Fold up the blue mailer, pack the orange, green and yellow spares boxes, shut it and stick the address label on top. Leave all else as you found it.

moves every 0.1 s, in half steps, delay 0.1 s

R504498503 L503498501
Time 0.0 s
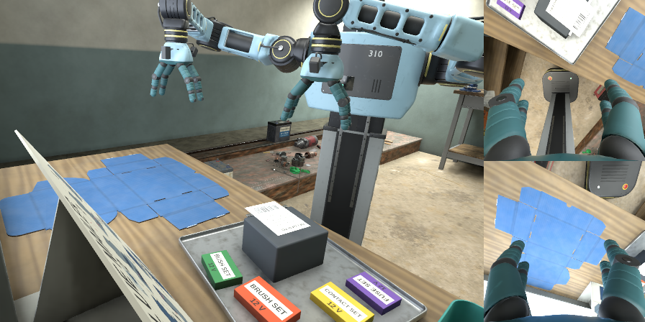C520 R456531469500600500590500457112t519434631i519566631m481566631r481434631e474489542 L542532419500600500410500543112t519566631i519434631m481434631r481566631e616493402

R504492503 L503494501
R504478503e499484498 L503480501e498482501
R504460503e499466498 L503460501e498464501
R504446503e499450498 L503446501e498448501
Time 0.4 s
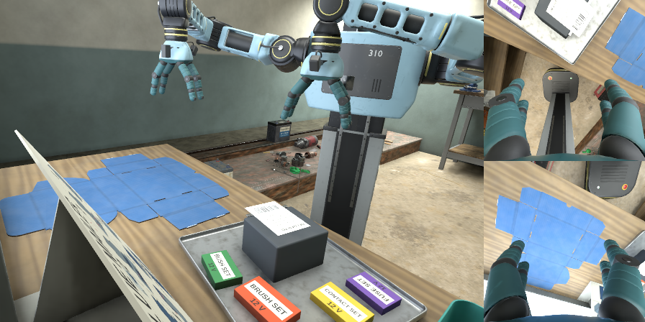C520 R457529469500600500590500457112t519434631i519566631m481566631r481434631e474488542 L542531419500600500410500543112t519566631i519434631m481434631r481566631e615492402

R504442503e499446498 L504442503e498444501
R503452501e499448498 L504450503e500450500
R503468501 Le500466500
hold
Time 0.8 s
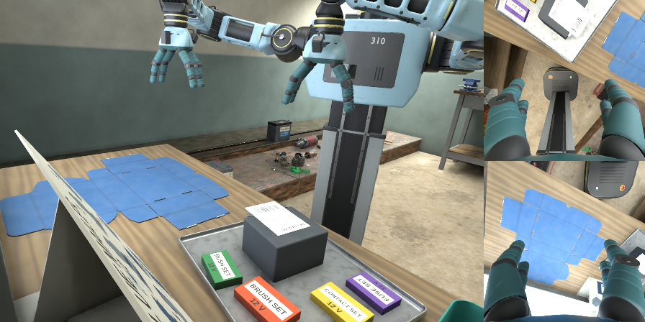C520 R457521469500600500590500457112t519434631i519566631m481566631r481434631e474480542 L542522419500600500410500543112t519566631i519434631m481434631r481566631e615484402

hold
hold
hold
B501498497
B503493488
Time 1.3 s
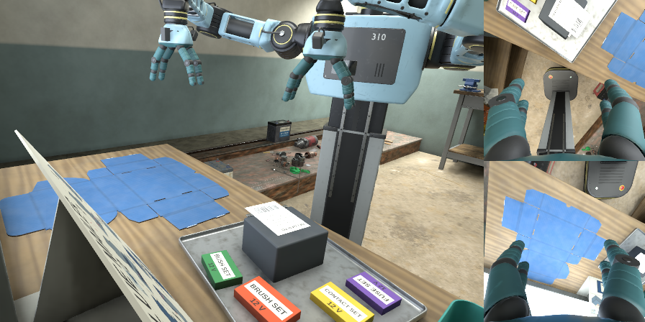C520 R456520468500600500590500457112t519434631i519566631m481566631r481434631e474478542 L542521419500600500410500543112t519566631i519434631m481434631r481566631e616482402

B505485475
B508477461
B510470449
B512464438
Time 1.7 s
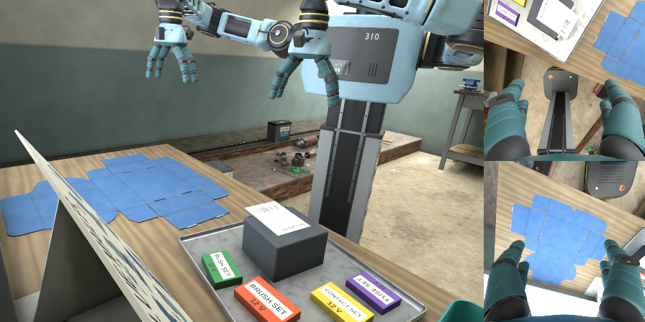C520 R450519478500600500587500451112t519434631i519566631m481566631r481434631e470478551 L532521423500600500413500549112t519566631i519434631m481434631r481566631e603482402

B513459430
B514456425
B514454422
B514453421
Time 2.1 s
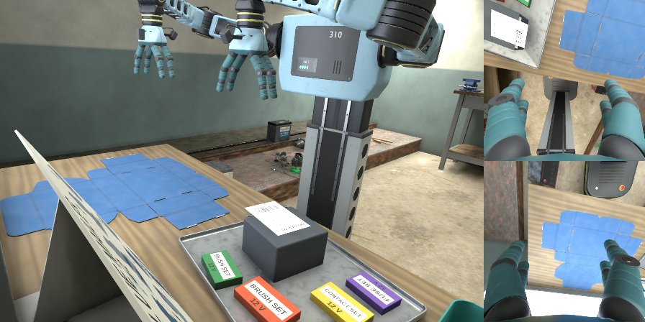C520 R429520510500600500576500435112t519434631i519566631m481566631r481434631e465478577 L499521440500600500424500565112t519566631i519434631m481434631r481566631e565482405

L504498500 B513455423
B513458428
B512462436
B511468446
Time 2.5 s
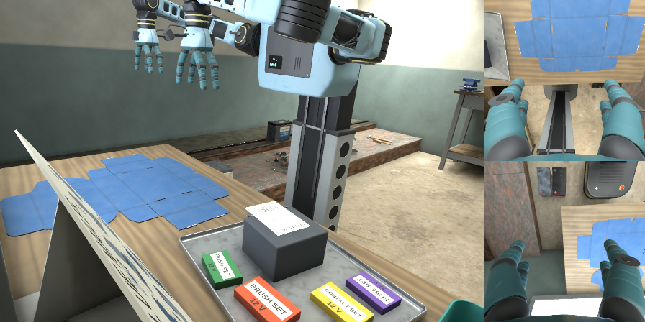C520 R415520551500600500560499420112t519434631i519566631m481566631r481434631e465478609 L468521468501600500440500580112t519566631i519434631m481434631r481566631e525482418

B508475457
B506482469
B504490483
hold
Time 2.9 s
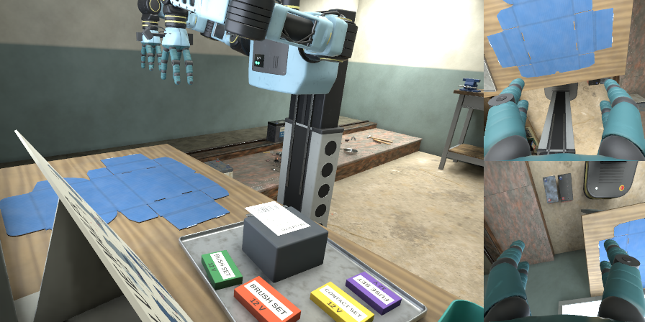C520 R411520577500600500549500413112t519434631i519566631m481566631r481434631e468478627 L452521487500600500451500587112t519566631i519434631m481434631r481566631e503482430

hold
hold
hold
hold
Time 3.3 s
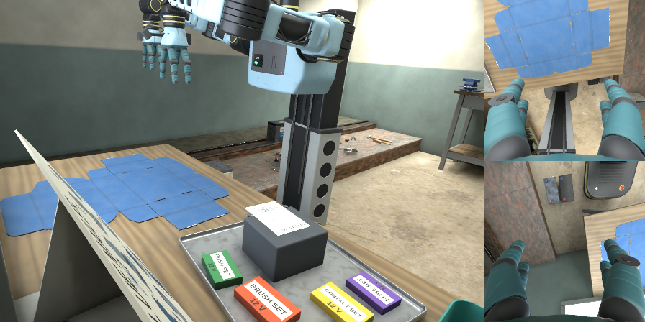C520 R411519578500600500548500412112t519434631i519566631m481566631r481434631e468478628 L452521487500600500452500588112t519566631i519434631m481434631r481566631e501482431

hold
hold
hold
hold
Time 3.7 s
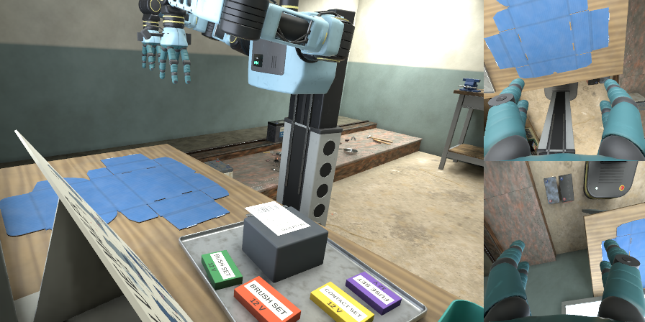C520 R411520578500600500548500412112t519434631i519566631m481566631r481434631e468478628 L451521488500600500452500588112t519566631i519434631m481434631r481566631e501482431

hold
hold
hold
hold
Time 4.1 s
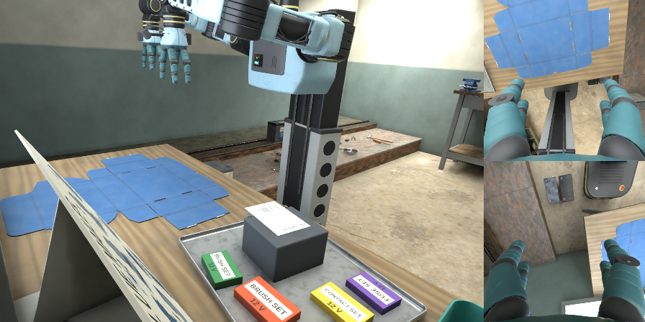C520 R411520578500600500548500412112t519434631i519566631m481566631r481434631e468478628 L451521488500600500452500588112t519566631i519434631m481434631r481566631e501482431

hold
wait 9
R520534495497480499500t500506500i500494500m500494500r500506500e512494506 L503516470503476501500t500494500i500506500m500506500r500494500
R535570490495460498500t500512500i500488500m500488500r500512500 L504536438503452501500t500488500i500512500m500512500r500488500
R552610484494438496500t500511500i500489500m500489500r500511500 L505554409504430500500t500488500i500512500m500512500r500488500
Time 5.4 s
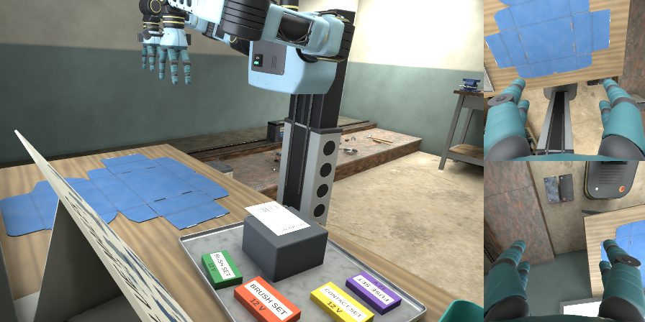C520 R412522578500600499552499414109t519438631i519563631m481563631r481437631e468478628 L451522486500600500448500585109t519562631i519437631m481437631r481563631e501482431

R559630474492424497500t500511500i500489500m500489500r500511500 L507562390504418500500t500489500i500511500m500511500r500489500
R548636453491422500500t500511500i500489500m500489500r500511500 L507568384504412500500t500489500i500511500m500511500r500489500
R529630426490426507500t500511495i500489497m500489497r500511497 L507570384504408500500t500489495i500511497m500511497r500489497
R501608395491440513500t500509492i500490492m500490492r500510492 L506570382504408500500t500492493i500510492m500510492r500489492
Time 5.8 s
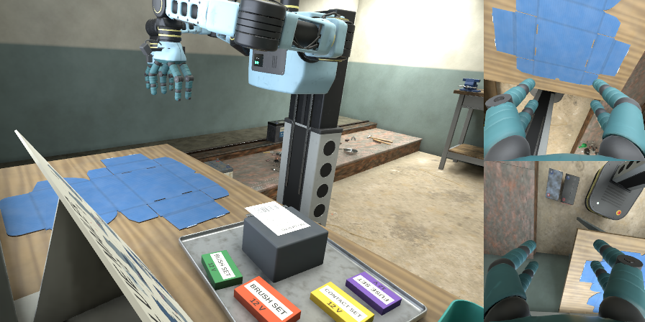C520 R419542573502600496580496440079t519453631i519548632m481548632r481451632e471475630 L452532470499600503417498555079t519547631i519451631m481451631r481549631e509487420

R475586373492454520500t500507501i500489500m500489500r500511500 L507570384505406502500t500493500i500511500m500511500r500488500
R457566354491466522500t500502497i500498497m500498497r500502497 L506570382505406502500t500498497i500502497m500502497r500498497
R446554346490474525500t500505498i500492499m500492499r500508499 L508572383504408503500t500494498i500509499m500509499r500492499
R442548342491476527500t500512496i500482496m500482496r500518496 L508574383503410510500t500488496i500519496m500519496r500481496
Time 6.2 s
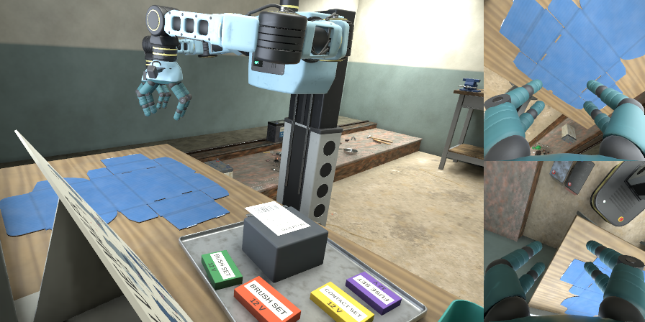C520 R415556554495600491593501463062t519461627i519539628m481539628r481461628e461498625 L452543452497600505400496508062t519539627i519461628m481461628r481539628e519493411

R440546342491476528500t500501500i500498499m500498499r500502499 L507574386499412521500t500500499i500502499m500502499r500498499
R440546342491476528500t500503499i500493498m500493498r500507498 L508576387496412529500t500497499i500506498m500506498r500494498
R440546342491476528500t500492499i500511498m500511498r500489498 L510578391495414531500t500508499i500488498m500488498r500512498
R441546344491476527500 L510578391495414531500
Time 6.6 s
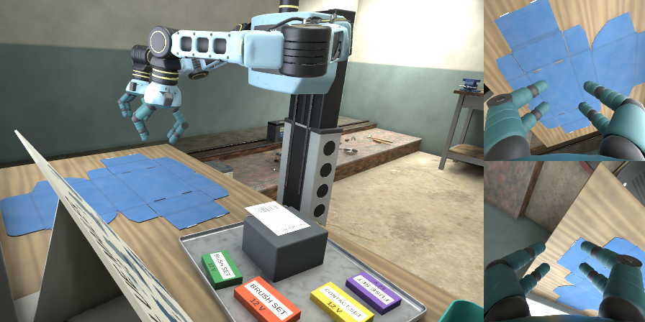C520 R405564530484598485596512476047t519467625i519530626m481530626r481470626e452519606 L452555434485599501409487461047t519534624i519470625m481470625r481530625e530498405

R439546345491476527500t500494499 L508578392494414534500
R439548345491476527500 L508578392494414534500
R440548347491476528500 L507580395494414534500
R442548350491476528500 L507582399494414534500
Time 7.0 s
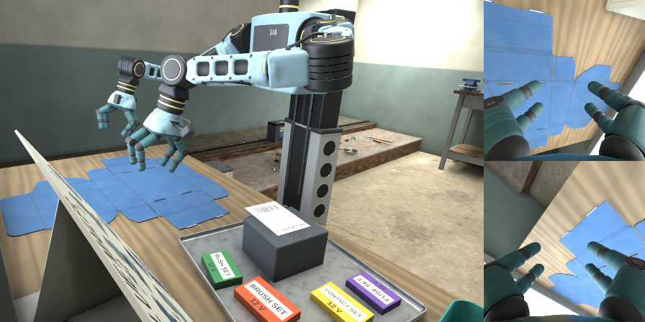C520 R395572506475594478597523488063t519460624i519539624m481539624r481461624e447527587 L453567416471595488440472425063t519540623i519460624m481460624r481539624e541503402

R445546362491478527500 L505578409493418532500
R462534401492484520500 L505558436493440523500
L503532465496464515500
hold
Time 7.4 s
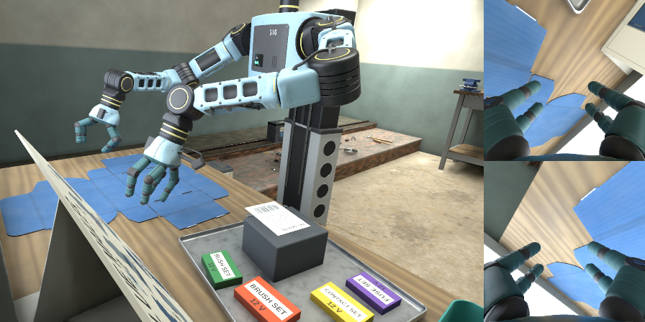C520 R387579485467590472594534499064t519460623i519540624m481540624r481460624e446528567 L453579402465590472479464409064t519540623i519460624m481460624r481540624e545508402

L502502499
hold
hold
R493514490499500503500 L498516496e490502503
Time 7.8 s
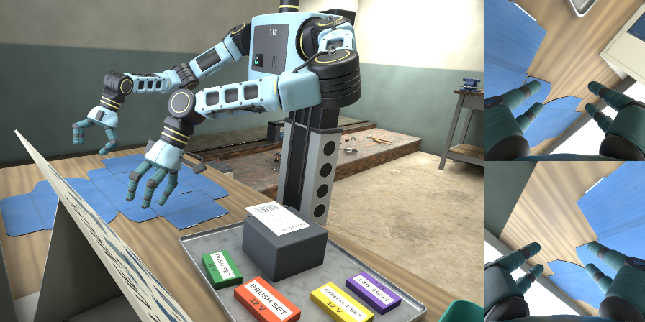C520 R386579484466589470593536499064t519460623i519540624m481540624r481460624e446528565 L453579401464589470483463409064t519540623i519460624m481460624r481540624e545509402

R489530481 L497532493e485506505
R487544477499498503500 L495544489500498500500
R488548479499498503500 L495546489
R494546487 L496540491
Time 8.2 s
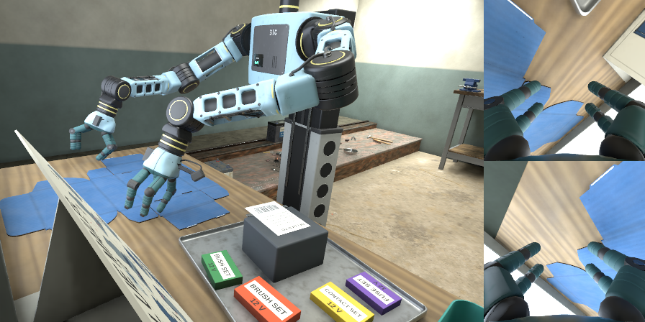C520 R384584481465589470593537499064t519460623i519540624m481540624r481460624e447529562 L452584400464589470484463409064t519540623i519460624m481460624r481540624e544510403

R500538496 L497534495499498503500
R512528501 L503522507
R523516507 L506514522
R531514518501502502500 L508512530500502500500
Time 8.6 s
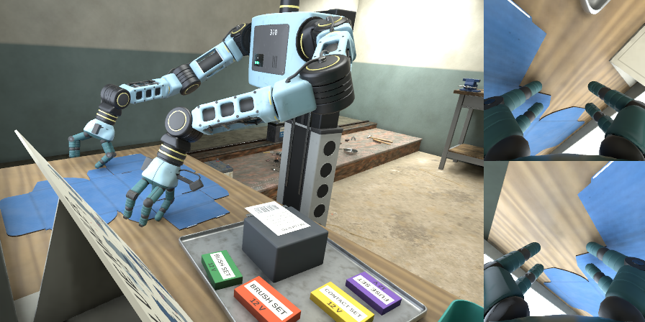C520 R384588480464588469593537500060t519460623i519536623m481540624r481460624e448529559 L452589400464588470485463408061t519540623i519463623m481460624r481540624e542512404

R532510534500506500500i500507501 L506510535499504498500i500495501
R532508549500508500500i500510501 L501506539499508498500i500490502
R531506560500512500500i500513502 L497504541498512501500i500487502
R533508569500512500500i500514502 L493504545500514500500i500485502
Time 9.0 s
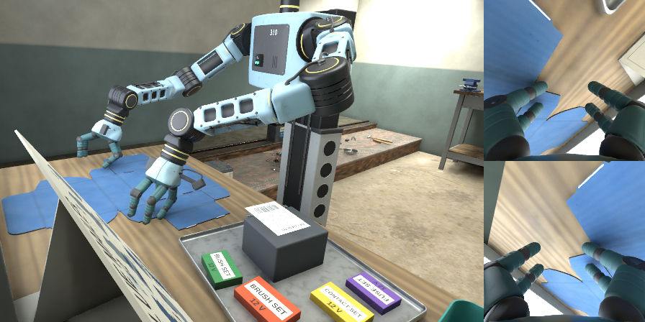C520 R389589484463588471593538497056t519460623i519532622m481540624r481460624e449532564 L453590404464588471483463409054t519540623i519469622m481460624r481540624e542513404

R534508577500514500500i500515502 L491504546500514500500i500483502
R535508583500516500500i500517502 L491504551500516500500i500481502
R537508587502516499500i500518502 L490504553500516500500i500480502
R538510588502516499500i500518502 L491504555500516500500i500479502
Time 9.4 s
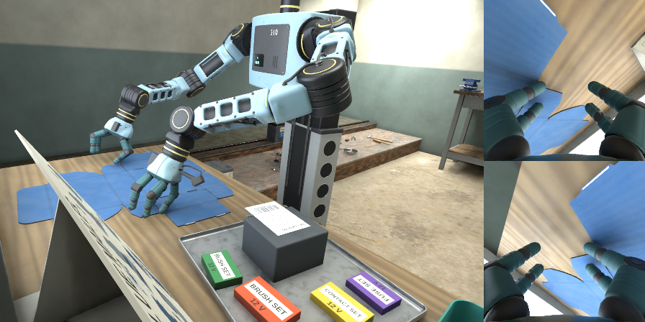C520 R394589495461588473592538490058t519460623i519534622m481540624r481460624e451534576 L451589411462589474476463410057t519540623i519467622m481460624r481540624e541514405

R539510586502516499500i500518501 L491506555500516500500i500479502
R537512582500514500500i500518501 L490506553501516502500i500478501
R535512574500514500500i500519501 L491508551499514503500i500477501
R531512565500512500500i500519501 L492508544499512503500i500477501e486506507
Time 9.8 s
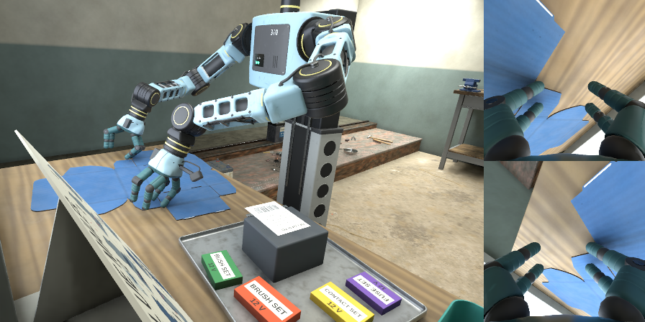C520 R400588507459588476591537482061t519460623i519537623m481540624r481460624e454534588 L450589418460589477468463413059t519540623i519465623m481460624r481540624e539515406

R526512554503510501500 L493508537i500476501e487500504
R518514538i500519501 L495510527500506500500e489504505
R509512523 L495508518i500475500e493504503
R497510512 L494506505i500475500
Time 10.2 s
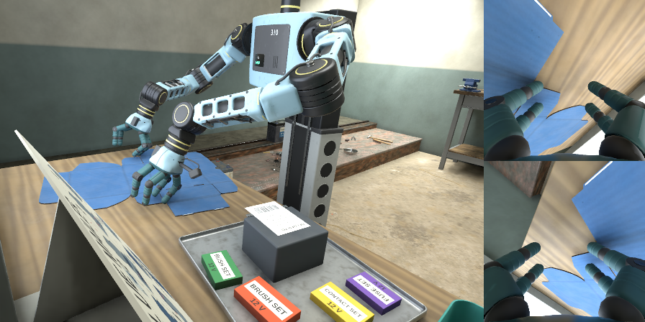C520 R403588515458588479590537478063t519460623i519539623m481540624r481460624e456533596 L449589423459589479464463415060t519540623i519463623m481460624r481540624e537514406

R487506511i500519501 L491502495i500474500
R483494510 L491490491499500503500
R483484510i500517501 L491482491i500476499
R488484508i500513501 L495482494i500480499
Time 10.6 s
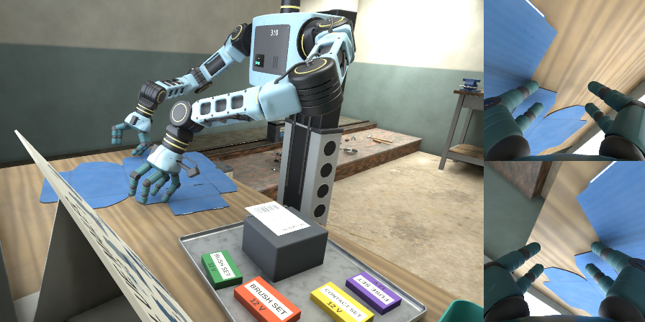C520 R402587515459589479590537477070t519460623i519546624m481540624r481460624e456533597 L448588422459589480463463415069t519540623i519454624m481460624r481540624e537514406

Ri500508500 Li500487498
Ri500502500 Li500495499
Ri500495500 Li500500499
Ri500488499 Li500511499
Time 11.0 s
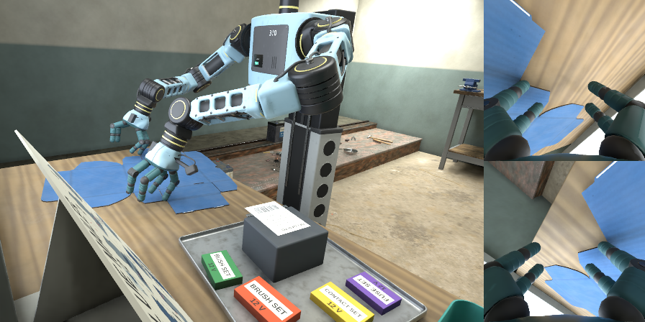C520 R400586516458588480590538478078t519460623i519554625m481540624r481460624e455532597 L447586422458588479463463415080t519540623i519444625m481460624r481540624e538513406

Ri500487499 Li500514499
Li500513499
hold
hold
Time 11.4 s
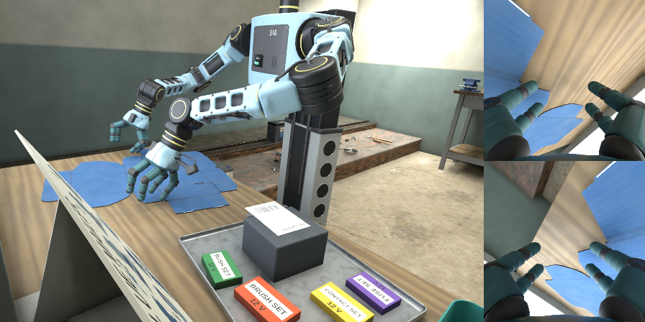C520 R400586516458588479590538478066t519460623i519542624m481540624r481460624e455532597 L447586422458588479463463415066t519540623i519457624m481460624r481540624e538513406

L503498501
Ri500499500
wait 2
R519466502501496502500t500507493i500493493m500494493r500506493 L502468513502496499500t500506507i500492507m500491507r500509507
R542436500504490503500 L502442528505488496500
R584430500510478506500t500506493i500494493m500494493r500506493 L503438558514470491500t500506506
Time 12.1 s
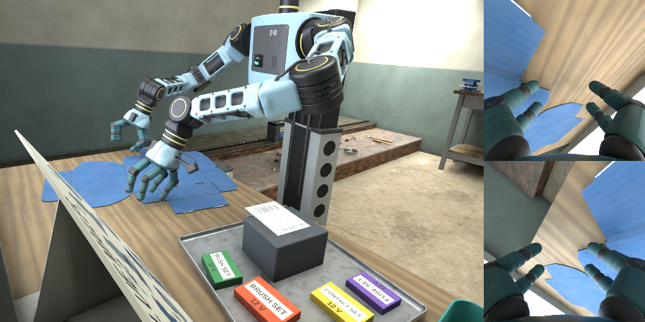C520 R401584516458588479590538479056t519464620i519537621m481537621r481463621e455531598 L447584422458589479464463414072t519544628i519455627m481455628r481544628e538513405

R622446500518464509500t500505495i500494494m500494494r500506494 L506456588523450483500t500504502m500498502
R653472500523454511500t500504498i500494498m500494498r500506498 L505484613529434477500e421514542
R666490499524450513500t500501499i500499499m500499499r500501499 L506506628534426473500
R674502499524448513500t500501499i500499498m500499498r500501498 L506518637534422473500
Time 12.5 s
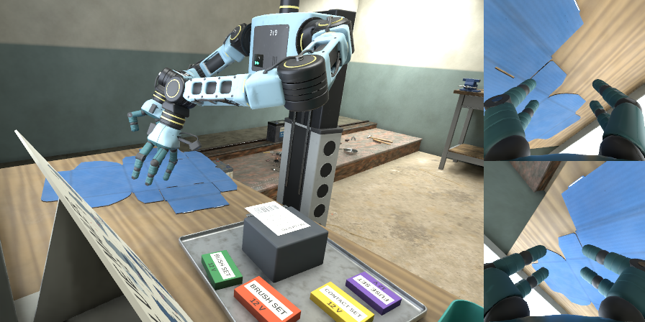C520 R419576516457588479590544499043t519470614i519530615m481530615r481470615e456528602 L448578435471594481485476404081t519549631i519451630m481451631r481549631e532513408

R674506497525448515500 L506524639535422472500
R669506483527448514500i500499499 L507528634536422474500
R663506466527448514500 L508536624534426475500
R662508454524448513500 L506548597526444481500
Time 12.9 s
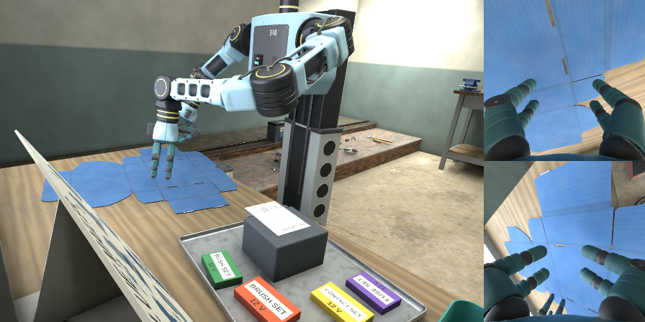C520 R445577514455587479582549529042t519471613i519529613m481529613r481471613e459531603 L449582456492599491524493403081t519549631i519451631m481451631r481549631e519518419

R661512456524450513500 L506560568516464488500
R639530485519460511500 L505564538508482494500
R612548515514470507500 L504560518
R571560537 L503540507
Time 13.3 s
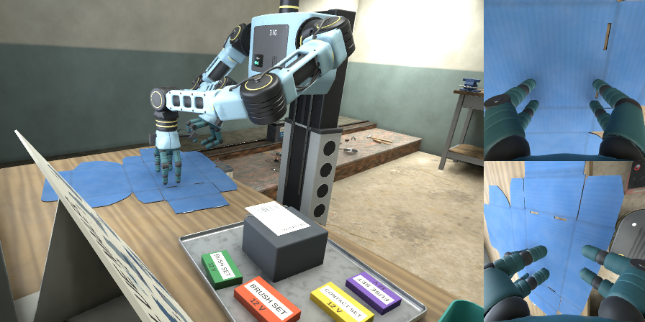C520 R468580509454586478568550554042t519471613i519529613m481529613r481471613e462541590 L450591467500600499544499410081t519549631i519451631m481451631r481549631e514525428

R540562541 L504526503
R514546529 Li500499501
R503528516 Lt500498501r500498501
hold
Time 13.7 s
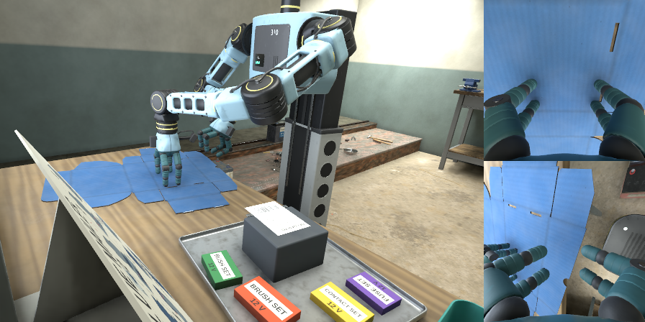C520 R475588514455586478565549558042t519471613i519529613m481529613r481471613e465542594 L450592468500600500544500410082t518551630i519453630m481453631r481550630e514525429

Lm500498501r500497501
Lt500497501i500497501
Lt501496501r500496501
hold
Li500497501m500498501
R496498497 Lt501496501i500497501m500497501r500496501
hold
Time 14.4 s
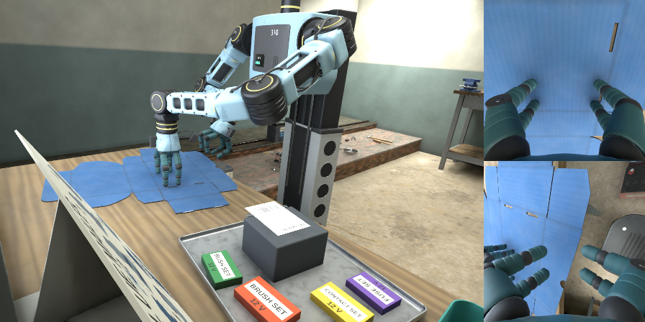C520 R476589515455587478565549559042t519471613i519529613m481529613r481471613e465542595 L450591468500600500544500410082t518550631i519452631m481452631r481550631e514525429

Lt501496501i500496501r500496501
hold
Lt501496501m500498500
Lt500497501i500498500
Lt500495500i500505500m500505500r500492500
Lt500491500i500511500m500511500r500487500
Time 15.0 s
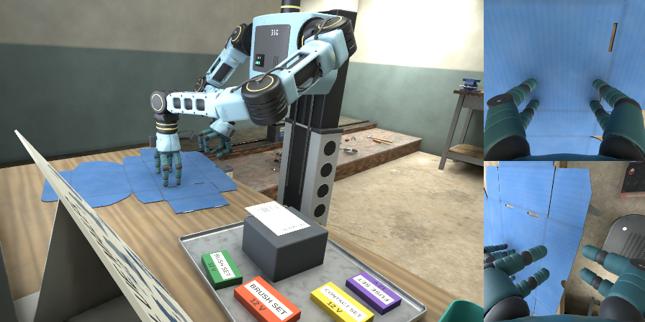C520 R475589515455587478565549559042t519471613i519529613m481529613r481471613e465542595 L450591468500600500544500410081t518549631i519452632m481452632r481549631e514525428

R497508499 Lt500488500i500515500m500515500r500483500
R496522502 Lt500490500i500512500m500512500r500486500
R496534502500496504500 Lt500494501i500508501m500508501r500492501
R497542499498494510500 Lt500498501i500504501m500505501r500496501
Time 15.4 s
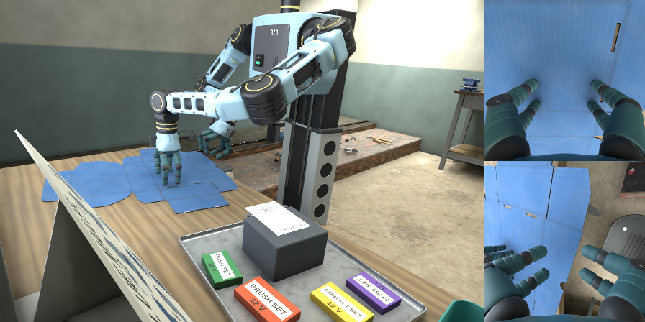C520 R475591515455587478565549558042t519471613i519529613m481529613r481471613e465542595 L449591468500600500544500410075t518546630i519455631m481455631r481545631e514525429

R493538495498492514500 Lt500499501i500502501m500502501r500498501
R486530489496494515500 Lt500500501i500501501m500501501r500499501
R478514486497496512500 Li500500501m500500501r500500501
R475500485495498509500 Lt500501500i500499500m500499500r500501500
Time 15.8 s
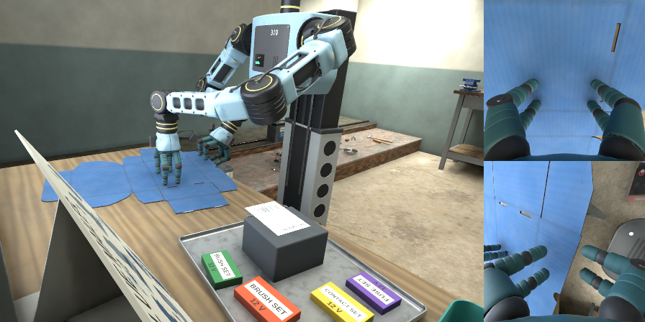C520 R474596514450583475559554560042t519471613i519529613m481529613r481471613e466542595 L449591468500600500544500410075t518546631i519455631m481455631r481545631e514525429

R477482489495504507500
R481464493489510505500 Lt500502500i500498500r500502500
R483446497484518503500 Lm500498500
R476434496478526500500
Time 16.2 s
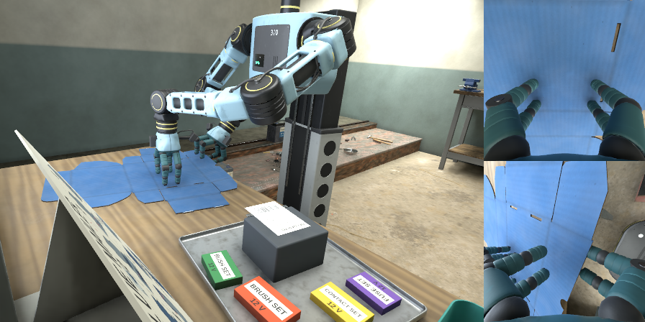C520 R470593513446580473559558556043t519471613i519530614m481529613r481471613e465542595 L449591468500600500544500410075t518546631i519455631m481455631r481545631e514525429

R467432491476528496500
R456434488480528494500i500497498
R449444482485524492500i500496497
R444454476493516490500
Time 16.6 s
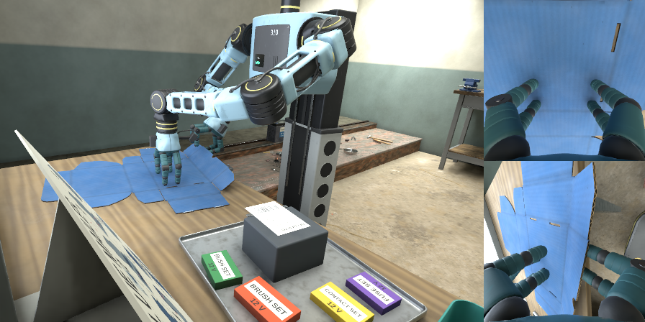C520 R466583512444578472567563540044t519471613i519531615m481529613r481471613e464541596 L449591468500600500544500410075t518546631i519455631m481454631r481545631e514525429

R441466473501508488500i500497497 Lr500503500
R439480469506502484500
R436494468509500482500i500497498
R438506468508500480500i500498498
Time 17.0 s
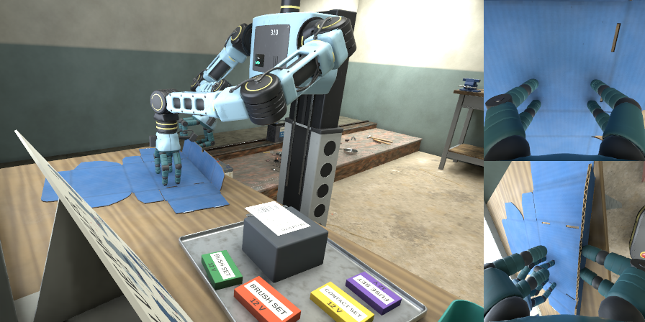C520 R457578508448581474573558536042t519471613i519529613m481529613r481471613e461539594 L449591468500600500544500410075t518546631i519455631m481454631r481545631e514525429

R439518469509500482500
R441526469
R457508480505500491500
R487468500i500500501
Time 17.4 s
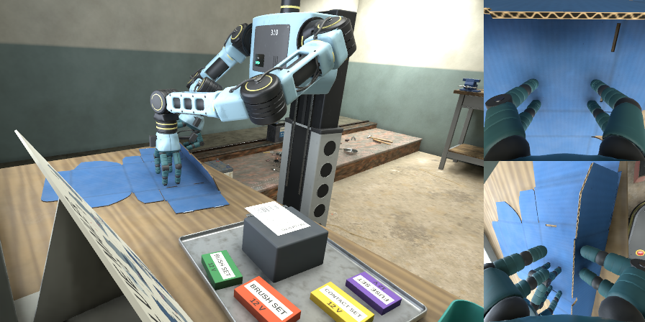C520 R449581504455587478578550538040t519471613i519527612m481529613r481471613e458537591 L449591468500600500544500410075t518546631i519455631m481454631r481545631e514525429

R513440518499510489500i500502501
R527432529493528477500i500502501
R527444534488548461500i500501501
R525460534484562448500
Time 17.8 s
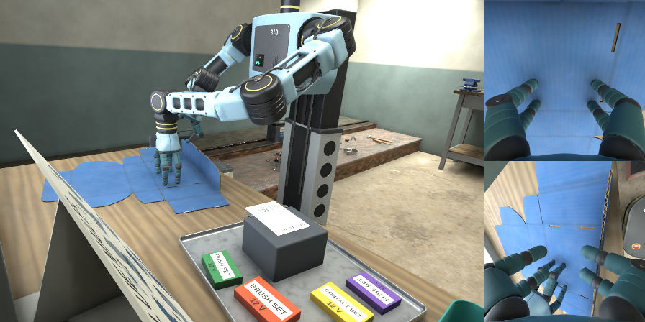C520 R450573507460589479584545532041t519471613i519528613m481529613r481471613e456536591 L449591468500600500544500410075t518546631i519455631m481455631r481545631e514525429

R524472535482570440500
R522480536481574436500
R521486534481576436500
R522492536481576436500
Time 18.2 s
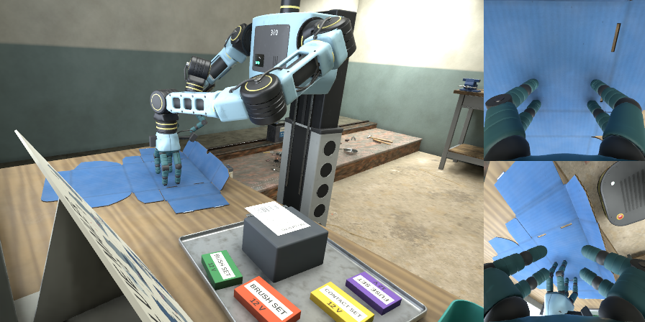C520 R454568512482596480598517494042t519471613i519529613m481529613r481471613e459536595 L449591468500600500544500410075t518546631i519455631m481455631r481545631e514525429

R520500537481576436500e547500562
R521508539481576436500e556496571
R521516539481574436500e563490576
R521522539481574436500e569482580
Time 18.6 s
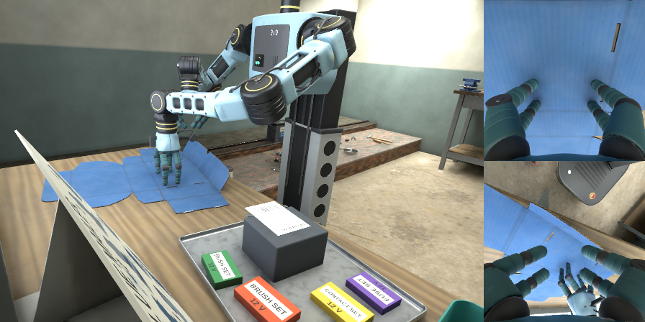C520 R458568518505596471588481455042t519471613i519529613m481529613r481471613e465536605 L449591468500600500544500410075t518546631i519455631m481455631r481545631e514525429

R521524539481574436500e578476580
R523526538481576436500e587474576
R517524532484564448500
R512516521490542465500
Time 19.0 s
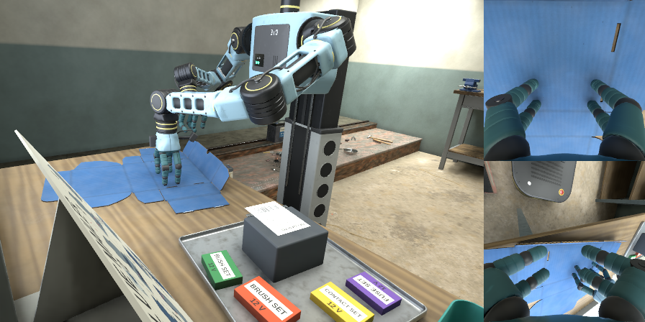C520 R462571524523586455552450431042t519471613i519529613m481529613r481471613e477533617 L449591468500600500544500410075t518546631i519455631m481455631r481545631e514525429

hold
R501504502
R499502498
hold
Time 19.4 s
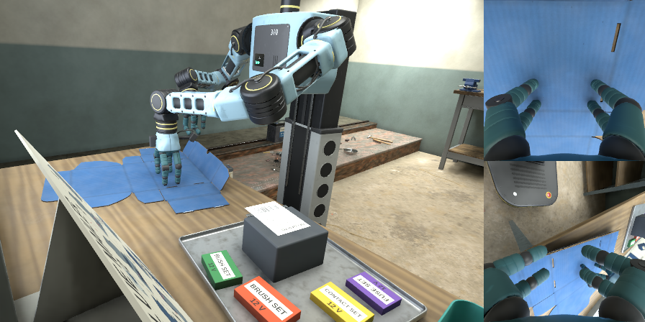C520 R463573526526582449536443427042t519471613i519529613m481529613r481471613e484532621 L449591468500600500544500410075t518546631i519455631m481455631r481545631e514525429

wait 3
R502502495
hold
hold
R501500497
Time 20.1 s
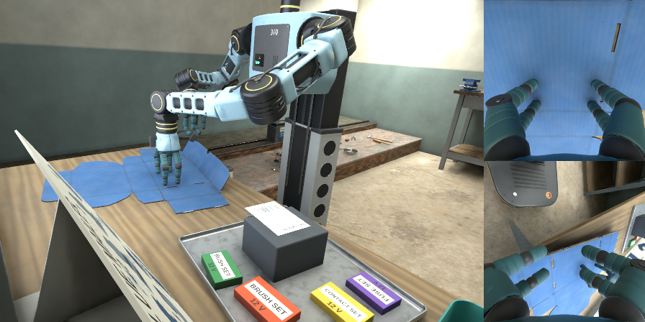C520 R463573526526582449536443426042t519471613i519529613m481529613r481471613e484532621 L449591468500600500544500410075t518546631i519455631m481455631r481545631e514525429

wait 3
R493520495
R487540491
R481554487
R478554486
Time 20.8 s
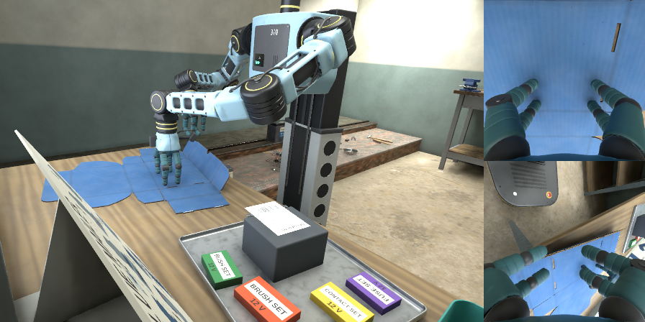C520 R463575525526582449536443427042t519471613i519529613m481529613r481471613e484533621 L449591468500600500544500410075t518546631i519455631m481455631r481545631e514525429

R467540487
R456522486
R445504478
R443494469
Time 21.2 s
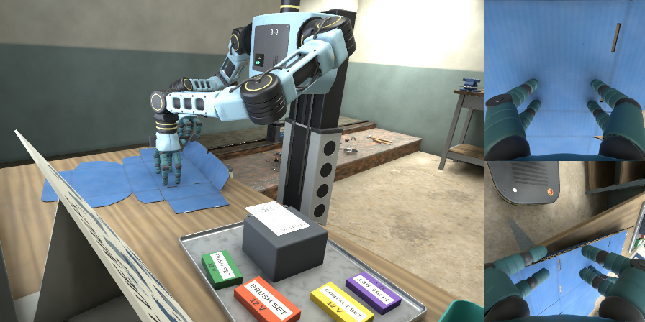C520 R458582524526582449536443427042t519471613i519529613m481529613r481471613e482536617 L449591468500600500544500410075t518546631i519455631m481455631r481545631e514525429

R446486457
R454482446
R465480437
R478482431
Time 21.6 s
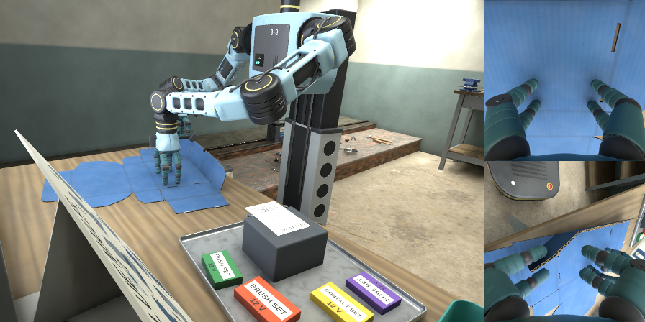C520 R450581518526582449536443427042t519471613i519529613m481529613r481471613e476539610 L449591468500600500544500410075t518546631i519455631m481455631r481545631e514525429

R494484427
R510486429
R531490434
R549492441
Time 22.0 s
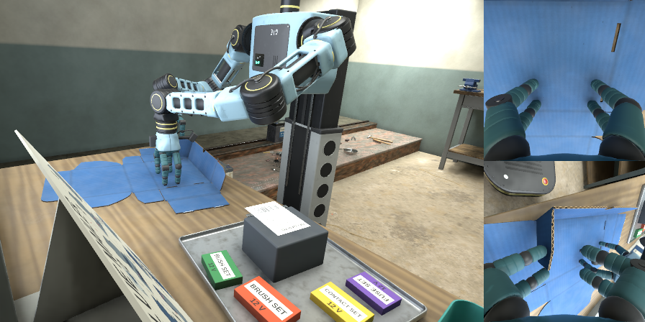C520 R448578508526582449536443426042t519471613i519529613m481529613r481471613e472543601 L449591468500600500544500410075t518546631i519455631m481455631r481545631e514525429

R565498451
R575504462
R576514475t500499500e533520495
R572522483
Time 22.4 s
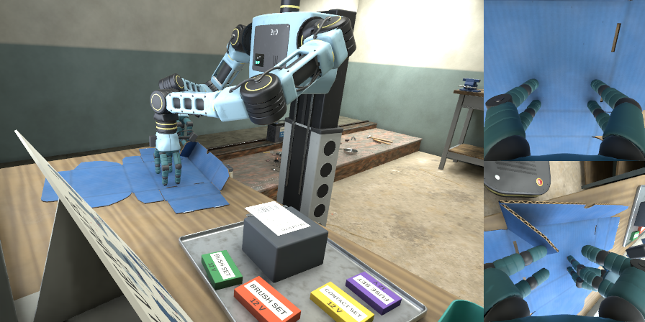C520 R456577500525582449536443426042t519471613i519529613m481529613r481471613e472546596 L449591468500600500544500410075t518546631i519455631m481455631r481545631e514525429

R560526491
R547526497
R530520499
R516506501t500503497i500497497m500496497r500503497
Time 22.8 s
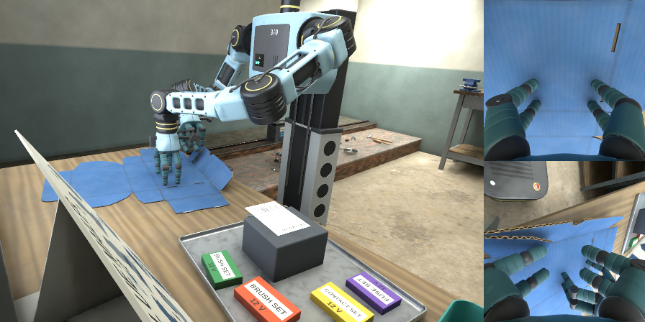C520 R466581498525582449536443426042t519471613i519529613m481529613r481471613e478548597 L449591468500600500544500410075t518546631i519455631m481455631r481545631e514525429

R501470502t500509496i500491496m500491496r500509496
R486434507
R453410518505496502500t500502499i500495498m500496498r500505498
R422408531512490503500t500508495i500487492m500487492r500513492
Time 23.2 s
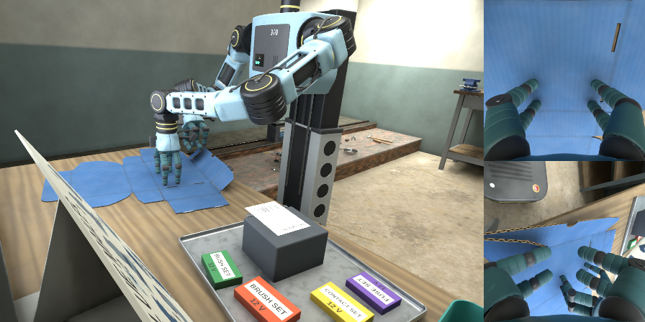C520 R467578499525582449536443426028t519478610i519523610m481522610r481477610e477548597 L449591468500600500544500410075t518546631i519455631m481455631r481545631e514525429

R387432541520484504500t500511493i500485490m500484490r500516490
R362462546524480504500t500500501i500500501m500501501r500499501
R349486550527478505500t500496503i500507505
R343500551529478506500
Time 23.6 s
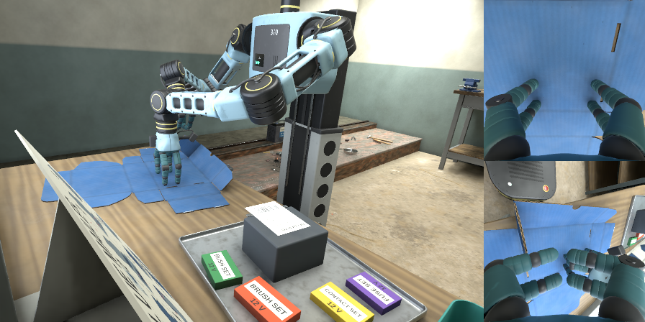C520 R453567505527586457542450425010t519485606i519511604m481511604r481489604e466542595 L449591468500600500544500410075t518546631i519455631m481455631r481545631e514525429

R343516548530478508500
R347532542530478508500
R368562525523484507500
R392586510
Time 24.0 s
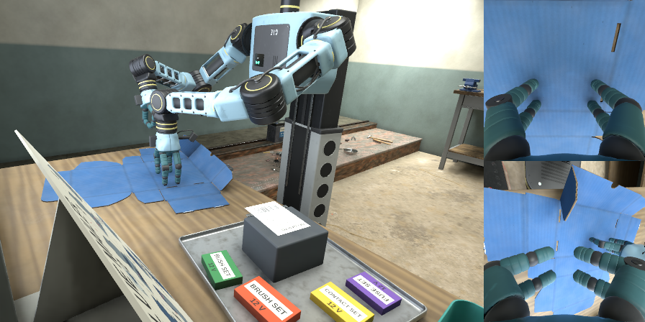C520 R429569513529592474553462424023t519480609i519519609m481520609r481481609e455535588 L449591468500600500544500410075t518546631i519455631m481455631r481545631e514525429

R420600496
R444598489
R461586488
R472572489
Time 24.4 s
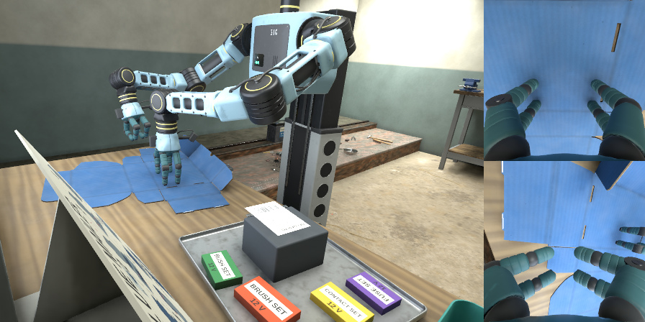C520 R414582514529594481556467424023t519480609i519520609m481520609r481480609e451533580 L449591468500600500544500410075t518546631i519455631m481455631r481545631e514525429

R482548491
hold
hold
hold
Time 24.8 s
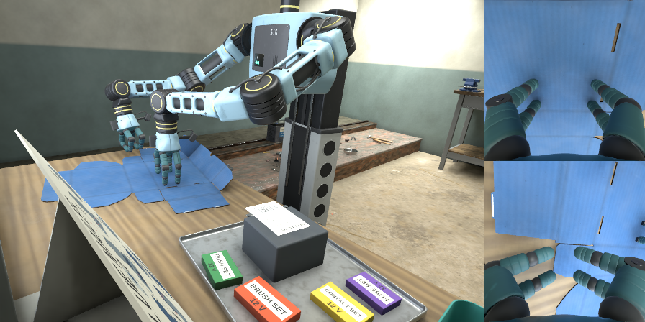C520 R411591512528594481556468424023t519480609i519520609m481520609r481480609e451534575 L449591468500600500544500410075t518546631i519455631m481455631r481545631e514525429

hold
hold
R499518498
R497532499502500499500
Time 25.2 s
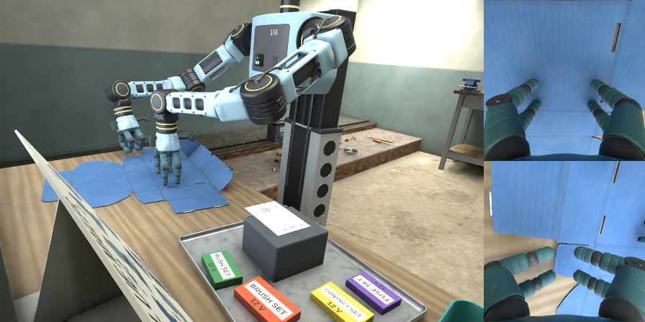C520 R411591512528594481556468424023t519480609i519520609m481520609r481480609e451534575 L449591468500600500544500410075t518546631i519455631m481455631r481545631e514525429

R499534494
R502522490
R507510483500500500500
R512504479497500499500
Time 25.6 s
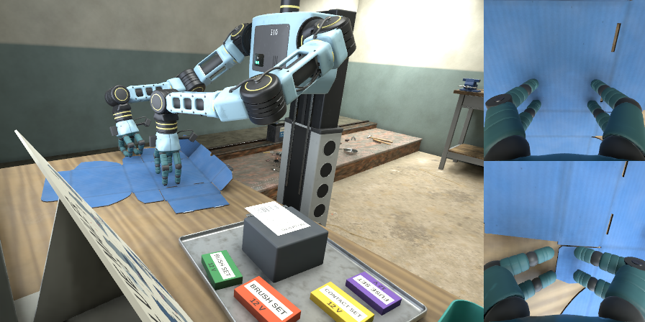C520 R411595512528594481556468424023t519480609i519520609m481520609r481481608e451535573 L449591468500600500544500410075t518546631i519455631m481455631r481545631e514525429

R510502480496500497500
R507502483492500497500r500500502
R506502488486500509500
R503500492480498523500r500503502
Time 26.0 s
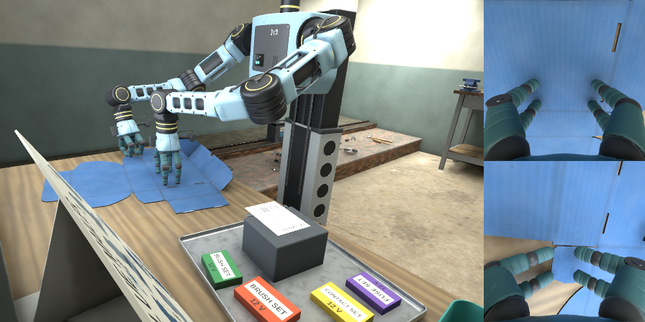C520 R411595510528594479555466424023t519480609i519520609m481520609r481478608e451535573 L449591468500600500544500410075t518546631i519456631m481455631r481546631e514525429

R504498494475498532500r500504502
R502496495475500532500
R500496491481516525500r500506501
R498494487484534517500r500507499
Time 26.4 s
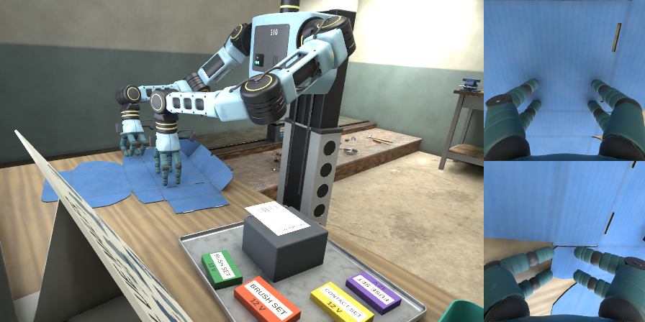C520 R411595510513594468560467427023t519480609i519520609m481520609r481476611e455538582 L449591468500600500545500410075t518546631i519455631m481455631r481546631e514525429

R494484487481550511500r500508498
R493474490478554510500r500508497
R497462488479542508500t500503498i500497498m500497498r500499499
R503456483484524503500t500502499i500500499m500499500r500499498
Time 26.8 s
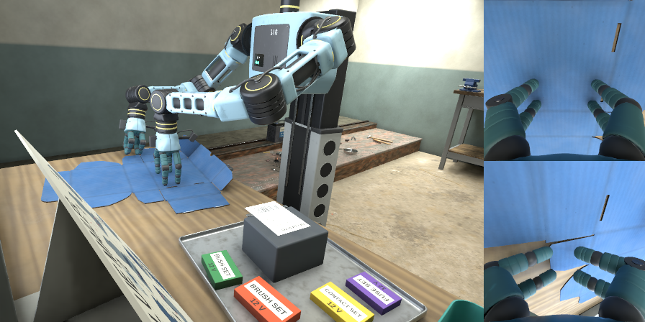C520 R410592509497591458544464418025t519478610i519520609m481520609r481482610e460540588 L449591468500600500545500410075t518546631i519455631m481455631r481546631e514525429

R509452473487510500500i500501500m500500501
R514452464490502498500t500504499i500501501m500501501
R520454457492500497500
R524460449492498497500t500507498e498508477
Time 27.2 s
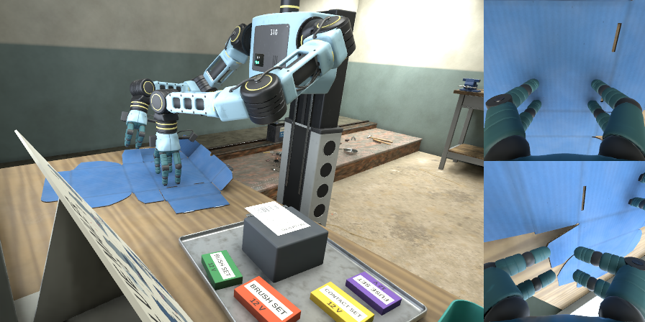C520 R410585507494588453539459417027t519476610i519519609m481519609r481480609e462540592 L449591468500600500545500411075t518547631i519456631m481455631r481546631e514525429

R529468440495494498500t500507498
R533478433499488498500t500506500
R535498430505482487500t500504501
R533520431508478474500t500501502
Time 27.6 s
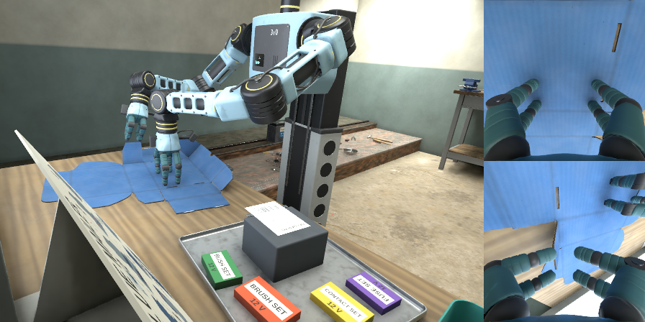C520 R414578499497588452542457420018t519485606i519519609m481519609r481480609e460541588 L449591468500600500545500411075t518547631i519456631m481455631r481546631e514525429

R531532434505482473500t500497503
R530536437497488479500t500493504
R528540442492494488500t500489506
R525536446488496493500t500489505
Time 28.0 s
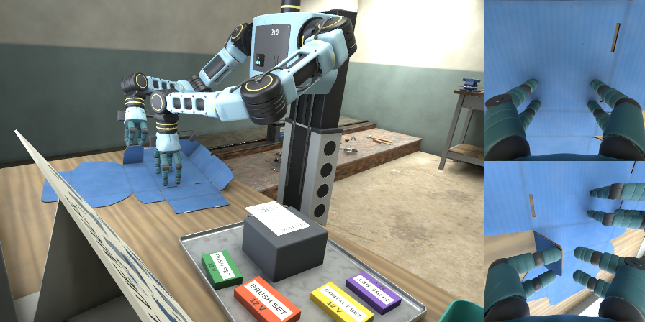C520 R419581489513588455543454422017t518486608i519519609m481519609r481480609e457540576 L450591468500600500545500411075t518546631i519454631m481454631r481546631e514525429

R525532450487498495500t500493502
R523538456487498495500
R519546462
R515550471
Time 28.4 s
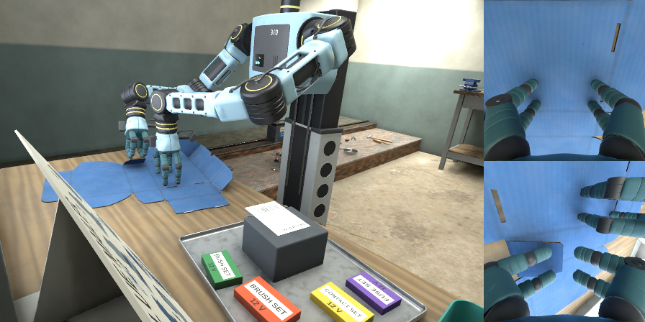C520 R423586482516584449543447426026t518477611i519519609m481519609r481480609e459543572 L449591468500600500545500411075t518546631i519455631m481454631r481546631e514525429

R510538480t500501499
R505518491
R499478503t501501500
R494438516
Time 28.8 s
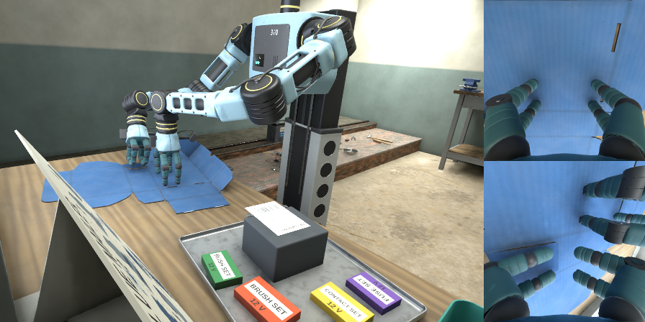C520 R424591479517584448542446427024t518479608i519519609m481519609r481480609e460544569 L449591468500600500545500411075t518546631i519455631m481455631r481546631e514525429

R487400537
R484384563504498500500
R488408596513492498500t500501500
R494444627522486496500
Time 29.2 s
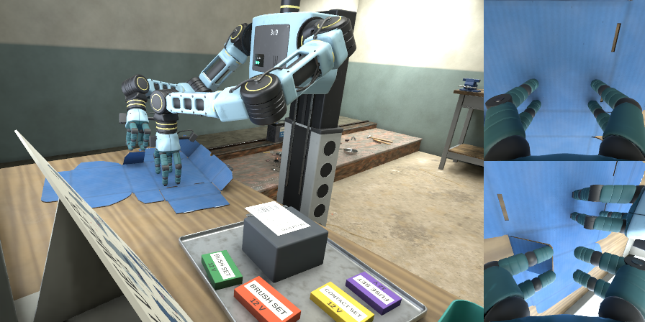C520 R423577485516584448543447427024t519479609i519519609m481519609r481480609e458542574 L449591468500600500545500411075t518546631i519455631m481455631r481546631e514525429

R500480648529482495500t499501500
R503502658531478494500
R504514662532478493500
R506522661532478493500
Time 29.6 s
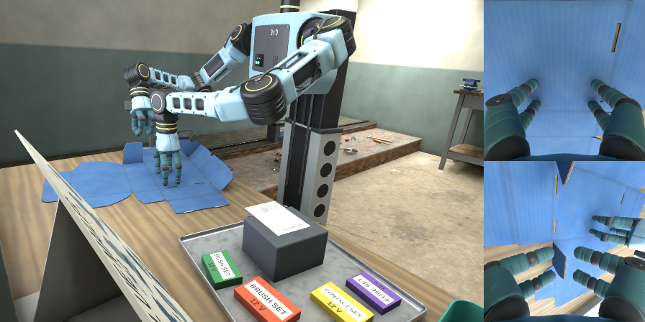C520 R423573508521590462549456424023t518480609i519519609m481519609r481480609e456538587 L449591468500600500545500411075t518546631i519455631m481455631r481546631e514525429

R507534654531480494500
R507548641527482496500
R509564611
R508572582
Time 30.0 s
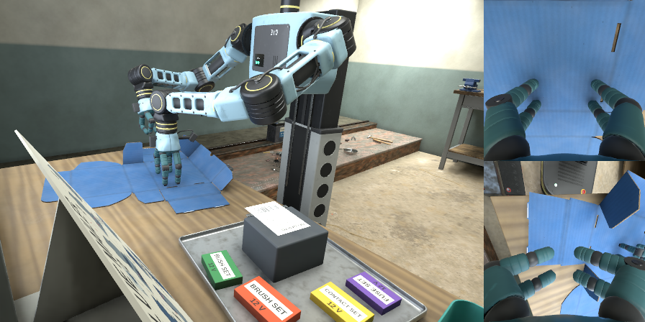C520 R424579531527594477555466424023t518480609i519519609m481519609r481480609e458533600 L449591468500600500545500411075t518546631i519455631m481455631r481546631e514525429

R507572556
R505562538
R503544521
hold
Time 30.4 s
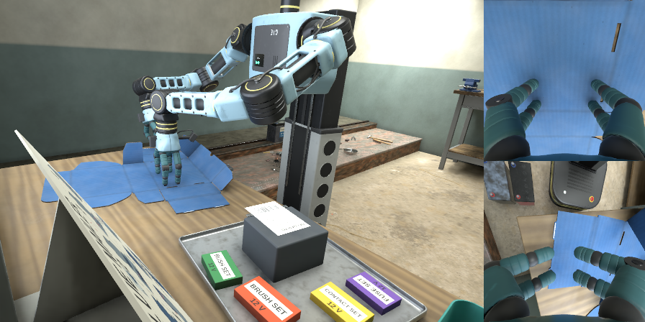C520 R425590541528594480556468424023t518480609i519519609m481519609r481480609e462532606 L449591468500600500545500411075t518546631i519455631m481455631r481546631e514525429

R501510502502500499500
hold
hold
hold
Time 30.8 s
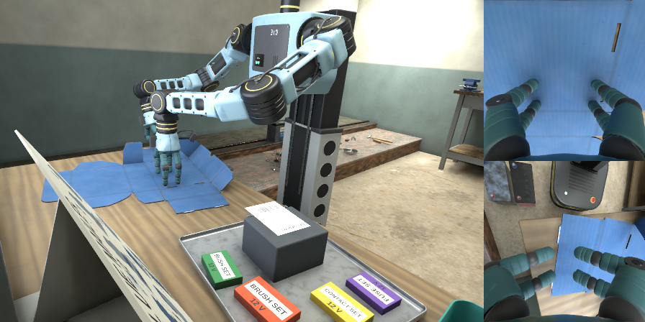C520 R425592542528594481556468424023t518480609i519519609m481519609r481480609e463533606 L449591468500600500545500411075t518546631i519455631m481455631r481546631e514525429

R498516496
R500528496
R501528493
R504518489
R507508483
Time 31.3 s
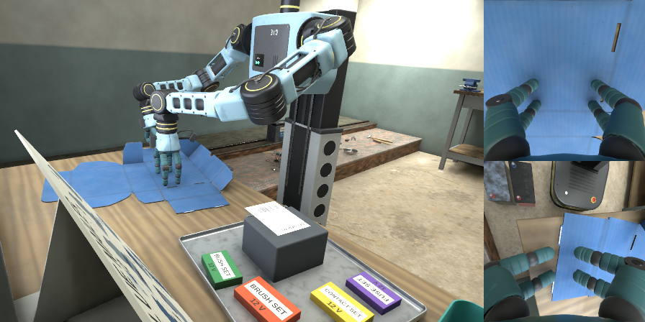C520 R425595541528594481556468424023t518480609i519519609m481519609r481480609e463534605 L449591468500600500545500411075t518546631i519455631m481455631r481546631e514525429

R510504480497500499500
R507502483496500497500r500499502
R507502486493500499500
R504502489487498511500
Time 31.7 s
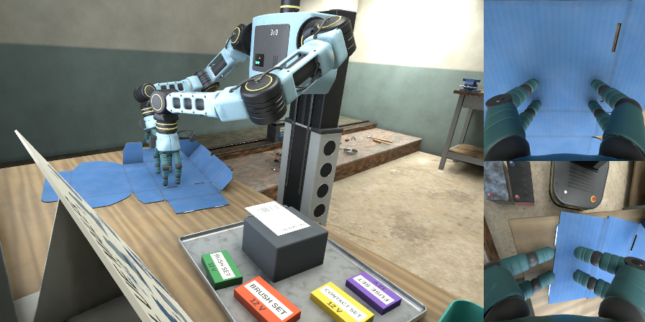C520 R426595540528594480556467424023t518480609i519519609m481519609r481479608e463534605 L449591468500600500545500411075t518546631i519455631m481455631r481547631e514525429

R501500493480498523500r500502502e533494542
R502498495475498532500r500503502
R500496496475500532500r500504502
R498494492481516525500r500505500
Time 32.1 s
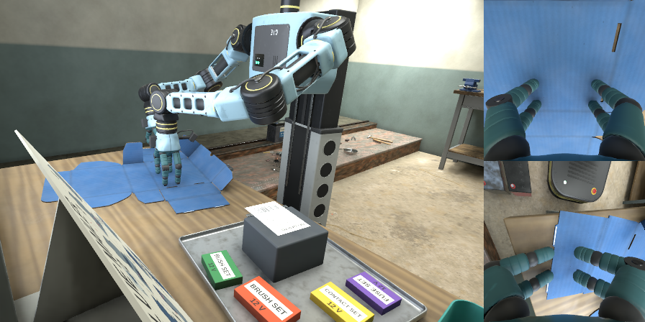C520 R426595539519594473559467426023t518480609i519519609m481519609r481477610e467533610 L449591468500600500545500411075t518547631i519456631m481455631r481547631e514525429

R497492488484536517500r500506499
R494484487481550511500r500507498
R493472490477554509500r500507497
R497462488478542506500r500507497
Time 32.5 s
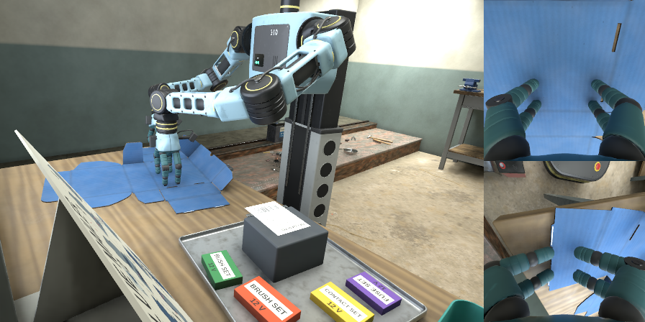C520 R425594538503592462552466422023t518480609i519519609m481519609r481478612e472531616 L449591468500600500545500411075t518546631i519455631m481455631r481547631e514525429

R501454484r500501498
R508452476489510501500r500498500
R513452467493502499500t500504498r500497500
R518456458492500497500t500506498
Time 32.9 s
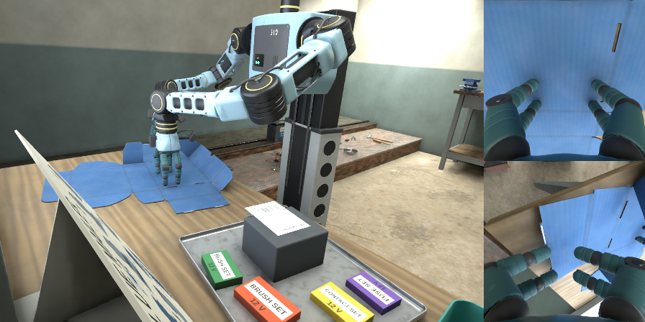C520 R425587537493589454539460417027t518476611i519519609m481519609r481483609e476529620 L449591468500600500545500411075t518547631i519455631m481455631r481547631e514525429

R523460451492498497500t500507498
R528468442495494498500t501508498
R532482436502490499500t500506500i500495500m500495500r500505500
R534510437521486499500t500504502e469544440
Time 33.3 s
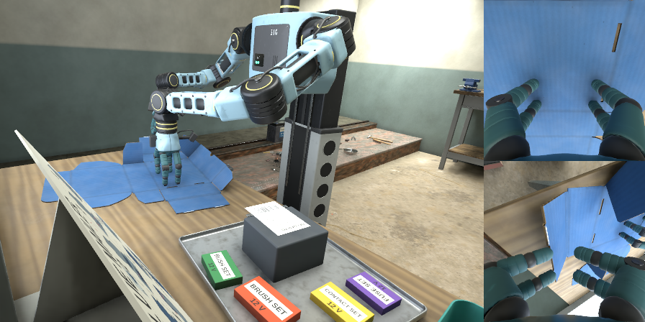C520 R427580532495587452540458419023t519481607i519519609m481519609r481481609e474528620 L449591468500600500545500411075t518547631i519456631m481455631r481547631e514525429

R533538440545486501500t500503502i500495500m500495500r500505500
R526552452560494509500t500502503i500495500m500495500r500505500
R519558465564502518500t500501504i500495500m500495500r500505500
R508544476558508528500t500497503i500495500m500495500r500505500
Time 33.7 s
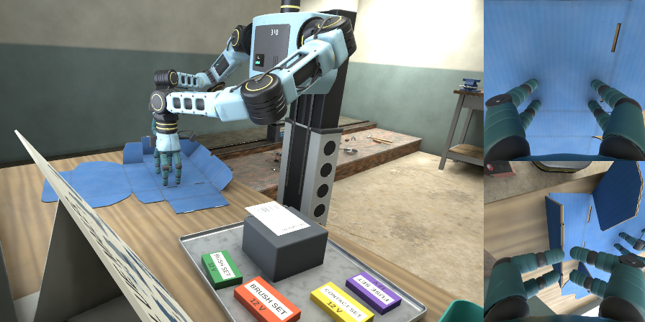C520 R432581524498595468546473416007t519491606i519514609m481514609r481486609e468535608 L449591468500600500545500411075t518546631i519455631m481454631r481546631e514525429

R506524484554508530500i500495500m500495500r500505500
R503514488541508525500i500495500m500500499r500505500
R502508490528506518500i500495500m500501500r500499500
R499504494516504510500t500504497i500495495m500493495r500506495
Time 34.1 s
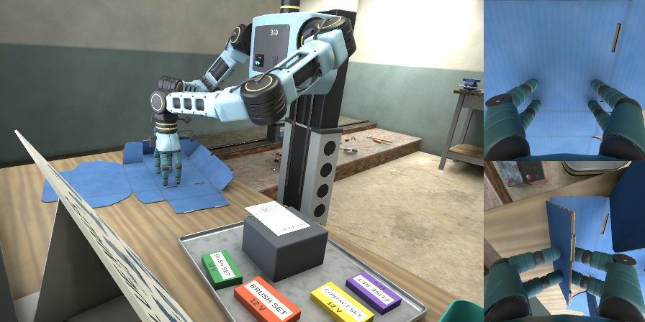C520 R433587522485599497544504411003t519488609i519508609m481510609r481491609e464541596 L449591468500600500545500411075t518546631i519455631m481455631r481546631e514525429

R500498496t500509494i500490490m500486490r500512490
R502478495503500501500t500512490i500486485m500483485r500517485
R504454489497498499500t500511491i500487487m500484486r500516486
R510434480491498495500i500488489m500485487
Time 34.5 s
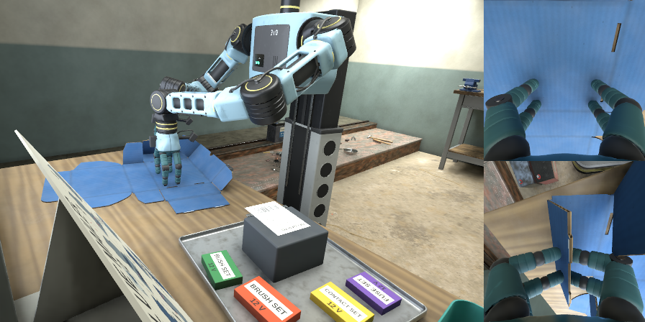C520 R433587522480598504543512410000t519489608i519505607m481507608r481492608e463541592 L449591468500600500545500411075t518546631i519455631m481455631r481547631e514525429

R514426469488498493500r500516487
R520430459484498490500t500510492
R520442455484498490500
R518462463488498493500
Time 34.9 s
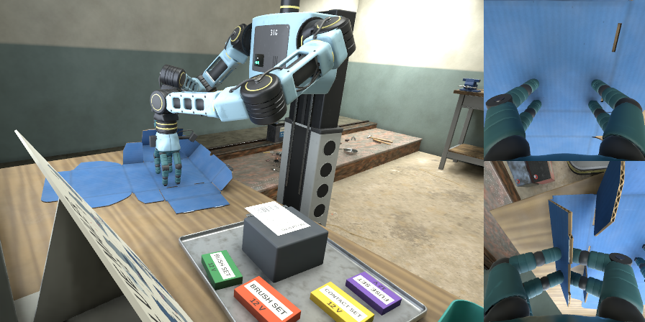C520 R434576519483598499544507410000t519490607i519505607m481507608r481492608e461540591 L449591468500600500545500411075t518547631i519456631m481455631r481547631e514525429

Rt500508494i500491491m500489490r500512490
Rt500503498i500497497m500496497r500504497
R503500492t500499500i500501500m500501500r500499500
Rt500496500i500503500m500503500r500497500
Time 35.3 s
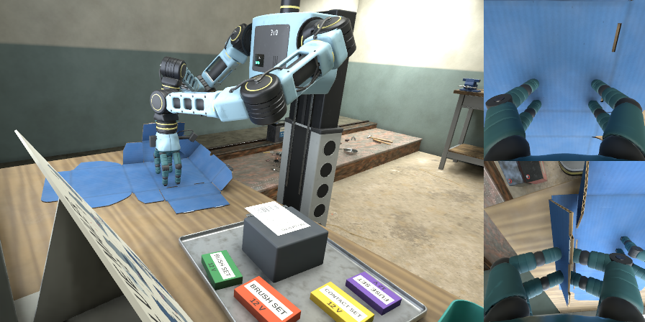C520 R436571515485599494545502411000t519490607i519505608m481507608r481492608e460540588 L449591468500600500545500411075t518547631i519456631m481455631r481547631e514525429

Rt500495500i500505500m500505500r500495500
Rt500490501i500514500m500512500r500489501
Ri500512501m500510500r500489501
Ri500508501r500490501
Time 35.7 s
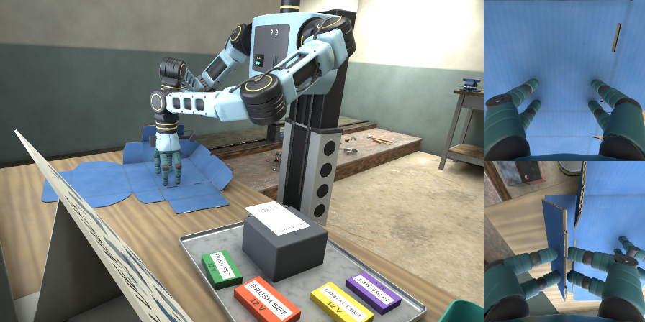C520 R436571514486599494545501411012t519483608i519511608m481513609r481486608e460541588 L449591468500600500545500411075t518546631i519455631m481455631r481547631e514525429

R499498498t500494501i500508501m500507500r500492500 L506520495
R499486498t500482511i500517509m500516509r500485508e491492500 L507486492
R500472496t500470521i500528522m500528522r500475521e479480499 L513444489500502500500
R502458486501500497500t500470520r500478520e465472488 L527396487504502503500
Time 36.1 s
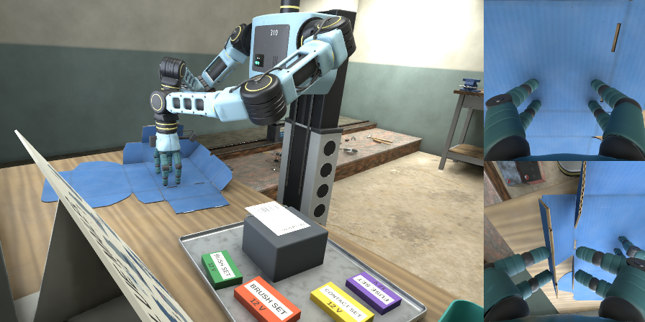C520 R436571514486599493545501411036t519472612i519524611m481524611r481473611e460540588 L450591468500600500545500411076t518546631i519454631m481454631r481547631e514525429

R507454472502500495500t500488510m500515512r500485513e457466470 L550364489510500506500t500502500i500498500m500498500r500501500
R509468445505500491500t500502502i500506504m500506504e452466441 L593384491527500514500t500501500m500499500
R510490418508500485500r500499502e451464415 L635424495543500521500t500495498i500505496m500505496r500494496
R509516398510500480500t500504500e452460399 L666464496555500527500t500488488i500513486m500513486r500486486
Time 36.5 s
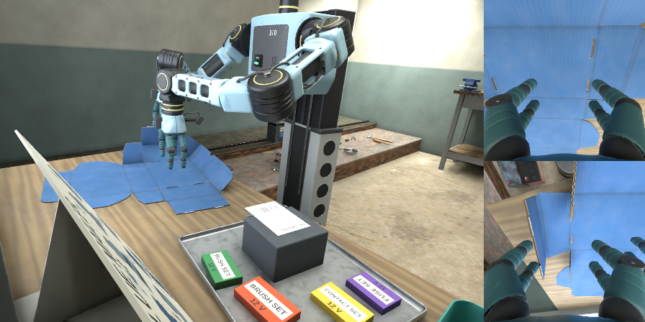C520 R436565511488599494545500411084t519448631i519548631m481548630r481450631e454536585 L455575467497600505545506411080t518548631i519452631m481452631r481548631e520521420

R510538391510500480500i500493501m500492501r500506501e459458395 L682486500560500529500t500485484i500517483m500517483r500483483
R508566410507500483500i500501500m500500501r500501500e478474417 L686500504560502529500t500490494i500508498m500508498r500493498
R507590437i500501500m500501500 L675512509557502526500t500493498i500512497m500512497r500489497
R506602466 L633536510543502520500t501498497i500501498m500501498r500499498
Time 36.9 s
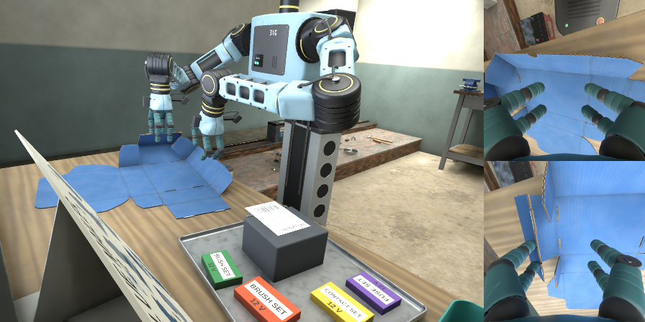C520 R438569495498600501545501411079t519451631i519546632m481545631r481452632e447530569 L481571467482592534542538418050t518533618i519467619m481467619r481533619e554520405

R504602485 L586556508528500511500t500495496i500510494m500510494r500490494
R502592495 L545552505t500489494i500517490m500517490r500483490
R501580497 L519534502505500502500t500500499i500498499m500498499r500501499
R502568499r500501500 Lt500496496i500504497m500504497r500496496
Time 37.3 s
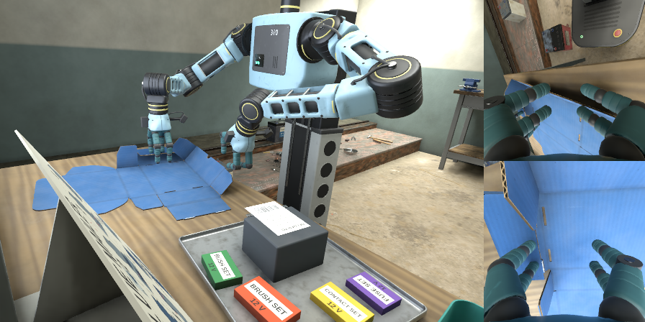C520 R438584490501600502545501410081t519451631i519548631m481548631r481450631e449533565 L497578468475582551537557426033t518526615i519477615m481477615r481523615e575512403

R503554501 Lt500505499i500490500m500490500r500510500
R503538501r500503500 Lm500494499
Rr500504500
Ri500501500r500505500
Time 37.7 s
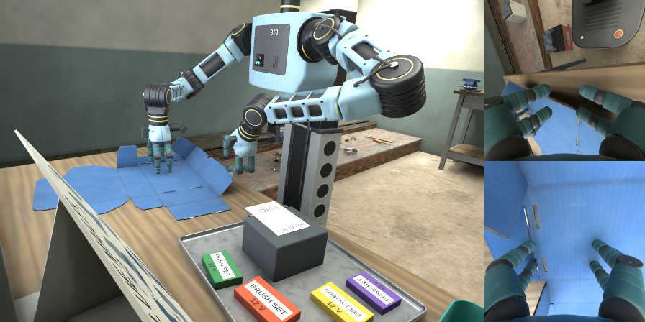C520 R438591490499600502545502411082t519450631i519548631m481548631r481448631e451534564 L499579468474582551537557427038t519527613i519474614m481474614r481526613e576511403

Rm500501500 Lt500501500
Rt500503501r500506501
Rt500504501i500502500r500506501
Rm500502500r500507501
hold
Rt500505501i500502500m500502501r500507502 L496500500
Rr500507502 L493502499
Rr500508502 L491502500
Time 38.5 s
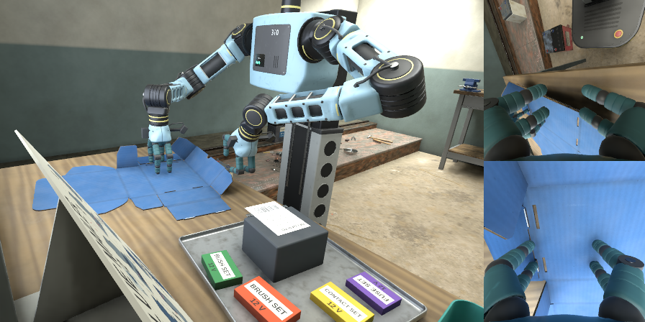C520 R438591490499600502545502410082t518450630i519548631m481548631r481449630e451534564 L499579468474582551537557427043t519529613i519471614m481471613r481529613e576512403

Rt500505502
Rr500508502
Rt500505502r500509502
Ri500502500
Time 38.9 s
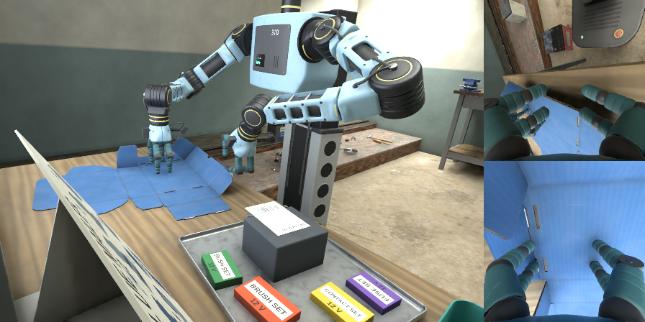C520 R438591490499600502545502410082t518450631i519549631m481549631r481450631e451534564 L498579468474582551537557427043t519529613i519471614m481471613r481529613e575512404

Rt500506501r500509501
L491502491
L477512462500494500500
Ri500501501r500509501 L464524439500492500500
Rr500509501 L457536438500492500500
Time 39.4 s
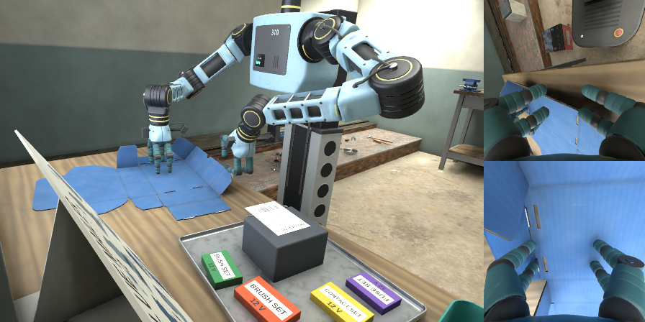C520 R438591490498600502544503410083t518451631i519550631m481549631r481451631e451534564 L497580466473582551538557427043t519529613i519470614m481471613r481524611e575512403

Ri500499501r500509501 L455542448r500508504
Ri500498500m500499500 L453532458r500513507
Ri500497500r500510501 L449514462r500516509
R501530502i500497500 L440494467r500518510e463512498
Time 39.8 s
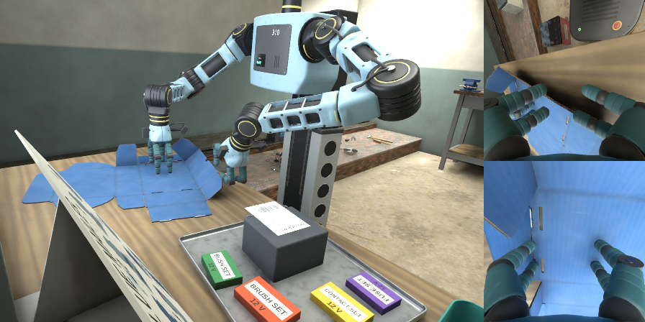C520 R438591490499600502544503410084t519451631i519551631m481550631r481450631e451534564 L492584458472582550540557428043t519529613i519470614m481471613r481520607e573514404

Rm500499501 L431480471r500518509
Ri500497501 L422472480r500515507
Ri500497501 L416470491
Rt500507501i500497500r500499499 L415474507
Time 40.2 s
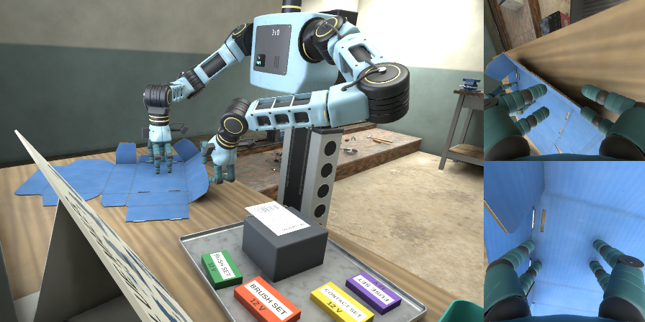C520 R438591490499600502544502410084t519449631i519549631m481548631r481458632e451534564 L483580454472582549540557428043t519529613i519470614m481471613r481532615e568515403

Rt500509501i500498500r500494499 L419482525
Rm500501500r500493499 L427490542r500509502
Rt500511502 L437498559r500510503
Rt499512502r500497500 L454498566r500503500
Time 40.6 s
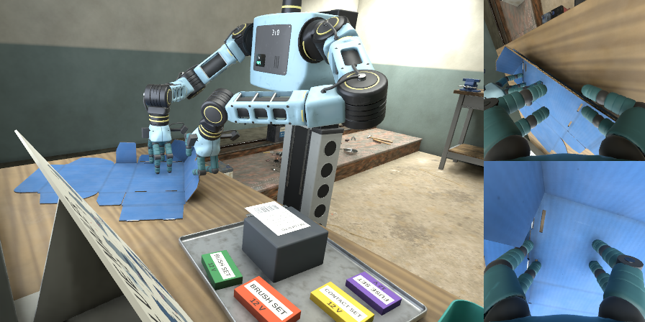C520 R438591490499600501544501410084t519448630i519548631m481548631r481453631e451534564 L472577457472582549540557428043t519529613i519470614m481471613r481534617e559519404

R502530504497498499500m500501500 L476498571r500497497
Rt499512502 L492504577r500495496
Rm500501501 L504512578
Rt499513502 L514520571
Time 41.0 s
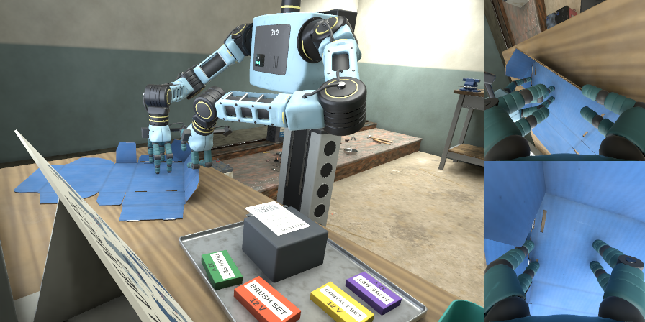C520 R438591490499600502544502410084t519449630i519549631m481549631r481451631e451534564 L468577468472582550540557428043t519529613i519470614m481471613r481530614e551523407

L520526559
Rt499513502 L520528546
Rt499514502m500500501 L518526533
L512520521
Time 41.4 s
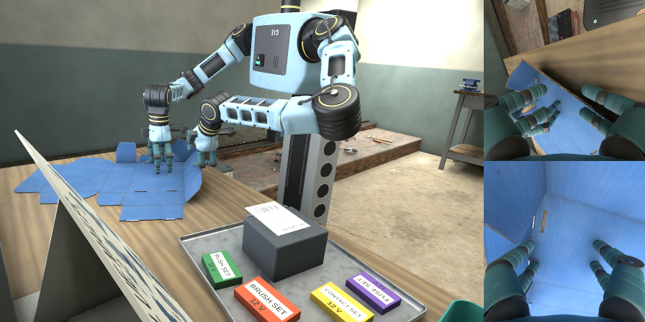C520 R438591490499600502544502410084t519449631i519549631m481549631r481451631e451534564 L471580477472582550540557428043t519529613i519470614m481471613r481529613e550527409

Rt498514502 L506502508t500495496i500505496m500505496r500495496
Rt498515502i500497501 L502464495t500491496i500509496m500508496r500491496
L495430476499500498500m500508496
R502530499m500499501 L486408442495504494500t500499499i500503498m500503498r500497498
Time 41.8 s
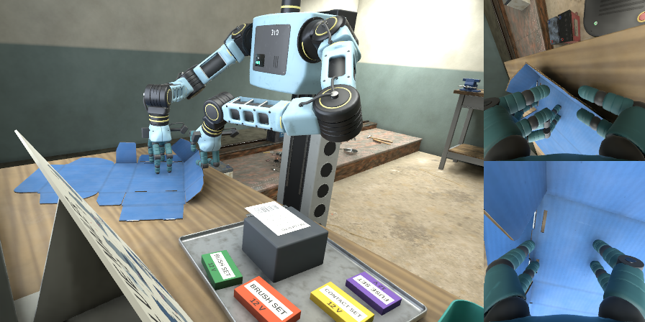C520 R438591490499600502543502410083t519450631i519549631m481550631r481451631e451534564 L473579479472582550540557428031t519523610i519476611m481476610r481523610e551527410

Rt499515502 L477412409490510489500t500498500i500502499m500502499r500498499
L467438376486516485500t500496498i500506497m500505497r500495497
Rt499516502 L460468355482520482500t500492496i500511494m500510495r500490495
L455490344480522481500t500499500i500501500m500501500r500500501
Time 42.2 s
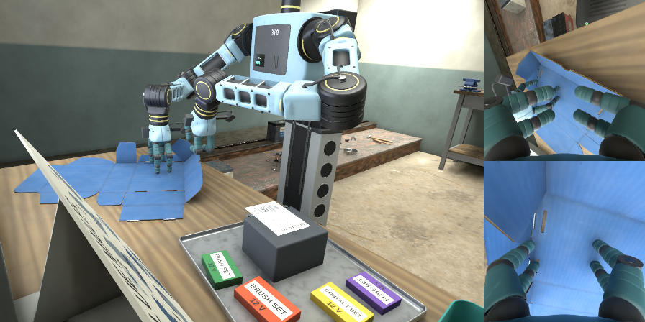C520 R438591490499600502543502410083t519450631i519549631m481549631r481451631e451534564 L470567465479586547539551423022t519519608i519481608m481481608r481519608e550521406

Rt499517501 L453504341479524479500t500502502
Ri500497500m500498500 L449520343478524477500m500496503
L447540352479522479500r500502501
Rt498518501 L447568379483516484500t500501500
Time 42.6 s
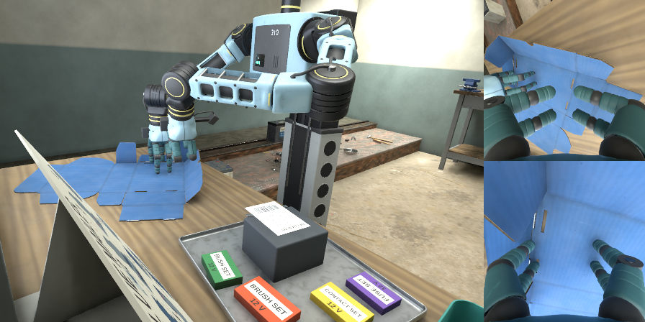C520 R438591490499600502543502410083t519450631i519549631m481550631r481451631e451534564 L463568441493592539533539414022t519519609i519481609m481481609r481519609e543516405

Rm500498501 L448592410
Ri500496501 L454602440
Rm500497501 L459598460
Rt499518501 L466584474
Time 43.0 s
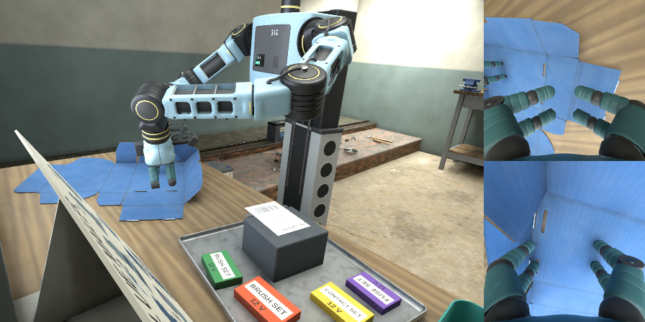C520 R438591490499600502543503410083t519450631i519549631m481550631r481451631e451534564 L455581427501594535530533411023t519520609i519481609m481481609r481520609e531518410

Rt499519501 L474568483
Ri500495501 L484544490
L490524494
Rm500496502
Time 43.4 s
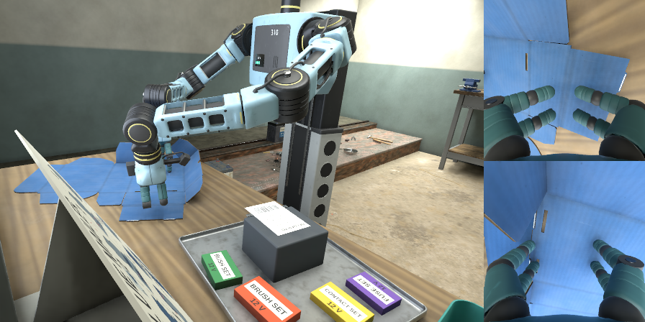C520 R438591490499600502543503410083t519450631i519549631m481550631r481451631e451534564 L452590424501594534530532410023t519520609i519481609m481481609r481520609e525521416

Rt498519501
Rt498520500 L497504499
hold
Rm500495501 L497492499t500505500i500495500m500495500r500505500
L497460499
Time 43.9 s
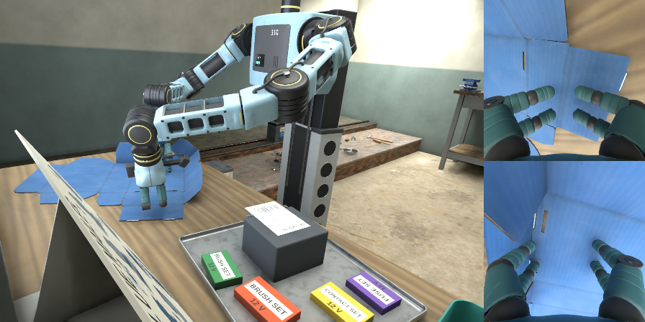C520 R438591490499600502544502410080t518452631i519548631m481550631r481451631e451534564 L452591424500594533530532410023t519520609i519481609m481481609r481520609e524521416

Ri500496500 L497420499
Rt499518501 L497382499t500501500
Rm500494501 L501364506500506500500
L511376523495522504500
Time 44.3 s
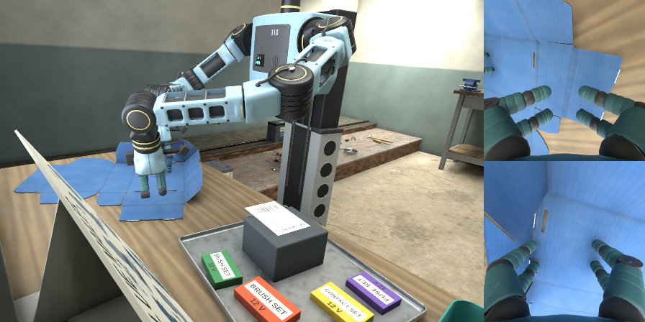C520 R438591490499600502544502410079t518452631i519547631m481550631r481451631e451534564 L451581424500594533531532410032t519524609i519476609m481476609r481524609e526518413

L521404543491542509500
Rt500518501i500498500 L530440563485562514500
L534470575481578516500
Ri500499501 L538490584477586517500
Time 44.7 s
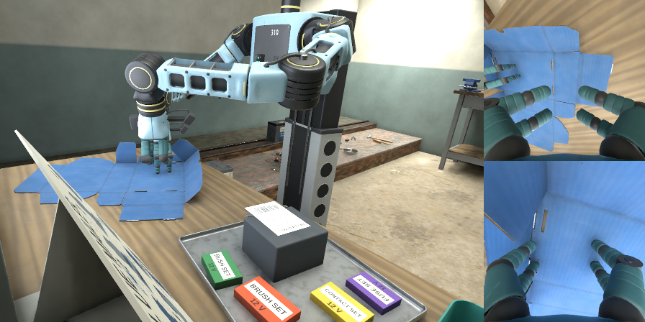C520 R438591490499600502544502410079t518452631i519547631m481549631r481451631e451534564 L454565429501596529514528405033t519524609i519476609m481476609r481524609e529512409

Rt499517502m500494501 L540500589477590517500
L542504593476592520500
Ri500500501 L544504592478592519500
Ri500501500m500493500 L544504592478592519500e497494499
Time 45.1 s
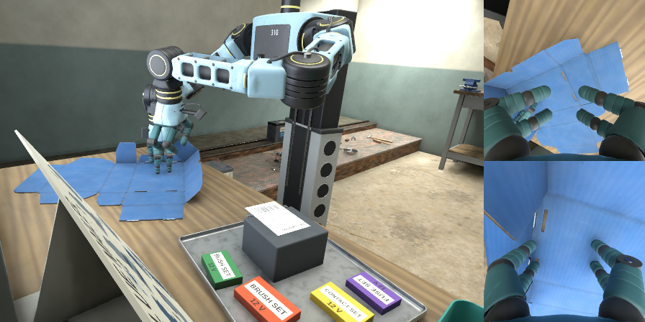C520 R438591490499600502544502410079t518452631i519547631m481549631r481451631e451534564 L460563442501599515467515407033t519524609i519476609m481476609r481524609e531512408

L543506590478590519500
Rt500517501 L542510588476590520500
Ri500502500 L539520581478586519500
L532542571481574516500
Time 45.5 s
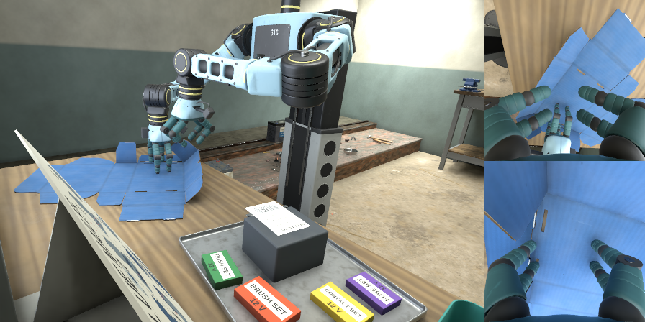C520 R438591490499600503544503410079t518452631i519547631m481548631r481451631e451534563 L467564456494600503426498433033t519524609i519476609m481476609r481524609e531511408

Ri500503500 L523564558487556511500
Rt499516501m500495501 L511582537
L502588519497516504500
Ri500503500 L498584505
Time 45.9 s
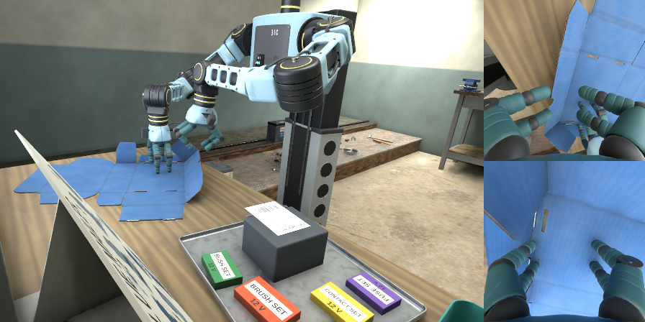C520 R438591490499600503544503410079t519452631i519547631m481548631r481451631e451534563 L472572466487599498408487463033t519524609i519476609m481476609r481524609e529515410

R504526500i500504500 L496574500t500499500i500501500m500501500r500499500
R504514500 L489564496500500500500t500497499i500505498m500505498r500495498
R506498495495502498500t500515500 L485554496t500495500i500505500m500505500r500495500
R517480476495514498500 L485540496t500497500i500503500m500503500r500497500
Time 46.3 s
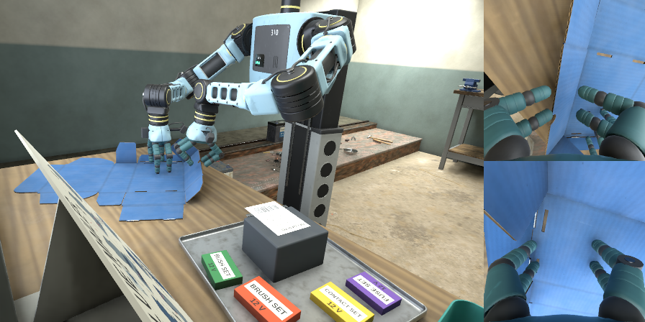C520 R438591490499600503544503410079t518453631i519548631m481548631r481451631e451534564 L471584467486599497407486465030t519523609i519477609m481477609r481523609e529519412

R531464454495528498500t500510500i500501500m500496501 L488528497t500498499i500502499m500503500r500497499
R544458435496544500500t500491500i500499500m500501500 Lr500498498
R550466432498546501500t500487500i500498500m500504500 L502504504t500497498i500504498m500504498r500496498
R543480455t500489499m500505499 L510500511500496500500t500498499i500503499m500504499
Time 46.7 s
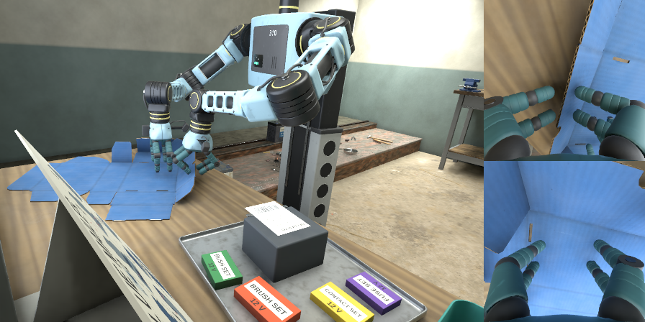C520 R441587484500600501534501406071t518463632i519550631m481544632r481451631e452535560 L469589466487599498407487465023t519520608i519481608m481481608r481519608e529521413

R532490483500512500500t500494499 L514500520500490500500
R527496505500494500500 L516500534500486500500t500498500i500502500m500502500r500499500
R527498518500484500500i500506499m500501500 L519500544498484501500i500502500m500502500r500499500
R527500525500478500500i500508498 L522500551499482498500t500497500i500503500m500503499
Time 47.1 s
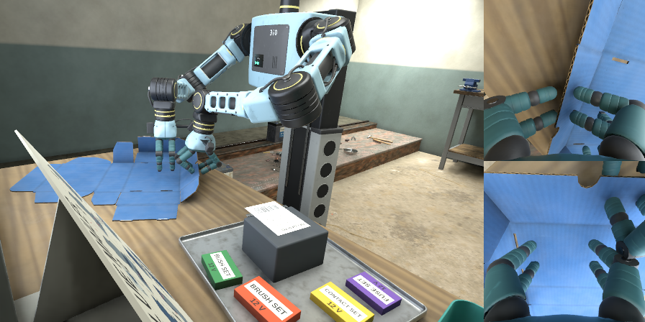C520 R446585480501600500521500402075t518452631i519543632m481548631r481451631e454536555 L471590468486599497409486461018t519518607i519484607m481484607r481515606e529522414

R529500528500474500500i500509498 L526500554499480498500t500497499i500503499m500504498r500499500
R530500530501474502500i500510498 L527500556498480496500t500496499i500504499m500505498r500499500
R530500530501472502500i500510498 L527500556498478496500t500496499i500504499m500506497r500498500
R527500529501474502500i500510498 L526500554498480496500t500496499i500504499m500507497r500498500
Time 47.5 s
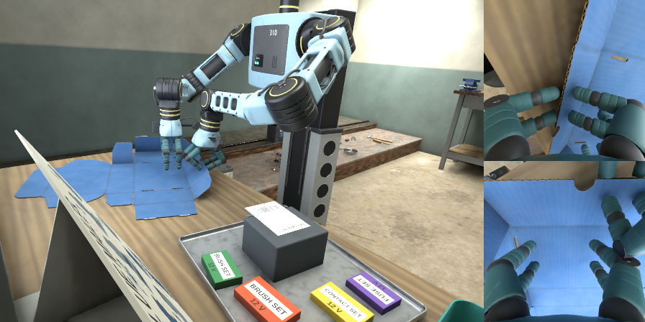C520 R449585484501600500531500405077t518451631i519545632m481549631r481451631e453536560 L475589475485599496414485451013t519516607i519487606m481485607r481512606e528525417

R526500527501476502500i500509498 L523502549498480496500t500496499i500504499m500507496r500497499
R523500525500480500500 L521502543501484497500t500496499i500504498m500507496r500497499
R518504520500482500500 L516502534501486497500t500495499i500505498m500507496r500496499e484510521
R513518514 Li500505497m500508495r500496498
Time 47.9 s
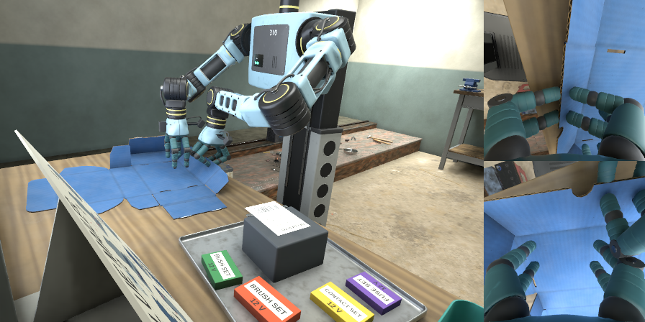C520 R453585488500600500542500409083t518451631i519550631m481549631r481451631e453537564 L479589482486599493420485442007t519513606i519490606m481488607r481510606e525529421

R508532507 L503502512t500497499i500503498m500505497r500497499
R504540505i500502500 Lt500500499i500501499m500501499r500500499
R504542503i500499500 L502494504t500502500i500499499m500499499r500501500
R504544503i500496501 L512472507t500504500i500498499m500497499r500504500
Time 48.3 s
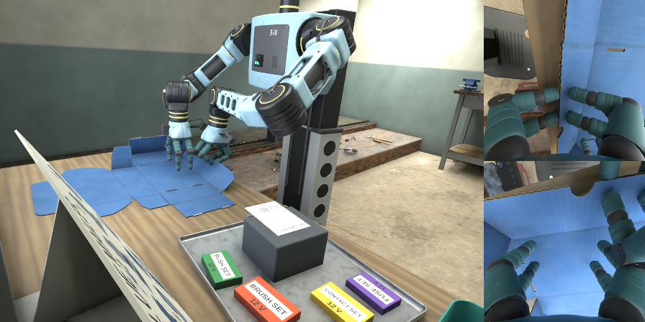C520 R454588489501600500546500411088t518451631i519556629m481549631r481451631e454538565 L480589485487599493422485439006t519512606i519489607m481488608r481509606e524529423

R504540505i500495501 L519444511t500502500i500500499m500500499r500502500
Ri500495501 L520416510t500502500i500498500m500498500r500503500
Ri500496501 L514402507t500508502i500490502m500491501r500511502
L506400504t500513506i500484507m500485506r500516507
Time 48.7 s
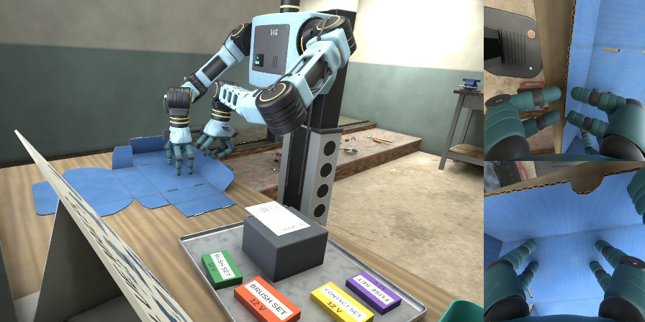C520 R454591489499600500546500411084t518451631i519552630m481548631r481450631e454538565 L482583487487599493422486439011t519515606i519488606m481487607r481512606e523528422

R500526504r500502501 L501410502i500486507r500514507
Rt501501501i500497501m500501501 L501440502t500507504i500490505m500491504r500509505
L500466500r500505502
Ri500496501r500503501
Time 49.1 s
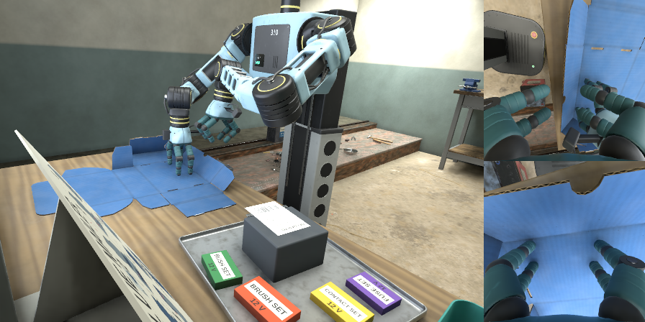C520 R454591489499600500546500411084t518451630i519551630m481548630r481450631e454538565 L483569487487599494422486439039t519528612i519473613m481473613r481527612e520524421

Rm500502501
Ri500496501r500504501
Rt501501501i500495501
hold
Rm500503501
Rt501502501i500494501r500505500
L500500500
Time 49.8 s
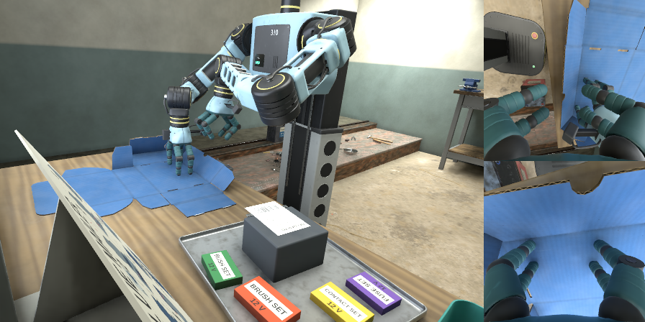C520 R454591489500600500547500412083t519451631i519550631m481548631r481450631e454538565 L483567487488599493422486439042t519529613i519471613m481471613r481529613e520524421

Ri500494501
Rt500502501m500504501r500504501
hold
Ri500494501
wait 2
L505496491508486498500
Rm500505500 L509488482521466497500
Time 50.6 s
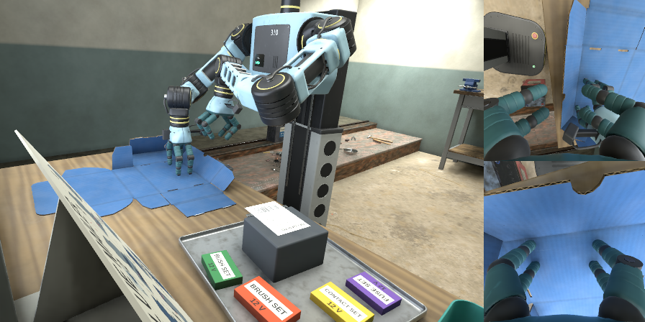C520 R454591489500600499547500412081t519451631i519549631m481548632r481452631e454538565 L484567487488599493422486439042t519529613i519471613m481471613r481529613e520524421

Ri500495500r500502500 L518486472532444493500
L523490465541428494500
Rm500505500 L528496460545418492500
L527500458548414490500
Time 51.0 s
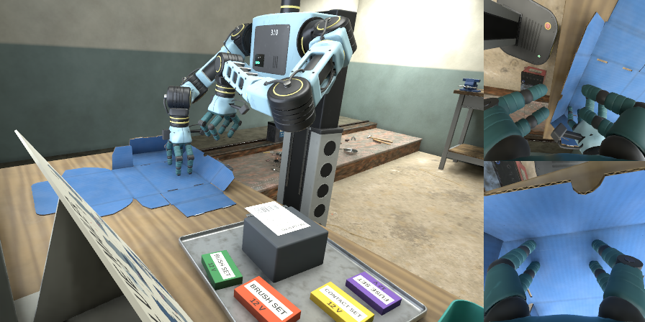C520 R454591489500600500547500412080t519451631i519547631m481548631r481453631e454538565 L486565483490599507443500418042t519529613i519471613m481471613r481529613e528525417

Rr500501501 L527502458548412490500
Ri500498501 L527502458548412490500
Rm500506500 L520504457548414490500
L508506456549414492500e623460470
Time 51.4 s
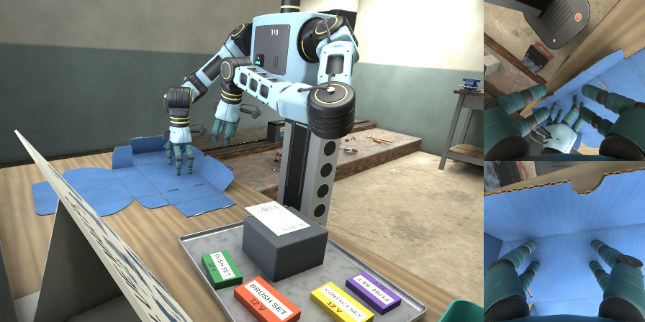C520 R454591489500600500547500412079t519451631i519547631m481548631r481452631e454538565 L491565478487595528487526404042t519529613i519471613m481471613r481529613e547526409

Ri500499500r500500501 L499510456549414492500
Rm500506499r500499500 L497514457549414492500
Ri500500501 L509530463541426494500
Rt500502500i500501500 L527552469531444496500
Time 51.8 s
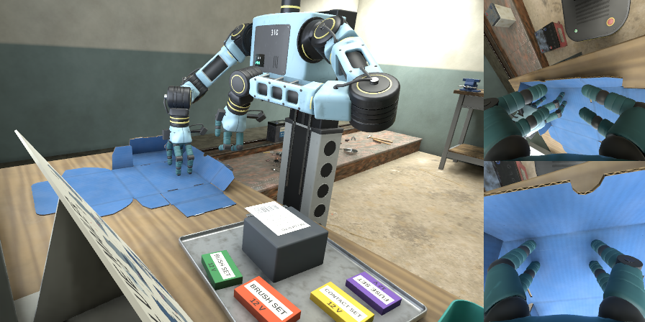C520 R454591489499600500547500412079t519451631i519547631m481548631r481452631e454538565 L491566471475587543531550419042t519529613i519471613m481471613r481529613e566520405

L536568483519466498500
R501528506m500500499 L538576495
Ri500502501m500497500 L529562504
Ri500503501m500496500 L515540504502498499500
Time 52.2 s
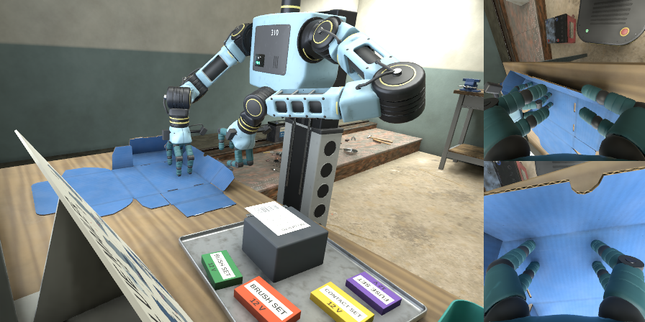C520 R454591489500600500547500412079t519451631i519546630m481552630r481452631e454538565 L496576469467582547547557433042t519529613i519471613m481471613r481529613e577514405

Rm500497501
Ri500504502
Rm500497501r500499501
hold
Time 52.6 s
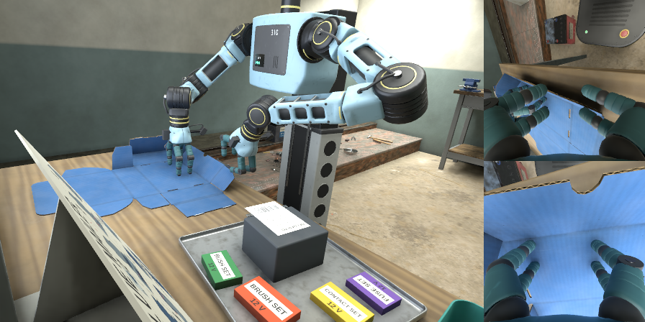C520 R454591489500600500547500412079t519451631i519546631m481550631r481452631e454538565 L497580469467582547547558433042t519529613i519471613m481471613r481529613e579515406

Rt499503501i500505501
Rm500498500 L488512494
Ri500506501 L478526486
Ri500506500r500498501 L467538478
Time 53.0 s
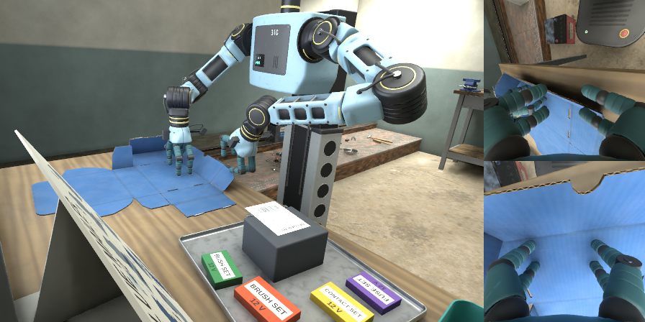C520 R454591489500600500547500412079t519451631i519547631m481548631r481452631e454538565 L497580469467582547547558433042t519529613i519471613m481471613r481529613e578515406

Ri500507500 L465542477
Rt500503500m500501500 L465530473
Ri500507500r500497500 L464512471
L458490467
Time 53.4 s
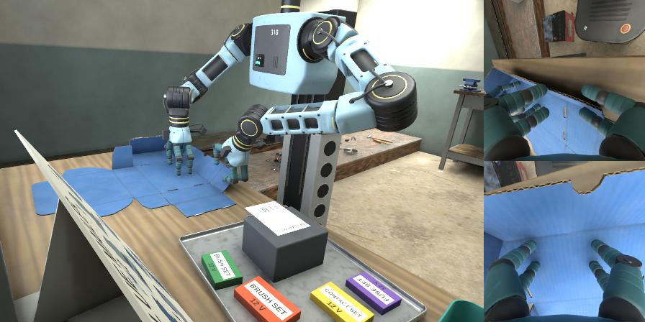C520 R454591489500600500547500412079t518452631i519547631m481548631r481453631e454538565 L492586465467582547547558433042t519529613i519471613m481471613r481529613e576519407

Rt500502500i500508500 L448472465
Rr500496500 L435462467
L427460473
Rt500501500i500509499 L423464488
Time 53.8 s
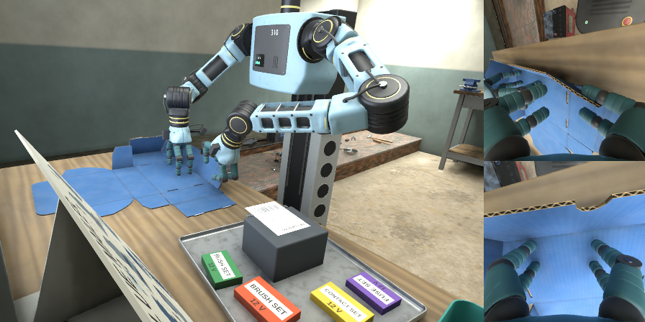C520 R454591489500600499547500412079t518452631i519547631m481548631r481453631e454538565 L484582460467582547547558433042t519529613i519471613m481471613r481529613e572521406

L425470505
Rr500495500 L431476522
Ri500510499m500502499 L438482536
Rm500502500 L449488551e442526517
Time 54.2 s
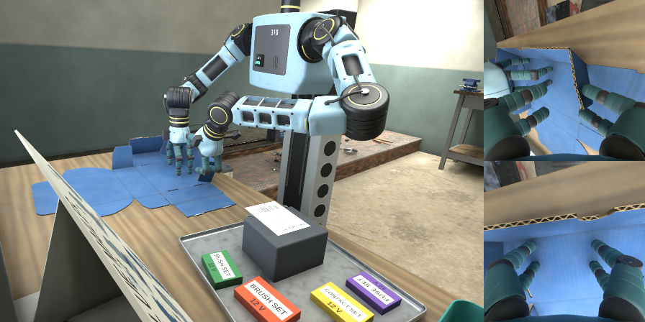C520 R454591489500600499547500412079t518452631i519547631m481548631r481452631e454538565 L473578461467582547547558433043t519529613i519471613m481471613r481529613e563525408

Rr500495501 L462494565e447526519
Rt500501501i500511500m500500501 L477502573
Ri500511499m500499500r500494501 L491508579
L503516576
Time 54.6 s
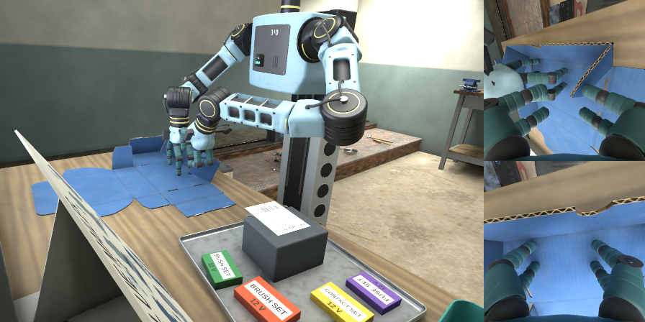C520 R454591489500600500547500412079t518452631i519547631m481549631r481452631e454538565 L467577470467582547547557433042t519529613i519471613m481471613r481529613e554530411

Ri500511499r500494500 L511524570
Rt500501500 L514528558
Ri500500501 L515528546
Ri500497501 L512526539m500497502
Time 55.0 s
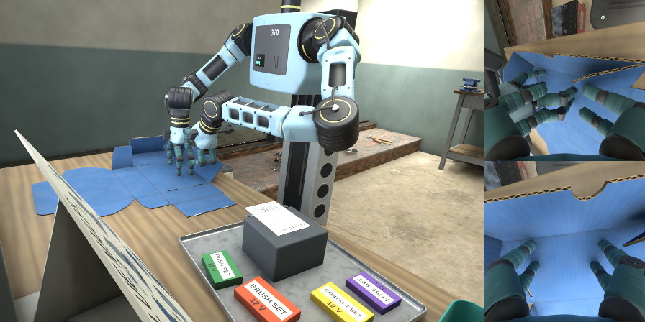C520 R454591489498600500547501412089t518452631i519557631m481549630r481452631e454538565 L469579479466581547547559434042t519529613i519471613m481474611r481529613e552534414

Ri500495500m500499501r500494500 L508524531t500499499i500502499m500501501r500499499
Ri500493500 L503496516t500491496i500509496m500502503r500491496
Ri500492500 L500456500
Ri500491500m500499501r500494500 L494424469495504494500t500499500i500500499m500496505r500499500
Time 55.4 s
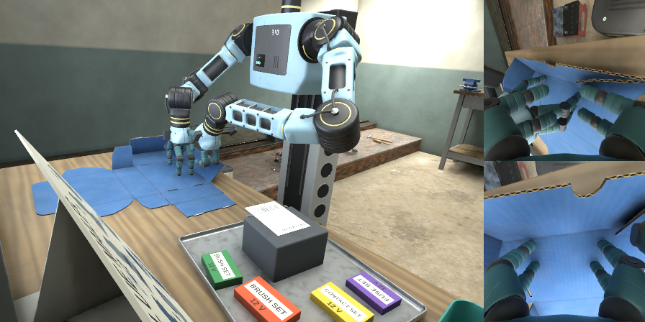C520 R455591489498600500547500412088t518451631i519555631m481549631r481452631e454538565 L471580482466581547547559434033t519524611i519475611m481483605r481525611e553535415

Rt500501501i500492500 L490406432490508489500t500496497i500506495m500503500r500493496
Ri500493500 L485424390486514485500t500498499i500503499m500499501r500498499
Ri500494501 L480452361484518481500
Rt500502501 L475480346483522477500
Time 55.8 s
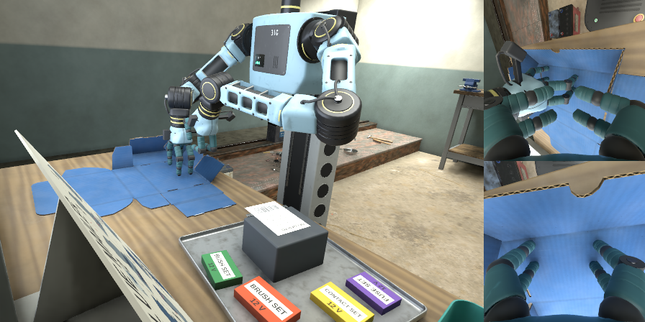C520 R455591488499600500547500412082t518450631i519549630m481548631r481451631e454538565 L469568472472585545547553429024t519520609i519480608m481482608r481519609e551530411

L473496338482522476500
Rt500503501 L469510338480524476500
Rm500501502 L466524341480524476500
Rr500496499 L463552362483520479500
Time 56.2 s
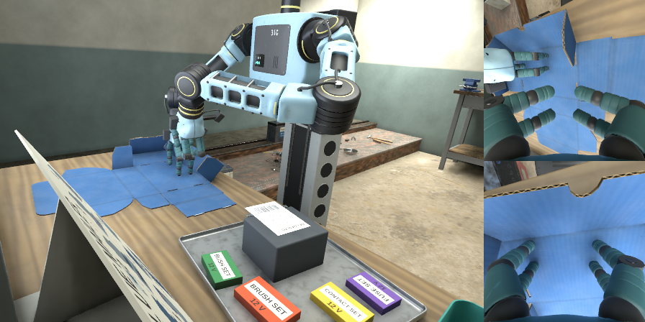C520 R455591488499600500547500412082t518450631i519548631m481548631r481450631e454538565 L465568447487591539543540419023t519520609i519480609m481480609r481520609e547523408

Rt501504500m500502501 L460580388
Rt501504501i500498501r500500499 L460598421
Rm500501501r500503500 L463600447
Rr500504501 L470590465
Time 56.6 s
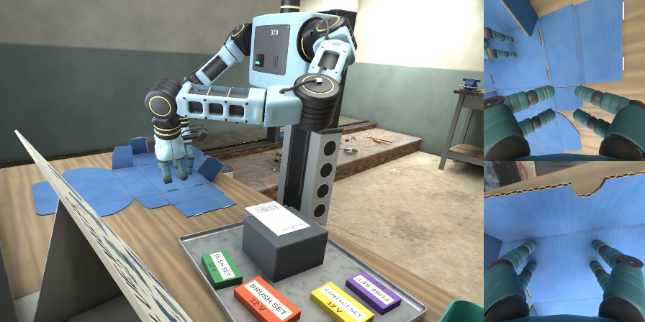C520 R454591489500600499547500412080t519451631i519547631m481549631r481448630e454538565 L460579430497594535540533415023t519520609i519481609m481480609r481520609e538522410

L474576477
Ri500499501 L481554484
hold
Rr500502500
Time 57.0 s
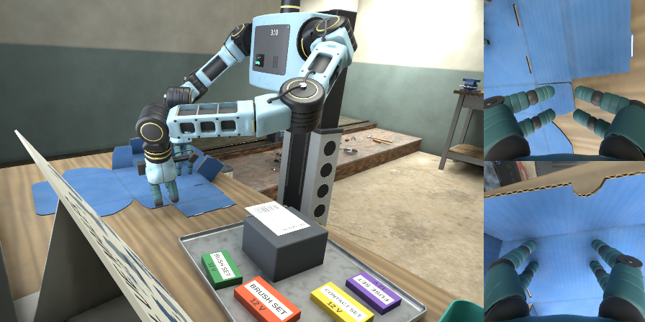C520 R454591489500600500547500412080t519452631i519547631m481549632r481450631e454538565 L456590427497594534540532414023t519520609i519481609m481480609r481520609e532525414

Ri500499500 L498506496
hold
Ri500499500m500500499r500502500
Rt500502500i500500501m500500499r500502500
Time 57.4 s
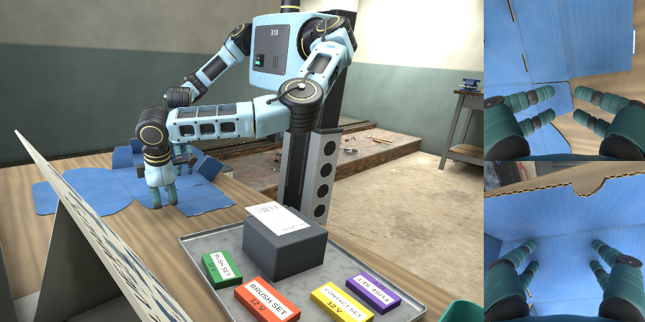C520 R454591489500600500547500412080t519452631i519547631m481549632r481451631e454538565 L455591426497594534540532414023t519520609i519481609m481480609r481520609e532526415

Ri500501500m500499500 L498512501
Rr500502500 L498526501
Rm500500501 L497530504
Rm500499501 L495522507
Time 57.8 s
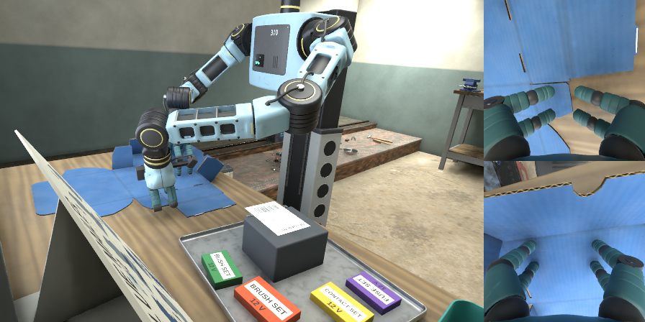C520 R454591489500600500547500412080t519452631i519548631m481549631r481451631e454538565 L455593426497594534540532414023t519520609i519481609m481480609r481520609e531526415

L491512513
L487504519503498501500
Rt501502501i500501501r500503501 L486502518504498503500
L490500511506498504500
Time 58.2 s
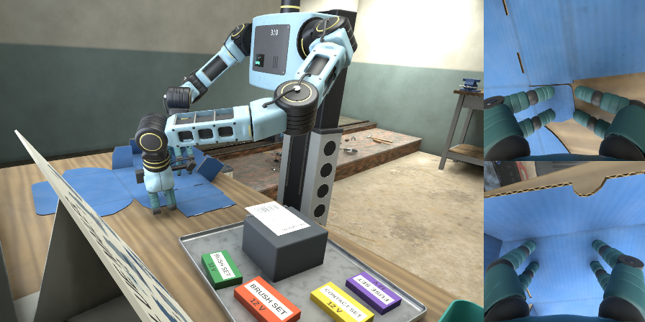C520 R454591489500600500547500412080t519452631i519548631m481549631r481451631e454538565 L454595428496594534541532415023t519520609i519481609m481480609r481520608e530527416

Ri500502501 L493500508500500513500
L495498504491502527500r500497501
L497496504483502535500
L499494503482502537500r500495500
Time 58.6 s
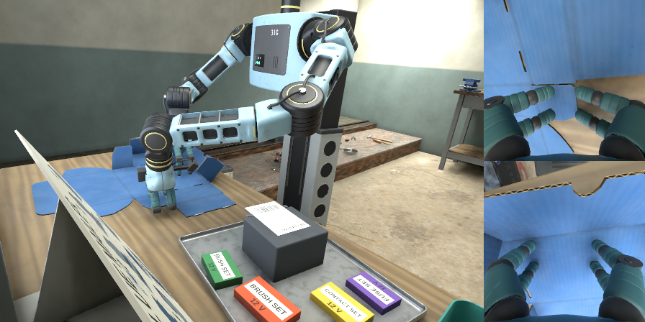C520 R454591489500600500547500412080t519451631i519547631m481549631r481451631e454538565 L454595428489594532539534414023t519520609i519481609m481480609r481523610e533528416

Ri500503500 L496494502486488531500
Rm500499500r500504501 L492494502492470524500r500494498
Rt500502501 L489486501497454521500r500494498
L490476498500444524500r500494498
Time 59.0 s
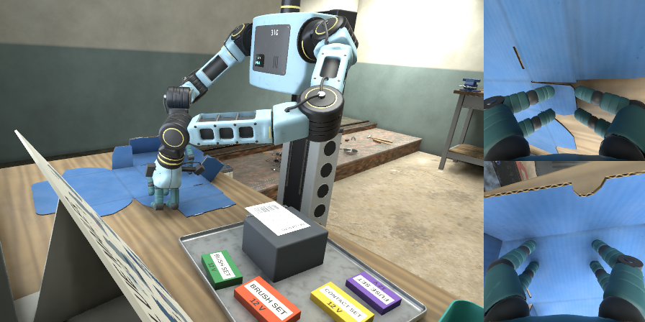C520 R454591489500600500547500412080t519452631i519548631m481549631r481451631e454538565 L453594428471593523540533415023t519520609i519481609m481480609r481521610e542528412

Ri500504500 L489466501502454523500r500495498
Rt500501501m500498501 L490458507504470518500r500496498
Ri500504501r500504501 L486454513505488511500r500501500
L484452521505496506500r500503500
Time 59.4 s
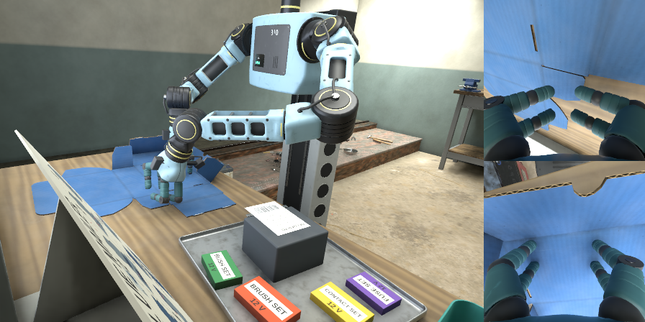C520 R454591489500600500547500412080t519452631i519548631m481550631r481451631e454538565 L451589428457589516555540426023t519520609i519481609m481480609r481516608e549529411

Rm500497501 L478454528505500506500
L474458534504502505500
Ri500504500 L471462541504506503500
Rt501500501 L467468547502512499500
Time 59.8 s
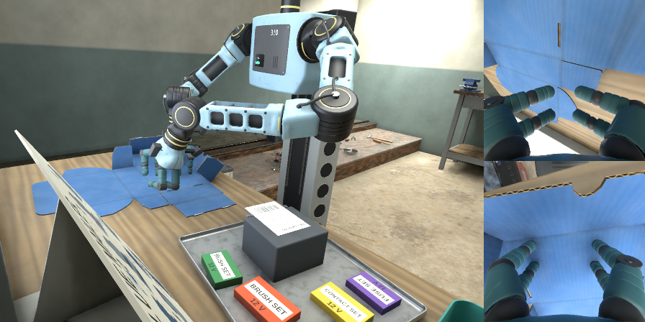C520 R454591489500600500547500412080t519452631i519548631m481549631r481451631e454538565 L448582432454587518554543428023t519520609i519481609m481480609r481519609e548528410

L464484550506518490500
Ri500505500 L461502554516524481500
Rm500497500 L461514554520522482500
L461520554520516491500
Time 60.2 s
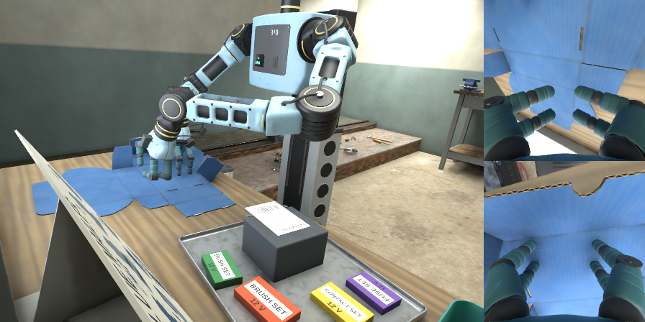C520 R454591489500600500547500412080t519452632i519548631m481549631r481451631e454538565 L442579440461588526549544425023t519520609i519481609m481480609r481519609e541528413

L462522551515508499500
Rt501500500 L466526549513504505500
Rm500496501 L469530546512502506500
Rt500499499i500506499 L472538542511500508500
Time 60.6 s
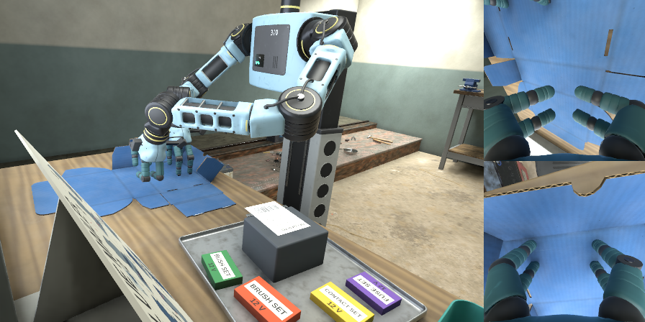C520 R454591489500600500547500412080t519452632i519548631m481549631r481451631e454538565 L437583448464586536546550426023t519520609i519481609m481480609r481519609e533530418

L475544536
L481550529504500505500
Ri500506500 L484542519
hold
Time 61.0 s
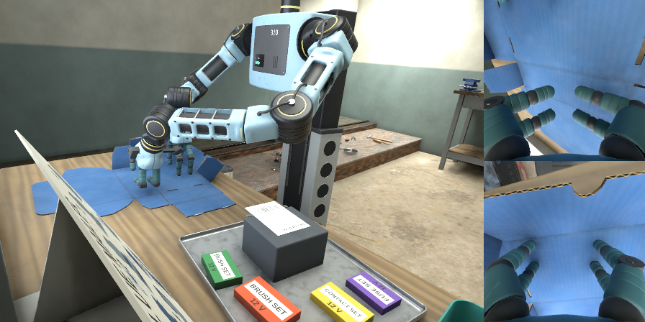C520 R454591489499600499547500412083t519451631i519551631m481549631r481451631e454538565 L433589454462584539544554428023t519520609i519481609m481480609r481519609e529534422

Ri500502500 L499488498
Rt500500501i500501500 L509446487
Ri500499500 L525408473
Rr500505501 L542386462499502498500e540458441
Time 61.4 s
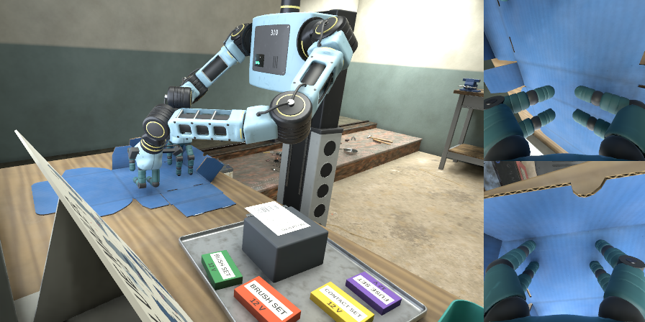C520 R454591489499600500547500412085t519451631i519553631m481549631r481451631e454538565 L433587454461583539544554428023t519520609i519481609m481480609r481519609e529534423

Ri500498500 L572400450497506490500
Ri500498500 L600432441493512481500
Ri500497501 L626470433492518473500
Ri500497501 L638496432490522469500
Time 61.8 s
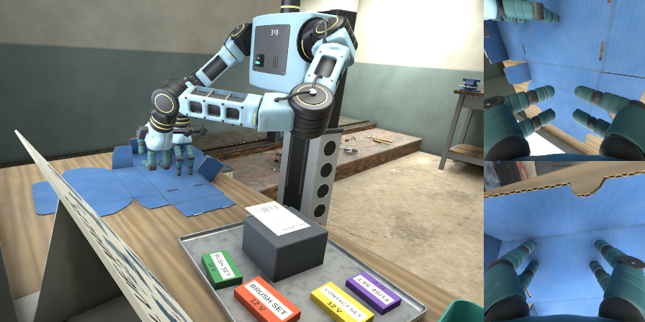C520 R455591489499600500547500412085t519451631i519552631m481548631r481450631e454538565 L445573446466586538544550426023t519520609i519481609m481480609r481519609e537528414

Ri500496501r500506501 L646512430492522469500
Rt500501501 L647520432492522469500
Ri500495500 L642532435492520470500
L632546442492518473500
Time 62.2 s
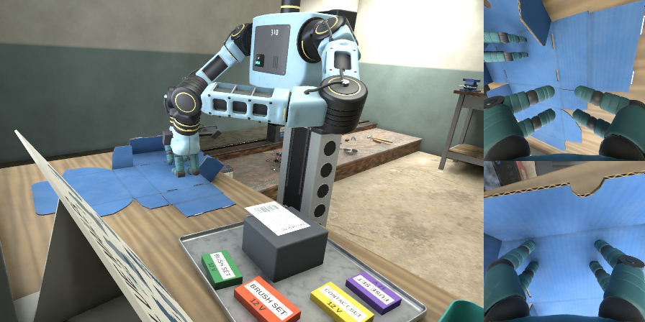C520 R455591489500600500547500412085t519451631i519551631m481548631r481450631e454538565 L467574435483592536543540419023t519520609i519481609m481480609r481519609e550522407

Ri500494501r500507501 L610562452493514477500
L586572466
Ri500495501m500498502 L558572477
Rt500502501 L540568486498502496500
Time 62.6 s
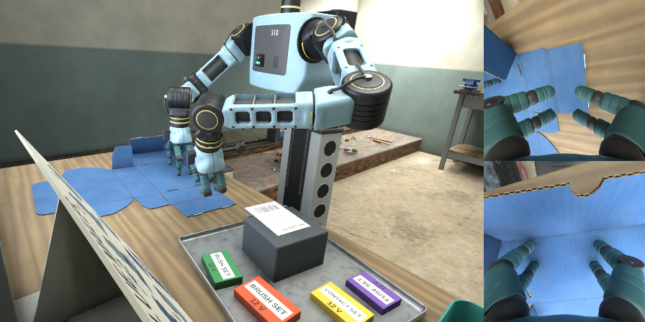C520 R455591489500600500547500412083t518451631i519550631m481548631r481451631e454538565 L484584427495594534541533415023t519520609i519481609m481480609r481519609e560519404

L523550493
Rm500498501 L512530497
hold
hold
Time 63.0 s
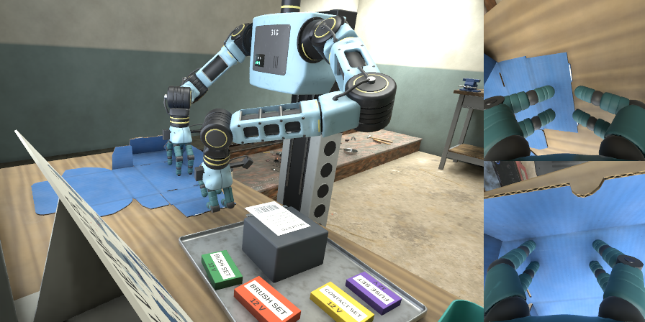C520 R455591489500600500547500412082t518451631i519549631m481548631r481451631e454538565 L488591426496594534540532414023t519520609i519481609m481480609r481519609e563520405

hold
Rt501502500m500499501
Rr500507500
L498474501
Ri500495500 L498436501
L494394501
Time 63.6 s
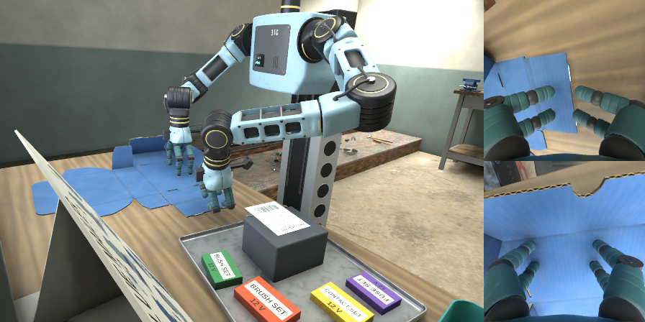C520 R454591489500600499547500412082t519451631i519549631m481548631r481452631e454538565 L488591426496594533541532414023t519520609i519481609m481480609r481519609e564520405

Rt500502501r500506501 L487364502
Rm500499500 L454372502
Ri500497500 L412398502
L370438502
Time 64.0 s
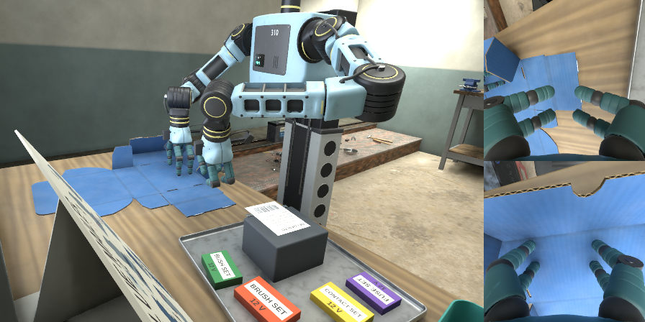C520 R455591489499600499547500412080t519451631i519547631m481548631r481452631e454538565 L487573426496594533541532414023t519520609i519481609m481480609r481519609e564514402

Rt501503501r500505501 L346470503
Ri500498501m500499501 L351516504
L374564505
Ri500498501 L414600506
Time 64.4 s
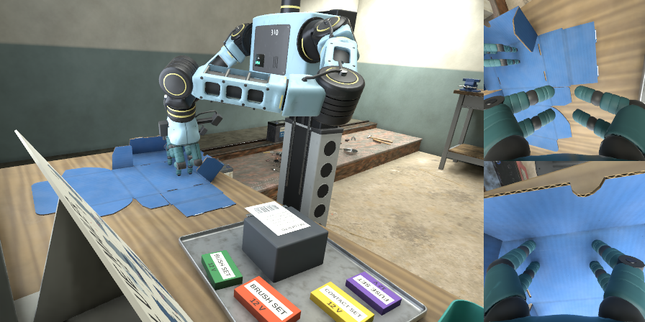C520 R454591489500600500547500412080t519451631i519547631m481549631r481452631e454538565 L466566425497594534541532415023t519520609i519481609m481480609r481519609e544518406

Ri500498501r500504501 L451618504
L479616501
Ri500498501 L494604501
Rr500503501 L498576501
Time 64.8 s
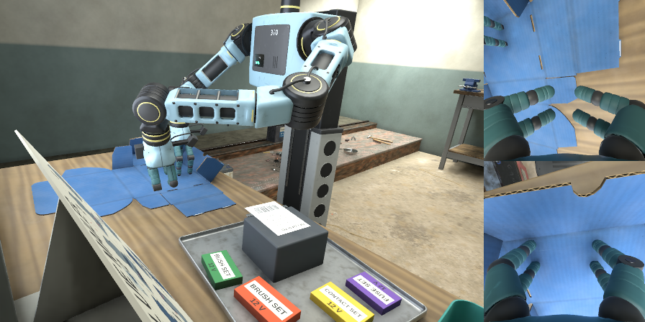C520 R454591489500600500547500412080t519452631i519548631m481549631r481453631e454538565 L455582426497594534541532415023t519520609i519481609m481480609r481519609e532523413

Ri500499501
Rt500502500 L500522500498500501500
hold
hold
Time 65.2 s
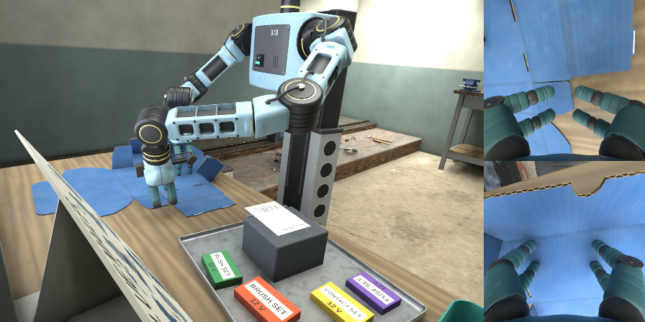C520 R454591489500600500547500412080t519451631i519548631m481549631r481452631e454538565 L455591426497594534541532414023t519520609i519481609m481480609r481519609e531526415

Rm500498501r500502501
Ri500500501
L498512501
L500526500
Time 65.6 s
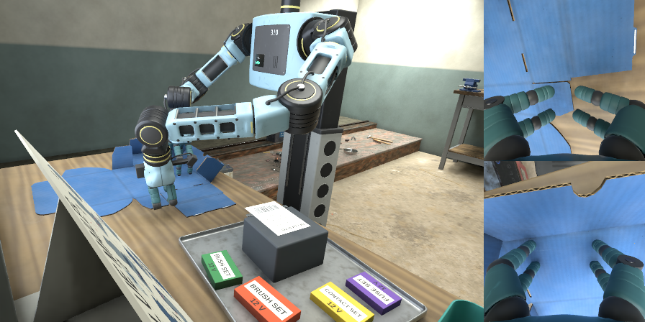C520 R454591489499600499547500412080t519452631i519548631m481549631r481453631e454538565 L455592426497594533540532414023t519520609i519481609m481480609r481519609e531526415

Rr500501501 L497530504
Rt500502501 L495522507
L489510514501500502500
Ri500501501 L485504520503500501500
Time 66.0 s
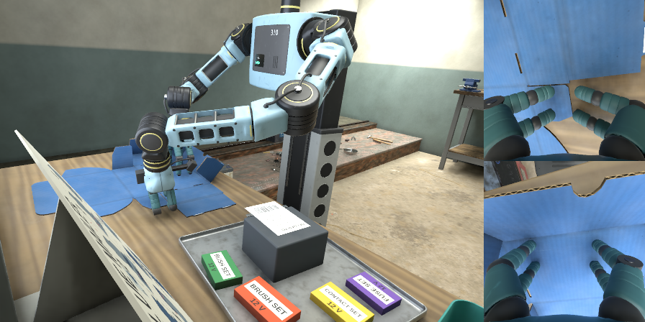C520 R454591489500600499547500412080t519451631i519548631m481549631r481452631e454538565 L455595427497594534540532414023t519520609i519481609m481480609r481519609e530527416

Rr500501501 L485502520504500503500
Rr500500501 L488500517505500502500r500500501
Ri500502501 L492500511500500513500
Rm500499500 L495498507491500527500
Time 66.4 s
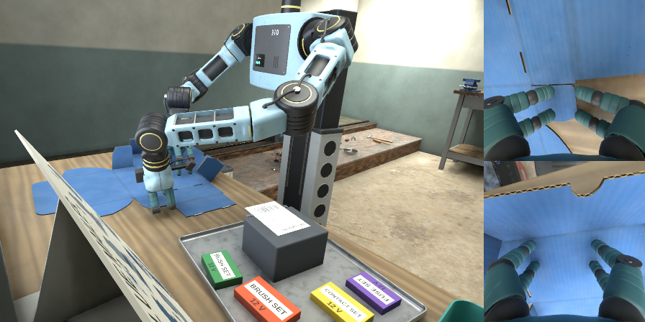C520 R455591489500600499547500412080t519451631i519547631m481548632r481452631e454538565 L454595428495594535541534415023t519520609i519481609m481480609r481523609e530527417

L495498504483502535500r500496501
Ri500503500 L497496504482502537500r500495500
Ri500504500 L495494504486490531500r500493499
Rt500503500 L491494504492470524500
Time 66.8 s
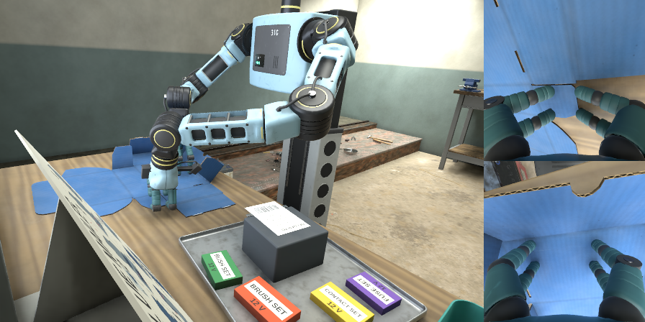C520 R454591489500600500547500412080t519451631i519547631m481548631r481452631e454538565 L453595428479594527535533412023t519520609i519481609m481480609r481524611e538528414

L489486501498454523500r500492497
Ri500504500m500499500 L488476499501444526500r500492497
L489466501504454522500
Ri500504500m500499500r500499500 L488458508504472518500r500496498
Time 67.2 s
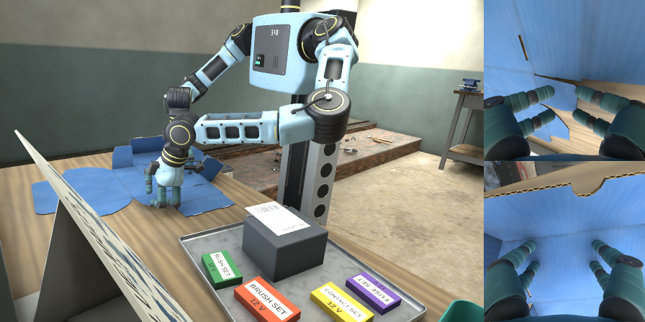C520 R454591489500600500547500412080t519452631i519548631m481549631r481452631e454538565 L451592428462591518550536422024t519521609i519481609m481480609r481517609e546529412

Ri500505500 L485454516505488511500r500502500
L481454525506496508500t500497499r500504501
L475456532t500496499
L471460541507500505500t500495499
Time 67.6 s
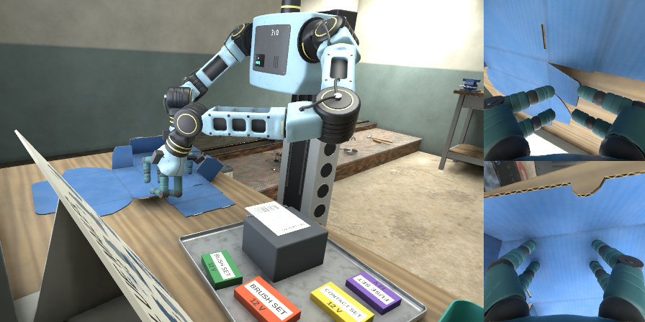C520 R454591489500600500547500412080t519451631i519547631m481548631r481452631e454538565 L450585429455588517554541427026t519523610i519481609m481480609r481518609e549528410

L464464550504506503500t500494499r500501500
Ri500506501r500499501 L461470557503510501500
L458488560507516492500
Ri500507501 L457510558516522483500t500500502
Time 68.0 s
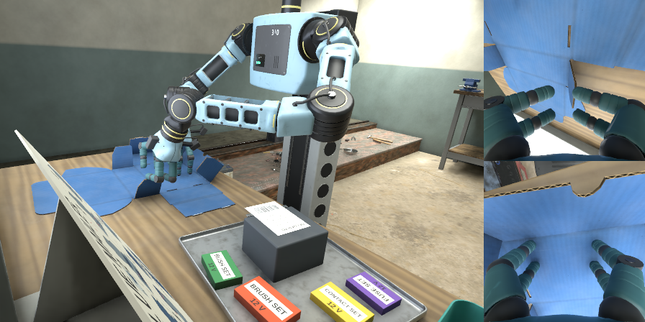C520 R454591489500600500547500412080t519451631i519548631m481548631r481452631e454538565 L446578435455587520551543426019t518516607i519481609m481480609r481519609e546528411

Rm500501500 L458526556520522482500t500502503
Ri500506500m500501500r500497500 L460534555520516491500t500505504
L461538552515508499500t500509505
L463542549512504506500t500512506
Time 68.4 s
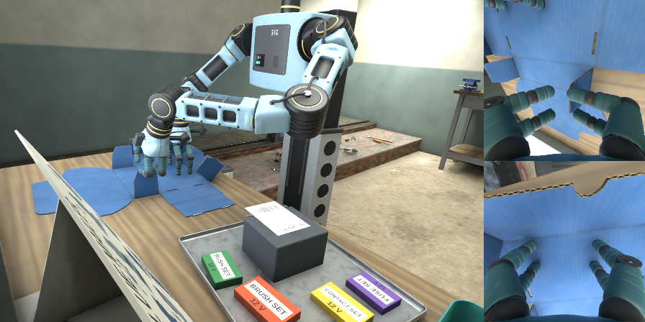C520 R454591489500600499547500412080t519453631i519549632m481548631r481454631e454538565 L440580445465588532547546425016t518512607i519480609m481480609r481519609e535529415

Rr500496501 L464534546511502508500t500507503
Rt500501501r500495501 L472536542511502508500t500504501
Rt500500501 L477544535508500507500
L480550527
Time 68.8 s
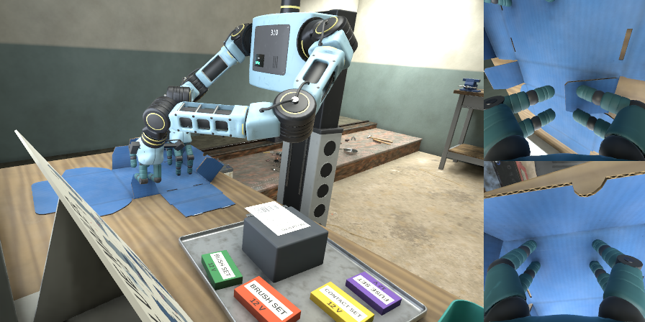C520 R454591489500600500547500412080t519452631i519548631m481548631r481453631e454538565 L435586452463585538545552427026t518523611i519481609m481480609r481519609e530532421

Rr500495500 L485542520t500499499
Ri500507499r500495500
L500490500t501498499
Rt500501500 L508450489
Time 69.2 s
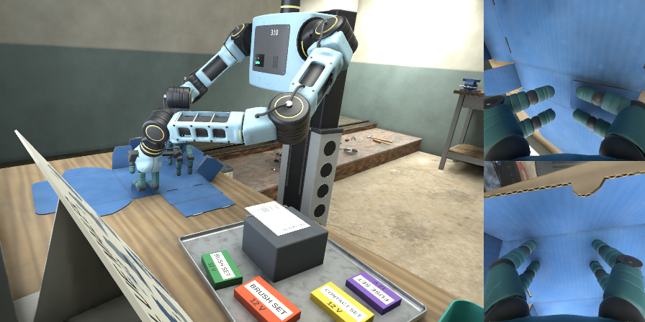C520 R454591489500600500547500412080t519452632i519548631m481549631r481452631e454538565 L433591455461583539544554428025t518521609i519481609m481480609r481519609e529535424

Rr500494500 L523410474500500500500
Rt500500499 L542384462499502498500t500499500
L571398448497506490500
Ri500508500 L601432438493514481500
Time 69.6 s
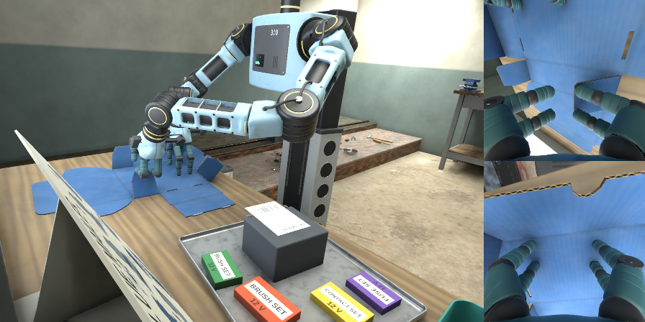C520 R454591489499600500547500412080t519452631i519548631m481548631r481452631e454538565 L436578451461584539544554428024t519520609i519480609m481480609r481519609e532532419

Rr500494499 L625470432492518475500
L639498429491520471500
L645512428490522469500
Rt500500501 L648518429489522468500
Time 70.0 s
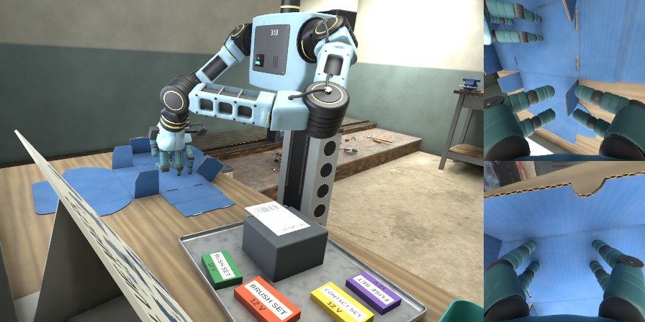C520 R454591489500600499547500412080t519452630i519548631m481548631r481452631e454538565 L455573440474589537543545422023t519520609i519480609m481480609r481519609e543526410

L642530435490520469500
Ri500509500 L633546439492518470500
Rt500499501 L610562452494514478500
Rr500501501 L585572464
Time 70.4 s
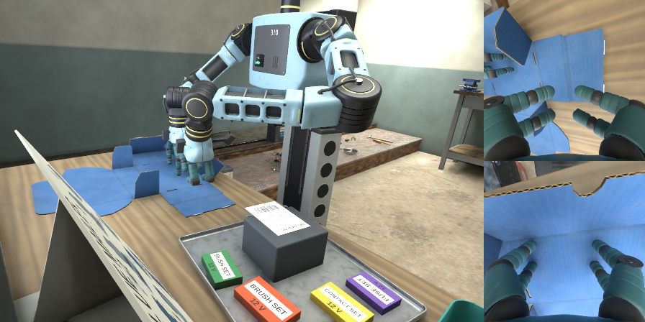C520 R454591489501600500547500412080t519452631i519548631m481549631r481447630e454538565 L477578430491594534541535416023t519520609i519480609m481480609r481519609e556521405

Rr500504501 L559572476
L541568485
Ri500509499m500500501r500504500 L525550492
Rt500498500r500505500
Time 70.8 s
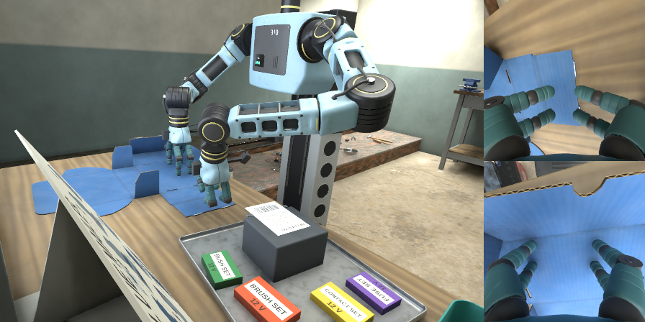C520 R454591489501600500547500412080t518452631i519549631m481549631r481448631e454538565 L487589426496594534540532414023t519520609i519480609m481480609r481519609e563520405

L504512498499500498500
Ri500501500 L500504500
Rt500498501i500495501r500504501
Ri500493501
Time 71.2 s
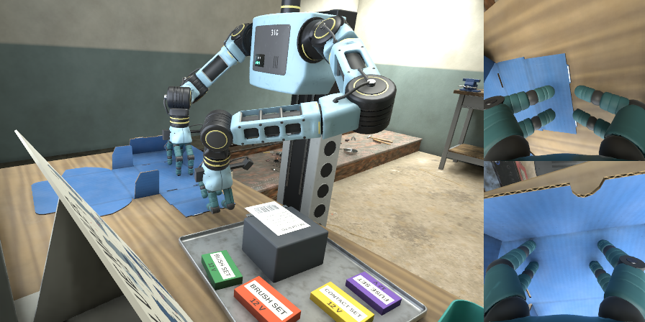C520 R455591489500600500547500412088t518451631i519555631m481548631r481450631e454538565 L488591425497594533540532414023t519520609i519480609m481480609r481519609e564521405

Ri500494500
Ri500495500
Rm500502501
Rt501499500i500496500r500504500 L497500504
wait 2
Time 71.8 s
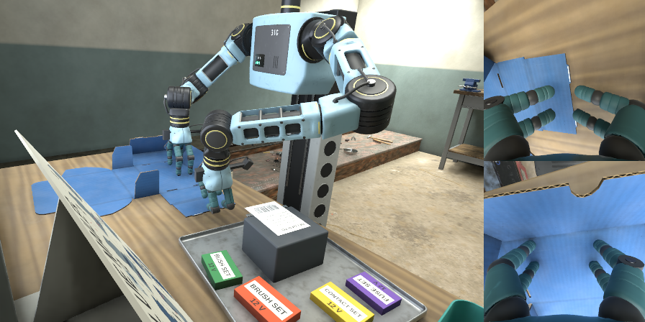C520 R455591488500600500547500412083t518451631i519550631m481548631r481451631e454538565 L488591425497594533540532414023t519520609i519480609m481480609r481519609e564521405

Rm500503501
Rt500499501
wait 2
L496516500
Rr500501500 L494528501500502500500
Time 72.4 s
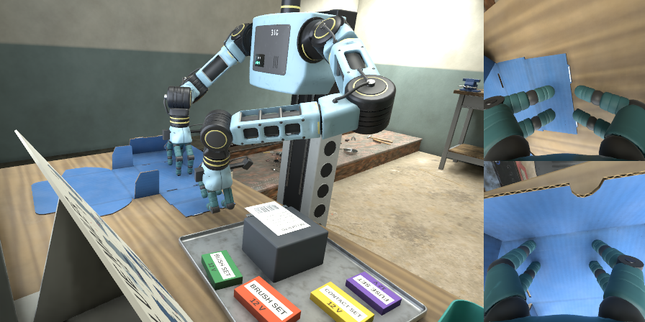C520 R455591489500600500547500412080t518451631i519548631m481548631r481453631e454538565 L488592426497594533540532414023t519520609i519480609m481480609r481519609e564521405

L491530504
Rt501500500m500504500r500500501 L491520509
Ri500500501 L489510514501500502500
Rr500499500 L488502517503500501500
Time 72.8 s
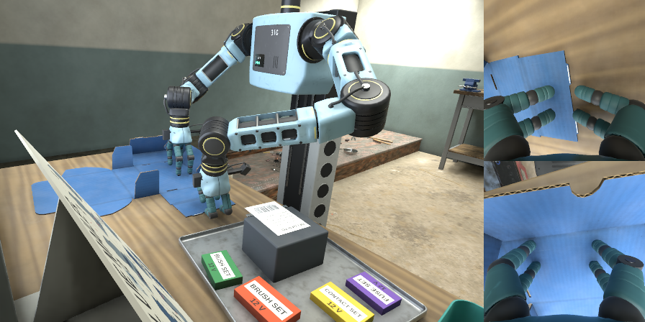C520 R455591489500600500547500412080t519451631i519548631m481548631r481453631e454538565 L487595426497594534539532414023t519520609i519480609m481480609r481519609e562523406

Rr500498500 L489500514505500502500
L492500511504500505500
Ri500501500 L495500507497500517500
Rm500505500r500497501 L495498504488500530500
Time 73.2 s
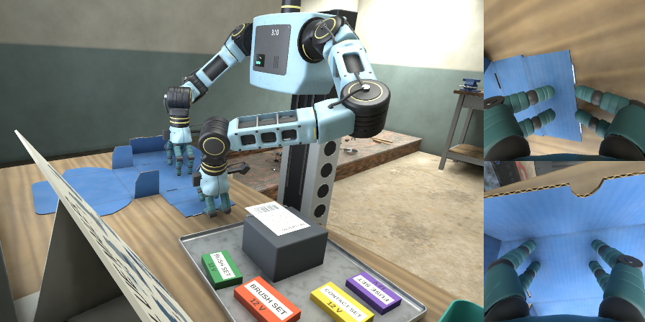C520 R455591488500600499547500412080t519451631i519547631m481548631r481453631e454538565 L486595427495594535540534415023t519520609i519480609m481480609r481522609e562523407

L496496502482502537500r500496501
Ri500502500 L496494502482498537500r500495500
Rm500505500 L492492502487484528500r500494499
Rr500496500 L490492503494464520500r500494498
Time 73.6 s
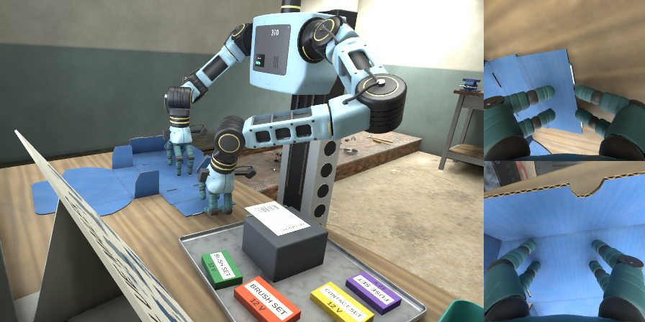C520 R455591489499600499547500412080t519451631i519548631m481548631r481453631e454538565 L486595427478594527534533412023t519520609i519480609m481480609r481523611e569520406

Rm500506500r500495500 L487484500499450521500r500493498
Ri500502501 L488472499502446523500r500494497
L488460503504458522500r500495497
Rt500501500i500503501r500494500 L487454511505476515500
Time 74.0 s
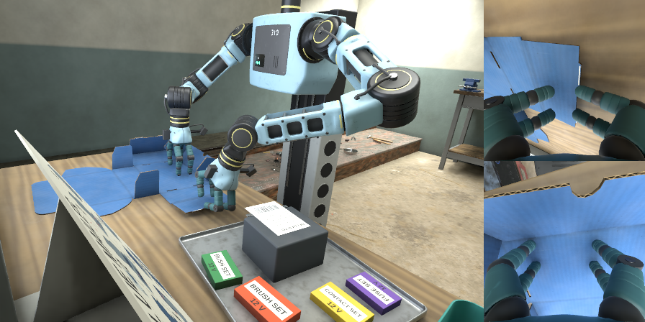C520 R455591489499600499547500412080t519451631i519548631m481548631r481453631e454538565 L484592426462591518551537422024t519521610i519481609m481480609r481518609e575517405

L483452519507490510500r500502500e507476492
Rt500501500r500493500 L479452526505498506500t500498499r500503501
Ri500504500m500499499 L473454533505500506500t500497499
Rm500496499 L469460541504502505500t499496499
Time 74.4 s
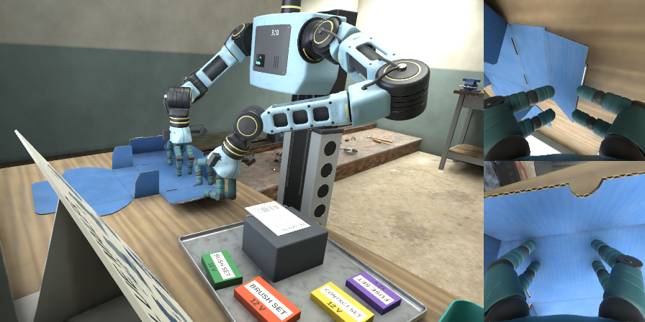C520 R455591488500600499547500412080t519451631i519547631m481553631r481453631e454538565 L482584429455588517554542427026t519522610i519481609m481480609r481518609e578513404

Ri500505500m500496500r500493500 L465466548503506501500t499496499
L463478553498512496500t499499500i500505500m500505500r500495500
L462504556490514478500t500501501
Rt500502500i500506500r500492500 L463530553477514460500t501503502i500505500m500505500r500495500
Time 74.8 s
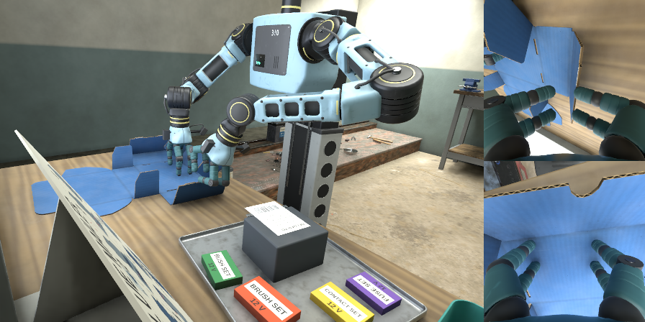C520 R455591488500600500547500412080t519451631i519547631m481549631r481453631e454538565 L478579435456588519551542425020t518519607i519483609m481482609r481517609e575515404

L470544543463508451500i500505500m500505500r500495500
Rm500499500 L477546531453500452500i500505500m500505500r500498503
Ri500506501r500491500 L485542520448494456500i500505500m500505500r500501507
Rt499501501 L488530512449490462500i500505500m500505500r500505506
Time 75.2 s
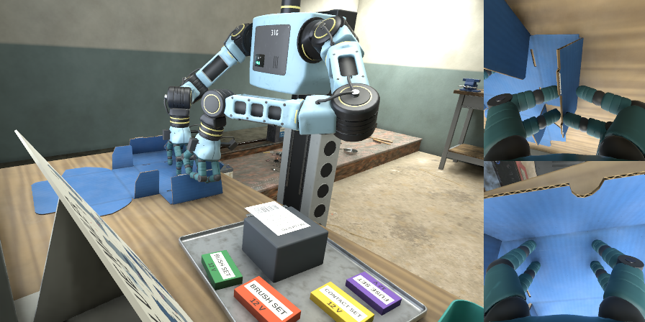C520 R455591489499600500547500412080t519452631i519547631m481550631r481453631e454538565 L474585441478597504554516418017t519522609i519488609m481488609r481508605e558526408

Ri500507501m500498500 L491516509460492472500i500505500m500505500
Rm500499500r500490500 L494508505471494481500i500505500m500505500
Lt500497499i500503498m500502498r500498499
Ri500508500 L496498502t500492495i500508493m500508493r500490494
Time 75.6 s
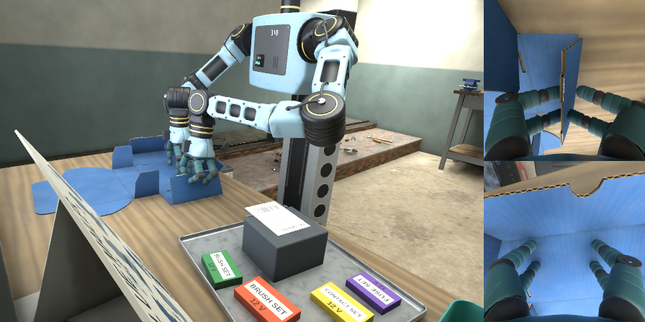C520 R455591489500600500547500412079t518452632i519547632m481548631r481453632e454538565 L474587442492598483558491419012t519522609i519494609m481493609r481511608e545531414

Rr500489499 L495478504499500498500t500488492i500512487m500513487r500484488
Ri500508499 L493452508503502501500t500490492i500513487m500514486r500484486
Rt500500499i500509499r500489499 L488432517506502504500t500494495i500511489m500513487r500484487
Rr500488499 L482426527512504507500e487480491
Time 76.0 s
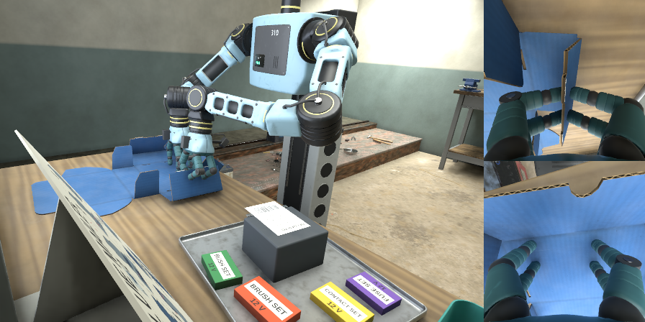C520 R455591488500600500547500412079t518452632i519547632m481548631r481453632e454538565 L473584442493598482559489420000t519513606i519498606m481496607r481510607e543531414

L474430534515504508500i500510490m500512488
Rt500499500i500510499r500489498 L472440540515506508500
Ri500511499r500488498 L478460533512504507500
Lt500497497i500508492m500509491r500487491
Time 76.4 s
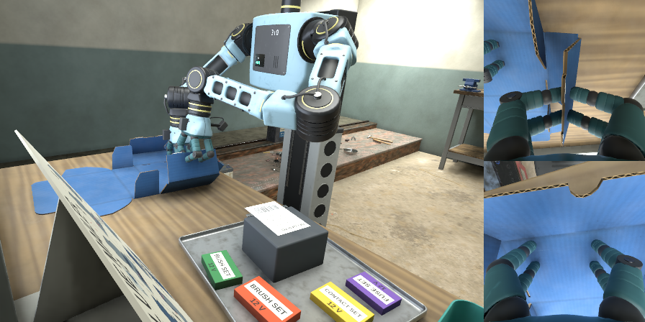C520 R455591488500600500547500412079t518452631i519547631m481548631r481451631e454538565 L470573446488599488558497419000t519513606i519498606m481496607r481510607e541529413

Rr500492499 Lt500499499i500503497m500503497r500495497
Rr500505501 Lt500501500i500499500m500499500r500501500
Rt501498501r500509501 Lt500503500i500497500m500497500r500503500
Rm500498501r500509501 L498500501t500505500i500495500m500495500r500505500
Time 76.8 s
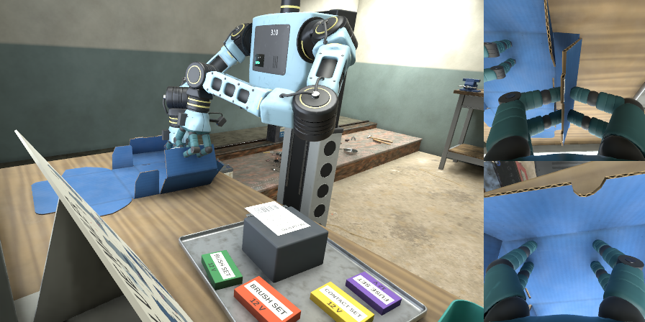C520 R454591489501600500547500412080t518453630i519549631m481550631r481444630e454538565 L469571448487599491558500418001t519514606i519497607m481494608r481511607e540529413

Rt501497501r500507500 Lt500509501i500484501m500485500r500508501
Lt500507502m500487501r500508501
Rt501497501i500504500m500498501r500505501 Lt500503502i500489502m500491501r500507501
R499524507t501497501i500495500m500498501r500502501 L498496501t500498501r500505500
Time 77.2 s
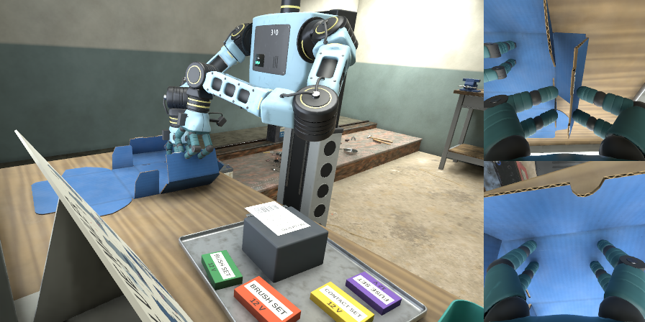C520 R455591488500600500547500412088t518452631i519556631m481549631r481451631e454538565 L469571448487599491558500418023t519523608i519483608m481482608r481520609e540529413

R500508509i500493501 L498482501t500499500i500503500m500503499r500498499
R499490507i500493500 L494466501t500497498i500508497m500508497r500491497
R495482498500496500500 L478454491496500502500t500495496i500512494m500511494r500487494
R490478489500490500500m500498501r500499500 L456452481494500505500t500498501i500496501m500497501r500500501
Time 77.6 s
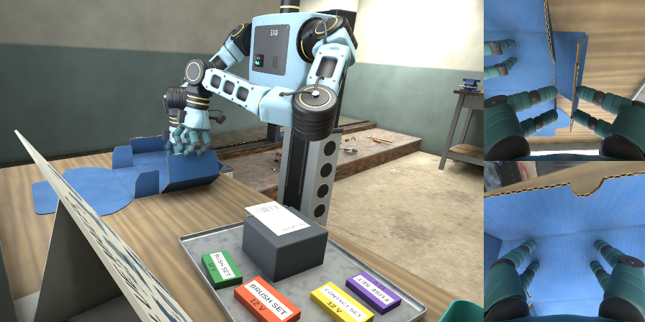C520 R454591489500600501547501412084t519450632i519550631m481549631r481452631e454538565 L468569448487599491558500418019t519521608i519486607m481485607r481517607e539528413

R487482477500484500500t500501499i500499500m500500501 L426470462492500511500
R484494472500482500500t499502499m500501500 L399492446491500513500
R486510476500484500500 L380508435488500517500
R490522483 L374516432487502519500
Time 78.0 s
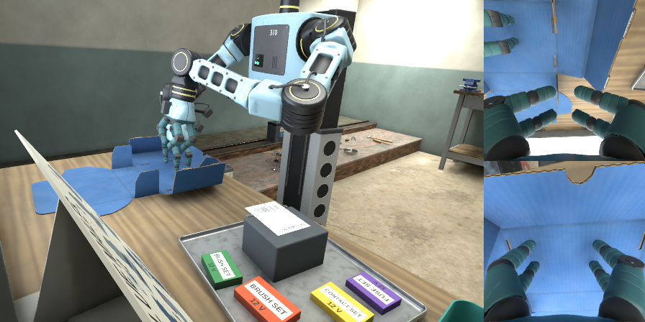C520 R452589485500600501554501416082t519451631i519549631m481548632r481451631e453537562 L457564442482598488557500418022t519519609i519481609m481482608r481519609e534526414

R494532492498494501500 L384524438487502519500
R499534498 L402532447488500517500
R503530501 L432544464491500513500
Rm500501500 L458554478
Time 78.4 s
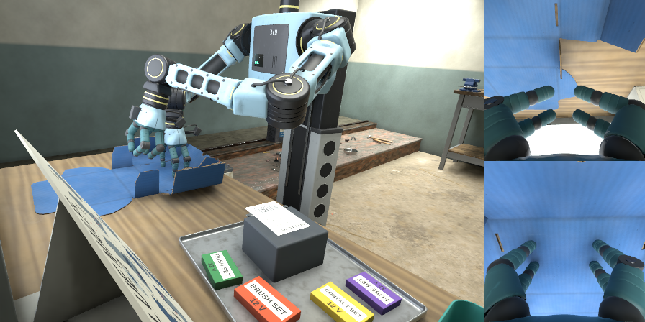C520 R451591484499600499557500418081t518451631i519549631m481548631r481451631e453536560 L439568433474595482557500418023t519519609i519480609m481481609r481519609e525524417

L479548488
Rr500501500
hold
Rt500501501i500501501m500503501
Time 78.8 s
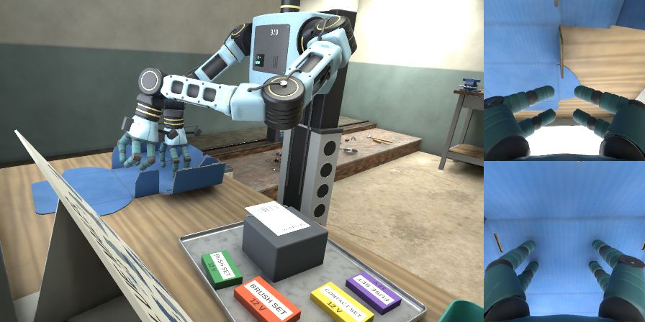C520 R451591483500600499557500418081t518451630i519548631m481547631r481450631e454536560 L435574431472594480557500418023t519519609i519480609m481481609r481519609e523525420

Rr500502501
hold
Rt500502501m500504500
Rr500503501
L499502498
Ri500501501 L498502496
Rt501502501m500505501
hold
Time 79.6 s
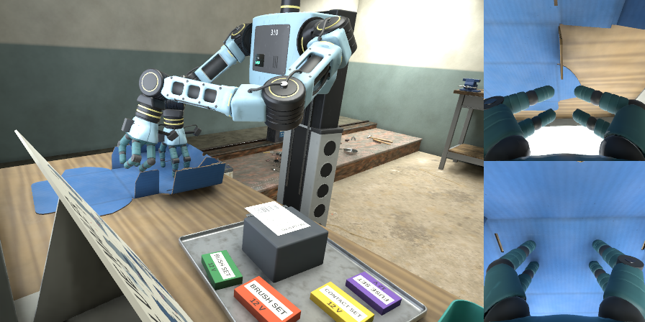C520 R451591483500600500557500418081t518451631i519548631m481547631r481451631e454536560 L435574430472594480557500418023t519519609i519480609m481481609r481519609e524526420

Rr500503501
Rm500505500
Ri500501500
hold
Rm500506500 L498512501t500498499i500502499m500502499r500498499
R501528502502500499500t500501501r500503500 L498532505t500497498i500505498m500504498r500496498
L497550508500498500500t500499499i500502499m500501499r500499499
Rm500506499 L498556505t500497498i500505498m500505498r500495498
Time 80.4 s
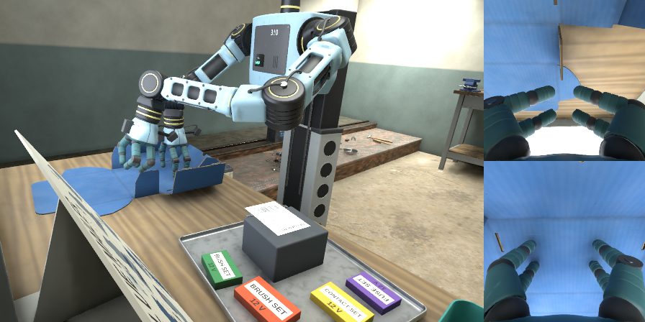C520 R451591483500600500557500418081t519452631i519549631m481548631r481451631e453536560 L435576430472594480557500418020t519518608i519482608m481482608r481518608e524526420

L497550504t500500501i500500501m500500501r500500501
L499536498t500498499i500504499m500504499r500496499
L499524498t500498502i500501502m500501502r500499502
Rt500501500m500506500 Lt500499500i500502500m500502500r500498500
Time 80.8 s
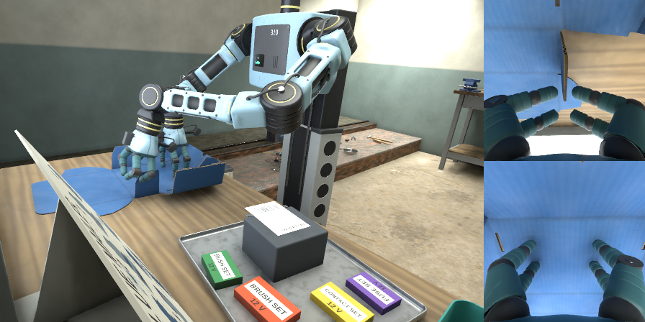C520 R451591483500600500557500418081t519452631i519549631m481548631r481452631e453536559 L435583431472594480558500418016t519516608i519485608m481485607r481515608e524528422

Rm500506500 Lt500498502i500500502m500500502r500500502
Lt500498499i500504499m500503499r500496499
Lt500496501i500504501m500504501r500496501
Rr500501501 Lt500495501i500504501m500504501r500496501
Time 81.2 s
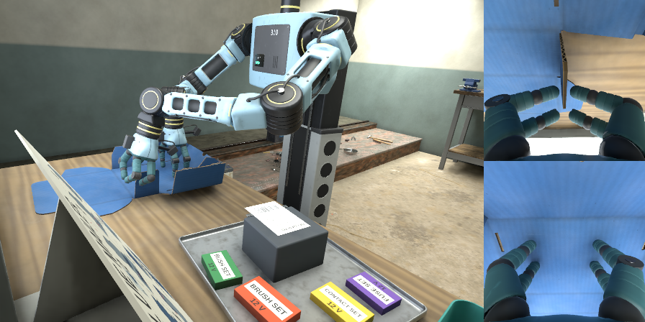C520 R451591484500600500557500418081t519452631i519549631m481549631r481452631e453536560 L435585431472594480558500418011t519514609i519487609m481486608r481513608e524529422

Ri500499500 Lt500496501i500504501m500504501r500496501
Lt500495499i500505500m500505500r500495500
Lt500494499i500505500m500505500r500495500
Lt500499499i500502499m500501499r500499499
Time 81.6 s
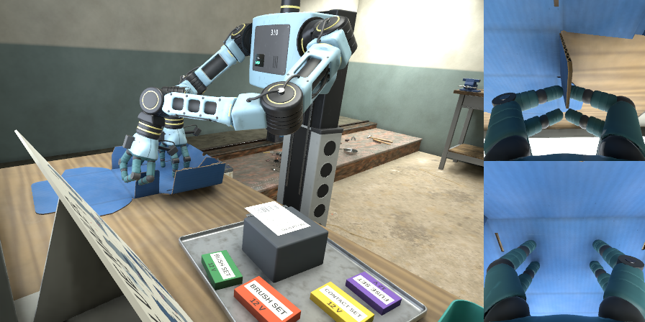C520 R451591483500600500557500418081t519451631i519549631m481549631r481452631e453536560 L435585431472594480558500418001t519509609i519492609m481492609r481508609e524529422

Lt500497497i500505495m500504496r500496496
Rr500501501 Lt500495494i500510491m500508492r500492492
L502498504t500493494i500510491m500509492r500491492
Rt499501501r500500501 L508488507i500510492m500509494
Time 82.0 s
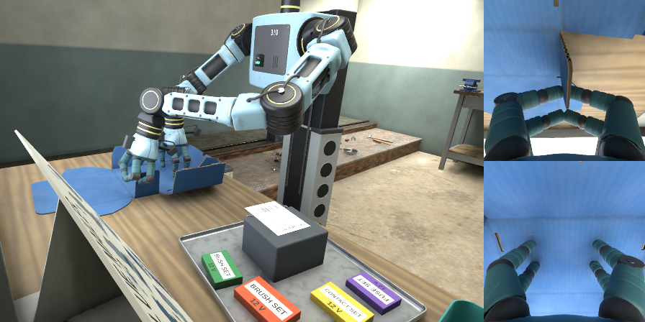C520 R451591483499600500557500418081t519451631i519549631m481549631r481452631e453536560 L435585431472594480558500418000t519507609i519493609m481494607r481506607e524529422

Ri500499501 L518480514t500494496i500510493
L525474519
R502528504 L533474527
L538474533500500500500
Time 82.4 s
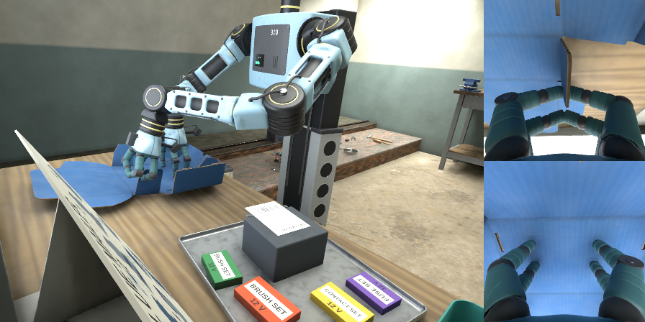C520 R451591483499600500557500418081t519451631i519549631m481548631r481452631e453536560 L437583433471594480558500419000t519507608i519493609m481495607r481505607e525529421

Rm500507500 L546478536497500504500
L550484540496500506500
Rt499501500 L553492541495500507500
L553500541493500508500e536508487
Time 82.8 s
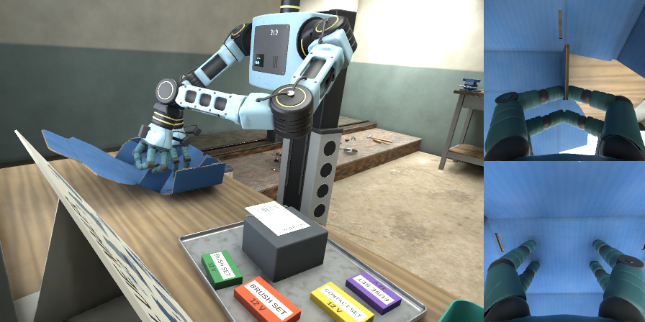C520 R451591483500600500557500418081t519451631i519549631m481548631r481452631e453536560 L443579438469593479558500418000t519507609i519494609m481495607r481505607e530530419

Rr500500499 L552510539493500508500
Rr500499500 L551518538494500510500
L548526535495500509500
L541528529496500506500
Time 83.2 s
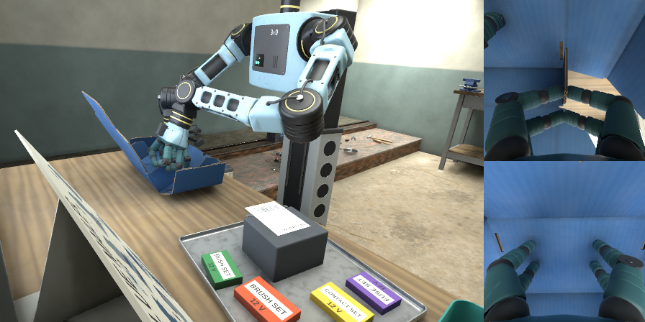C520 R451591483500600500557500418081t518451631i519549631m481549631r481452631e453536560 L451580443465590475558500419000t519507609i519494609m481495607r481505607e535531417

L531526523497500504500
L521522516
hold
L509514505t500493494i500510491m500506497
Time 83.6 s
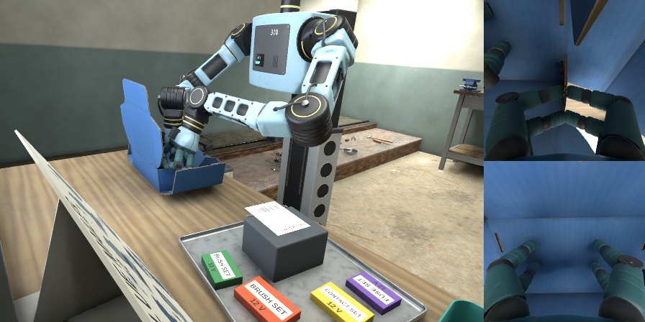C520 R451591483500600500557500418081t518451631i519549631m481549631r481452631e454536560 L456582447461588473558500419000t519508609i519494609m481495605r481506607e539533418

hold
L504510500
Rt500501501 Lm500505500r500491495
hold
hold
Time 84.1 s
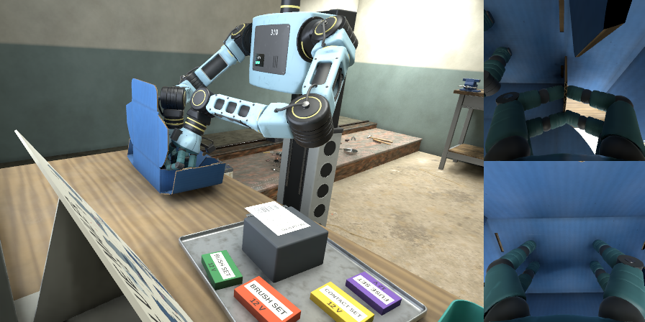C520 R451591483500600500557500418081t518451631i519549631m481549631r481452631e454536560 L456583448461588472558500419000t519508609i519494609m481496603r481506607e539534418

R502504504 Lt500490491i500514486m500509497r500488490
R504480503 Lt500488490i500516484m500511496r500486488
R504448505r500498500 Lt500488489i500516483m500511495
R506414504m500501500r500499500 Lm500511496r500486488
R505392511t500499500m500496500r500501500 Lm500512493
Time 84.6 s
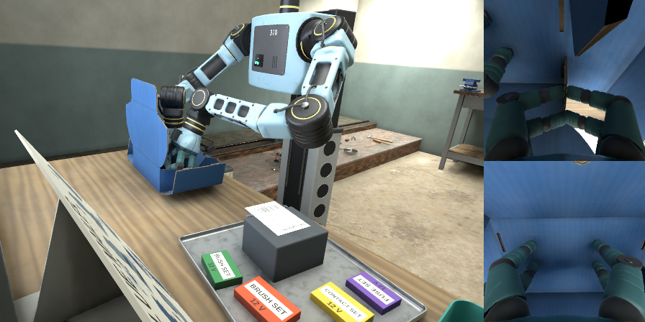C520 R451589484500600500557500418080t518452632i519548632m481554631r481451631e453536560 L456583448461588473558500419000t519507609i519494609m481496603r481505607e540534418

R504390518499500498500t500503499i500496499m500495500r500505500e468462511
R500406529486500489500t500509490i500490488m500488495r500511489e469470541
R497426539472500478500t500511488i500489487m500488492r500512488
R495448549459500469500t500515483i500484483m500484485r500516483
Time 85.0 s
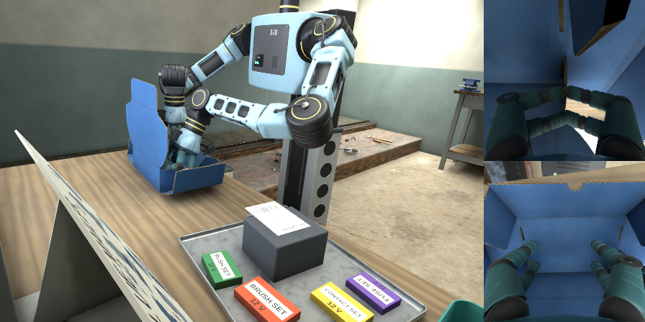C520 R452573486501600498557498418071t518456629i519544629m481548630r481456630e449532562 L456583448461588473558500419000t519507609i519494609m481496603r481505606e540534418

R493460554451498463500t500513487i500487487m500485484r500513486
R491470560446498461500t500510490i500490490m500488487r500510490
R490476562445498460500t500507495i500492494m500491491r500508494
R490484562443500461500t500502498i500498498m500493495r500502498
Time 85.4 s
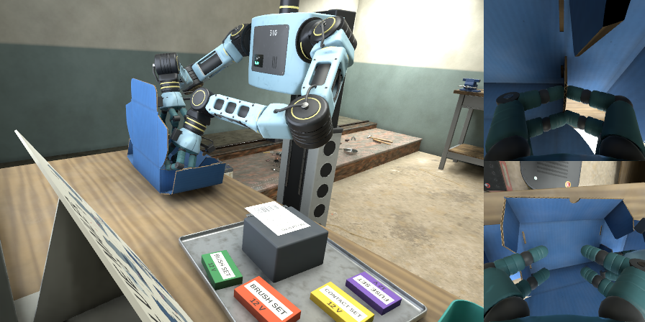C520 R451566493518595475555469422038t518473611i519527612m481529614r481473612e449532580 L456583448461588473558500419000t519507609i519494609m481496603r481505606e540534418

R489494556446500461500t500502499i500497498m500498497r500502498
R491510546459500471500i500499499m500501500r500499500
R494526534473500482500t500504498i500495497m500498499r500503498
R496536520t500501500i500499500m500499500r500500499
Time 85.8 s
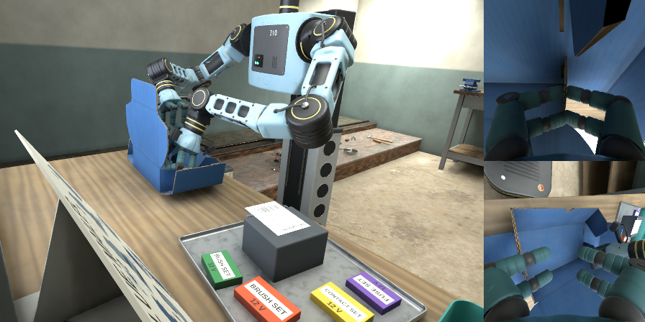C520 R450564501536579450546439436030t519477609i519523609m481525609r481476610e456531599 L456583448461588472558500419000t519507609i519494609m481496603r481505606e540534417

R498540510t500502499i500497499m500496498r500504498
R491538495t500499501i500501501m500499500r500501500
R481536484
R469530477
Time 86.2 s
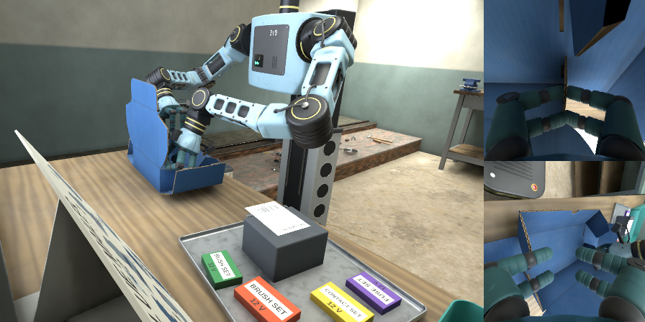C520 R449570503539574446543433439026t519479608i519521608m481522609r481478608e459532603 L456583448461588472558500419000t519507609i519494609m481496603r481505606e540534418

R461524470
R459524469t500497501
R458528467t500496502
R461530470t500495503
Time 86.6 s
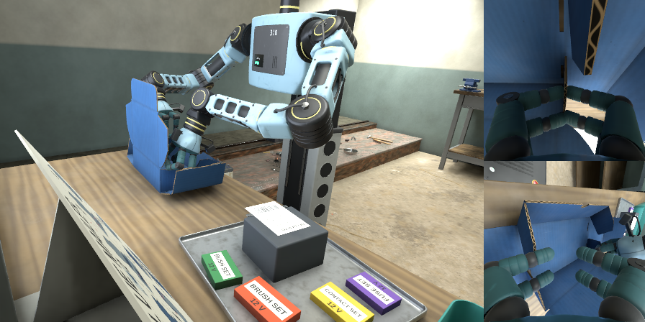C520 R443573499539575446543434439025t518481607i519522609m481523609r481478609e457534597 L456583448461588472558500419000t519507609i519494609m481496603r481505606e540534418

R467534473t500495503 Lt500491493i500512488m500509496r500489492
R478530482t500494503 L504504500t500497498i500505497m500503499r500496498
R490526489t500494503 L504500500t500501500i500499500m500499500r500501500
Rt500495503 L502494499t500503500i500497500m500497500r500503500
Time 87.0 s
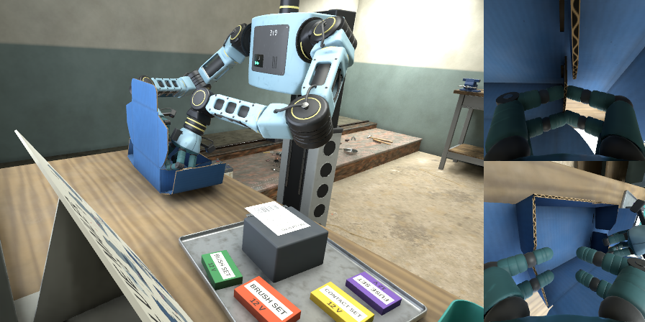C520 R438577495540575447544434439027t518478608i519522609m481523609r481479608e455536590 L456583448461588473558500419000t519507609i519494609m481496603r481505607e540534418

R499516498r500496503 L503480501t500500499i500500499m500499500r500500499
Rr500494504 L511450504t500502499i500499499m500498500r500501499
Rr500492505 L526424503504500500500t500509499i500490499m500491502r500509500
Rr500491506 L551422482527494500500t500518500i500480499m500484505r500516502e556462455
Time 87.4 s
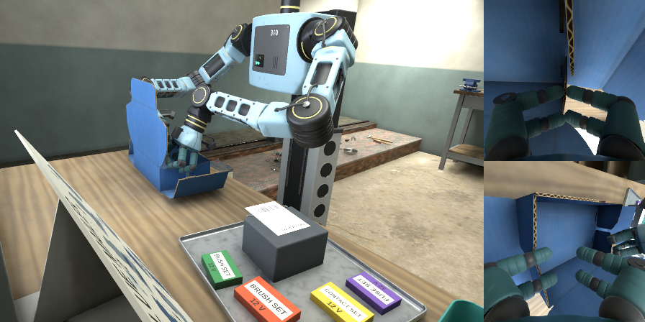C520 R437578495538576447544434438028t518478608i519522609m481523609r481483605e455536589 L457581448462588473558500419002t519510609i519492609m481494603r481508607e539534417

Rr500490507 L577438457552488502500t500513500i500485500m500485505
Rt500495504r500489508 L599462428576482501500i500492500
Rr500487508 L611480412589480502500t500501500m500495502
Rr500486508 L613498406590480503500m500497501r500502500
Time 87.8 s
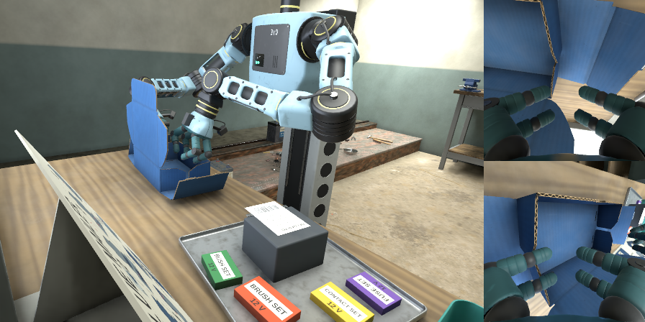C520 R437578495538576447544435438028t518478609i519522609m481523609r481482606e455536589 L467571444462592490562517423033t519525609i519476609m481478608r481522609e553527409

Rt501495503r500486508 L604516406582480505500
Rr500485508 L579548416558484506500
R502516499r500485508 L552580428533488504500
Rt500496502r500485508 L525596455
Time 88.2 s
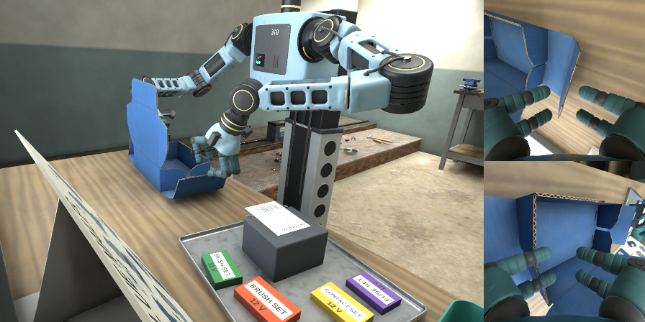C520 R437577495537576447544435438029t519477610i519522609m481523609r481480607e455536589 L484573431460588527568548444034t519525609i519475609m481476609r481524609e579508403

Rr500484507 L508594480
Rr500484507 L501568497
hold
Rr500484507 L498516501
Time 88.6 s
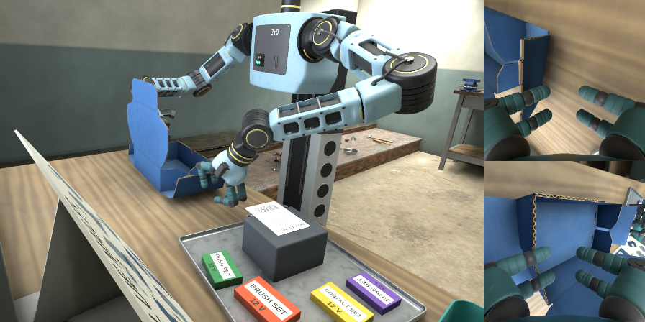C520 R437577495537576447545435438029t519477610i519522609m481523609r481479608e455535590 L487586426458585532568552449034t519525609i519475609m481476609r481524609e580510405

Rr500483507
Rt500497501r500483508
hold
Rr500483508
Rr500482508
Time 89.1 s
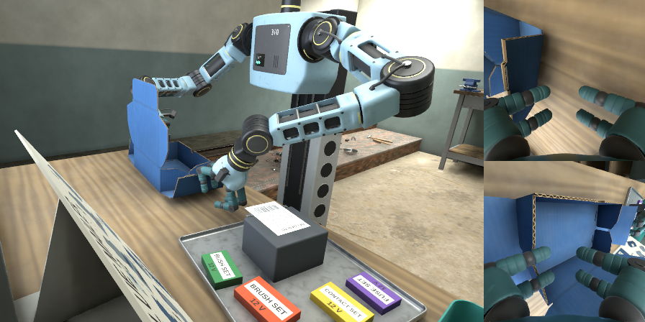C520 R437577495537576447545435438029t519476609i519522609m481523609r481479608e455535590 L488588426458586531569552449034t519525609i519475609m481476609r481524609e580511405

L496500500
Rt500498501
hold
Rt499498501r500481508
hold
Rt499499501
Rr500480509
hold
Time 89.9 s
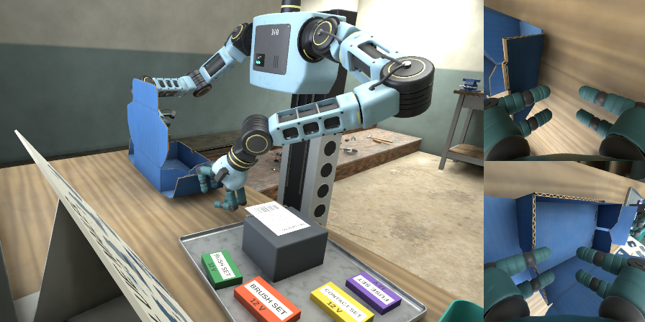C520 R437577495536576446545435438029t518477609i519522609m481523609r481479608e455536590 L487588426458586531569552449034t519525609i519475609m481476609r481524609e580512405

L486500513505500506500t500501501i500499501m500498501r500502501
L469500537516502519500
Rr500479509 L455498559528504535500t500502503i500497503m500497503r500503503
Rt501500501 L447498570537504549500t500502502i500497503
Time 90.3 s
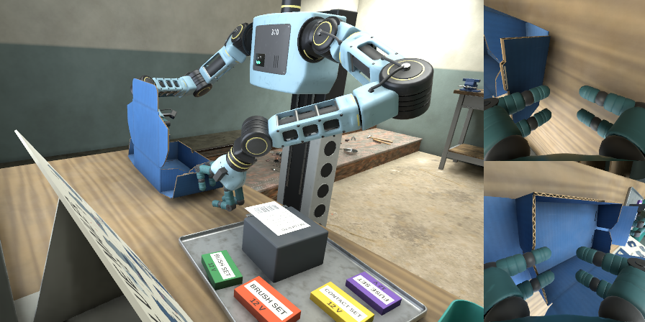C520 R437577495536576446545435438029t518477609i519522609m481523609r481478608e456536590 L485588429454582535566558451035t519526610i519475610m481475610r481525610e580512405

L442496568538504551500t500502502i500496503m500498502r500502502
L436494557533504546500i500497502
Rt500499500 L437488550526506536500
L445482546522510527500i500497502
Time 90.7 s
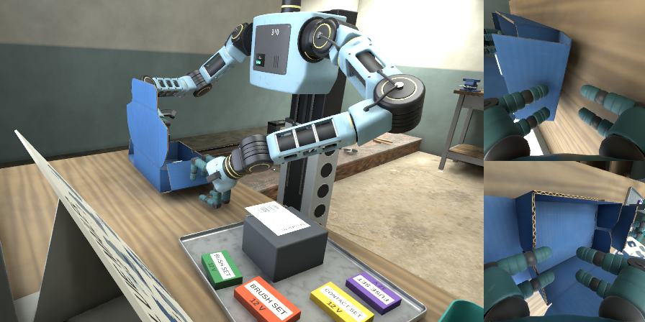C520 R437577494536576446545435438028t519478609i519522609m481523609r481478609e455535590 L476586439438560551547580463039t519528612i519473612m481472612r481528612e580520409

Rr500479508 L457476545514514515500
L468472540504518503500i500497502
L473468537492522493500
L474468539484526485500
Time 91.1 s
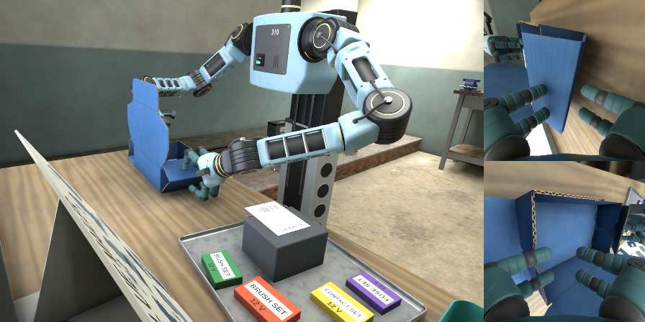C520 R437577494536576446545435438028t519478609i519522609m481523609r481478609e455535590 L470582446437551559537586466041t519528612i519471613m481472612r481528612e576528412

L472470540481526483500
Rt500498501 L471472541481526484500
L472480542486522489500i500500499
L470490543489518492500i500501499
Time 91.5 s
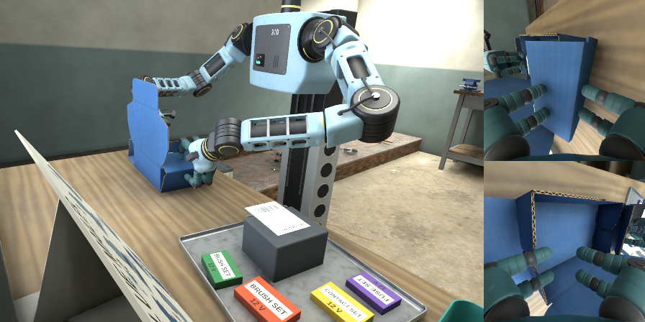C520 R437577495536576446545435438028t519478609i519522609m481523609r481478609e455535590 L467578453450561562538580453043t519528613i519470614m481472612r481528612e569527409

L474502539486512489500t500498499i500502499m500502499r500498499
Rt500498501 L480512527478508482500t500496499i500505499m500506498r500494498
L486518518466504474500
L488522512456500468500t500497498i500506497m500504498r500495498
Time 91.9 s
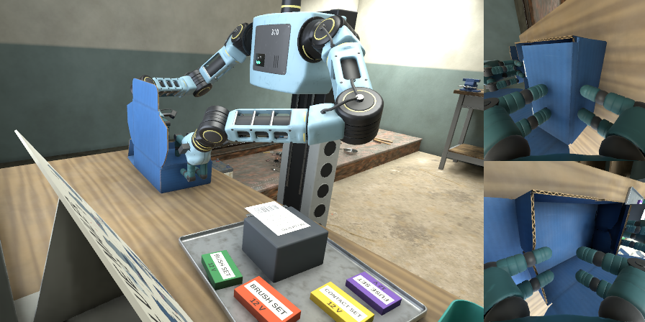C520 R437577494536576447545435438028t519478609i519522609m481523609r481478609e455535590 L464578458459569560539573444038t519526612i519473613m481475611r481526611e561528410

L491528509447500463500
Rt500498501 L492534506441498460500t500499499
L493538503438500459500
Rr500479507 L494540501440498458500i500500501r500500501
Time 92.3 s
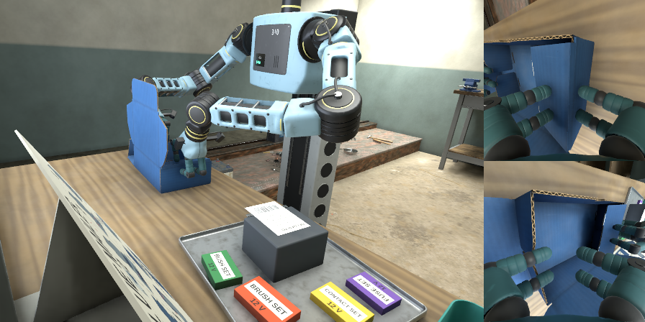C520 R437577494536576447545435438028t519478609i519522609m481523609r481478609e455535590 L464582458474589538551546427031t519524610i519477610m481478609r481522609e550528410

L496538497443500461500i500500501r500500501
L497538495451500466500r500499500
L499534494460500472500t500496498i500505497m500504498r500496498
L501532493471500481500t500494496i500509494m500508496r500492496
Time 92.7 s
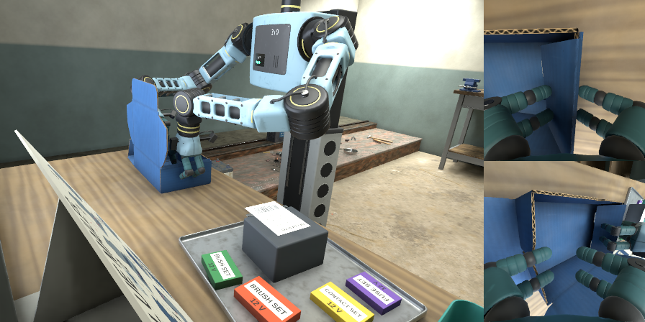C520 R437577494536576446545435438028t519478609i519522609m481523609r481478609e455535590 L464588458493599511557513419031t519524610i519477611m481478609r481523609e536529415

L503528492482500486500t500491494i500514491m500512493r500487493
L503528492t500489493i500516489m500515490r500483489
L504528494496500495500i500513492m500512492e496500502
Rt500498502 L504528494i500511494m500510494r500488494
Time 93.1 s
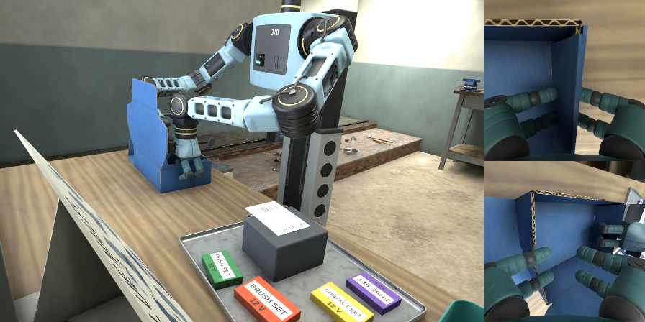C520 R437577495536576446545435439028t519477609i519522609m481523609r481478609e455535590 L465591456499600500557501418014t519516607i519486605m481486605r481516604e531529418

L504530494i500509494r500490496
Rr500479507 L503532492i500509493m500509494r500491495
L503532492r500491496
Rt500497501 L503530492i500507496m500507496
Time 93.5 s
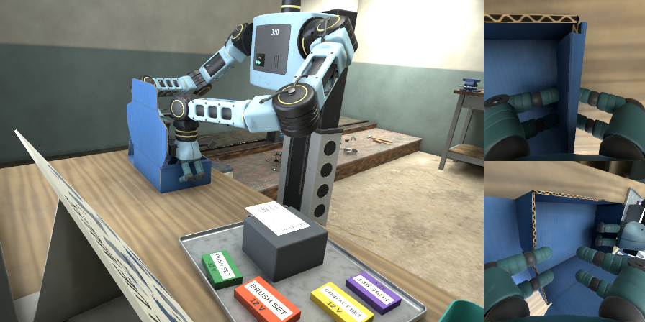C520 R437577495536576446545435439028t519478609i519522609m481523609r481477609e455535589 L465593455499600499558500418009t519514606i519489602m481489602r481513603e531529418

hold
L502528495m500505498
L502530495
L502536495i500505498
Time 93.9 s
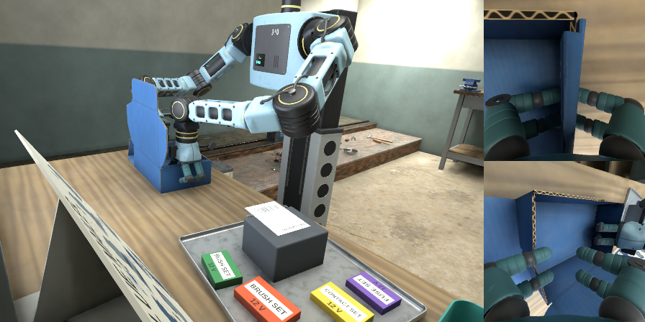C520 R437577495537576446545435439029t519477609i519522609m481523609r481477609e455536589 L466594455499600499558500418007t519513606i519491602m481491602r481512602e531529418

L503540496
L503542496
L503538496t500499497i500501500m500501500r500497499
Lt500501499i500498502m500498502r500499501
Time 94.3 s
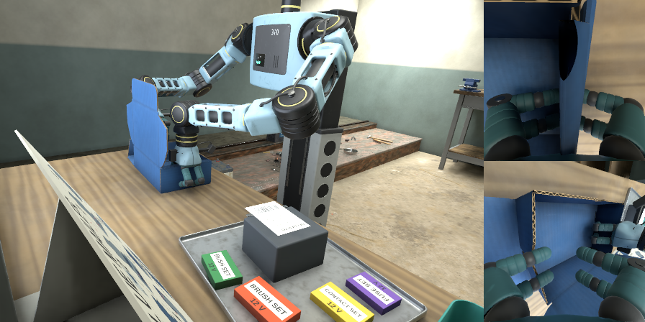C520 R437577495536576446545435439029t519477609i519522609m481523609r481477609e455536589 L466596455499600499558500418005t519513606i519492601m481491601r481511602e531530418

L501532497t500503499i500496503m500496503r500501502
L501534497t500503500i500496504m500496504r500502503
Rt499498502 Lt500501499i500498502m500498502
Rr500480507 Lt500498498i500502499m500502499r500498499
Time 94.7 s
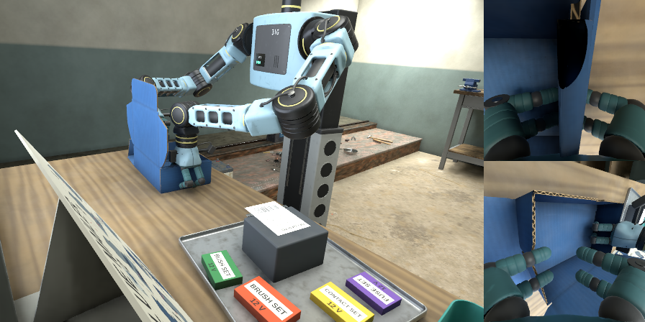C520 R437577495536576446545435439029t519477609i519522609m481523609r481477609e455536589 L466597455499600499557500418013t519517607i519488604m481488604r481513604e531530418

Rt500499501 L503526496t500497497i500503497r500496497
L503516496t500494495i500508494m500507494r500492494
L503512496t500494495i500507495m500507495r500492494
Lt500490494i500511494m500510494r500488493
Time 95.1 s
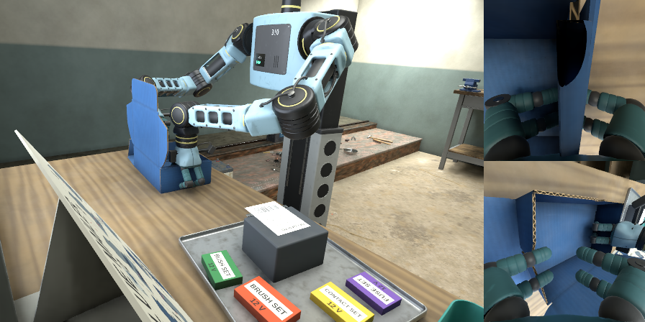C520 R437577495537576446545435439029t518477609i519522609m481523609r481477609e455536589 L466597455500600499557500418008t519514606i519490603m481490603r481512604e531530418

Rr500481507 Lt500493496i500508497m500508497r500490495
Lt500497499i500503501m500503501r500494499
Lt500499500i500501501m500501501r500497499
Lt500500501i500500502m500499502r500498500
L501514497t500501501i500499502m500498502r500499501
L501508497i500500501m500500501r500499500
Rt500499501 L502498499t500499499i500501499m500501499r500500499
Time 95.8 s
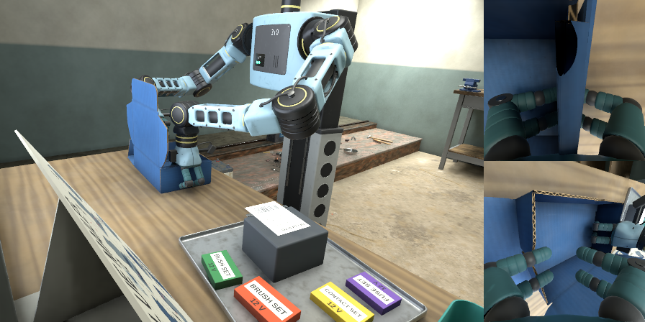C520 R437577495536576446545435439029t518477609i519522609m481523609r481477609e455536590 L466597455500600499557499418007t519513607i519490606m481490606r481512606e531530418

L502492499t500500501i500500502m500500502r500500502
Lt500498500i500503500m500503500r500496500
Lt500496498i500506497m500506497r500493497
Rr500481508
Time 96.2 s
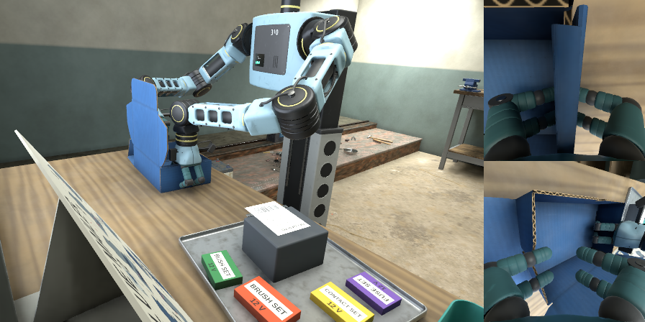C520 R437577495536576446545435438028t518478609i519522609m481523609r481477609e455536590 L466596455500600499557499418007t519512608i519490607m481490607r481512607e531530418

L500504500i500507496m500506496r500494496
L500506500t500497498i500506496
L500510500
Li500505497m500505497
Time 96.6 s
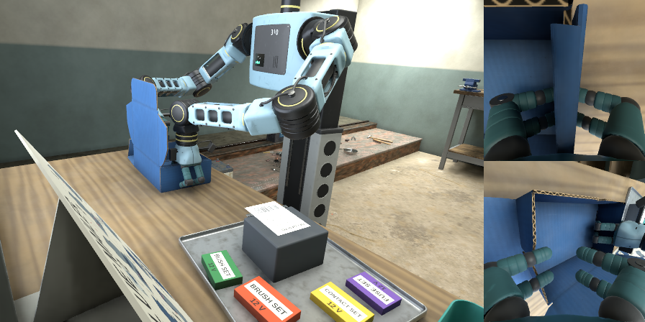C520 R437577495536576446545435438028t518478609i519522609m481523609r481477609e455535590 L466596455500600500557500418005t519511607i519491607m481491607r481511607e531530418

L500512500t500499499i500503498m500502498r500497498
Rt501498501 L500514500t500501500i500501500m500500499r500501500
L499520498t500499500m500501500r500499500
L499526498t500499500i500501500r500499500
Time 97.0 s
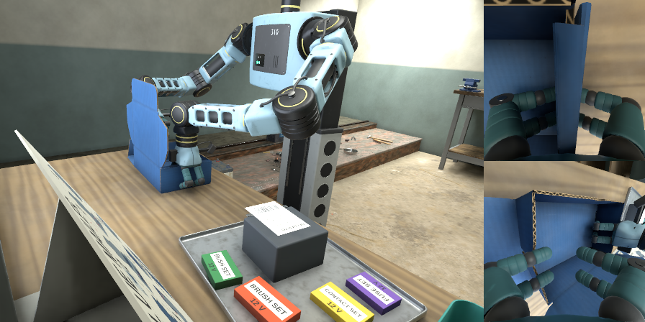C520 R437577495536576446545435438028t519478609i519522609m481523609r481478609e455535590 L466596455500600500557500418006t519512607i519490607m481490606r481512607e531530418

L499528498t500502500i500498500m500498500r500501500
L499528498t500502500m500498500
L499528498i500498500r500501500
L501530497r500501500
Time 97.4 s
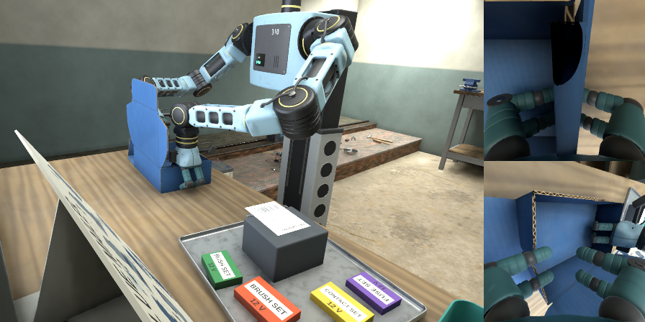C520 R437577495536576446545435439028t519478609i519522609m481523609r481477609e455535589 L466597455499600500557500418009t519514607i519489607m481489606r481513607e531530418

Rt500497501 Lm500499500
L501530497
Rt499497501 L501526497t500501501i500500501m500499502r500500501
Rr500482507 L501516497499498498500t500499500i500502500m500502500r500497500
L501512497t500497499i500504498m500505498r500495498
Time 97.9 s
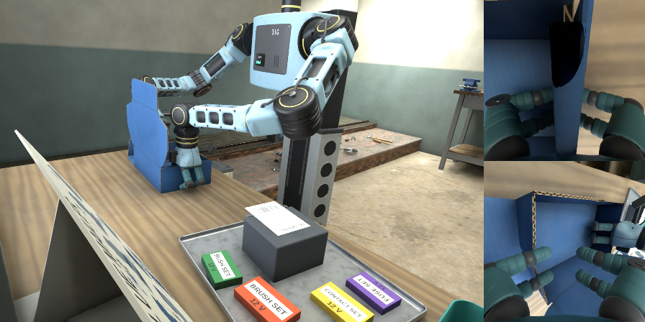C520 R437577495536576446545435439029t519477609i519522609m481523609r481477609e455535589 L466597455499600500557501418010t519514607i519488607m481488607r481514607e531530418

Lt500500502i500498502m500498502r500501502
Lt500501502i500496502
Li500495503m500496503
Li500497501
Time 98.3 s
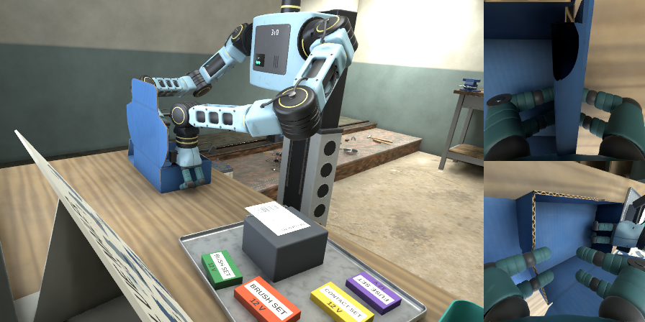C520 R437577495536576446545435439029t518477609i519522609m481523609r481477609e455536590 L466597455500600500558500418010t519514609i519487608m481487608r481514609e532530418

Rt500499502 Li500498501m500498501
hold
R501516497 L500512500t500499499i500501500m500501500r500498499
R503510496r500482507 L500510500t500497498i500504498m500505498r500495497
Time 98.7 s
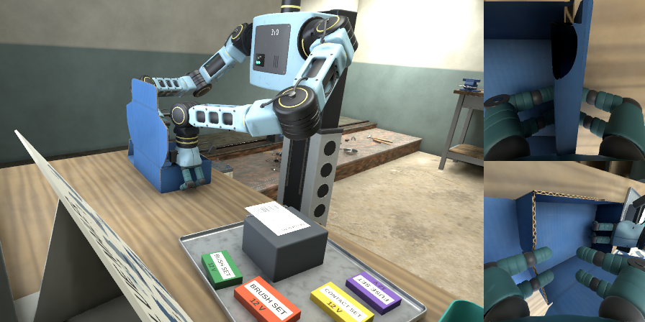C520 R437577495536576446545435439028t518478609i519522609m481523609r481477609e455536590 L466597455500600500558500418012t519514609i519486608m481487609r481514609e532530418

R504496494 Lt500494496i500508495m500508495r500491494
R505478491t500498501 L499508498i500508495m500508495
R498460501t500502499i500498499m500498499r500499501 Li500504498m500505497r500494496
R487442519500500496500t500506496i500493497m500493497r500511494 Lt500498499i500502499m500503498r500496497
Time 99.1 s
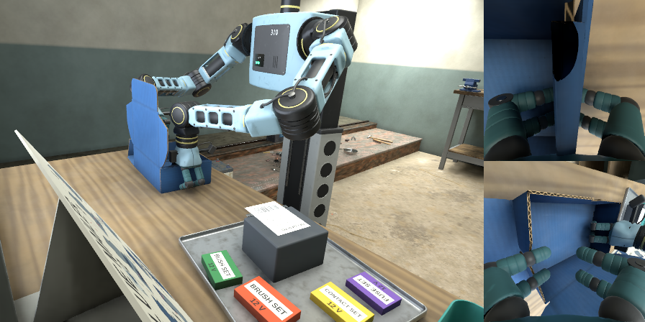C520 R437575494537576447544435438030t518476610i519522609m481523609r481470614e455535589 L466597455500600500558500418005t519511608i519490607m481490607r481511608e532530418

R479438535512500507500t500510494i500487493m500487493r500521487 Lt500499499i500501500m500501499r500497498
R475454541535500523500t500511492i500485489m500484489r500522484 Lt500499500i500499500m500500499r500498499
R476474538554500539500t500498502i500504503m500504503r500499501 Lt499500500i500499501r500499499
R474494539567500548500t500495503i500510506r500491506 Lt499500500m500500499
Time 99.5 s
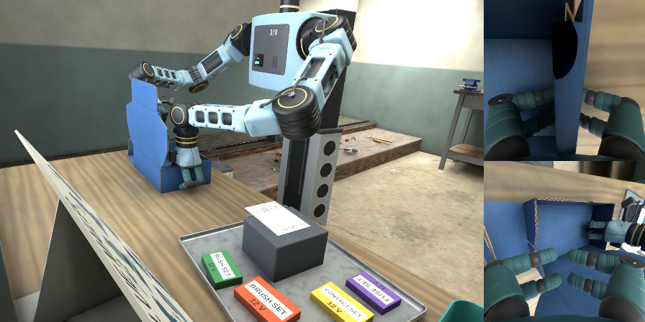C520 R434567499533582454547443433008t518485606i519509602m481510602r481490602e453532591 L466597455500600500558500418007t519512608i519489607m481489608r481512608e532530418

R472504540574500553500 Lt500500499i500499500r500499499
R472510542577500554500t500497501 Lm500501500
R472512540578500556500 Lt501499499i500501499r500498498
R474514539578500556500m500501500e469472426 Lt500498499i500503498m500503498r500496497
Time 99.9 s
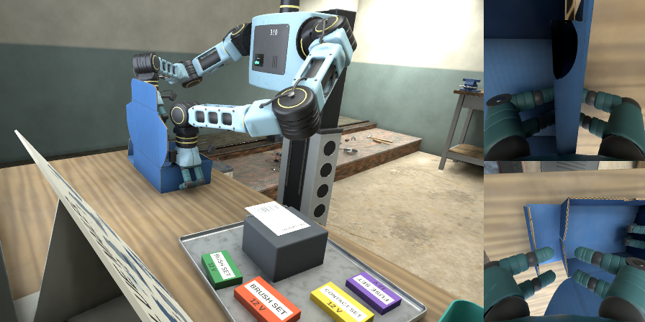C520 R430568506509599489557485419025t518480609i519520609m481520609r481480609e447526586 L466597455500600500558500418008t518512608i519488608m481489608r481512608e532530418

R476522534568500550500e471466434 Lt500497499i500504498m500504498r500495497
R482534527551500538500e476468449
R487536519532500525500e484476468
R493526512516500515500 Li500502499m500502499r500497498
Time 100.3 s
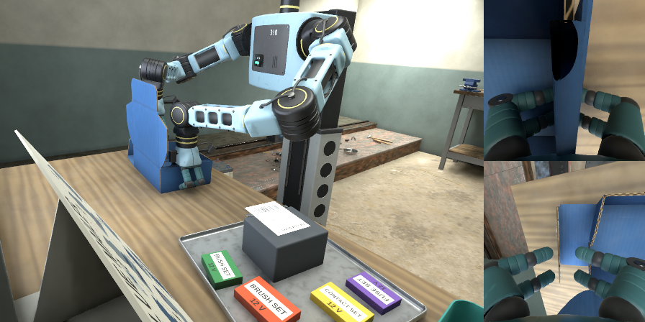C520 R426572512485596523556527421025t518479609i519521609m481521609r481479609e442522576 L466597455500600500558500418006t518512608i519490607m481490608r481511608e532530418

Lt500499500i500501500r500497499
Li500500501m500501500r500498499
Lm500501500r500499499
Li500499500m500499500
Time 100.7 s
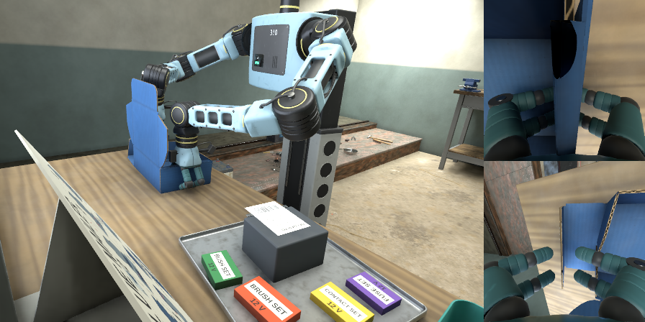C520 R425575513481594527554533423025t518479609i519521609m481521609r481479609e441520574 L466597455500600500558500418007t518512608i519489608m481489608r481512608e532530418

Lt501500500r500499499
Li500499500m500499500
Lr500499500
R501500502 Lt499499500i500501500m500501500
Lt499499499m500502499r500498499
Li500502499r500497498
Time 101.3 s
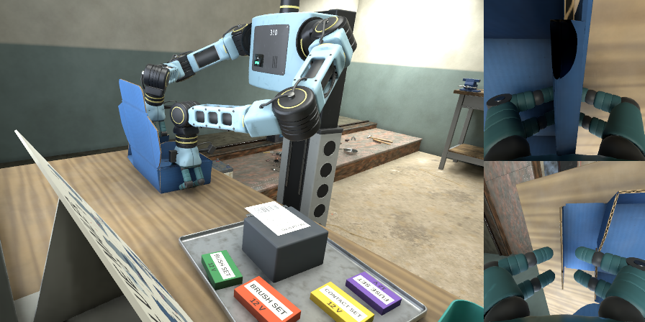C520 R425575513481594527554533423025t518479609i519521609m481521609r481479609e441520574 L466597455500600500558500418008t519512609i519488608m481489608r481512609e532530418

Lt500498499
Li500501500r500498499
Lm500501500
Lt500499500
R499504503t500505500i500495500m500495500r500505500 Lr500499500
R495524507 Li500499500
R491544513t500505500i500495500m500495500r500505500 Lm500500501
R488558517499500498500t500501499i500498499m500498499r500502499
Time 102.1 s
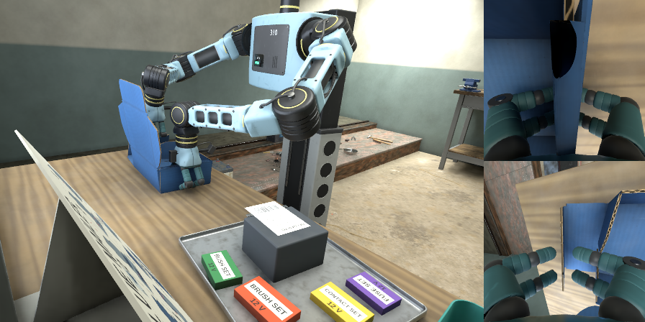C520 R425576513481594527554533423017t518483609i519517609m481517609r481483609e441520575 L466597455500600500558500418007t519512609i519489608m481489608r481512609e532530418

R488556517t500505497i500493496m500493496r500507496 Lt500500499i500499501
R490540511t500502499i500498499m500497499r500503499 Lt500500499r500499500
Rt500504498i500494497m500494497r500506497 Lt500499500r500500501
Rt500506496i500491495m500491495r500509494 Li500501499m500500499r500499499
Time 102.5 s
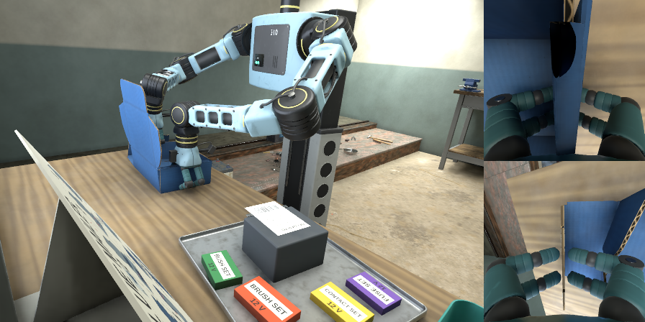C520 R423583515482595525555531422009t518487607i519512606m481511606r481488607e443522576 L466597455500600500558500418009t519512608i519488609m481489609r481512609e532530418

R499518503t500510493i500487491m500487491r500514489 Lt500499500m500501499r500498499
R501516502i500489494m500489494r500512491
Rt500507496r500512492 Lr500499500
Li500500501m499500500
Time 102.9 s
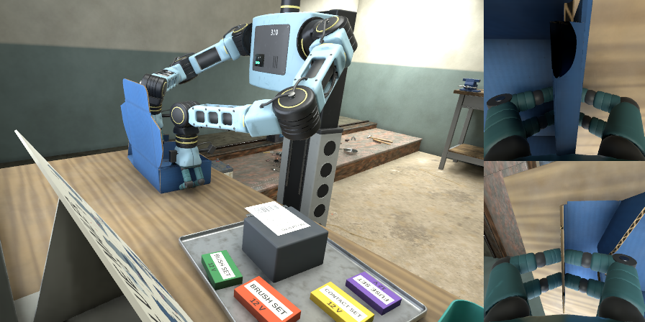C520 R423583516483596524555529422000t518492605i519505602m481505602r481492604e443522578 L466597455500600500558500418008t519512609i519488608m481489609r481512609e532530418

Rm500491495
R502504499499500498500i500491495
R505488497489500490500
R507466492479500484500 Li500499500r500500499
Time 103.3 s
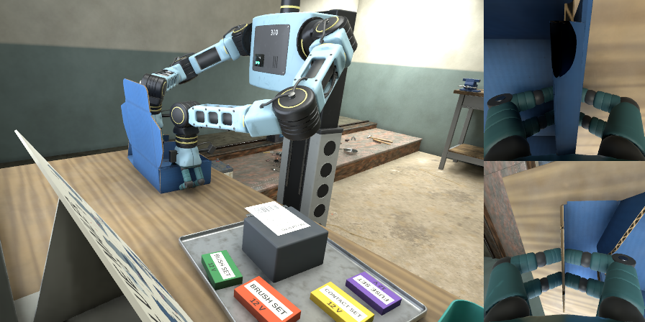C520 R423583516484596522555528421000t518492606i519505604m481505604r481492605e443522578 L466597455500600500558500418008t519512609i519488609m481489609r481512609e532530418

R513446485472500478500
R519436475470500479500
R525438468473500480500i500491492m500490492 Lr500499500
R530446461479500484500 Li500501500
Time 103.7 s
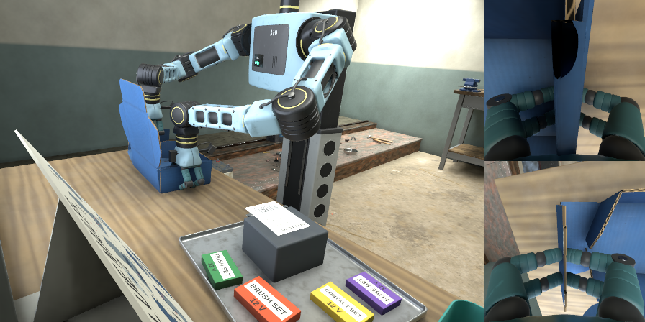C520 R425576513494599508557510419000t518492606i519506605m481506605r481492606e443521583 L466597455500600500558500418008t519512609i519488608m481489609r481513609e532530418

R534458455i500490490m500489490 Lm500501500r500498500
R529470459 Lr500498499
R521484470t500508494i500487486m500487486
R513492481496500497500t500504497i500492492m500492492r500507495 Lt500498499
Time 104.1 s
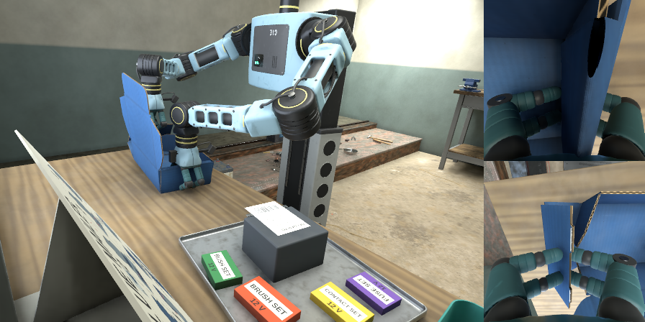C520 R429570508499600502557502418002t518491606i519509609m481508609r481491606e442520582 L466597455500600500558500418008t519513609i519489607m481490608r481513609e532530418

Rt500500501i500499499m500499499r500500501 Lt500497498r500496498
Rt500498501i500501499m500501499r500498501 Li500500501m500500501
Rt500496501i500502498m500502498r500496501
Rt500491501i500508497m500509497r500491501
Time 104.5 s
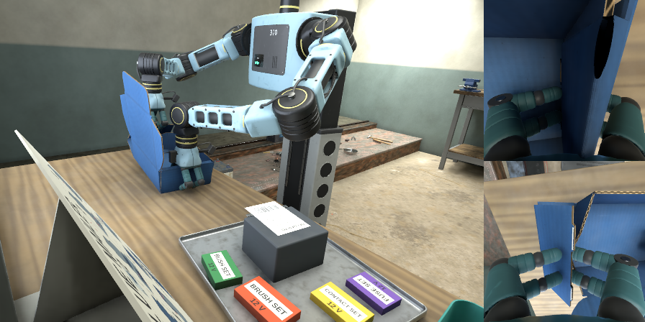C520 R430569506500600501557501418006t518489606i519511610m481511610r481489606e442520581 L466597455500600500558500418007t519512609i519490607m481490607r481512609e532530418

Rt500490502i500510498m500510498r500490502
Rt500494502i500508500m500508500r500491502
Rt500499502i500503501m500503501r500496502
R503488501t500499501i500501501 Li500499502r500497498
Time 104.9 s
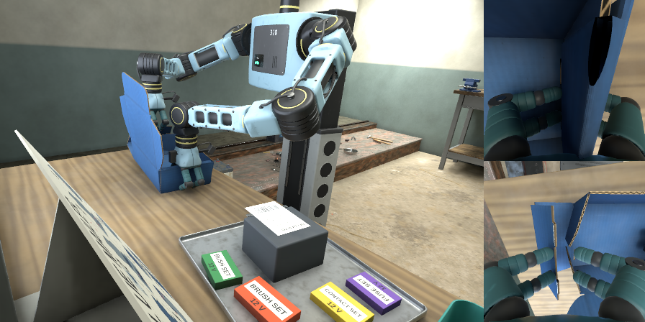C520 R430569506500600500557500418024t518479608i519520608m481520608r481479608e442520581 L466597455500600500558500418006t519512608i519490607m481490607r481512609e532530418

R503468501t500501499i500497499m500497499r500503499
R495450509t500500499i500498499m500498499r500503499 Lm500499502
R483442524t500497502i500503502m500503502r500498502
R470450543t500492505i500509505m500509505r500492505
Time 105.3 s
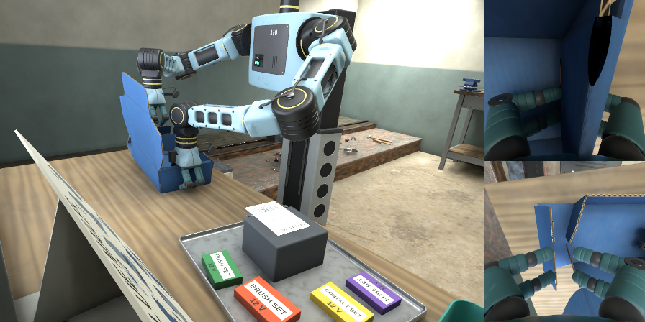C520 R430564506500600500557500418022t518480608i519518608m481518608r481480608e441519581 L466597455500600500558500418006t519512608i519490607m481490607r481512609e532530418

R459468557t500491505i500510505m500510505r500491505
R456484565r500493503
R455494564
R465498552
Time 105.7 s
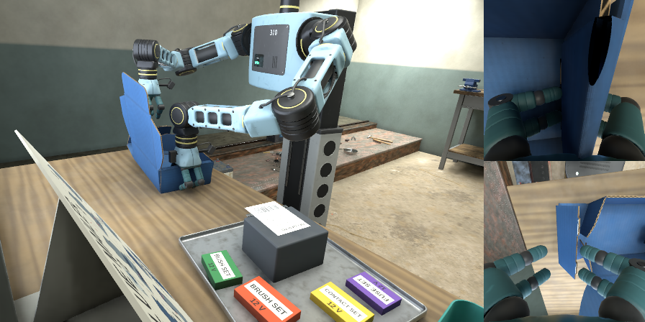C520 R424559515500600500557500418041t519471614i519528613m481528613r481472613e441515587 L466597455500600499558500418006t519512608i519490607m481490607r481512609e532530418

R478500533m500501500
Ri500501500
hold
hold
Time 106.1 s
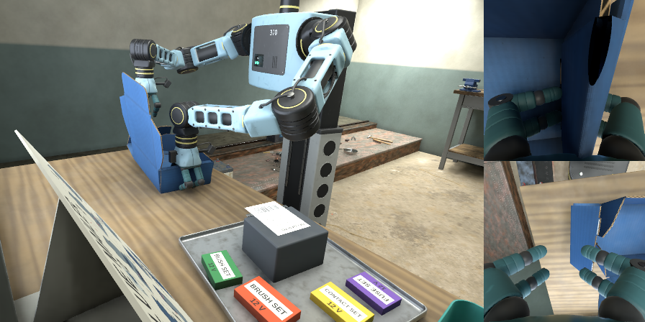C520 R420559520500600500557500418042t519470614i519529613m481529613r481471613e442514592 L466597455500600499558500418006t519512608i519490607m481490607r481512609e532530418

hold
R500508504492504497500t500503497i500497497m500497497r500503497 L501502502t500498499
R497516508485510492500 L501496502t500499500i500500501m500500501r500499500
R496524511477514489500t500503497 L501492502t500501500i500499500m500499500r500501500
R497526512474516488500t500501499i500499500m500499500r500501500 L501488502
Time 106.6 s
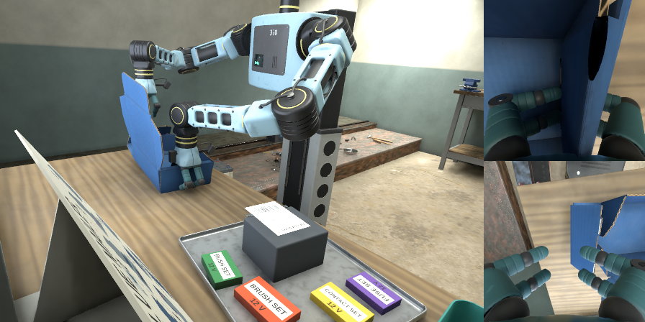C520 R419561520502600496555495417037t519473611i519526611m481526611r481473611e443514594 L466597455500600500558500418007t519512609i519489607m481490607r481512609e532530418

R497528512474516488500t500504498i500494497m500494497r500506497 L500484500t500503499i500497499m500497499r500503499
R498526514474516488500t500501499i500499499m500499499r500502499e521496543 L500482500t500500499i500500499m500500499r500500499
R497528512474516488500t500504498i500494497m500494497r500506497 L501484502t500507499i500492500m500492500r500507499
R497528512474516488500t500499500i500501500m500501500r500499500 L499486503t500507500i500491501m500491501
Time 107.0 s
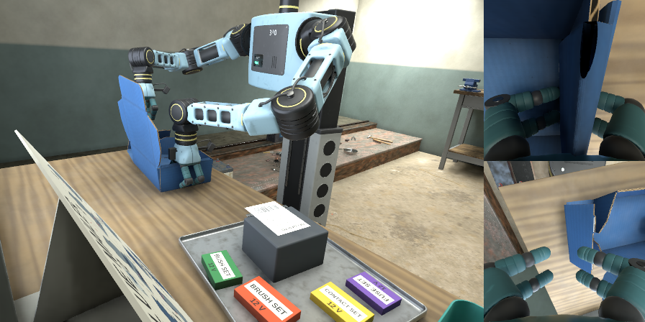C520 R419565522508598482547480414031t519476609i519523609m481523609r481477609e446515601 L465595455500600500558500418013t519516609i519487607m481487607r481516609e532530418

R497528512474516488500t500499500 L500488504t500512501i500485502m500485502r500512500
R495528513474516488500r500497501 L498490505t500507500i500490501m500488501r500509499
R497528512474518488500 L498492505t500505502i500494503m500487502r500510501
R498528510474518488500 L498492505t500504503i500496504m500489503r500508503
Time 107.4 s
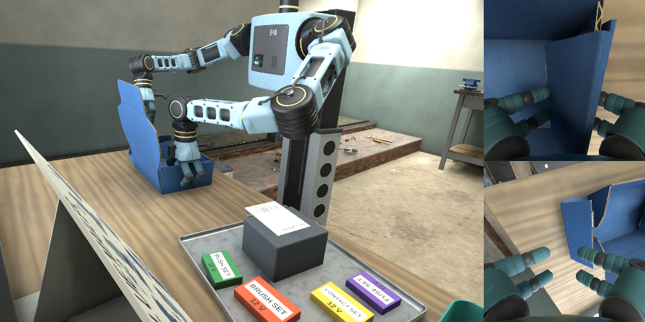C520 R418570524513594468538466414032t519475609i519524609m481524609r481476609e450514607 L465593455500600500558500418034t519525609i519475609m481475609r481525609e531529418

R500528509474518488500 L499492503t500505505i500494505m500490504r500510504
R501530506474516488500 L499492503i500495505m500494504r500510505
R501532506 L499492503t500506504i500494505m500494505r500508505
R502534504 L498492505t500507506i500491507m500491507r500509507
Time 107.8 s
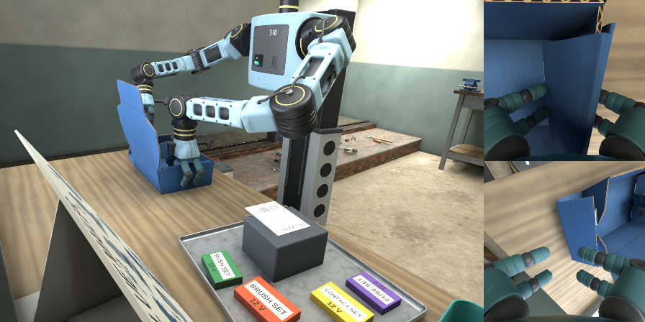C520 R418574525515588454527452417033t519475609i519524609m481524609r481476609e453514611 L465592456500600500558500418045t519530614i519469614m481470614r481531614e531529418

R503536501 Lt500507505i500493505m500492506
R504534498 L499498503t500505505i500494506m500494507r500506506
R507532497 L501504502t500505507i500496507m500496507r500504507
R507530497 L502508499t500504507i500496508m500496508r500504508
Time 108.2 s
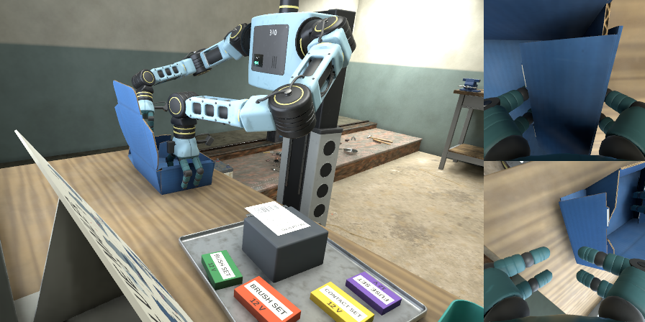C520 R418580525515586451525449418033t519475609i519524609m481524609r481476609e455516612 L464591457500600500558500418062t519539621i519461622m481461622r481539622e530529418

R505526496 L503512501t500503506i500497506
R505524496 L502516499i500498504m500498504
L502518499i500499503m500499503
R504510498 L504522498t500500501r500500501
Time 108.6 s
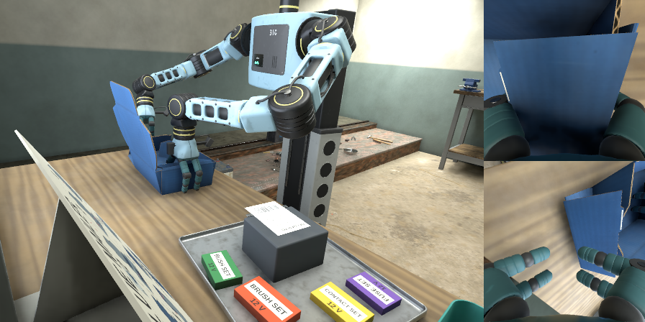C520 R418584524515586451525449418033t519475609i519524609m481524609r481476609e455518610 L464592457500600500558500418069t518543628i519458628m481458628r481543628e530529418

hold
hold
hold
L504522498
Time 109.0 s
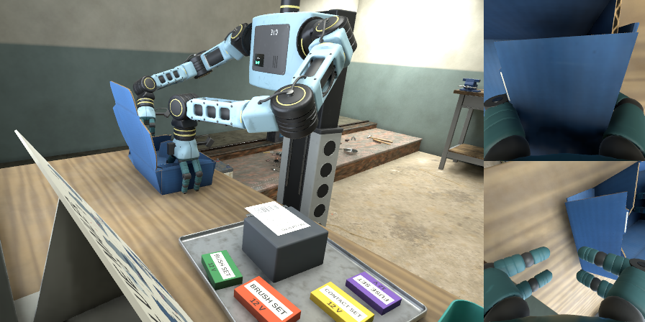C520 R419585524515586451525449418033t519475609i519524609m481524609r481476609e455519610 L464592457498600502558502418068t518543629i519458629m481458629r481543629e530529418

Li500497501m500497501
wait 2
Li500496501m500496501
R499498498
R498498496
hold
L504522498i500495501m500495501
hold
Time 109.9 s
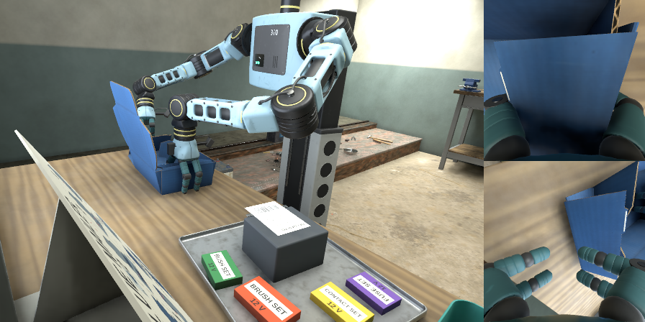C520 R418585524515586451525449418033t519475609i519524609m481524609r481476609e455519610 L464592457498600502557503418069t518543629i519458629m481458629r481543629e531529418

hold
R502508477481500493500t500498501i500502501m500502501r500498501 Lm500495501
R503518456464500489500t500497503i500504503m500504503r500497503
R513522443450500484500 Li500495501
R520520444448500485500t500498502r500498502 Lm500494501
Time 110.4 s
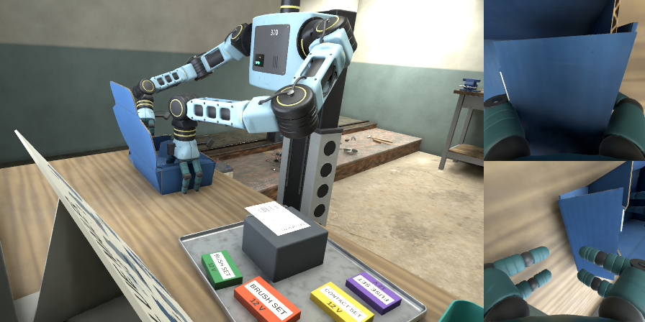C520 R419586520518580443524440424037t519473611i519526611m481526611r481474611e455521609 L464592457498600502557503418069t518543629i519458629m481458629r481543629e531529418

R525516455459498489500 Li500494502
R525510464472496491500
R521502470477496493500i500501501 Lt501501500
R522496472476496492500 Li500494501
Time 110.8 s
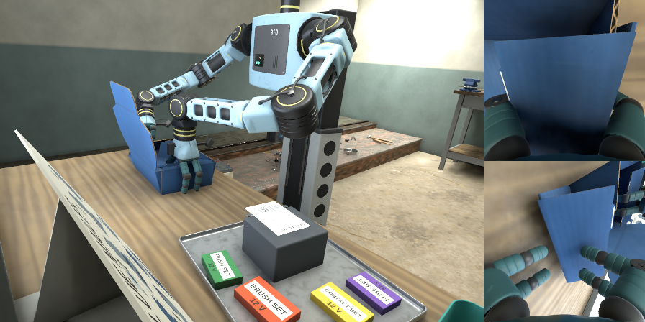C520 R423588513524565428520424439039t519472612i519527612m481528612r481472612e458527606 L464592457498600502557503418069t518543629i519458629m481458629r481543629e531529418

R519488475471496490500
R518482478467496487500i500501501 Lm500494500
R515478480468494489500 Li500494501
R515478480476492492500 Lt499500500
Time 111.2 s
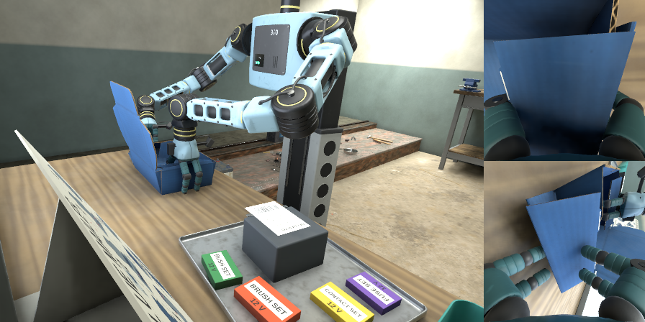C520 R426586509529552419517414451040t519472612i519528613m481528612r481472612e460531605 L464592457498600502557503418069t519543629i519458629m481457629r481543629e531529418

R516476479490486498500e492500488
R519472475505482502500 Li500493501m500497500
R524468471520476508500
R527468465528474513500i500499499
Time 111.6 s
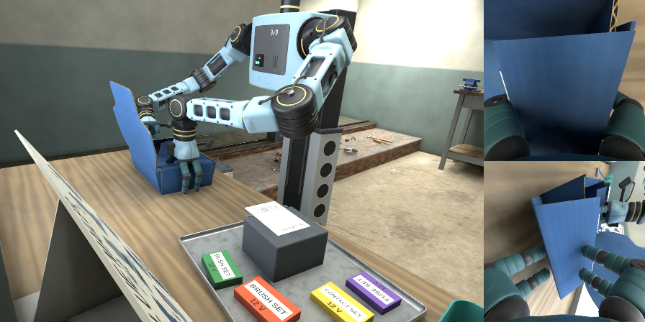C520 R429582506536547419519412457041t519472612i519529613m481528612r481472612e460533603 L464592457498600502557503418070t519543629i519458629m481455629r481543629e531529418

R530472461529474515500 Lm500499501
R534476459525476515500
R533486458519480511500
R532496460515484508500i500499500m500499500r500501500 Lm500500501
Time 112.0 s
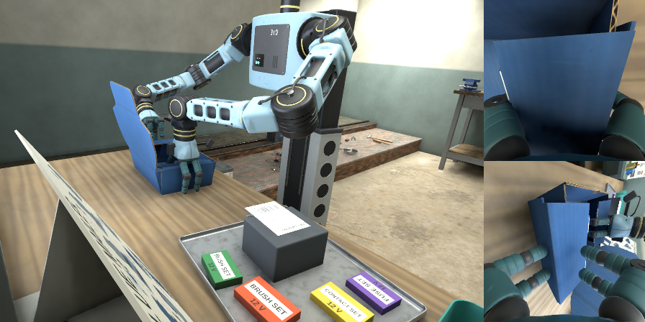C520 R433578500542560432532420449040t519471613i519528612m481528612r481472612e454529599 L464592457498600502557503418070t518543629i519457629m481455629r481543629e531529418

R525506468521490512500t500503499i500496499m500496499r500504499
R516514479530496521500t500504499i500495498m500494498r500505498 Lm500501501
R511520486541498529500t500503499i500495498r500505498 Li500493502
R508524489550500536500t500502499m500497498 Lm500502501
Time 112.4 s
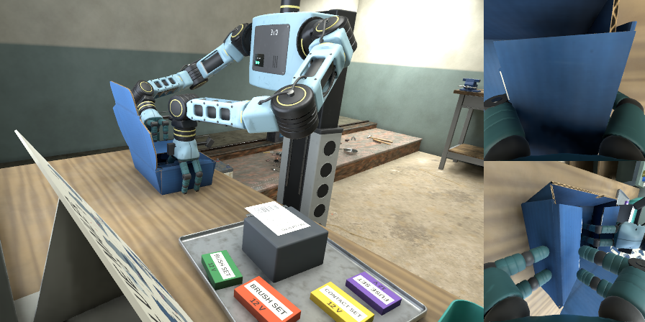C520 R437579496540571443541430441034t519474612i519524611m481524611r481475611e451529594 L464592457498600502557503418070t518543629i519458629m481455629r481543629e531529418

R505530491557500539500
R503536492560500542500r500501501 Lm500502500
R500538496560500542500i500501500m500500501r500500501 Lt500499500i500492501
R499548498557500541500t500500499i500498500m500498500r500503498e479494424 Li500492501m500503500
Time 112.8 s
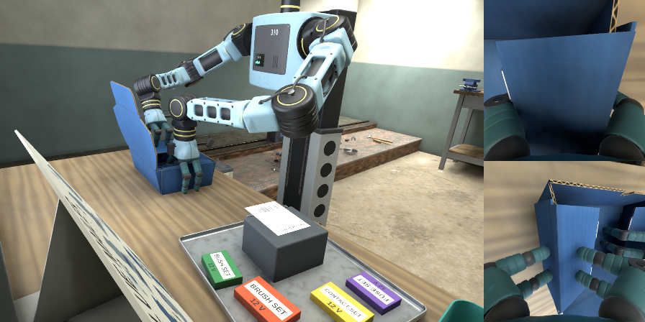C520 R437581496524591466552459425031t519475611i519522607m481522607r481476611e447526588 L464592457498600502558503418069t518543629i519458629m481455629r481543629e531529418

R496558502553500537500t500502499i500496501m500496501r500507496 Li500492501
R494566505549500532500t500503498m500498503 Lm500503500
R494506496496500495500m500498503r500508495 L494504496502500499500
R492506497485500487500t500504498i500498503r500509495 L492504497m500504500
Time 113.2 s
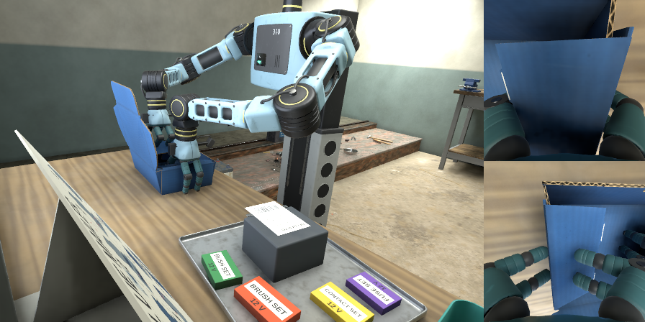C520 R437581496507599489557487419029t519474611i519519603m481518604r481474611e443523578 L464592457498600502558503419071t518542629i519455629m481456629r481543629e530529418

Ri500498503m500498503r500510495 Li500495501
Rt500504498i500496502m500497502r500510495 Li500499500
R499508498t500504498i500495500m500495500r500510495 Li500501500
Ri500494499m500494499r500510495 Lt500501500i500502500
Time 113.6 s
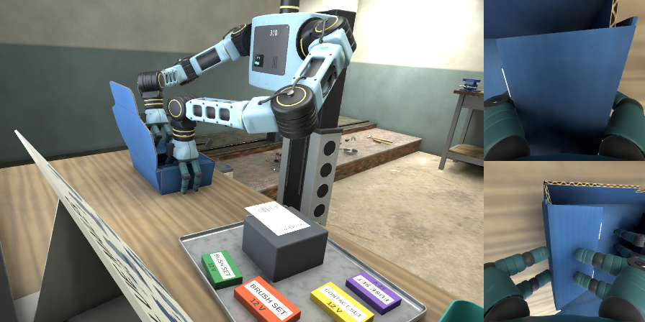C520 R436581496514597479556475421028t519475610i519519606m481519606r481476610e444524581 L463592457498600503558504419075t518542629i519451630m481459629r481543629e531529418

R501510502496500497500t500502499i500497500m500497500r500506498 L502506499i500503500m500500499
R499510503482500486500t500501500i500499500m500499500r500501500 L502510499i500504500m500500499
R497512504474500479500t500499501i500502500m500502500r500499500 L502514499i500505499m500499500
R495516504i500502500m500502500r500498500 L502518499i500506499
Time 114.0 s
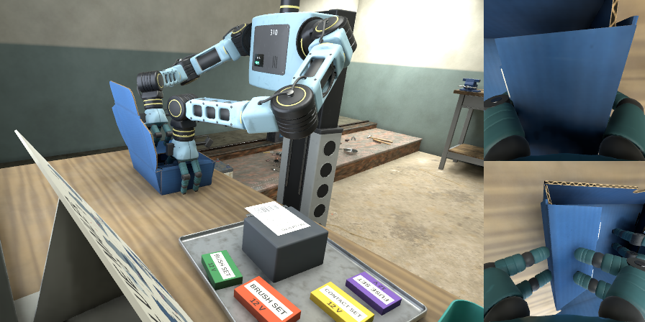C520 R436581495517595475555470422028t519475610i519520606m481520606r481476610e444524583 L463592457498600503558503419075t518543629i519452630m481459628r481543629e531529418

R495522504492500493500r500499500 L502520499i500506499m500498501r500499500
R497526504510500506500 Lt501500500i500506499
R497530504524500517500i500502503m500501503r500501500 Li500505500
R495536504533500522500t500502498i500499502m500499502r500504498 Li500504500
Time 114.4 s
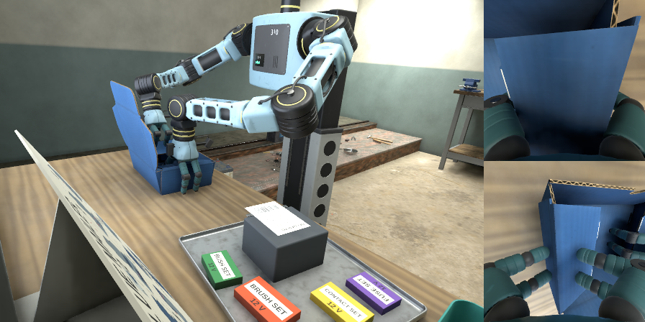C520 R436582496520594471554465424031t519475611i519521605m481521605r481475610e446525585 L463592456498600502558503419069t519543628i519457628m481458629r481543629e530529418

R495542504533500522500i500498503m500498503r500505498
R495548507532500520500t500502499r500504498 Lt500501501i500502501r500499501
R495554507527500516500m500499503 Lm500499501
R495554507521500512500
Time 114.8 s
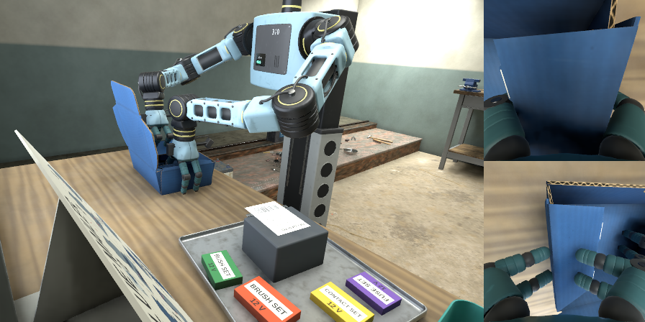C520 R436582496510598484557481420028t519476610i519520604m481520604r481477609e444524580 L463592456498600502558503419068t519542629i519458629m481457629r481542629e530529418

R493504499496500497500t500503498i500497503m500497503r500505497 L493504499t500502501r500500501
R493506499493500495500i500496503m500496503r500506497 Lm500499500
L493504499500500500500i500501500
Rm500497502
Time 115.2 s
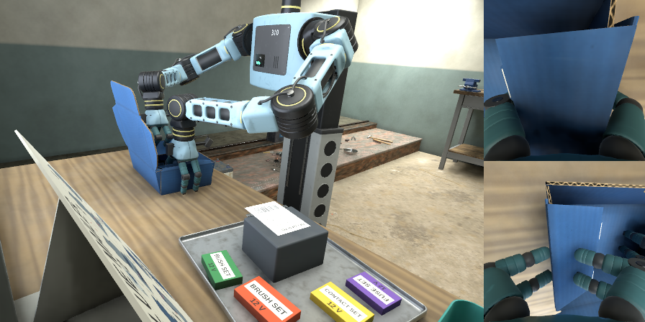C520 R436582496510598484557481420026t519476609i519519605m481519605r481477609e444524579 L463592456498600503558503419069t519543629i519458629m481457629r481543629e530529418

Rt500502499i500497502r500505498 Lr500499500
R498506501488500488500t500501499i500498501m500498501r500504498 L502508499
R497500504462500467500i500499502m500499502r500503499 L502512499m500501500
R495498504450500460500t500501500i500500501m500500501r500502499 L502514499
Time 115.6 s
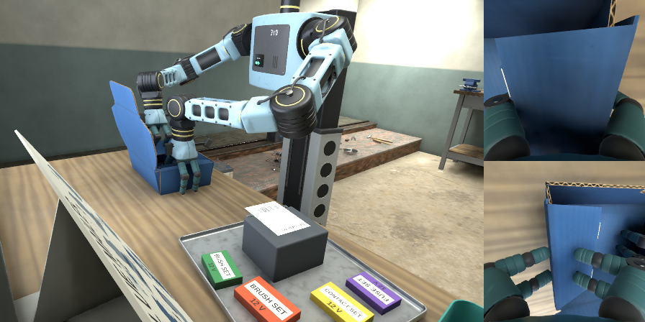C520 R435581496513597481557477421026t519476609i519519606m481519606r481477609e444524580 L462592456498600502558503419070t519544629i519458629m481456629r481543629e530529418

R494496505455500466500t500500501i500500499m500500499r500500501 L500518500i500499501
R495496503471502481500t500498501i500502499m500502499r500497501 Lt500499500
R497498499488502493500t500497502i500504500m500504500r500496502
R501502497500502500500t500499500i500502499m500501499r500498500 Lr500499500
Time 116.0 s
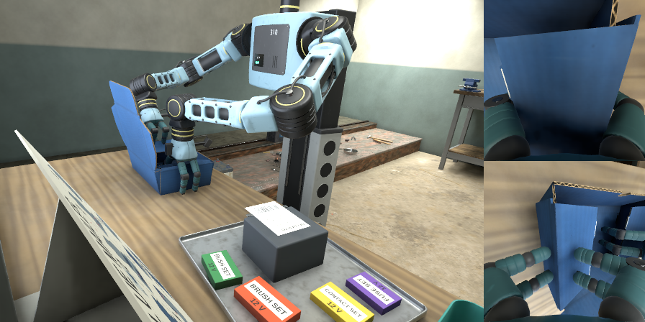C520 R435580496529587460551451429027t519476610i519519606m481520607r481476609e447525588 L462592456498600502558503419070t519544629i519459629m481457629r481543629e530529418

R501504497507500505500t500499501i500502500m500502500r500498501 Lt499498500i500498501
R503508496516500510500t500494504i500506505m500506505r500494504 Lr500498500
R505514496524500517500t500493505i500507506m500507506r500494505 Li500497501
R502518495530500521500t500497502i500504504m500504504r500496503 L502518499t500498500
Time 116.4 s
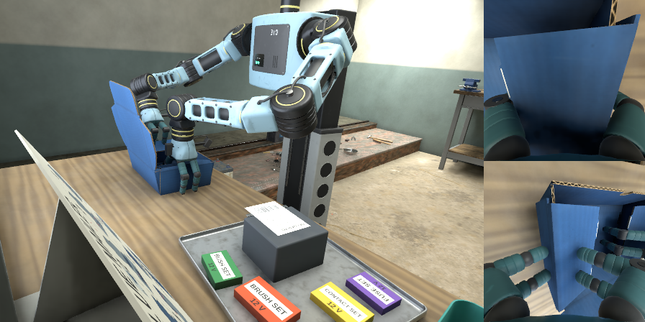C520 R435581496526590464552455427036t519471613i519524609m481524609r481472612e447525587 L462592456498600503558503419069t518544629i519459629m481457629r481543629e530529418

R501524497531500523500i500502502m500502502 Lr500498500
R497526499528500522500t500504497i500500499m500500499 Lt500498500i500496501
R496528502527500520500t500503499i500495498m500495498r500506498
R497526504520500515500 Lt500498500
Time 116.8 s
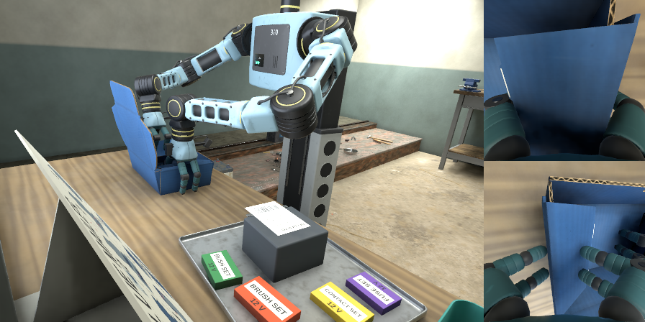C520 R435584496516596478556473422038t519472612i519526611m481526611r481470614e445525582 L462592456498600503558504419069t519543629i519458629m481456629r481543629e530529418

R497518504513500509500t500503499i500495498m500495498r500507497 Lt500498500
R497510504 L500518500i500496500
Rr500503498
Lm500502500
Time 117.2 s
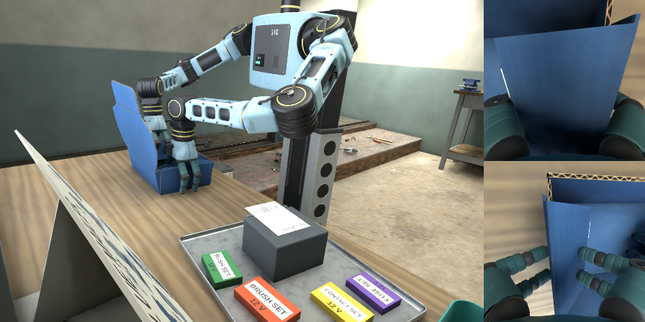C520 R435586496510598485557482420033t519474612i519524609m481524609r481475612e445525578 L463592456498600503558504419069t519542628i519457629m481456629r481542628e530529418

hold
Lt500499501r500500501
R497510504504500503500
R494518505510500506500 Li500497501m500503500
R491524509513500509500
R489530510517500512500
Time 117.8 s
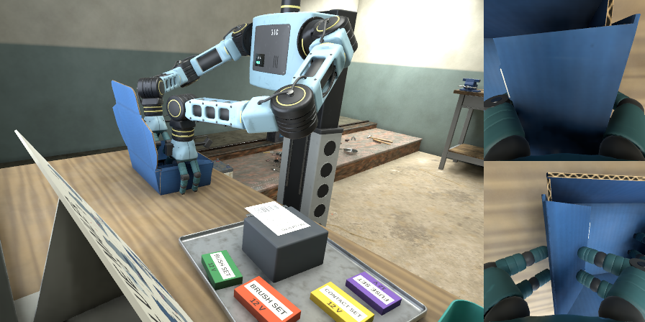C520 R435587496509599487558485420032t519475612i519523608m481523608r481476611e445525578 L463592456498600502558503419070t519543629i519457629m481457629r481542629e530529418

R488536512517500512500 Li500497501
R486544513519500511500 Lt500499501r500501501
R485550516518500509500
R484558519515500508500 Lt500500501r500502500
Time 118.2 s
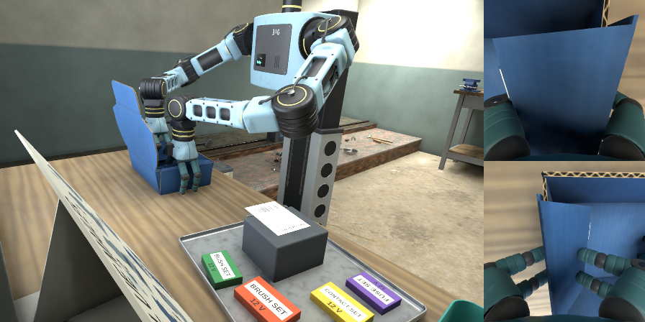C520 R435587496503600494559493419031t519475611i519522606m481522606r481475611e444525575 L463592456498600502558503419070t519541629i519456629m481459629r481541629e530529419

R492504502499500498500 L492504502t500501501i500499500m500499500r500503500
R492504502499500498500
Lt500502500i500501500
Lt500501500i500501500
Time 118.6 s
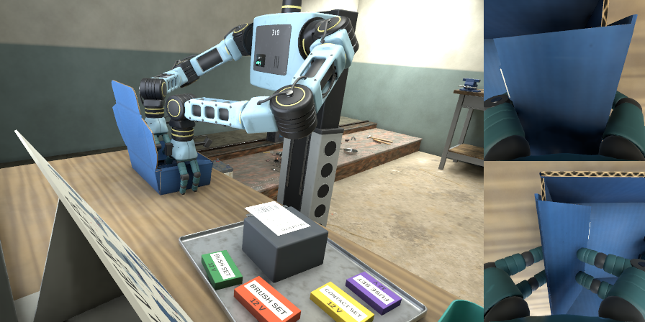C520 R434587496503600495558494419032t519474612i519522606m481523607r481475611e444525574 L462592456499600502558503419072t519543630i519455629m481458629r481543629e529529419

Lr500500499
Ri500498501r500503499 Lt500500501i500501502m500498502r500500501
R501506502495500494500t500501499i500499500m500499500r500501499 L503502501497500499500t500503502i500499502m500497502r500502502
R502502504481498484500t500500501i500501500m500501500r500501500 L504498505496498497500t500502503i500500503m500498502r500502503
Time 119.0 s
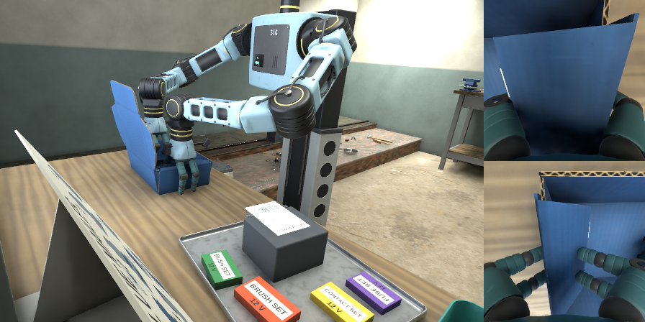C520 R433587496503600495558494419032t519474612i519522607m481522607r481474611e444525574 L462592456498600502558503419072t519543630i519455630m481457630r481544629e529529419

R502496504474498479500t500499501i500502501r500499501 L503490507494498496500t500507502i500495502m500496501r500505502
R501490502474500479500m500501501 L503478510t500503501i500497502m500499501r500501501
R501488502480500485500 L501464511500500500500t500504499i500492500m500495500r500504499
R503490501 L500452509507500505500i500496499r500503499
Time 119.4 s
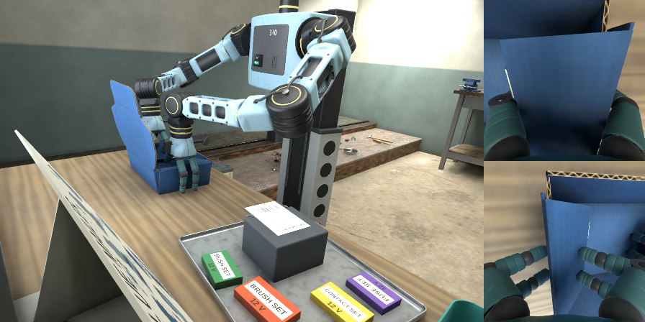C520 R434586496513598483558479421035t519473613i519524608m481524608r481473612e445526579 L462590457500600500559500419081t519549632i519452632m481453631r481547632e529529419

Rr500501500 L500448504516500510500i500498499
L503446501524500517500
L505446497534500524500
Rt500501500 L508448494541500531500t500499500m500502500r500498500
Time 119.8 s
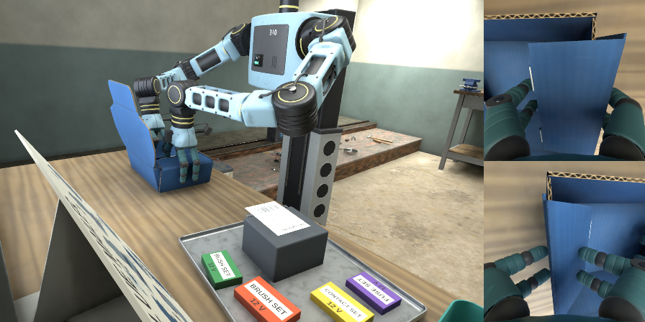C520 R434585496515597480557475422035t519472613i519524608m481524608r481473613e445526581 L461582458494599509559511420086t519551631i519449631m481450631r481550631e531527416

Ri500500499m500500499 L509454491547500533500t500495501i500507501m500508501r500492501
Rr500502499 L511464486545500534500t500486500i500520500m500521500r500478500
L511476486538500528500t500477499i500534497m500534496r500464496
L509486487530500521500t500475497i500538493m500538492r500460492
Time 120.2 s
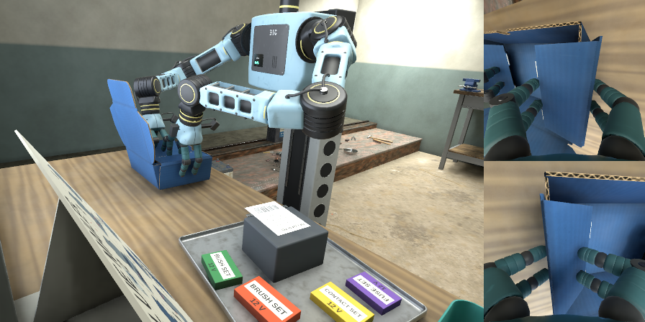C520 R434585496515597480557475422035t519472613i519523607m481523607r481473613e445525581 L462575457477592531554539426070t519544632i519458632m481459632r481544631e544526410

L507496492523500516500t500482498i500528495m500528494r500468494
L506502495518500514500t500490498i500512497m500512494r500480491
Rt500502499r500503499 L505506497515500513500t500500499i500495501m500495499r500492495
L505508497515500513500t500508501i500486502m500485501r500504498
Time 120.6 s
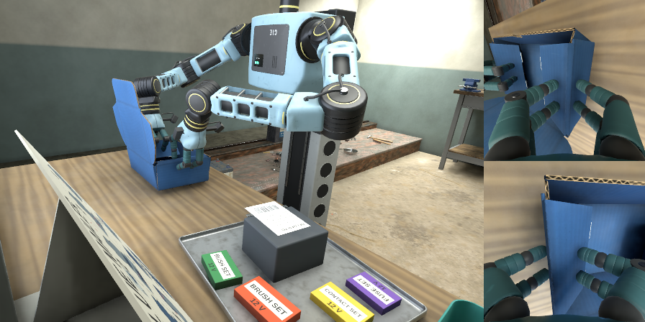C520 R434586496515597480557475422035t519472613i519523607m481523607r481472613e445525581 L463574455469585543550553432024t519524629i519484629m481485626r481520628e553525408

Ri500501501 L504510498514502511500t500513500i500483502m500483501r500512499
Rm500501501r500503499 L504512498514502511500i500487501m500487500r500512500
Rr500503499 L504512498514500511500
Rr500503499 L504510498514500511500m500497499r500502499
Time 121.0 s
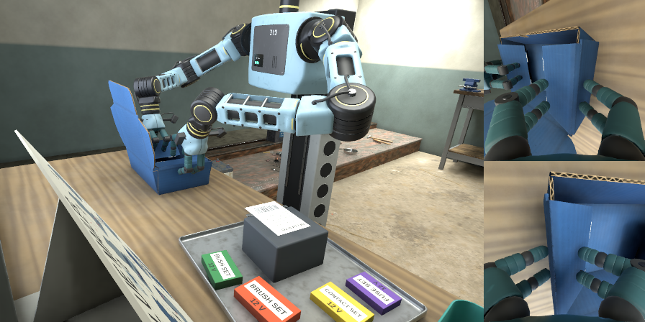C520 R434586496515597480557475422035t519473613i519524608m481524608r481473612e445526581 L464575455464579549546561436052t519536629i519468631m481469627r481532627e557526408

L504510498514500511500
L504512498514500511500m500500499
Ri500500499 L504512498516500510500t500500499i500500499
L504512498516500510500
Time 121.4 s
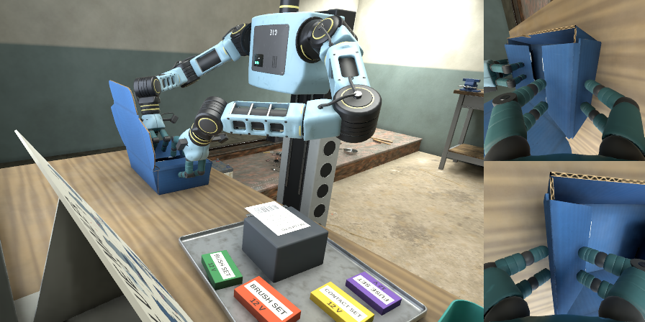C520 R434586496515597480557475422035t519473613i519524608m481524608r481474612e445526581 L464577454460573555543568441055t519537629i519466631m481467626r481533626e560527408

Rm500501500 L504508498514500511500
L505508497514500511500m500500499r500500499
L504504498514500511500
Ri500501500 L504504498514500511500
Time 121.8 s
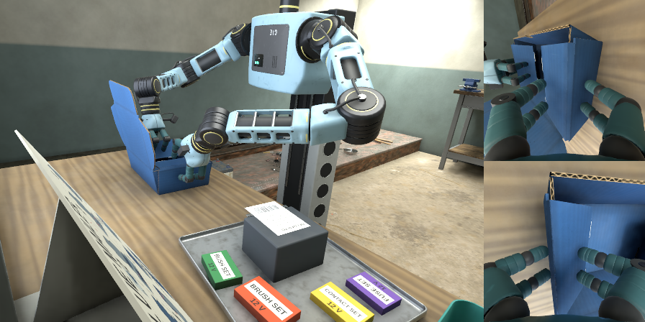C520 R434586496515597480557475422034t519473613i519524608m481524608r481474612e445526581 L464578454456566561539575446055t519537628i519466630m481467626r481533625e563528409

Rr500502499 L504502498514500511500t500500499i500500499
L504502498515500513500
Rt500501500 L505502497517500512500
Rt500500501 L505504497517500512500m500500499r500499499
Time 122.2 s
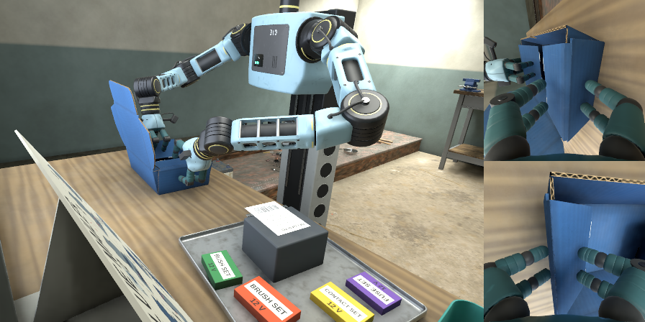C520 R434586496515597480557475422034t519473613i519524608m481524608r481474612e445526581 L465578454453559566534581452054t519537627i519466629m481467625r481533625e565529410

Rt500499500m500501499 L504506498513498509500i500500499
L502510499508498507500t500499499
Rt500500499 L501512502506500504500
Ri500502500 L499516503504500505500m500501499
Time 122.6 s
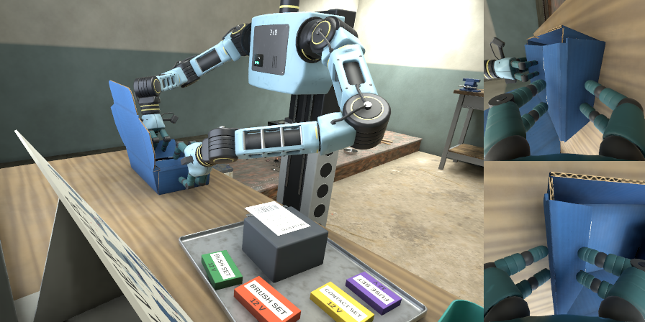C520 R434586496515597480557475422035t519472613i519524608m481523607r481473612e445526581 L465579453449552569530586458054t519536627i519466628m481467624r481532624e567531412

Rm500502500 L499516503504500503500i500500499r500500499
L502514504
Rt500500501 L501510502m500500499
Lt500500499
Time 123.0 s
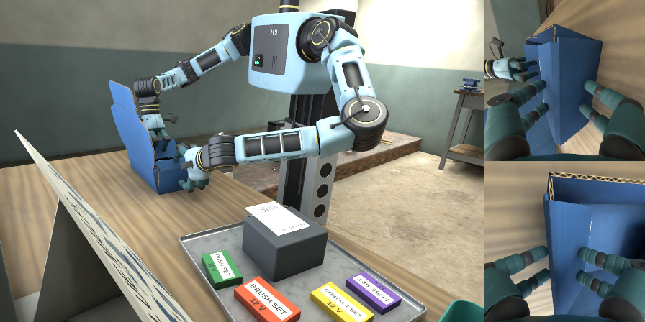C520 R434586496515597480557475422035t519473612i519524608m481523607r481473612e445526581 L465582453449550570529587460053t519536626i519466628m481468624r481531623e567533413

hold
Rt500501500m500503501 Li500501499
Lr500500499
Lm500500499
Lt500500499
hold
Li500501499m500501499r500500499
R504498503t500500499i500503500 L505498502
Lt500499499
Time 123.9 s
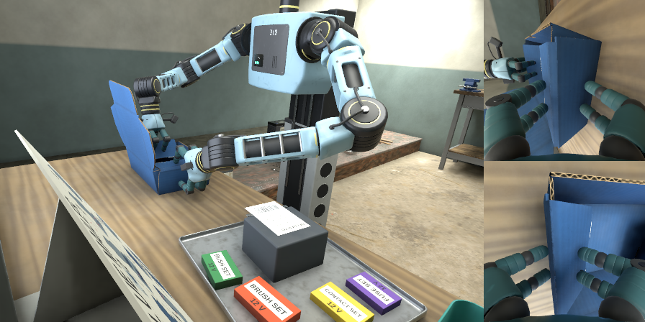C520 R434586496515597480557475422034t519473613i519524608m481524608r481473612e445526581 L465582453449550570529587460053t519536624i519467626m481468622r481532622e566533414

Rr500502500 Li500501499
Lr500499499
Rt500501500 Lm500500499
Rt500501500
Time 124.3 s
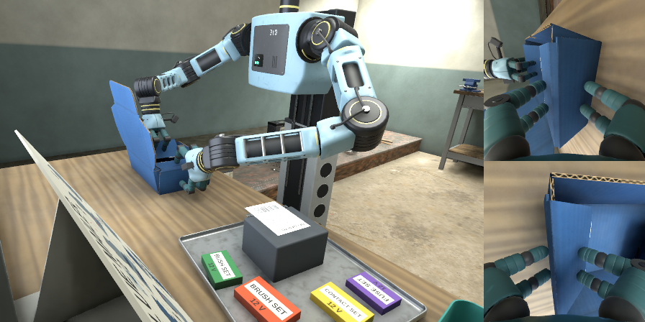C520 R434585496515597480557475422034t519473612i519524608m481524608r481474612e445526581 L465582453449550570529587460052t519535624i519467625m481469622r481531621e567533413

Lt500500499i500501499
Rt500499500i500504501m500504500r500499501
R503498501492500493500 L502492504494500496500t500501500i500499499m500499500r500502500
R503494501482500486500t500498502i500505502m500504502r500496504 L500484504487500491500t500503501i500496499m500495502r500506502
R501490502479500484500i500505502m500505502r500496504 L497480508480500485500t500504500i500494498m500492502r500508502
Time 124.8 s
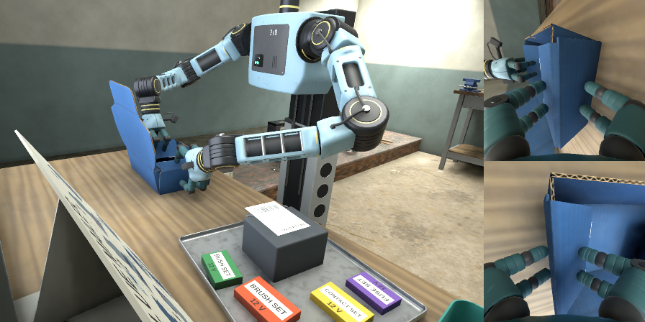C520 R434585496516596478557473422035t519473612i519524608m481524608r481473613e445526581 L465582453449551570530586459053t519535623i519467624m481468621r481532620e567533413

R502488504480500485500i500503501r500496503 L494482512476502483500t500503500i500497495m500496498r500505500
R501490502485500492500i500501500r500498501 L493488514470502479500t500497499i500504500m500505498r500495498
R501494502m500501500 L493494512466500474500r500492498
Rr500501499 L493500512459500469500t500496499i500504501m500505499r500493498
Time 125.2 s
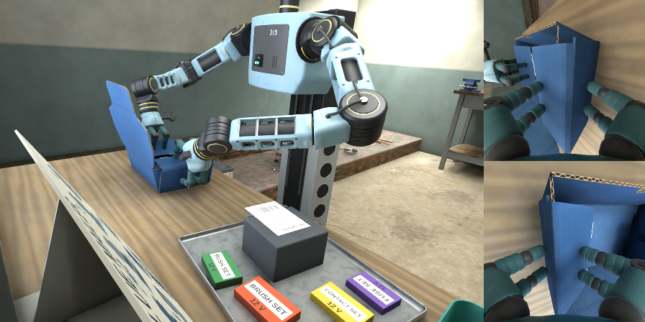C520 R434584496523592469554461426039t519471615i519525610m481526610r481469617e446526585 L465580455455564562538577448057t519538623i519465622m481466620r481536621e564529410

Rm500500499r500501499 L494504510453500467500i500504499
L495512507447500463500i500503499
L496518506443500461500t500498499i500502499m500501499
Rt500502499 L498526501443498461500t500499499r500498499
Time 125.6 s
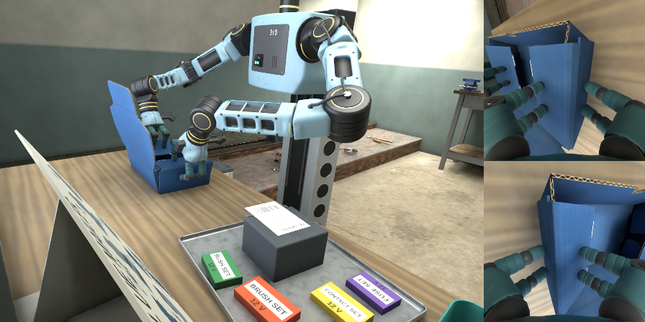C520 R434583496523592468554460426039t519470615i519525609m481525609r481469616e447526586 L464581456469584544549554432054t519535622i519465622m481468620r481532619e555527409

L501530497447498463500
Rr500502498 L504526494460498472500
hold
L504530494
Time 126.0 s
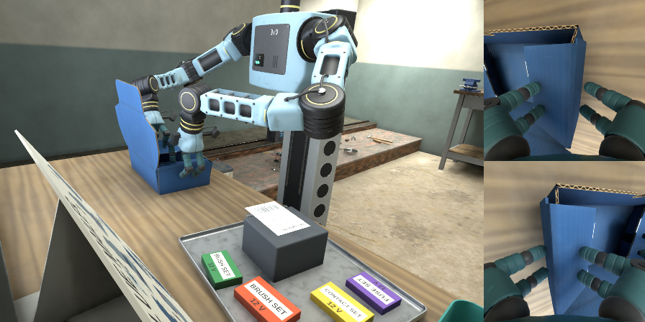C520 R435583496523592467554460426038t519471614i519525609m481525609r481470615e447526586 L464582456482596523556529422057t519534621i519461620m481464618r481530619e543527411

hold
hold
Rr500501500
Rr500502500 Li500507502
hold
hold
hold
hold
Rr500502499
hold
hold
Rt500501500
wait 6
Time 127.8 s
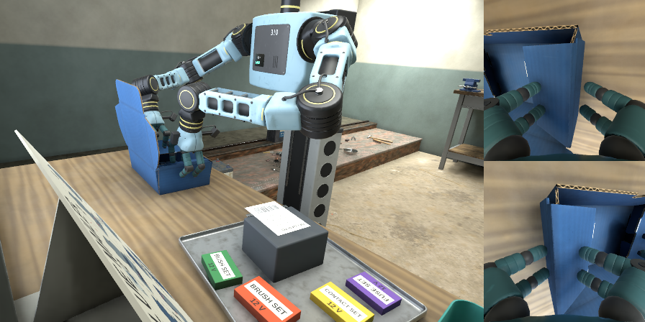C520 R435583496523592467554460426037t519472614i519525609m481525609r481471614e447526586 L464581456483596521556527422057t519534621i519461620m481464618r481530619e542527411

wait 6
R501508497512500507500t500504498i500499499m500499499r500504497
R499512498526500517500t500502499i500497499m500497499r500503498
R497518499533500522500t500506497i500489495m500489495r500511496
R496518500531502523500t500510495i500484491m500484491r500517492 L504528494
R496516500524502517500t500512494i500483489m500483489r500520490 L504520494
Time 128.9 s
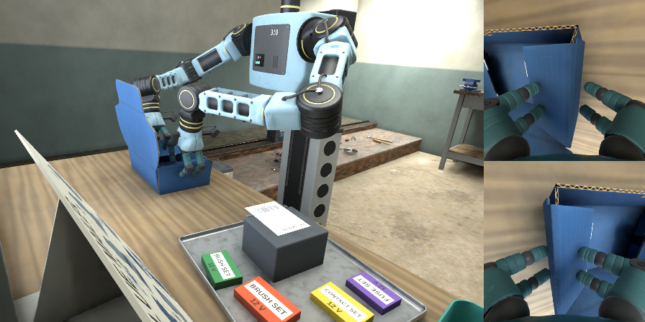C520 R434585497518595476556470423032t519474613i519522608m481522608r481474612e446526582 L464582456483596521556527422057t519534621i519461620m481464618r481530619e542527411

R497512499518500514500i500490494m500490494r500515492 L505508496495500494500
Rt500508494i500488498m500488498r500513490 L507500492511500504500
Rt500504496i500493501m500492501r500507494 L509492487528500518500
Rt500502498i500496502m500495502r500504496 L518480478540500528500
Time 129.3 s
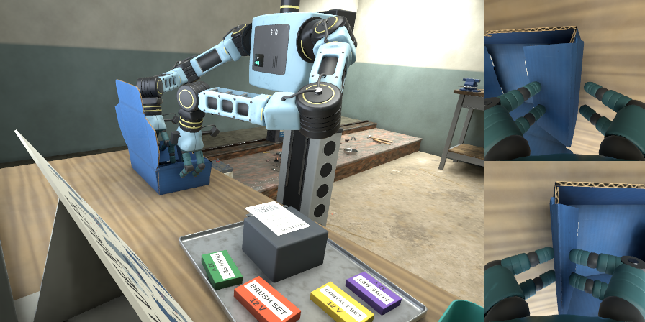C520 R434586497510599486558483420014t519482609i519512604m481512604r481482609e445526579 L464581456484596522556527422056t519534621i519462621m481465619r481530619e542527411

Rt500501499i500499502m500498502r500503497 L526470470545500534500t500499499i500504499m500503499r500499499
Rt500501499i500500502m500499502r500502498 L531468463542500533500
Rt500500499i500501503m500500502r500501499 L533470458539500530500t500499499i500502499m500502499r500497499
Ri500502503m500501502r500501499 L530468457527498520500t500499498i500503498m500503498r500497498
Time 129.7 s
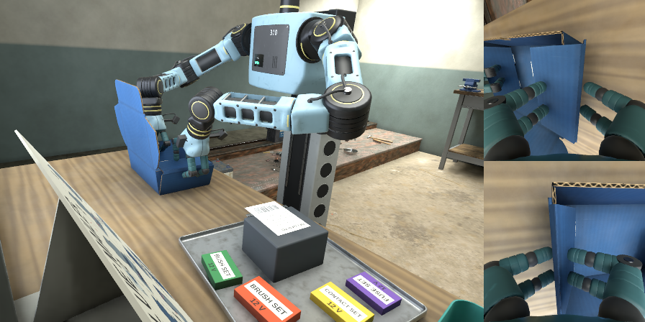C520 R434586497509599487558484420014t519480609i519511605m481511606r481480609e445525578 L467578452470585542550552431049t519533620i519469621m481470618r481530618e556525407

Rt500499500r500500499 L527464463513498509500t500498498i500504498m500504498r500496498
L516454479490500494500t500497498i500504497m500505498r500495498
Rm500501502 L505446497472502478500t500498495i500499494m500500495r500500495
L490442516452502465500t500497494i500499494m500499495r500501495e409490495
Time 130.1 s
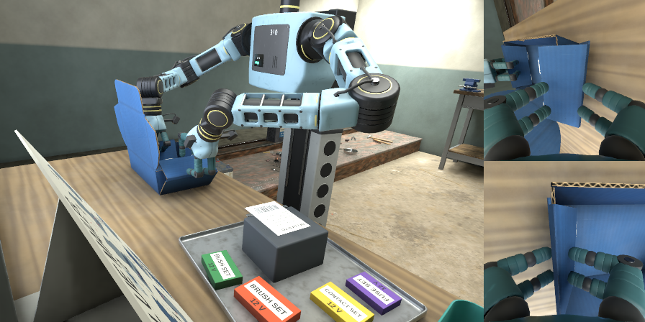C520 R434586497509599488558485420018t519478609i519512608m481511606r481478609e445525578 L471572446464578550546562437043t519531618i519472619m481474616r481526616e566520405

Rm500501502 L477444531439500456500i500500495m500499496r500501496e361496506
L467458542433498452500t500497496i500502496m500501497r500499497
Ri500501501 L462476547431498453500i500502497
Rm500501501 L464494546435498456500t500497498m500502498r500498498
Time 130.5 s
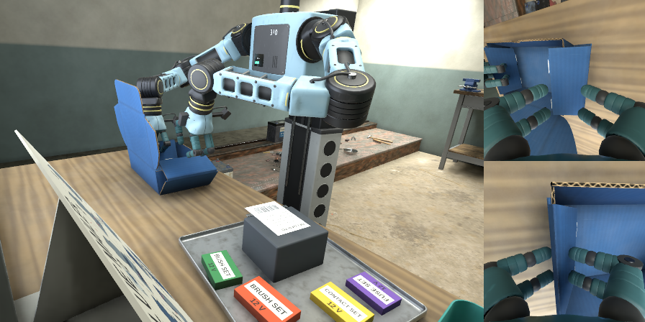C520 R434586497509599488558485420018t519478609i519512608m481512607r481478609e445525578 L469565449482594528555533423039t519528612i519472613m481474611r481527611e550519405

L471506541439500460500t500497498i500502497m500503498r500497498
L481508529456500472500i500503498
L490504516473500484500t500500499i500501500m500501500r500499500
Lt500497498i500505498m500505498r500495498
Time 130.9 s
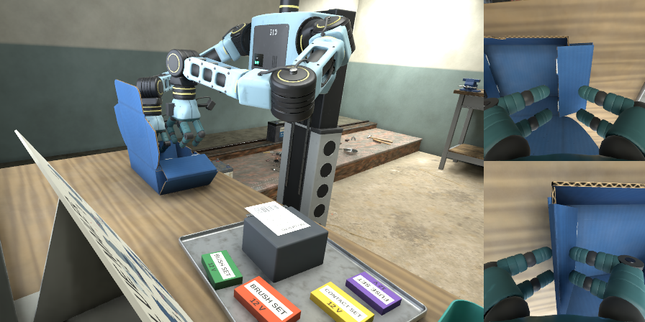C520 R434586497509599488558485420019t519478609i519513608m481513608r481479609e445525578 L465565454503600497558495419033t519524609i519475610m481476609r481524609e526519414

Lt500499500i500501499m500501500r500499500
L501500502
Lm500498501r500502501
L500502504t500501500
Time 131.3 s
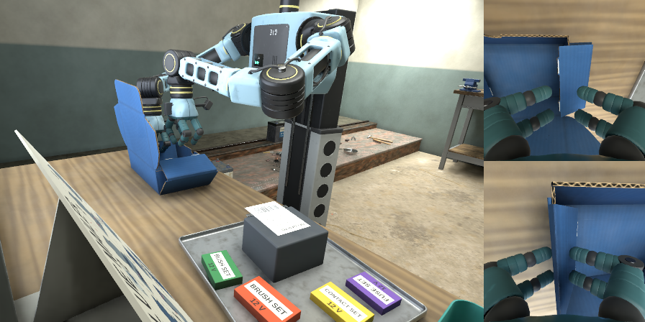C520 R434586497509599488558485420019t519478609i519513608m481513608r481479609e445525578 L464565455506599491558490419030t519523609i519477609m481478609r481522609e523518416

L496514511499500498500t500501500
L493530517496498495500m500499500r500501500
L491546518
L493554514
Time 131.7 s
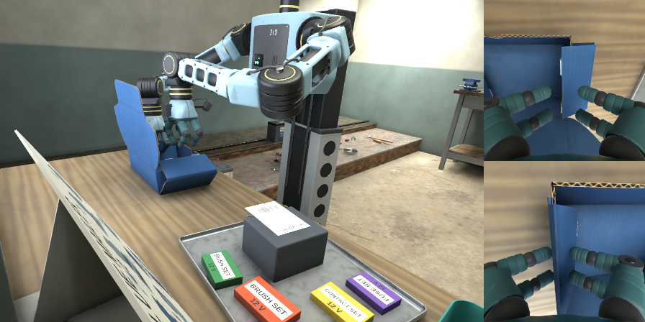C520 R434586497509599488558485420019t519478609i519513608m481513608r481479609e445525578 L463567456507599491558488420031t519524609i519477609m481477609r481523609e522519417

L499554507497500499500
L505550497m500501500r500499500
L515540484t500498499i500503499m500504498r500496498
L522528472t500495500i500504500m500504500r500496500
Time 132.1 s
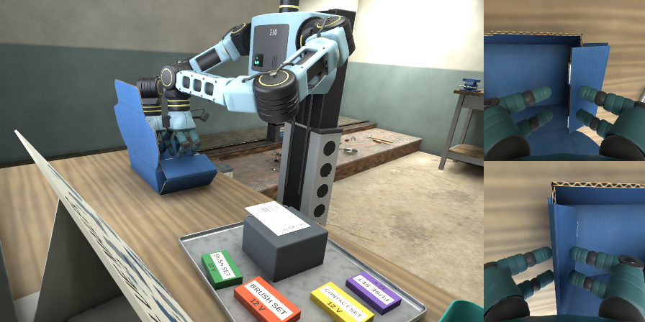C520 R434587497509599488558485420019t519478609i519513608m481513608r481479609e445525578 L463575458509599489559486420031t519524609i519477609m481476609r481524609e520522420

L529514464t500497499i500505498m500505498r500496498
L532502460t500497499i500505498m500505498r500495498
L529492464t500497499i500506498m500506498r500494498
L527486467t500496498i500505498m500505498r500495498
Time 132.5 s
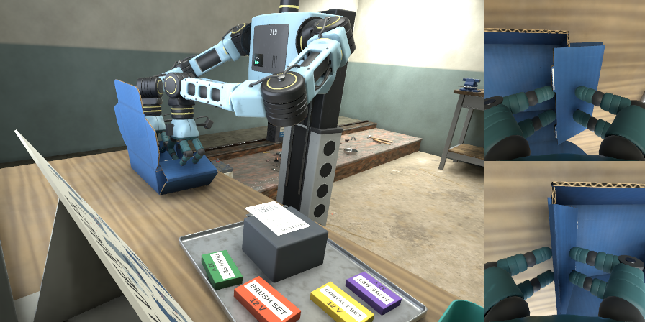C520 R434587497509599488558485420019t519478609i519513608m481513608r481479609e445525578 L466578453508599489558486420023t519520608i519481607m481482608r481519607e525522416

L523486474t500497501i500502502m500502502r500498502
L520488477t500497502i500502503m500503503r500498503
L518492478t500497502i500502502r500498502
L516496481t500496501i500504501m500504501r500496501
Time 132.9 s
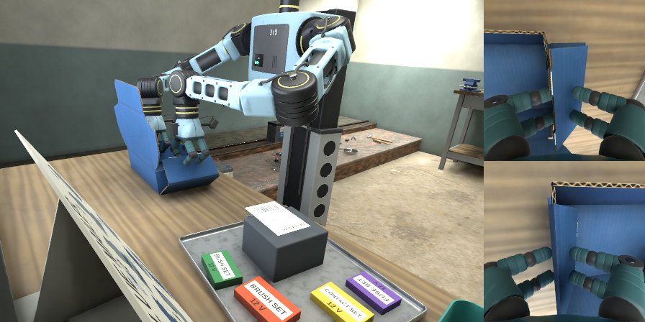C520 R434587497509599488558485420019t519478609i519513608m481513608r481479609e445525578 L470577448508599489558486420015t519516608i519485608m481486608r481515608e530521413

L511498486t500495500i500504500m500505500r500495500
L510500489503498501500t500495500i500505501m500505500
L521508474512498507500t500495500i500505500m500505500r500495500
L536518454524500517500t500495500i500505500m500501500r500495500
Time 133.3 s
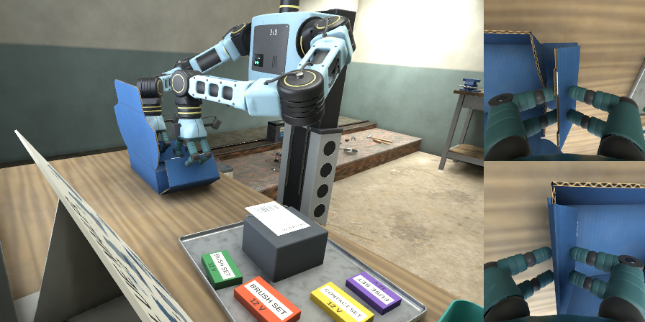C520 R434587497509599488558485420019t519478609i519513608m481513608r481479609e445525578 L472576445508599489559486420005t519510609i519490609m481490609r481510609e532520411

L549536439537500527500t500498498i500503498m500503497r500497498
L552550433546500536500t500495494i500509492m500510491r500492492
L550566438554500539500t500491491i500515486m500516486r500486487
L543574446556500542500t500490491i500515486m500516486r500485486
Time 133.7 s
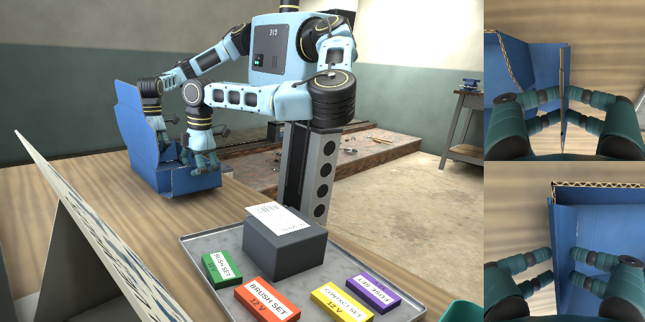C520 R434587497509599488558485420019t519478609i519514608m481513608r481479609e445525578 L477581438497600505559506420000t519508608i519493608m481493608r481507608e549519405

L531570459549500538500t500491493i500513489m500514489
L520558468537498531500
L513546481523498520500i500513491m500513491
L505532493508498507500t500490492i500513490m500514489
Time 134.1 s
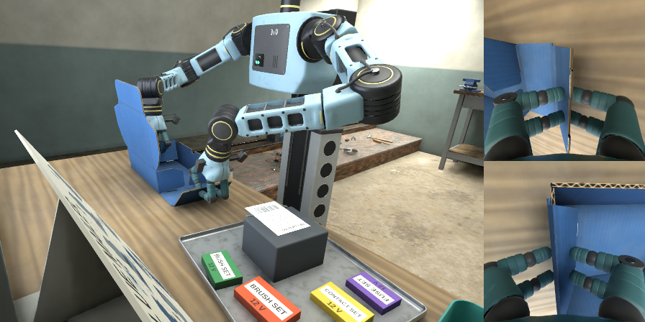C520 R434586497509599488558485420019t519478609i519514609m481514608r481479609e445525578 L482590431477592532554539426000t519508608i519494605m481494606r481508608e567516403

L494498510487500491500
L485470520469500477500t500491493i500510494m500511493r500487489
L484466521468500475500t500497498i500504498m500504498r500495496
Lt500502500i500499500m500499500r500502500
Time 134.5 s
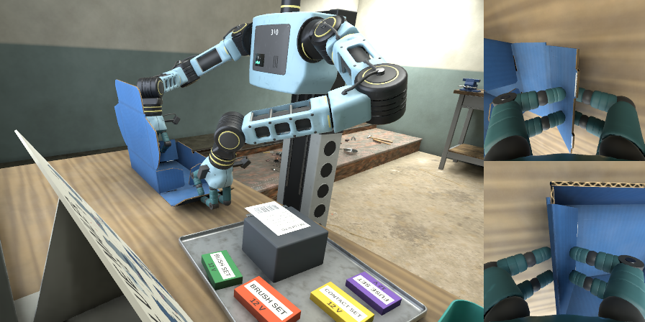C520 R434587497509599488558485420019t519478609i519514609m481514608r481479609e445525578 L483590431477592532554539426000t519508608i519494605m481494605r481508609e567515403

Lt500504501i500497500m500497500r500504501
L499494503t500506501i500495500m500495500r500506501
Lt500512500i500486502m500486501r500512500
Lt500509500i500488503m500488503r500510500
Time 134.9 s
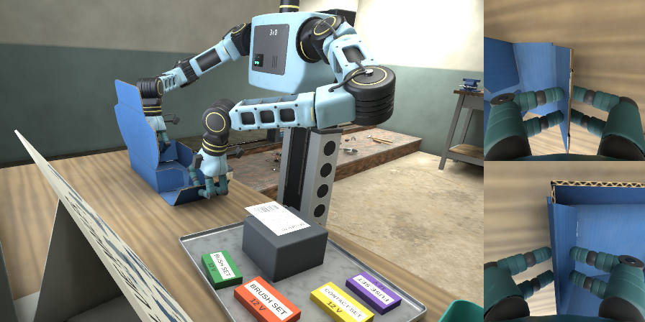C520 R434587497509599488558485420019t519478609i519514609m481514608r481479609e445525578 L481588432484596523557528423005t519512609i519491606m481491606r481512609e563516403

Lr500506499
hold
Li500498501
L501494502i500500501
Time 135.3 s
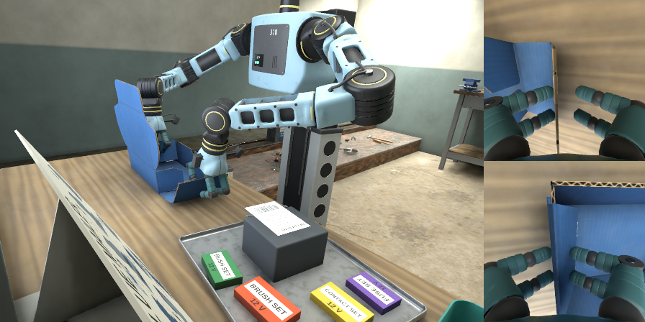C520 R434587497509599488558485420019t519478609i519514609m481514608r481479609e445525578 L481588432484596522557528423025t519521609i519480608m481480609r481521609e563516403

L501470502
L499440503
L495410509
L486396522496500497500t500499500m500501500
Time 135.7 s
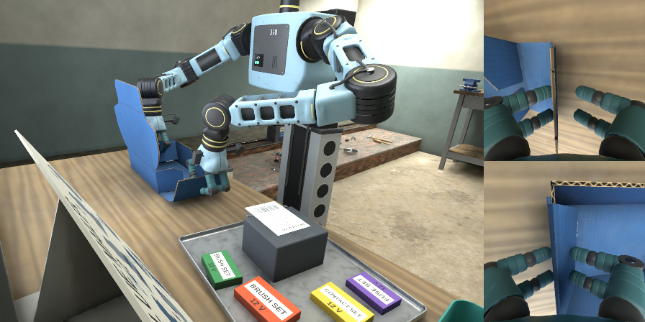C520 R434587497509599488558485420019t519478609i519514609m481514608r481479609e445525578 L481584432484596522557528423026t519521609i519479609m481479609r481521609e563515403

L462406551479500484500e412502502
L439428580458500467500e332520525
L421460600440500453500
L418486601432500450500
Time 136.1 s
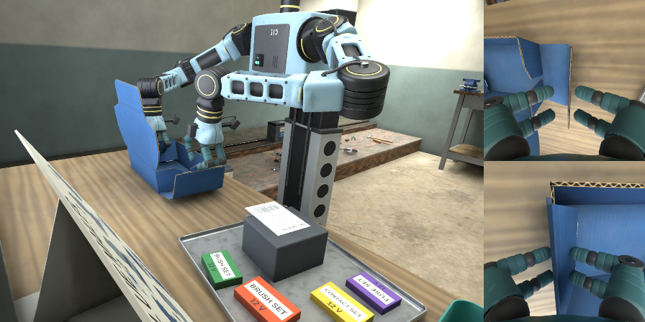C520 R434587497509599488558485420020t519478609i519514609m481514608r481478609e445525578 L477570438490598515558518421024t519520609i519480609m481480609r481521609e554514403

L437516581445500464500
L461538554
L484538527483500493500
L496526511
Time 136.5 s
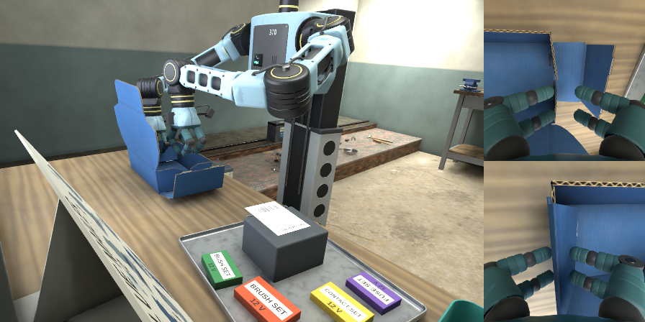C520 R433587497509599488558485420020t519478609i519514609m481514608r481479609e445525578 L467571450512598486559482421024t519520609i519480609m481480609r481521609e524518415

hold
hold
hold
hold
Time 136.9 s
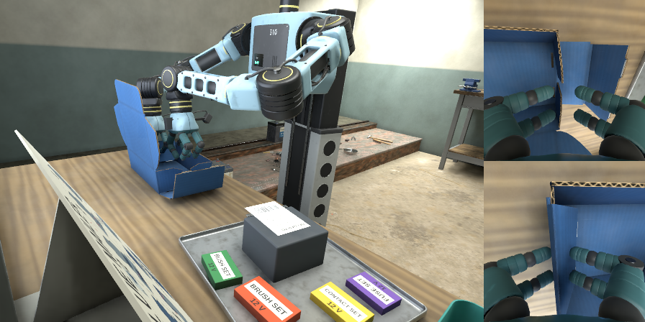C520 R434587497509599488558485420020t519478609i519514609m481514608r481479609e445525578 L466574452513598483558479422024t519520609i519480609m481480609r481521609e522519417

L504520500504500505500
L506540499510500506500
L506558499514500511500
L504564500518500514500i500501500
L500562500519500516500t500498499i500503498m500503499r500497499
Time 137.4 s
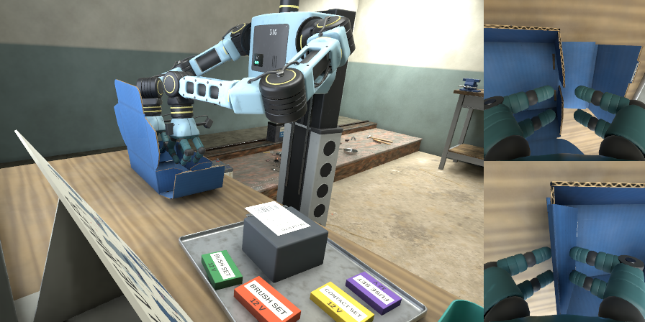C520 R434587497509599488558485420020t519478609i519514609m481514608r481479609e445525578 L467579452510599487559483421024t519520609i519480609m481480609r481521609e524521416

L501556502518500514500t500495500i500505500m500504500r500496500
L499542503515500513500m500504500r500496500
L499530503511500510500t500495501i500504501m500504501r500496501
R502500499r500501500 L498518505508500507500t500495500i500505500m500504500r500496500
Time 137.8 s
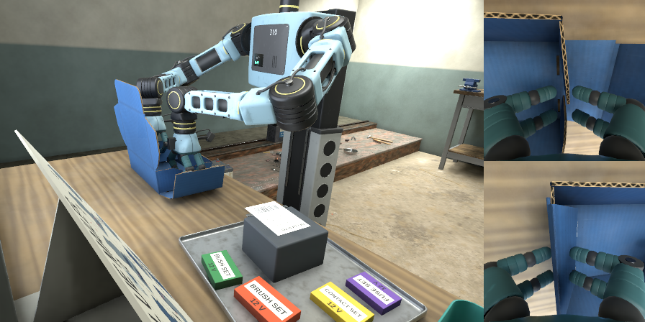C520 R434587497509599488558485420020t519478609i519514609m481514608r481479609e445525578 L466588452503600496560495420016t519516609i519484609m481483609r481518608e530524415

R501498497499498498500t500499500i500501500m500501500r500499500 L498508505t500495500i500505500m500505500r500495500
Rt500497500i500504500m500504500r500497500 Lt500495500i500505500m500505500r500495500
Rt500499500i500501500m500501500r500499500 L500500504t500495500i500505500m500505500r500495500
R500498500t500498500i500502500m500502500r500498500 Lt500495500i500505500m500505500r500495500
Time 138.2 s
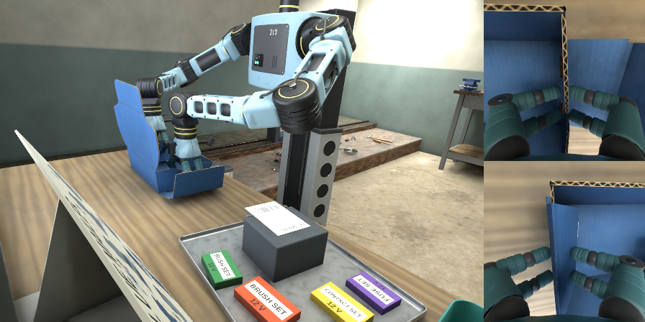C520 R434587497510599488559484421022t519477609i519515609m481515608r481477609e445525578 L466590453500600500560499420005t519510609i519489609m481489609r481513609e531525415

R500496500t500496504i500512503m500511503r500495504 Lt500495500i500505500m500505500r500495500
Rt500496503i500514502m500514503r500494504 Lt500500499i500500499m500505500r500495500
Rt500499501i500514502m500514503r500497502 Lt500497497i500505496m500504497r500496497
Ri500505501m500510502r500500499 L503506501t500492493i500512490m500510491r500490491
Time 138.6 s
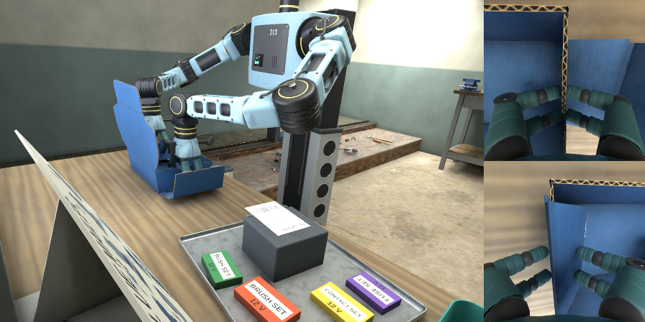C520 R433586496510599487559484421035t519473612i519524611m481523610r481473612e445525578 L466590453500600500560500420000t519507610i519491610m481493610r481508610e531525415

Ri500501500r500501499 L501510502t500489490i500517485m500515485r500485485
L501514502t500489491i500517485r500485486
Rm500504500 L501516502i500516486
Rm500500499 L503520501m500514488r500486488
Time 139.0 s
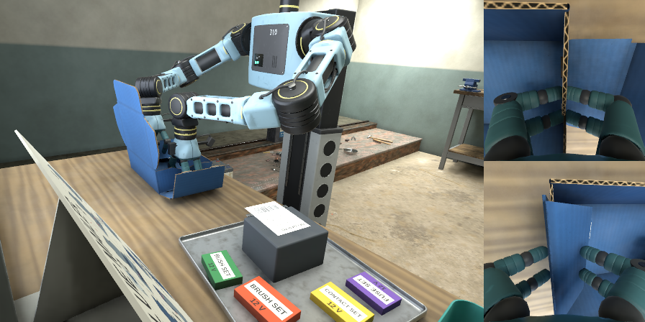C520 R433586496510599487559484421037t519473611i519527611m481528612r481473611e445525578 L465591453500600500560500420000t519506608i519493608m481494607r481507607e531526415

Rm500499499 L503522501
hold
Ri500501501
L504520498
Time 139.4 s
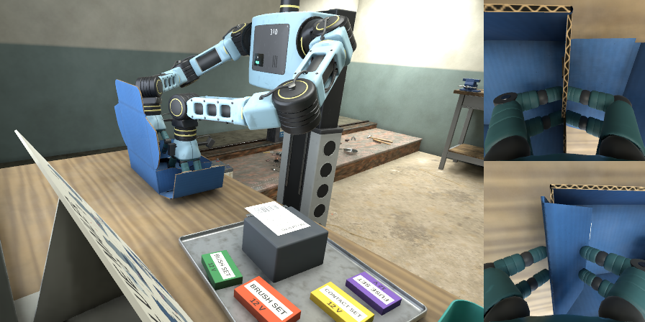C520 R434586497510599487559484421037t519473611i519527611m481527612r481473611e445525578 L465591453500600500560500420000t519505607i519493607m481495606r481507606e531526416

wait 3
Rm500499499
hold
R499500498
hold
Ri500499500
hold
Ri500499499
hold
hold
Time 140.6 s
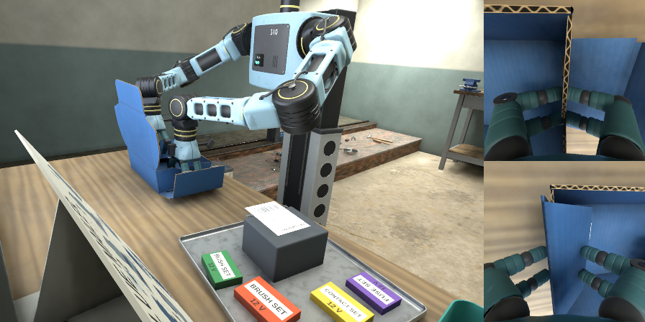C520 R433586496510599487559484421037t519473611i519527611m481526611r481473611e445525577 L465592453500600500560500420000t519505607i519493607m481494606r481507605e531526416

L504518500t500492494i500513490m500511492r500489492
Lt500493495i500511492m500509494r500491494
Lt500494497i500510494m500508496r500492496
Rm500501501 L504520500t500495498i500509495m500507497r500493497
Li500508496r500494498
L504522500m500506498
Lt500496498i500507496m500505498r500494498
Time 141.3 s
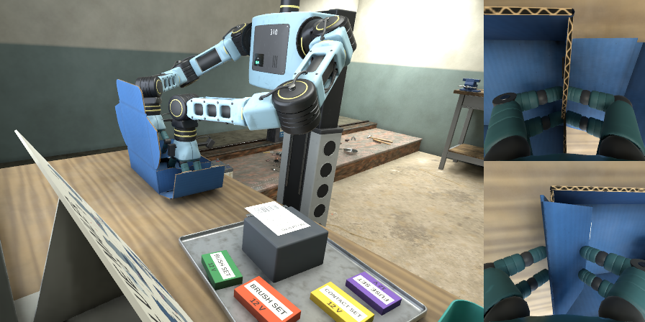C520 R433586496510599487559484421037t519473611i519527611m481527611r481473611e445525578 L465592453500600500560500420000t518506607i519493607m481494606r481507606e531526416

Ri500501500
Ri500501501 Lr500495498
hold
L504514500m500505498
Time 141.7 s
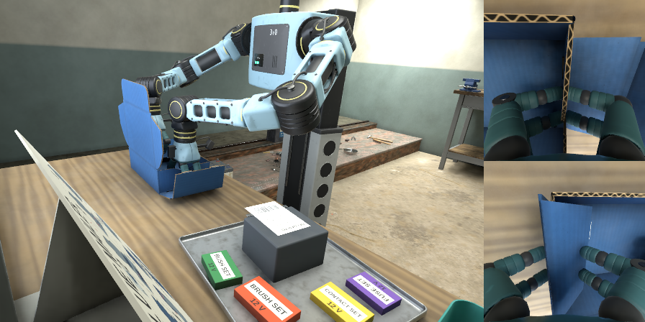C520 R433586496510599487559484421037t519473611i519527611m481527612r481473611e445525578 L465593453500600500560500420000t518506607i519492607m481494606r481508606e531527416

hold
hold
L505514502501500497500
L505516502503500496500i500507497
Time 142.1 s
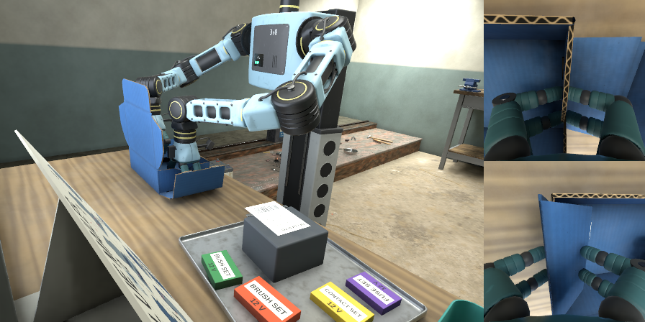C520 R433586496510599487559484421038t519473611i519527611m481527612r481473611e445525578 L465593453500600500560500420000t518506607i519492607m481494606r481508606e531527416

Rt500499500m500499500 L508518503505500496500
L508518503505500496500
Rm500499499 L508518503
L505516502501502497500
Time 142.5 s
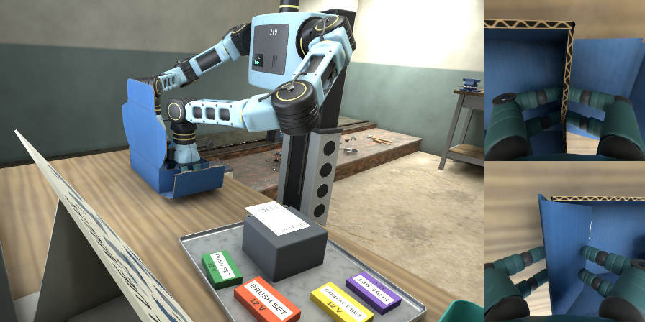C520 R433586496510599487559484421038t519473611i519527611m481527611r481473611e445525578 L465594453502600502560500420000t518506607i519492608m481494606r481508606e531527416

L505514502
hold
hold
R503504496504500503500 L505508502i500509495m500506497r500493497
R505508493504500505500t500505498i500493497m500493497r500507497 L504504500t500492495i500514490m500511492r500488492
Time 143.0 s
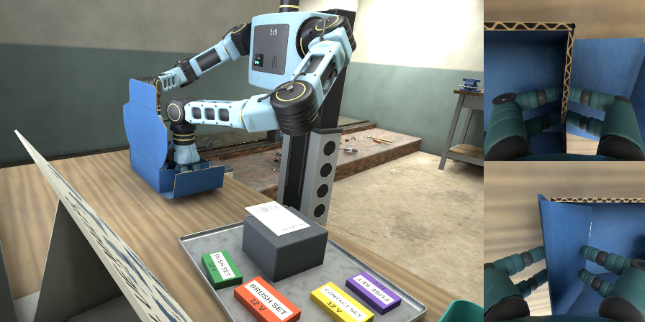C520 R433586496510599487559484421038t519473611i519527612m481527611r481473611e445525578 L465594453503600502559500420000t518506607i519492608m481494606r481508606e530527416

R505514496508500507500t500510495i500485493m500486493r500515493 Lt500490493i500516487m500514489r500486489
R502516499511500510500t500514492i500479488m500480488r500521488 L504504500r500486489
R499518503514500511500t500510495i500486492m500486492r500516491
R497516504514498511500t500508497i500492496m500491497r500512494
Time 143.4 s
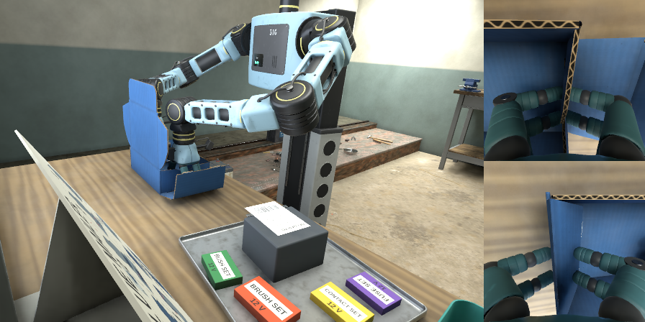C520 R433588496507599491559488420017t519482607i519515606m481515605r481483607e445526576 L466594454503600502559500420000t518505607i519493607m481494606r481507606e531527416

R498518505514498511500t500504499i500498500m500497501r500506498
R498522505513500509500t500502499i500500501m500499502r500504499
R498526505510500506500t500499500i500502502m500501502r500501500
R498530505i500501501m500500501r500502500
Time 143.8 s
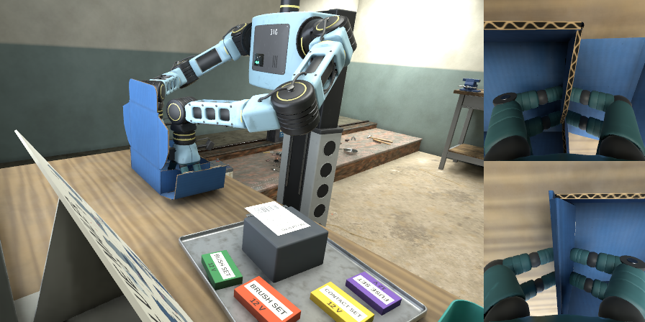C520 R433589497501600498560498420012t519485606i519513605m481513605r481485606e444525573 L466594453503600502559500420000t518505607i519493607m481494606r481507606e531527416

R497532508t500502499i500498499m500497500r500504499
R497528508t500505497i500494496m500493497r500507496
R497526508t500508495i500489493m500489494r500512492
R497526508
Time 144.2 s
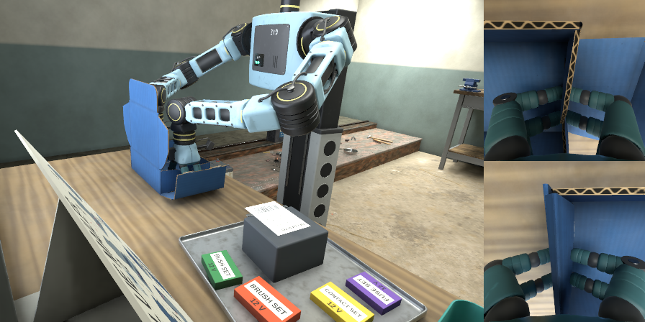C520 R432592497499600500560500420012t519485606i519513604m481513604r481486605e445526572 L466594453503600502559500420000t518505607i519493607m481494606r481507606e531527416

R497526508t500506495i500492496m500491496r500510496
R497528508
R497528508
hold
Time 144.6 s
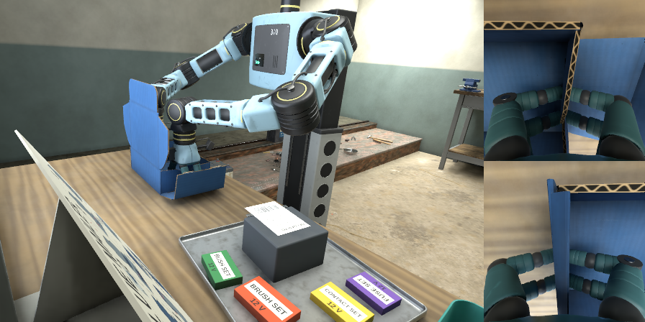C520 R432593498499600500560501420004t519489605i519509602m481509601r481490602e445527572 L466594453503600502559500420000t518505607i519493607m481494606r481507606e530527416

R497528508
R497530508t500503496i500495498m500494498
R499534507t500503497i500495499r500507498
R499540507i500496499m500495499r500506498
R499544507t500502497
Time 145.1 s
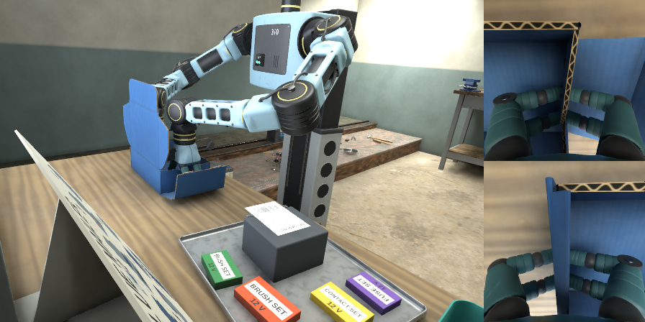C520 R432594498498600500560501420004t519489605i519509601m481509601r481490602e445527572 L466594453503600502559500420000t518505607i519493607m481494606r481507606e530527417

R499544507t500502498i500497500m500496500r500504499
R500538509t500501499i500499500m500499500r500501500
R500536509t500501500i500501500m500501500r500501500
R500536509i500499500m500499500r500501500
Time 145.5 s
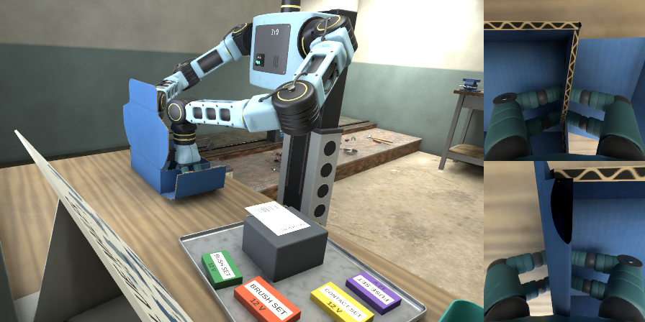C520 R432596498499600500560501420004t519488606i519509602m481509602r481489602e446528572 L466594453503600502559500420000t518505607i519493607m481494606r481507606e530527417

R500536509i500499500m500499500
hold
Rt500498503i500505507m500505507r500495506
R500524509t500500502i500502505m500502505r500498505
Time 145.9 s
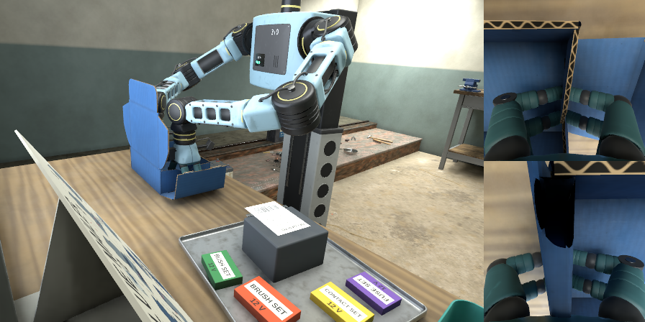C520 R432597498499600500560501420005t519488606i519510602m481510602r481489602e446528571 L466594453503600502559500420000t518505607i519493607m481494606r481507606e530527417

R500516509t500502500i500499502m500498502r500502502
R500512509t500498501i500502503m500502503r500500503
Rt500498502
Rt500497502i500503503m500503503r500498503
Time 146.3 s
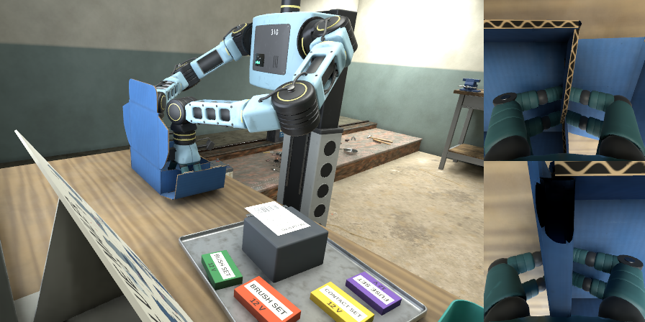C520 R432597498499600501560501420008t519488608i519512607m481511607r481487607e446528571 L466594453503600502559500420000t518505607i519493607m481494606r481507606e530527416

Rt500499501i500503503m500503503r500499501
Rm500504504
Ri500504504
Rt500497500i500508504m500508504r500497500
R504508503i500509504m500509504
R506504499499498498500t500495500i500512504m500513504r500495500
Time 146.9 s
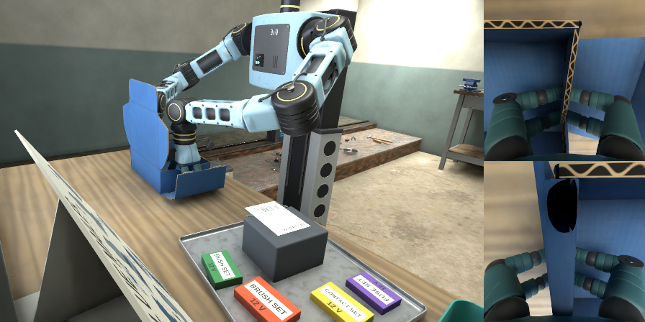C520 R431597498499600501560501420013t519484610i519513607m481513607r481485609e446528572 L466594453503600502559500420000t518505607i519493607m481494606r481507606e530527416

R507500497i500513504m500513504r500496500
R507496497t500497500i500513504m500513504r500496500
Ri500511503m500511503
hold
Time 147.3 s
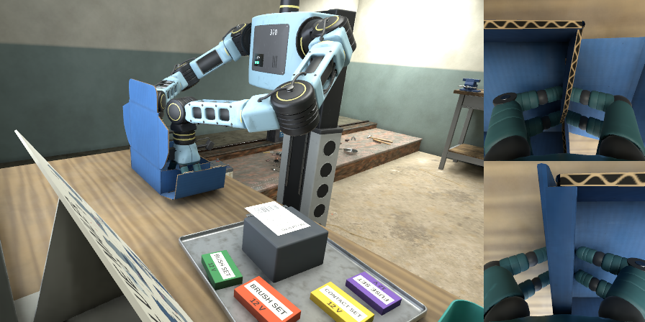C520 R432596498500600500561500420028t519480610i519524610m481524610r481480609e446528572 L466594454503600502559500419000t518505607i519493607m481494606r481507606e531527416

hold
Ri500502501m500503501
Ri500501501m500502501
Ri500500501m500501501
Ri500499500m500500501
R500502500i500498499m500499500
Rt500502499m500498499r500503500
R500504500i500497499m500497499
R500506500t500505500i500491499m500491499r500505500
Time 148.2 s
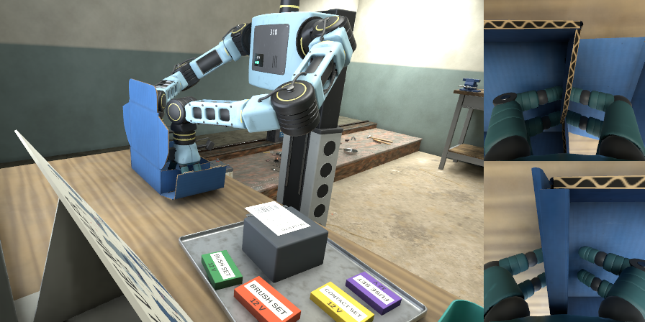C520 R432596498500600500561500421028t519480609i519525610m481525610r481480609e446528572 L466594453503600502559500420000t518505607i519493607m481494606r481507606e531527416

R501508502t500502499i500498498m500498498r500503498
R501510502t500506497i500493496m500493496r500509495 Lt500493495i500513490m500511491r500489492
R501510502t500510494i500489492m500488492r500514491 L504502498497498504500t500498498i500505497m500504497r500496497
R501510502t500510494i500487492m500487492r500514491 L507498497495498504500t500501500i500499500m500499500r500501500
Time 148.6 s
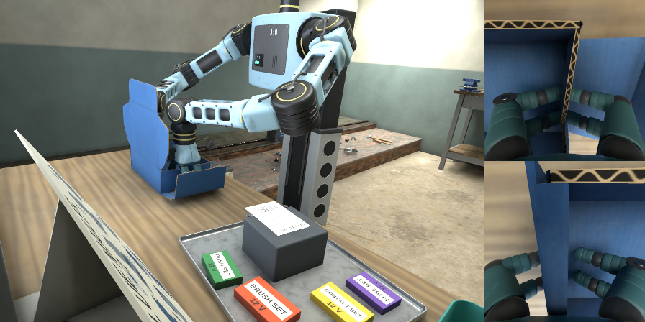C520 R432597497500600500561500421017t519485607i519518607m481519607r481486607e446528571 L466594453503600502559500420000t518506607i519493607m481494606r481507606e531527416

Rt500508495i500489493m500489493r500513490 L506492495495498504500t500503500i500497500m500497500r500503500
R504510498m500494496r500512490 L505486496t500501500i500499500m500499500r500501500
Rt500505497i500496499m500496499r500511492 L503476496t500502500i500498500m500498500r500502500
Rt500504497i500498499m500498499r500509493 L502462499t500507500i500494500m500494500r500506500
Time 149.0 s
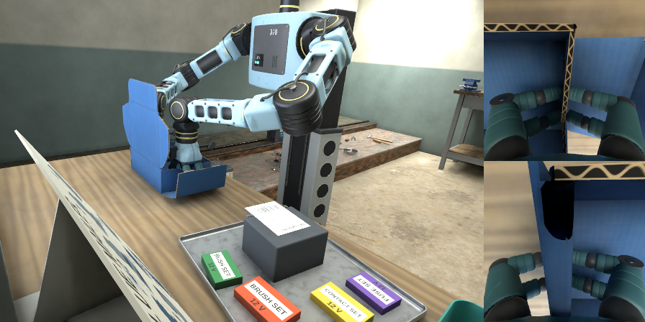C520 R432597498499600501561501420004t519490605i519510603m481510603r481490606e446528571 L466593453501600500560500420002t518508607i519490608m481492607r481510607e532527415

Rt500503498i500498500m500498500r500508494 L500434500t500517501i500484501m500485502r500515502
Ri500499500m500499500r500507494 L503406496501498502500t500514501i500487501r500513502
Rt500502499r500507495 L514388482509494509500t500509501
Ri500499500m500499500r500506495 L531386463518486518500m500495501
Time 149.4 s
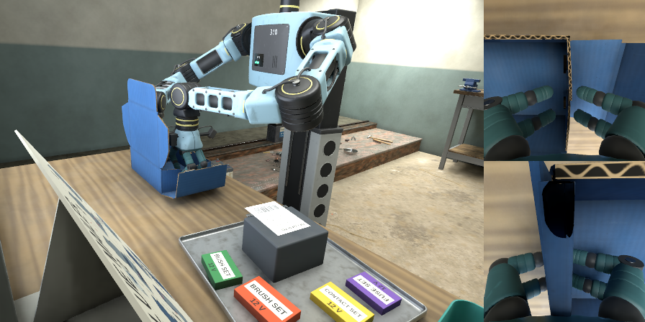C520 R432597498499600500561501420005t519490606i519511603m481511603r481490606e446528571 L467582453500600500561500420030t518523609i519478609m481479609r481522609e532524414

Ri500500501m500500501 L557410433534472535500
R504510500 L580442407547462546500e715430435
L594474391554458552500e746400453
Rt500501499r500505496 L596500390551460551500
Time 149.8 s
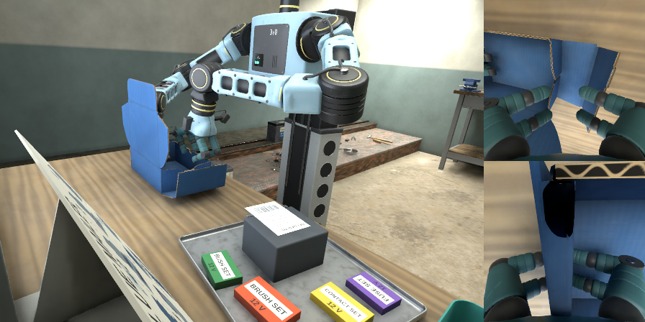C520 R432597498499600500561501420005t519490606i519511604m481511604r481490606e446528571 L474569443481597517569525432033t518525609i519476609m481476609r481524609e550517404

L579538405536470538500
Ri500500499m500500499 L558576426
Rt500506498i500496498m500496498r500509495 L531594454
Rm500495498r500510494 L516594481
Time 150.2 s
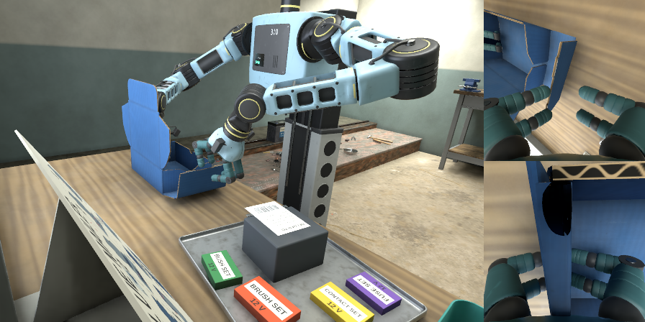C520 R432597498499600501561501420006t519489606i519511604m481512604r481490606e446528571 L485575429459586530570551450033t518525609i519476609m481476609r481524609e579503402

L505568497
Rt500504498m500496499r500508495
Rt500503499i500498499m500498499r500507496
Ri500499500m500499500r500505497
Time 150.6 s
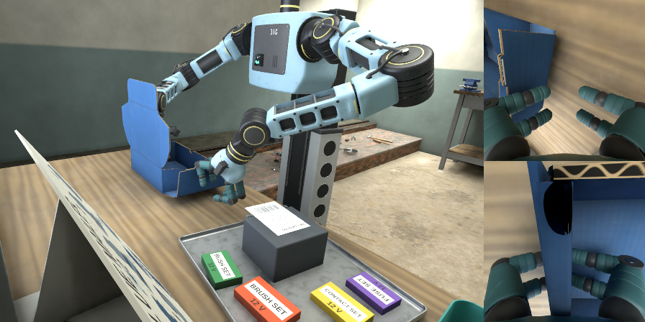C520 R432597498499600501561501421004t519490607i519511604m481511604r481491607e446528571 L487585428458586530570551451033t518525609i519476609m481476609r481524609e578506403

Rt500502500i500500501
Rm500500501r500504498
Rt500501500i500501501 L497500504502500504500t500501501i500498501m500498501r500502501
Rm500501501r500503499 L488502521510498515500
L476504543521498530500t500503503i500497503m500497503r500503503
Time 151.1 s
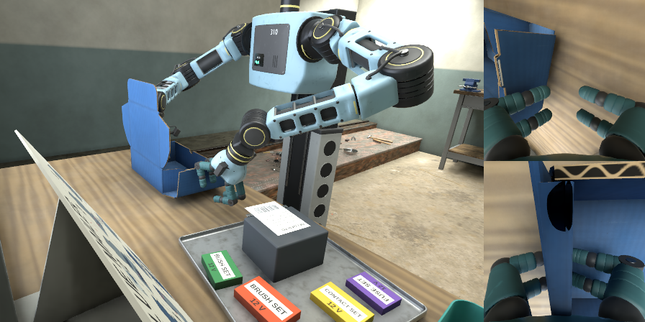C520 R432597498499600501561501421006t519490607i519512605m481512605r481491607e446528571 L486586428458585530570552451034t518525609i519475609m481475610r481525609e578506403

Rt500501500 L468504558530500545500t500502502m500498502
L461504557537502553500t500502502i500498502m500498502r500502502
L452504547533502551500
L445502537528504544500
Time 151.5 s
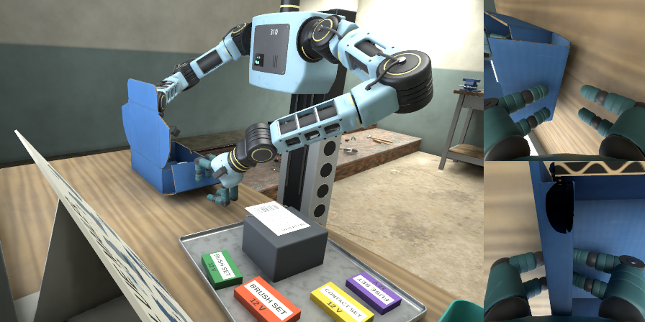C520 R432597498499600501561501420006t519490608i519512605m481513605r481490607e446528571 L481586437441568543556573461039t518528612i519473612m481472612r481528612e579509404

L448494534523506534500i500498501
L456482537516510524500
L467472538507516510500
L475466536497520499500i500498501
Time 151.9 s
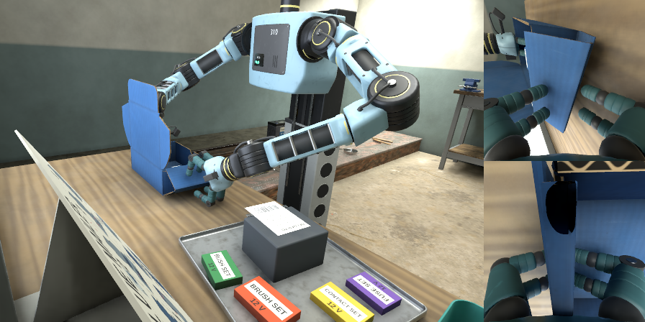C520 R432597498499600501561501420006t519490608i519512605m481513605r481490607e446528571 L473585443432551553541586469040t518528612i519472612m481472612r481528612e577519407

L478464537490524489500
L476466538483526484500i500499500
L474470539482526482500i500501500
L472474540484524485500
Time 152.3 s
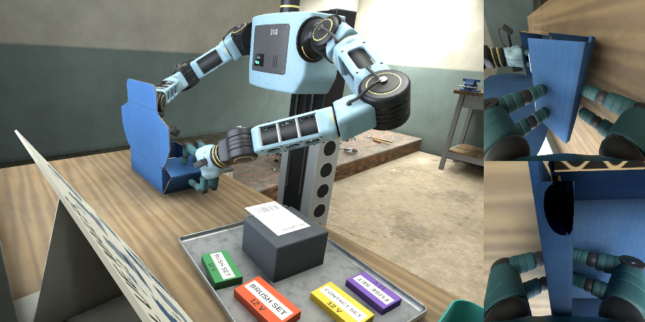C520 R432597498499600500561501420006t519490608i519512605m481513606r481491607e446528571 L470580449442557559540582460041t518528612i519471613m481472612r481528612e572519406

Ri500499499m500499499r500502499 L471484541489520490500
L472496540489516492500r500499500
L478506533482510486500t500497499i500503499m500504499r500496499
L485512525474506477500t500496499i500505498m500505498r500494498
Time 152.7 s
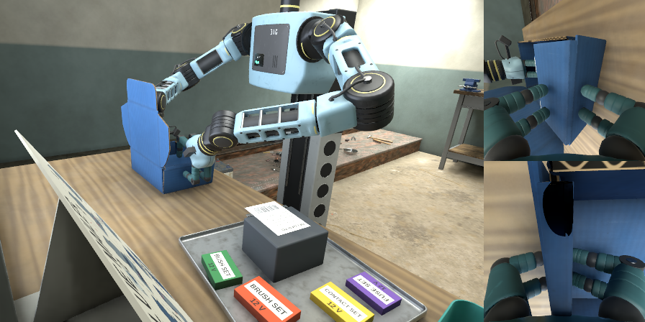C520 R432597498500600500561500420006t519490608i519512605m481513605r481490607e446528572 L466578455452564560540577450040t518528612i519472613m481472612r481528612e564519405

L490518516461502470500r500495498
L491524513453500462500t500498499
L492530511444500458500
L493534508441500455500
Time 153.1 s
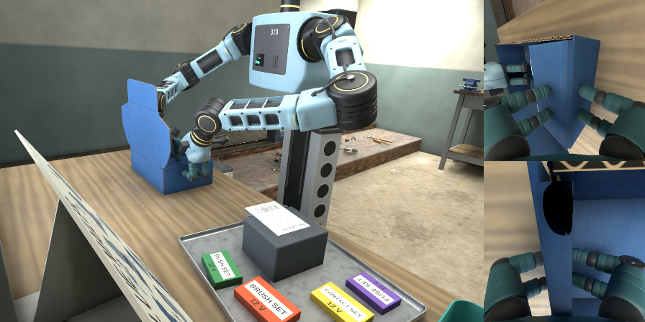C520 R432597497499600500561501420006t519490608i519512605m481513605r481490607e446528572 L465581456465582546550558435033t518526611i519477611m481477611r481526610e555519405

Rm500498499r500503499 L494536505442500457500
Ri500499499 L495536504444498458500r500498501e394504533
L498536501450500464500
L500534500456500468500t500499500i500501499m500501499
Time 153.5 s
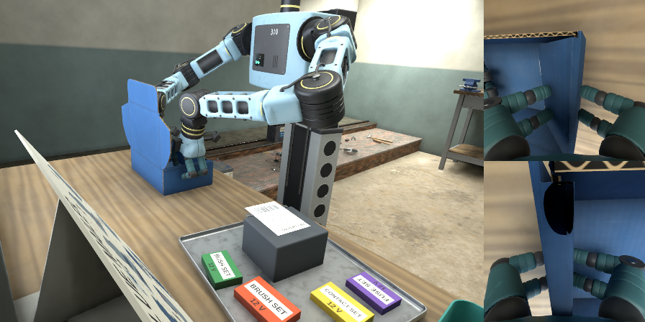C520 R432597498499600501561501421006t519489608i519512605m481512605r481490607e446528571 L465586456486597519560523423032t518525611i519477611m481477610r481525610e540520408

L504532498466500476500t500498500i500502499m500502499r500496500
L505530496478500482500t500495497i500505496m500505496r500493496
L506528495i500505496m500505496r500492496
L506526495t500493496i500507496m500507496r500490496
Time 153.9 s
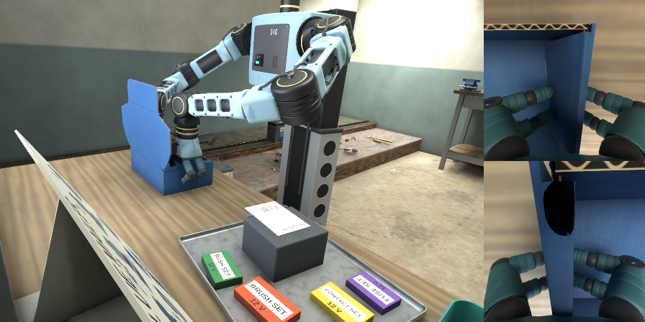C520 R432597498499600501561501421006t519489608i519512605m481512605r481490607e446528571 L466591454499600501561502421027t518523609i519480608m481480608r481523609e530521413

L505524497m500506497
L505524497t500495498i500505498m500505498r500492498
L505524497t500495499i500504499m500505499r500492498
L505522497t500495499i500504499m500504499r500492498
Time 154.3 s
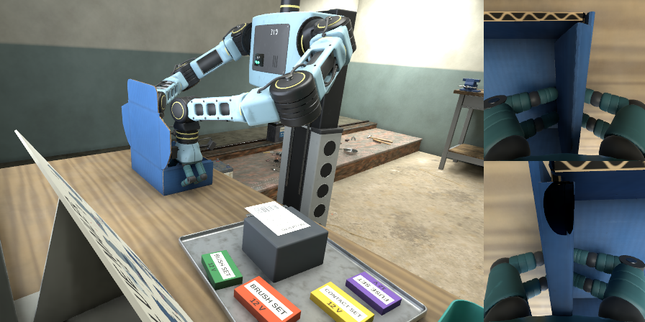C520 R432597498499600501561501421006t519489608i519512605m481512605r481490607e446528571 L467594453500600500561500421015t518517607i519486605m481486605r481517607e529522414

Lt500495499i500505499m500505499r500492498
L503514501t500495499i500505499m500505499r500492498
L502512504t500496499i500505499m500505499r500492498
L502514504
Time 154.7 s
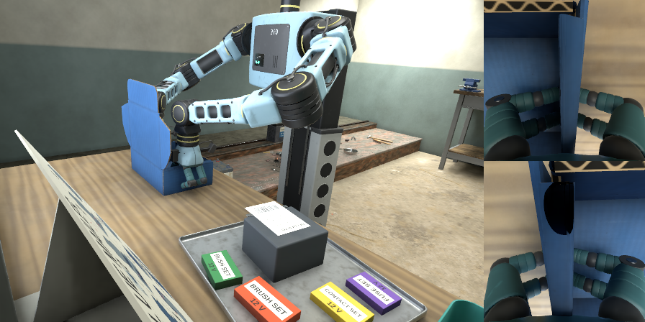C520 R432597498499600501561501421006t519489608i519512605m481512605r481490607e446528571 L467595452500600500562500421007t518512606i519490604m481490604r481512605e530522413

L500518504t500497499i500504499m500505498r500493498
L500524504i500504498r500493498
L501530506t500496498i500505497m500505497r500491496
L501534506t500497498i500504498m500504498r500493497
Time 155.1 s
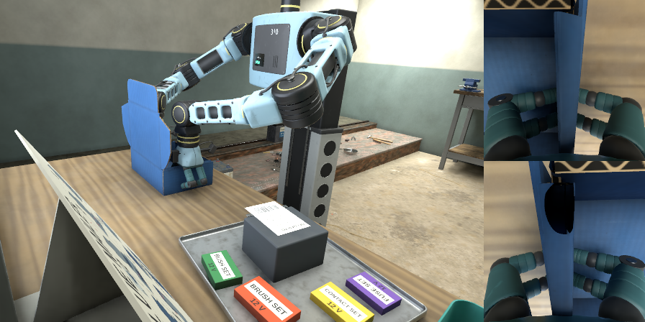C520 R432597498499600501561501421006t519489608i519512605m481512605r481490607e446528571 L467596452499600500562500421004t518512606i519491604m481492603r481511604e530522414

L501534506t500499499i500501500m500501500r500498500
L500534504t500501500i500499501m500499501r500501501
L502534504i500499502r500500502
L502532504
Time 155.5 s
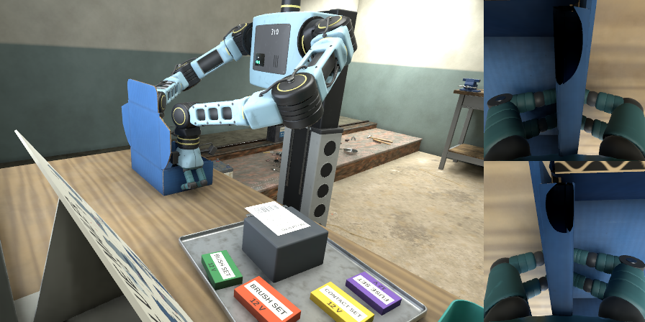C520 R432597498499600501561501421006t519489608i519512605m481512605r481490607e446528571 L467597452499600500562500421006t518513606i519491603m481491603r481513603e530523414

hold
Lt500502502i500497504m500496505r500503504
Rm500498498r500502500 L502518504t500499501i500500502m500500503r500499502
L504510503t500497499i500504499m500504500r500495499
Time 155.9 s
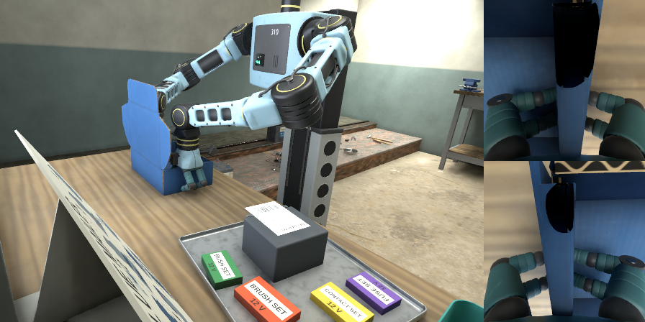C520 R432597498499600501561501421006t519489608i519512605m481512605r481490607e446528571 L467598453500600500561500421009t518515607i519490606m481489605r481515606e530523414

L503508501t500495497i500506497m500506497r500492496
Lt500495498i500505498m500505498r500493497
L502508504t500497499i500502500m500502500r500496499
Lt500498500i500501501m500500501r500497500
Lt500499500i500499501m500499501r500499500
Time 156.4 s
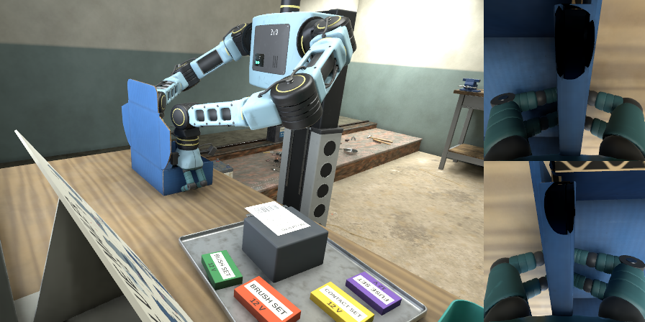C520 R432597498499600501561501421006t519489608i519512605m481512605r481490608e446528571 L467597453500600500561500421006t518513608i519492606m481492606r481514607e530523414

Lt500499500m500498501r500499500
R503510501 L502508504t500500501i500498501m500498501r500501500
R504504498499498498500 L504502503500500500500m500498501
R504496498499496498500e494492496 L505492502500498500500i500498501m500498501
R503476496 L507472501i500498501m500498501
R505458497500500500500 L504454500500500500500t500500499
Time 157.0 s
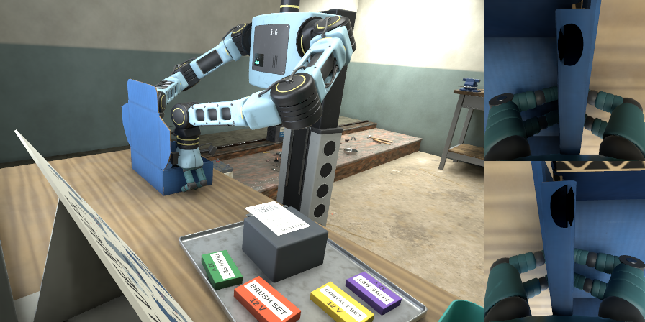C520 R432597498500600501561501421006t519489608i519512605m481512605r481490608e446528571 L467597453500600500561500421009t518514609i519490608m481489608r481515608e530523414

R513452505500510500500m500499499 L496452495500512500500t500500499i500499501m500499501r500501501
R521466512500520500500m500498498r500503498 L486466489500522500500t500499499i500501500m500501500r500499500
R519496513500520500500t500502499i500498499r500504498 L487496491t500496497i500505497m500505497r500494497
R513524509t500504499i500497499m500496498r500506498 L490524494499514498500t500492494i500510493m500510493r500489492
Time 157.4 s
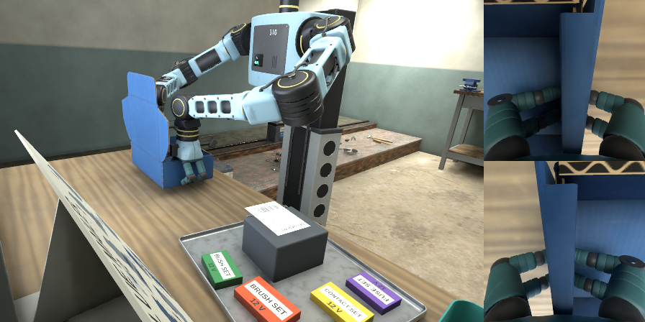C520 R433591498500600500559500419006t519489608i519512605m481512605r481490608e444525573 L467591452500600500558500419011t518515609i519489608m481488608r481516609e531520412

R508536503 L496538497t500490492i500512490m500512490r500486489
R504538500 L500538500t500492495i500509494m500508494r500489492
R504526500t500502499i500498499m500497498r500504498 L502528504t500494496i500507496m500506496r500491494
Rt500501500i500499500m500499500r500502499 Li500505497m500505497
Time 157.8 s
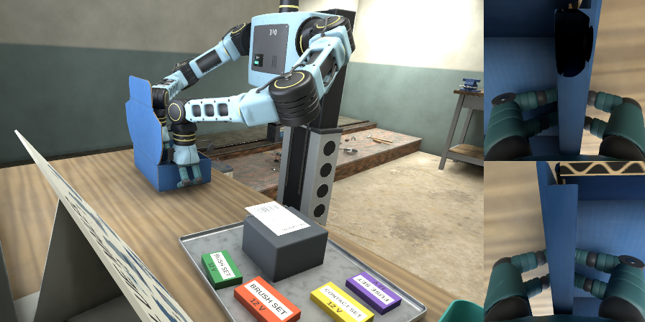C520 R435595499500600501554500416005t519491609i519512605m481512605r481491609e445527573 L465595450501600499553499415004t518512607i519493606m481493606r481513607e529522413

Ri500500501m500501501r500501499 Lt500495497m500504498r500493495
Rt500500499i500501501m500502501 Lt500496497i500504497m500503498
Rt500500499i500502501m500502501r500501499 Lr500494495
Rm500502502 Li500503498m500502499r500494496
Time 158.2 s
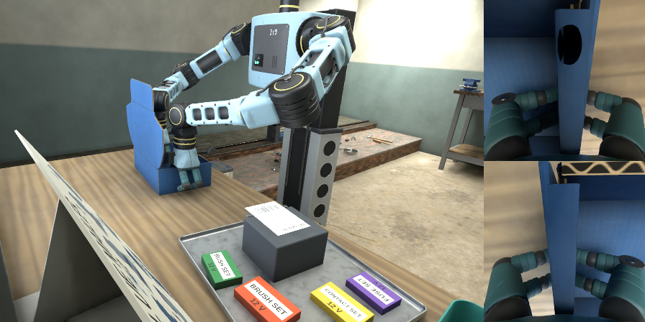C520 R435596499500600500554500416007t519490609i519513606m481513606r481490609e446528573 L465597451500600499553499415005t519513608i519492607m481492606r481513607e529522414

Rm500500501r500501500 Lt500497498i500502499r500496497
R504502498i500499500m500499500r500501500 L504498503502500499500t500499500i500501500m500501500r500498499
R505500497t500499500i500501500m500501499r500499500 Lt500501500i500499500m500499500r500501500
Rt500496500i500503500m500503499r500496500 L505496502t500503500i500497500m500497500r500503500
R504498498t500499500i500501500m500501499r500499500 Lt500500499i500500499m500499499r500500499
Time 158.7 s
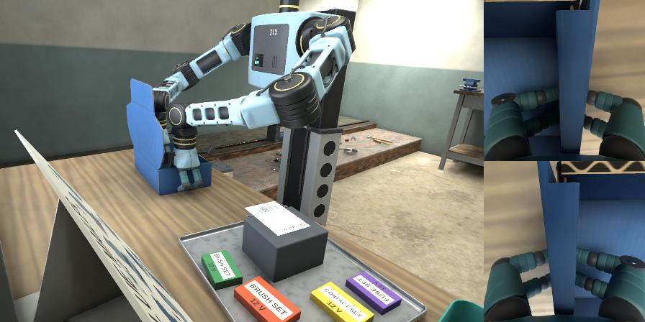C520 R435596499500600500554500416008t519489609i519514607m481514607r481490609e446528573 L465597451500600500553500415007t519514609i519491607m481492607r481514608e530522414

R502492499t500498500i500502500m500502500r500498500 L503490501500498500500t500501499i500498499m500498499r500501499
R502484499t500492500i500506500m500506501r500492500 L503482501t500506500i500492500m500492500r500505500
R503470501t500490500i500506501m500507502r500490500 L503468501t500510500i500488501m500489502r500509501
R503456501i500505502m500505502 L503456501500500500500t500506501i500490502m500490502r500506501
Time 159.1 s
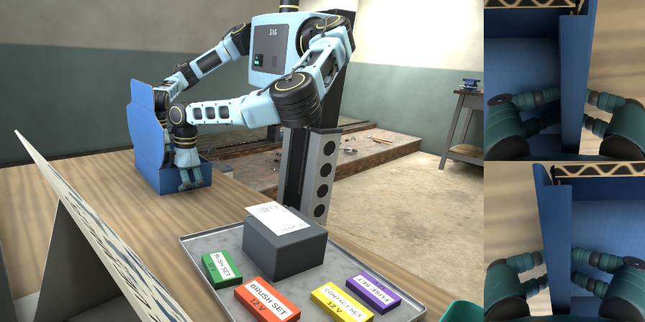C520 R435596498500600500554500416016t519485609i519517607m481517606r481486609e446528573 L466595451500600500554500416013t519517608i519488607m481488606r481517607e530522413

R501440502t500497500 L503440501e498472486
R502426499496500495500m500501501 L499428503506500504500r500500501
R511410486466500476500i500501501 L493412514535500523500m500498501
R520402473435500458500 L485404529565500540500
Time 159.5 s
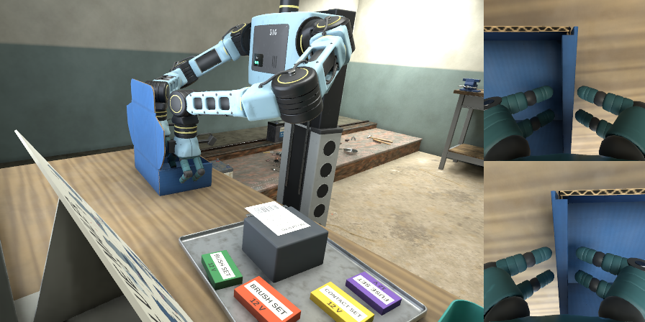C520 R435588498500600500554500416028t519478609i519522608m481522608r481478609e444525574 L466587451500600500554501416028t519523609i519478609m481479608r481523608e530518411

R525420464436500459500 L478420537564500541500
R528452460456500472500 L475450541542500528500
R522490467 L476490534
R513518476 L484520523
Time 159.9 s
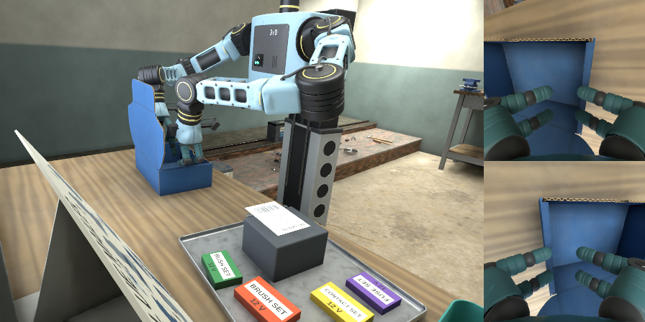C520 R439575493518594472551467421028t519477609i519522609m481522608r481477609e445524583 L463575456482594528551533421029t519523609i519478609m481478609r481523609e540517406

R507534488 L491534513
R505538496 L498536505
R504534500 L502532504
R504536503t500498502r500498502 L503530501r500501500
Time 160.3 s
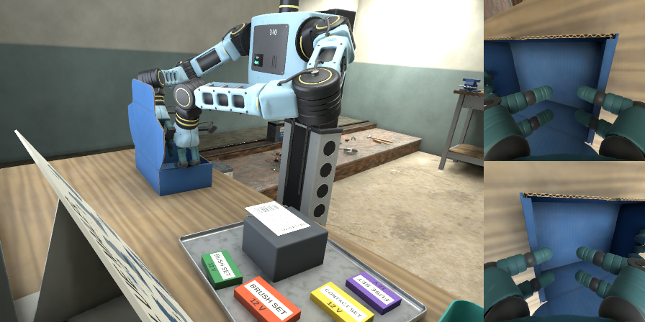C520 R440578490520593469550463422027t519479607i519522609m481522609r481479607e446526582 L460578459480593531550537422028t519522608i519478609m481478609r481522609e539519408

R503536501r500497503 L503530501
R504530500t500496503 L503526501t500502502r500503502
R504518500t500494503r500495504 L501512502t500503503
R504506500t500493504r500494505 L501500502r500504503
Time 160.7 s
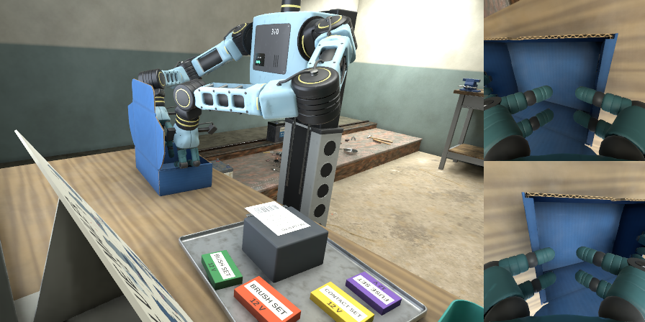C520 R440578490519594471551465422025t519481607i519522609m481522609r481481607e446526580 L460579459481594530550535421026t518520607i519478609m481478609r481520607e538519408

R504502500r500493505 L501496502t500504503r500505503
Rt500493504r500493505 Lt500504503r500505503
Rt500493504r500493505 Lt500503503r500504503
Lt500503502
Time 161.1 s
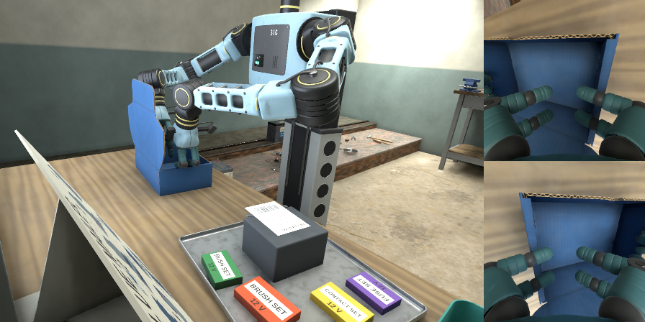C520 R440578490519594471551465421028t519478608i519522609m481522609r481478608e446526581 L460578459481593530550536421028t518523609i519478609m481478609r481522609e538519408

Lr500503502
Lt500502501
R502506504 L503500501
R502492504 L503486501t500501501r500502501
R503474505t500491504i500505502m500505502r500491504 L504466498t500505502i500495502m500496502r500506502
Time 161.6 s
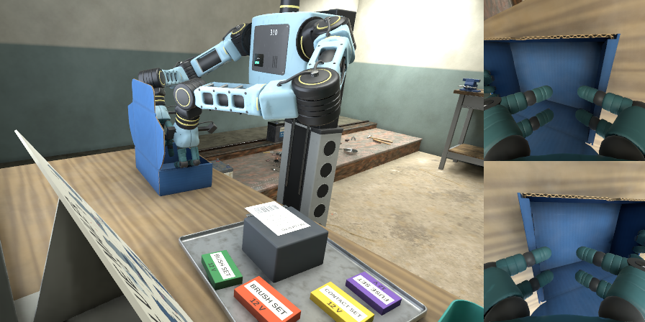C520 R440577489519593470551464422029t519477609i519522609m481522609r481477610e446526581 L460578459480593531550537422029t518523610i519478609m481478609r481523610e539519408

R499450512498494501500t500490505i500505503m500505504r500489505 L508444494498506501500t500507503i500494503m500495503r500508503
R494434520497486504500t500495502m500505503r500495502 L515432490494518501500t500503501r500503501
R488436539497464512500t500501499r500501499e484462523 L524436482485540501500
R482448555498440519500 L534448475477562498500t500499499r500499499
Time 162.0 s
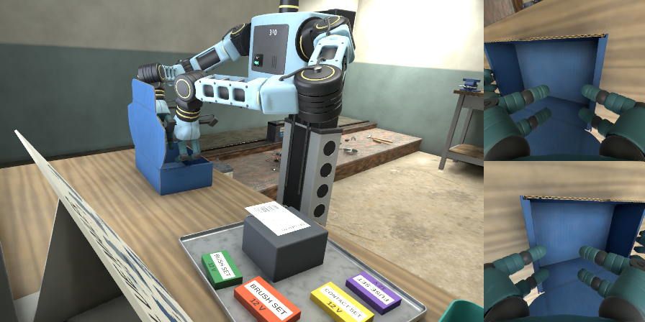C520 R440572491520593470553464423041t519470614i519526611m481527611r481470614e445524583 L461571459481593531548536420039t519529613i519473611m481474611r481528612e540516406

R475460569499424525500t500502498i500501500r500502498 L540462468470578497500
R471468578498416528500 L544470463465586497500
R471472583499412529500 L548472462465590497500
R470472585497410530500 L551472462465592497500e496464491
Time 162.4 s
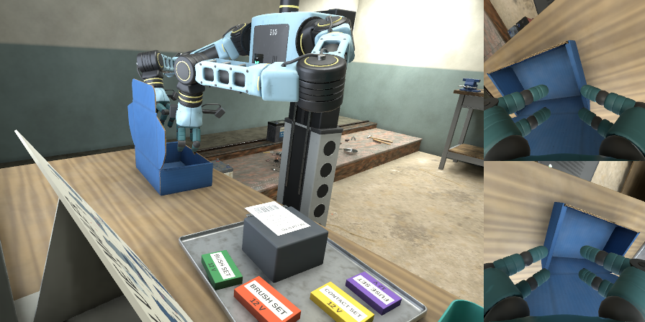C520 R437564500518595475579471446039t519472612i519527612m481528612r481472612e443518589 L467564454490597523516524404039t519528612i519473612m481473612r481527612e539511405

R470474585499410529500 L553474462463592496500e503462488
R473474582498416528500 L551476462465588497500
R480482560499438521500 L537482471474564497500
hold
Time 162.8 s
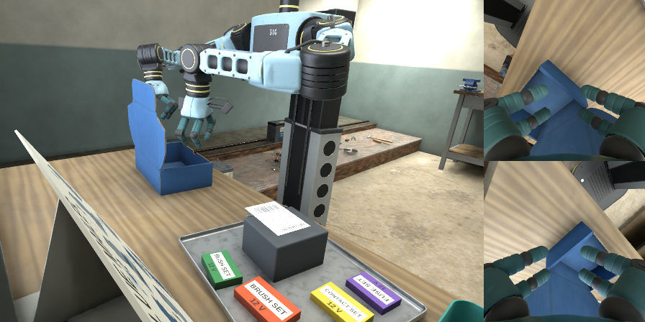C520 R432560513513597481598485490039t519473612i519528612m481528612r481472612e444512598 L474560447498600507469506405039t519528612i519473612m481473612r481527612e540506403

L512496492492516497500
hold
hold
hold
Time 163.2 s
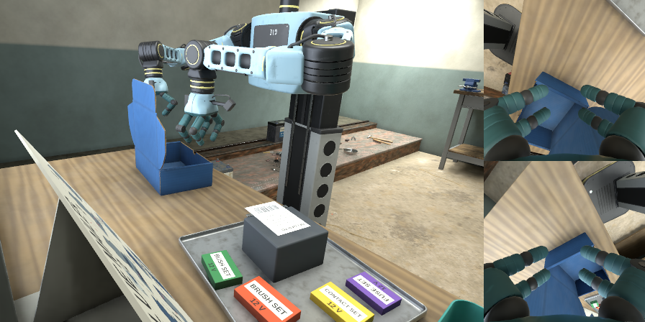C520 R430559518511598482599490506039t519473612i519528612m481528612r481472612e445511601 L477559445500600500454500411039t519528612i519473612m481473612r481527612e540504402

hold
hold
R503498501
hold
R504498503
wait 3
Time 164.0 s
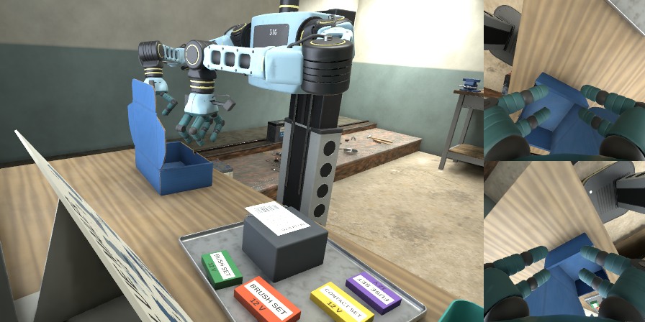C520 R430559518511598482599490506039t519473612i519528612m481528612r481472612e445510601 L477559445500600500454500411039t519528612i519473612m481473612r481527612e540504402

hold
Lt500502502i500498502m500498502r500502502
Lt500510511i500490511m500489511r500510511
Lt500523518i500476518m500476518r500524518
Lt500531515i500468516m500468516r500532516
Lt500524508i500473509m500473509r500527509
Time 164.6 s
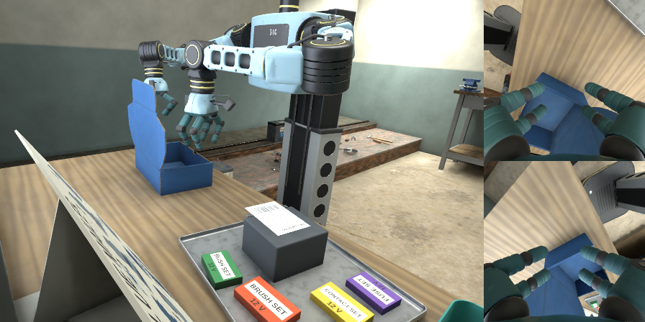C520 R430559518511598482599490506039t519473612i519528612m481528612r481472612e445510601 L477559445500600500454500411061t519539624i519462622m481462622r481537622e540504402

Lr500516503
Lt500507500i500492500m500492500r500508500
hold
Lt500502500
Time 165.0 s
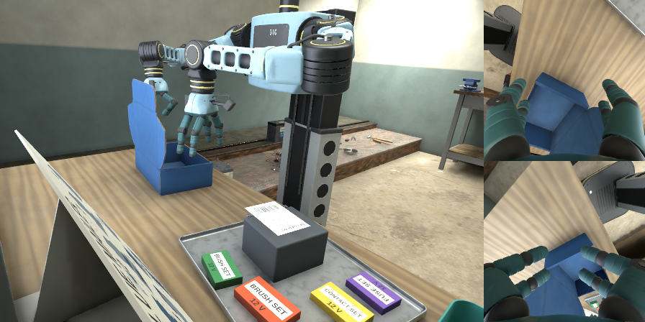C520 R430559518511598482599490506039t519473612i519528612m481528612r481472612e445510601 L477559445500600500454500411112t519564631i519436631m481436631r481564631e540504402

L508498480500502500500t500488500i500513500m500512500r500487500
L522496448500506500500i500513500
L537496407500510500500t500489500i500512500m500511500r500488500
L553494375500514500500t500490500i500511500m500510500r500489500
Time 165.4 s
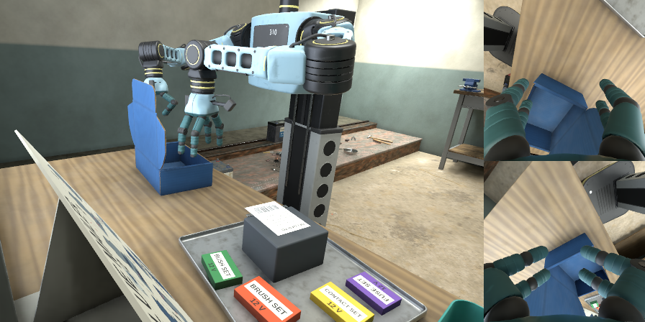C520 R430559518511598482599490506039t519473612i519528612m481528612r481472612e445510601 L478559443500600500453500412097t519556632i519443631m481443632r481556631e542504401

L561494353500518500500t500489500i500511500m500511500r500489500
L566492342500518500500t500499500i500504500m500503500r500497500
L567492339500520500500t500490500i500517500m500517500r500483500
L567492339498518501500t500496500i500503500m500504500r500497500
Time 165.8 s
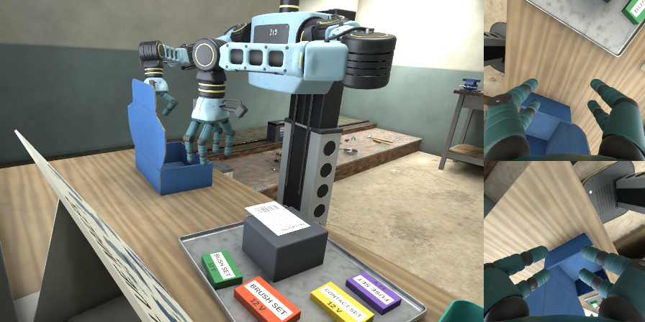C520 R430559518511598482599490506039t519473612i519528612m481528612r481472612e445510601 L486558422500600500446500416076t519546632i519454631m481453632r481546631e559500399

L567492339498520501500t500497499
L567492339497518499500
L567492339497518499500
L567492339497518499500
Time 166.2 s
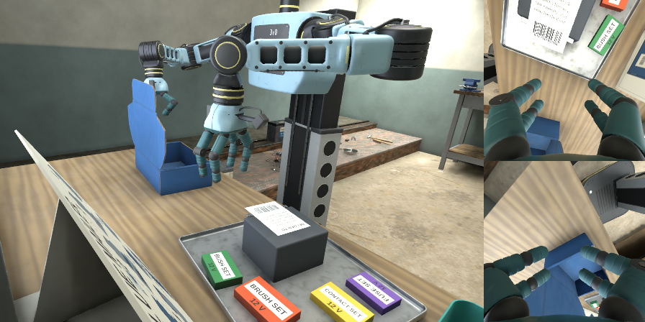C520 R430559518511598482599490506039t519473612i519528612m481528612r481472612e445510601 L496557397500600501437500422068t519542631i519458631m481458632r481541631e572496399

L566492340498520501500
L567492339498520501500
L566500342497520499500
L565512345497520499500
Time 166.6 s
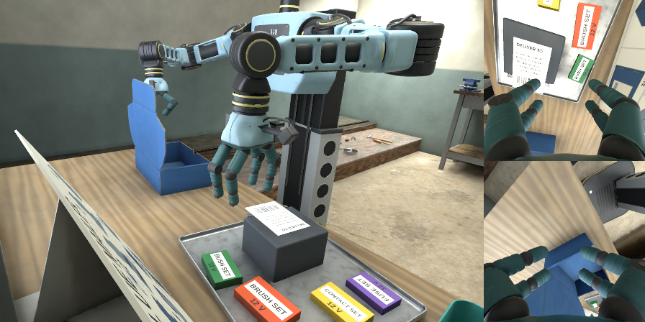C520 R430559518511598482599490505039t519473612i519528612m481528612r481472612e445510601 L506556371500600501430501429069t519543631i519458631m481458632r481542631e576494400

L557542364497518499500
L543580395e450522493
L528606433
R501500502 L514612464
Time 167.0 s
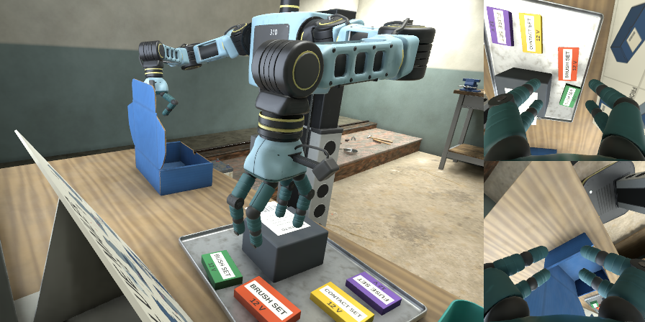C520 R430559518511598482599490505039t519473612i519528612m481528612r481472612e445510601 L515561349500600502423501436069t519543631i519457631m481457632r481542631e571496399

L507592486496502500500
L502558499
hold
hold
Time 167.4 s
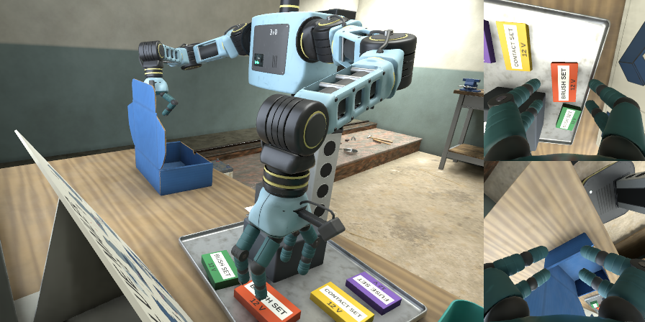C520 R430559518511598483599490505039t519473612i519528612m481528612r481472612e445510601 L517576344500600501422501437069t519543631i519457631m481457632r481542631e566501399

hold
hold
hold
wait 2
L500498504
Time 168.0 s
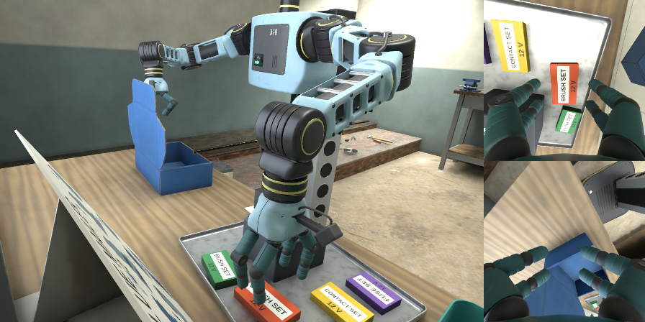C520 R430559518511598483599490505039t519473612i519528612m481528612r481472612e445510601 L517578344500600500422500437069t519543631i519457631m481457632r481542631e566501399

hold
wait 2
L501522502r500501500
L503544501
L504560498
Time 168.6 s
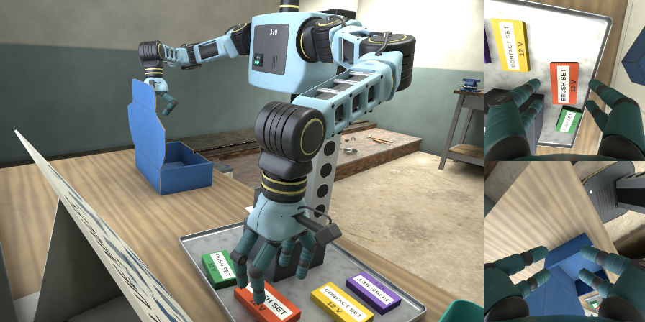C520 R430559518511598482599490506039t519473612i519528612m481528612r481472612e445510601 L516578344500600500422500437069t519543631i519457631m481457632r481542631e566501399

L504562498
L502554499
L502546504
L500530504
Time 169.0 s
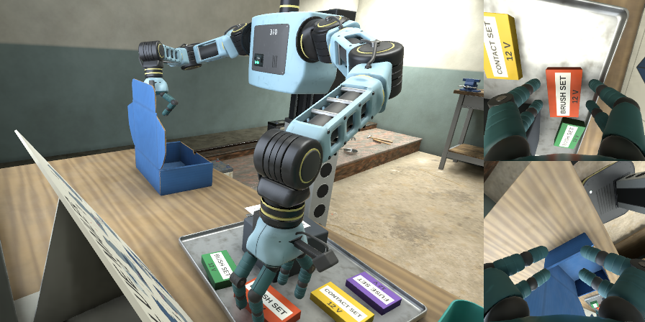C520 R430559518511598483599490505039t519473612i519528612m481528612r481472612e445510601 L517588344500600501422500437069t519543631i519457631m481457632r481543631e562505400

hold
hold
Lt500493501i500506500m500505500r500494500
Lt500487500i500512500m500511500r500488500
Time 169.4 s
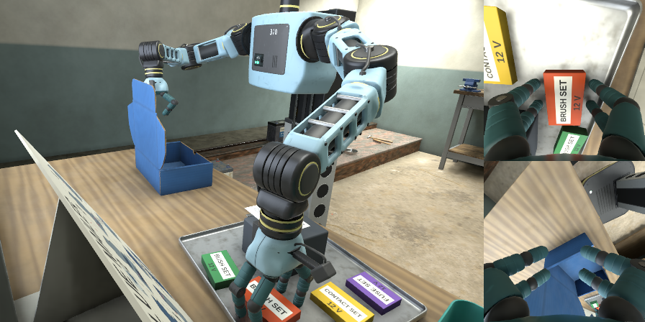C520 R431559518511598482599490506039t519473612i519528612m481528612r481472612e445510601 L517591344500600500422500437069t519543631i519457631m481458631r481543631e560507400

Lm500511500
Lt500498500i500503500m500503500r500497500
Lt500495499i500511498m500510498r500490498
Lt500490498i500519496m500517497r500483497
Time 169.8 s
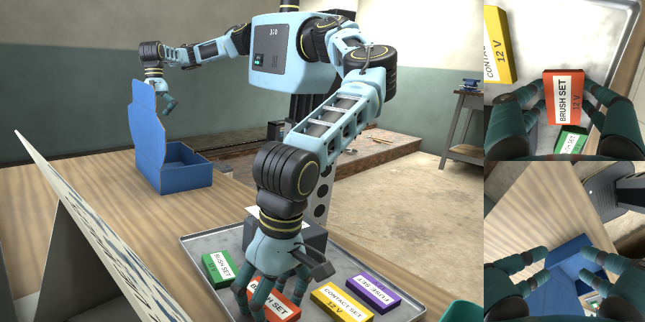C520 R430559518511598482599490506039t519473612i519528612m481528612r481472612e445511601 L517591344500600500422500437053t519534631i519465631m481464631r481535631e560507400

Lt500487497i500521495m500519496r500481496
Li500519496m500517497
hold
Lt500489498
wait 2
L503480501
L502454499
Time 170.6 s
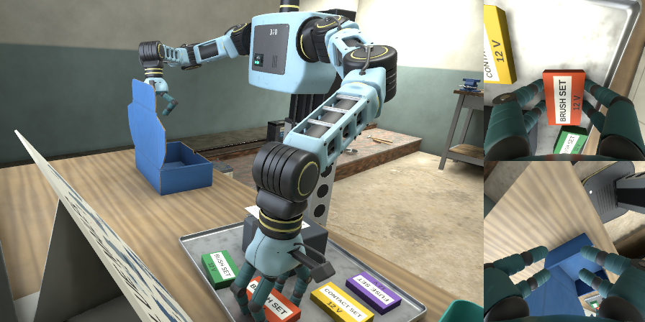C520 R430559518511598482599490506039t519473612i519528612m481528612r481472612e445511601 L517591344500600500422500437050t519532630i519466631m481467631r481533631e560507400

L500418500
L502388504
L500364509
L496350520
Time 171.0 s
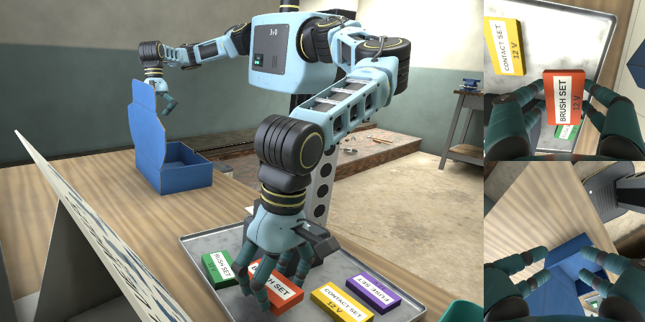C520 R430559518511598483599490506039t519473612i519528612m481528612r481472612e445510601 L517579344500600500422500437050t519532630i519466631m481467631r481533631e565503399

L484358550
L469380584500502500500
L457418618
L448454642502504499500
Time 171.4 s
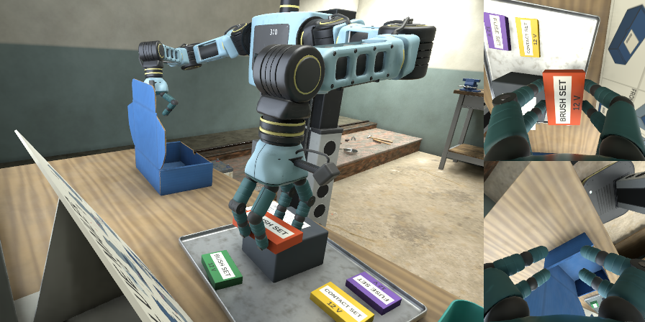C520 R431559518511598483599490506039t519473612i519528612m481528612r481472612e445511601 L513559351499600499422499438050t519532630i519466631m481467631r481533631e573495399

L442480656502504499500
L440492662
L439498664503504501500
L439498664503504501500
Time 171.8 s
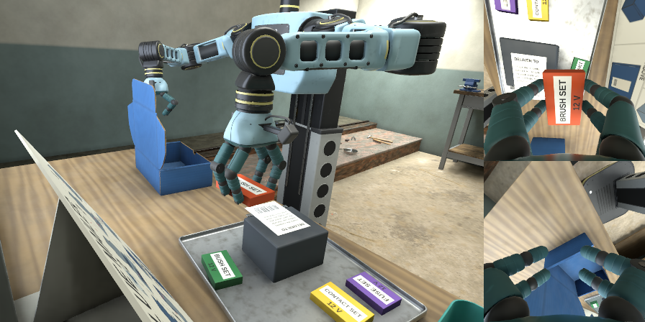C520 R430559518511598483599490506039t519473612i519528612m481528612r481472612e445511601 L505555374500600498421499439050t519532630i519466631m481467631r481533631e577494400

L440500666
L440500666504504498500e448514489
L439500664504504498500e430514489
L439498664502506499500
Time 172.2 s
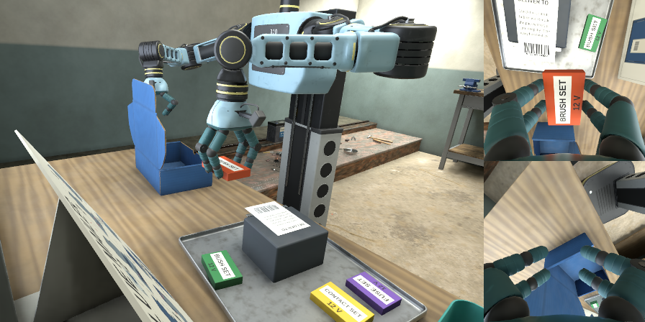C520 R430559518511598483599490506039t519473612i519528612m481528612r481472612e445511601 L495555399500600499420499440050t519532630i519466631m481467631r481533631e573495399

L439498664
L441498664503504501500
L438500663503504501500
L435500662503504501500
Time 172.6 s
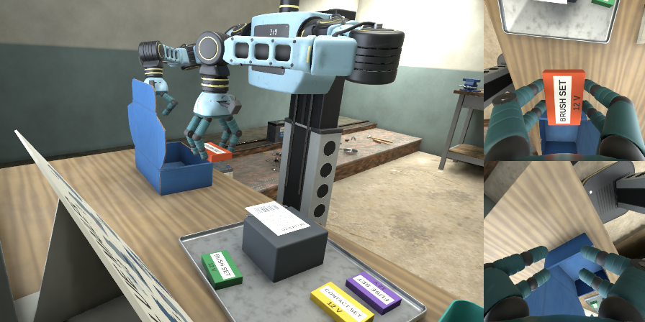C520 R430559518511598483599490505039t519473612i519528612m481528612r481472612e445511601 L485555424500600499418500442050t519532630i519466631m481467631r481533631e559498398

L428502656503504501500
L419502652501504502500
L410504645e350520563
L403506640501504502500e353514577
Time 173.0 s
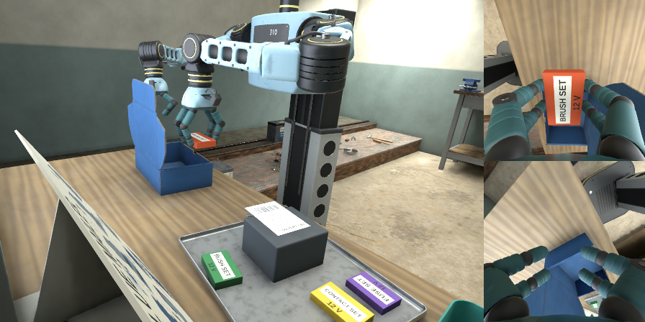C520 R430559518511598483599490505039t519473612i519528612m481528612r481472612e445511601 L474556448501600499417500444050t519532630i519466631m481467631r481533631e538503403

L396506636
L394508635
L396514630501502502500
L402526620
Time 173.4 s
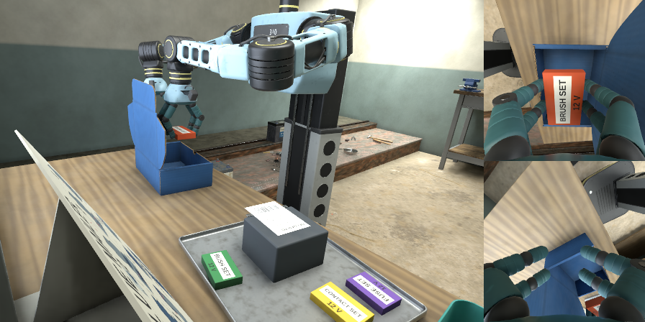C520 R430559518511598483599490505039t519473612i519528612m481528612r481472612e445510601 L458557469501600500416501445050t519532630i519466631m481467631r481533631e516505416

L426550591
L454568557
L480558527
L493538508
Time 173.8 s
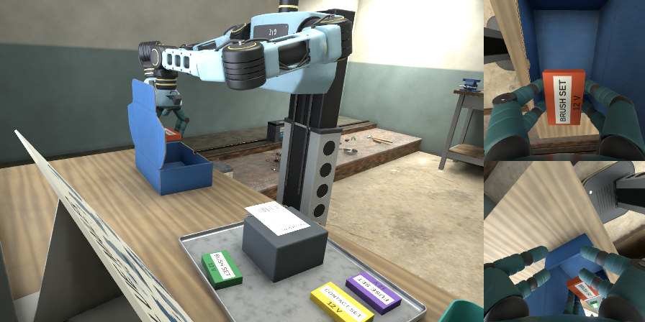C520 R430559518511598482599490505039t519473612i519528612m481528612r481472612e445510601 L446565484501600499416501446050t519532630i519466631m481467631r481533631e503508432

hold
hold
hold
hold
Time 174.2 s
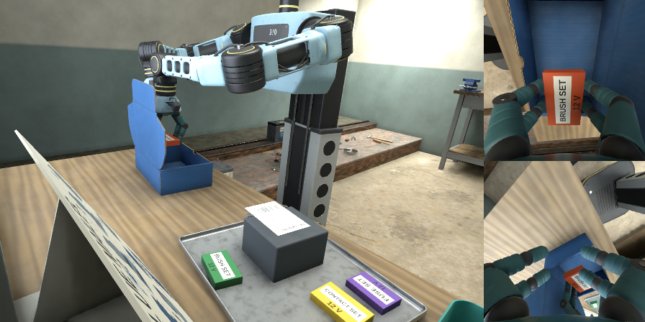C520 R430559518511598482599490506039t519473612i519528612m481528612r481472612e445510601 L446568484500600500416500446050t519532630i519466631m481467631r481533631e502510433

hold
hold
L505498497
L505498496
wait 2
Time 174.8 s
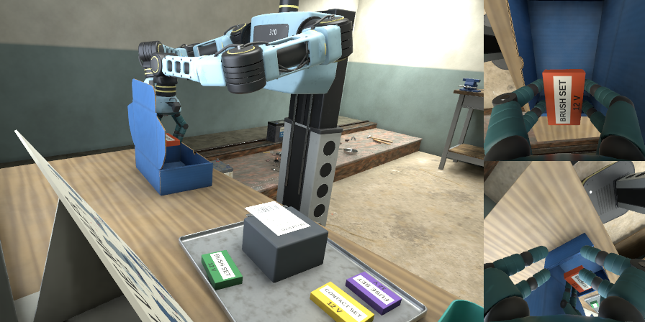C520 R430559518511598482599490506039t519473612i519528612m481528612r481472612e445510601 L446568484500600500416500446050t519532630i519466631m481467631r481533631e503510433

L504500498
hold
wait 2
L502530499
L502562499
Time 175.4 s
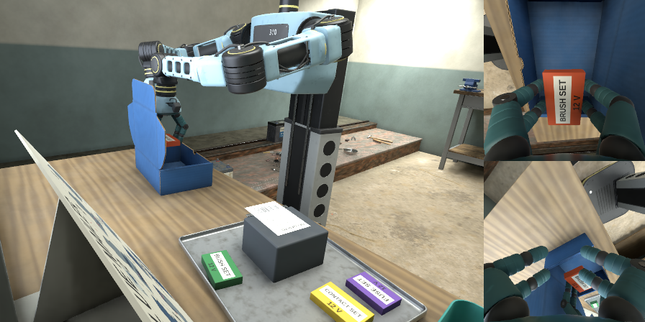C520 R430559518511598482599490506039t519473612i519528612m481528612r481472612e445510601 L446568484500600500416500446050t519532630i519466631m481467631r481533631e503510433

L502586499500502500500
L502590499
L503582501
L503570501
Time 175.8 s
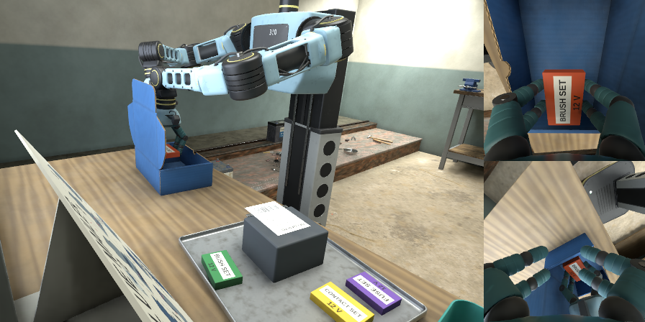C520 R430559518511598482599490505039t519473612i519528612m481528612r481472612e445510601 L446579484501600500416500446050t519532630i519466631m481467631r481533631e503514435

L504556500
L504544498t500492499i500515498m500513498r500487498
L502528499t500497500i500505500m500504500r500496500
Lt500501500i500499500m500499500r500501500
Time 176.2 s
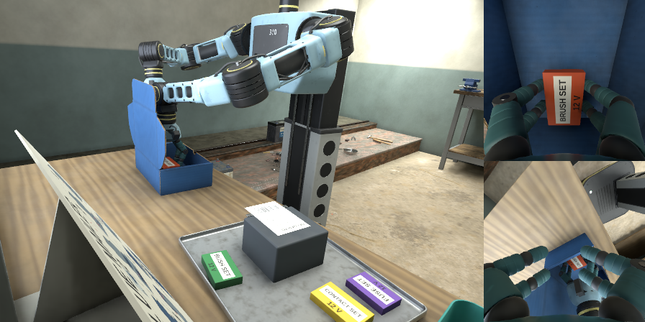C520 R430559518511598482599490506039t519473612i519528612m481528612r481472612e445510601 L446589484501600500416500446050t519532630i519466631m481467631r481533631e504518437

Lt500503500i500497500m500497500r500503500
Lt500505500i500495500m500495500r500505500
hold
L504500498t500503500i500498500m500498500
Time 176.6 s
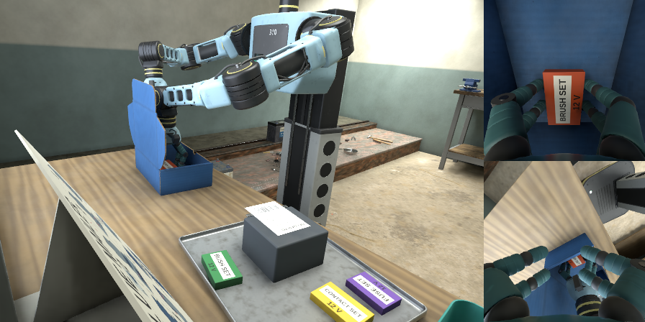C520 R430559518511598482599490506039t519473612i519528612m481528612r481472612e445510601 L446591484500600500416500446056t519536631i519463631m481464631r481536631e504519438

Lm500499500
hold
hold
L502472499
L502440499
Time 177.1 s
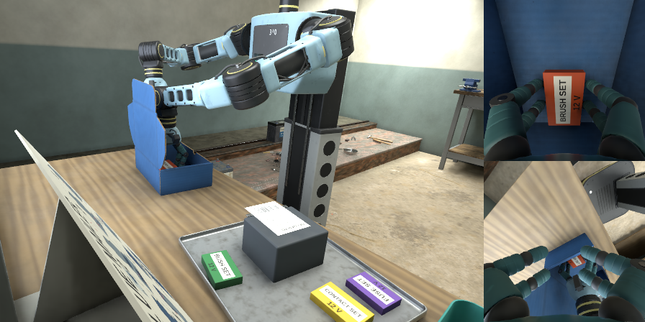C520 R430559518511598482599490506039t519473612i519528612m481528612r481472612e445510601 L446591484500600500416500446061t519538631i519461631m481461631r481538631e504519437

L502398499
L505372496t500506500i500495500m500494500r500506500
L519356480500494500500t500517500i500484500m500484500r500517500
L538358460501488502500
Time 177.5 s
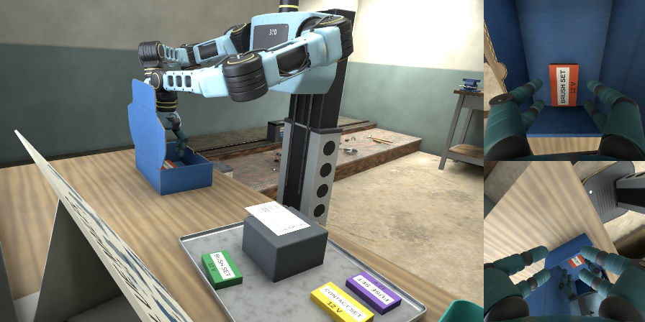C520 R430559518511598482599490506039t519473612i519528612m481528612r481472612e445511601 L446576483500600500416500446067t519542631i519459631m481459631r481541631e504514434

L565384427501474502500
L588418400502460504500t500503500
L604450379502450504500m500498500
L612470369501446502500
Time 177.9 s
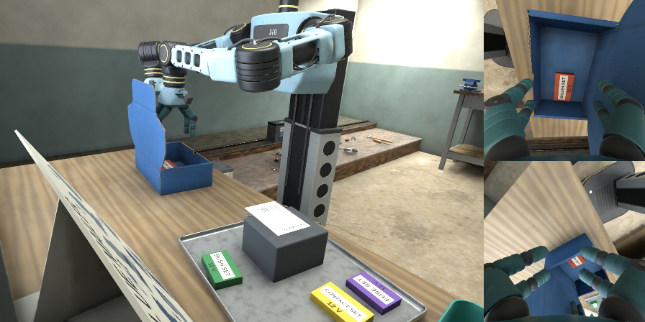C520 R430559518511598482599490506039t519473612i519528612m481528612r481472612e445511601 L455559473497600500424498435093t519555631i519446631m481446631r481555631e510507422

L612482364501446502500
L609486362501446502500
L599490355501446502500
L587492348502444504500
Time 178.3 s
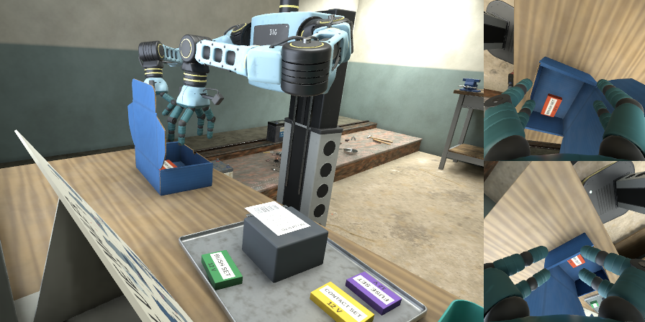C520 R430559518511598482599490506039t519473612i519528612m481528612r481472612e445510601 L471556452494600500446497416094t519555631i519446631m481445631r481555631e531506406

L572494339502442504500
L561496336502442504500
L555498332500442504500
L550498332500442504500
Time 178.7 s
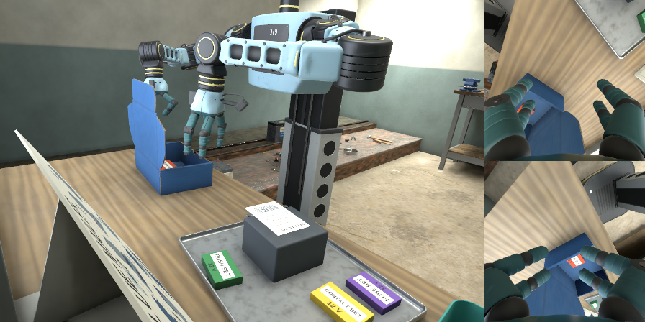C520 R430559518511598482599490506039t519473612i519528612m481528612r481472612e445511601 L482555427492600500474498404094t519555631i519446631m481445631r481555631e555502399

L550498332500442504500
L549496333500442504500
L549496333500442504500
L547498334500440504500
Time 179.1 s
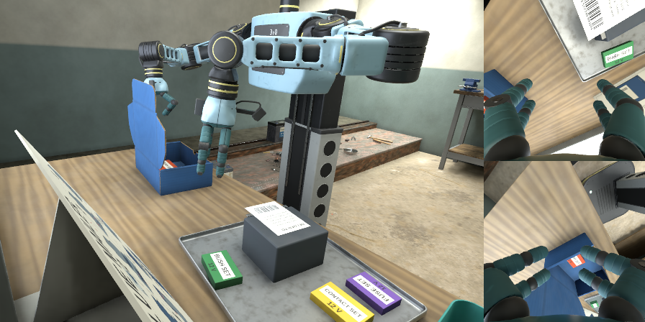C520 R430559518511598482599490506039t519473612i519528612m481528612r481472612e445511601 L489555401490599498505499400094t519555631i519446631m481445631r481555631e570497399

L546510336498438505500
L544528346498438505500
L534564375498454505500
L522596412
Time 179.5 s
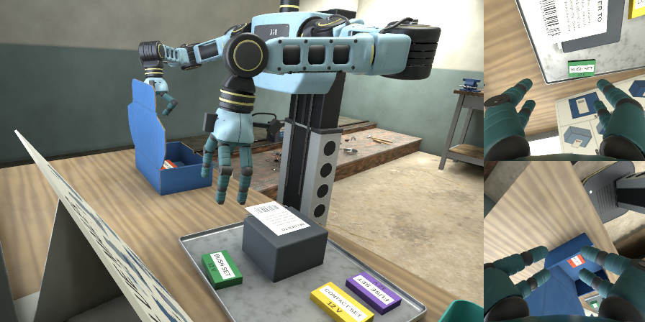C520 R430559518511598482599490505039t519473612i519528612m481528612r481472612e445511601 L495557375488599496537500407094t519555631i519446631m481445631r481555631e575496400

L512614450498488501500e474524497
L502608477
L498574492
L500542500
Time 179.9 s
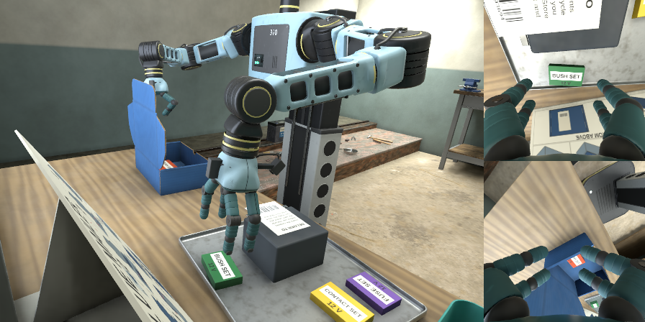C520 R430559518511598482599490505039t519473612i519528612m481528612r481472612e445511601 L497573366488599495544501410094t519555631i519446631m481445631r481555631e572499400

hold
hold
L500500504
hold
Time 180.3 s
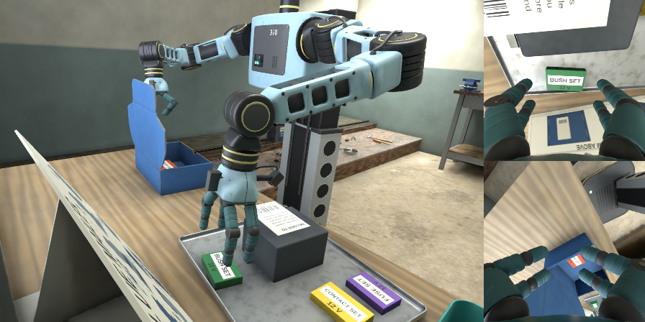C520 R431559518511598482599490506039t519473612i519528612m481528612r481472612e445511601 L497577366488599494544500410094t519555631i519446631m481445631r481555631e571500400

hold
hold
L500498504
L498498505
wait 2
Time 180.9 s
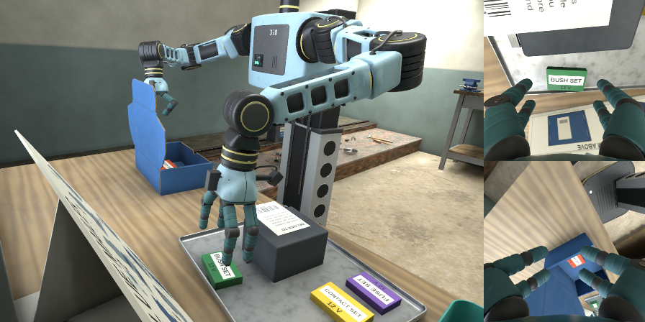C520 R430559518511598482599490506039t519473612i519528612m481528612r481472612e445511601 L497577366488599494544500410094t519555631i519446631m481445631r481555631e571500400

hold
hold
L501522497500504500500t500501500i500498500m500498500r500501500
L502544495500508500500
L501560493m500499500r500501500
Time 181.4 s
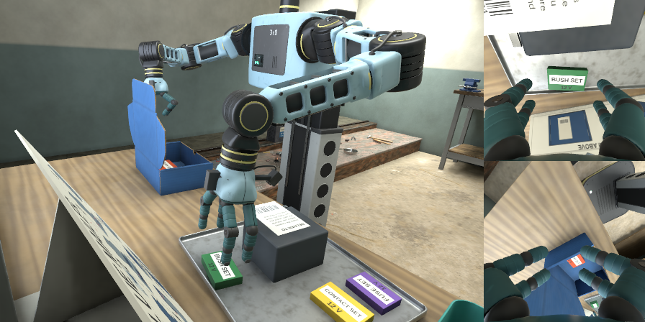C520 R430559518511598482599490506039t519473612i519528612m481528612r481472612e445511601 L497578367488599494544500410094t519555631i519445631m481445631r481555631e570500400

L499560494
L497554495
L496544497498502501500
L498530501
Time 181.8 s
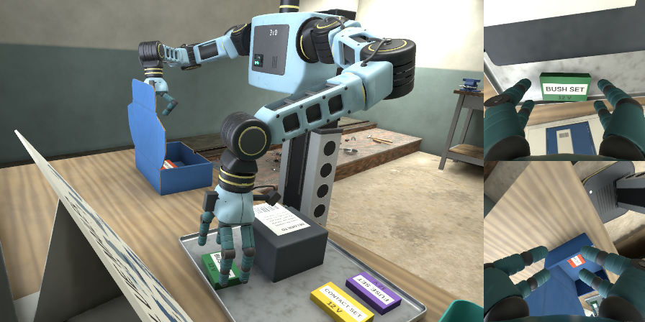C520 R430559518511598482599490505039t519473612i519528612m481528612r481472612e445511601 L496587365488599495541500409096t519556631i519444631m481444631r481556631e567504400

hold
hold
Lt500493500i500506500m500506500r500494500
Lt500496500i500502500m500502500r500498500
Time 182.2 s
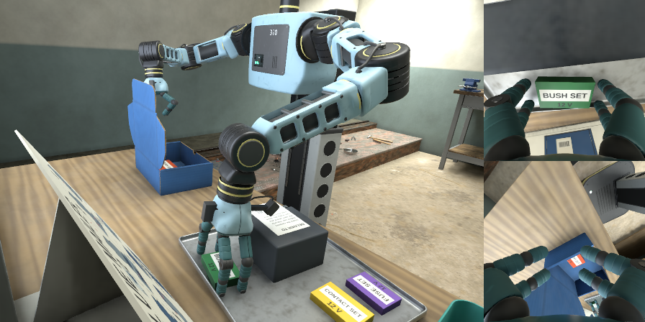C520 R431559518511598482599490506039t519473612i519528612m481528612r481472612e445511601 L496591365488599494540500408096t519556631i519444631m481444631r481556631e566505400

Lt500493501i500511501m500510501r500489501
Lt500488501i500521501m500519501r500480501
Lt500484501i500526501m500524500r500476500
Lt500486500i500523500m500520499r500480499
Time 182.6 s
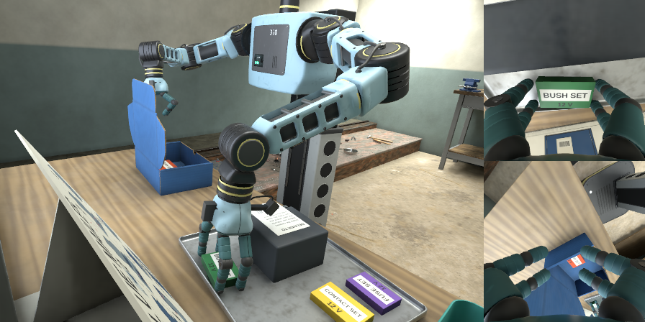C520 R430559518511598482599490506039t519473612i519528612m481528612r481472612e445511601 L496590365488599494540500408083t519549631i519450631m481453632r481546632e566505400

Lt500487499i500520499m500521498r500479498
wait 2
Lt500489500m500522499r500481499
Lt500490500m500519499r500482499
L502498499t500491500i500518499m500518499r500484499
L502480499i500517499m500517499r500485499
L502454499
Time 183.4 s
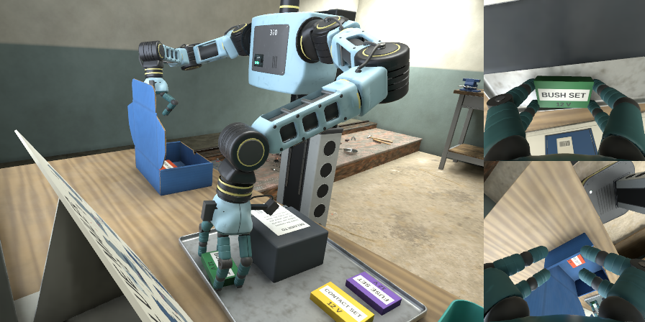C520 R430559518511598482599490506039t519473612i519528612m481528612r481472612e445511601 L496590365488599495540500408075t519545631i519454631m481453632r481544632e566505400

L500416500t500492500i500515500
L502386504i500514500m500516500
L500360509r500485500
L497348521500502500500
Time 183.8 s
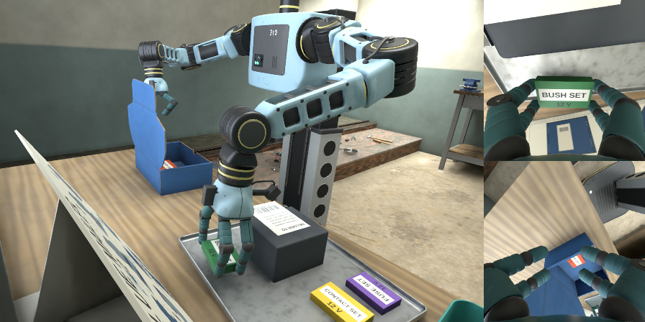C520 R430559518511598483599490506039t519473612i519528612m481528612r481472612e445511601 L496581365488599494540500409075t519545631i519454631m481454631r481545631e569502400

L488362554500520500500
L479388594502538499500
L470428632502556499500t500491500i500515500m500517500r500483499
L465460654502564499500
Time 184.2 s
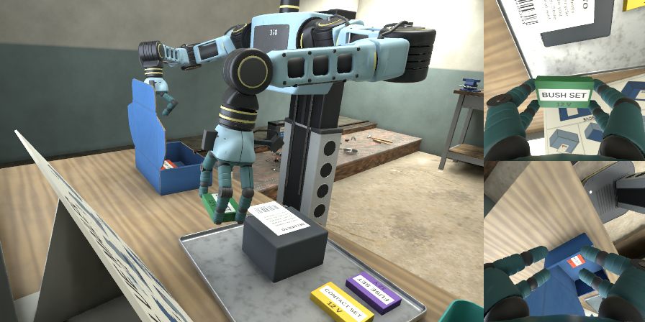C520 R430559518511598483599490506039t519473612i519528612m481528612r481472612e445511601 L494560371487599495533499406075t519545631i519454631m481454631r481545632e574496400

L462484667502568499500
L462494671502570499500
L461498674502570499500e459510493
L461500674502570499500
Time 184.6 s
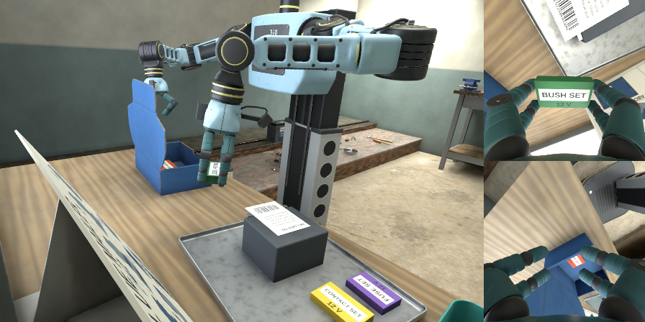C520 R430559518511598483599490506039t519473612i519528612m481528612r481472612e445511601 L489555395486599499500499400075t519545631i519454631m481454632r481545631e573496399

L461500674502570499500
L461500674502570499500
L457500674503570501500
L450500670503570501500
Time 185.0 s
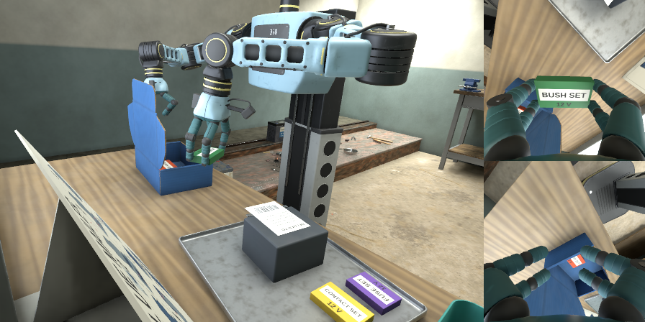C520 R430559518511598483599490506039t519473612i519528612m481528612r481472612e445510601 L482555422488599504464499407075t519545631i519454631m481454632r481545631e563499399

L435502662503566501500e363530523
L419506652501564502500
L404514637501562502500
L398526620501556502500
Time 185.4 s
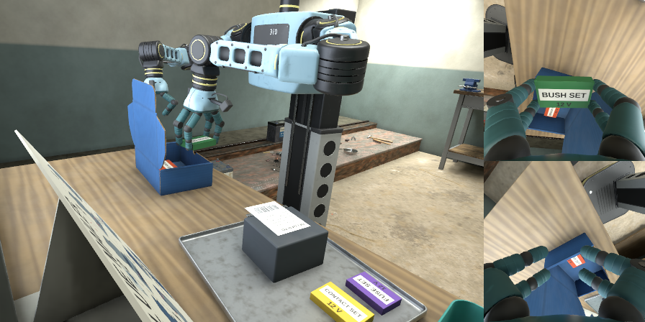C520 R430559518511598483599490505039t519473612i519528612m481528612r481472612e445510601 L473556447490599509433500426075t519545631i519454631m481454632r481545631e543504401

L418550588501542502500
L447570556
L475562527
hold
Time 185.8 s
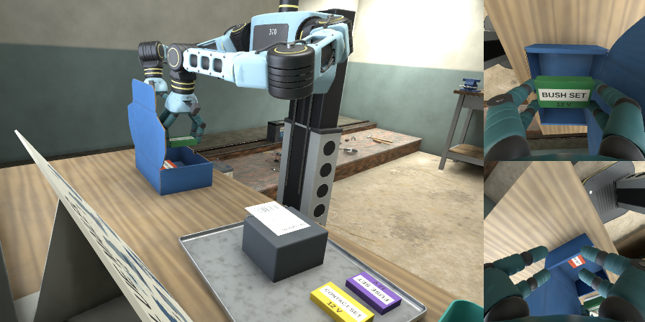C520 R430559518511598482599490506039t519473612i519528612m481528612r481472612e445510601 L459562463493599511416501445075t519545631i519454631m481454632r481545631e525509410

hold
hold
hold
hold
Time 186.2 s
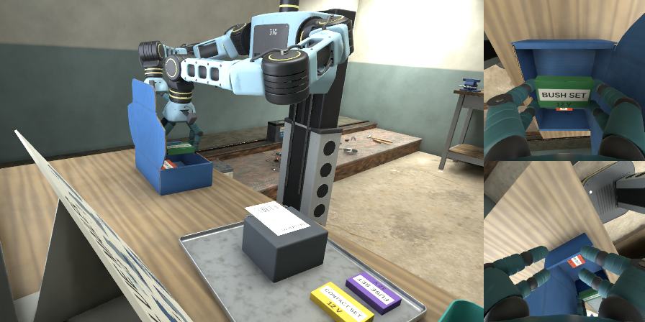C520 R430559518511598482599490506039t519473612i519528612m481528612r481472612e445510601 L458567464492599512416500446075t519545631i519454631m481454632r481545631e523511412

hold
hold
L504500498
L505500496
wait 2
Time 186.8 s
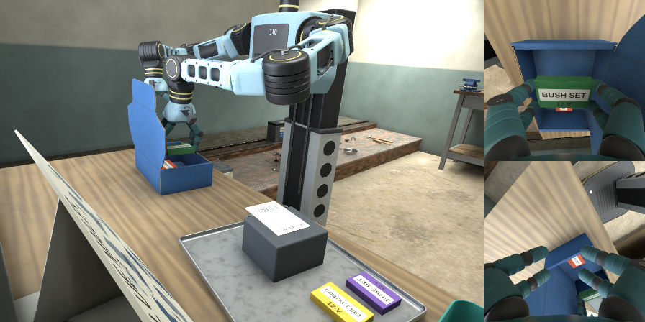C520 R430559518511598482599490506039t519473612i519528612m481528612r481472612e445510601 L458567464492599512416500446075t519545631i519454631m481454632r481545631e524511412

hold
hold
L503532501
L503562501
L503586501
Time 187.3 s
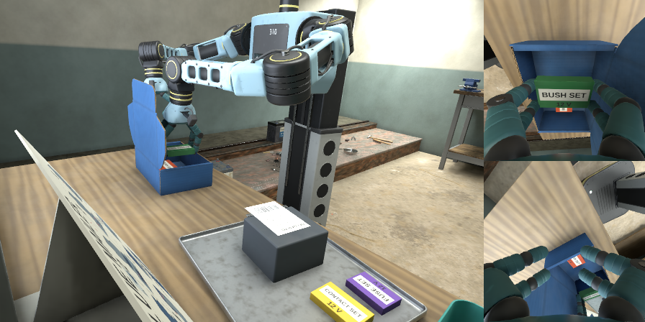C520 R430559518511598482599490506039t519473612i519528612m481528612r481472612e445510601 L458569464492599512416500446075t519545631i519454631m481454632r481545631e524511412

L503590501
L503582501
L504572500
L504558498
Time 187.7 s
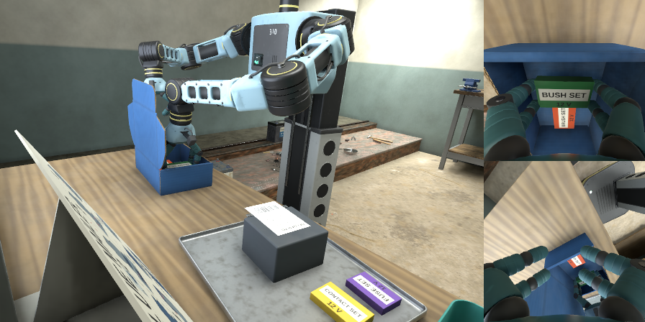C520 R430559518511598482599490506039t519473612i519528612m481528612r481472612e445510601 L458583464493599512416500446075t519545631i519454631m481454632r481545631e524516414

L504546498t500493500i500511500m500513500r500488500
L503530501t500498500i500504500m500504500r500496500
L503514501t500501500i500499500m500499500r500501500
Lt500503500i500497500m500497500r500503500
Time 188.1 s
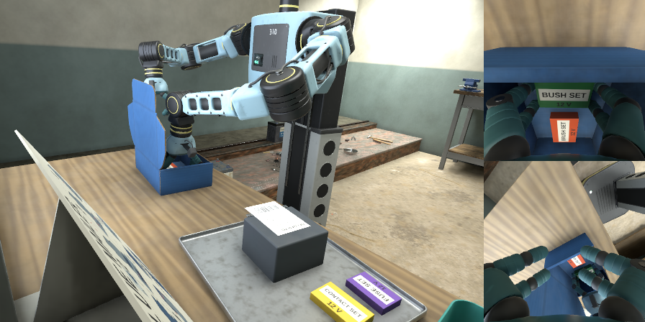C520 R430559518511598482599490506039t519473612i519528612m481528612r481472612e445510601 L459590464493599512416500446077t519546631i519453631m481453631r481546631e525520415

Lt500505500i500495500m500495500r500505500
Lt500508500i500493500m500492500r500507500
Lt500505500m500496500
Li500497500
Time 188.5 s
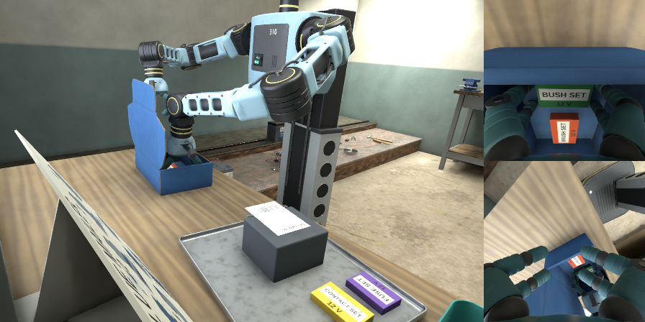C520 R430559518511598482599490506039t519473612i519528612m481528612r481472612e445510601 L459591464492599512416500446089t519553631i519448631m481447632r481551631e525520415

hold
hold
L502472499
L502440499
L502400499
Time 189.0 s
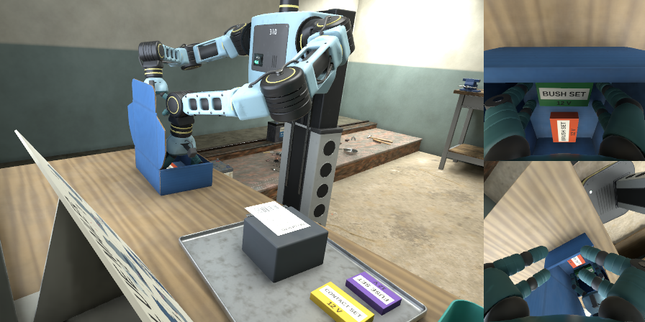C520 R430559518511598482599490506039t519473612i519528612m481528612r481472612e445510601 L459589464492599512416500446091t519554631i519446631m481447632r481553631e525520415

L505372497t500494500i500505500m500504500r500495500
L519356484499500498500t500488500i500511500m500511500r500489500e507438468
L539356466498500496500t500488500i500511500r500489500
L570382438496498495500t500495500i500504500m500509500r500491500
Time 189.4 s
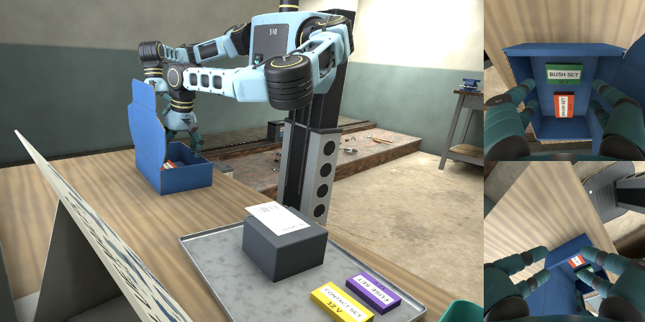C520 R430559518511598482599490506039t519473612i519528612m481528612r481472612e445510601 L459570463491599511416499446077t519545631i519453631m481453632r481547632e525513412

L596416412495498494500t500497500i500504500m500503500r500496500
L612448391495498494500i500502500r500499500
L616470376495498494500t500493500i500509500m500507500r500493500
L613484366495500494500t500498500i500503500m500502500r500497500
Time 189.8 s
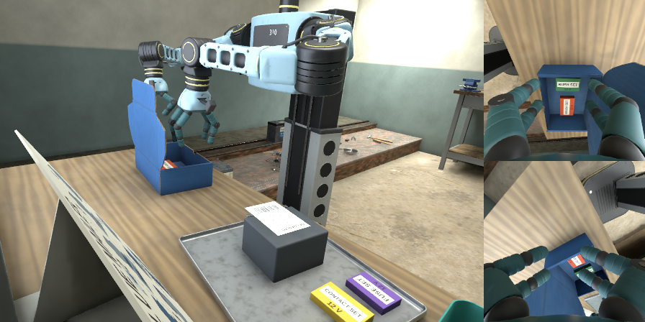C520 R430559518511598482599490506039t519473612i519528612m481528612r481472612e445511601 L473557449493599509416499445067t519541631i519457631m481458632r481542632e538505403

L611492361495500494500t500501500i500501500r500500499
L607498358495500494500
L605498357r500502500
L605498357496498495500
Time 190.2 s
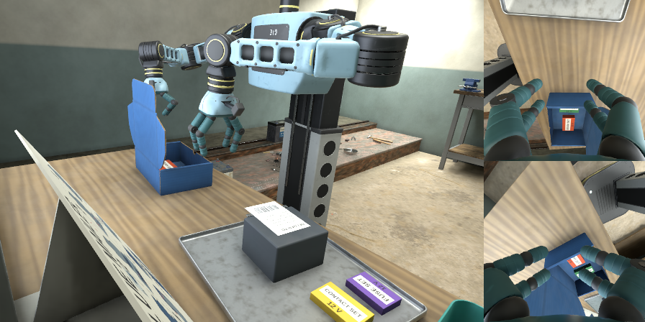C520 R430559518511598482599490506039t519473612i519528612m481528612r481472612e445511601 L489555428495600507417499445064t519540631i519460631m481460632r481540631e561499399

L604498355
L604498355496498495500
L602498356
L602500356494500496500
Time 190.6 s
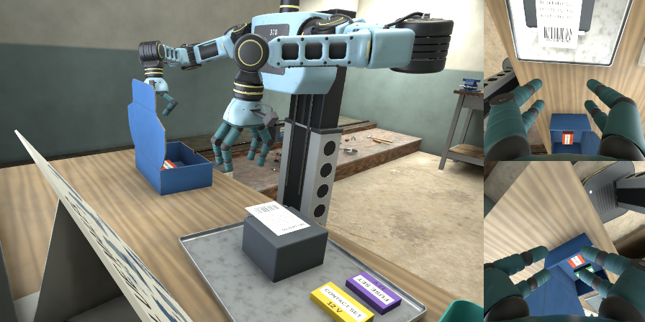C520 R430559518511598482599490506039t519473612i519528612m481528612r481472612e445511601 L505555405496600505417500444064t519540631i519460631m481460632r481541631e581493401

L603498358
L602498356494498496500
L603498358
L600498357494498496500e523494511
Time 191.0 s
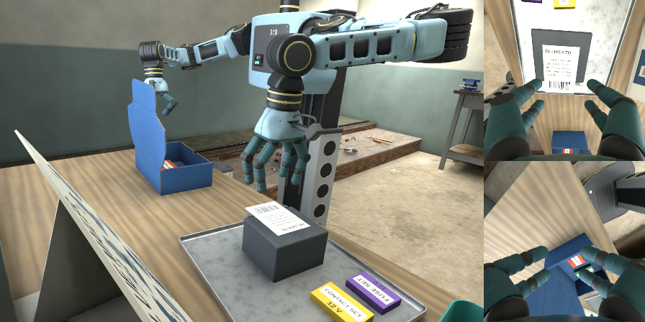C520 R430559518511598482599490506039t519473612i519528612m481528612r481472612e445511601 L520555383498600504417500444064t519540631i519460631m481460632r481541631e592488406

L601500359e509502505
L599512360494500496500
L595530368
L577566392
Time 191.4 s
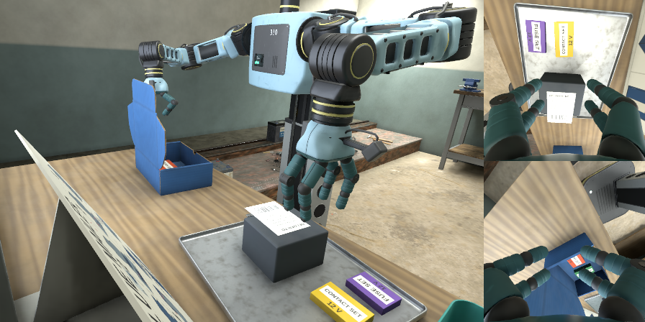C520 R431559518511598482599490505039t519473612i519528612m481528612r481472612e445511601 L535556360499600502417500444064t519540631i519460631m481460632r481541631e594487407

L557598424495498498500
L532614456
L516608481
L506576495
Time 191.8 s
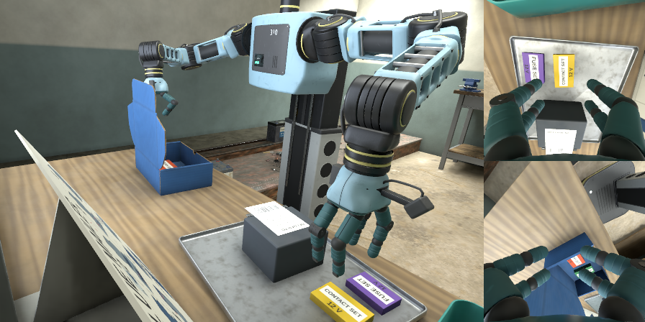C520 R430559518511598482599490505039t519473612i519528612m481528612r481472612e445511601 L544570348499600501418500443064t519540631i519460631m481460632r481541631e590490405

L503542501497500499500
hold
hold
hold
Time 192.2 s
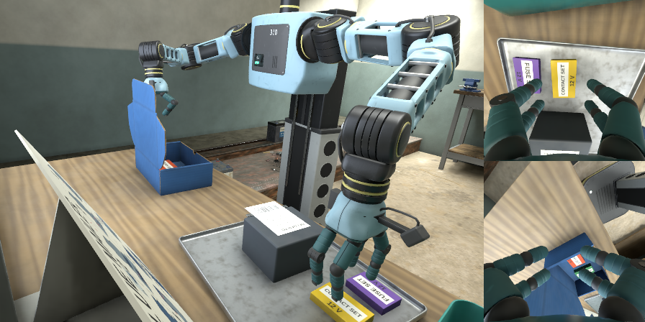C520 R431559518511598482599490506039t519473612i519528612m481528612r481472612e445511601 L544578347500600500418500443064t519540631i519460631m481460632r481541631e587492404

hold
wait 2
L498498505
hold
L498496505
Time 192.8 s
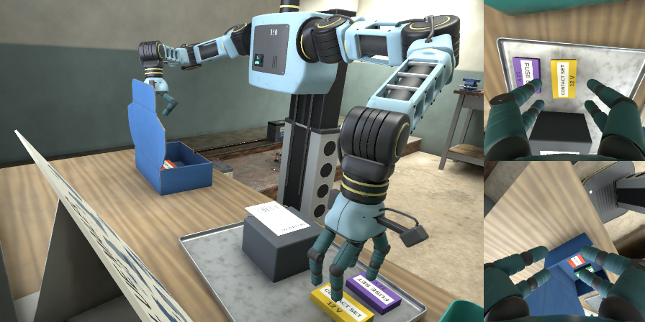C520 R431559518511598483599490505039t519473612i519528612m481528612r481472612e445511601 L544578347500600500418500443064t519540631i519460631m481460632r481541631e587492404

hold
L500498504
hold
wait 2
L503522501t500501500i500499500m500498500r500501500
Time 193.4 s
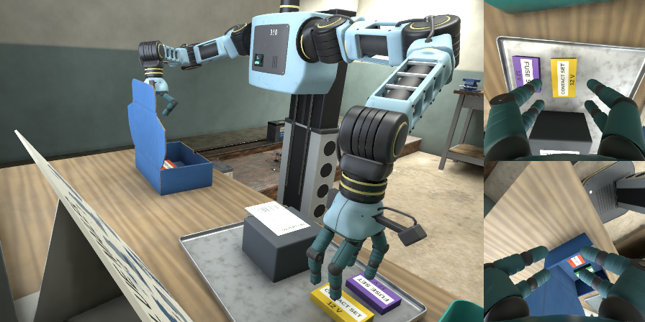C520 R431559518511598483599490505039t519473612i519528612m481528612r481472612e445511601 L544578348500600500418500443064t519540631i519460631m481460632r481541631e587492404

L504544500
L504560498
L502562499
L503554501
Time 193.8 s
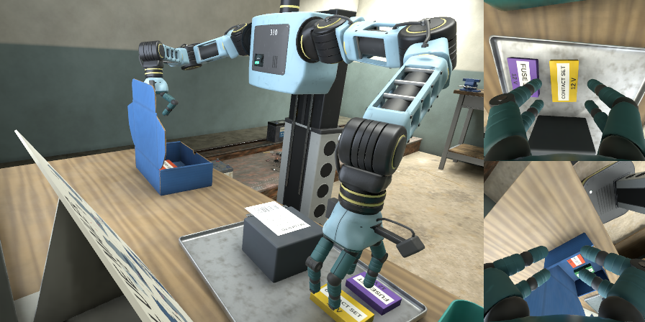C520 R431559518511598482599490505039t519473612i519528612m481528612r481472612e445511601 L544583347500600500418500443066t519541631i519459631m481459632r481541631e585494403

L503544501
L502528504
hold
hold
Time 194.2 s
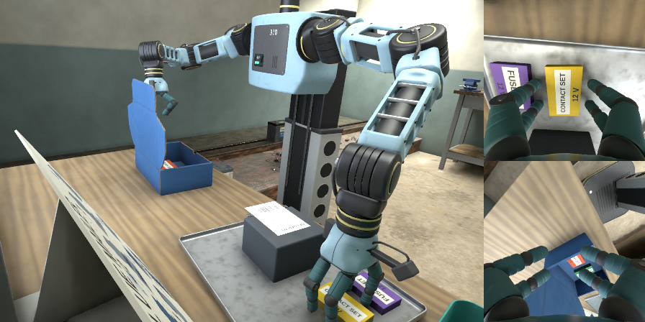C520 R430559518511598483599490505039t519473612i519528612m481528612r481472612e445511601 L545591347500600500418500443066t519541631i519459631m481458632r481541631e582497402

Lt500494500i500505500m500505500r500494500
Lt500488500i500512500m500511500r500488500
Lm500511500
Lt500495500i500505500m500511500r500494500
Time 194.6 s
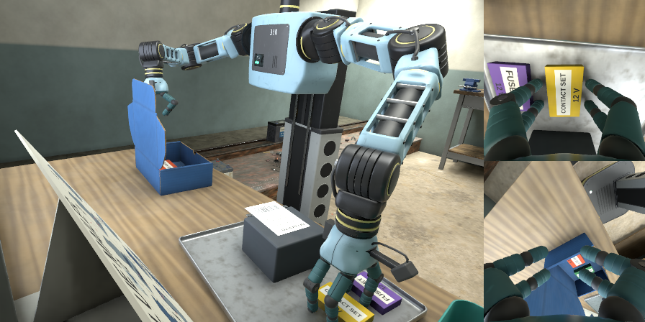C520 R430559518511598482599490506039t519473612i519528612m481528612r481472612e445511601 L545591347500600500418500443057t519536631i519462631m481461631r481538631e582497402

Lt500497500i500505500m500505500r500495500
Lt500499500i500501500m500501500r500499500
Lt500494498i500509498m500508498r500491498
Lt500489497i500517496m500516496r500483496
Lt500486497i500523494m500521495r500479495
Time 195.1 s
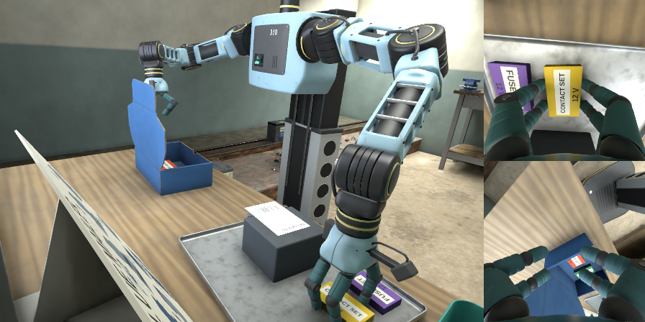C520 R430559518511598482599490506039t519473612i519528612m481528612r481472612e445511601 L545591347500600500418500443046t519530631i519467631m481468631r481531631e582497402

hold
Lr500481496
Li500521495
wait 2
L500482500
L500456500
L500420500
L502388504500498500500
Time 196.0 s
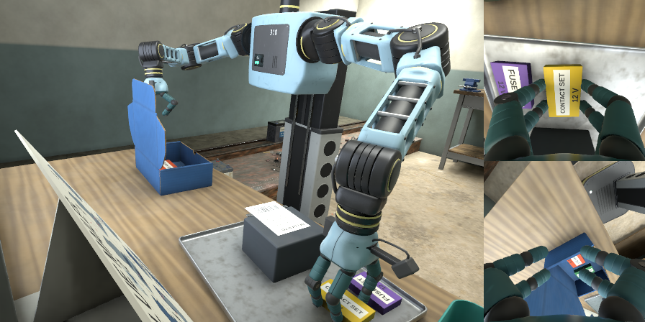C520 R430559517511598483599490505039t519473612i519528612m481528612r481472612e445511601 L544588347500600500418500443045t519529631i519468631m481469631r481530631e582497402

L497362508
L493348517
L472358544
L451380574
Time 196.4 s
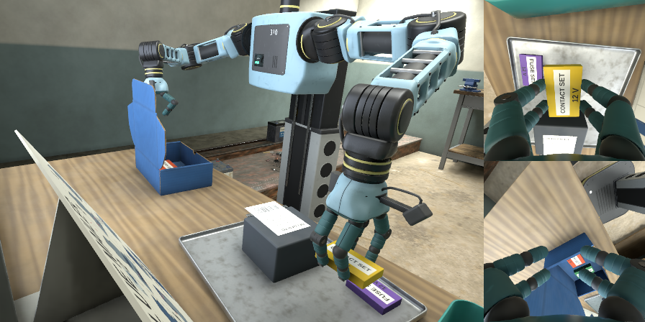C520 R431559518511598483599490505039t519473612i519528612m481528612r481472612e445511601 L544568348500600499418499442045t519529631i519468631m481469631r481530631e589490405

L431420606500502500500e528488513
L416454626
L409480639
L405492645
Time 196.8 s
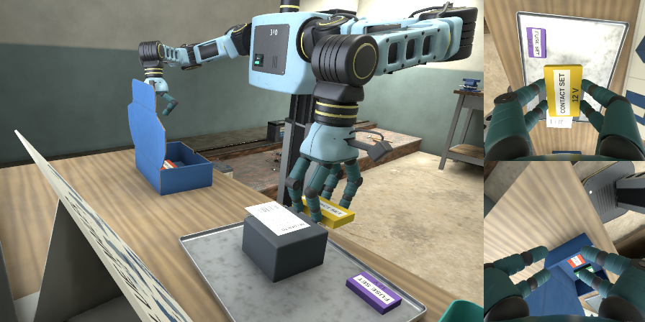C520 R431559518511598483599490505039t519473612i519528612m481528612r481472612e445511601 L533555363500600499418499443045t519529631i519468631m481469631r481530631e595487408

L403498646503502501500
L404498648
L403498646
L404498648
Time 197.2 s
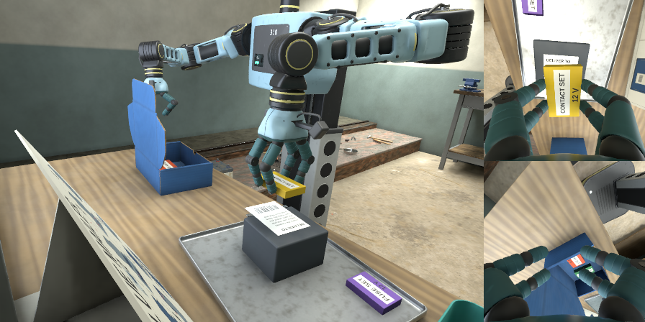C520 R430559518511598483599490505039t519473612i519528612m481528612r481472612e445511601 L518555385500600499417499444045t519529631i519468631m481469631r481530631e592488406

L404500648503502501500
L404500648
L403500646e388538469
L403500646
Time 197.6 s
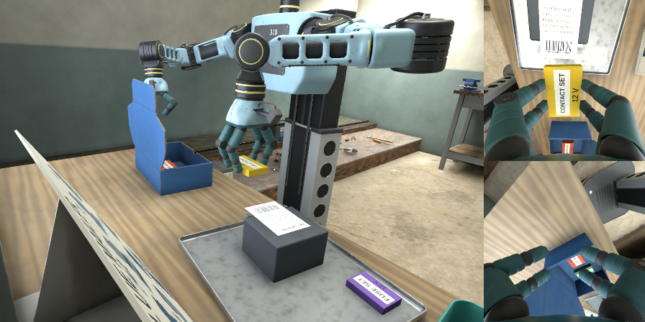C520 R430559518511598483599490505039t519473612i519528612m481528612r481472612e445511601 L503555408500600499417500444045t519529631i519468631m481469631r481530631e581493402

L404498643500502500500
L405498645
L404498643
L402500642501502502500
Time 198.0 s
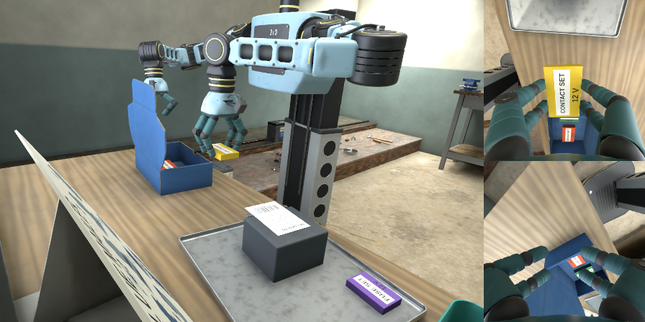C520 R430559518511598483599490505039t519473612i519528612m481528612r481472612e445511601 L488555430501600499417500445045t519529631i519468631m481469631r481530631e561499398

L398502640e340528541
L396504639
L393506633501502502500
L392510631
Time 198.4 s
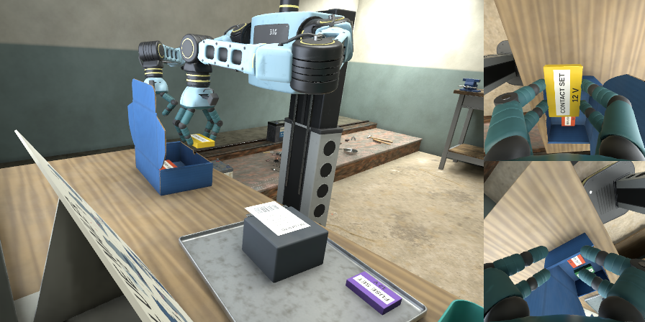C520 R430559518511598483599490505039t519473612i519528612m481528612r481472612e445510601 L472556451501600499416500445045t519529631i519468631m481469631r481530631e535504404

L392516627
L399528617
L424552587
L453570556
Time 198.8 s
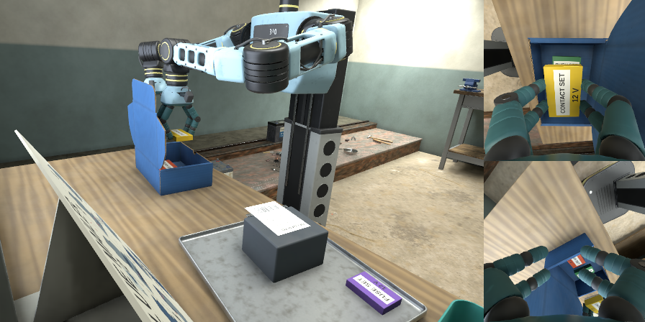C520 R430559518511598482599490505039t519473612i519528612m481528612r481472612e445510601 L455559471501600499416501446045t519529631i519468631m481469631r481530631e514507418

L479560526
L493538508
hold
hold
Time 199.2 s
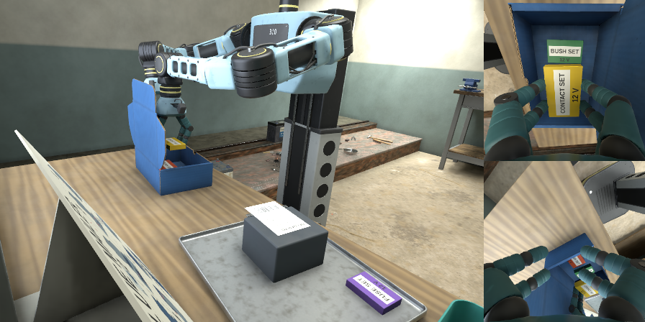C520 R430559518511598482599490506039t519473612i519528612m481528612r481472612e445510601 L451568476501600499416500446045t519529631i519468631m481469631r481530631e508510425

hold
hold
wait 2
L505498497
L505500496
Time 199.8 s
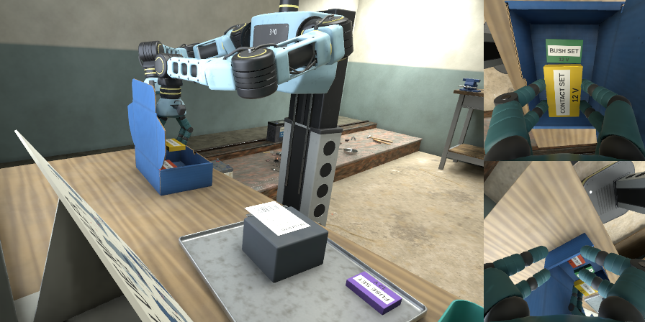C520 R430559518511598482599490506039t519473612i519528612m481528612r481472612e445510601 L451568476500600500416500446045t519529631i519468631m481469631r481530631e508511425

L505500496
hold
L504498498
hold
hold
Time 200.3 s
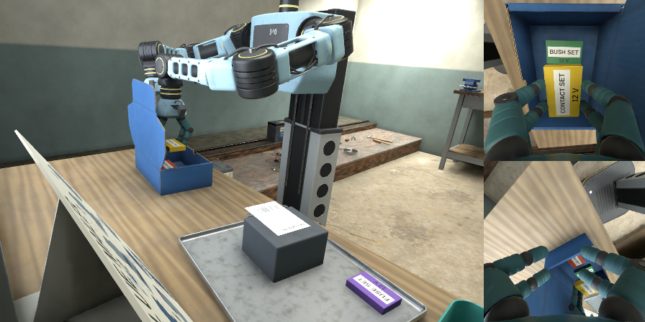C520 R430559518511598482599490506039t519473612i519528612m481528612r481472612e445510601 L451568475500600500416500446045t519529631i519468631m481469631r481530631e509511425

L502526499
L502552499
L502572499
L502574499
L504566498
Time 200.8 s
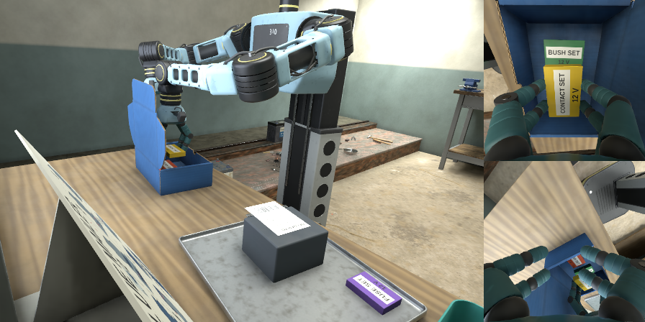C520 R430559518511598482599490506039t519473612i519528612m481528612r481472612e445510601 L451574475500600500416500446045t519529631i519468631m481469631r481530631e509513426

L504558498
L504548500
L504538500t500491498i500517497m500514497r500486497
L503524501t500497499i500506499m500505499r500495499
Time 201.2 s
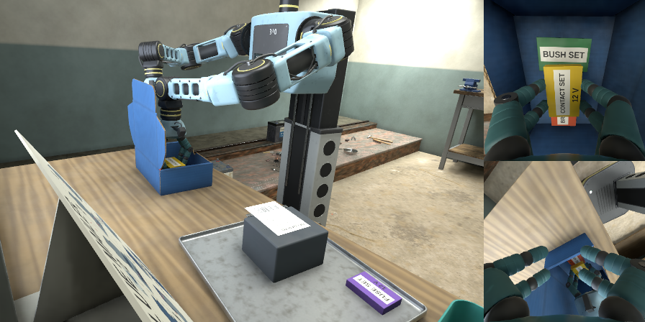C520 R430559518511598482599490506039t519473612i519528612m481528612r481472612e445510601 L451584475500600499416500446045t519529631i519468631m481469631r481530631e510517428

Lt500501500i500499500m500499500r500501500
Lt500503500i500497500m500497500r500503500
Lt500505500i500495500m500495500r500505500
Lt500507500i500494500m500494500r500507500
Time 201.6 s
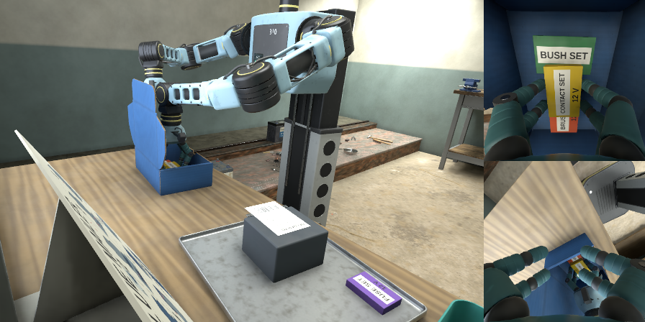C520 R430559518511598482599490506039t519473612i519528612m481528612r481472612e445510601 L451587475500600500416500446049t519531631i519466631m481467631r481532631e510518428

Li500497500m500496500r500505500
hold
hold
hold
L502474499
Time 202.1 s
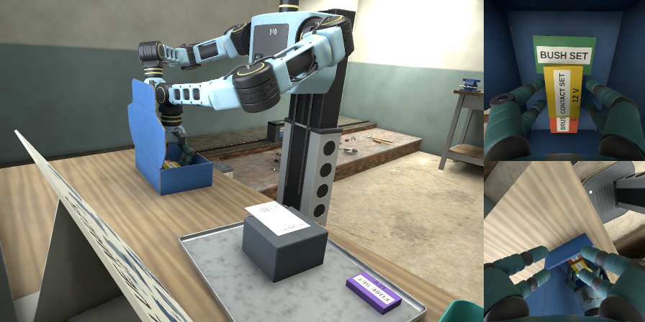C520 R430559518511598482599490506039t519473612i519528612m481528612r481472612e445510601 L451588475500600500416500446060t519538631i519462631m481462631r481537631e510518428

L502448499
L502414499
L507390497
L519376484506500504500
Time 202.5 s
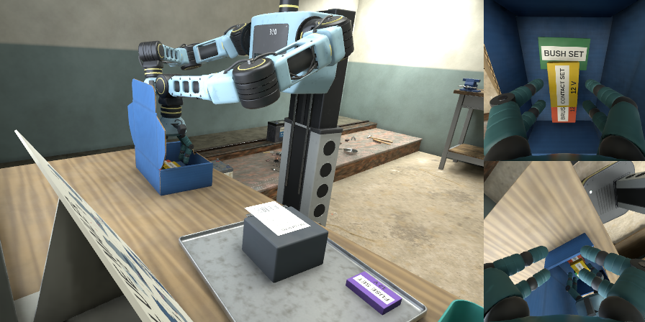C520 R430559518511598482599490506039t519473612i519528612m481528612r481472612e445510601 L451579475500600500416499446060t519538631i519462631m481462631r481538631e510516427

L535374470514500507500
L557394448534500519500
L579416429552502530500
L599442411566502541500
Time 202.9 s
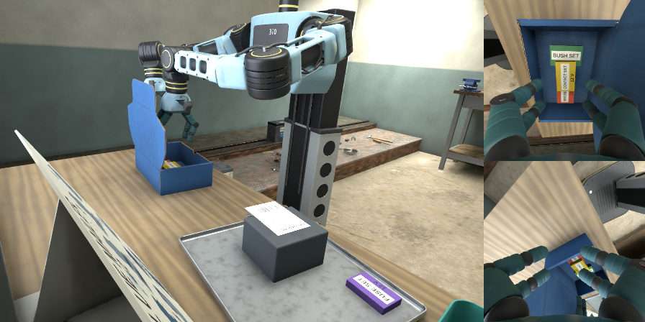C520 R430559518511598482599490506039t519473612i519528612m481528612r481472612e445510601 L456561471493599509416500446060t519538631i519462631m481462631r481538631e515510418

L612458400571502546500
L613468402570500544500
L604474411562500541500
L571480435543498530500
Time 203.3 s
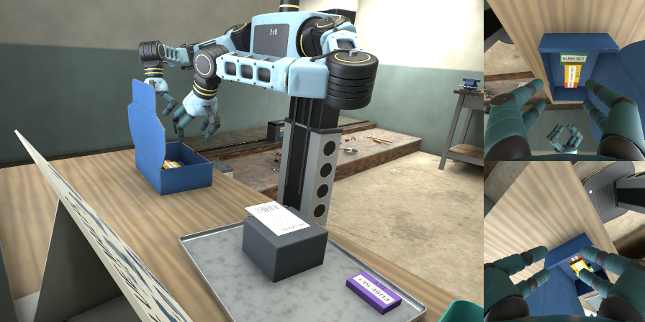C520 R431559518511598482599490506039t519473612i519528612m481528612r481472612e445510601 L472554457472585545415501447060t519538631i519462631m481462631r481538631e551509401

hold
hold
L504500494
hold
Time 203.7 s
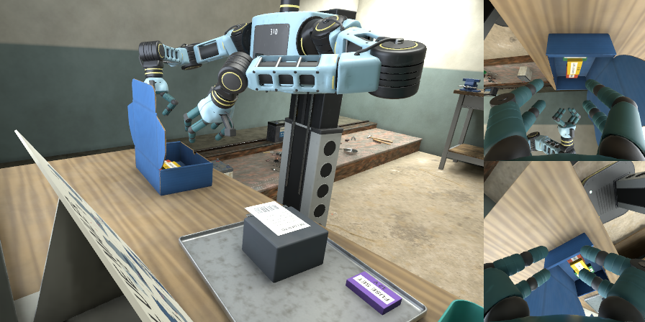C520 R430559518511598482599490505039t519473612i519528612m481528612r481472612e445510601 L478552451463575556416499446060t519538631i519462631m481462631r481538631e571503400

hold
hold
Lt500504501i500496501m500496501r500504501
Lt500513502i500487502m500487502r500513502
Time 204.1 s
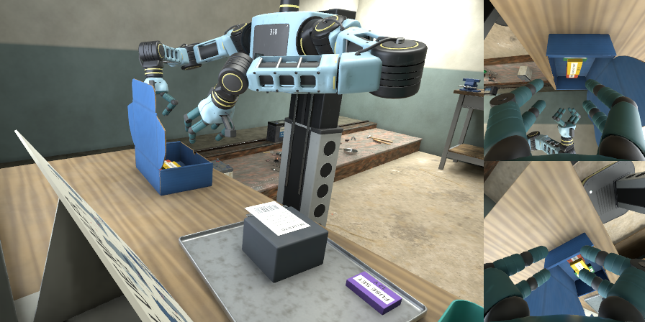C520 R430559518511598482599490506039t519473612i519528612m481528612r481472612e445510601 L478552451463574556416500446060t519538631i519462631m481462631r481538631e572503400

Lt500519502i500478501m500478501r500522501
Lt500523499i500477499m500477499r500524499
Li500483498m500483498
hold
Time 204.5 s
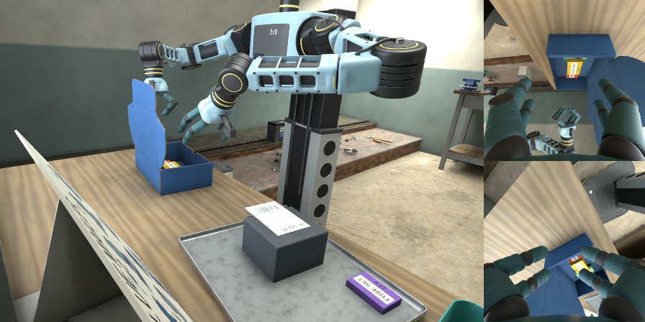C520 R430559518511598482599490506039t519473612i519528612m481528612r481472612e445510601 L478553451464574556416500446105t519561632i519440632m481440632r481560632e572503400

hold
hold
Lm500499500
R503508501e498510496 L501508502e497508499
R503524501e498524496 L501524502e497524499
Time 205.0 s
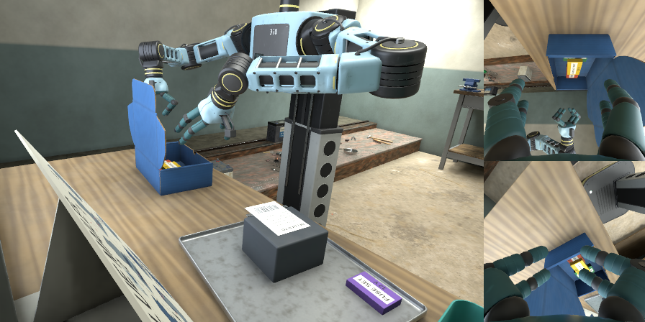C520 R430559518511598482599490506039t519473612i519528612m481528612r481472612e445510601 L478553451464574556416500446112t519566631i519434631m481434631r481565631e572503400

R503544501e499542498 L503544501e497540499
R501560502e499554498 L502560499e497554499
R501568502e499562498 L502568499e497562499
R501566502e499564498 L501566502e497564499
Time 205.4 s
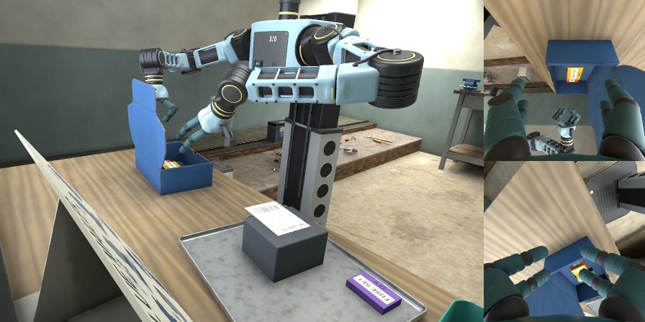C520 R431566518511598482599490506039t519473612i519528612m481528612r481472612e445515601 L478560451464574556416500446112t519566631i519434631m481434631r481565631e572508400

R501564502e499564498 L501562502e498566501
R501554502e498560496 L501552502e498562501
R501538502e498550496 L503538501e500550500
hold
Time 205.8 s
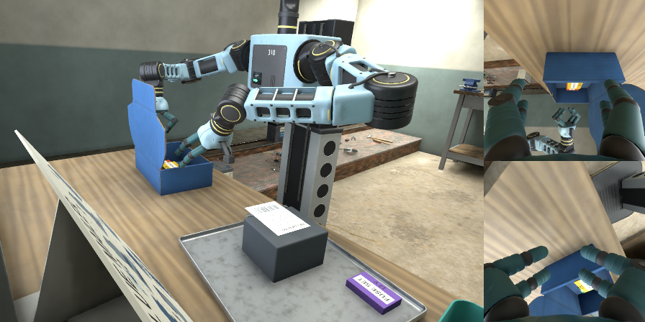C520 R430576518511598483599490505039t519473612i519528612m481528612r481472612e445525601 L478569451464574556416500446112t519566631i519434631m481434631r481565631e571518400

hold
hold
hold
R518476482501494506500 L509482518t500494500i500506500m500506500r500494500
R535450461501488515500 L516462534t500488500i500512500m500512500r500488500
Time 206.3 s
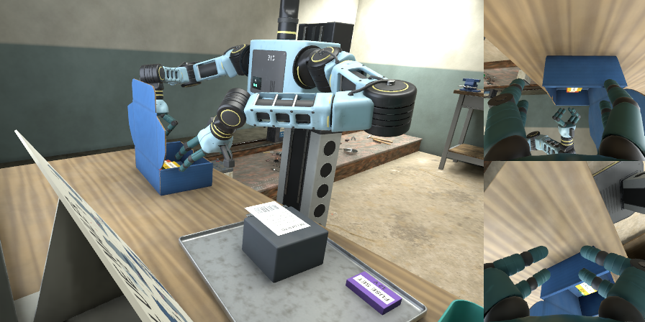C520 R430577518511598482599490505039t519473612i519528612m481528612r481472612e445529601 L478571451464574556416500446112t519566631i519434631m481434631r481565631e572521400

R555418438500482522500 L528440553t500488500i500512500m500512500r500488500
R565400427500478529500 L532426562t500488500i500511500m500511500r500489500
R564388416499474531500 L525418566t500488498i500511500m500511500r500489500
R560382412500474533500 L511414561t500488492i500511496m500512496r500489496
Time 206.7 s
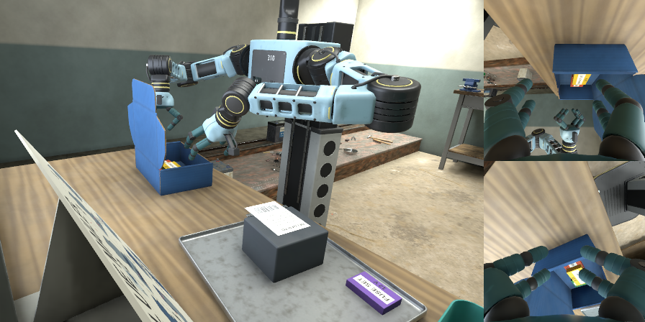C520 R437568510503599483599499513039t519473612i519528612m481528612r481472612e442528594 L481563457463575556416499446089t519552631i519447631m481446631r481553631e573519400

R548378406500472533500e462436379 L496412557t500485486i500511491m500511491r500489491
R536378403498472534500e470404381 L486410555t500485484i500515484m500515484r500485484
R521376399498472534500e480376388 L481410558t500491490i500515484m500515484r500485484
R510378400498472534500e496368398 L481414562t500496494i500508490m500509490r500492490
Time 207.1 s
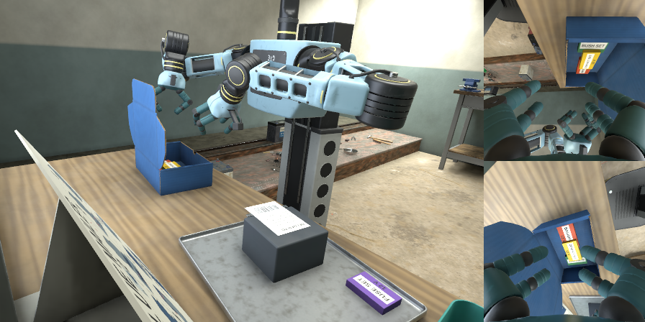C520 R444549496488598483595517527039t519473612i519528612m481528612r481472612e436520576 L482550466464575556416500446055t519533618i519462624m481461623r481538624e568518399

R496378398498472534500 L484440559502500499500t500498497i500505494m500505494r500496494
R482380398498474532500 L488474548t500498499i500501500m500501500r500499500
R463390396498474532500 L493516519t500494498i500509497m500508497r500492497
R445406393499476529500 L497550490t500498499i500503499m500503499r500497499e522506500
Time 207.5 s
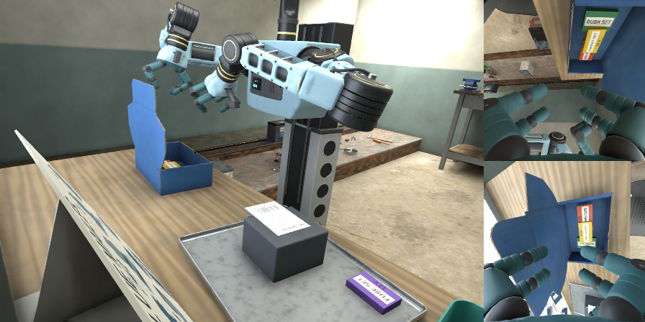C520 R444530480473594480585533541039t519473612i519528612m481528612r481472612e436501559 L479540475464575556416500446040t519527612i519471613m481471613r481529613e556519399

R423436399497482521500 L498572468t500496498i500507497m500507497r500493497e541510503
R408466409 L492582455t500503501i500497500m500497500r500503500e543510502
R404492424 L477584447r500503500
R412506440 L462582443
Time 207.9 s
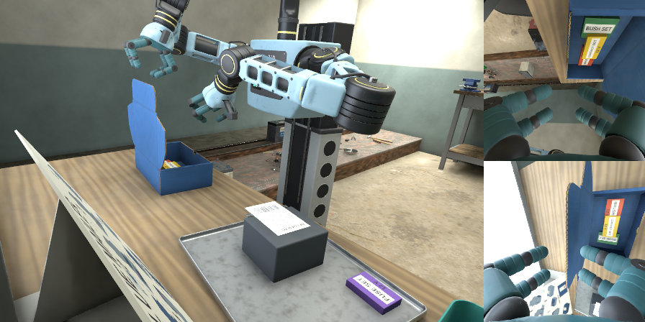C520 R434518463464591477576542550039t519473612i519528612m481528612r481472612e440493547 L478549472464574557416501446031t519524611i519477611m481477611r481524612e560521399

R438508463497500504500 L455576444i500498500
L459570451
L465562459498498501500
L475554470
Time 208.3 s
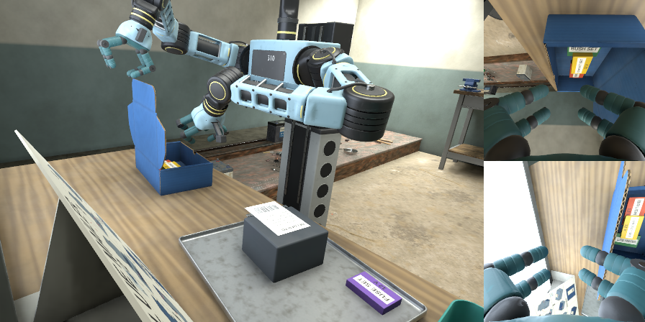C520 R422519455463590477575543550039t519473612i519528612m481528612r481472612e443493541 L471561463464574557416501446038t519527612i519473612m481473612r481527612e561524400

L482550480
L487544486
R499500503 L493538495
L496534497
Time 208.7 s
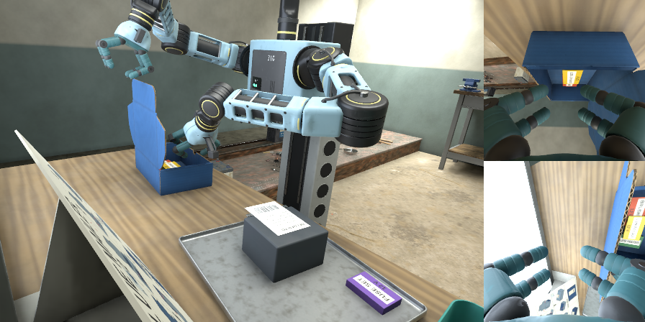C520 R422519455463590476575544550039t519473612i519528612m481528612r481472612e443493541 L468569458464574557416500446038t519527612i519473612m481473612r481527612e559527400

L500528500
L501524502
hold
hold
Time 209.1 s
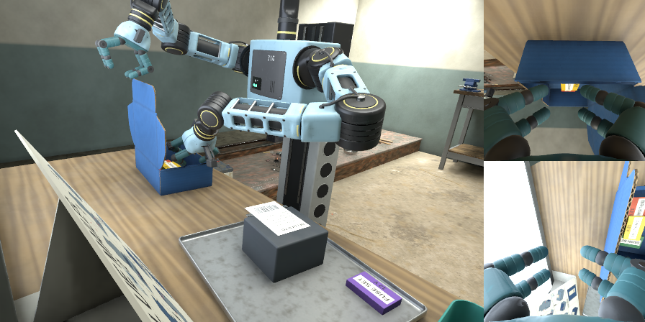C520 R422519455463590476575544550039t519473612i519528612m481528612r481472612e443493541 L467574458463574556416500445038t519527612i519473612m481473612r481527612e559529401

hold
Li500499501
Lt500501500
hold
R503502501 Li500498501
R506512504
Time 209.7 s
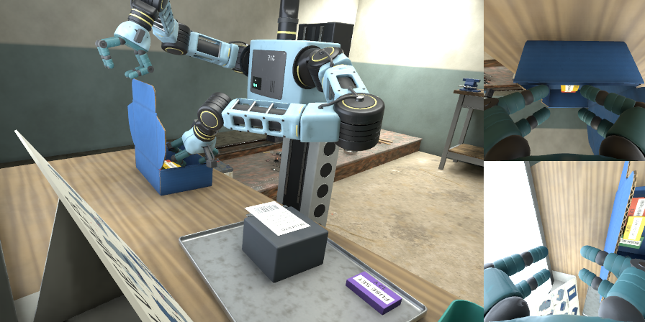C520 R422519455463590476575544550039t519473612i519528612m481528612r481472612e443494541 L467575458464574556416500445038t519527611i519473611m481473612r481527612e559529401

R512524506 L504506498
R522530514497500504500 Li500498502
R534528519495500507500 Lt500501501
R544514528486500522500
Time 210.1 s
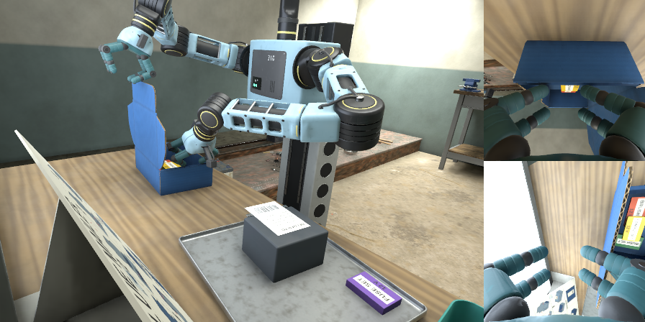C520 R424522456462589476574545549039t519473612i519528612m481528612r481472612e442495542 L467575458464574556416500445038t519527611i519473611m481473612r481527612e559529401

R551502533477500535500 Li500498502
R558506539469500550500m500501501 Lt500501501
R565516542462500556500m500502502 Li500497502
R565536542465498552500i500503502
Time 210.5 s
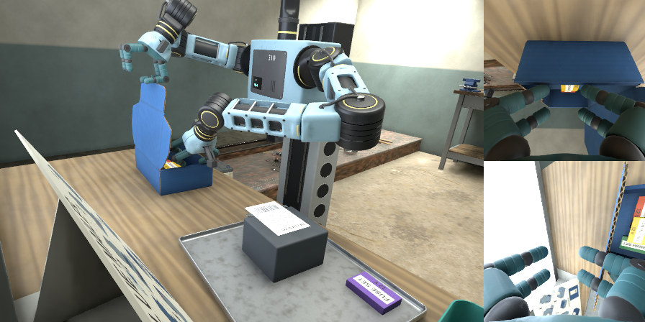C520 R431521462446577466564564543036t519473612i519524610m481524609r481472612e439496550 L467574458463574556416500445038t519528612i519474612m481473612r481527612e559529401

R558554539472498542500i500505503m500506504 Li500496501
R539568526478498533500i500508505m500508505
R519566513484500523500i500508504m500508505 Li500495501
R510566506497500504500i500506503m500506503e499520498 Lt500501500
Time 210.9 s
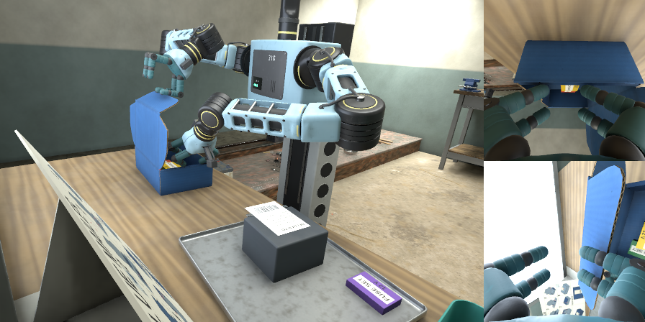C520 R440528467432558455549581532038t519473612i519527611m481527612r481472612e437499556 L467575458463574556416500445038t519527612i519473612m481473612r481527612e559529401

R503570501512500483500m500505502
R491572495529500459500 Li500496502
R483570488542500440500m500503501
R478564486551500425500i500502500m500503501
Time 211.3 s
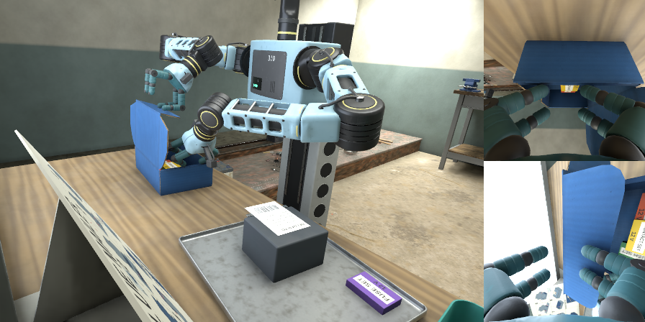C520 R440538467438568460556574537040t519473612i519529613m481529613r481472612e436502555 L467575458463575556416500445038t519527612i519473611m481473612r481527612e559529401

R480560485551500420500i500501501m500501501r500501500
R492548493541500434500t500503499i500496499m500497499r500504499 Lt500502501
R504538500529498453500t500504499i500494498m500494498r500505498 Li500495502
R508540503518498472500
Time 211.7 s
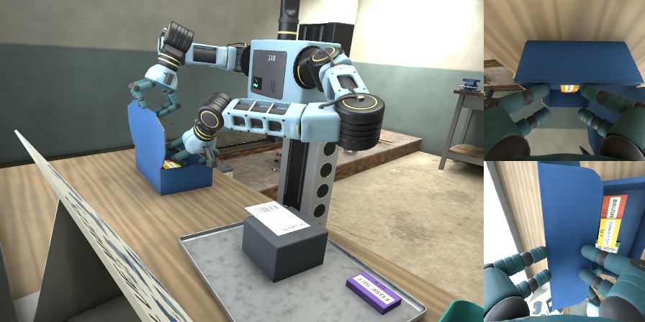C520 R438546466470593481578536551038t519474611i519528613m481528612r481474610e437505551 L467575458463574556416500445038t519528612i519473612m481473612r481527612e559529401

R503510501506500488500t500502499i500496498m500495498r500504499
R508468503494500510500t500500499i500499500m500499500r500501500
R509430505482500527500t500497502i500503502m500503502r500497502
R499396498478500533500t500495503i500505503m500506503r500495503
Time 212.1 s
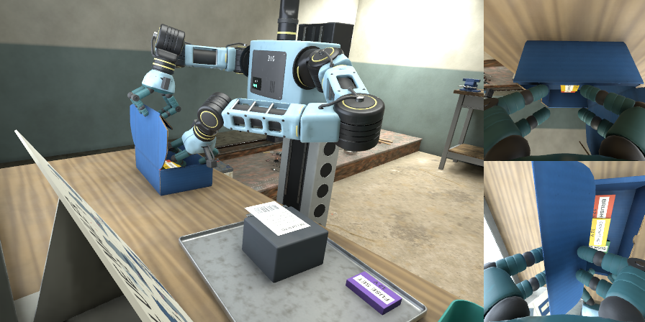C520 R439548466475596484580530553032t519476610i519524611m481524611r481476611e438507549 L467575458464575556416500445039t519527612i519473612m481473612r481527612e559529401

R490386494481500529500i500506502r500495502 Lt499503501
R487412491487500519500i500505502m500505502
Ri500502501m500502501 Li500495502
Rm500501500
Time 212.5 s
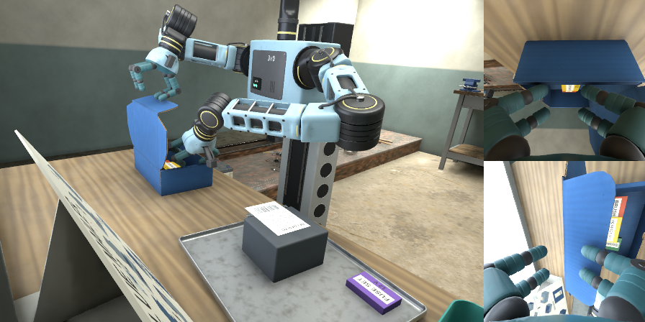C520 R437532465462589475574546549042t519471613i519529613m481529614r481471613e438500551 L467574458464575556416500446040t518528612i519472612m481473612r481527612e559529401

R500492500499500503500
hold
Lt501501500
R500500504494498501500r500501500 L504502498
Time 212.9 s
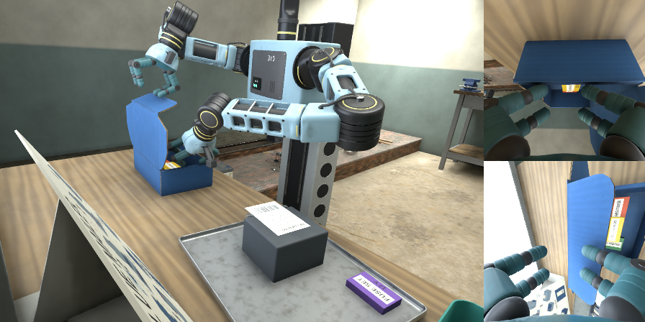C520 R437530465460588474574547549042t519471613i519530614m481530614r481471613e438499551 L467574458464575556416500446040t518528612i519472612m481473612r481527612e559529401

R494498525467494505500t500503499i500495499m500495499r500505499 L515478484i500496502
R488496550435488509500t500501499i500498498m500498498r500501499 L529452464
R484490578414488506500t500504499i500494498m500494498r500506498 L550438429t500501500i500497501
R484486601404492499500t500499500i500501500m500501500r500499500 L564438403502498504500t500500499i500500499
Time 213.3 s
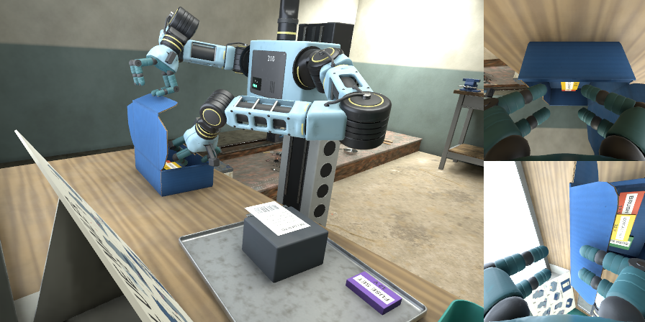C520 R436530468459580457570558541038t519473612i519527613m481527613r481473612e436502559 L469571454463574556416500445042t519528612i519470614m481472612r481527612e561528401

R485482612407498491500t500503498i500496498m500496498r500504498 L555446383512492512500i500502498
R483484617412502487500t500499500i500503500m500502500r500497500 L530452373525484524500
R482484615421504482500t500499500 L490456372539474539500
R476486613429504481500 L458460374547464553500
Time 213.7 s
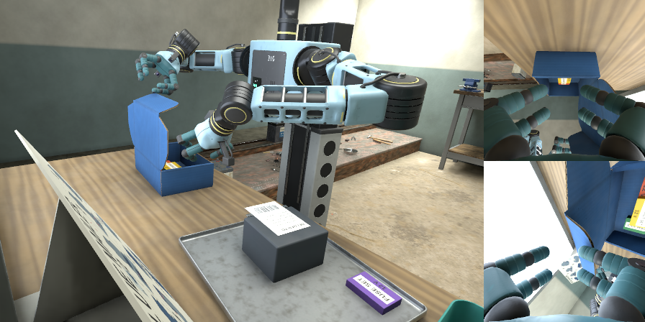C520 R433527484462551423573568509035t519474612i519526612m481526612r481475611e439513595 L477563437456568559419499441039t519527611i519472612m481472612r481527612e576518401

R474490608435500480500i500501500 L432462377553456561500
R467498598440496477500 L420464379558452565500
R456512579444490471500 L415468392558450565500
R443530558448482465500 L415472410554452563500
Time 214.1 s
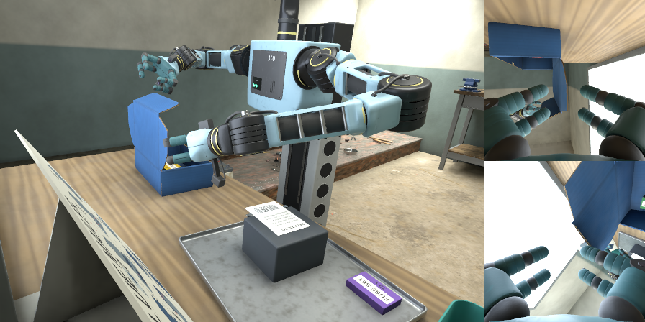C520 R428525499465525410580559486038t519473612i519527612m481527612r481473612e459512623 L466556419428532562434496425039t519527611i519472612m481472612r481527612e579519401

R428548534443478461500 L418480453539462545500e460568508
R416560518442474461500e464532471 L426486498525474528500e461552507
R409564508452474465500e444540453 L448492521
R406566503471476472500e438534443 L471494523
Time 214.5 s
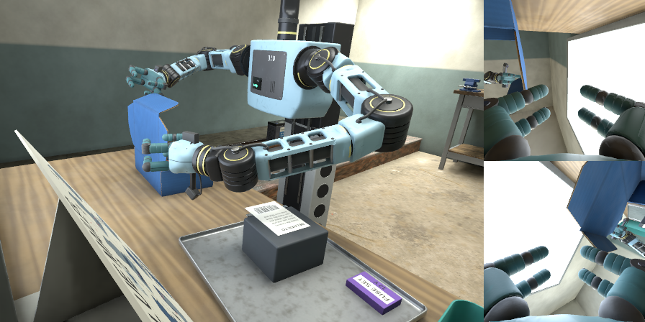C520 R417531504480503402592536482038t519473612i519527612m481527612r481472612e463511626 L453552412414502551449499414039t519527611i519472612m481472612r481527612e573529402

R410568497491476476500 L488496512
R412568493500476478500
R413566490505476478500
R414566488507476477500
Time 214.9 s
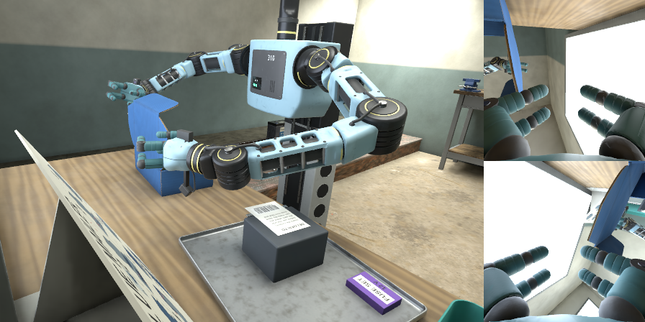C520 R403542504493496400597522492038t519473612i519527612m481527612r481472612e453517617 L450552414413500549451499413039t519527611i519472612m481472612r481527612e571531403

R433556476507478477500
R459544464505478478500
R489528454505478478500
R510514451506478480500
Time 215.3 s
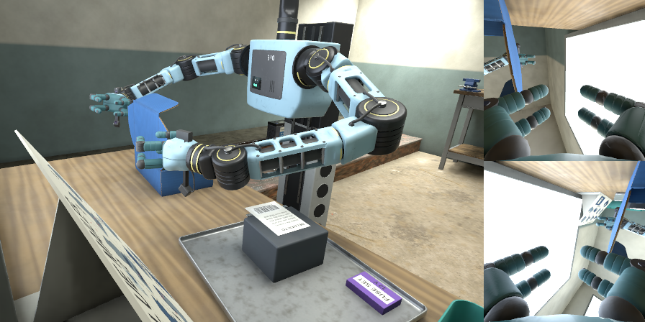C520 R393550500506499400599510506038t519473612i519527612m481527612r481472612e444521603 L450552414413500549451499413039t519527611i519472612m481472612r481527612e571531403

R516506464504484485500
hold
R507498492
hold
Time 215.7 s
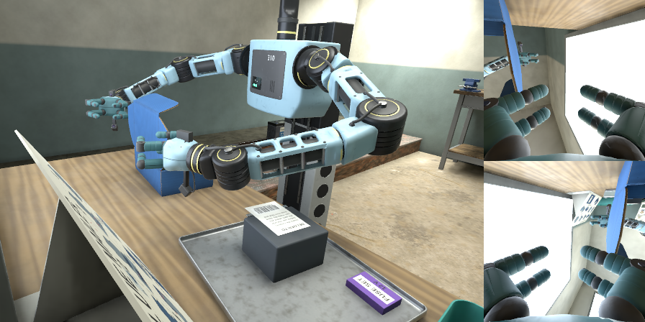C520 R395552494515500401599502515038t519473612i519527612m481527612r481472612e440522595 L450552414413499549451499413039t519527611i519472612m481472612r481527612e571531403

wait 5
L502500504
hold
hold
hold
R512498492 L498496510498502501500
R525498483498502501500 L494496520
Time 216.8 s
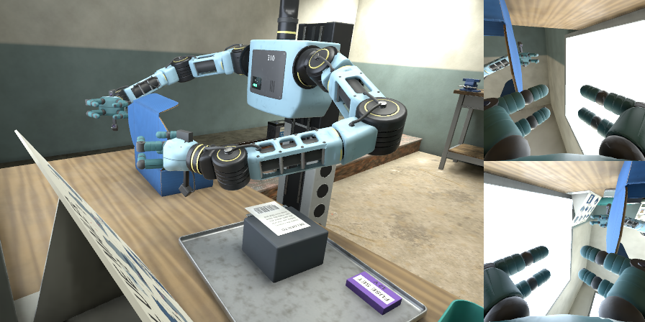C520 R395552494515500401599501515038t519473612i519527612m481527612r481472612e440522595 L450552414413499549451499413039t519527611i519472612m481472612r481527612e571531403

R542496482497506504500 L500496538497498504500
R555496489495510504500 L511496550498492505500
R564496509495522504500 L530496554498478505500
R569500525498534501500 L546498555500466504500
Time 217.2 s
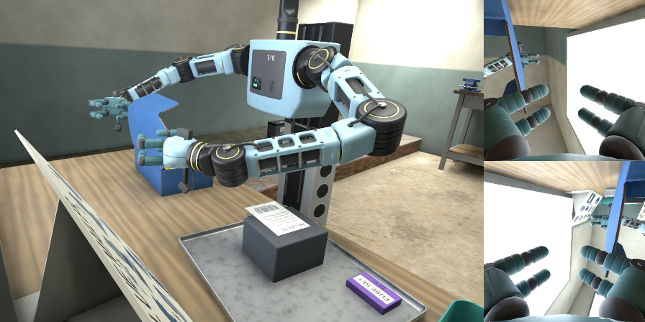C520 R400551492512499401599503512038t519473612i519527612m481527612r481472612e442522598 L450551419412499548452498412039t519527611i519472612m481472612r481527612e572532403

R576500524500532500500e546496578 L548500563502468499500
R584500509503522496500t500498502i500504503m500504503r500498502 L537502578t500502502i500496503m500496503r500502501
R582500481503490496500i500506504m500506504 L513500583503510496500i500494504m500494504
R572500466501456497500t500497503i500508505m500508505r500497503 L493500579501542497500t500504503i500492506m500492505r500504503
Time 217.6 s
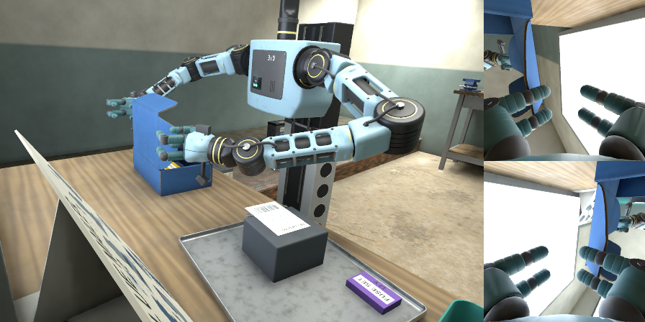C520 R410551495497498400600503497037t519472612i519526611m481525611r481472612e449522610 L457551427406498535465498406037t519528612i519474611m481475611r481527612e582532406

R557500453500420500500i500507504m500507504 L477498568500578500500i500493505m500492504
R547502449503396501500t500498501i500506503m500506503 L471502560497604499500i500494504
R541504452505384502500t500499500i500504502 L472506553495616494500m500498501
R541502456506386504500t500503497i500499498m500498498r500503497 L476508551492616493500t500497498i500501499m500504497r500497498
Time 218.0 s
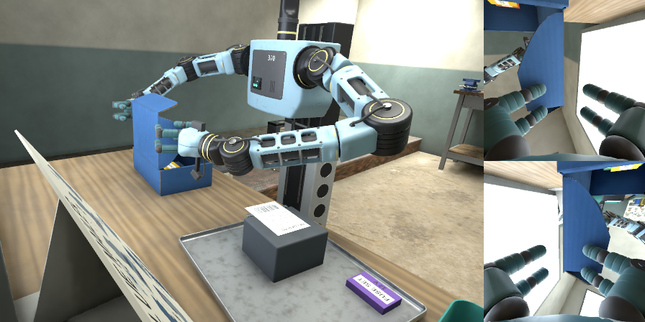C520 R420551489528497404596503528046t519469615i519532615m481532616r481469615e443522601 L454550439421495561439498421046t519531615i519469616m481468616r481531615e572532403

R541502465505410506500t500503499i500494498m500494498r500505498 L484508550488590494500t500496499i500505499m500506499r500495499
R543500473500442509500t500508497i500487495m500486495r500512495e487500380 L490504549487558502500t500492497i500512495m500512496r500488495
R545502487493470517500t500512495i500481491m500480491r500518492 L505504547484530512500t500489494i500519491m500518492r500482491
R548504499484488527500t500512493i500482490m500482490r500517490 L516506543480512523500t500488493i500519489m500518490r500482489
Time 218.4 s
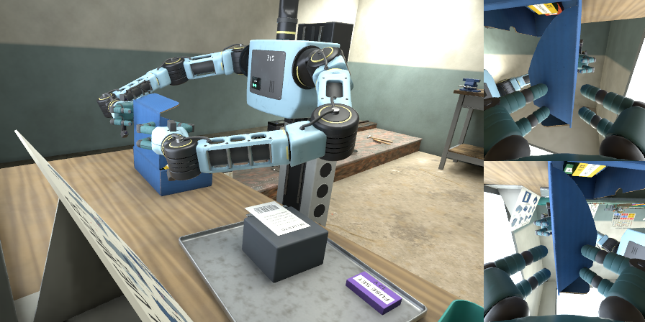C520 R427552483572501430569504572038t519473613i519527613m481527614r481474613e436523574 L452552447462500592408497462038t519526613i519473614m481473614r481526613e548536405

R552512515473496542500t500497499i500505499m500504498r500494500 L531514543472504538500t500494496i500510493m500511493r500491494
R554520525463498553500t500492501i500512502m500511501r500488503 L542522542464502550500t500507502i500489502m500490501r500511503
R555530531459496562500t500491502i500515503m500513502r500485504 L548530541458504560500t500511503i500483504m500485502r500516504
R552536530460492565500t500498500i500510501m500509501r500494501 L548538539454508562500t500506502i500486504m500489502r500512504
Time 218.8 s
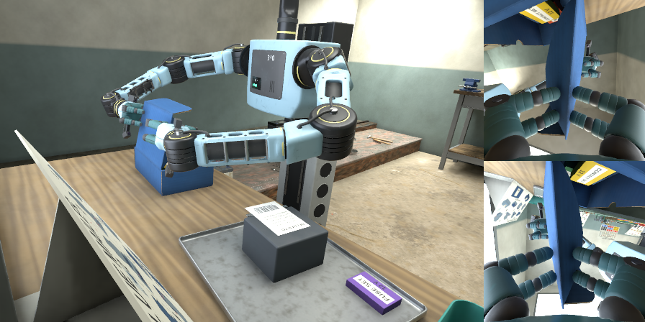C520 R434554484575507434563524574028t519477610i519521609m481521609r481479609e436521578 L455554453466507594408477469017t519518608i519485606m481485607r481516606e549536404

R547542529466482567500i500507501m500502500r500498500 L543542535450516557500t500503500i500489502m500495501r500510502
R541544525475476568500i500503500m500500499r500499500 L538542528446524550500t500500499m500500501r500503500
R533542522480474565500i500502500m500499500r500500499 L530540521446526541500r500500499
R524538517486478558500 L525536515452522534500r500499499
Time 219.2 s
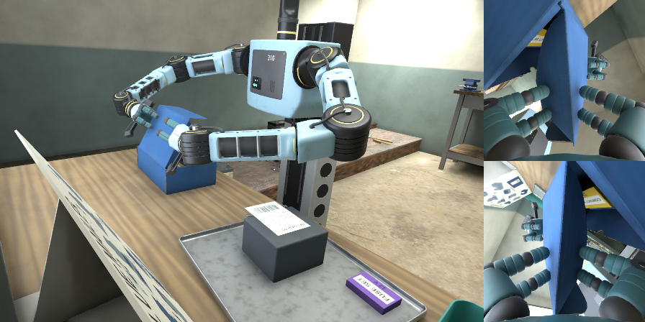C520 R442560489574520436543558569035t519475610i519526610m481525610r481474610e437521585 L462560459468521593419443485035t519525610i519474610m481475610r481526610e555535404

R518532514489482547500e499480507 L520530508459518526500
R512524512494486538500 L516524506467514520500t500500501
R508516507497490526500 L511516504477510511500i500495499m500500499
Ri500501499
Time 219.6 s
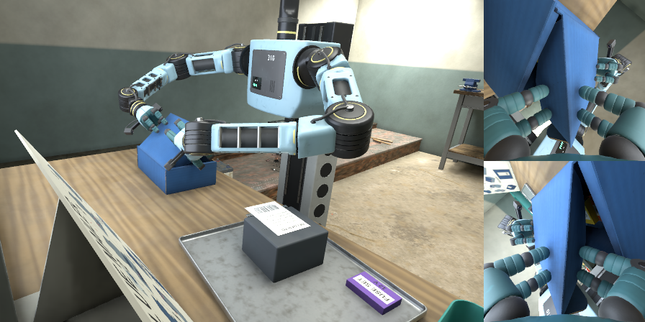C520 R445566491573537442518571568035t519475610i519526610m481525610r481475609e437519587 L466566460473537589429430508036t519525609i519473611m481475610r481525610e556534403

Li500496499
Li500496499
Li500496498
Ri500501499r500499500
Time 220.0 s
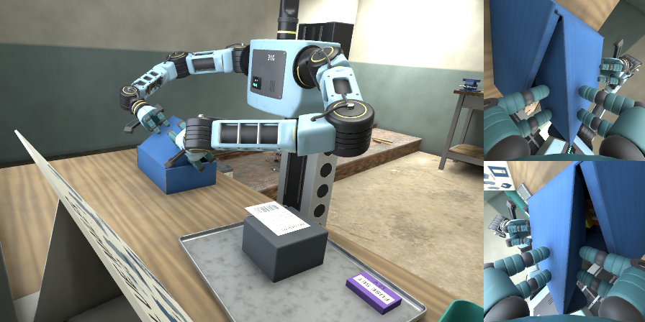C520 R445567492572541444512572568035t519475610i519526610m481525610r481475609e437517587 L466567461475542587431429514034t519525610i519474610m481475609r481525610e556533403

R503498501503500501500t500499501i500502500m500501501r500499501 L503498501t500501501i500495500m500499501r500501501
R507494510513490500500 L512492506497506488500
R509488520529478500500t500498502i500504502m500503502r500497503 L524486508490512474500t500503502i500492502m500497503r500502503
R507486523536472505500t500498502i500504502r500496503 L527484505483520468500i500492502r500502502
R500488522536470511500t500497503i500505503m500503503r500495504 L523488498477524471500t500503502i500490503m500497503r500503503
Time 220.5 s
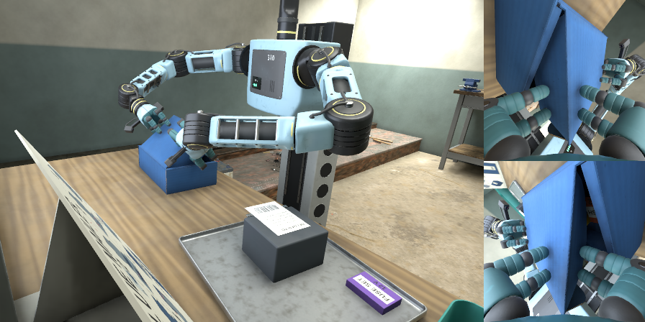C520 R446567494575545452507567574038t519473611i519527611m481527611r481473611e437516586 L468566461481546587427434518037t519527612i519473611m481473611r481527611e555532402

R487484519533470518500t500498502i500505502m500502502r500496503 L515492490476522478500i500490503
R477478513533470522500t500494504i500510505m500507505r500491506 L510494489481518484500i500496501
R468462502537464527500t500489510i500517511m500511510r500485511 L507496492487512491500i500499500
R465446488544458532500i500513510r500489509 Li500500499
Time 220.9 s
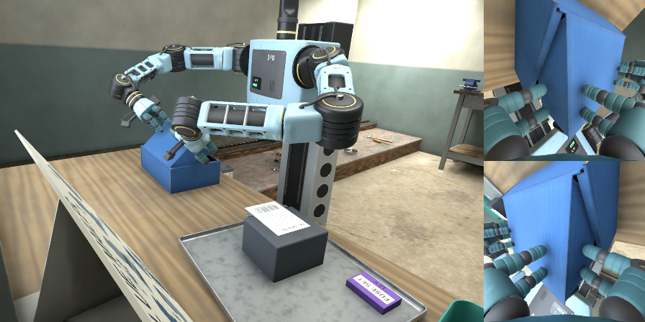C520 R443565497576559473490552585049t519468616i519533616m481532616r481466617e435511579 L471565460496556582423446533043t519529613i519470614m481471613r481530614e549529402

R474438477549464537500i500505506m500506506r500496505
R489436472550478540500i500498502r500502501 Lr500499499
R510444475544512541500i500497500e515420448
R530452479536548543500e513418505
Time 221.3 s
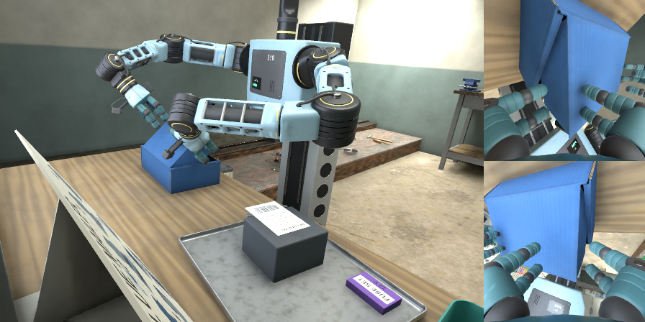C520 R439556494566575502468526591065t519460623i519542624m481540623r481459624e435502563 L471565459499558581423448536042t519529613i519471613m481471613r481530614e548528402

R546464485525574543500e513416547
R558470488519586544500 Lr500498498
R566474486516590543500
R572476483516592543500
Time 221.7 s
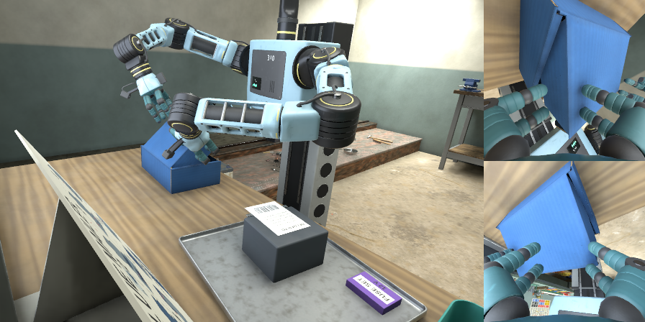C520 R445551491546589495499506600064t519460623i519540624m481540623r481460624e437489566 L471565459499558581423448536042t519529613i519471613m481471613r481529613e548529402

R574476483516592543500
R574478483516594543500
R571482486514594544500e581384457 Lr500501501
R566490486514592544500
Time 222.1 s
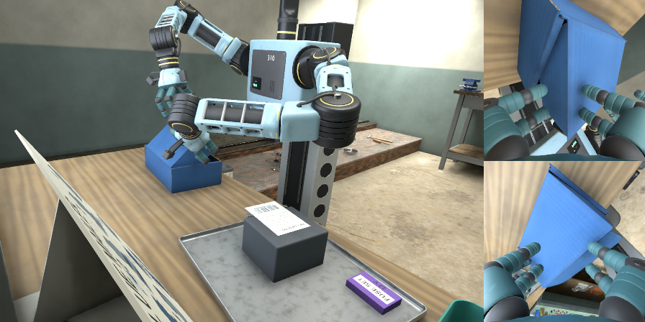C520 R456548488518598487546503589064t519460623i519540624m481540623r481460624e444474569 L471565459499558581423448536042t519529613i519471613m481471613r481528612e548529402

R558506488514580538500
R550526489510564531500 Lr500501501
R535546494507542519500
R519556498
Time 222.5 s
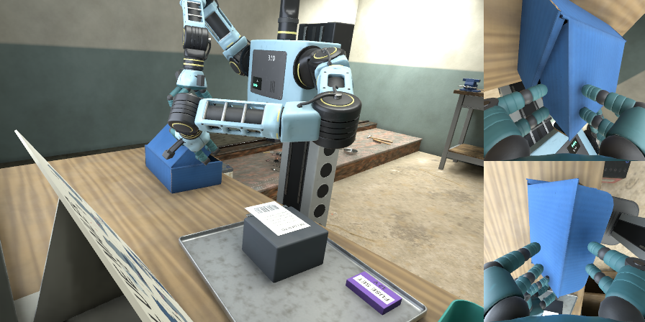C520 R464549486493599492577510563064t519460623i519540624m481540623r481460624e458458558 L472565459499558581423448536042t519529613i519471613m481471613r481529613e548529402

R508546503
hold
hold
L501498502
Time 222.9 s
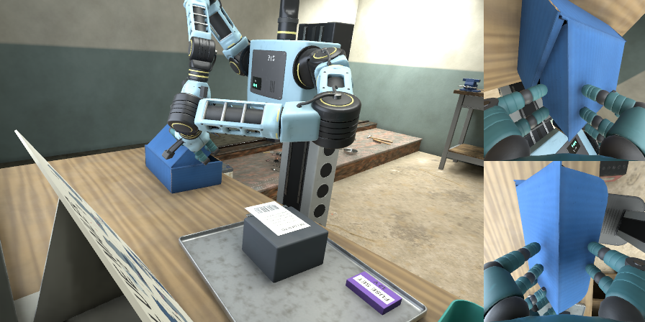C520 R465556485490599494581512558064t519460623i519540624m481540623r481460624e461457551 L471565459499558581423448536042t519529613i519471613m481471613r481529613e548529402

hold
R501500502
hold
hold
R499500503
L500500504
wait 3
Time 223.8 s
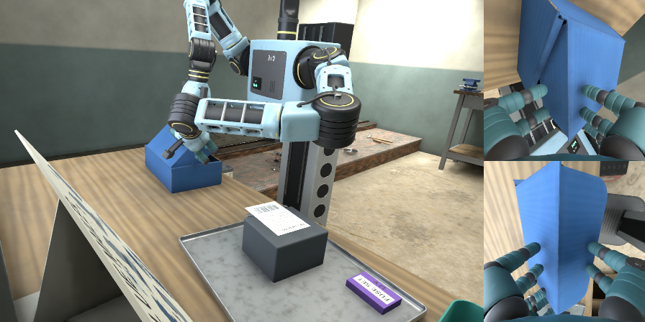C520 R465556485490599494581512558064t519460623i519540624m481540623r481460624e461457551 L471565459499558581423448536042t519529613i519471613m481471613r481529614e547529402

R509498505500504500500
R516496506501508497500 L500496500
R518496505501508497500 L491484486
L476474474496502500500
L446478475473508508500
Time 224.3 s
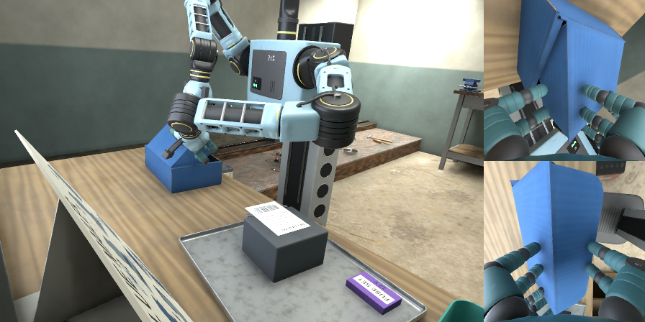C520 R467556486491599494582511556064t519460623i519540624m481540623r481460624e462457551 L471565459499558581423448536042t519529613i519471613m481471613r481530614e547529402

R504498503 L416492482447516514500
L392506496426522522500
L380516504415524525500
Rr500502499 L376522510411526527500
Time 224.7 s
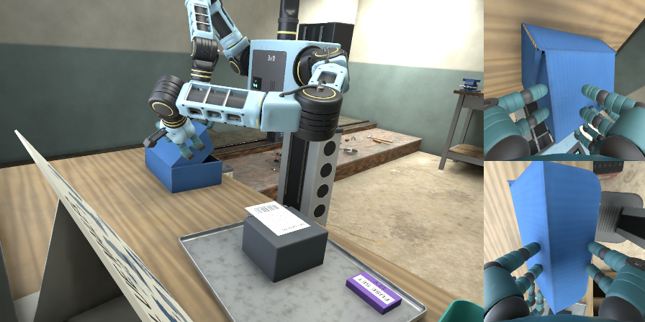C520 R468556486491599495583510555064t519460623i519540624m481540623r481459624e462457551 L461564455500573568429452551042t519529613i519471613m481471613r481530614e536525404

L383528516411524527500
L401546530429520523500
L424564541452512516500
Rr500502500 L453576545474506510500
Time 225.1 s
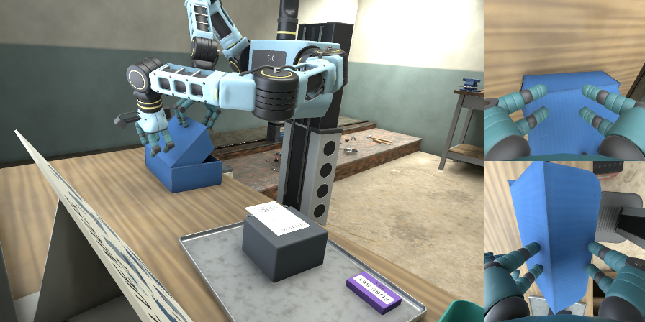C520 R468556486491599495583510555064t519460623i519540624m481540623r481460623e462457551 L442569456497595531442473577042t519529613i519471613m481471613r481530614e517519414

R501500502 L476578543
R494506496505500493500t500501501 L493570532
R487512491509500487500 L504558522
R481522489506500490500 L506540513
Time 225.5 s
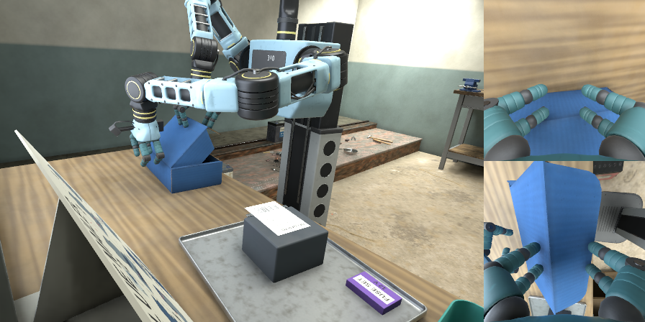C520 R467556486492600495583510555064t519460624i519540624m481540623r481460623e462457550 L436580462494598521445479581042t519529613i519471613m481471613r481530614e510522421

R481528489501500497500t500501500i500499500
R485534492495500504500
R488536493495500507500m500499500 L504502503
R488538493496500506500
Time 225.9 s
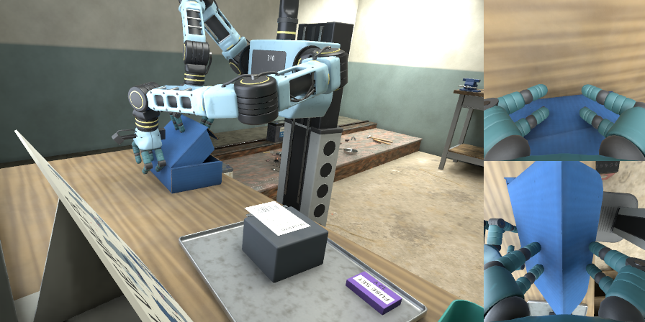C520 R465559484495600497583505555064t519461624i519541624m481541623r481461623e459461548 L437585463493598520445479581042t519529613i519471613m481471613r481530614e510524421

R488538493498500505500i500498500m500498500r500500501
R488538494495500509500i500497499
R494536496491500513500t500500499
R500534500489500519500
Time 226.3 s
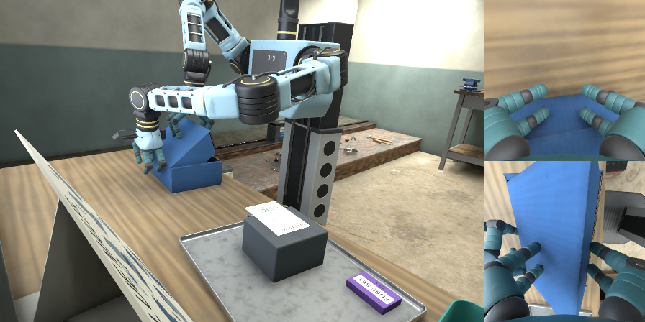C520 R463565483492600495583510555065t519461624i519541624m481541623r481460623e459462545 L437586464493598520445479581042t519529613i519471613m481471613r481530614e510524421

R504532505487500519500t500499500i500497500
R507526505488500517500i500497500m500497500
R511522508491500513500i500496500
R511518510
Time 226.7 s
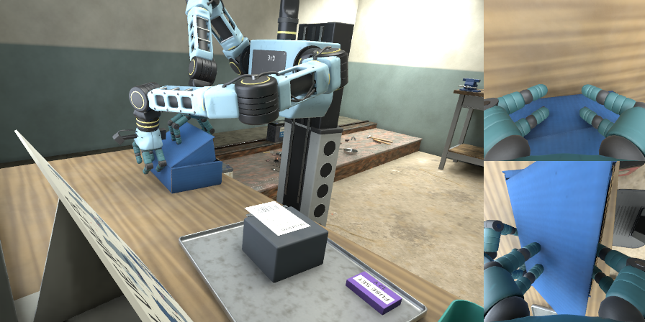C520 R463569483482598489582521554065t519460623i519541623m481541623r481460624e466459540 L437586464493598520445479581042t519529613i519471613m481471613r481530614e510524421

R514516511501500502500t500498504i500498504m500499504r500499504
R517508512509500487500r500499504
R519502513518500473500t500500504i500499504m500500504r500500504
R517500512524500462500r500502503
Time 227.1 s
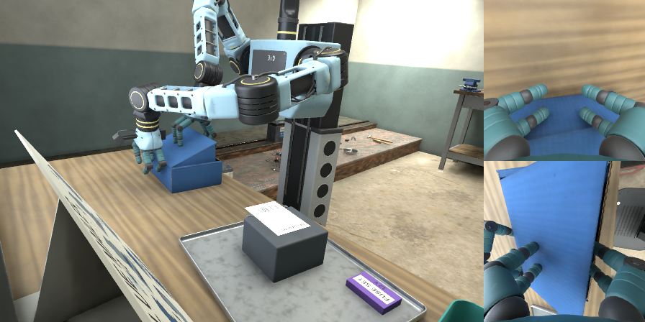C520 R465571484480597487581524554068t519457626i519541626m481541626r481457626e469458538 L437586464493598520445479581042t519529613i519471613m481471613r481530614e510524421

R515502513527500458500t500503501i500498502 L498496501
R514506511524500462500t500504500i500498501r500505501 L496480497
R511510510519500471500t500504500m500500499r500506500 L497458493
R509516509513500481500t500504500i500501499r500507500 L507434481501500502500
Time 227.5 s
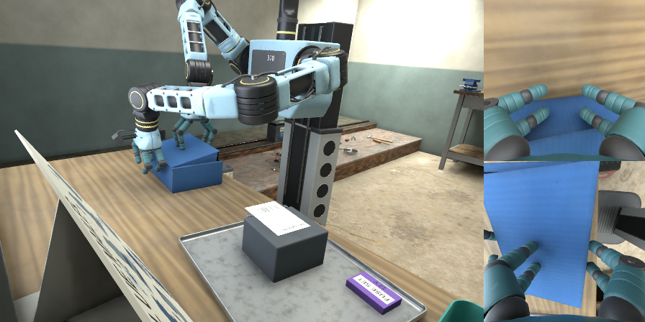C520 R467571485499600499584501555068t519456628i519540629m481541628r481455628e457466542 L436585463493598520445479581042t519529613i519471613m481471613r481530614e510524421

R507518505 L523416469504500505500
R504518505t500502499i500502498m500501499r500506499 L560412449509500509500
R505518502t500500499i500501499 L598418431513500514500
Rt500498499 L625424418518500518500
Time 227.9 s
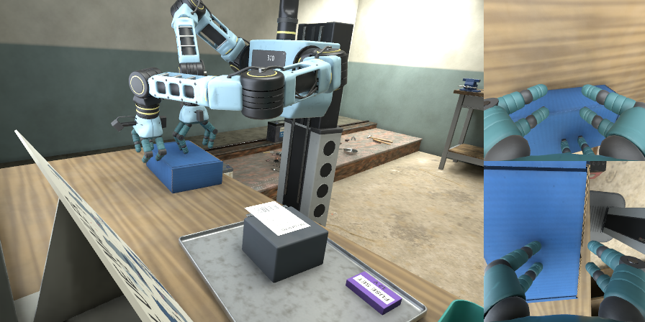C520 R468573486507600504583492555065t519460628i519541628m481541627r481458628e453470542 L439574459491597522446476581042t519529613i519471613m481471613r481530614e514520416

L639430416519500517500
R503494501r500503500 L633436421519500516500e670476434
R502478504t500502495i500495492m500494492r500507492 L616446431517500512500
R497458508t500512487i500488487m500487487r500512487 L580464453511500508500
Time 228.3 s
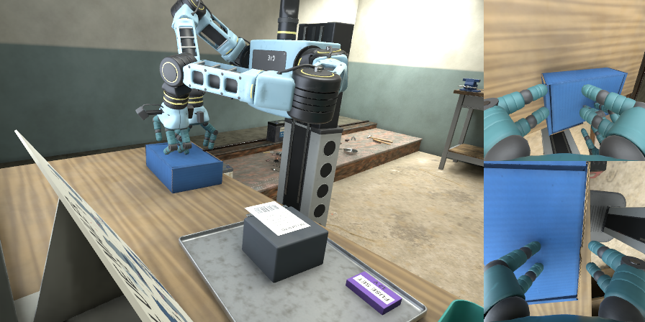C520 R468574486506600504584492554066t519459627i519542627m481542627r481460627e453470542 L458563447480593531449464578042t519529613i519471613m481471613r481530614e539517401

R490438516497498499500t500509498i500487498m500486498r500511498e499470540 L544478477
R472428538490500498500t500500498i500497496m500497496r500501496e491464579 L519490493
R451422561480500496500t500503494i500497494m500497494r500502494e482466624
R434422585474502492500t500502494i500500494m500500494r500500494
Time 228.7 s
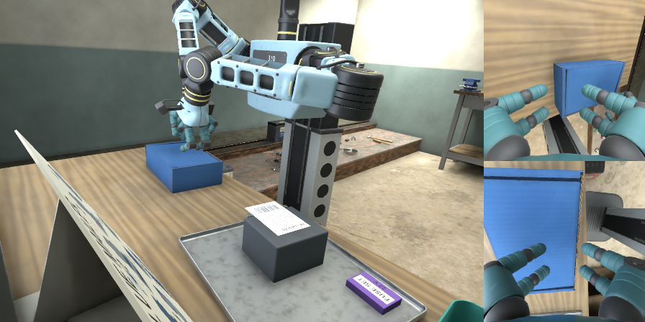C520 R467566488507600503583492555047t519467621i519530620m481530620r481471620e453467548 L468558441476591535450458576042t519529613i519471613m481471613r481530614e553515398

R425422598469500490500t500504494i500498495m500498495r500502495e468516702
R428428596469500490500t500504498i500493497m500493497r500507497e469550705
R435440586472500493500t500511495i500484492m500484492r500516492e475576685
R456460561t500503499i500497499m500497499r500503499e487564626
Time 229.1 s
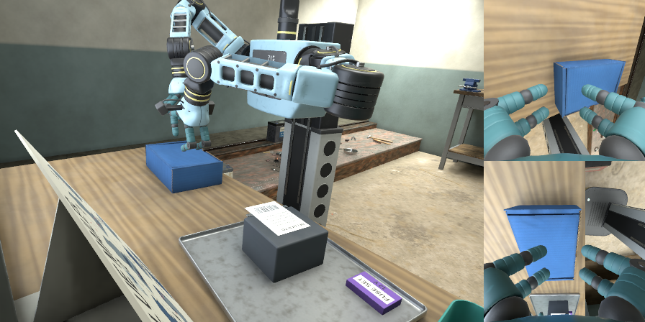C520 R456554501511599487583498555040t519471613i519528613m481527613r481473613e449466577 L468558441477591535450458576042t519529613i519471613m481471613r481530614e553515398

Rt500497500i500505501m500506501r500494501
hold
R499498503500500500500
hold
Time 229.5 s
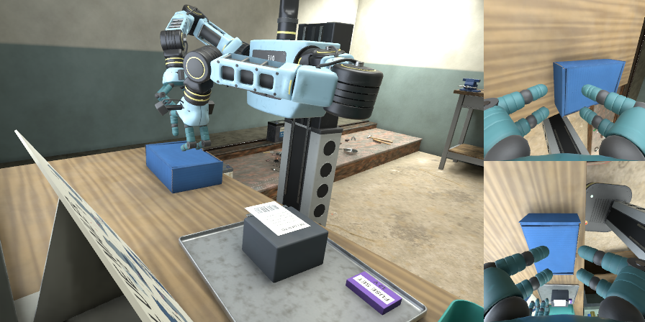C520 R451549508513597480583501555037t519473612i519526612m481526612r481474612e447474592 L468558441477591535450458576042t519529613i519471613m481471613r481530614e553515398

Ri500501500m500501500
Li500499501
Lt500505506i500495506m500495506r500505506
Lt500517514i500483514m500484514r500516514
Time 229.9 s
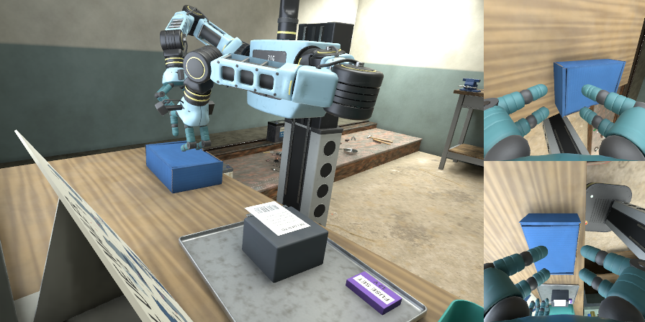C520 R451549508513597480583501555040t519472612i519528613m481528612r481472612e447475593 L468558441477591535450458576042t519529613i519471613m481471613r481530614e553515398

Lt500528517i500472517m500471517r500528517
Lt500527512i500470512m500470512r500529512
Li500482505m500481505r500518505
Lt500509499i500489500m500489500r500511500
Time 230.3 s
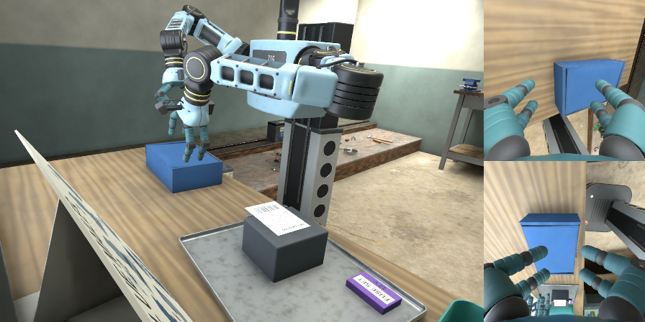C520 R451549508513597480583501555040t519472612i519528613m481528612r481472612e447475593 L468558441477591535450458576096t518557631i519445631m481445631r481555631e553515398

Lt500504499i500495500
hold
Lm500499500 B500500501
B498500508
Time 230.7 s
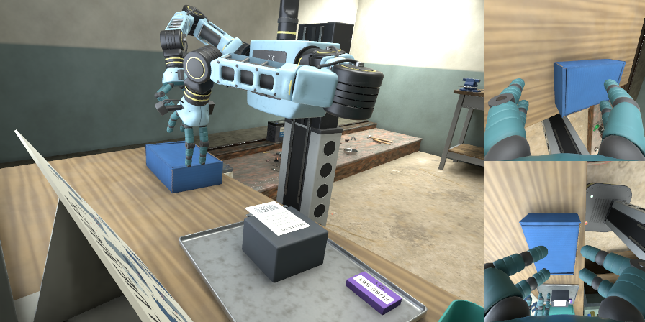C520 R451549508513597480583501555040t519472612i519528613m481528612r481472612e447475593 L468558441477591535450458576112t518566631i519434631m481434631r481566631e553515398

B496499521
R504498503 B493498536
R504498503 B490498550
B487497561
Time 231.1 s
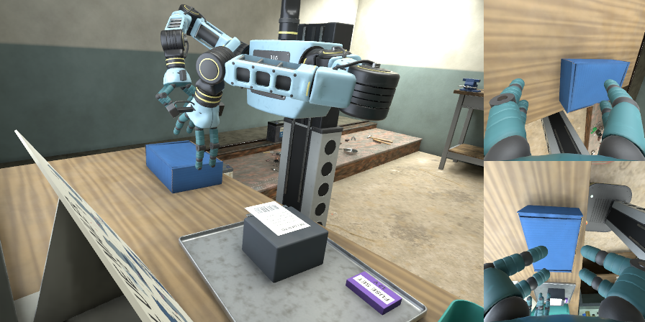C520 R454549502514597481579501561040t519472612i519528613m481528612r481472612e445475588 L475558437475591533445458572112t518566631i519434631m481434631r481566631e561515400

B486496570
B485496575
B485496576
L501500502 B485496573
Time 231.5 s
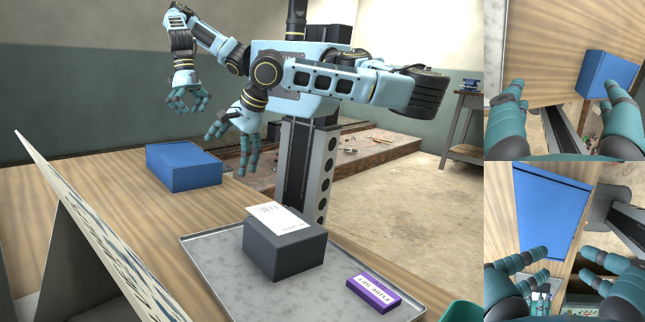C520 R465549489518597484565501576040t519472612i519528613m481528612r481472612e439475572 L500558429468591527431458559112t518566631i519434631m481434631r481566631e590515409

B486497568
B488498560
B490498548
B493498534
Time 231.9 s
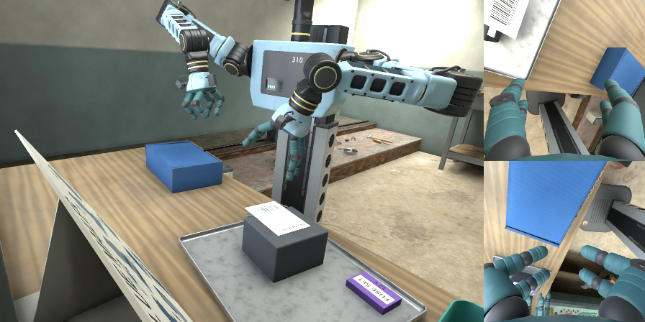C520 R478549478520597488550501587040t519472612i519528613m481528612r481472612e437475554 L523558425464591521421458545112t518566631i519434631m481434631r481566631e616515424

B496499519
hold
hold
hold
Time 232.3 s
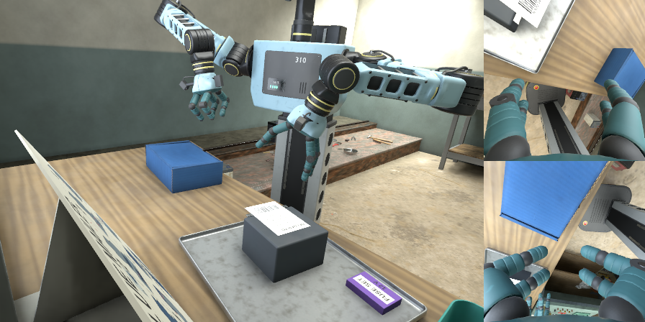C520 R481549476521597489545501589040t519472612i519528613m481528612r481472612e437475548 L529558425463591519419458542112t518566631i519434631m481434631r481566631e624515431

hold
hold
L500496496500488509500t500488500i500512500m500512500r500487500
L501494488500478518500
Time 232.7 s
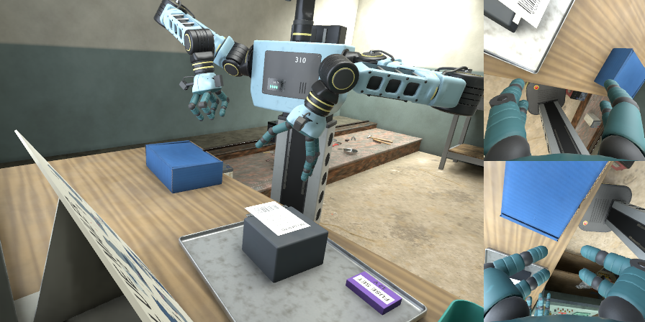C520 R481549476521597489545501589040t519472612i519528613m481528612r481472612e437475548 L529558425463591519419458542112t518565631i519434631m481434631r481565631e624515430

L500492482499468525500t500489500i500511500m500511500r500488500
L502490481498464528500t500489500i500510500m500511500r500489500
L502488481499464529500t500489500i500510500m500511500r500488500
L501488479499464529500t500489500i500510500m500511500r500489500
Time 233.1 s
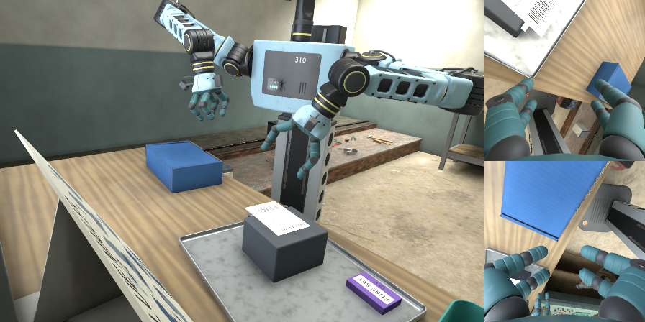C520 R481549476521597489545501589040t519472612i519528613m481528612r481472612e437475548 L529557422449586511419449529084t518549631i519449632m481449631r481549631e630515433

L499490480499464529500t500489500i500510500m500511500r500489500
L499490480499462529500t500489500i500510500m500511500r500489500
L499490480499462529500t500489500i500510500m500511500r500488500
L501490479499462529500t500488500i500510500m500512500r500488500
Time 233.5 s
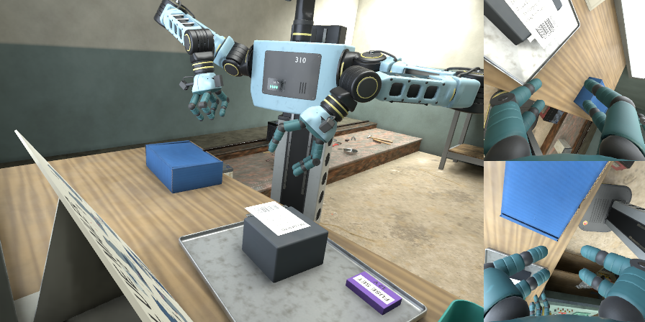C520 R481549476521597489545500589040t519472612i519528613m481528612r481472612e437475548 L528555419436577499424436513058t518535631i519461632m481462631r481536631e637514438

L499490480499462529500t500488500i500511500m500512500r500488500
L500492482499462529500t500489499i500512499m500512499r500487499
L500490482499464529500t500494499i500513499m500511499r500494499
L500490482499464529500t500496500i500506500m500506500r500494500
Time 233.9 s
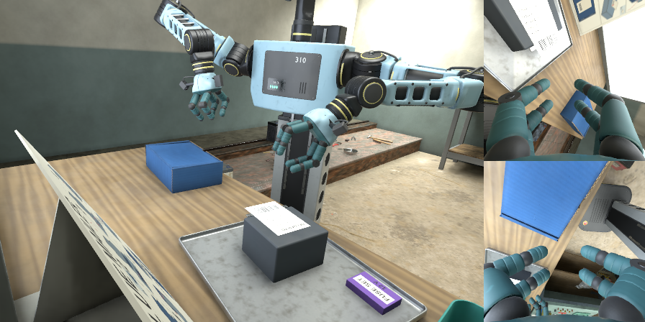C520 R481549476521597489545501589040t519472612i519528613m481528612r481472612e437475548 L528554415426566484434425499031t518520631i519473631m481476631r481522631e642514442

L498490481499464529500i500506500m500505500
L498490481499462529500t500498499i500504499m500503499r500497499
L497492484499462529500t500492497i500513496m500512496r500489496
L498494486499464529500t500500501i500502500m500501500r500499500
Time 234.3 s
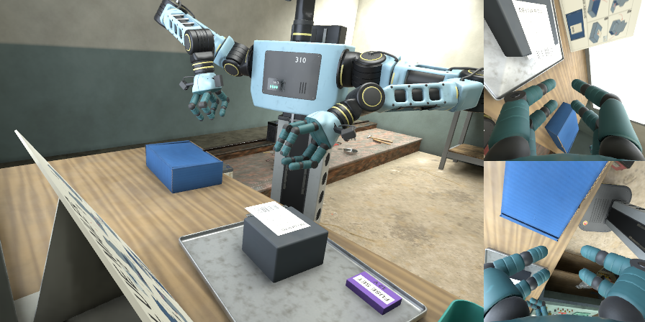C520 R481549476521597489545501589040t519472612i519528613m481528612r481472612e437475548 L528552411422554469447416487020t518517630i519481631m481482631r481518631e645514445

L498500487501468521500t500502501r500502501
L497508488504474513500
L497522490508482498500
L497534493511488486500
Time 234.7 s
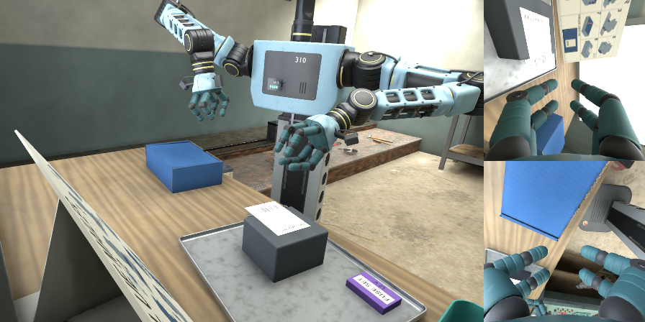C520 R481549476521597489545501589040t519472612i519528613m481528612r481472612e437475548 L527553408423546456460411478019t518517631i519483631m481483631r481517631e645515445

L498540496514494478500
L498538501514498478500
L499528503510500484500
hold
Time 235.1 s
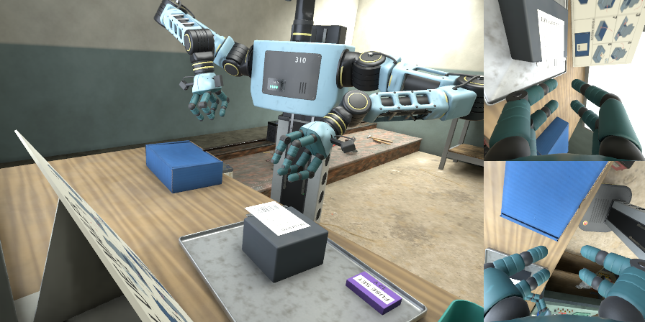C520 R481549476521597489545501589040t519472612i519528613m481528612r481472612e437475548 L527559407429556457452417471019t518518631i519482631m481483631r481518631e642518442

hold
L501500502501500497500
hold
hold
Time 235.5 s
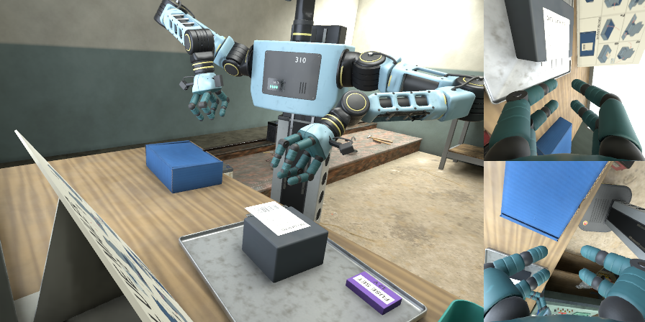C520 R481549476521597489545501589040t519472612i519528613m481528612r481472612e437475548 L527560408431559458450419470019t518518631i519482631m481483631r481518631e640518441

hold
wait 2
Le500520504
Le502532508
Le502546513
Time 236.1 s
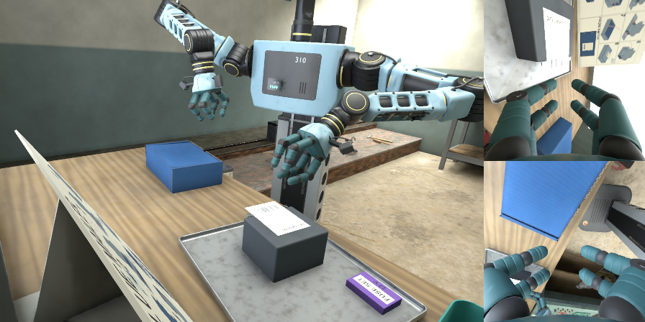C520 R481549476521597489545501589040t519472612i519528613m481528612r481472612e437475548 L527560408431559458449419470019t518518631i519482631m481483631r481518631e640519441

Le501552515
Le498560519
Le495566522
Le491574527
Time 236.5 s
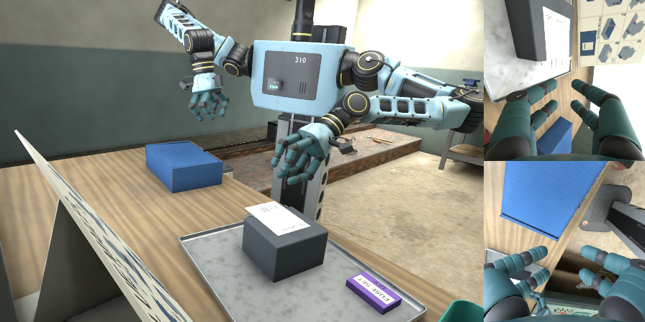C520 R481549476521597489545501589040t519472612i519528613m481528612r481472612e437475548 L527560408431559459449419470019t518518631i519482631m481483631r481518631e640526443

Le487586533
Le478598542
Le467610551
Le453618560
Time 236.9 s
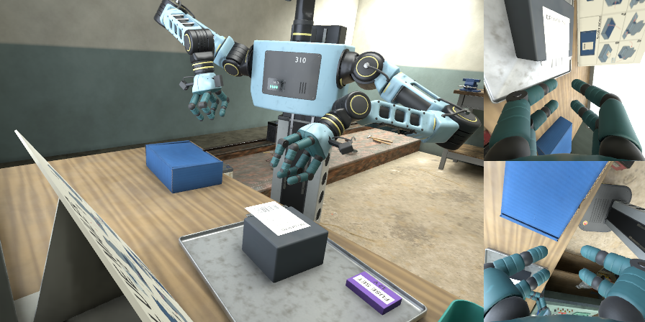C520 R481549476521597489545501589040t519472612i519528613m481528612r481472612e437475548 L527560408431559459449419470019t518518631i519482631m481483631r481518631e639538448

Le439620567
L502500499e424618572
Le407612580
Le394604584
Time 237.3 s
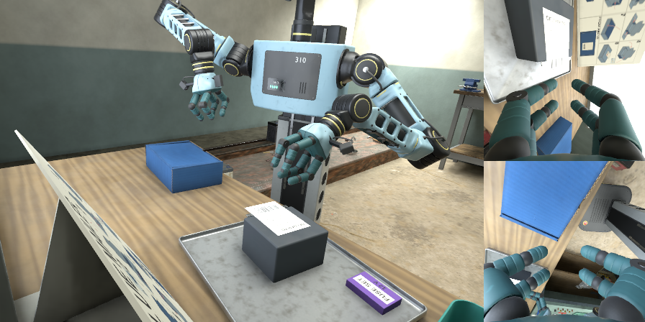C520 R481549476521597489545501589040t519472612i519528613m481528612r481472612e437475548 L527560408431559459449419470019t518518631i519482631m481483631r481518631e631556457

L501500502498498501500e382590587
L500518504491500513500e416572607
L500546504481500529500e467548631
L497570504471500545500
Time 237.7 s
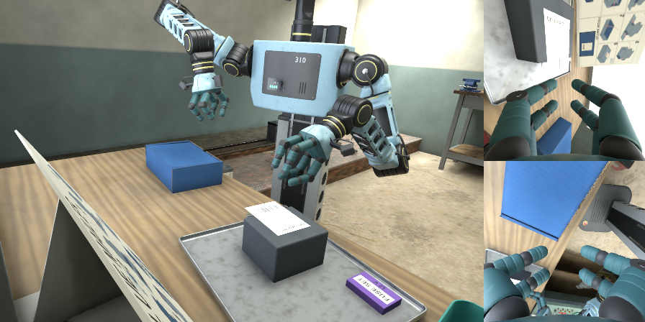C520 R481549476521597489545500589040t519472612i519528613m481528612r481472612e437475548 L527561408429556458452417471019t518518631i519482631m481483631r481518631e616571471

L496584502465500557500
L490574494470496548500
L479554484
L469530477
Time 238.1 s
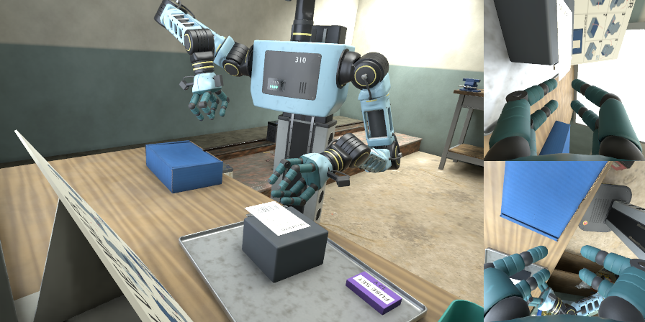C520 R481549476521597489545501589040t519472612i519528613m481528612r481472612e437475548 L525573407417529452475404485020t518518631i519482631m481482631r481518631e619573490

L463516478496498506500t500498500i500503500m500502500r500498500
L470506483t500495500i500505500m500504500r500495500
Li500505500m500504500
Lt500495500i500505500m500504500r500495500
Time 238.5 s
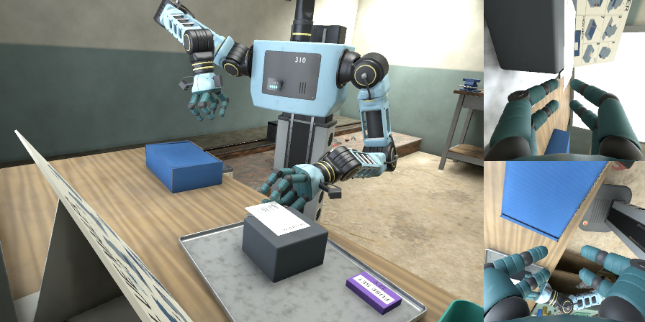C520 R481549476521597489545501589040t519472612i519528613m481528612r481472612e437475548 L520576404417525450479403487014t518515631i519485631m481485631r481515631e616574489

Lt500495500i500505500m500504500r500495500
Lt500495500i500505500m500504500r500495500
Lt500495500i500505500m500504500r500495500
Lt500495500i500505500m500504500r500495500
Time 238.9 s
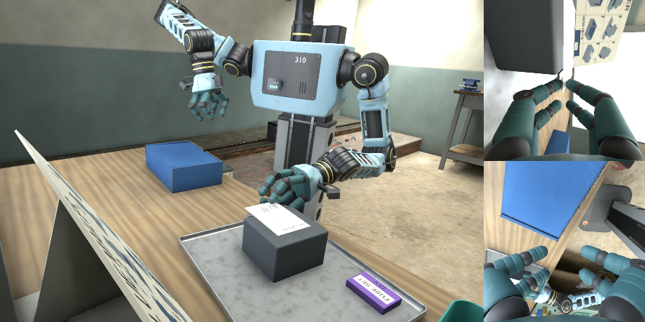C520 R481549476521597489545501589040t519472612i519528613m481528612r481472612e437475548 L520576403417525450479403487002t518509631i519491631m481489631r481510631e615574488

Lt500499500i500505500m500504500r500495500
Lt500501500m500504500
Lt500497499i500504498m500502499r500498499
Lt500492497i500507496m500506497r500494496
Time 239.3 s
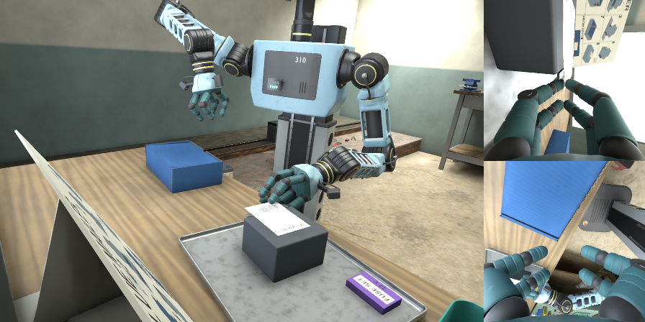C520 R481549476521597489545501589040t519472612i519528613m481528612r481472612e437475548 L520576403417524450479403487000t518509632i519494632m481492631r481506631e615574488

Lt500489495i500511494m500511494r500489494
Li500513493m500512494r500488494
hold
Rt500501499i500499499m500499499r500501499 L501498502
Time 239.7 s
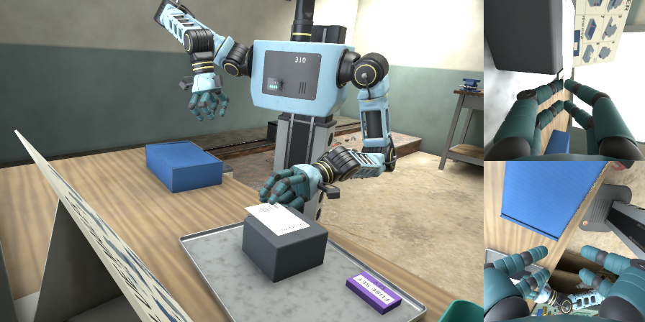C520 R481549476521597489545501589040t519472612i519528613m481528612r481472612e437475548 L520575403417524450479403488000t518506631i519494631m481494630r481505630e615574488

R488502503499504503500t500509497i500491497m500491497r500509497e495508504 L503482501
R469506506501512506500t500509497i500491497m500491497e487520515 L503460501
R449510509501520511500t500509498i500492498m500491498r500509498e480534523 L500426504
R433514512501526515500t500503499i500496498m500496498r500504498e476544529 L495398513
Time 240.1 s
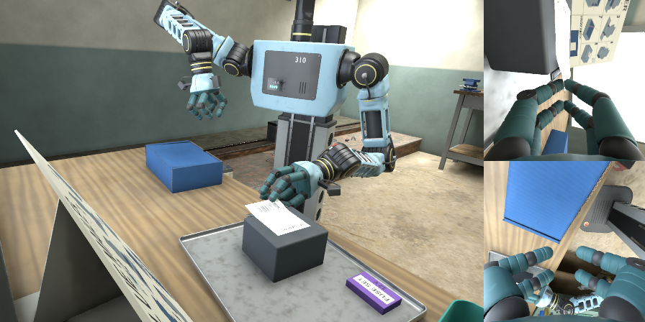C520 R479550476519597488548501588025t519480610i519521610m481521610r481479610e436476549 L520573403417525450479403487000t519506631i519494631m481493630r481505630e615574488

R421518516501530520500t500504498i500493496m500493496r500507496e474550534 L483390535498516496500
R412520515501534521500t500501500i500498499m500498499r500502499e476554534 L469396559497540490500
R408520515500536522500t500504498i500494497m500494497r500506497e481546535 L452418589497564484500
R407520514500536522500t500500501i500500501m500500501r500500501e486540531 L438442616495584480500
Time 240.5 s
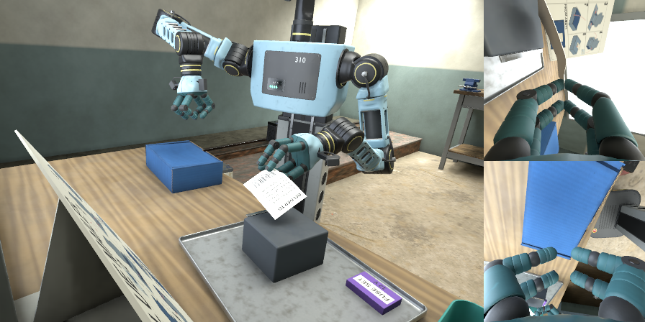C520 R466553478509599486561506579016t519484608i519516608m481516608r481484608e432483554 L516556409413526459475404490000t519506631i519494631m481493630r481505630e612575484

R411520514501534521500m500501502e488538526 L429460634494594478500
R416518514501532521500i500502502r500498502 L424470643493600477500
R425518514502528519500 L421472646495600476500e433462388
R432514510501526517500 L421474646495602476500e402460396
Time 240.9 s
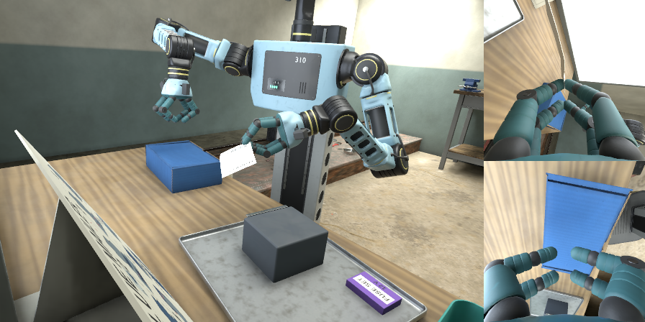C520 R452556480496599486573513567015t519484609i519516609m481516609r481485609e430489559 L505550430407537501464407508000t519506631i519494631m481493630r481505630e612570467

R443512510501522515500 L420472647495602476500e374456407
R451510508500520513500e497518508 L420472647495602476500e354446421
R457508507499516512500e496520506 L418478648495600476500e340438439
R463508506500514509500 L417488646493598477500e333432462
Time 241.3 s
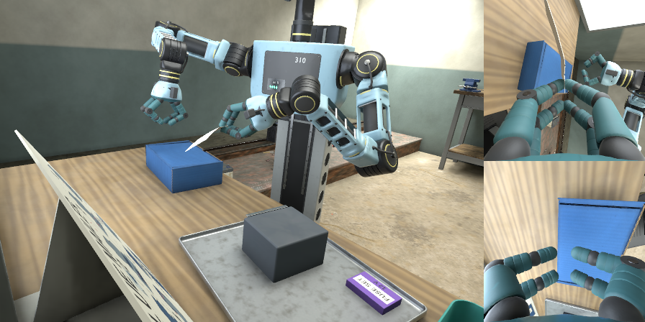C520 R443558481487598488580518558016t519484609i519516609m481516609r481484609e430492561 L492546453425548546462413530000t519506631i519494631m481493630r481505630e596564452

R474506506501510506500 L419512641495578480500e357448493
L424534634e394476520
L433552616e433500536
L445558597e460514541
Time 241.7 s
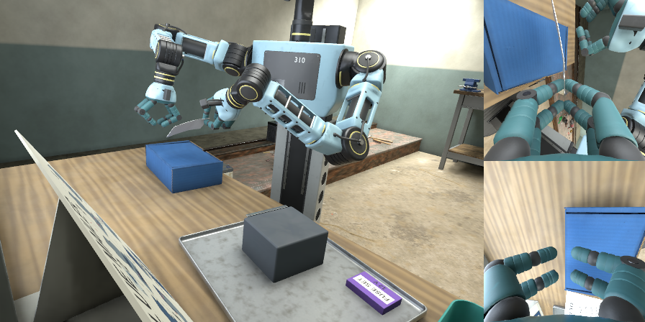C520 R438559482483598489582520553016t519484609i519516609m481516609r481484609e429494561 L480549475454556569469417546000t519506631i519494631m481493630r481505630e573555449

L462546569
R503498501
L491514518499500503500
hold
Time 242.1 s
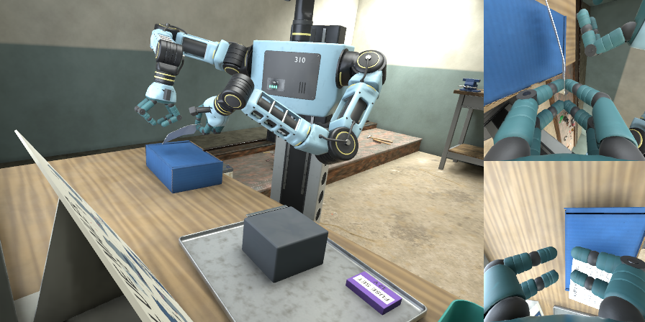C520 R438559482483598489582520553016t519484609i519516609m481516609r481484609e429494561 L474555485455556569469417547000t519506631i519494631m481493630r481505630e568557454

L501502502
hold
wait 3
R504498500 L506498499
hold
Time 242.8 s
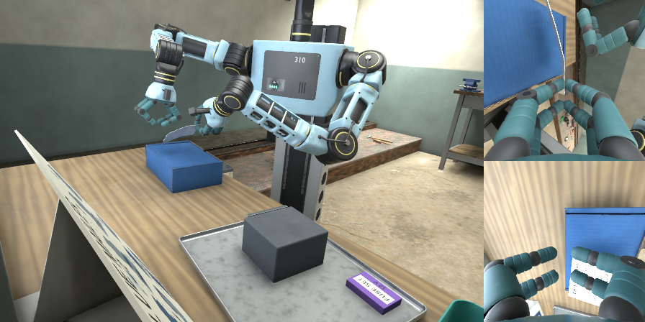C520 R438559482483598489582521553016t519484609i519516609m481516609r481484609e429494561 L474556486455556569470417547000t519506631i519494631m481493630r481505630e568558454

hold
R504498500
hold
hold
R516510479 L501518502
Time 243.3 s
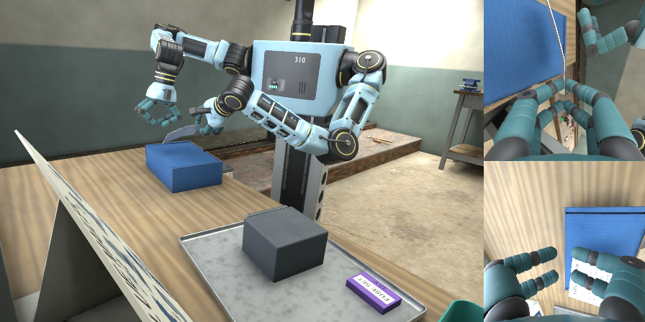C520 R438559482483598489582521553016t519484609i519516609m481516609r481484609e429493561 L474556485455556569470417547000t519506631i519494631m481493630r481505630e568558454

R528524460 L499538503
R537542447 L501556502
R537556447 L502560499
R531564459 L506556495
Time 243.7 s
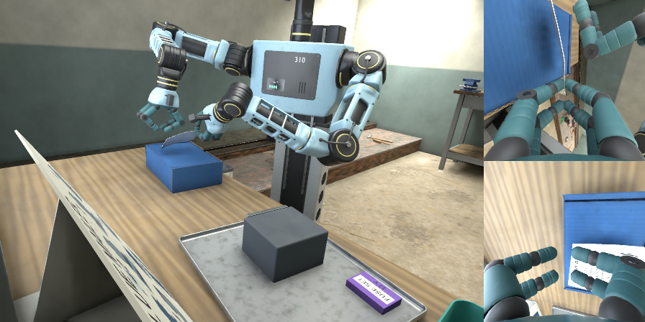C520 R442563476483598489582520553016t519484609i519516609m481516609r481484609e429492555 L474562485455556569470417547000t519506631i519494631m481493630r481505630e569559455

R524566471 L511548490
R515560486 L514538487
R508552494 L512528488
R505540497 L509516491
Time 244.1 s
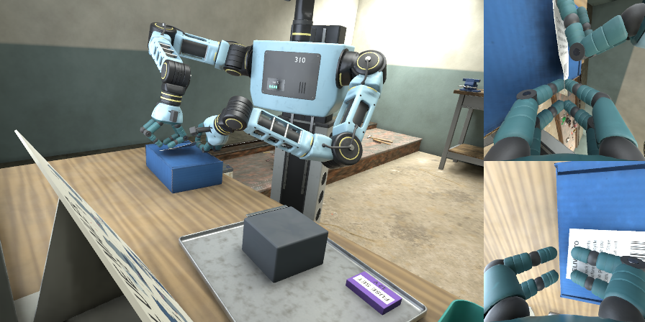C520 R445573471483598489582520553016t519484609i519516609m481516609r481484609e430494546 L475569484455556569470417547000t519506631i519494631m481493630r481505630e572561456

R503530501
R503518501
R503512501 Lt500493497i500509496m500508496r500492496
Lt500498499i500503499m500503499r500497499
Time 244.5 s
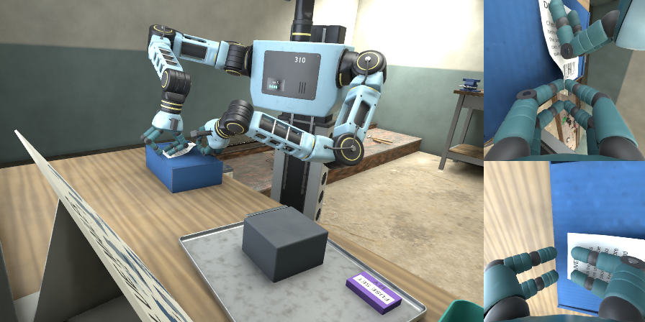C520 R445578471483598489582520553016t519484609i519516609m481516609r481484609e430496544 L475571483455556569470417547000t519506631i519494631m481493630r481505630e573561456

L503496501t500501500i500499500m500499500r500501500
Lt500503500i500497500m500497500r500503500
Rm500501501 L502494499t500505500i500495500m500495500r500505500
Ri500501501 Lt500508500i500492500m500494500r500507500
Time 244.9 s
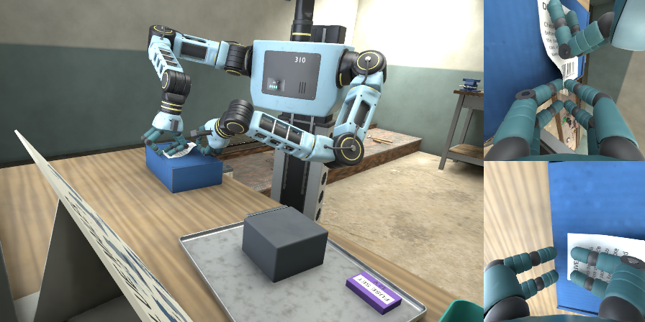C520 R445578471483598489582520553015t519484609i519515608m481515608r481484609e429497544 L475570483455556569470417547000t519508631i519492631m481491631r481507631e573561456

Rm500502501 L503496496t500506500i500491499r500507500
Ri500502501 L509498491
L516498481i500494499
Ri500502502 L522498472i500496500e513502494
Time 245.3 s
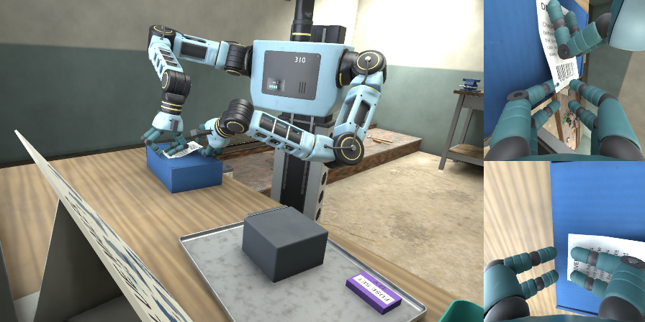C520 R445578471483598489582520553015t519484609i519516608m481516608r481484609e429497544 L476570483455556569470417547015t519515631i519484630m481486631r481514631e573561456

Rm500502502 L526496466i500498501
L529492459m500499500
L531486454i500500501
L535474448
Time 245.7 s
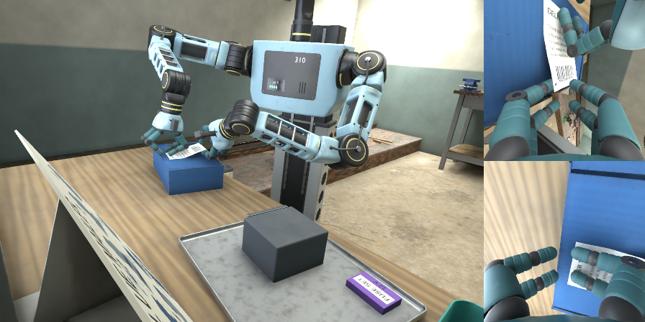C520 R445578471483598489582520553016t519484609i519516609m481516609r481484609e430497544 L479569477455556569470417547017t519515631i519482631m481485631r481515631e575561454

R501500502t500496500i500505502m500506502r500496500 L539460442t500507500i500494500m500493500r500507500
R501490502i500506502 L545440436496500495500t500519500i500480499m500481500r500519500
R507480505502500499500i500506502m500506501e502486504 L548422433489500492500t500529500i500464497m500470500r500530500
R533480522510500484500i500506501 L549406430483500488500t500535500i500452493m500464500r500536500
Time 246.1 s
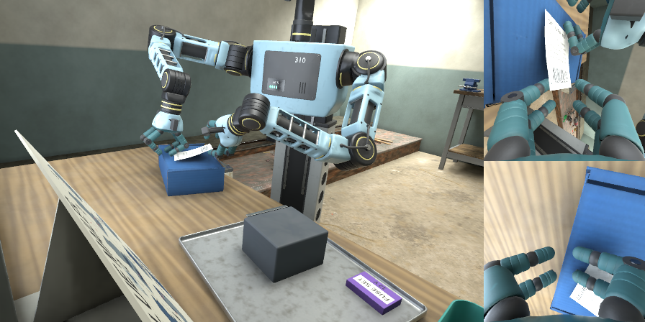C520 R445578471483598489582520553022t519480609i519519610m481520610r481481609e429497544 L485563468455557569469418548041t519527631i519471631m481474631r481526631e579559450

R561488540519500471500i500501500m500500499 L548400433480500485500t500531501i500452490m500468501r500532501
R574500549519500471500i500498499m500498499 L544404439478502486500t500519500i500463489m500477500r500523500
R571508546 L538416449481502487500t500511499i500475489m500487499r500514499e497430448
R549518534506500490500i500498499 L526440466i500489494m500494499e501444460
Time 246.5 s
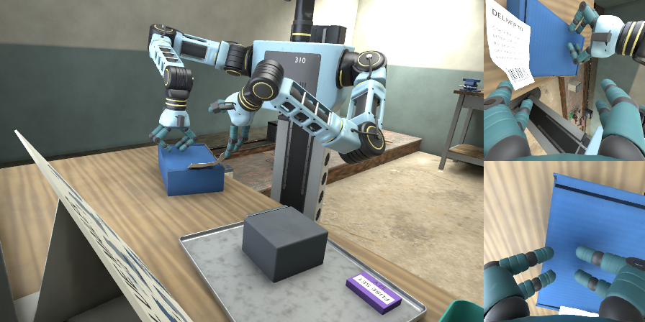C520 R453576476495600496584506554025t519480609i519521610m481521609r481480609e429496545 L492549457459567562464426556112t519563632i519418622m481438632r481562632e579551441

R529524519 L516466481493500495500i500499500
R513524509 Li500507505
R505518502 Li500511508
Li500513508
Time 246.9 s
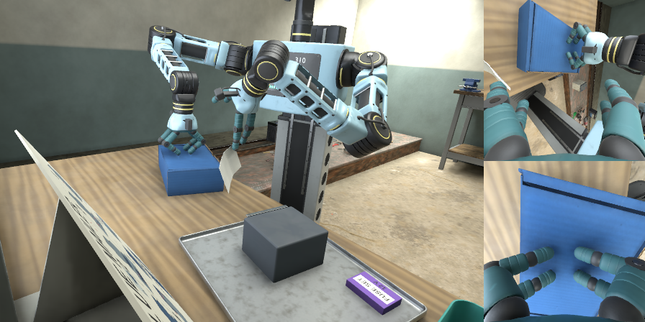C520 R458579480497600498584503554023t519480609i519520609m481520609r481480609e429497545 L494543454461571559461429559112t519566631i519415621m481434631r481566631e579544436

R504510503 Li500514508
R512508507t500501501 Li500513506
R522506514m500500501r500500501 Li500511505
R532506520 Li500509503
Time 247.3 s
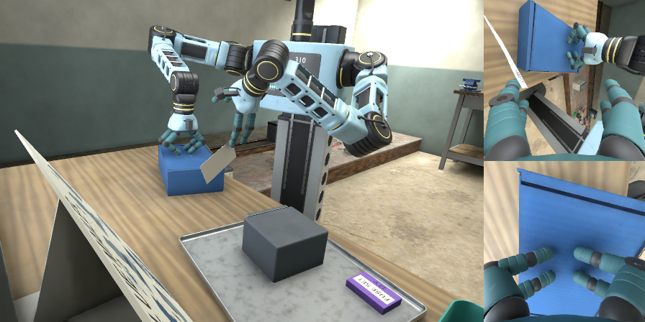C520 R459579480497600498584503554022t519480608i519519608m481519608r481480608e429497545 L494543454461571559461429559112t519566631i519431630m481434631r481566631e579544436

R533506522
R511506508i500502501
R482504491i500502502m500502501 Li500501500
R458504473e502498490 Li500500499
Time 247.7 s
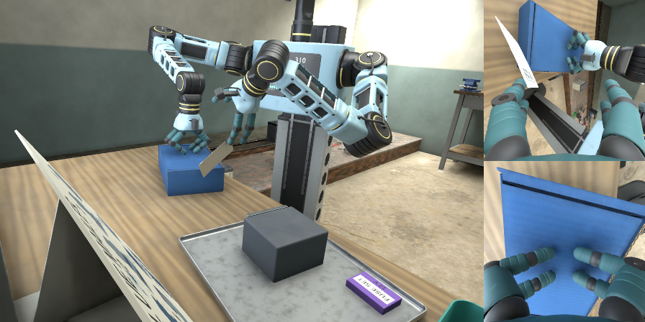C520 R462579482497600498584503555022t519481608i519519608m481519609r481481609e429497545 L495543454461571559461429559112t519566631i519438633m481434631r481566631e579544436

R443502465t500499502m500501502 Li500499499
R450500469t500498502 Li500498499
R465494477r500499502 Li500497499
R480476490r500499501 Li500497499
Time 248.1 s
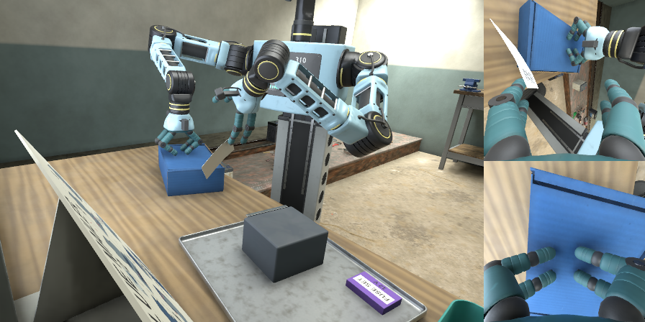C520 R455579477498600499584503554023t519482609i519521609m481520609r481481609e429497544 L495543454461571559461429559112t519566631i519437632m481434631r481566631e579544436

R491454500t500492501i500505501m500506500r500494500
R496428520496500497500t500483508i500516509m500517509r500483509 Li500498500
R499414545493500495500t500477518i500527521m500528521r500472521 Li500498500
R497410577488500488500t500467518i500535519m500535519r500465519
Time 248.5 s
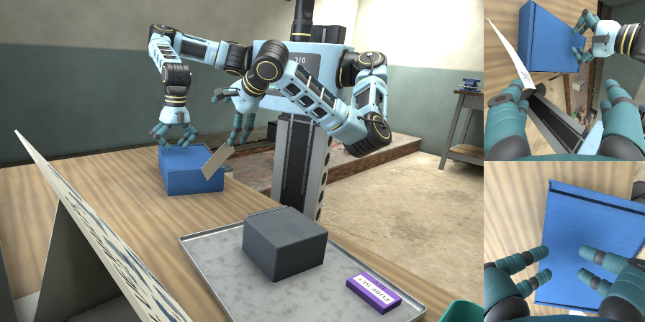C520 R453572478498600498584503554044t519469616i519530615m481530615r481471615e429495547 L494543454461571559461429559112t519566631i519434631m481434631r481566631e579544436

R494410603482500486500t500472511i500530511m500530511r500470511
R493416621481500483500t500482504r500481503
R494420627481498483500t500492501i500510500m500509500r500490501
R495428615481498484500t500496500r500496500 Li500501500
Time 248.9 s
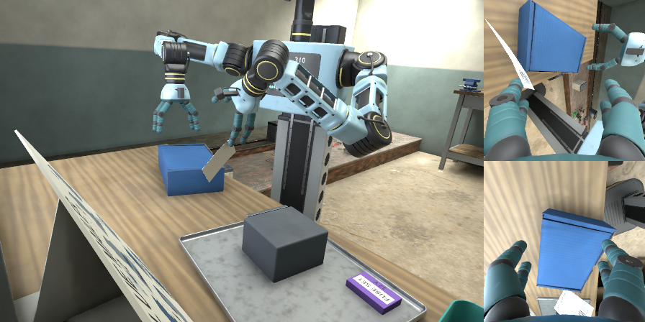C520 R452558493505599488584502554110t519437631i519563631m481564631r481437631e430499570 L494543454461571559461429559112t519566631i519433631m481434631r481566631e579544436

R494438598484498485500
R496458566
hold
hold
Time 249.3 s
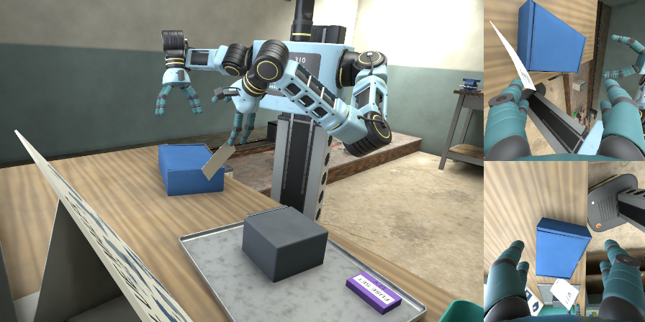C520 R451549507512597479584501554112t519434631i519566631m481566631r481434631e438512592 L494543454461571559461429559112t519566631i519434631m481434631r481566631e579544436

hold
hold
R504498503
hold
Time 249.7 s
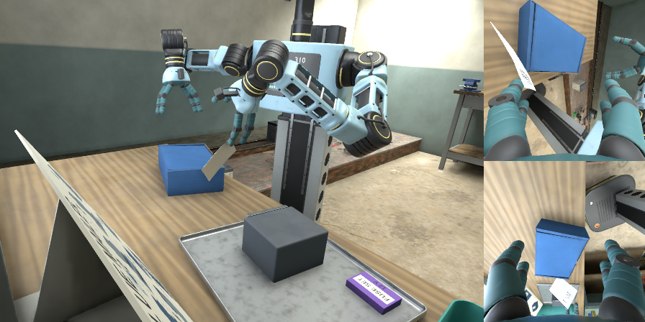C520 R451549508513597479584500555112t519434631i519566631m481566631r481434631e439513593 L494543454462571559461429559112t519566631i519434631m481434631r481566631e579544436

hold
hold
hold
R502500495501494502500t500512500i500488500m500488500r500512500 L503490501
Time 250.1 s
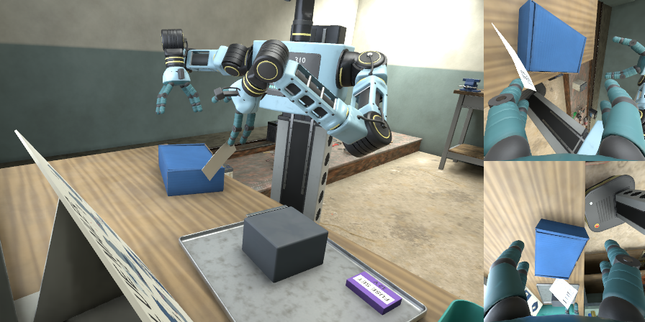C520 R451549508513597480584500555112t519434631i519566631m481566631r481434631e439513593 L494543454462571559461429559112t519566631i519434631m481434631r481566631e579544436

R501498488502488504500 L504480498
R500498482503482505500t500511500i500489500m500488500r500511500 L504470498
R499498479504480505500t500511500i500489500m500489500r500511500 L505466496t500494500m500506500r500494500e497476488
R499498479504480505500t500512497i500489499m500489498r500511498 L504462498t500488500m500512500r500488500
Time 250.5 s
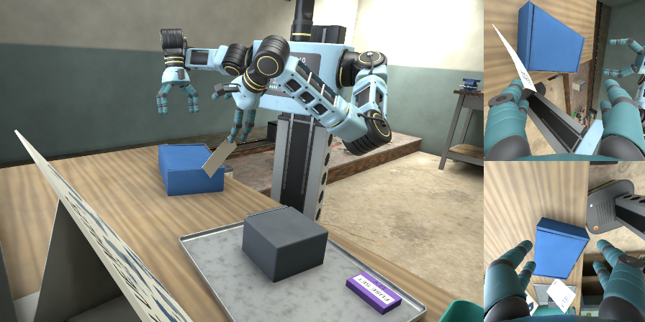C520 R451549506513597481580501560091t519447631i519554631m481553631r481447631e438511592 L494540454461571559461430559112t519566631i519434631m481434631r481566631e579543436

R500498478503480505500t500511493i500489495m500489493r500511494 L505458496t500488500r500488500
R500498478503480505500t500515484i500488488m500487486r500513487 L504454498t500489499m500510499r500489499e497466484
R500498478503478505500t500515484i500483483m500484483r500516483 L504452498t500489499m500510499r500489499e499460480
R499498479503478505500t500512487i500486485m500487486r500514485 L500454504501498502500t500488500m500511500r500489500e499464483
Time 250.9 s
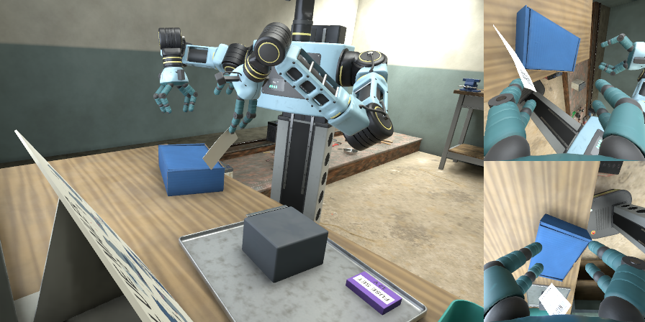C520 R450549503512598485573501568058t518465620i519539624m481538623r481462623e435507587 L495534453461571559461430560101t519551631i519434631m481448631r481552631e578538434

R500498478503478507500t500509492i500489489m500490490r500510489 L496460511504496503500t500487500m500512500r500488500
R501498479503480507500t500508496i500492493m500491494r500508494 L492476521504488505500t500487500m500512500r500487500
R501498479503480507500t500509498i500492496m500491497r500508497 L488496530507482505500t500488500m500512500r500488500
R501498479503480505500t500506499i500491497m500491498r500509498 L485514534508480507500t500488500m500512500r500488500
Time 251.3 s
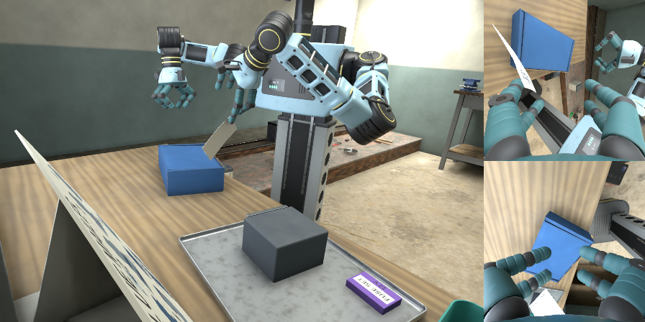C520 R450548499511599489564502576031t519478610i519525611m481524610r481476610e433504581 L493529455459570558460428557085t519535631i519434631m481461631r481538631e578534432

R499496479503478505500t500504499i500498498m500499498r500502498 L486524536508480507500t500488500m500512500r500488500
R500498478503478505500t500507497i500493495m500493495r500507495e493474466 L486530536508482507500t500493500m500512500r500488500
R499498479503480505500t500502499i500497499m500497499r500503499e494472465 L486532536508482507500t500495500m500511500r500493500
R501498479503480505500t500503498i500492497m500492497r500508497 L483534535507482505500t500497500m500506500r500495500
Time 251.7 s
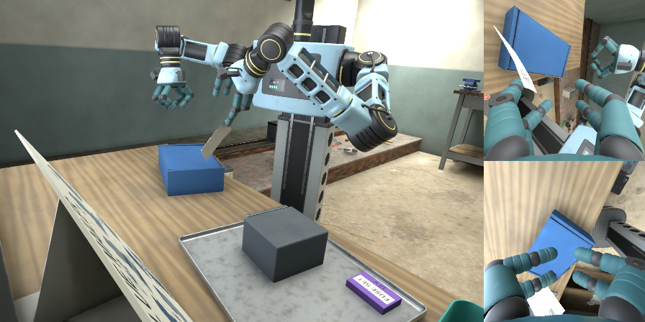C520 R449548496509599491555502583016t519486607i519518607m481517607r481483607e431500576 L490532460450566556457425550073t519522631i519434631m481475631r481524631e580539433

R501496479503480505500t500497502i500500503m500501503r500500503 L483534535507482505500t500499499i500503501m500502499r500498499
R501498479503478505500i500501502m500502502r500498502 L485534534507484505500t500497499i500509503m500505498r500494498
R499498479503478507500 L484534532505486506500t500494498i500514504m500510496r500489496
R499498479503480507500 L485532529505488506500t500493498i500514504m500510497r500489497
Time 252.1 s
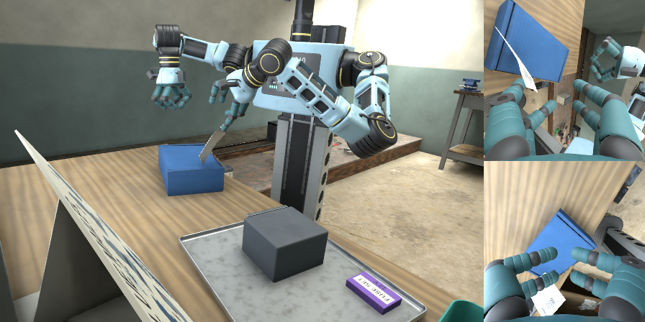C520 R449548493507600494545502589016t519484609i519516608m481516608r481484608e430497571 L487538465443563554455422543064t519519630i519439633m481481630r481519630e582544436

R499498480503480505500 L485530525503490505500t500494498i500512501m500509497r500491497
R500498482503482505500 L487528524504492505500t500495499i500508500r500494499
R500498482501482506500 L488528521502494504500i500506499m500504499r500496499
R501498484501484506500 L489526519502494504500t500497500i500504499m500503500r500497500
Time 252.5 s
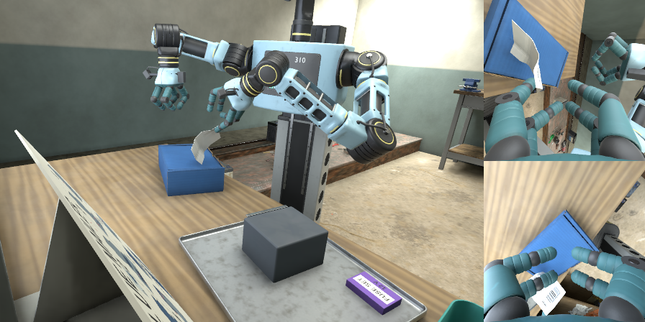C520 R448548490505600497536501593017t519483609i519516609m481517609r481483609e430494567 L485542469439560552454420539043t519511628i519453635m481491627r481509627e584548438

R501498484502484504500 L491524518502496504500t500497500i500504499m500503500r500497500
R501498484502486504500 L490522516502496504500t500497500m500504500r500497500
R502498486502486504500 L492522515504496503500t500497500i500503499m500504499r500496499
R500498487502486504500 L491520513t500497500i500503499m500505499r500495499
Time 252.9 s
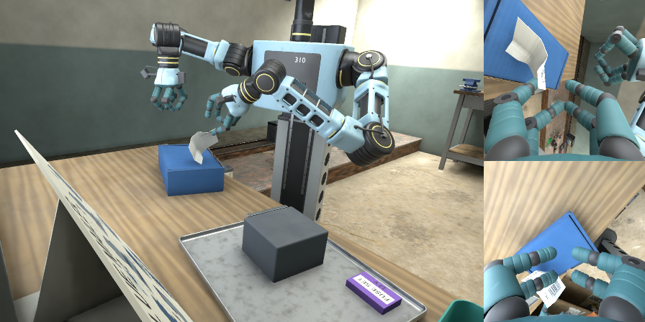C520 R448548487503600498528501596017t519483609i519516609m481517609r481483609e430492563 L482546472437558551455419537035t519508628i519457634m481493627r481507627e584551440

R500498487502486504500 L493518514501496502500t500512503i500510499m500487503r500513503
R501498488502488504500 L494516512501496502500i500527496
R501498488502490504500 L494516512501496502500i500529495m500488503r500512503
L496514511501496502500i500525494
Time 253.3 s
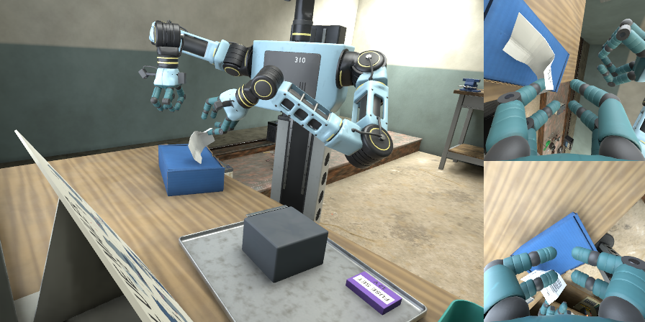C520 R448548485501600500521500598017t519483609i519516609m481517609r481483609e430491560 L481549474435557550455418535027t519517631i519474632m481484630r481516630e584553442

R503498496501496502500 L495514509501496502500i500515495m500498501
L495512509501496502500i500507497
L495512509i500501500
L498508505501498502500i500497502
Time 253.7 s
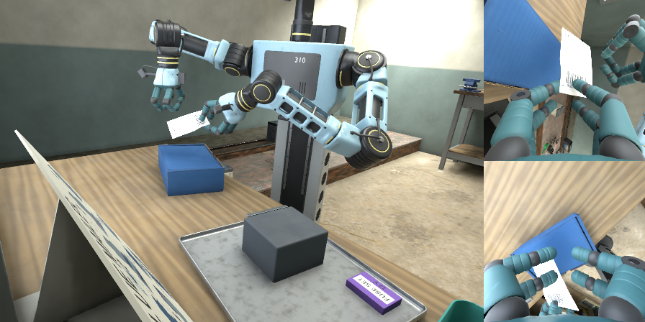C520 R448548484500600500518500598017t519483609i519516609m481517609r481483609e430491558 L480552475434557549455418534011t519519631i519493627m481480631r481520631e585554443

L500504504i500495503
Li500493503
Li500492502
Li500493502
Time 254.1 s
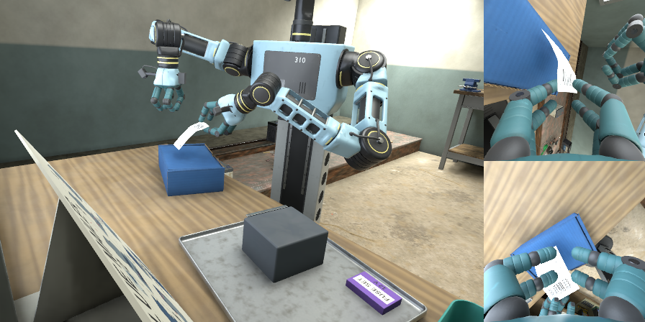C520 R448548484500600500518500598017t519483609i519516609m481517609r481483609e430491558 L479553476433556549455417533016t519519631i519487630m481480631r481520631e585555444

Li500494501
Li500495501
Li500496501
hold
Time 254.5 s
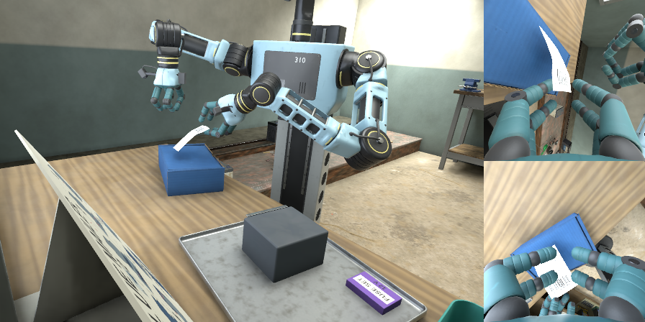C520 R448548484500600500518500598017t519483609i519516609m481517609r481483609e430491558 L479553476433556549455417533023t519519631i519480631m481480631r481520631e585555444

Li500498500
Li500499500
hold
Li500501500
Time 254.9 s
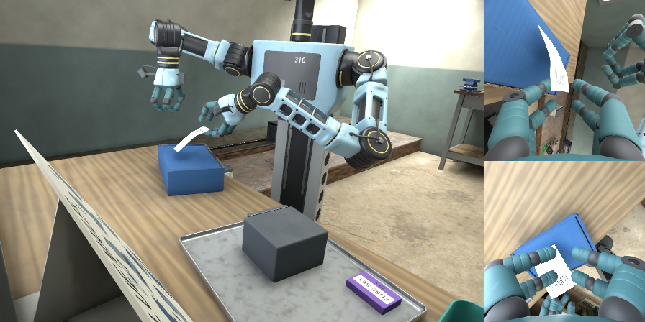C520 R448548484500600500518500598017t519483609i519516609m481517609r481483609e430491558 L479553476433556549455417533025t519519631i519478632m481480631r481520631e585555444

hold
R504502498 L502500499i500502499
R508514494 L497502495502504504500
R515530489498500501500 L491506491505508506500
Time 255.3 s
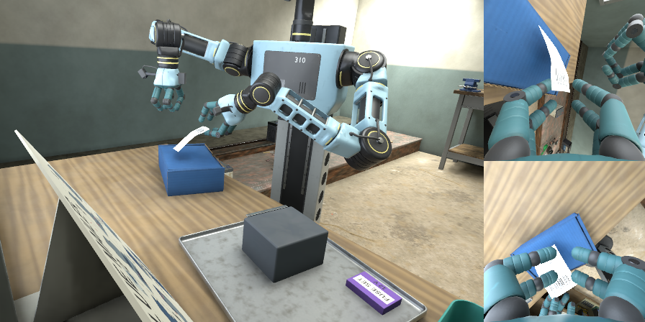C520 R448548484500600500518500598017t519483609i519516609m481517609r481483609e430491558 L479553476433556549455417533024t519519631i519479631m481480631r481520631e585555444

R520544482 L489512490507510510500i500501500
R523550478499500503500 L489518490507512510500
R525552477e502500462 L493524495
R525552477e502500462 L499528498
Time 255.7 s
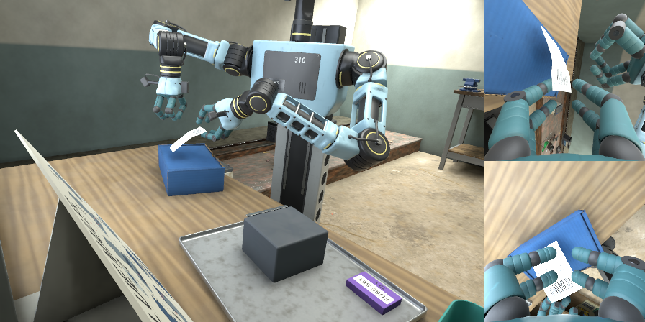C520 R450555481499600500518500598017t519483609i519516609m481517609r481483609e430491555 L477555474434551555460414533023t519519631i519480631m481480631r481520631e584556445

R524550480 L507534501500502500500
R522546481498498501500 L513536505498500496500
R519540484 L514538507
R517536485 L515538508496500495500
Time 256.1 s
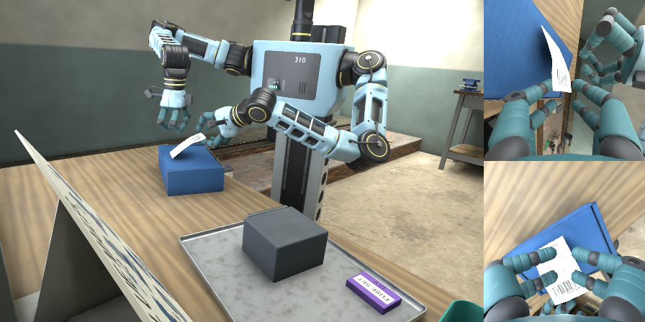C520 R453563478499600500518500598017t519483609i519516609m481517609r481483609e430492549 L478560474435551556461414533023t519519631i519481631m481480631r481520631e586557446

R515532489498500501500 L514538507496500495500
R515528489 L512534506496500495500
R513524489 L509530505496500495500
R511520490499500503500 L506522504496500495500
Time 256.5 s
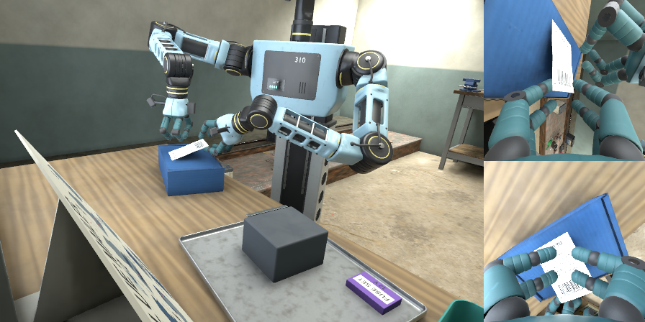C520 R455568475498600499517501598017t519483609i519516609m481517609r481483609e430493545 L480566475436554554459416535023t519519631i519481631m481480631r481520631e588559447

hold
R505506497
L503502501
L503500501
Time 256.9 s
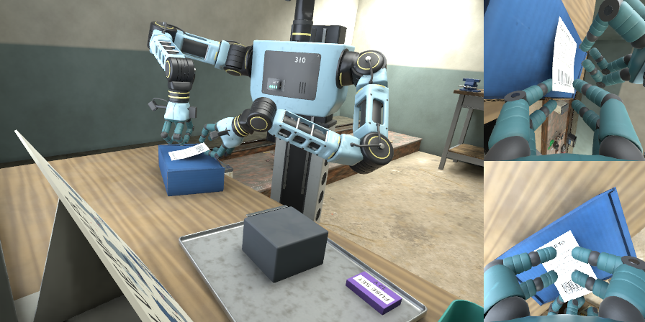C520 R456570474497600499517501598017t519483609i519516609m481517609r481483609e430494543 L480568475437556554457417536023t519519631i519481631m481480631r481520631e588559447

hold
hold
R506516495
R511530490 Li500500501
R514542487
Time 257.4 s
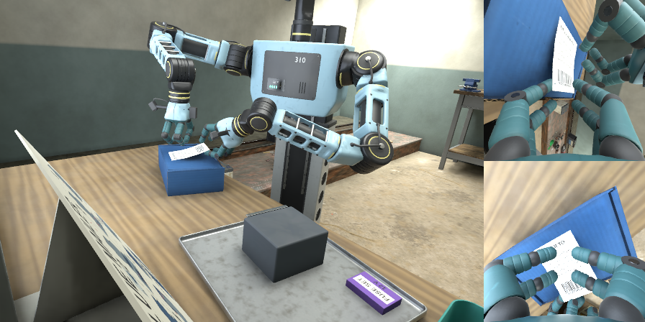C520 R456570474497600499517501598017t519483609i519516609m481517609r481483609e430494543 L480568475437556554457417536023t519519631i519481631m481480631r481520631e588559447

R514540487
R510534493
R507528497
R504522500 Li500500499
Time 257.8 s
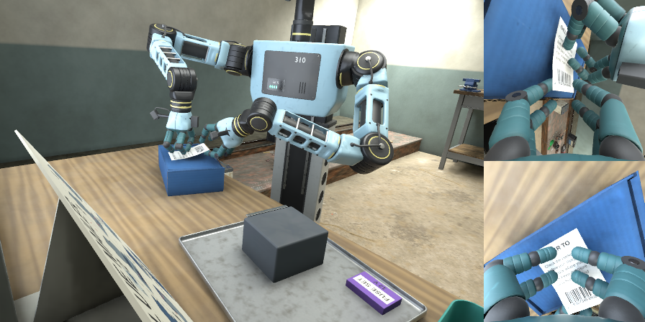C520 R458577472497600499517501598017t519483609i519516609m481517609r481483609e431496538 L480568475437556554457417536023t519519631i519480632m481480631r481520631e588559447

R503518501
R503514501m500500501
R501514502r500500501
hold
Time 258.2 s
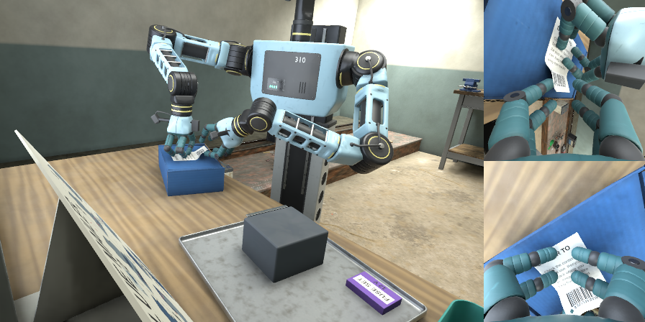C520 R458579472497600499517502598016t519484608i519516608m481517608r481483608e431497538 L480568475437556554457417536026t519519631i519478632m481480631r481520631e588559447

Rm500500502 Li500504499
Rt500499502i500501502 Li500504498
Rm500501502r500499502 Li500504498
Rt500498502 Li500504498
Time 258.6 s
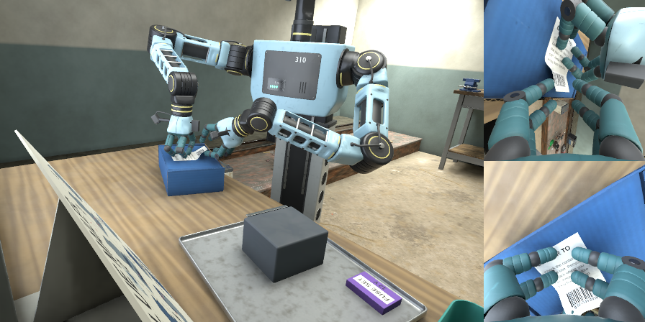C520 R459579472497600499517502598016t519484608i519516608m481516608r481484608e431497538 L480568475437556554458417536025t519519631i519478632m481480631r481520631e588559447

Rm500501502
Rm500501503r500499503 Li500504499
Rt500498503i500501503 Li500504499
hold
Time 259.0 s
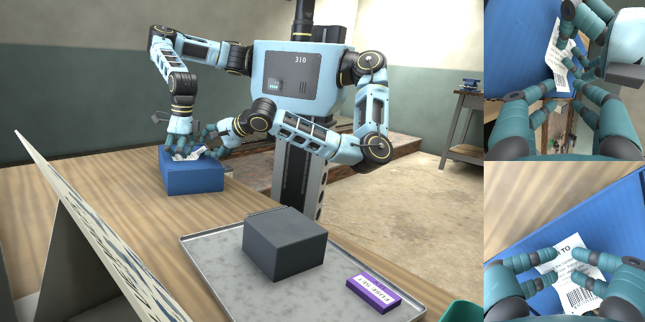C520 R459579472497600499517502598016t519484608i519516608m481516608r481484608e431497538 L480568475437556554458417536024t519519631i519480631m481480631r481520631e588559447

R501514502 L505498497
Rm500502503 L506498495
Rt500497502i500502502 L510498493
L514498491
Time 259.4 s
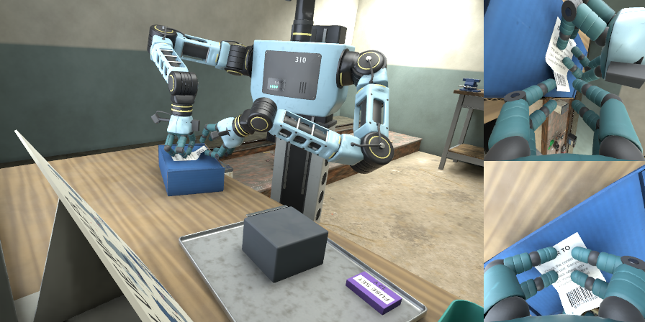C520 R459579472497600499517502598016t518484609i519516609m481516609r481484609e431497538 L480568475437556554457417536023t519519631i519480631m481480631r481520631e589559447

L517498490i500504499
Rr500498503 L519498489
L523498487i500506498
Rt500497503i500502503 L524496484
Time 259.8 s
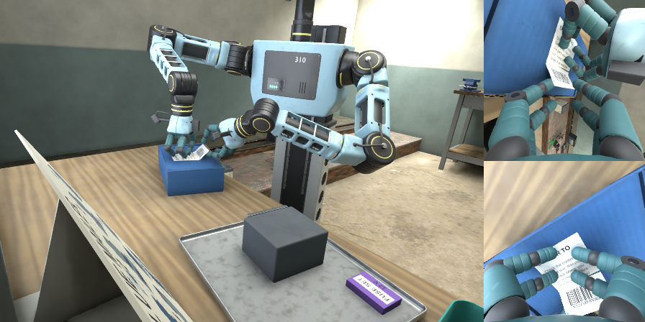C520 R459579472497600498517502598016t518484609i519516609m481516609r481484609e431497538 L482568474437556554458417536024t519519631i519479632m481480631r481520631e590559447

L524496482e522502500
Rm500503504 L524496482i500506497
Rt500497502i500503502m500503503 L520496486
Ri500503502m500504503 Li500506496
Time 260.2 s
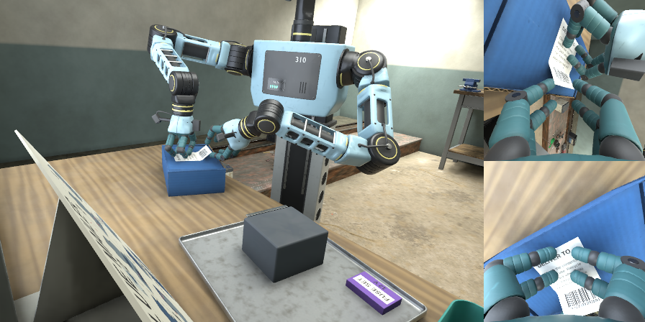C520 R459579472497600498517502598017t518483609i519516609m481516609r481484609e431497537 L485568473437555554458417536024t519519631i519479632m481480631r481520631e593559447

hold
hold
Rr500497502
Li500501500
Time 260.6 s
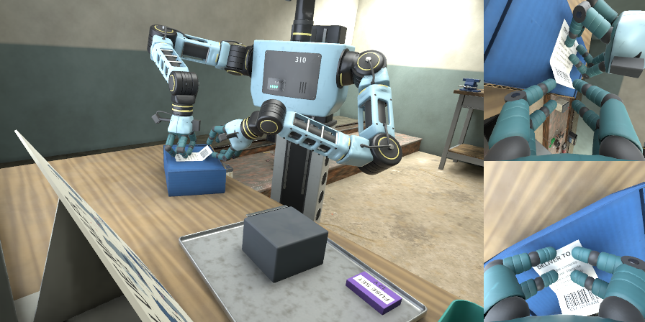C520 R459579471497600498517502598017t518483609i519516609m481516609r481484609e431497537 L486568472437555554458417536021t519519631i519482630m481480631r481520631e594559447

Li500497502
Rm500505503 L498502501i500496502
L498502501
L496504500
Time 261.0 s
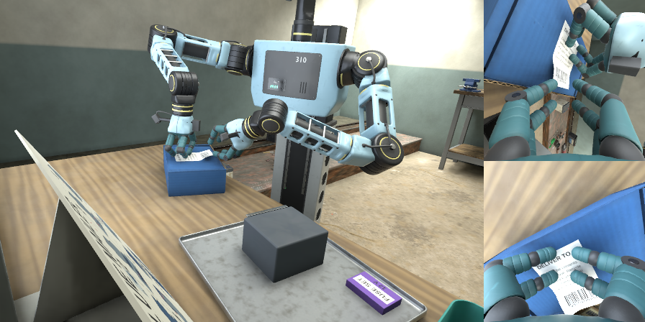C520 R459579471497600499517502598017t518483609i519516609m481516609r481484609e431497537 L487568471437556554458417536021t519519631i519482630m481480631r481520631e594559446

Ri500503503
hold
Rt501497503m500506503r500496503
hold
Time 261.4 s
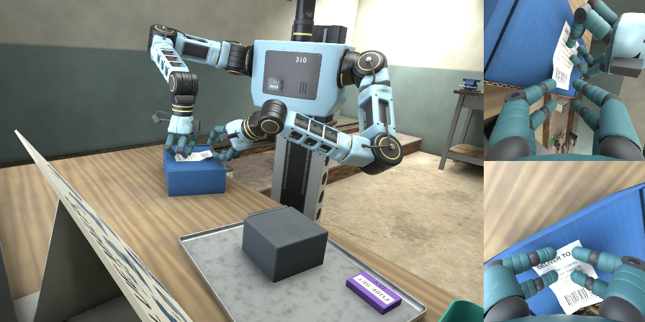C520 R459579471497600499517502598017t518483609i519516609m481516609r481484609e431497537 L486568471437556554458417536023t519519631i519481631m481480631r481520631e594559447

hold
L499500498
L499500494
L501500488
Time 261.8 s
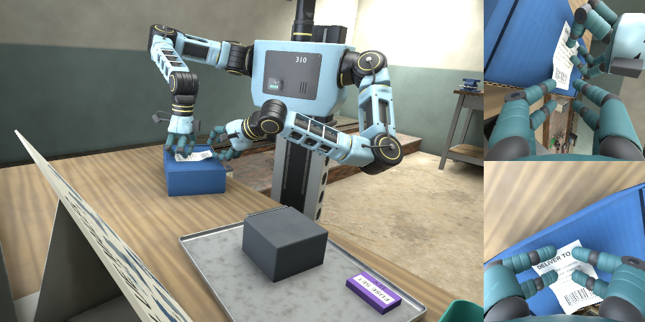C520 R459579471497600499517502598017t520483609i519517609m481517609r481484609e431497537 L486568471437556554458417536023t519519631i519481631m481480631r481520631e594559447

Ri500504503r500496503 L504498485
Rt498496503 L505498482
L506498480
Rm500504504 L504498485
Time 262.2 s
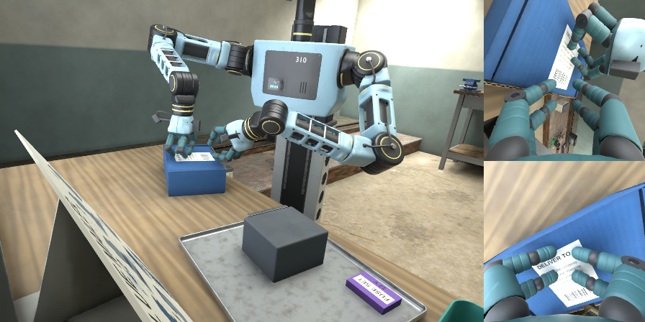C520 R459579471497600499517502598017t520483609i519517609m481517609r481484609e431497537 L487568469437556554458417536023t519519631i519481631m481480631r481520631e595559446

hold
hold
Rr500496503
Rm500503503
hold
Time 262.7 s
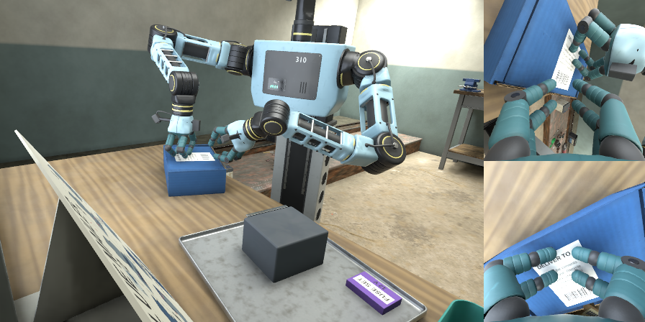C520 R459579472497600499517502598018t518483609i519517609m481517609r481483609e431497537 L488568467437556554458417536023t519519631i519481631m481480631r481520631e595558446

hold
Rt501496503
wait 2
L500498500
Rt500497503m500502503
Rr500495502
L497500499
Rr500496502
hold
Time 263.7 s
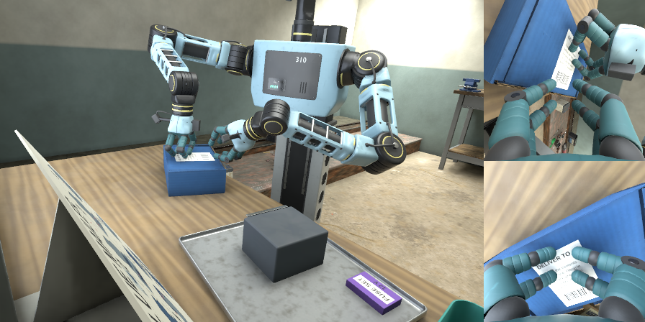C520 R459579472497600499517502598018t518483609i519517609m481517609r481482609e431497537 L488568467437556554458417536023t519519631i519481631m481480631r481520631e595558445

Ri500504502 L504494489
L515480466
R497512504r500498502 L530456441496504497500
R497504504 L540426421493512495500
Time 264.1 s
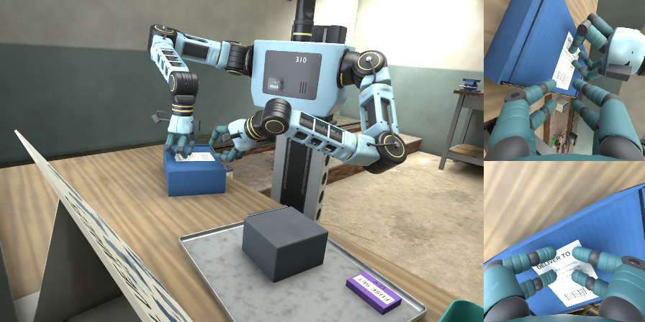C520 R459579472497600498517502598018t518483609i519517609m481517609r481482609e431497537 L489566464437556553458417536023t519519631i519481631m481480631r481520631e596557445

R497496504t501498502 L550398414488522488500
R497486504m500502503r500499502e502486504 L554374414483532484500
R512482503500504500500 L557368424481536483500
R539482503500510500500i500499500m500501501r500501500 L553372435481536483500
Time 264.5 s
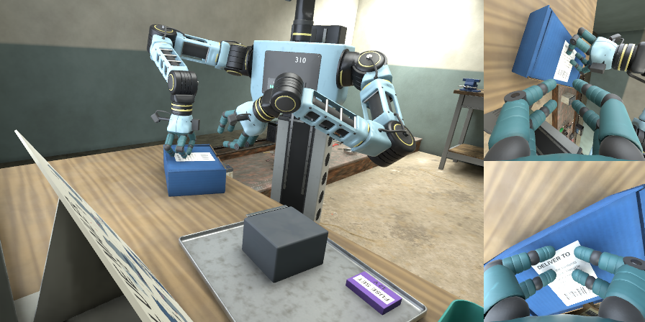C520 R458578472497600499517501598022t519481611i519520611m481518612r481481611e431497538 L496552451446563556457422546023t519519631i519481631m481480631r481520631e595549437

R565486507500512500500t500502498i500497498m500499498r500502498 L546396452485530487500
R579494511500510500500m500498497r500502498 L530434470
R575502517t499502498
R561508517
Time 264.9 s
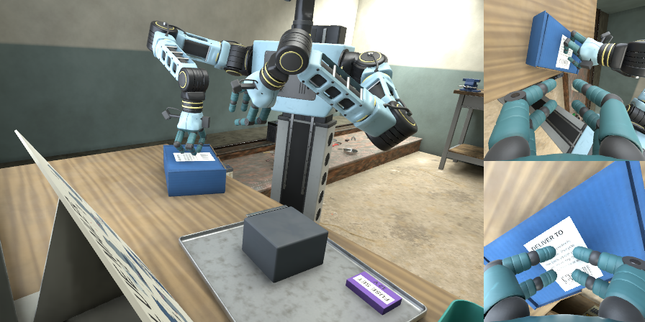C520 R467576473497600499523502597019t519483609i519518609m481517610r481482610e432494535 L502537443459570558460429558023t519519631i519481631m481481631r481520631e590536430

R544514514 L503496501499502498500
R526520508
R513522505
R505522502
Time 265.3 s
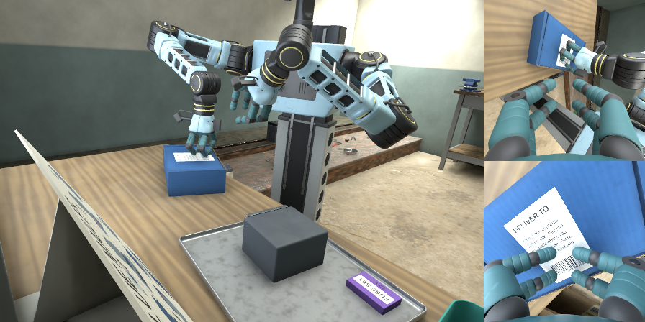C520 R474578474497600499523502597018t518483609i519517609m481517609r481483609e433494532 L503536443460571558460429558023t519519631i519481631m481481631r481520631e589535430

R502516504 L501500502
hold
R496510502i500500501r500500501
R486506498
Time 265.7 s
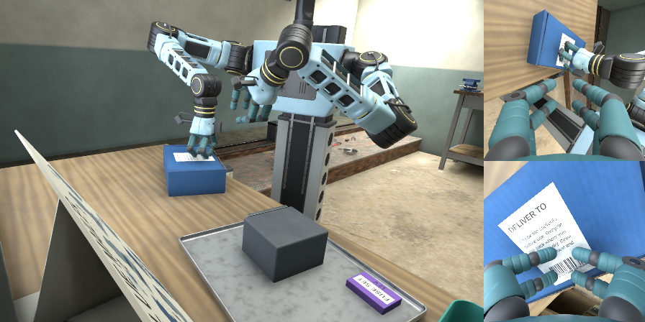C520 R474580474497600499523502597017t518484608i519517608m481516608r481483608e433495531 L503536443460571558460429559023t519519631i519481631m481481631r481520631e589535430

R475504494t500499501
R463504491t500499502
R457504489i500500502m500501502
R455504488i500501502r500499502
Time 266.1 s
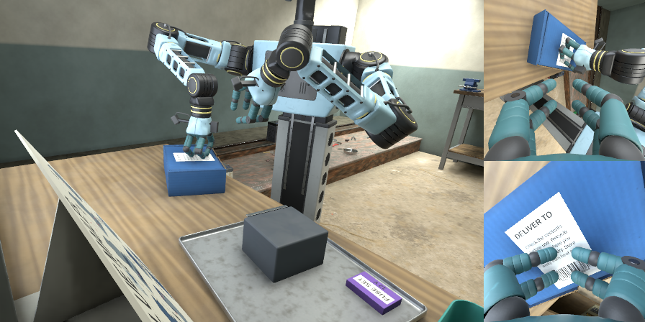C520 R471579473497600499523502597016t518484608i519516608m481516608r481484608e433495532 L503536443460571558460429559023t519519631i519481631m481481631r481520631e589535430

R455504490
R456506492t500498502
R463504493i500501502r500498502
R473498495t500498502
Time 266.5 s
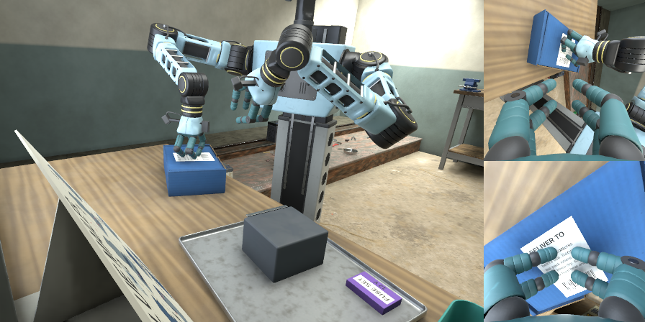C520 R465579471497600499523502597016t518484609i519516609m481516609r481484609e432496534 L503536443460571558460429559023t519519631i519481631m481481631r481520631e589535430

R484482499t500497502
R490458503m500501501r500498501
R490426516496510497500t500488502i500511502m500510502r500489502e496470537
R486396540493526495500t500479511i500523513m500522513r500477513
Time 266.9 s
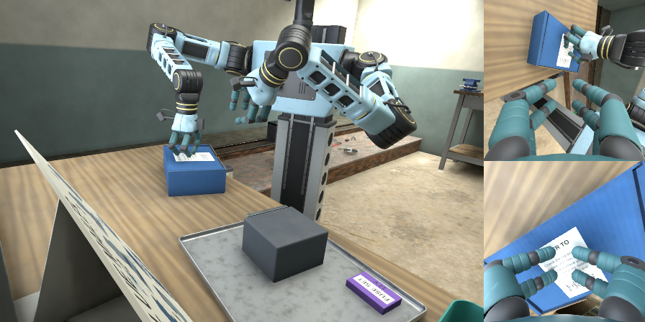C520 R462576471497600499523501597020t518481611i519517611m481518610r481482610e432496536 L503536443460571558460429558023t519519631i519481631m481481631r481520631e589535430

R476378565489546492500t500474518i500533520m500533520r500467520
R465370590488562488500t500465517i500538517m500538517r500462517
R460374601487568486500t500473509i500529508m500530508r500471508
R461384599487566486500i500517502m500517502r500483502
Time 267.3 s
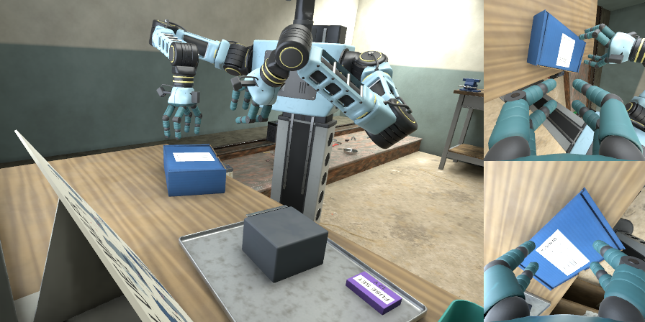C520 R458558481501600493546506589094t519444631i519555631m481554630r481445631e430491551 L503536443460571558460429558023t519519631i519481631m481481631r481520631e589535430

R471410578490552489500t500494500m500507500
R484444550495534494500
hold
hold
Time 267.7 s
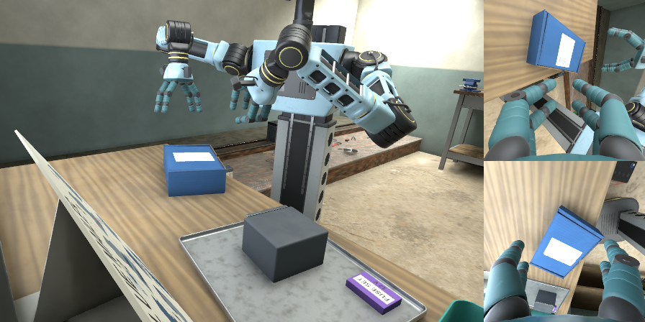C520 R454544492503599486568508573112t519434631i519566631m481566631r481434631e431496572 L503536443460571558460429559023t519519631i519481631m481481631r481520631e589535430

R502498504502502499500
hold
hold
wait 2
L505498502
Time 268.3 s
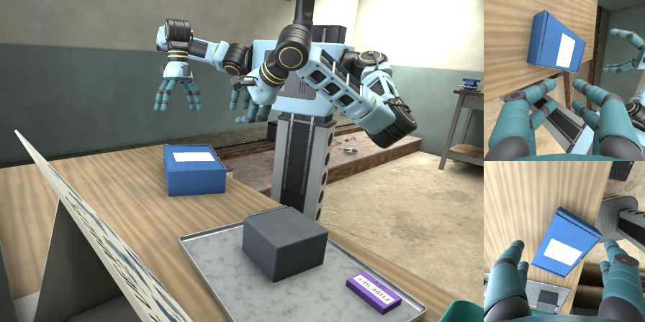C520 R454544493504599486569507572112t519434631i519566631m481566631r481434631e431497573 L503536443460571558460429559023t519519631i519481631m481481631r481520631e589535430

hold
L505498502
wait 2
L504498498t500506500i500494500m500494500r500506500
L503498496t500518500i500482500m500482500r500518500
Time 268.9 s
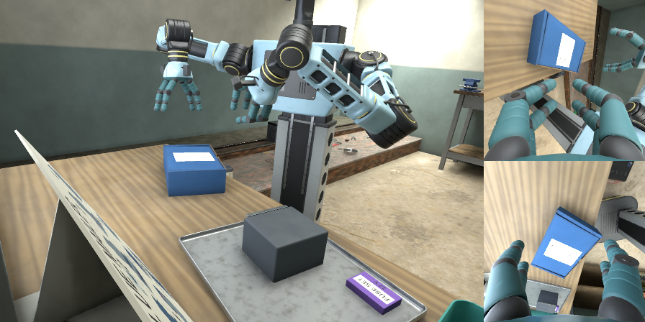C520 R454544493504599487569507572112t519434631i519566631m481566631r481434631e431497573 L503536443460571558460429559023t519519631i519481631m481481631r481520631e589535430

L505496496t500529500i500471500m500471500r500529500
L505494496t500534500i500464500m500464500r500536500
L505494496t500529500i500468500m500469499r500531499
L504494494
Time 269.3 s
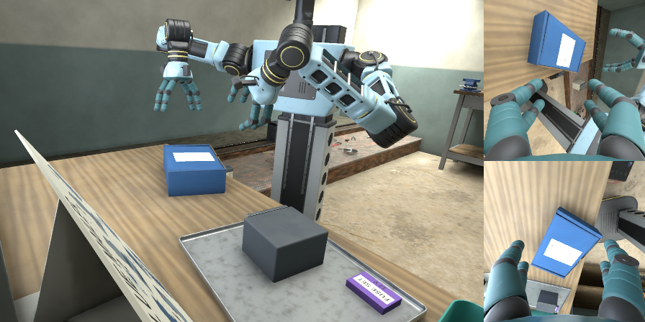C520 R454544493504599487569507572112t519434631i519566631m481566631r481434631e431497573 L503535442460571558460429558078t519548632i519455632m481454632r481546632e589534430

L504494494t500508499m500490499
L504494494
L505494496r500502500
L505496496
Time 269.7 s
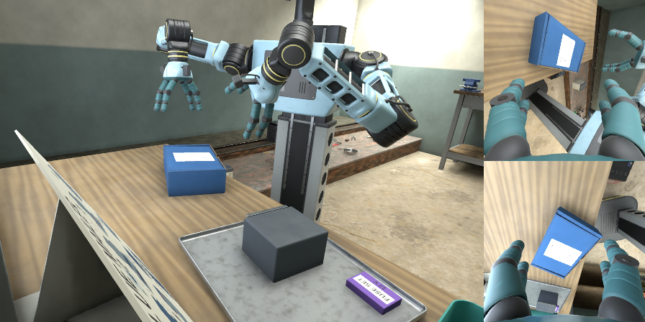C520 R454544493504599487569507572112t519434631i519566631m481566631r481434631e431497573 L504535441460571558460429559112t519566631i519434631m481434631r481565631e589534429

L505496496
L504496494
L504494494
L504494494
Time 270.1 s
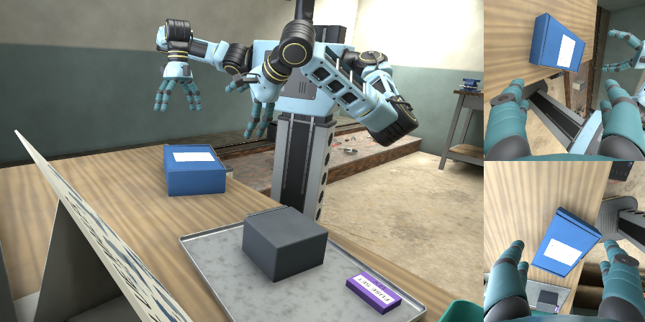C520 R454544493504599486569507572112t519434631i519566631m481566631r481434631e431497573 L504534440460571558460429559112t519566631i519434631m481434631r481566631e589533429

L505494496
L505494496
L505494496
L504494494
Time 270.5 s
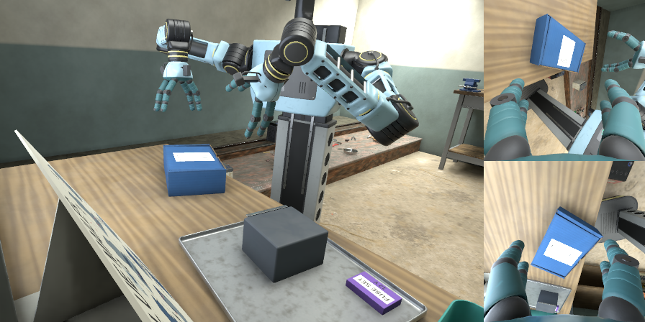C520 R454544493504599486569507572112t519434631i519566631m481566631r481434631e431497573 L504533439460571558460429559112t519566631i519434631m481434631r481566631e589533429

L504496494
L504496494
L505496496
L506494495
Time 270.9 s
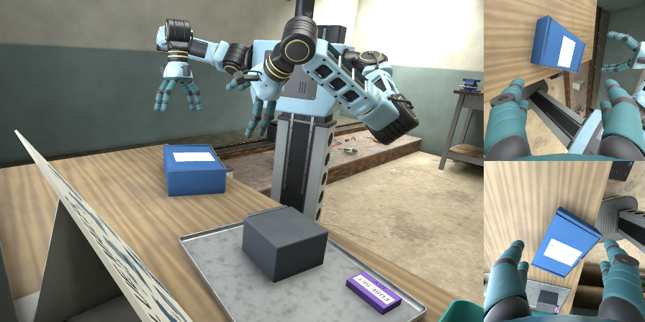C520 R454544493504599486569507572112t519434631i519566631m481566631r481434631e431497573 L504533438460571558460429558112t519566631i519434631m481434631r481566631e589532429

L506494495
L504494494
L504494494
L504494494
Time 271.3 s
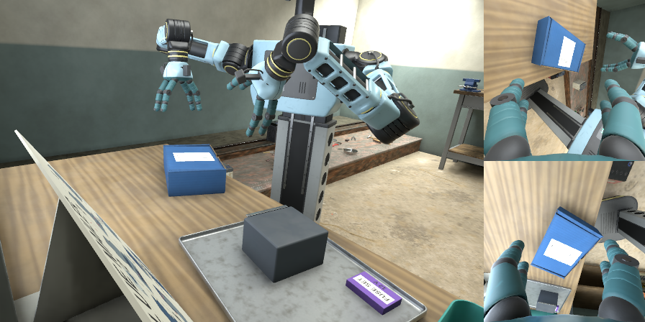C520 R454544493504599486569507572112t519434631i519566631m481566631r481434631e431497573 L505532437460571558460429559112t519566631i519434631m481434631r481566631e589532429

hold
L505496496
hold
hold
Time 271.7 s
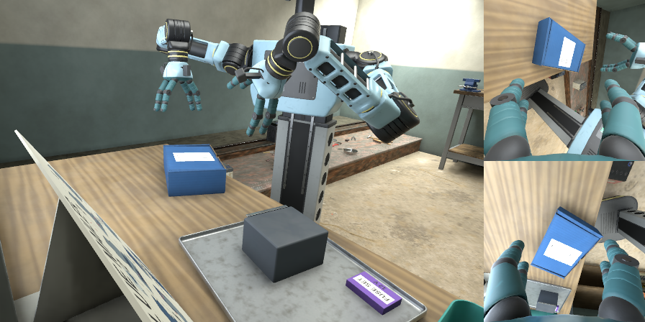C520 R454544493504599487569507572112t519434631i519566631m481566631r481434631e431497573 L505531436460571558460429559112t519566631i519434631m481434631r481566631e589531428

hold
L503498501
hold
hold
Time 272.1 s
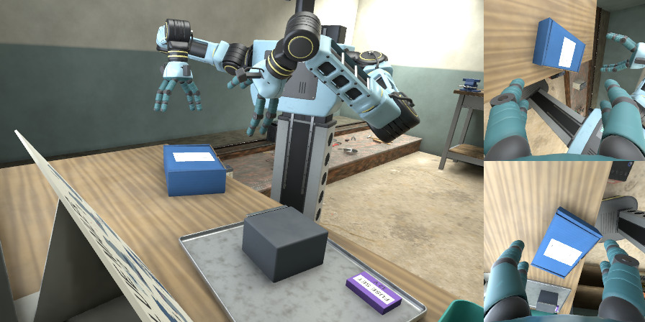C520 R454544493504599487569507572112t519434631i519566631m481566631r481434631e431497573 L505531436460571558460429559112t519566631i519434631m481434631r481566631e589531428

hold
hold
hold
hold
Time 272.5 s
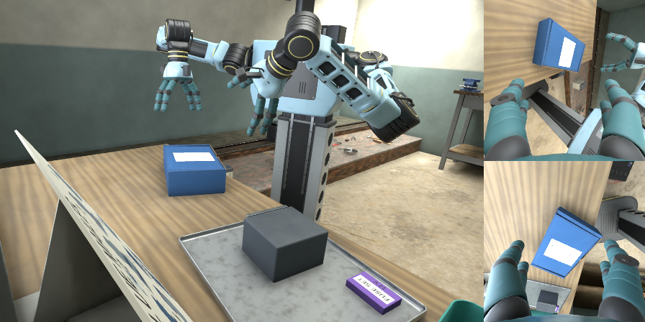C520 R454544493504599487569507572112t519434631i519566631m481566631r481434631e431497573 L505531436460571558460429559112t519566631i519434631m481434631r481566631e589531428

done
